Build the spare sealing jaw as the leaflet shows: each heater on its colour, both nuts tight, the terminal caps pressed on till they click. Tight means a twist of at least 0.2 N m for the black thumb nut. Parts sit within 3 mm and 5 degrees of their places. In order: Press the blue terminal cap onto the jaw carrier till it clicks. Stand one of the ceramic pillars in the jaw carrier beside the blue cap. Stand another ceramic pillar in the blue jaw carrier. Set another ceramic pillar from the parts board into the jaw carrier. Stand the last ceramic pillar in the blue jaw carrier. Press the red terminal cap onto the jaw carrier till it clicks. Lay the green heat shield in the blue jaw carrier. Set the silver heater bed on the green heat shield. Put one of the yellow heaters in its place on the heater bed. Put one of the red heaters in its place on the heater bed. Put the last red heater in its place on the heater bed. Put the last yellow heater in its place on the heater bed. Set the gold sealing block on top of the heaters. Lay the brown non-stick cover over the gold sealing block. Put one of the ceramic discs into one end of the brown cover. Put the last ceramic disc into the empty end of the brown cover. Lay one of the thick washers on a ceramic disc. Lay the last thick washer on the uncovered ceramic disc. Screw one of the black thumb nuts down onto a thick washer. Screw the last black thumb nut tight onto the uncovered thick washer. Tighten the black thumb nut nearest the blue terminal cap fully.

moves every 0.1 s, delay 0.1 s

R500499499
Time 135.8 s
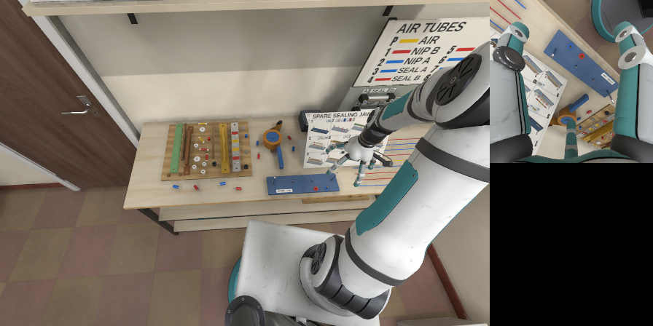C560 R602676354500600500402500518158t500410647i585472647m553573647r447573647l415472647e572536294

B500503500
B500510499
B500519498
B500529497
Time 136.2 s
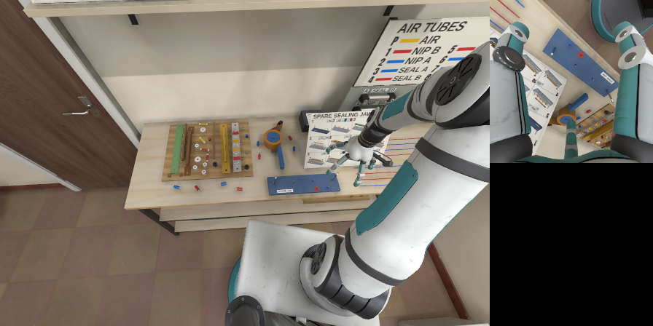C559 R602676354500600500402500518158t500410647i585472647m553573647r447573647l415472647e571537294

B500538497
B500546496
B500553495
B500558495
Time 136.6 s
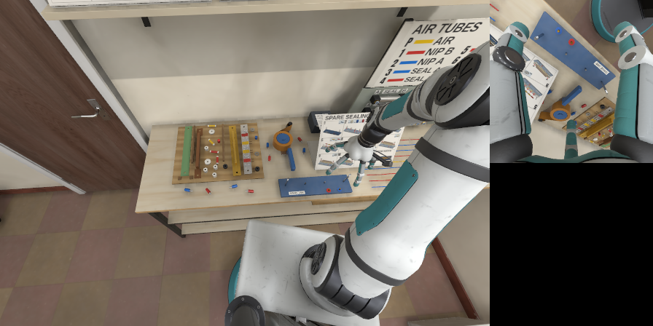C559 R602676354500600500402500518158t500410647i585472647m553573647r447573647l415472647e571537294

B500562495
B501564495
B501565494
B500564494
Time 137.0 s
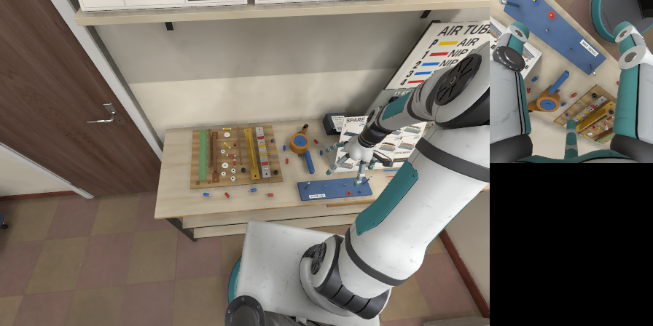C559 R602676354500600500402500518158t500410647i585472647m553573647r447573647l415472647e575536294

B500562495
B500558495
B500552495
B500546496
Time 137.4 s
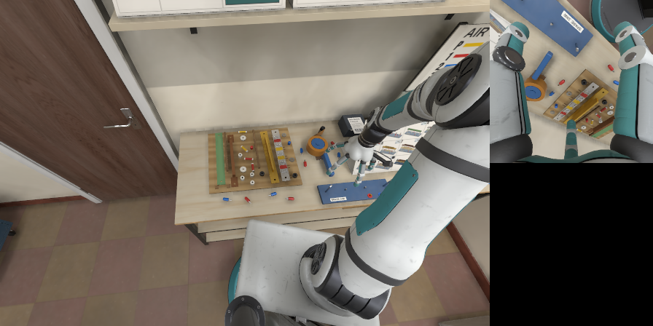C560 R603676354500600500402500518158t500410647i585472647m553573647r447573647l415472647e575536294

B500538497
B500530497
B500520498
B500510499
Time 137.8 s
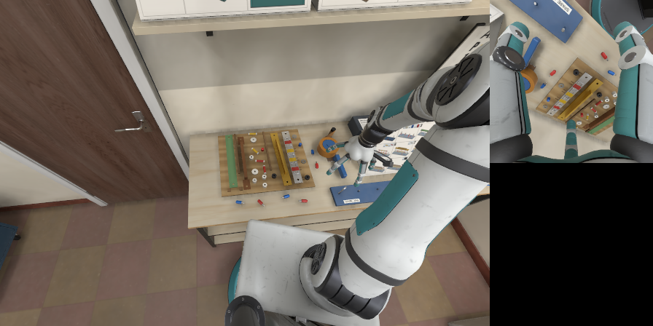C560 R603676354500600500402500518158t500410647i585472647m553573647r447573647l415472647e574536294

hold
hold
hold
hold
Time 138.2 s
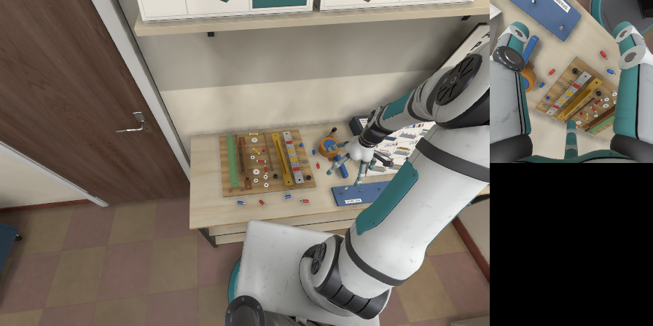C559 R602676354500600500402500518158t500410647i585472647m553573647r447573647l415472647e571537294

hold
hold
hold
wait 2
R500499499
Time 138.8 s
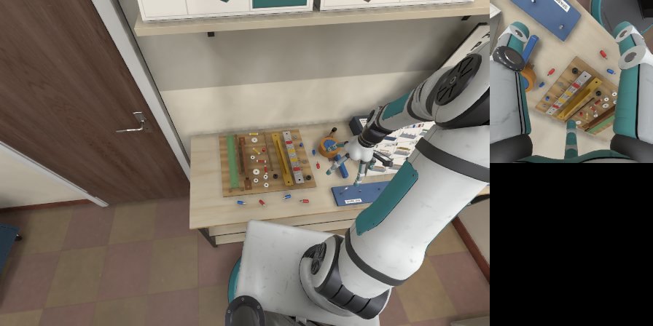C560 R602676354500600500402500518158t500410647i585472647m553573647r447573647l415472647e571536294

Re498503497
Re497505494
Re496507493
Re496507492
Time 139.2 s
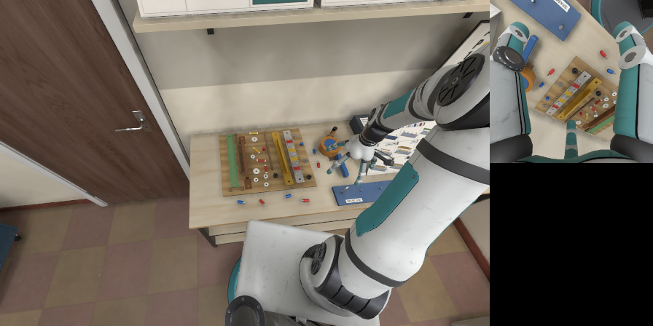C560 R602673354500600500402500518158t500410647i585472647m553573647r447573647l415472647e571535293

R500498499e496509491
Re495510490
Re495512489
Re495514489
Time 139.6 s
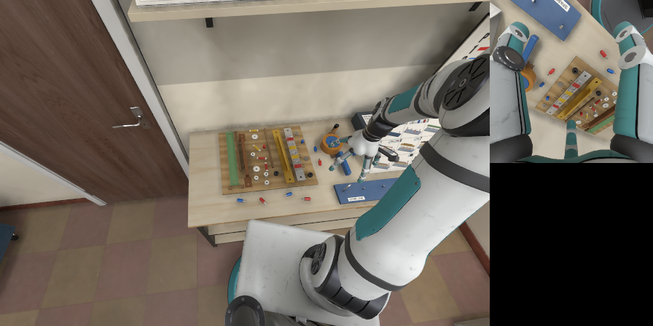C559 R602667354500600500402500518158t500410647i585472647m553573647r447573647l415472647e569532289

Re494515489
Re494515489
Re494515489
Re495516489
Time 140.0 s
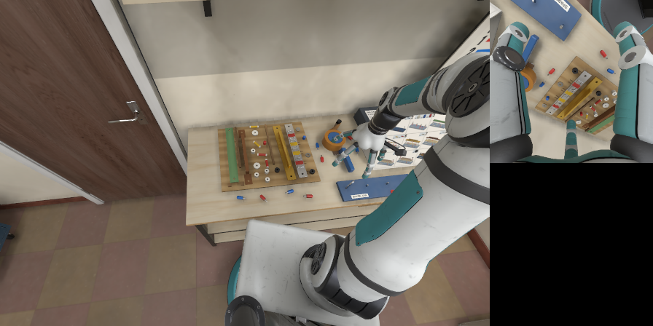C559 R602658354500600500402500518158t500410647i585472647m553573647r447573647l415472647e566530285

Re495516489
Re495516490
R501499499e495516490
Re495517491
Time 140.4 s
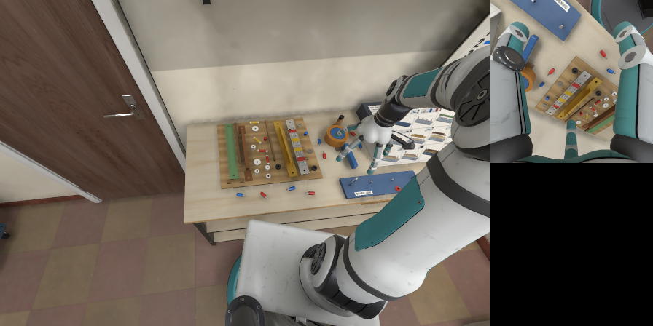C559 R602649354500600500402500518158t500410647i585472647m553573647r447573647l415472647e564528280

Re495517491
Re495517491
Re496518491
Re496516493
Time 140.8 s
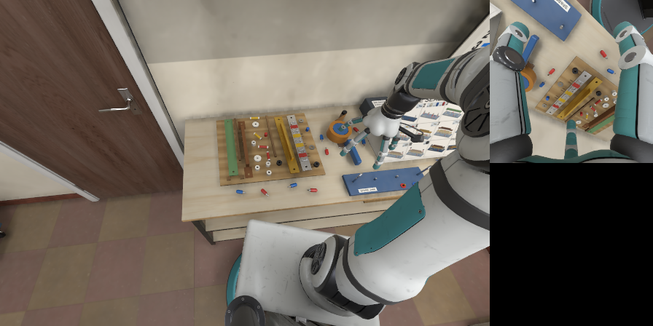C559 R602640354500600500402500518158t500410647i585472647m553573647r447573647l415472647e562526276

R500500499e497513494
Re498510496
hold
Re499505498
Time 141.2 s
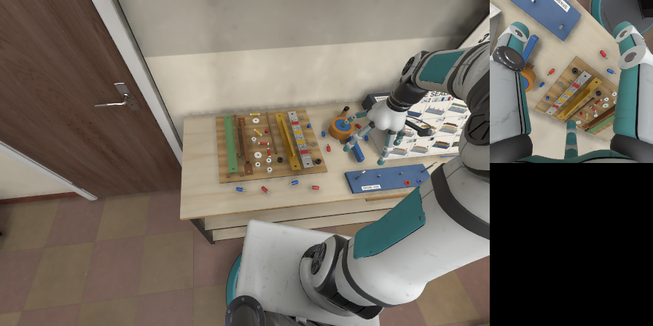C560 R602634354500600500402500518158t500410647i585472647m553573647r447573647l415472647e560527273

hold
hold
hold
hold
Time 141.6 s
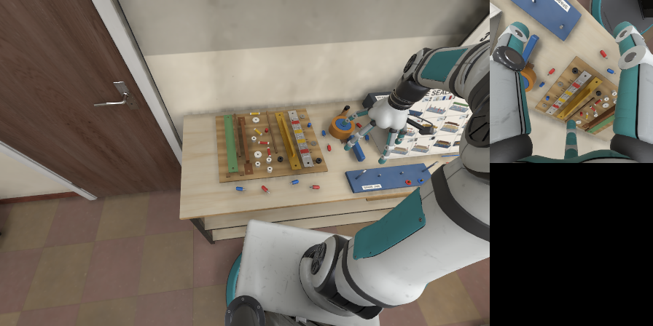C559 R602633354500600500402500518158t500410647i585472647m553573647r447573647l415472647e560527272

Ri501500500l499500500
Ri506498497l494498497
Ri515495492l485495492
Ri518494489l482494489
hold
Ri515495489l485495489
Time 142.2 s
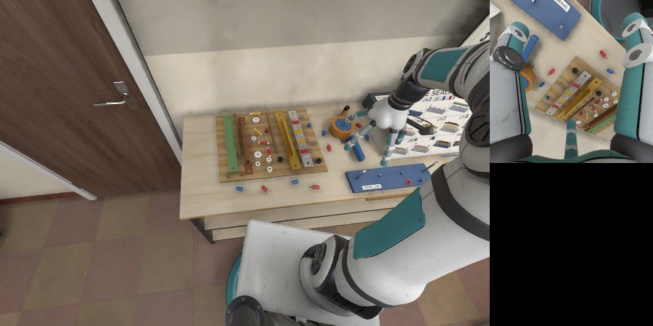C559 R602633354500600500402500518158t500410647i600467639m553573647r447573647l400467639e560526273

Ri511496491l489496491
Ri507498494l493498494
Ri503499497l497499497
R500501501t500502500m499498500r501498500
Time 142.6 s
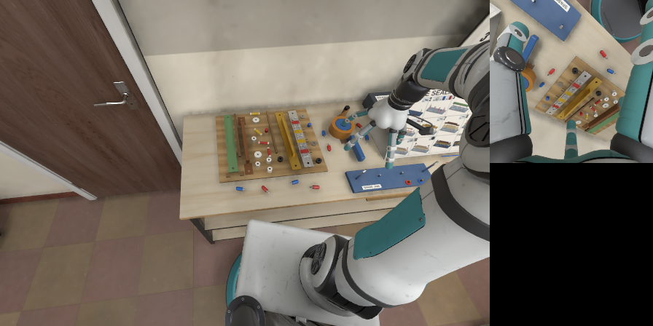C559 R602633354500600500402500518158t500410647i611464630m553573647r447573647l389464630e560526273

R498505507t500506500m496495500r504495500
R495509514500499500500t500509500m495493500r505493500
R494512518500498500500t500511500m494492500r506492500
R494513520500498500500t500510500m494492500r506492500
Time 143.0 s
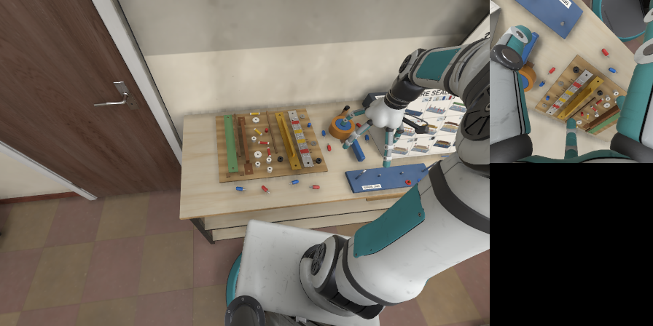C559 R601636358500600500401500517149t500417647i613463629m549567647r451567647l387463629e562528278

R493514520500498500500t500507500m494491500r506491500
R493513520501498500500t500505500m494491500r506491500
R493513519501498500500t500505500m494491500r506491500
R493512519501497500500t500506500m493491500r507491500
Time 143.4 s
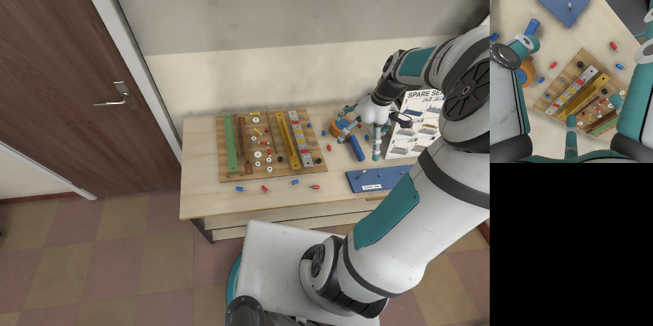C560 R598642366500600499401500514129t500426647i613463629m542558647r458558647l387463629e563530284

R494513519t500507500m493491500r507491500
R494513520500498500500t500508500m493491500r507491500
R493513520500497500500t500508500m493491500r507491500
R493513520501497500500t500508500m493491500r507491500
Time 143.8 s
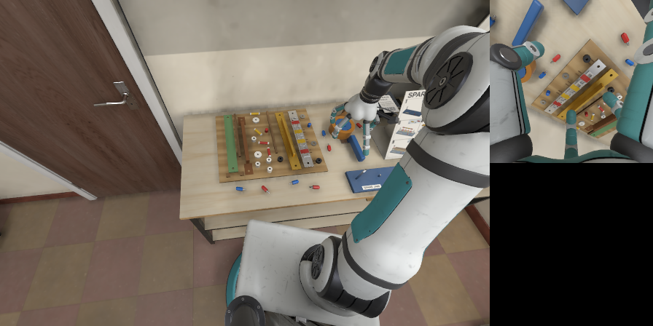C560 R595647375500600499401500511106t500434647i613463629m535547647r465547647l387463629e565534293

R493513519501497500500t500508499m493491499r507491499
R494512520501497500500t500508499m493490495r507490495
R494513520t500509500m493490491r507490491
R493513520500498500500t500510500m494491489r506491489
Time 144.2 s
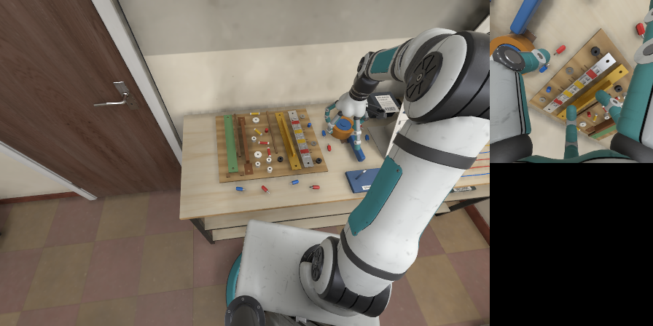C560 R592654386500600500400500506078t500445646i613463629m525535644r475535644l387463629e566540303

R493513519500497500500t500511499m494492490r506492490
R494513519501497500500t500511495m494492494r506492494
R494513519501497500500t500511491m494491497r506491497
R494513520501497500500t500511489m494491499r506491499
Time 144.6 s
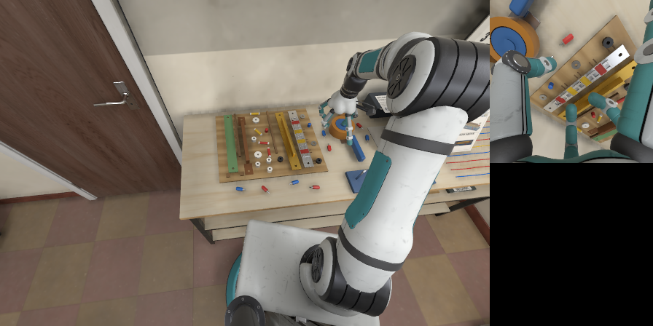C560 R589660395500600500400500502052t500459644i613463629m518525634r482525634l387463629e566546311

R494513520501497500500t500511490m496495499r504495499
R493513519500497501500t500511494m496496499r504496499
R493514518500498501500t500508498m497497500r503497500
R494515519501498500500t500506500
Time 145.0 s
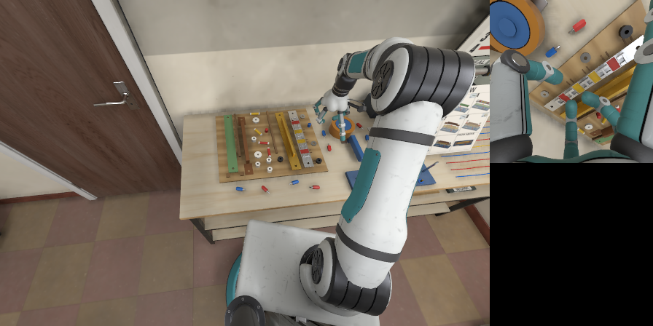C560 R586666402500600499400500498034t500471633i613463629m513518633r487518633l387463629e566552317

R494515518501498500500t500505500
R494515518501497500500t500506500m500499500r500499500
R495516517t500503498i499500501m499498498r501498498l501500501
R495517516500498500500t500501500i500500501m500500499r500500499l500500501
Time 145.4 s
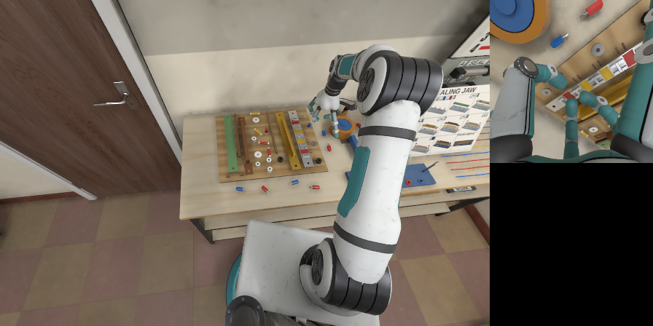C560 R583673411500600500400500494024t500478633i613463629m511516633r489516633l387463629e565560324

R495518515500498500500t500501500
R495519514501498500500m501501501r499501501
R496520512501498500500
R498521509i501500499l499500499
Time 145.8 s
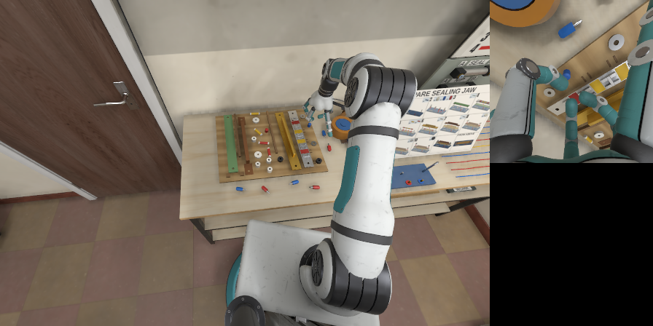C560 R581681418500600499400500492023t500480632i612463630m511515632r489515632l388463630e565569330

R499520504501499500500
R500516500
R500508499i502499498l498499498
R501502499
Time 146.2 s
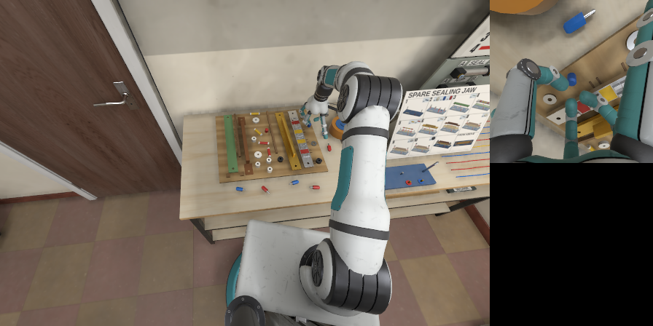C560 R580690420500600500401500490023t500480632i611464631m512516633r488516633l389464631e565576333

hold
Ri501500499l499500499
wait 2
R501498498
Ri502499498l498499498
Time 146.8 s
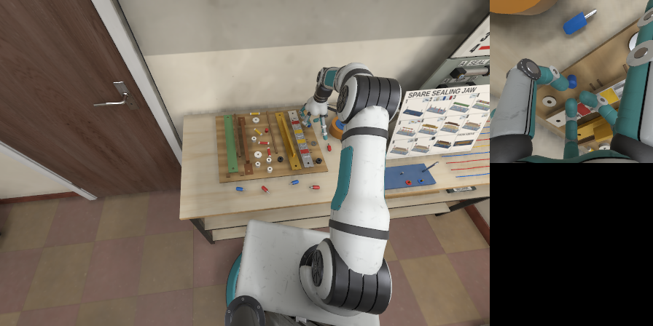C560 R580690421500600500401500490023t500480633i611464631m512516633r488516633l389464631e565576333

hold
hold
R500505499i501500499l499500499
R500511499
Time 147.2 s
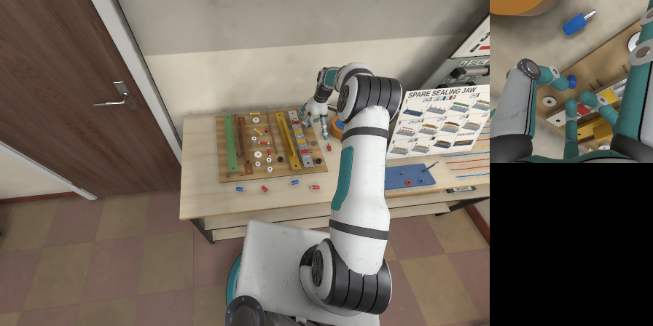C560 R580690420500600500401500490023t500480633i613463629m512516633r488516633l387463629e565576333

R500514499
R500513499
R500507499i502499498l498499498
R501501499
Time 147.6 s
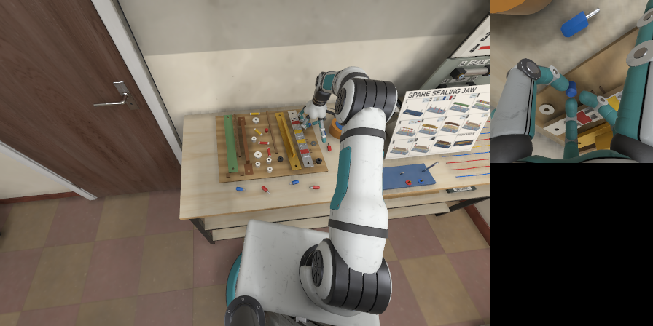C560 R580696420500600500401500490023t500480633i611464631m512516633r488516633l389464631e565579335

hold
Rt500503500i501500499m498497500r502497500l499500499
Rt500505500m497496500r503496500
Rm497496500r503496500
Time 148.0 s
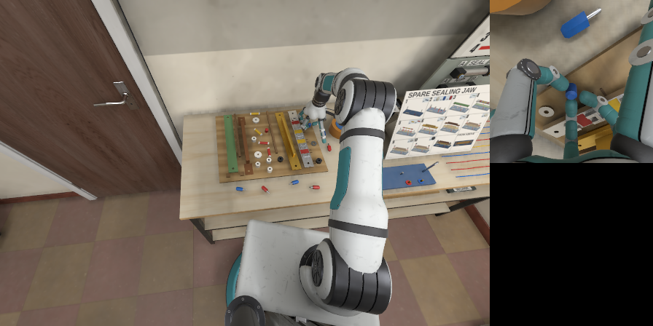C560 R580696420500600500401500490022t500481633i613463629m511516633r489516633l387463629e565580335

Rt500505500m497496500r503496500
Rt500505500m497496500r503496500
Rt500500499m499499499r501499499
Rt500503496i497501502m498497496r502497496l503501502
Rt500507494i494502505m496494494r504494494l506502505
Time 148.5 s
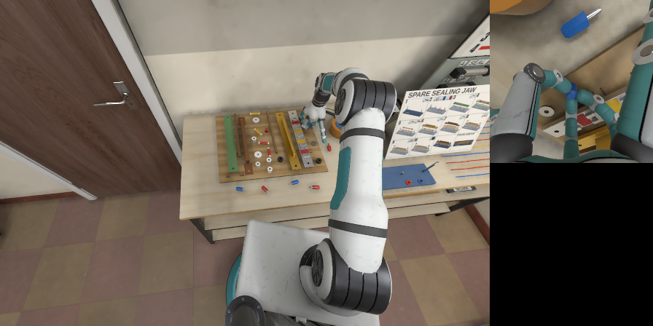C560 R580696420500600500401500490012t500486634i613463629m508512634r491512634l387463629e565579335

Rt500509493i494502505m495493494r505493494l506502505
Ri494502505m495494495l506502505
R500495499i494502505l506502505
R500487499i494502505l506502505
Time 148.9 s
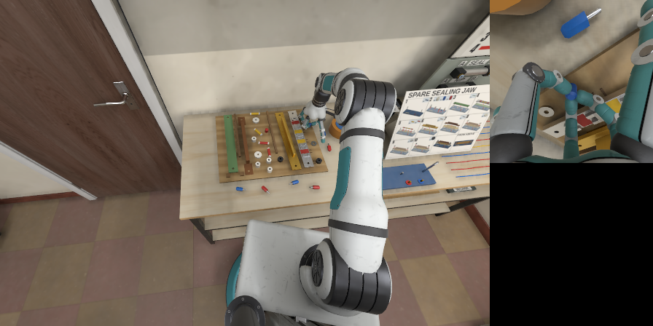C560 R580696420500600500401500490011t500487632i607465634m508511632r492511632l393465634e565580335

R501475498i494502504l506502504
R502463496500502500500i494502504l506502504
R506457489500504500500i493502504l507502504
R512456479500505500500i493502504l507502504
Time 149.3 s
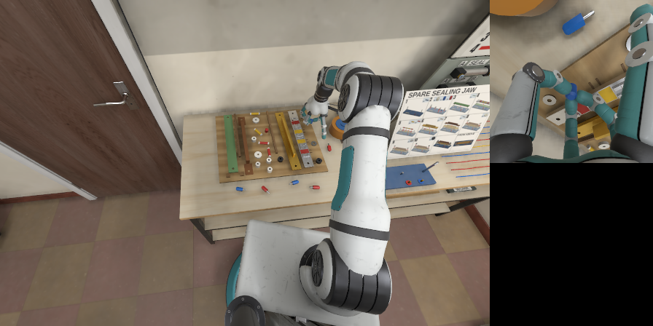C560 R580687420500600500400500491011t500487632i600468639m508511632r492511632l400468639e565573332

R518463468499506500500i493502504l507502504
R523472460499507501500i493502504l507502504
R526482456500508501500
R527489454500508500500
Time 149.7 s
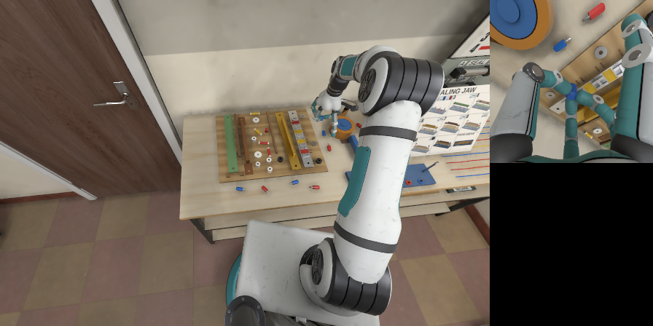C560 R587671408500600500400500500011t500487632i592470644m508511632r492511632l408470644e567557321

R526494452499508500500
R526497452499509500500
R528498453499509500500
R531499455499509500500
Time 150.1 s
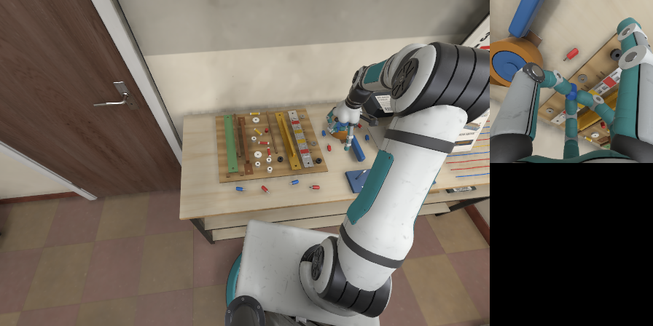C560 R598668388500600501401500513011t500487632i589471645m508511632r492511632l411471645e571546309

R533499457500510500500
R535499459500510500500
R539499462499510499500
R542500465499510499500
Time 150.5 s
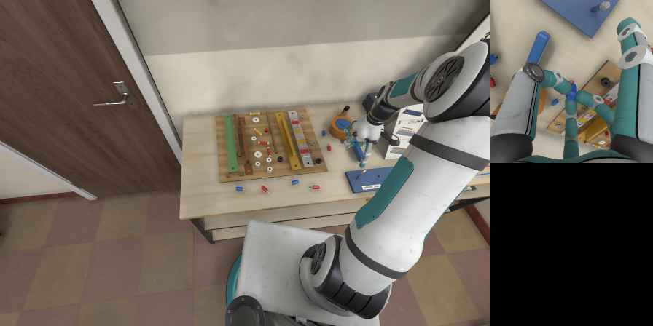C560 R612668369499600501404499527011t500487632i589471645m508511632r492511632l411471645e575541299

R544500469499509500500
R546499472500509500500
R548499476500510500500
R549499480499510499500
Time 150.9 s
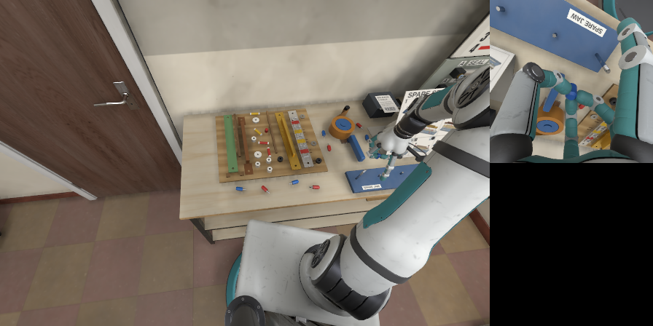C560 R631668356499600501409499541011t500487632i589471645m508511632r492511632l411471645e583541294

R551500485499509499500
R552500488500509499500
R552501489500508500500
R552503490500508500500
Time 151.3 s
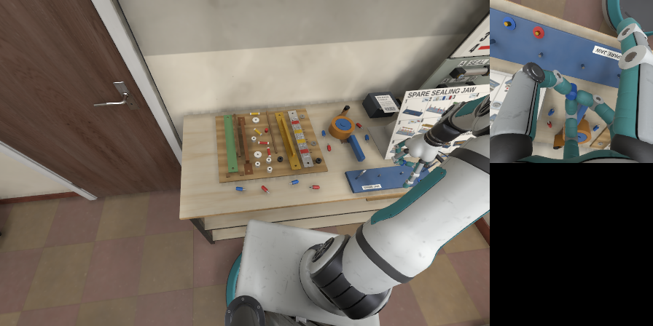C560 R653669349500600500415500553011t500487632i589471645m508511632r492511632l411471645e593546293

R551507490500508499500
R550512490500507499500
R543520492500506499500
R532531494500505499500
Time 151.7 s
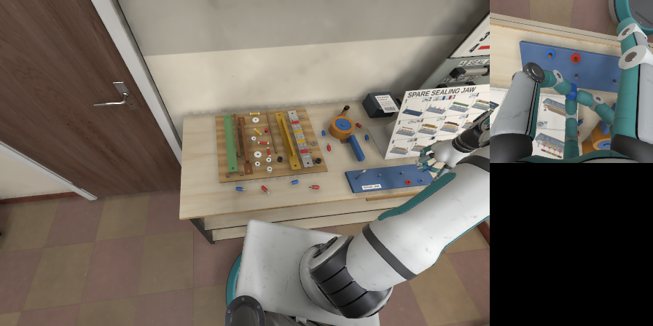C559 R676672345499600500422499563011t500487632i589471645m508511632r492511632l411471645e606556294

R518533496500504499500
R507527498
R500515499
R498505500
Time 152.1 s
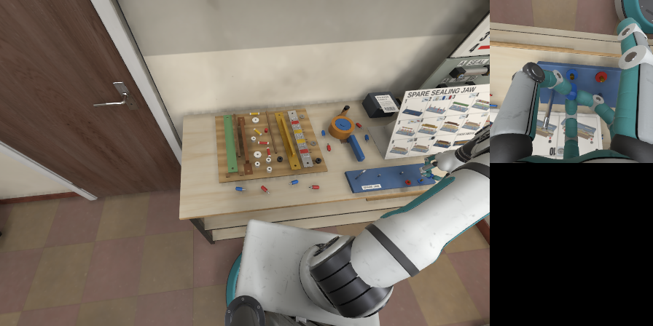C560 R685686343499600500426500567011t500487632i589471645m508511632r492511632l411471645e614568296

R498500500
hold
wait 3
R498498500
hold
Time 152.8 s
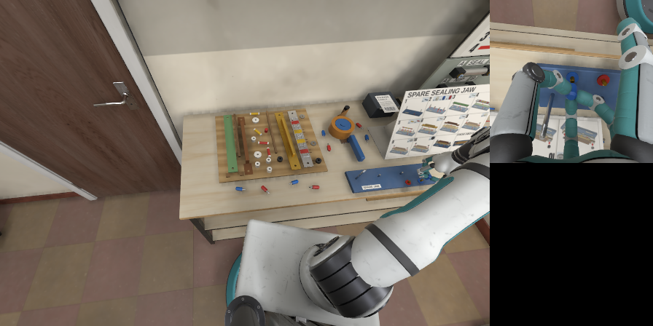C559 R685687343500600500426500567011t500487632i589471645m508511632r492511632l411471645e614568296

R498499499
hold
hold
R499504500501500499500
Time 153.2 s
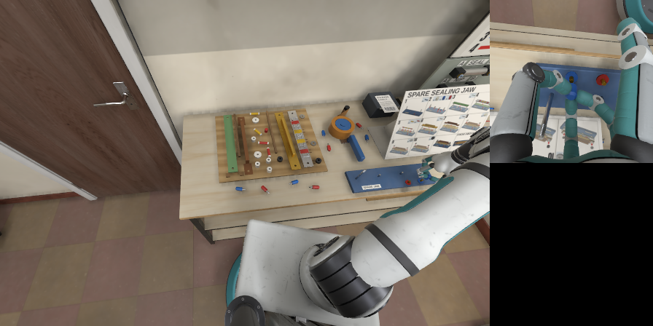C559 R685687343500600500426500567011t500487632i589471645m508511632r492511632l411471645e614568296

R498509500502500499500
R498511499503500499500
R499509499
R499508499502500499500
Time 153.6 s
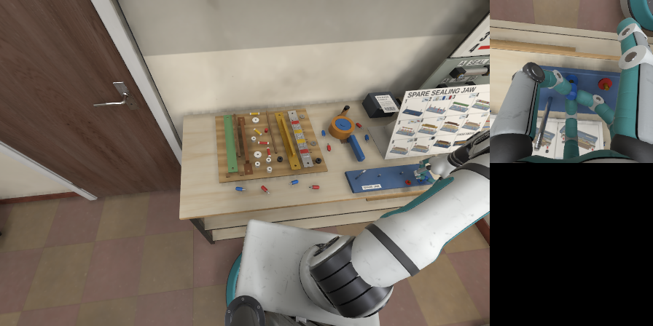C559 R685691344501600503426499567011t500487632i589471645m508511632r492511632l411471645e615569296

R499509500
R499509499
R499507499
R499506499
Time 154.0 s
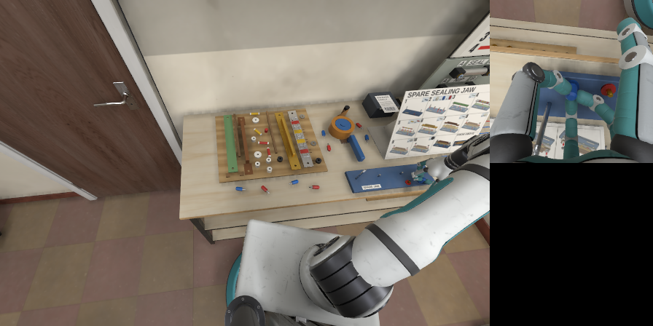C559 R685694344502600504426499567011t500487631i589471645m508511632r492511632l411471645e616570297

hold
R499502499
R499500499
R499497499
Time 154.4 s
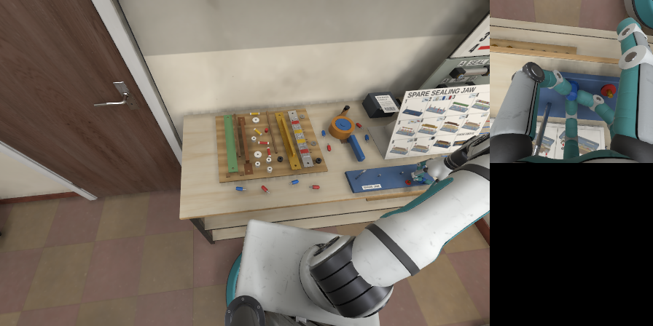C559 R685694344502600504426499567011t500487631i589471645m508511631r492511631l411471645e616570297

R499496499
R499496499
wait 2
Rt500506496m497495496r503495496
Rt500502499m499498499r501498499
R499490500t500499500m500501500r500501500
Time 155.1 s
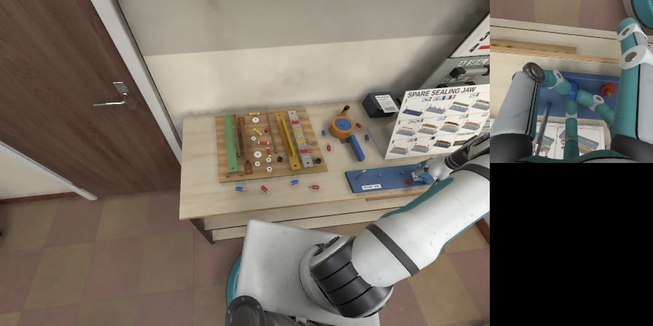C560 R685693344502600504426498567011t500487632i589471645m508511632r492511632l411471645e615570296

R498481500t500500499m500500499r500500499
R494468500t500500499m500500499r500500499
R487462500500499500500t500497500i510497495m502503500r498503500l490497495
R473465501500497500500t500493501i513496492m504506501r496506501l487496492
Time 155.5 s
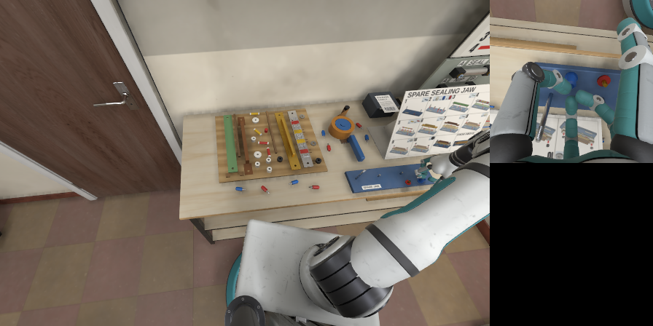C560 R684686344502600504426499567012t500486631i589471645m508511632r492511632l411471645e613565295

R457475502499497501500t500492501i513496492m504506501r495506501l484495489
R448484504499497501500i511497492l486496490
R446490505500496500500i512496491l489496491
R445495504500495500500l493498494
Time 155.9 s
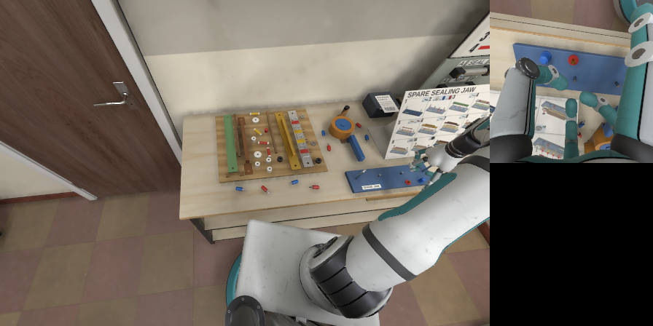C559 R665674346502600504423499563027t500478633i604466636m512517633r487517633l393465634e598549293

R445497503499495501500i506498494l497499497
R446498504499496501500i503499497l498499498
R446499504500496500500l498499498
R445499504500495500500l496499496
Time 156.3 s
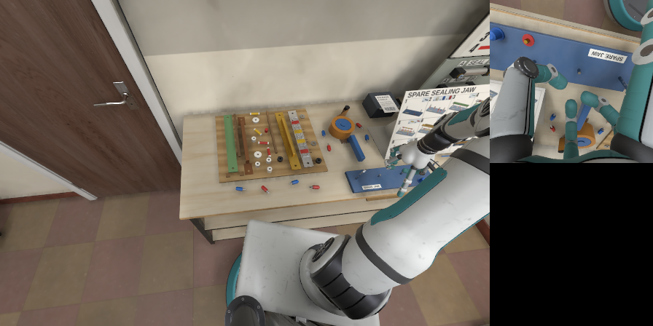C559 R645673347502600503419499559028t500478633i611464630m513517633r487518633l391465633e590543292

R446499504499495501500
R446499504499495501500l496499496
R446499503500495501500l498499498
R446499503500494501500
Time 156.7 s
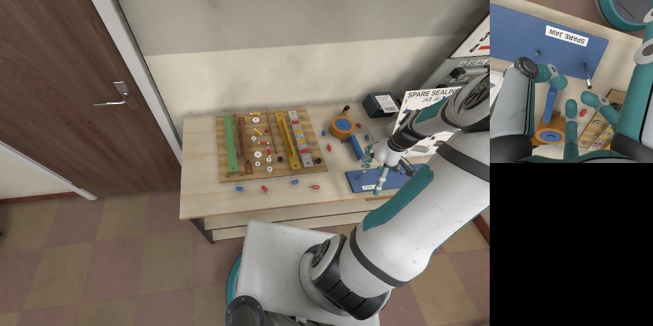C560 R621673349502600502415500552028t500478633i613463629m513517633r487518633l391465633e578537291

R446499504500494501500
R446500504500495501500l496499496
R447500504500495501500
R447499504499495501500
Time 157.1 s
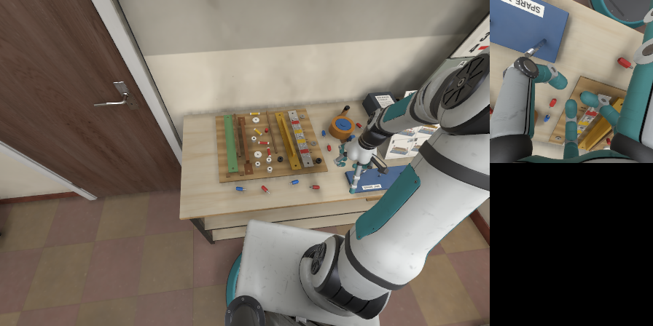C559 R598673351501600502411500545028t500478633i613463629m513517633r487518633l391465633e568534290

R447498504499495501500
R446499503500495501500
R447500503500495501500
R447500504500495501500
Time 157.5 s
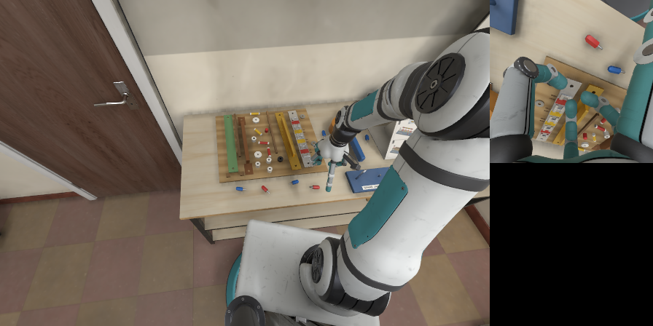C559 R572673354501600501407501538028t500478633i613463629m513517633r487518633l391465633e557532290

R447500504500495501500
R447501504500496501500
R447503504500496501500
R448507505500496501500
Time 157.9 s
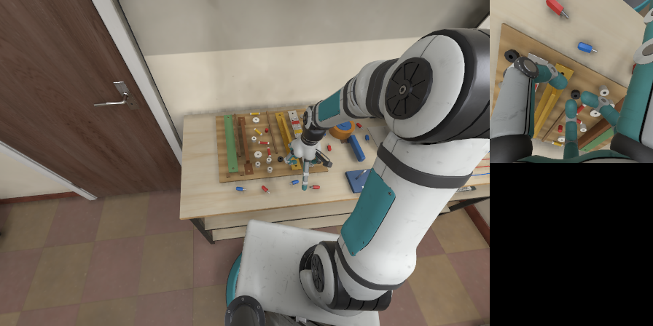C559 R551674355501600501405501532028t500478633i613463629m513517633r487518633l391465633e551532291

R451514504500496501500
R460524503500497502500
R472532502500498502500
R486530501500498501500
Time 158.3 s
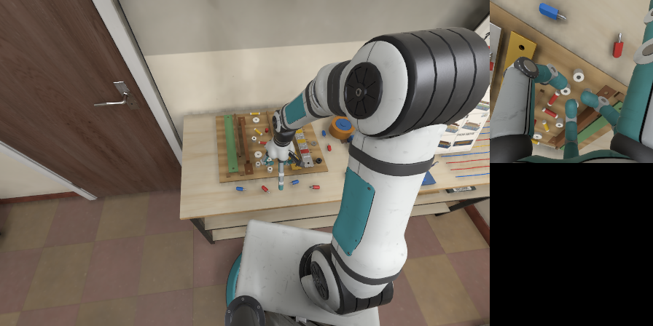C559 R531680357501600500404501527028t500478633i613463629m513517633r487518633l391465633e543536298

R497522500
R501511499
hold
hold
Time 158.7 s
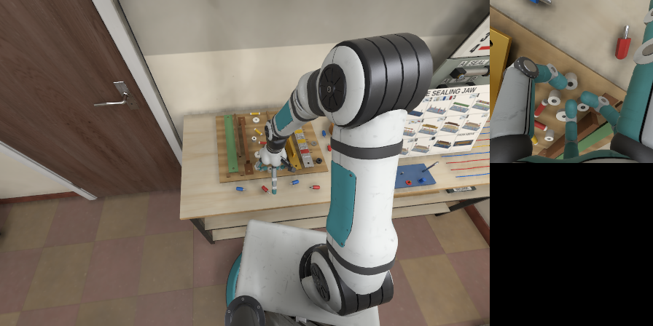C560 R527691357500600500403500525028t500478633i613463629m513517633r487518633l391465633e539541305

hold
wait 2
R502500499
hold
R502499499
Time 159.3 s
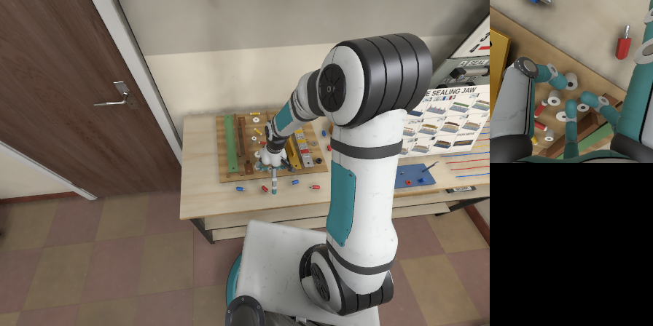C560 R527691358500600500403500525028t500478633i613463629m513517633r487518633l391465633e539541305

hold
R501499499
hold
R501503499500501500500
R500508499500503500500
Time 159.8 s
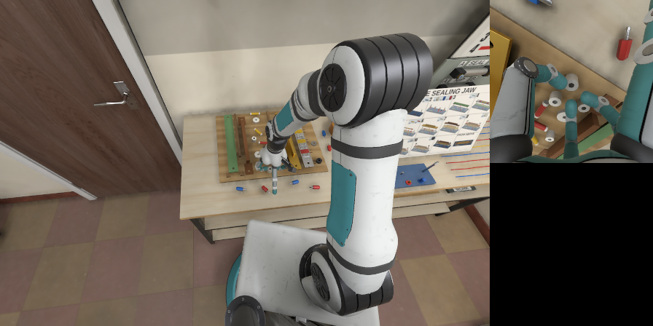C560 R527691358500600500403500525028t500478633i613463629m513517633r487518633l391465633e540541305

R500511499500504500500
R501511499
R501509499
hold
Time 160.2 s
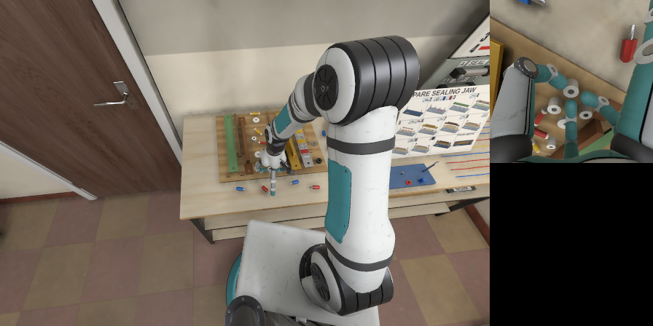C560 R528696357500600500404500529028t500478633i613463629m513517633r487518633l391465633e539544309

hold
Rt500502500m499498500r502498500
Rt500505500m497496500r503496500
Rm497496500r503496500
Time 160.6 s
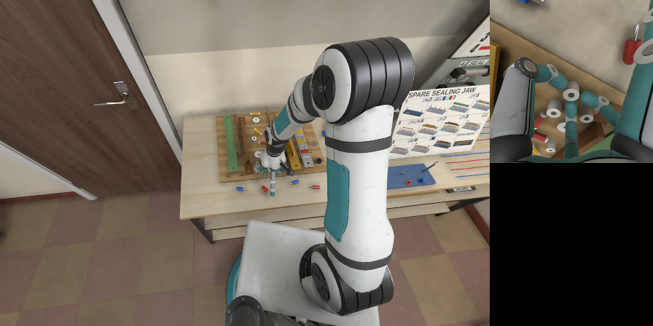C560 R527696358500600500404500529026t500478633i613463629m512517633r487517633l391465633e539544309

Rt500505500m497496500r503496500
Rt500505500m497495500r503496500
Rt500501499m499499499r501499499
Rt500503497i497501502m498497497r502497497l498499498
Rt500505495i494502505m496495495r504495495l501500501
R501498499t500506495i494502505m496495495r504495495l504501503
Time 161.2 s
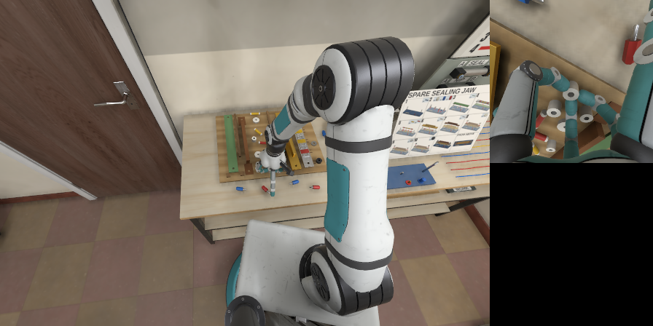C560 R527696358500600500404500529018t500482633i612464630m510513633r490514633l391465633e539544309

R501491499t500507496i494502505m496495496r504495496l506502504
R502482499i494502505l506502504
R505469499t500506496i494502504l506502504
R510459499500501500500i494502504l506502504
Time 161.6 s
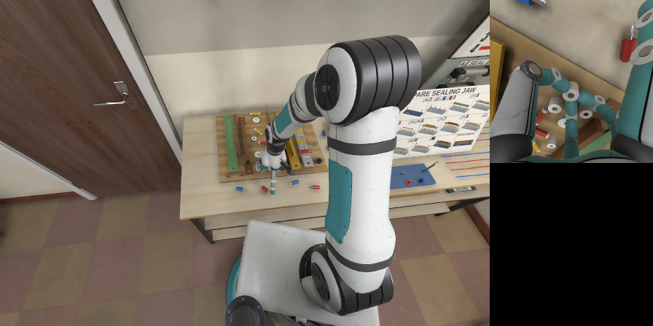C560 R528693357500600500404500529016t500483632i605466635m509513632r490513632l397467637e539542307

R521456499500502500500i494502504l507502504
R533459498500502500500i493502504l507502504
R543468499500502500500i494502504l507502504
R549477499500502500500i494502504l506502503
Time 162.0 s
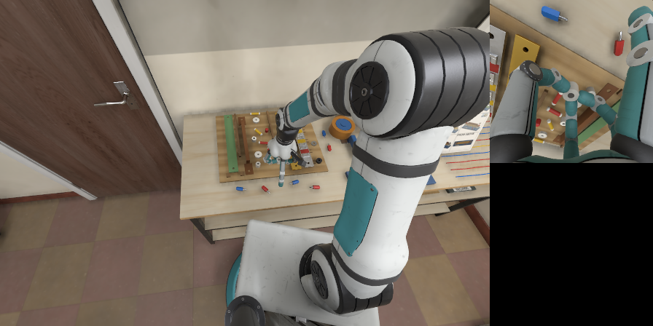C560 R536675357500600500405500531016t500484632i598468640m509513632r490513632l404469642e546533293

R553486498499503500500i495502503l505502502
R554492498i494502503
R555496499500502499500
R555498499500503499500
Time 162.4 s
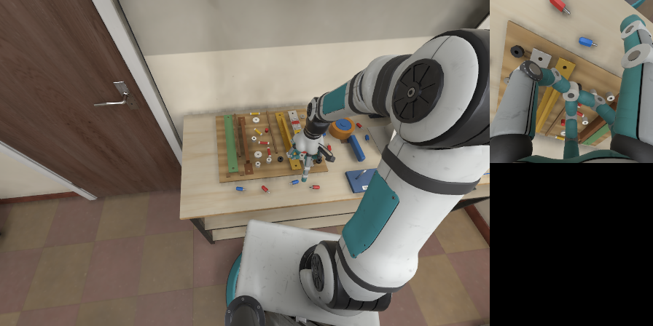C559 R558668357499600500406499534016t500484632i592470644m509513632r490513632l411471645e553531288

R556500498500503499500
R556500499500503499500
R555500499500503499500
R555500499500503499500
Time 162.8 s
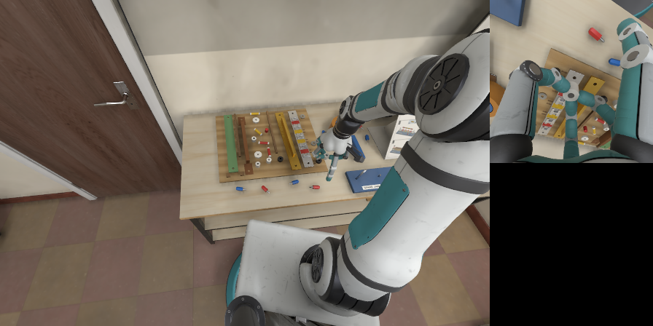C559 R581668357499600500408499538016t500484632i589471645m509513632r490513632l411471645e562532289

R555500498500503499500
R555499498500503499500
R555499498500503499500
R555500498500503499500
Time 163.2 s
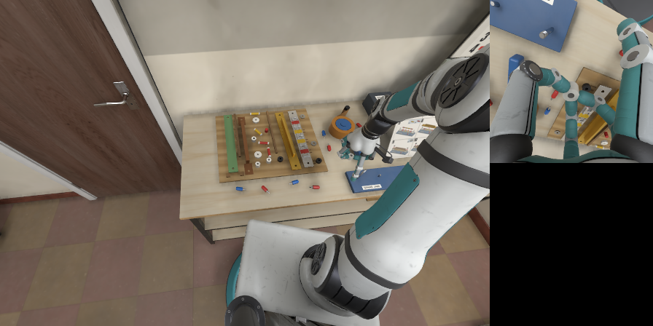C560 R605668357499600500409499543016t500484632i589471645m509513632r490513632l411471645e571535292

R555500499500503499500
R554499499
R554499498501502499500
R554499498501503499500
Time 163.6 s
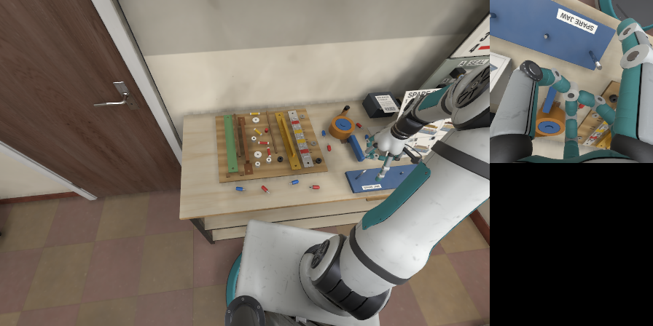C560 R632668356500600500411500546016t500484632i589471645m509513632r490513632l411471645e584541295

R554499499500503500500
R554500499500503500500
R554500498500503499500
R554499498500502499500
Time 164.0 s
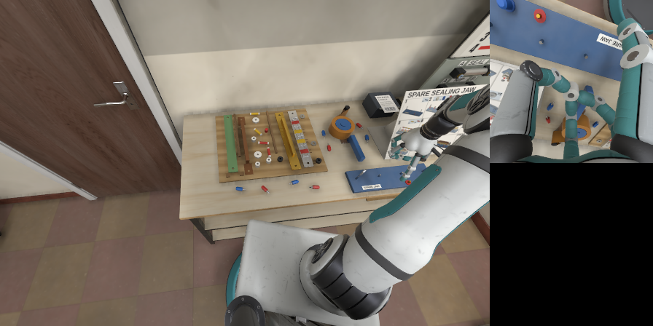C560 R652668356499600500413499550016t500484632i589471645m509513632r490513632l411471645e593548297

R554499499500502499500
R553500499500502499500
R552500499500502499500
R548500498
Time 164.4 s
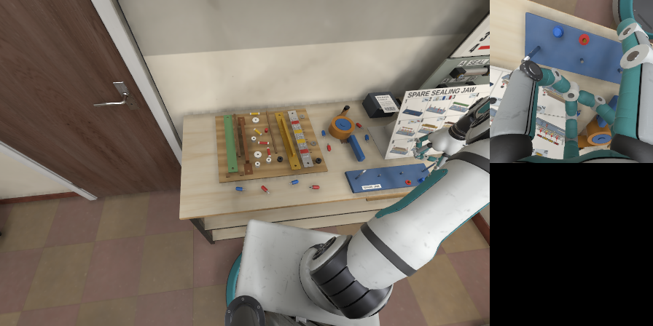C560 R676668356499600500415500552016t500484632i589471645m509513632r490513632l411471645e605559299

R535502499501501499500m497494496r503495497
R521503499501501499500
R509501500
R502499499
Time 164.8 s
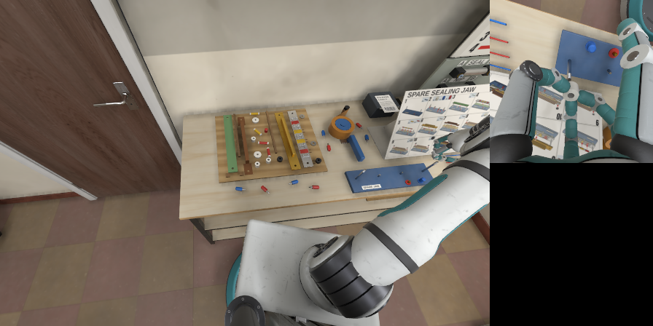C560 R692670355500600500416499554016t500483632i589471645m509513632r490513632l411471645e614571300

hold
hold
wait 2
R498499499
R497498500
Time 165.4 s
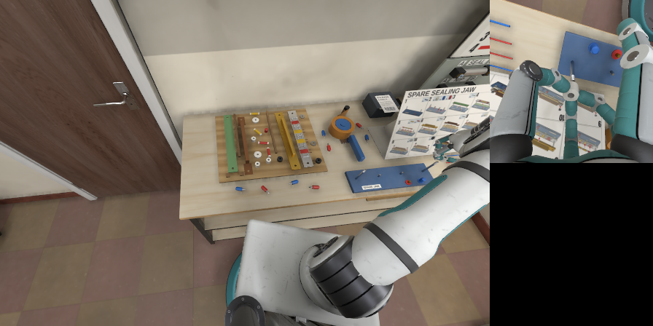C560 R693670355500600500416500554016t500483632i589471645m510513632r490513633l411471645e614572300

R497498500
hold
hold
hold
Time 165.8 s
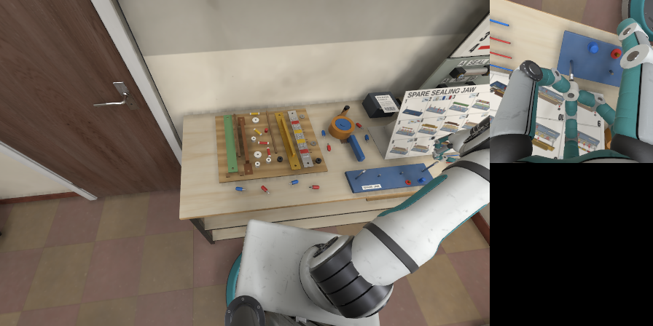C560 R692670355500600500416500554016t500483632i589471645m510513632r490513633l411471645e614572300

R499505498
R499510498
R499512498
R499511499
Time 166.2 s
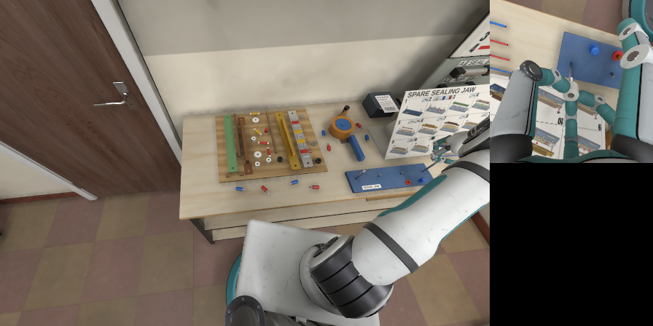C560 R692673355500600500416500554016t500483632i589471645m510513632r490513633l411471645e615572300

R499516499
R499521500
R499525500
R498529499
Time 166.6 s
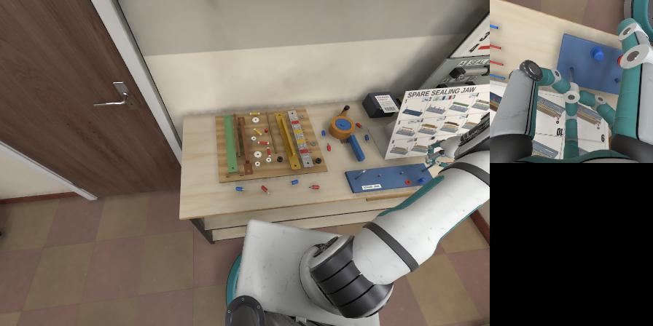C559 R693680356500600501416500554016t500483631i589471645m510513632r491513632l411471645e616576301

R498534499
R499525499
R499517499
R499509499
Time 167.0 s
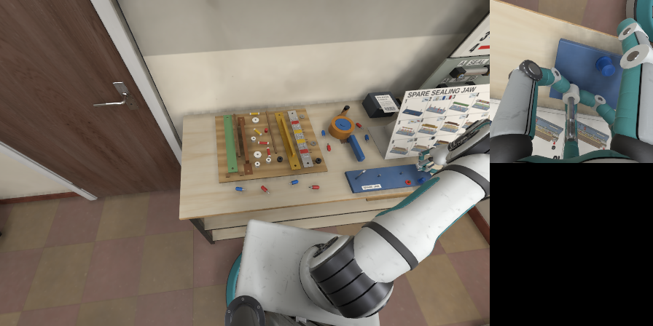C560 R692693355500600500416500554016t500483632i589471645m510513632r490513632l411471645e618582302

R499504499
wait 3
Rt500503498m498497498r502497498
Rt500500499m500499500r500499500
R499497499t500499500m500501500r500501500
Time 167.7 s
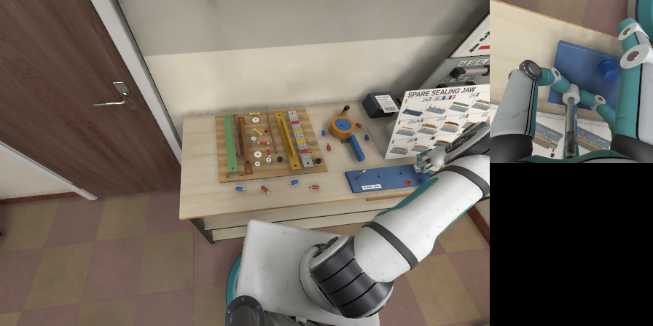C560 R692695355500600500416500554017t500483632i589471645m510513633r490513632l411471645e619584303

Rm501501500r499501500
Rt500499499
Ri502499499m501501499r499501499l498499499
Rt500496499m502503499r498503499
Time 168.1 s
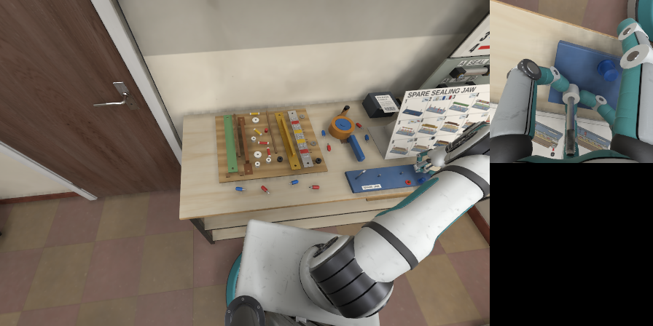C560 R692694355500600500416500554020t500481632i589471645m511514633r489514633l411471645e618584303

Rt500497500
Rt500498501i503499498r498503500l497499498
Ri512496493l488496493
R499495500i513496492l485495491
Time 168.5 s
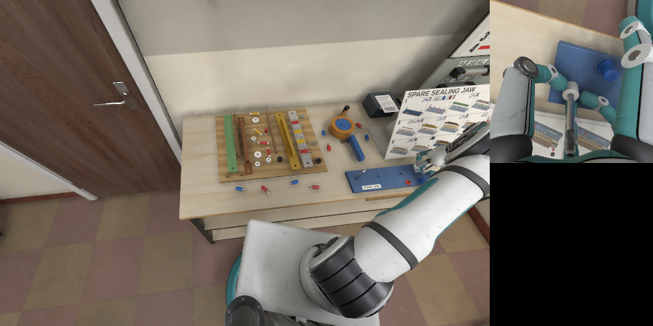C560 R692694355500600500416500554027t500478632i592470644m512517632r487517632l409470643e618584303

R499487500i513496492m500501501l487496492
R499473499i511497492l488496492
R499460499i509497493
R493454499t500499500i507498494m501500500l494498495
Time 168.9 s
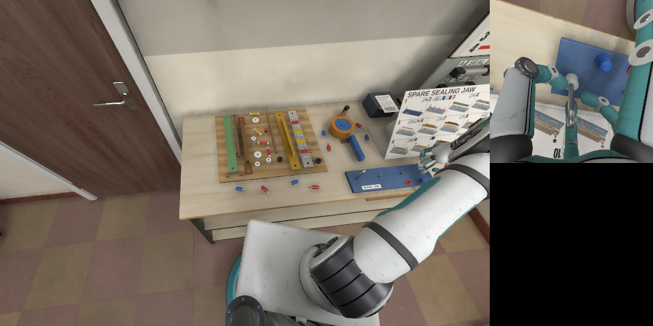C560 R692687355500600501416500554027t500478632i607465634m512518633r487518632l392465633e617581302

R481457500l497499497
R467468501
R454482502i501499499
R446492502500499501500
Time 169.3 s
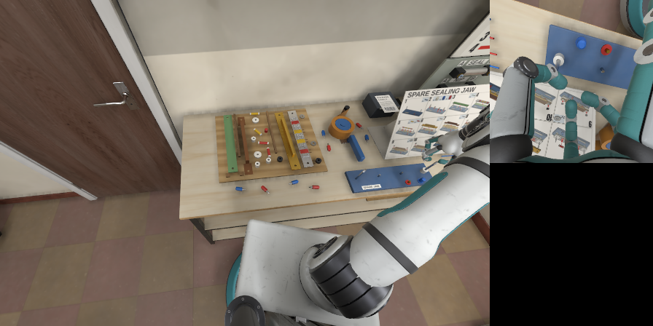C559 R682671356501600501416500554028t500477632i612464630m513517633r487518632l388464630e610566299

R443495502
R443497501500499500500
R443498502
R444499502499498501500
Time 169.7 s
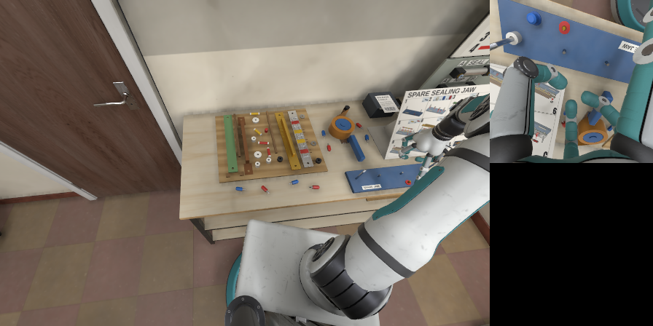C560 R658670357501600501415500553028t500477632i613463629m513518633r487518632l388463629e598552298

R444499502
R444499502500499501500
R444499502
R444499501500499501500
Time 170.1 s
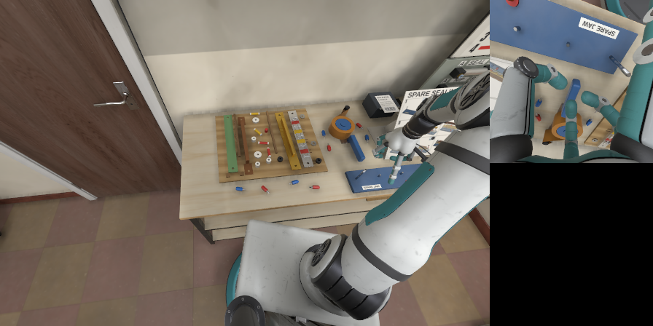C560 R634670358501600500414500551028t500477632i613463629m513518633r487518632l388463629e586543296

R444499501500498501500
R445499502
R445499502500498500500
R444499502
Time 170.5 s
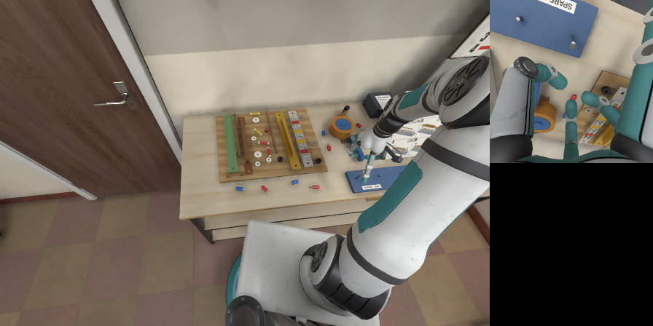C560 R607670359501600500413500549028t500477632i613463629m513518633r487518632l388463629e572537294

R444499502500499501500
R445500502500499501500
R445500501500498501500
R445499501
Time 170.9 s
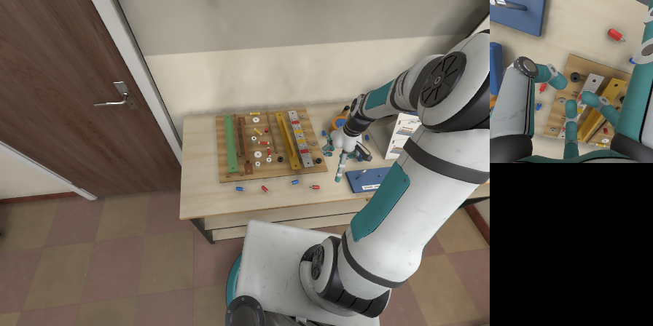C560 R586670361501600500412501548028t500477632i613463629m513518633r487518632l388463629e565534293

R445499502500499501500
R445499502500499501500
R445499502500499501500
R446499502500498501500
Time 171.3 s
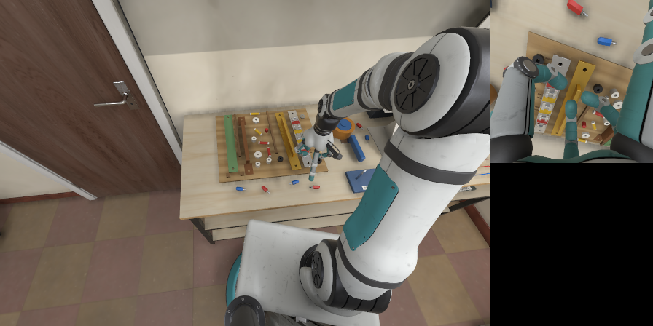C560 R562670362501600500411501546028t500477632i613463629m513518633r487518632l388463629e556533292

R446500502
R445502502500499501500
R445504501500499501500
R447509501
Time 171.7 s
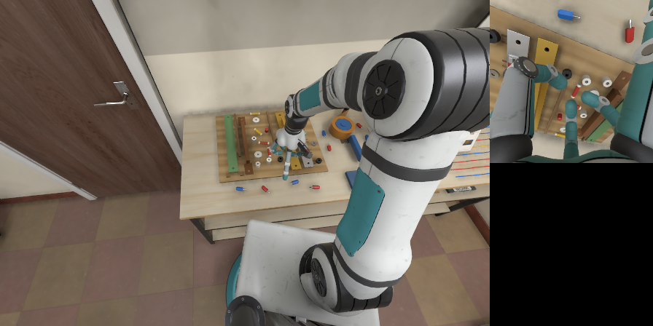C560 R535671363501600500410501544028t500477632i613463629m513518633r487518632l388463629e545534294

R449516502500499501500
R457526502
R469536501501499501500
R482537500
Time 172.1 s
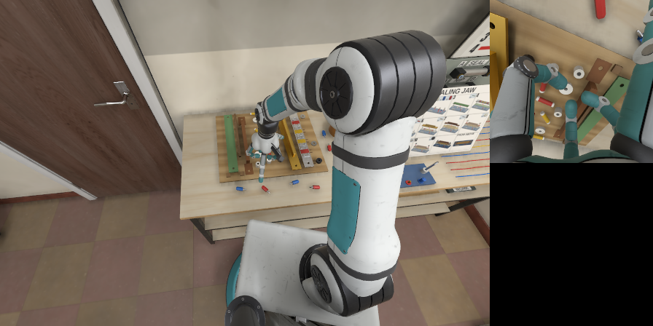C560 R516682364501600500410501543028t500477632i613463629m513518633r487518632l388463629e536540303

R493529500
R499517499
R501506499
hold
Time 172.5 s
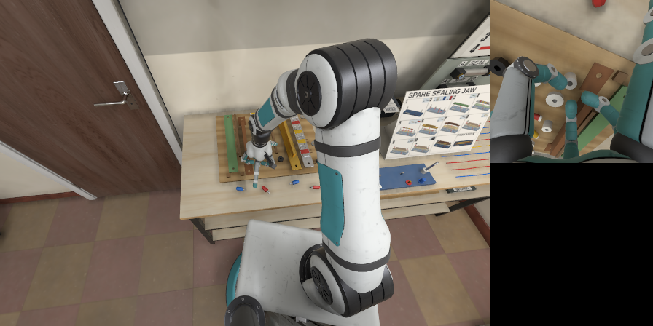C560 R514691364500600500410500543028t500477632i612463629m513518633r487518632l388463629e533545308

hold
hold
R502499499
R503499499
hold
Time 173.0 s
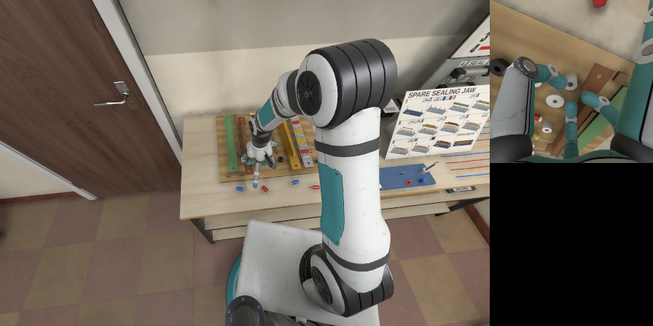C560 R515691364500600500410500543028t500477632i612463629m513518633r487518632l388463629e533545308

hold
hold
R501505499
R501510499
R501512499
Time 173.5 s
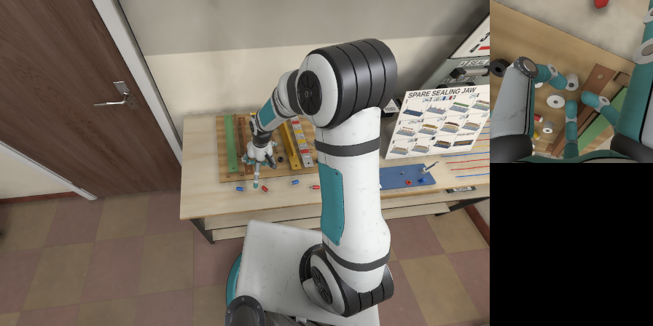C560 R515691364500600500410500543028t500477632i612463629m513518633r487518632l388463629e533545309

R501510499
hold
R500500499
hold
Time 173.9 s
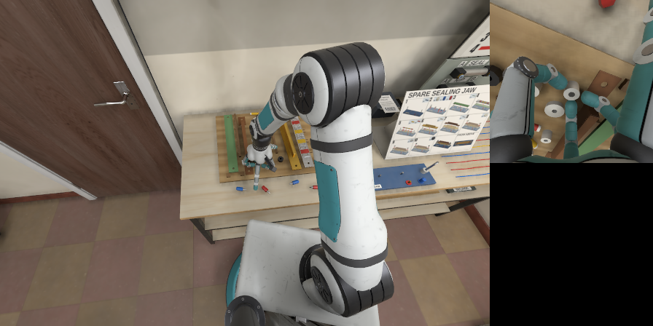C560 R515696364500600500410500543028t500477632i612463629m513518633r487518632l388463629e532547311

Rt500503500m497497500r502498500
Rt500505500m497496500r503497500
Rm497496500r503496500
Rt500504500m497496499r503496500
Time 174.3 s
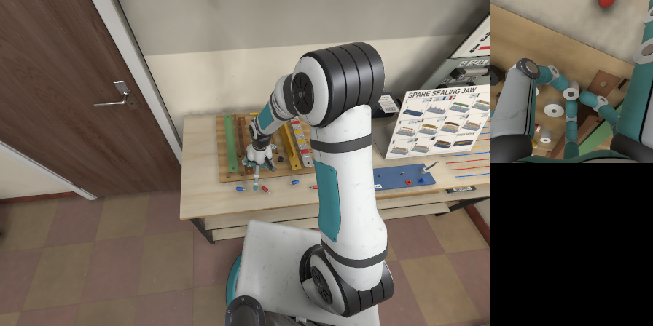C560 R515696364500600500410500543022t500481632i612463629m511515633r489516632l388463629e532547311

Rt500504500m497496500r503496500
Rt500499500m499500500r500499500
Rt500501498i499501501m499499498r501499498l501500501
R501500499t500503497i495502505m498497497r502497497l504501504
Rt500506496i494502505m497496496r503496496l506502505
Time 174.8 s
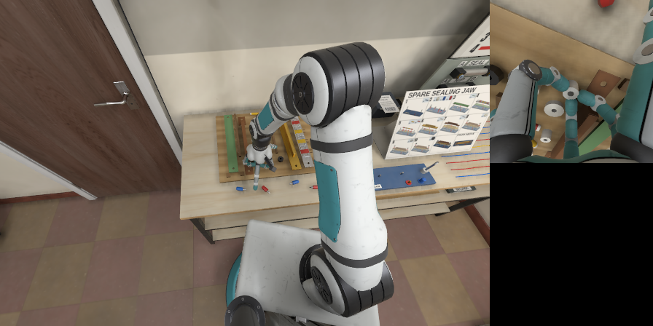C560 R515696364500600500410500543019t500482632i612463630m510513633r490514632l388463629e532548311

Ri494502505r502497497l506502505
R501495499i494502505l506502505
R501487499i494502505r502497498l506502505
R505477499i494502504m498496498l506502505
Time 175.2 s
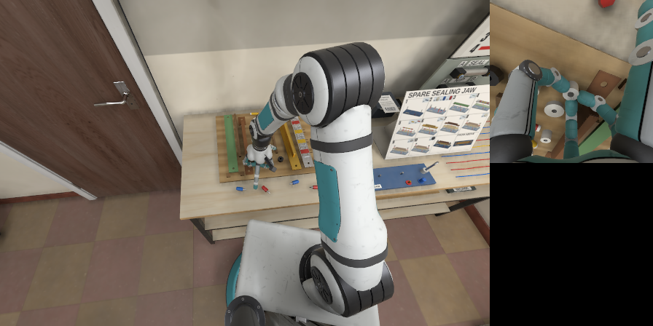C560 R515695364500600500410500543017t500483632i606466635m509513632r490513631l394465635e532547311

R513467498i494502504l506502504
R526466497i494502504l506502504
R540472496499501500500i493502504
R549481495l505502503
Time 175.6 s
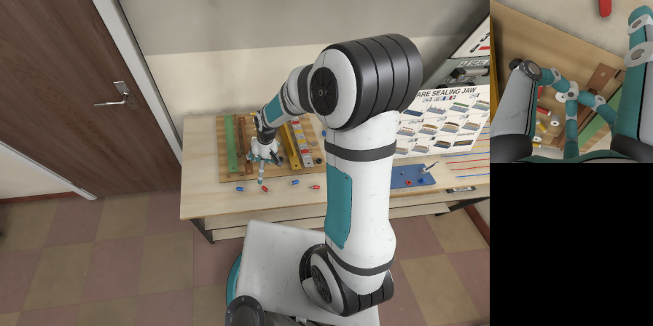C560 R520683364500600501410500543017t500483632i599468640m510513632r490513632l401468640e538540303

R552487496500502500500
R553493495i496501502
R553496495500501499500i496502502l503501501
R554498495500501499500
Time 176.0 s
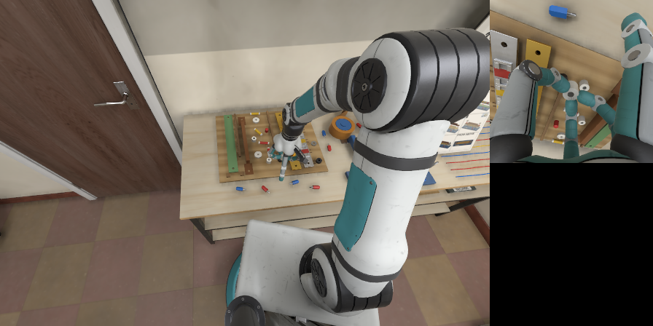C560 R542678362499600500411499545017t500483632i593469643m510513632r490513632l405469643e548536298

R554499496500502499500i497501501l503501501
R554499495l504501502
R554499495500501499500
R554499495500502499500
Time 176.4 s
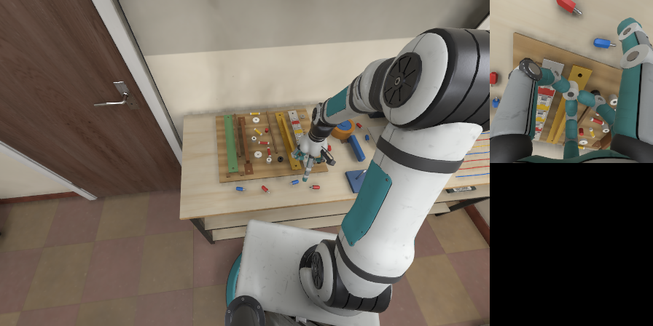C560 R565677360500600500412500547017t500483632i589471645m510513632r490513632l409470644e557535297

R554500495
R554500495500501500500
R554499495500502500500
R554499496500502499500
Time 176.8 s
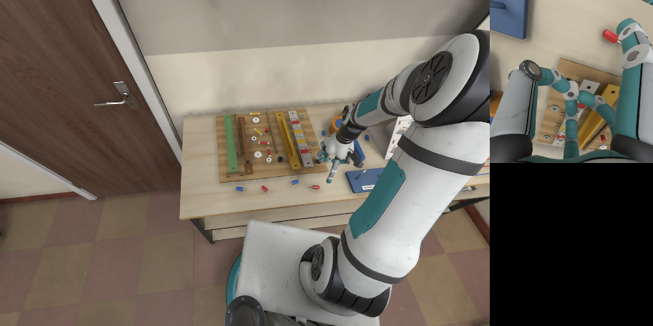C560 R588677358499600500413499549017t500483632i589471645m510513632r490513632l411471645e566537297

R553499496
R553500495500501499500
R553499495500502499500
R553499495500502499500
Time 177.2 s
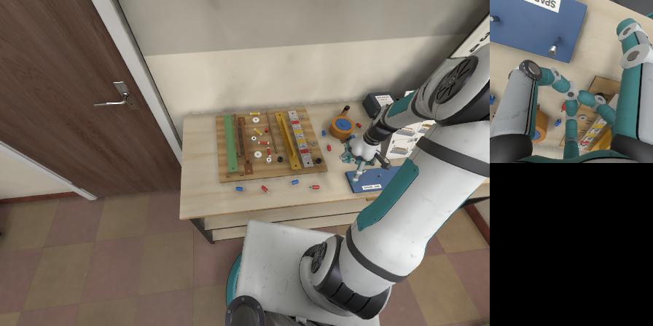C560 R611677357499600500414499551017t500483632i589471645m510513632r490513632l411471645e576540297

R553499495
R553500495500502500500
R553500495
R553501495500501499500
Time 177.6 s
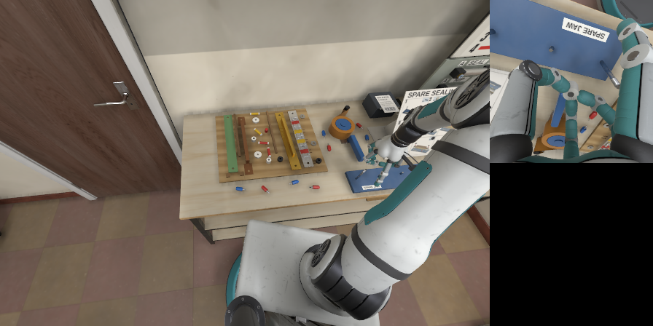C560 R634677355499600500415499553017t500483632i589471645m510513632r490513632l411471645e587545298

R553503496500501499500
R551507496
R547511496500501499500
R536514496
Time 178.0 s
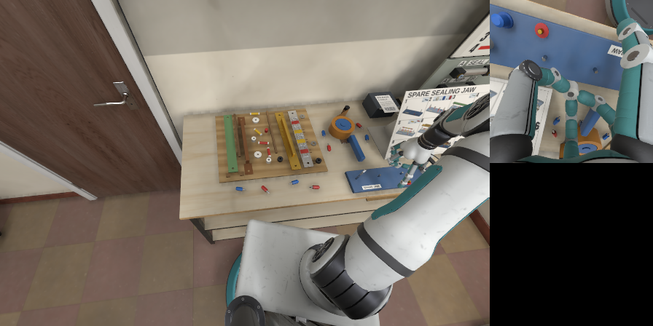C560 R657679353499600500416499554017t500483632i589471645m510513632r490513632l411471645e599553299

R521516498
R508512499
R501505499
hold
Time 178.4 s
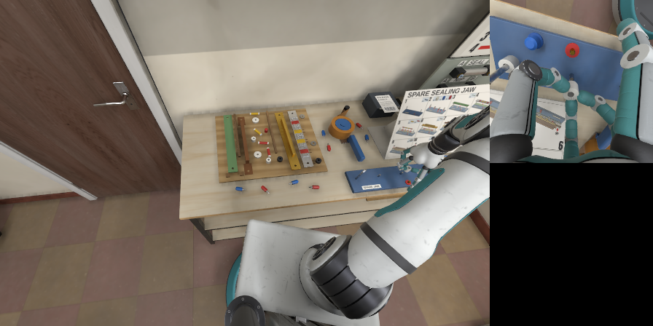C560 R668686352499600500416500554017t500483632i589471645m510513632r490513632l411471645e605561300

hold
hold
R499499500500501500500
hold
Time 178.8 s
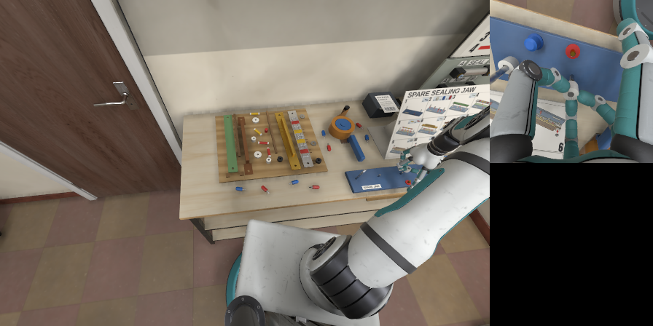C560 R668686352500600500416500555017t500483632i589471645m510513632r490513632l411471645e606561300

R498505499
R498511499499500500500
R498513499
R499511499
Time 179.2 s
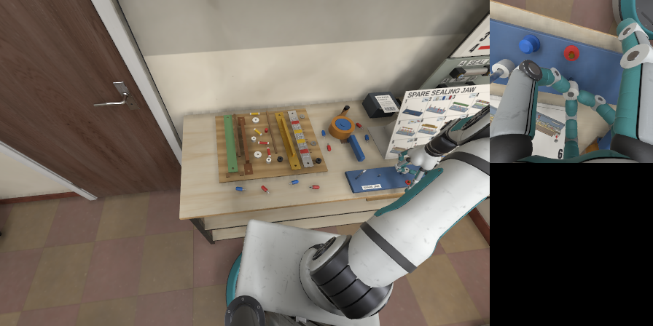C560 R668689352500600499417500555017t500483632i589471645m510513632r490513632l411471645e606563301

R499509499
R499508499
R499505499
hold
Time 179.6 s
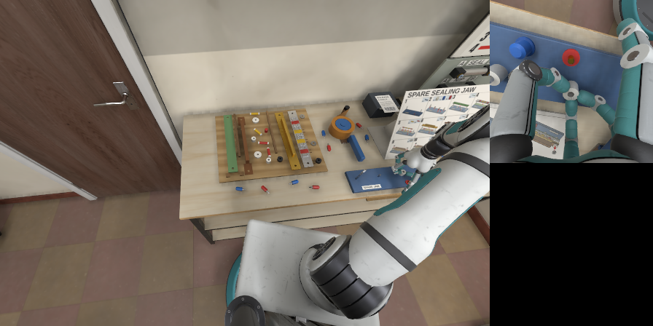C560 R667694352500600499417500555017t500483632i589471645m510513632r490513632l411471645e608565302

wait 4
R498499499
hold
hold
Rt500503498r501498499
Rt500501499m499499499r500499499
Rt500499500m500501500r500501500
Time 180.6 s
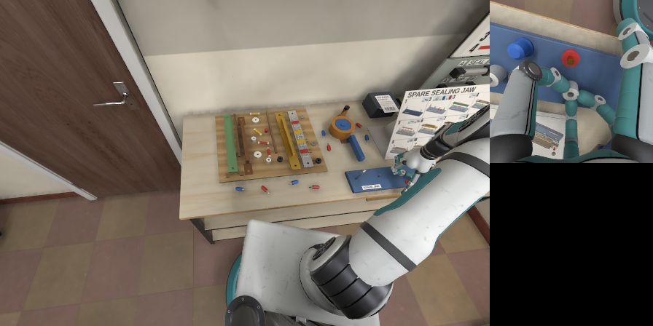C560 R667694352500600499417501555017t500483632i589471645m510513632r490513632l411471645e608566303

Rm501501500r500501500
Rt500499500m501501500r500501500
Rm501501500r499501500
Rt500497500m502502500r498503500
Rr498502500
hold
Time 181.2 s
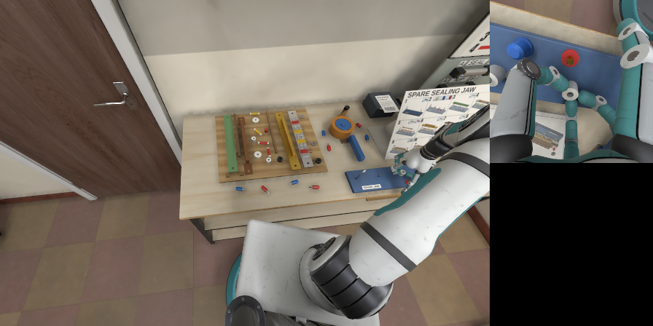C560 R667694352500600499417500555023t500480632i589471645m511515632r489516632l411471645e608566303

Ri511497494m501502500r499501500l489497494
R500498500i516495491m501502500l485495491
R500490500l481494488
R498481499t500499501i512496491r499501501l486495490
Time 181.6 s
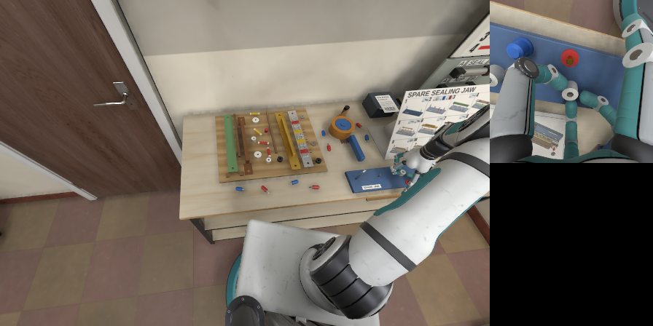C560 R667694352500600499417501555026t500479632i596469641m512516632r488517632l404469642e608566303

R492468499i510497492l490497492
R484460499501499500500m500501500
R468464498501498500500i506498495l496499496
R454474498500498500500
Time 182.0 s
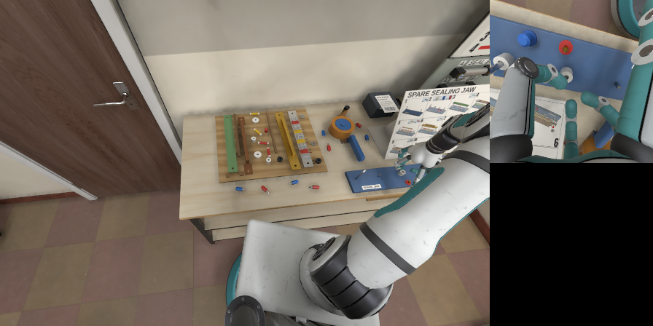C560 R664682352500600499416500555028t500478633i610464631m513517632r487518633l391464632e602557299

R446484499500498500500
R444490498501498500500l497499497
R443495497501497500500
R443497498501497500500
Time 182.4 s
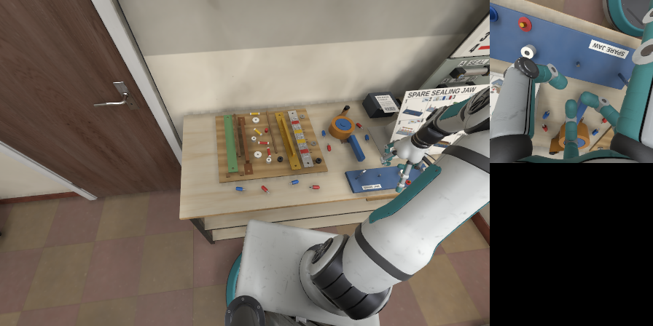C560 R643674352501600501415501552028t500478633i613464629m513518632r487518633l390464632e589545295

R443499499501497500500l496499496
R444499500501497500500
R444499501l497499497
R444499503501498501500
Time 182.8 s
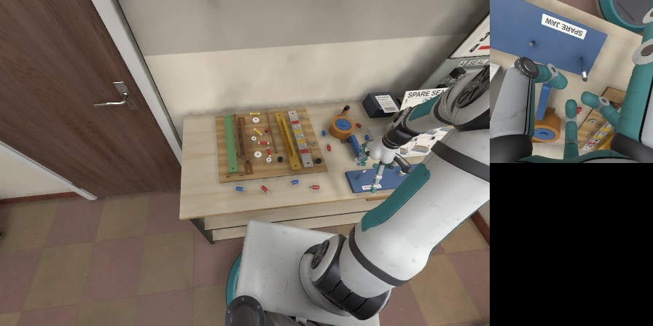C559 R618674352502600502412501548028t500478633i613463629m513518632r487518633l390464632e577537293

R444499504501497501500
R444499505502496500500l496499496
R444499506502497500500
R445500508501497500500
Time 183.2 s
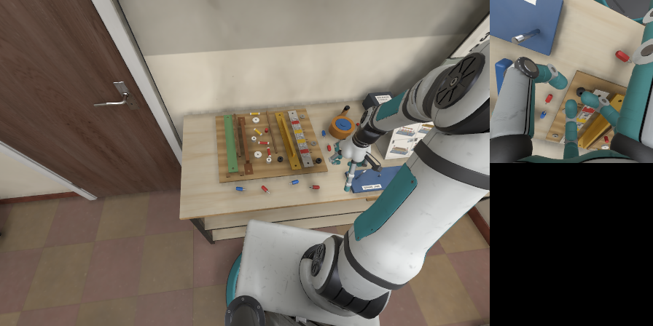C559 R591673354503600504410501544028t500478633i613463629m513518632r487518633l390464632e564533290

R446500510501497501500
R446499511501497501500
R446499511501497500500
R445500512502497500500
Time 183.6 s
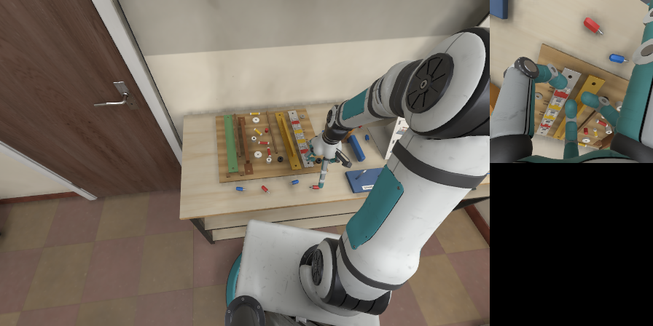C560 R570674358503600505409501541028t500478633i613463629m513518632r487518633l389464631e557532291

R446501513
R446503513501498501500
R447507513501497501500
R450513512501497501500
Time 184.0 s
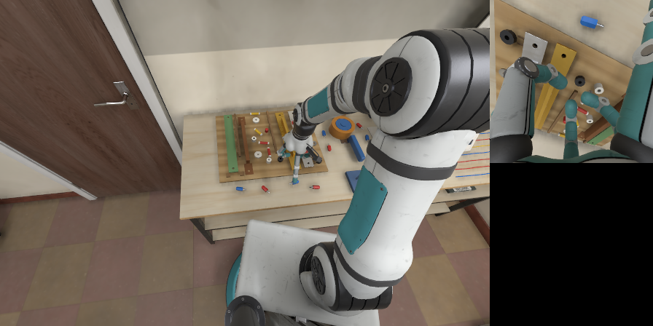C559 R546674364504600507407501538028t500478633i613463629m513518632r487518633l389464631e548534295

R459523510
R470532507501499500500
R485531504
R496523501
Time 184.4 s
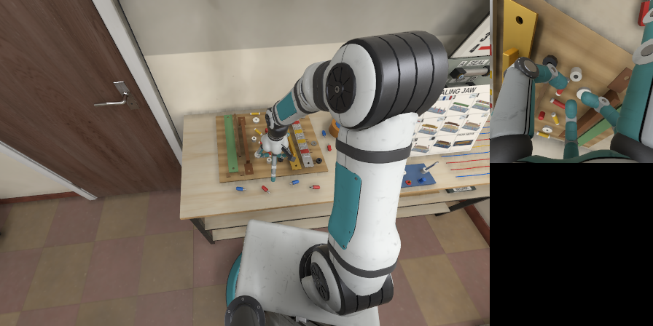C560 R527686369504600508406501535028t500478633i613463629m513518632r487518633l389464631e539542306

R501511499
hold
hold
R501499499
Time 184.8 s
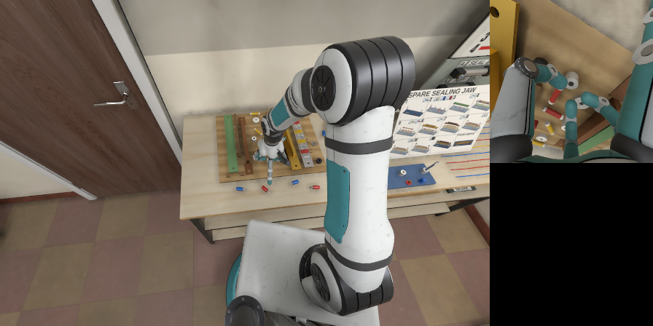C560 R527691369504600508406501535028t500478633i613463629m513518632r487518633l389464631e538544308

hold
R502500499
hold
R502499499
hold
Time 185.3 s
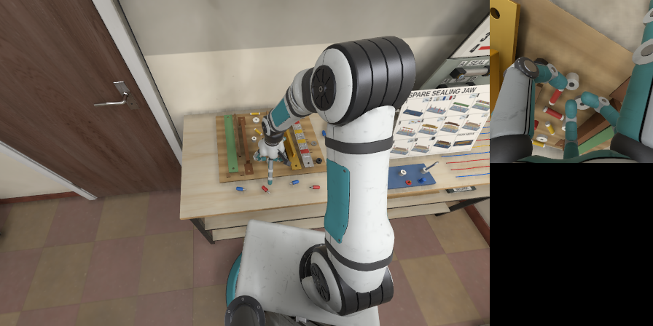C560 R527691369504600508406500535028t500478633i613463629m513518632r487518633l389464631e538544308

hold
hold
R500505499
R500511498
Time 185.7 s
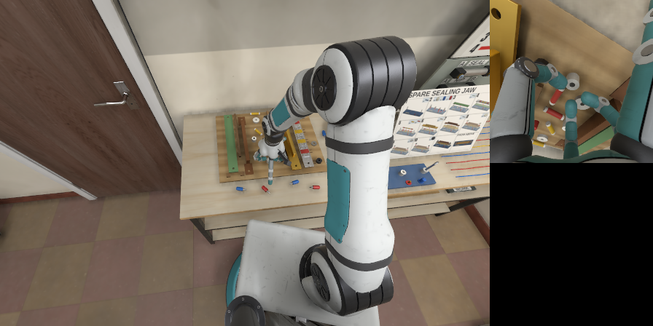C560 R527691369504600508406500535028t500478633i613463629m513518632r487518633l389464631e538544308

R501512499
R501510499
R501506499
hold
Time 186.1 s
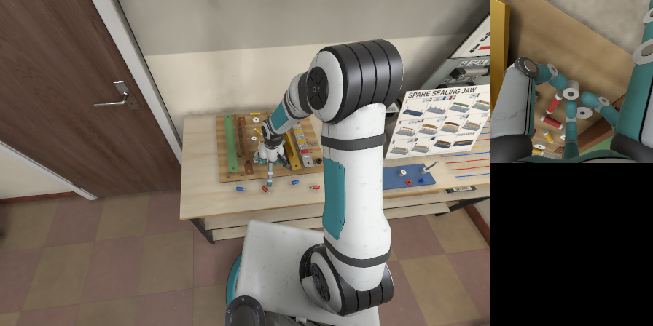C560 R527696369504600508406501535028t500478633i613463629m513518632r487518633l389464631e538547311

hold
Rt500502500m499499500r501499500l498499498
Rt500505500m497496500r503496500
Rt500505500
Rt500505500m497496500r503496500
Rt500505500m497496500r503496500
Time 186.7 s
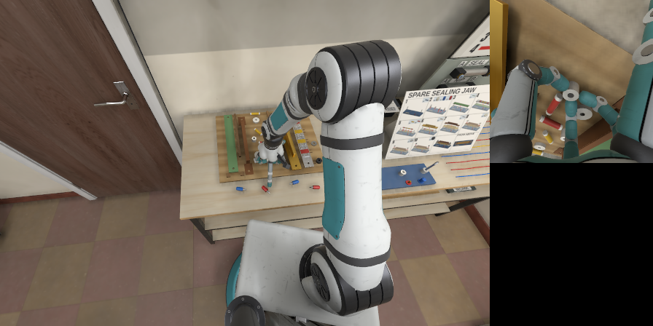C560 R527696369504600508406500535021t500482633i613463629m510515633r489515633l389464631e537547312

Rt500500499m497496500r500500499
Rt500502497i499500501m499498498r502498497
Rt500505495i495502505m498497496r503496496l501500501
R501498499i494502505l505502505
R501491499t500505497i494502505l508502506
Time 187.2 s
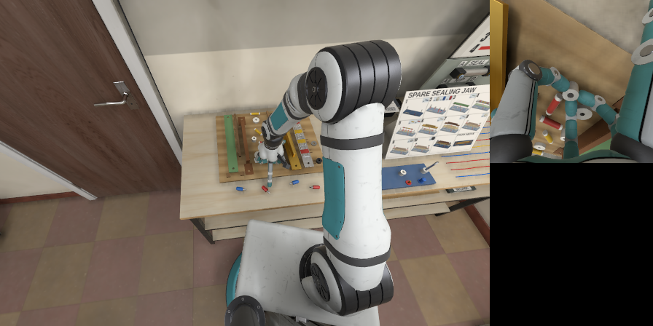C560 R527696369504600508406500535018t500483632i612464630m509513633r489514632l389464631e537547312

R502482499i494502505l508502506
R507469498i494502505l506502505
R515461496500501501500i494502505l506502504
R529463494500502501500i494502504m498497498l506502504
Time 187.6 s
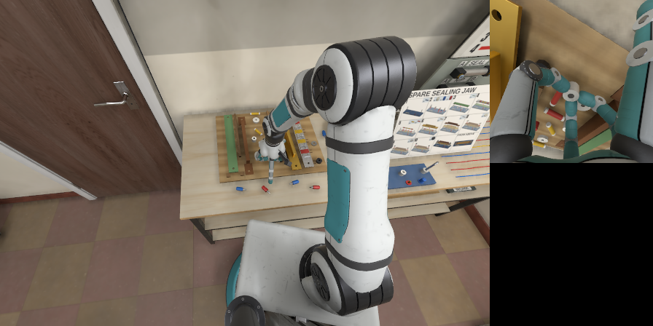C560 R528689369504600509406500535018t500483632i605466636m510514632r490514632l397466637e539543307

R542470492500502500500t500505497m497496497r503496497l504501503
R549480491499502500500t500506497i498500501r504495497l504501503
R552487491499502499500t500506496i496501502r504495496
R554493491500503499500i495501503l499500499
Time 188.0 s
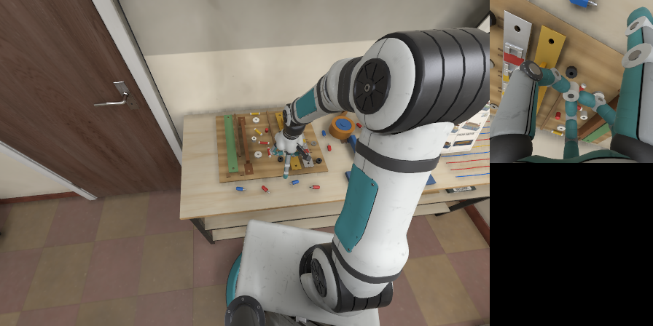C559 R547676366503600508407499538017t500484632i599468640m509514632r490514632l402468642e550534295

R555496490500503500500
R555498490500503500500i496501502
R555499490500503499500
R554499490500503499500
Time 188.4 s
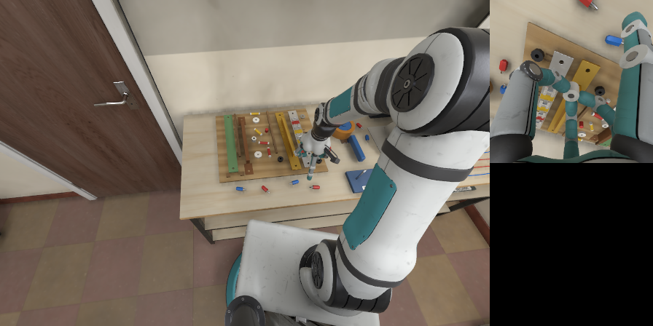C560 R567674363503600508409499541017t500484632i594469643m510514632r490514632l405469643e557533293

R554499490500503499500i498501501m497495497
R555499490500503499500
R555500490500503499500
R554500490500503499500
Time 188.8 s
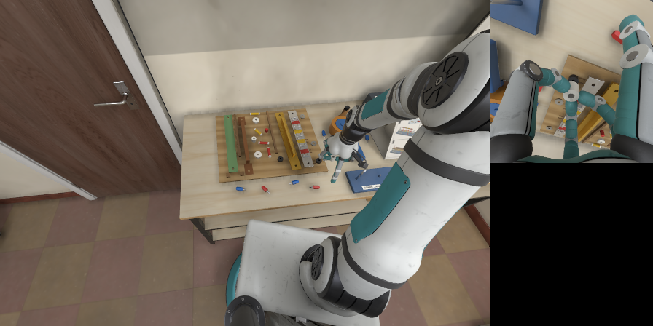C559 R594674358503600508411499545017t500484632i591470644m510513632r490514632l405469643e568534292

R554499490500503499500
R554500490500503499500i498501500m496496496
R554502491500503499500
R554504491500503499500
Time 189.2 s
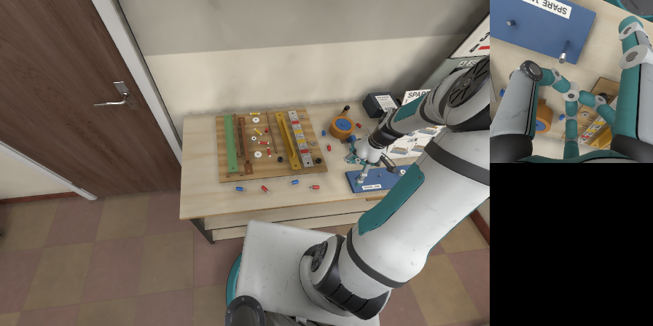C559 R614674354504600508413499549017t500484632i590470645m510513632r490514632l405469643e575536292

R553507490500503500500
R548514491
R541521492500502499500
R525522495
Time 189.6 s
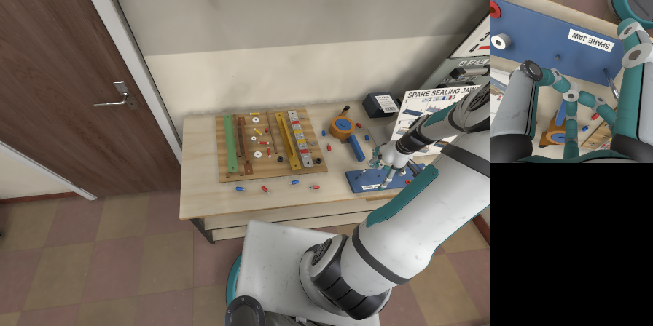C559 R636678351503600508415499552017t500484632i589471645m509514632r490514632l405469643e587542294

R509518498
R500510499
hold
hold
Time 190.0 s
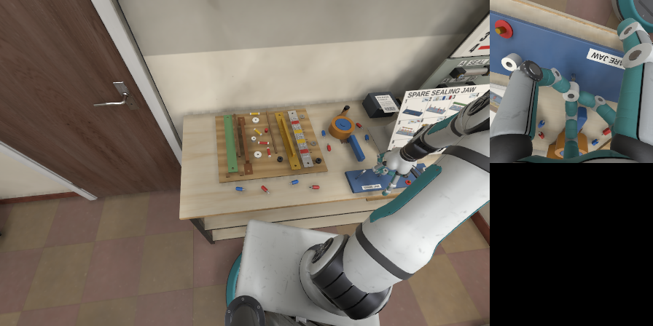C560 R643686350504600507415500553017t500484632i589471645m509514632r490514632l405469643e593548297

hold
hold
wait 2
R499499500
hold
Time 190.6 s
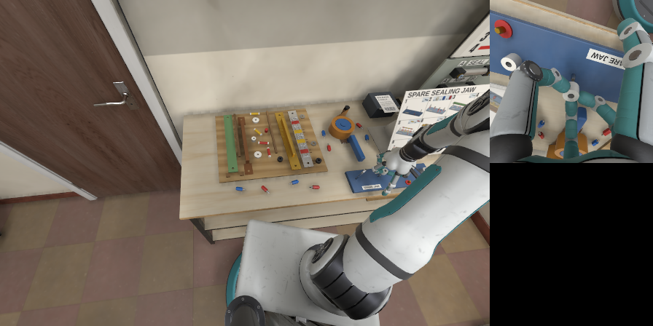C560 R643686350505600507415500553017t500484632i589471645m509514632r490514632l405469643e593547297

R499499499
hold
hold
R500506499499500501500t500506497i500500501m497495496r503495497
R500513498
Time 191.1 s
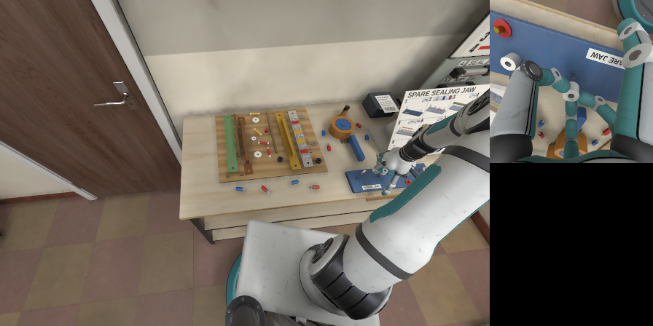C559 R643687350504600507415500553017t500484632i589471645m509514632r490514632l405469643e593548298

R500514498499500501500
R500511499
R499510499
R499509499t500505497m497496497r503495497
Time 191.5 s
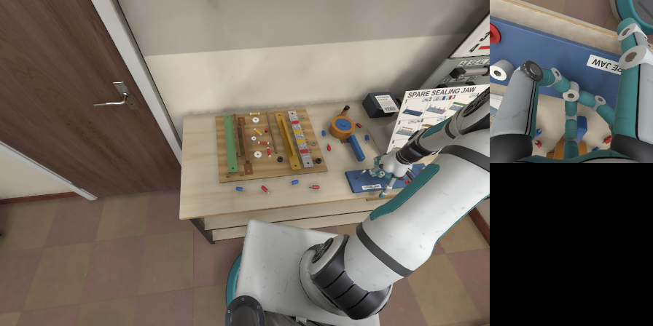C560 R643693349503600506415499553017t500484633i589471645m509513632r490514632l405469643e595551299

R499505499t500504497m498497497r502496497
hold
R500500499
hold
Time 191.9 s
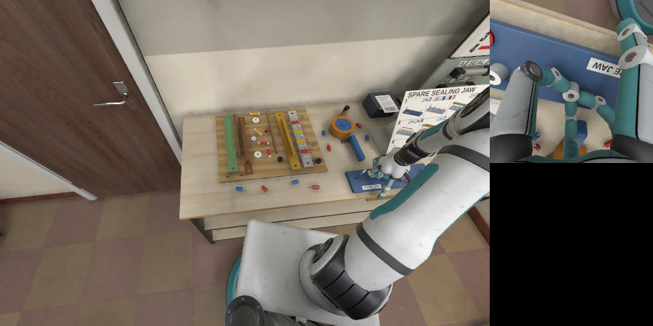C559 R643694349503600506415500553017t500483632i589471645m509514631r489513632l405469643e596552300

Rt500503498m498497498r502497498l496499497
Rt500501500m499499500r501499500l499500499
Rt500499500m500500501r500500501l499500500
Rm500501500r500501500
Rt500499500m501501500r499501500
Rt500499500m501501499r499501499
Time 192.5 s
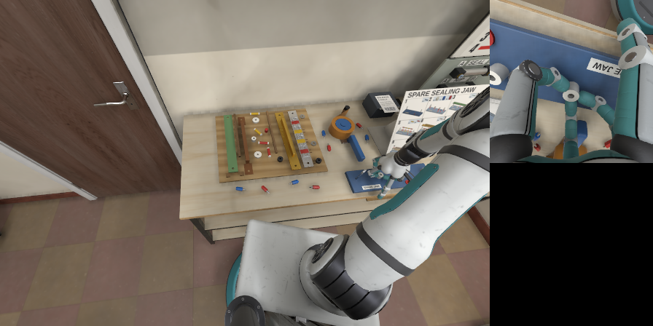C559 R643694349503600506415500553020t500482632i589471645m510514632r489515633l406470644e596552300

Rt500496500i504499498m503503500r498503500l496499498
Rt500496500l497499498
Ri506498497m501502500l496498497
Rt500499500i513496492m501501500l491497493
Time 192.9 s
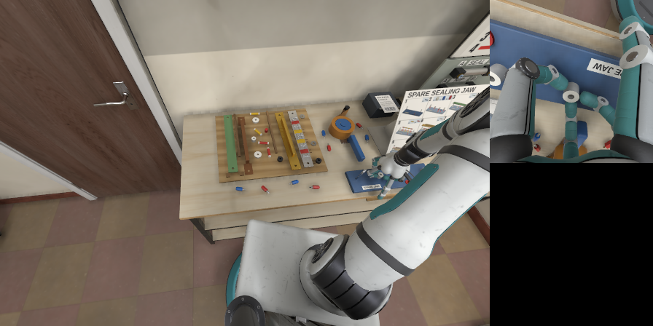C560 R643695349503600506415500553026t500479633i592470644m512517632r487517633l403469642e596552300

R499498499i513496492l491497494
R499491499i515495489m501500501l486496489
R498483500m501501501l490497492
R491474503500503500500i507498494l494498495
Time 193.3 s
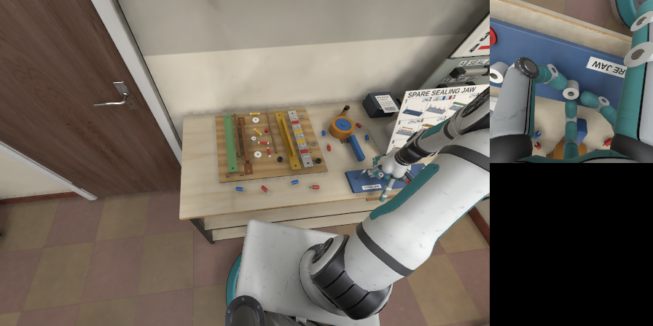C560 R643692349503600506415500553028t500478633i607466635m513517632r487518633l394466635e596552300

R480469506500506500500i504498496l495498495
R466473512500508500500i503499497
R455483516500510501500
R451491518500512501500l496499496
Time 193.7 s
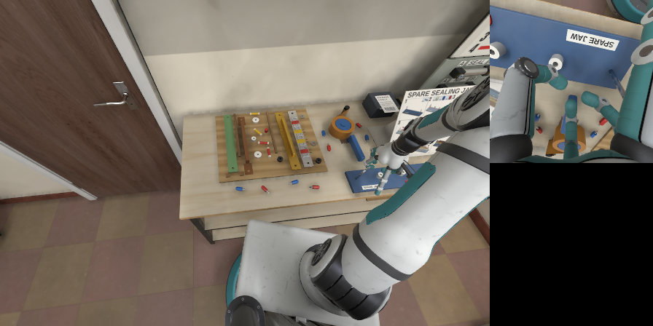C559 R632681354504600506421500561028t500478633i612464630m513518633r487518633l390464632e587544297

R450494518500513501500l496499496
R450497517500513501500
R450498517500514502500
R450499518501515502500
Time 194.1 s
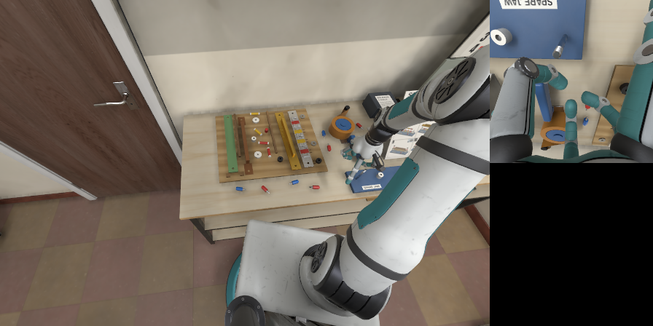C560 R611680361504600505434499575028t500478633i613464629m513518633r487518633l390464631e577541299

R450499518501516501500
R449499518500516501500
R449499518500516502500
R450499518500517502500
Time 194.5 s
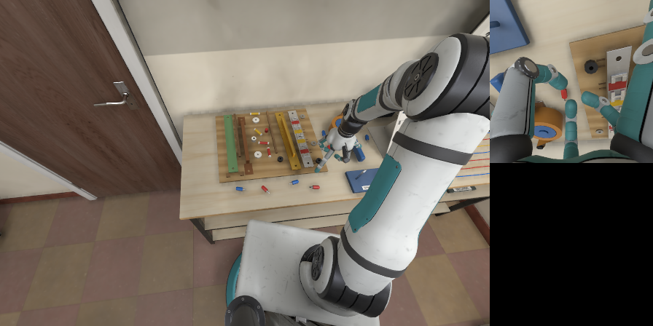C560 R589679370504600504454498589028t500478633i613464629m513518633r487518633l390464631e567540302

R451499517500517502500
R451500518500516502500
R451500518500516502500
R450499518500516502500
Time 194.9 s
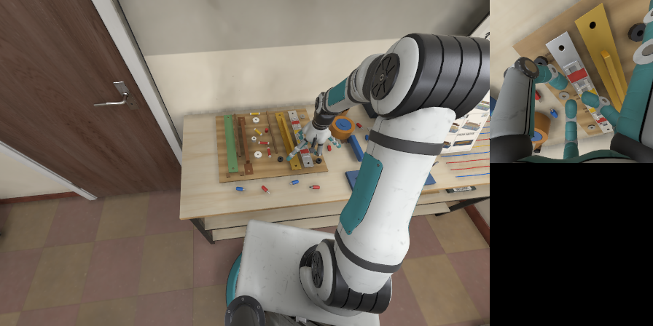C560 R567680378503600503477498597028t500478633i613464629m513518633r487518633l390464631e558542307

R450499517500516502500
R451499517500516501500
R451499518500515501500
R451500518500514502500
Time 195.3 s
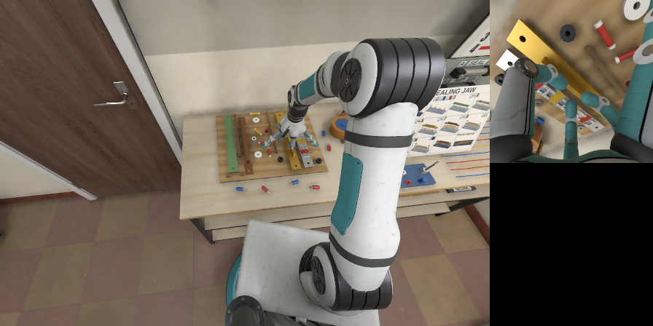C560 R545679386503600501502499600028t500478633i613464629m513518633r487518633l390464631e549545311

R451501518500514502500
R451503517500513502500
R452506517500512502500
R456512515500510501500
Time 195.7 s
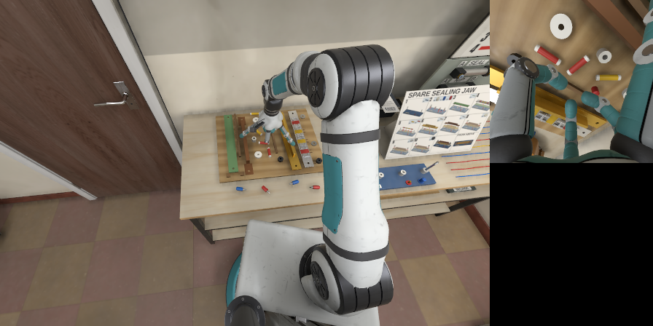C560 R521681395501600500524500597028t500478633i613464629m513518633r487518633l390464631e537553318

R464518513500508501500
R479521507500505501500
R494518502
R501510499
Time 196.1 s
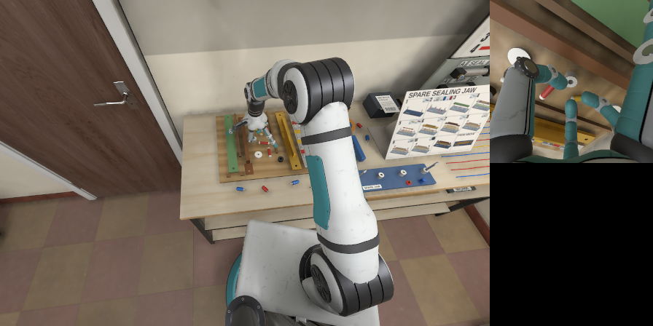C560 R511689399501600499532500595028t500478633i613464629m513518633r487518633l390464631e532560323

hold
hold
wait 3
R502498499
hold
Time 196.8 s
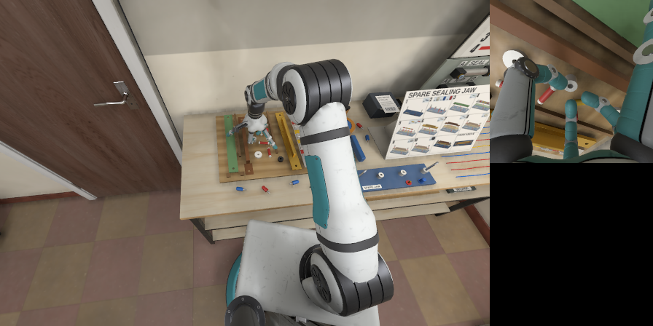C560 R511691399500600500532500595028t500478633i613464629m513518633r487518633l390464631e532562324

hold
hold
R501504499500502500500
R502510499500504500500
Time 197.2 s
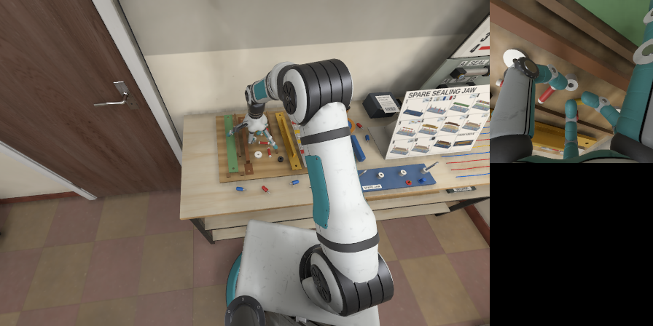C560 R511691399500600500532500595028t500478633i613464629m513518633r487518633l390464631e532561324

R502512499
R501510499
R501505499
hold
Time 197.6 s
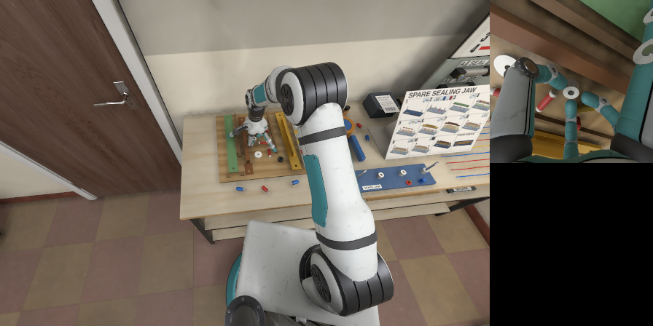C560 R511696399500600500535500594028t500478633i613464629m513518633r487518633l390464631e532564325

hold
R500499498t500502500m499499500r501499500l498499498
Rt500505500m497496500r503496500
hold
Rt500505500m497496500r503496500
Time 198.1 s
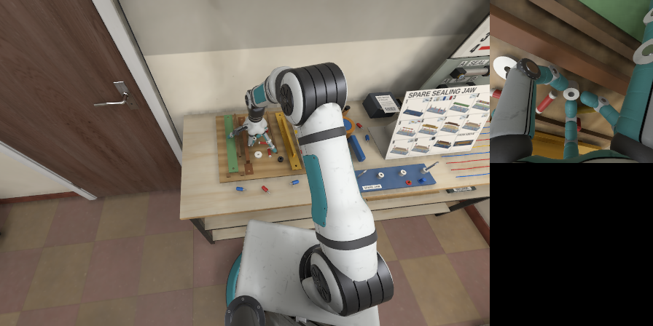C560 R511696399500600500535500594023t500481633i613464629m512516633r488516633l390464631e531564326

Rt500505500m497496500r503496500
Rt500499500m498498500r501500500
Rt500502498i499500501m499498498r502498498
Rt500504496i495501504m498497496r503497496l501500501
R501498499i494502505r503496496l504501504
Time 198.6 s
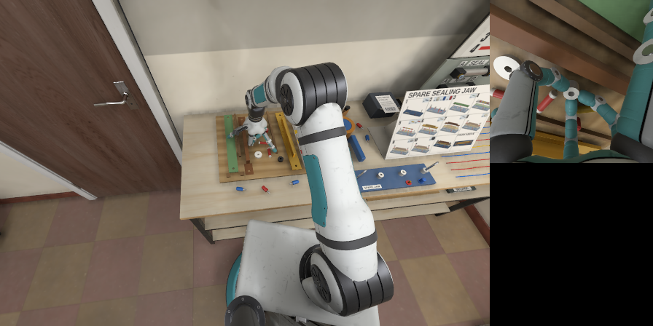C560 R511696399500600500535500594019t500482633i613464629m510514634r490514634l389464631e531564326

R501491499i494502505m498498498r502497497l507502505
R502481499t500503498i494502505r502497498l507502506
R504467498i494502505l506502505
R508457495i494502504l506502504
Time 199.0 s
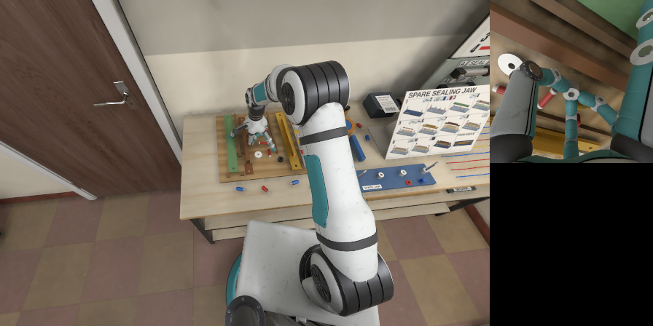C560 R511692398500600500535500594018t500483632i606465635m510514632r490514632l395466636e532562324

R519455490500501500500i494502504l504502503
R530459485t500504497i494502504
R539468481500501500500i493502504m498497498l504501502
R544477478t500505497i493502504r502496498l504501502
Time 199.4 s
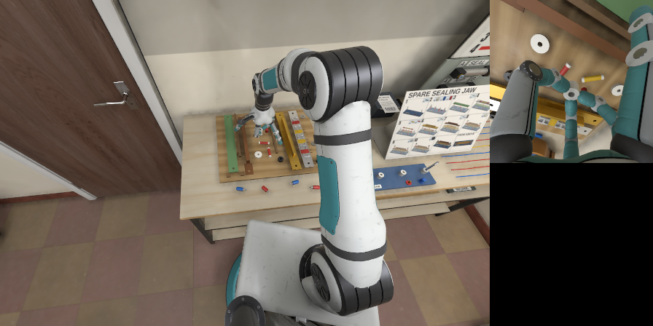C560 R519674395500600500536500593018t500483632i599468640m510514632r490514632l400468640e537550315

R548486476i493502504r502496497
R550492475499501500500i494502503l504501502
R550496475r503496497l504502502
R550498476500501499500l504502502
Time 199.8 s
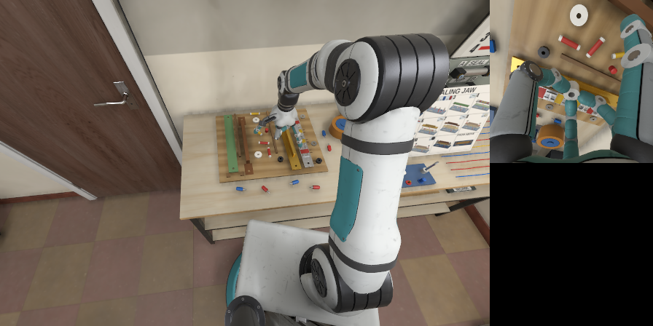C560 R539668385500600500537500593017t500484632i592470644m510514632r490513632l405469642e546541306

R550499475500501499500l504501502
R550499475
R550499475499501500500
R550499475500502500500
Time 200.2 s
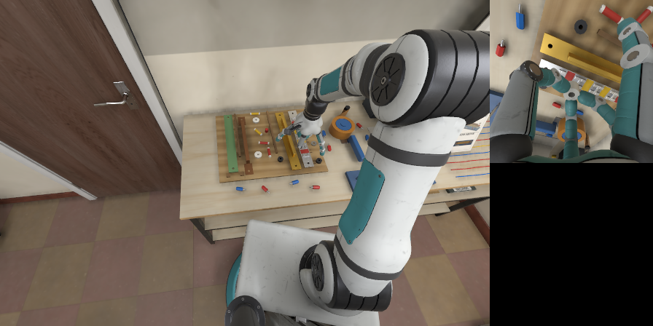C560 R560667375500600500538500593017t500484632i589471645m510514632r490513632l409470644e555536299

R550499475
R550499475500501499500
R550499475
R550499476499501499500
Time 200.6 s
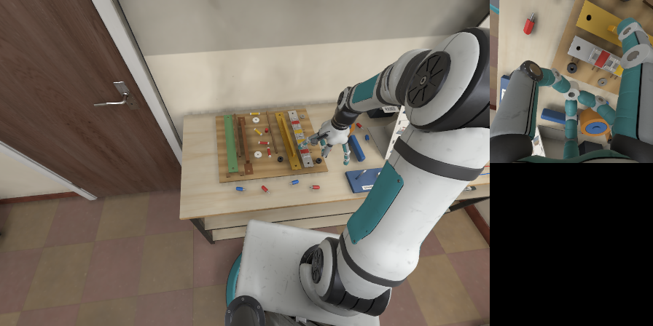C560 R581667365499600501540500592017t500484632i589471645m510514632r490513632l410470645e562534294

R550500475
R550500475
R548500476500501499500
R544501478
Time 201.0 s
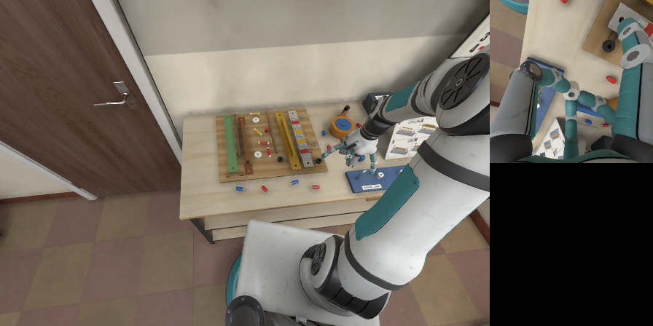C560 R606667353500600500541500591017t500484632i589471645m510514632r490513632l410470645e571534289

R533503483
R521503489
R510501495
hold
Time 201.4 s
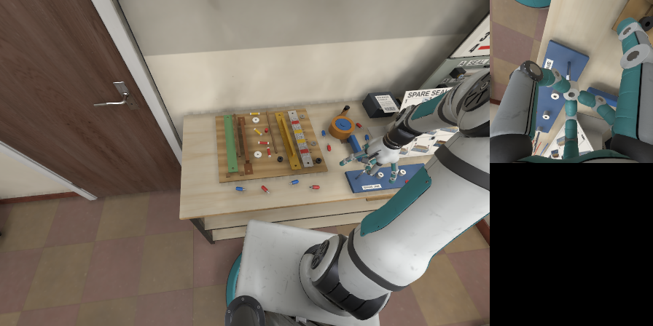C559 R618669347500600500541500591017t500484632i589471645m510514632r490513632l410470645e575535288

hold
hold
hold
hold
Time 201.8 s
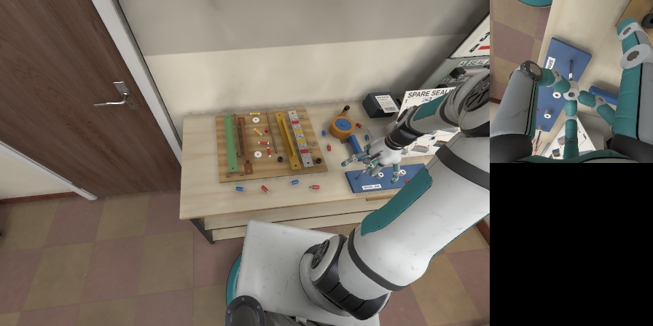C559 R618669347500600500541500591017t500484632i589471645m510514632r490514632l410470645e575535288

R499500499
hold
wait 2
R500505498
R500511498
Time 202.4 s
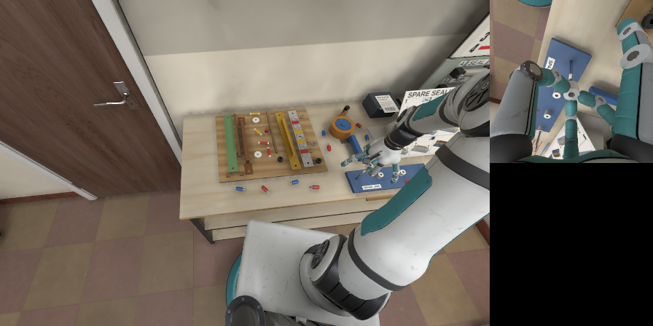C559 R618669347500600500541500591017t500484632i589471645m510514632r490513632l410470645e575535288

R500513498
R500511499
R500515499
R500522499
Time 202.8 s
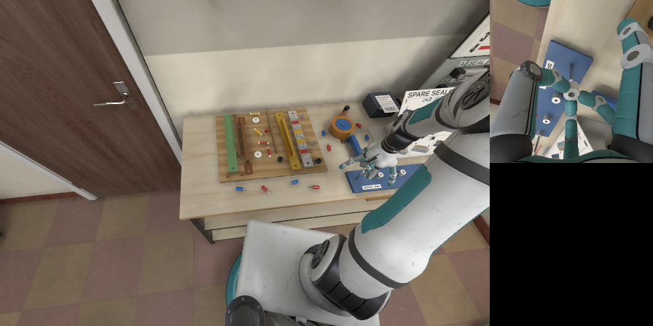C560 R618674347500600500541500591017t500484632i589471645m510514632r490514632l410470645e577537291

R500526499
R500527499
R500526499
R500525499
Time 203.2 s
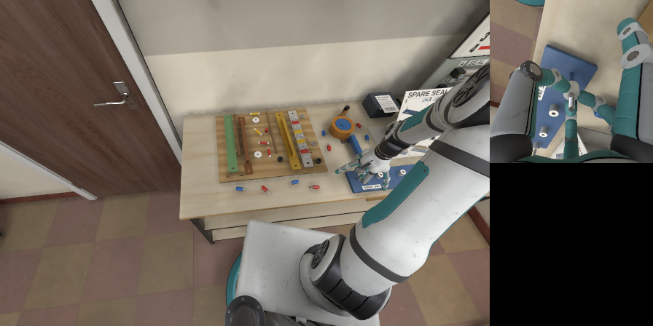C560 R618685347500600500541500591017t500484632i589471645m510514632r490514632l410470645e582541297

R500519499
R500511499
R499504498
hold
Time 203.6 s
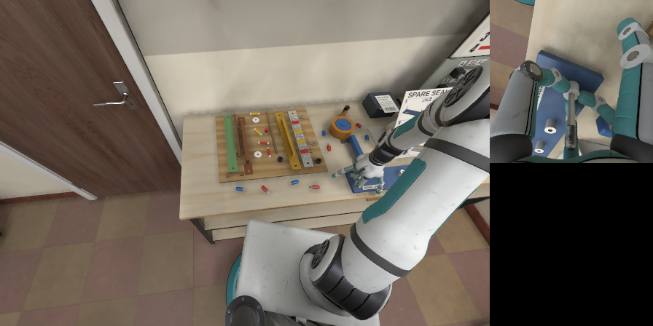C560 R618694346500600500541500591017t500484632i589471645m510514632r490514632l410470645e585546301

hold
R500500499
Rt500503498r501497498
R500499499t500501499m499499499r500499499
R500497499t500499500m500501500r500501500
R500491499r500501500
R500481499t500499500m501501500r500501500
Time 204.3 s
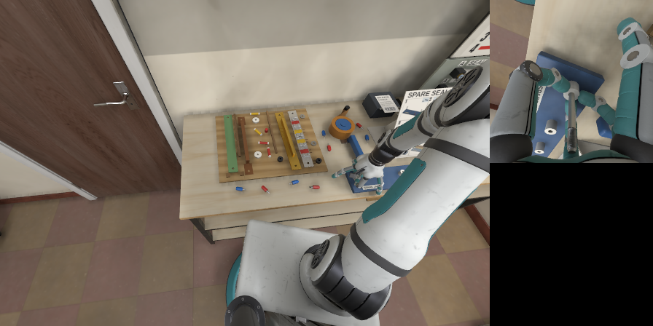C560 R618694346500600500541500591019t500483632i589471645m510514632r489514633l410470645e585546301

R500466499t500499500r499501500
R498457501500501500500
R486461509500503500500i503499499l497499499
R473472519500506500500t500499500i512496493l487496493
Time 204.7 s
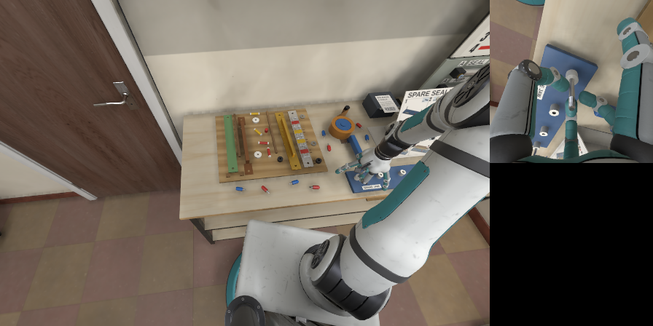C559 R618681347501600500542500591021t500482632i589471645m511515632r489515633l410470645e580539294

R462484527500509500500i516495491l483495489
R457492531500512501500i517495488l485495489
R454497532500513501500i512496491
R454499532500514501500l494498495
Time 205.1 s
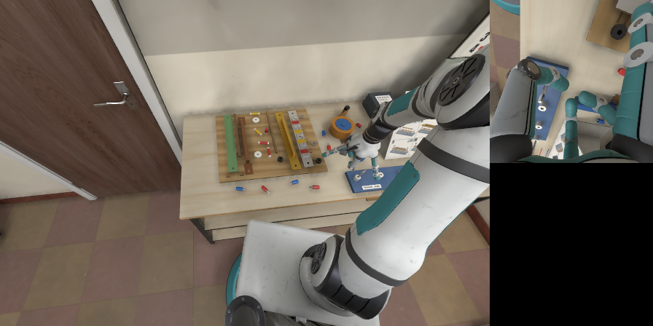C559 R603673357501600500553500585022t500481632i605466636m511515632r488516633l396466637e571536295

R454499532500515500500i506498495
R455499531501516500500
R455500531501516501500i504499496l496499497
R455499532501517501500i502499498l496499496
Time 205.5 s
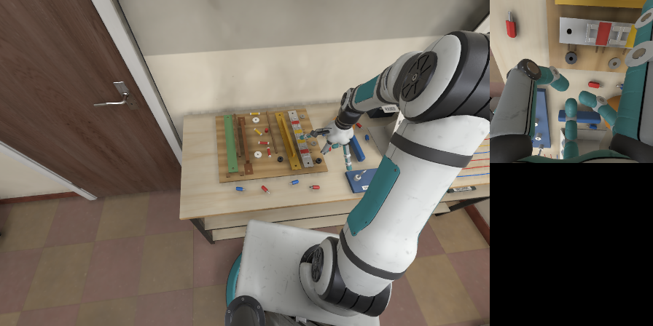C560 R583673371501600499571500571022t500481632i610464632m511515632r488516633l392465634e564539301

R455499532501517501500l496499496
R455499532501517501500
R455500531500517501500
R455500531500516500500
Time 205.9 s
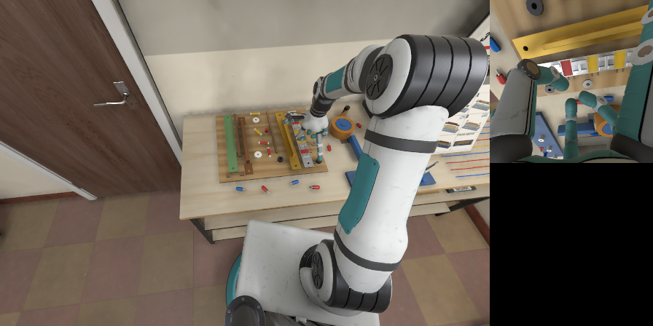C560 R561673388500600500588500548022t500481632i613463629m511515632r488516633l388464630e554545311

R455501531501516500500
R455503531501515501500
R456508531501514501500
R458514530501513501500
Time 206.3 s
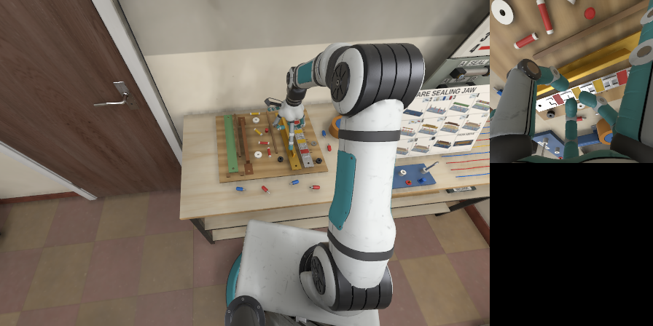C560 R544674400501600499596500528022t500481632i612463629m511515632r488516633l387464629e548551318

R464524525501512501500
R473531519501510500500
R486529510501506500500
R496522503501503501500
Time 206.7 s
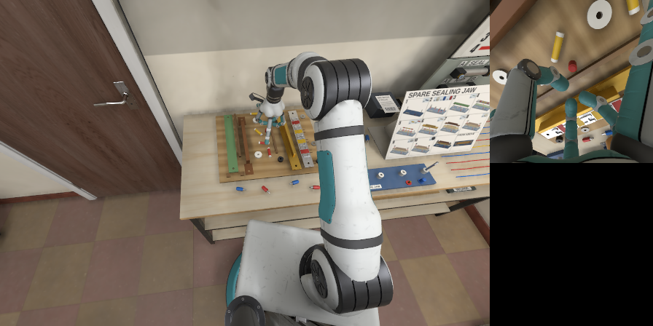C560 R528683411501600499599499511022t500481632i612463629m511515632r488516633l387463629e540564327

R501511499
R501503498
hold
hold
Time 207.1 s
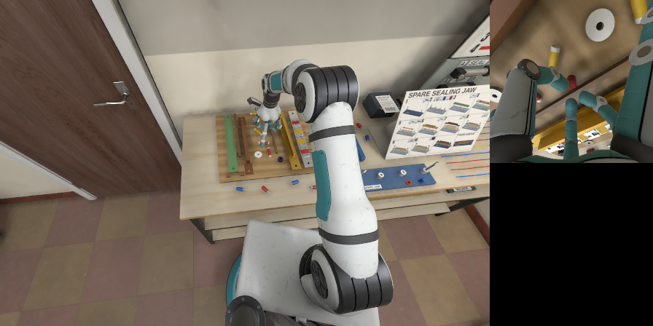C560 R526690412500600500600500508022t500481632i612463629m511515632r488516633l387463629e539568330

hold
hold
R502499499
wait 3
R501505499
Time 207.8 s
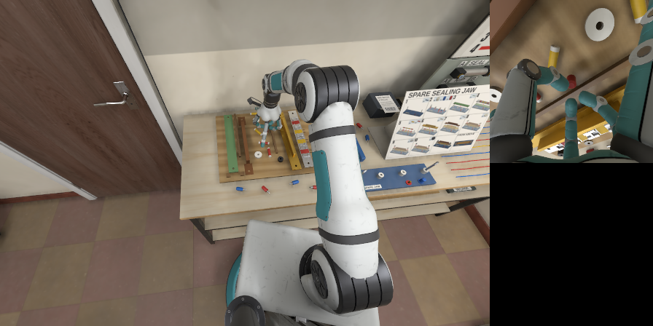C560 R527690412500600500600500508022t500481632i612463629m511515632r488516633l387463629e540568330

R502511499
R502513499
R501510499
R500506498
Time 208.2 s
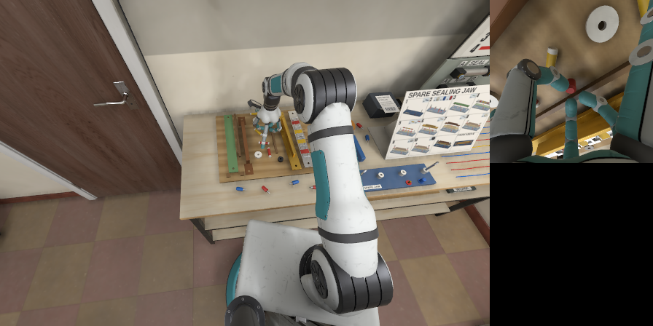C560 R527694412500600500600500508022t500481632i612463629m511515632r488516633l387463629e540570331

hold
R501499499
Rt500502500m499499500r501499500
Rt500505500m497496500r503496500
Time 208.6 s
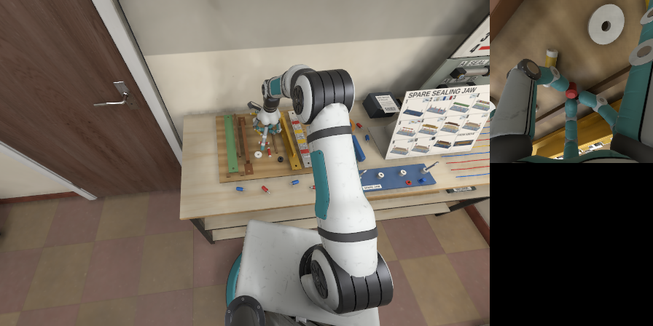C560 R527696412500600500600500508022t500481632i612463629m511515632r488516633l387463629e540571331

hold
Rt500505500m497496500r503496500
Rt500505500m497496500r503496500
Rt500501499m500499499r501499499
Rt500503497i499501501m498497497r503497497l502501502
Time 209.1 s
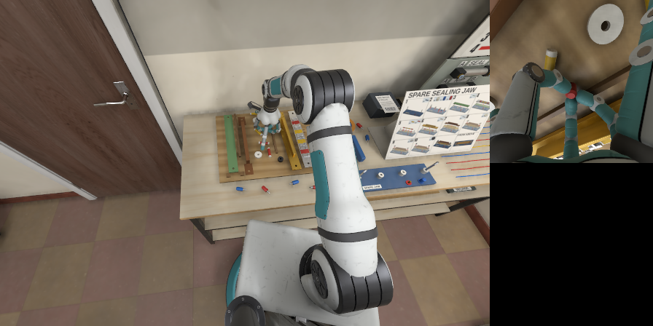C560 R527696412500600500600500508013t500486633i612463629m508512633r491512634l387463629e540571331

Rt500507494i496502504m496494494r504494494l505502505
R501497499t500509492i494502505m495493493r505493493l506502505
R501490499t500508493i494502505m495493494l506502505
R501481499t500508494i494502505l506502505
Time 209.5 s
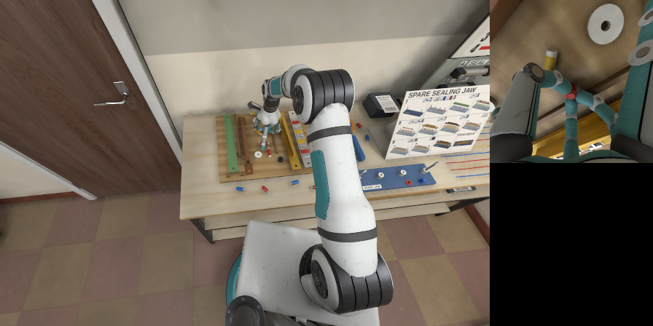C560 R527696412500600500600500508011t500487632i610464632m508511632r492511632l391465632e540571331

R504469497i494502505r505493495l506502505
R509459494500499500500i494502505l506502504
R522458489i494502504l506502504
R534465483i497501502l506502504
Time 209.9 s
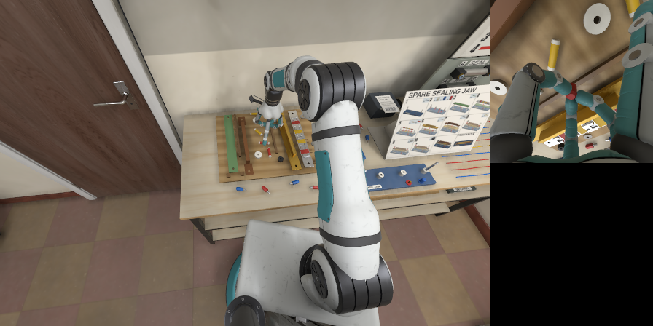C560 R529684411500600501600500509011t500487632i603467638m508511631r492511632l398467638e541563327

R543475479499499500500m495494495l507502504
R547484477i497501502
R549491475500499500500
R549494475500499500500l504501502
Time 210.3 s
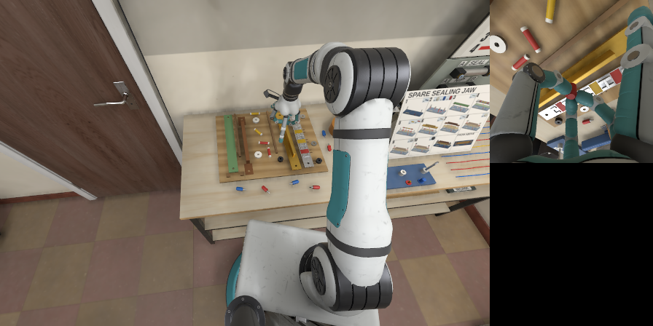C560 R546672403500600500600500510011t500487632i599468640m508511631r492511632l405469643e549552319

R550497475500498499500
R550499475l504501502
R550499475499499500500
R550499475499499500500
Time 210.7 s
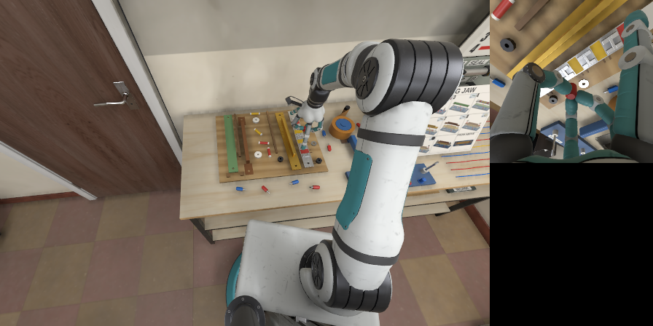C560 R567671393500600501599500512011t500487632i596469642m508511631r492511632l409470644e558546312

R550499476500498499500
R550499476
R550499475500499500500
R549499475499499500500
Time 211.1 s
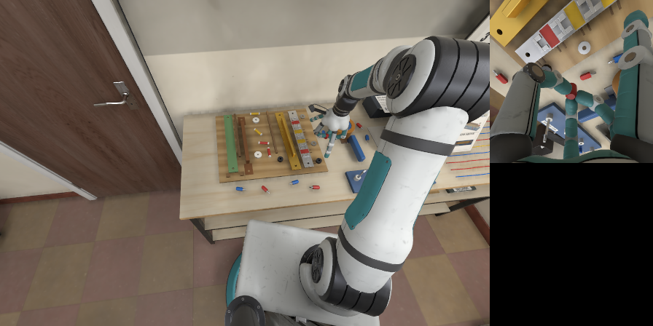C560 R588671383500600501599500514011t500487632i596469642m508511631r492511632l410471645e566543307

R550499475500498500500
R550500475500498499500
R549499475
R549499476499499499500
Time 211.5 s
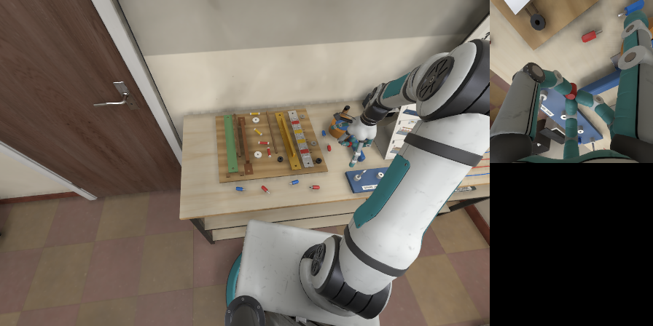C560 R612671371500600500599500517011t500487632i596469642m508511631r492511632l410471645e577542301

R549499476500498500500
R549500475
R549499475500499499500
R549499475499499499500
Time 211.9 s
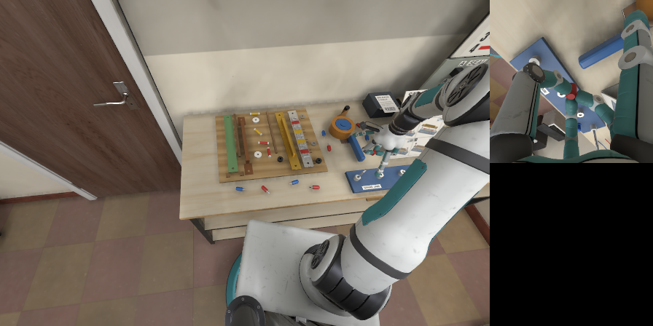C560 R631671362499600501598501519011t500487632i596469642m508511631r492511632l410471645e584544298

R549501476
R549503476500499500500
R549506476
R547510476500499499500
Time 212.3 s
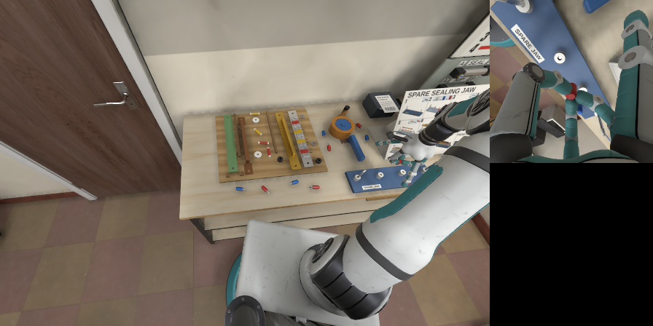C560 R652672351499600500598501520011t500487632i596469642m508511631r492511632l410471645e594548295

R540519479
R532526483500499499500
R518526490
R505520497
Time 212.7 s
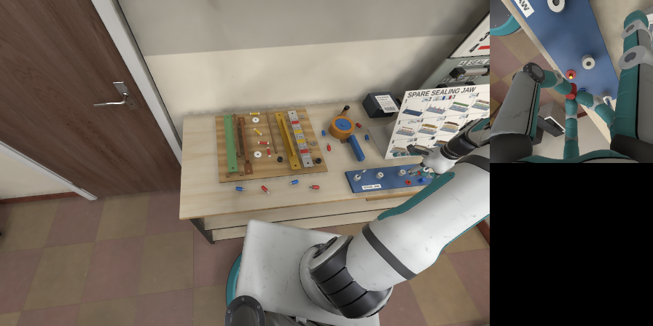C559 R671682342499600500598501522011t500487632i596469642m508511631r492511632l410471645e606558295

R499511500
hold
hold
hold
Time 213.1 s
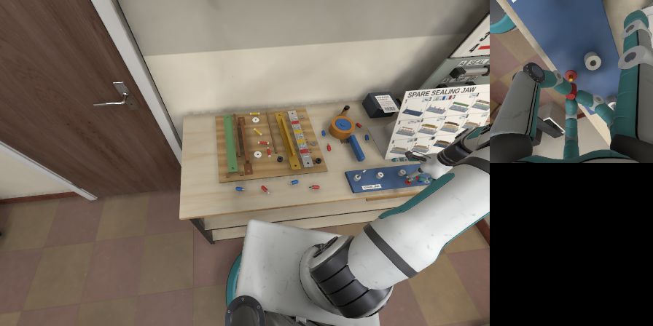C560 R672686342500600500598500522011t500487632i596469642m508511631r492511632l410471645e608559295

hold
hold
R497499500
hold
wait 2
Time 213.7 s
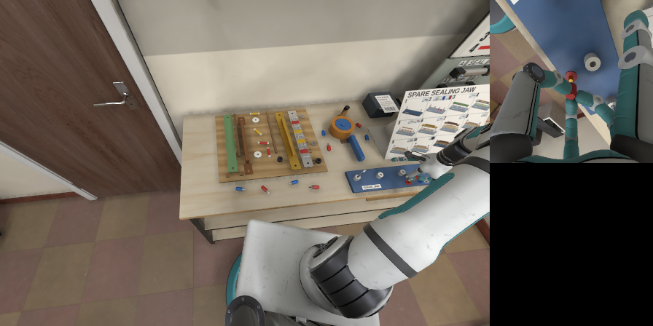C559 R671686342500600500598500522011t500487632i596469642m508511631r492511632l410471645e607559296

R499504499
R498509498499500500500
R499511498
R499510499t500509494m495494496r504492494
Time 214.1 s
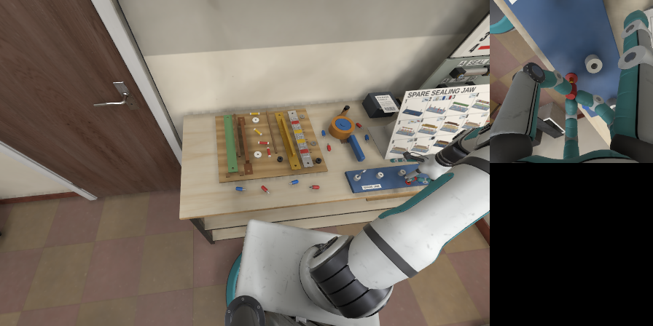C559 R671688342500600499598500522011t500487632i596469642m508511631r492511632l410471645e608560296

R499509499499500499500
R499508500
R499508500
R499507499
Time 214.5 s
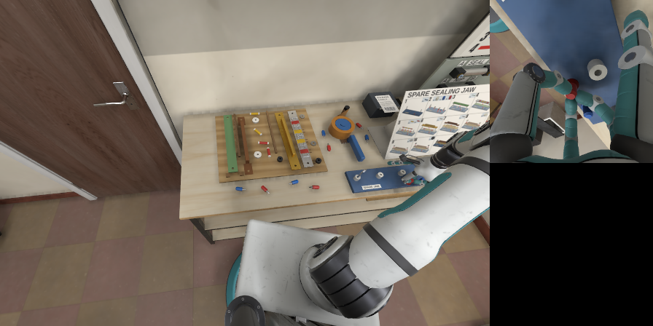C560 R671693342501600498598500522011t500487632i596469642m508511632r492511632l410471645e609563298

R499506499
hold
R499502499
R499500499
R499498499
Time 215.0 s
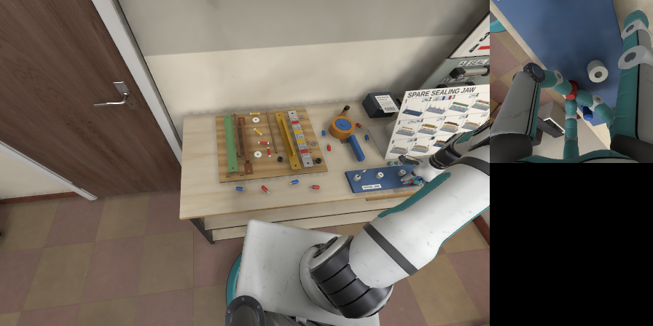C559 R671693342501600498598499522011t500487632i596469642m508511632r491511632l410471645e610563298

R499496499
R499496499
R499496499
hold
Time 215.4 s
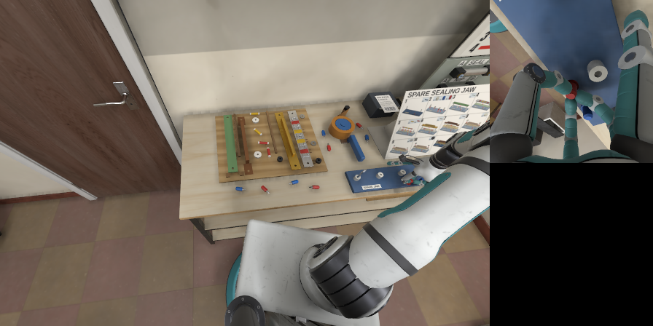C560 R671693342501600498598500522011t500487632i596469642m508511633r491511633l410471645e609563297

hold
R499498499t500506495m496495496r504494496
R499497499t500502498m499498498r502498498
R499490499t500499500m500501500r500501500
R497481500t500500499m500500499r500500499
R487470503t500499500i501500499m500501500l498500499
R475467506500500499500t500496500i507498495m502503500r498503500l490497494
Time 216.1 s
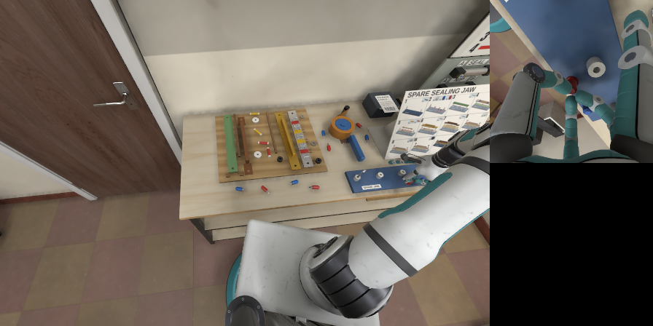C560 R671689342501600498598500522011t500487632i596469642m508512632r492511632l410471645e608560297

R462472510500500498500t500492501i512496491m504505501r496506501l485495491
R452482514501501497500t500490500i513496490m506507500r494508500l485495490
R447490516501501497500t500489500i510497492m507509500r493510500l486495490
R446494516500501497500t500489500i507498494m508510500r493510500l490497492
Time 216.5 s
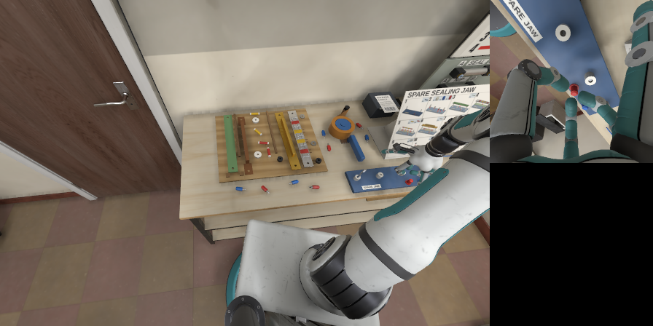C559 R656678347504600499598496521023t500480632i605466636m511516633r488516633l398467638e596549295

R446497516500501497500t500488504m508510504r493510505
R446498516501500497500t500489507m508510508r493510509
R446499515501500497500t500488511m506508509r493510512l497499497
R446499515501501497500t500489511m505507509r494508509
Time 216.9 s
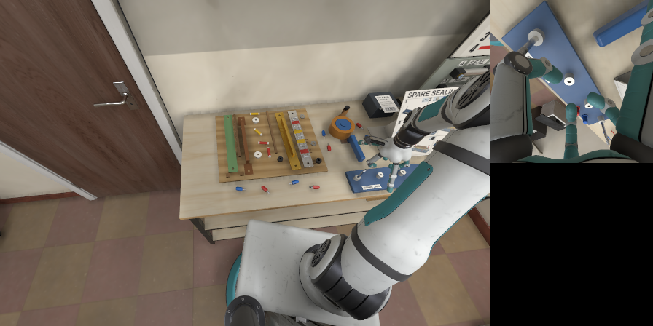C560 R633677354509600499598491520051t500466636i612464630m520527636r480527637l390464632e583542297

R446499516501501496500m505507507r496506506
R446499516501501496500
R446499515501501497500l498499498
R447500515501501497500t500499500
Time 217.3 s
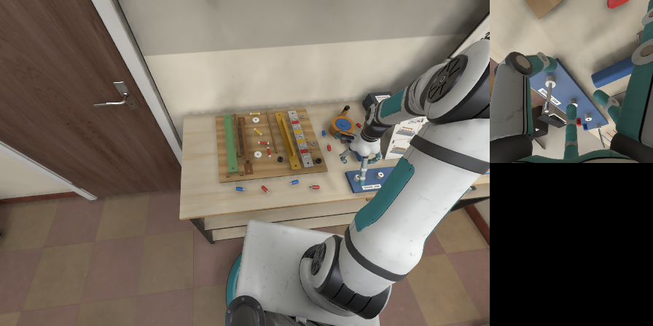C560 R610676361516599500597484518073t500455647i612464630m526536646r474536646l388464630e571539299

R447499516501501496500
R446499516501501496500l500500499
R446499515501501496500
R447500515501501497500
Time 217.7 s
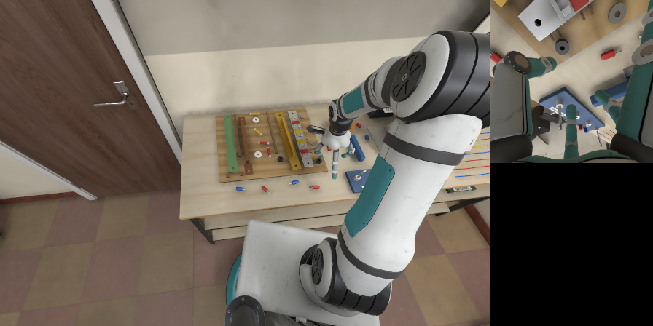C560 R587676369522598501596478517075t500455647i612464630m527537646r474537646l387463629e560539302

R447500516501501497500l497499497
R447500516502501496500l496499496
R447500515502501496500l496499496
R447499515501501497500
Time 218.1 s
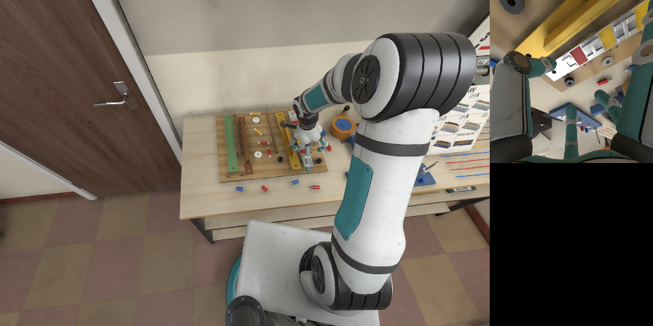C560 R564676376528596502595472515075t500455647i612464630m527537646r474537646l390464631e549541306

R448499516501500497500l496499496
R448499516501500497500l496499496
R447499516501501497500
R447499516501501497500
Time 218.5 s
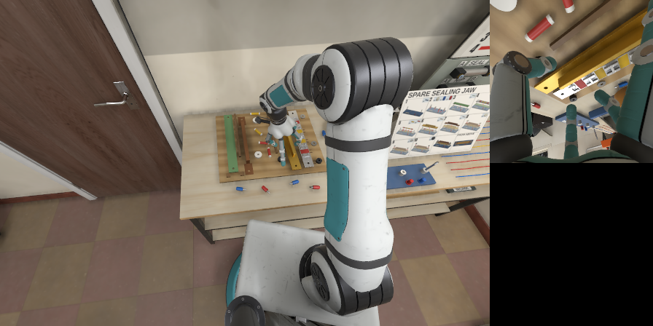C560 R538676384535594503593465513075t500455647i612464630m527537646r474537646l389464631e534547312

R447500515501501497500
R448500515501500497500
R448500516502500497500
R448501516502501497500
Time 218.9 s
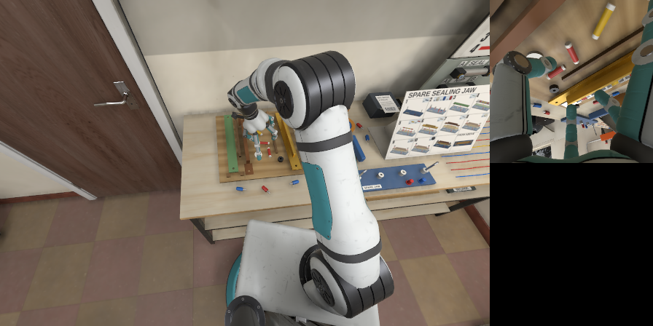C560 R518676390539592504591461512075t500455647i612464630m527537646r474537646l389464631e525554315

R449504515501501498500
R454507513501500498500
R470511508
R487513503
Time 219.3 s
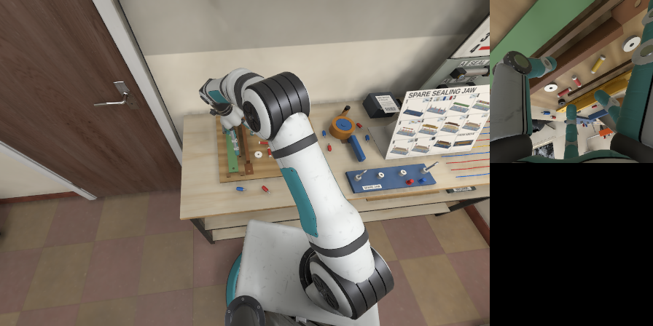C560 R496678397543590505590457510075t500455647i612464630m527537646r474537646l389464631e513567320

R497509500
hold
hold
R501498499500500500500
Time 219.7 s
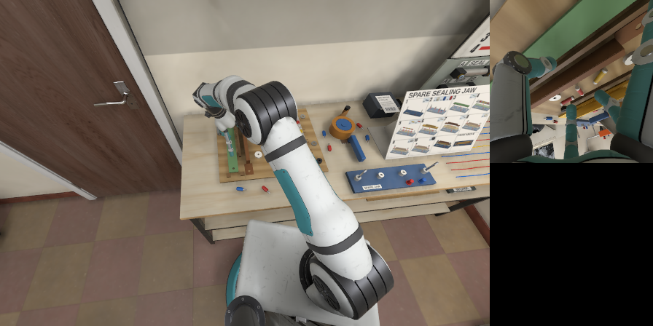C560 R492683398543590505589456510075t500455647i612464630m527537646r474537646l389464631e510572321

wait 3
R501499499
R502499499
R503499499
hold
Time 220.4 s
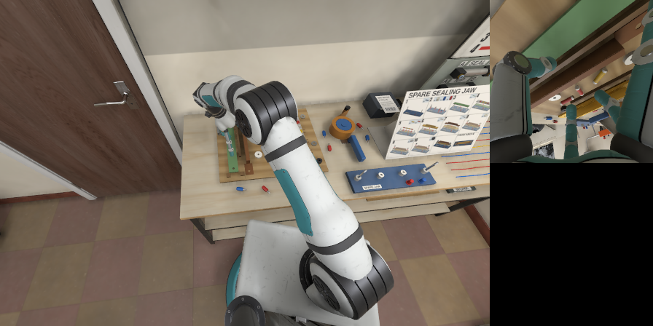C560 R493683398543590505589456510075t500455647i612464630m527537646r474537646l389464631e511572321

hold
hold
R501507498
R501514498
R501515498
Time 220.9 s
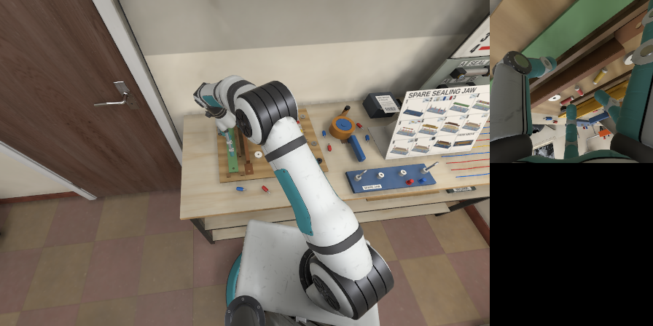C560 R493684398543590505589456510075t500455647i612464630m527537646r474537646l389464631e511572321

R500511499
R499505498
R497502498
R495501498
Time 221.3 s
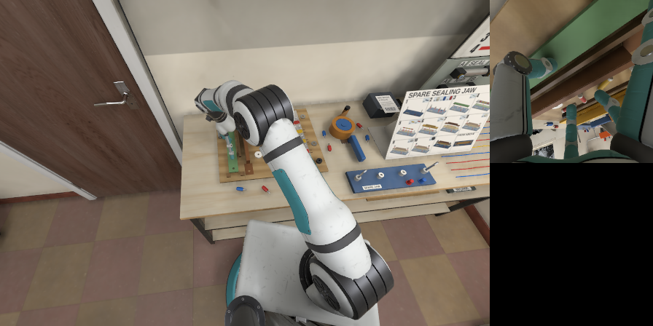C560 R492689398543590505589456510073t500457646i612464630m527537646r474537646l389464631e510575322

R494500498t500496501
R495500498t500495501
R495500498t500494501
R495500498
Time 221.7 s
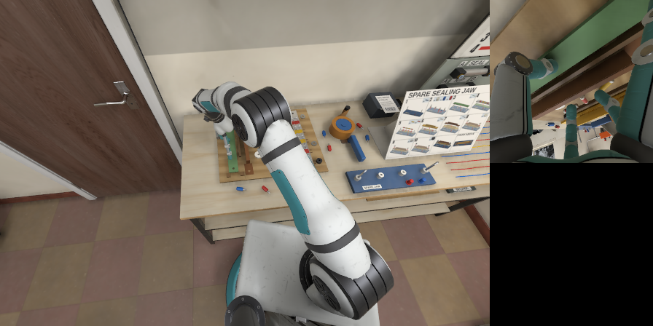C560 R490689398543590505589456510072t500458646i612464630m527537646r474537646l389464631e508576322

R494500497t500493502
R494500497t500493502
R495500498t500492502
R497501498
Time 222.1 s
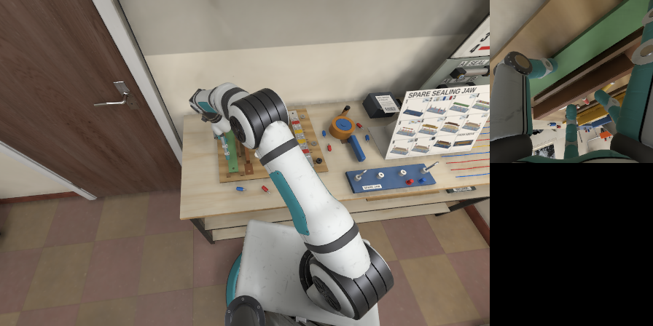C560 R487689398543590505589456510073t500457646i612464630m527537646r474537646l389464631e507577322

Rt500496500
Rt500502499
hold
R501497499500500501500t500503499
R500492499500500504500t500502500
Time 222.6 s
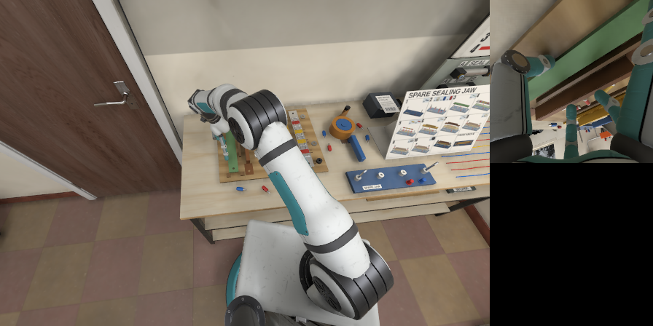C560 R487689397543590505589456510076t500452647i612464630m527537646r474537646l389464631e507578322

R498487499499500509500
R495490498498500514500
R492497497498500518500
R492504498498500519500
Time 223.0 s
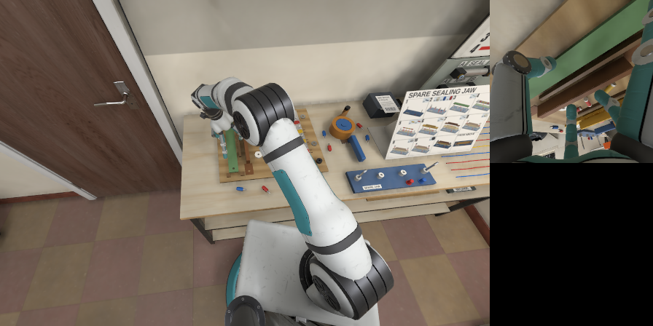C560 R485686397532595504594468511075t500454647i612464630m527537646r474537646l389464631e510572321

R493507498498500519500
R496512499498500516500
R499514499499500512500
R501513499499500507500
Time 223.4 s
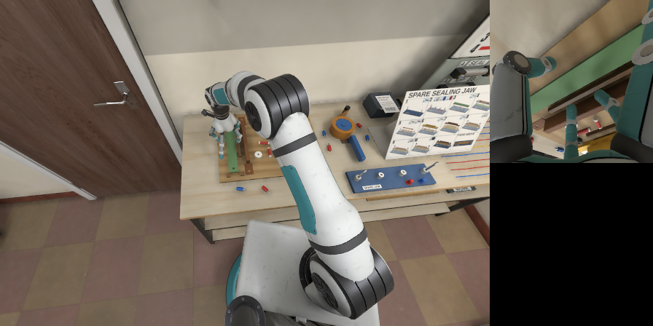C560 R481690397506600501599494512075t500454647i612464630m527537646r474537646l389464631e516568322

R500508499
R498504498
R497503498
R495504498m500500501r499500501
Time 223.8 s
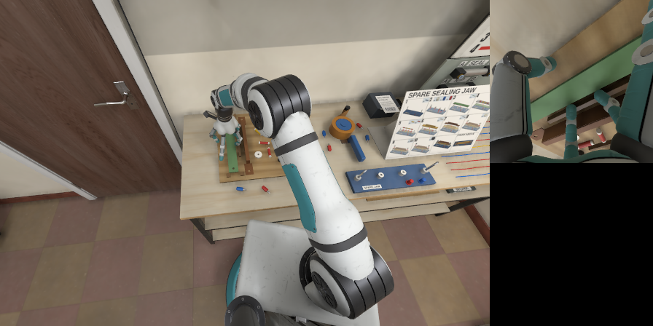C560 R480693397501600500599499512075t500454647i612464630m527537646r474537646l389464631e517570323

R494504497
R494504497
R494504497m500498501r500497501
R494504497r500496500
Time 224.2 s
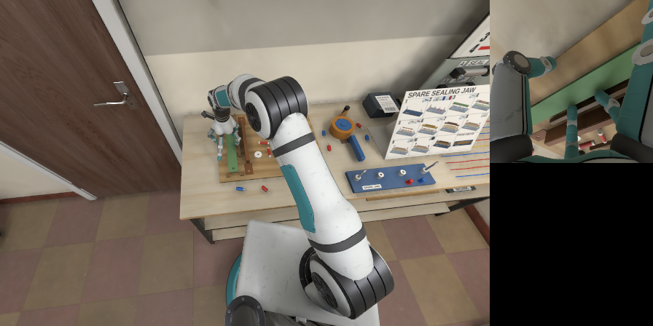C559 R478693397501600500599499512078t500454647i612464630m527539647r473540647l389464631e515571324

R494504497m500497500r500495500
R495504497m500496500
R495504497r500496500
R497504497
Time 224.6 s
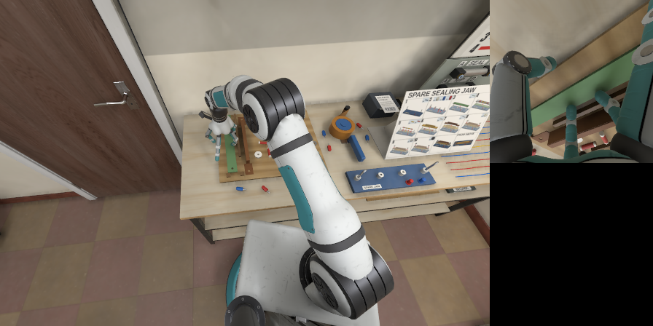C559 R475693397502600500599498512076t500454647i612464630m527538647r473537646l389464631e514571323

Rm500496500
hold
Rr500498501
Rm501498501r500499501
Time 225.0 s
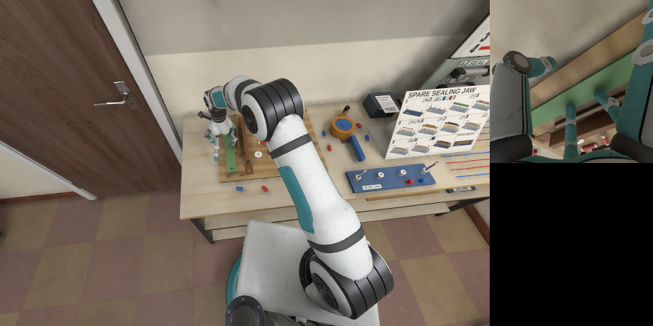C559 R474693396501600500599499512073t500454647i612464630m527535646r473535646l389464631e514572323

R501503498m501499501
R501498498r500500501
R502492498
R508491499r500501500
R514493500500499501500m499501500r500502500
R514501500m499502499
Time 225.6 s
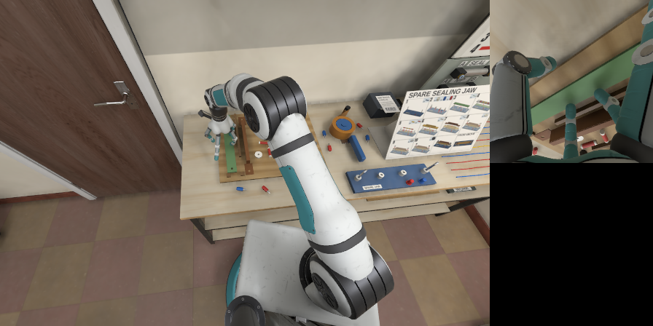C560 R476691396501600500599499512073t500454647i612464630m528535647r473535647l389464631e515569322

R508506500
R504508499
R501506499
R498503499
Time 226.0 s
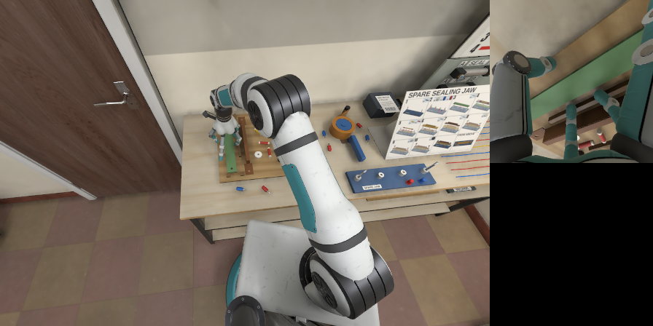C560 R480693396500600500599500513075t500454647i612464630m527536646r473537647l389464631e517570323

R494500498
R493499498
R492499498r500500499
R493499498
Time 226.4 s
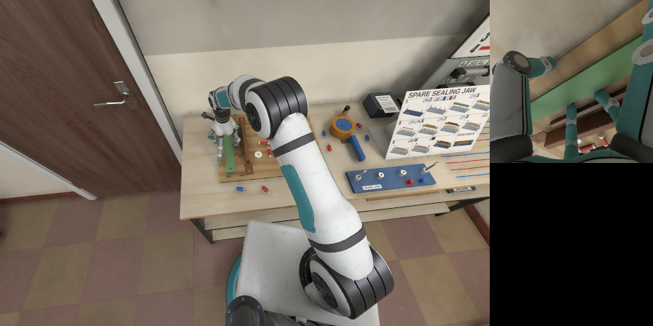C560 R477694396500600500599500512075t500454647i612464630m527537646r473537647l389464631e515571323

R494498497
R498494498
R503490499t500502500r501499500l498499498
R507493501t500505496r503496497
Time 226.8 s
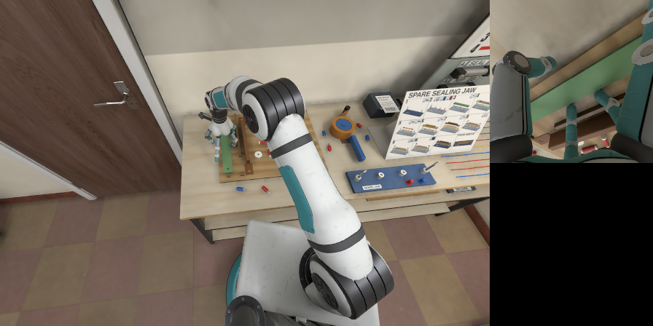C560 R475694396500600500599500513075t500454647i612464630m527537646r473537646l389464631e514571323

R509498501r505493493
R507501500t500505494r503495494
Rt500505494r502496494
Rt500505494r501498496
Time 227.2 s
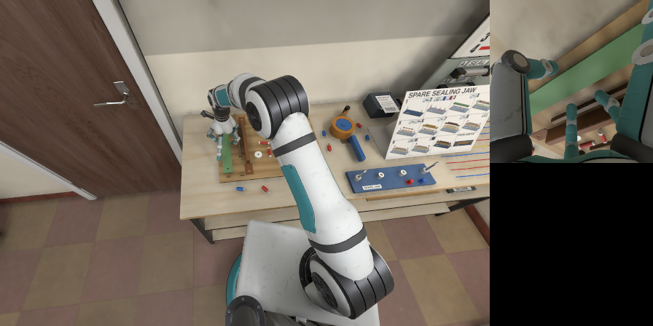C560 R478692396500600500599500512067t500460642i612464630m527537646r478531641l388464631e516570323

Rt500503499m498497500r501498500l499500499
Rt500500501m499499500r501499499
Rt500500499m498496497
Rt500500498m497496494l498499498
Rm497496494
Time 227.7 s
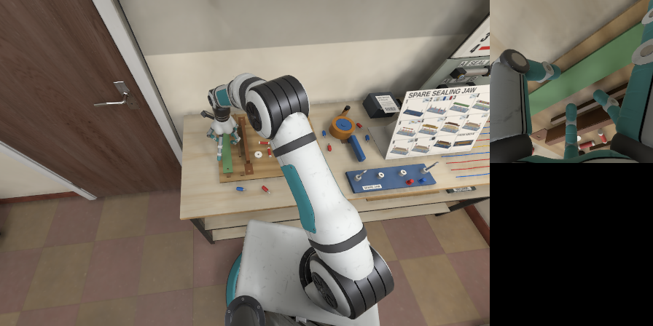C560 R478692396500600500599500513060t500464638i612464630m525534645r479528638l389464631e516570323

Rm497496494
R501499499t500501501m499499500r501499499
R502503499t500499502m500499499r500501500
R502508499500501500500t500501501m499499499r500499499
R502510499t500505499i497501503m497495497r502497498l502501501
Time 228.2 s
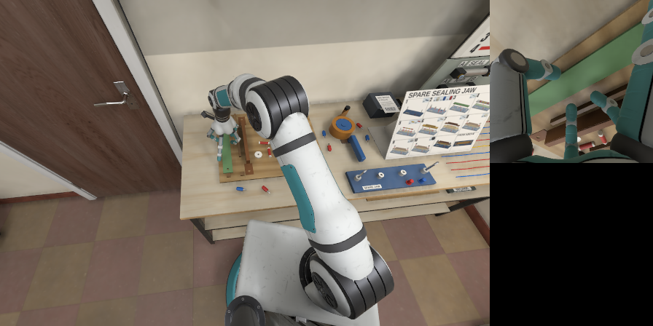C560 R478694396500600500599500512056t500464638i612464630m522530640r480528637l388464630e516570323

R501509499t500502497i501499499m499499497r500499498l500500499
R501506499t500501498m500501500r500501500
R501503499t500501499i500499500m499500500r501499500l498499498
R501502499t500500498i501500499m500499497r501499497l496499496
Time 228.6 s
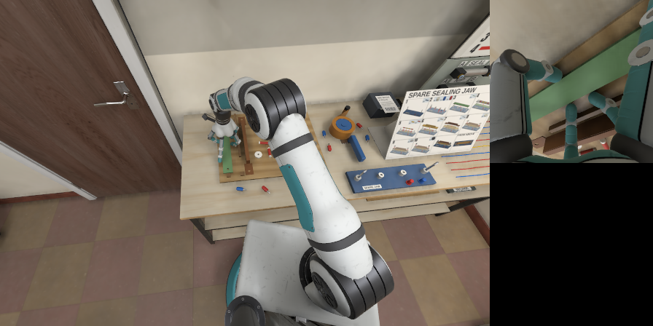C560 R478697397500600500599500512051t500467636i612463630m520527636r480527636l391465633e515573324

R501503498t500502498m501500499r500500499
Rt500502499i499501501m499498498r502498498l497499498
Rt500505498i495502504m497495498r503495498l501500501
Rt500506497i494502505m496494497r504494496l504501504
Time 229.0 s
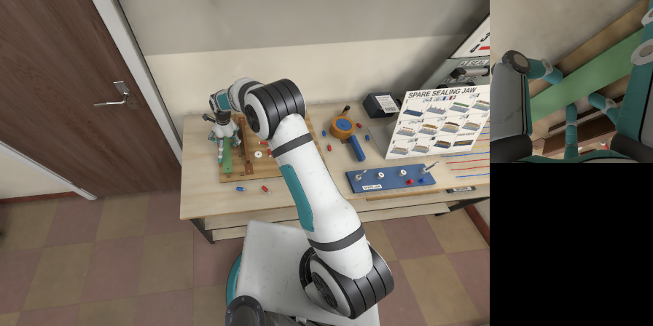C560 R478698397500600500599500512048t500469634i612464630m519527634r481526634l390465632e515573324

Ri494502505m496495496r504495496l506502505
Rt500506496i494502505m496495496r504494496l506502505
Ri494502505m497496497r503495497l506502505
Ri494502505
Ri494502505m499496498l506502505
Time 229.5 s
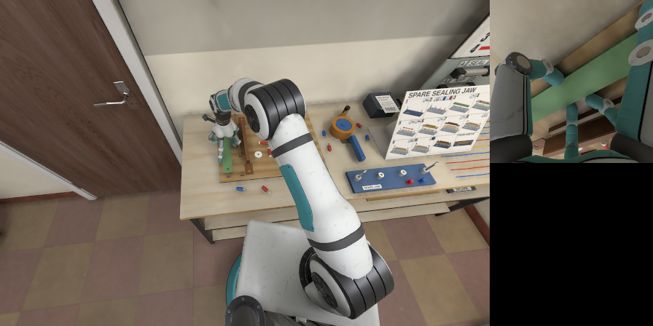C560 R478698396500600500599500512042t500470632i607466634m516524632r484524632l394466635e515573324

hold
Ri494502505m499495498r501494498
R501499499
R501492499
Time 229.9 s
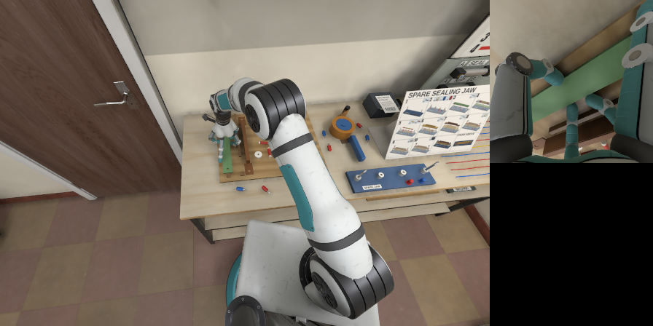C560 R478698396500600500599500512042t500470632i606466636m516524632r484524632l395466636e515573325

R502482499500501499500
R506467498501504500500
R511455496501507500500
R523453493500509500500m501495498r500494497l502501501
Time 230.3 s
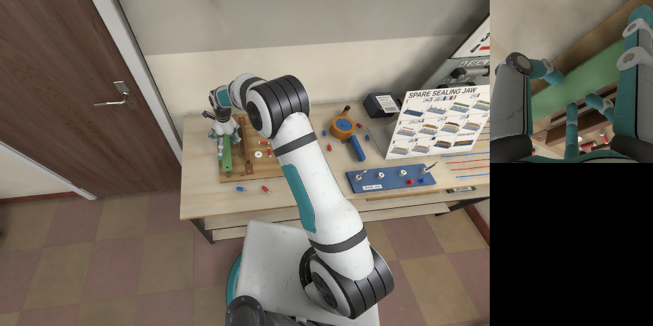C560 R479691396500600500600500509042t500470633i600468640m516524632r484524632l399467639e517568322

R534458491499510500500
R544468489499511500500
R550477486500511500500r500493497l505502503
R553486485500512500500
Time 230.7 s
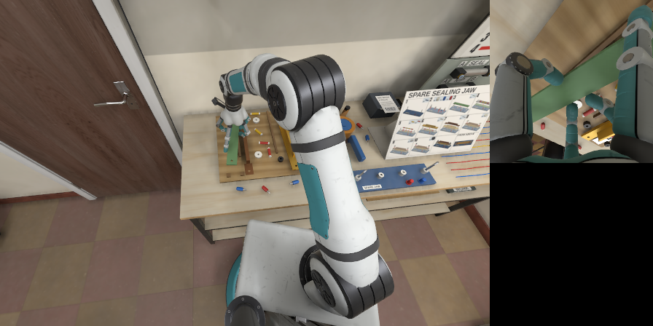C560 R492674393500600500600500494042t500470633i600467640m516524632r484524632l400467639e526554315

R554491485499513499500r499493497l506502504
R555496485499513499500
R555498486500513500500
R555499485500514500500
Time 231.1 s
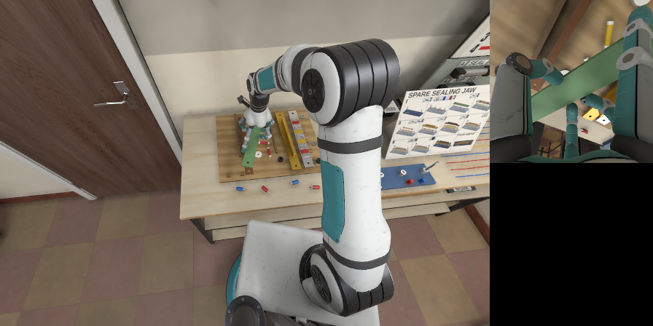C560 R518670386500600500596500473042t500470633i600467640m516524632r484524632l403467642e539543308

R555498485500515499500
R555498485499515499500
R555499485499515499500t500507496m502495499l501502501
R555499485500515499500
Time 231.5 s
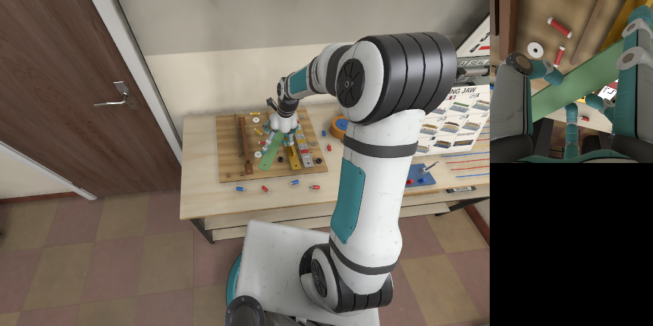C560 R539670381500600500589500455042t500470633i600467640m516524632r484524632l404467642e546540305

R554498485500515500500
R554498485500515500500
R555499485500515499500
R555499485500515499500
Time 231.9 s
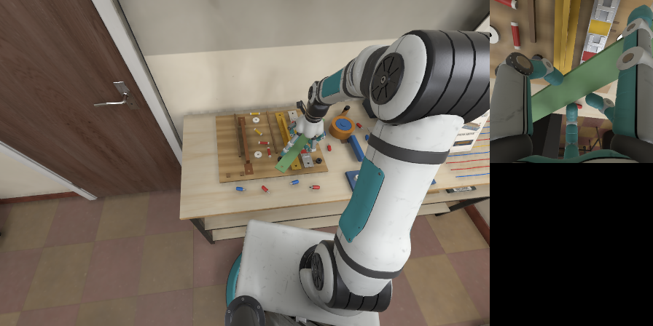C560 R562670375499600499577500436042t500470633i600467640m517524632r484524632l403467642e555537301

R555499485500515499500
R555499485500515499500t500507495m502495498r498492497
R555498485499514499500
R554498485499514499500
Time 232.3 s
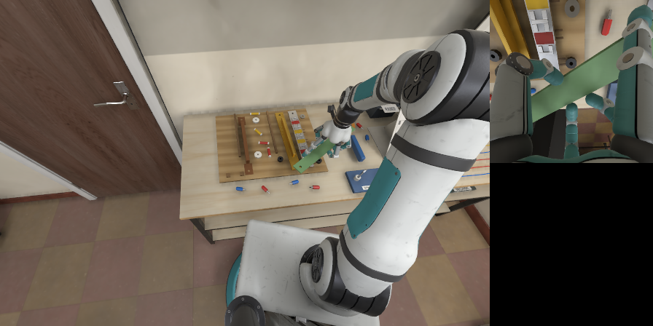C560 R589670368500600499558500419043t500470633i600467640m517523633r484523632l403467642e567537298

R554499486500514499500
R555499486500514499500
R555499485500513500500
R554499485500512500500
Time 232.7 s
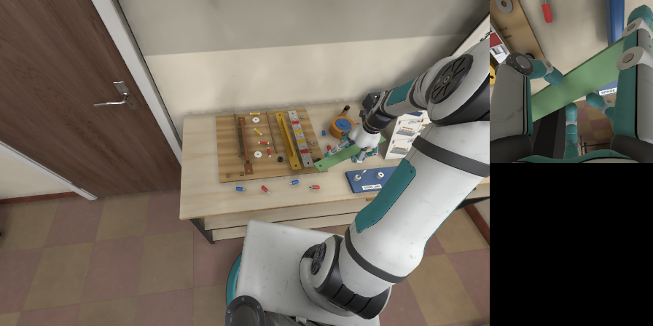C560 R609670362500600499542499409043t500470633i600467640m518523633r483523632l403467642e574539297

R554499485500512499500
R554499486500511499500
R554499485500511499500
R553499485500510499500
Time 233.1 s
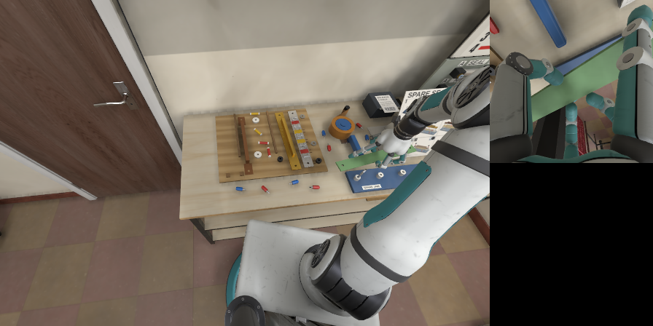C560 R633670356499600499525499403043t500470633i600467640m518523633r483523632l403467642e584542296

R549500487500508499500
R536502490500506499500
R522503493
R509501497500501499500
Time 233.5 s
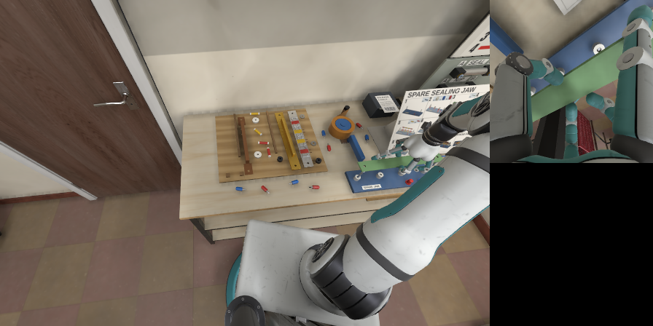C560 R653671351500600499513499401043t500470633i600467640m518523633r483523632l403467642e594547295

R502499499
hold
hold
hold
hold
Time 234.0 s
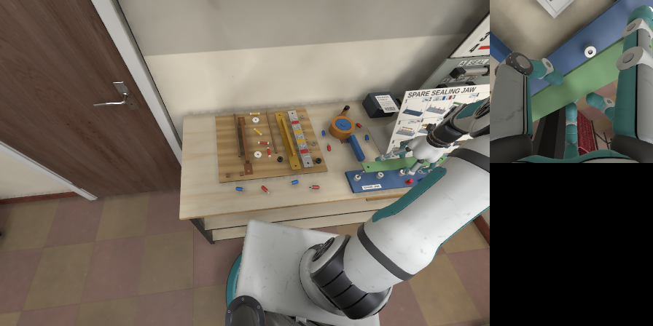C560 R656672350500600499512499401043t500470633i600467640m518523633r483523632l403467642e595548295

R498499499
R497499499m501496499
R498498499
hold
hold
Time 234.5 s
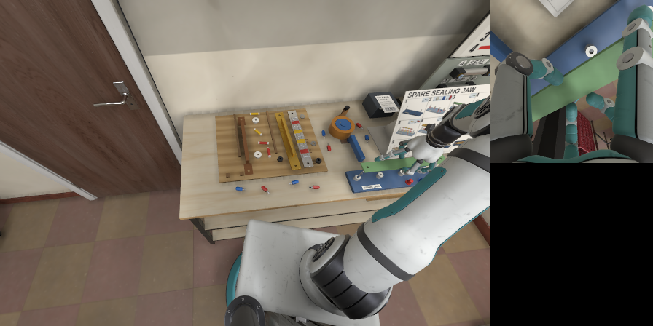C560 R655672350500600499512499401043t500470633i600467640m518523633r483523633l403467642e595548295

R499492499
R499486498500501500500
R499490493500504500500
R500498489500506500500
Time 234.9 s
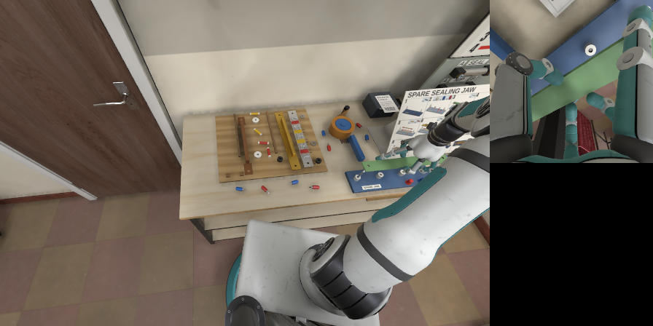C560 R655669350500600499511499401043t500470633i600467640m518523633r483523633l403467642e594547294

R500506491500505500500
R500509496500503500500
R499507499
hold
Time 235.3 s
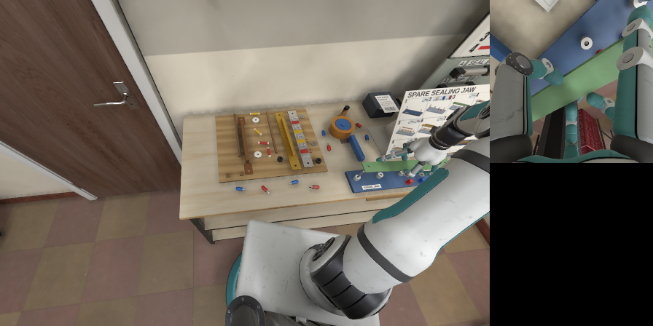C560 R655671347500600499504499400043t500470633i600467640m518524633r483523633l403467642e595547294

hold
R499498499
R499497499
R499492499
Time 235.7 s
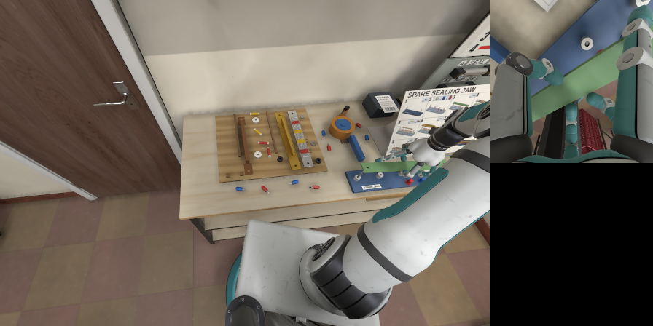C560 R655672347500600499504499400043t500470633i600467640m518524633r483523633l403467642e595547294

R500487500
R500490505500497500500
R500498510500494500500
R500506508500495500500
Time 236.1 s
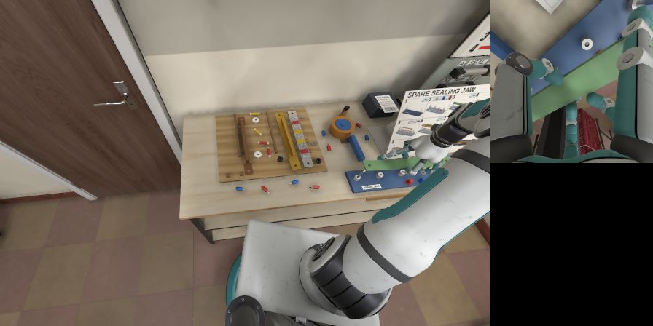C559 R655668349500600499507499400043t500470633i600467640m518524633r483523633l403467642e594546294

R500510502500497500500
R500506499
hold
hold
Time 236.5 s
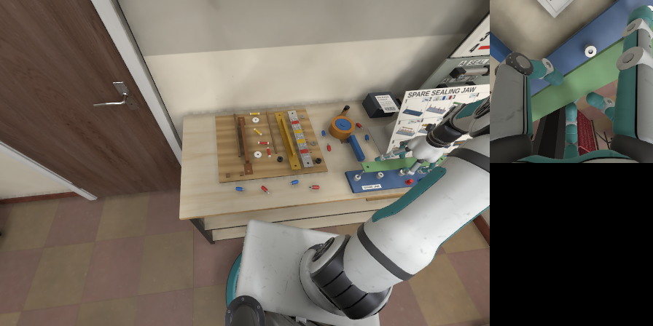C560 R655672350500600499511499401043t500470633i600467640m518524633r483523633l403467642e595548295

R499503498501500500500
R500508498501500501500
R500510498
R500507499
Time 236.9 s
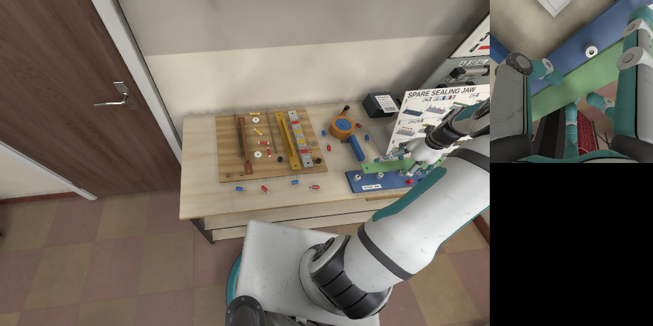C560 R656674350499600499511499401043t500470633i600467640m518524633r483523633l403467642e596549296

R499503499t500507496m499496499r499492496
hold
hold
hold
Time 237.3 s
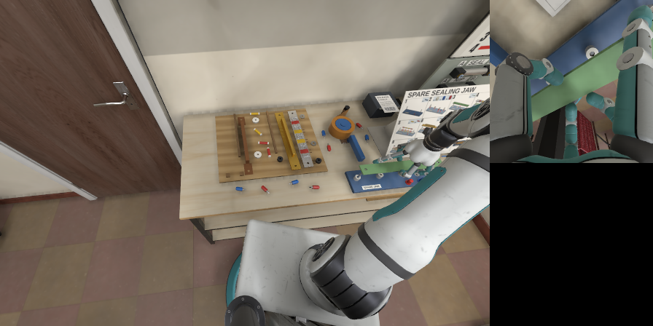C560 R656676350499600499511499401043t500470633i600467640m518524633r483523633l403467642e597550296

R499506500501499500500
R499513500
R500518499
R500518499
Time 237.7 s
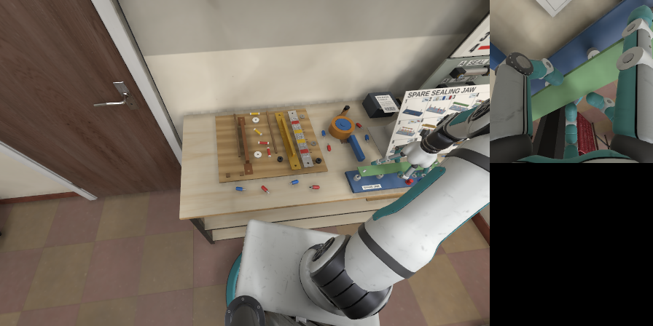C560 R655680350499600500512500401043t500470633i600467640m518524633r482523633l404467642e598551297

R499520499
R500518499
R499515499
R500509499
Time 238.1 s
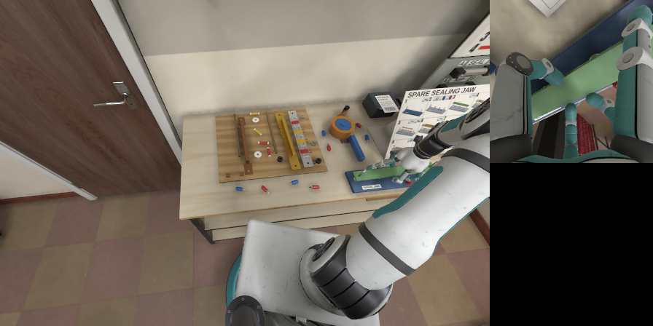C560 R656689350499600500512500401043t500470633i599467640m518524634r482523633l404468642e601556300

R499504499
R499501499500500499500
hold
hold
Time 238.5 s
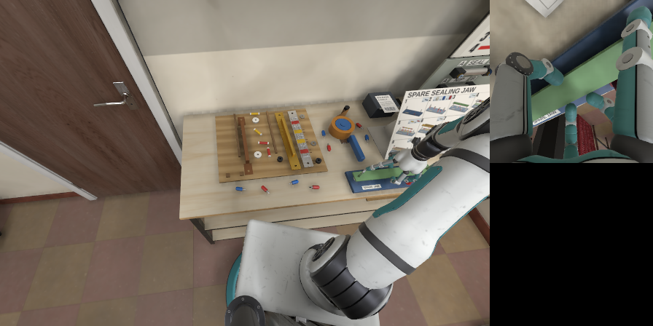C560 R656691350499600500512500401043t500470633i599467641m518524634r482524632l404467642e602557301

Rt500505497i502500499m499497498r501494497l500501500
Rt500502499i501500500m500499499r500498499
R499499499t500500501m500501500r500501500l501500500
Rt500499501i499500500m501501500r499501500l500500501
Rt500498502m501501500
Rt500498502m501501500r499501500l501501501
Rt500496505i502500499m502503501r498503503l500501500
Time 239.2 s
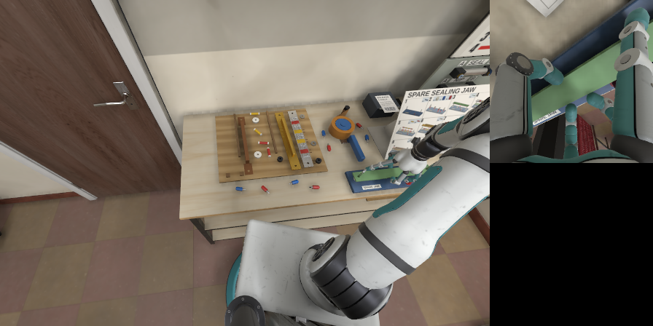C560 R655691350500600500512500401045t500469633i597468642m518524634r482524632l404467642e602557301

Rt500498503i502500499
Rt500500501i503500498
R500498500i504500498
Ri503500498l501500501
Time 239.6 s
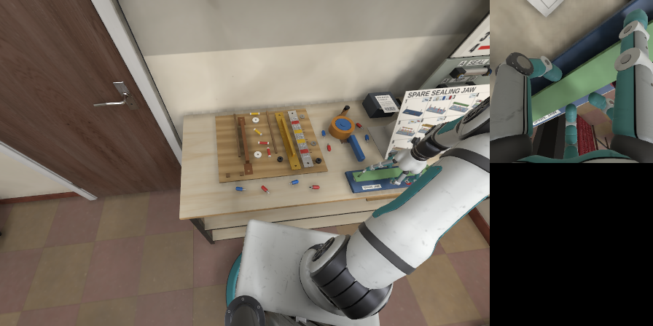C560 R655691350500600500512500401051t500467637i596468642m520527634r480527635l404467642e601557301

Rt500500499l500500501
R499498499t500499499i507498495m501502502r499501501l493498496
R499491499t500498500i509497493r500501501l489497492
R499483499500499500500t500497501
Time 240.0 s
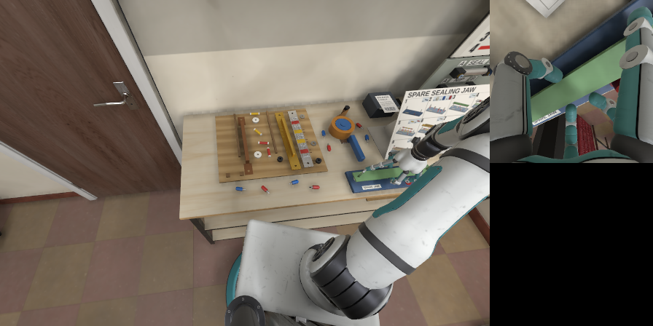C560 R655691350500600500512500401051t500467636i600468640m520527635r480527635l402467641e601557301

R498476499500494500500t500495505i505498496m502503505r498504505l492499494
R497474498500487500500t500492509i504499497m504505509r496506509
R493476498500483500500t500490509m505507509r494508509l496499496
R489480498500482500500i504499496r496506506
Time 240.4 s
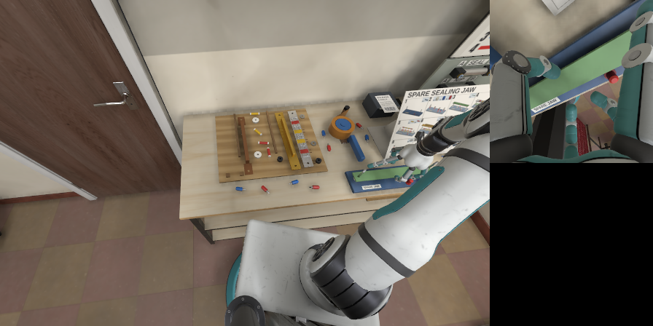C560 R655682350500600500522500402061t500462641i607465635m523531640r477531640l393465635e598552298

R486484498500481500500m502503503r498503503
R483488496500481500500i504499496l497499497
R482491496500481500500i507498494
R482494496500481500500i507497493
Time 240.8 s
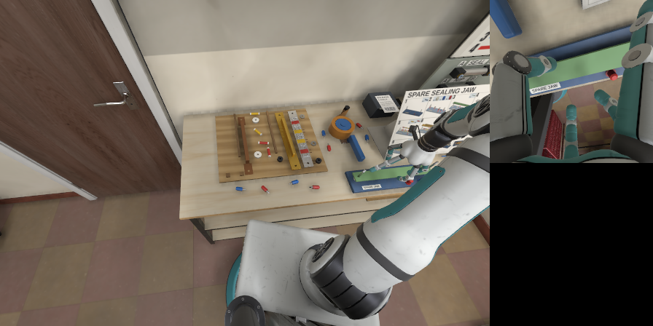C560 R649675349500600500548500412075t500455646i607466634m527537647r473537646l394465635e593547295

R482497497499482501500
R482499498499482501500i503499497
R482499500500481500500
R482499501501481500500
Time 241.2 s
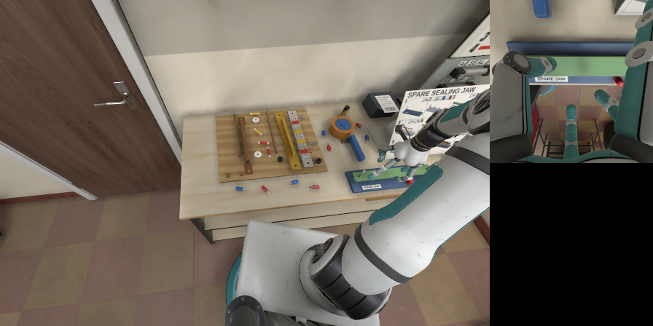C559 R642674348500600499570500429075t500455646i611464631m527537647r473537647l394465635e589543294

R483499502500481500500i503499497
R485499504500482500500
R485499505500482500500
R485500505500481500500
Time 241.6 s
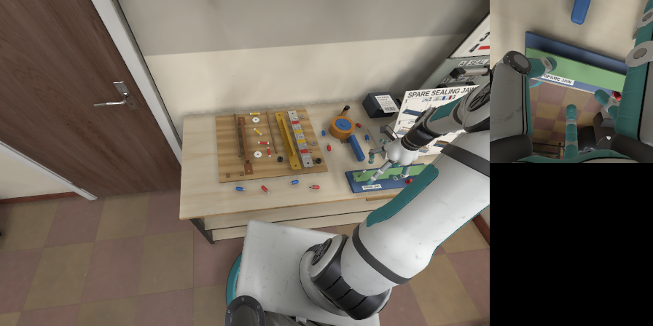C560 R634673350500600500589500455075t500455646i611464631m527537647r473537647l394465635e584541294

R486499506500481500500
R487499506500481501500
R486499506500481501500
R487499506500482500500
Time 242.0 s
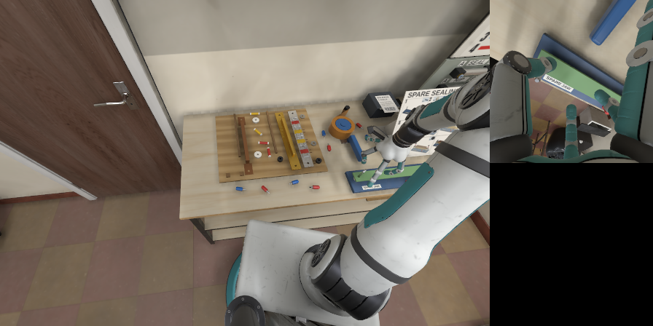C560 R629673352500600500598500479075t500455646i611464631m527537647r473537647l394465635e583541295

R487499507500482500500
R487500507500481500500
R488500507500481500500
R488499507500481500500
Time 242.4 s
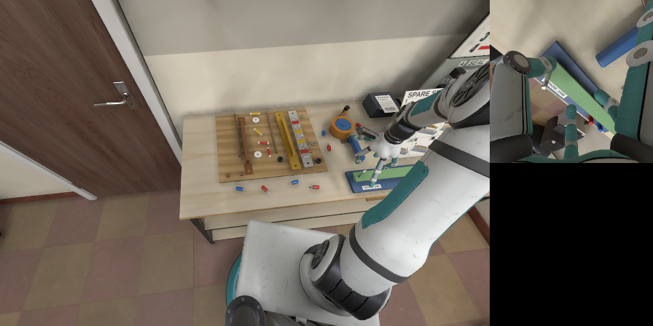C560 R623674356500600499600500507075t500455646i611464631m527537647r473537647l394465635e580540296

R488498507500481500500
R488499507500481500500
R489499507501482500500
R489499508501482501500
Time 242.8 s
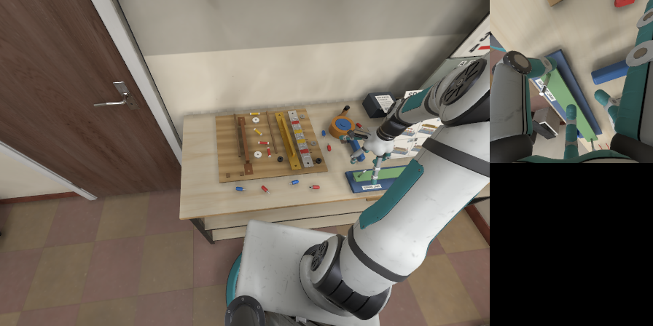C560 R617673360501600499592499538075t500455646i611464631m527537647r473537647l394465635e578540297

R489499508500481501500
R489499508500481500500
R489499507500481500500
R489499507500481500500
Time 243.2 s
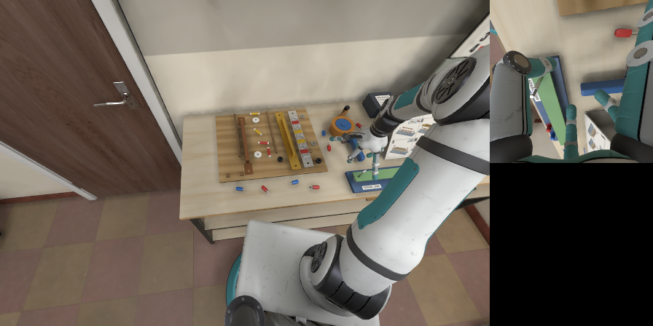C560 R613673363500600500580500560075t500455646i611464631m527537647r473537647l394465635e576541299

R489500507500482500500
R489500508500482500500
R490499508500481500500
R490499508500481500500
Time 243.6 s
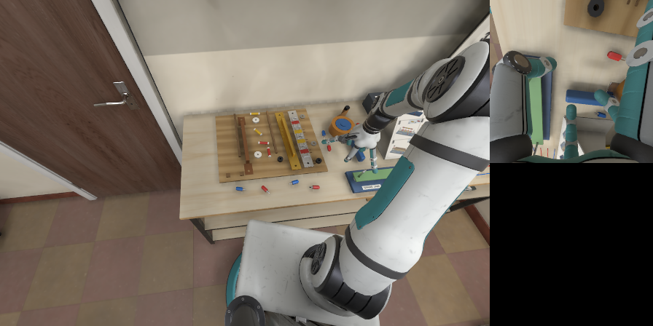C560 R608673367501600500560500580075t500455646i611464631m527537647r473537647l394465635e574541300

R489499508500481500500
R489499508500481500500
R490499508500481501500
R490499508500482501500
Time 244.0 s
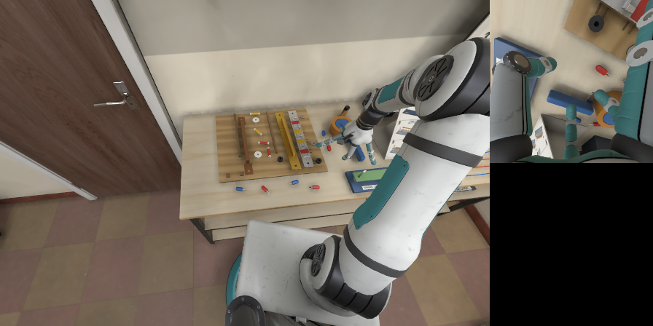C560 R604673370501600500535500594075t500455646i611464631m527537647r473537647l394465635e572542302

R490499508501482500500
R489499508501481500500
R489499508500481500500
R490499509500481500500
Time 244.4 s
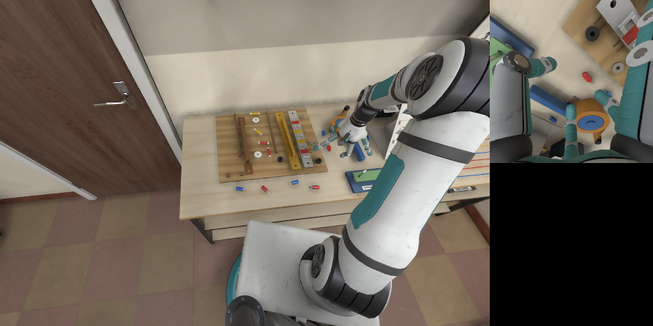C560 R599673374500600500507500600075t500455646i611464631m527537647r473537647l394465635e571542304

R490500509500481500500
R490499508500482500500
R489499508500482500500
R489499509500481500500
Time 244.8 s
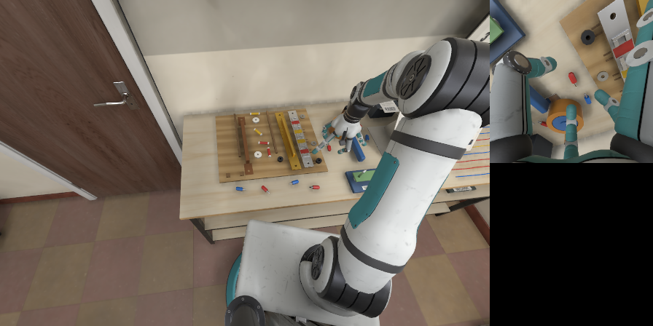C560 R595673378501600500479500598075t500455646i611464631m527537647r473537647l394465635e569543306

R489499509500481500500
R489499509501481501500
R489500509501481501500
R489500509500481500500
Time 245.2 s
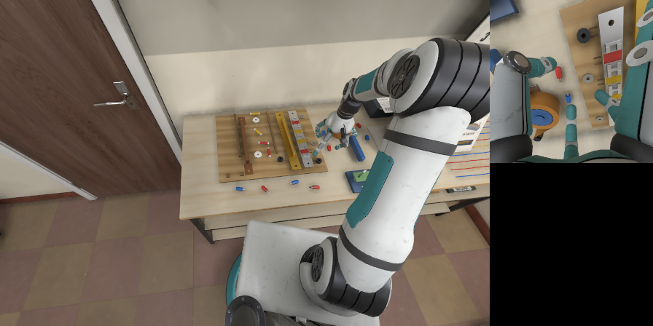C560 R590673383500600500452500587075t500455646i611464631m527537647r473537647l394465635e567544308

R488500510500482500500
R488500510500482500500
R489500509500481500500
R489500509500482500500
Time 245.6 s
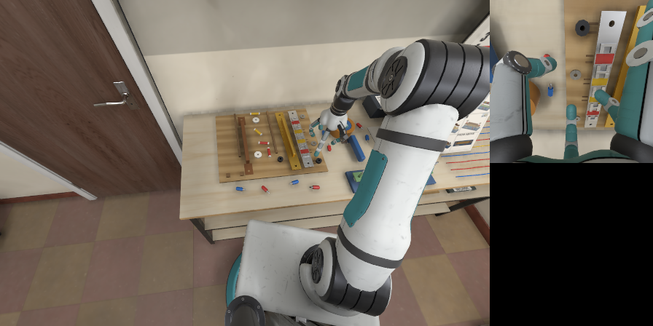C560 R585674387500600500429500571075t500455646i611464631m527537647r473537647l394465635e565546311

R493500505500489500500
hold
hold
hold
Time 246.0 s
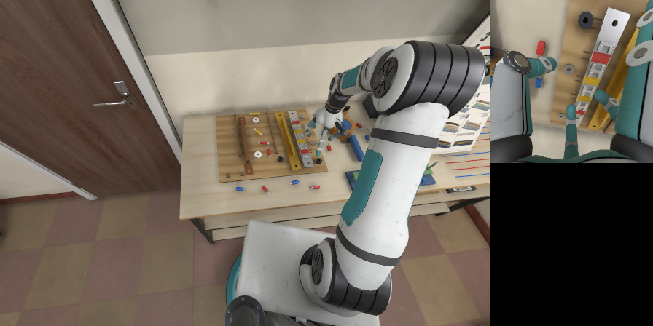C560 R581674390501600500418501557075t500455646i611464631m527537647r473537647l394465635e564547312

hold
R501499499
R502499499
hold
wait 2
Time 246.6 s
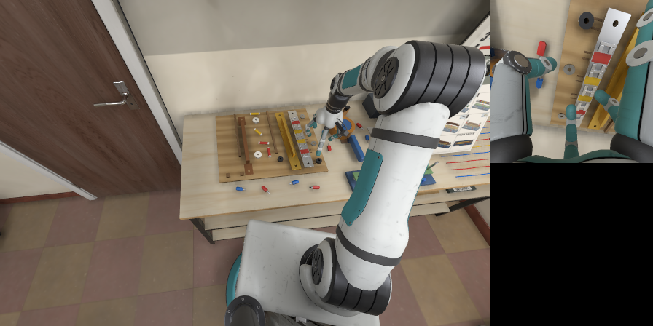C560 R582674390500600500418500557075t500455646i611464631m527537647r473537647l394465635e564547312

R495500504500492500500
R489500509500484500500
R486501511500481500500
R487502511500481500500
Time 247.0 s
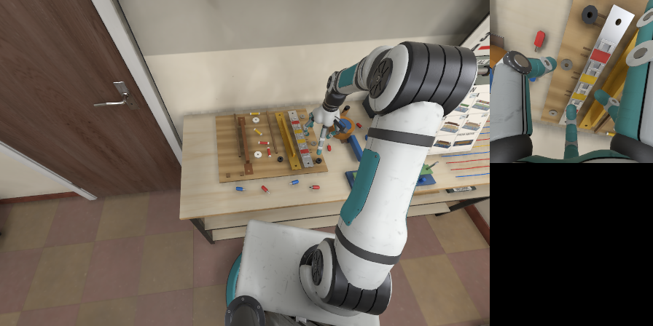C560 R578674394501600500409501541075t500455646i611464631m527537647r473537647l394465635e563549314

R487503511500481501500
R486504511501481501500
R486505511501481500500
R486507512500481500500
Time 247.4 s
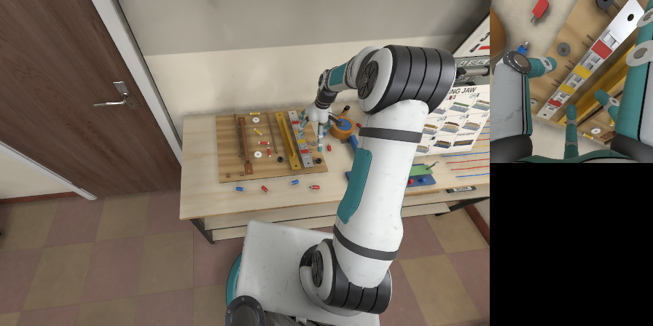C560 R573676398500600500401500517075t500455646i611464631m527537647r473537647l394465635e561551317

R487513511500481500500
R490517509501483500500
R494518504501489500500
R498517500
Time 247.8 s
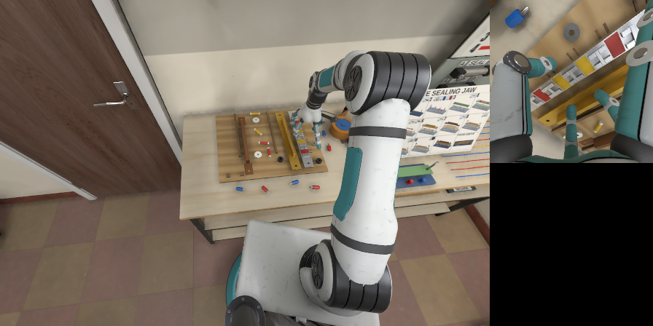C560 R567684403500600500401500490075t500455646i611464631m527537647r473537647l394465635e558558323

R501510499500499500500
R501503499
R501499499
hold
R501500499
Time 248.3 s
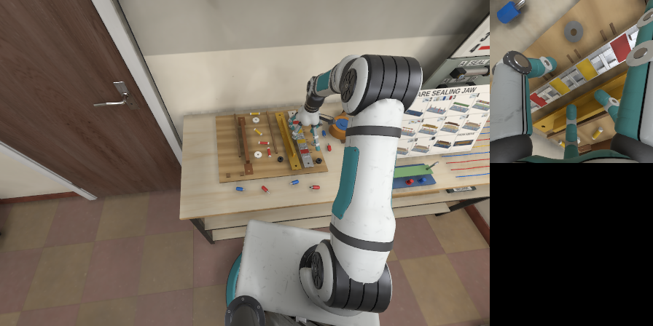C560 R567686403500600500401500489075t500455646i611464631m527537647r473537647l394465635e559559324

R502505499
R503510499
R502513499
R501514499
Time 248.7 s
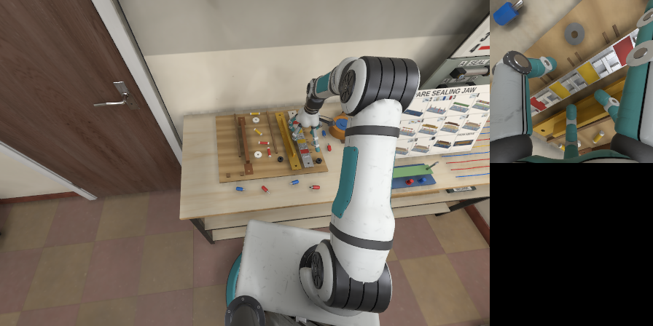C560 R568690403500600500401500489075t500455646i611464631m527537647r473537647l394465635e559561325

R501511499
R502507499
R504503499
R507500499
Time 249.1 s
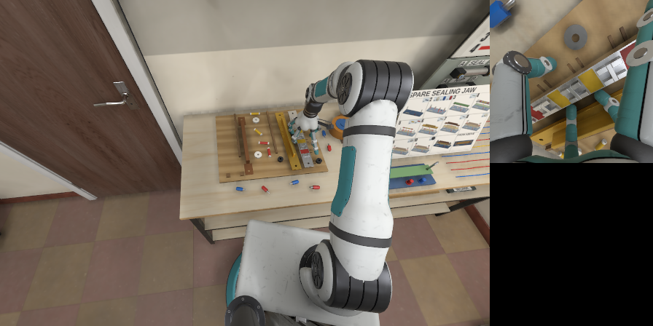C560 R568694403500600500401500489075t500455646i611464631m527537647r473537647l394465635e559563327

R508499500
R509499500
R508499500
R508498499t500501500i501499498l493498494
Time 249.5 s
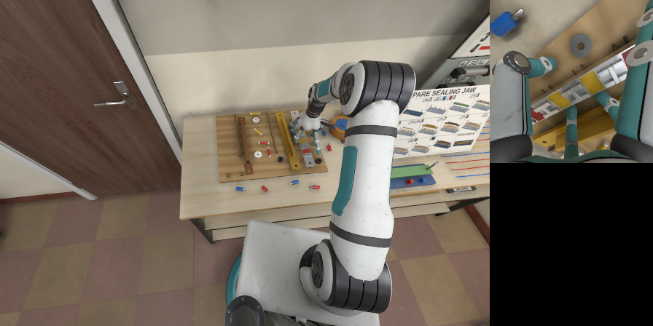C560 R571694403500600500401500489076t500455646i611464631m527538647r473538647l394465635e561564327

R503493499t500505496
R498489499t500507494
R494488498t500505495
R492491497t500504495
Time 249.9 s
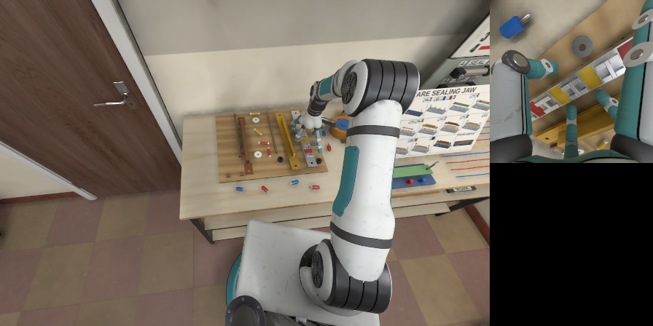C560 R571691403500600500401500489071t500461641i609464633m527537647r473537647l388463630e561562326

R494494498t500503498i504499496m499498499r501498499
Rt500504499i503500498m496495499r503495499l501500501
Rt500501498i504499496m498497497r502497498l500500499
Rm497496495r503496495
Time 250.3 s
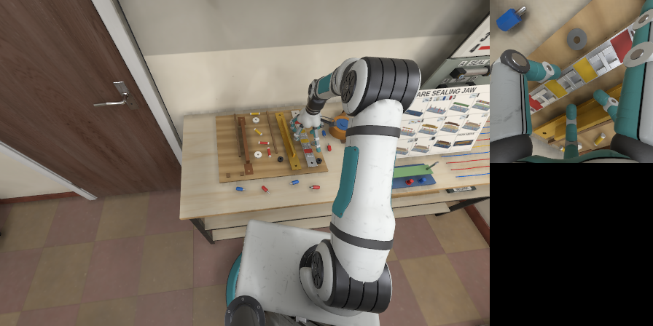C560 R569690403501600500401501489065t500465639i609464632m525535646r475535646l388463630e560561325

Rm498497494r502497494
Rt500500499m498497494r502497494
Rt500500501m500499499r500500499
Rt500502500i499500501m498498500r502498500l497499497
R501500499t500499501i501500500m499499498r501499498l496499496
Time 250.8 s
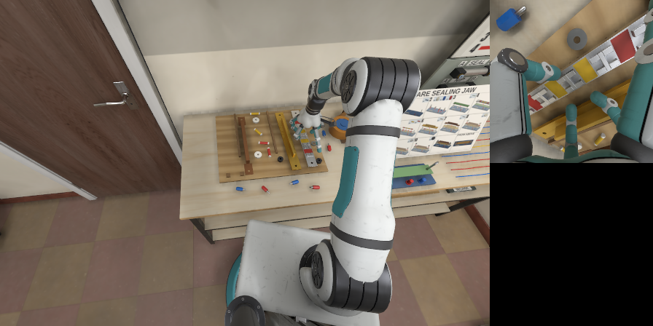C560 R569690403500600500401500489058t500464637i612463629m522530639r478530639l391465633e560561325

R501506499t500500501i500500501m499499499r501498499
R500513499t500504499i496501503m497496497r503495497l498500498
R500515500t500500499i499500500m500500499r500500499l496499496
R501514499t500501499m499499499r501499499l496499496
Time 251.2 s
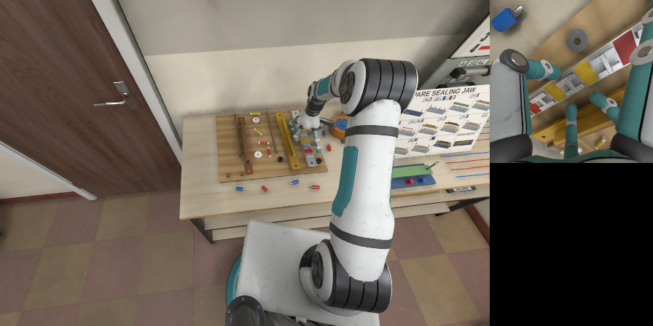C560 R569693403500600500401500489055t500465638i612463630m521529639r479529639l392465633e560563327

R501509499t500504498i501500499m498497498r502497498l498499498
R501504499t500501498i505499495m499499497r501499497l495498495
R500502499t500502497m501501500r499501500
Rt500501499i504499496m499499499r501499499l496499496
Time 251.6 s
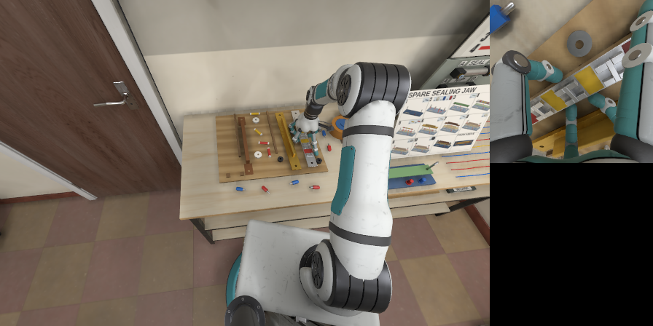C560 R569697403500600500401500489048t500469636i607465634m519526636r481526636l393465634e560566328

Rt500507496i501500499m496495497r504495497l499500500
Ri496501503m496494497l504501503
R501500499t500508496i495501504m496494496r504494496l505502504
Ri496501503l506502505
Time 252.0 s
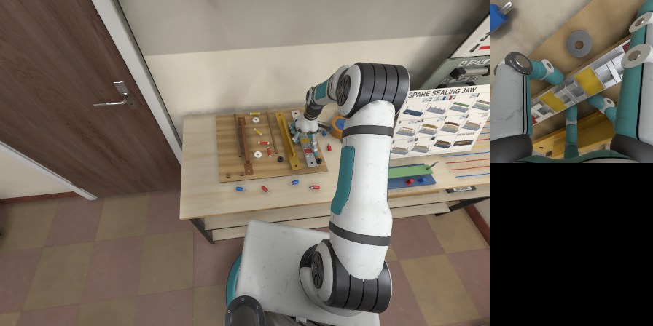C560 R569698403500600500401500489044t500470634i605466636m517524634r483524634l394466635e560566329

Rt500509494i496501503m495492493r505492493l506502505
Rt500510492l506502505
Rt500513492m493489493r507489493l505501504
Rm495490496r505490496
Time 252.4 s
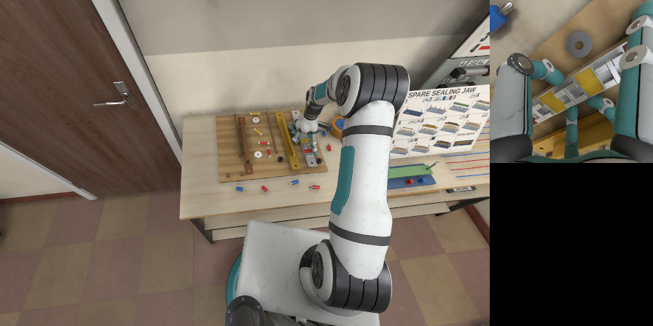C560 R569698403501600500401501489042t500471633i604467637m516524632r484524632l396466637e560566329

Ri496501503m495490496
R500498498
R500492498
R501483499
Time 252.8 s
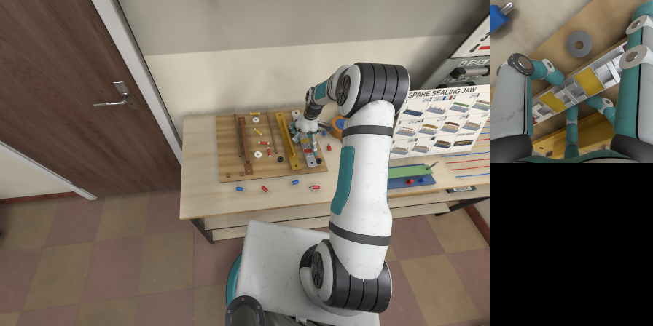C560 R569698403501600500401501489041t500471633i603466638m516523634r484523633l396466637e560566328

R503468498501504501500
R505455494501509501500
R509452485500513501500m496489494r504489494
R515456477500516500500
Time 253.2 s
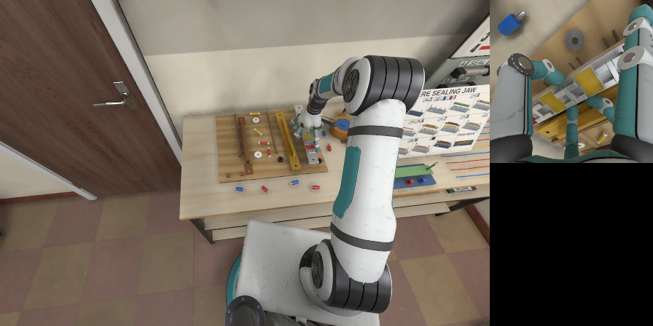C560 R570686402500600501400500495041t500471633i600467640m516524634r484524634l399467639e560558323

R521466469500518500500
R524476464500518500500
R525486462499518501500
R525491463499518501500
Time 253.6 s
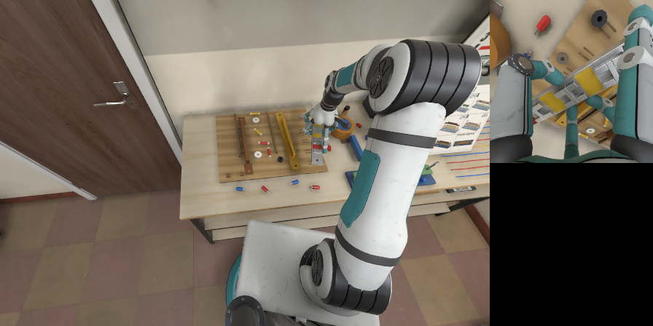C560 R579671388500600501403500524041t500471633i600467640m516523634r484523634l399467639e563543308

R525496464500518500500
R526498465500518499500t500513492m497489494r503489494l501501501
R528498467499518500500
R530498471500518500500
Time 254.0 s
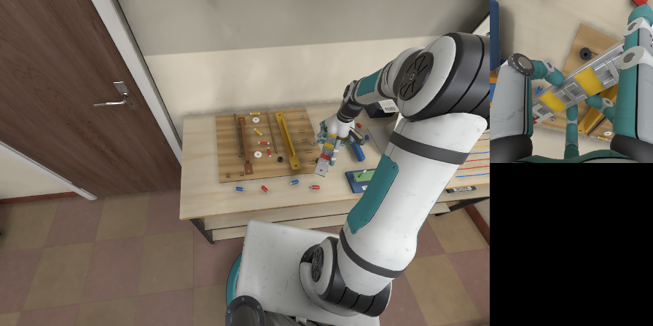C560 R588670375500600501411499546041t500471633i600467640m516523634r484523634l400467639e566539301

R532498474500517500500
R533498475499517500500
R535498478500518500500
R537498481500518500500
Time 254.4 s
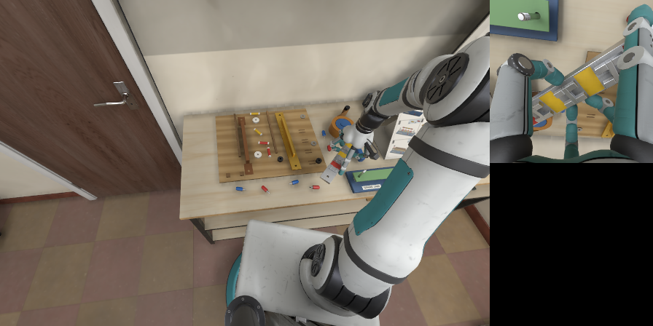C560 R604670362499600501429499571041t500471633i600467640m516523634r484523634l400467640e572537295

R539498485500518500500t500514492m497488494r502489495
R541498487500518500500
R543498490500518500500
R545498492500518500500
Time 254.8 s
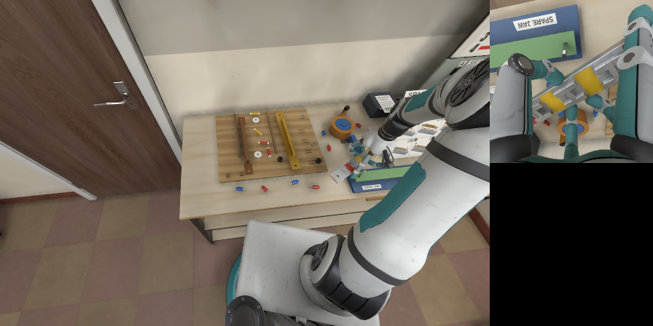C560 R619670356499600502448498585041t500471634i600467640m516523634r484523634l400467640e577538293

R548498493499518500500
R550499493499518499500
R550499494500516499500
R546499494501513500500
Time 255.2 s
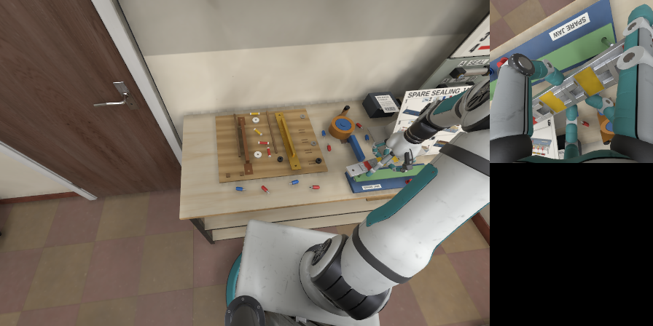C560 R639670353499600501473499596041t500471634i600467640m516523634r484523634l400467640e587543294

R534501495500510500500
R521502496500506499500t500514491m498488494r501488495
R509500499
hold
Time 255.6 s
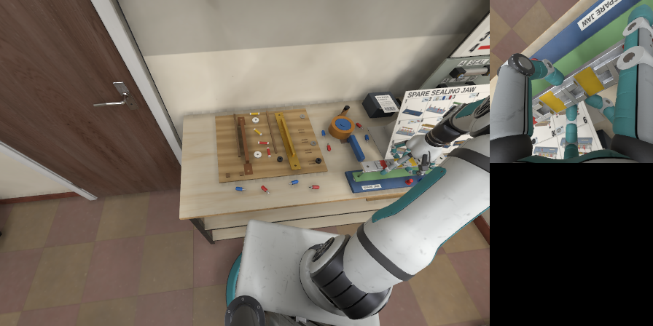C560 R655672352499600502489498599041t500471634i600467640m516523634r483523634l400467640e595548295

hold
R499498499
hold
R498498499
hold
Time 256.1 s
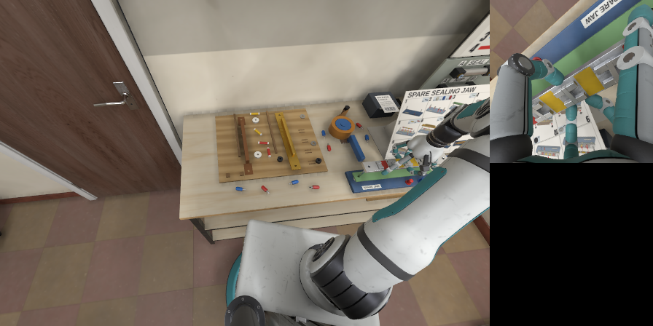C560 R655672352500600502488498599041t500471634i600467640m516523634r483523634l400467640e595548295

hold
R499498499
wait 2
R500504499499501500500
R500510499498501501500m499488495r501488495
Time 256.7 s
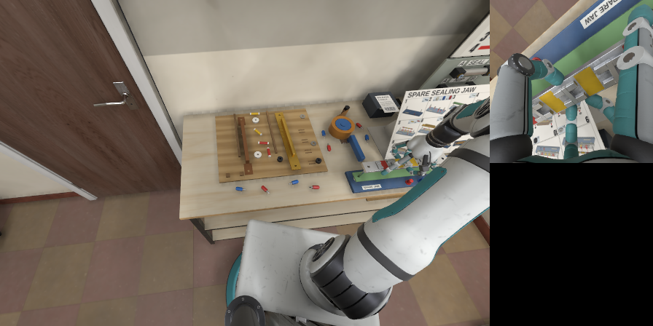C560 R655672352500600502488498599041t500471634i600467640m516523634r483523634l400467640e595548295

R500511499
R500507500
R499503499
R499499499
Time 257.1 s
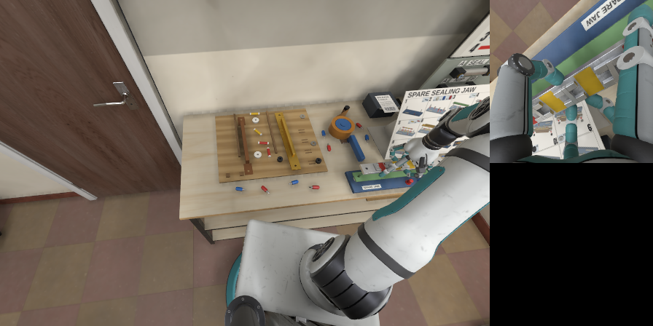C560 R655677352499600500489500599041t500471634i600467640m517523634r483523634l400467640e597551297

hold
hold
hold
R499504499499499499500
R499510500
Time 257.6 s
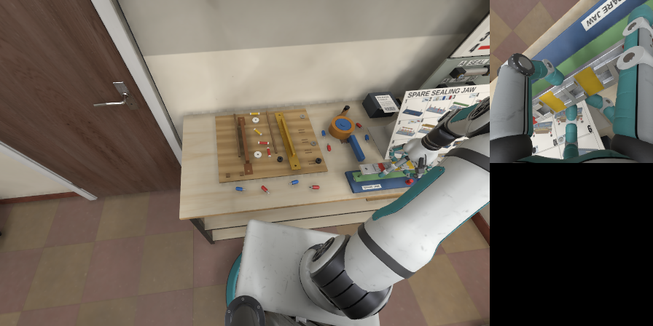C560 R655678352499600499489501599041t500471634i600467640m517523634r483523634l400467640e597552298

R499515500
R500516499
R500516499
R499515499
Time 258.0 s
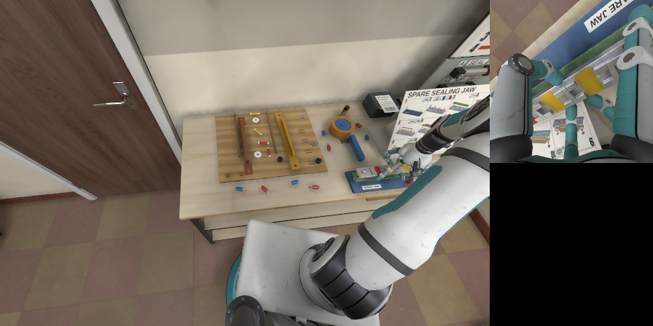C560 R655686352500600499488501599041t500471634i600467640m517523634r483523634l400467640e600555300

R499512499t500515490m500488494r500488495
R499507499
R499502500
hold
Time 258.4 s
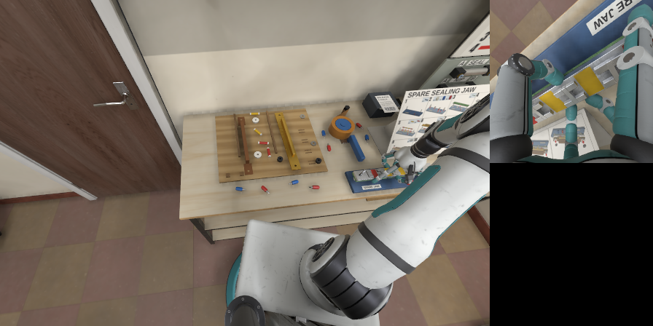C560 R655690352500600499488501599041t500471634i600467640m517523634r483523634l400467640e601558301

hold
R499500499t500511493i501500499m500491496r500491497l499500499
R499499499t500504498i500501500m500497499r500497499l500501500
Rt500499500i500501500m500500501r500500501l500501500
Ri501500500m501500500r499501500l499500500
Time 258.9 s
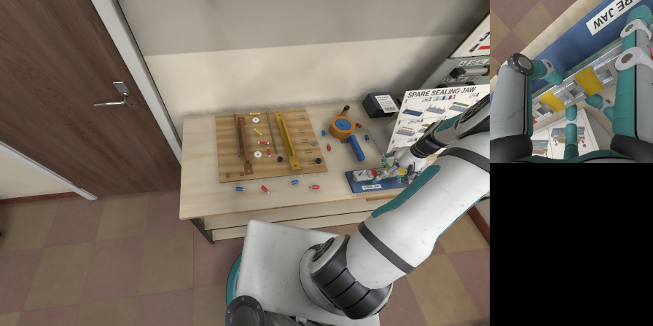C560 R655690352500600499488501599043t500470634i598467641m517524634r483524634l401467641e601558301

Rt500499499m501500499
Rt500499499m501500499r499500499
Rt500497499i501500500m503502499r498502499l499500500
Rt500494504i504499497m505505503r495505503l496500497
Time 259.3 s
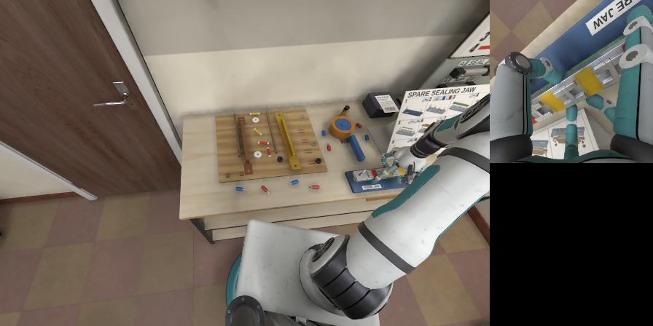C560 R655690352500600499488501599046t500468634i600467640m518525634r482525634l400466640e601558301

Rt500495503i509498493m505505503r495505503l491499493
Rt500499501i506499496m502503502r498503502l489498491
R500497499t500502499i511497491
R500490499m499499500r501499500l493498494
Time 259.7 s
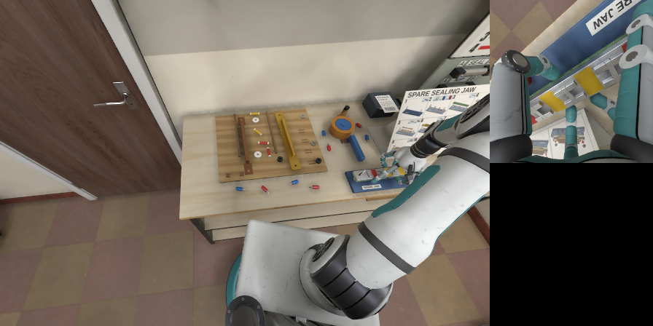C560 R655690352500600499488501599056t500464636i604466636m522529636r479529636l395466636e601558301

R499481500t500503499i507498494m498498498r502498498l493498494
R493469502500502500500t500507497m496495496r503495496
R485461504500504500500t500510497m495493496r505493496
R471465511500506501500t500509498m494491498r506491498
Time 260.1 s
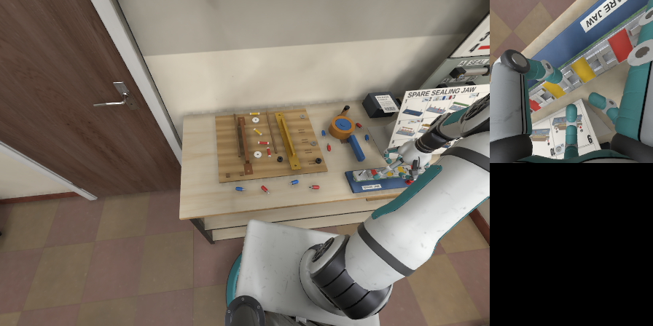C560 R652678353500600499491501600044t500472633i612463630m518525633r482525633l388464630e596551298

R458476517499507501500m497495499r504494499
R450486521499509501500t500503500m497496500r503496500
R448492521499510501500t500502500m497496500r503497500
R448496521499510502500t500503499m499499499r501499499
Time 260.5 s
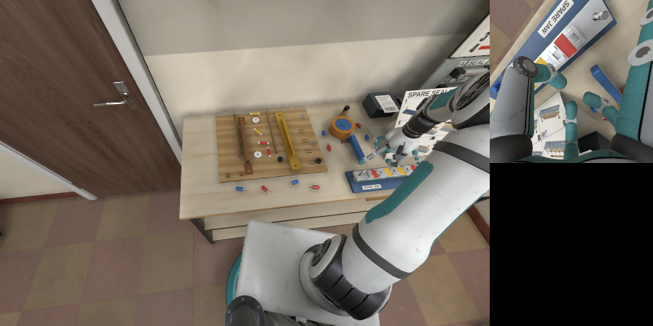C560 R636671360499600498502502600032t500477633i612463630m515520633r486519633l387464629e588546298

R449497521499511502500t500506497i498501501m498497498r502497498l502500502
R448499521499512501500t500500499i501500499m500499500r500499500l500499500
R448499521500512501500t500502499i499500501m498497499r502497499l502500501
R448499521500512502500t500498502i503499497m500500501r500500501l499500499
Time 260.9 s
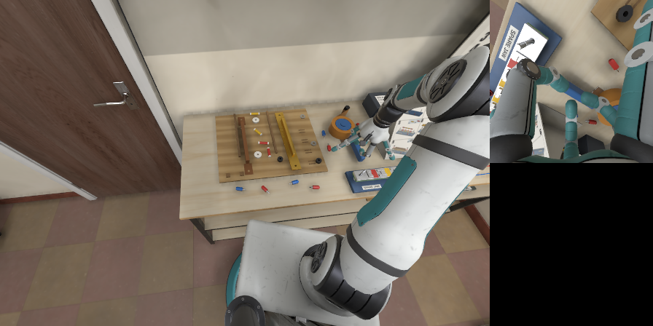C560 R610670371497600497522504598026t500480631i610464632m513517632r487517632l388463630e576543303

R449499520499512502500t500501500m499500499r501499499l499500499
R449499521499513502500t500498501m500501501r500501501l496499496
R449499521499513502500t500499501i503499497
R449499521499513501500
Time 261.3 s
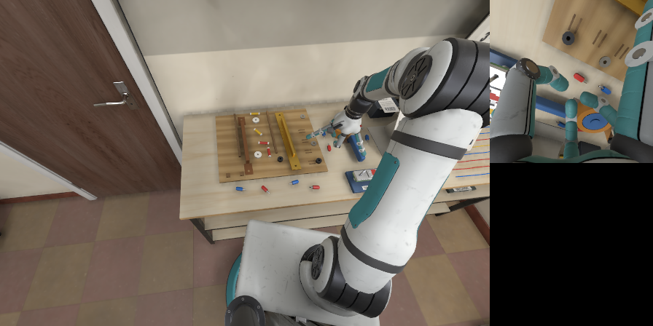C560 R591670379495600496538506592025t500480632i610464632m512517632r488517632l389464631e570543306

R449499521499513501500
R449499521498513502500
R449499521498512502500l498499498
R449499521499512501500
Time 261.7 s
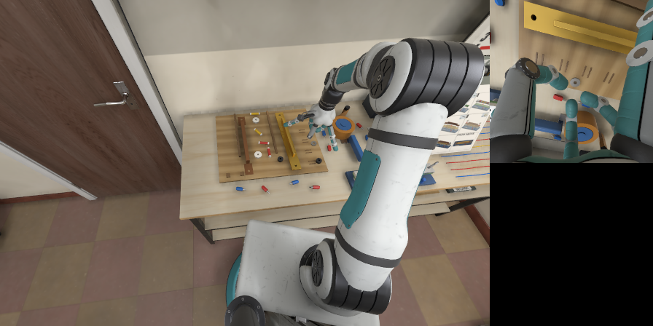C560 R568670389493600494555509583026t500479633i611464631m512517632r488517632l389464631e561546311

R449499520499512501500l497499497
R449499520499512501500
R450501521499511501500
R450503521499511501500
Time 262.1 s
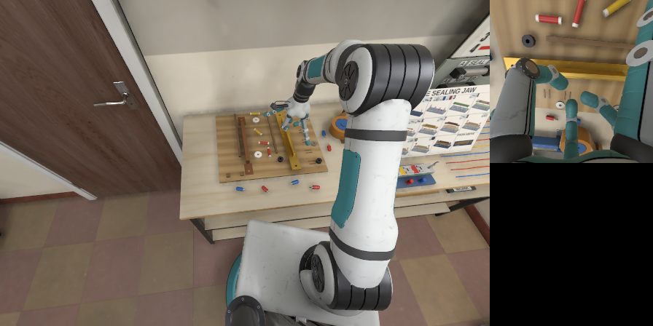C560 R546670398491599493569511572026t500479633i611464630m512517633r488517632l389464631e552550317

R450506521499510501500
R452513519499509501500
R456521518499509501500
R467532513499507501500
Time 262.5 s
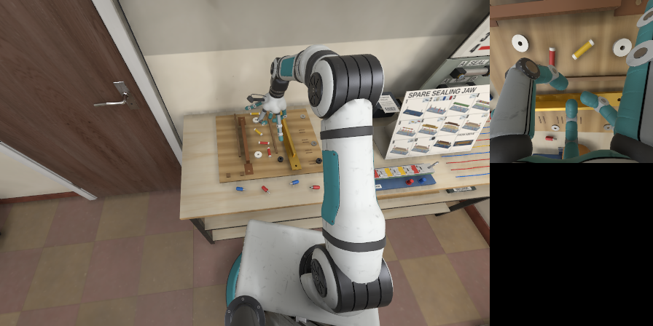C560 R524675407490599492579513560026t500479633i611464630m512517633r488517632l389464631e543559324

R480539507500505501500
R493535503501503501500
R499524500
R501511499
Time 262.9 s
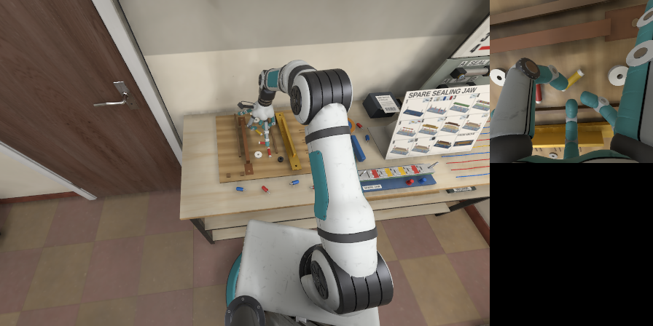C560 R517690411489599492583514555026t500479633i611464630m512517633r488517632l389464631e538571331

R501503499
hold
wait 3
R502498498
hold
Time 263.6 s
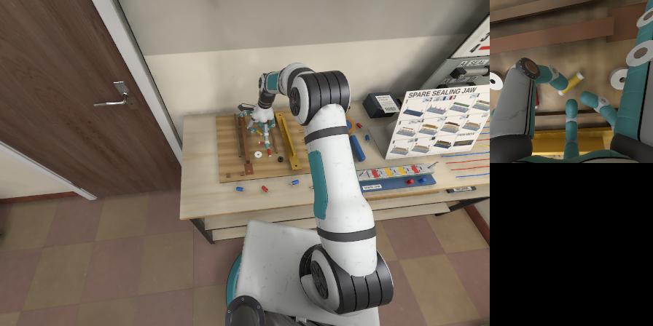C560 R517692411488599493582514555026t500479633i611464630m512517633r488517632l389464631e538572332

hold
hold
R501505499
R501511499
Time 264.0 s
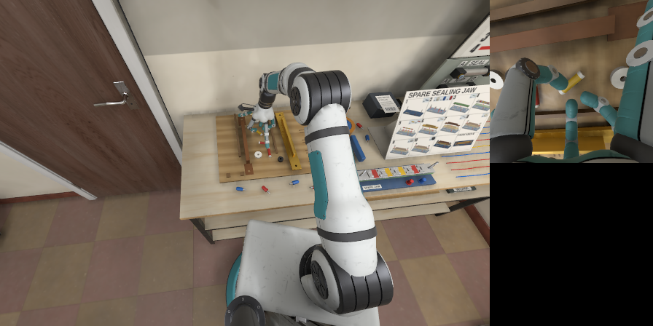C560 R517692411488599493582514555026t500479633i611464630m512517633r488517632l389464631e538572332

R501513499
R500510499
R500505498
R501501498
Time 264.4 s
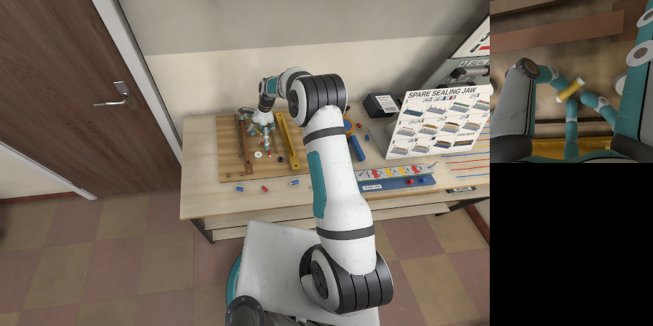C560 R517697411488599493582514555026t500479633i611464630m512517633r488517632l389464631e538575333

hold
R501499499t500502500i501500499m499499500r501498500l498500498
Rt500505500m497496500r502496500
Rt500505500
Rt500505500m497496500r503496500l498499498
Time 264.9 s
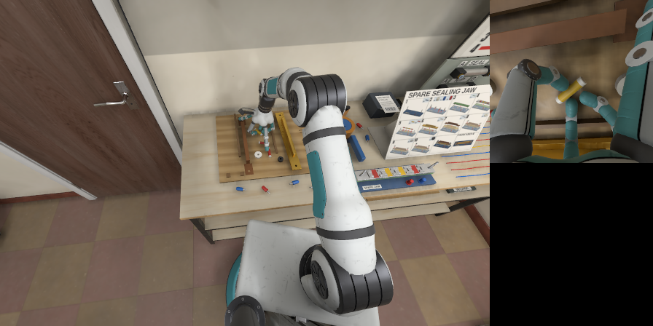C560 R517698410488599493582514555019t500483633i610464631m510515633r489514633l390464631e538575333

Rt500505500m497496500r503496500
Rt500505500m497496500r503496500
Rt500503500m497496500r501498500
Rt500499500m497496500r500500499
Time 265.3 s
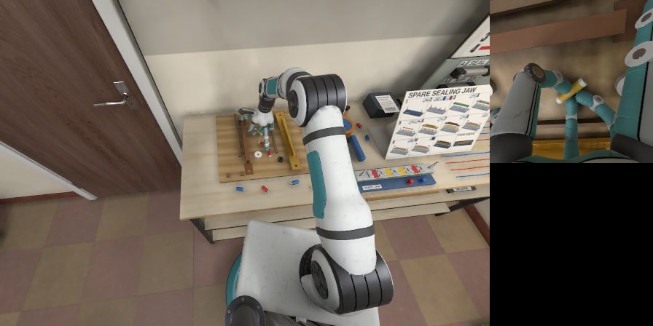C560 R517697411488599493582514555011t500487633i610464632m508511633r492512634l389464631e538575333

Rt500501499m500499499r501498498
Rt500504498i502499498m499498498r502496498l500500499
R501498499t500507496i499500501m499497496r503495497l502501502
R501491499t500507495i495501504m497496496r503494496l506502505
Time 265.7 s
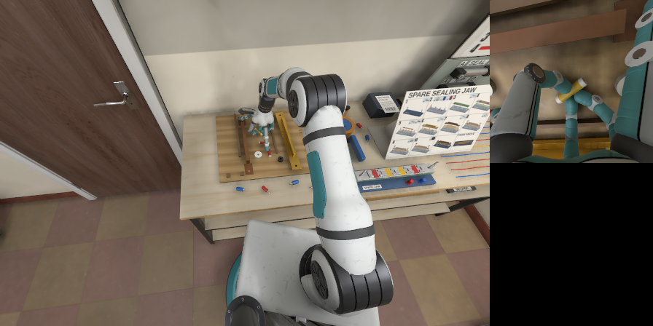C560 R517697411488599493582514555010t500487633i610464632m507510633r492512633l389464631e538575333

R501481499i493502506l506502505
R503466498500499500500t500506496i493502506m498494496l507502505
R508457496500497500500i494502505l506502505
R522459490500495500500l506502504
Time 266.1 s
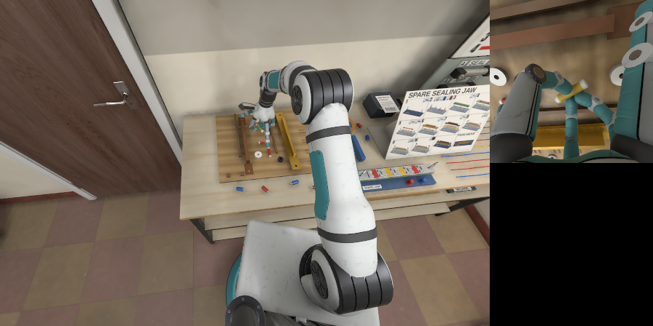C560 R518687410489599493582514556010t500488632i604466637m506511633r492512633l397466637e539571331

R537467484501493500500i497501502l506502504
R547477481501492501500
R551486479501491500500l504501502
R552493479501490500500t500505497l504501502
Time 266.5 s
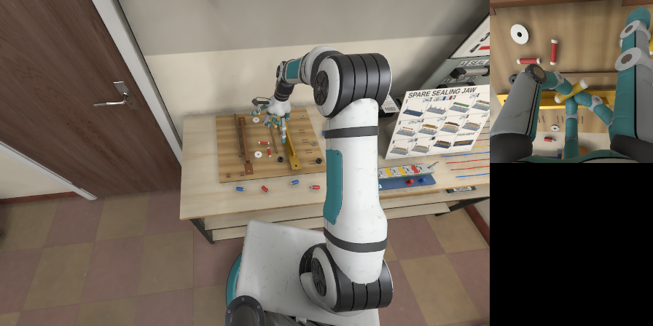C560 R537675403489599493574513566010t500488633i597468642m506511633r492512633l403469642e548556322

R552496479501489500500
R552498478501489500500m499493496l504501502
R552498478501488499500
R552499479501488499500
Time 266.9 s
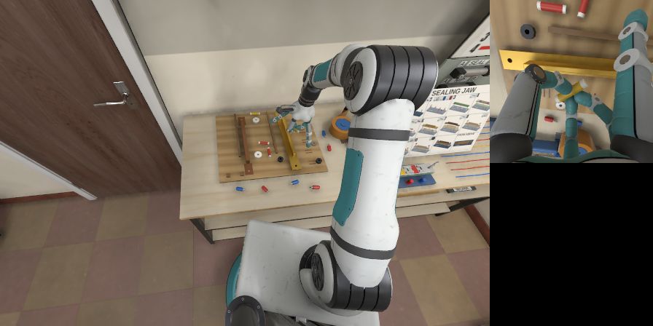C560 R556674395489599494563512576010t500488633i597468642m506511633r492511633l407469643e555551318

R552499479501488500500m499493495l503501501
R553499478501488500500
R553499478502488499500
R552499478502487499500
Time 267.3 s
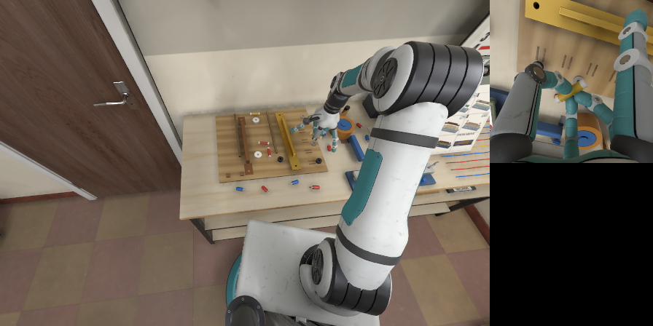C560 R579674386491599494548510587010t500488633i597468642m506511633r492511633l410471645e564548313

R551499478502487499500
R552499479502488499500
R552499479501488499500
R552499478501488498500
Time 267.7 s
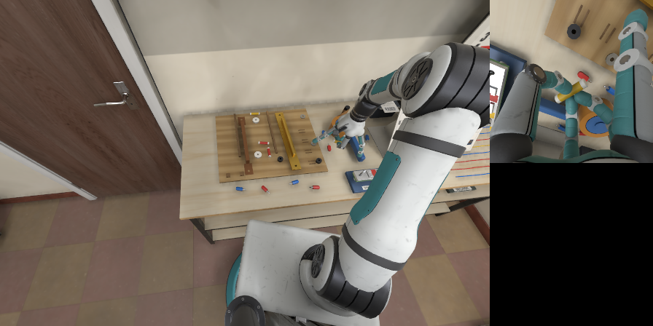C560 R601674377492600496531507595010t500488633i597468642m506511633r492511633l411471645e573546308

R551499478502488498500m500492495
R551499478502488499500
R552499479502488499500
R552500479501489499500
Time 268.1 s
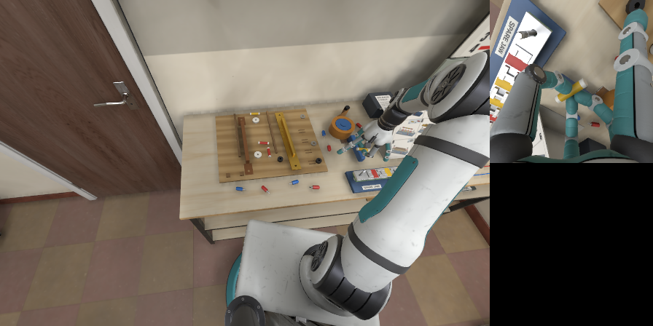C560 R623674368494600497513504599010t500488633i597468642m507511633r493512633l411471645e582547304

R551500479501490498500
R551501478502491498500
R551501478502491499500
R549503479501492499500
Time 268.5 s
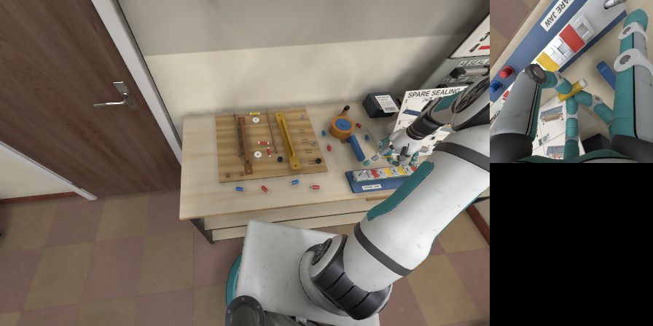C560 R646675359496600499498501600010t500488633i597468642m507511633r493512633l411471645e592550300

R545507481501493498500
R530511487501495499500
R514512493
R503508498
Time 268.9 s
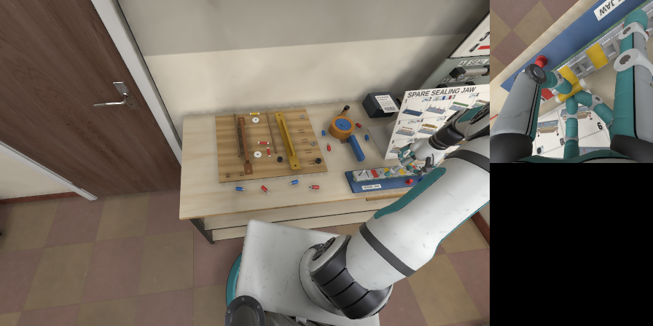C559 R662679352496600500489500599010t500488633i597468642m507511633r493512633l411471645e601555298

R500502499500500499500
hold
R499498499500500499500
hold
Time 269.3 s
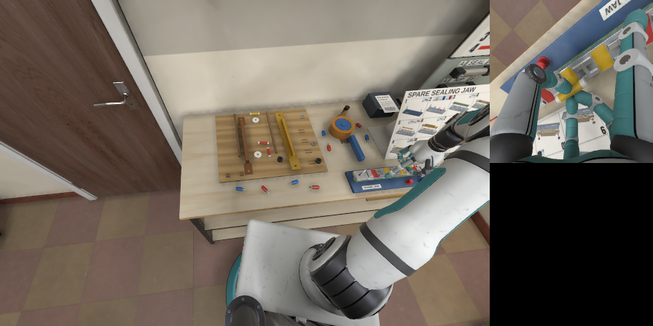C560 R663680352497600500489500599010t500488633i597468642m507511633r493512633l411471645e602557299

R499500499
R499504500500504499500
R498508500501507498500
R498510499501505498500
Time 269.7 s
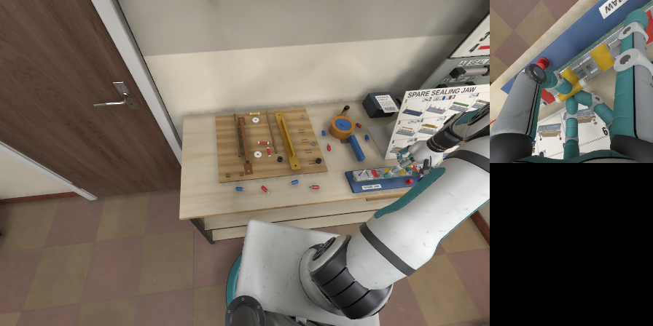C560 R662682352499600500494500600010t500488633i597468642m507511633r493512633l411471645e602557299

R499510499
R499508499
R499506500
hold
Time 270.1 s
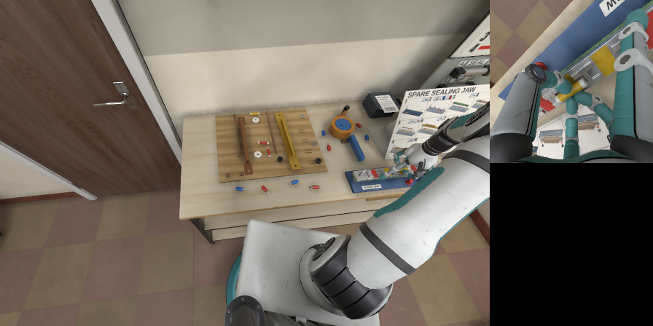C560 R662686352500600501495499600010t500488633i597468642m507511633r493512633l411471645e603558300

hold
hold
Rt500503499i502500499m500496498r501497498
Rt500501500i501500500m500499500r500499500
R500499499t500499500m500501500r500501500
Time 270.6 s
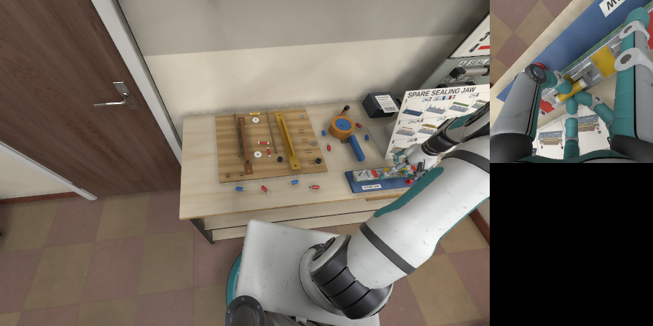C559 R662686352499600501495499600010t500488633i598467641m507511633r493512633l411471645e603559300

Ri499500501m501501500r499501500
Rt500498499m501501499
Rm501501500r499501500l498500499
R499499499t500496500i500501500m502503500r497504500
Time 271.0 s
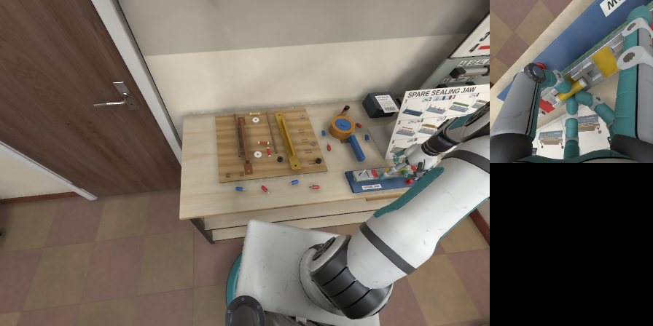C560 R662686352500600501495499600012t500486633i599467641m508511633r492513633l411471645e603559300

Ri501500500r498503500
Rr499501500
hold
R499495499i499501501
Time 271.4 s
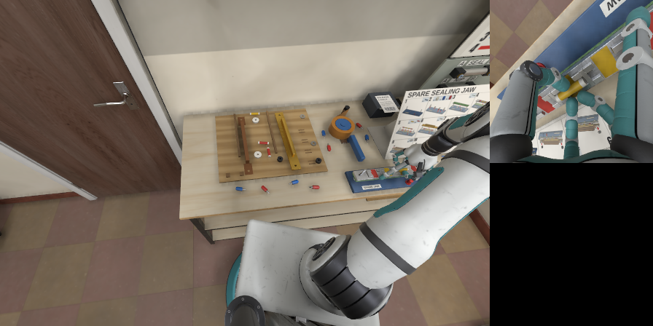C560 R662686352499600501495499600019t500483633i598467641m510514633r490515633l409471644e603559300

R499487499i500501500
R491481501500498500500t500497500i505499497m502502500r498502500l493497496
R476479505500494499500t500496499i507498495m503503499r497503499l488496493
R461482508500489499500i512496490l487496492
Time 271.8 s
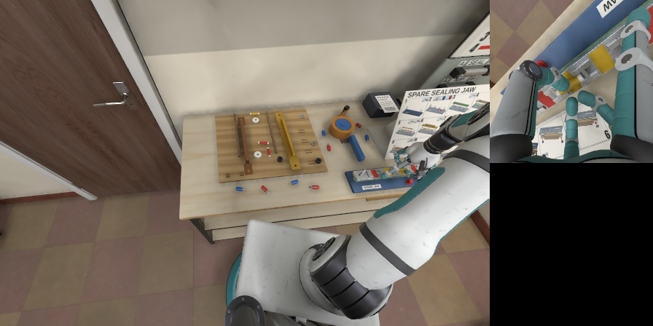C560 R661682352500600501494499600019t500482633i598468641m510515633r490515633l408470643e601556299

R452488510500486499500i510497492l488496492
R448494510500484499500i505498495l490497493
R447497510500482499500i504499496l492497493
R449498509500482499500i504499497l495498495
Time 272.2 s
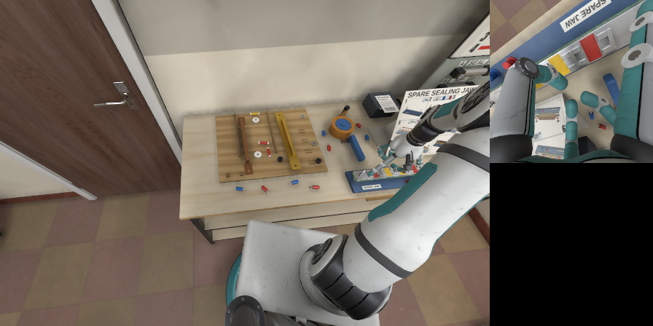C560 R642677357502600501475500597027t500479632i607465635m513517632r488517632l393465634e590547299

R451498509500482499500i504499497
R453499509500482499500l498499498
R454499509500482499500i504499497l498499498
R456499509500482499500i504499496
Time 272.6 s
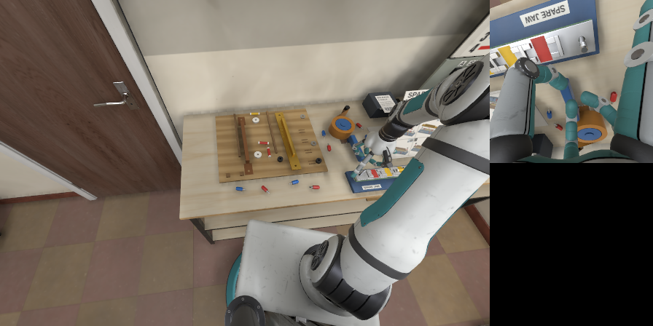C560 R621676361504600501449501586027t500478632i609465633m513517632r488517632l391464633e580542299

R457499508500482499500l496499496
R458500508499482499500i503499497
R458499508499481499500
R458499508499481499500l497499498
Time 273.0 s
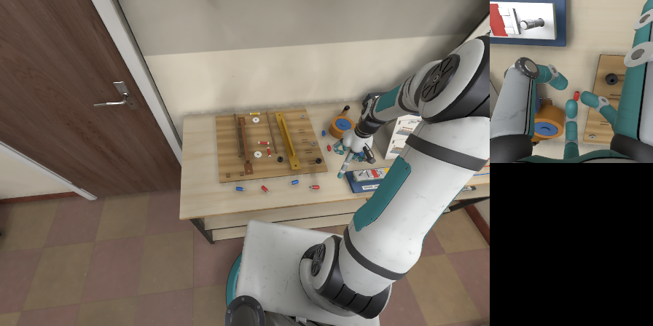C560 R602676365506600502428503569027t500478632i610465632m513517632r488517632l391464633e571540300

R459499508500482499500i504499496
R459499508500482499500l496499496
R458499508499482498500i503499497
R458499508499482498500
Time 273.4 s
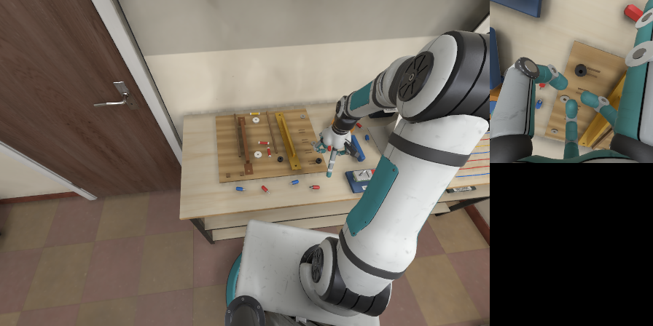C560 R584676369508600503412506546027t500478632i611464631m513517632r488517632l389464631e563538301

R457499508499482499500
R456499508499482499500
R455499509499482499500
R454500509499482499500
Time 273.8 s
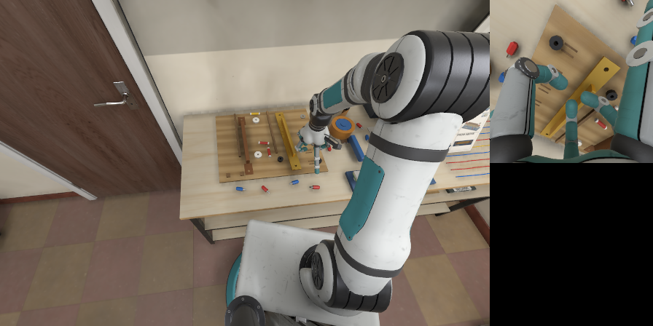C560 R565676373510599503403509521027t500478632i611464631m513517632r488517632l387463629e554539303

R452502509498482499500
R450505510498483498500
R450509510499483498500
R455516508499484499500
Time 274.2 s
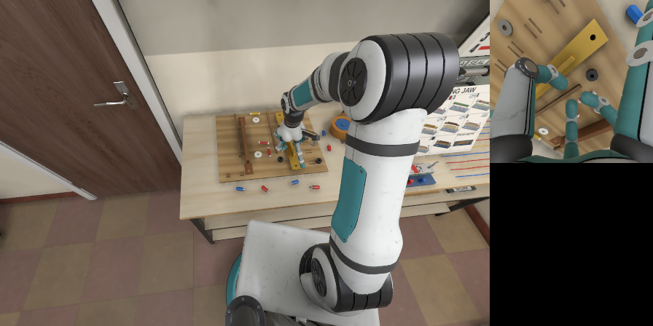C560 R544677378512599503401513494027t500478632i611464631m513517632r488517632l387463629e545541306

R463526507499487500500
R476529504499491500500
R490525501500495500500
R499515500
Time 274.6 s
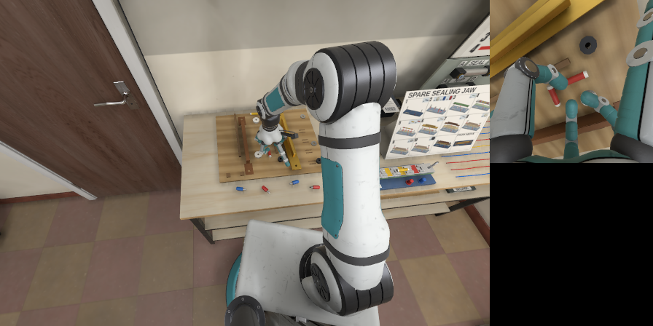C560 R528688381514599503404514474027t500478632i611464631m513517632r488518632l387463629e536549314

hold
R501500499
hold
hold
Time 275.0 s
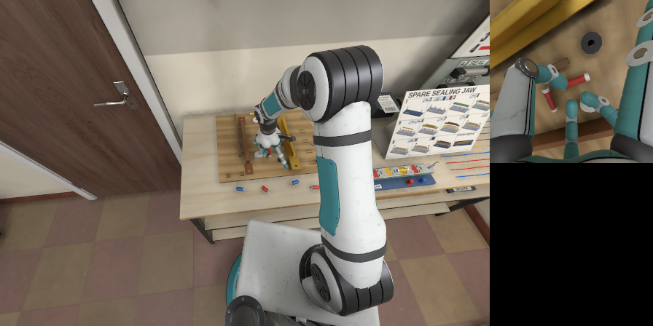C560 R528692382513599504405514473027t500478632i611464631m513517632r488518632l387463629e535551316

R501504498
R501510498
R501512498
R500511499
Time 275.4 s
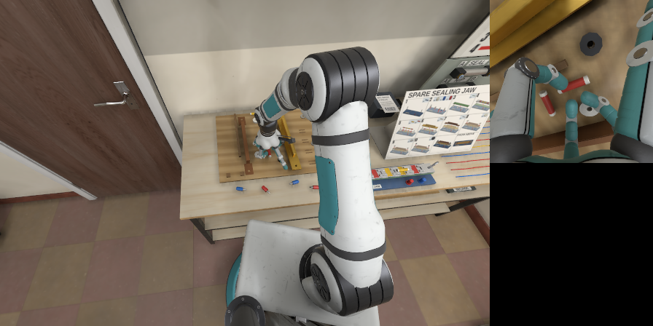C560 R528695381513599504405514473027t500478632i611464631m513517632r488518632l387463629e535552317

R500506499500500500500
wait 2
Rt500502500i501499498m499499500r500499500
R501499499t500505500m497496500r502496500
hold
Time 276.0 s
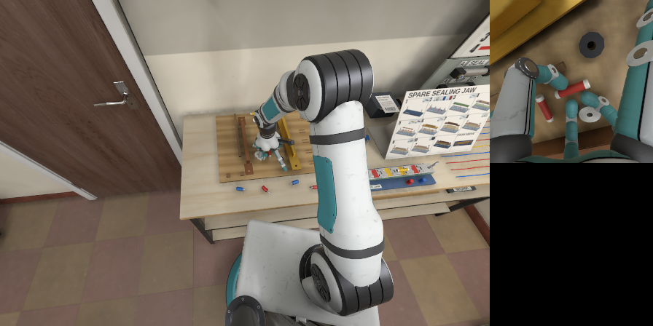C560 R528697381513599504405514473027t500479632i611464631m513517632r488517632l387463629e535554319

Rt500505500m497496500r503496500
Rt500505500m497496500r503496500
Rt500505500i504499496m497496500r503496500
Rt500505500m497496500r503496500
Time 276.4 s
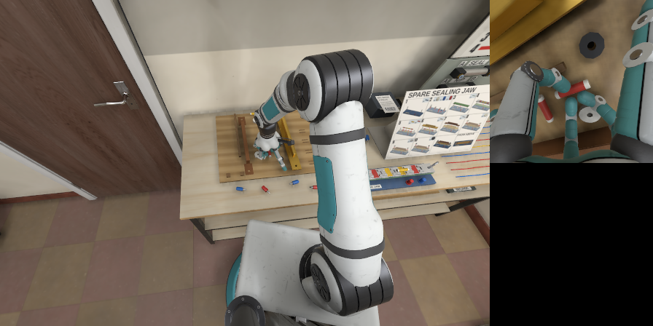C560 R528697381513599504405514473016t500485632i609464633m509513633r490513632l387463629e535554318

Rt500499500m500500499r503496500
Rt500501499m499498498r501499499l501500501
Rt500503497i503499498m498497497r501498497l503501503
Rt500506496i499500501m497495497r502497496l506502505
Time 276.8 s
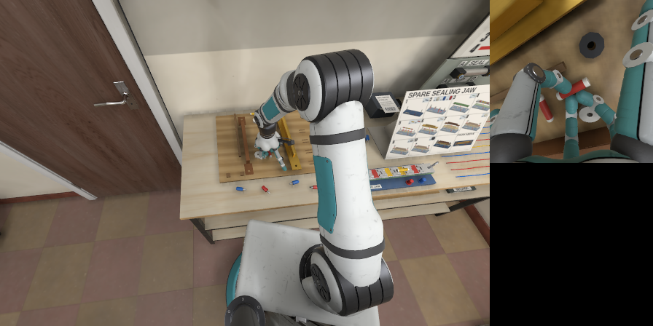C560 R528697381514599504405514473011t500486633i609465633m508512633r493511633l387463629e535554318

Rt500506496i496502504l506502505
Ri494502505l506502505
Ri493502505r501495496l506502505
R501498499i494502504l506502505
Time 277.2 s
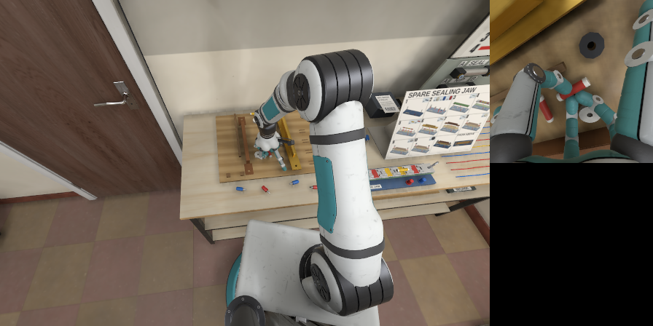C560 R528697381514599504405514473011t500487632i606466635m507511633r493512633l393465634e535554318

R501491499i494502504m498495496l506502504
R501482499i494502504l506502504
R502468499500503500500i493502504l506502504
R506458498500506500500l507502504
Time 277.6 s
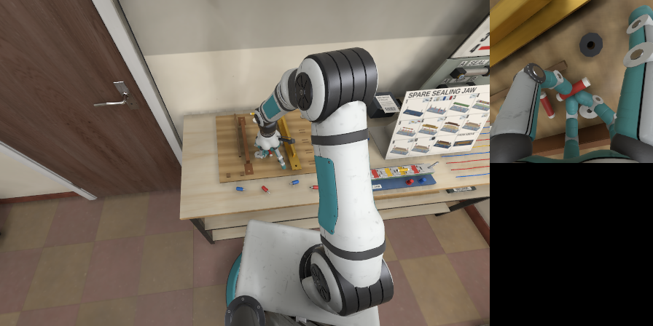C560 R528694381514599504405514473011t500487632i599468640m507511633r493511632l400468639e535552317

R517454496501508500500m499495496l507502504
R528457494501511500500i496501502
R539466493501513500500i496502502l505502502
R546476492501514500500
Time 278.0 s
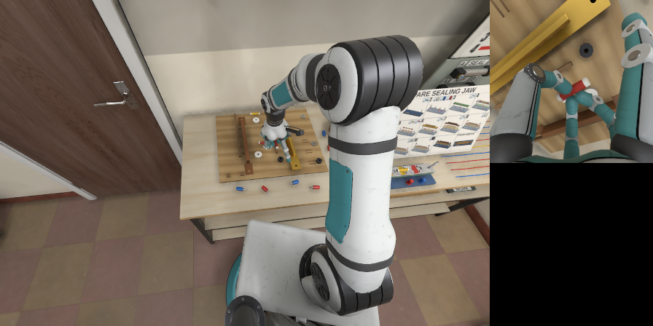C560 R534676380514599504402514485011t500487632i593469643m507511633r493511632l407470643e541542306

R551485490501515500500
R553490489501516500500
R553495489501517500500
R553497490501517500500
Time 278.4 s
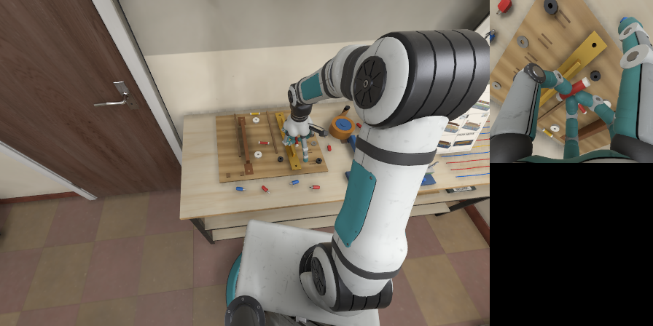C560 R555668376514599502401514507011t500487632i590471645m507511633r493511632l411471645e549537300

R553499490501518500500i499500500m500494497r500494496
R553499490502518500500
R552499490502518500500
R552499490501518501500
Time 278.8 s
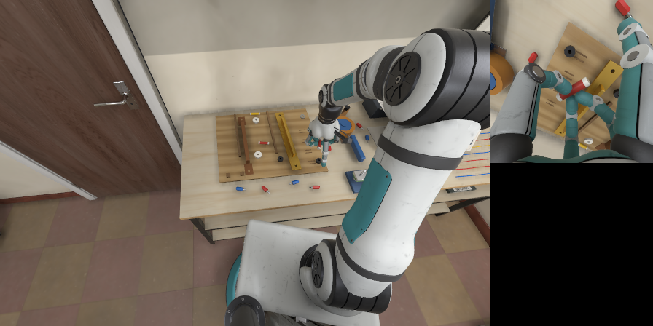C560 R578668372513599501407512533011t500487632i589471645m507511633r493511632l411471645e558536298

R551499490501518501500
R551500490502518500500
R551499490502518500500
R551499490502518501500
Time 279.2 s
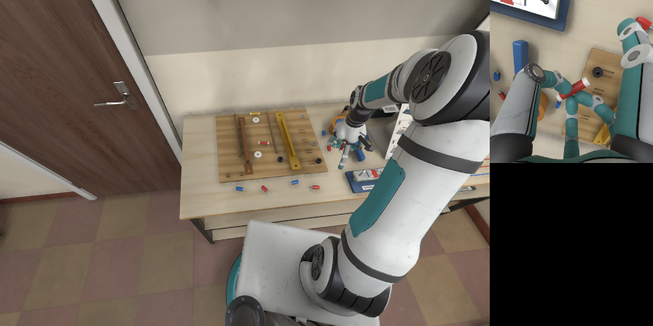C560 R600668368511599499419510558011t500487632i589471645m507511633r493511632l411471645e567537298

R551499489501519501500
R552499490501518501500
R553499490502518501500
R553500489502518501500
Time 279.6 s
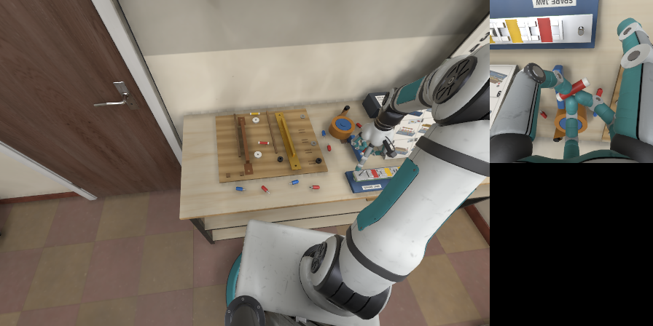C560 R622668364509600499438507578011t500487632i589471645m507511633r493511632l411471645e577540298

R553499489501517501500
R553499490501516501500
R553500490502515501500m501494497r499494496
R553501490502515501500
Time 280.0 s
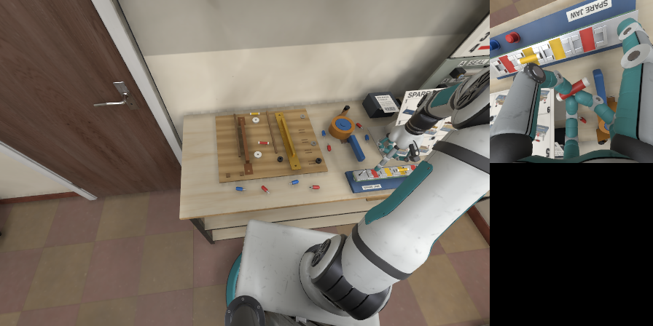C560 R645668360506600499460504591011t500487632i589471645m507511633r493511632l411471645e588545298

R552503490501514501500
R551506490501513501500
R545513490501511501500
R536520492501509501500
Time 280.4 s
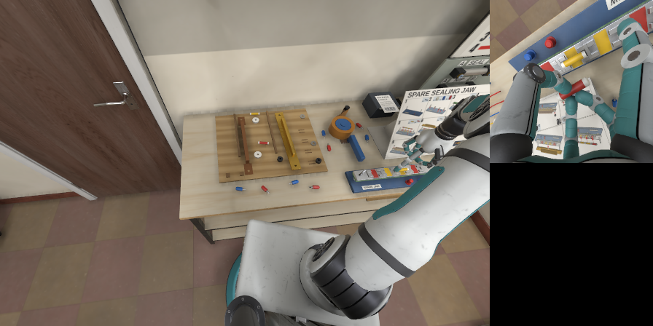C560 R668670356503600500480501598011t500487633i589471645m508511633r492511632l411471645e600554298

R520522496501506500500
R506519498
R499509499
R498502499
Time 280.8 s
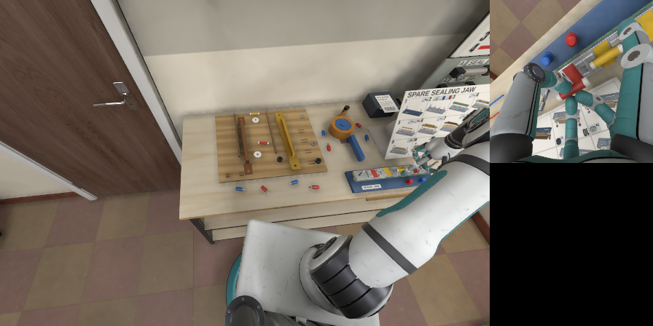C560 R678679354502600500489500599011t500487633i589471645m508511633r492511632l411471645e608563300

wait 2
Rr499494497
hold
R498499500
R497499500
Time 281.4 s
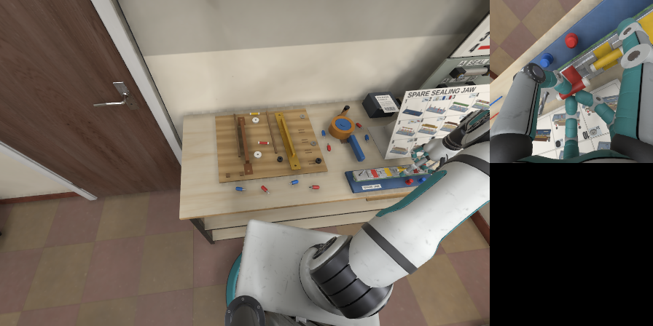C560 R678680354502600500489500599011t500487633i589471645m508511633r492511632l411471645e608563300

hold
hold
hold
R500504499500499502500
R501510499500499504500
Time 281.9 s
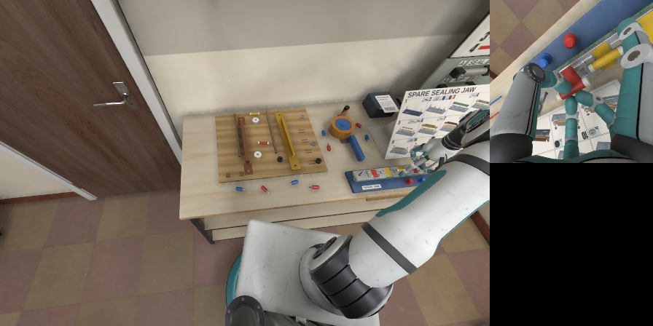C560 R677680354502600500489500599011t500487633i589471645m508511633r492511632l411471645e608563300

R501512499
R500510499
R499507499
R499505499
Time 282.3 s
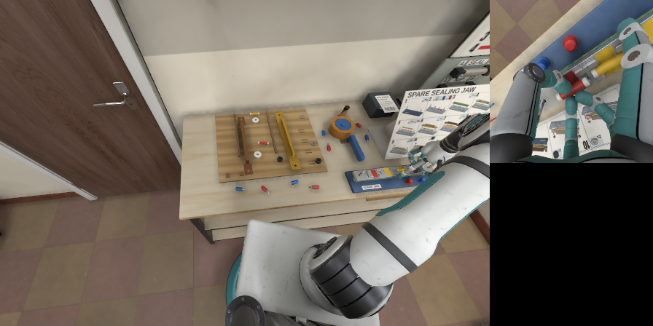C560 R678685354499600500488500599011t500487633i589471645m508511633r492511632l411471645e610567301

hold
R499500499
hold
hold
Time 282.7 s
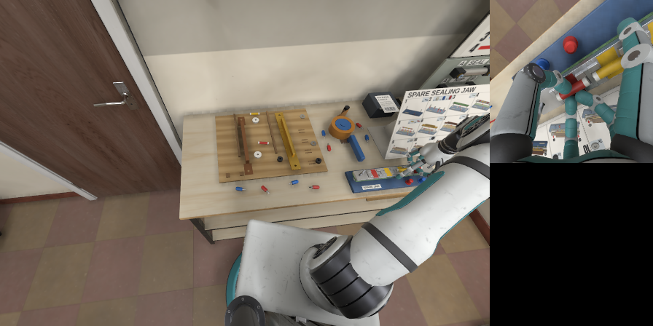C560 R678686354499600500488499599011t500487633i589471645m508511633r492511632l411471645e611568301

Rt500503498m500497499r500497499
R499499499t500499500m499500500r500499500
Rm500501500r500501500
Rt500499500m501501500r499501500
Rt500499500
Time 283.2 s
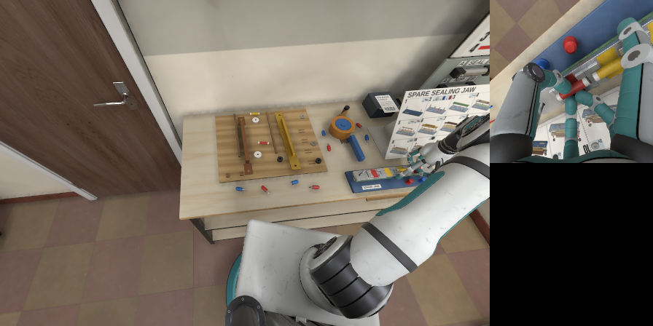C560 R678686354499600500488499599012t500486633i589471645m508511633r492511632l411471645e611568301

Rt500498500i502499499m502502500r498502500l498499499
Rt500497500r498503500
hold
Rm501501500r498502501
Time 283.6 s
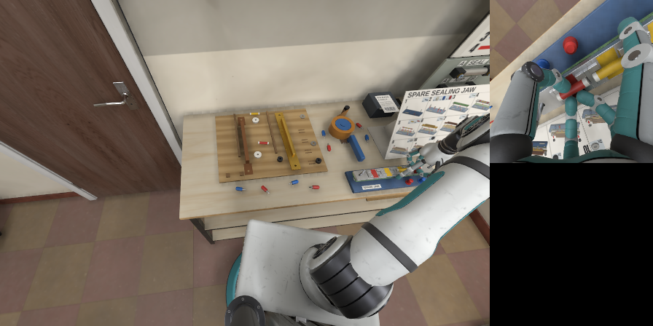C560 R678686354499600500488499599017t500484633i591470644m509513633r490513632l409471644e611568301

hold
R499494500r499501501
R499487500
R493479501t500496500i508498496m502503500r498503500l492498496
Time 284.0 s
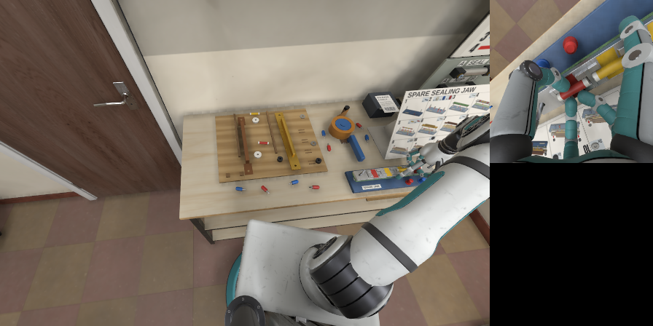C560 R678686354499600500488499599019t500483633i591470644m510514633r489514632l409470644e611568301

R481473503500501500500i512496493l485495491
R468474507500502500500i513496492r499502500l484495490
R456482511500502500500i513496491l486495490
R449490513500502501500i510497492l491497493
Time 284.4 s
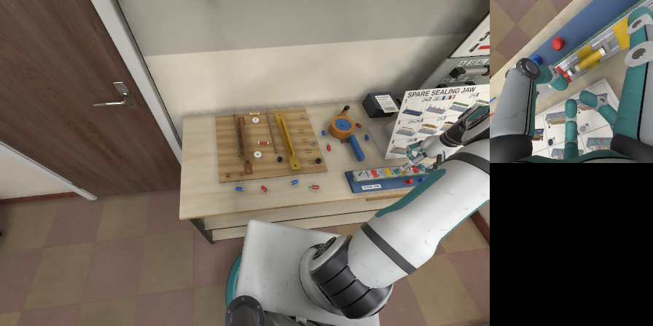C559 R668675356499600501490499600025t500479633i602467637m512516633r487517632l395466636e602557300

R447495513500503501500i508497493l495498495
R447497512500504501500l498499498
R447498512500503501500l499500499
R448498513500503501500i502500499
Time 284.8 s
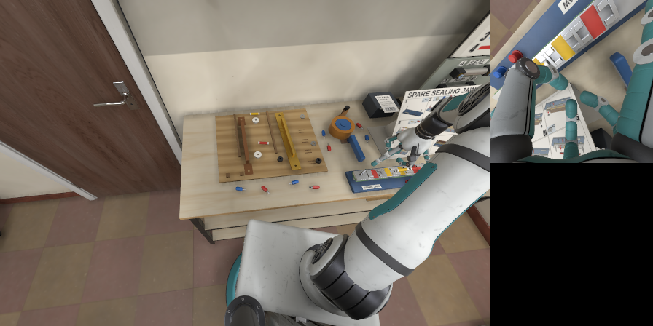C560 R645674362498600501495499600026t500479633i611463630m512517633r487517632l390464632e591549301

R448499513500504501500l497499497
R447499513500504501500
R447499513500504501500l497499497
R448499513500504501500
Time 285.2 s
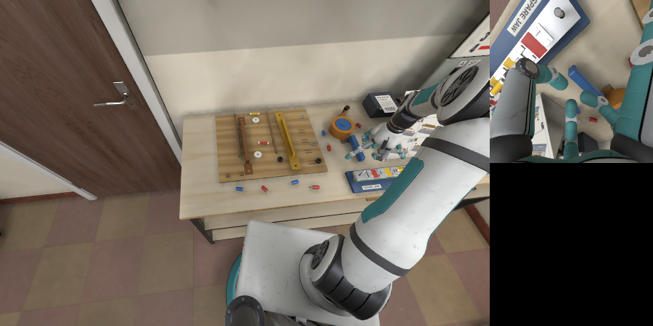C560 R626673368498600500500500600026t500479633i613463629m512517633r487517632l390464631e583546302

R448499512500504501500
R448499512500504501500
R448499513501504501500
R448499513501504501500
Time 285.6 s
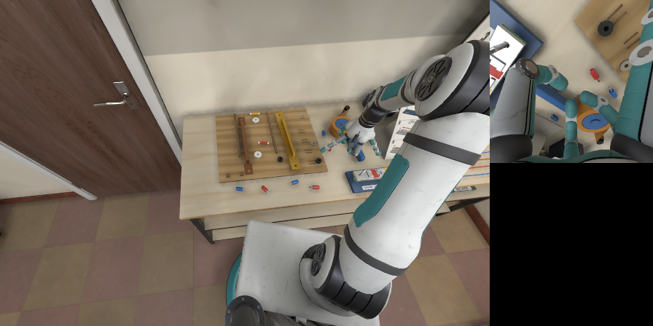C560 R603673374498600500506500600026t500479633i613464629m512517633r487517632l389464631e573543304

R448499512500504501500
R448499512500504501500
R449499513500504502500
R449499513500503502500
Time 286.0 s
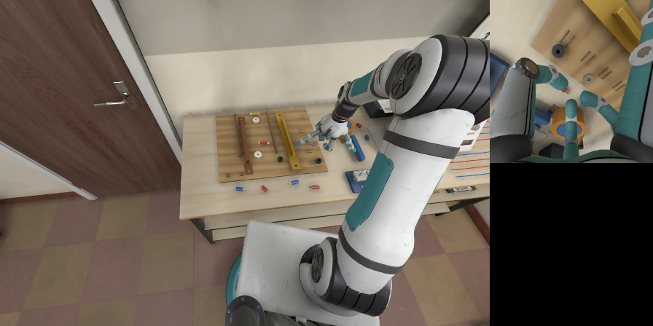C560 R580673379497600501512500599026t500479633i613464629m512517633r487517632l389464631e564542306

R449499513501503501500
R448499512501504501500
R448500512500504501500
R449501513500503501500
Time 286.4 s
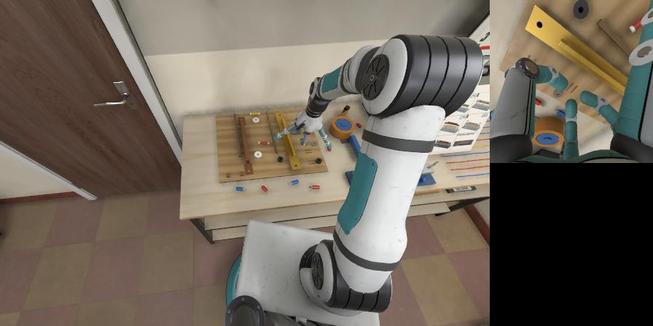C560 R555673386496600501518500598026t500479633i613464629m512517633r487517632l389464631e552544309

R449503513500503501500
R450507512500503501500
R451512512501503501500
R458520510501502501500
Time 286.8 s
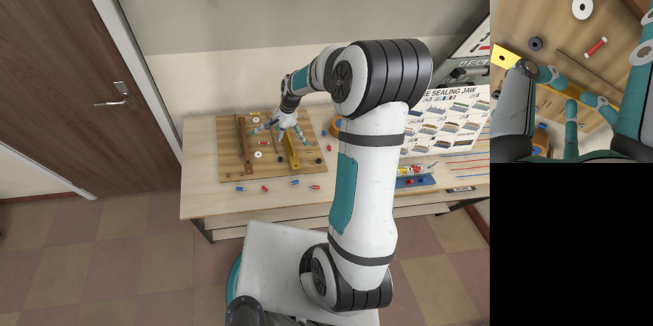C560 R535675391496600501522500597026t500479633i613464629m512517633r487517632l389464631e545547313

R470531507500502501500
R483534504
R494527501
R499515499501500501500
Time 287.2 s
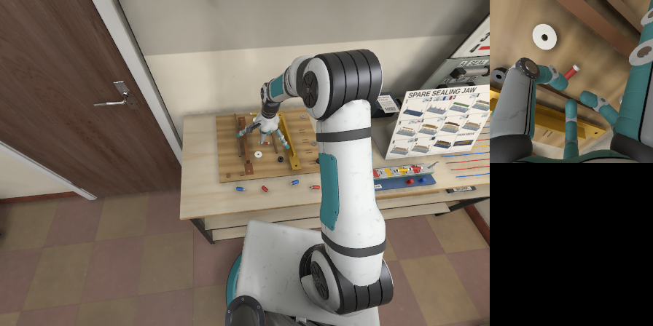C560 R521689395496600501525501597026t500479633i613464629m512517633r487517632l389464631e538557322

R501506498
hold
hold
hold
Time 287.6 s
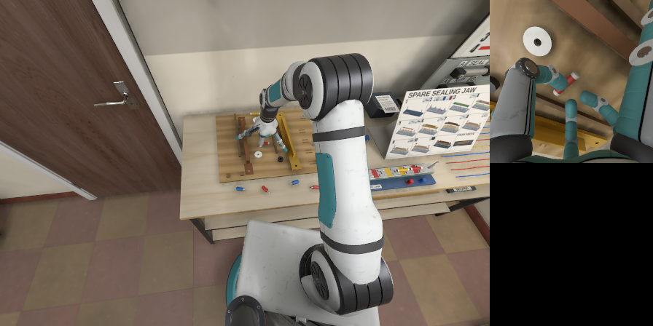C560 R521692395495600501525500597026t500479633i613464629m512517633r487517632l389464631e538558322

hold
hold
R502498499
hold
R502499499
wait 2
R500505498
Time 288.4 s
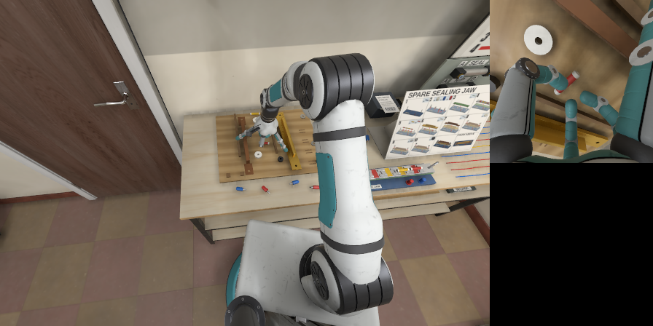C560 R521692395495600501525500597026t500479633i613464629m512517633r487517632l389464631e538558322

R500510497
R501513498
R501511499
R501506499
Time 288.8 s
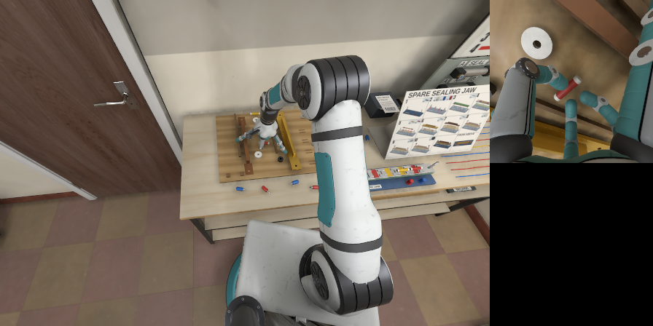C560 R521696395495600501525500597026t500479633i613464629m512517633r487517632l388464630e538560324

Rl499500500
Rt500503500m498497499r502497500l501500501
Rt500505500m497495499r503496500
R501501498t500505500
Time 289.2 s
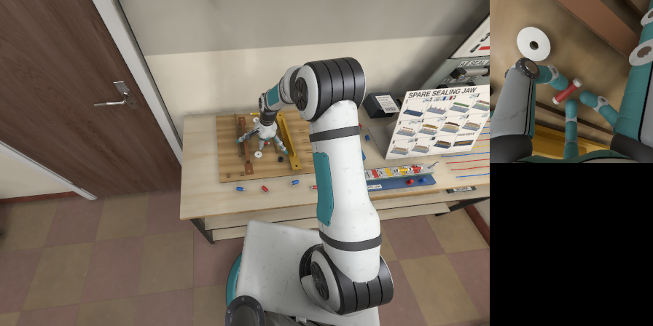C560 R521697395497600500525501597025t500479633i613464629m512516633r488517633l385463627e538561325

Rt500505500m497496500r503496500
Rt500505500m497496500r503496500
Rt500505500r503496500
Rt500505500m497496500r503496500
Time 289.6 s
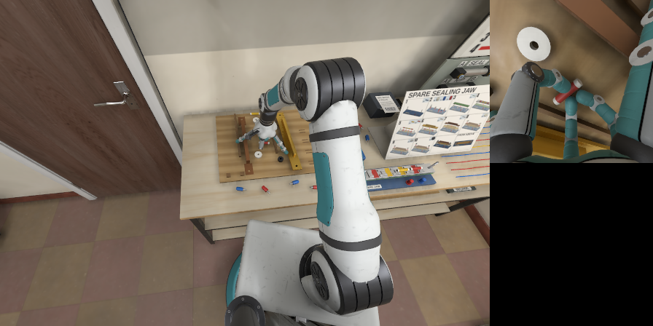C560 R521697395497600500525500597013t500486633i613464629m508511633r491512633l385462626e537561325

Rt500501499m499499499r501499499
Rt500503497i498500501m498497497r501497497l504501504
Rt500505494i495501504m498496495r502495495l507502506
Rt500506495i494502505m498495496
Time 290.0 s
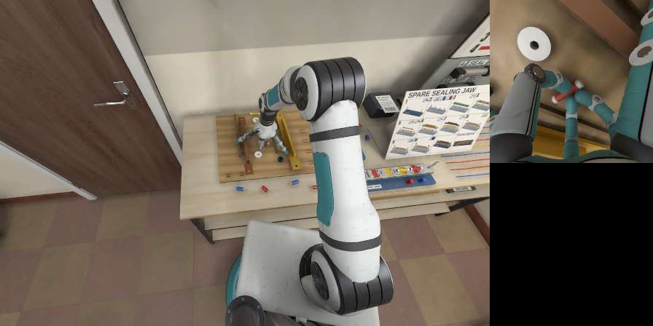C560 R521697395497600500525500597010t500487633i612464630m507511633r492511633l385462627e537561325

Rt500507495i494502505l507503507
R501497498i494502505l506502505
R501489498i494502505
R501475499i494502505m498494496l508502507
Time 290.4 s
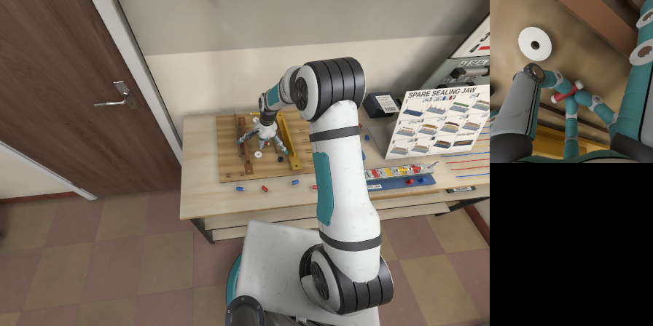C560 R521696395497600500525501597010t500487633i607465634m507511633r492511633l386463628e537561324

R502460498t500505497i494502504m499495497r501497498l509503507
R513456494501499501500i494502504
R530462487500497500500t500505496i495502503r501496498
R543473482500496500500i494502503
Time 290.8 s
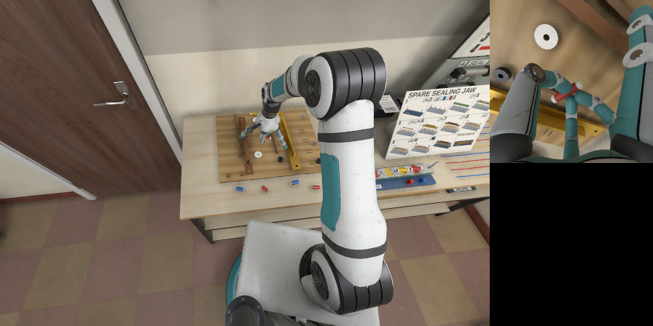C560 R524682394495600502525499597010t500487633i599468640m507511633r492511633l400468640e540552317

R549483480500496500500
R551491479500496500500t500506495i495501503m499494496r502496497l497499498
R552495478499495500500t500507495i495501502r502495497
R552497477499495500500m499493496
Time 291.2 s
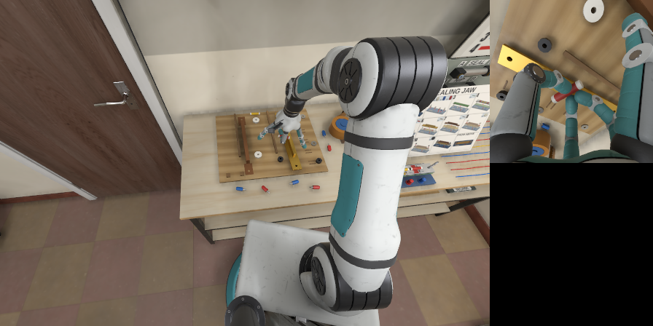C560 R543674386495600502519499598010t500487633i594470643m507511633r493511633l404469642e549543309

R552499477500495500500i497501501
R552499478500495499500
R552499478500494499500
R552499478500494499500
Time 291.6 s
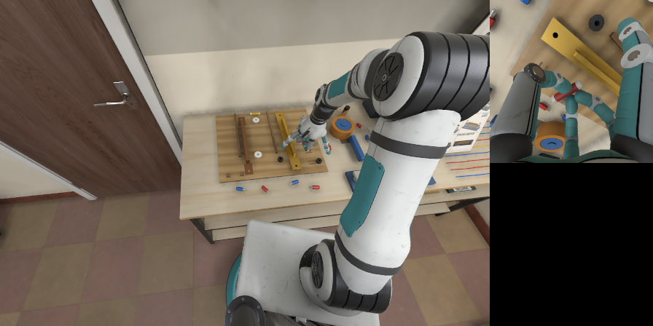C560 R565674376494600501511500599010t500487633i589471645m507511633r493511633l402468641e558540304

R552500478499495499500
R552499478499495500500
R552499478500494500500
R552499478500495499500
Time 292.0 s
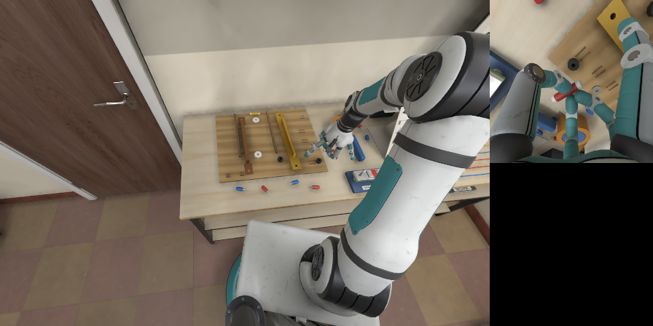C560 R588674367494600500503500600010t500487633i589471645m507511633r493511633l402468641e567539300

R552500478500495499500
R552500478500495499500
R552501478500496499500
R550503478500496499500m500493496r501495497
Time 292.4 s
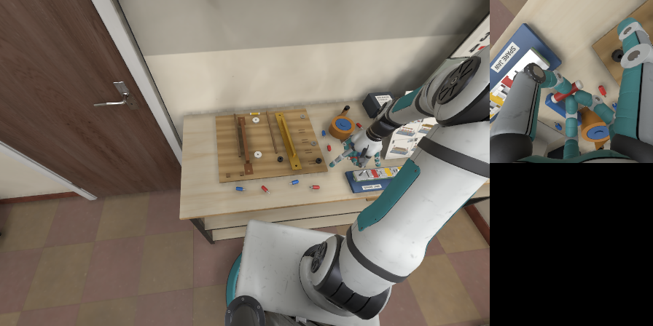C560 R610674358494600500494499600010t500487633i589471645m507511633r493511633l402468641e577539296

R549505479499496499500
R539508483
R522513490500499500500
R508511496
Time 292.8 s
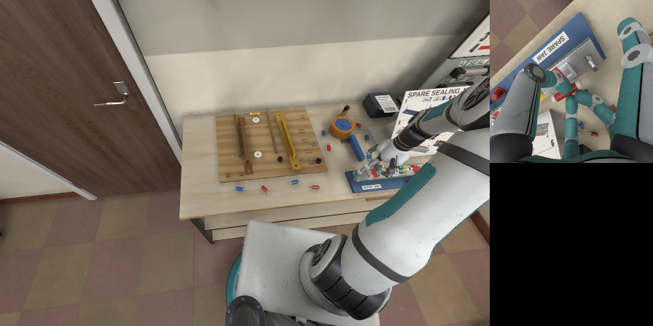C559 R630677350494600499489500599010t500487633i589471645m507511633r493511633l402468641e586543295

R502505499t500506496m501493497r500496498
R500500499500500499500t500505496m501494497r499497498
hold
Ri501500500l498499498
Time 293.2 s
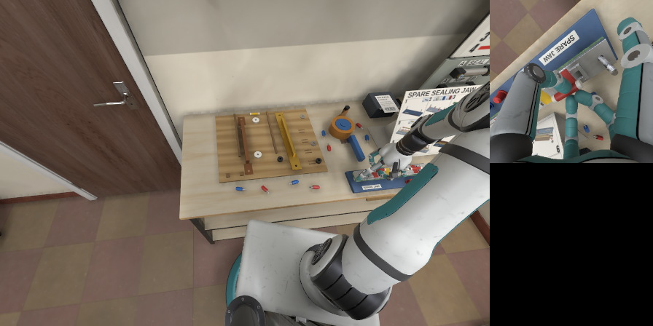C560 R633680349494600500489500599010t500487633i589471645m508510633r492511633l402468641e588544296

Rt500506495
hold
R498500499
hold
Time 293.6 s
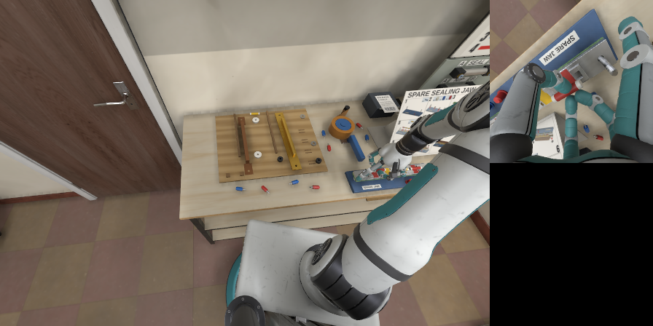C560 R633680349495600500489500599011t500487633i591471645m508510633r492511633l404469643e588544296

hold
hold
R501504502500502500500
R502509504500504499500
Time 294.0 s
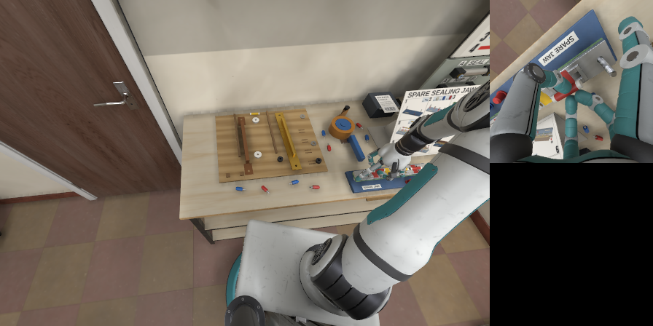C560 R632680349495600500489500599011t500487633i591471645m508511633r492511633l405469643e588544296

R501511503
R501509500
R500507499
R500505499
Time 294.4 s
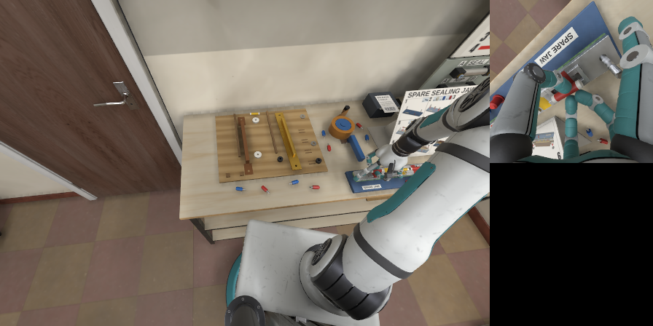C560 R633685350495600499492500600011t500487633i591471645m508511633r492511633l405469643e590547298

R500504499
Ri499500500
Rt500506496m499493496r501496499
R499501500
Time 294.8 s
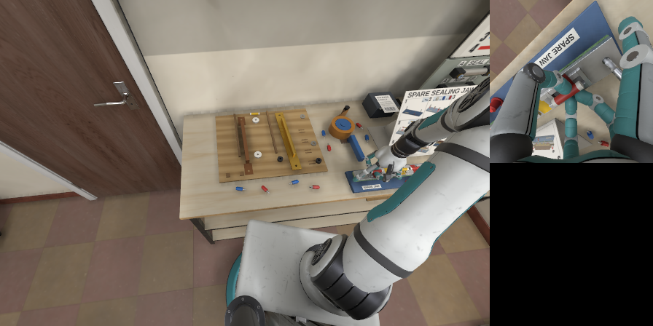C559 R633686350495600500492500600010t500487632i590471645m508510633r492511632l405469643e591548299

R499500500m498493495r501496498
R499499500l496499497
R499498499500500501500
R499497498500500502500
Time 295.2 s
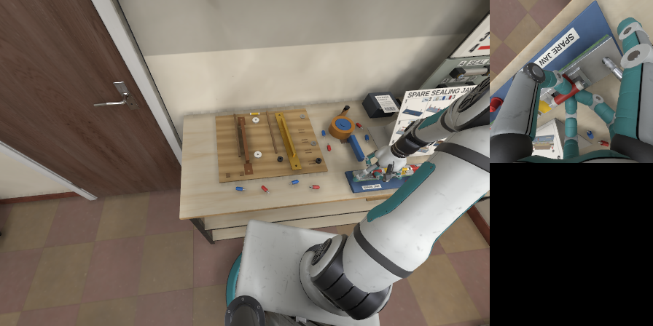C559 R633686350495600500492500600010t500487632i589471645m508510633r492510633l405469643e590548299

R498497497500501503500t500506497m498494496r500497499
R498498497500501503500t500505497m499495496r500498499
R498501498l495498496
R499503498i501500500l494498496
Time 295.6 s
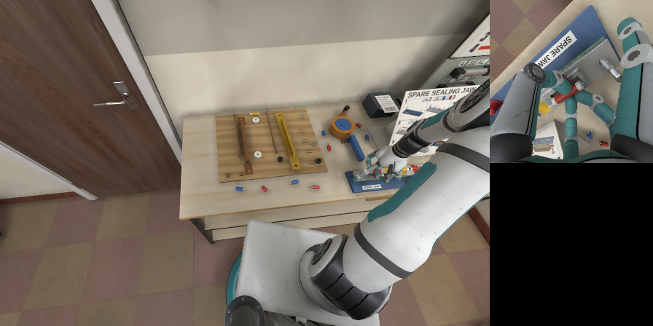C560 R632685349492600499493500600010t500487632i589471645m508510633r492511633l405469643e591548299

R499503499m498494496
hold
hold
Rt500503498m499496497l498499499
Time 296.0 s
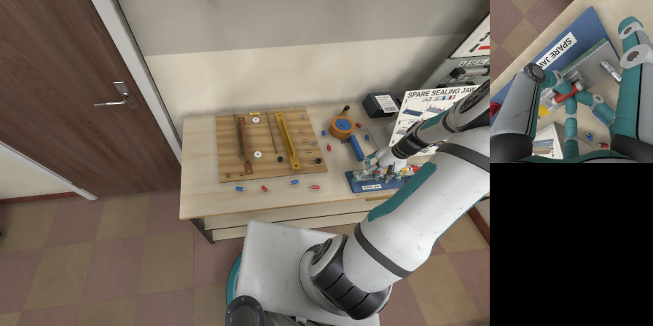C559 R632686349491600499493500600010t500487632i591471645m508510633r492511633l403468642e591548299

Rt500501499m499498499r500499499l499500500
R500499499t500499500m500501500r500501500l501500500
Rm501501500r499501500
Rt500499500r499501500
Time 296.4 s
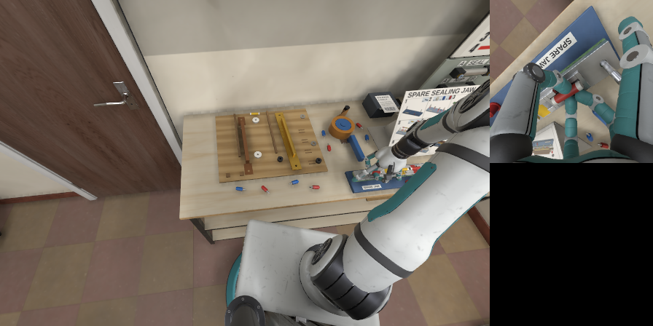C559 R632686349491600500493500600011t500486633i591471645m508510633r492511633l402468641e591548299

Rt500499500m501501500r499501500
Rt500497500i501499499m502503500r498503500l495499497
Rt500498500
Ri504499498r499502500l493498495
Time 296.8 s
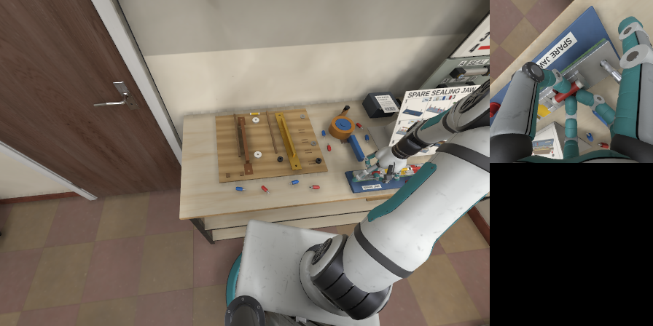C560 R632686349491600499493500600014t500485633i591471645m509512633r491512633l407470644e591548299

Ri511497493l488496492
R499498499i516495490l491497494
R499491499i515495490l486495489
R498483500t500498500i512496491m500501500r499501500l491497493
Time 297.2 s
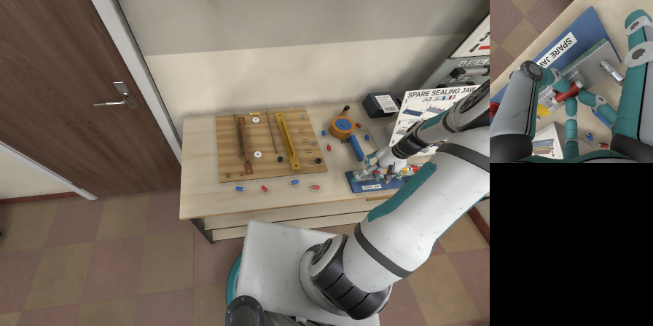C560 R632686349491600499493500600018t500483633i599468639m511514633r490514633l400467640e591548299

R491476504499501500500t500495500i507498494m502504500r497504500
R483474510499502500500t500491500m504507500r495506500l495498495
R474480516499502499500t500489500m506509500r494508500
R468488518499503499500t500489500m507510500r493509500
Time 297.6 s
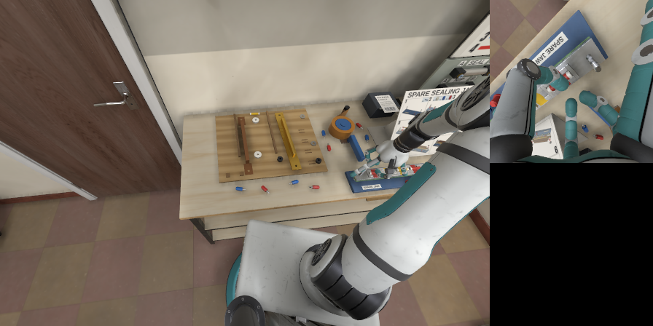C559 R628677351492600499495501600026t500479633i611464630m512517633r488517633l391464633e586544297

R465493520499503499500t500489504i501500499m507510504r493510504l496499496
R465496520500504499500t500489509m507510509r493510509
R465497520500504499500t500490511m507510512r493510512
R465498520499504498500t500490510m506507509r495508509
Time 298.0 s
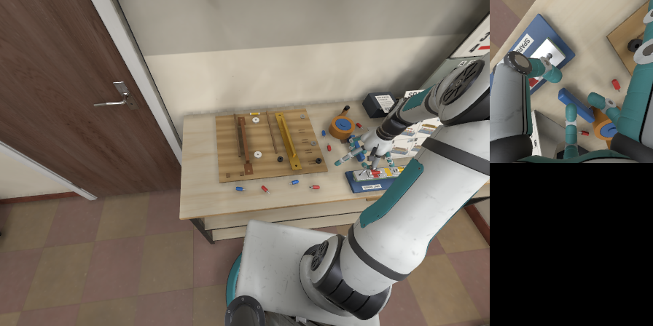C560 R614674360494600498500502600053t500465637i612464629m520528636r480528637l390464632e579541299

R465498521499504498500t500490506m507509506r493509506
R465499521499504499500t500489502m507509502r493509502
R465499520500504499500t500489500m508510501r492510501
R465499520500505498500t500488500m507510500r493510500
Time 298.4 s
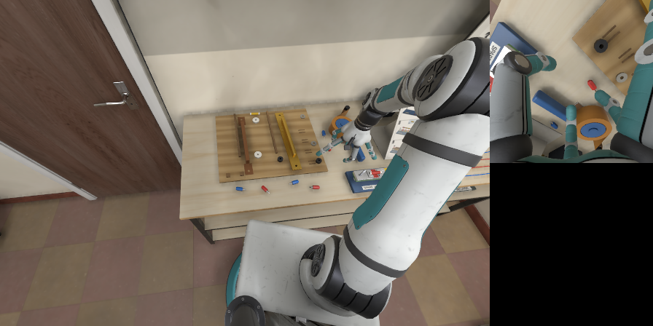C560 R597674370497600496507504600083t500451646i613464629m529540646r471540646l390464632e570542304

R465499520500505498500t500487500m507510500r493510500
R465499520499505499500t500487500m507510500r493510500
R466499520499505499500t500487500m507510500r493510500
R466499521500505498500t500491500m506508500r494508500
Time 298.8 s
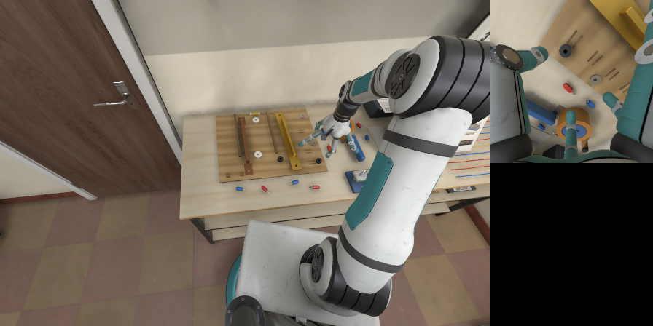C560 R582673380499600495514505599112t500435646i613464629m537552646r462551647l390464632e563544309

R466499520500504498500
R465500520499504498500t500498500
R465499520499505498500
R466499520500505498500
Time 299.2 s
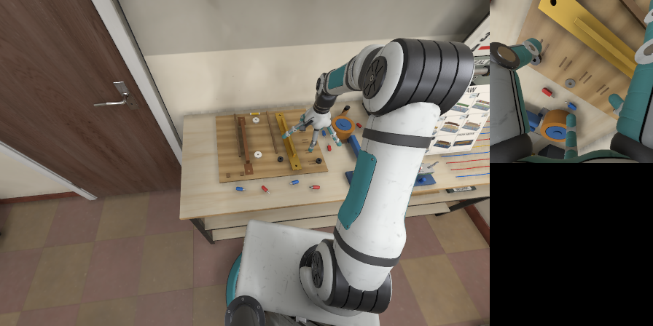C560 R569673388502600494520505598127t500429646i613464629m542558647r458557647l390464632e558547313

R466499520500505498500
R466499520500505498500
R466499520500504498500
R466499520500504499500
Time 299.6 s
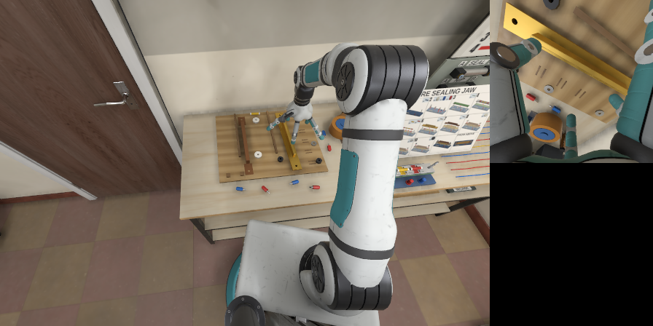C560 R554673397506600493528506596127t500428647i613464629m542558646r458558647l390464632e551552318

R466500520500504499500
R466500520500504498500
R466501520500504498500
R466503520500504498500
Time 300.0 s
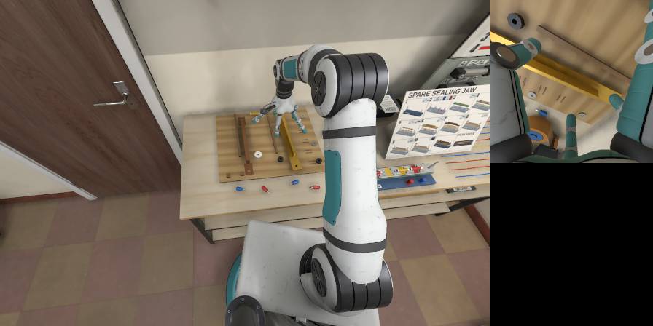C560 R539674406508599491534505594127t500428647i613464629m542558646r458558647l390464632e543559324

R466505519500503499500
R467507519500503499500
R472514517500503499500
R478522513501502499500
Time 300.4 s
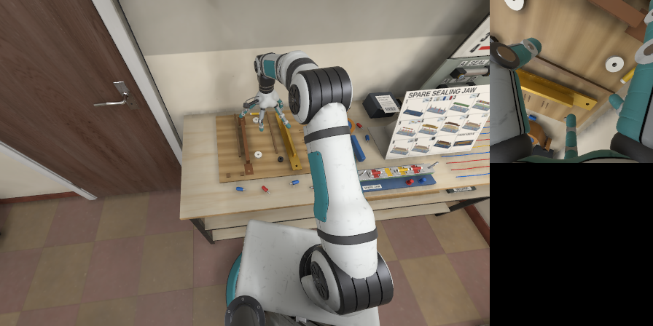C560 R524676415510599490540505592127t500428647i613464629m542558646r458558647l390464632e536571330

R488524506
R496519501
R501510499
hold
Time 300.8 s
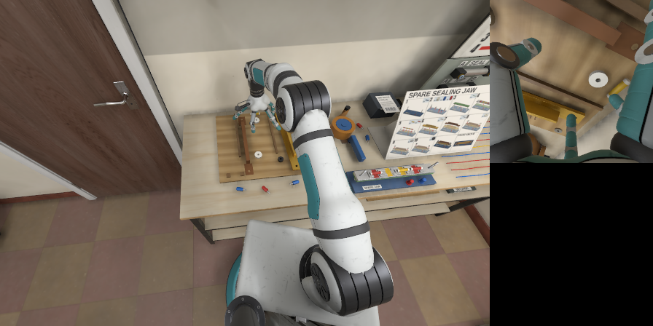C560 R518685419512599490541504591127t500428647i613464629m542558646r458558647l390464632e532581334

R501499499
hold
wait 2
R502498498
hold
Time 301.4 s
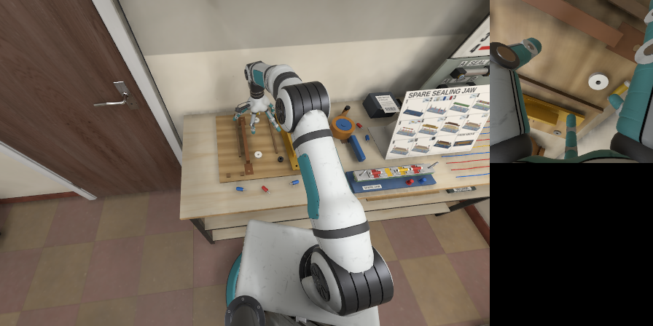C560 R518687419511599491541504591127t500428647i613464629m542558646r458558647l390464632e532581334

hold
R501499499
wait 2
R501503498
R501508497
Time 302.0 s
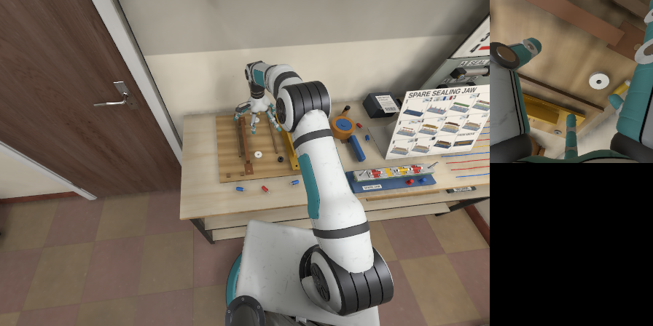C560 R518686419511599491541504591127t500428647i613464629m542558646r458558647l390464632e532581334

R501510497
R501509499
R501507499
R501505498
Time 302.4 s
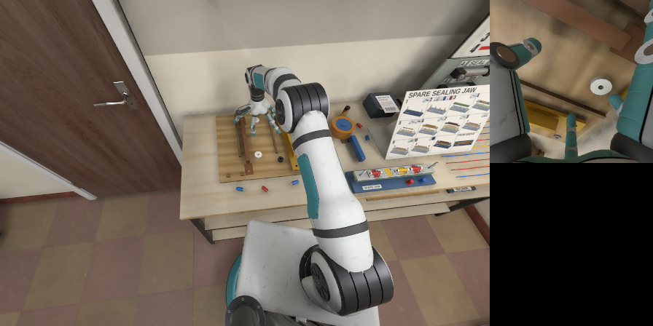C560 R518690418511599491541504591127t500428647i613464629m542558646r458558647l390464632e532583335

R500502495
R500500492
R501498489
R501498485
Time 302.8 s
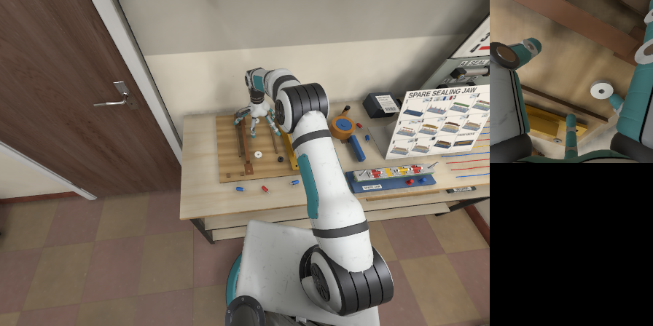C560 R518692416511599491541504591127t500428647i613464629m542558646r458558647l390464632e532581334

R501498484
R501499483
R501499483
R501499483
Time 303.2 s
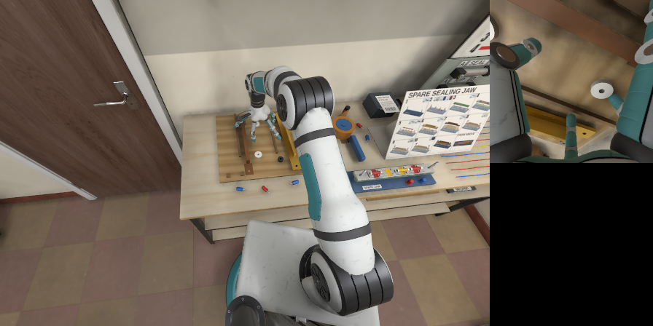C560 R518692411511599491541504591127t500428647i613464629m542558646r458558647l390464632e532576332

R501499484
R501498484
R501499484
R501497486
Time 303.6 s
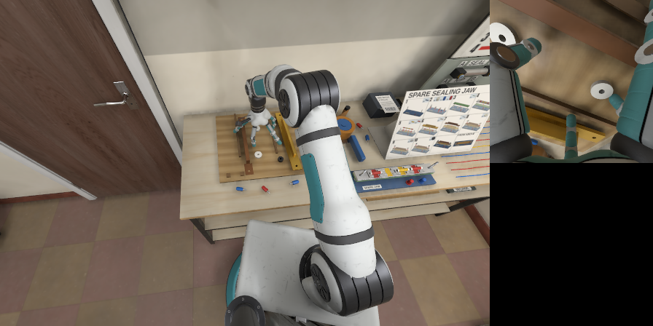C560 R518692404511599491541504591127t500428647i613464629m542558646r458558647l390464632e532570329

R501490493
R501483501
R500483514
R499487527
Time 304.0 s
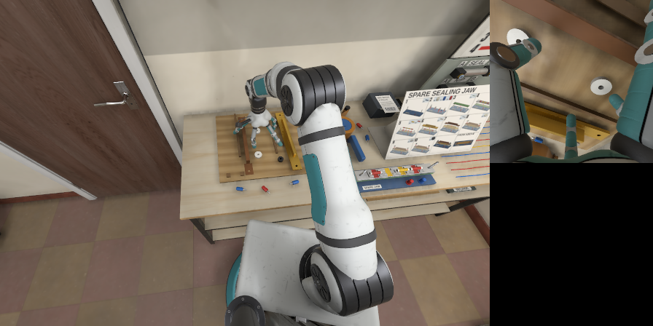C560 R518688402511599491541504591127t500428647i613464629m542558646r458558647l390464632e532567328

R499493534
R499498535
R499499536
R499500534
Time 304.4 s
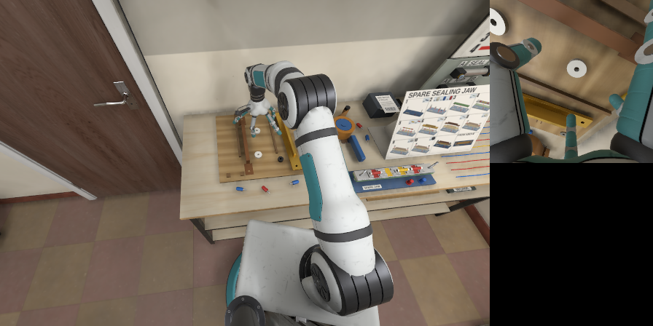C560 R518685415511599490541504591127t500428647i613464629m542558646r458558647l390464632e532577332

R500504525
R500507514
R500505505
hold
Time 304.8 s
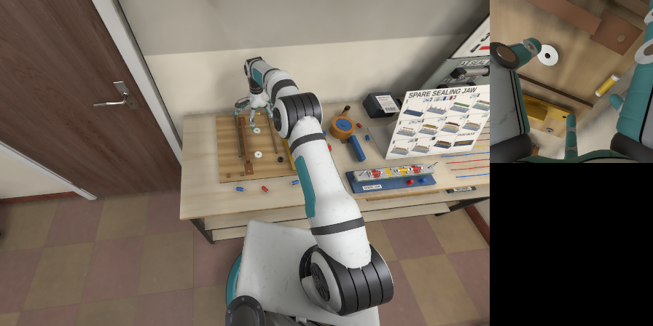C560 R517687426511599490541504591127t500428647i613464629m542558646r458558647l390464632e532592338

hold
hold
R500504500
R500508500
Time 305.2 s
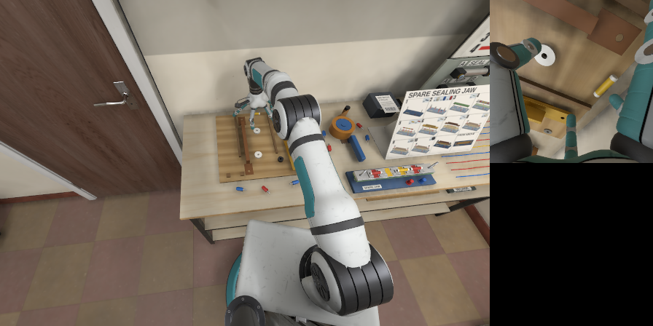C560 R517688427511599491541504591127t500428647i613464629m542558646r458558647l390464632e532593338

R500509499
R501506498
R501503496
R501500495
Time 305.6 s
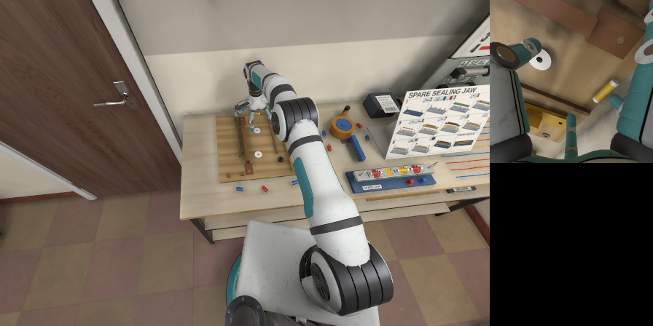C560 R517692427511599491541504591127t500428647i613464629m542558646r458558647l390464632e532596338

R501499493
R501499492
R501498491
R501498491
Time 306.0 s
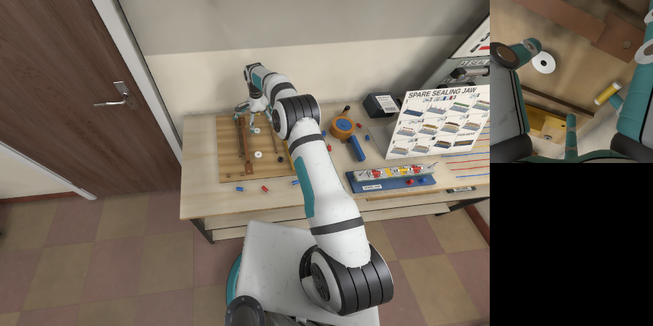C560 R517692424511599491541504591127t500428647i613464629m542558646r458558647l390464632e532591337

R501498491
R501499491
R501499491
R501499491
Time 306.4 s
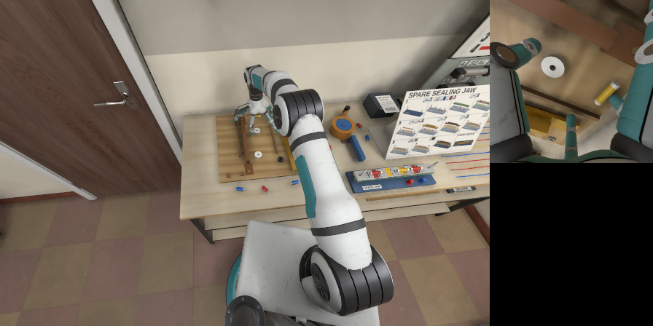C560 R517692421511599491541504591127t500428647i613464629m542558646r458558647l390464632e532587336

R501498491
R501498492
R501499493
R501499494
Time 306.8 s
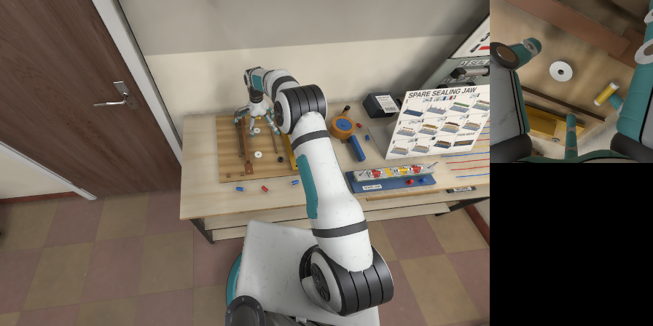C560 R517692418511599491541504591127t500428647i613464629m542558646r458558647l390464632e532584335

R501499494
R501498495
R501493497
R501488499t500504500m499498500r501499500l497499497
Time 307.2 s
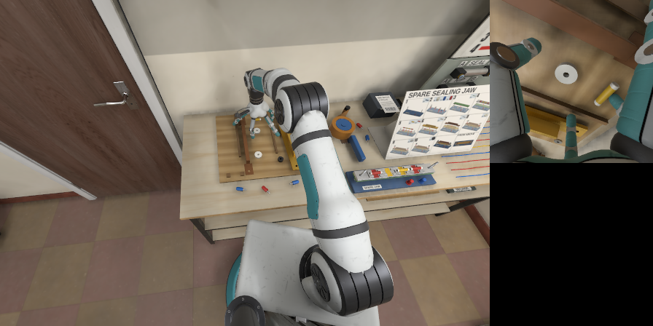C560 R517692416511599491541504591127t500428647i613464629m542558646r458558647l390464632e532581334

R501488500t500507500m497495500r503496500
R501490500t500510500m495493500r505493500
R501492500500499501500t500510500m493491500r507491500
R501493500500498501500m493491500r507491500
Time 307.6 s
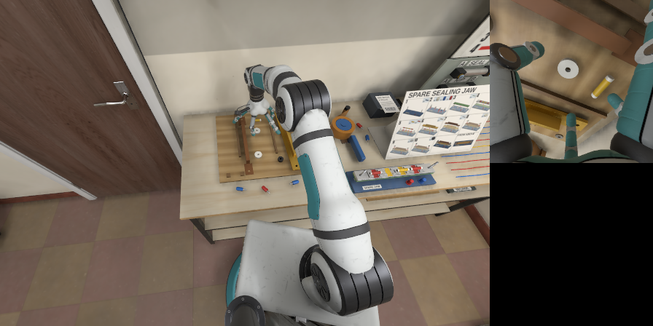C560 R517688416511599491541504591118t500435647i613464629m540554646r460555647l390464632e532579334

R500494500500498501500t500504500m493490500r507490500
R500494501501498501500t500504500m493490500r507490500
R500495502501498501500t500505500m493490500r507490500
R500496503501497501500t500507500m493490498r507490498
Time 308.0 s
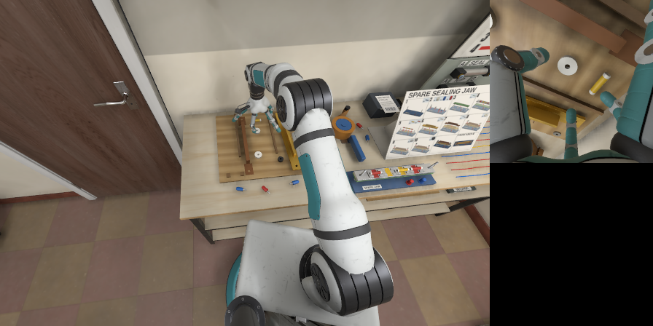C560 R517685417510599492538504592092t500443647i613464629m531542646r469542647l390464631e532578333

R499498504501497501500t500509500m493491494r507490494
R499499504501498502500t500510500m493491491r507491490
R499499503500497502500t500511497m494492489r507492489
R499499504501497501500t500511492m494492491r506492491
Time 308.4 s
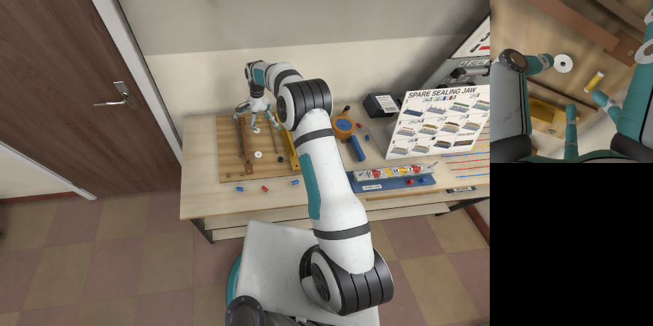C560 R516685419508599493535504594068t500451647i613464629m523532641r477531641l390464631e532579334

R499499504501497501500t500511489m494492495r506492495
R499499503501497501500t500511489m493491498r506491498
R499499503501497502500t500511493m496495499r503495499
R499499504501497502500t500508497m497495500r503495500
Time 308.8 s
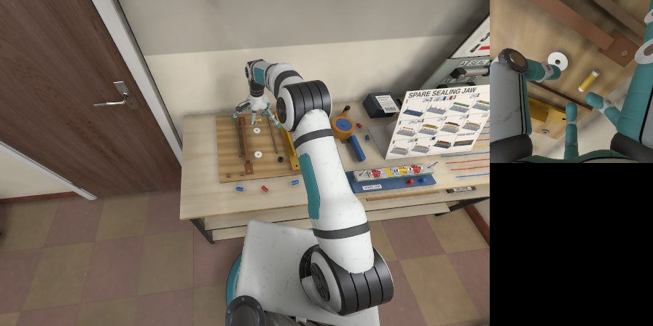C560 R516685421507600494530503595043t500466636i613464629m516522633r484522633l390464631e533580334

R499499504501497501500t500506499m498497500r502497500
R499498504501497501500t500505500
R499498504501497502500t500505500
R500499504501497502500t500503499
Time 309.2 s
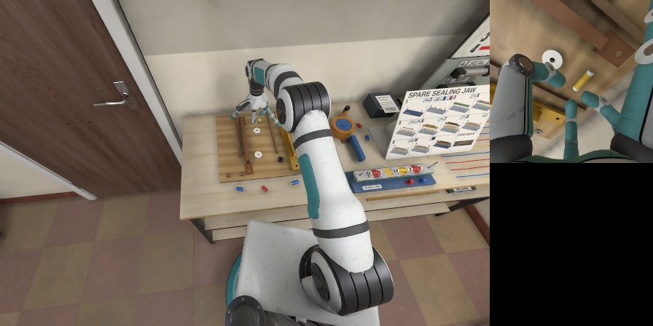C560 R515685423505600496526503597030t500475633i613464629m513518633r487518633l389464631e533582335

R499499503501498501500t500503498i498500502m498498498r502498498l499500499
R499499503501498501500t500501500i500499500m500500499r501500500l497499497
R499499503501497501500
R499499504501497501500i501500499m501501501r499501501
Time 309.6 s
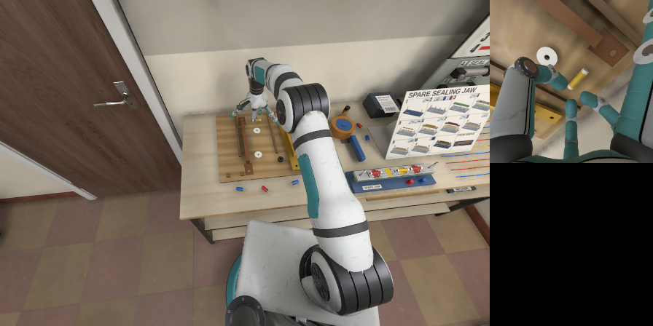C560 R514685426503600497522502597025t500479632i612464630m512516632r488516632l390464632e533583335

R499498504501497502500
R499499504501498502500
R500500504501498501500
R500501503501498501500
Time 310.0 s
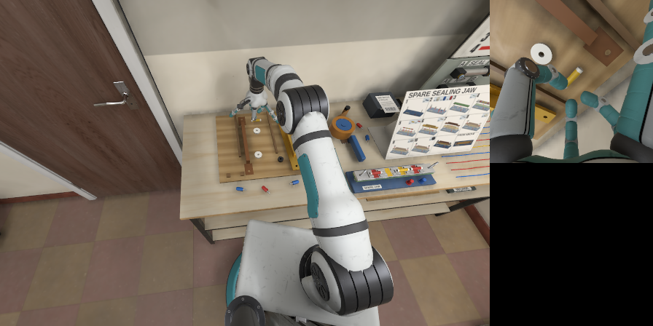C560 R513685428501600498518501598027t500478633i613463629m513517633r488517633l389464631e533585336

R500502502501498501500
R500503501501498501500
R500503500
R500503500501499500500
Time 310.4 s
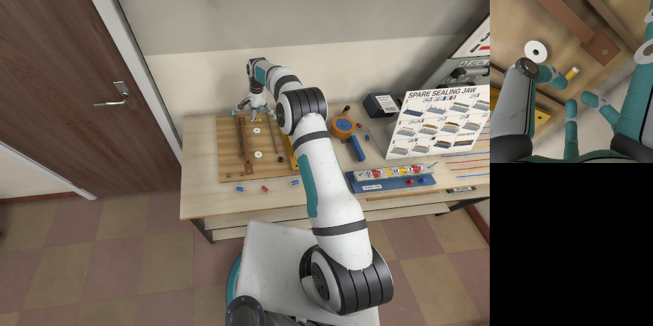C560 R513687429500600499515501599027t500478633i613463629m513517633r487517633l389464631e533587337

R500504499
R501505498
R501504498
R501504499
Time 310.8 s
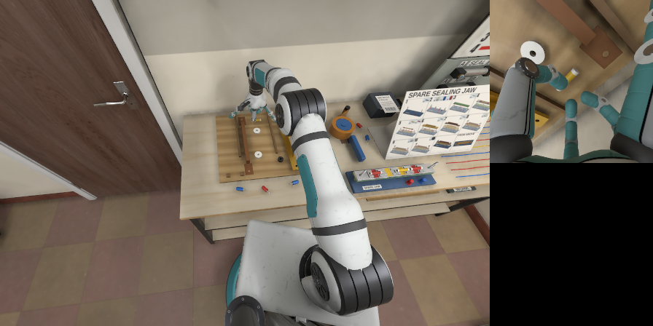C560 R513689430500600500514500599027t500478633i613463629m513517633r487517633l389464631e533588337

R501504499
R501504499
hold
hold
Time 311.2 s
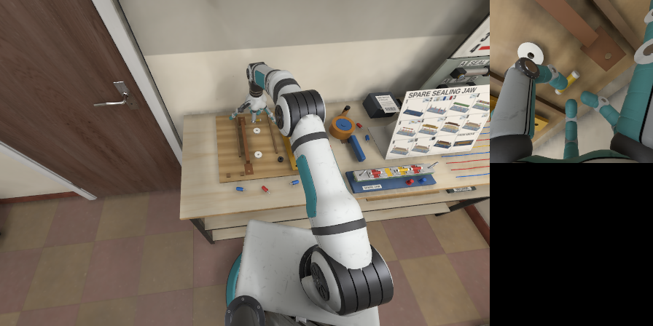C560 R513691430500600500514500599027t500478633i613463629m513517633r487517633l389464631e533589337

hold
R501505498500497500500
R502511498500494500500
R502513498
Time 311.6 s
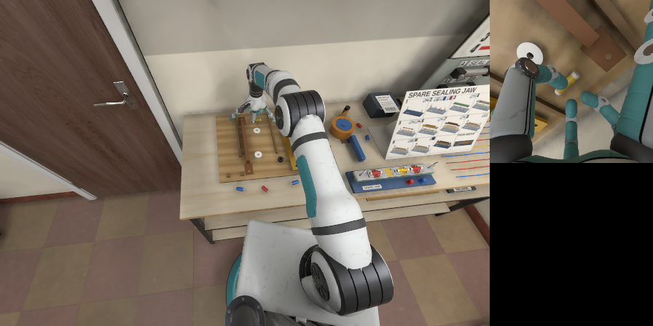C560 R513692430500600500512500599027t500478633i613464629m513517633r487517633l389464631e533590337

R502511499
R501506499
hold
Rl499500499
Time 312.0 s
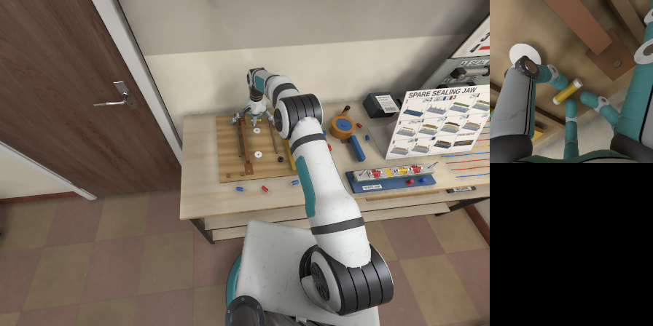C560 R513697430501600500509500600027t500478633i613464629m513517633r487517633l388464630e533593338

Rt500502500m499498500r501498500
Rt500505500m497496500r503496500
Rt500505500m497496500
Rt500505500m497496500r503496500
Rt500505500m497496500r503496500
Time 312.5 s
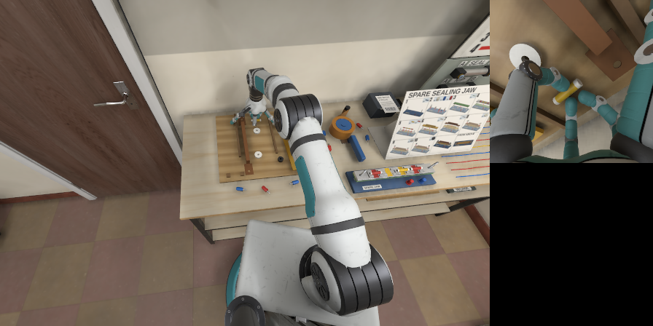C560 R513697430501600500509500600019t500483633i613464629m510514633r490514633l388464630e533593338

Rt500505500m497496500r503496500
Rt500505500m497496500r503495500
Rm497495499r504495499
Rt500502498i499500501m499498498r501498498
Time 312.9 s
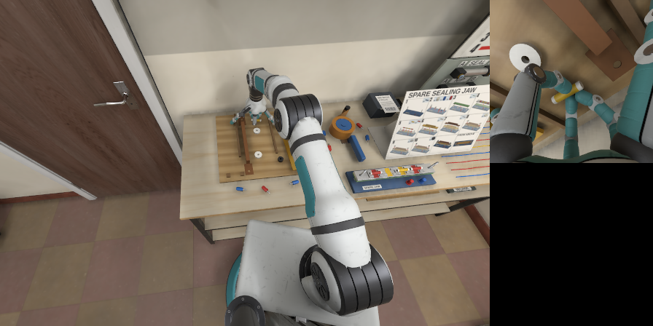C560 R513697430501600500509500600010t500487634i613464629m508511634r492511634l388464630e533593338

Rt500504496i496501503m498497496r502497495l501500501
R501500498t500506494i494502505m497495494r503495494l505501504
Rt500505496i494502505m497495495l508502506
Ri494502505
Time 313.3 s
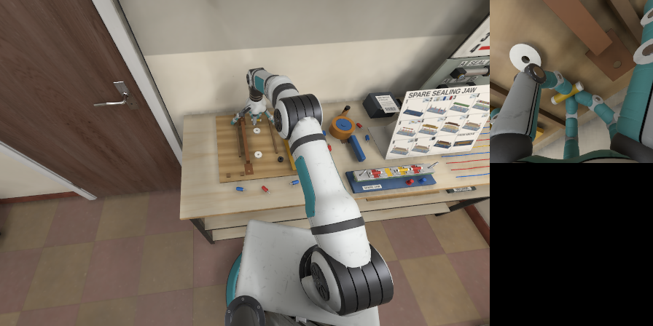C560 R513697430501600500509500600010t500488632i609465632m507511633r493511633l388464630e533593338

Ri494502505l506502505
R500499499i494502505
R500492499
R501483499i494502504l506502505
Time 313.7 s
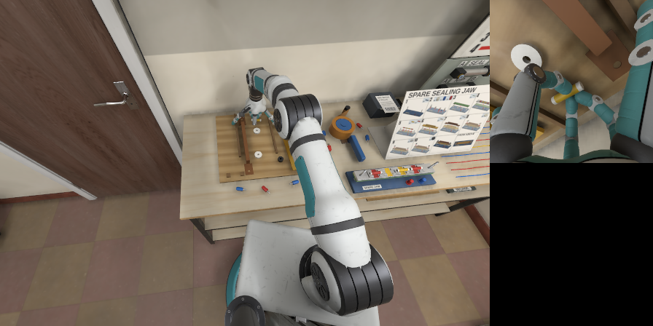C560 R513697429501600499509500600010t500488632i605466636m507511633r493511633l392465634e533593338

R502467499501499501500i494502504m498494496r502494496l506502505
R504456497i493502504l506502504
R513452492i493502504l507502504
R524457485500499500500i493502504l506501504
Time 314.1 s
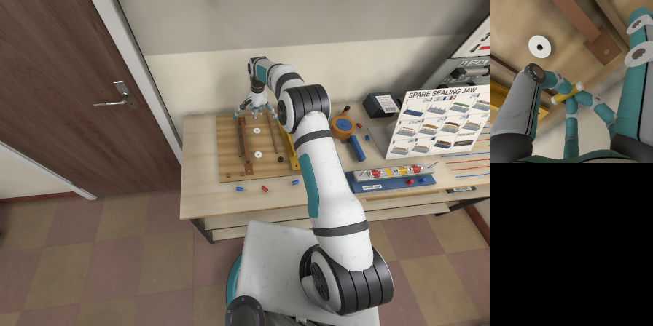C560 R514682429500600501508499600010t500488632i598468641m507511633r493511633l399468639e534584336

R535466479i493502504l507502504
R541475475499498500500l507502504
R545484473499498500500i496501502l504501502
R547491472l503501502
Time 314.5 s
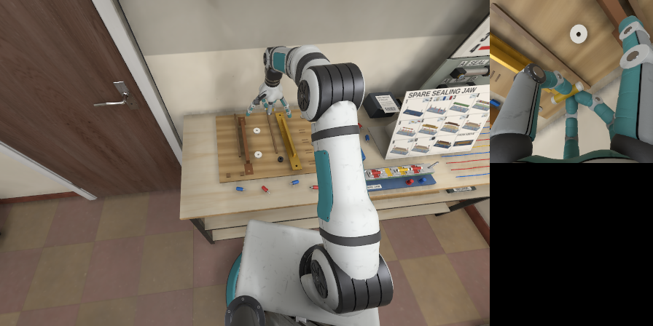C560 R529669420500600501506499600010t500488632i591470645m507511633r493511633l407470643e541566328

R547495471499498500500l503501501
R547497471
R547498472500498500500
R548499472500498500500
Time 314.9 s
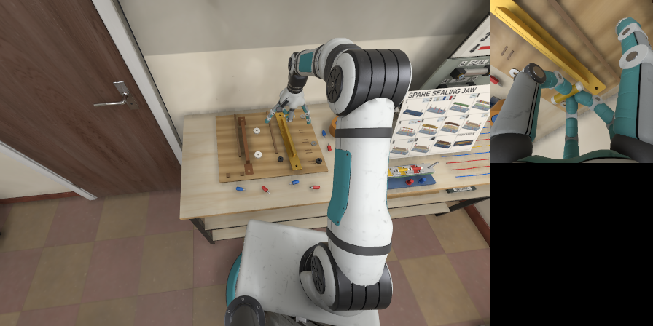C560 R549668408499600500503500600010t500488632i589471645m507511633r493511633l410471645e550554321

R548499471500498499500
R547499471500498499500
R547499471500498500500
R547499472499498500500
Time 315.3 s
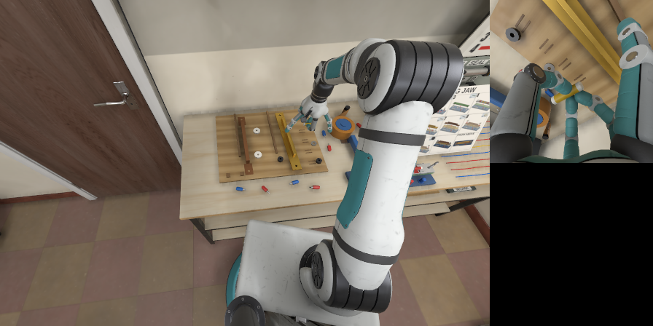C560 R570668396500600501500499600010t500488632i589471645m507511633r493511633l410471645e558547313

R548499472499498499500
R547499471500497499500
R547499471
R547499472500498500500m499493495l501500500
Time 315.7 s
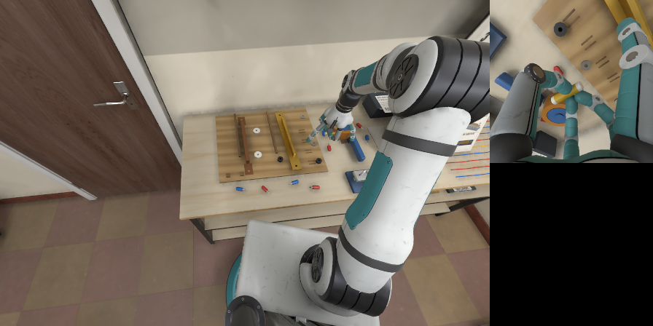C560 R590668384500600501496499600010t500488632i589471645m507511633r493511633l410471645e566543307

R547499472499498500500
R547499471499498499500
R547499471500498499500
R547499472500498500500
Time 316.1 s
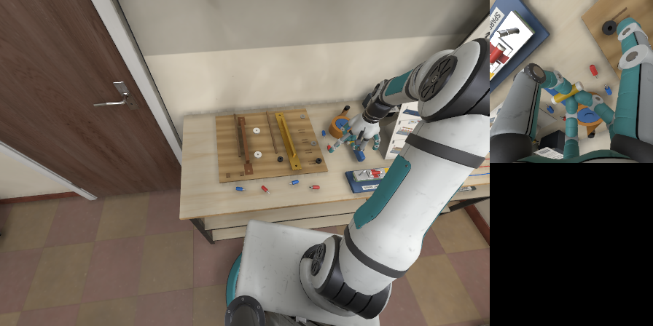C560 R610668372500600500493500600010t500487633i589471645m507511633r493511633l411471645e574542302

R547500472
R547502472500498499500
R547503472500498499500
R546506472
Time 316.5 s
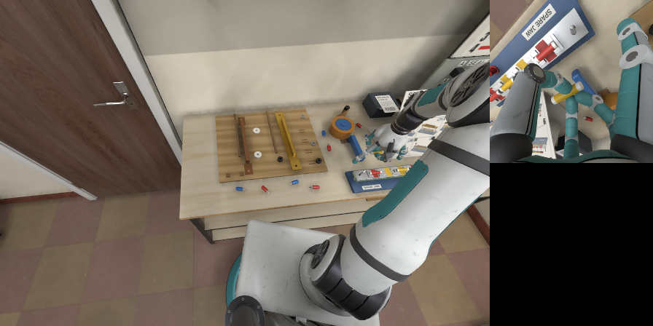C560 R630669360499600501490499600010t500487633i589471645m507511633r493511633l411471645e582542297

R540514475500499499500t500505497r501494496
R532521480
R518522489
R506519496
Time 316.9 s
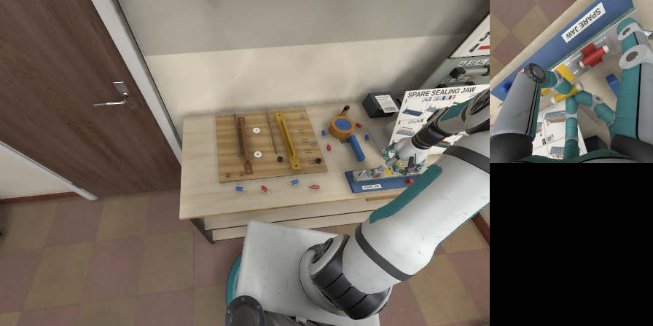C559 R647677351500600501489499599010t500487633i589471645m507511633r493511633l411471645e593547296

R499511499
hold
hold
hold
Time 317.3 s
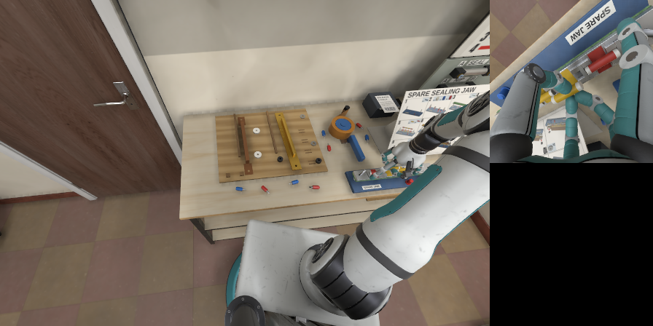C560 R647680350500600500489500599010t500487633i589471645m507511633r493511633l411471645e594549297

hold
hold
R499499499
R498499499
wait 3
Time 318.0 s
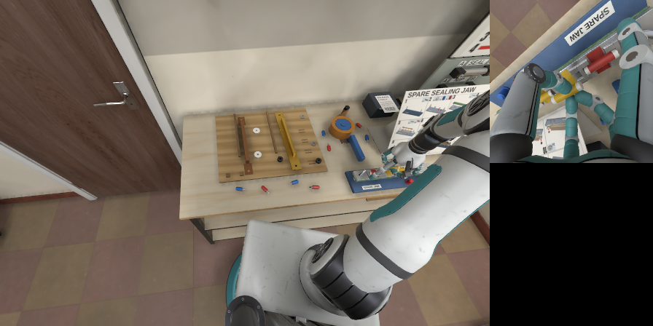C560 R647680350500600500489500599010t500487633i589471645m507511633r493511633l411471645e593548297

R499505500500500499500
R498510500500501498500m500494496r500494496
R498512500
R500509500
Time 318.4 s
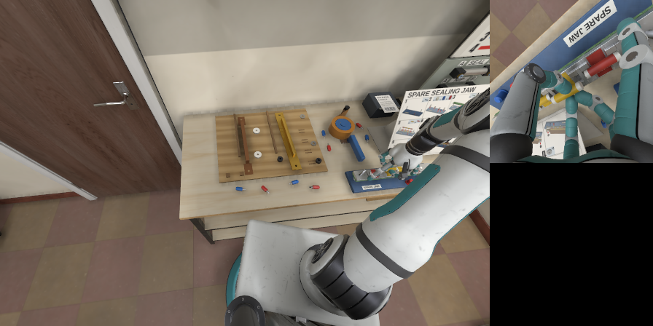C560 R646683351502600500490500599010t500487633i589471645m507511633r493511633l411471645e594549298

R500507499
R500506499
hold
hold
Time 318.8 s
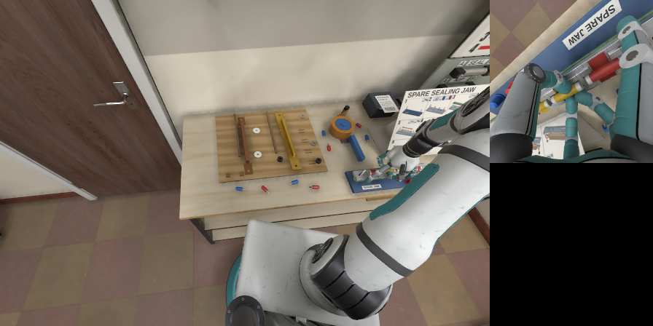C559 R646686351502600500490500599010t500487633i590469645m508510632r493511633l411471645e595551300

R500499499500500500500
hold
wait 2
Rt500505497m500495497r500495497
Rt500502499i500501500m500498499r500498499
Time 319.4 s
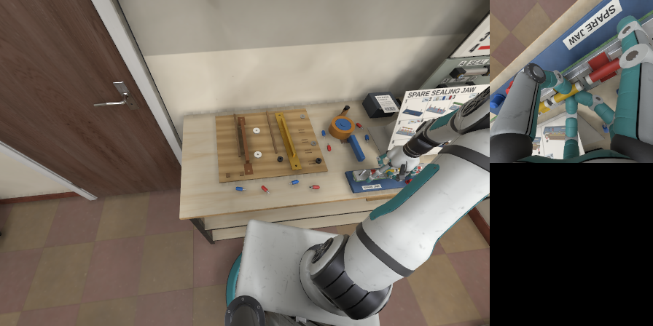C559 R646686351501600500489500599010t500487633i590469645m508510632r493510633l411471645e595551300

R499500500t500499500i500499500m500501500r500501500
Ri499500500
Rt500499500i500501500m501501500r499501500
Rt500499500i500501500m501501500r499501500
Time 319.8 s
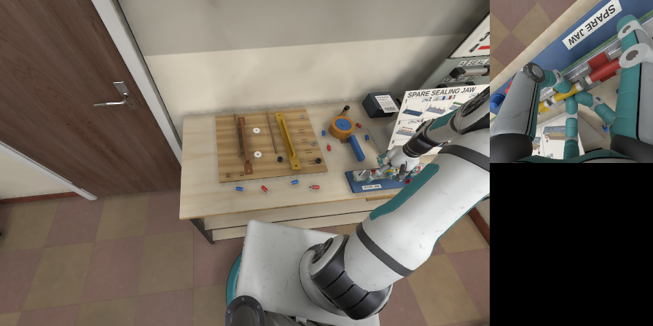C559 R646686351502600500490500599011t500486633i589468644m508511632r492511633l411470645e595551300

Rt500497500i503500499m502503501r498502500l497499499
Ri503500499m503503501r498503500l496499498
Ri504500499m503504501
Ri503501499m503503501r499501500l499500499
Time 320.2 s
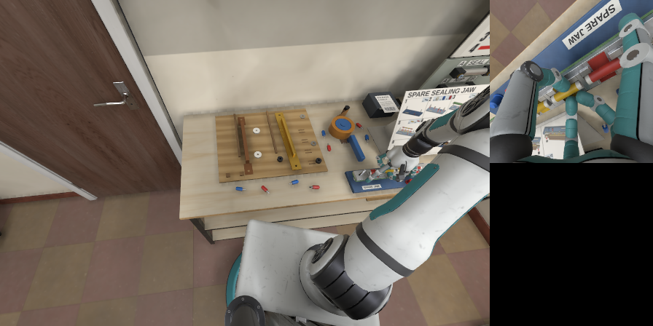C559 R646686351502600500490500599017t500483633i593468643m509513632r490514633l408470643e595551300

R500499499m503503501
R500493499i502500499m502502501
R499484499t500499500i502500499m502502501r499501500
R493473502500503499500t500495500i508498495m502503501r497504500l490497495
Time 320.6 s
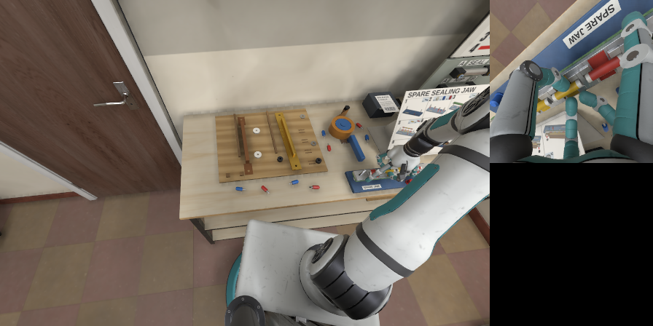C560 R646685351502600500490500599020t500483633i595468643m512515632r490514633l408470643e595551299

R485466506500507500500t500492500i511497493m503505500r495506500l488496493
R473470513501511500500t500490500i514496490m505507500r494508500l484495490
R461480519500515500500t500489500m506509500r493509500l487496491
R455489522500517500500t500489504m507510505r493510504l491497493
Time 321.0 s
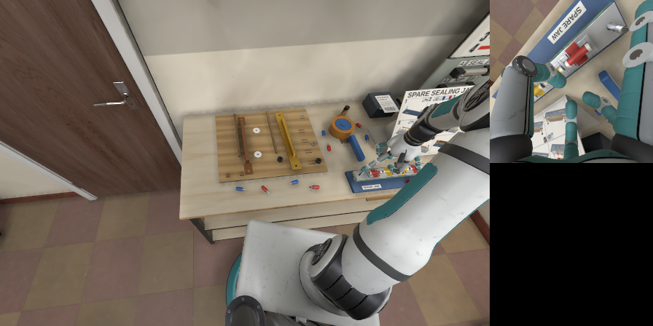C559 R638673355502600501502499600035t500474633i607465635m515521633r485520633l395465635e588544296

R455494522500518501500i504499496m505507504l495499496
R457496520501518501500i503499497
R460497519501518501500i503499497l498500498
R461499518500519501500
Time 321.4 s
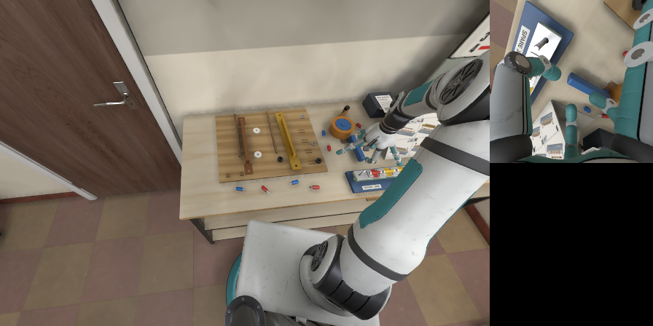C560 R619670365502600500529499596054t500465637i609464632m521528637r479528636l388464630e579541298

R462500518500519501500
R463499518501518500500i504499497
R463499518501518500500
R464499518501518501500i502500498
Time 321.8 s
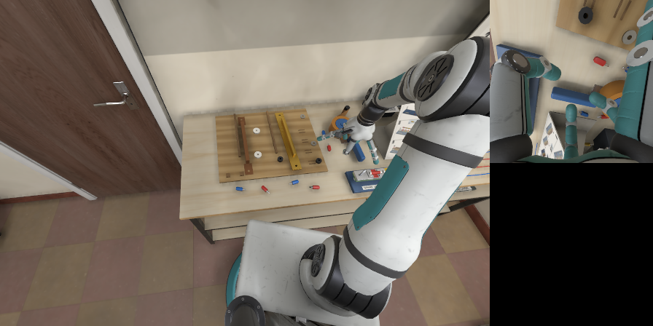C560 R603670373503600500554499584055t500465637i612464630m521529637r479529637l387464629e572541301

R464500517500518501500
R464499517500519501500
R463499518501519501500
R463499518501518501500
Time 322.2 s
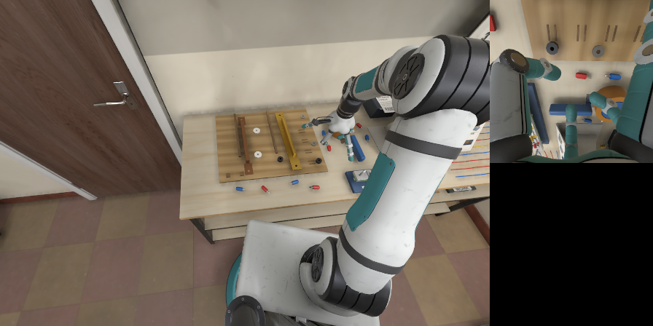C560 R587670381502600499576499566055t500465637i613464629m521529637r479529637l387464629e566542305

R462500519501518501500
R460502520501518501500
R459503520501518501500
R457508521500518501500
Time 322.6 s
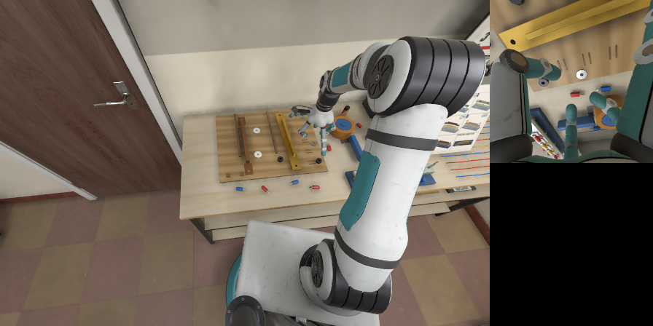C560 R570671390501600500590499543055t500465637i613464629m521529637r479529637l387464629e559544310

R457513521500518501500
R465525517501515501500
R477535511501511501500
R489533505501507501500
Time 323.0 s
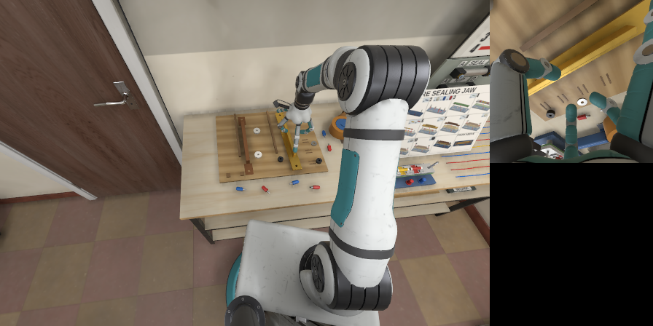C560 R553679398500600500598500520055t500465637i613464629m521529637r479529637l387464629e553551318

R497524501
R500512499501500500500
R501504498
hold
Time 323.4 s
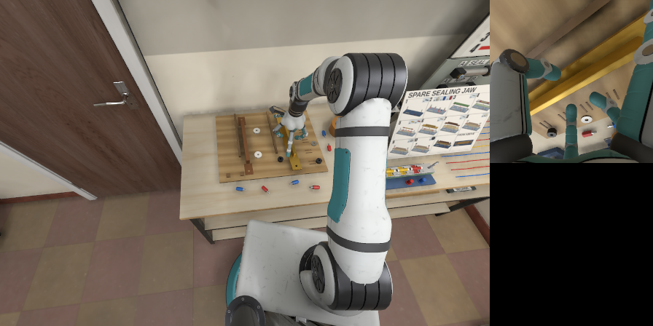C560 R551689399500600500599500516055t500465637i613464629m521529637r479529637l387464629e551558323

hold
R501499499
hold
hold
R502499499
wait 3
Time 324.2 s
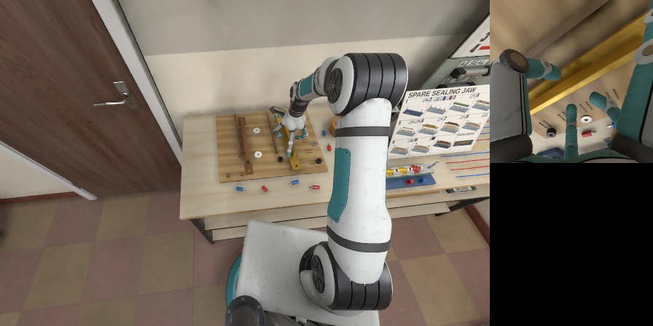C560 R551689399500600500599500516055t500465637i613464629m521529637r479529637l387464629e551558323

R501506498
R501513497
R501517497
R501515498t500501498m499499498r501499498
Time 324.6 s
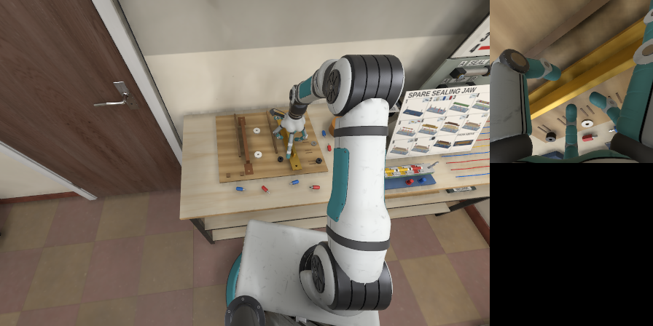C560 R552694399500600500599500516055t500465637i613464629m521529637r479529637l387464629e551560325

R501509499t500502498i499500501m499498499r501498499l501500501
R501504499t500506497i495501504m497496498r503496498l504501504
R500501499t500502497i500499500m499498497r501498497l500499500
R500501499t500502499i501500500m499499499r501499499l500500501
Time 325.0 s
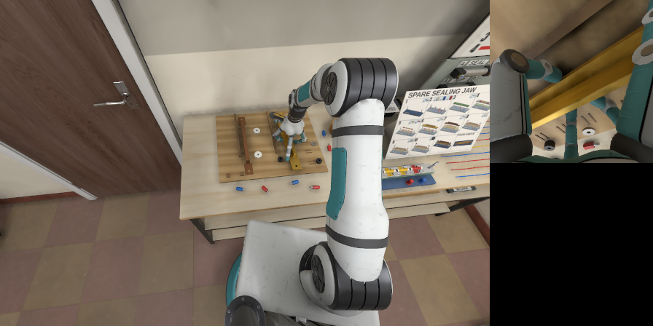C560 R552697399500600500599500516049t500468635i611464631m519526635r481526635l388464630e551562326

Rt500504499i498501502m497497498r503497498l502501502
Rt500509496i494502505m494493496r505493496l505502505
Rt500510495i494502505m494492495r506492495l508503507
Rt500510493i494502505m495491494r506491494l507502506
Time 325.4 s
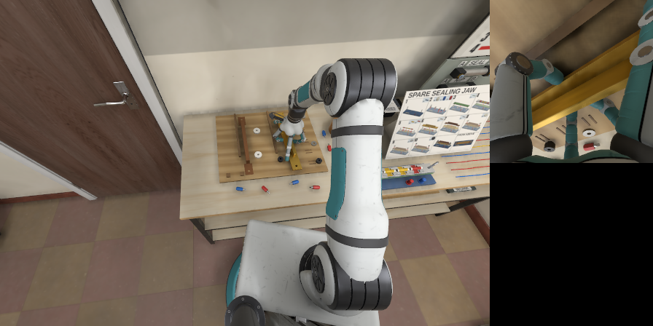C560 R551697399500600500599500516043t500470634i608465633m516524633r483524633l391465633e551562327

R501497499t500510493i494502505r505492495l506502505
R501490499500501500500i494502505r504492495l505501504
R502480498500502500500i494502504l504501503
R504466496500505500500i494502504
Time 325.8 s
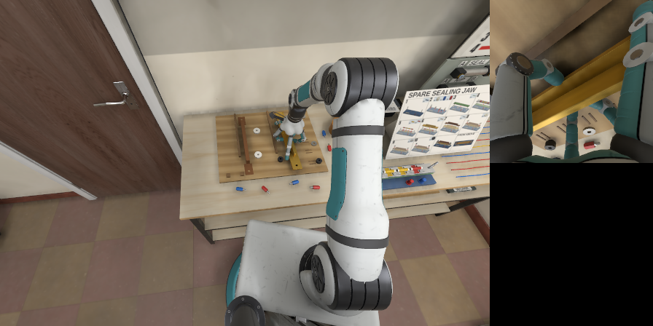C560 R552695398500600500599500515041t500470633i603467638m516523632r485523632l398466638e551561326

R509456493500510500500
R517452486500514500500i495502503m497492496r503492496
R526456479500516500500
R533466473500517500500
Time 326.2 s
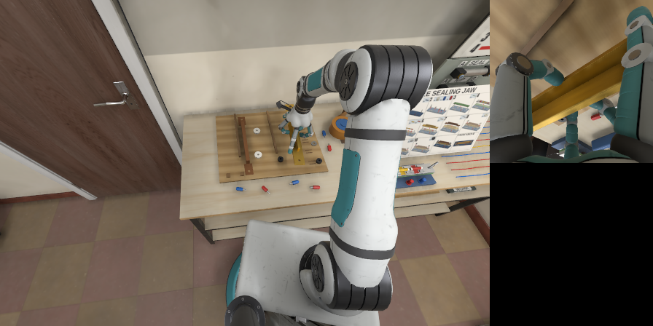C560 R557678394500600500600500499041t500471633i598467641m516523632r484523632l399466639e553551317

R537476470499518500500i496502503
R538485469499519500500
R538490469500519500500
R538494469500518500500i499502501r502491495
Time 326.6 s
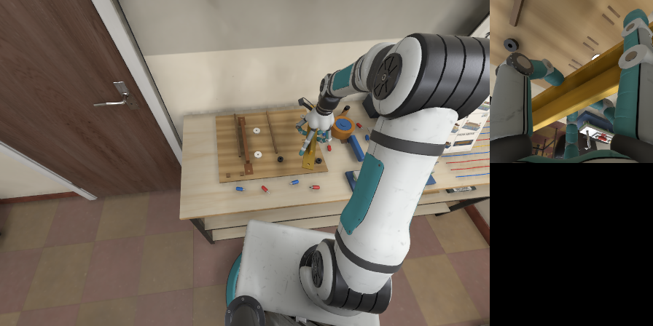C560 R572669382500600500596500471041t500471633i596468642m516524632r484523632l399466639e559541306

R537497471499518500500i500501500m498491495
R537498472499519500500
R537498473499519499500
R538498474500518499500
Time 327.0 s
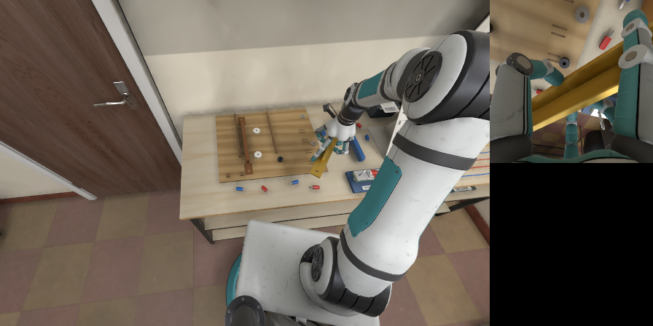C560 R590669368500600499582500443041t500471633i596467642m516523632r484523632l399466639e566537298

R538497477500518500500i499502501l501502501
R539497478500518500500
R541498479499518499500
R543498481499519499500
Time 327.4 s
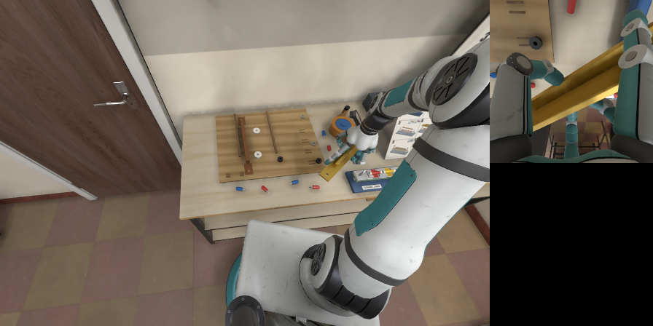C560 R605669360500600500566500425041t500471633i596467642m516523632r484523632l400466639e570536294

R545498484500519499500
R547498486500518499500
R549498489500518499500
R552498491500518500500
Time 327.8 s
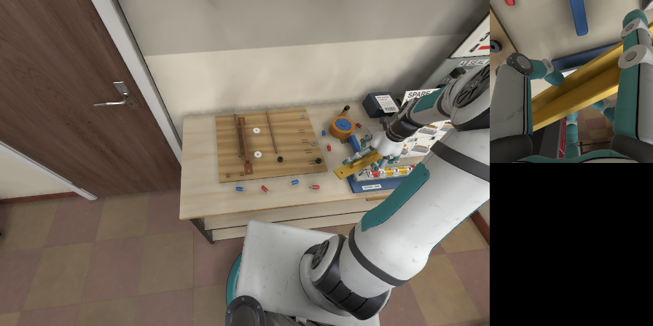C560 R625669354500600499543499409041t500471633i595467642m516523632r484523632l400466639e578538293

R553498493500517500500
R552498495500516499500
R548499496500513499500m499491495r501491495l502502501
R536500496500509499500
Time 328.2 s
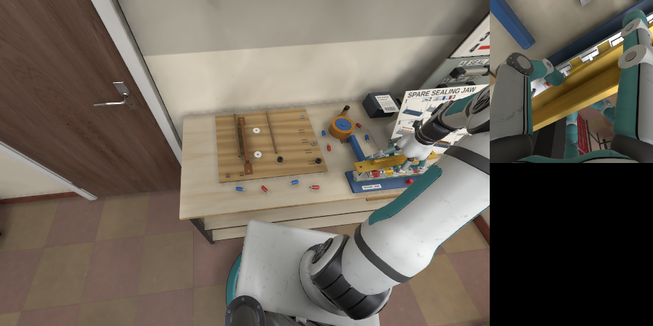C560 R647669351499600499518499402041t500471633i595468642m516523632r484523632l400466639e589544294

R522502497500506499500
R509500498m499491496l505503503
R502498499l506503504
hold
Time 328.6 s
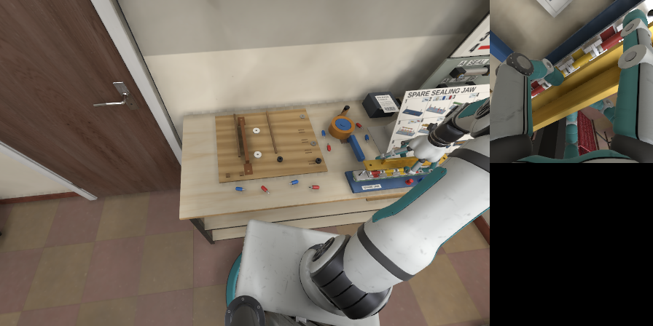C560 R656671350499600499511499401041t500470633i595467642m516523632r484523632l402467640e595548295

Rt500510493i500502500l506503503
hold
hold
R498497499i498502501m499490496l505503503
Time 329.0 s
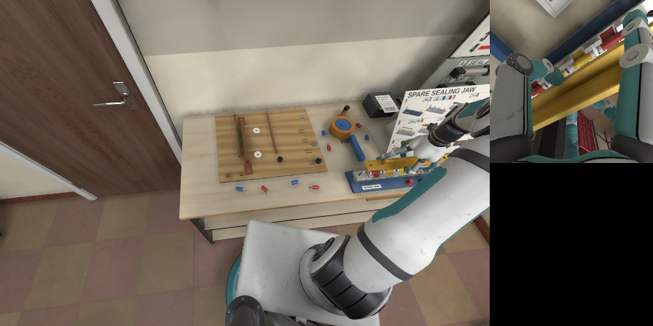C560 R656671350500600499511499401041t500471633i595467642m516523632r484523632l406468642e595548295

R497497499
Ri497503502
hold
Ri496503502l503503502
hold
R499500499
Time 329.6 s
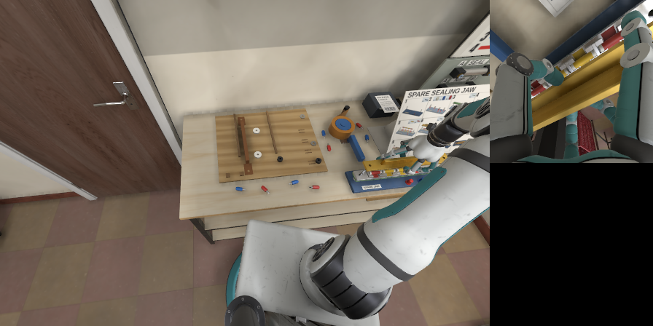C560 R655671350500600499511499401041t500471633i593468643m517523632r484523632l408468644e595548295

R499505499i496503502m499490495
R499508499
R499508499
R499507499501500499500r500490496
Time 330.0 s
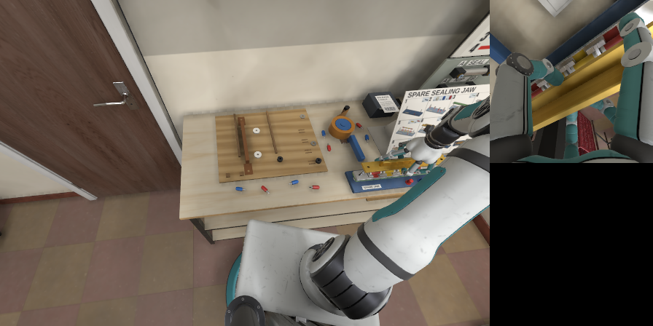C560 R655674350500600499511499401041t500471633i592468643m517523632r484523632l408468644e595549296

R499507499
R499506499
hold
hold
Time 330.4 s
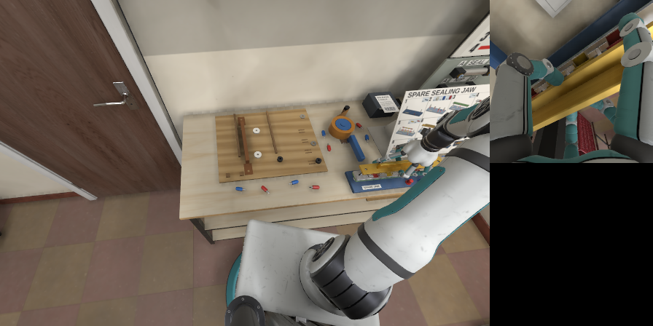C560 R655678350501600499511499401041t500471633i591468643m517523632r483523632l408468644e597550297

hold
R499502498
R500508498
R500512499500500501500
R500511499
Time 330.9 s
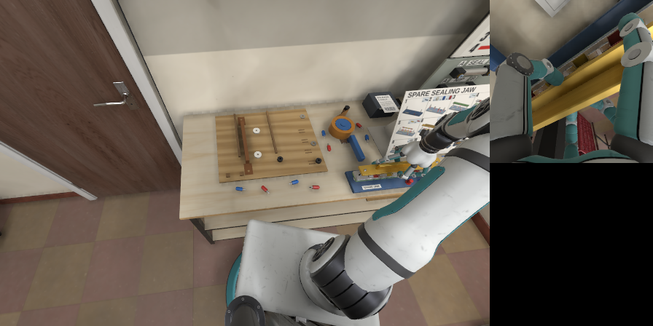C560 R655681350500600499511499401041t500471633i591468643m517523632r483523632l408468644e598552298

R499508499
R499504499
R499501499
hold
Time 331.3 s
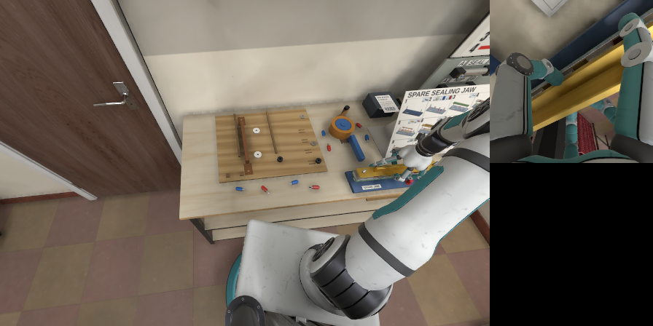C560 R655685350500600499511499401041t500471633i591468643m517523632r483523632l408468644e599554299

hold
hold
hold
hold
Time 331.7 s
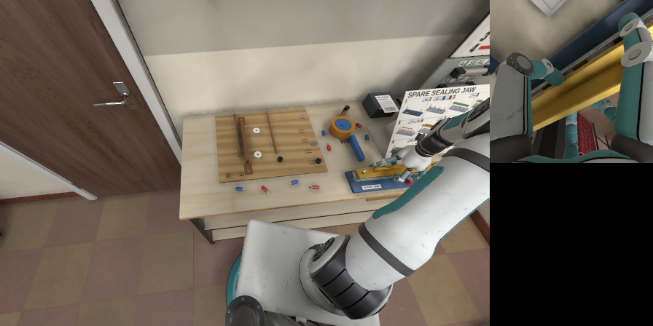C560 R655685350500600499511499401041t500471633i591468643m517523632r483523632l408468644e599554299

R499499500t500505497i499502501m500495498r500495498l501502501
R499498500t500499500i500500501m500499500r500499500l500500501
Ri499500500m501500500r500501500l501500500
Ri499500500m501500500r499500500l501500500
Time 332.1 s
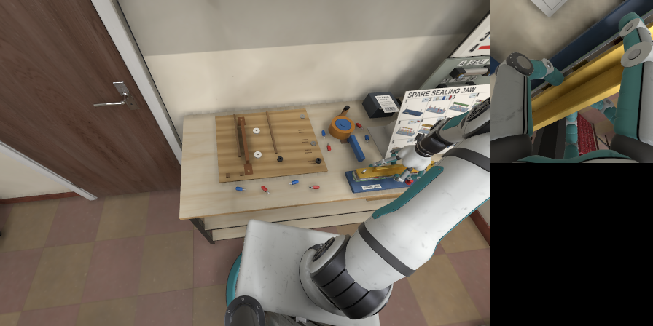C560 R655685350500600499511499401043t500469633i592467643m517524633r483524633l407467643e599554299

Rt500500499i501500499m501500499r499500499l501501500
Rt500499499i500501500m501501499r498500499
Rt500495503i502501499m503504503r496504503l498501499
Rt500495503i506500497m504504504r496504504l493501497
Rt500497502i516498490r496504504l481497488
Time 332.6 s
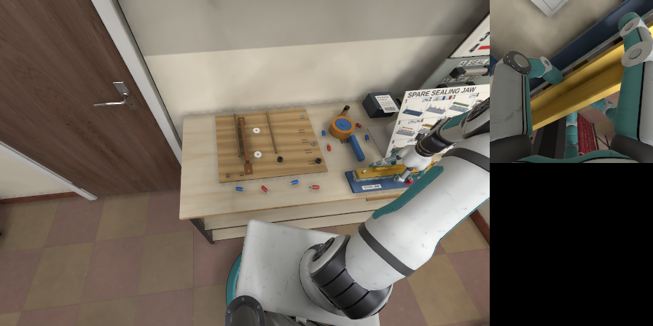C560 R655685350500600499511499401050t500466634i592468643m519527634r481527634l408467643e599554299

Rt500500501i516497490r499501502l480497487
R500495498i515497490m500500501l484497488
R500487499i509497493m499500500r501499500l493498494
R493479500500499500500t500505497m497497496r503497496
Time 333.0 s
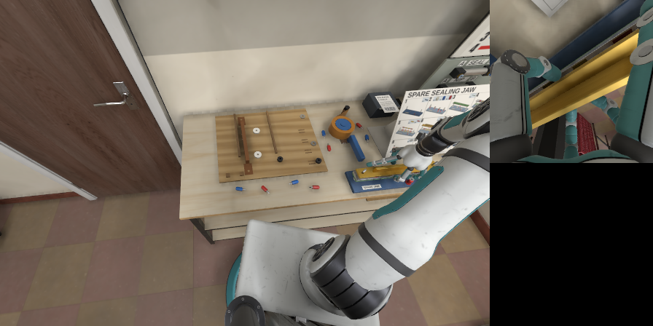C560 R655683350500600499511499401055t500465636i611464631m521529637r479529637l388464630e599553298

R483472502500497500500t500509497m496494496r504494496
R469474504500494500500t500511497m494492496r506492496
R456482506500491500500m494491499r506491499
R449491507500488500500m497495499r504495499
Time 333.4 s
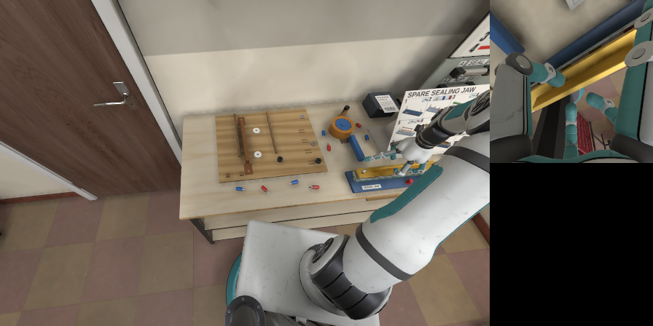C559 R643673352500600500520500402036t500476633i610464632m515522633r484521633l387464630e589545296

R447495508500487500500t500502500m497496500r503496500
R447497508500487500500t500502500
R446498508500486501500t500504499m499498499r501498499l500499500
R446499508500485501500t500501500m499499500r501499500
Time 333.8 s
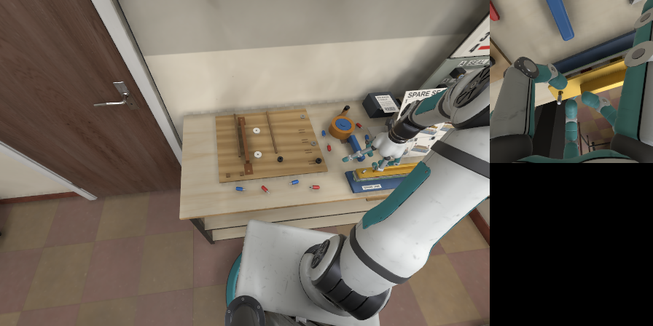C560 R623672355501600499536499407028t500478632i610464632m513518633r487518633l387464630e581540295

R447499508500485501500i504499496
R448499509500485501500
R448499510500484501500
R447499511500483501500
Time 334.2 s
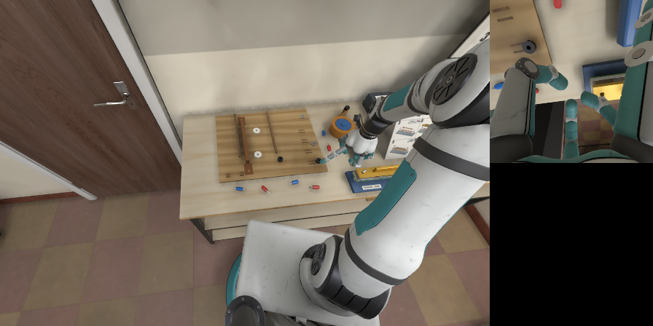C560 R600672360501600499557499418027t500479632i610464631m512517633r488517633l388463629e571537295

R448499512500483501500
R449499513500483501500
R449499514501483501500
R449499515501483501500
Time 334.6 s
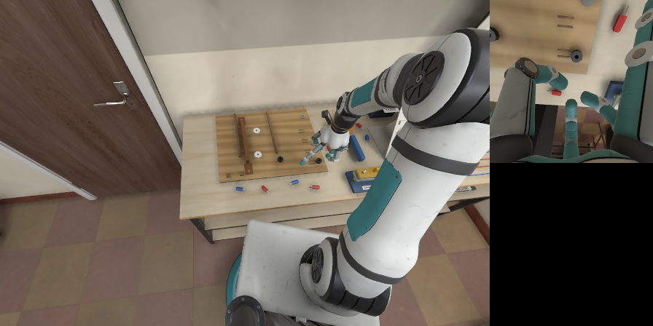C560 R578672365501600499576499435027t500479633i610464631m512517633r488517633l388463629e562536297

R449499516500483501500
R450499517500483501500
R450500517500483501500
R450499517501484501500
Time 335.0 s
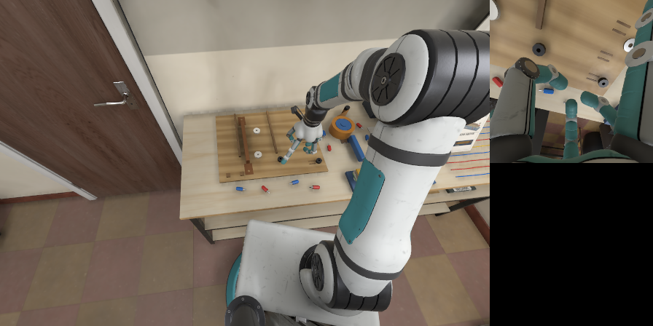C560 R555672373501600499590499457027t500479633i610464631m512517633r488517633l388463629e554537300

R451499518501484501500
R451499519500485501500
R451499519500485501500
R451500519501486501500
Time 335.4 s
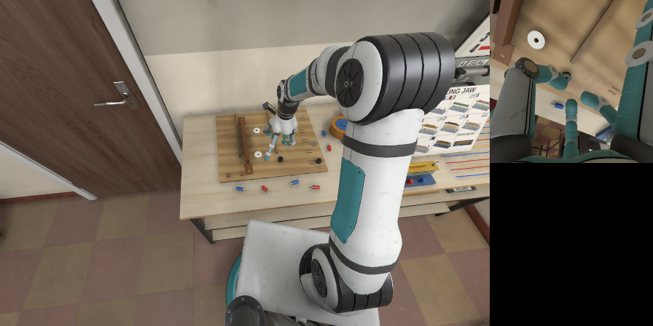C560 R531672382501600499598499482027t500479633i610464631m512517633r488517633l388463629e543542307

R452503519501486501500
R452507519500487501500
R453511519500488501500
R459519516501489500500
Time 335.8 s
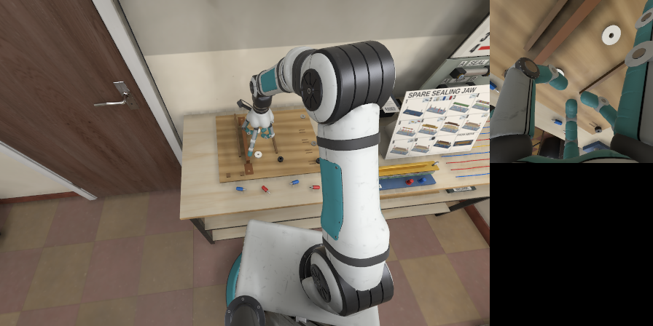C560 R512674390500600499600500500027t500479633i610464631m512517633r488517633l388463629e536547312

R470530511501491500500
R482532506501494501500
R494526502
R500515500
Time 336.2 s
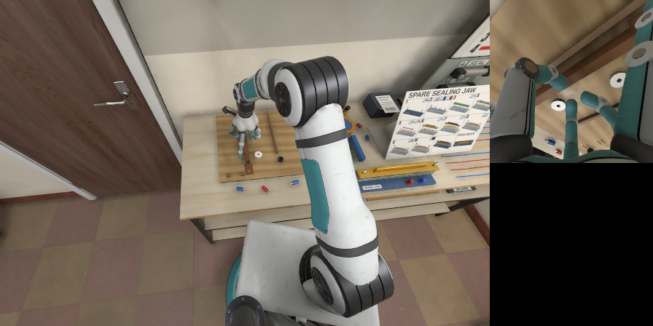C560 R501686395501600500599499511027t500479633i610464631m512517633r488517633l388463629e528558319

R501506499
hold
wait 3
R502499498
R503499498
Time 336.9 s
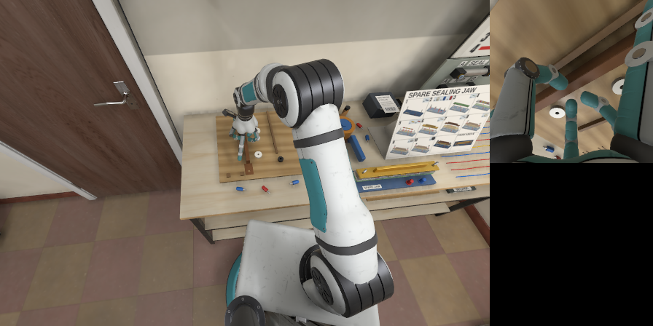C560 R501689395500600500599500511027t500479633i610464631m512517633r488517633l388463629e527560321

hold
hold
hold
R501503499
R500507499
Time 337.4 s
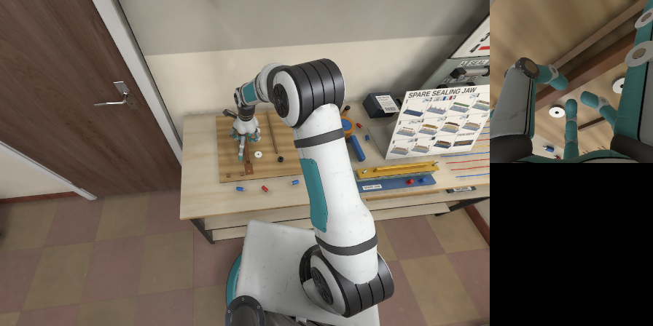C560 R501689395500600500599500511027t500479633i610464631m512517633r488517633l388463629e527560321

R500508498
R501507498
hold
R501500499
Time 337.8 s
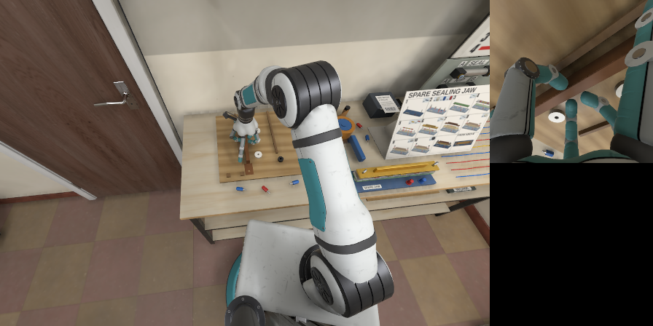C560 R501693394500600500599500511027t500479633i610464631m512517633r488517633l388463629e527562322

Rt500502500i502499498m499498500r501498500
Rt500505500m497496500r503496500
Rm497496500r503496500
Rt500505500m497496500r503496500
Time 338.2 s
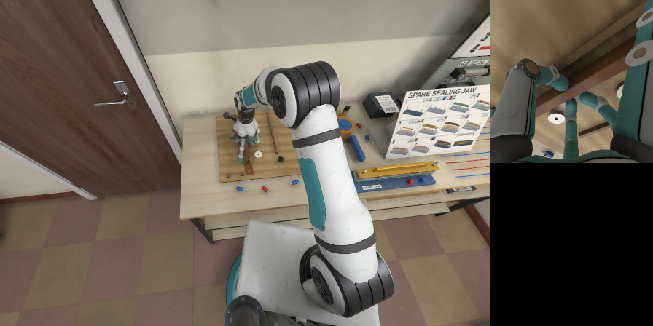C560 R501693394500600500599500511020t500482633i611464631m510515633r490514633l388463629e527562323

Rt500505500i502500498m497496500r503496500
Rt500499500m497496500r502498500
Rt500501498m499499498r501498498
Rt500504496i500500499m498497496r502496496l502501502
Rt500508494i497501502m498496495r503495495l505502505
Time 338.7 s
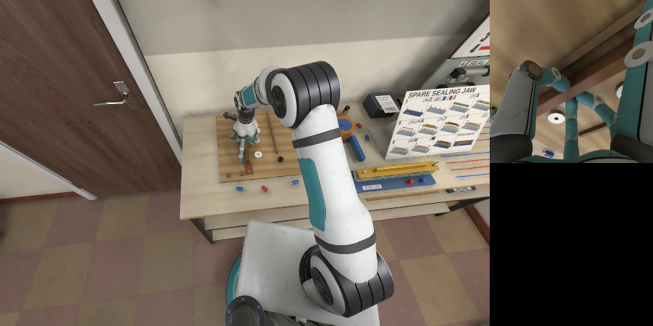C560 R501693394500600500599500511015t500483633i610464632m508512633r491512633l388463629e527562322

Rt500508495i495502504m498495496l506503506
R501497499t500507496i495502504m498495497l506502505
R501490499i497501502r502494496l507502505
R501480499500501500500i499500501l506502505
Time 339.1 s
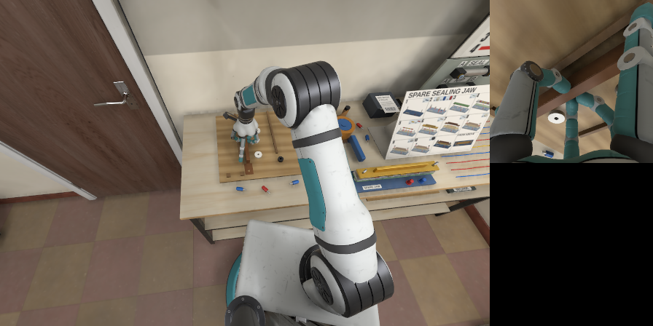C560 R501693394500600500599500511014t500484632i601467639m508513632r492513633l395466636e527562322

R505466497500504500500
R512456494499508500500
R523454490499510500500i501500499l501500500
R534459486499512500500
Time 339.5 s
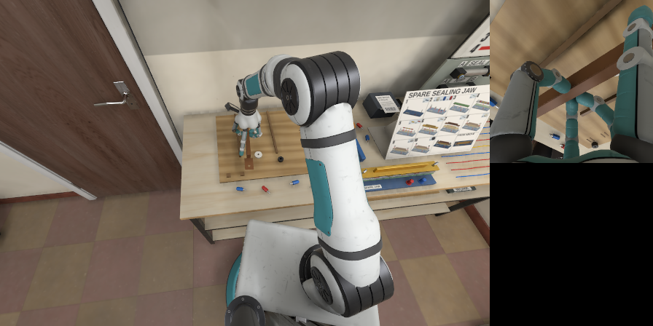C560 R505678393500600500600500503014t500485632i600468640m508513632r492513633l400467640e530554317

R543469483500513500500
R549478480500513500500t500506496m499494496l504502502
R551487478499514500500i503499498l506502503
R552493478499515499500
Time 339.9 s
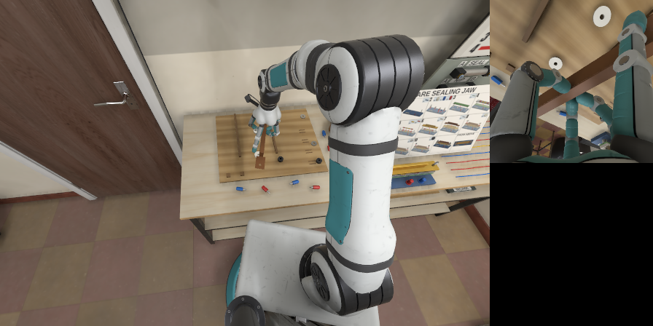C560 R523666386499600500599501484014t500485632i596469643m508513632r492513633l403468641e539543307

R553497478499516499500r501493496l506502503
R554498478499516499500
R554499479499516499500
R553499479499517499500
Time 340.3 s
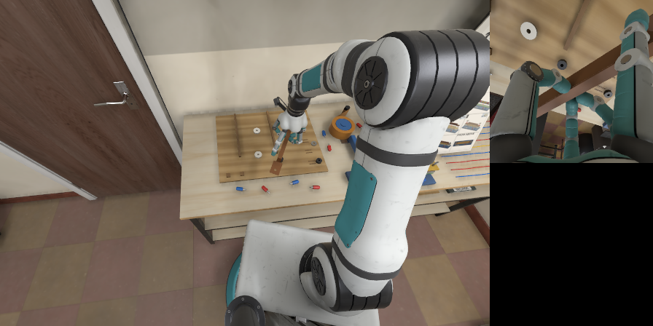C560 R546665376500600499592500461014t500484632i598469642m508513632r492513633l409470644e548537300

R554499480499517499500
R554498481499517499500
R555499482499517499500
R555499483500518499500
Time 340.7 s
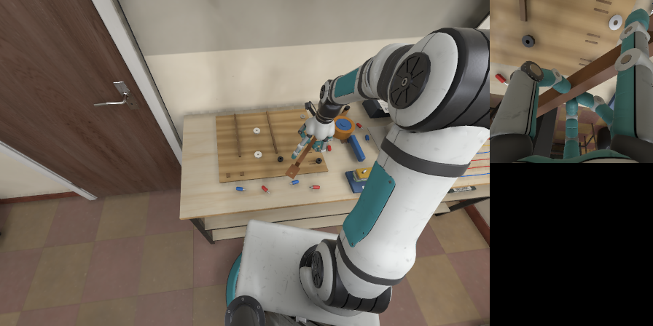C560 R569665368500600497579499439014t500484632i598469642m508513632r492513633l410471644e556534295

R555499484500517499500
R555499485499517499500
R556499486499517499500
R556499487500516498500m500493496r500493495l501500501
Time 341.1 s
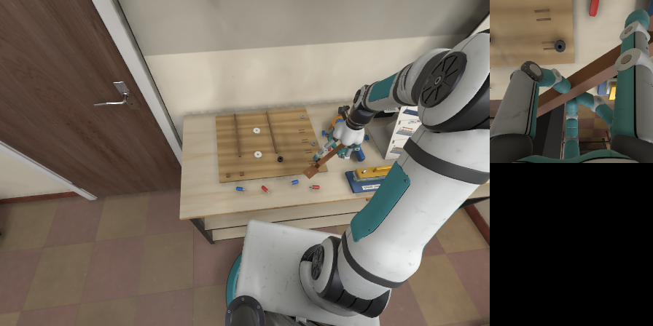C560 R593665362499600497560498420014t500484632i598469642m508513632r492513633l410471644e565534293

R556499488500516498500
R556499489499515499500
R556500489499515499500
R556500490499514499500
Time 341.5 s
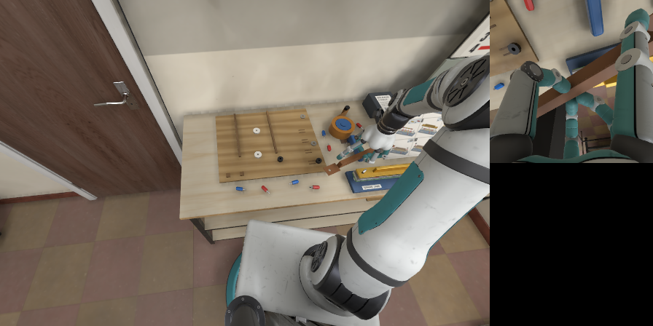C560 R617665357499600496540497408014t500484632i598469642m508513632r492513632l410471645e574537293

R556499491500513499500
R556499491500512498500
R554500490499511498500
R550501491500510499500
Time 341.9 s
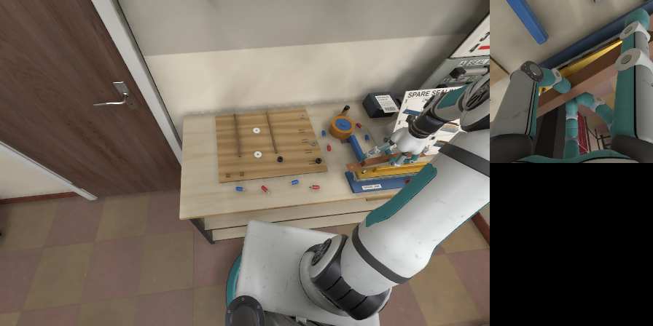C560 R644665352500600495519495402014t500484632i598469642m508513632r492513632l410471645e588543295

R538502493500507499500
R523503495500504499500
R510501498500502499500
hold
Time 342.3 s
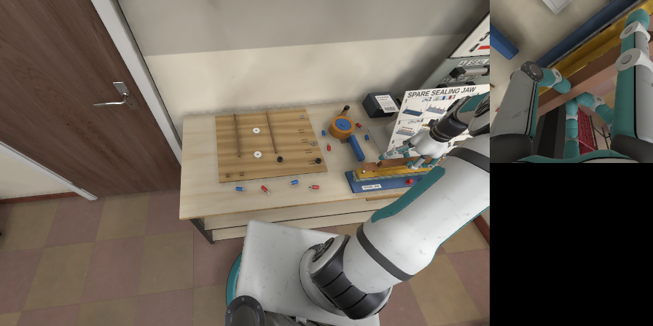C560 R655667350500600495512495401014t500484632i598469642m508513632r492513632l410471645e593547295

hold
Rm501493496r499492496
hold
hold
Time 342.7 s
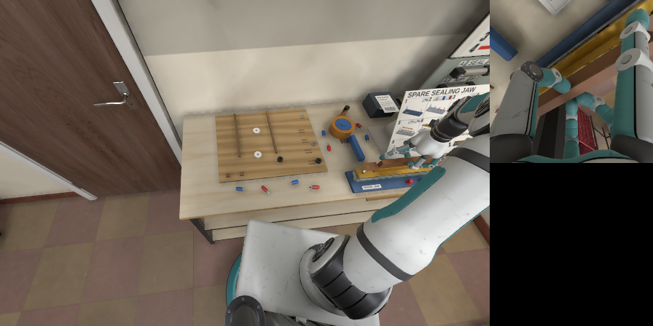C560 R656667351500600495511495401015t500484632i598469642m508512632r491512632l410471645e594547295

hold
R498499500
hold
hold
hold
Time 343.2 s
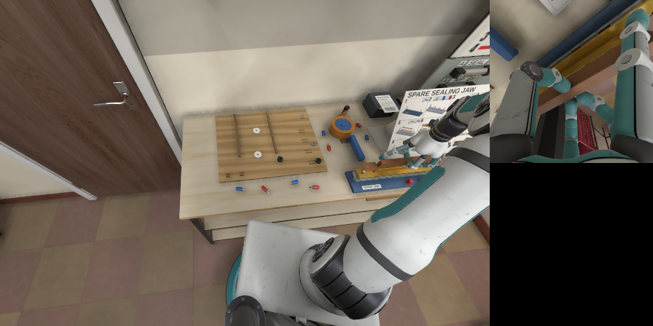C560 R655667351500600495511495401015t500484632i598469642m509512632r491512632l410471645e594547295

R499504498500500499500
R499510497
R499511497
R500509498
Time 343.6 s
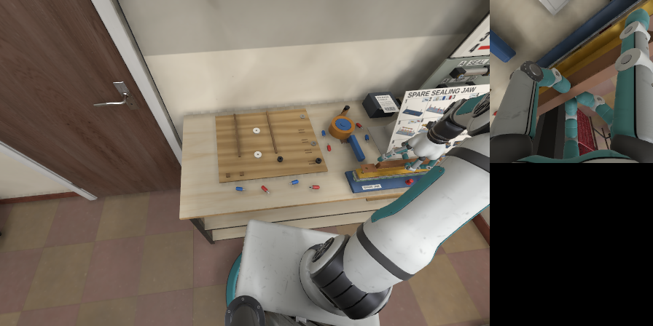C560 R655670350501600495511495401015t500484632i598469642m509512632r491512632l410471645e595548296

hold
R499501499
hold
hold
R499505500501499499500
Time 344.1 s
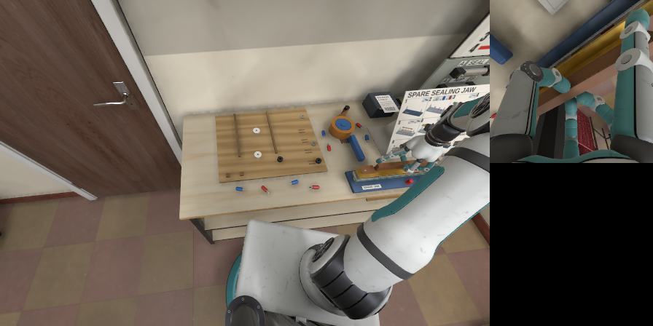C560 R655672350501600495511495401015t500484632i598469642m509512632r491512632l410471645e595549296

R499511500
R499512499
R500509499
R500505499
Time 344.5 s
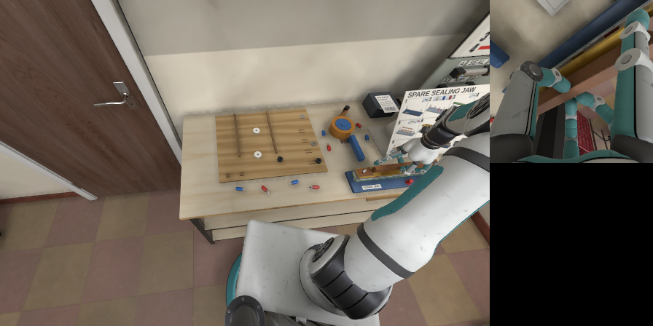C560 R655676350502600496512496401015t500484633i598469642m509512632r491512632l410471645e596550297

hold
hold
Rt500505496m500495497r500495497
R499497499t500502499i501500500m500498499r500498499
R499490499t500499500m500501500r500501500
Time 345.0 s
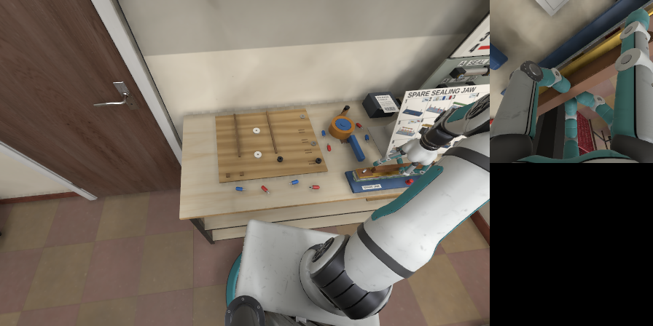C560 R655677350502600496512496401015t500484632i598469642m509512632r491512632l410471645e596551298

R496483500m501501500r499501500
R480483503500498500500t500499500m501501500
R462487506500496500500t500499500i499500501m501501500r499501500
R451492509500495500500t500497500i505498497m502503500r498503500l492498496
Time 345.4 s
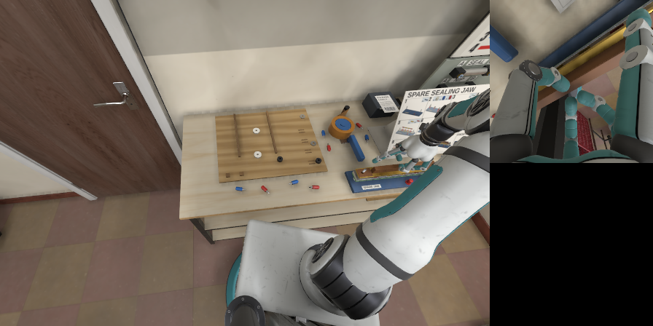C559 R650672351502600496514496401017t500482633i598469641m510513632r490513632l411471645e593548296

R447496510500495501500t500493500i509497493m504506500r496506500l487496492
R446498509500494501500t500491500i510496492m506508500r494509500l484495489
R446498509501493501500i507497494m506508500l485495489
R446498510501493501500i506498495l488496491
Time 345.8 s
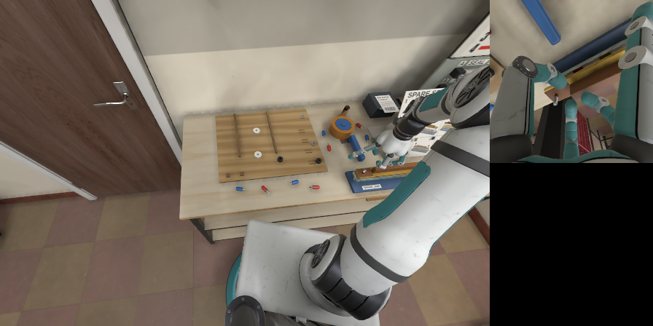C560 R627670356502600496523496403032t500475633i604466637m514519632r486519632l398467638e582541296

R446499510500493501500
R446500509500493501500l496499497
R446499509500492501500t500499500i504499497
R446499510501492501500
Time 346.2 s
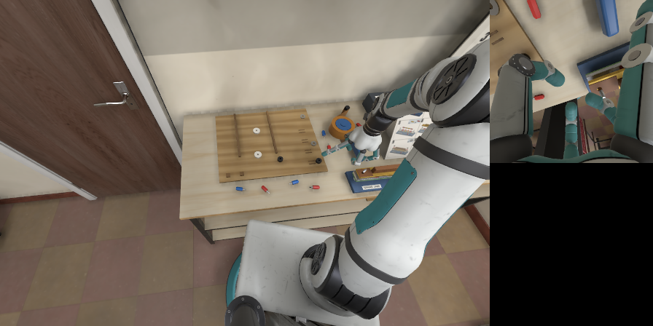C560 R604670360502600497533496406040t500472633i606466635m517523632r484522633l388464630e572537296

R447499510501492501500i504499497
R447499509500492502500i505498496
R447499510500492502500
R447499510501492501500
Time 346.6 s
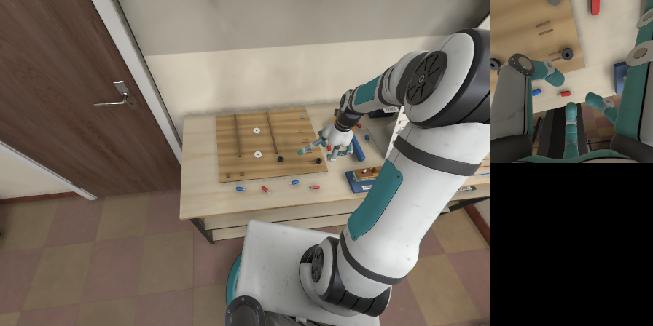C560 R581670365502600497545497411040t500472633i611464631m517523632r484522633l388464630e563536296

R447499509501492501500
R446499509501492501500
R447500509501492501500
R447500510501492502500
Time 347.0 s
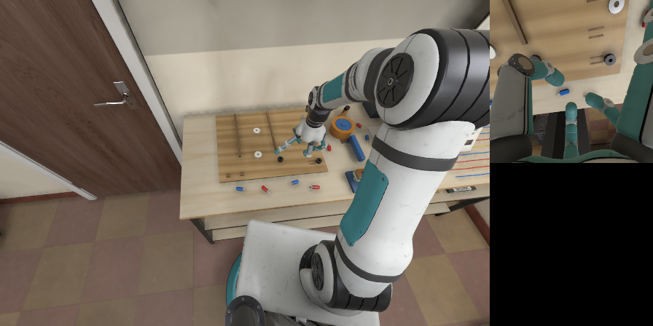C560 R557670370502600499555498417040t500472633i613463629m517523632r484522633l388464630e554536298

R447501510500492502500
R448505509500493501500
R449509509501493501500
R452517509501494501500
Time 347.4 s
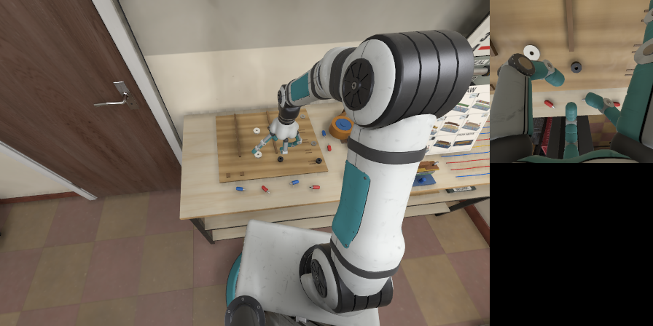C560 R534672374501600499564498423040t500472633i613463629m517523632r484522633l388464630e545538301

R456525508501494501500
R467535506501495501500
R478539503501496501500
R490534501501497501500
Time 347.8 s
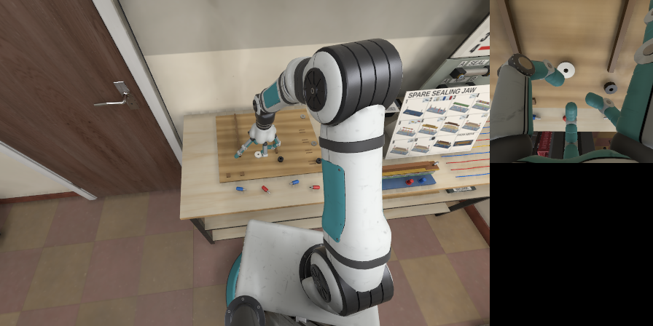C560 R517684378501600500570499429040t500472633i613463629m517523632r484522633l388464630e536545310

R498523500
R501511499
hold
hold
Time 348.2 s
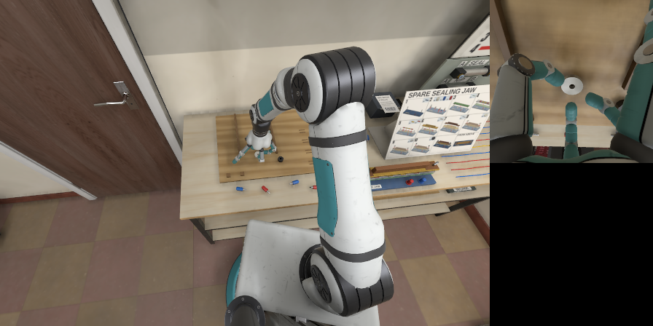C560 R515693378500600500572500430040t500472633i613463629m517523632r484522633l388464630e533552316

hold
hold
hold
R502499498
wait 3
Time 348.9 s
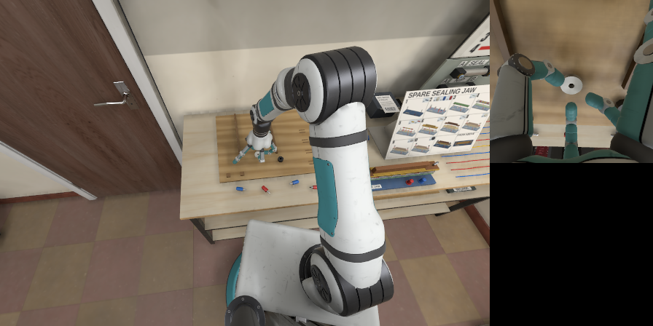C560 R515693378500600500572500430040t500472633i613463629m517523632r484522633l388464630e533551316

R501504499
R501510499
R501512499
R501509499
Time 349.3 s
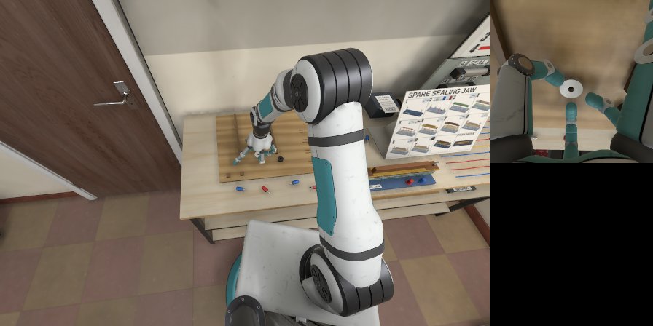C560 R516696378500600500572500430040t500472633i613463629m517523632r484522633l388464630e533553317

R501505499
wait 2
Rt500502500m499499500r501499500
Rt500505500m497496500r503496500
hold
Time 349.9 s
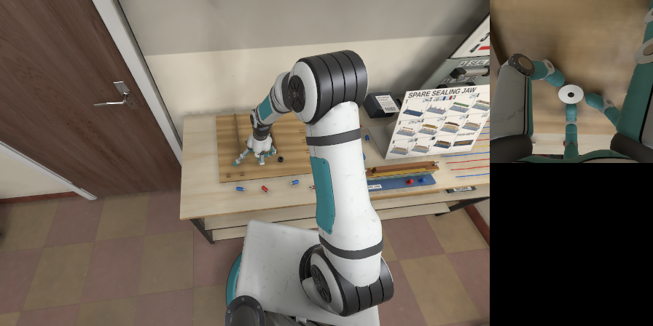C560 R516698378500600500572500430040t500472633i613463629m517523632r484522632l388464630e533554318

Rt500505500m497496500r503496500
Rt500504500m497496500r503496500
Rt500499500m497496500r500501500
R501498499t500500499m500499499r501499499
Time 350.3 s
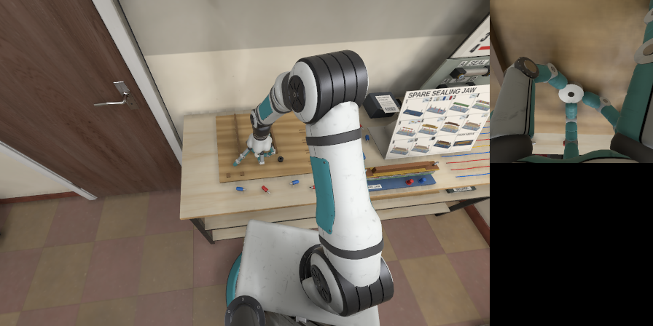C560 R516698378500600500572500430030t500477633i613463629m514519633r486519633l388464630e533554318

R501491499t500503498i497501503m499498498r502497498l502500502
R501482499t500506496i494502505m498498497r503496497l506502505
R505468498500501500500t500504497m498498498r502497498
R511458497500503500500t500504498i494502505r502497498l506502505
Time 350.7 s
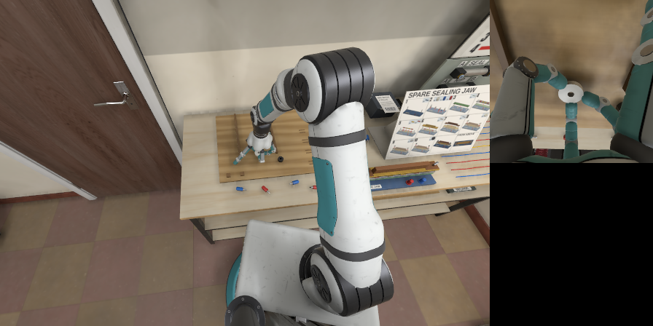C560 R516693378500600500572500430029t500477632i609464632m513518632r487518632l391464632e533552316

R522455496500504500500i494502505r502496498l506502505
R533460495499505500500t500504498i494502505m498497498l506502505
R543469494499506500500t500505497i494502504l506502504
R549478493500506500500i494502504r503495497l506502504
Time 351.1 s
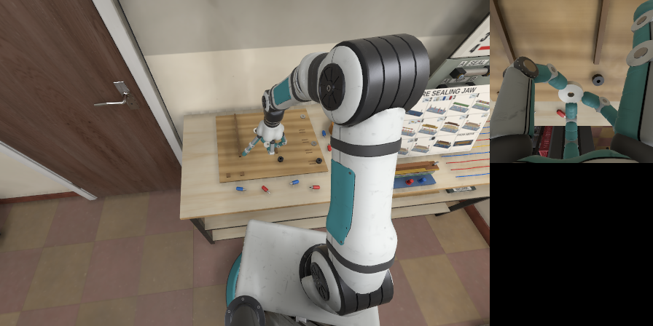C560 R527676377500600500567500426029t500477632i603467637m513518632r487518632l397467638e540542306

R553486493500506500500i494502504
R554491492499506500500i493502504l506502503
R555496492499506499500i493502504
R555498492500506499500
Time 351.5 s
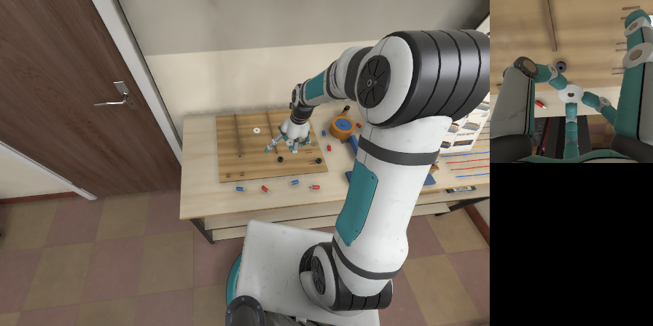C560 R549670374499600500560500420029t500478632i595469642m513518632r487518632l404469642e549537300

R555499493500507499500i495502502l505502502
R555499492500507500500
R555500492500507500500
R555499492500507499500
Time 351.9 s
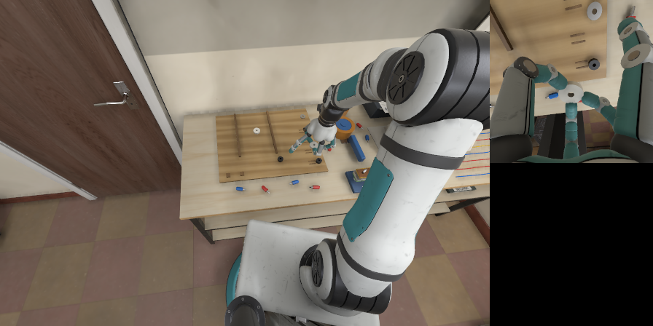C560 R573670371499600500551500414029t500478632i589471645m513518632r487518632l409471644e558537299

R555499492500507499500
R555499492500508499500
R555499492500508499500
R554499493500507499500
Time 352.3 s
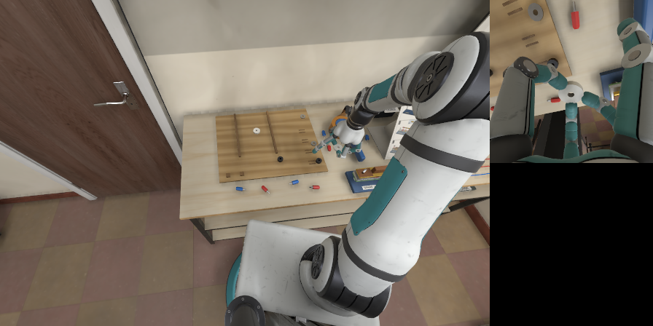C560 R596670367499600500541500409029t500478632i589471645m513518632r487518632l410471644e568538298

R554500493500507499500
R554500492500508499500
R555499492500508500500
R555499492500507500500
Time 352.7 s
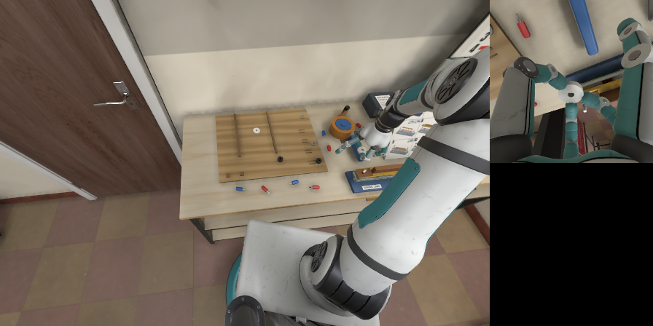C560 R620670365500600500530500405029t500478632i589471645m513518632r487518632l410471644e578541299

R554499492500507499500
R554499492500507499500
R554499493500506499500
R554500493500506499500
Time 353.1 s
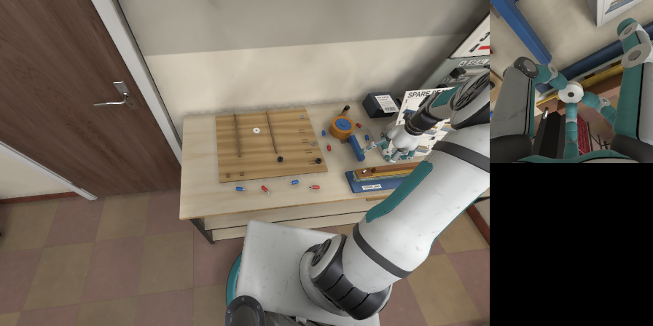C560 R644670362499600500520500402029t500478632i589471645m513518632r487518632l410471644e589547299

R553499492500506499500
R553499492500506499500
R554499493500506499500
R553500493501505500500
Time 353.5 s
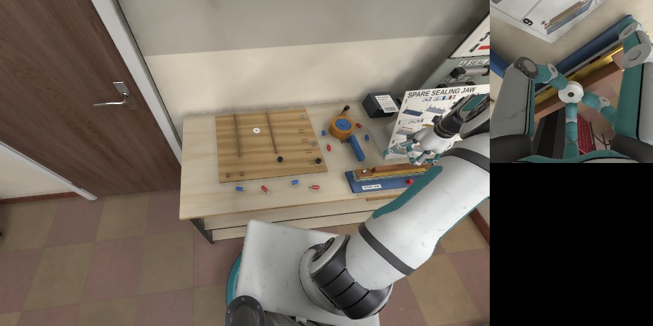C560 R667670359500600499511500401029t500478632i589471645m513518632r487518632l410471644e600555300

R552500492501505500500
R548501493500504499500
R535502495500503499500
R521503497
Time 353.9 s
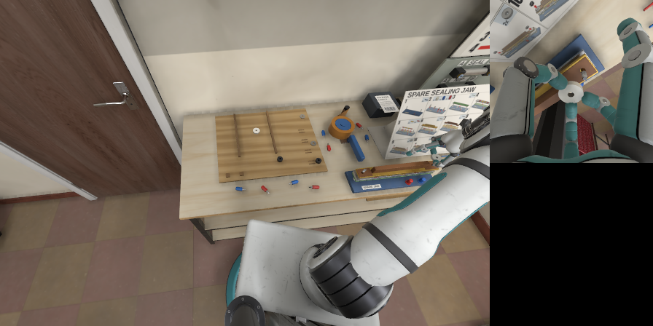C560 R689671356499600500505500400029t500478632i589471645m513518632r487518632l410471644e612568300

R509501498
hold
hold
hold
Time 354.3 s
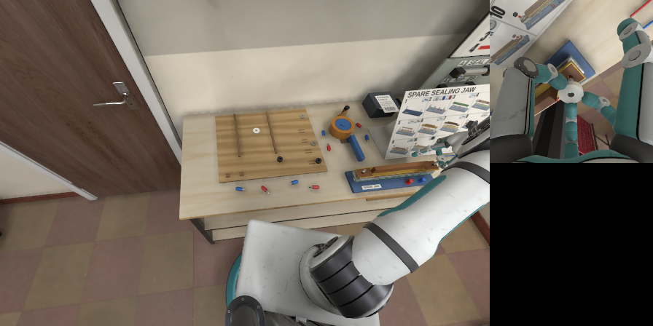C560 R693672355499600500504500400029t500478632i589471645m513518632r487518632l410471644e615574300

hold
hold
hold
R497498500
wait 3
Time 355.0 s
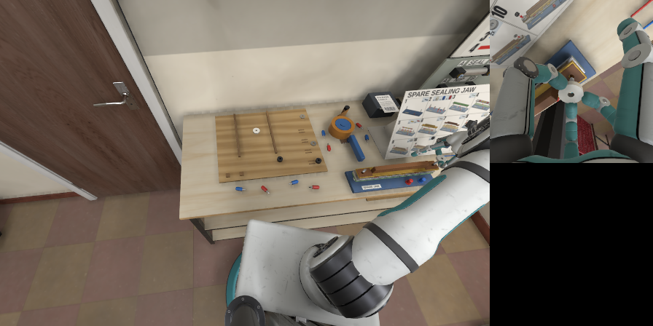C560 R692672356500600500504500400029t500478632i589471645m513518632r487518632l410471644e615573300

R500505498
R500509497
R499510497
R499509499
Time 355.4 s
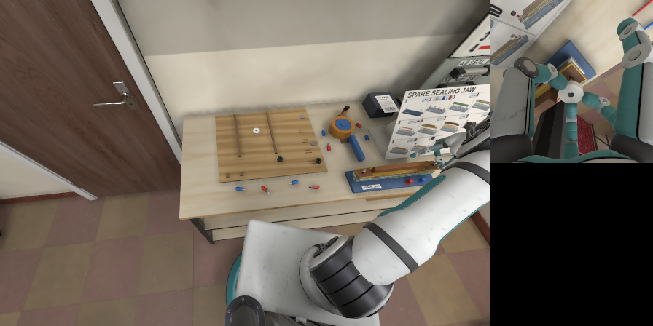C560 R693675355500600500504500400029t500478632i589471645m513518632r487518632l410471644e615574300

R498512499
R499515499
R499512499m498496498r502494497l501500501
R499507499
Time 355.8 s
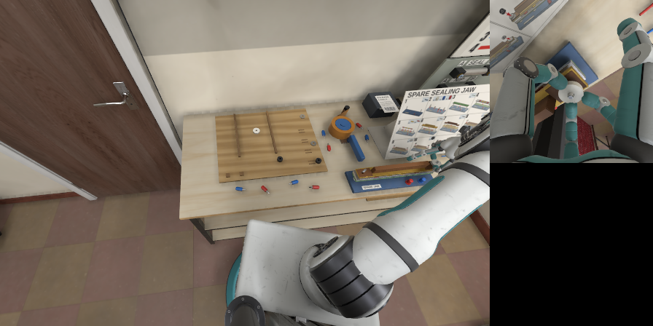C560 R693681355500600500504500400029t500478632i589471645m513518632r487518632l410471644e616577301

R499503499
R499501499
hold
hold
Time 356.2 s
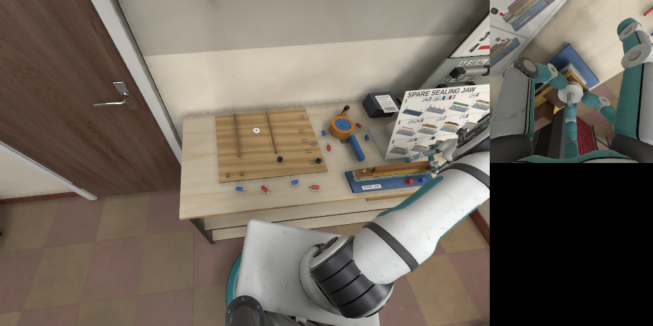C559 R693682355500600500504500400029t500477632i589471645m513518632r486517632l411471645e617578301

Rt500502499m499499499r501498499
R499499499t500500501m500499500r500499500
Rt500499500m500501500r500501500
Rm501501500r499501500
Rt500499500
Rt500499500i502499499m501501500r499501500l498499499
Rt500496500m502503500r497503500
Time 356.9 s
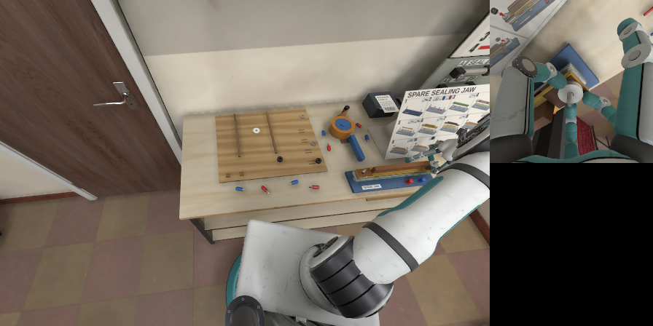C560 R693682355500600500504500400032t500476632i589471645m514519632r486519632l411471645e617578301

Rt500496500m502502500r497504500
Rt500496500
Rt500499500
R499494500
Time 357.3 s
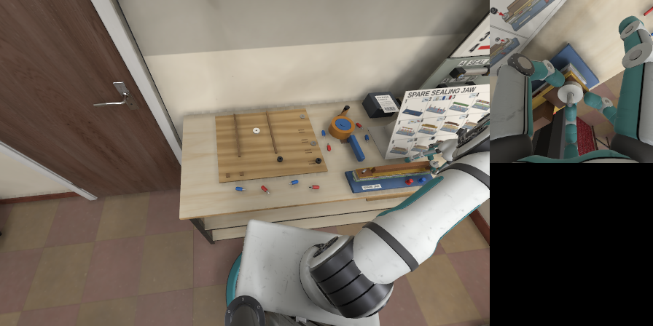C560 R693682355500600500504500400039t500472632i591470644m516521632r483522632l409470644e617578301

R499486500t500501500m500501500
R491480499500499500500i508498496m501502500l492498495
R477477498500498501500i512496493r501500500l487496492
R463480497500496500500t500499501i513496492m501501501r501500501l487496492
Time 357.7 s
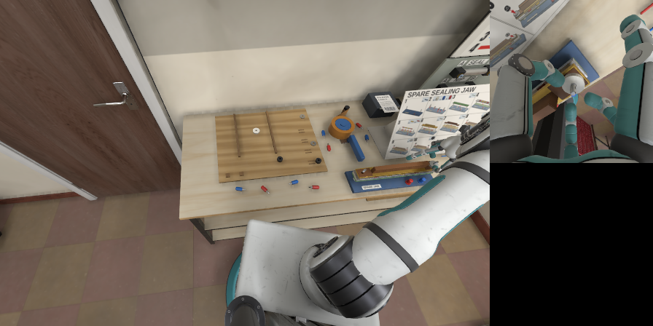C560 R690677355499600500505500400039t500472632i594469642m516522632r483523632l406470643e615574300

R451488497500494500500i512496492l488496492
R445495497499492500500t500499500i510497493l491497493
R444498498499491500500i508497494l492497493
R445499500500491501500i505498496
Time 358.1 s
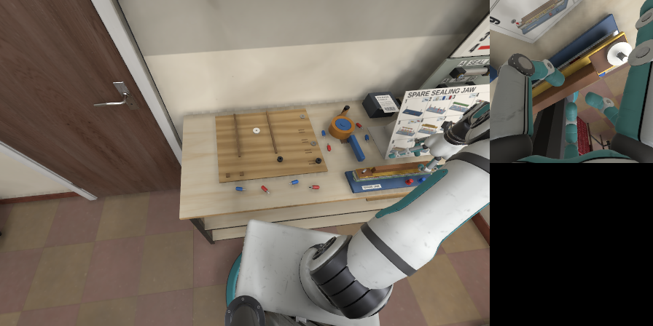C560 R669673354500600500515500401041t500471633i609465633m517523633r483523633l392465633e604558298

R445499504500491501500l496499497
R445498508500490501500
R445498511500490501500i501500499
R446499513500490500500
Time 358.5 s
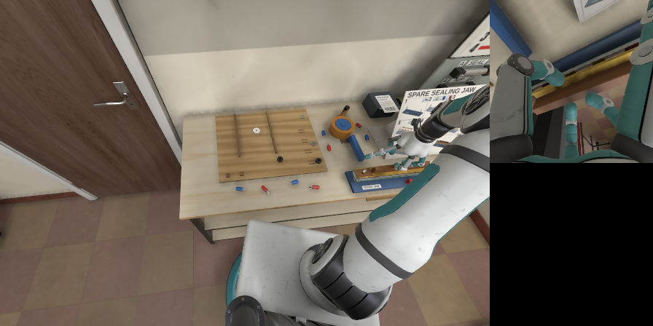C560 R646672357500600500529500404041t500471632i612463630m517523633r483523633l387463629e593548298

R447499515500489500500
R448499516500489501500
R448499517500489501500
R449499518501488501500
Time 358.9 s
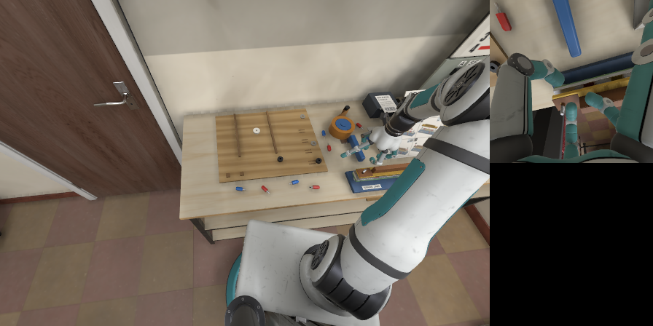C560 R623672363500600499544499410041t500471632i613463629m517523633r483523633l387464629e582543299

R449499519501488501500
R449499520500488500500
R449499520500488500500
R450499521500488501500
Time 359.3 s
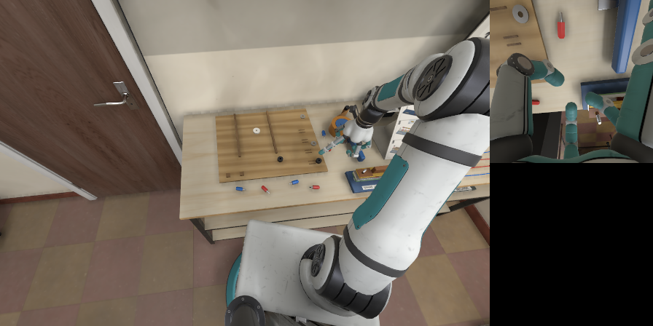C560 R601672372500600499560499420041t500471632i613463629m517523633r483523633l387464629e572542302

R451499522501488501500
R450499522501488501500
R450499522500489501500
R451499522500489500500
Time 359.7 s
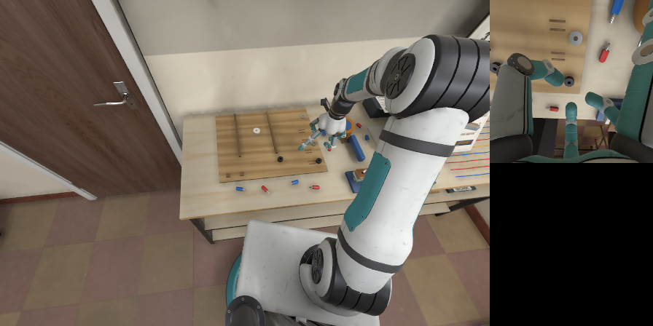C560 R579672382500600500573500432041t500471632i613463629m517523633r483523633l387464629e564542306

R451500522501489500500
R451499522501489501500
R451499522500489501500
R451499523500489501500
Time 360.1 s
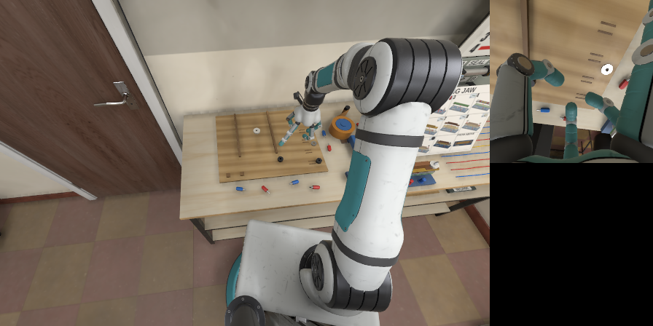C560 R558672392500600500583500445041t500471632i613463629m517523633r483523633l387464629e555546312

R451500522500489501500
R452502522501490501500
R452504522501491500500
R453509522501491500500
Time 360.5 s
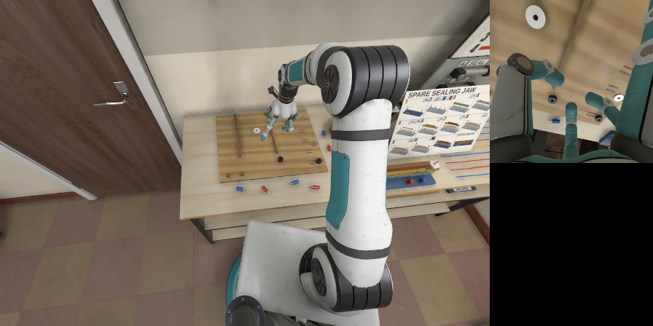C560 R533673404500600500592499460041t500471632i613463629m517523633r483523633l387464629e543554320

R454516521501492501500
R461526518500493501500
R471535513500493500500
R483536507501494500500
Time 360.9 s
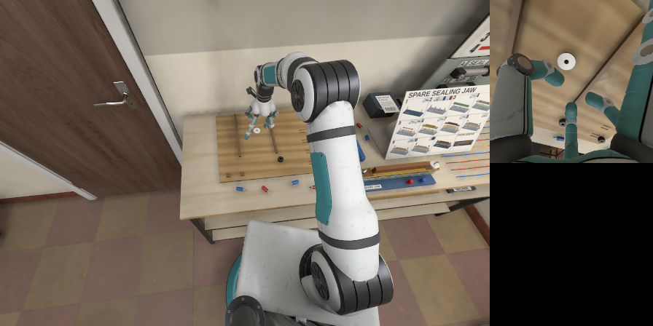C560 R518682411500600499595499470041t500471632i613463629m517523633r483523633l387464629e537563326

R494528502
R500516499501499501500
R501506499
R501500499
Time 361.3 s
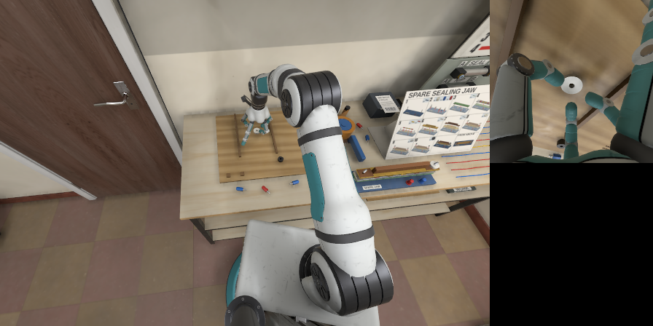C560 R515693413500600500597500474041t500471632i613463629m517523633r483523633l387464629e534572331

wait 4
R502499498
hold
R502499499
hold
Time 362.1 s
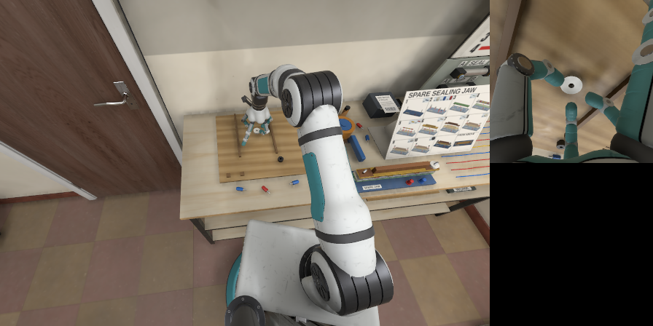C560 R515693413500600500597500474041t500471632i613463629m517523633r483523633l387464629e534572331

hold
R500504498
R500509498
R501511498
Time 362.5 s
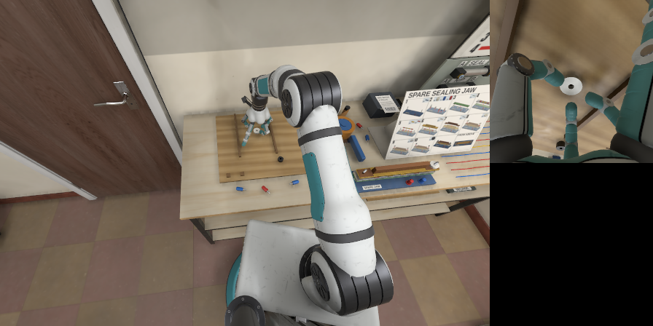C560 R515695412500600500597500474041t500471632i613463629m517523633r483523633l387464629e534573331

R501510499
hold
hold
Rt500502500m499499500r501498500
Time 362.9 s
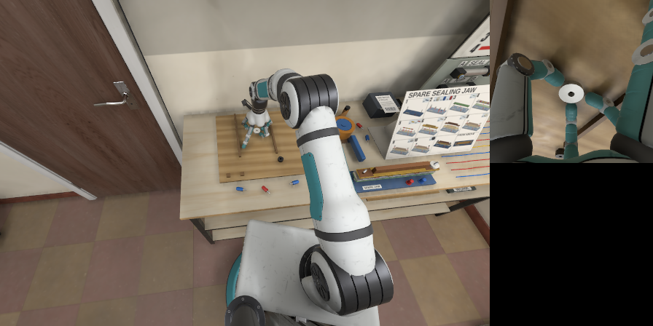C560 R515698412500600500597500474041t500471632i613463629m517523633r483523633l387464629e533575332

Rt500505500m497496500r503496500
Rr503496500
Rt500505500m497496500r503496500
Rt500504500m497496500r503496500
Rt500499500m498498500r500500499
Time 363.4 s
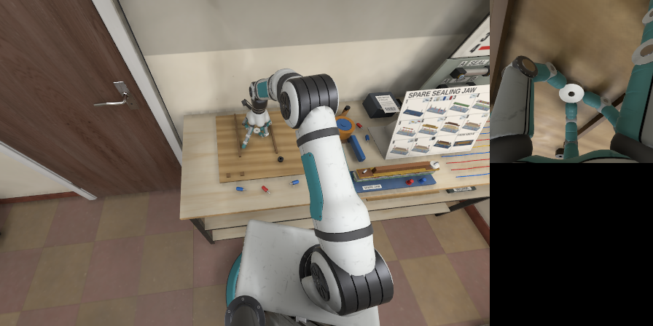C560 R515698412500600500597500474031t500476633i613463629m514519633r486519633l387464629e533575332

Rt500501498i499500501m498499498r502498498l501500500
R501500499t500503497i496501504m498497497r503497497l503501503
Rt500505497i494502505m498497497r503496497l506502505
Rt500503498i494502505m498498498r502497498l506502505
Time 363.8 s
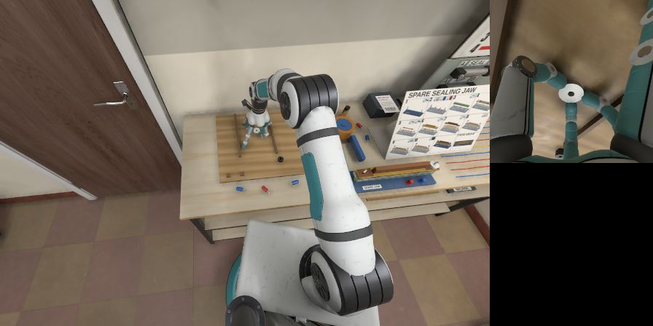C560 R515698412500600500597500474030t500476632i611464631m513518632r487518632l389464631e533575332

Ri494502505l506502505
Ri494502505l506502505
R500498499i494502505l506502505
R501491499
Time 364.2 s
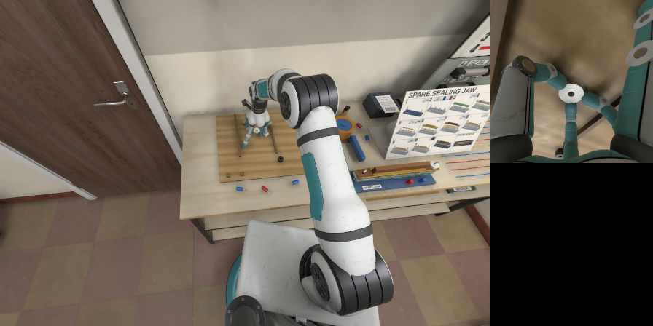C560 R515698412500600500597500474029t500477632i606465635m513518632r486518632l393466635e534575332

R502482498t500504498i494502505m498497498r503497498l506502505
R505467496500499500500l505501504
R510456493500497500500
R520454487500497500500l501500501
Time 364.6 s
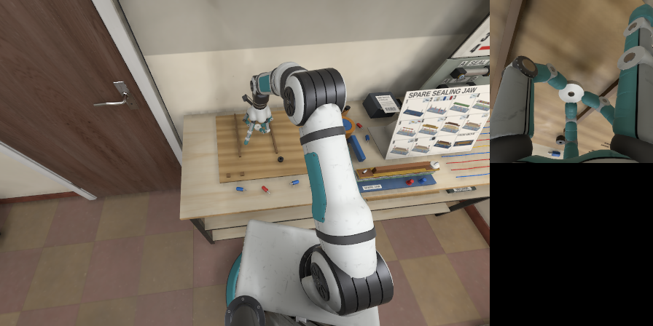C560 R517686411500600500597500476029t500477632i599468641m514518632r487518632l400468640e535566327

R530459480500497500500
R538468476500496500500
R543478473499496500500
R547487470499496500500
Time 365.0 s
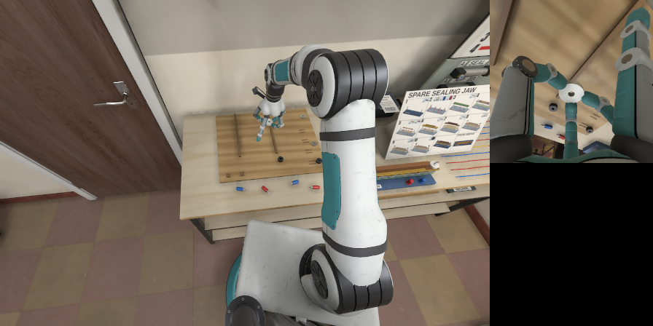C560 R530673403500600501598500481029t500477632i598468641m514518632r487518632l401468641e541554320

R548492469500496500500
R548496469500495499500
R548498469499495499500
R548499469499495500500
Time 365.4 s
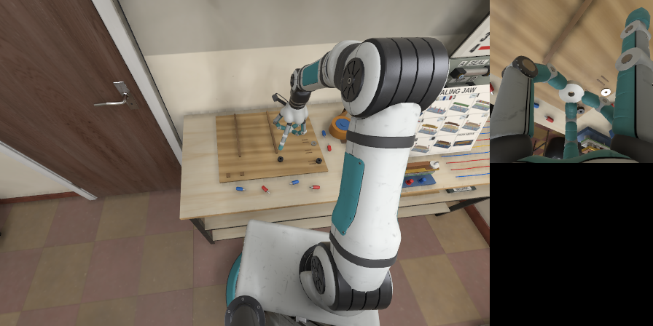C560 R550670390500600501599500487029t500477632i598468641m514518632r487518632l402468641e550545311

R548499470500495500500
R548499469500495499500
R547499469499496499500
R547499469499496500500
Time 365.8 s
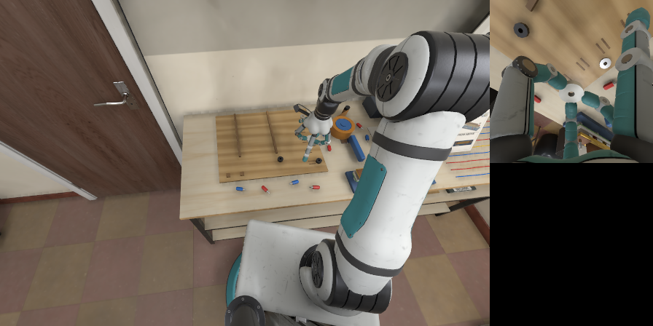C560 R570670377500600500600500495029t500477632i598468641m514518632r487518632l402468641e558539303

R548500469500495500500
R548500469500495499500
R548499469500496499500
R548499469500496500500
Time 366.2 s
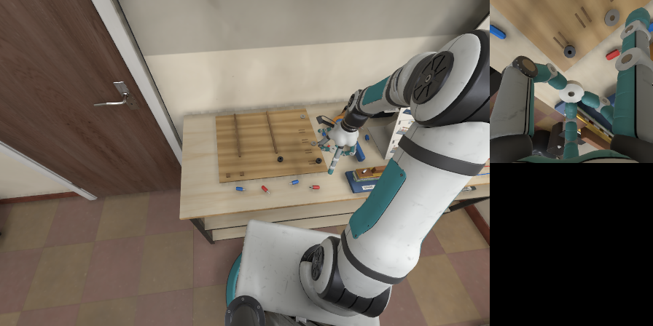C560 R591670364500600500600500502029t500477632i598468641m514518632r487518632l402468641e565536297

R548499470499496500500
R546500470499497499500
R543501472500498499500
R532503479500498499500
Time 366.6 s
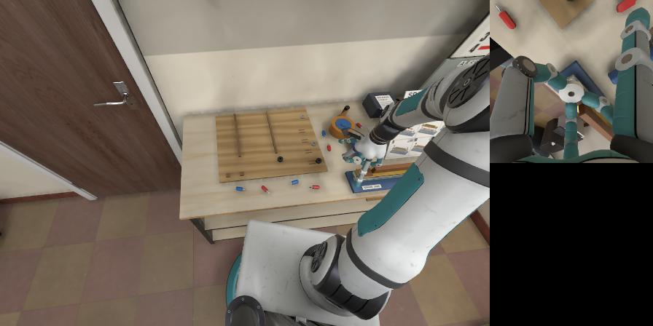C560 R611671351499600500600501507029t500477632i598468641m514518632r487518632l402468641e573535291

R520504487
R509502494
hold
R500499499
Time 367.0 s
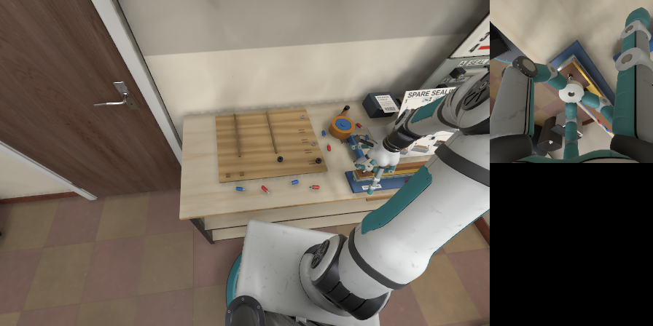C559 R618672347500600500600500508029t500477632i598468641m514518632r487518632l402468641e577536290

hold
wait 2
R499499499
hold
hold
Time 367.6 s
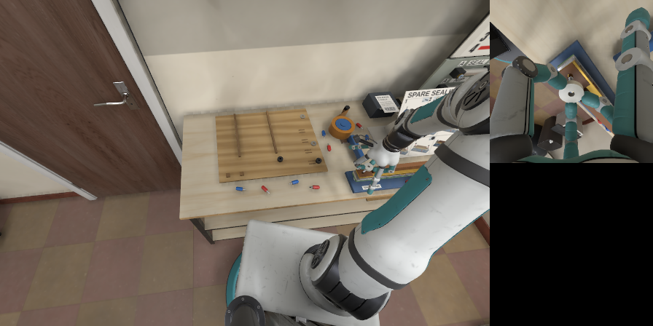C559 R618672347500600500600500508029t500477632i598468641m514518632r487518632l402468641e577536290

hold
R500505499500500501500
R500510498
R500510498499500501500
R500509498
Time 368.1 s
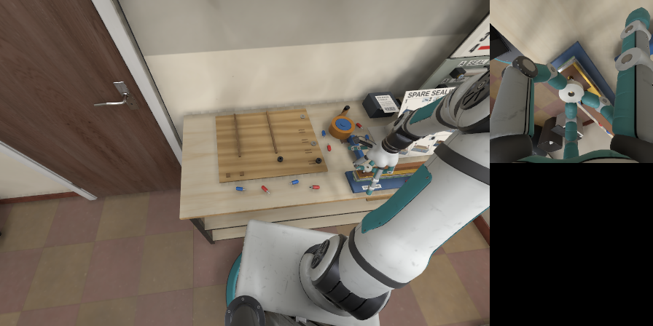C559 R618674347499600500600501508029t500477632i598468641m514518632r487518632l402468641e578537291

R500511499
R500515499
R500513499
R500508499
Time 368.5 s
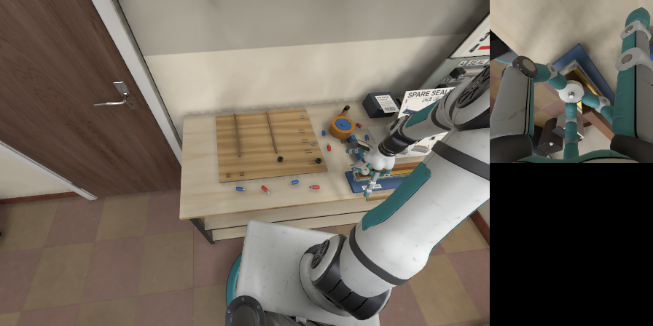C559 R618680347499600499600501508029t500477632i598468641m514518632r487518632l402468641e580539294

R500503499
R500501499
hold
hold
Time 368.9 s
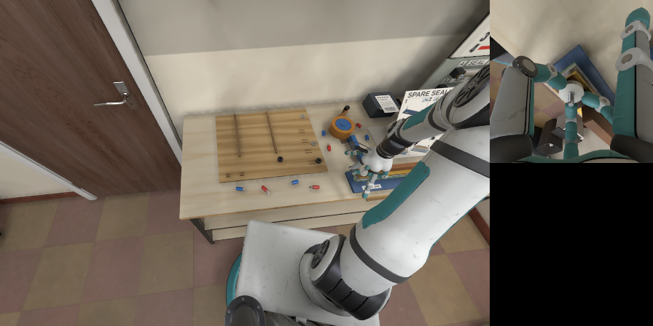C559 R618682347499600499600501508029t500477632i598468641m514518632r487518632l402468641e581540295

Rt500502499i501500499m499498499r501498499l499500500
R500499499t500500501i501500500m499500500r500499500
Rt500499500m500501500r500501500
R500499499m501501500r499501500
Rt500499499m501501500r499501500l501500501
Rt500499500i499500501m501501500r499501500
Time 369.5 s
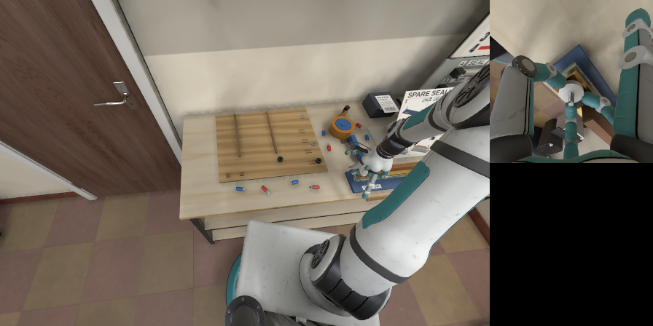C559 R618682347499600499600501508031t500475632i598468641m514519632r486519633l401468641e581540295

Rt500497500m502503500r498503500l501500501
Ri499500501m502502500
Rt500499500i500499500r499502500
Ri501500500
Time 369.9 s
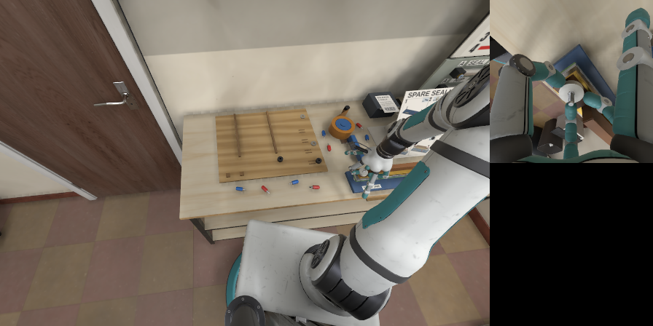C559 R618682346499600499600501508037t500473632i598468642m516521632r484521632l402468641e581540295

R500494499l499500500
R500486499
R494480506501498500500i515495488m499501500l485495488
R485479517500496500500t500502499i513496489m498499499r502498499l487496489
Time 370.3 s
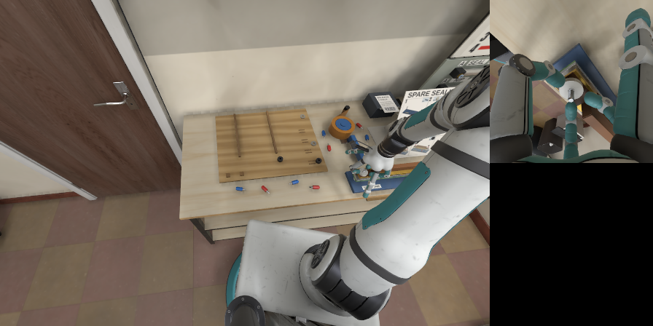C560 R618678347499600499600501509037t500473632i598468641m516521632r484521632l402468641e579538293

R476483530500493500500t500501500i513496489m499500500r501499500l487496489
R470491539500490500500
R466496543500488500500t500502499i501500500m499498499r501498499l499500500
R465498544501487500500t500500501i501499499m500500501r500500501l499499499
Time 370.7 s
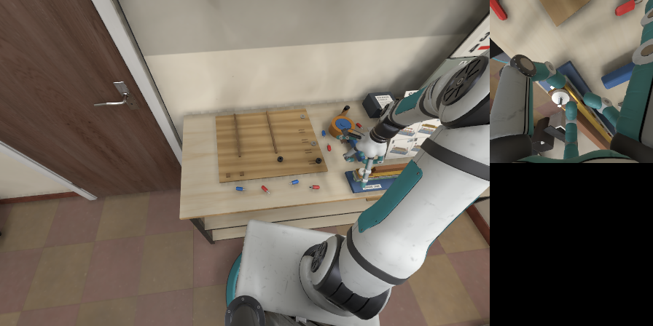C559 R607673361499600499598501521035t500474632i612464630m515521632r485520632l388464630e573539298

R466500543501486500500t500501500m500499500r501499500
R466503543501486500500t500502499i498500502m499498499r502498499l502501502
R467510542501486501500t500500501i501500499m500499500r500501500l499500499
R468518540501486501500t500500501r500501501
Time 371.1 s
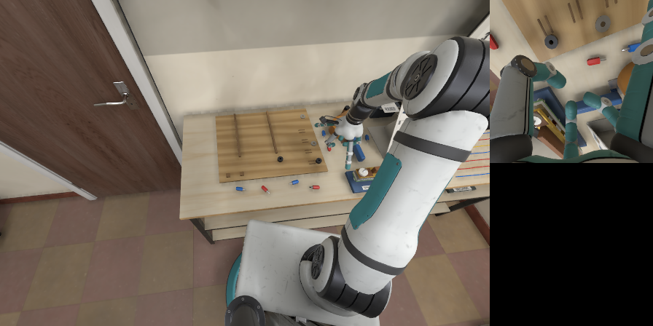C560 R594673378500600499593500538033t500475632i612463630m515520632r486519632l388463630e569543306

R474528533501487500500m500501501r499501501
R481538524501489500500i503499497
R489539513501492500500i503499497
R496531505i504499496
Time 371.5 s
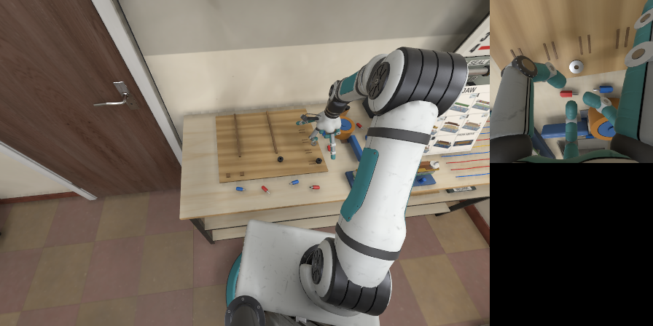C560 R583685393500600499584500555033t500475633i610464632m515520632r486520633l387463629e566554319

R500518500501499500500i503499497
hold
hold
R501499499
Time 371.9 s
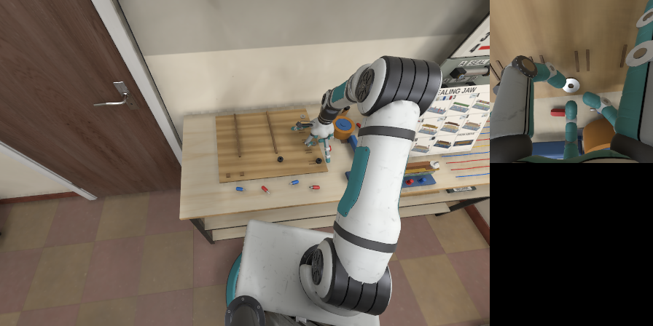C560 R582694394500600500582500558033t500475633i611464631m514520632r486520633l387463629e566560323

hold
hold
hold
R501499499
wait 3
R501503498
R501507498
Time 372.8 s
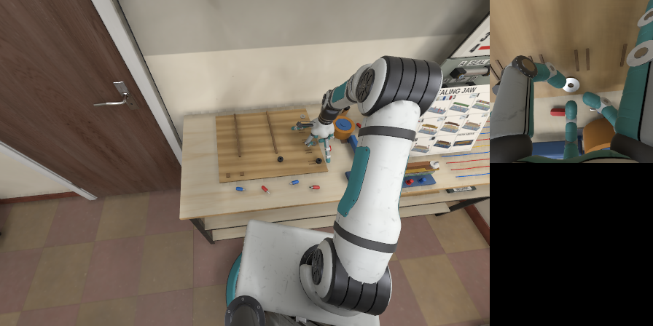C560 R582694394500600500582500558033t500475633i612464630m514520632r486520633l387463629e566560323

R500508498
R500507499
R500504499
hold
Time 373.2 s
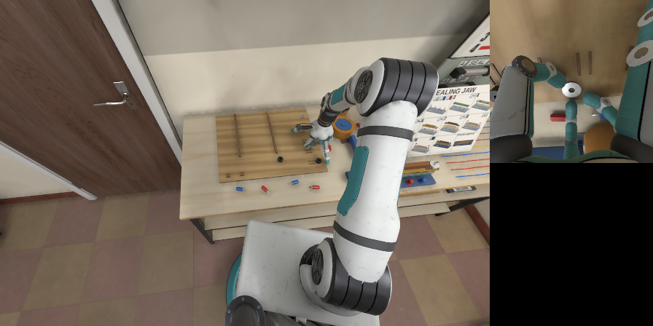C560 R582698394500600500582500558033t500475633i612464630m514520632r486520633l387463629e566562325

hold
Rt500502500i501500499m499499500r501498500
Rt500505500m497496500r503496500
Rt500505500r503496500
Rt500505500m497496500r503496500
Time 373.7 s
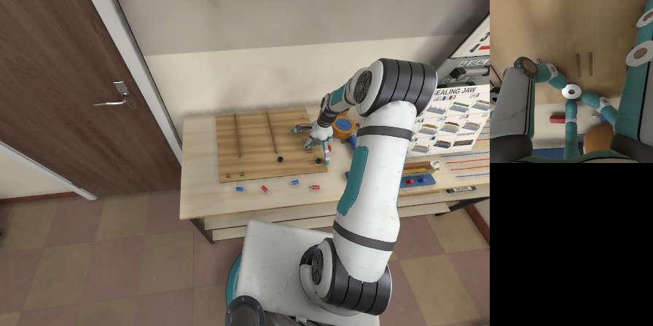C560 R582698394500600500582500558028t500478633i611464631m513518633r487518633l387463629e566562325

Rt500505500i502499498m497496500r503496500
Rt500505500m497496500r503496500
Rt500500499m497496500r500500499
Rt500502498m499499499r502498498l501500501
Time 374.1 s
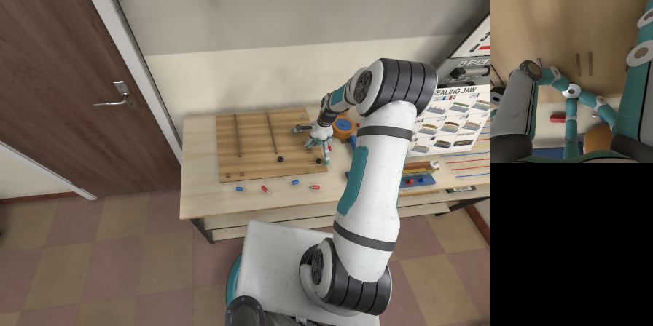C560 R582698394500600500582500558021t500482634i612464630m511515633r489515634l387463629e567562325

Rt500504496i498500501m498497496r502497496l505501504
Ri496501504m499498497r502497498l506502505
Ri494502505l506502505
Rt500505497i495502504m498497498r502496498l506502505
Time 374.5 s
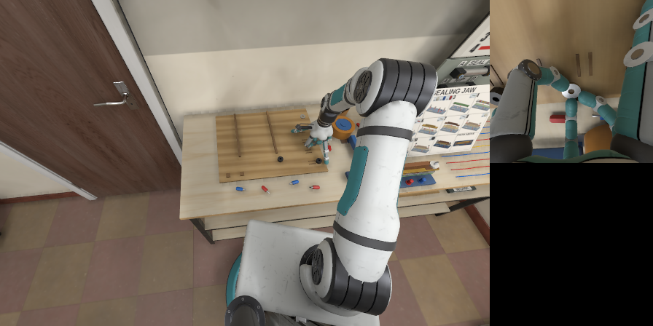C560 R582698394500600500582500558021t500482633i608465633m510515632r489515633l392465633e567562325

Ri495502504l506502505
Ri494502505l506502504
R501499499m498496497l506502504
R501492499i494502505l506502504
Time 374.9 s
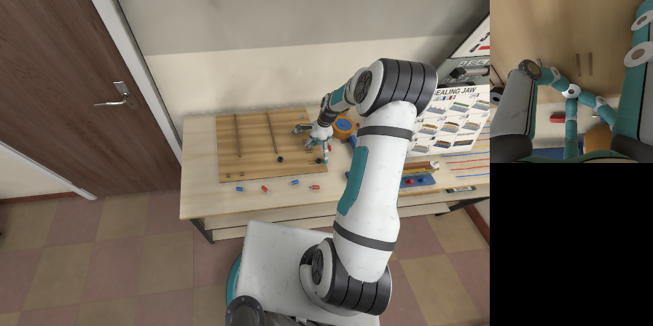C560 R582698394500600500582500558021t500482633i605466636m510515633r489515633l396466636e567562325

R502483499l506502504
R504469497500499500500i497501502r503496497l507502504
R509458494l507502504
R519455490500499500500i499500500l507502504
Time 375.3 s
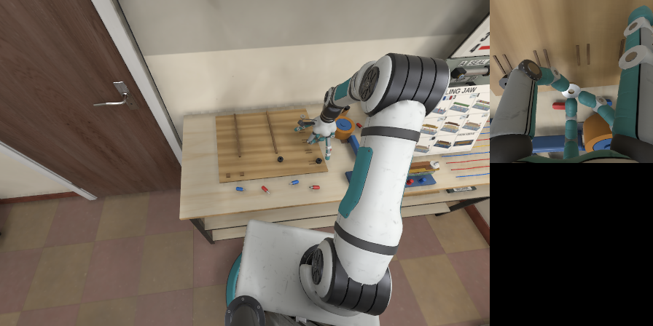C560 R583688393500600500581500559021t500482633i599468640m510515632r489515633l404468641e566557321

R529459485500499500500i498501501l506502503
R537468480500498500500
R543477477i496502503
R547486475499498500500
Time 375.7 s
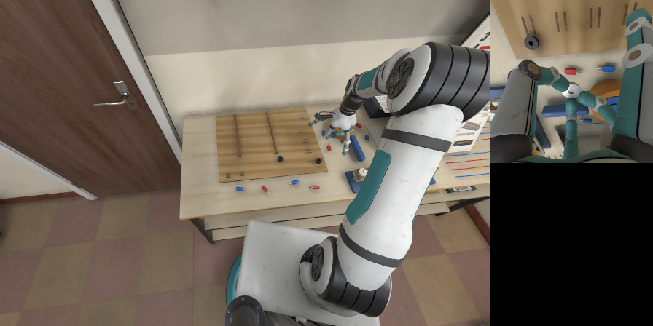C560 R596673387500600501580500560021t500482633i598468641m510515632r489515633l410471644e569548311

R549492475
R549497475500498500500i500499500r502495497
R549499475
R550499476500498500500i502499498
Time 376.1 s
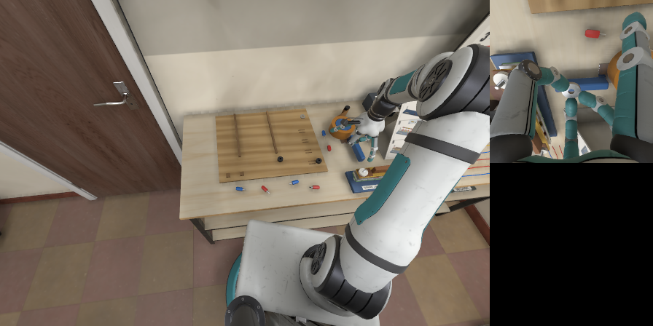C560 R617670376500600500578500563021t500482633i595469643m510515632r489515633l410471645e577545305

R551499478
R551500480500498499500
R551500481500498499500i498501501m499496498
R552499483500498499500i496502502
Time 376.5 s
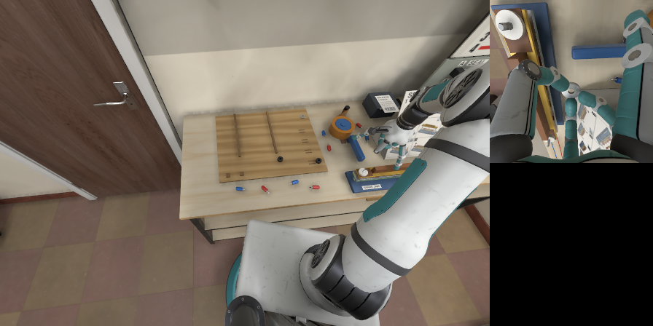C560 R639670367499600500576500565021t500482633i596469642m510515632r489515633l410471645e587547302

R552499484
R552499486499498500500t500505496i496501502
R553499488i496501502
R553500489500498499500
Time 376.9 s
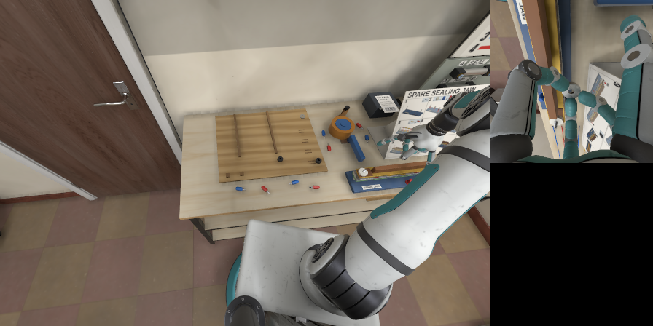C560 R662670361499600500574501567021t500482633i592470644m511515632r489515633l410471645e597554301

R553500490
R551500491500499499500
R547500491500499499500
R535502493
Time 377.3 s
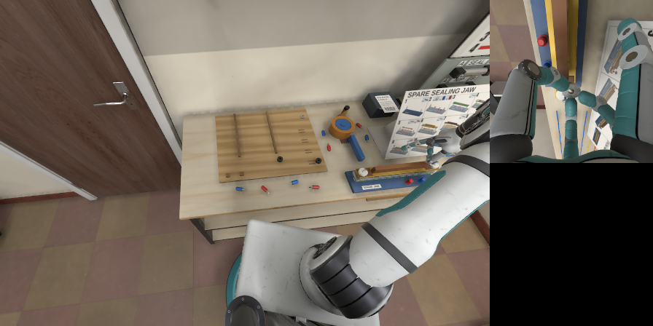C560 R684671357499600500573501568021t500482633i590471645m511515632r489515633l410471645e609565300

R521503495
R508501498
R502499499
hold
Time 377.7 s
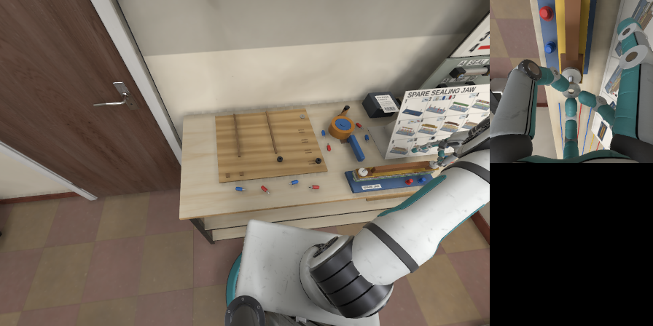C560 R693672355500600500573500569021t500482633i590471645m511515632r489515633l410471645e615573300

hold
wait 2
R498498499
R497498500
hold
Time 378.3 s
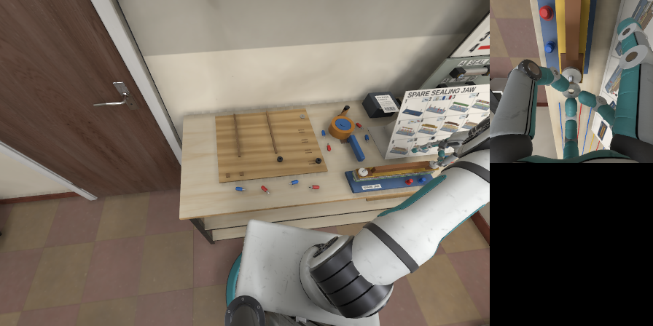C560 R692672355500600500573500568021t500482633i590471645m511515632r489515633l410471645e615573300

hold
hold
R499505498
R498510498499500499500
R498512499
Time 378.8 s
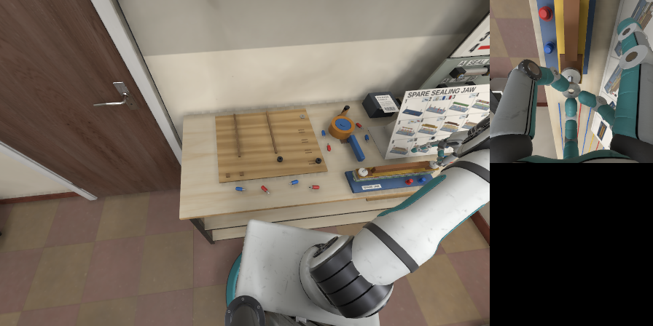C560 R692673355500600500573500568021t500482633i590471645m511515632r489515633l410471645e615574300

R499511500
R499511499
R499509499
R499504499
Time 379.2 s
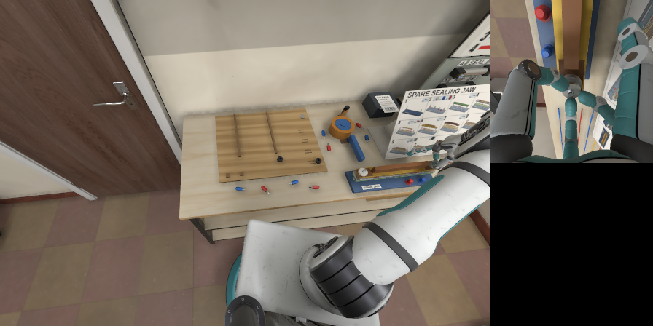C560 R692678355501600499573500568021t500482633i590471645m511515632r489515633l410471645e615576301

R499500499
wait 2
Rt500503498m499498499r501498499
Rt500500501m500499500r500499500
Rt500499500m500501500r500501500
Rm501501500r499501500
R499499499t500498500m501502500r499502500
Rt500498500
Rt500495500i504499498m503504500r497504500l496499498
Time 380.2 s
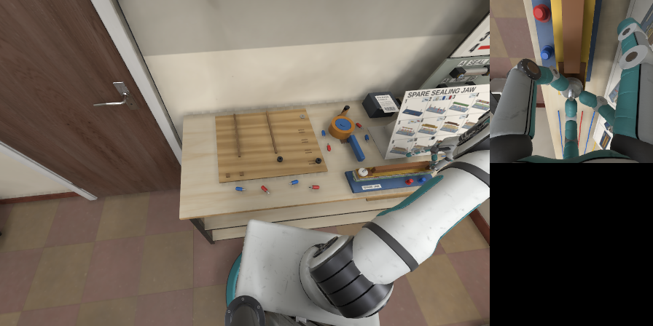C560 R692680355501600499573500568023t500480633i590471645m511516632r488516633l410471645e616576301

Ri513496492l487496492
Ri518494489l484495491
Ri517494488l486496491
R499494500i512496491l490497493
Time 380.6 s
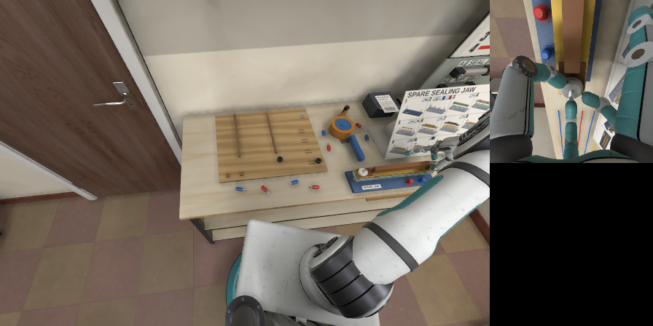C560 R692680355501600499573500568032t500476633i606466635m514519632r486519633l396466636e616576301

R499486500l492498493
R489482499r500501500l494498495
R471484498i503499497
R456488498l498499498
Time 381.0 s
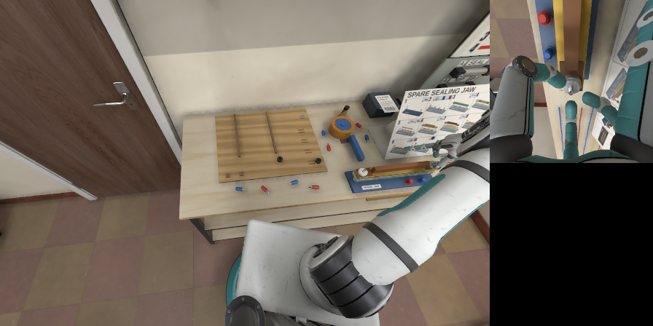C560 R689675355501600499573500568033t500476633i611464631m514519633r485520633l389464630e614573300

R448492498
R446496499i503499497
R445498500
R445499503500499501500
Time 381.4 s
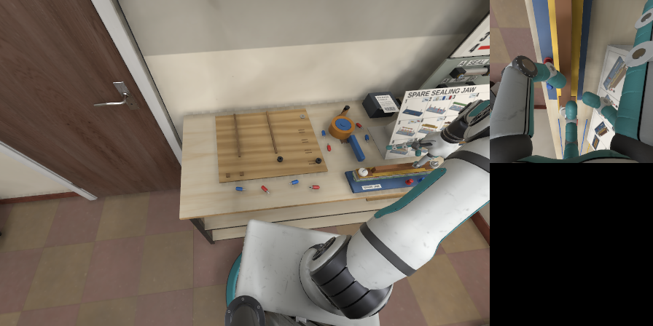C560 R664672355502600499573500568033t500475633i611464631m514519633r485520633l388464629e600554298

R446498509
R448499516
R451499522
R453499526
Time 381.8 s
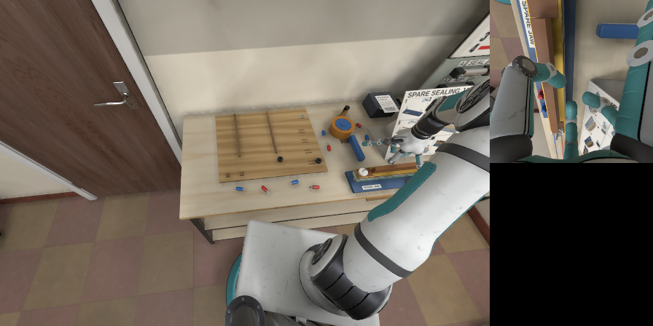C560 R642672362501600499572500569033t500475633i612464630m514519633r485520633l388463629e589548300

R455499530
R458499533
R460499535
R461499537
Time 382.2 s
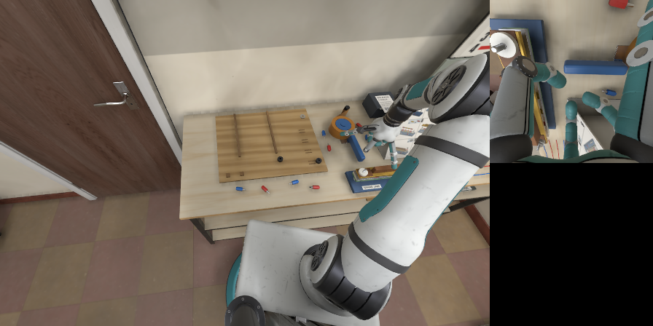C560 R626672374501600499572500569033t500475633i612464630m514519633r485520633l388463629e583548305

R462499538501499501500
R464499540
R466499541
R467499541
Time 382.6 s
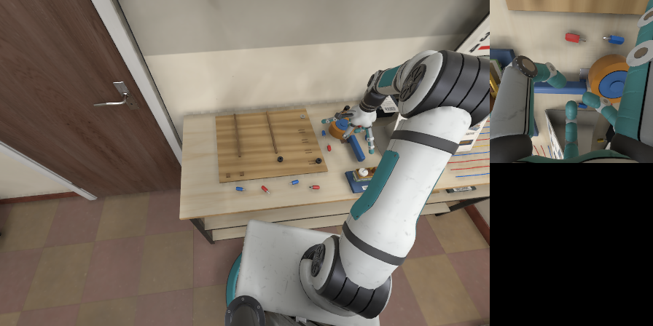C560 R608672394501600499572500570033t500475633i612464630m514519633r485520633l388463629e576553315

R467499541
R467500542
R467500542
R467503542
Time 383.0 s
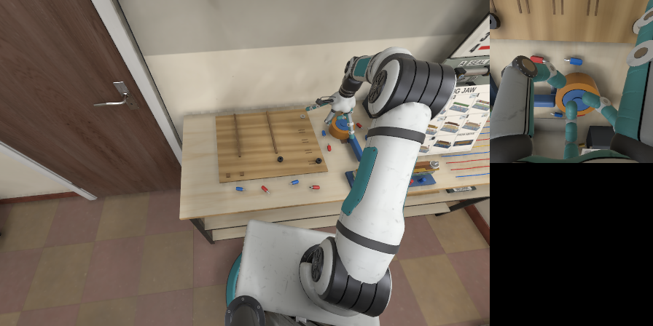C560 R594672412501600499572500570033t500475633i612464630m514519633r485520633l388463629e570563325

R468506541
R469512540
R470519538
R475529531
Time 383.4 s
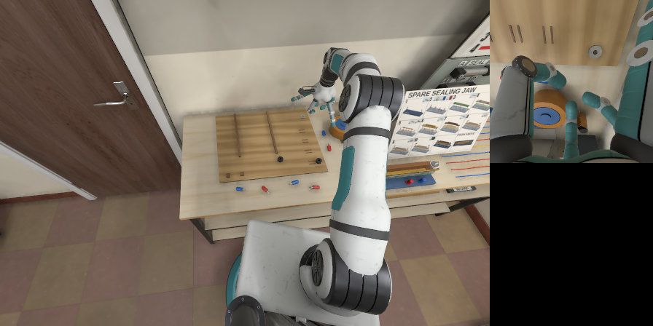C560 R582676428501600499572500570033t500475633i612464630m514519633r485520633l388463629e566575333

R483537522502499501500
R490536513
R497528505
R500517500501500500500
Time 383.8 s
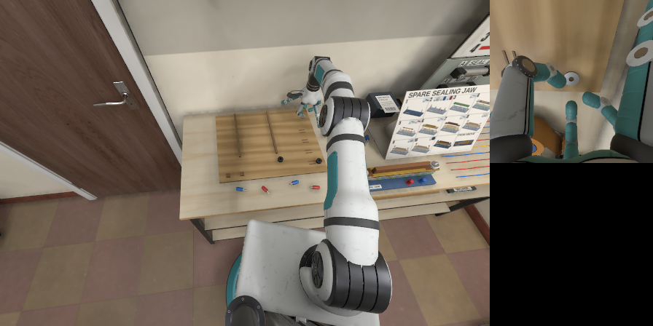C560 R575691437500600500571500570033t500475633i612464630m514519633r485520633l388463629e562596340

hold
hold
hold
hold
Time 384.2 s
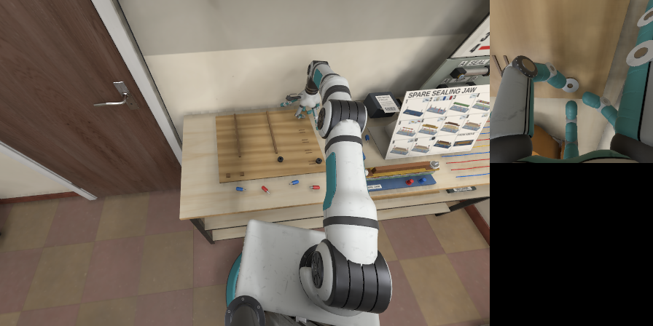C560 R575694437500600500571500570033t500475633i612464630m514519633r485520633l388463629e562599340

hold
R503499498
hold
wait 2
R500504498
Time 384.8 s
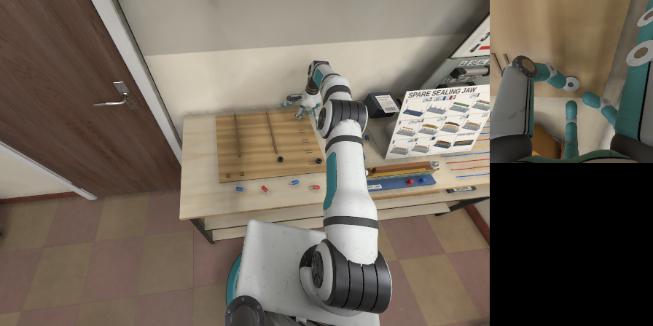C560 R575694437500600500571500570033t500475633i612464630m514519633r485520633l388463629e562599340

R500508497
R500509498
R500507499
hold
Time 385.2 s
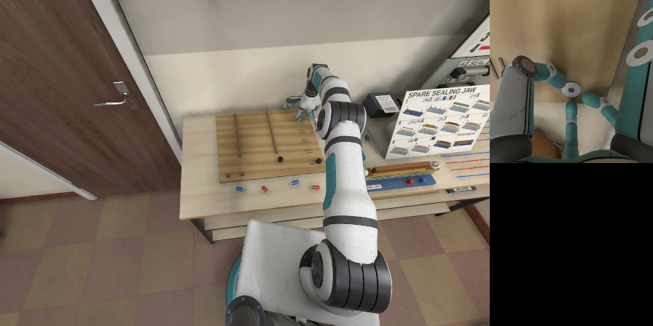C560 R575698436500600500571500570033t500475633i612464630m514519633r485520633l388463629e562600341

R501500498
R501499498t500502500i501500499m499499500r501498500
Rt500505500m497496500r503496500
hold
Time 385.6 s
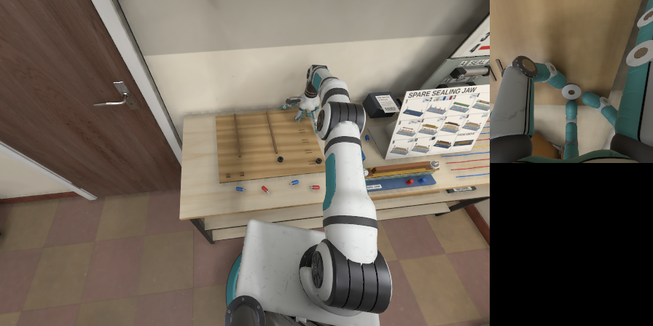C560 R575698436500600500571500570032t500476633i611464631m514519633r486520633l388463629e562601341

Rt500505500m497496500r503496500
Rt500505500m497496500r503496500
Rt500502500m497496500r503496500
R501498499t500501499m499499499r501499499
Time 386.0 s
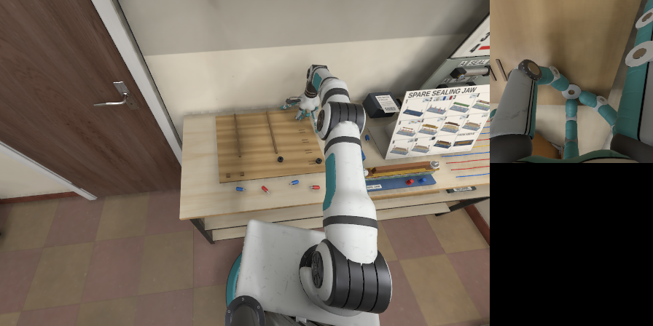C560 R575698437500600500571500570022t500481634i611464631m511515634r489516634l388463629e562601341

R501491498t500503497i500500499m498497497r502497497l503501503
R501482497500499500500i498500502l504501504
R503466494500497500500t500505497i496501503m498496498r502497498l506502505
R506456488500495500500i496501503m497496497r503496497l506502505
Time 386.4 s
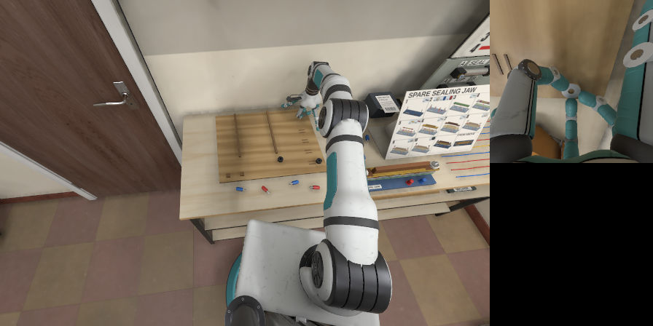C560 R575691435500600500570500572021t500481633i608465634m511515633r489515633l391464632e563594339

R511453478500494500500t500506496i495502504l506502505
R516459467500492500500i494502505l506502505
R520468458500491500500i494502504l506502504
R523478452499491500500i494502504l506502504
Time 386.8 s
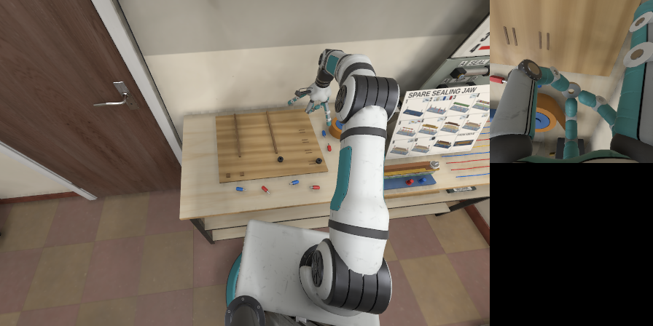C560 R580675425500600501562499578021t500481633i603467638m511515633r489515633l397466637e564576333

R525487449499490500500i497501502l506502504
R525493449499490500500i495501503l507502504
R525496449499490500500
R526498448499489500500
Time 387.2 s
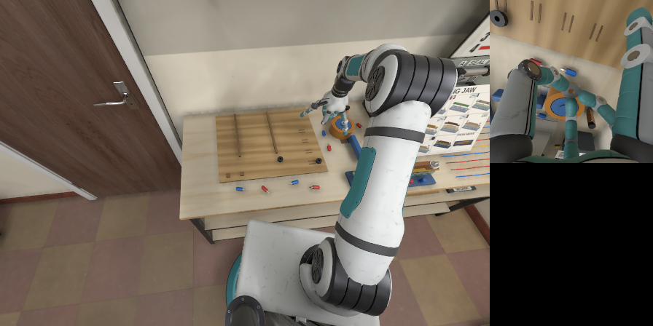C560 R592670401500600501548499587021t500481633i596468642m511515633r489515633l405469643e569553317

R526499448499489500500i498501501m497495497l504502502
R525499448499490500500
R525499448500490500500i498501501l504501502
R525499448500490500500
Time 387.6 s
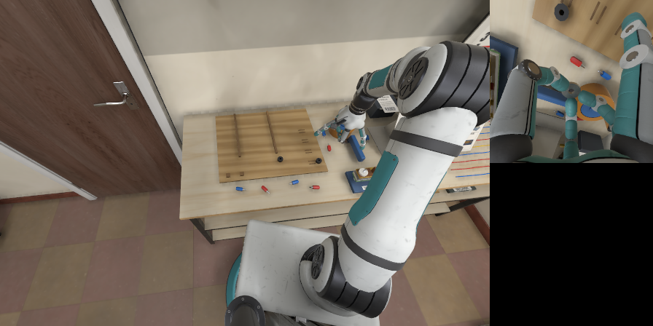C560 R601670382500600501536500593021t500481633i594469643m511515633r489515633l409471644e571546308

R525499448499491500500
R525500449499492500500i498501501
R524500450499493500500
R522501453499493500500
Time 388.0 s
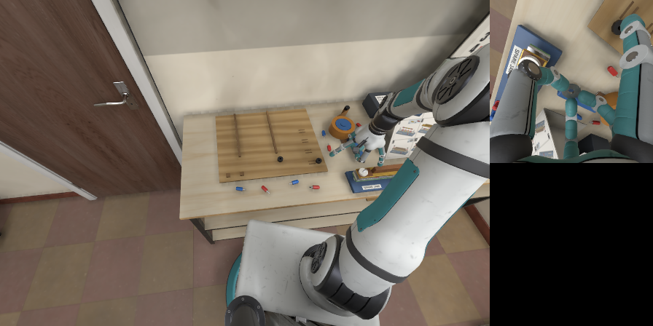C560 R612670360500600501523500597021t500481633i592470644m511515633r489515633l411471645e574539297

R517502464499495499500
R511503478500497499500
R505502490i498500500
hold
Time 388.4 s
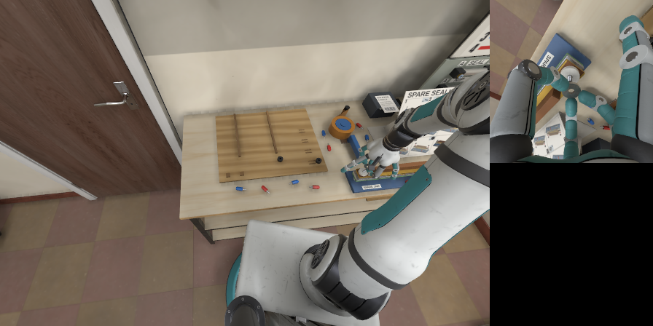C559 R618672347500600501516499599021t500481633i592470644m511515633r489515633l411471645e576536290

R500499499
Ri499501501m498495496
hold
hold
hold
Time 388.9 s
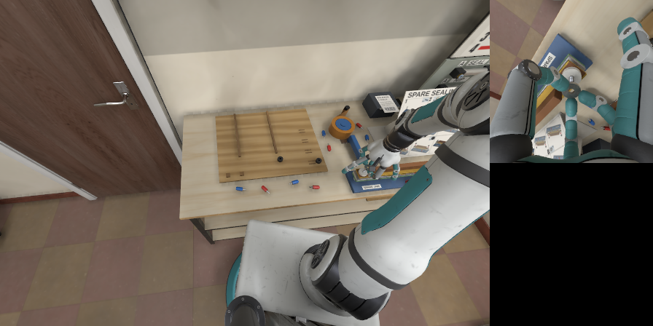C559 R618672347500600500516500599021t500481633i590471645m511515633r489515633l411471645e577536289

R499499499
hold
hold
hold
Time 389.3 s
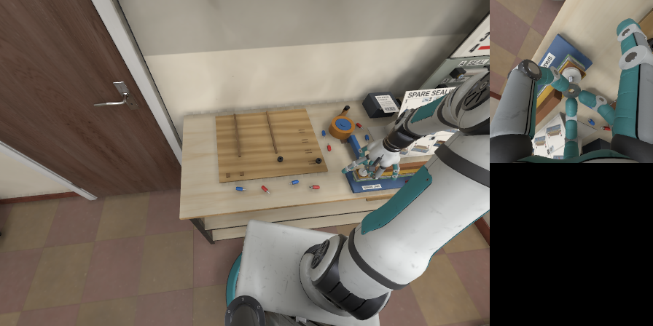C559 R618672347500600500516500599021t500481633i589471646m511515633r489515633l411471645e576536289

R500505500
R500511500499500501500
R500513499
R500512498
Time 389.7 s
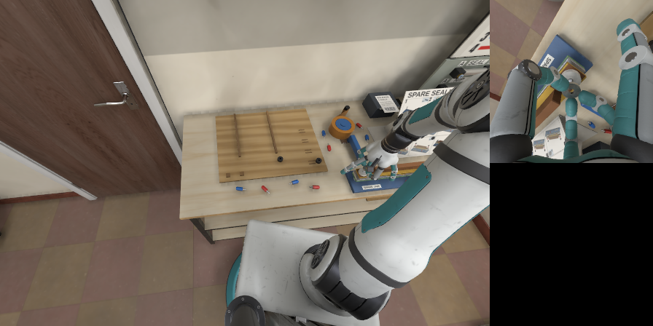C559 R618675347499600499516501599021t500481633i589471646m511515633r489515633l411471645e578537291

R500511499r502496498
R500510499
R500505499
R500501499
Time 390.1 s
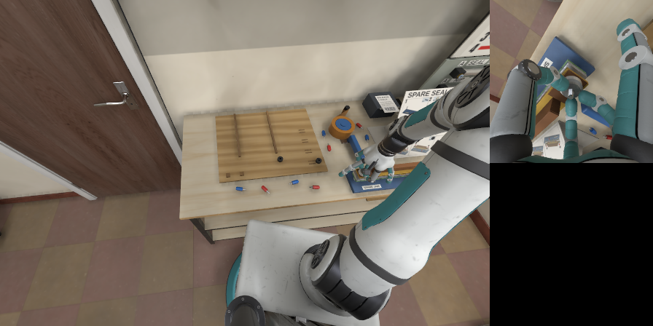C559 R618679347499600499516501599021t500481633i589471646m511515633r489515633l411471645e580539294

hold
hold
R500499499
hold
hold
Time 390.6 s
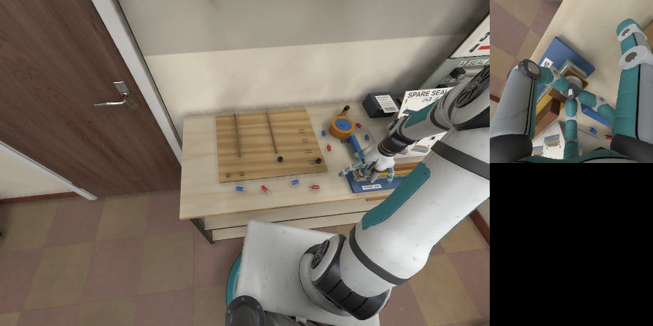C559 R618679347499600499516501599021t500481633i589471646m511514633r489515633l411471645e580539294

hold
Rt500504498m498497498r501498499
R500500499t500501500m500499500r500499500
Rt500499500m500501500r500501500
Rm501501500r499501500
Rt500498500
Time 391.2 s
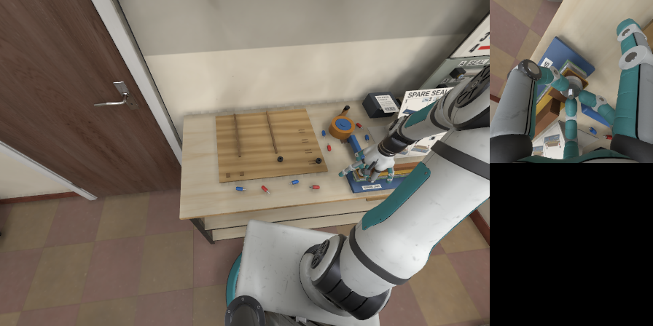C559 R618679347499600499516501599021t500481633i589471646m511514633r489515633l411471645e580539294

Rt500498500m501502500r499502500
Rt500495500m503504500r497504500
Ri511496494m503504500l489497494
Ri517494489l487496492
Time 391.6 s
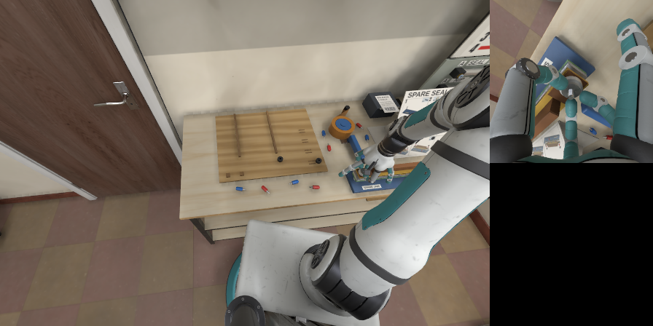C560 R618679347499600499516501599028t500477633i589471646m513517633r487518633l411471645e580539294

Ri518494489m501502500l487496492
R500497499i512496491l487496491
R500492499i509497493l490497492
R500490499i506498495l491497493
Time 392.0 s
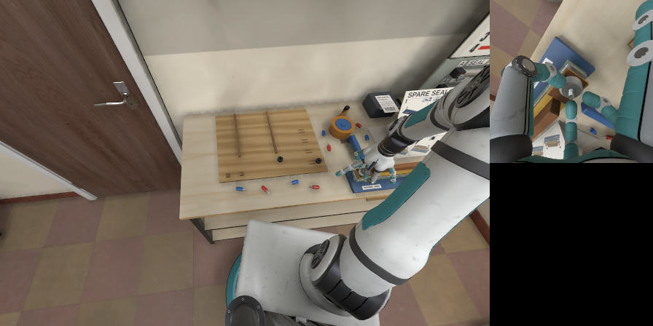C560 R618679347499600499516501599033t500475633i606466635m514519633r486519633l397466637e580539294

hold
R500498499i502499498
Rl499500499
hold
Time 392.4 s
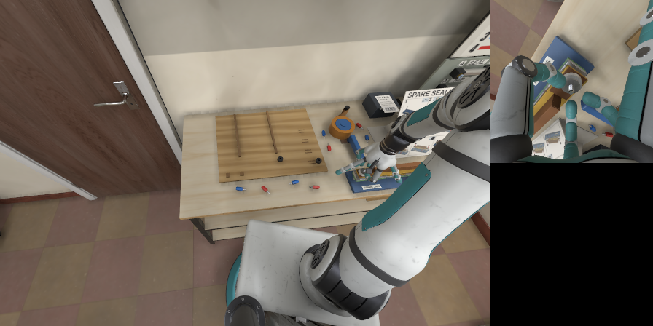C560 R618677347499600499516501599033t500475633i613463629m514520633r486519633l388464630e579538293

Rt500499501i499500500m501501501r499501501
Rt500488509i494502505m507510509r493510509l505502504
Rt500466516i485505511m521529517r479529516l515505511
Rt500445514i480507513m531542515r469543514l523507515
Rt500448505i482506510m530541506r470541506l522507513
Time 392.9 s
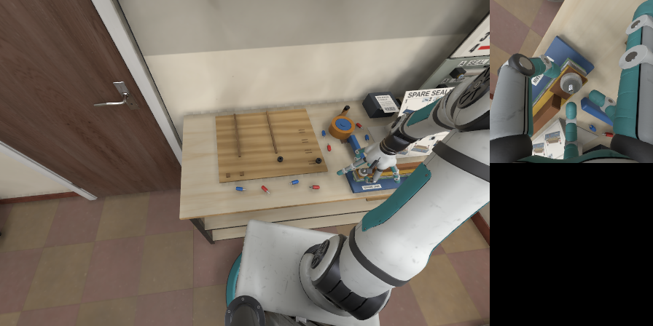C559 R618677347499600499516501599092t500445649i597468642m531543649r469543649l399468639e579538293

Rt500465498i489504505m521530498r478530498
Ri496501500
hold
Rm502502499
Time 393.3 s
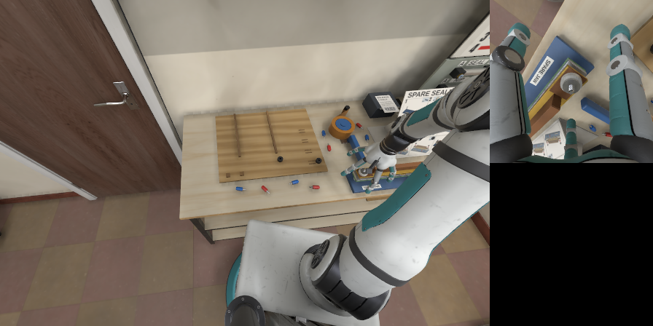C559 R618677347499600499516501599158t500410647i583473649m552572647r447572647l414472646e579538293

R500496499t500507500i500500498m499498500r501498500l504501501
R499487499t500511500i496501499m497495500r504495500l507502501
R495480501500498500500t500512500i492503500m495493500r506493500l510503501
R484482504500495500500t500509499i491503499m494492499r506492499l510503499
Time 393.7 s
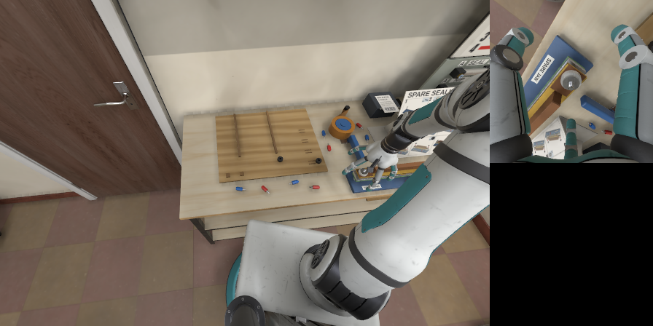C559 R617672347499600499515501599149t500420647i580474647m549568647r451568647l420474647e577536290

R474488507500492500500t500506499i490503499m494492499r506492499l510503499
R470492508500490500500t500505499i490503499m494492499r506491499l509503499
R469495508500489500500t500504500i490503500m494492500r506491500l509503500
R469496509500488500500t500505500i490504500m494491500r507491500l510503500
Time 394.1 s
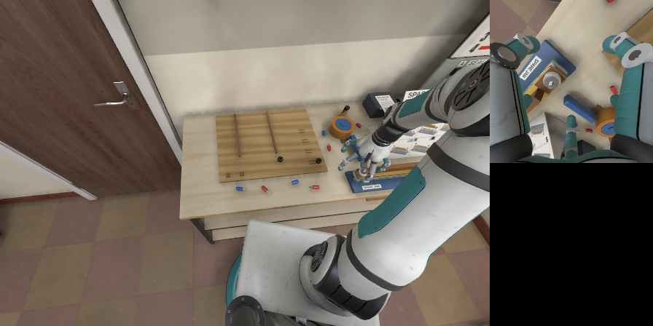C559 R607669350500600499503501600130t500427646i569477646m543559646r457559646l431477646e572534289

R469497509501487501500t500506500i489504500m493491500r507491500l511504500
R469498508501487501500t500507500i488504500m493490500r507490500l512504500
R470498508500487501500t500508500i488504500m493490500r507490500l512504500
R469499509500486500500t500508500i488504500m493490500r507490500l512504500
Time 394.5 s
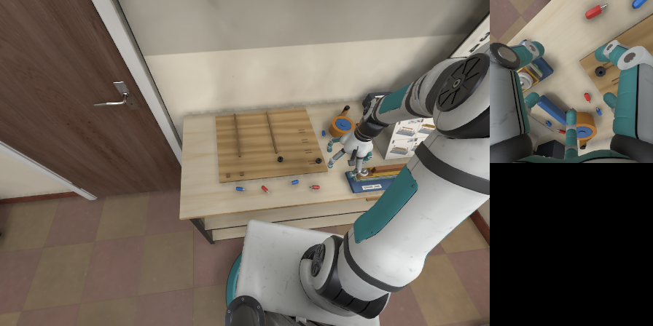C559 R594668354500600500484500599107t500434646i556482646m535549647r465548646l443482646e566533289

R469499509500485500500t500508500i489504500m493490500r507490500l511504500
R469499508500485501500t500508500i489504500m493490500r507490500l511504500
R470499508501485501500t500509500i489504500m493490500r507491500l511504500
R470499508501485501500t500510500i489503500m493490500r507491500l511503500
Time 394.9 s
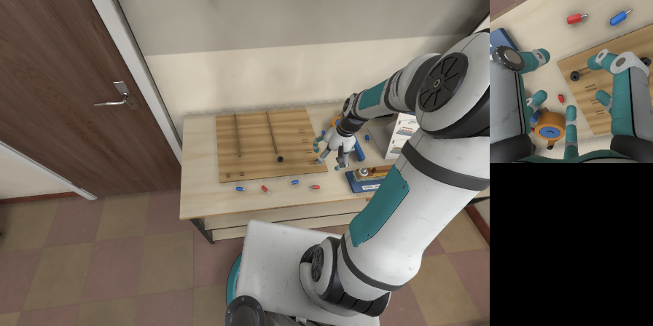C560 R580668359500600499463501593083t500444646i544486646m527537647r473537646l456486647e562532290

R469499508500485500500t500511500i489503500m493490500r507491500l511503500
R469500509500485500500t500511500i489503500m493490500r507491500l511503500
R470501509500485501500t500512500i489504500m493490500r507490500l511504500
R471502508500485501500t500512500i490503500m496494500r506492500l510503500
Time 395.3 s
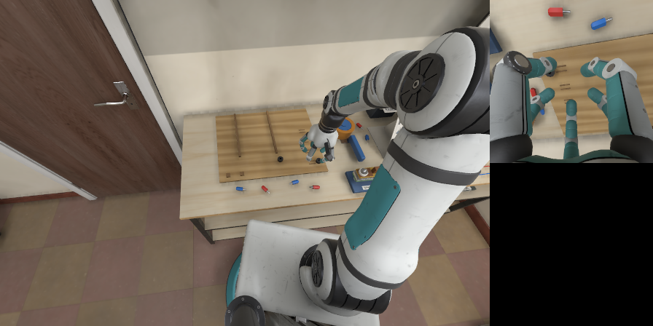C560 R567668363500600499443501582056t500457646i531490647m519526647r481527647l468490647e557533292

R470504508501486500500t500511500i495502500m497496500r503496500l505502500
R470505508501486500500t500511500i496501500m497497500r502497500l504501500
R471508508500486501500t500506500m499499499
R473511508500487501500t500502499i493502498m495494498r504494498l507502498
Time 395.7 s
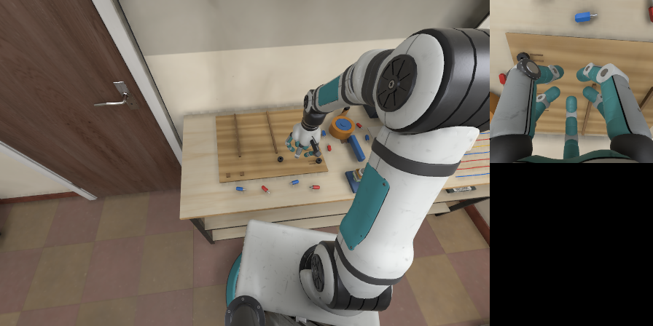C560 R554670367501600500426501568038t500471646i524492647m515521647r485521647l476492647e552534295

R474515507501488501500t500501500i499500500m499499500r501499500l501500500
R477518506501489501500t500504500
R482523504500489500500t500502500i498501499m500499499r501498499l502501499
R488527503500490500500t500500501i502500500m501501500r499501500l499500500
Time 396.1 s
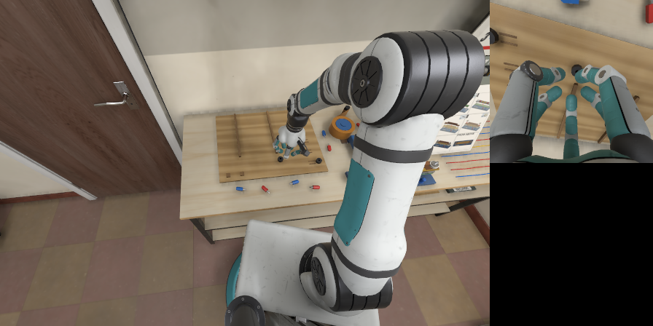C560 R543678370500600500415500553032t500474646i522493646m513519646r487519646l478493646e548538302

R493527502501492500500t500501500
R498524500t500502499i499500499m499498499r501499499l502501499
R500518498t500501500i501499501m501501501r499501501l499500501
R500508498500500501500t500501500i499500500m499500500r500499500l501500500
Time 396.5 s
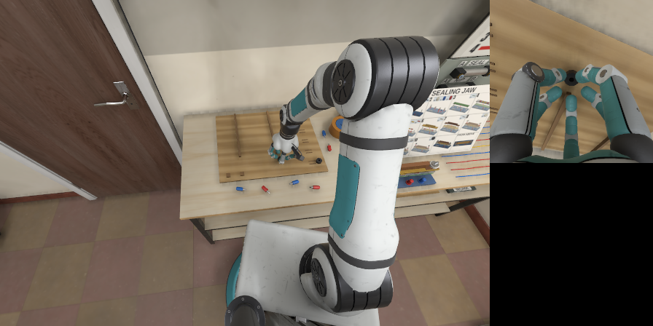C560 R540689371501600500411501545030t500475646i522493646m513518646r487518646l479493646e546544310

R500501499t500503499i496501498m497497498r503496498l504501498
Rt500501500i501500500m501501500r499501500l499499500
R501499499m501501501
hold
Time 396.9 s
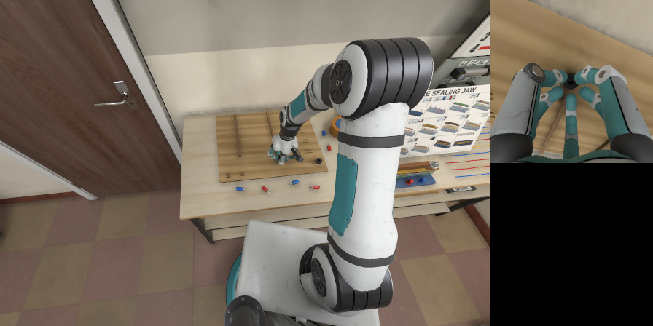C560 R540690371500600500411500545029t500476646i521493646m513518646r487518646l479493646e546545311

Rl498500501
R502499499
hold
hold
hold
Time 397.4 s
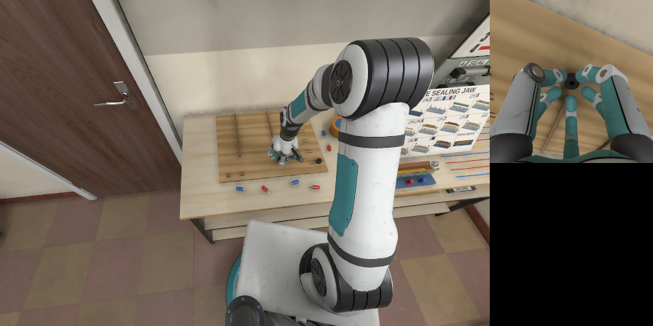C560 R540690371500600500411500545032t500476646i523493646m514519647r486519646l477493647e546545311

R501503498
R501507498
R501509498
R500507499
R500504499
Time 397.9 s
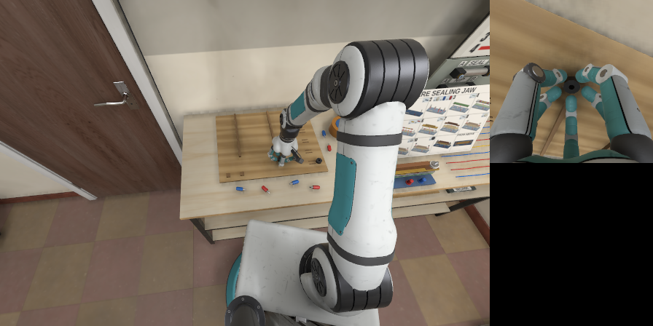C560 R540693371500600500411500545032t500476646i523493646m514519647r486519646l477493647e546547313

hold
R501499499
Rt500501500i499500500m499498500r501500500l502500500
Rt500504500i496501500m497496500r502497500l505501500
Rm497496500
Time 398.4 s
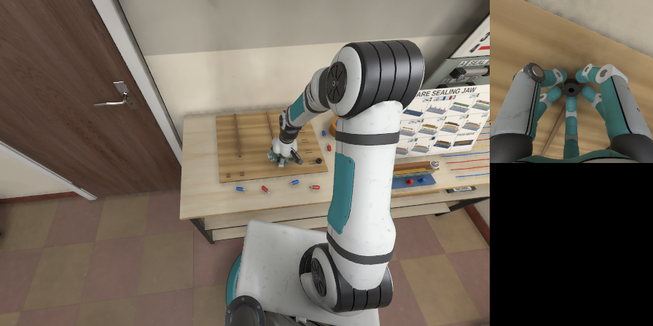C560 R540694371500600500411500545032t500476646i523493646m514519647r486519646l478493647e546547314

Rt500504501m497495500r502497501l505502500
Rt500504500i496501500m496495499r502497500l505502499
Rt500505500i496501500m499499499r503496500l500500499
Rt500500499i501500500r503495500l500500499
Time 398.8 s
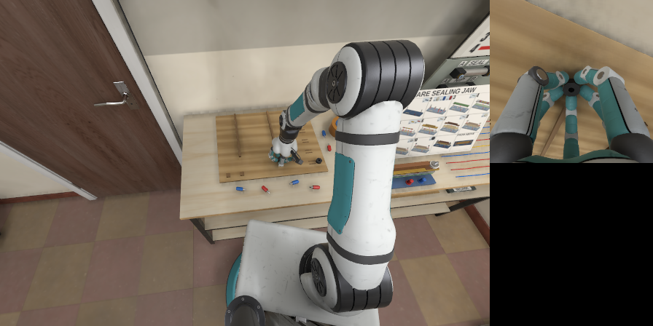C560 R540694371500600500411500545023t500480647i519494647m512516648r488516647l482494647e546547314

Rt500504498i496501498m496494497r503496498l506502497
Rt500508496i491503495m492489494r506492494l512504495
Rt500512494i485505492m489485491r509488491l517506492
Rt500512494i485505492r509488491
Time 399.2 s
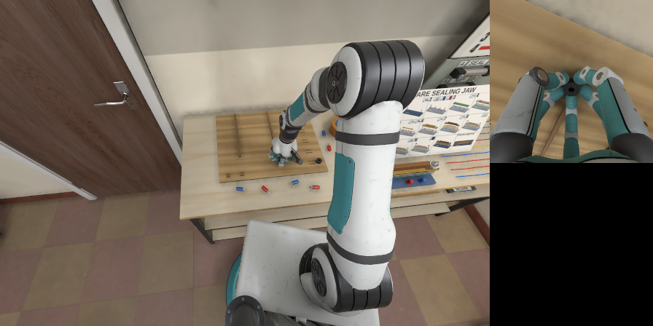C560 R540694371500600500411500545021t500481647i518494646m511515647r489515647l483494646e546547314

Rr508488492
R501497499i486506492r507488492l515504492
R501495499m488487491
R501489499
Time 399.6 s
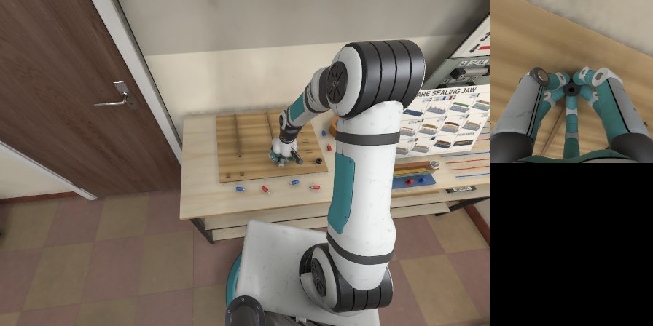C560 R540694371500600500411500545020t500482646i518494646m512514647r490515646l483495647e546547314

R501481499500499500500
R505469499500497500500
R511459498500496500500
R523457496500495500500
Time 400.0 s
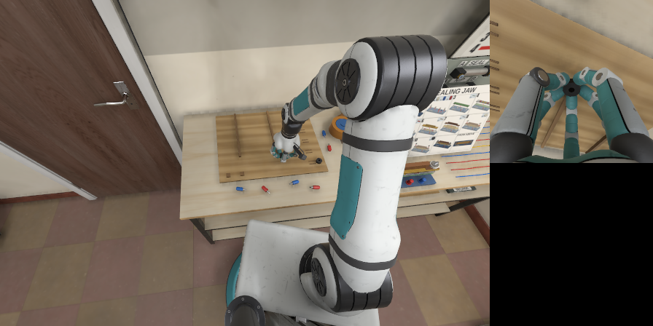C560 R542684371500600500409500543020t500482646i518494646m511514647r490515646l483495647e547543308

R534461496500494500500
R543469495500493500500
R549478494500493500500
R552487494500493500500m489487491r506488493l515503492
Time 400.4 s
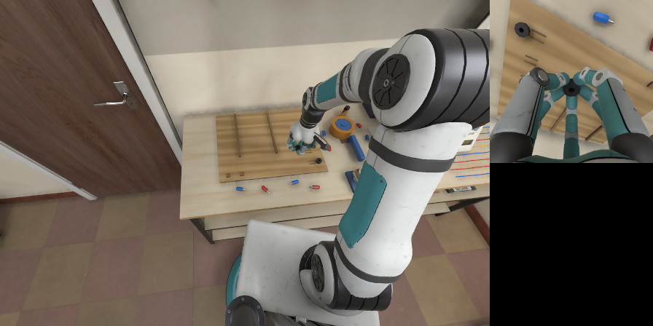C560 R557669369500600500406499534020t500482646i518494646m511514647r490515646l483495647e552535297

R554492494500492499500
R555496494500491499500
R555498493500491499500
R554499493500491499500
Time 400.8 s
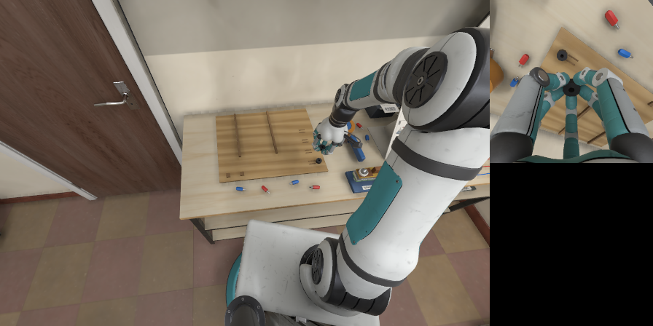C560 R580666367499600500402499522020t500482646i517494646m511515647r489515646l483494647e560534294

R554499494500491499500
R554500494500491500500
R555500494500491500500
R555499493500491499500
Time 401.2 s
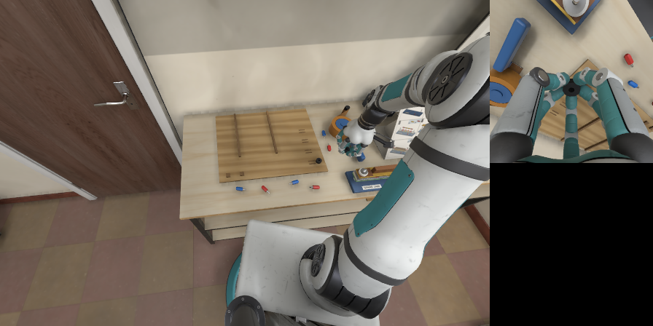C560 R603666365499600500400499508020t500482646i517494646m511515647r489514646l483494647e569536295

R554499493500491499500
R553499494500491499500
R554499494500491499500
R554500494500491499500
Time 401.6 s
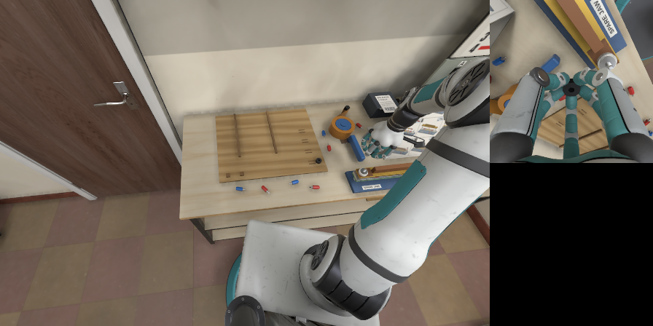C560 R629666362499600500400499493020t500482646i517494646m511515647r489514646l483494647e582541296

R554500494500491499500
R553499493500492499500
R553499493500492499500
R553499494500492500500
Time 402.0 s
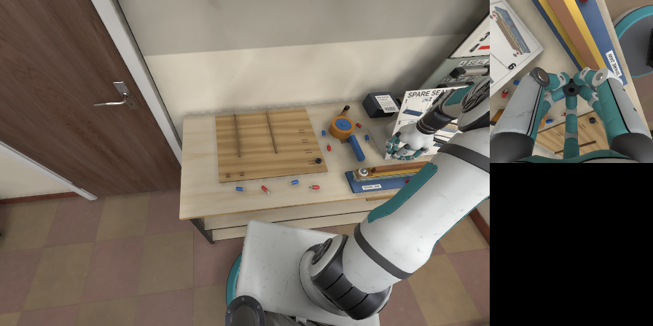C560 R650666360500600500402500482020t500482646i517494646m511515647r489514646l483494647e590547298

R554499494500492500500
R554499494500493499500
R553500494500494499500
R551500494500494499500
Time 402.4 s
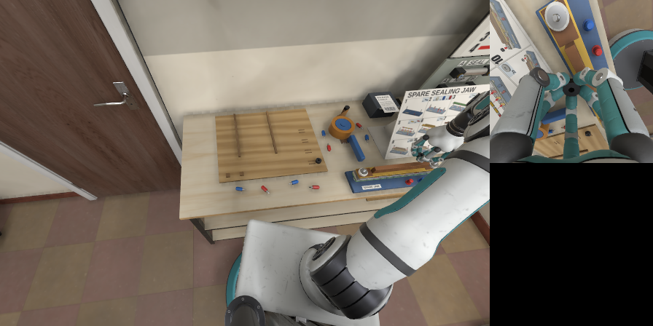C560 R673666357499600500404499471020t500482646i517494646m511515647r489514646l483494647e602557299

R547500494501495499500
R534501495501497499500
R521503497500498500500
R509502499
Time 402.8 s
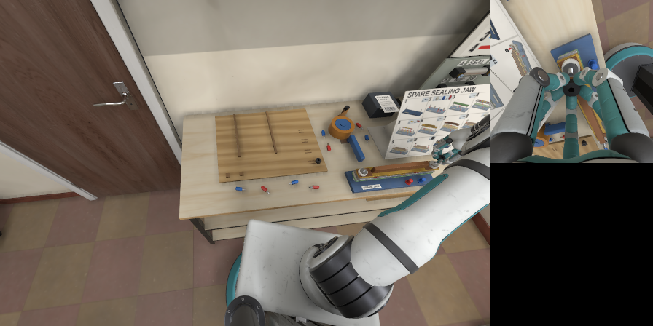C559 R691667355499600500407499465020t500482646i517494646m511515647r489514646l483494647e612569299

R502500499
R499498499500500499500
hold
R498499499
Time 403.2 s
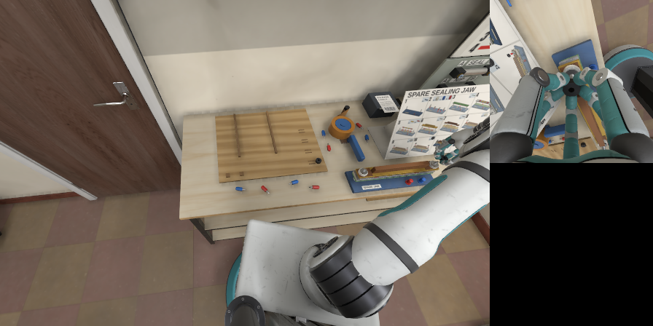C560 R693668355500600500407500464020t500482646i517494646m511515647r489514646l483494647e614572300

R497503499
R496507499
R496509500i486506491m490486491l515503492
R498508500
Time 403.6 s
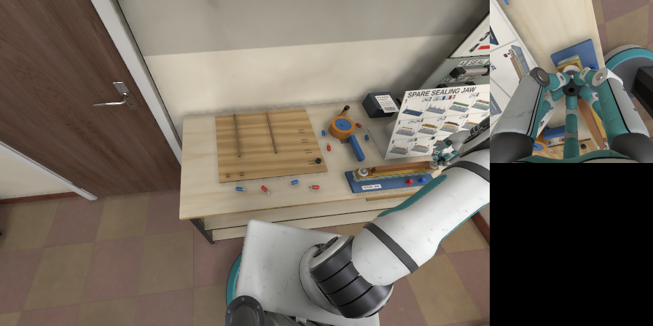C560 R692670355500600500407500464020t500482646i517494646m511515647r489514646l483494647e614572300

R499507499
R498508499
R498505499
hold
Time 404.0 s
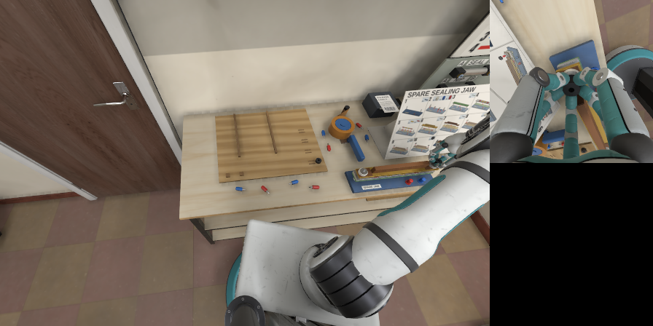C560 R692674355500600500407500464020t500482646i518494646m511514647r489514646l483494646e615574300

R498500499
hold
R499499499
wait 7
R499499499500504500500
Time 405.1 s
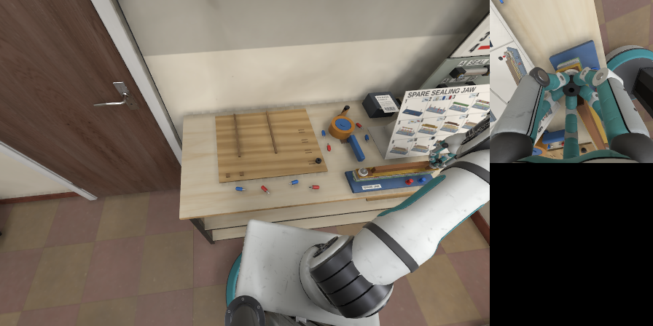C560 R692674355500600500407500464020t500482646i517494646m511514647r489514646l483494647e615574300

R498499499500522500500t501510495i487505493m490488492r506490494l514503493
R498500499500542499500t501509495i488504493m491489493r505491495l513502493
R498500499500551499500t501509495m491490493r505492495l512502493
R498500499500553500500t501508496i489505494m491490494l512502494
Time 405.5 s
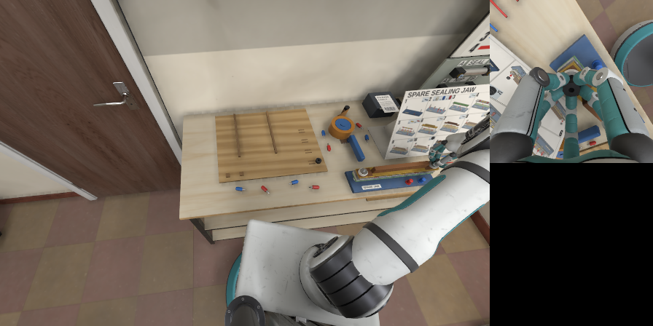C560 R692674355500600500400500505020t500482647i517494646m511514647r489514646l483494647e615573300

R498500500500553500500t501509495m491490493
R498500499500553500500t501511494i487506492m490488492r507490494l515503492
R498500499500553500500t501511494
R498500499500553500500i486506492l516503492
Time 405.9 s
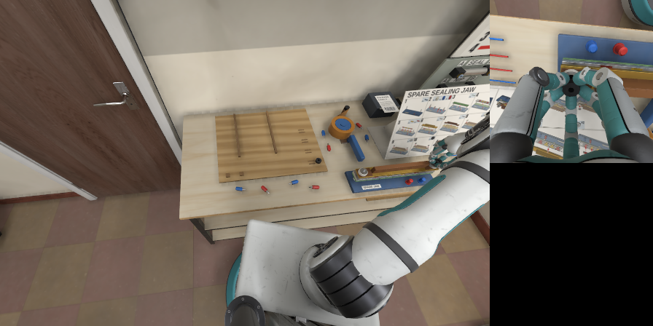C559 R692674355500600500433500575020t500482646i517494646m511514647r489514646l483494646e615573300

R498500499500553500500t501511494r507489493
R498500499501554500500t501511494
R498500499501554500500t501511494
R498499500500553500500
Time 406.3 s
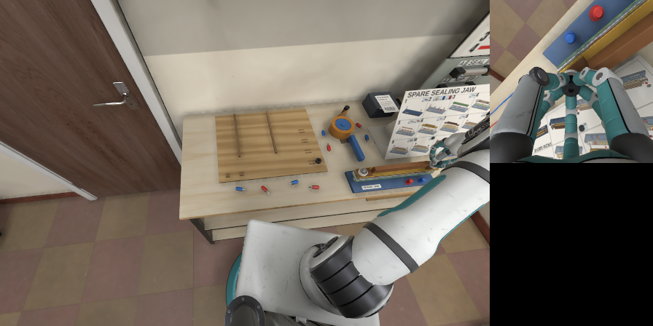C559 R692674355501600500517499599020t500482646i517494645m511514647r489514646l483494647e615573300

R498499500500553501500
R498500499500553500500
R498499499500553500500
R498499500500553500500
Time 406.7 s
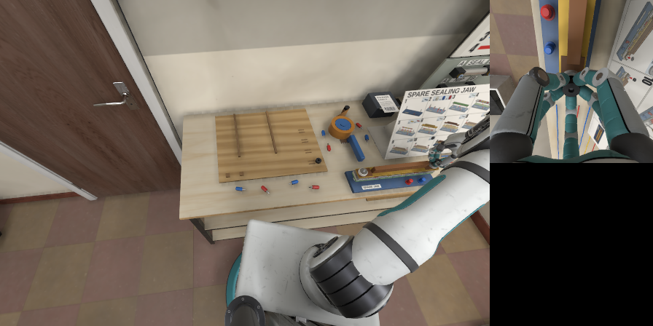C559 R692674355501600500576500565020t500482646i517494645m511515647r489515646l483494647e615573300

R498499500501553500500
R498499499501553500500
R498499499500553500500
R498499500500554500500
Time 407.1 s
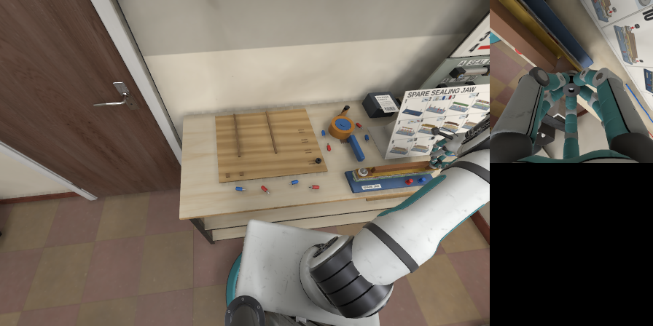C560 R692674355500600500598500481020t500482646i517494646m511515647r489515646l483494646e615573300

R498499500501554500500
R498499500501553500500
R498499500500553500500
R498499500500553500500
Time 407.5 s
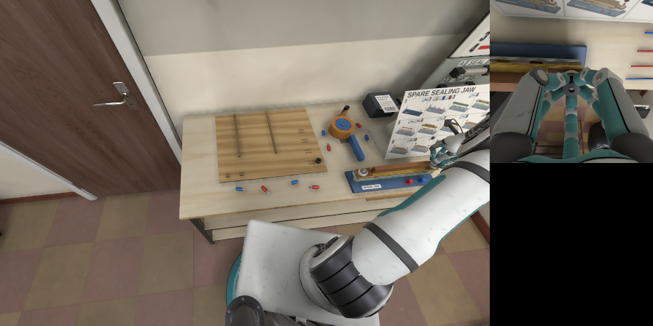C559 R692674355500600500563500422020t500482646i517494646m511515647r489515646l483494646e615573300

R498499500501553500500
R498499499501553500500t501510495i486505492m490486491
R498499499500553500500
R498499500500553500500
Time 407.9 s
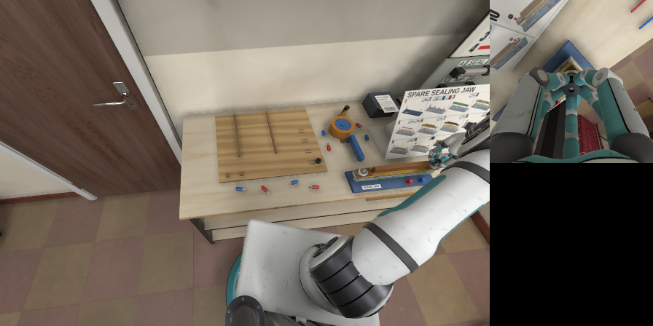C559 R692674355500600500489500401020t500482646i517494646m511514647r490515646l483494646e615573300

R498499500500553500500t501510495m489488492l514503493
R498499500500539500500t500505498i493503497m495494497r503495498l507501497
R498499500500517500500t500500499i500501500m499500500r499500500l500500501
R498499499500490500500t500499500i501500500m500501500l499500500
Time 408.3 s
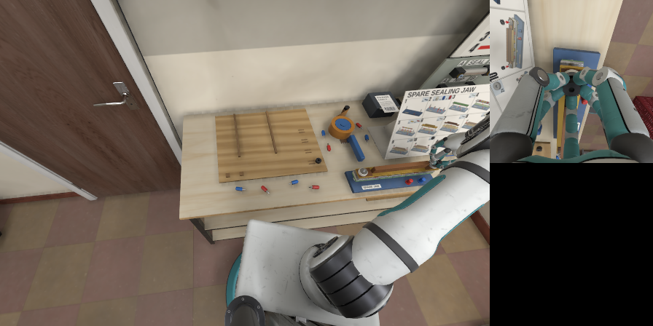C559 R692674355500600500432500427021t500481646i518494646m512514647r490515646l483494647e615574300

R498499499500465500500m500501500r499501500
R499499500500450500500t500500499i500500499l499500499
R499499500500446500500t500499499i501499499m501501499r499502499l499500499
R499499499500447500500t500496499i503498499m503502499r498504499l496499499
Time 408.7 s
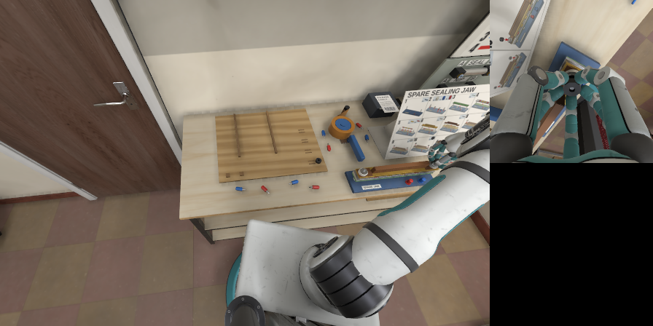C559 R692674355500600500478500402024t500480646i520494646m512517648r488516646l482494647e615574300

R499499499501447500500t500497501m503502499
R499498499501447500500t500498500i502499500r499502500l497499500
R499498499500447500500i500500501m501501500
R499498499500447500500i499500500l499500501
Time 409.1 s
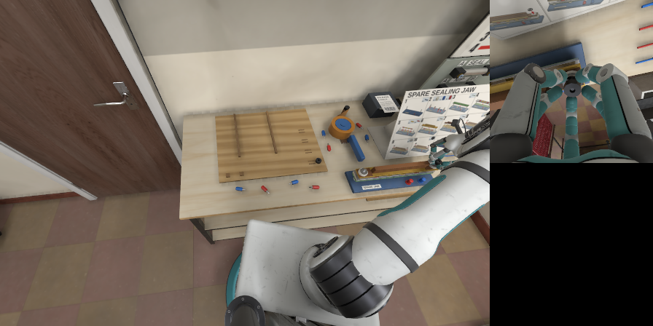C560 R692674355500600500554500416031t500477646i523492646m515518647r487519645l479493646e615573300

R499499500500447500500m500501500r500500501l498500501
R499499499500447500500t500499501i500501500r499500501
R499499499500447500500i501500501r499501501
R499498499500447500500m499501500
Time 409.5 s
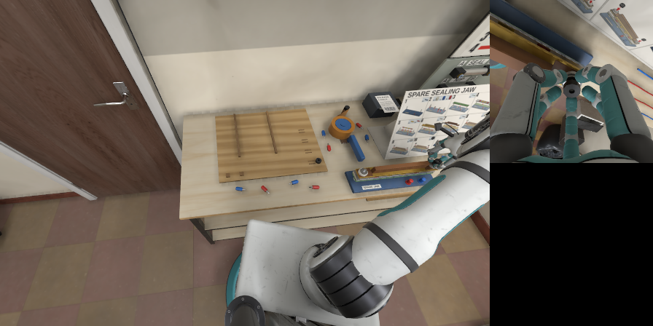C560 R692674355500600500598500480032t500476646i522492646m515519647r486519646l477493647e615573300

R499498499500447500500
R499498499500447500500
R499499499500447500500
R499499499500447500500
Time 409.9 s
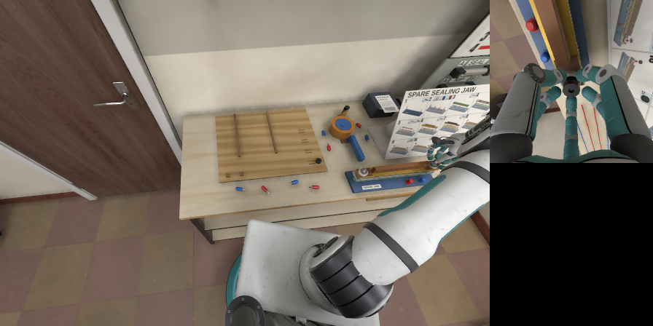C560 R692674355500600500583500556033t500476647i523492647m514520647r486520647l477493647e615573300

R499499499500447500500
R499498500500447500500
R499498500500447500500
R498499499500446500500i501500500
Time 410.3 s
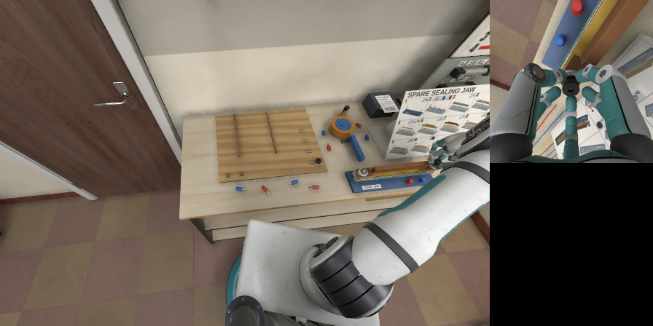C560 R692674355500600500518500598033t500476647i523493647m514520647r486520647l477493647e615574300

R498499499500446500500
R499498499500447499500
R499498499500447499500
R499498499500447500500
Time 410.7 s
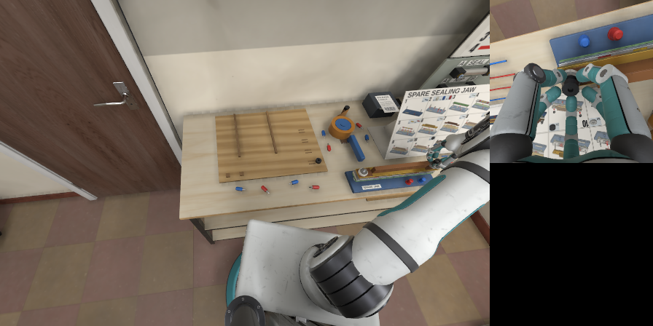C560 R692674355500600500442500581033t500476647i523493647m514520647r486520647l477493647e615573300

R499499500500447500500
R499499499500447500500
R498499499500447500500m501500500
R499499499500447500500
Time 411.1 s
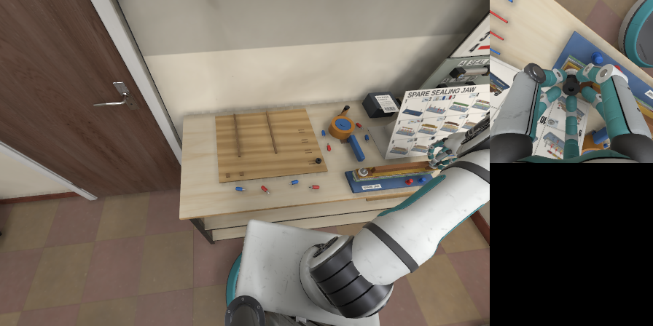C560 R692674355500600500401500515032t500476647i524493647m514520647r486520647l477493647e615573300

R499499499500454500500t500503500i497501500m499498500r501498500l503501500
R499498499500474500500t500505500i495501500m497496500r503496500l505502500
Rt500505500m497496500
Rt500504500i495501500m497496500r503496500l504501500
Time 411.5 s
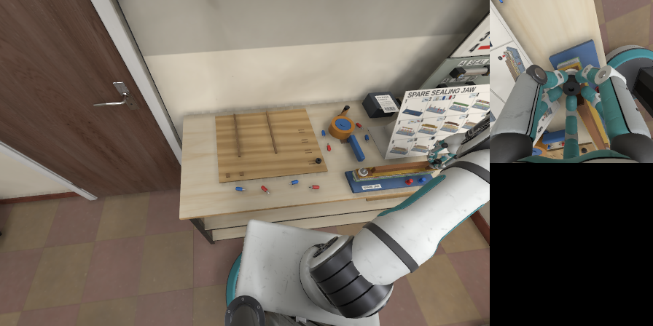C560 R692674355500600500407500463027t500479647i521493647m513518647r487518647l480494647e615573300

Rt500503498i495502498m497496498r503496498l505501498
Rt500507496i491503495m495493495r505493495l509503495
Ri491503494m495493494r505493495l509503494
Rl509503495
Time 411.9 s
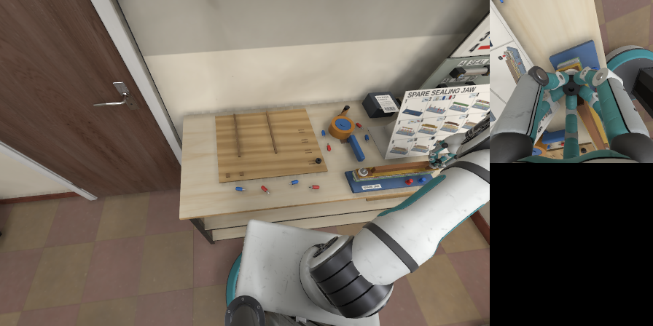C560 R692674355500600500407500464021t500481646i518494646m511515646r490514646l483495646e615573300

Rm496494496
R497497499
R496497500
Rt500508496i490503495m495493496r505494496l510503495
Rt500509495i488504493m494492495r505493495l511504494
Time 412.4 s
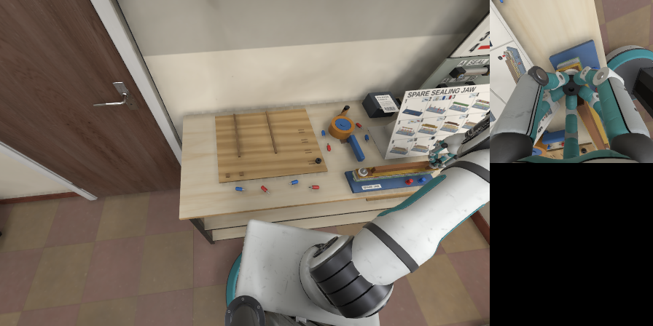C560 R692674355500600500407500464020t500481646i518494646m511514645r490514645l483494646e614573300

R497497499t500510495i486505493m493491495r506492495l512504493
hold
R497497499500508500500
R497497500500529500500m493492494
R497497500500546500500
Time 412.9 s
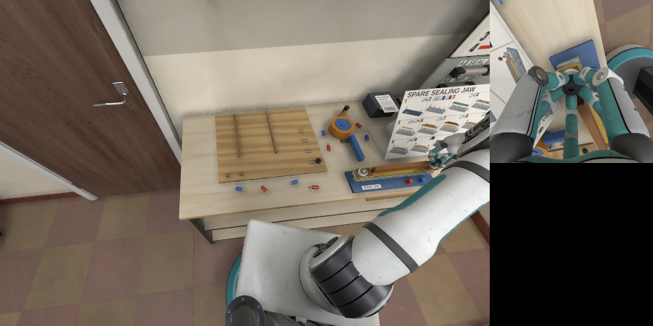C560 R691674355500600500405500468019t500481646i518493646m511514645r490513645l483494646e614573300

R497497499500552500500
R497497499501554500500
R497497499501554500500
R497497499500554501500
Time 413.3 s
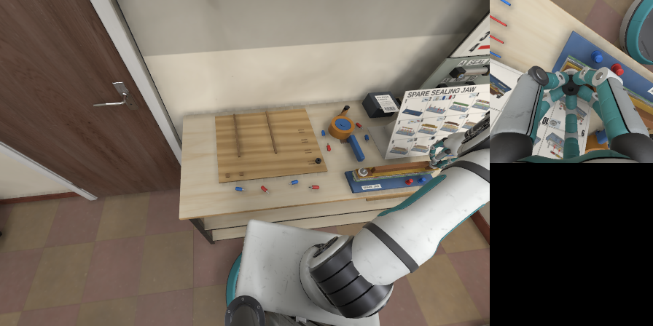C560 R691674355501600500408500539019t500481646i517493646m510513645r490513645l483494646e614572300

R497497499500554501500
R497497499500554500500i488505493m495492495r506492494l514504492
R496497499500554500500
R496497499500554500500
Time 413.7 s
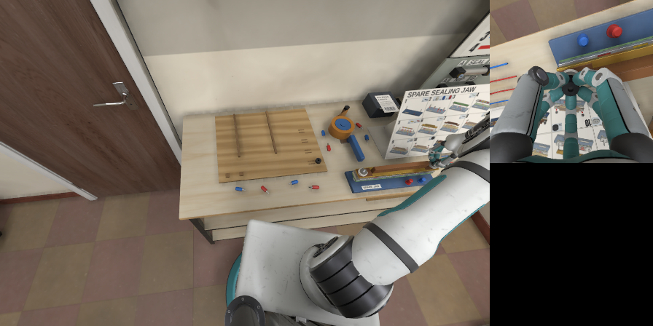C560 R691674355500600500464500593020t500481646i517494646m509514645r489514645l482494646e614573300

R496497499500554501500
R496497500500554501500
R497497500500554500500i489503494r508490493l515502492
R497496500500553500500
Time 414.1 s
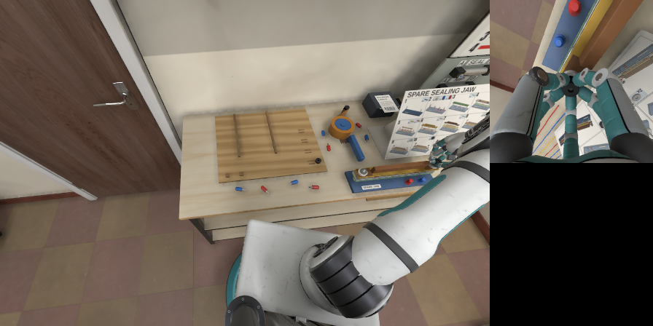C560 R691674355500600500541500591020t500482646i516495645m509515645r489515646l482495646e614573300

R496496500501553500500
R496497499501554500500
R496496500500554500500
R497496500500554501500
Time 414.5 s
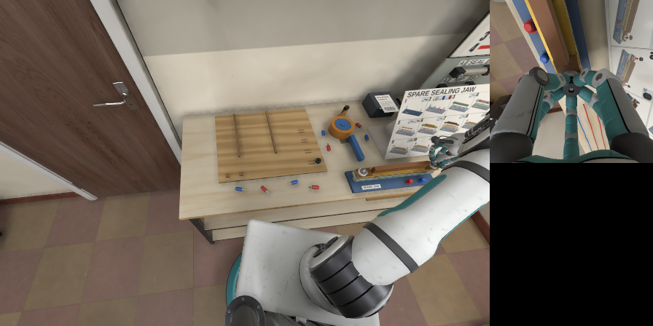C560 R691674355501600500594499535020t500483645i517495646m510516646r489516646l482496646e614572300

R497497500500554500500i488502493m494489494r507488493
R497496500500554500500
R496496500501554500500
R497496500501554500500
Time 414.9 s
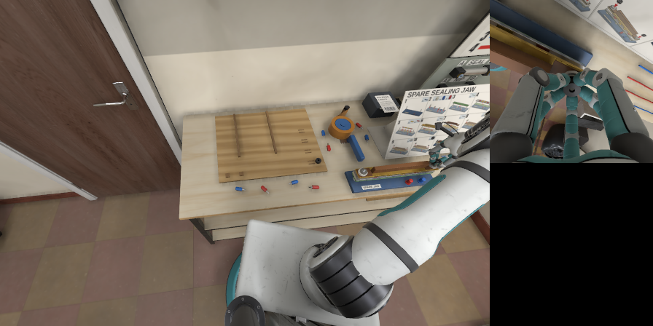C560 R691674355500600499590500457020t500483645i517495646m511516646r490516645l483496645e614573300

R497496500500554500500i487504492m492489493r505488493
R497496500500554500500
R497496500500554500500
R497496500501554500500
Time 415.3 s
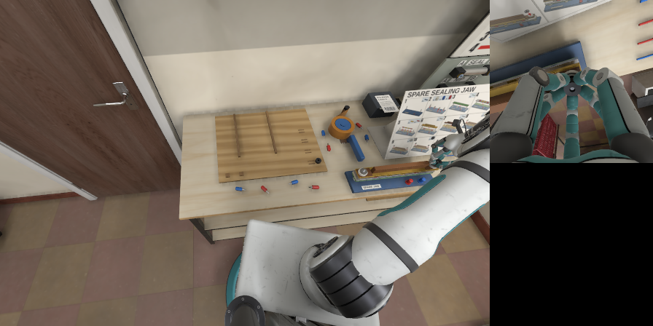C560 R691674355500600500523500403020t500483645i518494646m512515646r491515645l484496645e614573300

R497496500501553500500
R497496500500553500500m491491493r504489495l512501494
R497496500500552500500t500507496i489504494m492493495r503492496l509501495
R497496500500534500500t500503499i496502498m497497499r501497499l504501499
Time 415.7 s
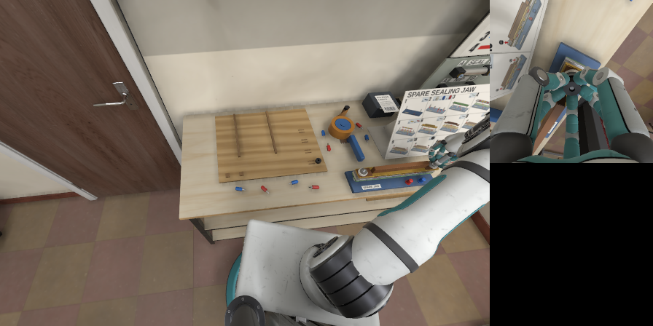C560 R691674355500600500456500410020t500482646i518494646m512514646r491514645l484495645e614573300

R497496500500510500500t500501500i500501500m500501500r500501500l500501500
R497496500500482500500t500500499i501500500m501501500l500501500
R497497500500459500500t500500499r499502499l499500499
R498498499500449500500t500500499i500500499m501501500r499502500
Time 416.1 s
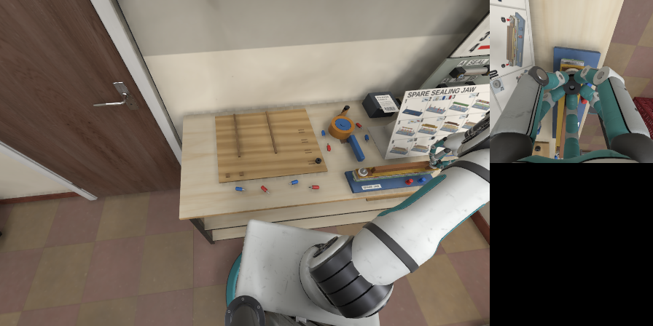C560 R691674355500600500447500415023t500480647i521493647m513516646r491515645l483495646e614572300

R499499499500447500500t500498500i500499499m501502500r498503500l497499500
R499499500500447500500m502502499l497499500
R499499500500446500500t500498500i500499499r499501500
R499499499500446500500
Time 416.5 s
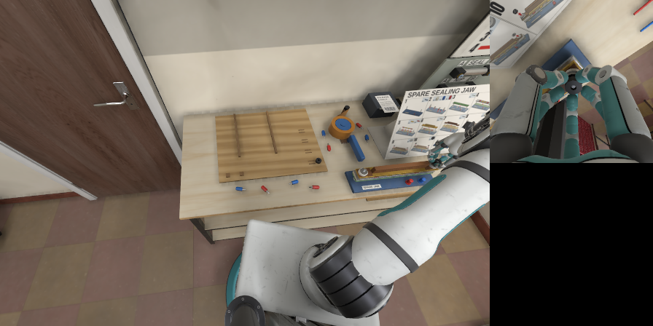C559 R691674355500600500513500401027t500478646i522493647m514518646r489517645l481494645e614572300

R499499499500447500500
R499499499500447500500
R499499499500447500500
R499499499500447500500m499499500r501500500
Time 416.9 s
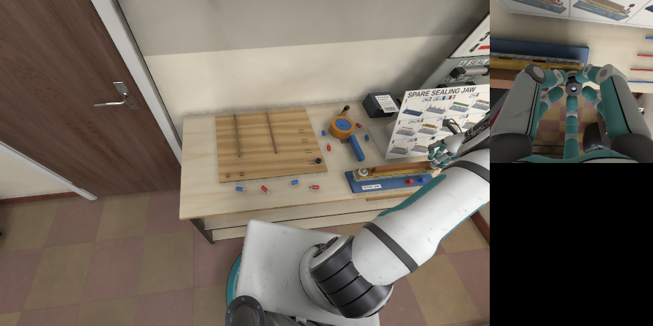C560 R691674355500600500581500441029t500477646i522492646m515519646r488518645l480494645e614572300

R499498500500447500500
R499498500500447500500
R499499500500447500500r502499499
R499499500500447500500r503499499
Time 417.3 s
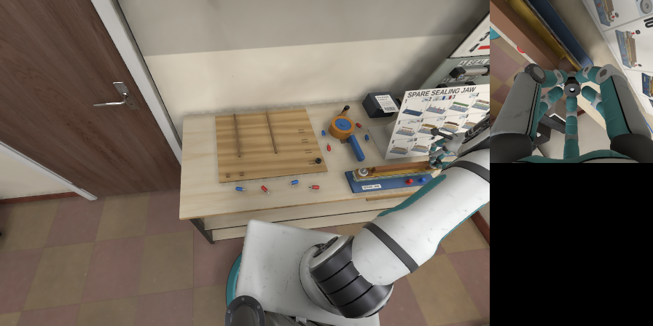C559 R691674355500600500599500516029t500477646i522492646m514518646r487518646l480494645e614572300

R498499499500447500500
R498498499500447500500r503498499
R499498499500447500500r503498498
R499499500500447500500
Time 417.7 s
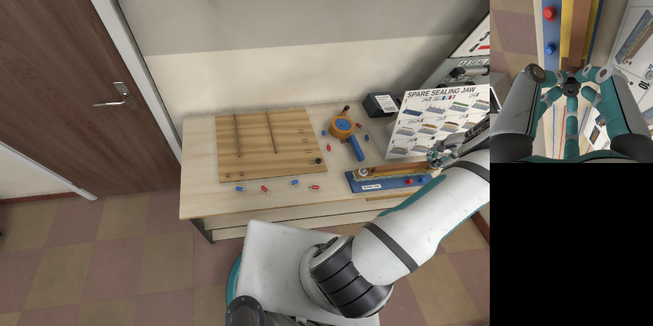C559 R691674355500600500558500582029t500477646i522492646m514518646r488519646l479493646e614573300

R498499499500447500500r503498498l501502499
R498499499500446499500
R498499499500446499500l502503499
R498499500500447500500
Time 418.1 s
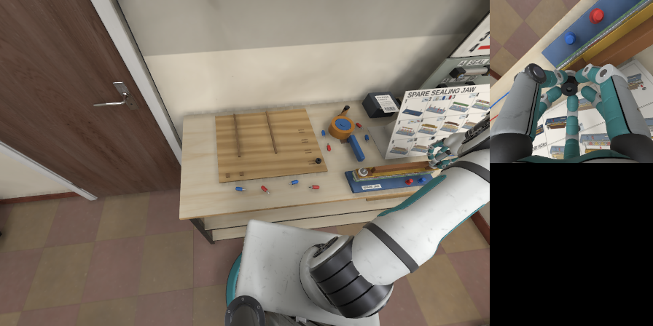C560 R691674355500600500482500598028t500477646i522492646m514518646r490518644l479493646e614573300

R499499500500447500500r500499500l503503499
R499499499500447500500r498500501
R499498499500447500500r498501501
R499499499500447500500m501500501l503501499
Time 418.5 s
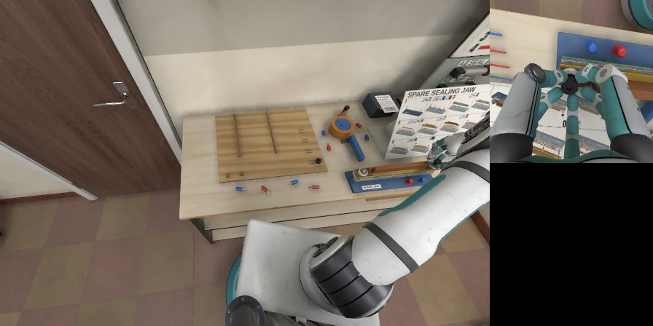C560 R691674355500600500417500556027t500477646i522492646m513518645r490517644l479495645e614573300

R499499499500447499500t500502499
R498499499500447499500l502500499
R498498499500459500500t500499501i498501501m498499501r499500502l498498502
R499498499500481500500i497501501m496497501r499498502l497497502
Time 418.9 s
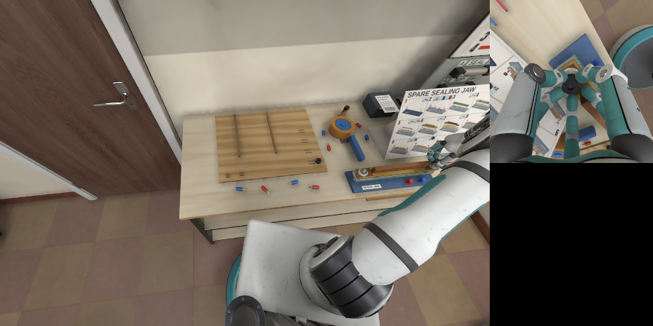C560 R691674355500600500402500480028t500477646i522492646m514518646r489518645l481495645e614573300

Rm496497500r500498502
Rt500501499i499501499m499499499r499500500l500499500
Rt500505497i494502496m497495496r503496497l507502497
Rt500509496i488504494m494491494r506491494l512504494
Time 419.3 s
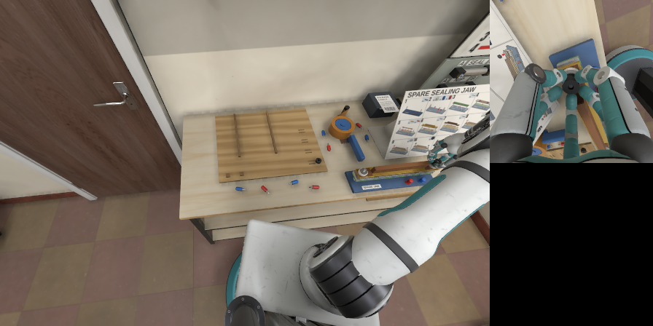C560 R691674355500600500407500464026t500476647i521493647m511515647r488516647l479493647e614573300

Rt500509496i487504494m493491494r507491494l512504494
Rt500506497i491503495m495494496r503495497l507502496
R498498500500504500500t500505498r502497498
R498498500500522500500t500506498i490503495m495493496r503495497l508502496
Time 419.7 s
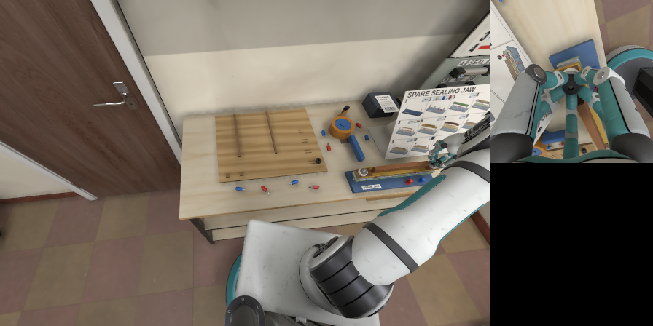C560 R691674355500600500407500464020t500479645i519494646m510514645r491513644l483494645e614573300

R498498500500542500500t500508496i488504493m494491494r505494495l511503494
R498498500500551500500t500509496i487504493r505493495
R498498499500553500500
R498498499500554500500
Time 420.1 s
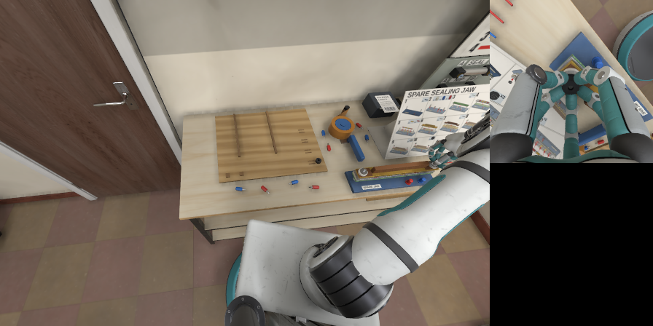C560 R691674355500600500401500514019t500479646i519494645m510513645r491512644l483494645e614573300

R498498498500554500500
R498498498500554500500
R497498498500554500500
R497498498500554500500
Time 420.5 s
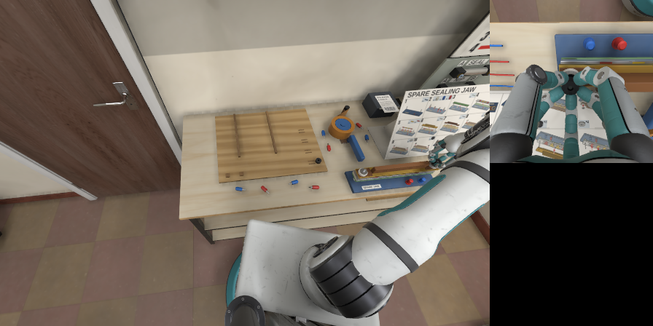C560 R692674355500600500441500580019t500480645i518494645m509514644r490513644l482494645e614573300

R497498498500554500500i489503494r507493495l513503493
R496498498500554500500
R496498498500554501500
R496498498501554501500m496489495r507491494l514502493
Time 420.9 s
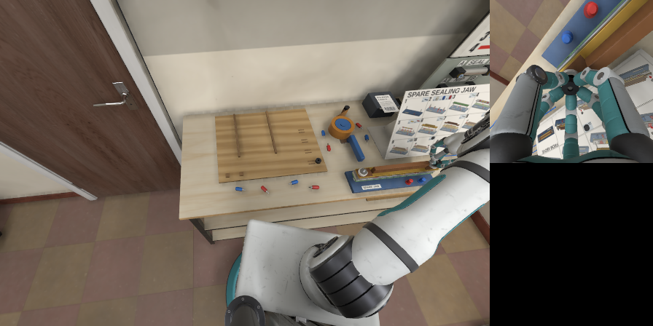C560 R692674355501600500516500599019t500480645i517495645m509514645r490514644l482495645e614573300

R496498498500554500500
R496498499500554500500
R495498499500554501500m495488493r507490493
R495498499500554501500
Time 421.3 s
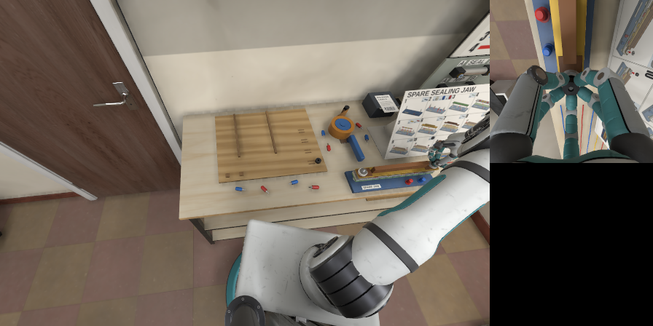C560 R692674355501600500582499558020t500481645i518495645m509515645r490514644l482496645e614573300

R495498499500554501500
R495498500500554500500
R495498500500554500500
R495497500501554500500
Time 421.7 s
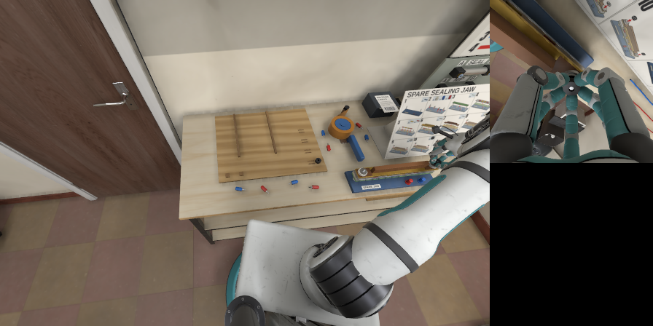C560 R692674355500600500598499482020t500482645i518496645m510515646r491515644l483496645e614573300

R496497500501554500500
R496498501500554501500l511500494
R496497501500553501500t500506497m492487492
R496497501500553500500m493488493
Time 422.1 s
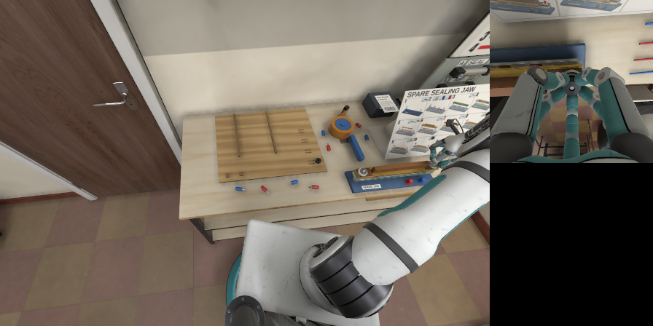C559 R692674355500600500555500417020t500482645i519495645m511515646r491515644l484496644e614573300

R496497501500554500500
R497497501501554500500m492488492
R497497501501554500500
R497497501500554500500i488504494r505491495l510501495
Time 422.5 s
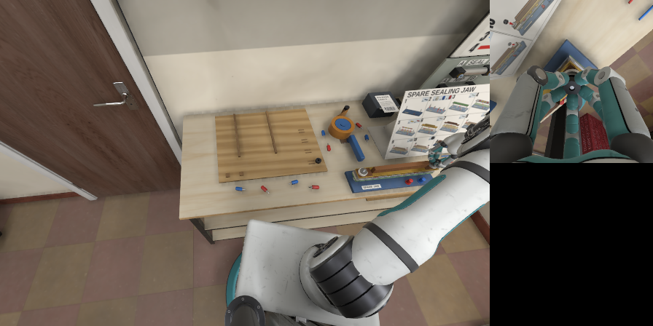C559 R691674355500600500480500402019t500481645i519495646m511514645r492514644l484495644e614573300

R497497501500540500500t500503498i494502497m496495497r502496498l505501498
Rt500501500i500501500m500501500r500501500l500501500
R498497500500490500500t500500499l499500500
R498498500500465500500t500500499i500500499m500501500r499501500
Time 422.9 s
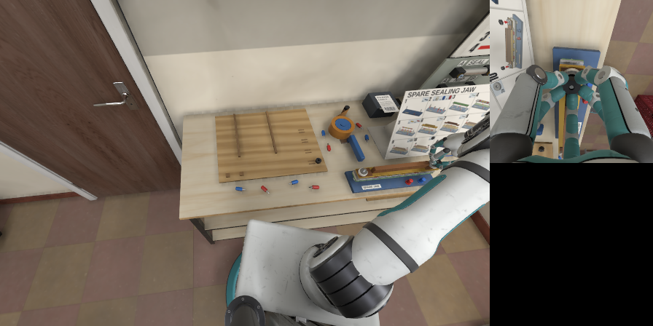C559 R691674355500600500432500427020t500479646i520494646m512514645r492514644l484495645e614573300

R498498500500451500500t500500499i500499499m500501500r499501500l499500499
R499498500500447500500t500499500m501500500r499502500l498500500
R499499500500447500500
R499499499500447500500
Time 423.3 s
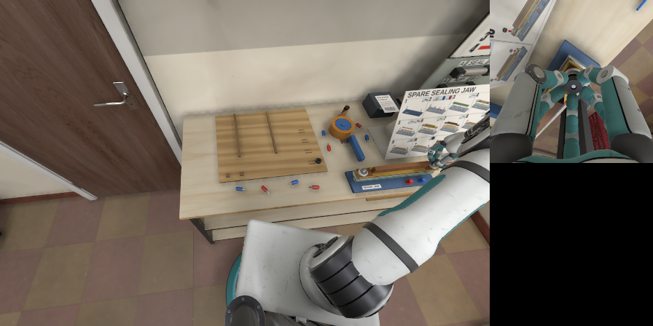C559 R691674355500600500498500400025t500479645i523494646m512518646r490516644l482495644e614573300

R499499499500447500500m501497499
R499499499500447500500m501497498
R499499500500446500500
R499499500500446500500m501496498
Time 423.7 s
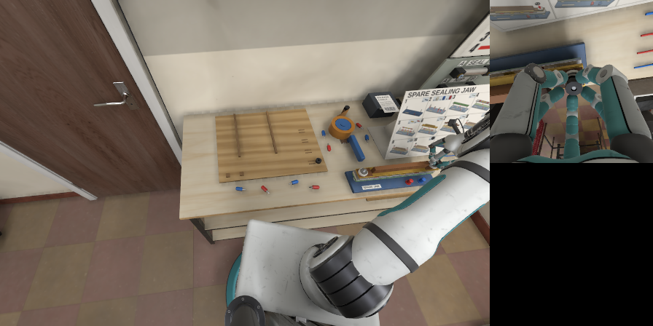C559 R691674355500600500562499422027t500478645i522493646m513519646r490517644l481495645e614573300

R499499500500447501500r501499499
R499499500500447501500m499496499r502498499
R498499500500447500500r503498499
R498498500500447500500m498497499
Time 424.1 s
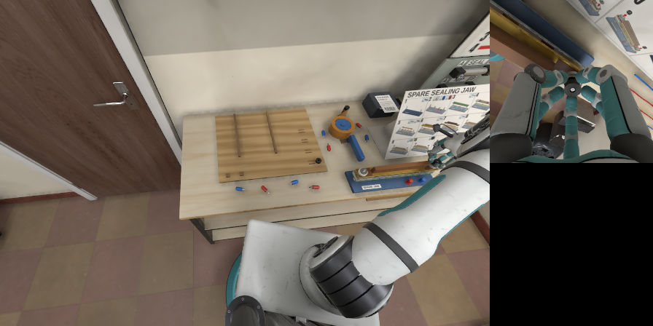C559 R691674355500600500600500500027t500478645i522493646m514516645r487517645l481495645e614573300

R498498500500447500500r505498498
R498499500500447500500
R498499500500447500500m498499499r507498497l501500499
R498499500500446500500r507497497
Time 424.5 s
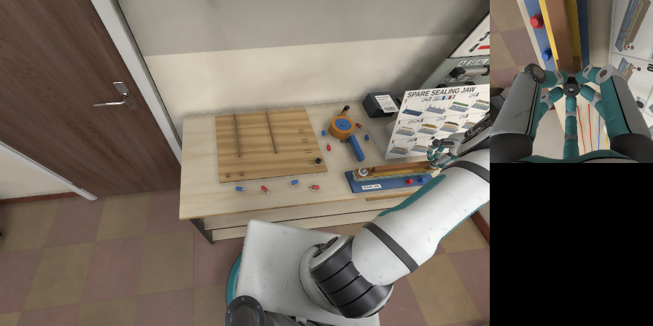C559 R691674355500600500577500564026t500478645i522493646m514515645r487517645l480495645e614573300

R498499500500446500500m498500500r508497497l502500499
R498499499500447500500m499501501
R498499499500447500500m500502501l503502498
R498499499500447500500
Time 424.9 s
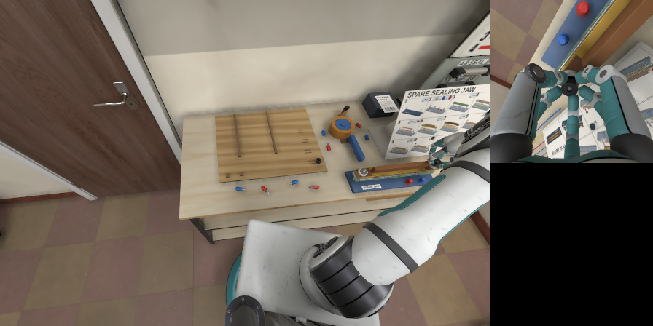C560 R692674355501600500508500600024t500478645i521494645m512515645r492517644l480492645e614573300

R498499499500447500500m501501500l504503498
R498499499500447500500r501497498l504504498
R498499499500447500500l504505498
R498499499500447500500r499497498
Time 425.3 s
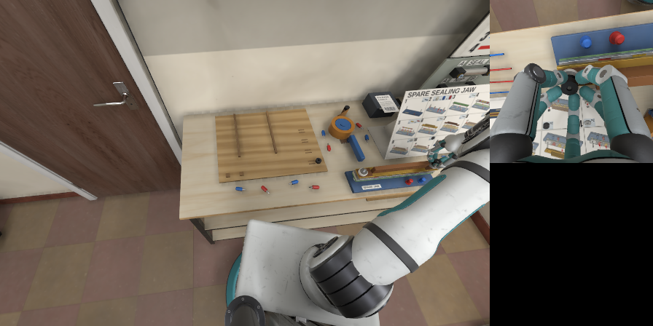C560 R691674355500600500434500575024t500478646i521494645m513516645r494516643l480492645e614573300

R498499499500447500500r498498499l504505498
R498499499500447500500t500501499l504504498
R499499499500447500500t500502499r499499500
R499499499500453500500t500499501i500499501m499501501r495503504l497499502
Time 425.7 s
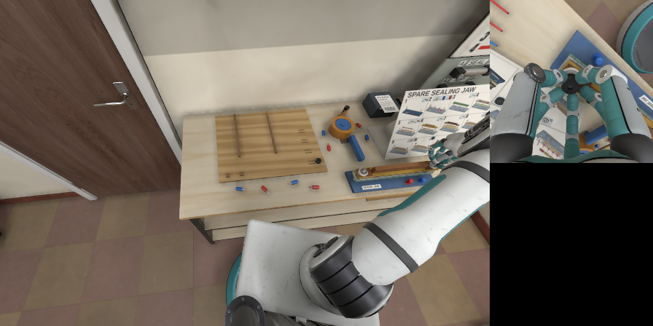C560 R691674355500600500400500506024t500477646i521494645m513516645r492514642l482495644e614573300

R499499499500474500500t500498501i497500501m498499501r494506505l495497503
Ri501499501l495496503
Rt500501499i498500499m499499499r499501500l501499500
Rt500506498i493502496m497495497r504494497l508502497
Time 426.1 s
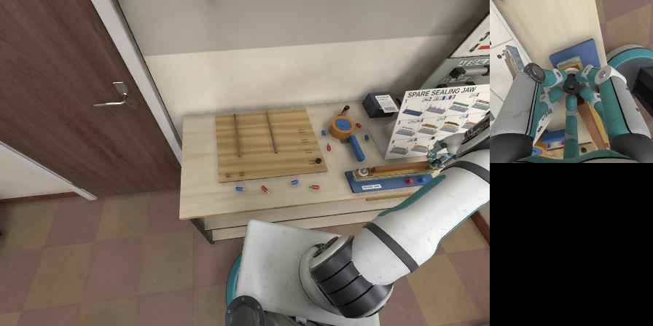C560 R691674355500600500407500464029t500475646i522493647m511516646r486519646l478493646e615573300

Rt500510495i487504493m494491493r508489493l513504493
Rt500509496i487504493m493491494r508490494l512504494
R498498499500506499500t500507497m494492495r504494497l508502496
R498498499500526499500t500504498i492502496m497494497r501498499l505501498
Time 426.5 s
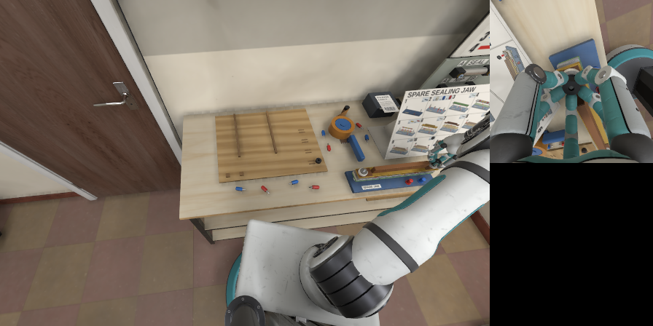C560 R691674355500600500407500464020t500479645i520494645m510514644r491513643l484495644e615573300

R498498499500545500500
R499498499500552500500t500506497i491502495m497494496r502497498l507501496
R499498499500553500500t500508496i489503494m496492495r504496497l509502495
R498498498500554500500i488504494m495491495r504495497l510502494
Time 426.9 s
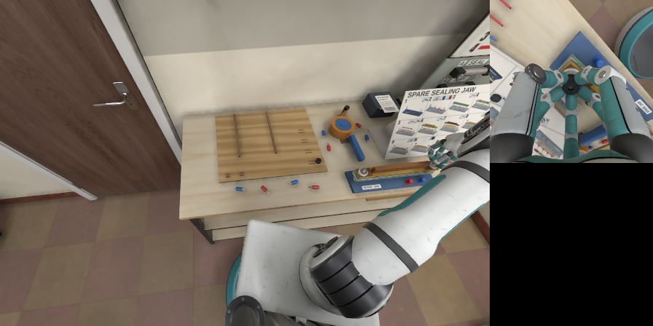C560 R691674355500600500404500528020t500479645i520494645m510514644r490513643l483495645e614573300

R498498498500554500500
R497498498500554500500m496492495
R497498498500553500500
R497498498500553501500i490502495m497491495r505495496l512503494
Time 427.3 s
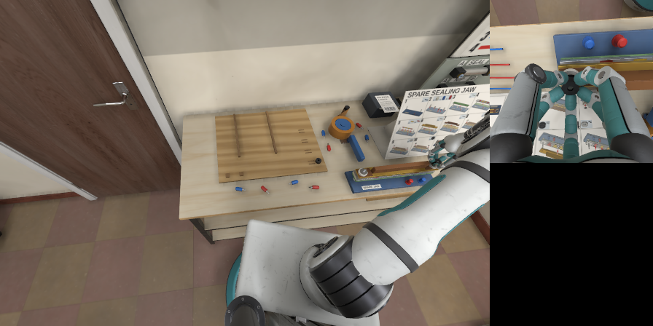C560 R691675355501600500445500583020t500479645i519494645m509514644r490513643l482495645e614573300

R497498498500554501500
R496498498500554500500
R496497498500553500500
R496497498500553501500r506493496l512501494
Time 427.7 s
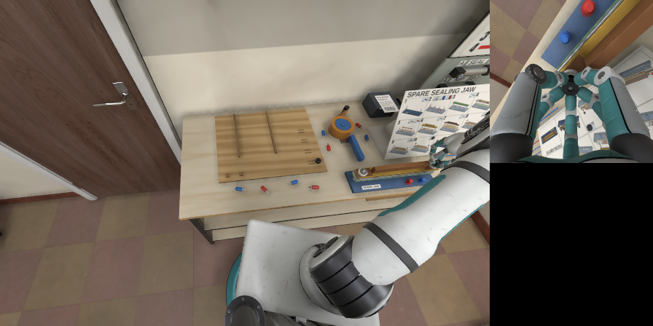C560 R692675355501600500521500598020t500480645i518495645m509514644r489513644l482495645e614573300

R496498498500554501500
R495498499500554501500
R495498499500553500500
R495498499500553500500m497488494r506491494
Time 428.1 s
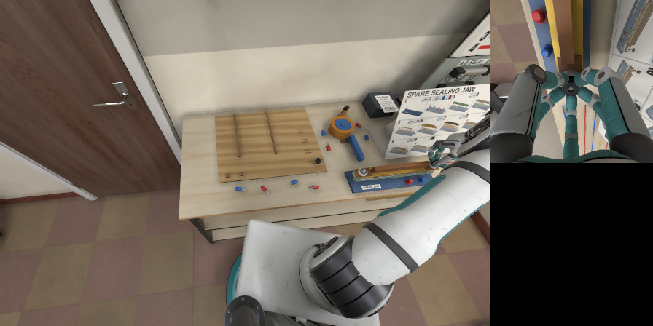C560 R692675355500600500584500554021t500481644i518495645m509515645r490514644l482496645e614573300

R495498500500554501500
R495498500501554501500l512500494
R495498500501553500500
R495497500500553500500
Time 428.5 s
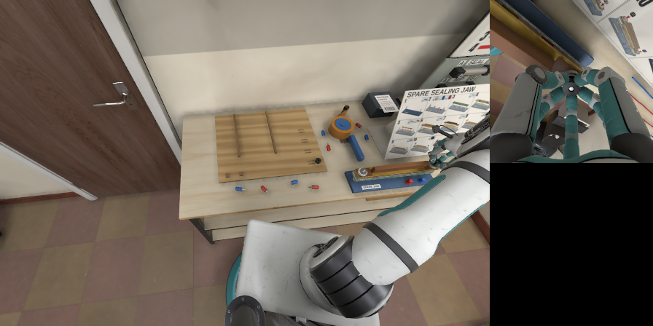C560 R692675355500600500597500477021t500481644i519495645m510515645r490515644l483496644e614573300

R496497501500553501500m495488493
R496498501500553501500t500505498
R496497501501554500500l510499495
R496497501501554500500i489503494r504491495
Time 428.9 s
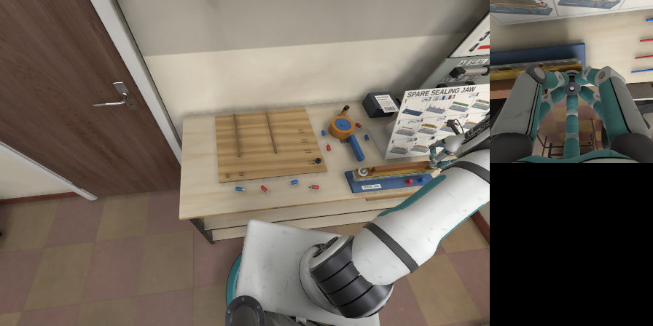C559 R692675355500600500552500415020t500481644i520495645m511515645r491514643l484497644e614573300

R497497502500553500500l510499495
R497497502500553500500t500506497r503491495
R497497501500553500500
R498497501500552500500t500505497i490503495m495491494r502493496l508499496
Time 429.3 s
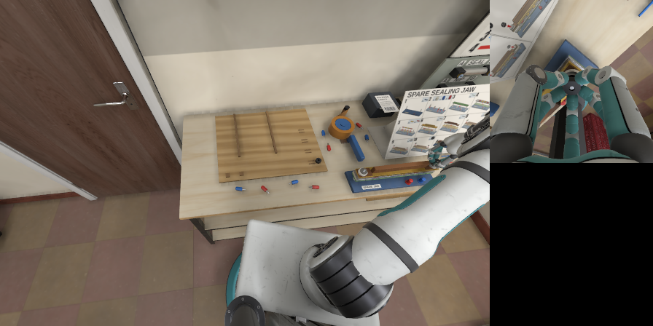C559 R691675355500600500475500403020t500480645i520494645m511514645r492514643l484496644e614573300

R498497501500535500500t500503499i495501498m498496498r501497499l503500499
Rt500501500i500501500m500501500r500501500l500501500
R498497501501484500500t500500499i501500500l499500500
R498498500500460500500t500500499m500501500r499501500
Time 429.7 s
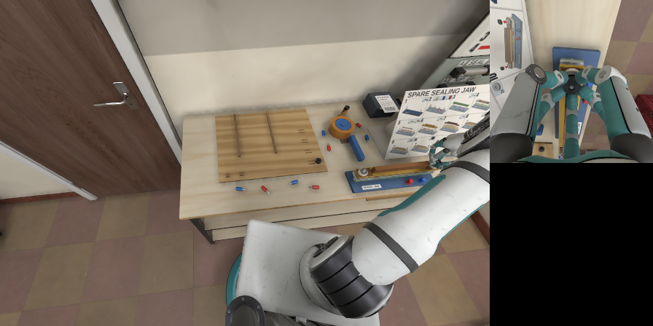C559 R691675355500600500431500427021t500479646i521494646m512515645r492514644l484495645e614573300

R499498500500449500500
R499498500500447500500l499500500
R499499499500447500500
R499499499500447500500m501497499
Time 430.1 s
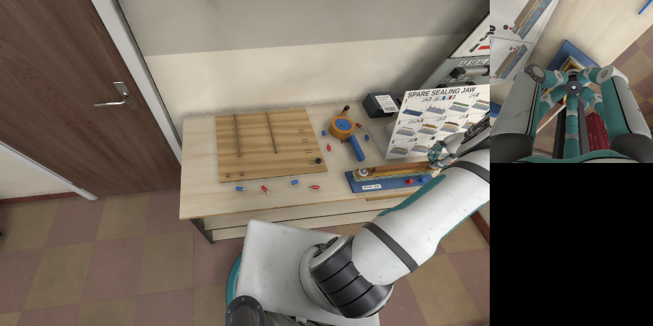C559 R691674355500600500502500400024t500479645i523494646m511518646r490515644l483495644e614573300

R499499500501447500500i498499499
R499499500501447500500
R499499500500447500500i499500499m501495498r502500499
R499499500500447500500
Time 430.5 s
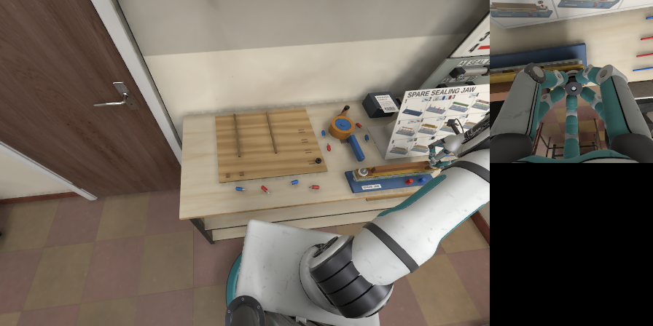C559 R691674355500600500565500424025t500479645i522493646m512519646r489516644l483496644e614573300

R498499501500446500500i500501500m501494498
R498499500500446500500m501494498
R498499500500447500500r503498499
R498499500500447500500r504497498
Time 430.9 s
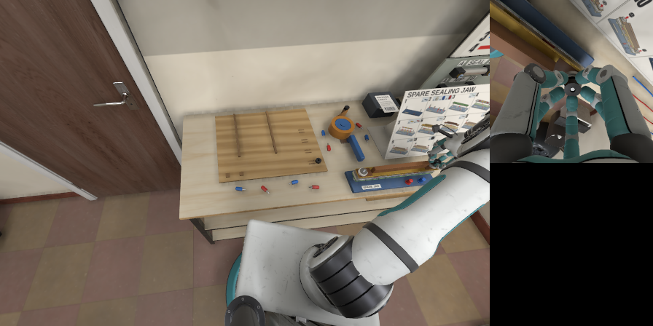C559 R692674355500600500600500494026t500479645i522494645m513517645r489517644l482496645e614573300

R498499500500447500500m498495498
R497499500500447500500r505497497l502500499
R497499500500447500500m497497498r506497497
R497500500500447500500r506496497
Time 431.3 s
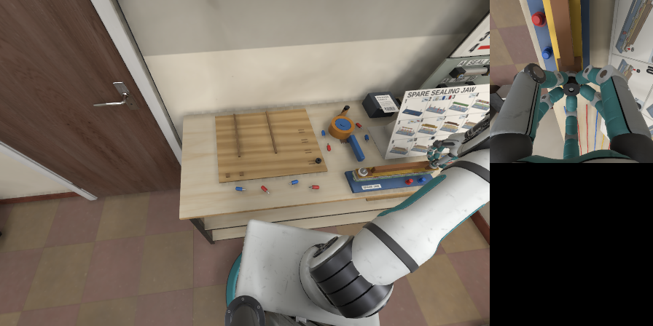C559 R692674355501600500574499567025t500479645i522494645m514514645r488517644l481495645e614573300

R497500500500447501500m497499499r507496497
R497499499499446501500m497500499l504501498
R497500499499446500500r507496497l505501498
R497500499500447500500m498501500
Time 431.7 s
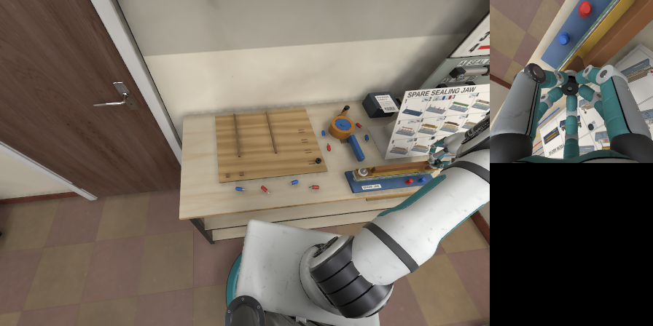C560 R692674355500600500504500600023t500479645i522494645m512513644r490516644l480495645e614573300

R497499499500447500500l506502497
R497499498500447500500t500501500m500502501r505497497
R497500498500447500500m501502501
R498500498500447500500l506503497
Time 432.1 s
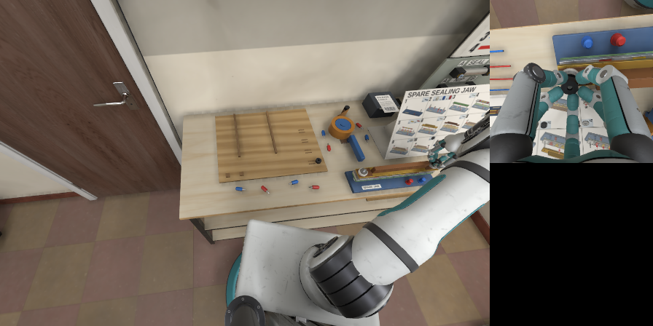C560 R691674355500600500431500573022t500478645i522494645m511514644r492515643l481494645e614573300

R498499499500447500500r502497498
R498499499500447500500
R498499498499447500500
R498499498500457500500t500498501i502498501m501501502r493504504l496499502
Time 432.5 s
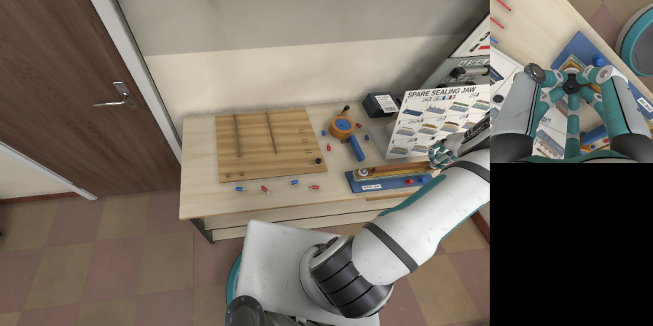C560 R691674356500600500400500502022t500478645i522494645m511516645r494514642l483495644e614573300

R499499499500478500500m499499502r492505504l495498502
R499499499500495500500t500498501
Rt500502500i497500499m499499499r499499501l501500500
Rt500506498i491503497m496495496r504493497l508503497
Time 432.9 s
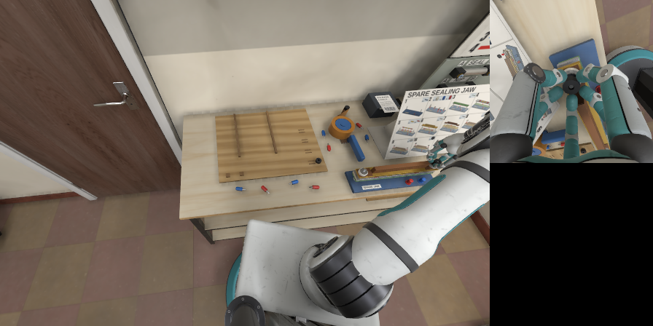C560 R691674355500600500407500464028t500476646i523493646m511515647r487518646l479493646e614573300

Rt500502500i498500500m499499500r500499501l501500501
Rt500499500i502499501m501502501r501498501l502501501
R499498499500510500500t500502499i498500499m499498499r500500501l501500500
R499499499500531500500t500507497i491503496m495492495r505494496l507502496
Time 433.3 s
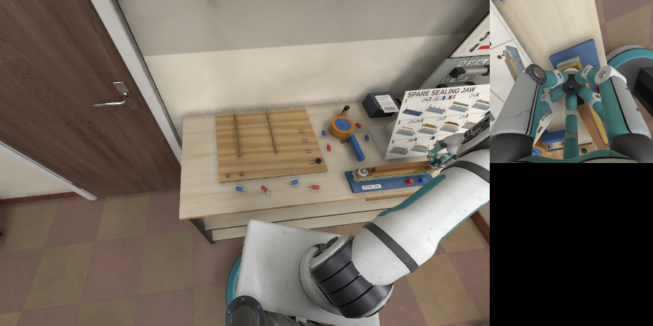C560 R691674355500600500407500464024t500478646i521493646m511515646r489516646l481494646e614573300

R499499499500547500500t500509497i489504495m494491495r506492495l509503495
R498499499500552500500t500509496i489504494m493491494r506492494l510503494
R498498499500553500500t500509496i489504494m493490494r505492495l512503494
R498498499500553500500l512503493
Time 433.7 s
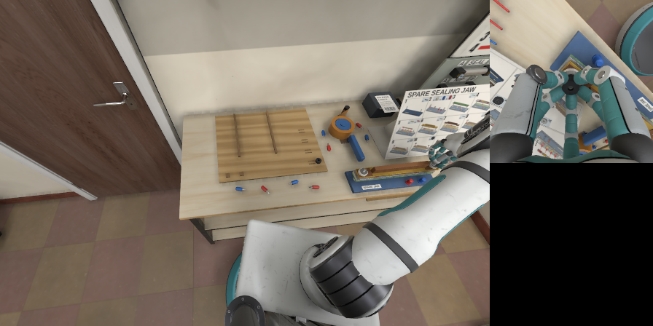C560 R691674355500600500403500523019t500479646i519493645m509514645r491513644l483495645e614573300

R498498498500553500500t500509495r506493495
R497498498500553500500
R497498498500554500500
R497498498500554500500
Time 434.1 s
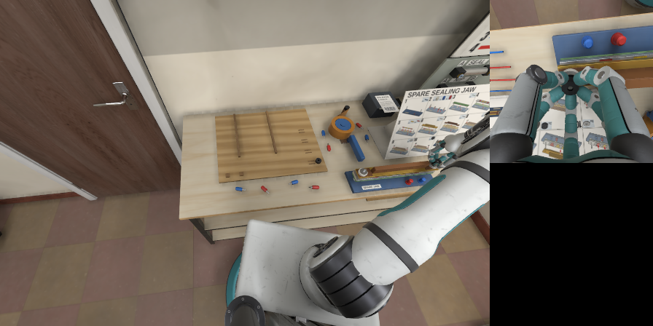C560 R692674355500600500457500590019t500480645i518494645m508514645r490513644l482495645e614573300

R497498498500553500500
R496498498500553501500
R496498498500553501500i491502495m495489493r507491493l514502492
R496498498500553501500
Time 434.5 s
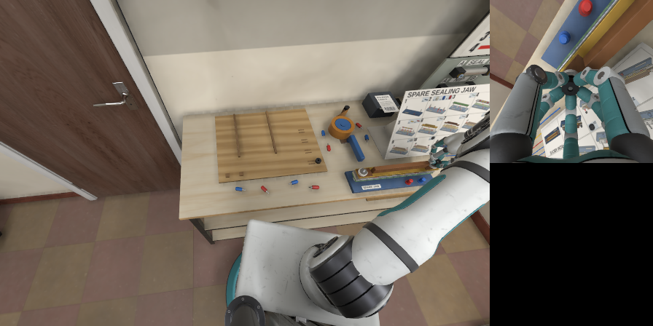C560 R692674355501600500525500597019t500480645i518495644m508514645r489513645l482496645e614573300

R495498498500553500500
R495498499500553500500
R495498499500553501500t500507497i491501496m494487493
R495497499500553501500
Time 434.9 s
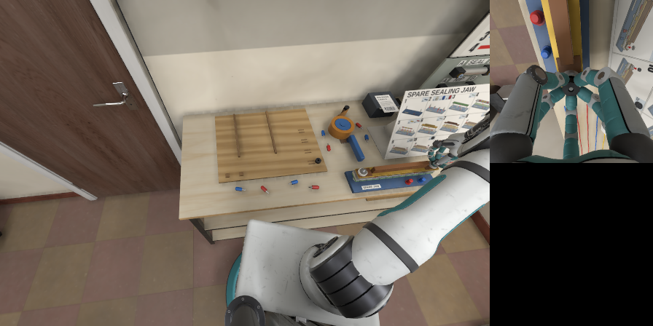C560 R692675355501600500586499550020t500481645i518495644m509515645r490514644l482496645e614573300

R495497500500553500500
R495498500500553500500i490501495m493487492r507489493l512501494
R495498500500554500500
R496498500501554501500
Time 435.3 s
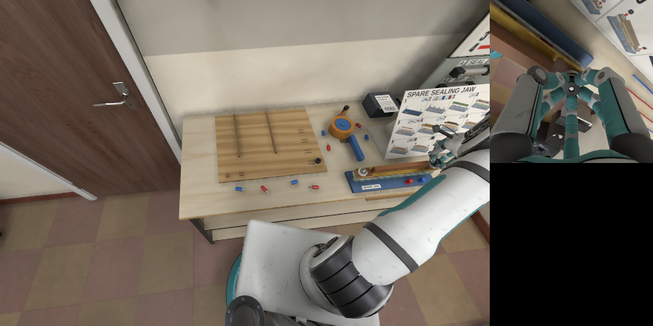C560 R692675355501600500593499464020t500481645i519495645m509515646r490514644l483496644e614573300

R496497501501553501500
R496497501500553500500
R496498501500553500500
R496497501500553500500
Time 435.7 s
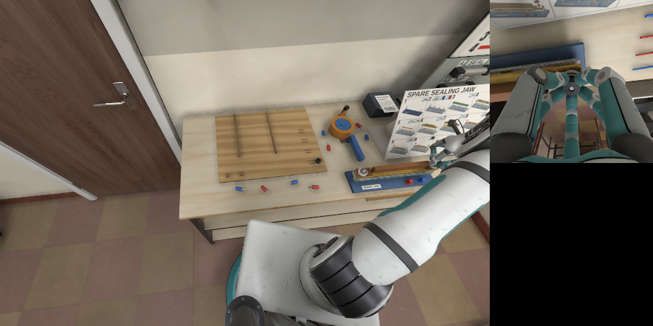C559 R692675355500600500539500408020t500481645i519495645m510515646r491514644l483496644e614573300

R496497501500553500500
R497497501501553500500t499507496m491488491r505491494
R497497501501553500500
R497497501500549500500t500506497i491502496m493491494r504493496l508501496
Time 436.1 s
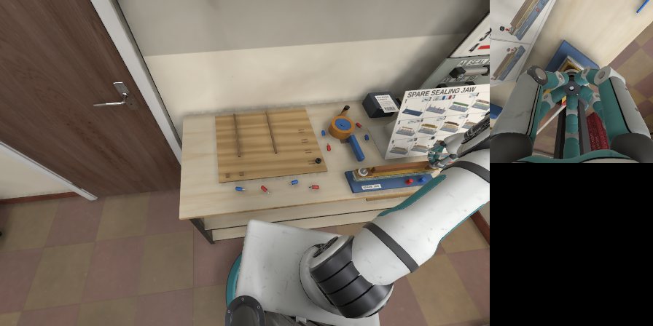C559 R691675355500600500462500408019t500480646i519494645m510514645r491513644l484496645e614573300

R498497501500530500500t500503499i497501499m498497499r501498499l503501499
R498497501500506500500t500501500i500501500m501501501r500501500l500501500
R498497501500479500500t500500499i501500500l499500500
R498498500500458500500t500500499m501501499r499501499
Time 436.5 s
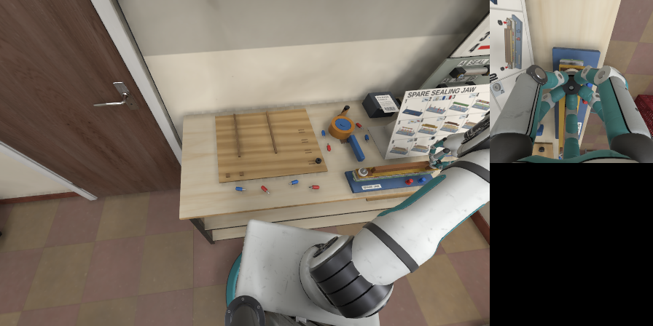C559 R691674355500600500432500426021t500479646i520493646m511515646r491514644l483495645e614573300

R498498500500448500500t500499499i500499499m501500499r499501500l499500499
R499499500500446500500t500499500i500499499m501500499l498500500
R499499500501446500500
R499499500501447500500r500501500
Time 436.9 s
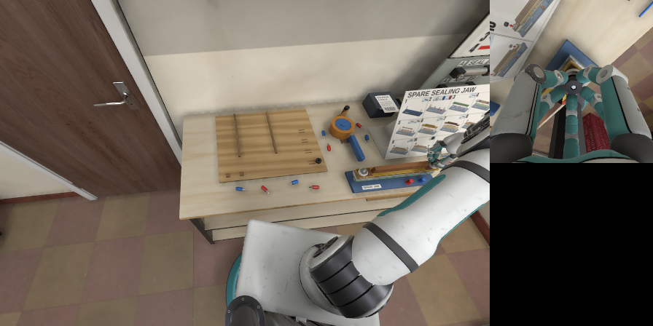C559 R691674355500600500506500400025t500478645i522493646m512519646r490515644l482495645e614573300

R499498499500447500500
R499498499500447500500m500497499
R499499500500447500500i499500500m500496499
R499499500500447500500m500495498
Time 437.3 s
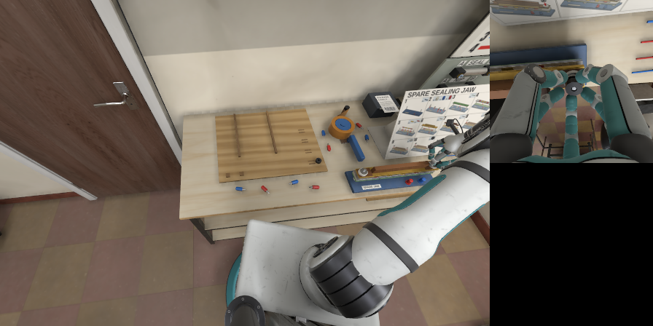C559 R691674355500600500568500427027t500478645i522493645m512519646r489516645l481495645e614573300

R499499500500446500500r502500499
R498499500500446500500m500495498r503499499
R498499500500447500500m499495498
R498499500500447500500r505499499
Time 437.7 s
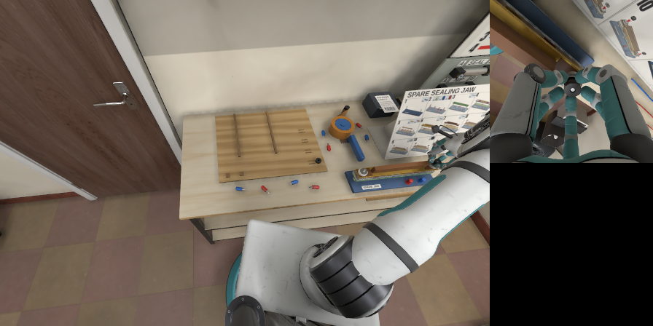C559 R691674355500600500600500498027t500478645i521493645m513517646r487517645l481495645e614573300

R498499500500447500500r505498498
R498499500500447500500m498497499r506498498l501499499
R498499500500447500500m498498499
R498499500500447500500m498499499r507498497
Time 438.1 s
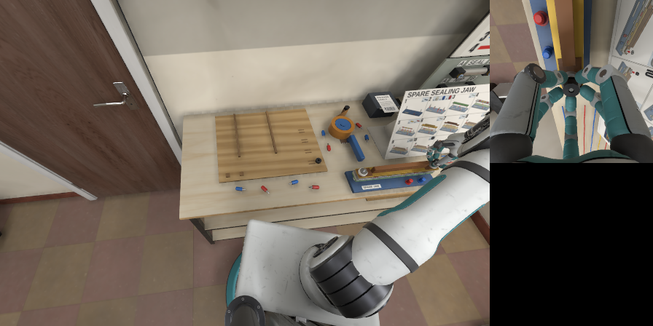C559 R692674355500600500571500570026t500478645i521493645m513515645r487517645l480495645e614573300

R498499500500447500500m498500500r507497497l502500499
R498499499500446500500m499502501l503502499
R498499499499446500500m500502501
R498499499499447500500m501502501r504496498
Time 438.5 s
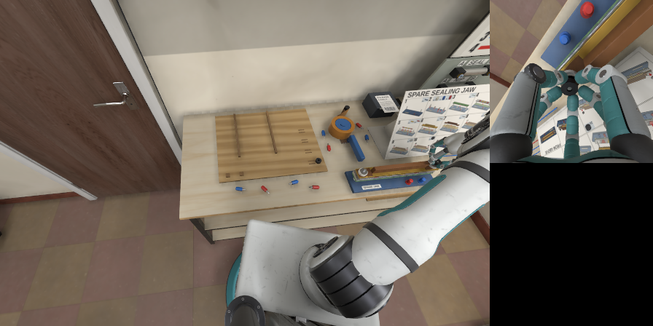C560 R692674355500600500500500600024t500478645i521493645m511514645r491517644l480493645e614573300

R497499499500447500500r503496498l503503498
R497499498500447500500
R498499498500447500500r501497499l503504498
R498499499500447500500l504504498
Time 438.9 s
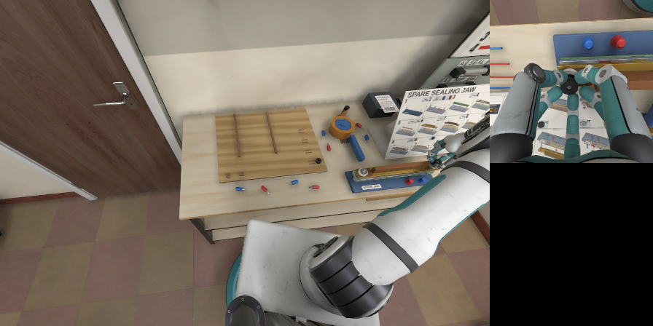C560 R691674355500600500428500570024t500477646i521493645m512516646r492515643l480493645e614573300

R498499499500447500500r500498499
R499499499500447500500
R499499499500447500500t500499500i502499501m501501501r496502502l499499501
R499499499500461500500m499499501r495504503l496497502
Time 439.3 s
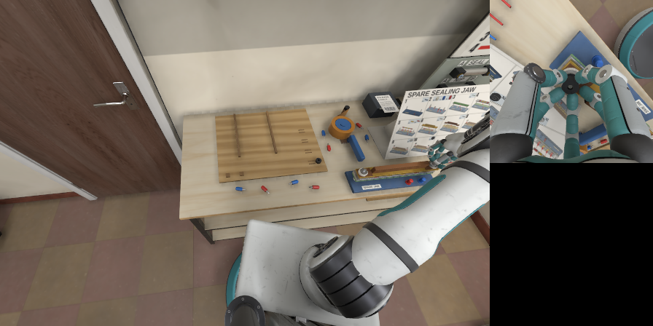C560 R691674355500600500400500498023t500477646i521493645m512516646r492514643l482496644e614573300

R499498499500483500500t500501500i498501500m498498499r498502502l499498501
R499498499t500506498i492503497m495493496r503496498l506501498
Rt500510496i486505493m492489493r507490494l513504494
Rt500499501i501499501m501502501r500500502l500500502
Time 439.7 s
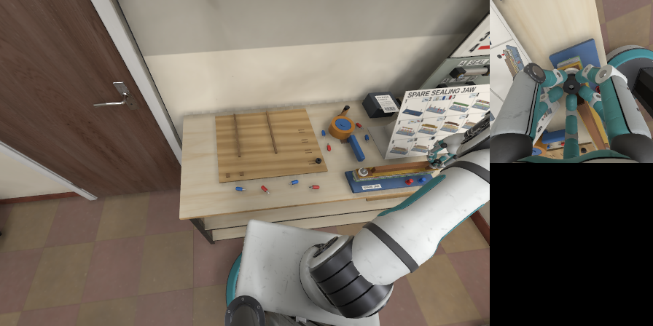C560 R691674355500600500407500464024t500477646i521493646m511515645r489516645l481494645e615573300

Rt500499500i500499500m501501501r498503502l498499501
Rt500503499i494501498m498496498r501498500l503500499
R499499499500514500500t500509496i487504493m493490494r505492494l510503494
R499499499500535500500t500507497i490503495m495493496r504494496l508502496
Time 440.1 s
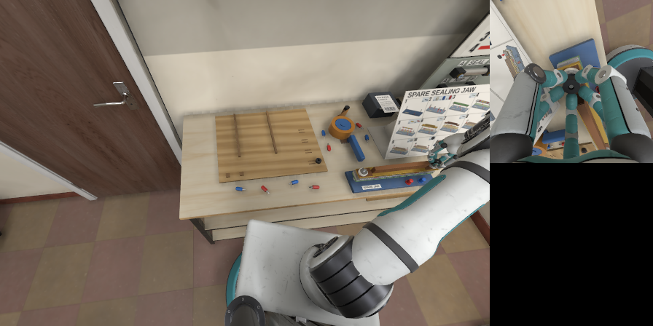C560 R691674355500600500407500464023t500477646i521493646m511515646r490515646l482495645e615573300

R498499499500549500500
R498498499500553500500t500506497i491503496m496494496
R498498499500553500500t500508496i489504495m495492495r505494496l510501495
R498498498500553500500t500509495i488505494m494491494r506493495l512502494
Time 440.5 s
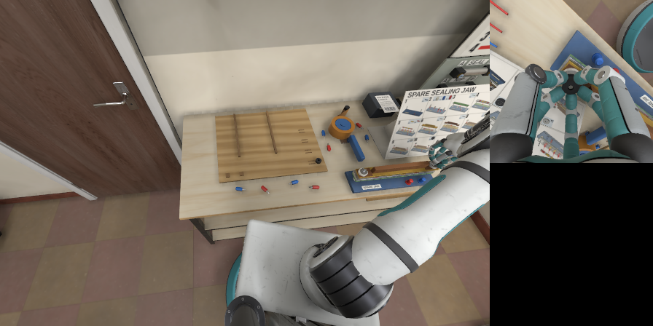C560 R691674355500600500404500527020t500478646i519493645m509513645r490513644l483495645e614573300

R498498498500553500500
R497498498500553500500
R497498498500554500500l513501493
R497498498500554500500
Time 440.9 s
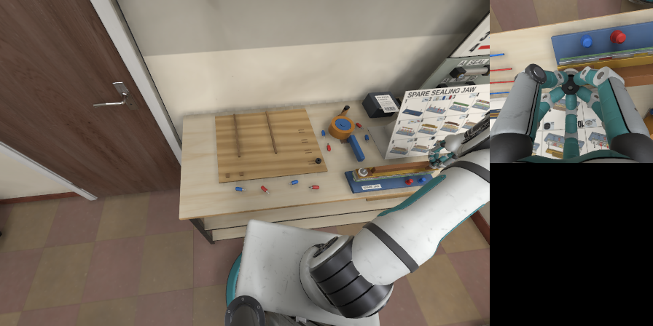C560 R691674355500600500451500587020t500479645i518494645m508514645r490513644l482496645e614573300

R497498498500553501500
R496498498500553501500
R496498498500553501500i491504495m496491495r507491494l514499493
R496498498500553500500
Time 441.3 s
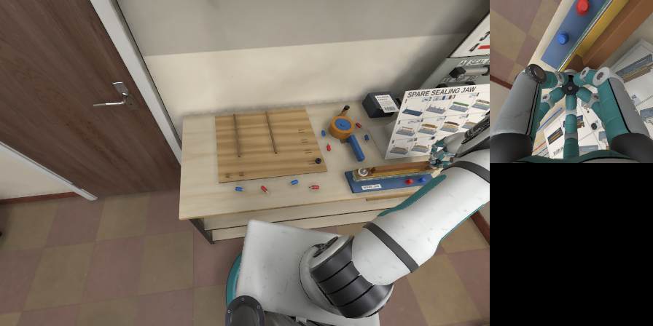C560 R692674355500600500529500596020t500480645i517495645m508514645r490514645l481497645e614573300

R496498498500553500500
R495498499500553501500
R495498499500554501500t499507497i490503494m495489494r507490493l515498493
R495498499500554501500
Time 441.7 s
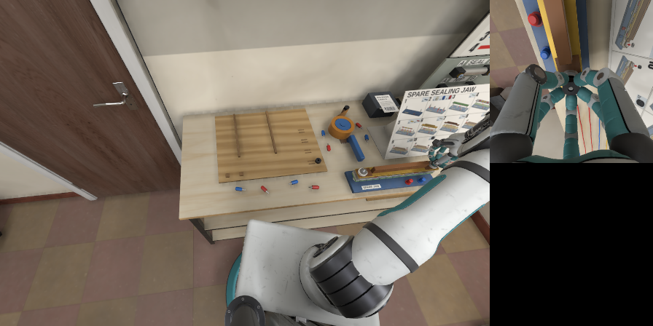C560 R692674355501600500588499547020t500481644i518495645m508515645r490515645l482497645e614573300

R495498499500553501500t499506497r507489493
R495498500500553500500t499506497
R495498500500553500500t499506497m494488493
R495498500501553500500t499506497
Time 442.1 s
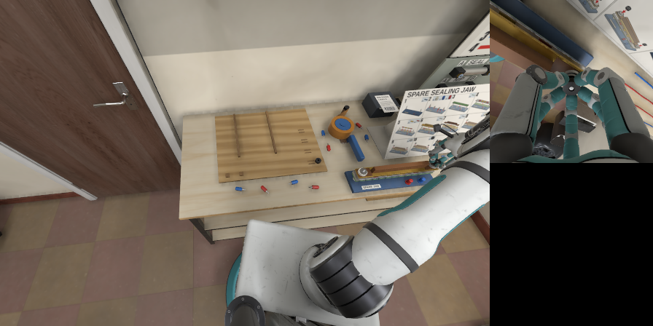C560 R692674355501600500595499469020t500481645i518495645m509515646r490514645l483497645e614573300

R496498501501553500500
R496498501500553501500
R496498501500553501500
R496498501500553500500t499506497i487503493r506491494l512497494
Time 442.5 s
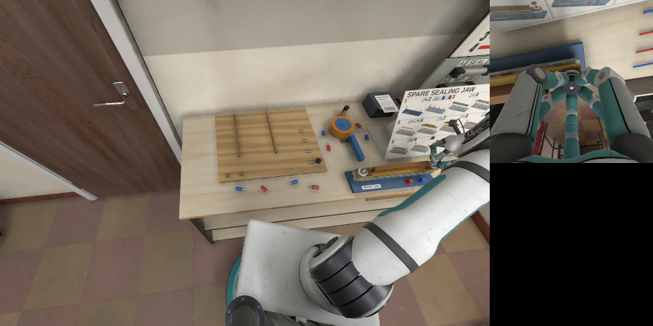C559 R692674355500600500535500407020t500480645i519495646m510515646r491514644l483497645e614573300

R496498501501553500500
R497498502501553500500
R497498501500553500500
R498498501500547500500t499508496i487505492m492490493r504492495
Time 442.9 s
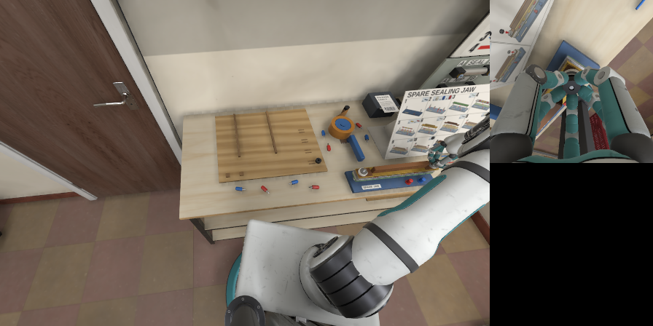C559 R691675355500600500467500406020t500480645i519494646m510514645r491514644l484496645e614573300

R498498501500527500500
hold
hold
R499499499500500500500
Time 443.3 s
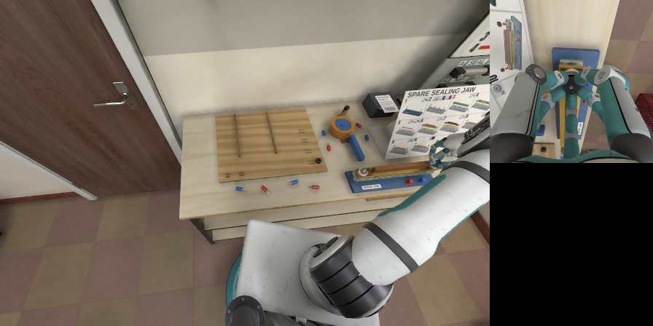C559 R691675355500600500430500429019t500479645i519494645m510514645r491513644l484496645e614573300

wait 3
Rt499508496i488504493m494491494l512498494
R499498500t500504498i494502497m497495497r503496498l506499497
Rt500501500i500500501m500499500r501500500l501500500
R499497501t500499500i501500500m500501500r500501500l499500500
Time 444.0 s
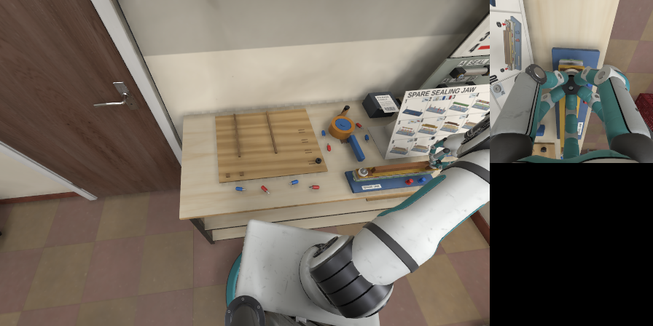C559 R692675355500600500430500429020t500479645i519494645m509514645r490513644l483495645e615573300

Rm500501500r499500500
Rt500499499i500500499m500500499r499500499
Rt500498500i500499499m500500499r499500499l499499500
Ri501499499m500500499r499501499
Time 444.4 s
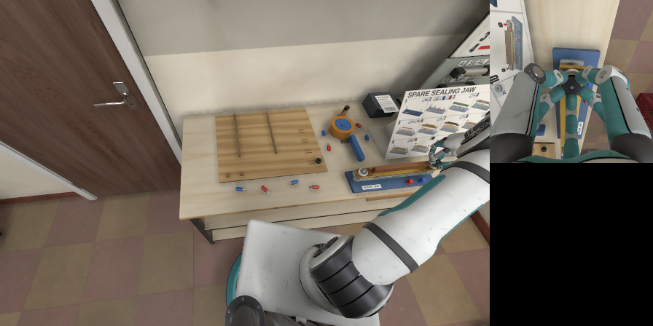C560 R692674355500600500430500429024t500477645i521494646m511516646r489515644l482495645e615573300

Rt500499500m500500499l499499500
R499496499t500501500
R500493499t500501500
R500489499
R500484499i500500501m501501500r499501501l498499500
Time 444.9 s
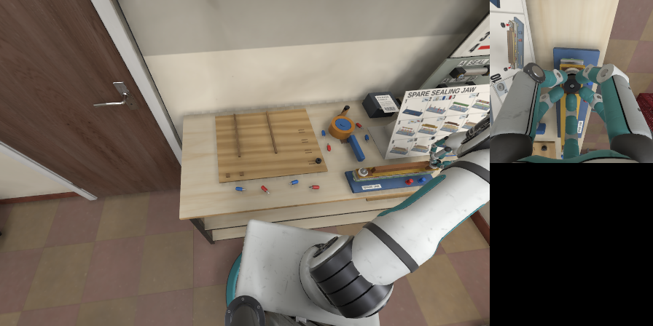C560 R692673355500600500430500429025t500477645i522493645m511516645r489515644l481495645e615573300

R499482499t500499501i501500501m503503501r498503502l497498501
R499484499t500498501i501499501r497504502l496498501
R499489499500488500500t500498501i501499501m503503502
R499495499500467500500i501499501r498503501
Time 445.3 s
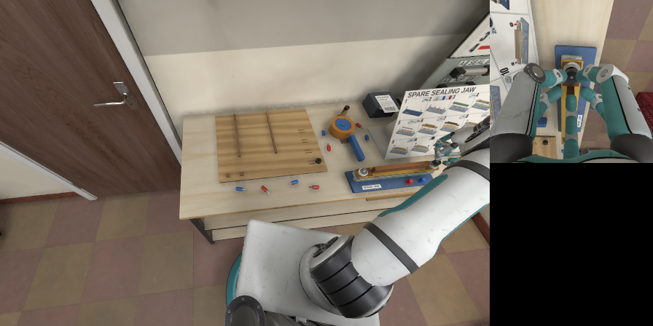C560 R692666355500600500431500427030t500476646i523493646m513519645r487518645l478493646e614571299

R499498499500453500500
R499499499500448500500t500499500i501500500
R499499499500447500500l499499501
R499499499500447500500
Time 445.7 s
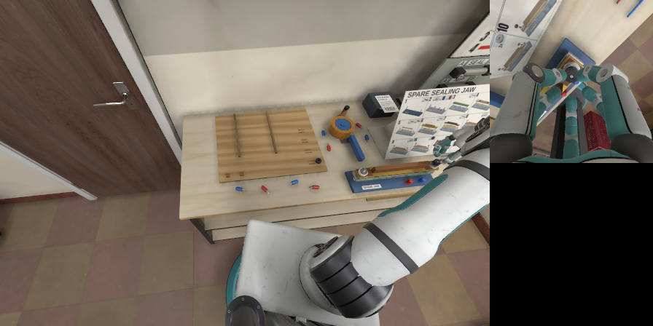C560 R692666355500600500504500400034t500475646i524492646m514520647r485520646l477493646e613570299

R499499499500448500500
R499499499500448500500
R498499499500448500500
R498498499500448500500
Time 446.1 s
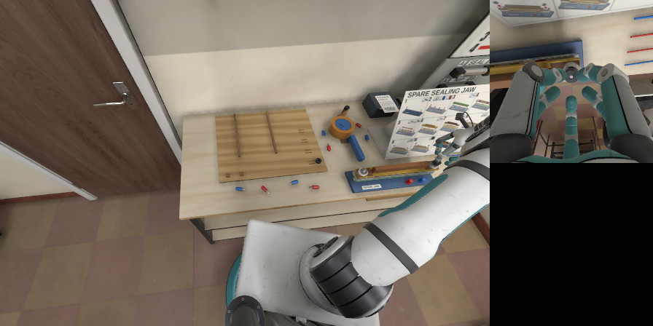C560 R692666355500600500573499432034t500475646i524492646m514520647r485520646l476492647e613570299

R499498499500447501500
R499499499500447501500
R499499499500448500500
R499498500500448500500
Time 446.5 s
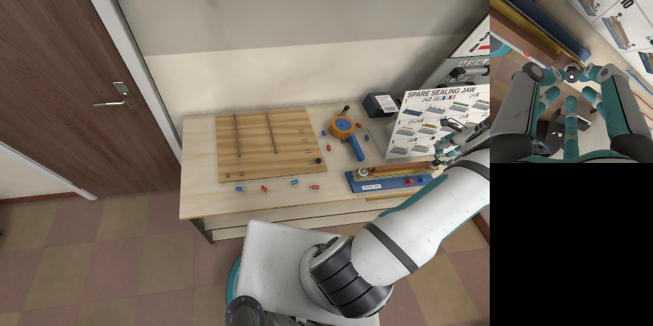C560 R692666355500600500600500494034t500475646i524492646m514520647r485520646l476492647e613570299

R499498500500448500500
R499499499500448500500
R498499499500448500500m500499500l501501499
R491500500500461500500t500501500i498500500m498498499r501499500l503501499
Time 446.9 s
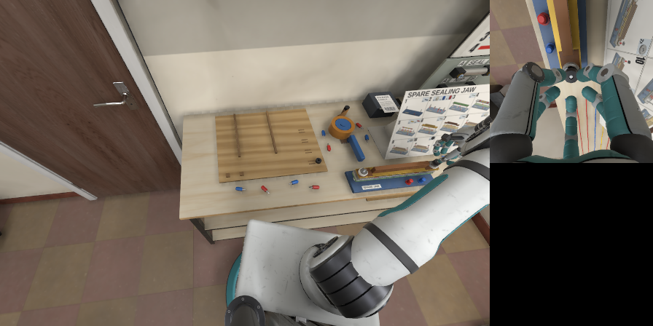C560 R692666355500600500575500566034t500475646i524492646m514520647r485520646l476492647e613570299

R481501502500479500500t500505498i494502498m496494497r504495498l508503497
R467501504500487500500t500501500i499500500m499500500r501499500l501500500
R454502505500486500500m501502501r499501501l498500501
R448503505500483500500m502503501r499502501l497499501
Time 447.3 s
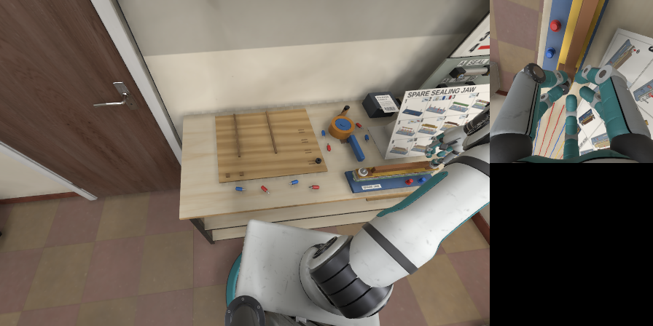C560 R682667357500600500548500588028t500477646i521493646m512517645r487518645l480493645e609565299

R448503505500481500500r499501501
R452503505500481500500m501500500
R454503505500481500500
R456503505500481501500
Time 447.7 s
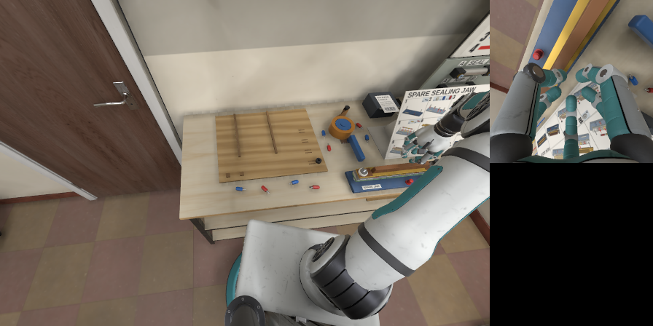C560 R661669359501600500522500597032t500476646i523493646m514519646r486519647l477493646e599554299

R458503505500481501500
R459503505500481501500
R459503504500481500500
R460503504500481500500
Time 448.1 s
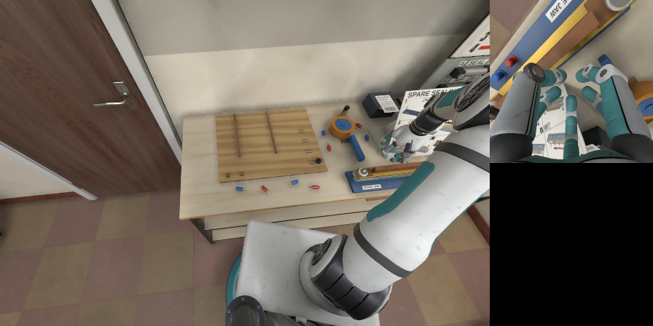C560 R643670362500600500493500600032t500476646i523493646m514519646r486519647l477493646e590548299

R461502504500481501500
R460503504500481501500
R460503504500481500500
R459503504500481500500
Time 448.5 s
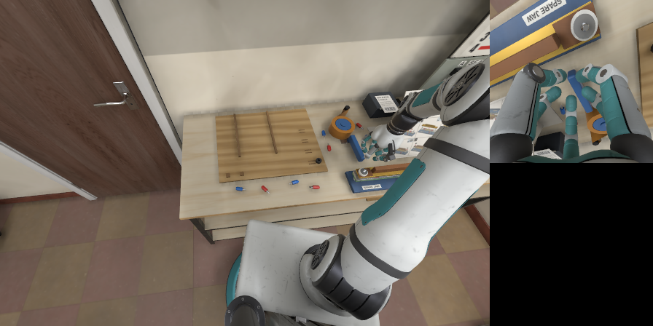C560 R625672364500600500465500594032t500476646i523493646m514519646r486519647l477493646e583544300

R459503505500481501500
R458505505500481501500
R457506505500481500500
R454508504500480500500
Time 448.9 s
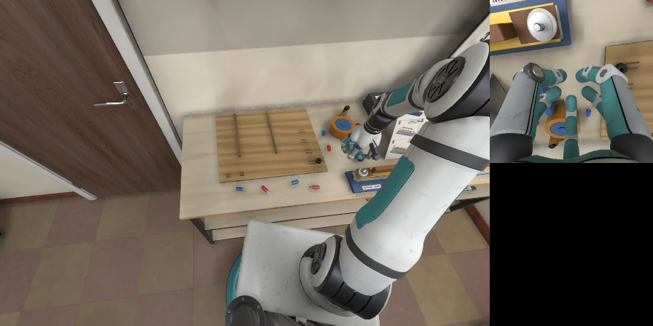C560 R607674366500600500440500580032t500476646i523493646m514519646r486519647l477493646e575541301

R452511505500480501500
R454518505500482501500
R459526504501484501500
R472528502501488501500
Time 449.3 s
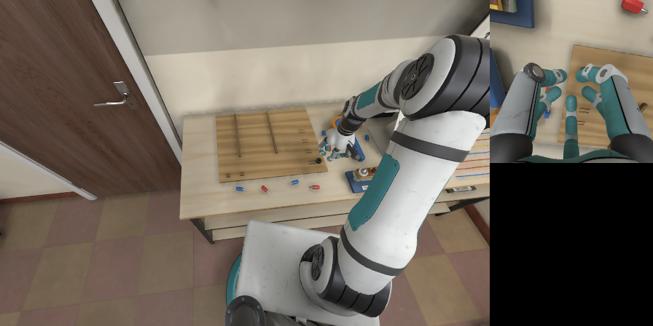C560 R588681369500600499420501560032t500476646i523493646m514519646r486519647l477493646e568541304

R488524500500493500500
R497514499
R500505499
hold
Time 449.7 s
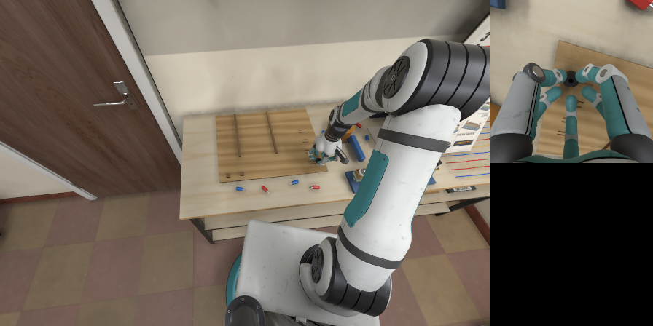C560 R582690369501600499415501552032t500476646i523493646m514519646r486519647l477493646e566546310

hold
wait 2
R501499499
R503500499
hold
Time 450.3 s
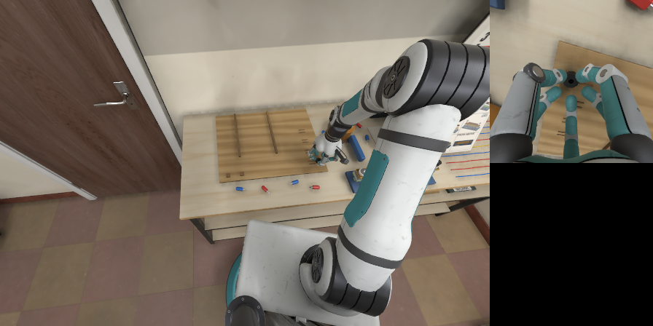C560 R582690369500600500415500552032t500476646i523493646m514519646r486519647l477493646e566546310

R501500499
hold
hold
R500503498
R500507497
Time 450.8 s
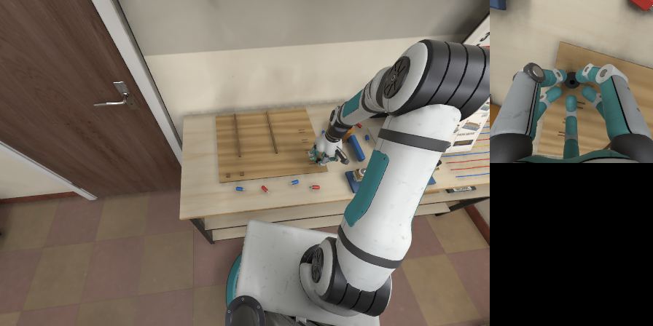C560 R583691369500600500415500552032t500476646i523493646m514519646r486519647l477493646e566546311

R500509497
R500508498
hold
hold
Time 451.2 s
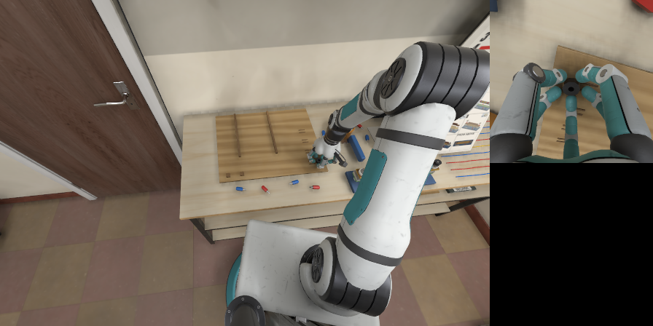C560 R582694369500600500415501552032t500476646i523493646m514519646r486519647l477493646e567548312

Rt500501500i499500500m499499500r501498499l501500500
Rt500504500i496501500m497497500r503496499l504501500
Rr503496500
Rt500504500m497496500l504502500
Rt500504500i496502500m497496500r503497500l504502500
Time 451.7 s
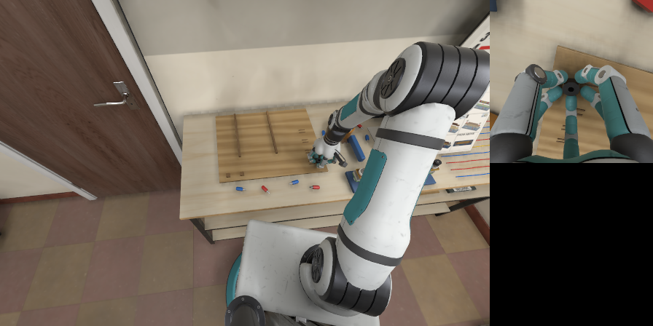C560 R582694369500600500415500552026t500479646i520493646m513517646r488517646l480493646e567548312

Rt500501500i496502500m497496500r502498500l505502500
Ri500501500m499499500r501499500l501500500
R501500499t500504497i495502496m496494496r504494496l506502496
Rt500509496i489503494m493490493r507489493l512504493
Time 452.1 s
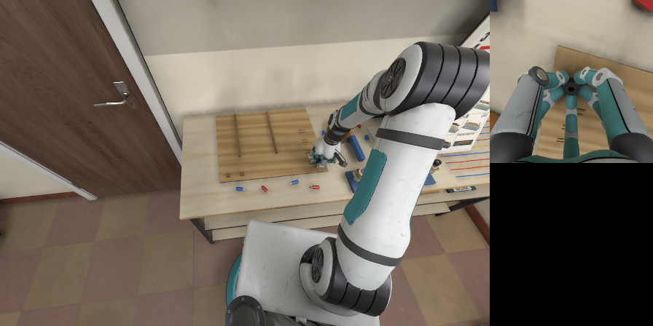C560 R582694369500600500415500552023t500480647i519494647m511516648r489516647l481494648e567548312

Rt500511495i485504492m490487491r510486491l515505491
Rt500511495m491488492r509488492
Ri487504493
R500498499m492488492l514506492
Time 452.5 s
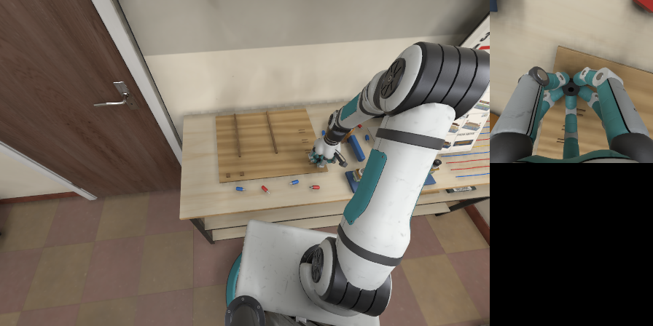C560 R583694369500600500415500552020t500481646i517494646m510515646r489514646l483494646e567548312

R500495499i487503493
R500489499500499500500
R501481499500497500500
R502472498500491501500
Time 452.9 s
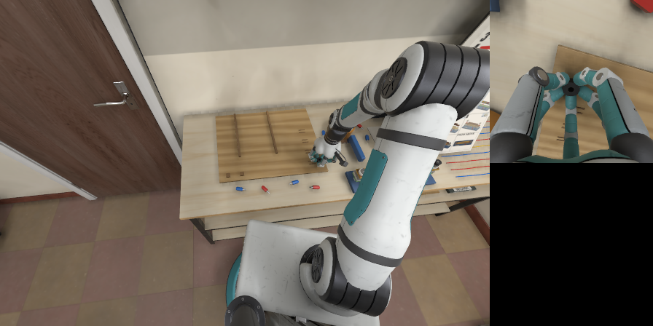C560 R583692369500600500415501552020t500481646i517494646m510515646r489514646l483494646e567547311

R504466497500486501500
R507465496500483500500
R509469494500482500500
R512474492500481500500
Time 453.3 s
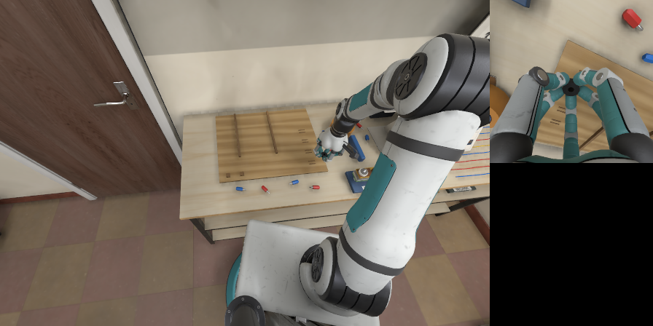C560 R584679368500600500406500535020t500481646i517494646m510515646r489514646l483494646e565540303

R515477490500481500500
R518481489500482500500
R520485488500482500500i487502493m493487492r510489492l514507492
R521490487500481500500
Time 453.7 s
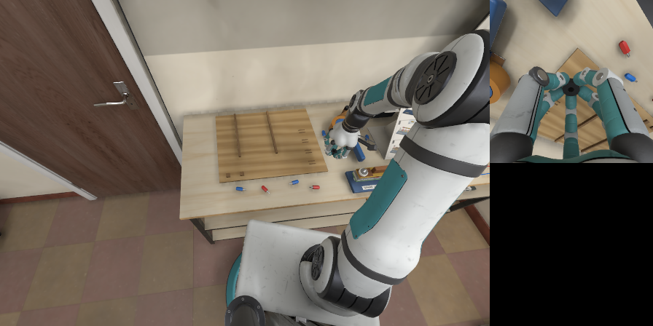C560 R590669364500600500400500508020t500481646i517494646m510515646r489514646l483494646e566536295

R522493486500481500500
R523496485500482500500
R524498484500482500500
R524499484500481499500
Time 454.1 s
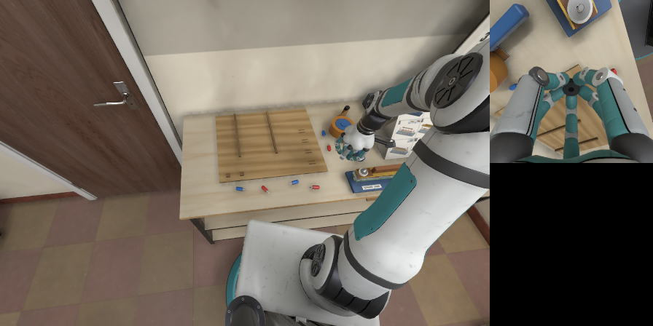C560 R599666359500600500402500480020t500481646i517494646m511514646r490514646l483495646e568534291

R525499484500481499500
R528500482499482500500
R529501481499483500500
R524502485500486500500i487504493m492488492r508489493l514505492
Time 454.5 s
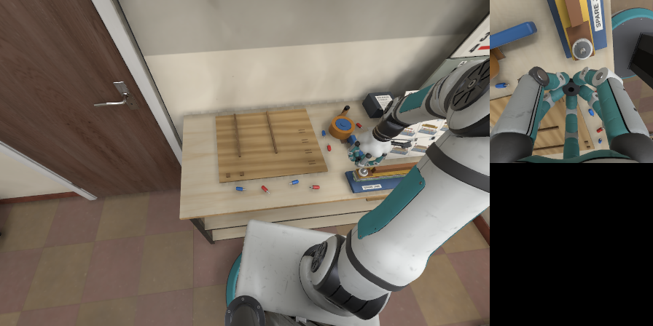C559 R611666352500600500411500454020t500481646i517494646m511514646r490514646l483495646e572534289

R517503489500491499500
R509502494500495499500
R503500497
hold
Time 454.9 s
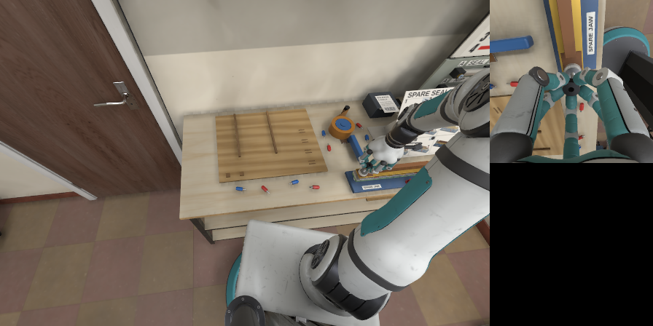C559 R618668347500600500420500441020t500481646i517494646m511514646r490514646l483494646e575534288

hold
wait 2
R499499499
hold
R499499499
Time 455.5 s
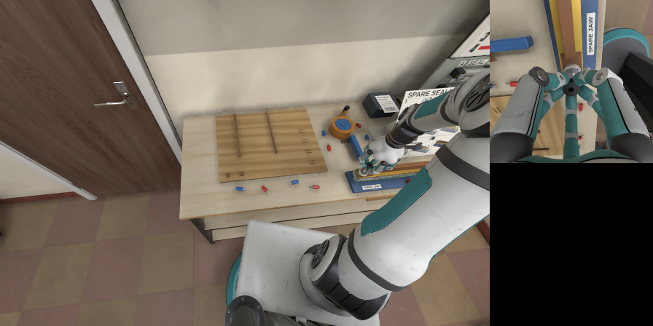C559 R618668347500600500420500440020t500481646i517494646m511514646r489514646l483494646e575534288

hold
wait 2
R500504498501500500500
R500508496
R501509497
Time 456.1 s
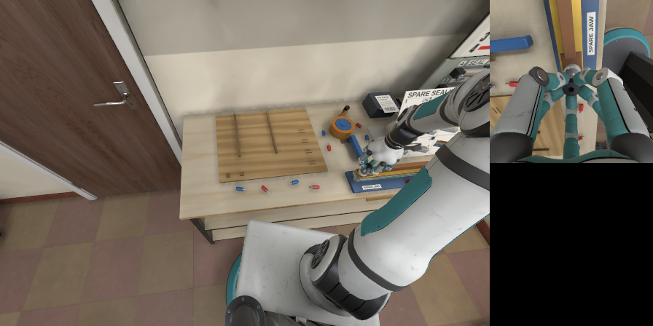C559 R618669347500600500420500440020t500481646i517494646m511514646r489514646l483494646e575535288

R501508498
R500508499
R500507499501500500500
R500504499
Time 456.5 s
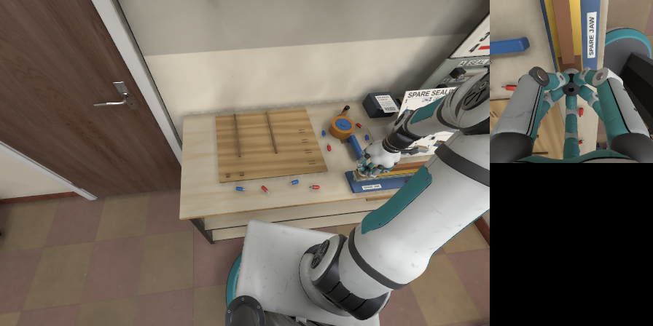C559 R618673347500600501420500440020t500481646i517494646m511514646r489514646l483494646e577536290

hold
hold
R500499500500509500500
R499499500500519500500
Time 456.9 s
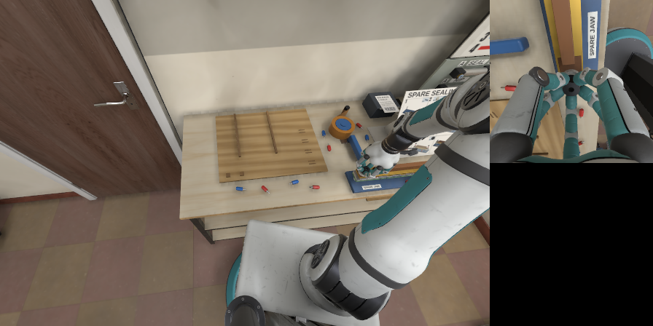C559 R618674347500600501419501442020t500482646i517494646m511514646r490514646l483494646e577536290

R499499500500533500500
R500499500500546501500
R500499500500552501500
R500499500500554500500i487503493m491488492
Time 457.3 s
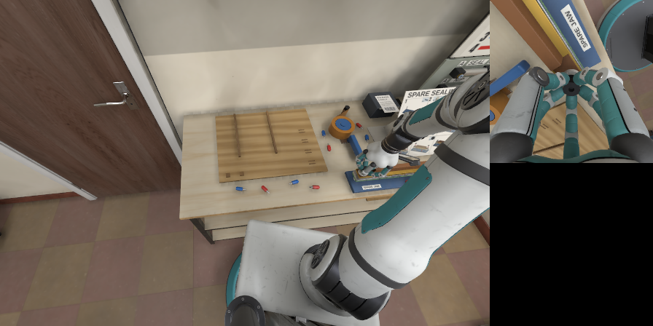C559 R618674347500600501400500493020t500482646i517494646m511514646r490515646l483495646e577536290

R500499500500554500500
R500499500501553500500
R500499500501553501500
R499499500501553501500
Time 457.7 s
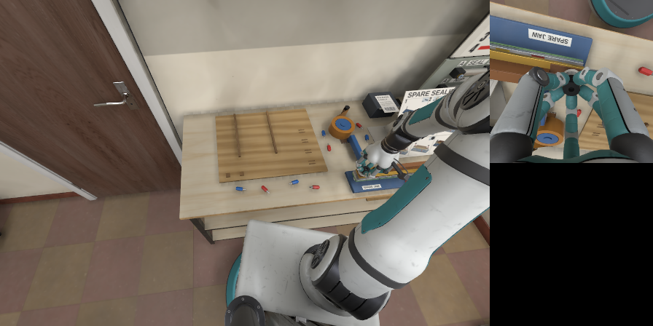C559 R618674347501600501425500566020t500481646i517494646m511514646r490514646l483495646e577536290

R499499500500554501500
R499499500500554501500
R499499500500553501500
R499499500500553500500
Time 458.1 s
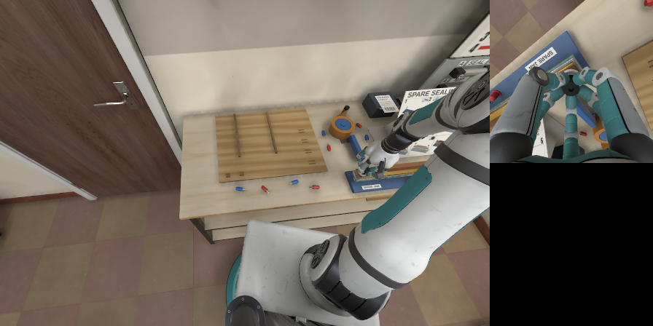C559 R618674347500600501496499600020t500481646i517494646m511514646r490514646l483494646e577536291

R499499500500553500500
R499499500501553501500
R499499500501554501500
R499499500500554500500
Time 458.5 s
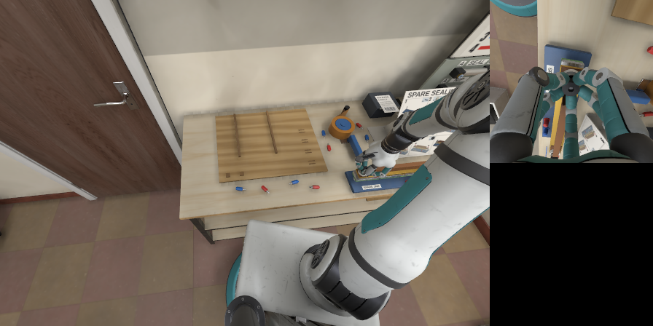C559 R618674347500600501568499573020t500481646i517494646m510514646r489514646l483494646e577536291

R499499500500553500500
R499499500501553501500
R499499500501553501500t500511494l514504492
R499499500500553500500
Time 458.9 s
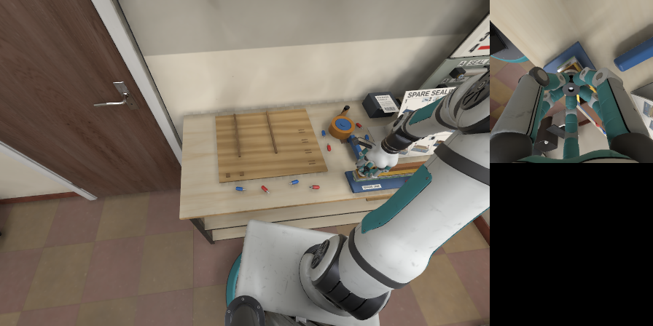C559 R618674347500600501600500493020t500482646i517494646m510515646r489515646l483495646e577536291

R499499500500553500500
R499499500501554500500
R499499500501554501500
R499499500501553501500
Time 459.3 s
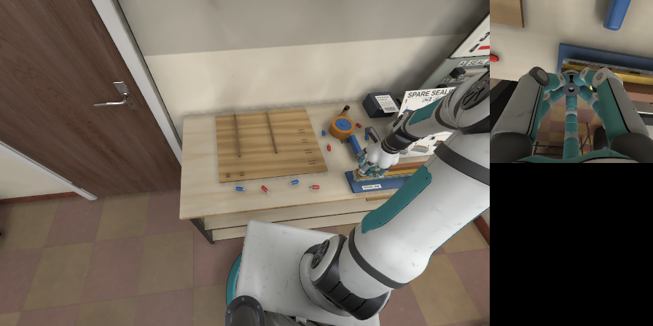C559 R618674347500600501572500430020t500482646i517494646m510515646r490515646l483495646e577536291

R499499500500553500500
R499498500500553500500
R499499500500553501500t500509495i488503493m491489492r507489493l512503493
R499499500501537501500t500504498i495501497m496495497r503495497l506502497
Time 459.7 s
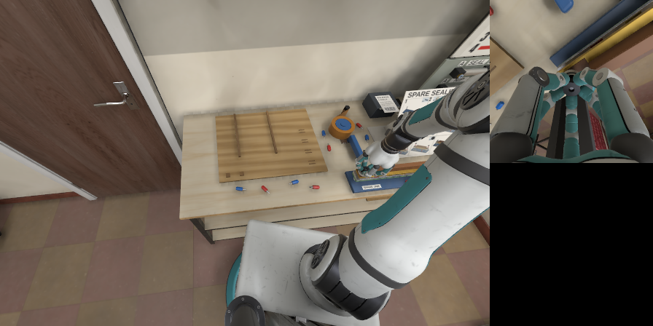C559 R618674347500600501491501400020t500482646i517494646m511515646r490515646l483495646e577536291

Rt500499500i499500500m499500500r499500500l499500500
R500498500500487499500i500499500m501500500
R500499500500464499500t500499500i500499500m500500499r499500500
R499499500500452500500t500499500i501500500m501500500r500501500l499500500
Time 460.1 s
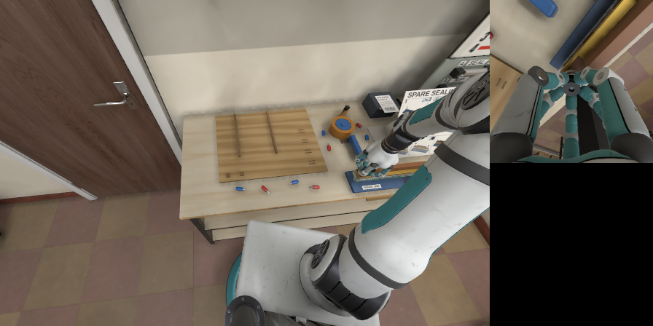C559 R618674347500600501494501400023t500481646i519494646m511517647r488516647l481494646e577536290

R500499499500449500500t500498500i502499500m501501500r500502500l498499500
R500499499500448499500t500497500i503499499m502502499r499504499l496499500
R500499499500448499500m502501499l497499500
R500500499500449500500t500498500i501500500
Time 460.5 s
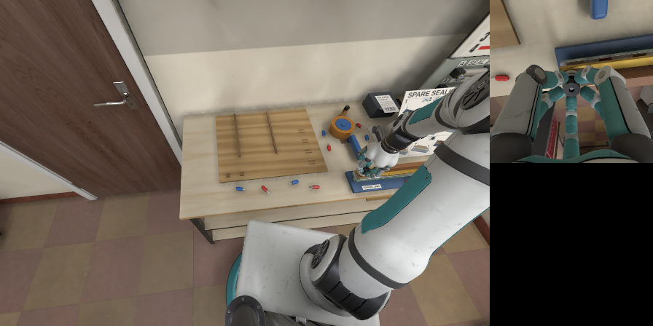C559 R618674347501600501565500424028t500478646i521493646m513518646r487518646l479494646e577536290

R500500499500449500500t500498500i501500500m501501500r499501500l498499500
R500499499500449500500i501500501
R500499499500448500500r499500501
R500499499500448500500
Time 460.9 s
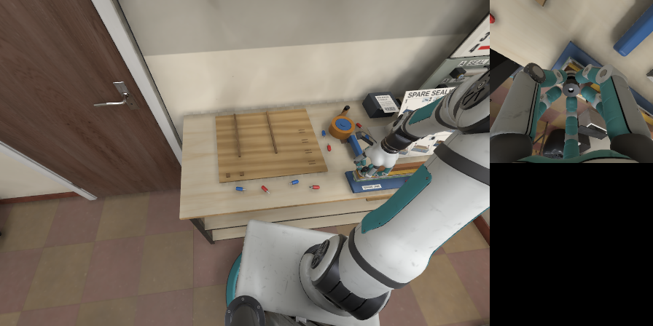C559 R618674347500600501599500490031t500476646i522493646m514519646r486519646l477493646e577536290

R500499499500449499500
R500499499500449499500
R500499499500449500500
R500499499500449500500
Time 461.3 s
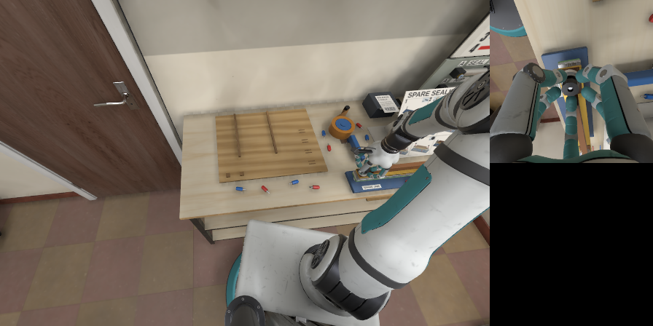C559 R618674347500600501578499562032t500476646i523493646m514519646r486520647l477493646e577536290

R500500499500449500500
R500499499500448499500
R500499499500448499500
R499499499500449500500
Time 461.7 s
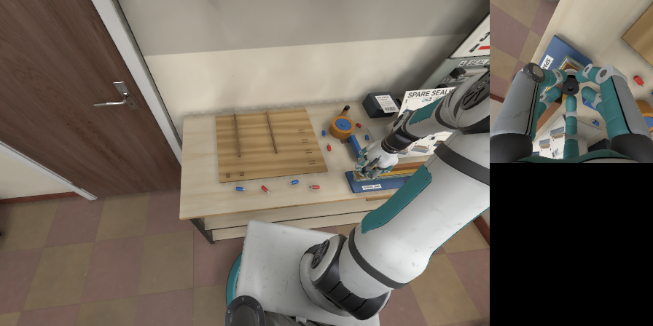C559 R618674347500600501503499600032t500476646i523493646m514519646r486519647l477493646e577536290

R499499499500449500500
R500499499500449499500
R500499499500449499500
R500499499500448500500
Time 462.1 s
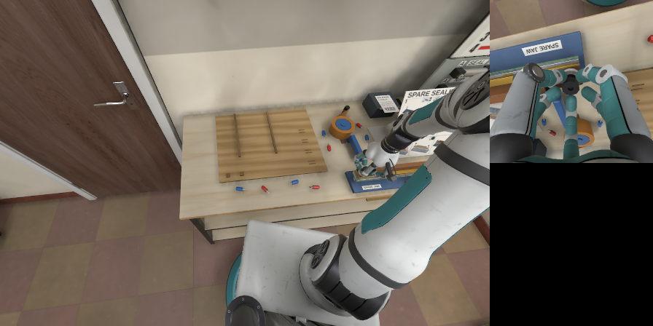C559 R618674347500600501441499580032t500476646i523493646m514519646r486519647l477493646e577536290

R500500499500448500500
R500500498500449499500
R500499498500449499500
R500498499500449500500
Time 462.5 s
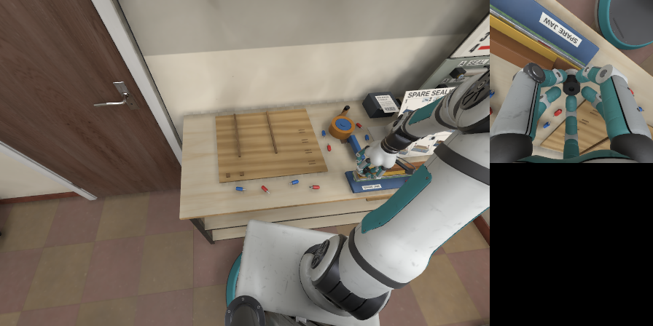C560 R618674347500600501401500516032t500476646i523493646m514519646r486519647l477493646e577536291

R500499500500449500500
R500500499501449499500
R500499499501457499500t500502501i498501501m499499501r502497500l502500501
R500499499500477500500t500504501i496501501m498497501r503496500l504501501
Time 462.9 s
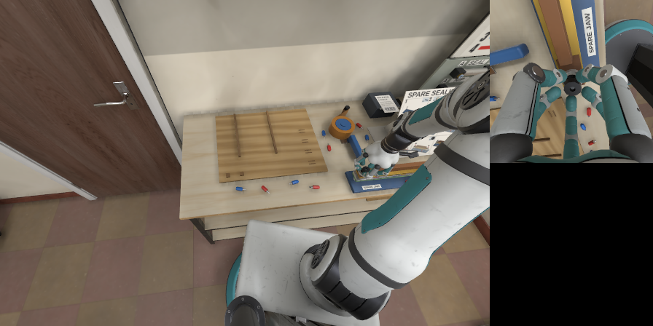C559 R618674347500600501421501439031t500476646i523493647m514519646r486519647l477493646e577536290

Rt500504500i495501500r503496500
Rt500505500m497496500r503497500l505502500
Rt500503498i494502497m497496497r503496497l505502497
Rt500506497i490503495m494492495r506492495l509503495
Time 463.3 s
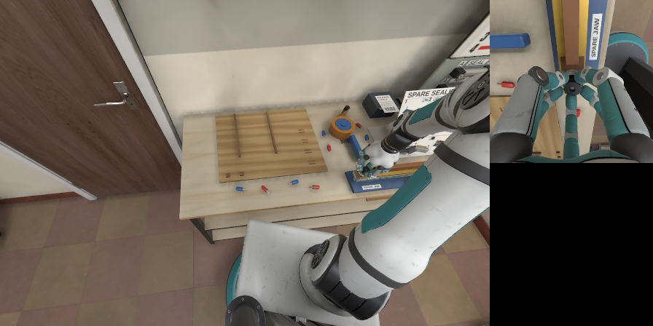C559 R618674347500600501424501435023t500481647i520493647m512517647r488516647l482494647e577536291

R500499499t500506496i489504494m494491494r506492494l508503495
R500498499500508500500
R500498499500529500500
R500498499500546500500l507502496
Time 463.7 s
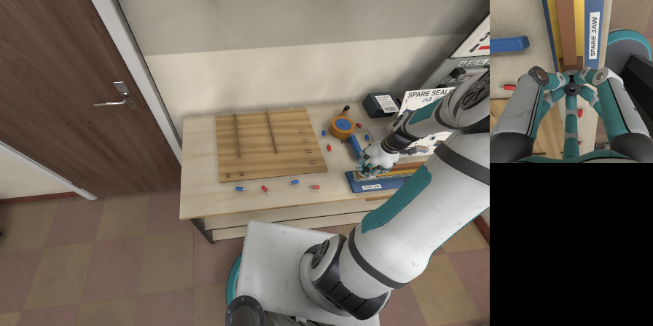C560 R618674347500600501418500443021t500482646i518493647m512516646r489514646l483495645e577536291

R500498499501552500500t500506497i489505494m494491495r506492495l508502496
R500498499501553501500t500507496i487505492m492490493r508491494l510502494
R499498499500553501500t500508496i486506492m492489493r508490493l511503494
R499498499500553501500
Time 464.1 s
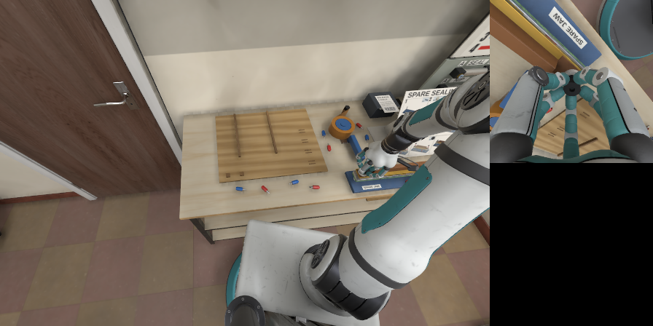C560 R618674347500600501401500517021t500482646i518493646m511516646r489514646l483494645e577536290

R499498499500553500500
R499498499500554500500r509491493
R499498499500554501500
R499498499500553501500
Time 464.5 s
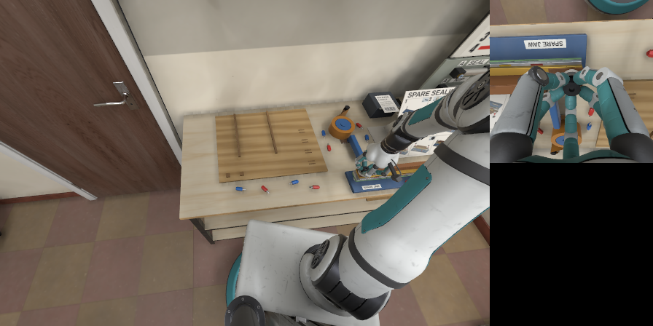C560 R618674347501600501443500582021t500482646i518493646m511515646r489514646l483494645e577536290

R499498499500553501500
R499497499500553501500
R499497500501553500500
R499498500501553500500
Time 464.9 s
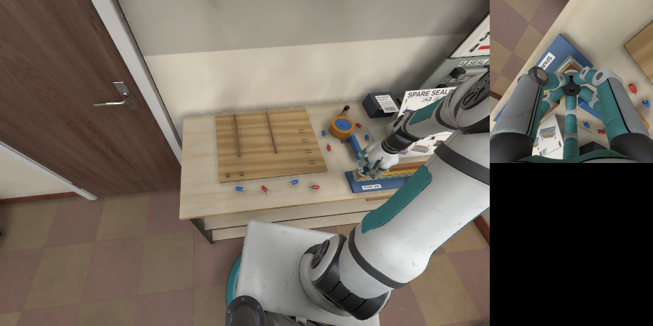C560 R618674347500600501518499598021t500482646i518494646m511516646r489514646l483494645e577536291

R499497500501553501500
R499497500500554501500
R499497500500554501500
R499497500501553500500
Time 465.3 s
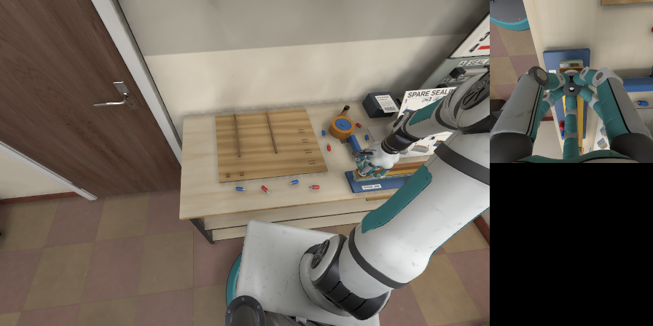C559 R618674347500600500583500555021t500482646i518494646m511516646r489514646l483494645e577536291

R499497500501553500500
R499497500500553500500t500509495m494488493r510491493
R500497500500553501500
R500497500501553501500
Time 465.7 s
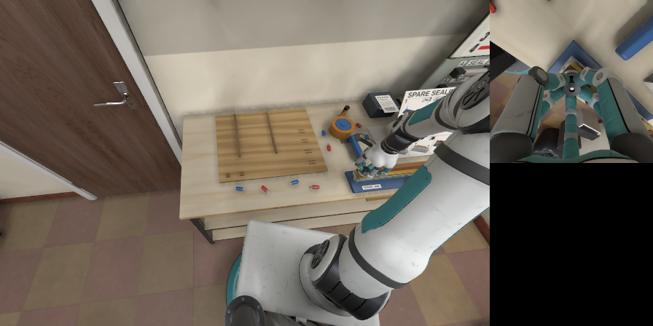C559 R618674346500600500598500480021t500482645i518494646m511516646r489514646l483495645e577536291

R500497500501554500500
R500497500500554500500
R500497500500553500500
R500497500500553500500
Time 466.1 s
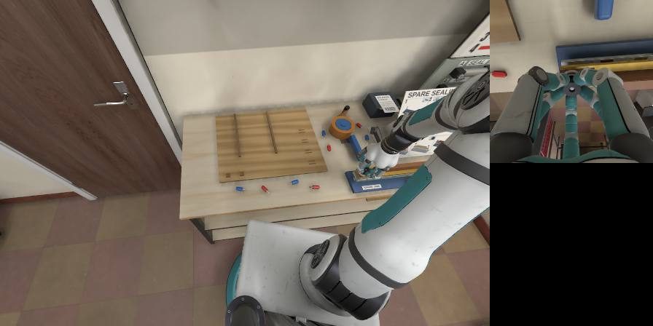C560 R618674347500600501553501415021t500482645i518494646m511516646r489515646l483495645e577536290

R501497500501553500500
R501497499501553500500
R500497499500551500500t500507497i489504494m494491495r507492495l509502496
R500497499500533500500t500503499i496502498m498497498r503497498l503501498
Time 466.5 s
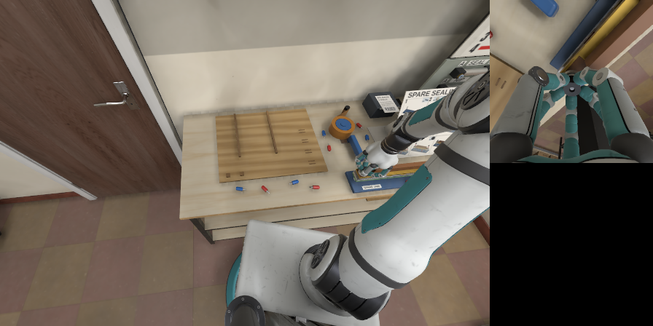C560 R618674347500600501478501403021t500482645i518494646m511515646r489515646l483495645e577536290

R500497499500509500500t500499500i501500500m500501500r500501500l499500500
R500497499500481500500
R500498499500459500500m501500500r500501500l499500500
R500499499500449500500t500499500i501500500m501500500r500501500
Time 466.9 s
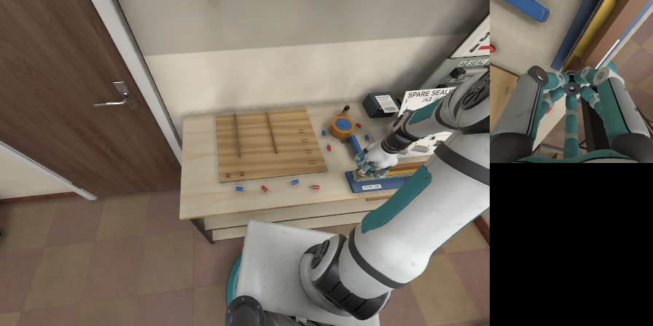C560 R618674347500600501479501402024t500481646i519494646m512517646r488516646l482494646e577536290

R500500498500447499500t500497500i502499500m502502500r498502500l498499500
R500500498500447499500i502499499m502502499r499502499l498499499
R500499499500447500500l498499499
R500499499500447500500t500499500i502499500m501501500r499501500l498499500
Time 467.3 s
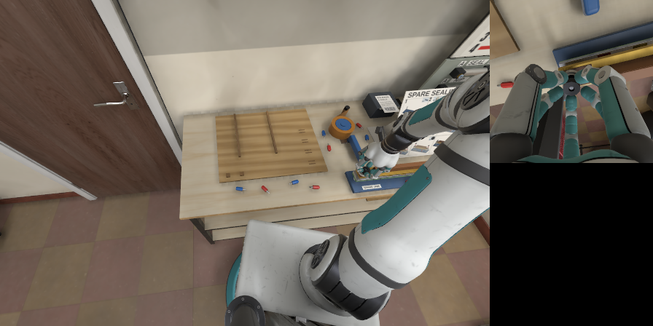C559 R618674347501600501555500416028t500478646i521493646m514519646r487518646l480494645e577536290

R500500499500447500500t500498501r499501501l498499502
R500500499500447500500r499501501l498499502
R500499499500447499500i501500501l498500501
R500499499500447499500
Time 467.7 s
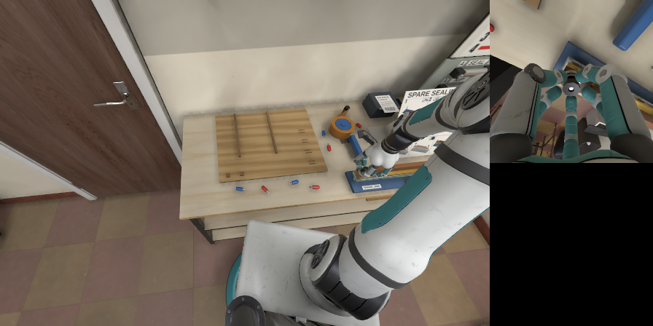C559 R618674347500600501598500480031t500477646i522492646m514519646r486519646l478492647e577536290

R500499499500447500500r500501500
R500499499500447500500t500499500
R500499499500447500500
R500499499500446499500
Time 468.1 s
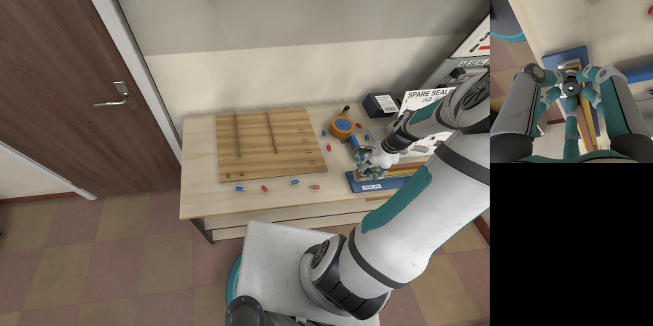C559 R618674347500600501583499556032t500476647i523492647m514519646r486519646l477493646e577536290

R500500499500446499500
R500500499500447500500
R500499499500447500500
R500499499500447499500
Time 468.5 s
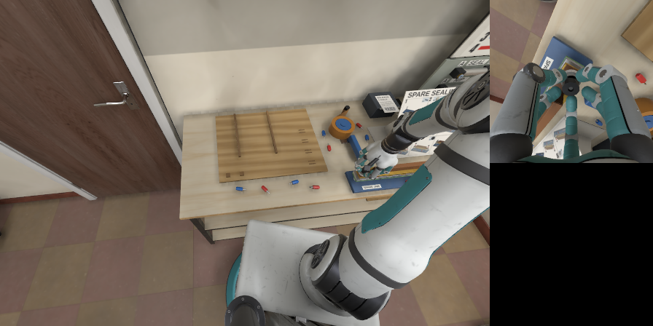C559 R618674347500600501517499598032t500475647i523492647m514519646r486520646l477493647e577536291

R500499498500447499500
R500499499500447500500
R500500499500447500500
R500500499500447499500
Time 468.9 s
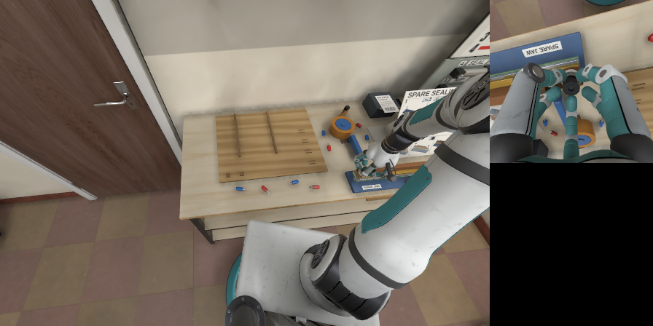C559 R618674347500600501442499581032t500475647i523492647m514519646r486520646l477493646e577536290

R500499499500447499500
R500499499500447499500
R500499499500447500500
R499499499500447500500
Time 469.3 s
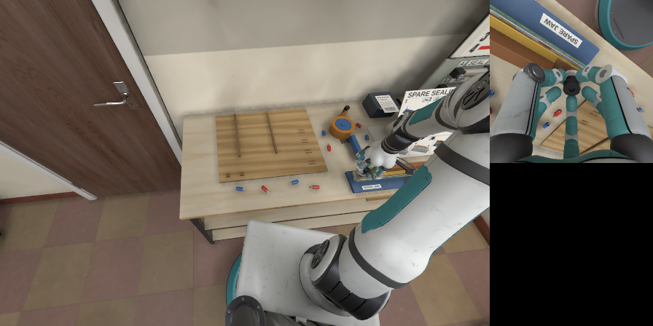C559 R618674347500600501401500515032t500475647i523492647m514519646r486520646l477493646e577536291

R500499499500447500500
R500499499500447499500
R500499499501459499500t500503500i496501500m498498500r501497500l503501500
R500499499501481500500t500505500i495502500m497497500r502496500l504501500
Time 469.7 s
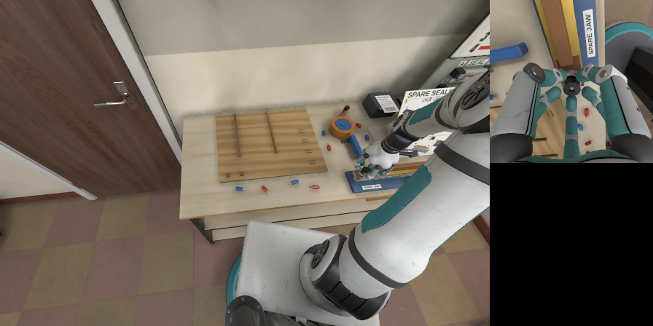C560 R618674347500600501419501442032t500475647i523492647m514519646r486520646l477493646e577536291

Ri495502499m497497500l504501500
R500500499t500505500i496501499m497496500r503496500l504501500
Rt500502499i495501498m498497499r502497499l504501499
Rt500505497i491503496m496493496r505494496l508502496
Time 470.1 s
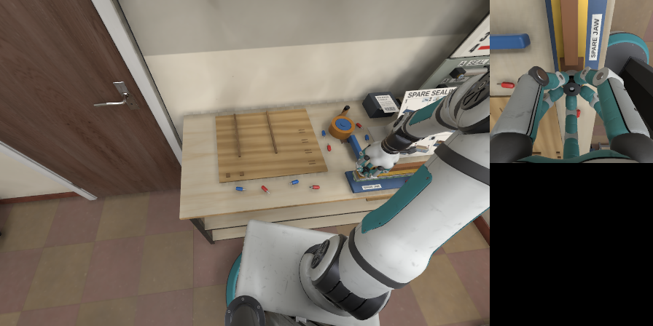C559 R618674347500600501424501435023t500481647i519494647m512516647r488516647l481494647e577536290

Rt500506496i489504494m494492494r506492494l509503494
R500499499500512500500l508503495
R500499499500533500500m495493496r505493496
R500498499500548500500
R500498499500553501500m495493496r505493496l508502496
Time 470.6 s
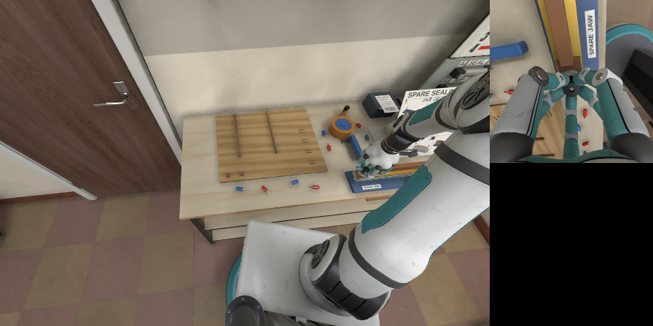C559 R618674347500600501407501462021t500482645i517494646m511515645r489515646l483495645e577536291

R499498499500553501500t500507496i488505493m493491494r507491494l511503494
R499498499500553500500t500508496i486505492m492490493r508489493l512503494
R499498499500553500500
R500498499501553501500r508490493
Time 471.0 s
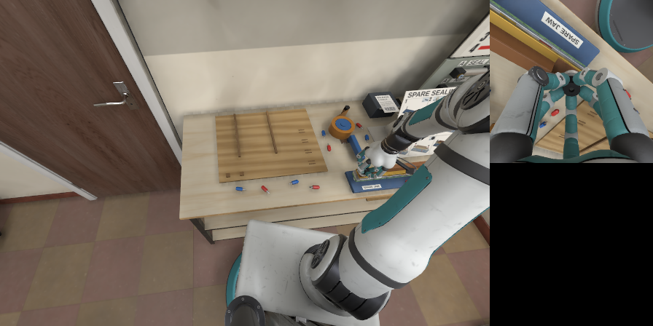C560 R618674347500600501405500530020t500482645i517494646m511515645r489515646l483494645e577536291

R500498499501553501500
R500498499500553501500
R499498499500553501500
R499498499500554500500
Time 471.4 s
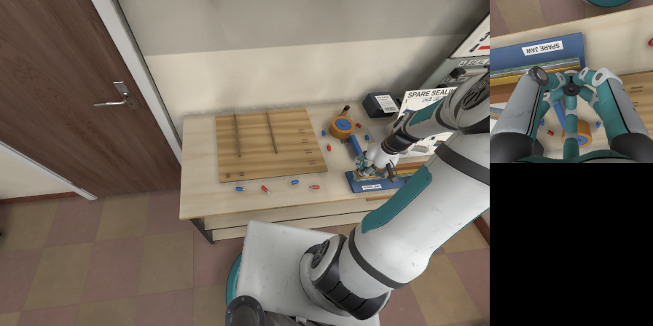C560 R618674347500600501455499589020t500482645i517494646m511515645r489514645l483494645e577536290

R500498499500554500500
R500498500500553501500
R500498500500553501500
R500498499500553501500
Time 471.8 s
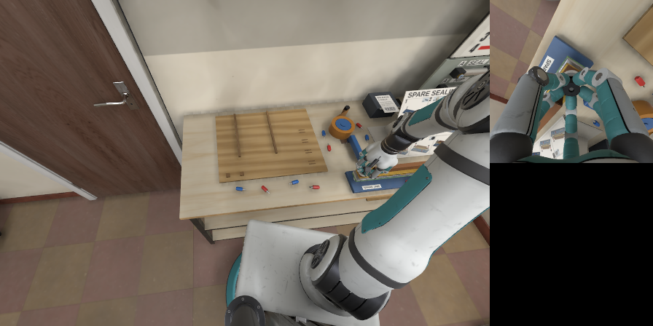C559 R618674347500600501541499591020t500482645i517494646m510515645r489514645l483494645e577537291

R500498499501553500500
R500498499501553500500
R500498500500553500500
R500498500500553501500
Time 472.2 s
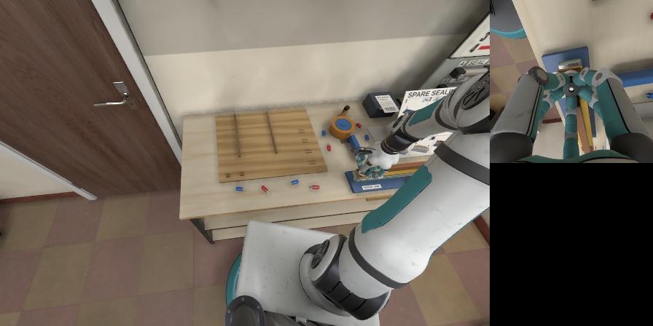C560 R618674347500600501590499544020t500482645i517494646m511515645r489514645l483494645e577536290

R500498499501553501500
R500498499501554500500
R500498499500554500500
R500498499500553501500
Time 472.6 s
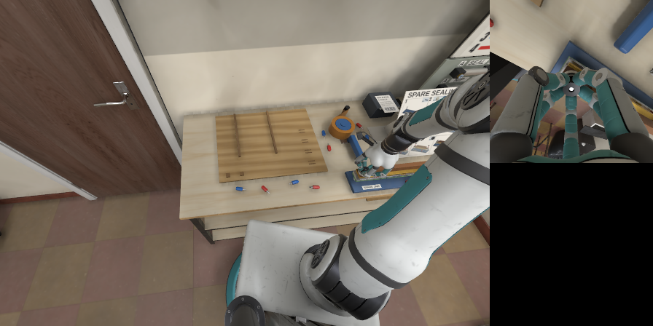C559 R618674347500600501594500466020t500482645i517494646m510515645r489514645l483494645e577536291

R500498499500553501500i486506492m493490494r507490493l512504493
R500497499500553500500
R500497499500553500500
R500498499500553500500
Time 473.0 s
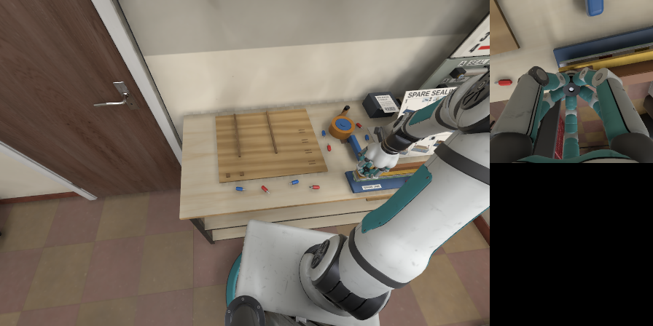C560 R618674346500600501532501405020t500482645i517494646m511515645r489514645l483494645e577537290

R500498499500553500500
R500497499500548500500t500505498i490504495m495493496r505493496l508503496
R500497499501529500500t500502499i497501499m499498499r502498499l503501499
R500498499501504500500t500499500i501500500m500501500r500501500l499500500
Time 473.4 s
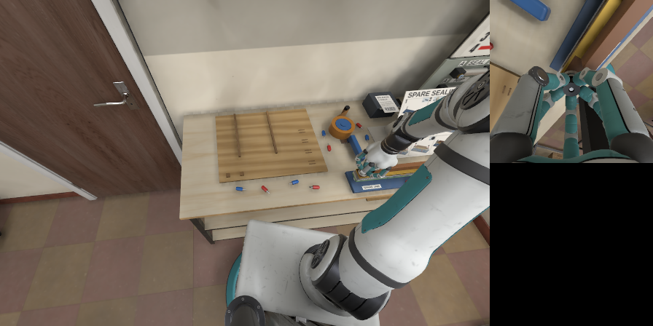C560 R618674347500600501467501406020t500482645i517494646m511515646r489514645l483494645e577537291

R500498499500476500500
R500498499499456500500i501500499m500500499r500500499l499500499
R499499499500448499500t500499499m501500499r500501499l499500499
R499500499500447499500t500497500i502499500m502502500r499502500l498499500
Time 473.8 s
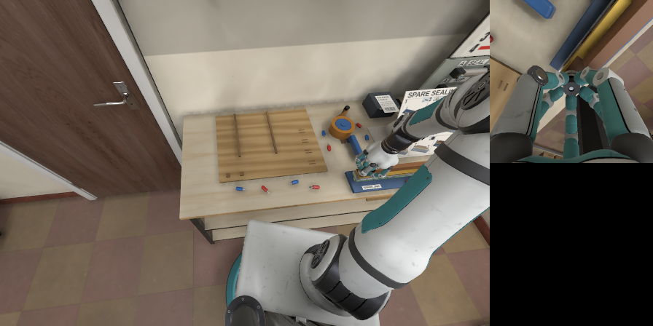C559 R618674347500600501492501400024t500480646i519494646m511517646r488516646l481494646e577536291

R500499499500447500500t500497500i502498500m503502500r499502500l498499500
R500499499500447500500
R500500499500447500500i502499500r499501500l498500500
R500500499500447499500t500499501m501501501r499502501l498500501
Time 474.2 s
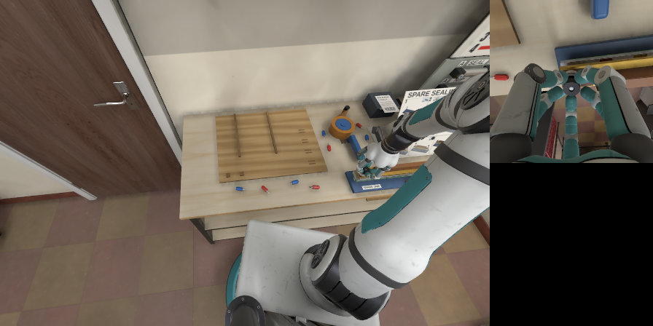C559 R618674347500600501573501431029t500477646i521493646m514519646r487518646l479493646e577536291

R500499499500447499500t500499501i502500501
R500499499500446500500
R500499499500447500500i501500500
R500500499500447500500t500499500
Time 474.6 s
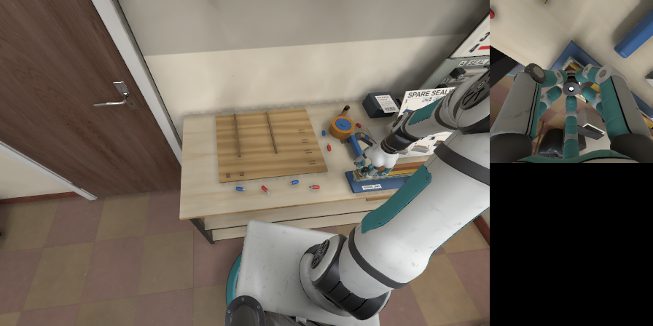C559 R618674347500600501600500495031t500476647i523492647m514519646r486519646l478493646e577536291

R500499499500447500500l499500500
R500499499500447499500
R500499499500447499500
R500500499500447500500
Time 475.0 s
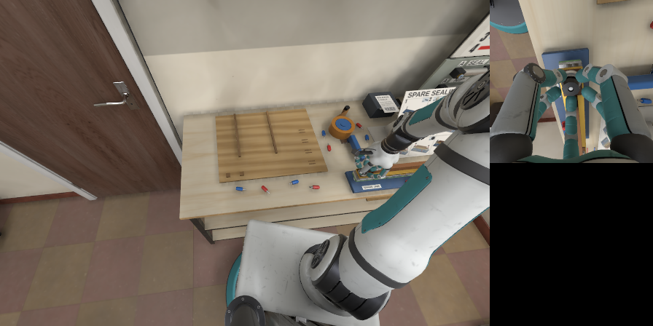C559 R618674347500600501574499567032t500476647i523492646m514519647r486519646l477493646e577536291

R500500499500447500500
R500499499500447499500
R500499499500447499500
R500499499500447500500
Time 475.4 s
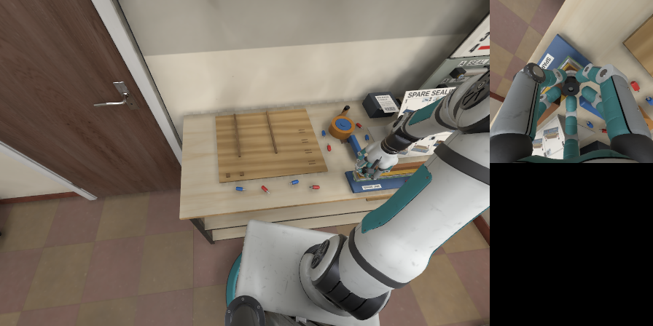C559 R618674347500600501504499600032t500476647i523492646m514519647r486519647l477493647e577537291

R500499499500447500500
R500500499500446499500
R500500499500446499500
R500499499500447500500
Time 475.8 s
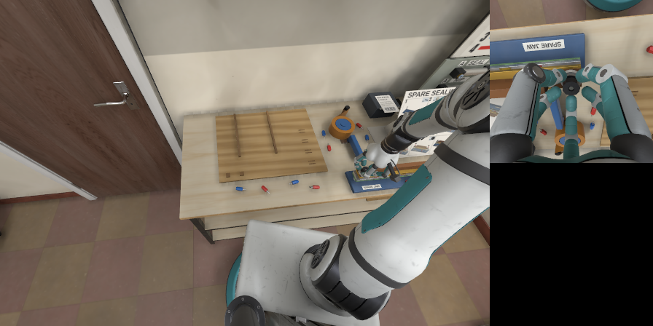C559 R618674347500600501431499572032t500476647i523492646m514519647r486519647l477493646e577537291

R500499499500447500500
R500499498500447499500
R500499499500447499500
R500499499500447500500
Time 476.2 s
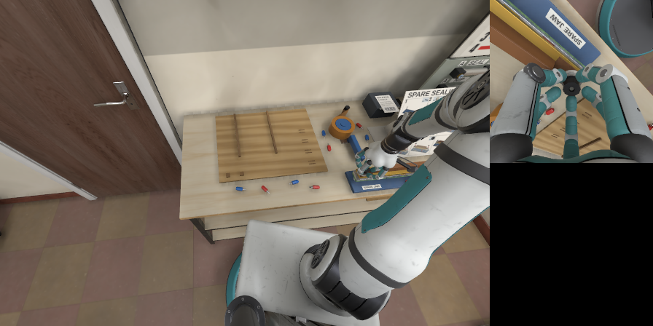C559 R618674347500600501400500501032t500476647i523492646m514519647r486519647l477493646e577537291

R500500499500448500500t500501500
R500499499501463500500t500504500i497501500m498497500r502497500l504501500
Rt500505500i496501500m497496500r503496500
Rt500505500l505501500
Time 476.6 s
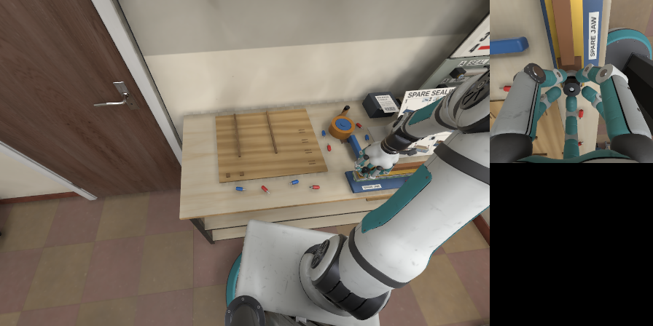C560 R618674347500600501423500436031t500477647i523493646m514519647r486519647l477493646e578537291

Rt500504500i496502500m497497500r502497500l504501500
Rt500503498i497501498m497496498r503497498l504501498
Rt500506497i492503496m494492495r506492495l508503496
R500500499500501500500t500509495i488504493m492489492r508489492l512504493
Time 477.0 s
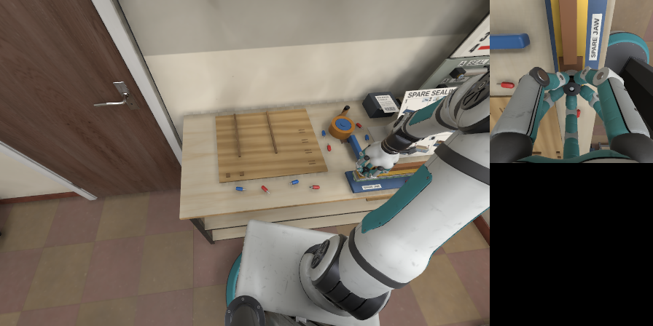C559 R618674347500600501424501435023t500481646i519494646m512516647r489516647l482494646e578537291

R500499499500516500500i489504494
R500499499500537500500t500507496i491503495m493491494r506491494l509503495
R500499499500549500500t500506497i493503496m495493495r505493496l507502496
R500498499500553500500t500507496i491503495m494491494r506492495l508503495
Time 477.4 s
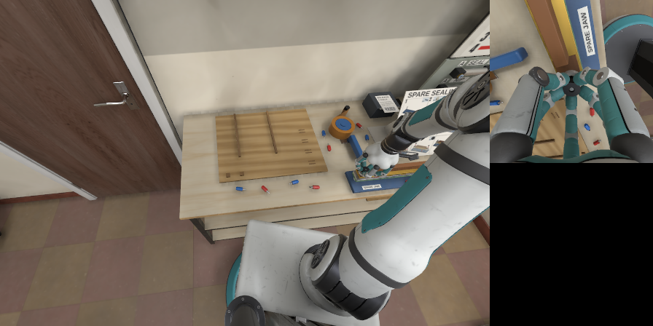C559 R618675347500600501406500466020t500482646i518494645m511515646r489515646l483495645e578537291

R500499499500554501500t500508496i489504494m492489493r507490494l511504494
R500499499500553501500i488504494r508489493
R500498499500553501500
R499498499500553500500t500509495
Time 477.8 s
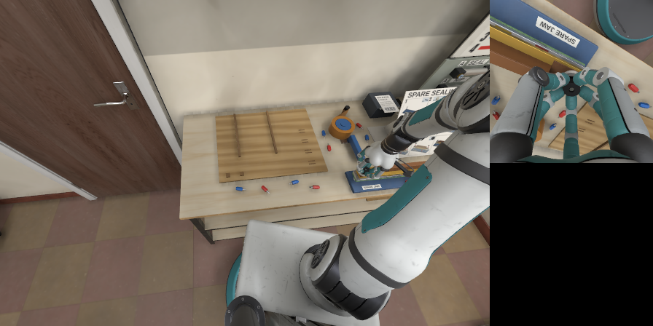C560 R618675347500600501410499543020t500482646i517494645m511515646r489515646l483495645e578537291

R499498499500553500500
R500498499500553501500
R500498499500554501500
R499498499500554500500
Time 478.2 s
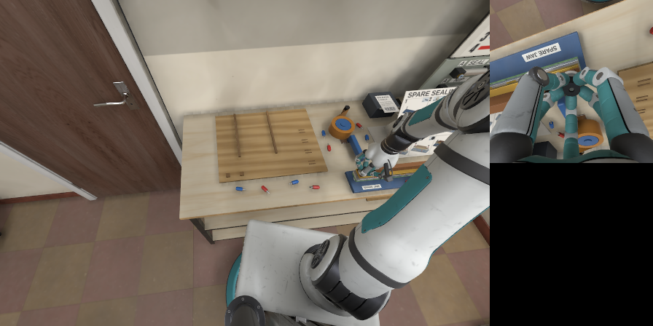C560 R618675347500600501477499597020t500482646i517494645m511515646r489515646l483495645e578537291

R499498499501553500500
R500498499501553501500
R500498500500553501500
R500498500500553501500
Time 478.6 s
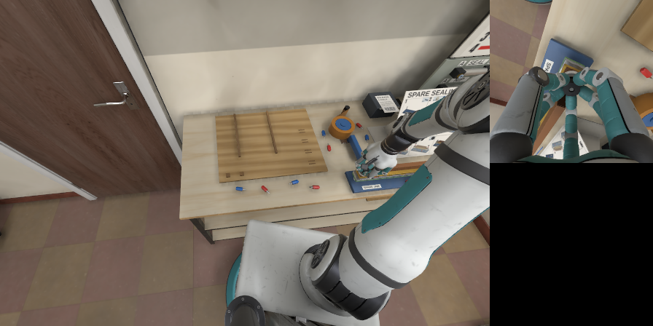C559 R618675347500600501545499589020t500482646i517494645m511515646r489515646l483495645e577537291

R500498500500553500500
R500498499500553500500
R500498500501553500500
R500498500501554500500
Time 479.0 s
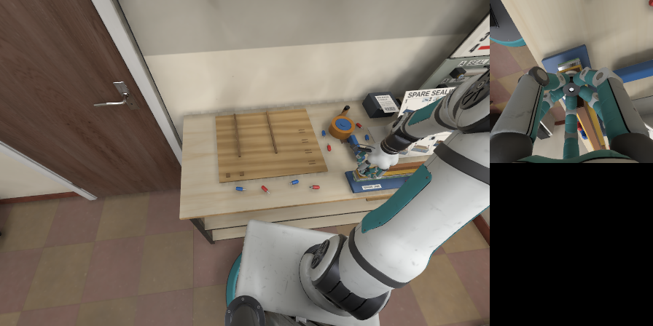C560 R618675347500600500595500531020t500482646i517494645m511515646r489514646l483495645e578537291

R500498499501554501500
R500498500500553501500
R500498499500553500500
R500498499500553500500
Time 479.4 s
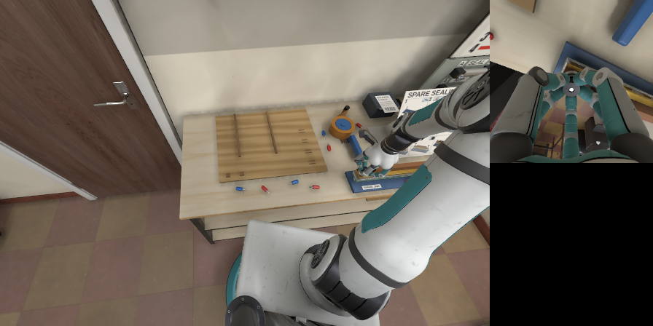C559 R618675347500600500588500453020t500482646i517494645m511515646r489514646l483495645e578537291

R500498499501553500500
R500498499501553500500
R500498499500553501500
R500498499500553501500
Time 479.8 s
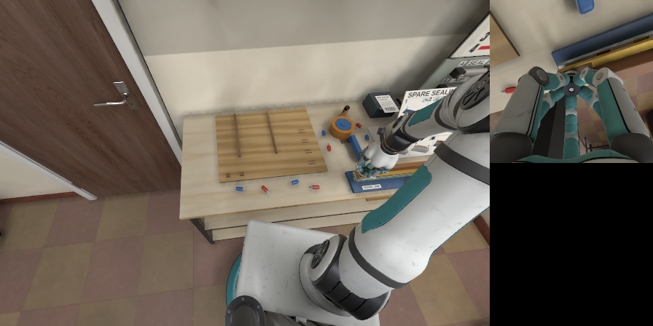C559 R618675347500600501529501404020t500482646i517494645m511515646r489515646l483495645e577537291

R500498499500553500500
R500498499500545500500t500505497i493503496m495493496r505493496l507502496
R500498499500524500500t500501499i499500499m499499499r501499499l501500499
R500498499500498500500t500499500i501500500m500501500r500501500l499500500
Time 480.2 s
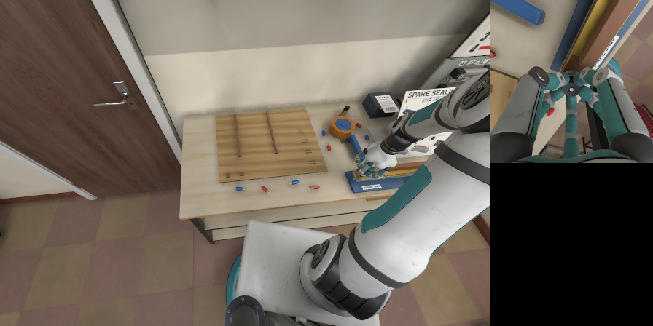C560 R618675347500600501461501408021t500482646i517494646m511515646r489515646l483494645e578537291

R500498499500472500500m501501500r500501500
R500498499500454500500t500499500i501500500r500501500l499500500
R500499499500447499500t500499500i501499500m501500500r500501500
R500500499500447499500t500497500i503498500m502502500r499502500l497500500
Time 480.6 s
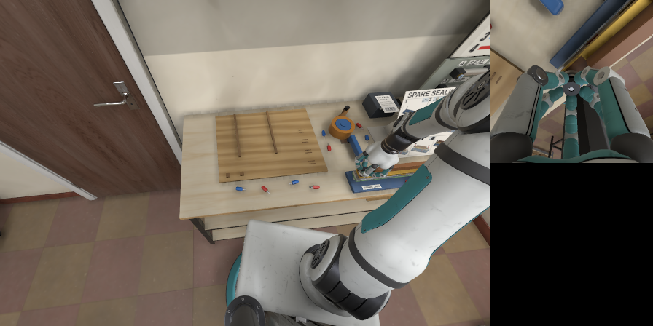C559 R618674347500600501506501400024t500480646i519494646m512517646r488516646l481494646e578537291

R500500499500447500500r499502499
R500500499500447500500i502499500
R500499499500447500500t500498500r499502500l498499500
R499499499500447500500i501500500m501501500
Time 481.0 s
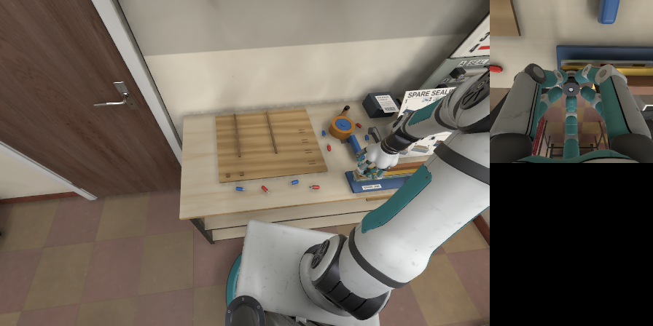C559 R618675347500600501575500434029t500477646i522492646m512518646r487518646l479494646e578537291

R500499499500447500500r499501501
R500500499500447500500
R500499499501447499500
R500499499501447499500
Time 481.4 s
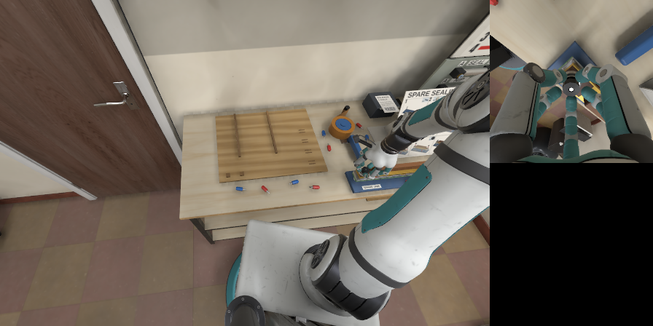C559 R618675347500600501600500508031t500476646i522492646m514519646r486519646l478493646e578537291

R500499499500447500500l499500500
R500500499499447500500t500499501i501500501l499500501
R500500499500446499500
R500500499500446499500r499503501
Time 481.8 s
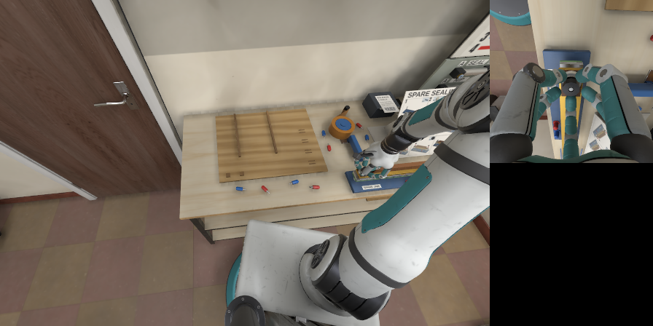C559 R618674347500600501564499577031t500476646i523492646m514519646r486518646l477493646e578537291

R500499499500447500500
R500499499500447500500r500501500
R500499499500447499500
R500499499500447499500
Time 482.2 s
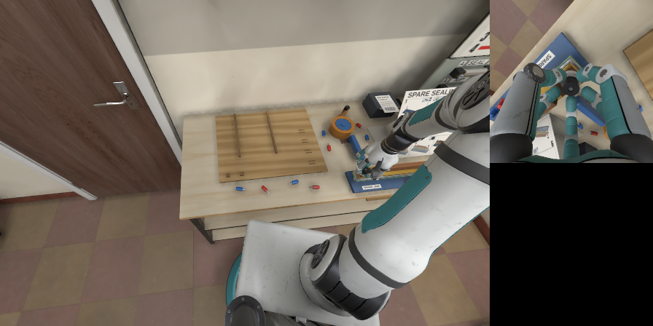C559 R618675347500600501490499599033t500475647i524492647m514519646r486520647l477492647e578537291

R500499500500447499500
R500500499500447500500
R500500499500447500500
R500500499500447499500
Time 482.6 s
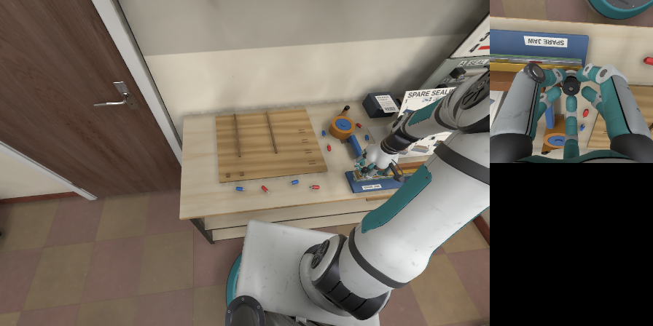C559 R618675347500600501416499554033t500475647i524492647m514519646r486520646l477493647e578537291

R500499499500447499500
R500499498500447500500
R500499499500447500500
R500499499500447499500
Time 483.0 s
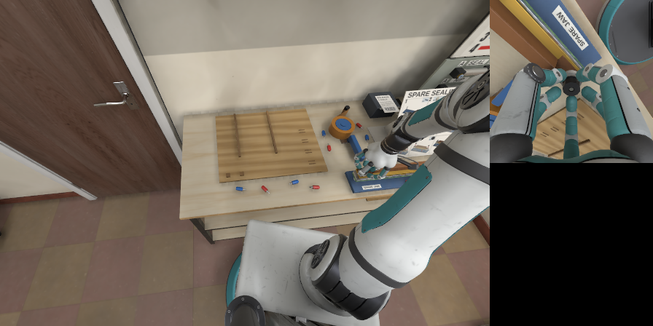C559 R618675347500600501401500488033t500475647i524492647m514519646r486520646l477493647e578537291

R500499499500449499500
R500499499500467500500
R500499499500487500500
hold
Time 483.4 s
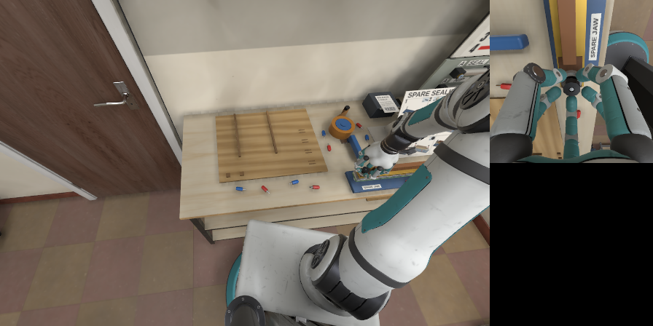C559 R618675347500600501424500435033t500475647i524492647m514519646r486520646l477493647e578537291

hold
R500499499501522500500
R500500499501539501500t500502500i498501500m499499500r501499500l502500500
R500500499500529501500t500506500i495502500m498497500r503496500l505501500
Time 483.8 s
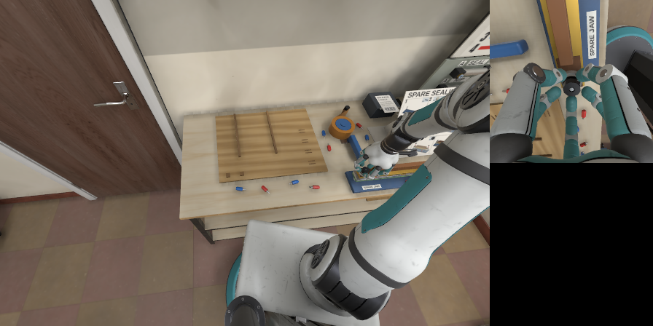C559 R618675347500600501409501458032t500475647i523492647m514519646r486520646l477493647e578537291

Ri495502500
Rt500506500i494502500m497497500r503496500l505502500
Rt500505500i494502500m497496500r503496500l505502500
Rt500501499i499500499r503496500l505501500
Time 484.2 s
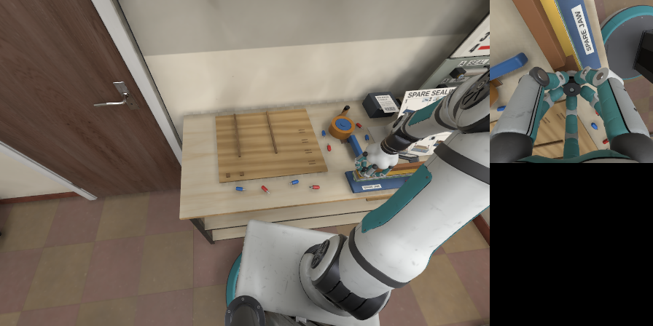C559 R618675347500600501406500466024t500481647i519494648m512517647r488516647l481494647e578537291

Rt500506496i491503495m496494496r504494496l508502496
Rt500515491i479506487m489484488r512484488l519506487
R500499499500504500500t500518490i476507485m487482486r513482485l521508485
R500498499500522500500i476507485m487482486r513482486l522508485
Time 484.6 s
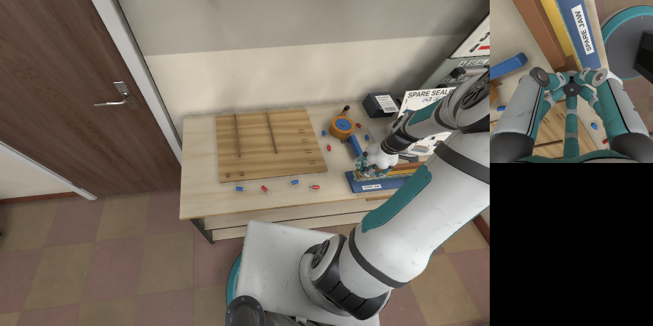C560 R618675347500600501406500467020t500482646i518494647m511515646r490515646l484495646e578537291

R500498499500541500500i477508485
R499498499500551500500t500518490i475509483m485482485r512480485l523505484
R499498499500553500500t500521487i471511479m482478481r515476481l528506480
R499498499501553501500t500523485i469512476m480476478r516474478l530507477
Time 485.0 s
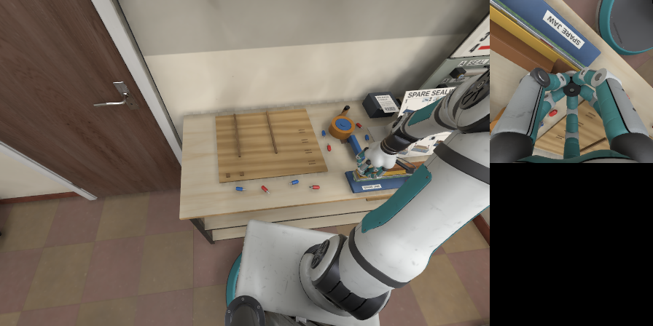C560 R618675347500600501404500527019t500483646i517493647m512514646r491515646l484496646e578537291

R499498499501553501500
R499498499500553501500
R499498499500553501500i469512476
R499497499500553500500
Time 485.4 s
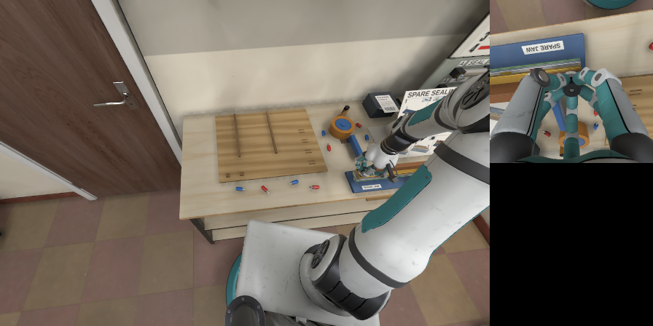C560 R618675347500600501451499587019t500483646i517494646m511514645r491514646l484496646e578537291

R499498499500553500500
R499498500500553501500
R499497500501553501500i470513477m480477479r516474478l530506478
R499497500501553501500
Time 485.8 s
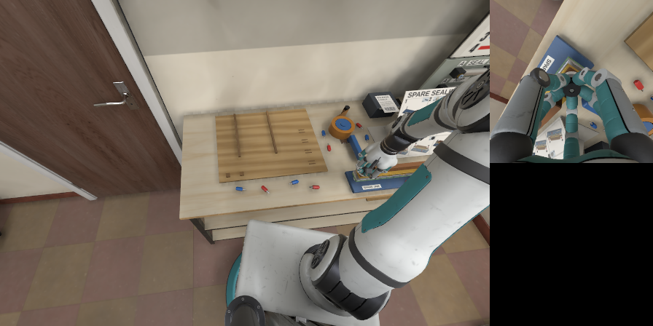C559 R618675347500600500528500596019t500483646i517494646m511514645r491515646l484496646e578537291

R499497500501553501500
R500497500500545500500
R500497500500525500500
Rt500519489i475511482m484481484r513478483l525505483
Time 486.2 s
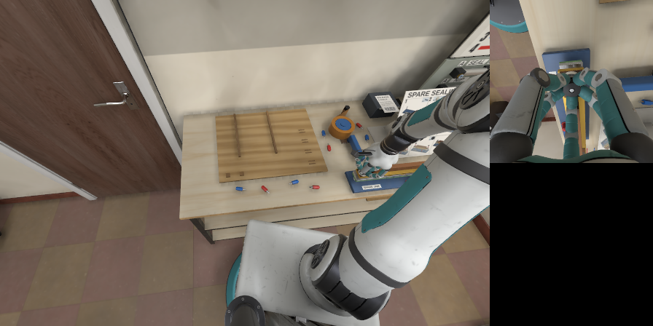C559 R618675346500600500582499557019t500483646i517495646m511514645r490514646l484495646e578537291

Rt500518489
Rt500520487i472511479m483478481r514476480l528506480
R500497500501503500500t500523485i470512476m481476478r516474477l530507477
R500497500501509500500
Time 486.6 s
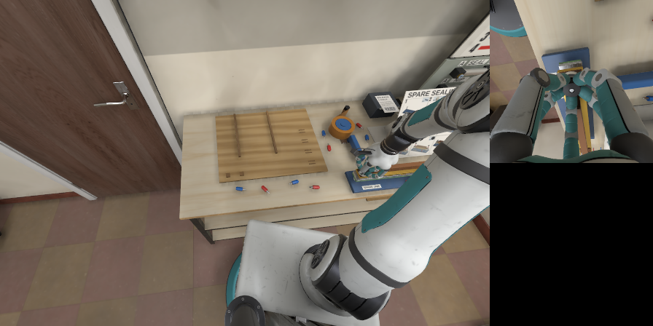C559 R618675346500600501584500554019t500483646i517495646m511514645r490514646l484495646e578537291

R500497500500514500500
R500497500500516500500
R500497500501516500500
R500497500501517500500
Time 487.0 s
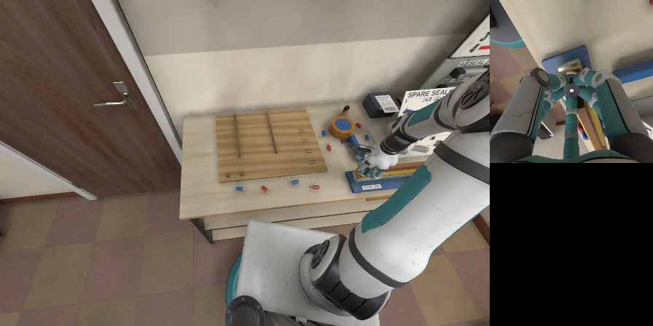C560 R618675346500600501593500536019t500483646i517495646m511514645r490514646l484495646e578537291

R500497500500515500500
R500497500500511500500
R500497500501507500500
R500497500501506500500
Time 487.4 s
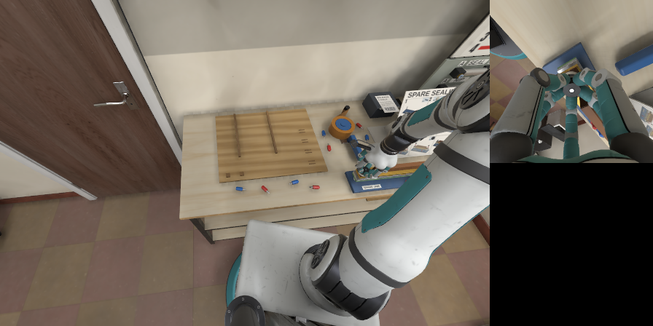C560 R618675346500600500598500517019t500483646i517495646m511514645r490514646l484495646e578537291

R500497500500505500500
R500497500500505500500
R500499499500499500500
hold
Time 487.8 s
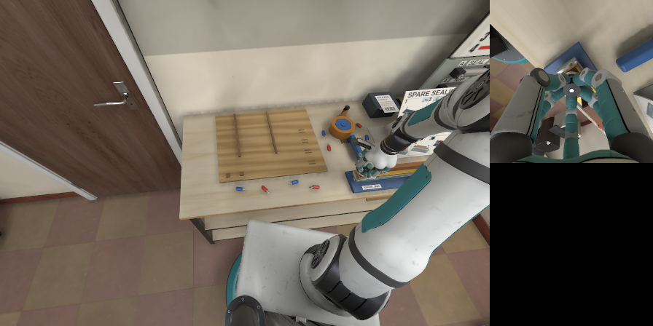C559 R618675346500600500599500511019t500483646i517495646m511514645r490514645l484495646e578537291

hold
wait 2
R500499499501502500500t500519489i474510482m484480483r514478483l526505483
R500499499501505500500t500516491i478509486m486483487r512481487l522504487
R500499499500506500500t500517490i477510484m485482485r513480485l523504485
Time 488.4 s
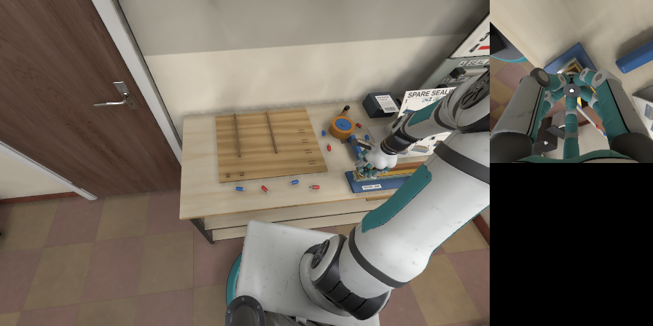C559 R618675347500600501599500512019t500483646i517495646m510515645r490514645l484495646e578537291

R500499499500505500500t500519488i474511481m483480483r514477482l526505482
R500499499500504500500t500522486i471512478m482477480r516475479l529506479
Rt500523485i470512476m481476478r516474477l530507477
R500499499500502500500
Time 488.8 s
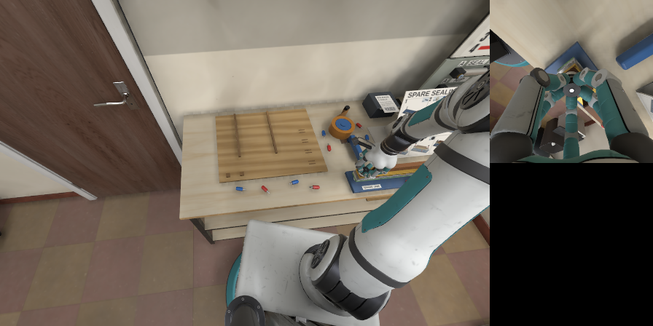C559 R618675346500600501600500505019t500483646i517495646m511514645r490514646l484495646e578537291

R500499499500502500500r516474478
R500499499500502500500
R500499499500502500500
R500499499500504500500
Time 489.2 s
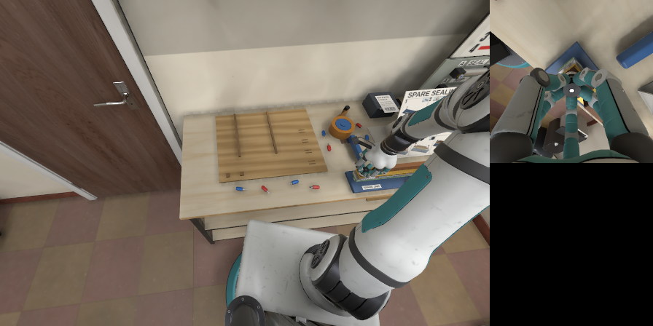C559 R618675346499600501600501502018t500483646i517494646m511514645r490514645l484495646e578537291

R500499499500505499500
R500499499500505499500
R500499499501506500500
R500499499501506500500
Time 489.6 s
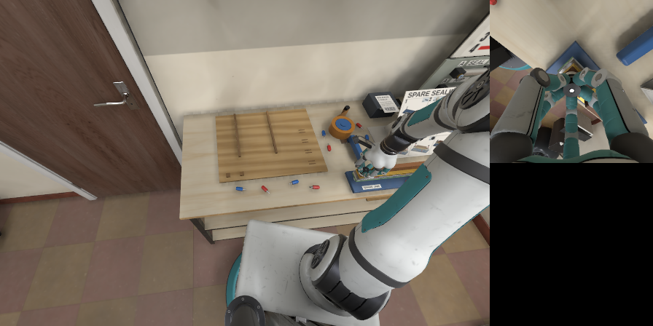C559 R618675346500600500600500497018t500483646i517494646m511514645r490514645l484495646e578537291

R500499499500506500500
R500499499500506500500
R500499499500505500500m480477478l530505478
R500499499500505500500
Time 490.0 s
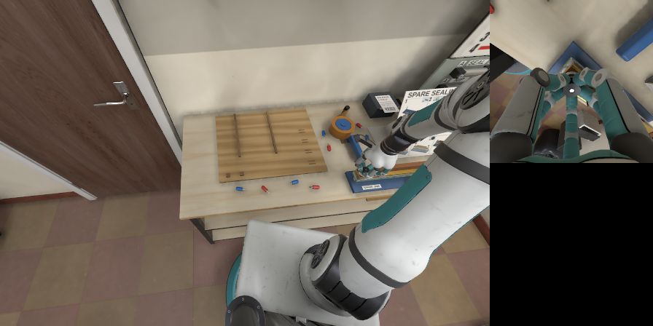C559 R618675346500600501599500488018t500483646i517494646m511514645r491514645l484495645e578537291

R500499499500506500500
R500499499500508500500
R500499499500510500500
R500499499500511500500
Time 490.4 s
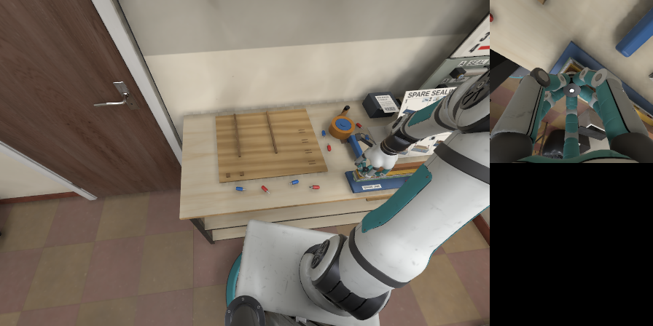C559 R618675347500600501598500479018t500483646i517495646m511514645r490514645l484495646e578537291

R500499499500510500500
R500499499500508500500
R500499499500506500500
R500499499500504500500
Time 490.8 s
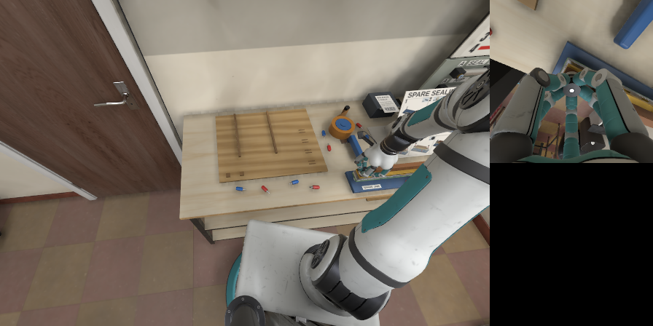C559 R618675347500600501594500465018t500483646i517494646m511514645r490514645l484495646e578537291

R500499499500504501500
R500499499500504501500
R500499499500505501500
R500499499500507500500
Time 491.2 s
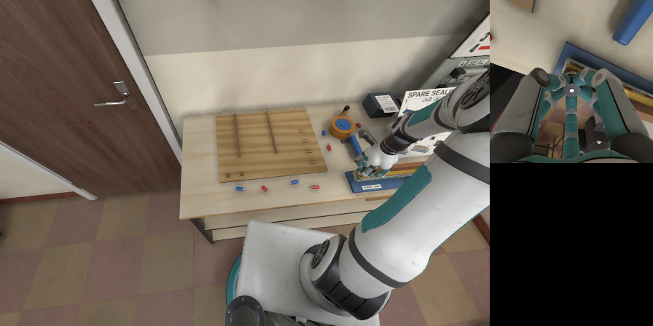C559 R618675347500600501592500460018t500483646i517494646m511514645r490514645l484495646e578537291

R500499499500509501500
R500499499500498500500
hold
hold
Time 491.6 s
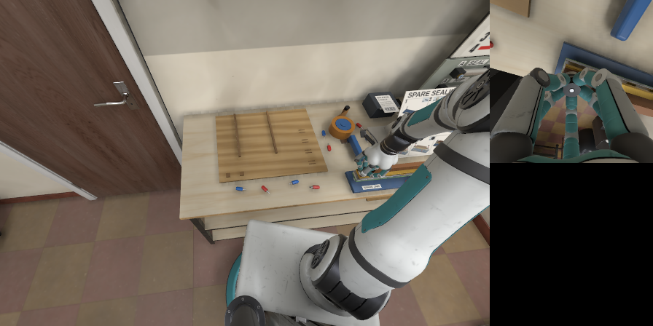C559 R618675347501600501590500456018t500483646i517495646m510514645r490514645l484494646e578537291

hold
Rl530508478
R500499499500501501500t501519489i475510482m485480483r514479483l525506483
R500499499500504501500t501516491i478509486m487483487r512482487l521505487
R500499499500507501500t501516491
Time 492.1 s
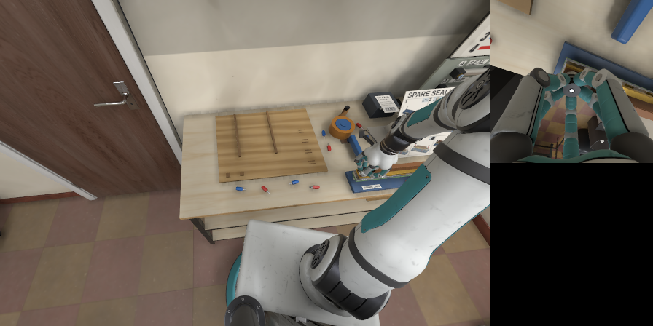C559 R618675347501600501591500458019t500483646i517495646m510515645r490514645l484494646e578537291

R500499499500508501500t501518489i476510483m485481484r513479484l524505484
R500499499500508500500t501520488i472511480m482479481r515476481l527506481
R500499499500508500500t501522486i470512477m480477478r516474478l530506478
R500499499500507501500t501523485i469512476
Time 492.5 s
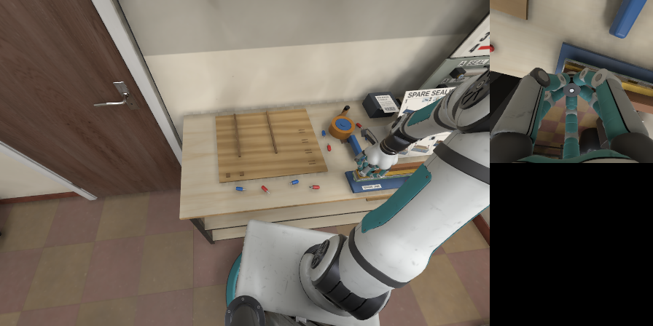C559 R618675347501600501585499447019t500483646i517495646m511514645r490514646l484495646e578537291

R500499499500506501500
hold
R500499499500503500500
R500499499500503500500
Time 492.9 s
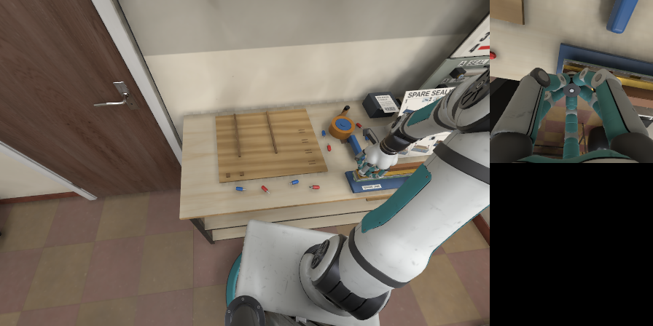C559 R618675347501600501581500442019t500483646i517495646m511514645r490514646l484495646e578537291

R500499499500503501500
R500499499501504501500
R500499499501506501500
R500499499500507500500
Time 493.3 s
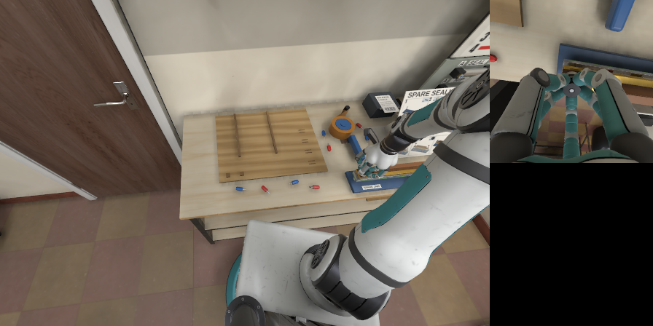C560 R618675347501600501579500438019t500483646i517495646m511514645r490514646l484495646e578537291

R500499499500508500500
R500499499500508501500
R500499499500509501500
R500499499500508500500
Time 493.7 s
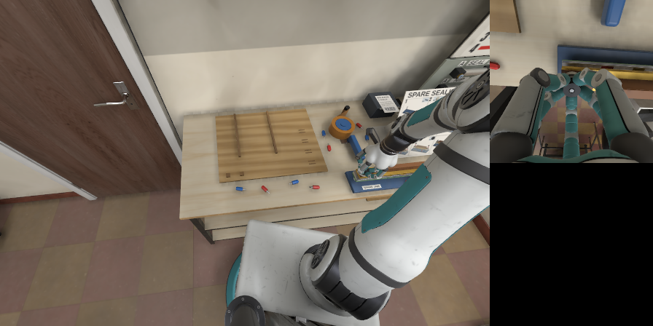C559 R618675347500600501572500430019t500483646i517495646m510514645r490514645l484495646e578537291

R500499499500505500500
R500499499500503500500
R500499499500503500500
R500499499500503500500
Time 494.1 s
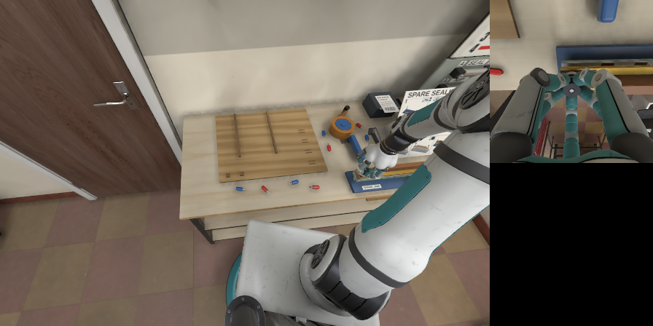C560 R618675347500600501565500424018t500483646i517494646m511514645r490514645l484495646e578537291

R500499499500503500500
R500499499500504500500
R500499499500506500500
R500499499500508500500t501522486i470514476m479477478r514473478l530505478
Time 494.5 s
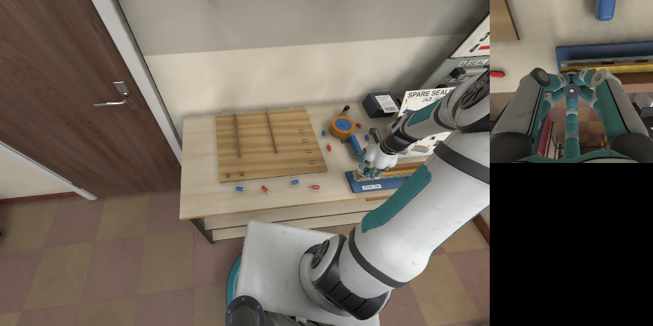C559 R618675347500600501562500421018t500483646i516494646m511514645r491515645l484496646e578537291

R500499499500508500500
R500499499500508500500t501522486l531503478
R500499499500506500500
R500499499500504500500
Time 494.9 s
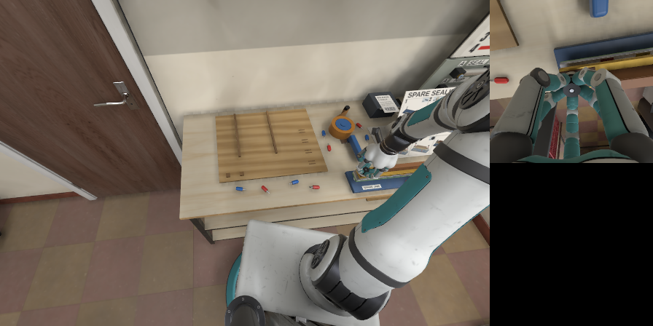C559 R618675347500600501553500415018t500483646i516493646m512513645r491515645l484496645e578537291

R500499499500503500500t501522486i471516476m478478478r513472479l531502478
R500499499500503500500
R500499499500504500500
R500499499500504500500
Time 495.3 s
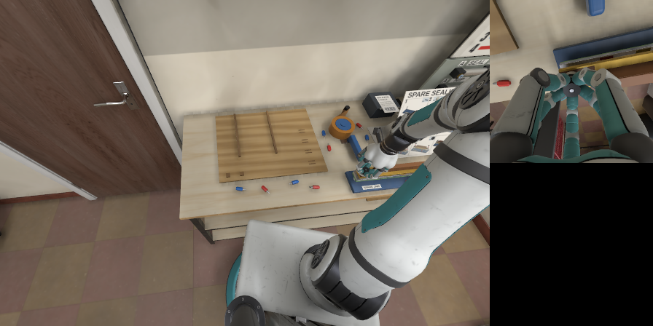C559 R618675347500600501550500413018t500483646i516493646m512513645r491515645l484496645e578537291

R500499499500506500500t501522486i471516476m477479478r512472479
R500499499500507500500
R500499499500506500500
R500499499500505500500t501522486i471517476l531501478
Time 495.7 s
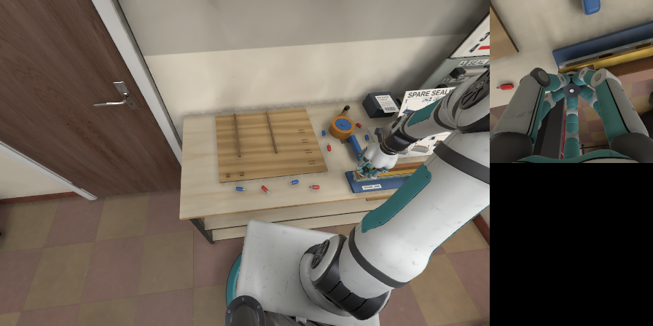C560 R618675347500600501544501410018t500483646i516494646m511514645r491515645l484496645e578537291

R500499499500504500500
R500499499500503500500
R500499498500503500500
R500499498500504500500
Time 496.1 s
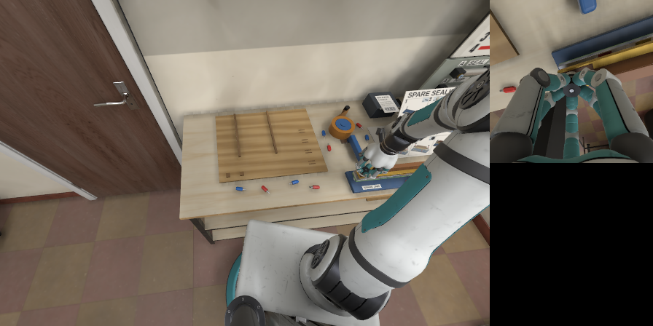C560 R618675347500600501539501408018t500483646i516494646m511514645r491514645l484494645e578537291

R500499499500507500500
R500499499500508500500
R500499499500508500500
R500499498500509500500
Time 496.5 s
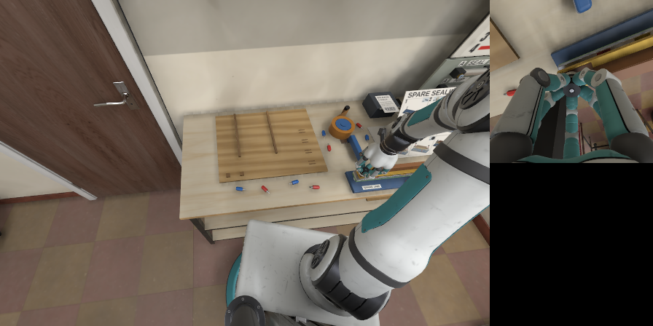C560 R618675347500600501533501405018t500483646i516494646m511514645r491514645l485494645e578537291

R500499498500509500500t501522486i471517476m477479478r512471479l530504479
R500499499500508500500
R500499499500507500500
R500499498500505500500
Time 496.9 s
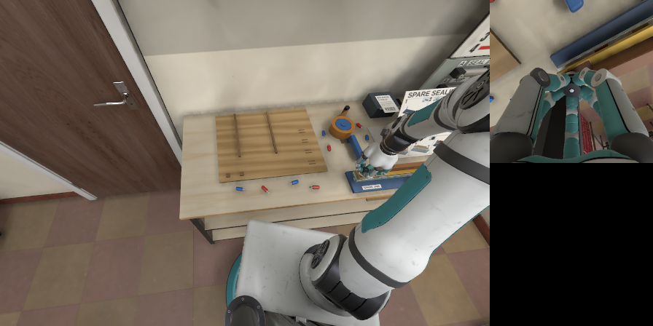C560 R618675347500600501522501402018t500483646i516494646m511514645r491514645l485494646e578537291

R500499498500504500500
R500499498500504500500
R500499499500499500500
hold
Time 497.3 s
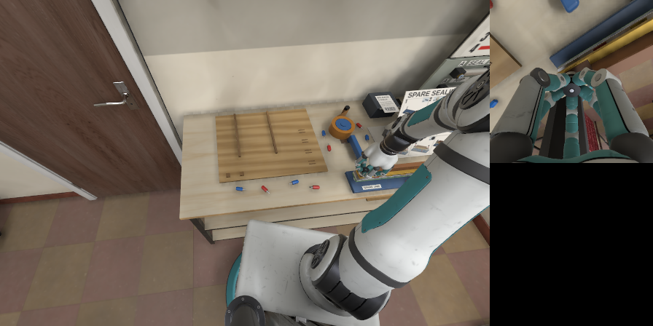C560 R618675346500600501517501402018t500483646i516494646m511514645r491514645l485494646e578537291

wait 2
Rt501522486i471517476r511471479
R500499499500502500500t501522486
R500499499500504500500t501522486
R500499499500505500500t501522486l530505479
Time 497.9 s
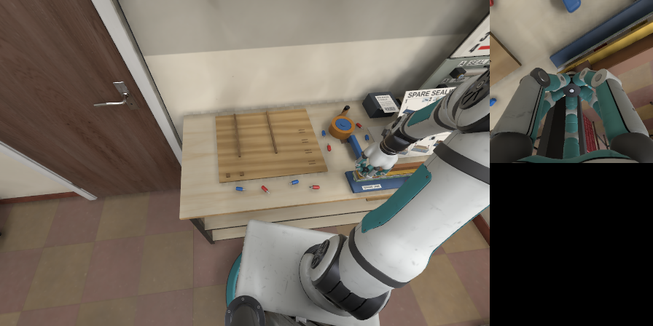C560 R618675347500600501519501402018t500483646i517495646m511514645r490514645l484494646e578537291

R500499499500506500500t501522486m477479478
R500499499500506500500t501522486
R500499499500506500500t501522486r513472479
R500499499500506500500t501522486
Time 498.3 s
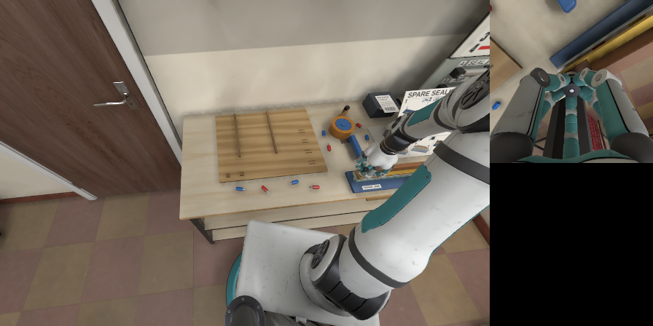C560 R618675347500600501513501401018t500483646i517495646m511514645r490514645l484494646e578537291

R500499499500506500500t501522486
R500499499500505500500t501522485m476479477r513472478
Rt501522486i471515476l530507478
R499499498500502500500t501522486i471513477m480477478r517474478l529509478
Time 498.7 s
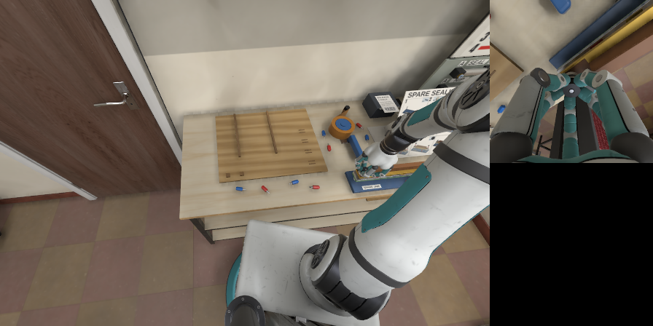C560 R618675347501600501507501400019t500483646i516497646m508516645r487512646l485492646e578537291

hold
Rt501522486i471510477m484475479r519476478l529511478
hold
Rt501522486i471509477r520476478l529513478
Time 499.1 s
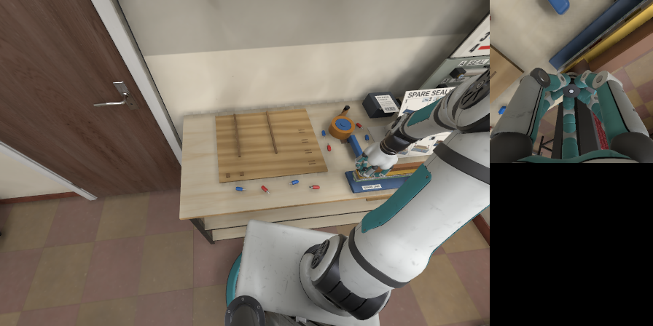C560 R618675347501600501505501400019t500483646i516498646m507516645r486512645l485492646e578537291

R499499498500503500500
R499499498500506501500t501522486i470508477m485474479r521477478l528513478
R499499498500506501500
R499499498500506500500
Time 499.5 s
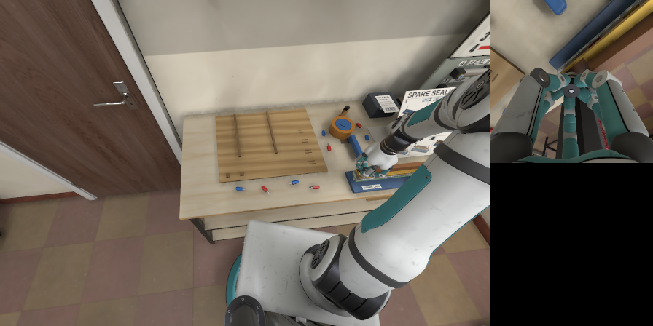C560 R618675347500600501500501400019t500483646i516497646m508516645r487513646l484493646e578537291

R499499498500506500500t501522486i470508477l529513477
R499499498500506501500
R499499499500506501500
R499499499500506500500
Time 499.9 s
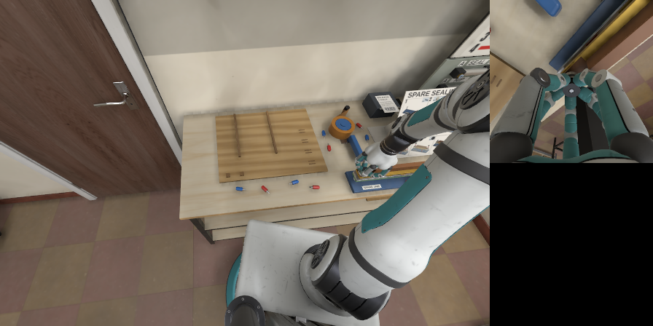C560 R618675347501600501492501400018t500483646i516495646m509515645r489513646l484494646e578537291

R499499498500506500500
R500499499500506501500
R500499499500506501500
R500499498500506501500
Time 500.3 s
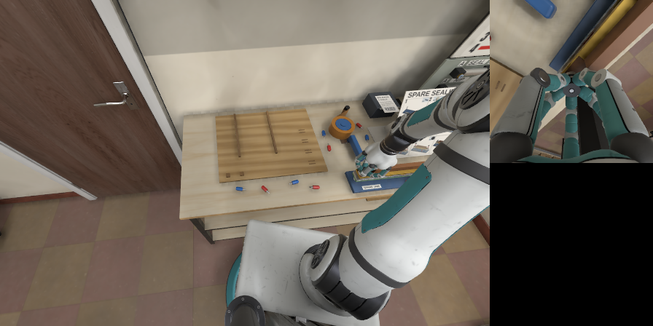C560 R618675347501600501483501401018t500483646i516494646m510514645r490514646l484495646e578537291

R500499499500506501500
R500499499500506500500
R500499498500506500500i470513476l529509478
R500499498500506501500
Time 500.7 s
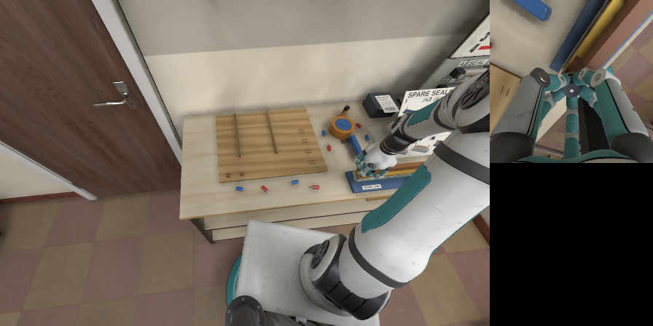C560 R618675347501600501475501403018t500483646i516493646m511514645r491515645l484496646e578537291

R500499499500506501500m480477478l530507478
R500499499500506501500
R500499498500506501500
R500499498500506501500i471515476m478478478r515473478l530506478
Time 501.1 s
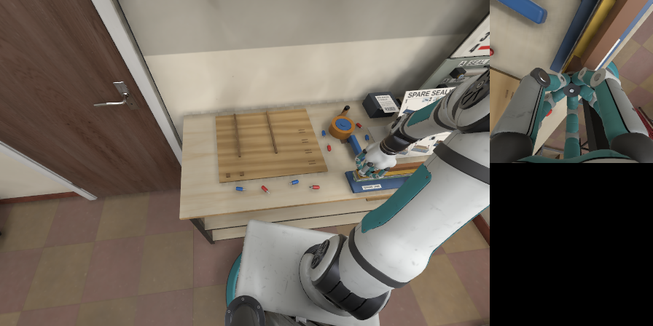C560 R618675347501600501467501406018t500483646i516493646m512513645r491515645l484497646e578537291

R500499498500507500500
R500499498500507500500
R500499499500506501500i471516476l531505478
R500499499500505501500
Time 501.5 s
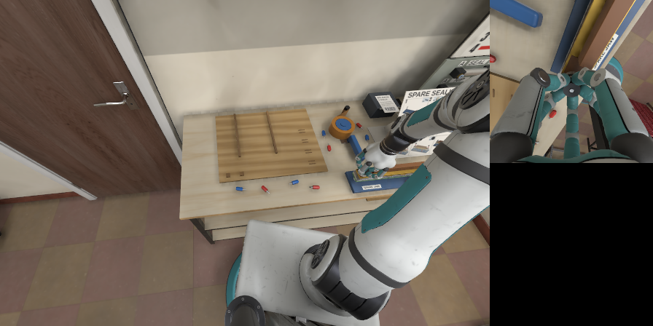C560 R618675347501600501459501409018t500483646i516493646m512513645r491515645l484497646e578537291

hold
R500499498500502500500i472517476m477479478r514472478l531504478
hold
hold
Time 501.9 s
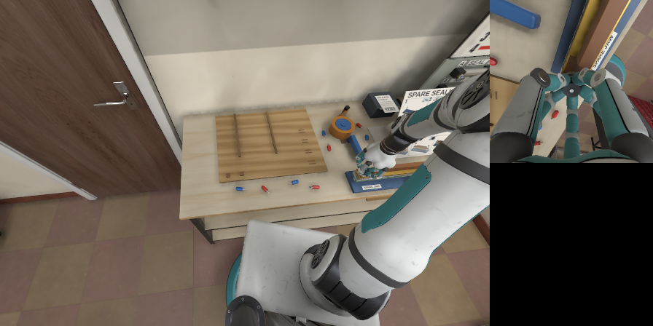C560 R618675347501600501456501410018t500483646i516494646m511514645r491515646l484496646e578537291

Rt500515492i480510486m485485487r510481487l521503487
Rt500504498i495502497m496496497r503495497l505501497
Rt500499500i500499500m501500500r501501500l500501500
Rr500501500l500501500
R500500499t500500499i500500499m500501500l500500499
Rt500500499i501500499m500501499r500501499l500500499
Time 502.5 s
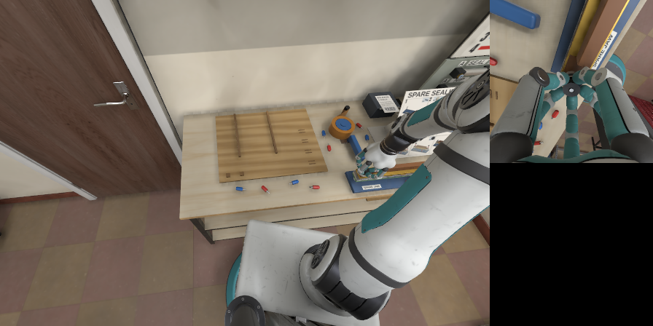C560 R618675347501600501456501410023t500481647i517492647m513515646r490516646l482495647e578537291

Rt500497499i503500499m502503499r498503499l497499499
Rt500496500i505499500m502504500r497504500l496499500
Rt500496500m502503500r498503500l496499500
Rt500499500i506499500m500501500r499501500l498500500
R500500499500498501500i506499501m499499500
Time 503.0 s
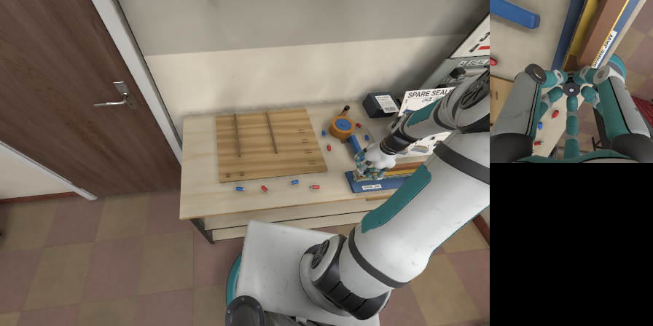C559 R618675347501600501456501410030t500477646i519492645m514518645r488519646l479494646e578537291

R501499499500491501500
R501498499500480500500i505499502
R501498499500466500500m500499500
R501499499500456500500i504497502
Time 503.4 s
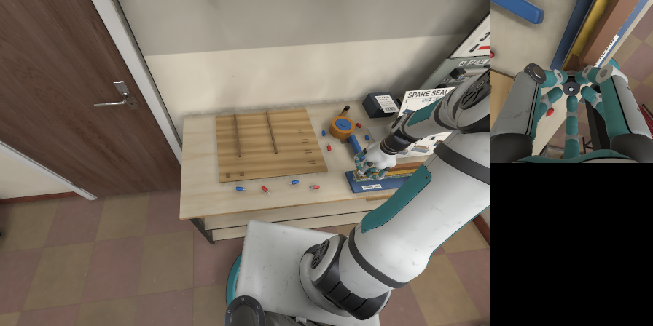C559 R618675347501600501469501405029t500477646i521493645m514517645r487519645l478494646e578537291

R501500500500451500500i504497502
R501500500500450500500i503497502
R500500499500451500500t500499500i500500501m500501500l500499500
R500499499500451500500m500502501r499500501l499499501
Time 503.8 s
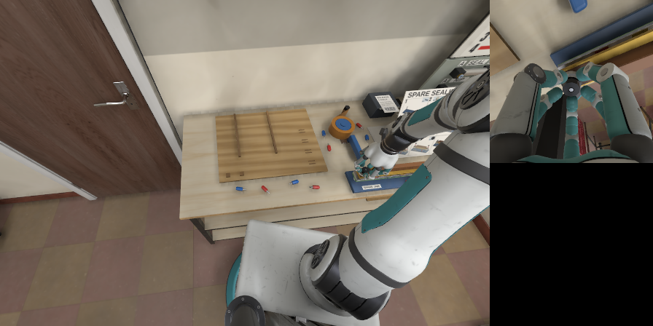C560 R618675347500600501546500411029t500477646i525490647m514517645r487519645l478495646e578537291

R500499499500451500500i498502499l499498501
R500499499500457500500t500499501m501502501
R500500499500475500500
Rm503503502
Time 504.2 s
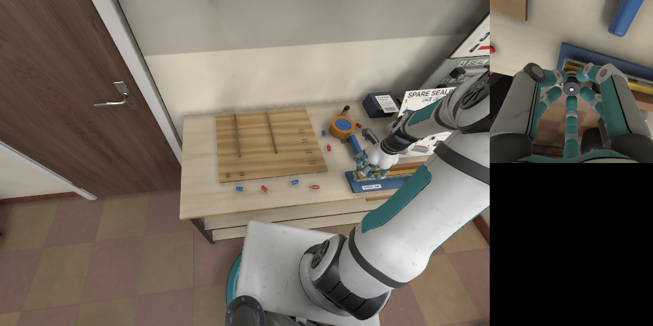C559 R618675347500600501589500454030t500476646i523492647m512518645r486520646l477493646e578537291

R500499499500499500500m504503502
hold
Rt500503500i498501500m501500501r501498500l502501500
Rt500506500i495502500m498497501r502496500l505501500
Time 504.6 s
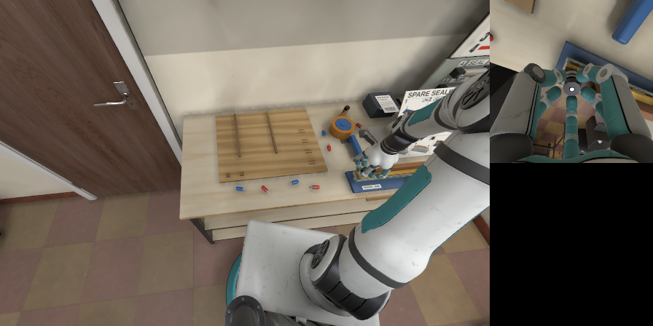C559 R618675347501600501592500460031t500476647i523492646m513518646r486519646l477493647e578537291

Ri496502500
Rt500506500i496501500m497496500r503496500l505502500
R500500499t500501500i495501500m497495500r503496500l505502500
Rt500503499i498500499m498497499r501498499l502501499
Rt500512493i486505491m490487490r509488491l515505491
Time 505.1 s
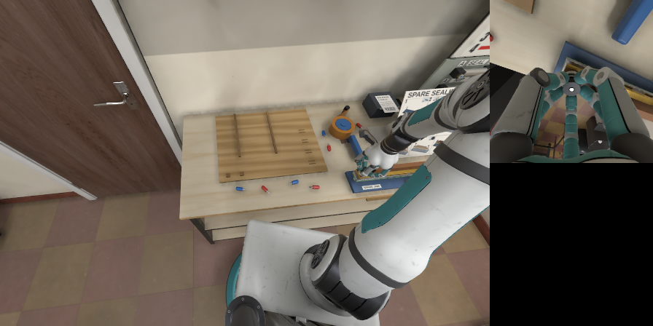C559 R618675347500600501592500460023t500481648i519494647m512516648r489516647l482494648e578537291

Rt500521487i475508482m483477481r516479482l526508481
Rt500525483i469510477m480473475r519474477l531510476
R500499499501503500500t500524484i471510478
R501498499501506500500t500523485m482472476r519476478l529511478
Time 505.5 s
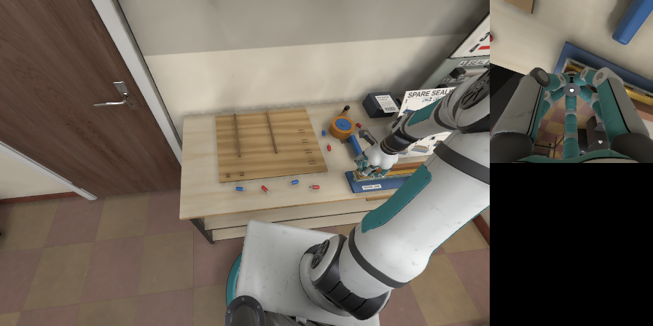C560 R618675347500600501591500460019t500483646i517494645m510515646r489514645l484494645e578537291

R501498499500507500500i471510479
R501498499500507500500
R500498499500506500500
R500498499500506500500
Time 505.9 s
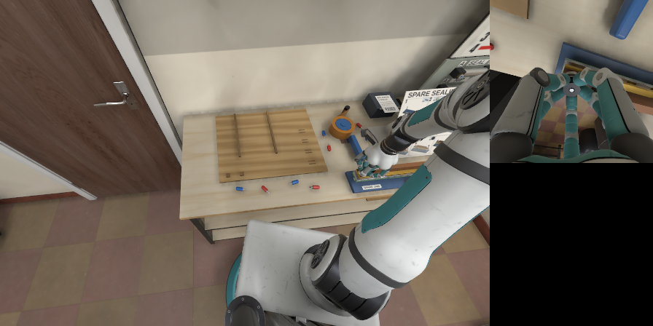C560 R618675346501600501587500450019t500483646i517494645m511514646r490515645l484495645e578537291

R501498499500506500500l529508478
R501498499500507500500
R501498499500507500500i472512479m479475477r516474479l530507479
R501498499500506500500
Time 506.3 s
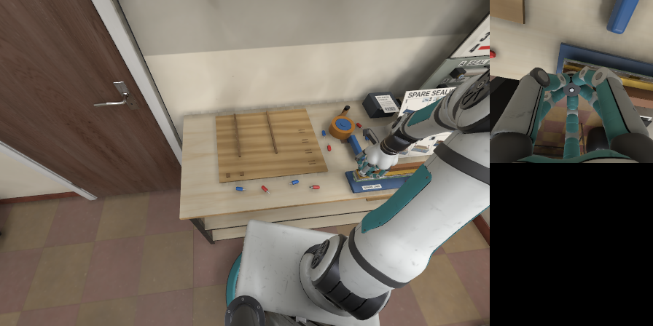C560 R618675346501600501581500442019t500483646i517493645m512513646r492515645l484496645e578537291

R501498499500506500500r514474479l530505479
R501498499501507500500
R501498499501507500500i473514478m477477476l530504478
R501498499500507500500
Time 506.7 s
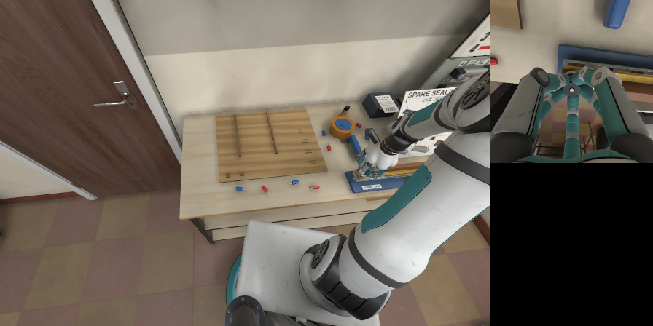C560 R618675346501600501576500434018t500483646i516492645m513512646r492515645l484497645e578537291

R501498500500507500500i473516479r512473480l530502479
R500498499500507500500
R501498499500507500500i474517479m476478477r512472479l531501478
R501498499500507500500
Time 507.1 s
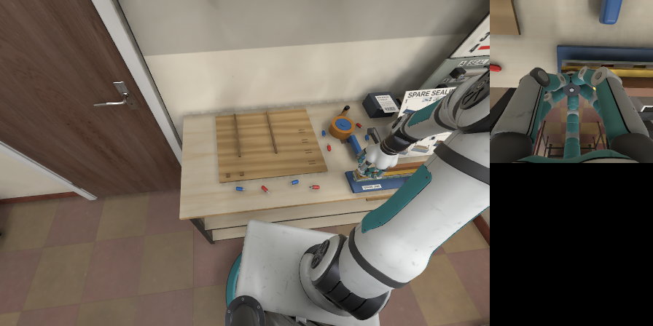C560 R618675346501600501569500428018t500483646i516492645m513512646r493515645l484497645e578537291

R501498499500505500500
R501498499500504500500i474518479m475479477r510472479l531499478
hold
R501498499500503500500i475519479m474480477r509471480l531498479
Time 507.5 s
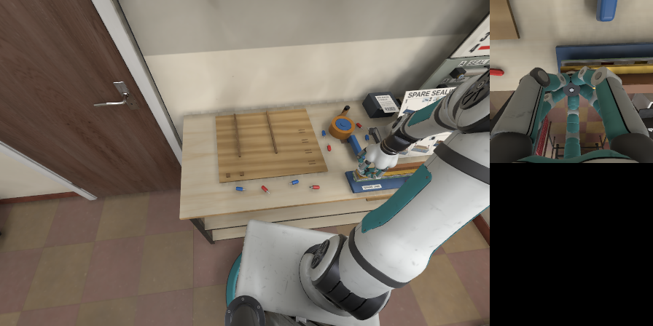C560 R618675346500600501565500424018t500483646i516492645m513512646r493515645l484497645e578537291

R501498499500504500500
hold
R501498499501503500500t501523485i475520479m473480477r508470479l531498478
R501498499501504500500
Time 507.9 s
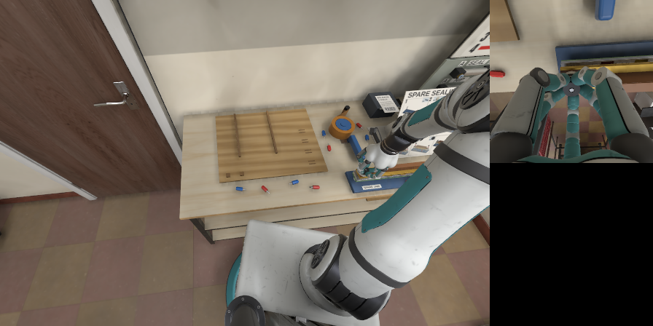C560 R618675346500600501563500422018t500483646i516492645m513512646r493515645l484496645e578537291

R501498499500504500500t501523485i476521479m472481477l532498478
R501498499500504500500
R501498499500504500500t501523485r507469479l532498478
R501498499500504499500
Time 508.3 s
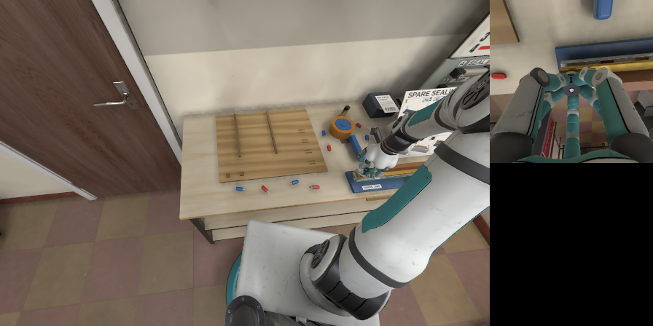C560 R618675346500600501560501420018t500483646i516493645m513512646r493515645l484495645e578537291

R500499499500499500500t501523485m471482477l532497478
hold
hold
hold
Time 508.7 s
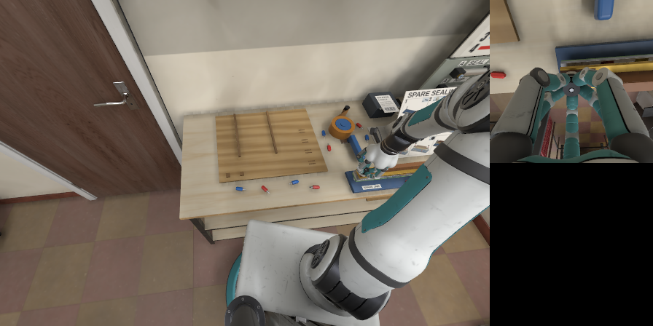C559 R618675347500600501562501421018t500483646i517494645m512513646r491514645l484494645e578537291

hold
Rt501513492i484511489m483488488r506482489l519502489
Rt500501499i498501499m498499499r501498499l502500499
Rt500499500i501500500m501500500r500501500l499500500
Rm500501500r499500500
Rt500499500i501501500r499500500
Rm499501499l500499499
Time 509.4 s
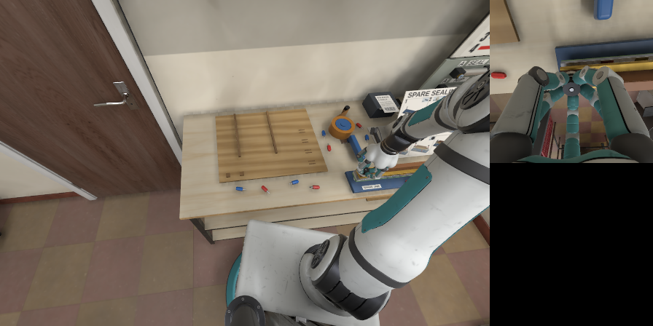C559 R618675347500600501561501421022t500481646i518492646m514514646r491517646l482494646e578537291

Rt500496499i504500499m501504499r497502499l497498499
Rt500496499i504500499m502504499r496503499l496497499
hold
Rt500498501i502499501m501503501r498501501l497499501
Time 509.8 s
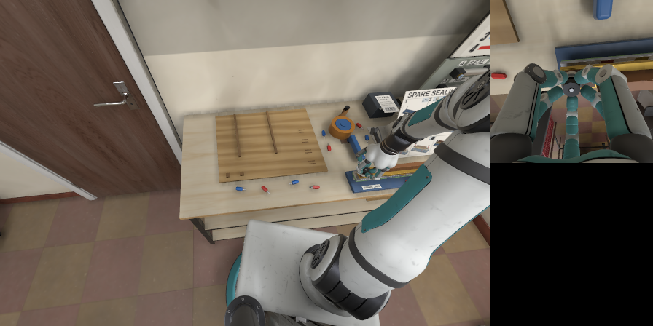C559 R618675347500600501560501420029t500477646i521493645m515517645r488518645l479492645e578537291

R500495499t500499501i501500501r499501501
R500485499r499500502
R508479500500497500500i501500501l499501501
R526481501500490500500m499501500r499500501
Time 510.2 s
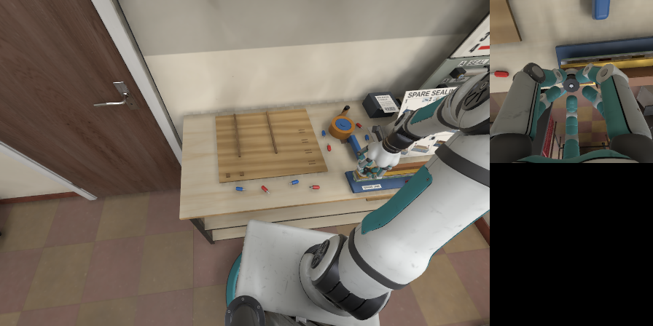C560 R618671347500600501561501421033t500476646i523492646m515519646r486520646l477492646e577536289

R539487503500484500500
R542493503500482500500
R540496503500481500500
R537497503500481499500
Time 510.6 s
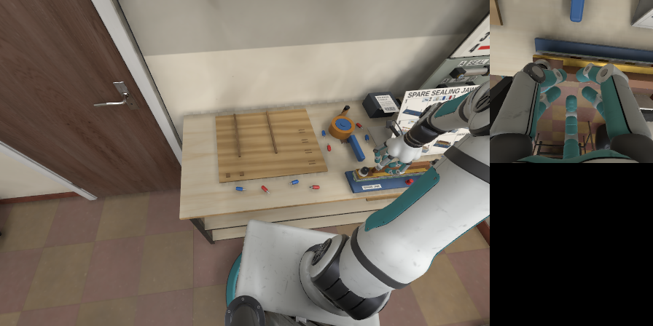C559 R636666348499600501580501440033t500476647i524492646m514520646r486520647l476493647e584539290

R534498503500481499500
R533499502500481499500t500499500
R532499502500481500500
R532499502500481500500
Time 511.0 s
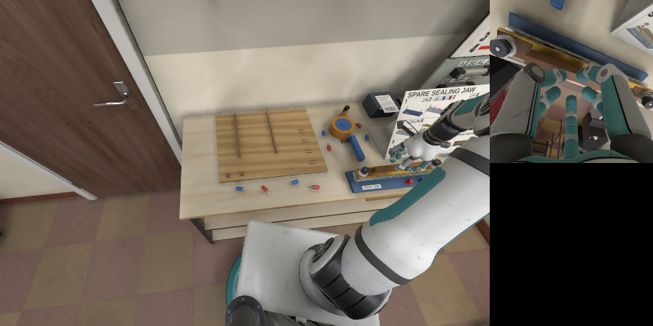C559 R649666349500600501592501461033t500475647i524492646m514520646r486520647l476493647e589542292

R532499503500481499500
R532499503500481499500
R532499502500481499500
R533499502500481500500
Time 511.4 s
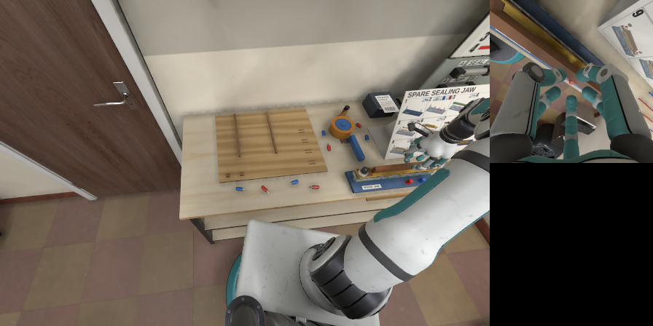C560 R663666351500600500599500489034t500475647i524492646m514520646r486520647l476493647e597549294

R534499503500481500500
R536500503500481499500
R538500503501481499500
R541500504501482499500
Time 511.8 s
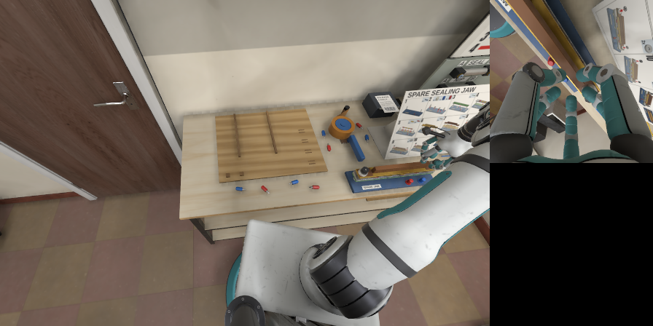C560 R679666352500600500598500518034t500475647i524492646m514520646r486520647l476493647e605557296

R537503503500485499500
R523508501500491500500
R510509500500487500500
R503504500500469499500
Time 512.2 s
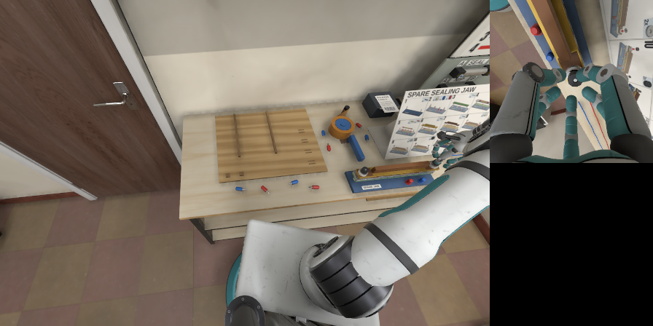C560 R692669354499600500593501538034t500475647i524492646m514520646r486520647l476493647e613570298

R499500500500454499500
R498498499500450499500
R499498499500449500500
R499498499500449500500
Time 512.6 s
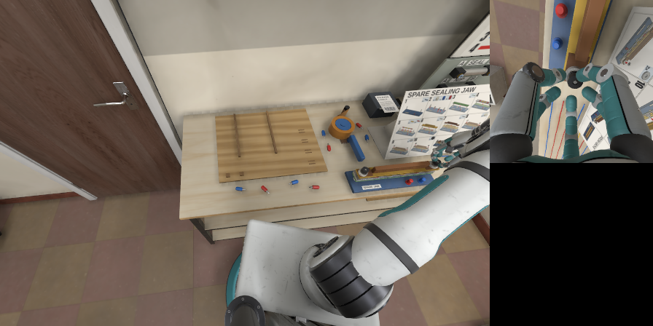C560 R693670354500600500550500587034t500475647i524492646m514520646r486520647l476493647e614571299

R499499499500449500500
R499499499501448500500
R499499500501448500500
R499498499500449499500
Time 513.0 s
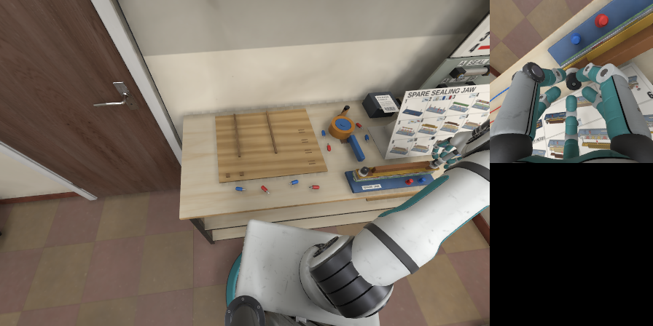C560 R693670354500600501475499597034t500475647i524492646m514520646r486520647l476493647e614571299

R499498500500449499500
R499498500500449500500
R499499499500449500500
R499499499500449500500
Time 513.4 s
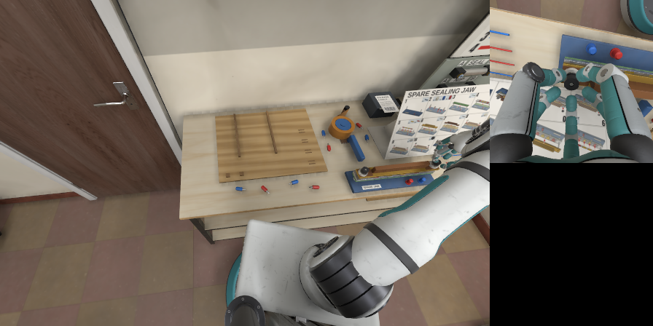C560 R693670354500600500415500553034t500475647i524492646m514520646r486520647l476493647e614571299

R498499499500449499500
R498499499500448499500
R499498499500458500500
R499498499500479500500
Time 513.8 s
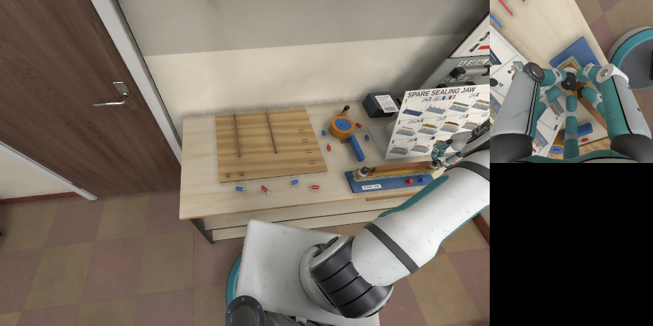C560 R693670354500600500402500480034t500475647i524492646m514520646r486520647l476493647e614571299

R499499499500494500500
hold
hold
R498503502
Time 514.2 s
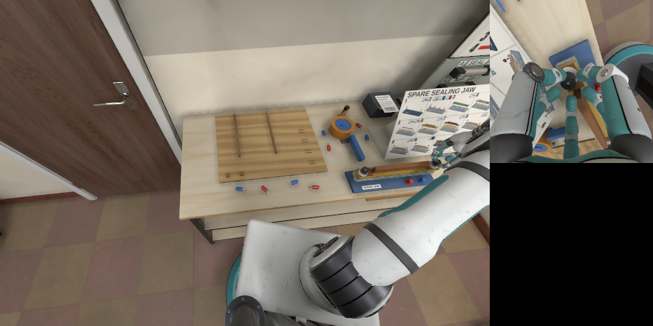C560 R693670354500600500405500469034t500475647i524492646m514520646r486520647l476493647e614571299

R498508505
R498511504
R499510501
R499505499
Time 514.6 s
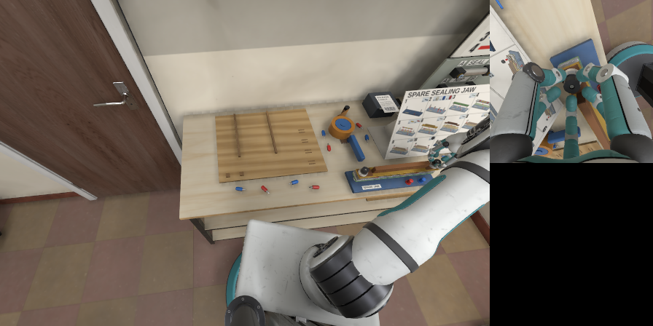C560 R692674355500600500405500469034t500475647i524492646m514520646r486520647l476493647e615573300

hold
hold
R499499499
hold
R499499499500503500500
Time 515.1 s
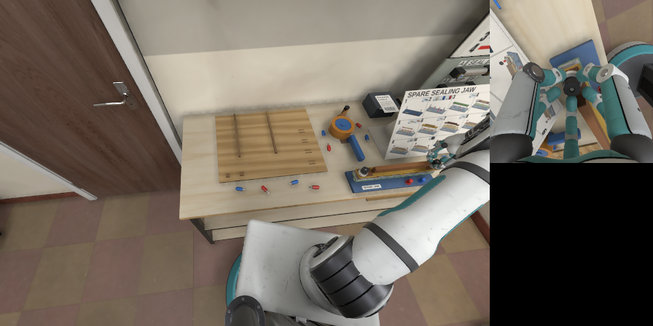C560 R692675355500600500405500469034t500475647i524492646m514520646r486520647l476493647e615574300

R499498499500509500500
R499498499500510500500t500503500i497501500m498498500r502497500l503501500
Rt500507500i494502500m496495500r503496500l505501500
Rt500510500i493502500m495492500r503495500
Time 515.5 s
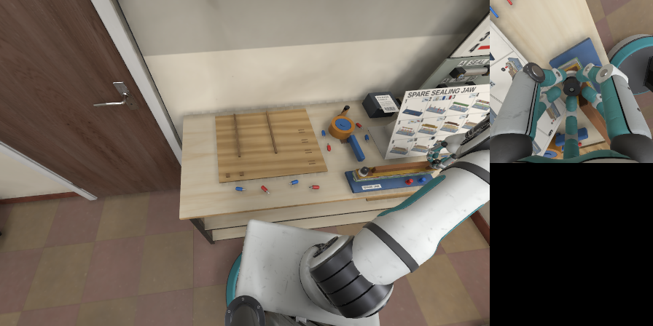C560 R692674355500600500402500480031t500476647i523492647m514520646r486519647l477493647e615574300

Rt500505500i495502500m497496500r503495500l505501500
Rt500503500i495502500m500499500r501499500l505502500
Rt500500499i500500499l505502500
R499500499500512500500t500511495i487504493m491487492r509488492l512504493
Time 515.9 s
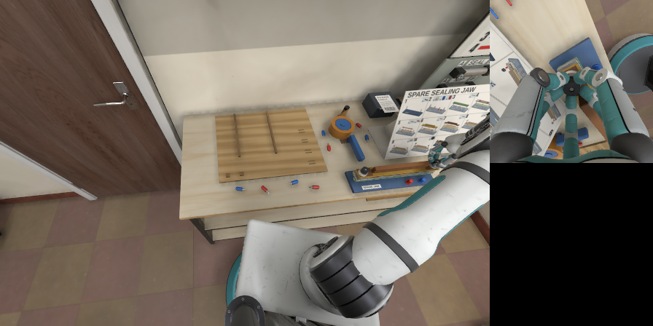C560 R693674355500600500402500480024t500481647i518494648m512517648r488516648l482494647e615574300

R498500499500533500500t500519489i476508483m484477483r516478483l522507484
R498499499500547499500t500520488i475509483m483477482r516477482l523507483
R499498499500551499500t500517490i478510485m483481485r512479485l521504486
R499498499501552500500t500518489i478513485m480482484r510477485l523501486
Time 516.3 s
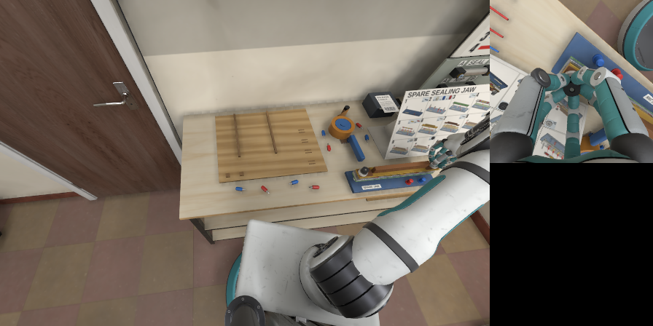C560 R692675355500600500405500530019t500483646i515490646m514511646r494516646l484499645e615574300

R499498499501552500500t500521487i476516482m476482481r509473482l526499484
R499498499500552500500t500523485i473517479m475479478r511471479l529500481
R499498500500552500500t500520487i476516482m477481481r510474482l526499483
R499498500500552500500t500522486i475517480m476480479r511472480l528500481
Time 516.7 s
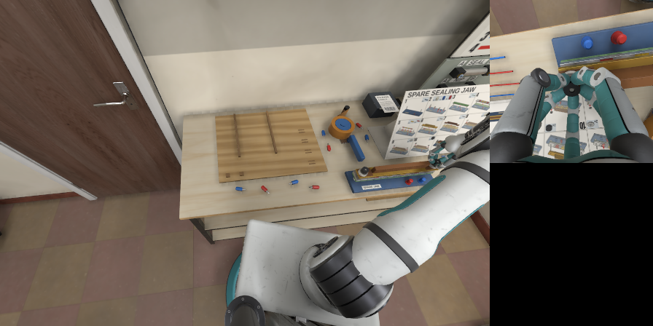C560 R692675355500600500453500588018t500483646i515492646m513512646r492516646l484497645e615574300

R499498500500552500500t500524485i472518478m474478477r513470478l531500479
R499498500500552500500i473518477r512470477
R499498500501553500500t501524484l531499478
R499498500501553499500t501524484l531502478
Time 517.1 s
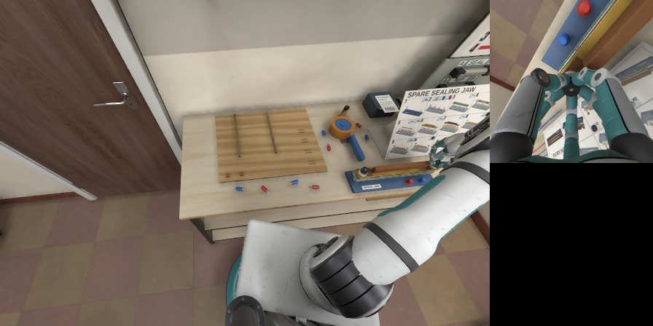C560 R692675355500600500527500596018t500483646i516494646m510514646r489514646l484494646e615574300

R500498499500552499500t501524484i473514478m480477478r518473477l531507477
R500497499500552500500t501524484i473511479m481476478l530511477
R500497499500552500500
R500497499501541500500
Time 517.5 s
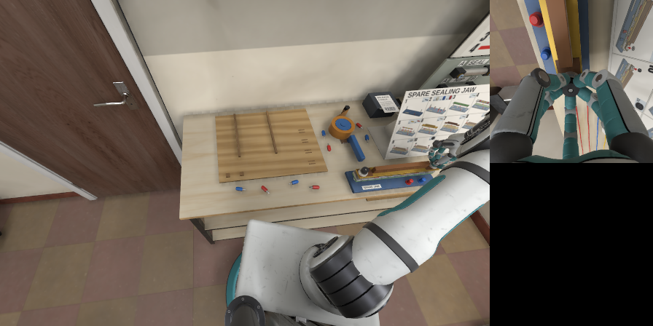C560 R692675355500600500587500550018t500483646i516496645m509514646r489514646l484492646e615574300

R500497499501521500500
hold
hold
R500498499500504500500i473512479m478478478r515471477
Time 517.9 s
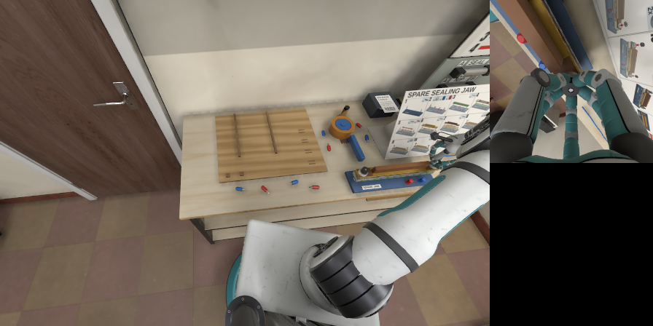C560 R692675355500600500597500524018t500483646i515495645m510513646r490514646l484493646e615574300

R500498499500508500500
R500497499500510499500
R500497499500510499500
R500498499500510500500m477478478l530510477
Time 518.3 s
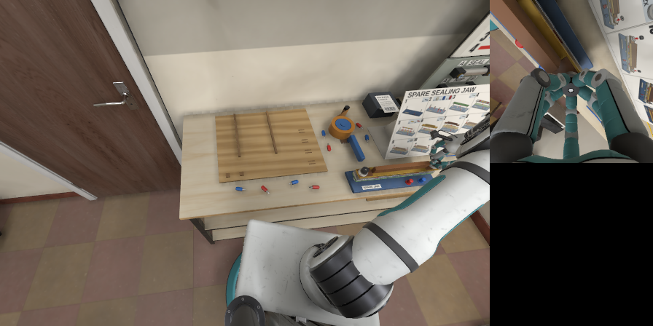C560 R692675355500600500599500513018t500483646i515495645m510513646r490514646l484493646e615574300

R500498499500510500500
R500497499501510500500
R500497499501509500500
R500498499500509499500
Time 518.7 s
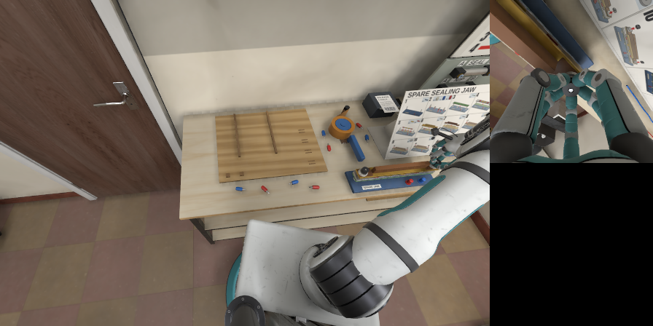C560 R692675355500600500600500499018t500483646i515495645m510513646r490514646l483494646e615574300

R500498499500510499500
R500497499500510500500
R500497499500510500500i473511480l531509476
R500498499500510500500
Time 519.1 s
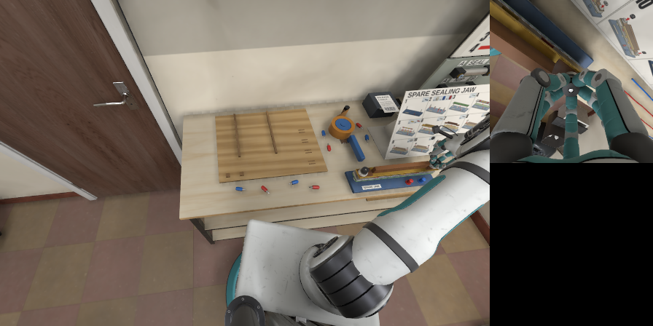C560 R692675355500600500599500486018t500483646i515495645m510513646r490514646l483494646e615574300

R499497499500510500500
R499497499500510500500
R499498499501510499500t501524484m476479478r514470477
R499497499501510499500
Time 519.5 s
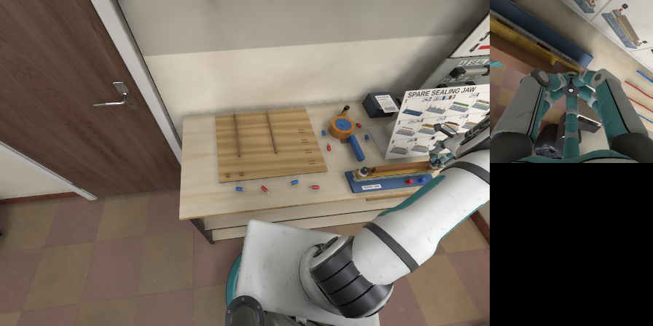C560 R692675355500600500596500472018t500483646i515494645m510513646r490515646l483494646e615574300

R500497499500510500500
R500498499500510500500
R499497499500510500500
R499497499500510500500
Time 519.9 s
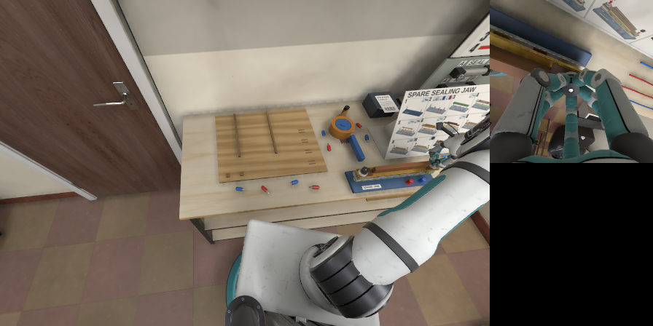C560 R692675355500600500591500459018t500483646i515494645m510513646r490514646l483494646e615574300

R499498499500510500500
R499497499500510500500i474511481r514469476l532510475
R499497499500510500500
R499498499500510500500
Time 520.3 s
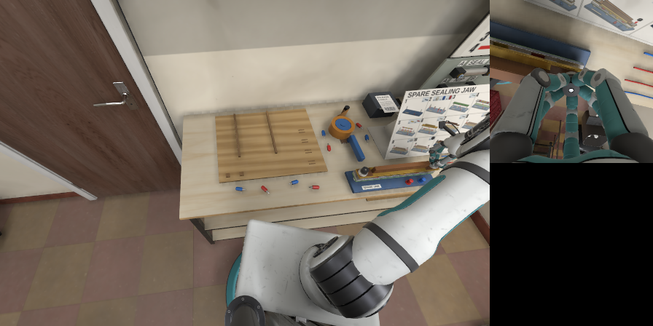C560 R692675355500600500585500447018t500483646i515494645m511513646r491515646l483495646e615574300

R499498499500511500500t501524484i475513481m475480478r512468476l533507475
R499497499500511500500
R500497499500510499500t501524484i475515481m473481478l533504475
R500498499501510499500t501525483i476516481m472482478r510466475l534503474
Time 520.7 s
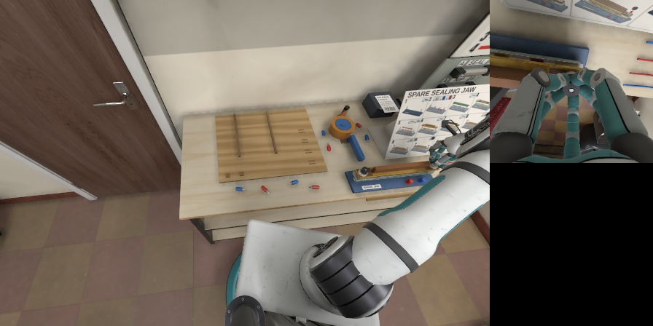C560 R692675355500600500577500436019t500483646i515492645m513512646r492516646l483497646e615574300

R500497499501511500500
R499497499500511500500t501525483i477517482m472483478r508465476l534500475
R499498499500511500500
R499497498500511500500t501525484i479519483m471485479r507464476l536497475
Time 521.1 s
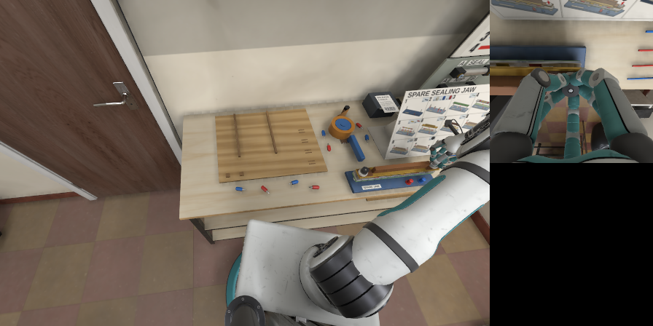C560 R692675355500600500567500426018t500484646i513491645m512511646r493517646l481498646e615574300

R498497498500511500500t501524483i480521482m471486479r506464475l536496474
R498497498500511500500t501524483i481522482m470487479r505463475l537495474
R499497498500511500500t501524484i482522483
R498497497500511500500t501523485i484522484r504461474l530513475
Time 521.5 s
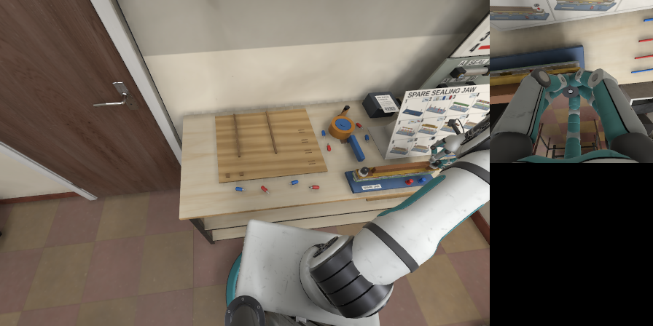C560 R692675356500600500556500417017t500485645i511492644m511510645r493518646l492484642e615574300

R496498496500511500500t502522485i486516487m473486480r505460473l519523482
R495498495500510500500t500522486i476504481m483478478r518469475
R494498495500510501500l519522483
R494498495499511501500
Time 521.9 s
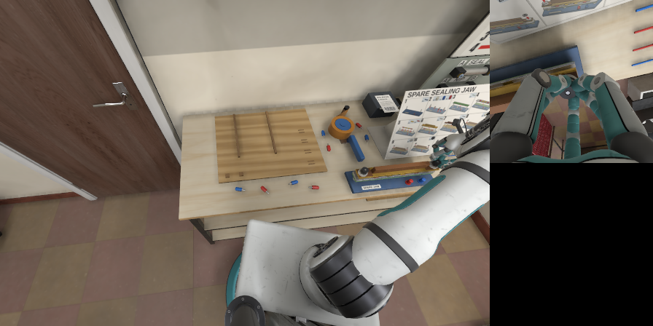C560 R693675356501600501544500410015t500486645i510499642m509508644r493519647l492485642e614574300

R494498495499510501500i477506482m482481480
R494498495500509501500
R494498495500509501500m481483481r511468477
R494498495499509501500t500519487
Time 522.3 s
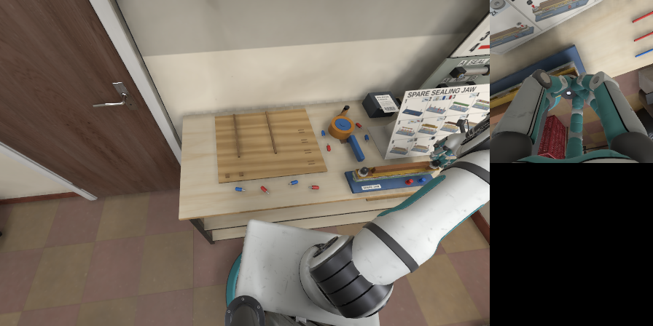C560 R693675356501600501530501405013t500487645i510497643m511504643r500519645l492486642e614574299

R494498495499509501500i478507483m481485482r508469479l519520484
R494498495499509501500m481485483r507470480l518519484
R494498495499509500500i479507483m481486483
R494499495499509500500t500517488i480507484m482487484r505471481l518519484
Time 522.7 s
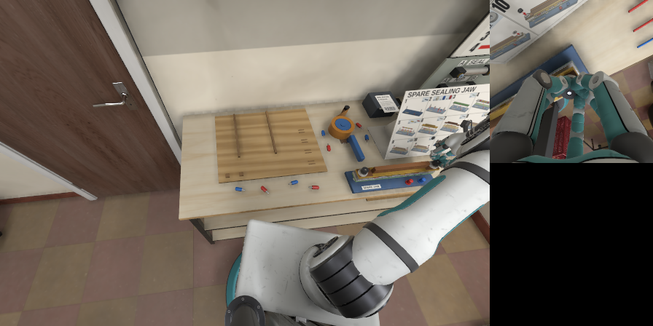C560 R693675356500600501516501401013t500488644i509496643m511503642r503519644l491487642e614574299

R494499495499510501500t500517489r504471482l518518485
R494499495499510501500i481507485m482488485
R494499495499509501500
R494498495499509501500t500516489r502472483
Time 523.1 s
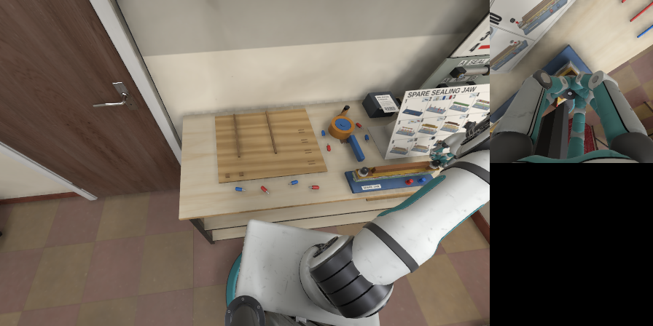C560 R693675356501600501502501400013t500488644i509495642m512502642r505519643l489488643e614574300

R494499495499509501500r501472484
R494499495499509501500
R494499495499509501500i482509486m482491486r499475486l519516485
R494501495499510501500t500515490i484509488m483492488r498478489l519515485
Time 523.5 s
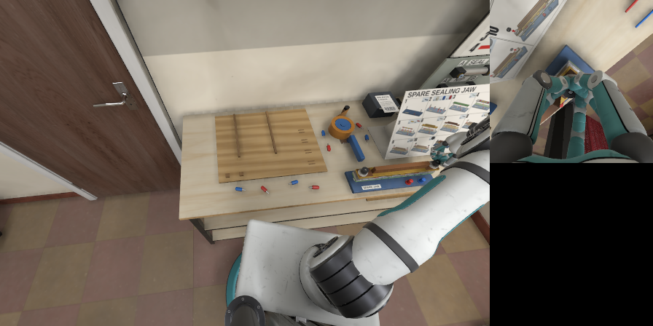C560 R693674356501600501489501401011t500488644i508494642m511500641r508515640l488489643e615574300

R494502495499510501500t500511493i489507492m486496493r494482493l515512490
R494502495499509501500t500507496i494506496m489500497r491486497l509510494
R494502495499509501500t500503498i500504499m493505500r487491501l504508497
R494503496499506501500t500502499i503504501m494507502r486493503l501507499
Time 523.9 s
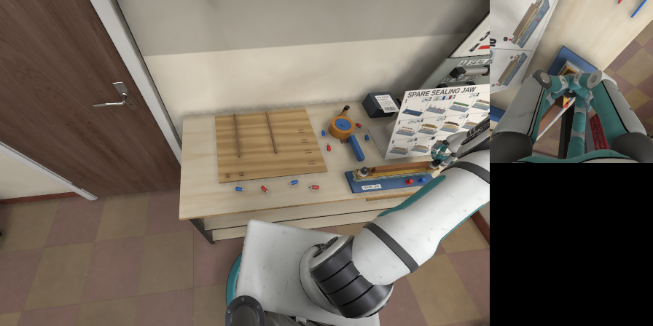C560 R693674356501600501474501404013t500486645i508493642m512502642r507515641l487489644e615574300

hold
hold
Rr490493501
R494504498t500502498i500502500m496501499r496498500l503505498
R494500498t500501500i500501500m498500500r497498501l501502500
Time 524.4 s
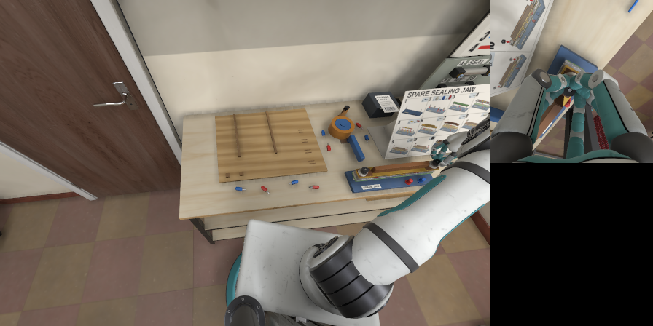C560 R693673356501600501472501404014t500485646i510494643m512506644r505516642l486489645e615574300

R494496498t500499500i501500500m500501500r500500501l499500500
R495494498r500499500
R497493499500496501500t500499499i501500499m500501499r499500499l498499500
R498495499500478500500t500496500i505500501m500504500r495502500l495500500
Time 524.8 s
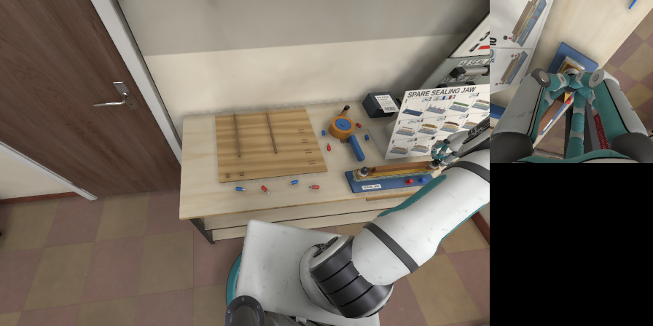C560 R692672355500600500472500404017t500484646i511493643m514507644r504517643l485489645e614572300

R499499499500458500500t500492501i511499503m503509502r492507502l491501501
R499500499500448500500t500492501i511499503m503510502r487505503l491502501
R499499499500447500500i509499502m501510502r487502503l494502501
R499498499500447500500i505499501r489499502l498502501
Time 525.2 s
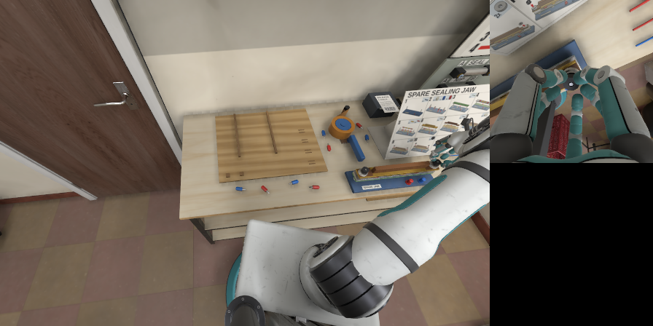C560 R692671355500600500533500405029t500476646i520492645m516515646r494522645l477490646e614572300

R499499499500450500500i503500501
R499499499500468500500
Rm500501500
hold
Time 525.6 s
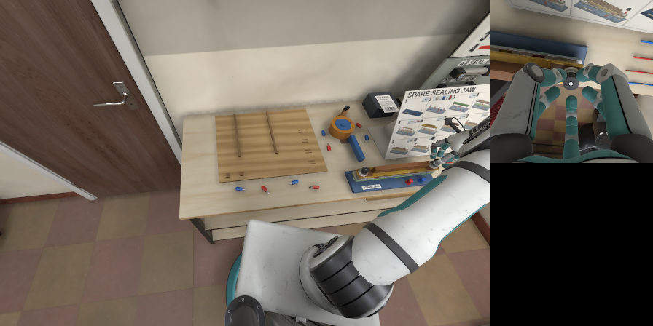C560 R692671355500600500579500439034t500475646i524492646m515520646r486520646l476492647e615572300

hold
hold
hold
R498498500
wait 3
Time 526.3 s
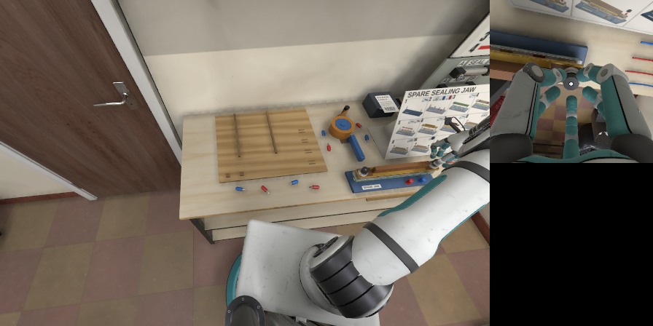C560 R692671355500600500579500439034t500475646i524492646m515520646r486520646l476492647e614572300

R499503499500506500500
R499506499500511500500
R499508499500510500500
R499507499500506499500
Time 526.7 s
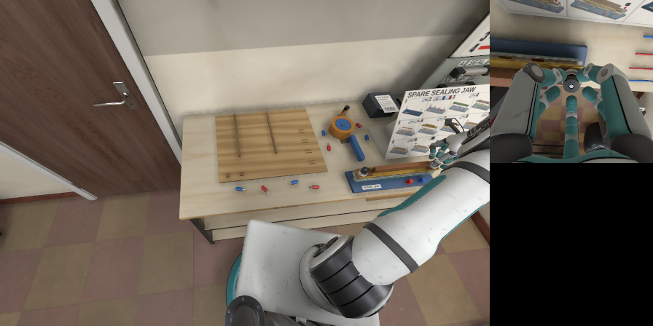C560 R692673355500600500572500431034t500475646i524492646m515520646r486520646l476492647e615573300

R499504499500503499500
R498501499
Rl499499500
Rt500501500i499500500m499499500r500499500l501499500
Rt500505500i495501500m497496500r502496500l504500500
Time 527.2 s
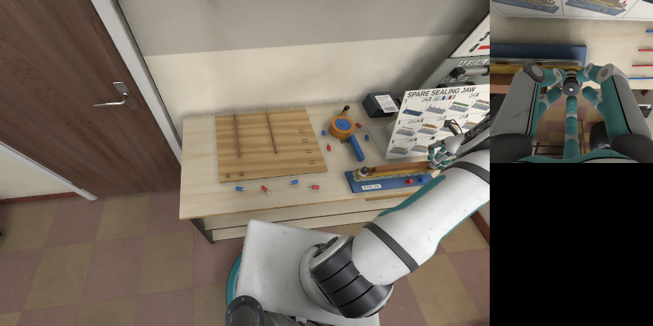C559 R692675355500600500570500428034t500475646i524492646m515520646r486520646l477494646e615574300

Rt500508500i492503500m495494500r504493500l507501501
Rt500505500i495502500m497496500r502496500l504500501
Rt500505500i495502500m497496500r503496500l504501500
Rt500504498i494502497m496495497r504496497l506501497
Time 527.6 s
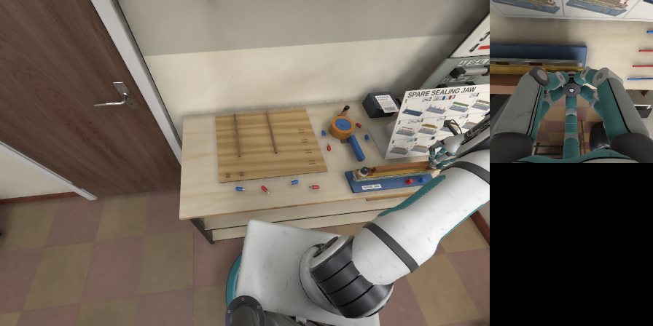C560 R692675355500600500570500428024t500481647i519494647m512516647r488516647l481495647e615574300

Rt500513493i482506489m489485489r511485489l519505489
Rt500521486i471509479m482476479r518476479l529509479
Rt500523485i469510476m481473477r519474477l531510476
hold
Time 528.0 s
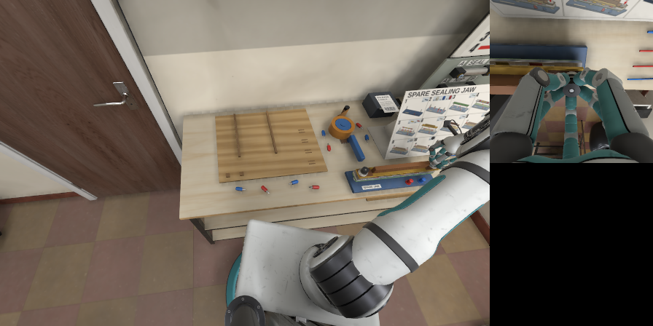C560 R692675355500600500569500428020t500483646i517495646m510515646r489514645l483495646e615574300

Rm482474478l530509478
Ri470509478m482475478
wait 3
R499497499
R499496499
hold
hold
R500496499501503500500
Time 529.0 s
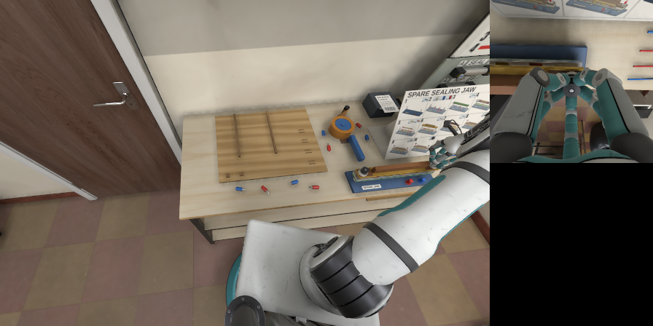C560 R692675355500600500569500428019t500483646i517495646m511514646r490514645l484495646e615574300

R500496499500506500500
R499496499500506500500
R499496500500506499500
R499496500500507499500i470511478r517475479l530507478
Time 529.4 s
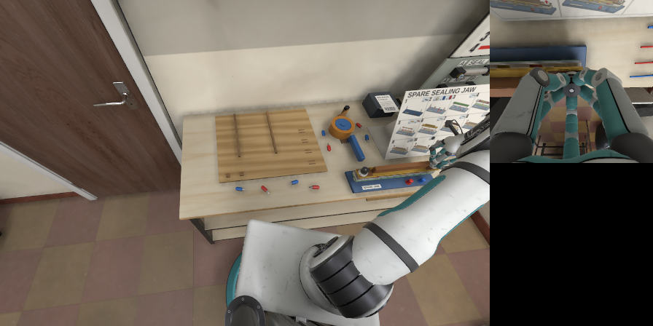C560 R692675355499600500565500424019t500483646i517494646m511514646r490514645l483496645e615574300

R499496500500507499500
R500497500500507499500i471512477m480477478r515474479l531504478
R500497499501507499500
R500497499501507499500
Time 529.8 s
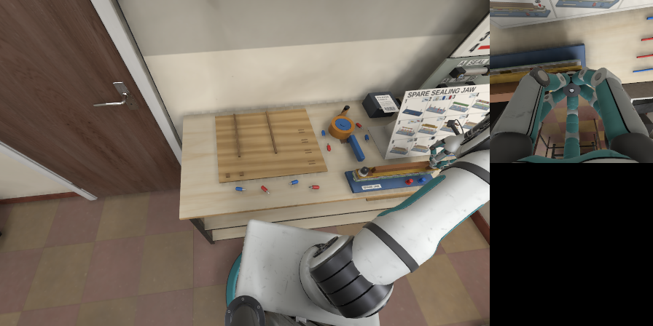C560 R692675355499600500557500418019t500483646i516493646m512513645r492515645l483498645e615574300

R500497500500507499500i471514477m478478478r514473479l531502478
R499497500500507499500
R499497500500507499500
R499497500500508499500i472516477r513473479l531500478
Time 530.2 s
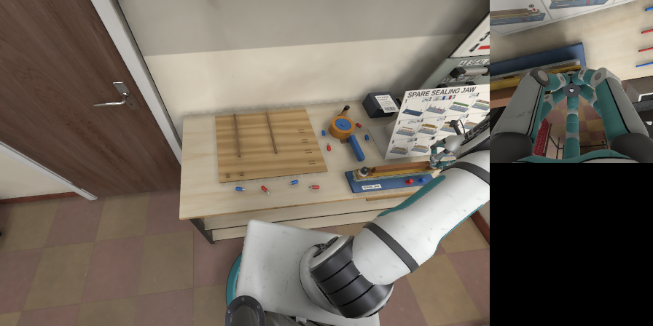C560 R692675355499600500549501413019t500483646i516492646m513513645r492515645l483498645e615574300

R499497500500508498500
R500497499500507498500m477479478r512472479l532499478
R500497499501507499500
R500497500501506499500i473518477m475480478r511471479l532497478
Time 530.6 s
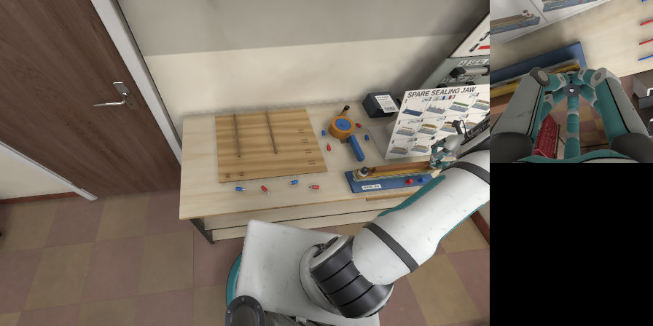C560 R692675355499600500540500408018t500483646i516492646m513512645r492515645l484498645e615574300

R499497500500505498500
R499497500500504498500i473519477m475481478r510471479l532496478
R499497500500504499500
Ri474520477m474482478r509470479l532494478
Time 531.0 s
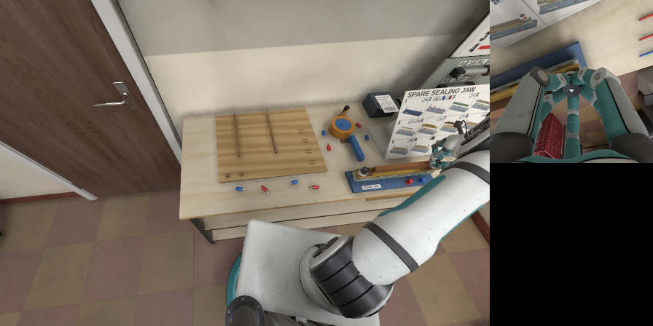C560 R692675355499600500535501406018t500483646i515492646m513512645r493515645l484498645e615574300

R500497499500503499500
R499497499500504498500
R499497500500504498500t501522485i474521477m473482478r508469479l533493478
R499499499500500500500
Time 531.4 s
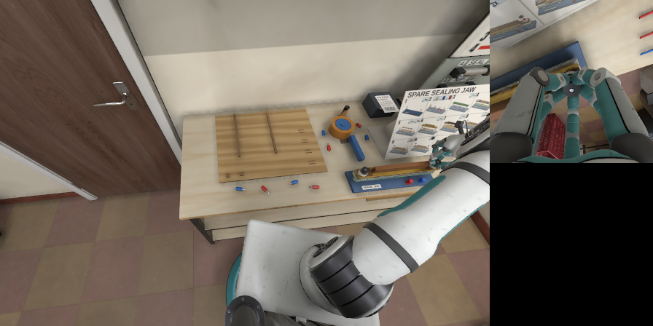C560 R692675355499600500532500405018t500483646i516492646m513512645r493515645l484498645e615574300

Rt501522485i474522476m472483478
hold
hold
Rt501522485i474522476r508469478
Rt501520487i474518478m477481480r510472480l531498479
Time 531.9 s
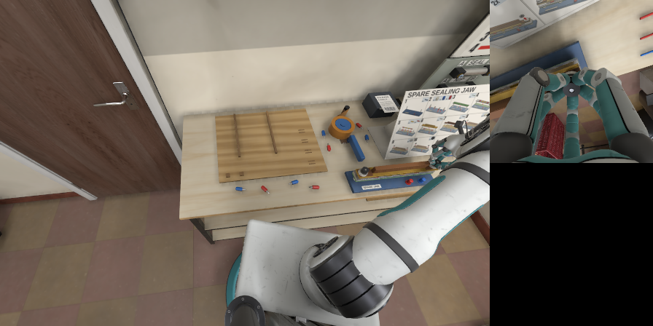C560 R692675355498600500534501406018t500483646i516493646m512513645r492515645l484496645e616575300

Rt500509495i488510492m490491493r505487493l515498492
Rt500499500i500499500m500499500r501500500l499500500
Rm500501500r499500500
Ri500501500r499500500
Rt500500499i501501499m499501499r499500499l500499499
Rt500499499i502501499m500502499r498501499l499498499
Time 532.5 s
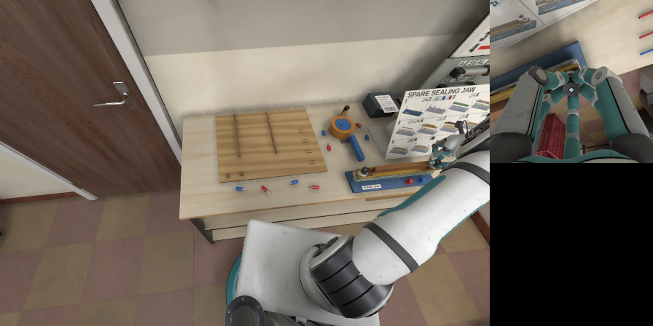C560 R692675355499600500533501406022t500481646i518491646m514514646r491517646l482496646e616575300

Rt500495500i505500500m502505500r496503500l495496500
Rt500494500i507500500m502507500r494504500l493495501
Ri505500501m501505501r496503501l492494502
R498499500l491494502
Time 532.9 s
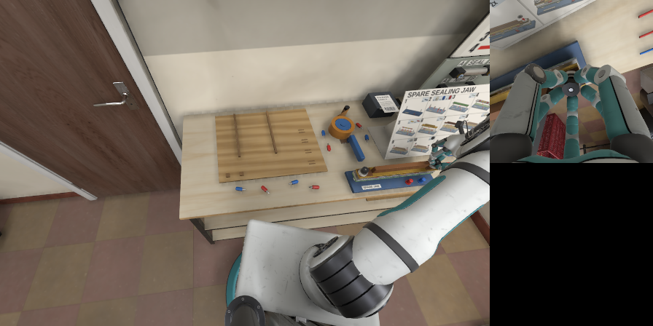C559 R692675355499600500532501405030t500477646i522492646m515517645r488519646l481496645e615575300

R497493500t500500501l491494503
R497485500t500498501i502500500m501502501r498502501l488494503
R498471498t500495501i505499500m503505501r496504501l486494503
R499457494t500492500i508498500m505507500r494507500l490497500
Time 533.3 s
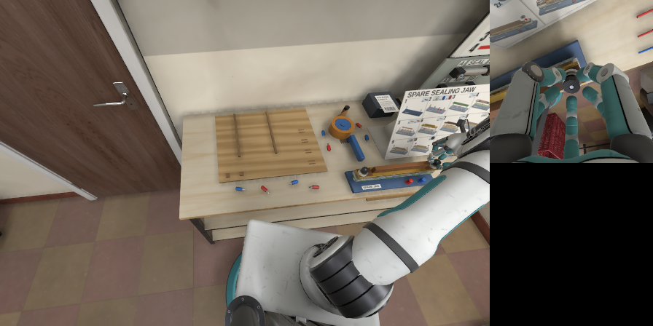C560 R692671355499600500532500405036t500474647i525492647m516521646r485521646l472489647e614571299

R500452484t500490500i510497500m506509500r493509500l493499499
R501453473t500489500i511496500m507510500r493510500l494500499
R503460464t500490500i510497500m506509500r494509500l494499500
R503468458
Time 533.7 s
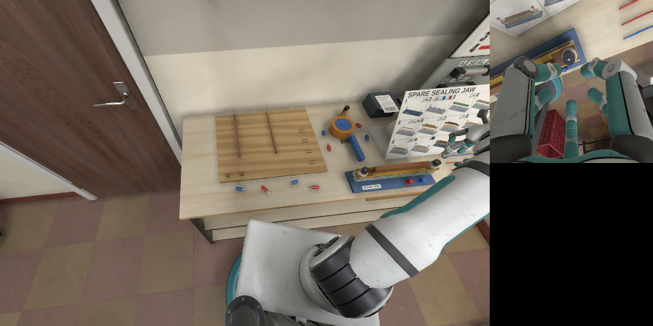C560 R693654349499600500532501405056t500463647i534489647m521529647r479529647l463488646e611563294

R503477463m502503500r498503500
R502484473l499500500
R500491485
hold
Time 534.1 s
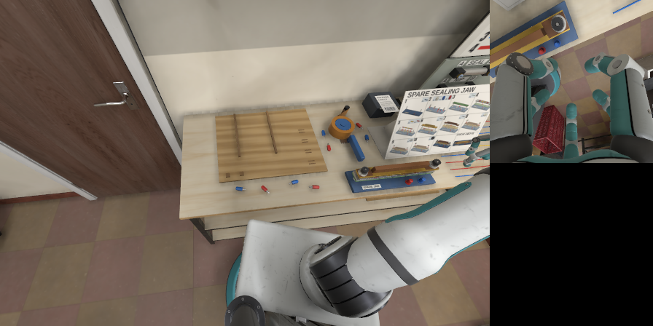C559 R694643334499600501532501405069t500457647i541487647m525535647r475535647l459487647e608554286

hold
hold
hold
hold
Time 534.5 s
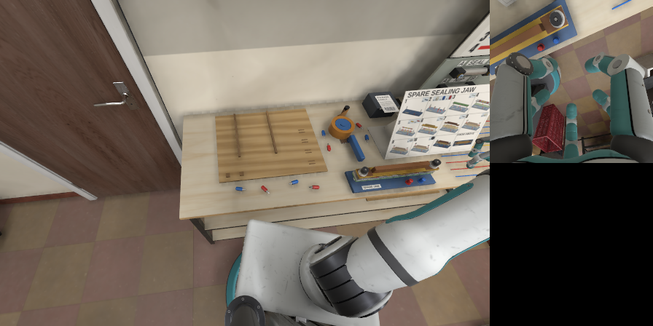C559 R694643333499600500532500405070t500457647i541487647m525535647r475535647l459487647e608554286

R498500499
hold
R499499499
hold
hold
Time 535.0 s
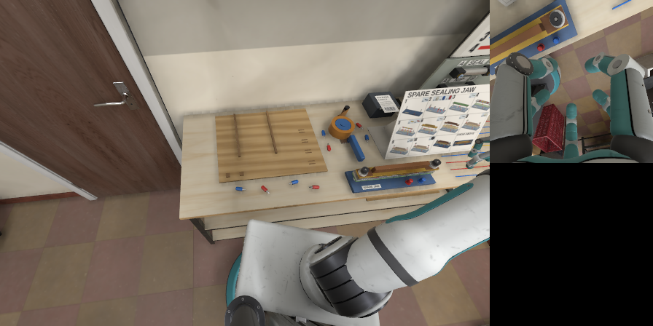C559 R694643333499600500532500405070t500457647i541487647m525535647r475535647l459487647e608554286

hold
hold
hold
hold
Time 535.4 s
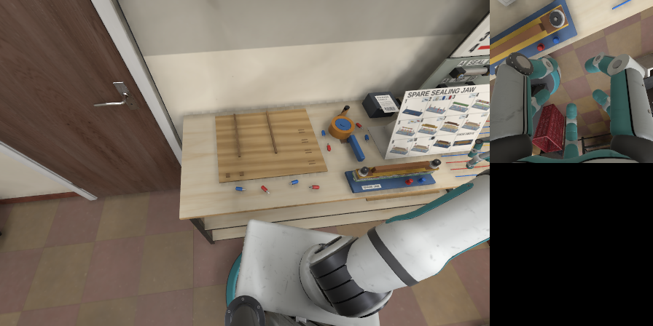C559 R694643333499600500532500405070t500457647i541487647m525535647r475535647l459487647e608554286

hold
hold
hold
hold
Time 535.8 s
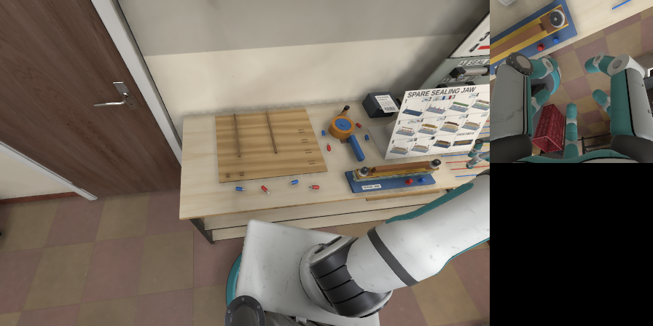C559 R694643333499600500532500405070t500457647i541487647m525535647r475535647l459487647e608554286

done
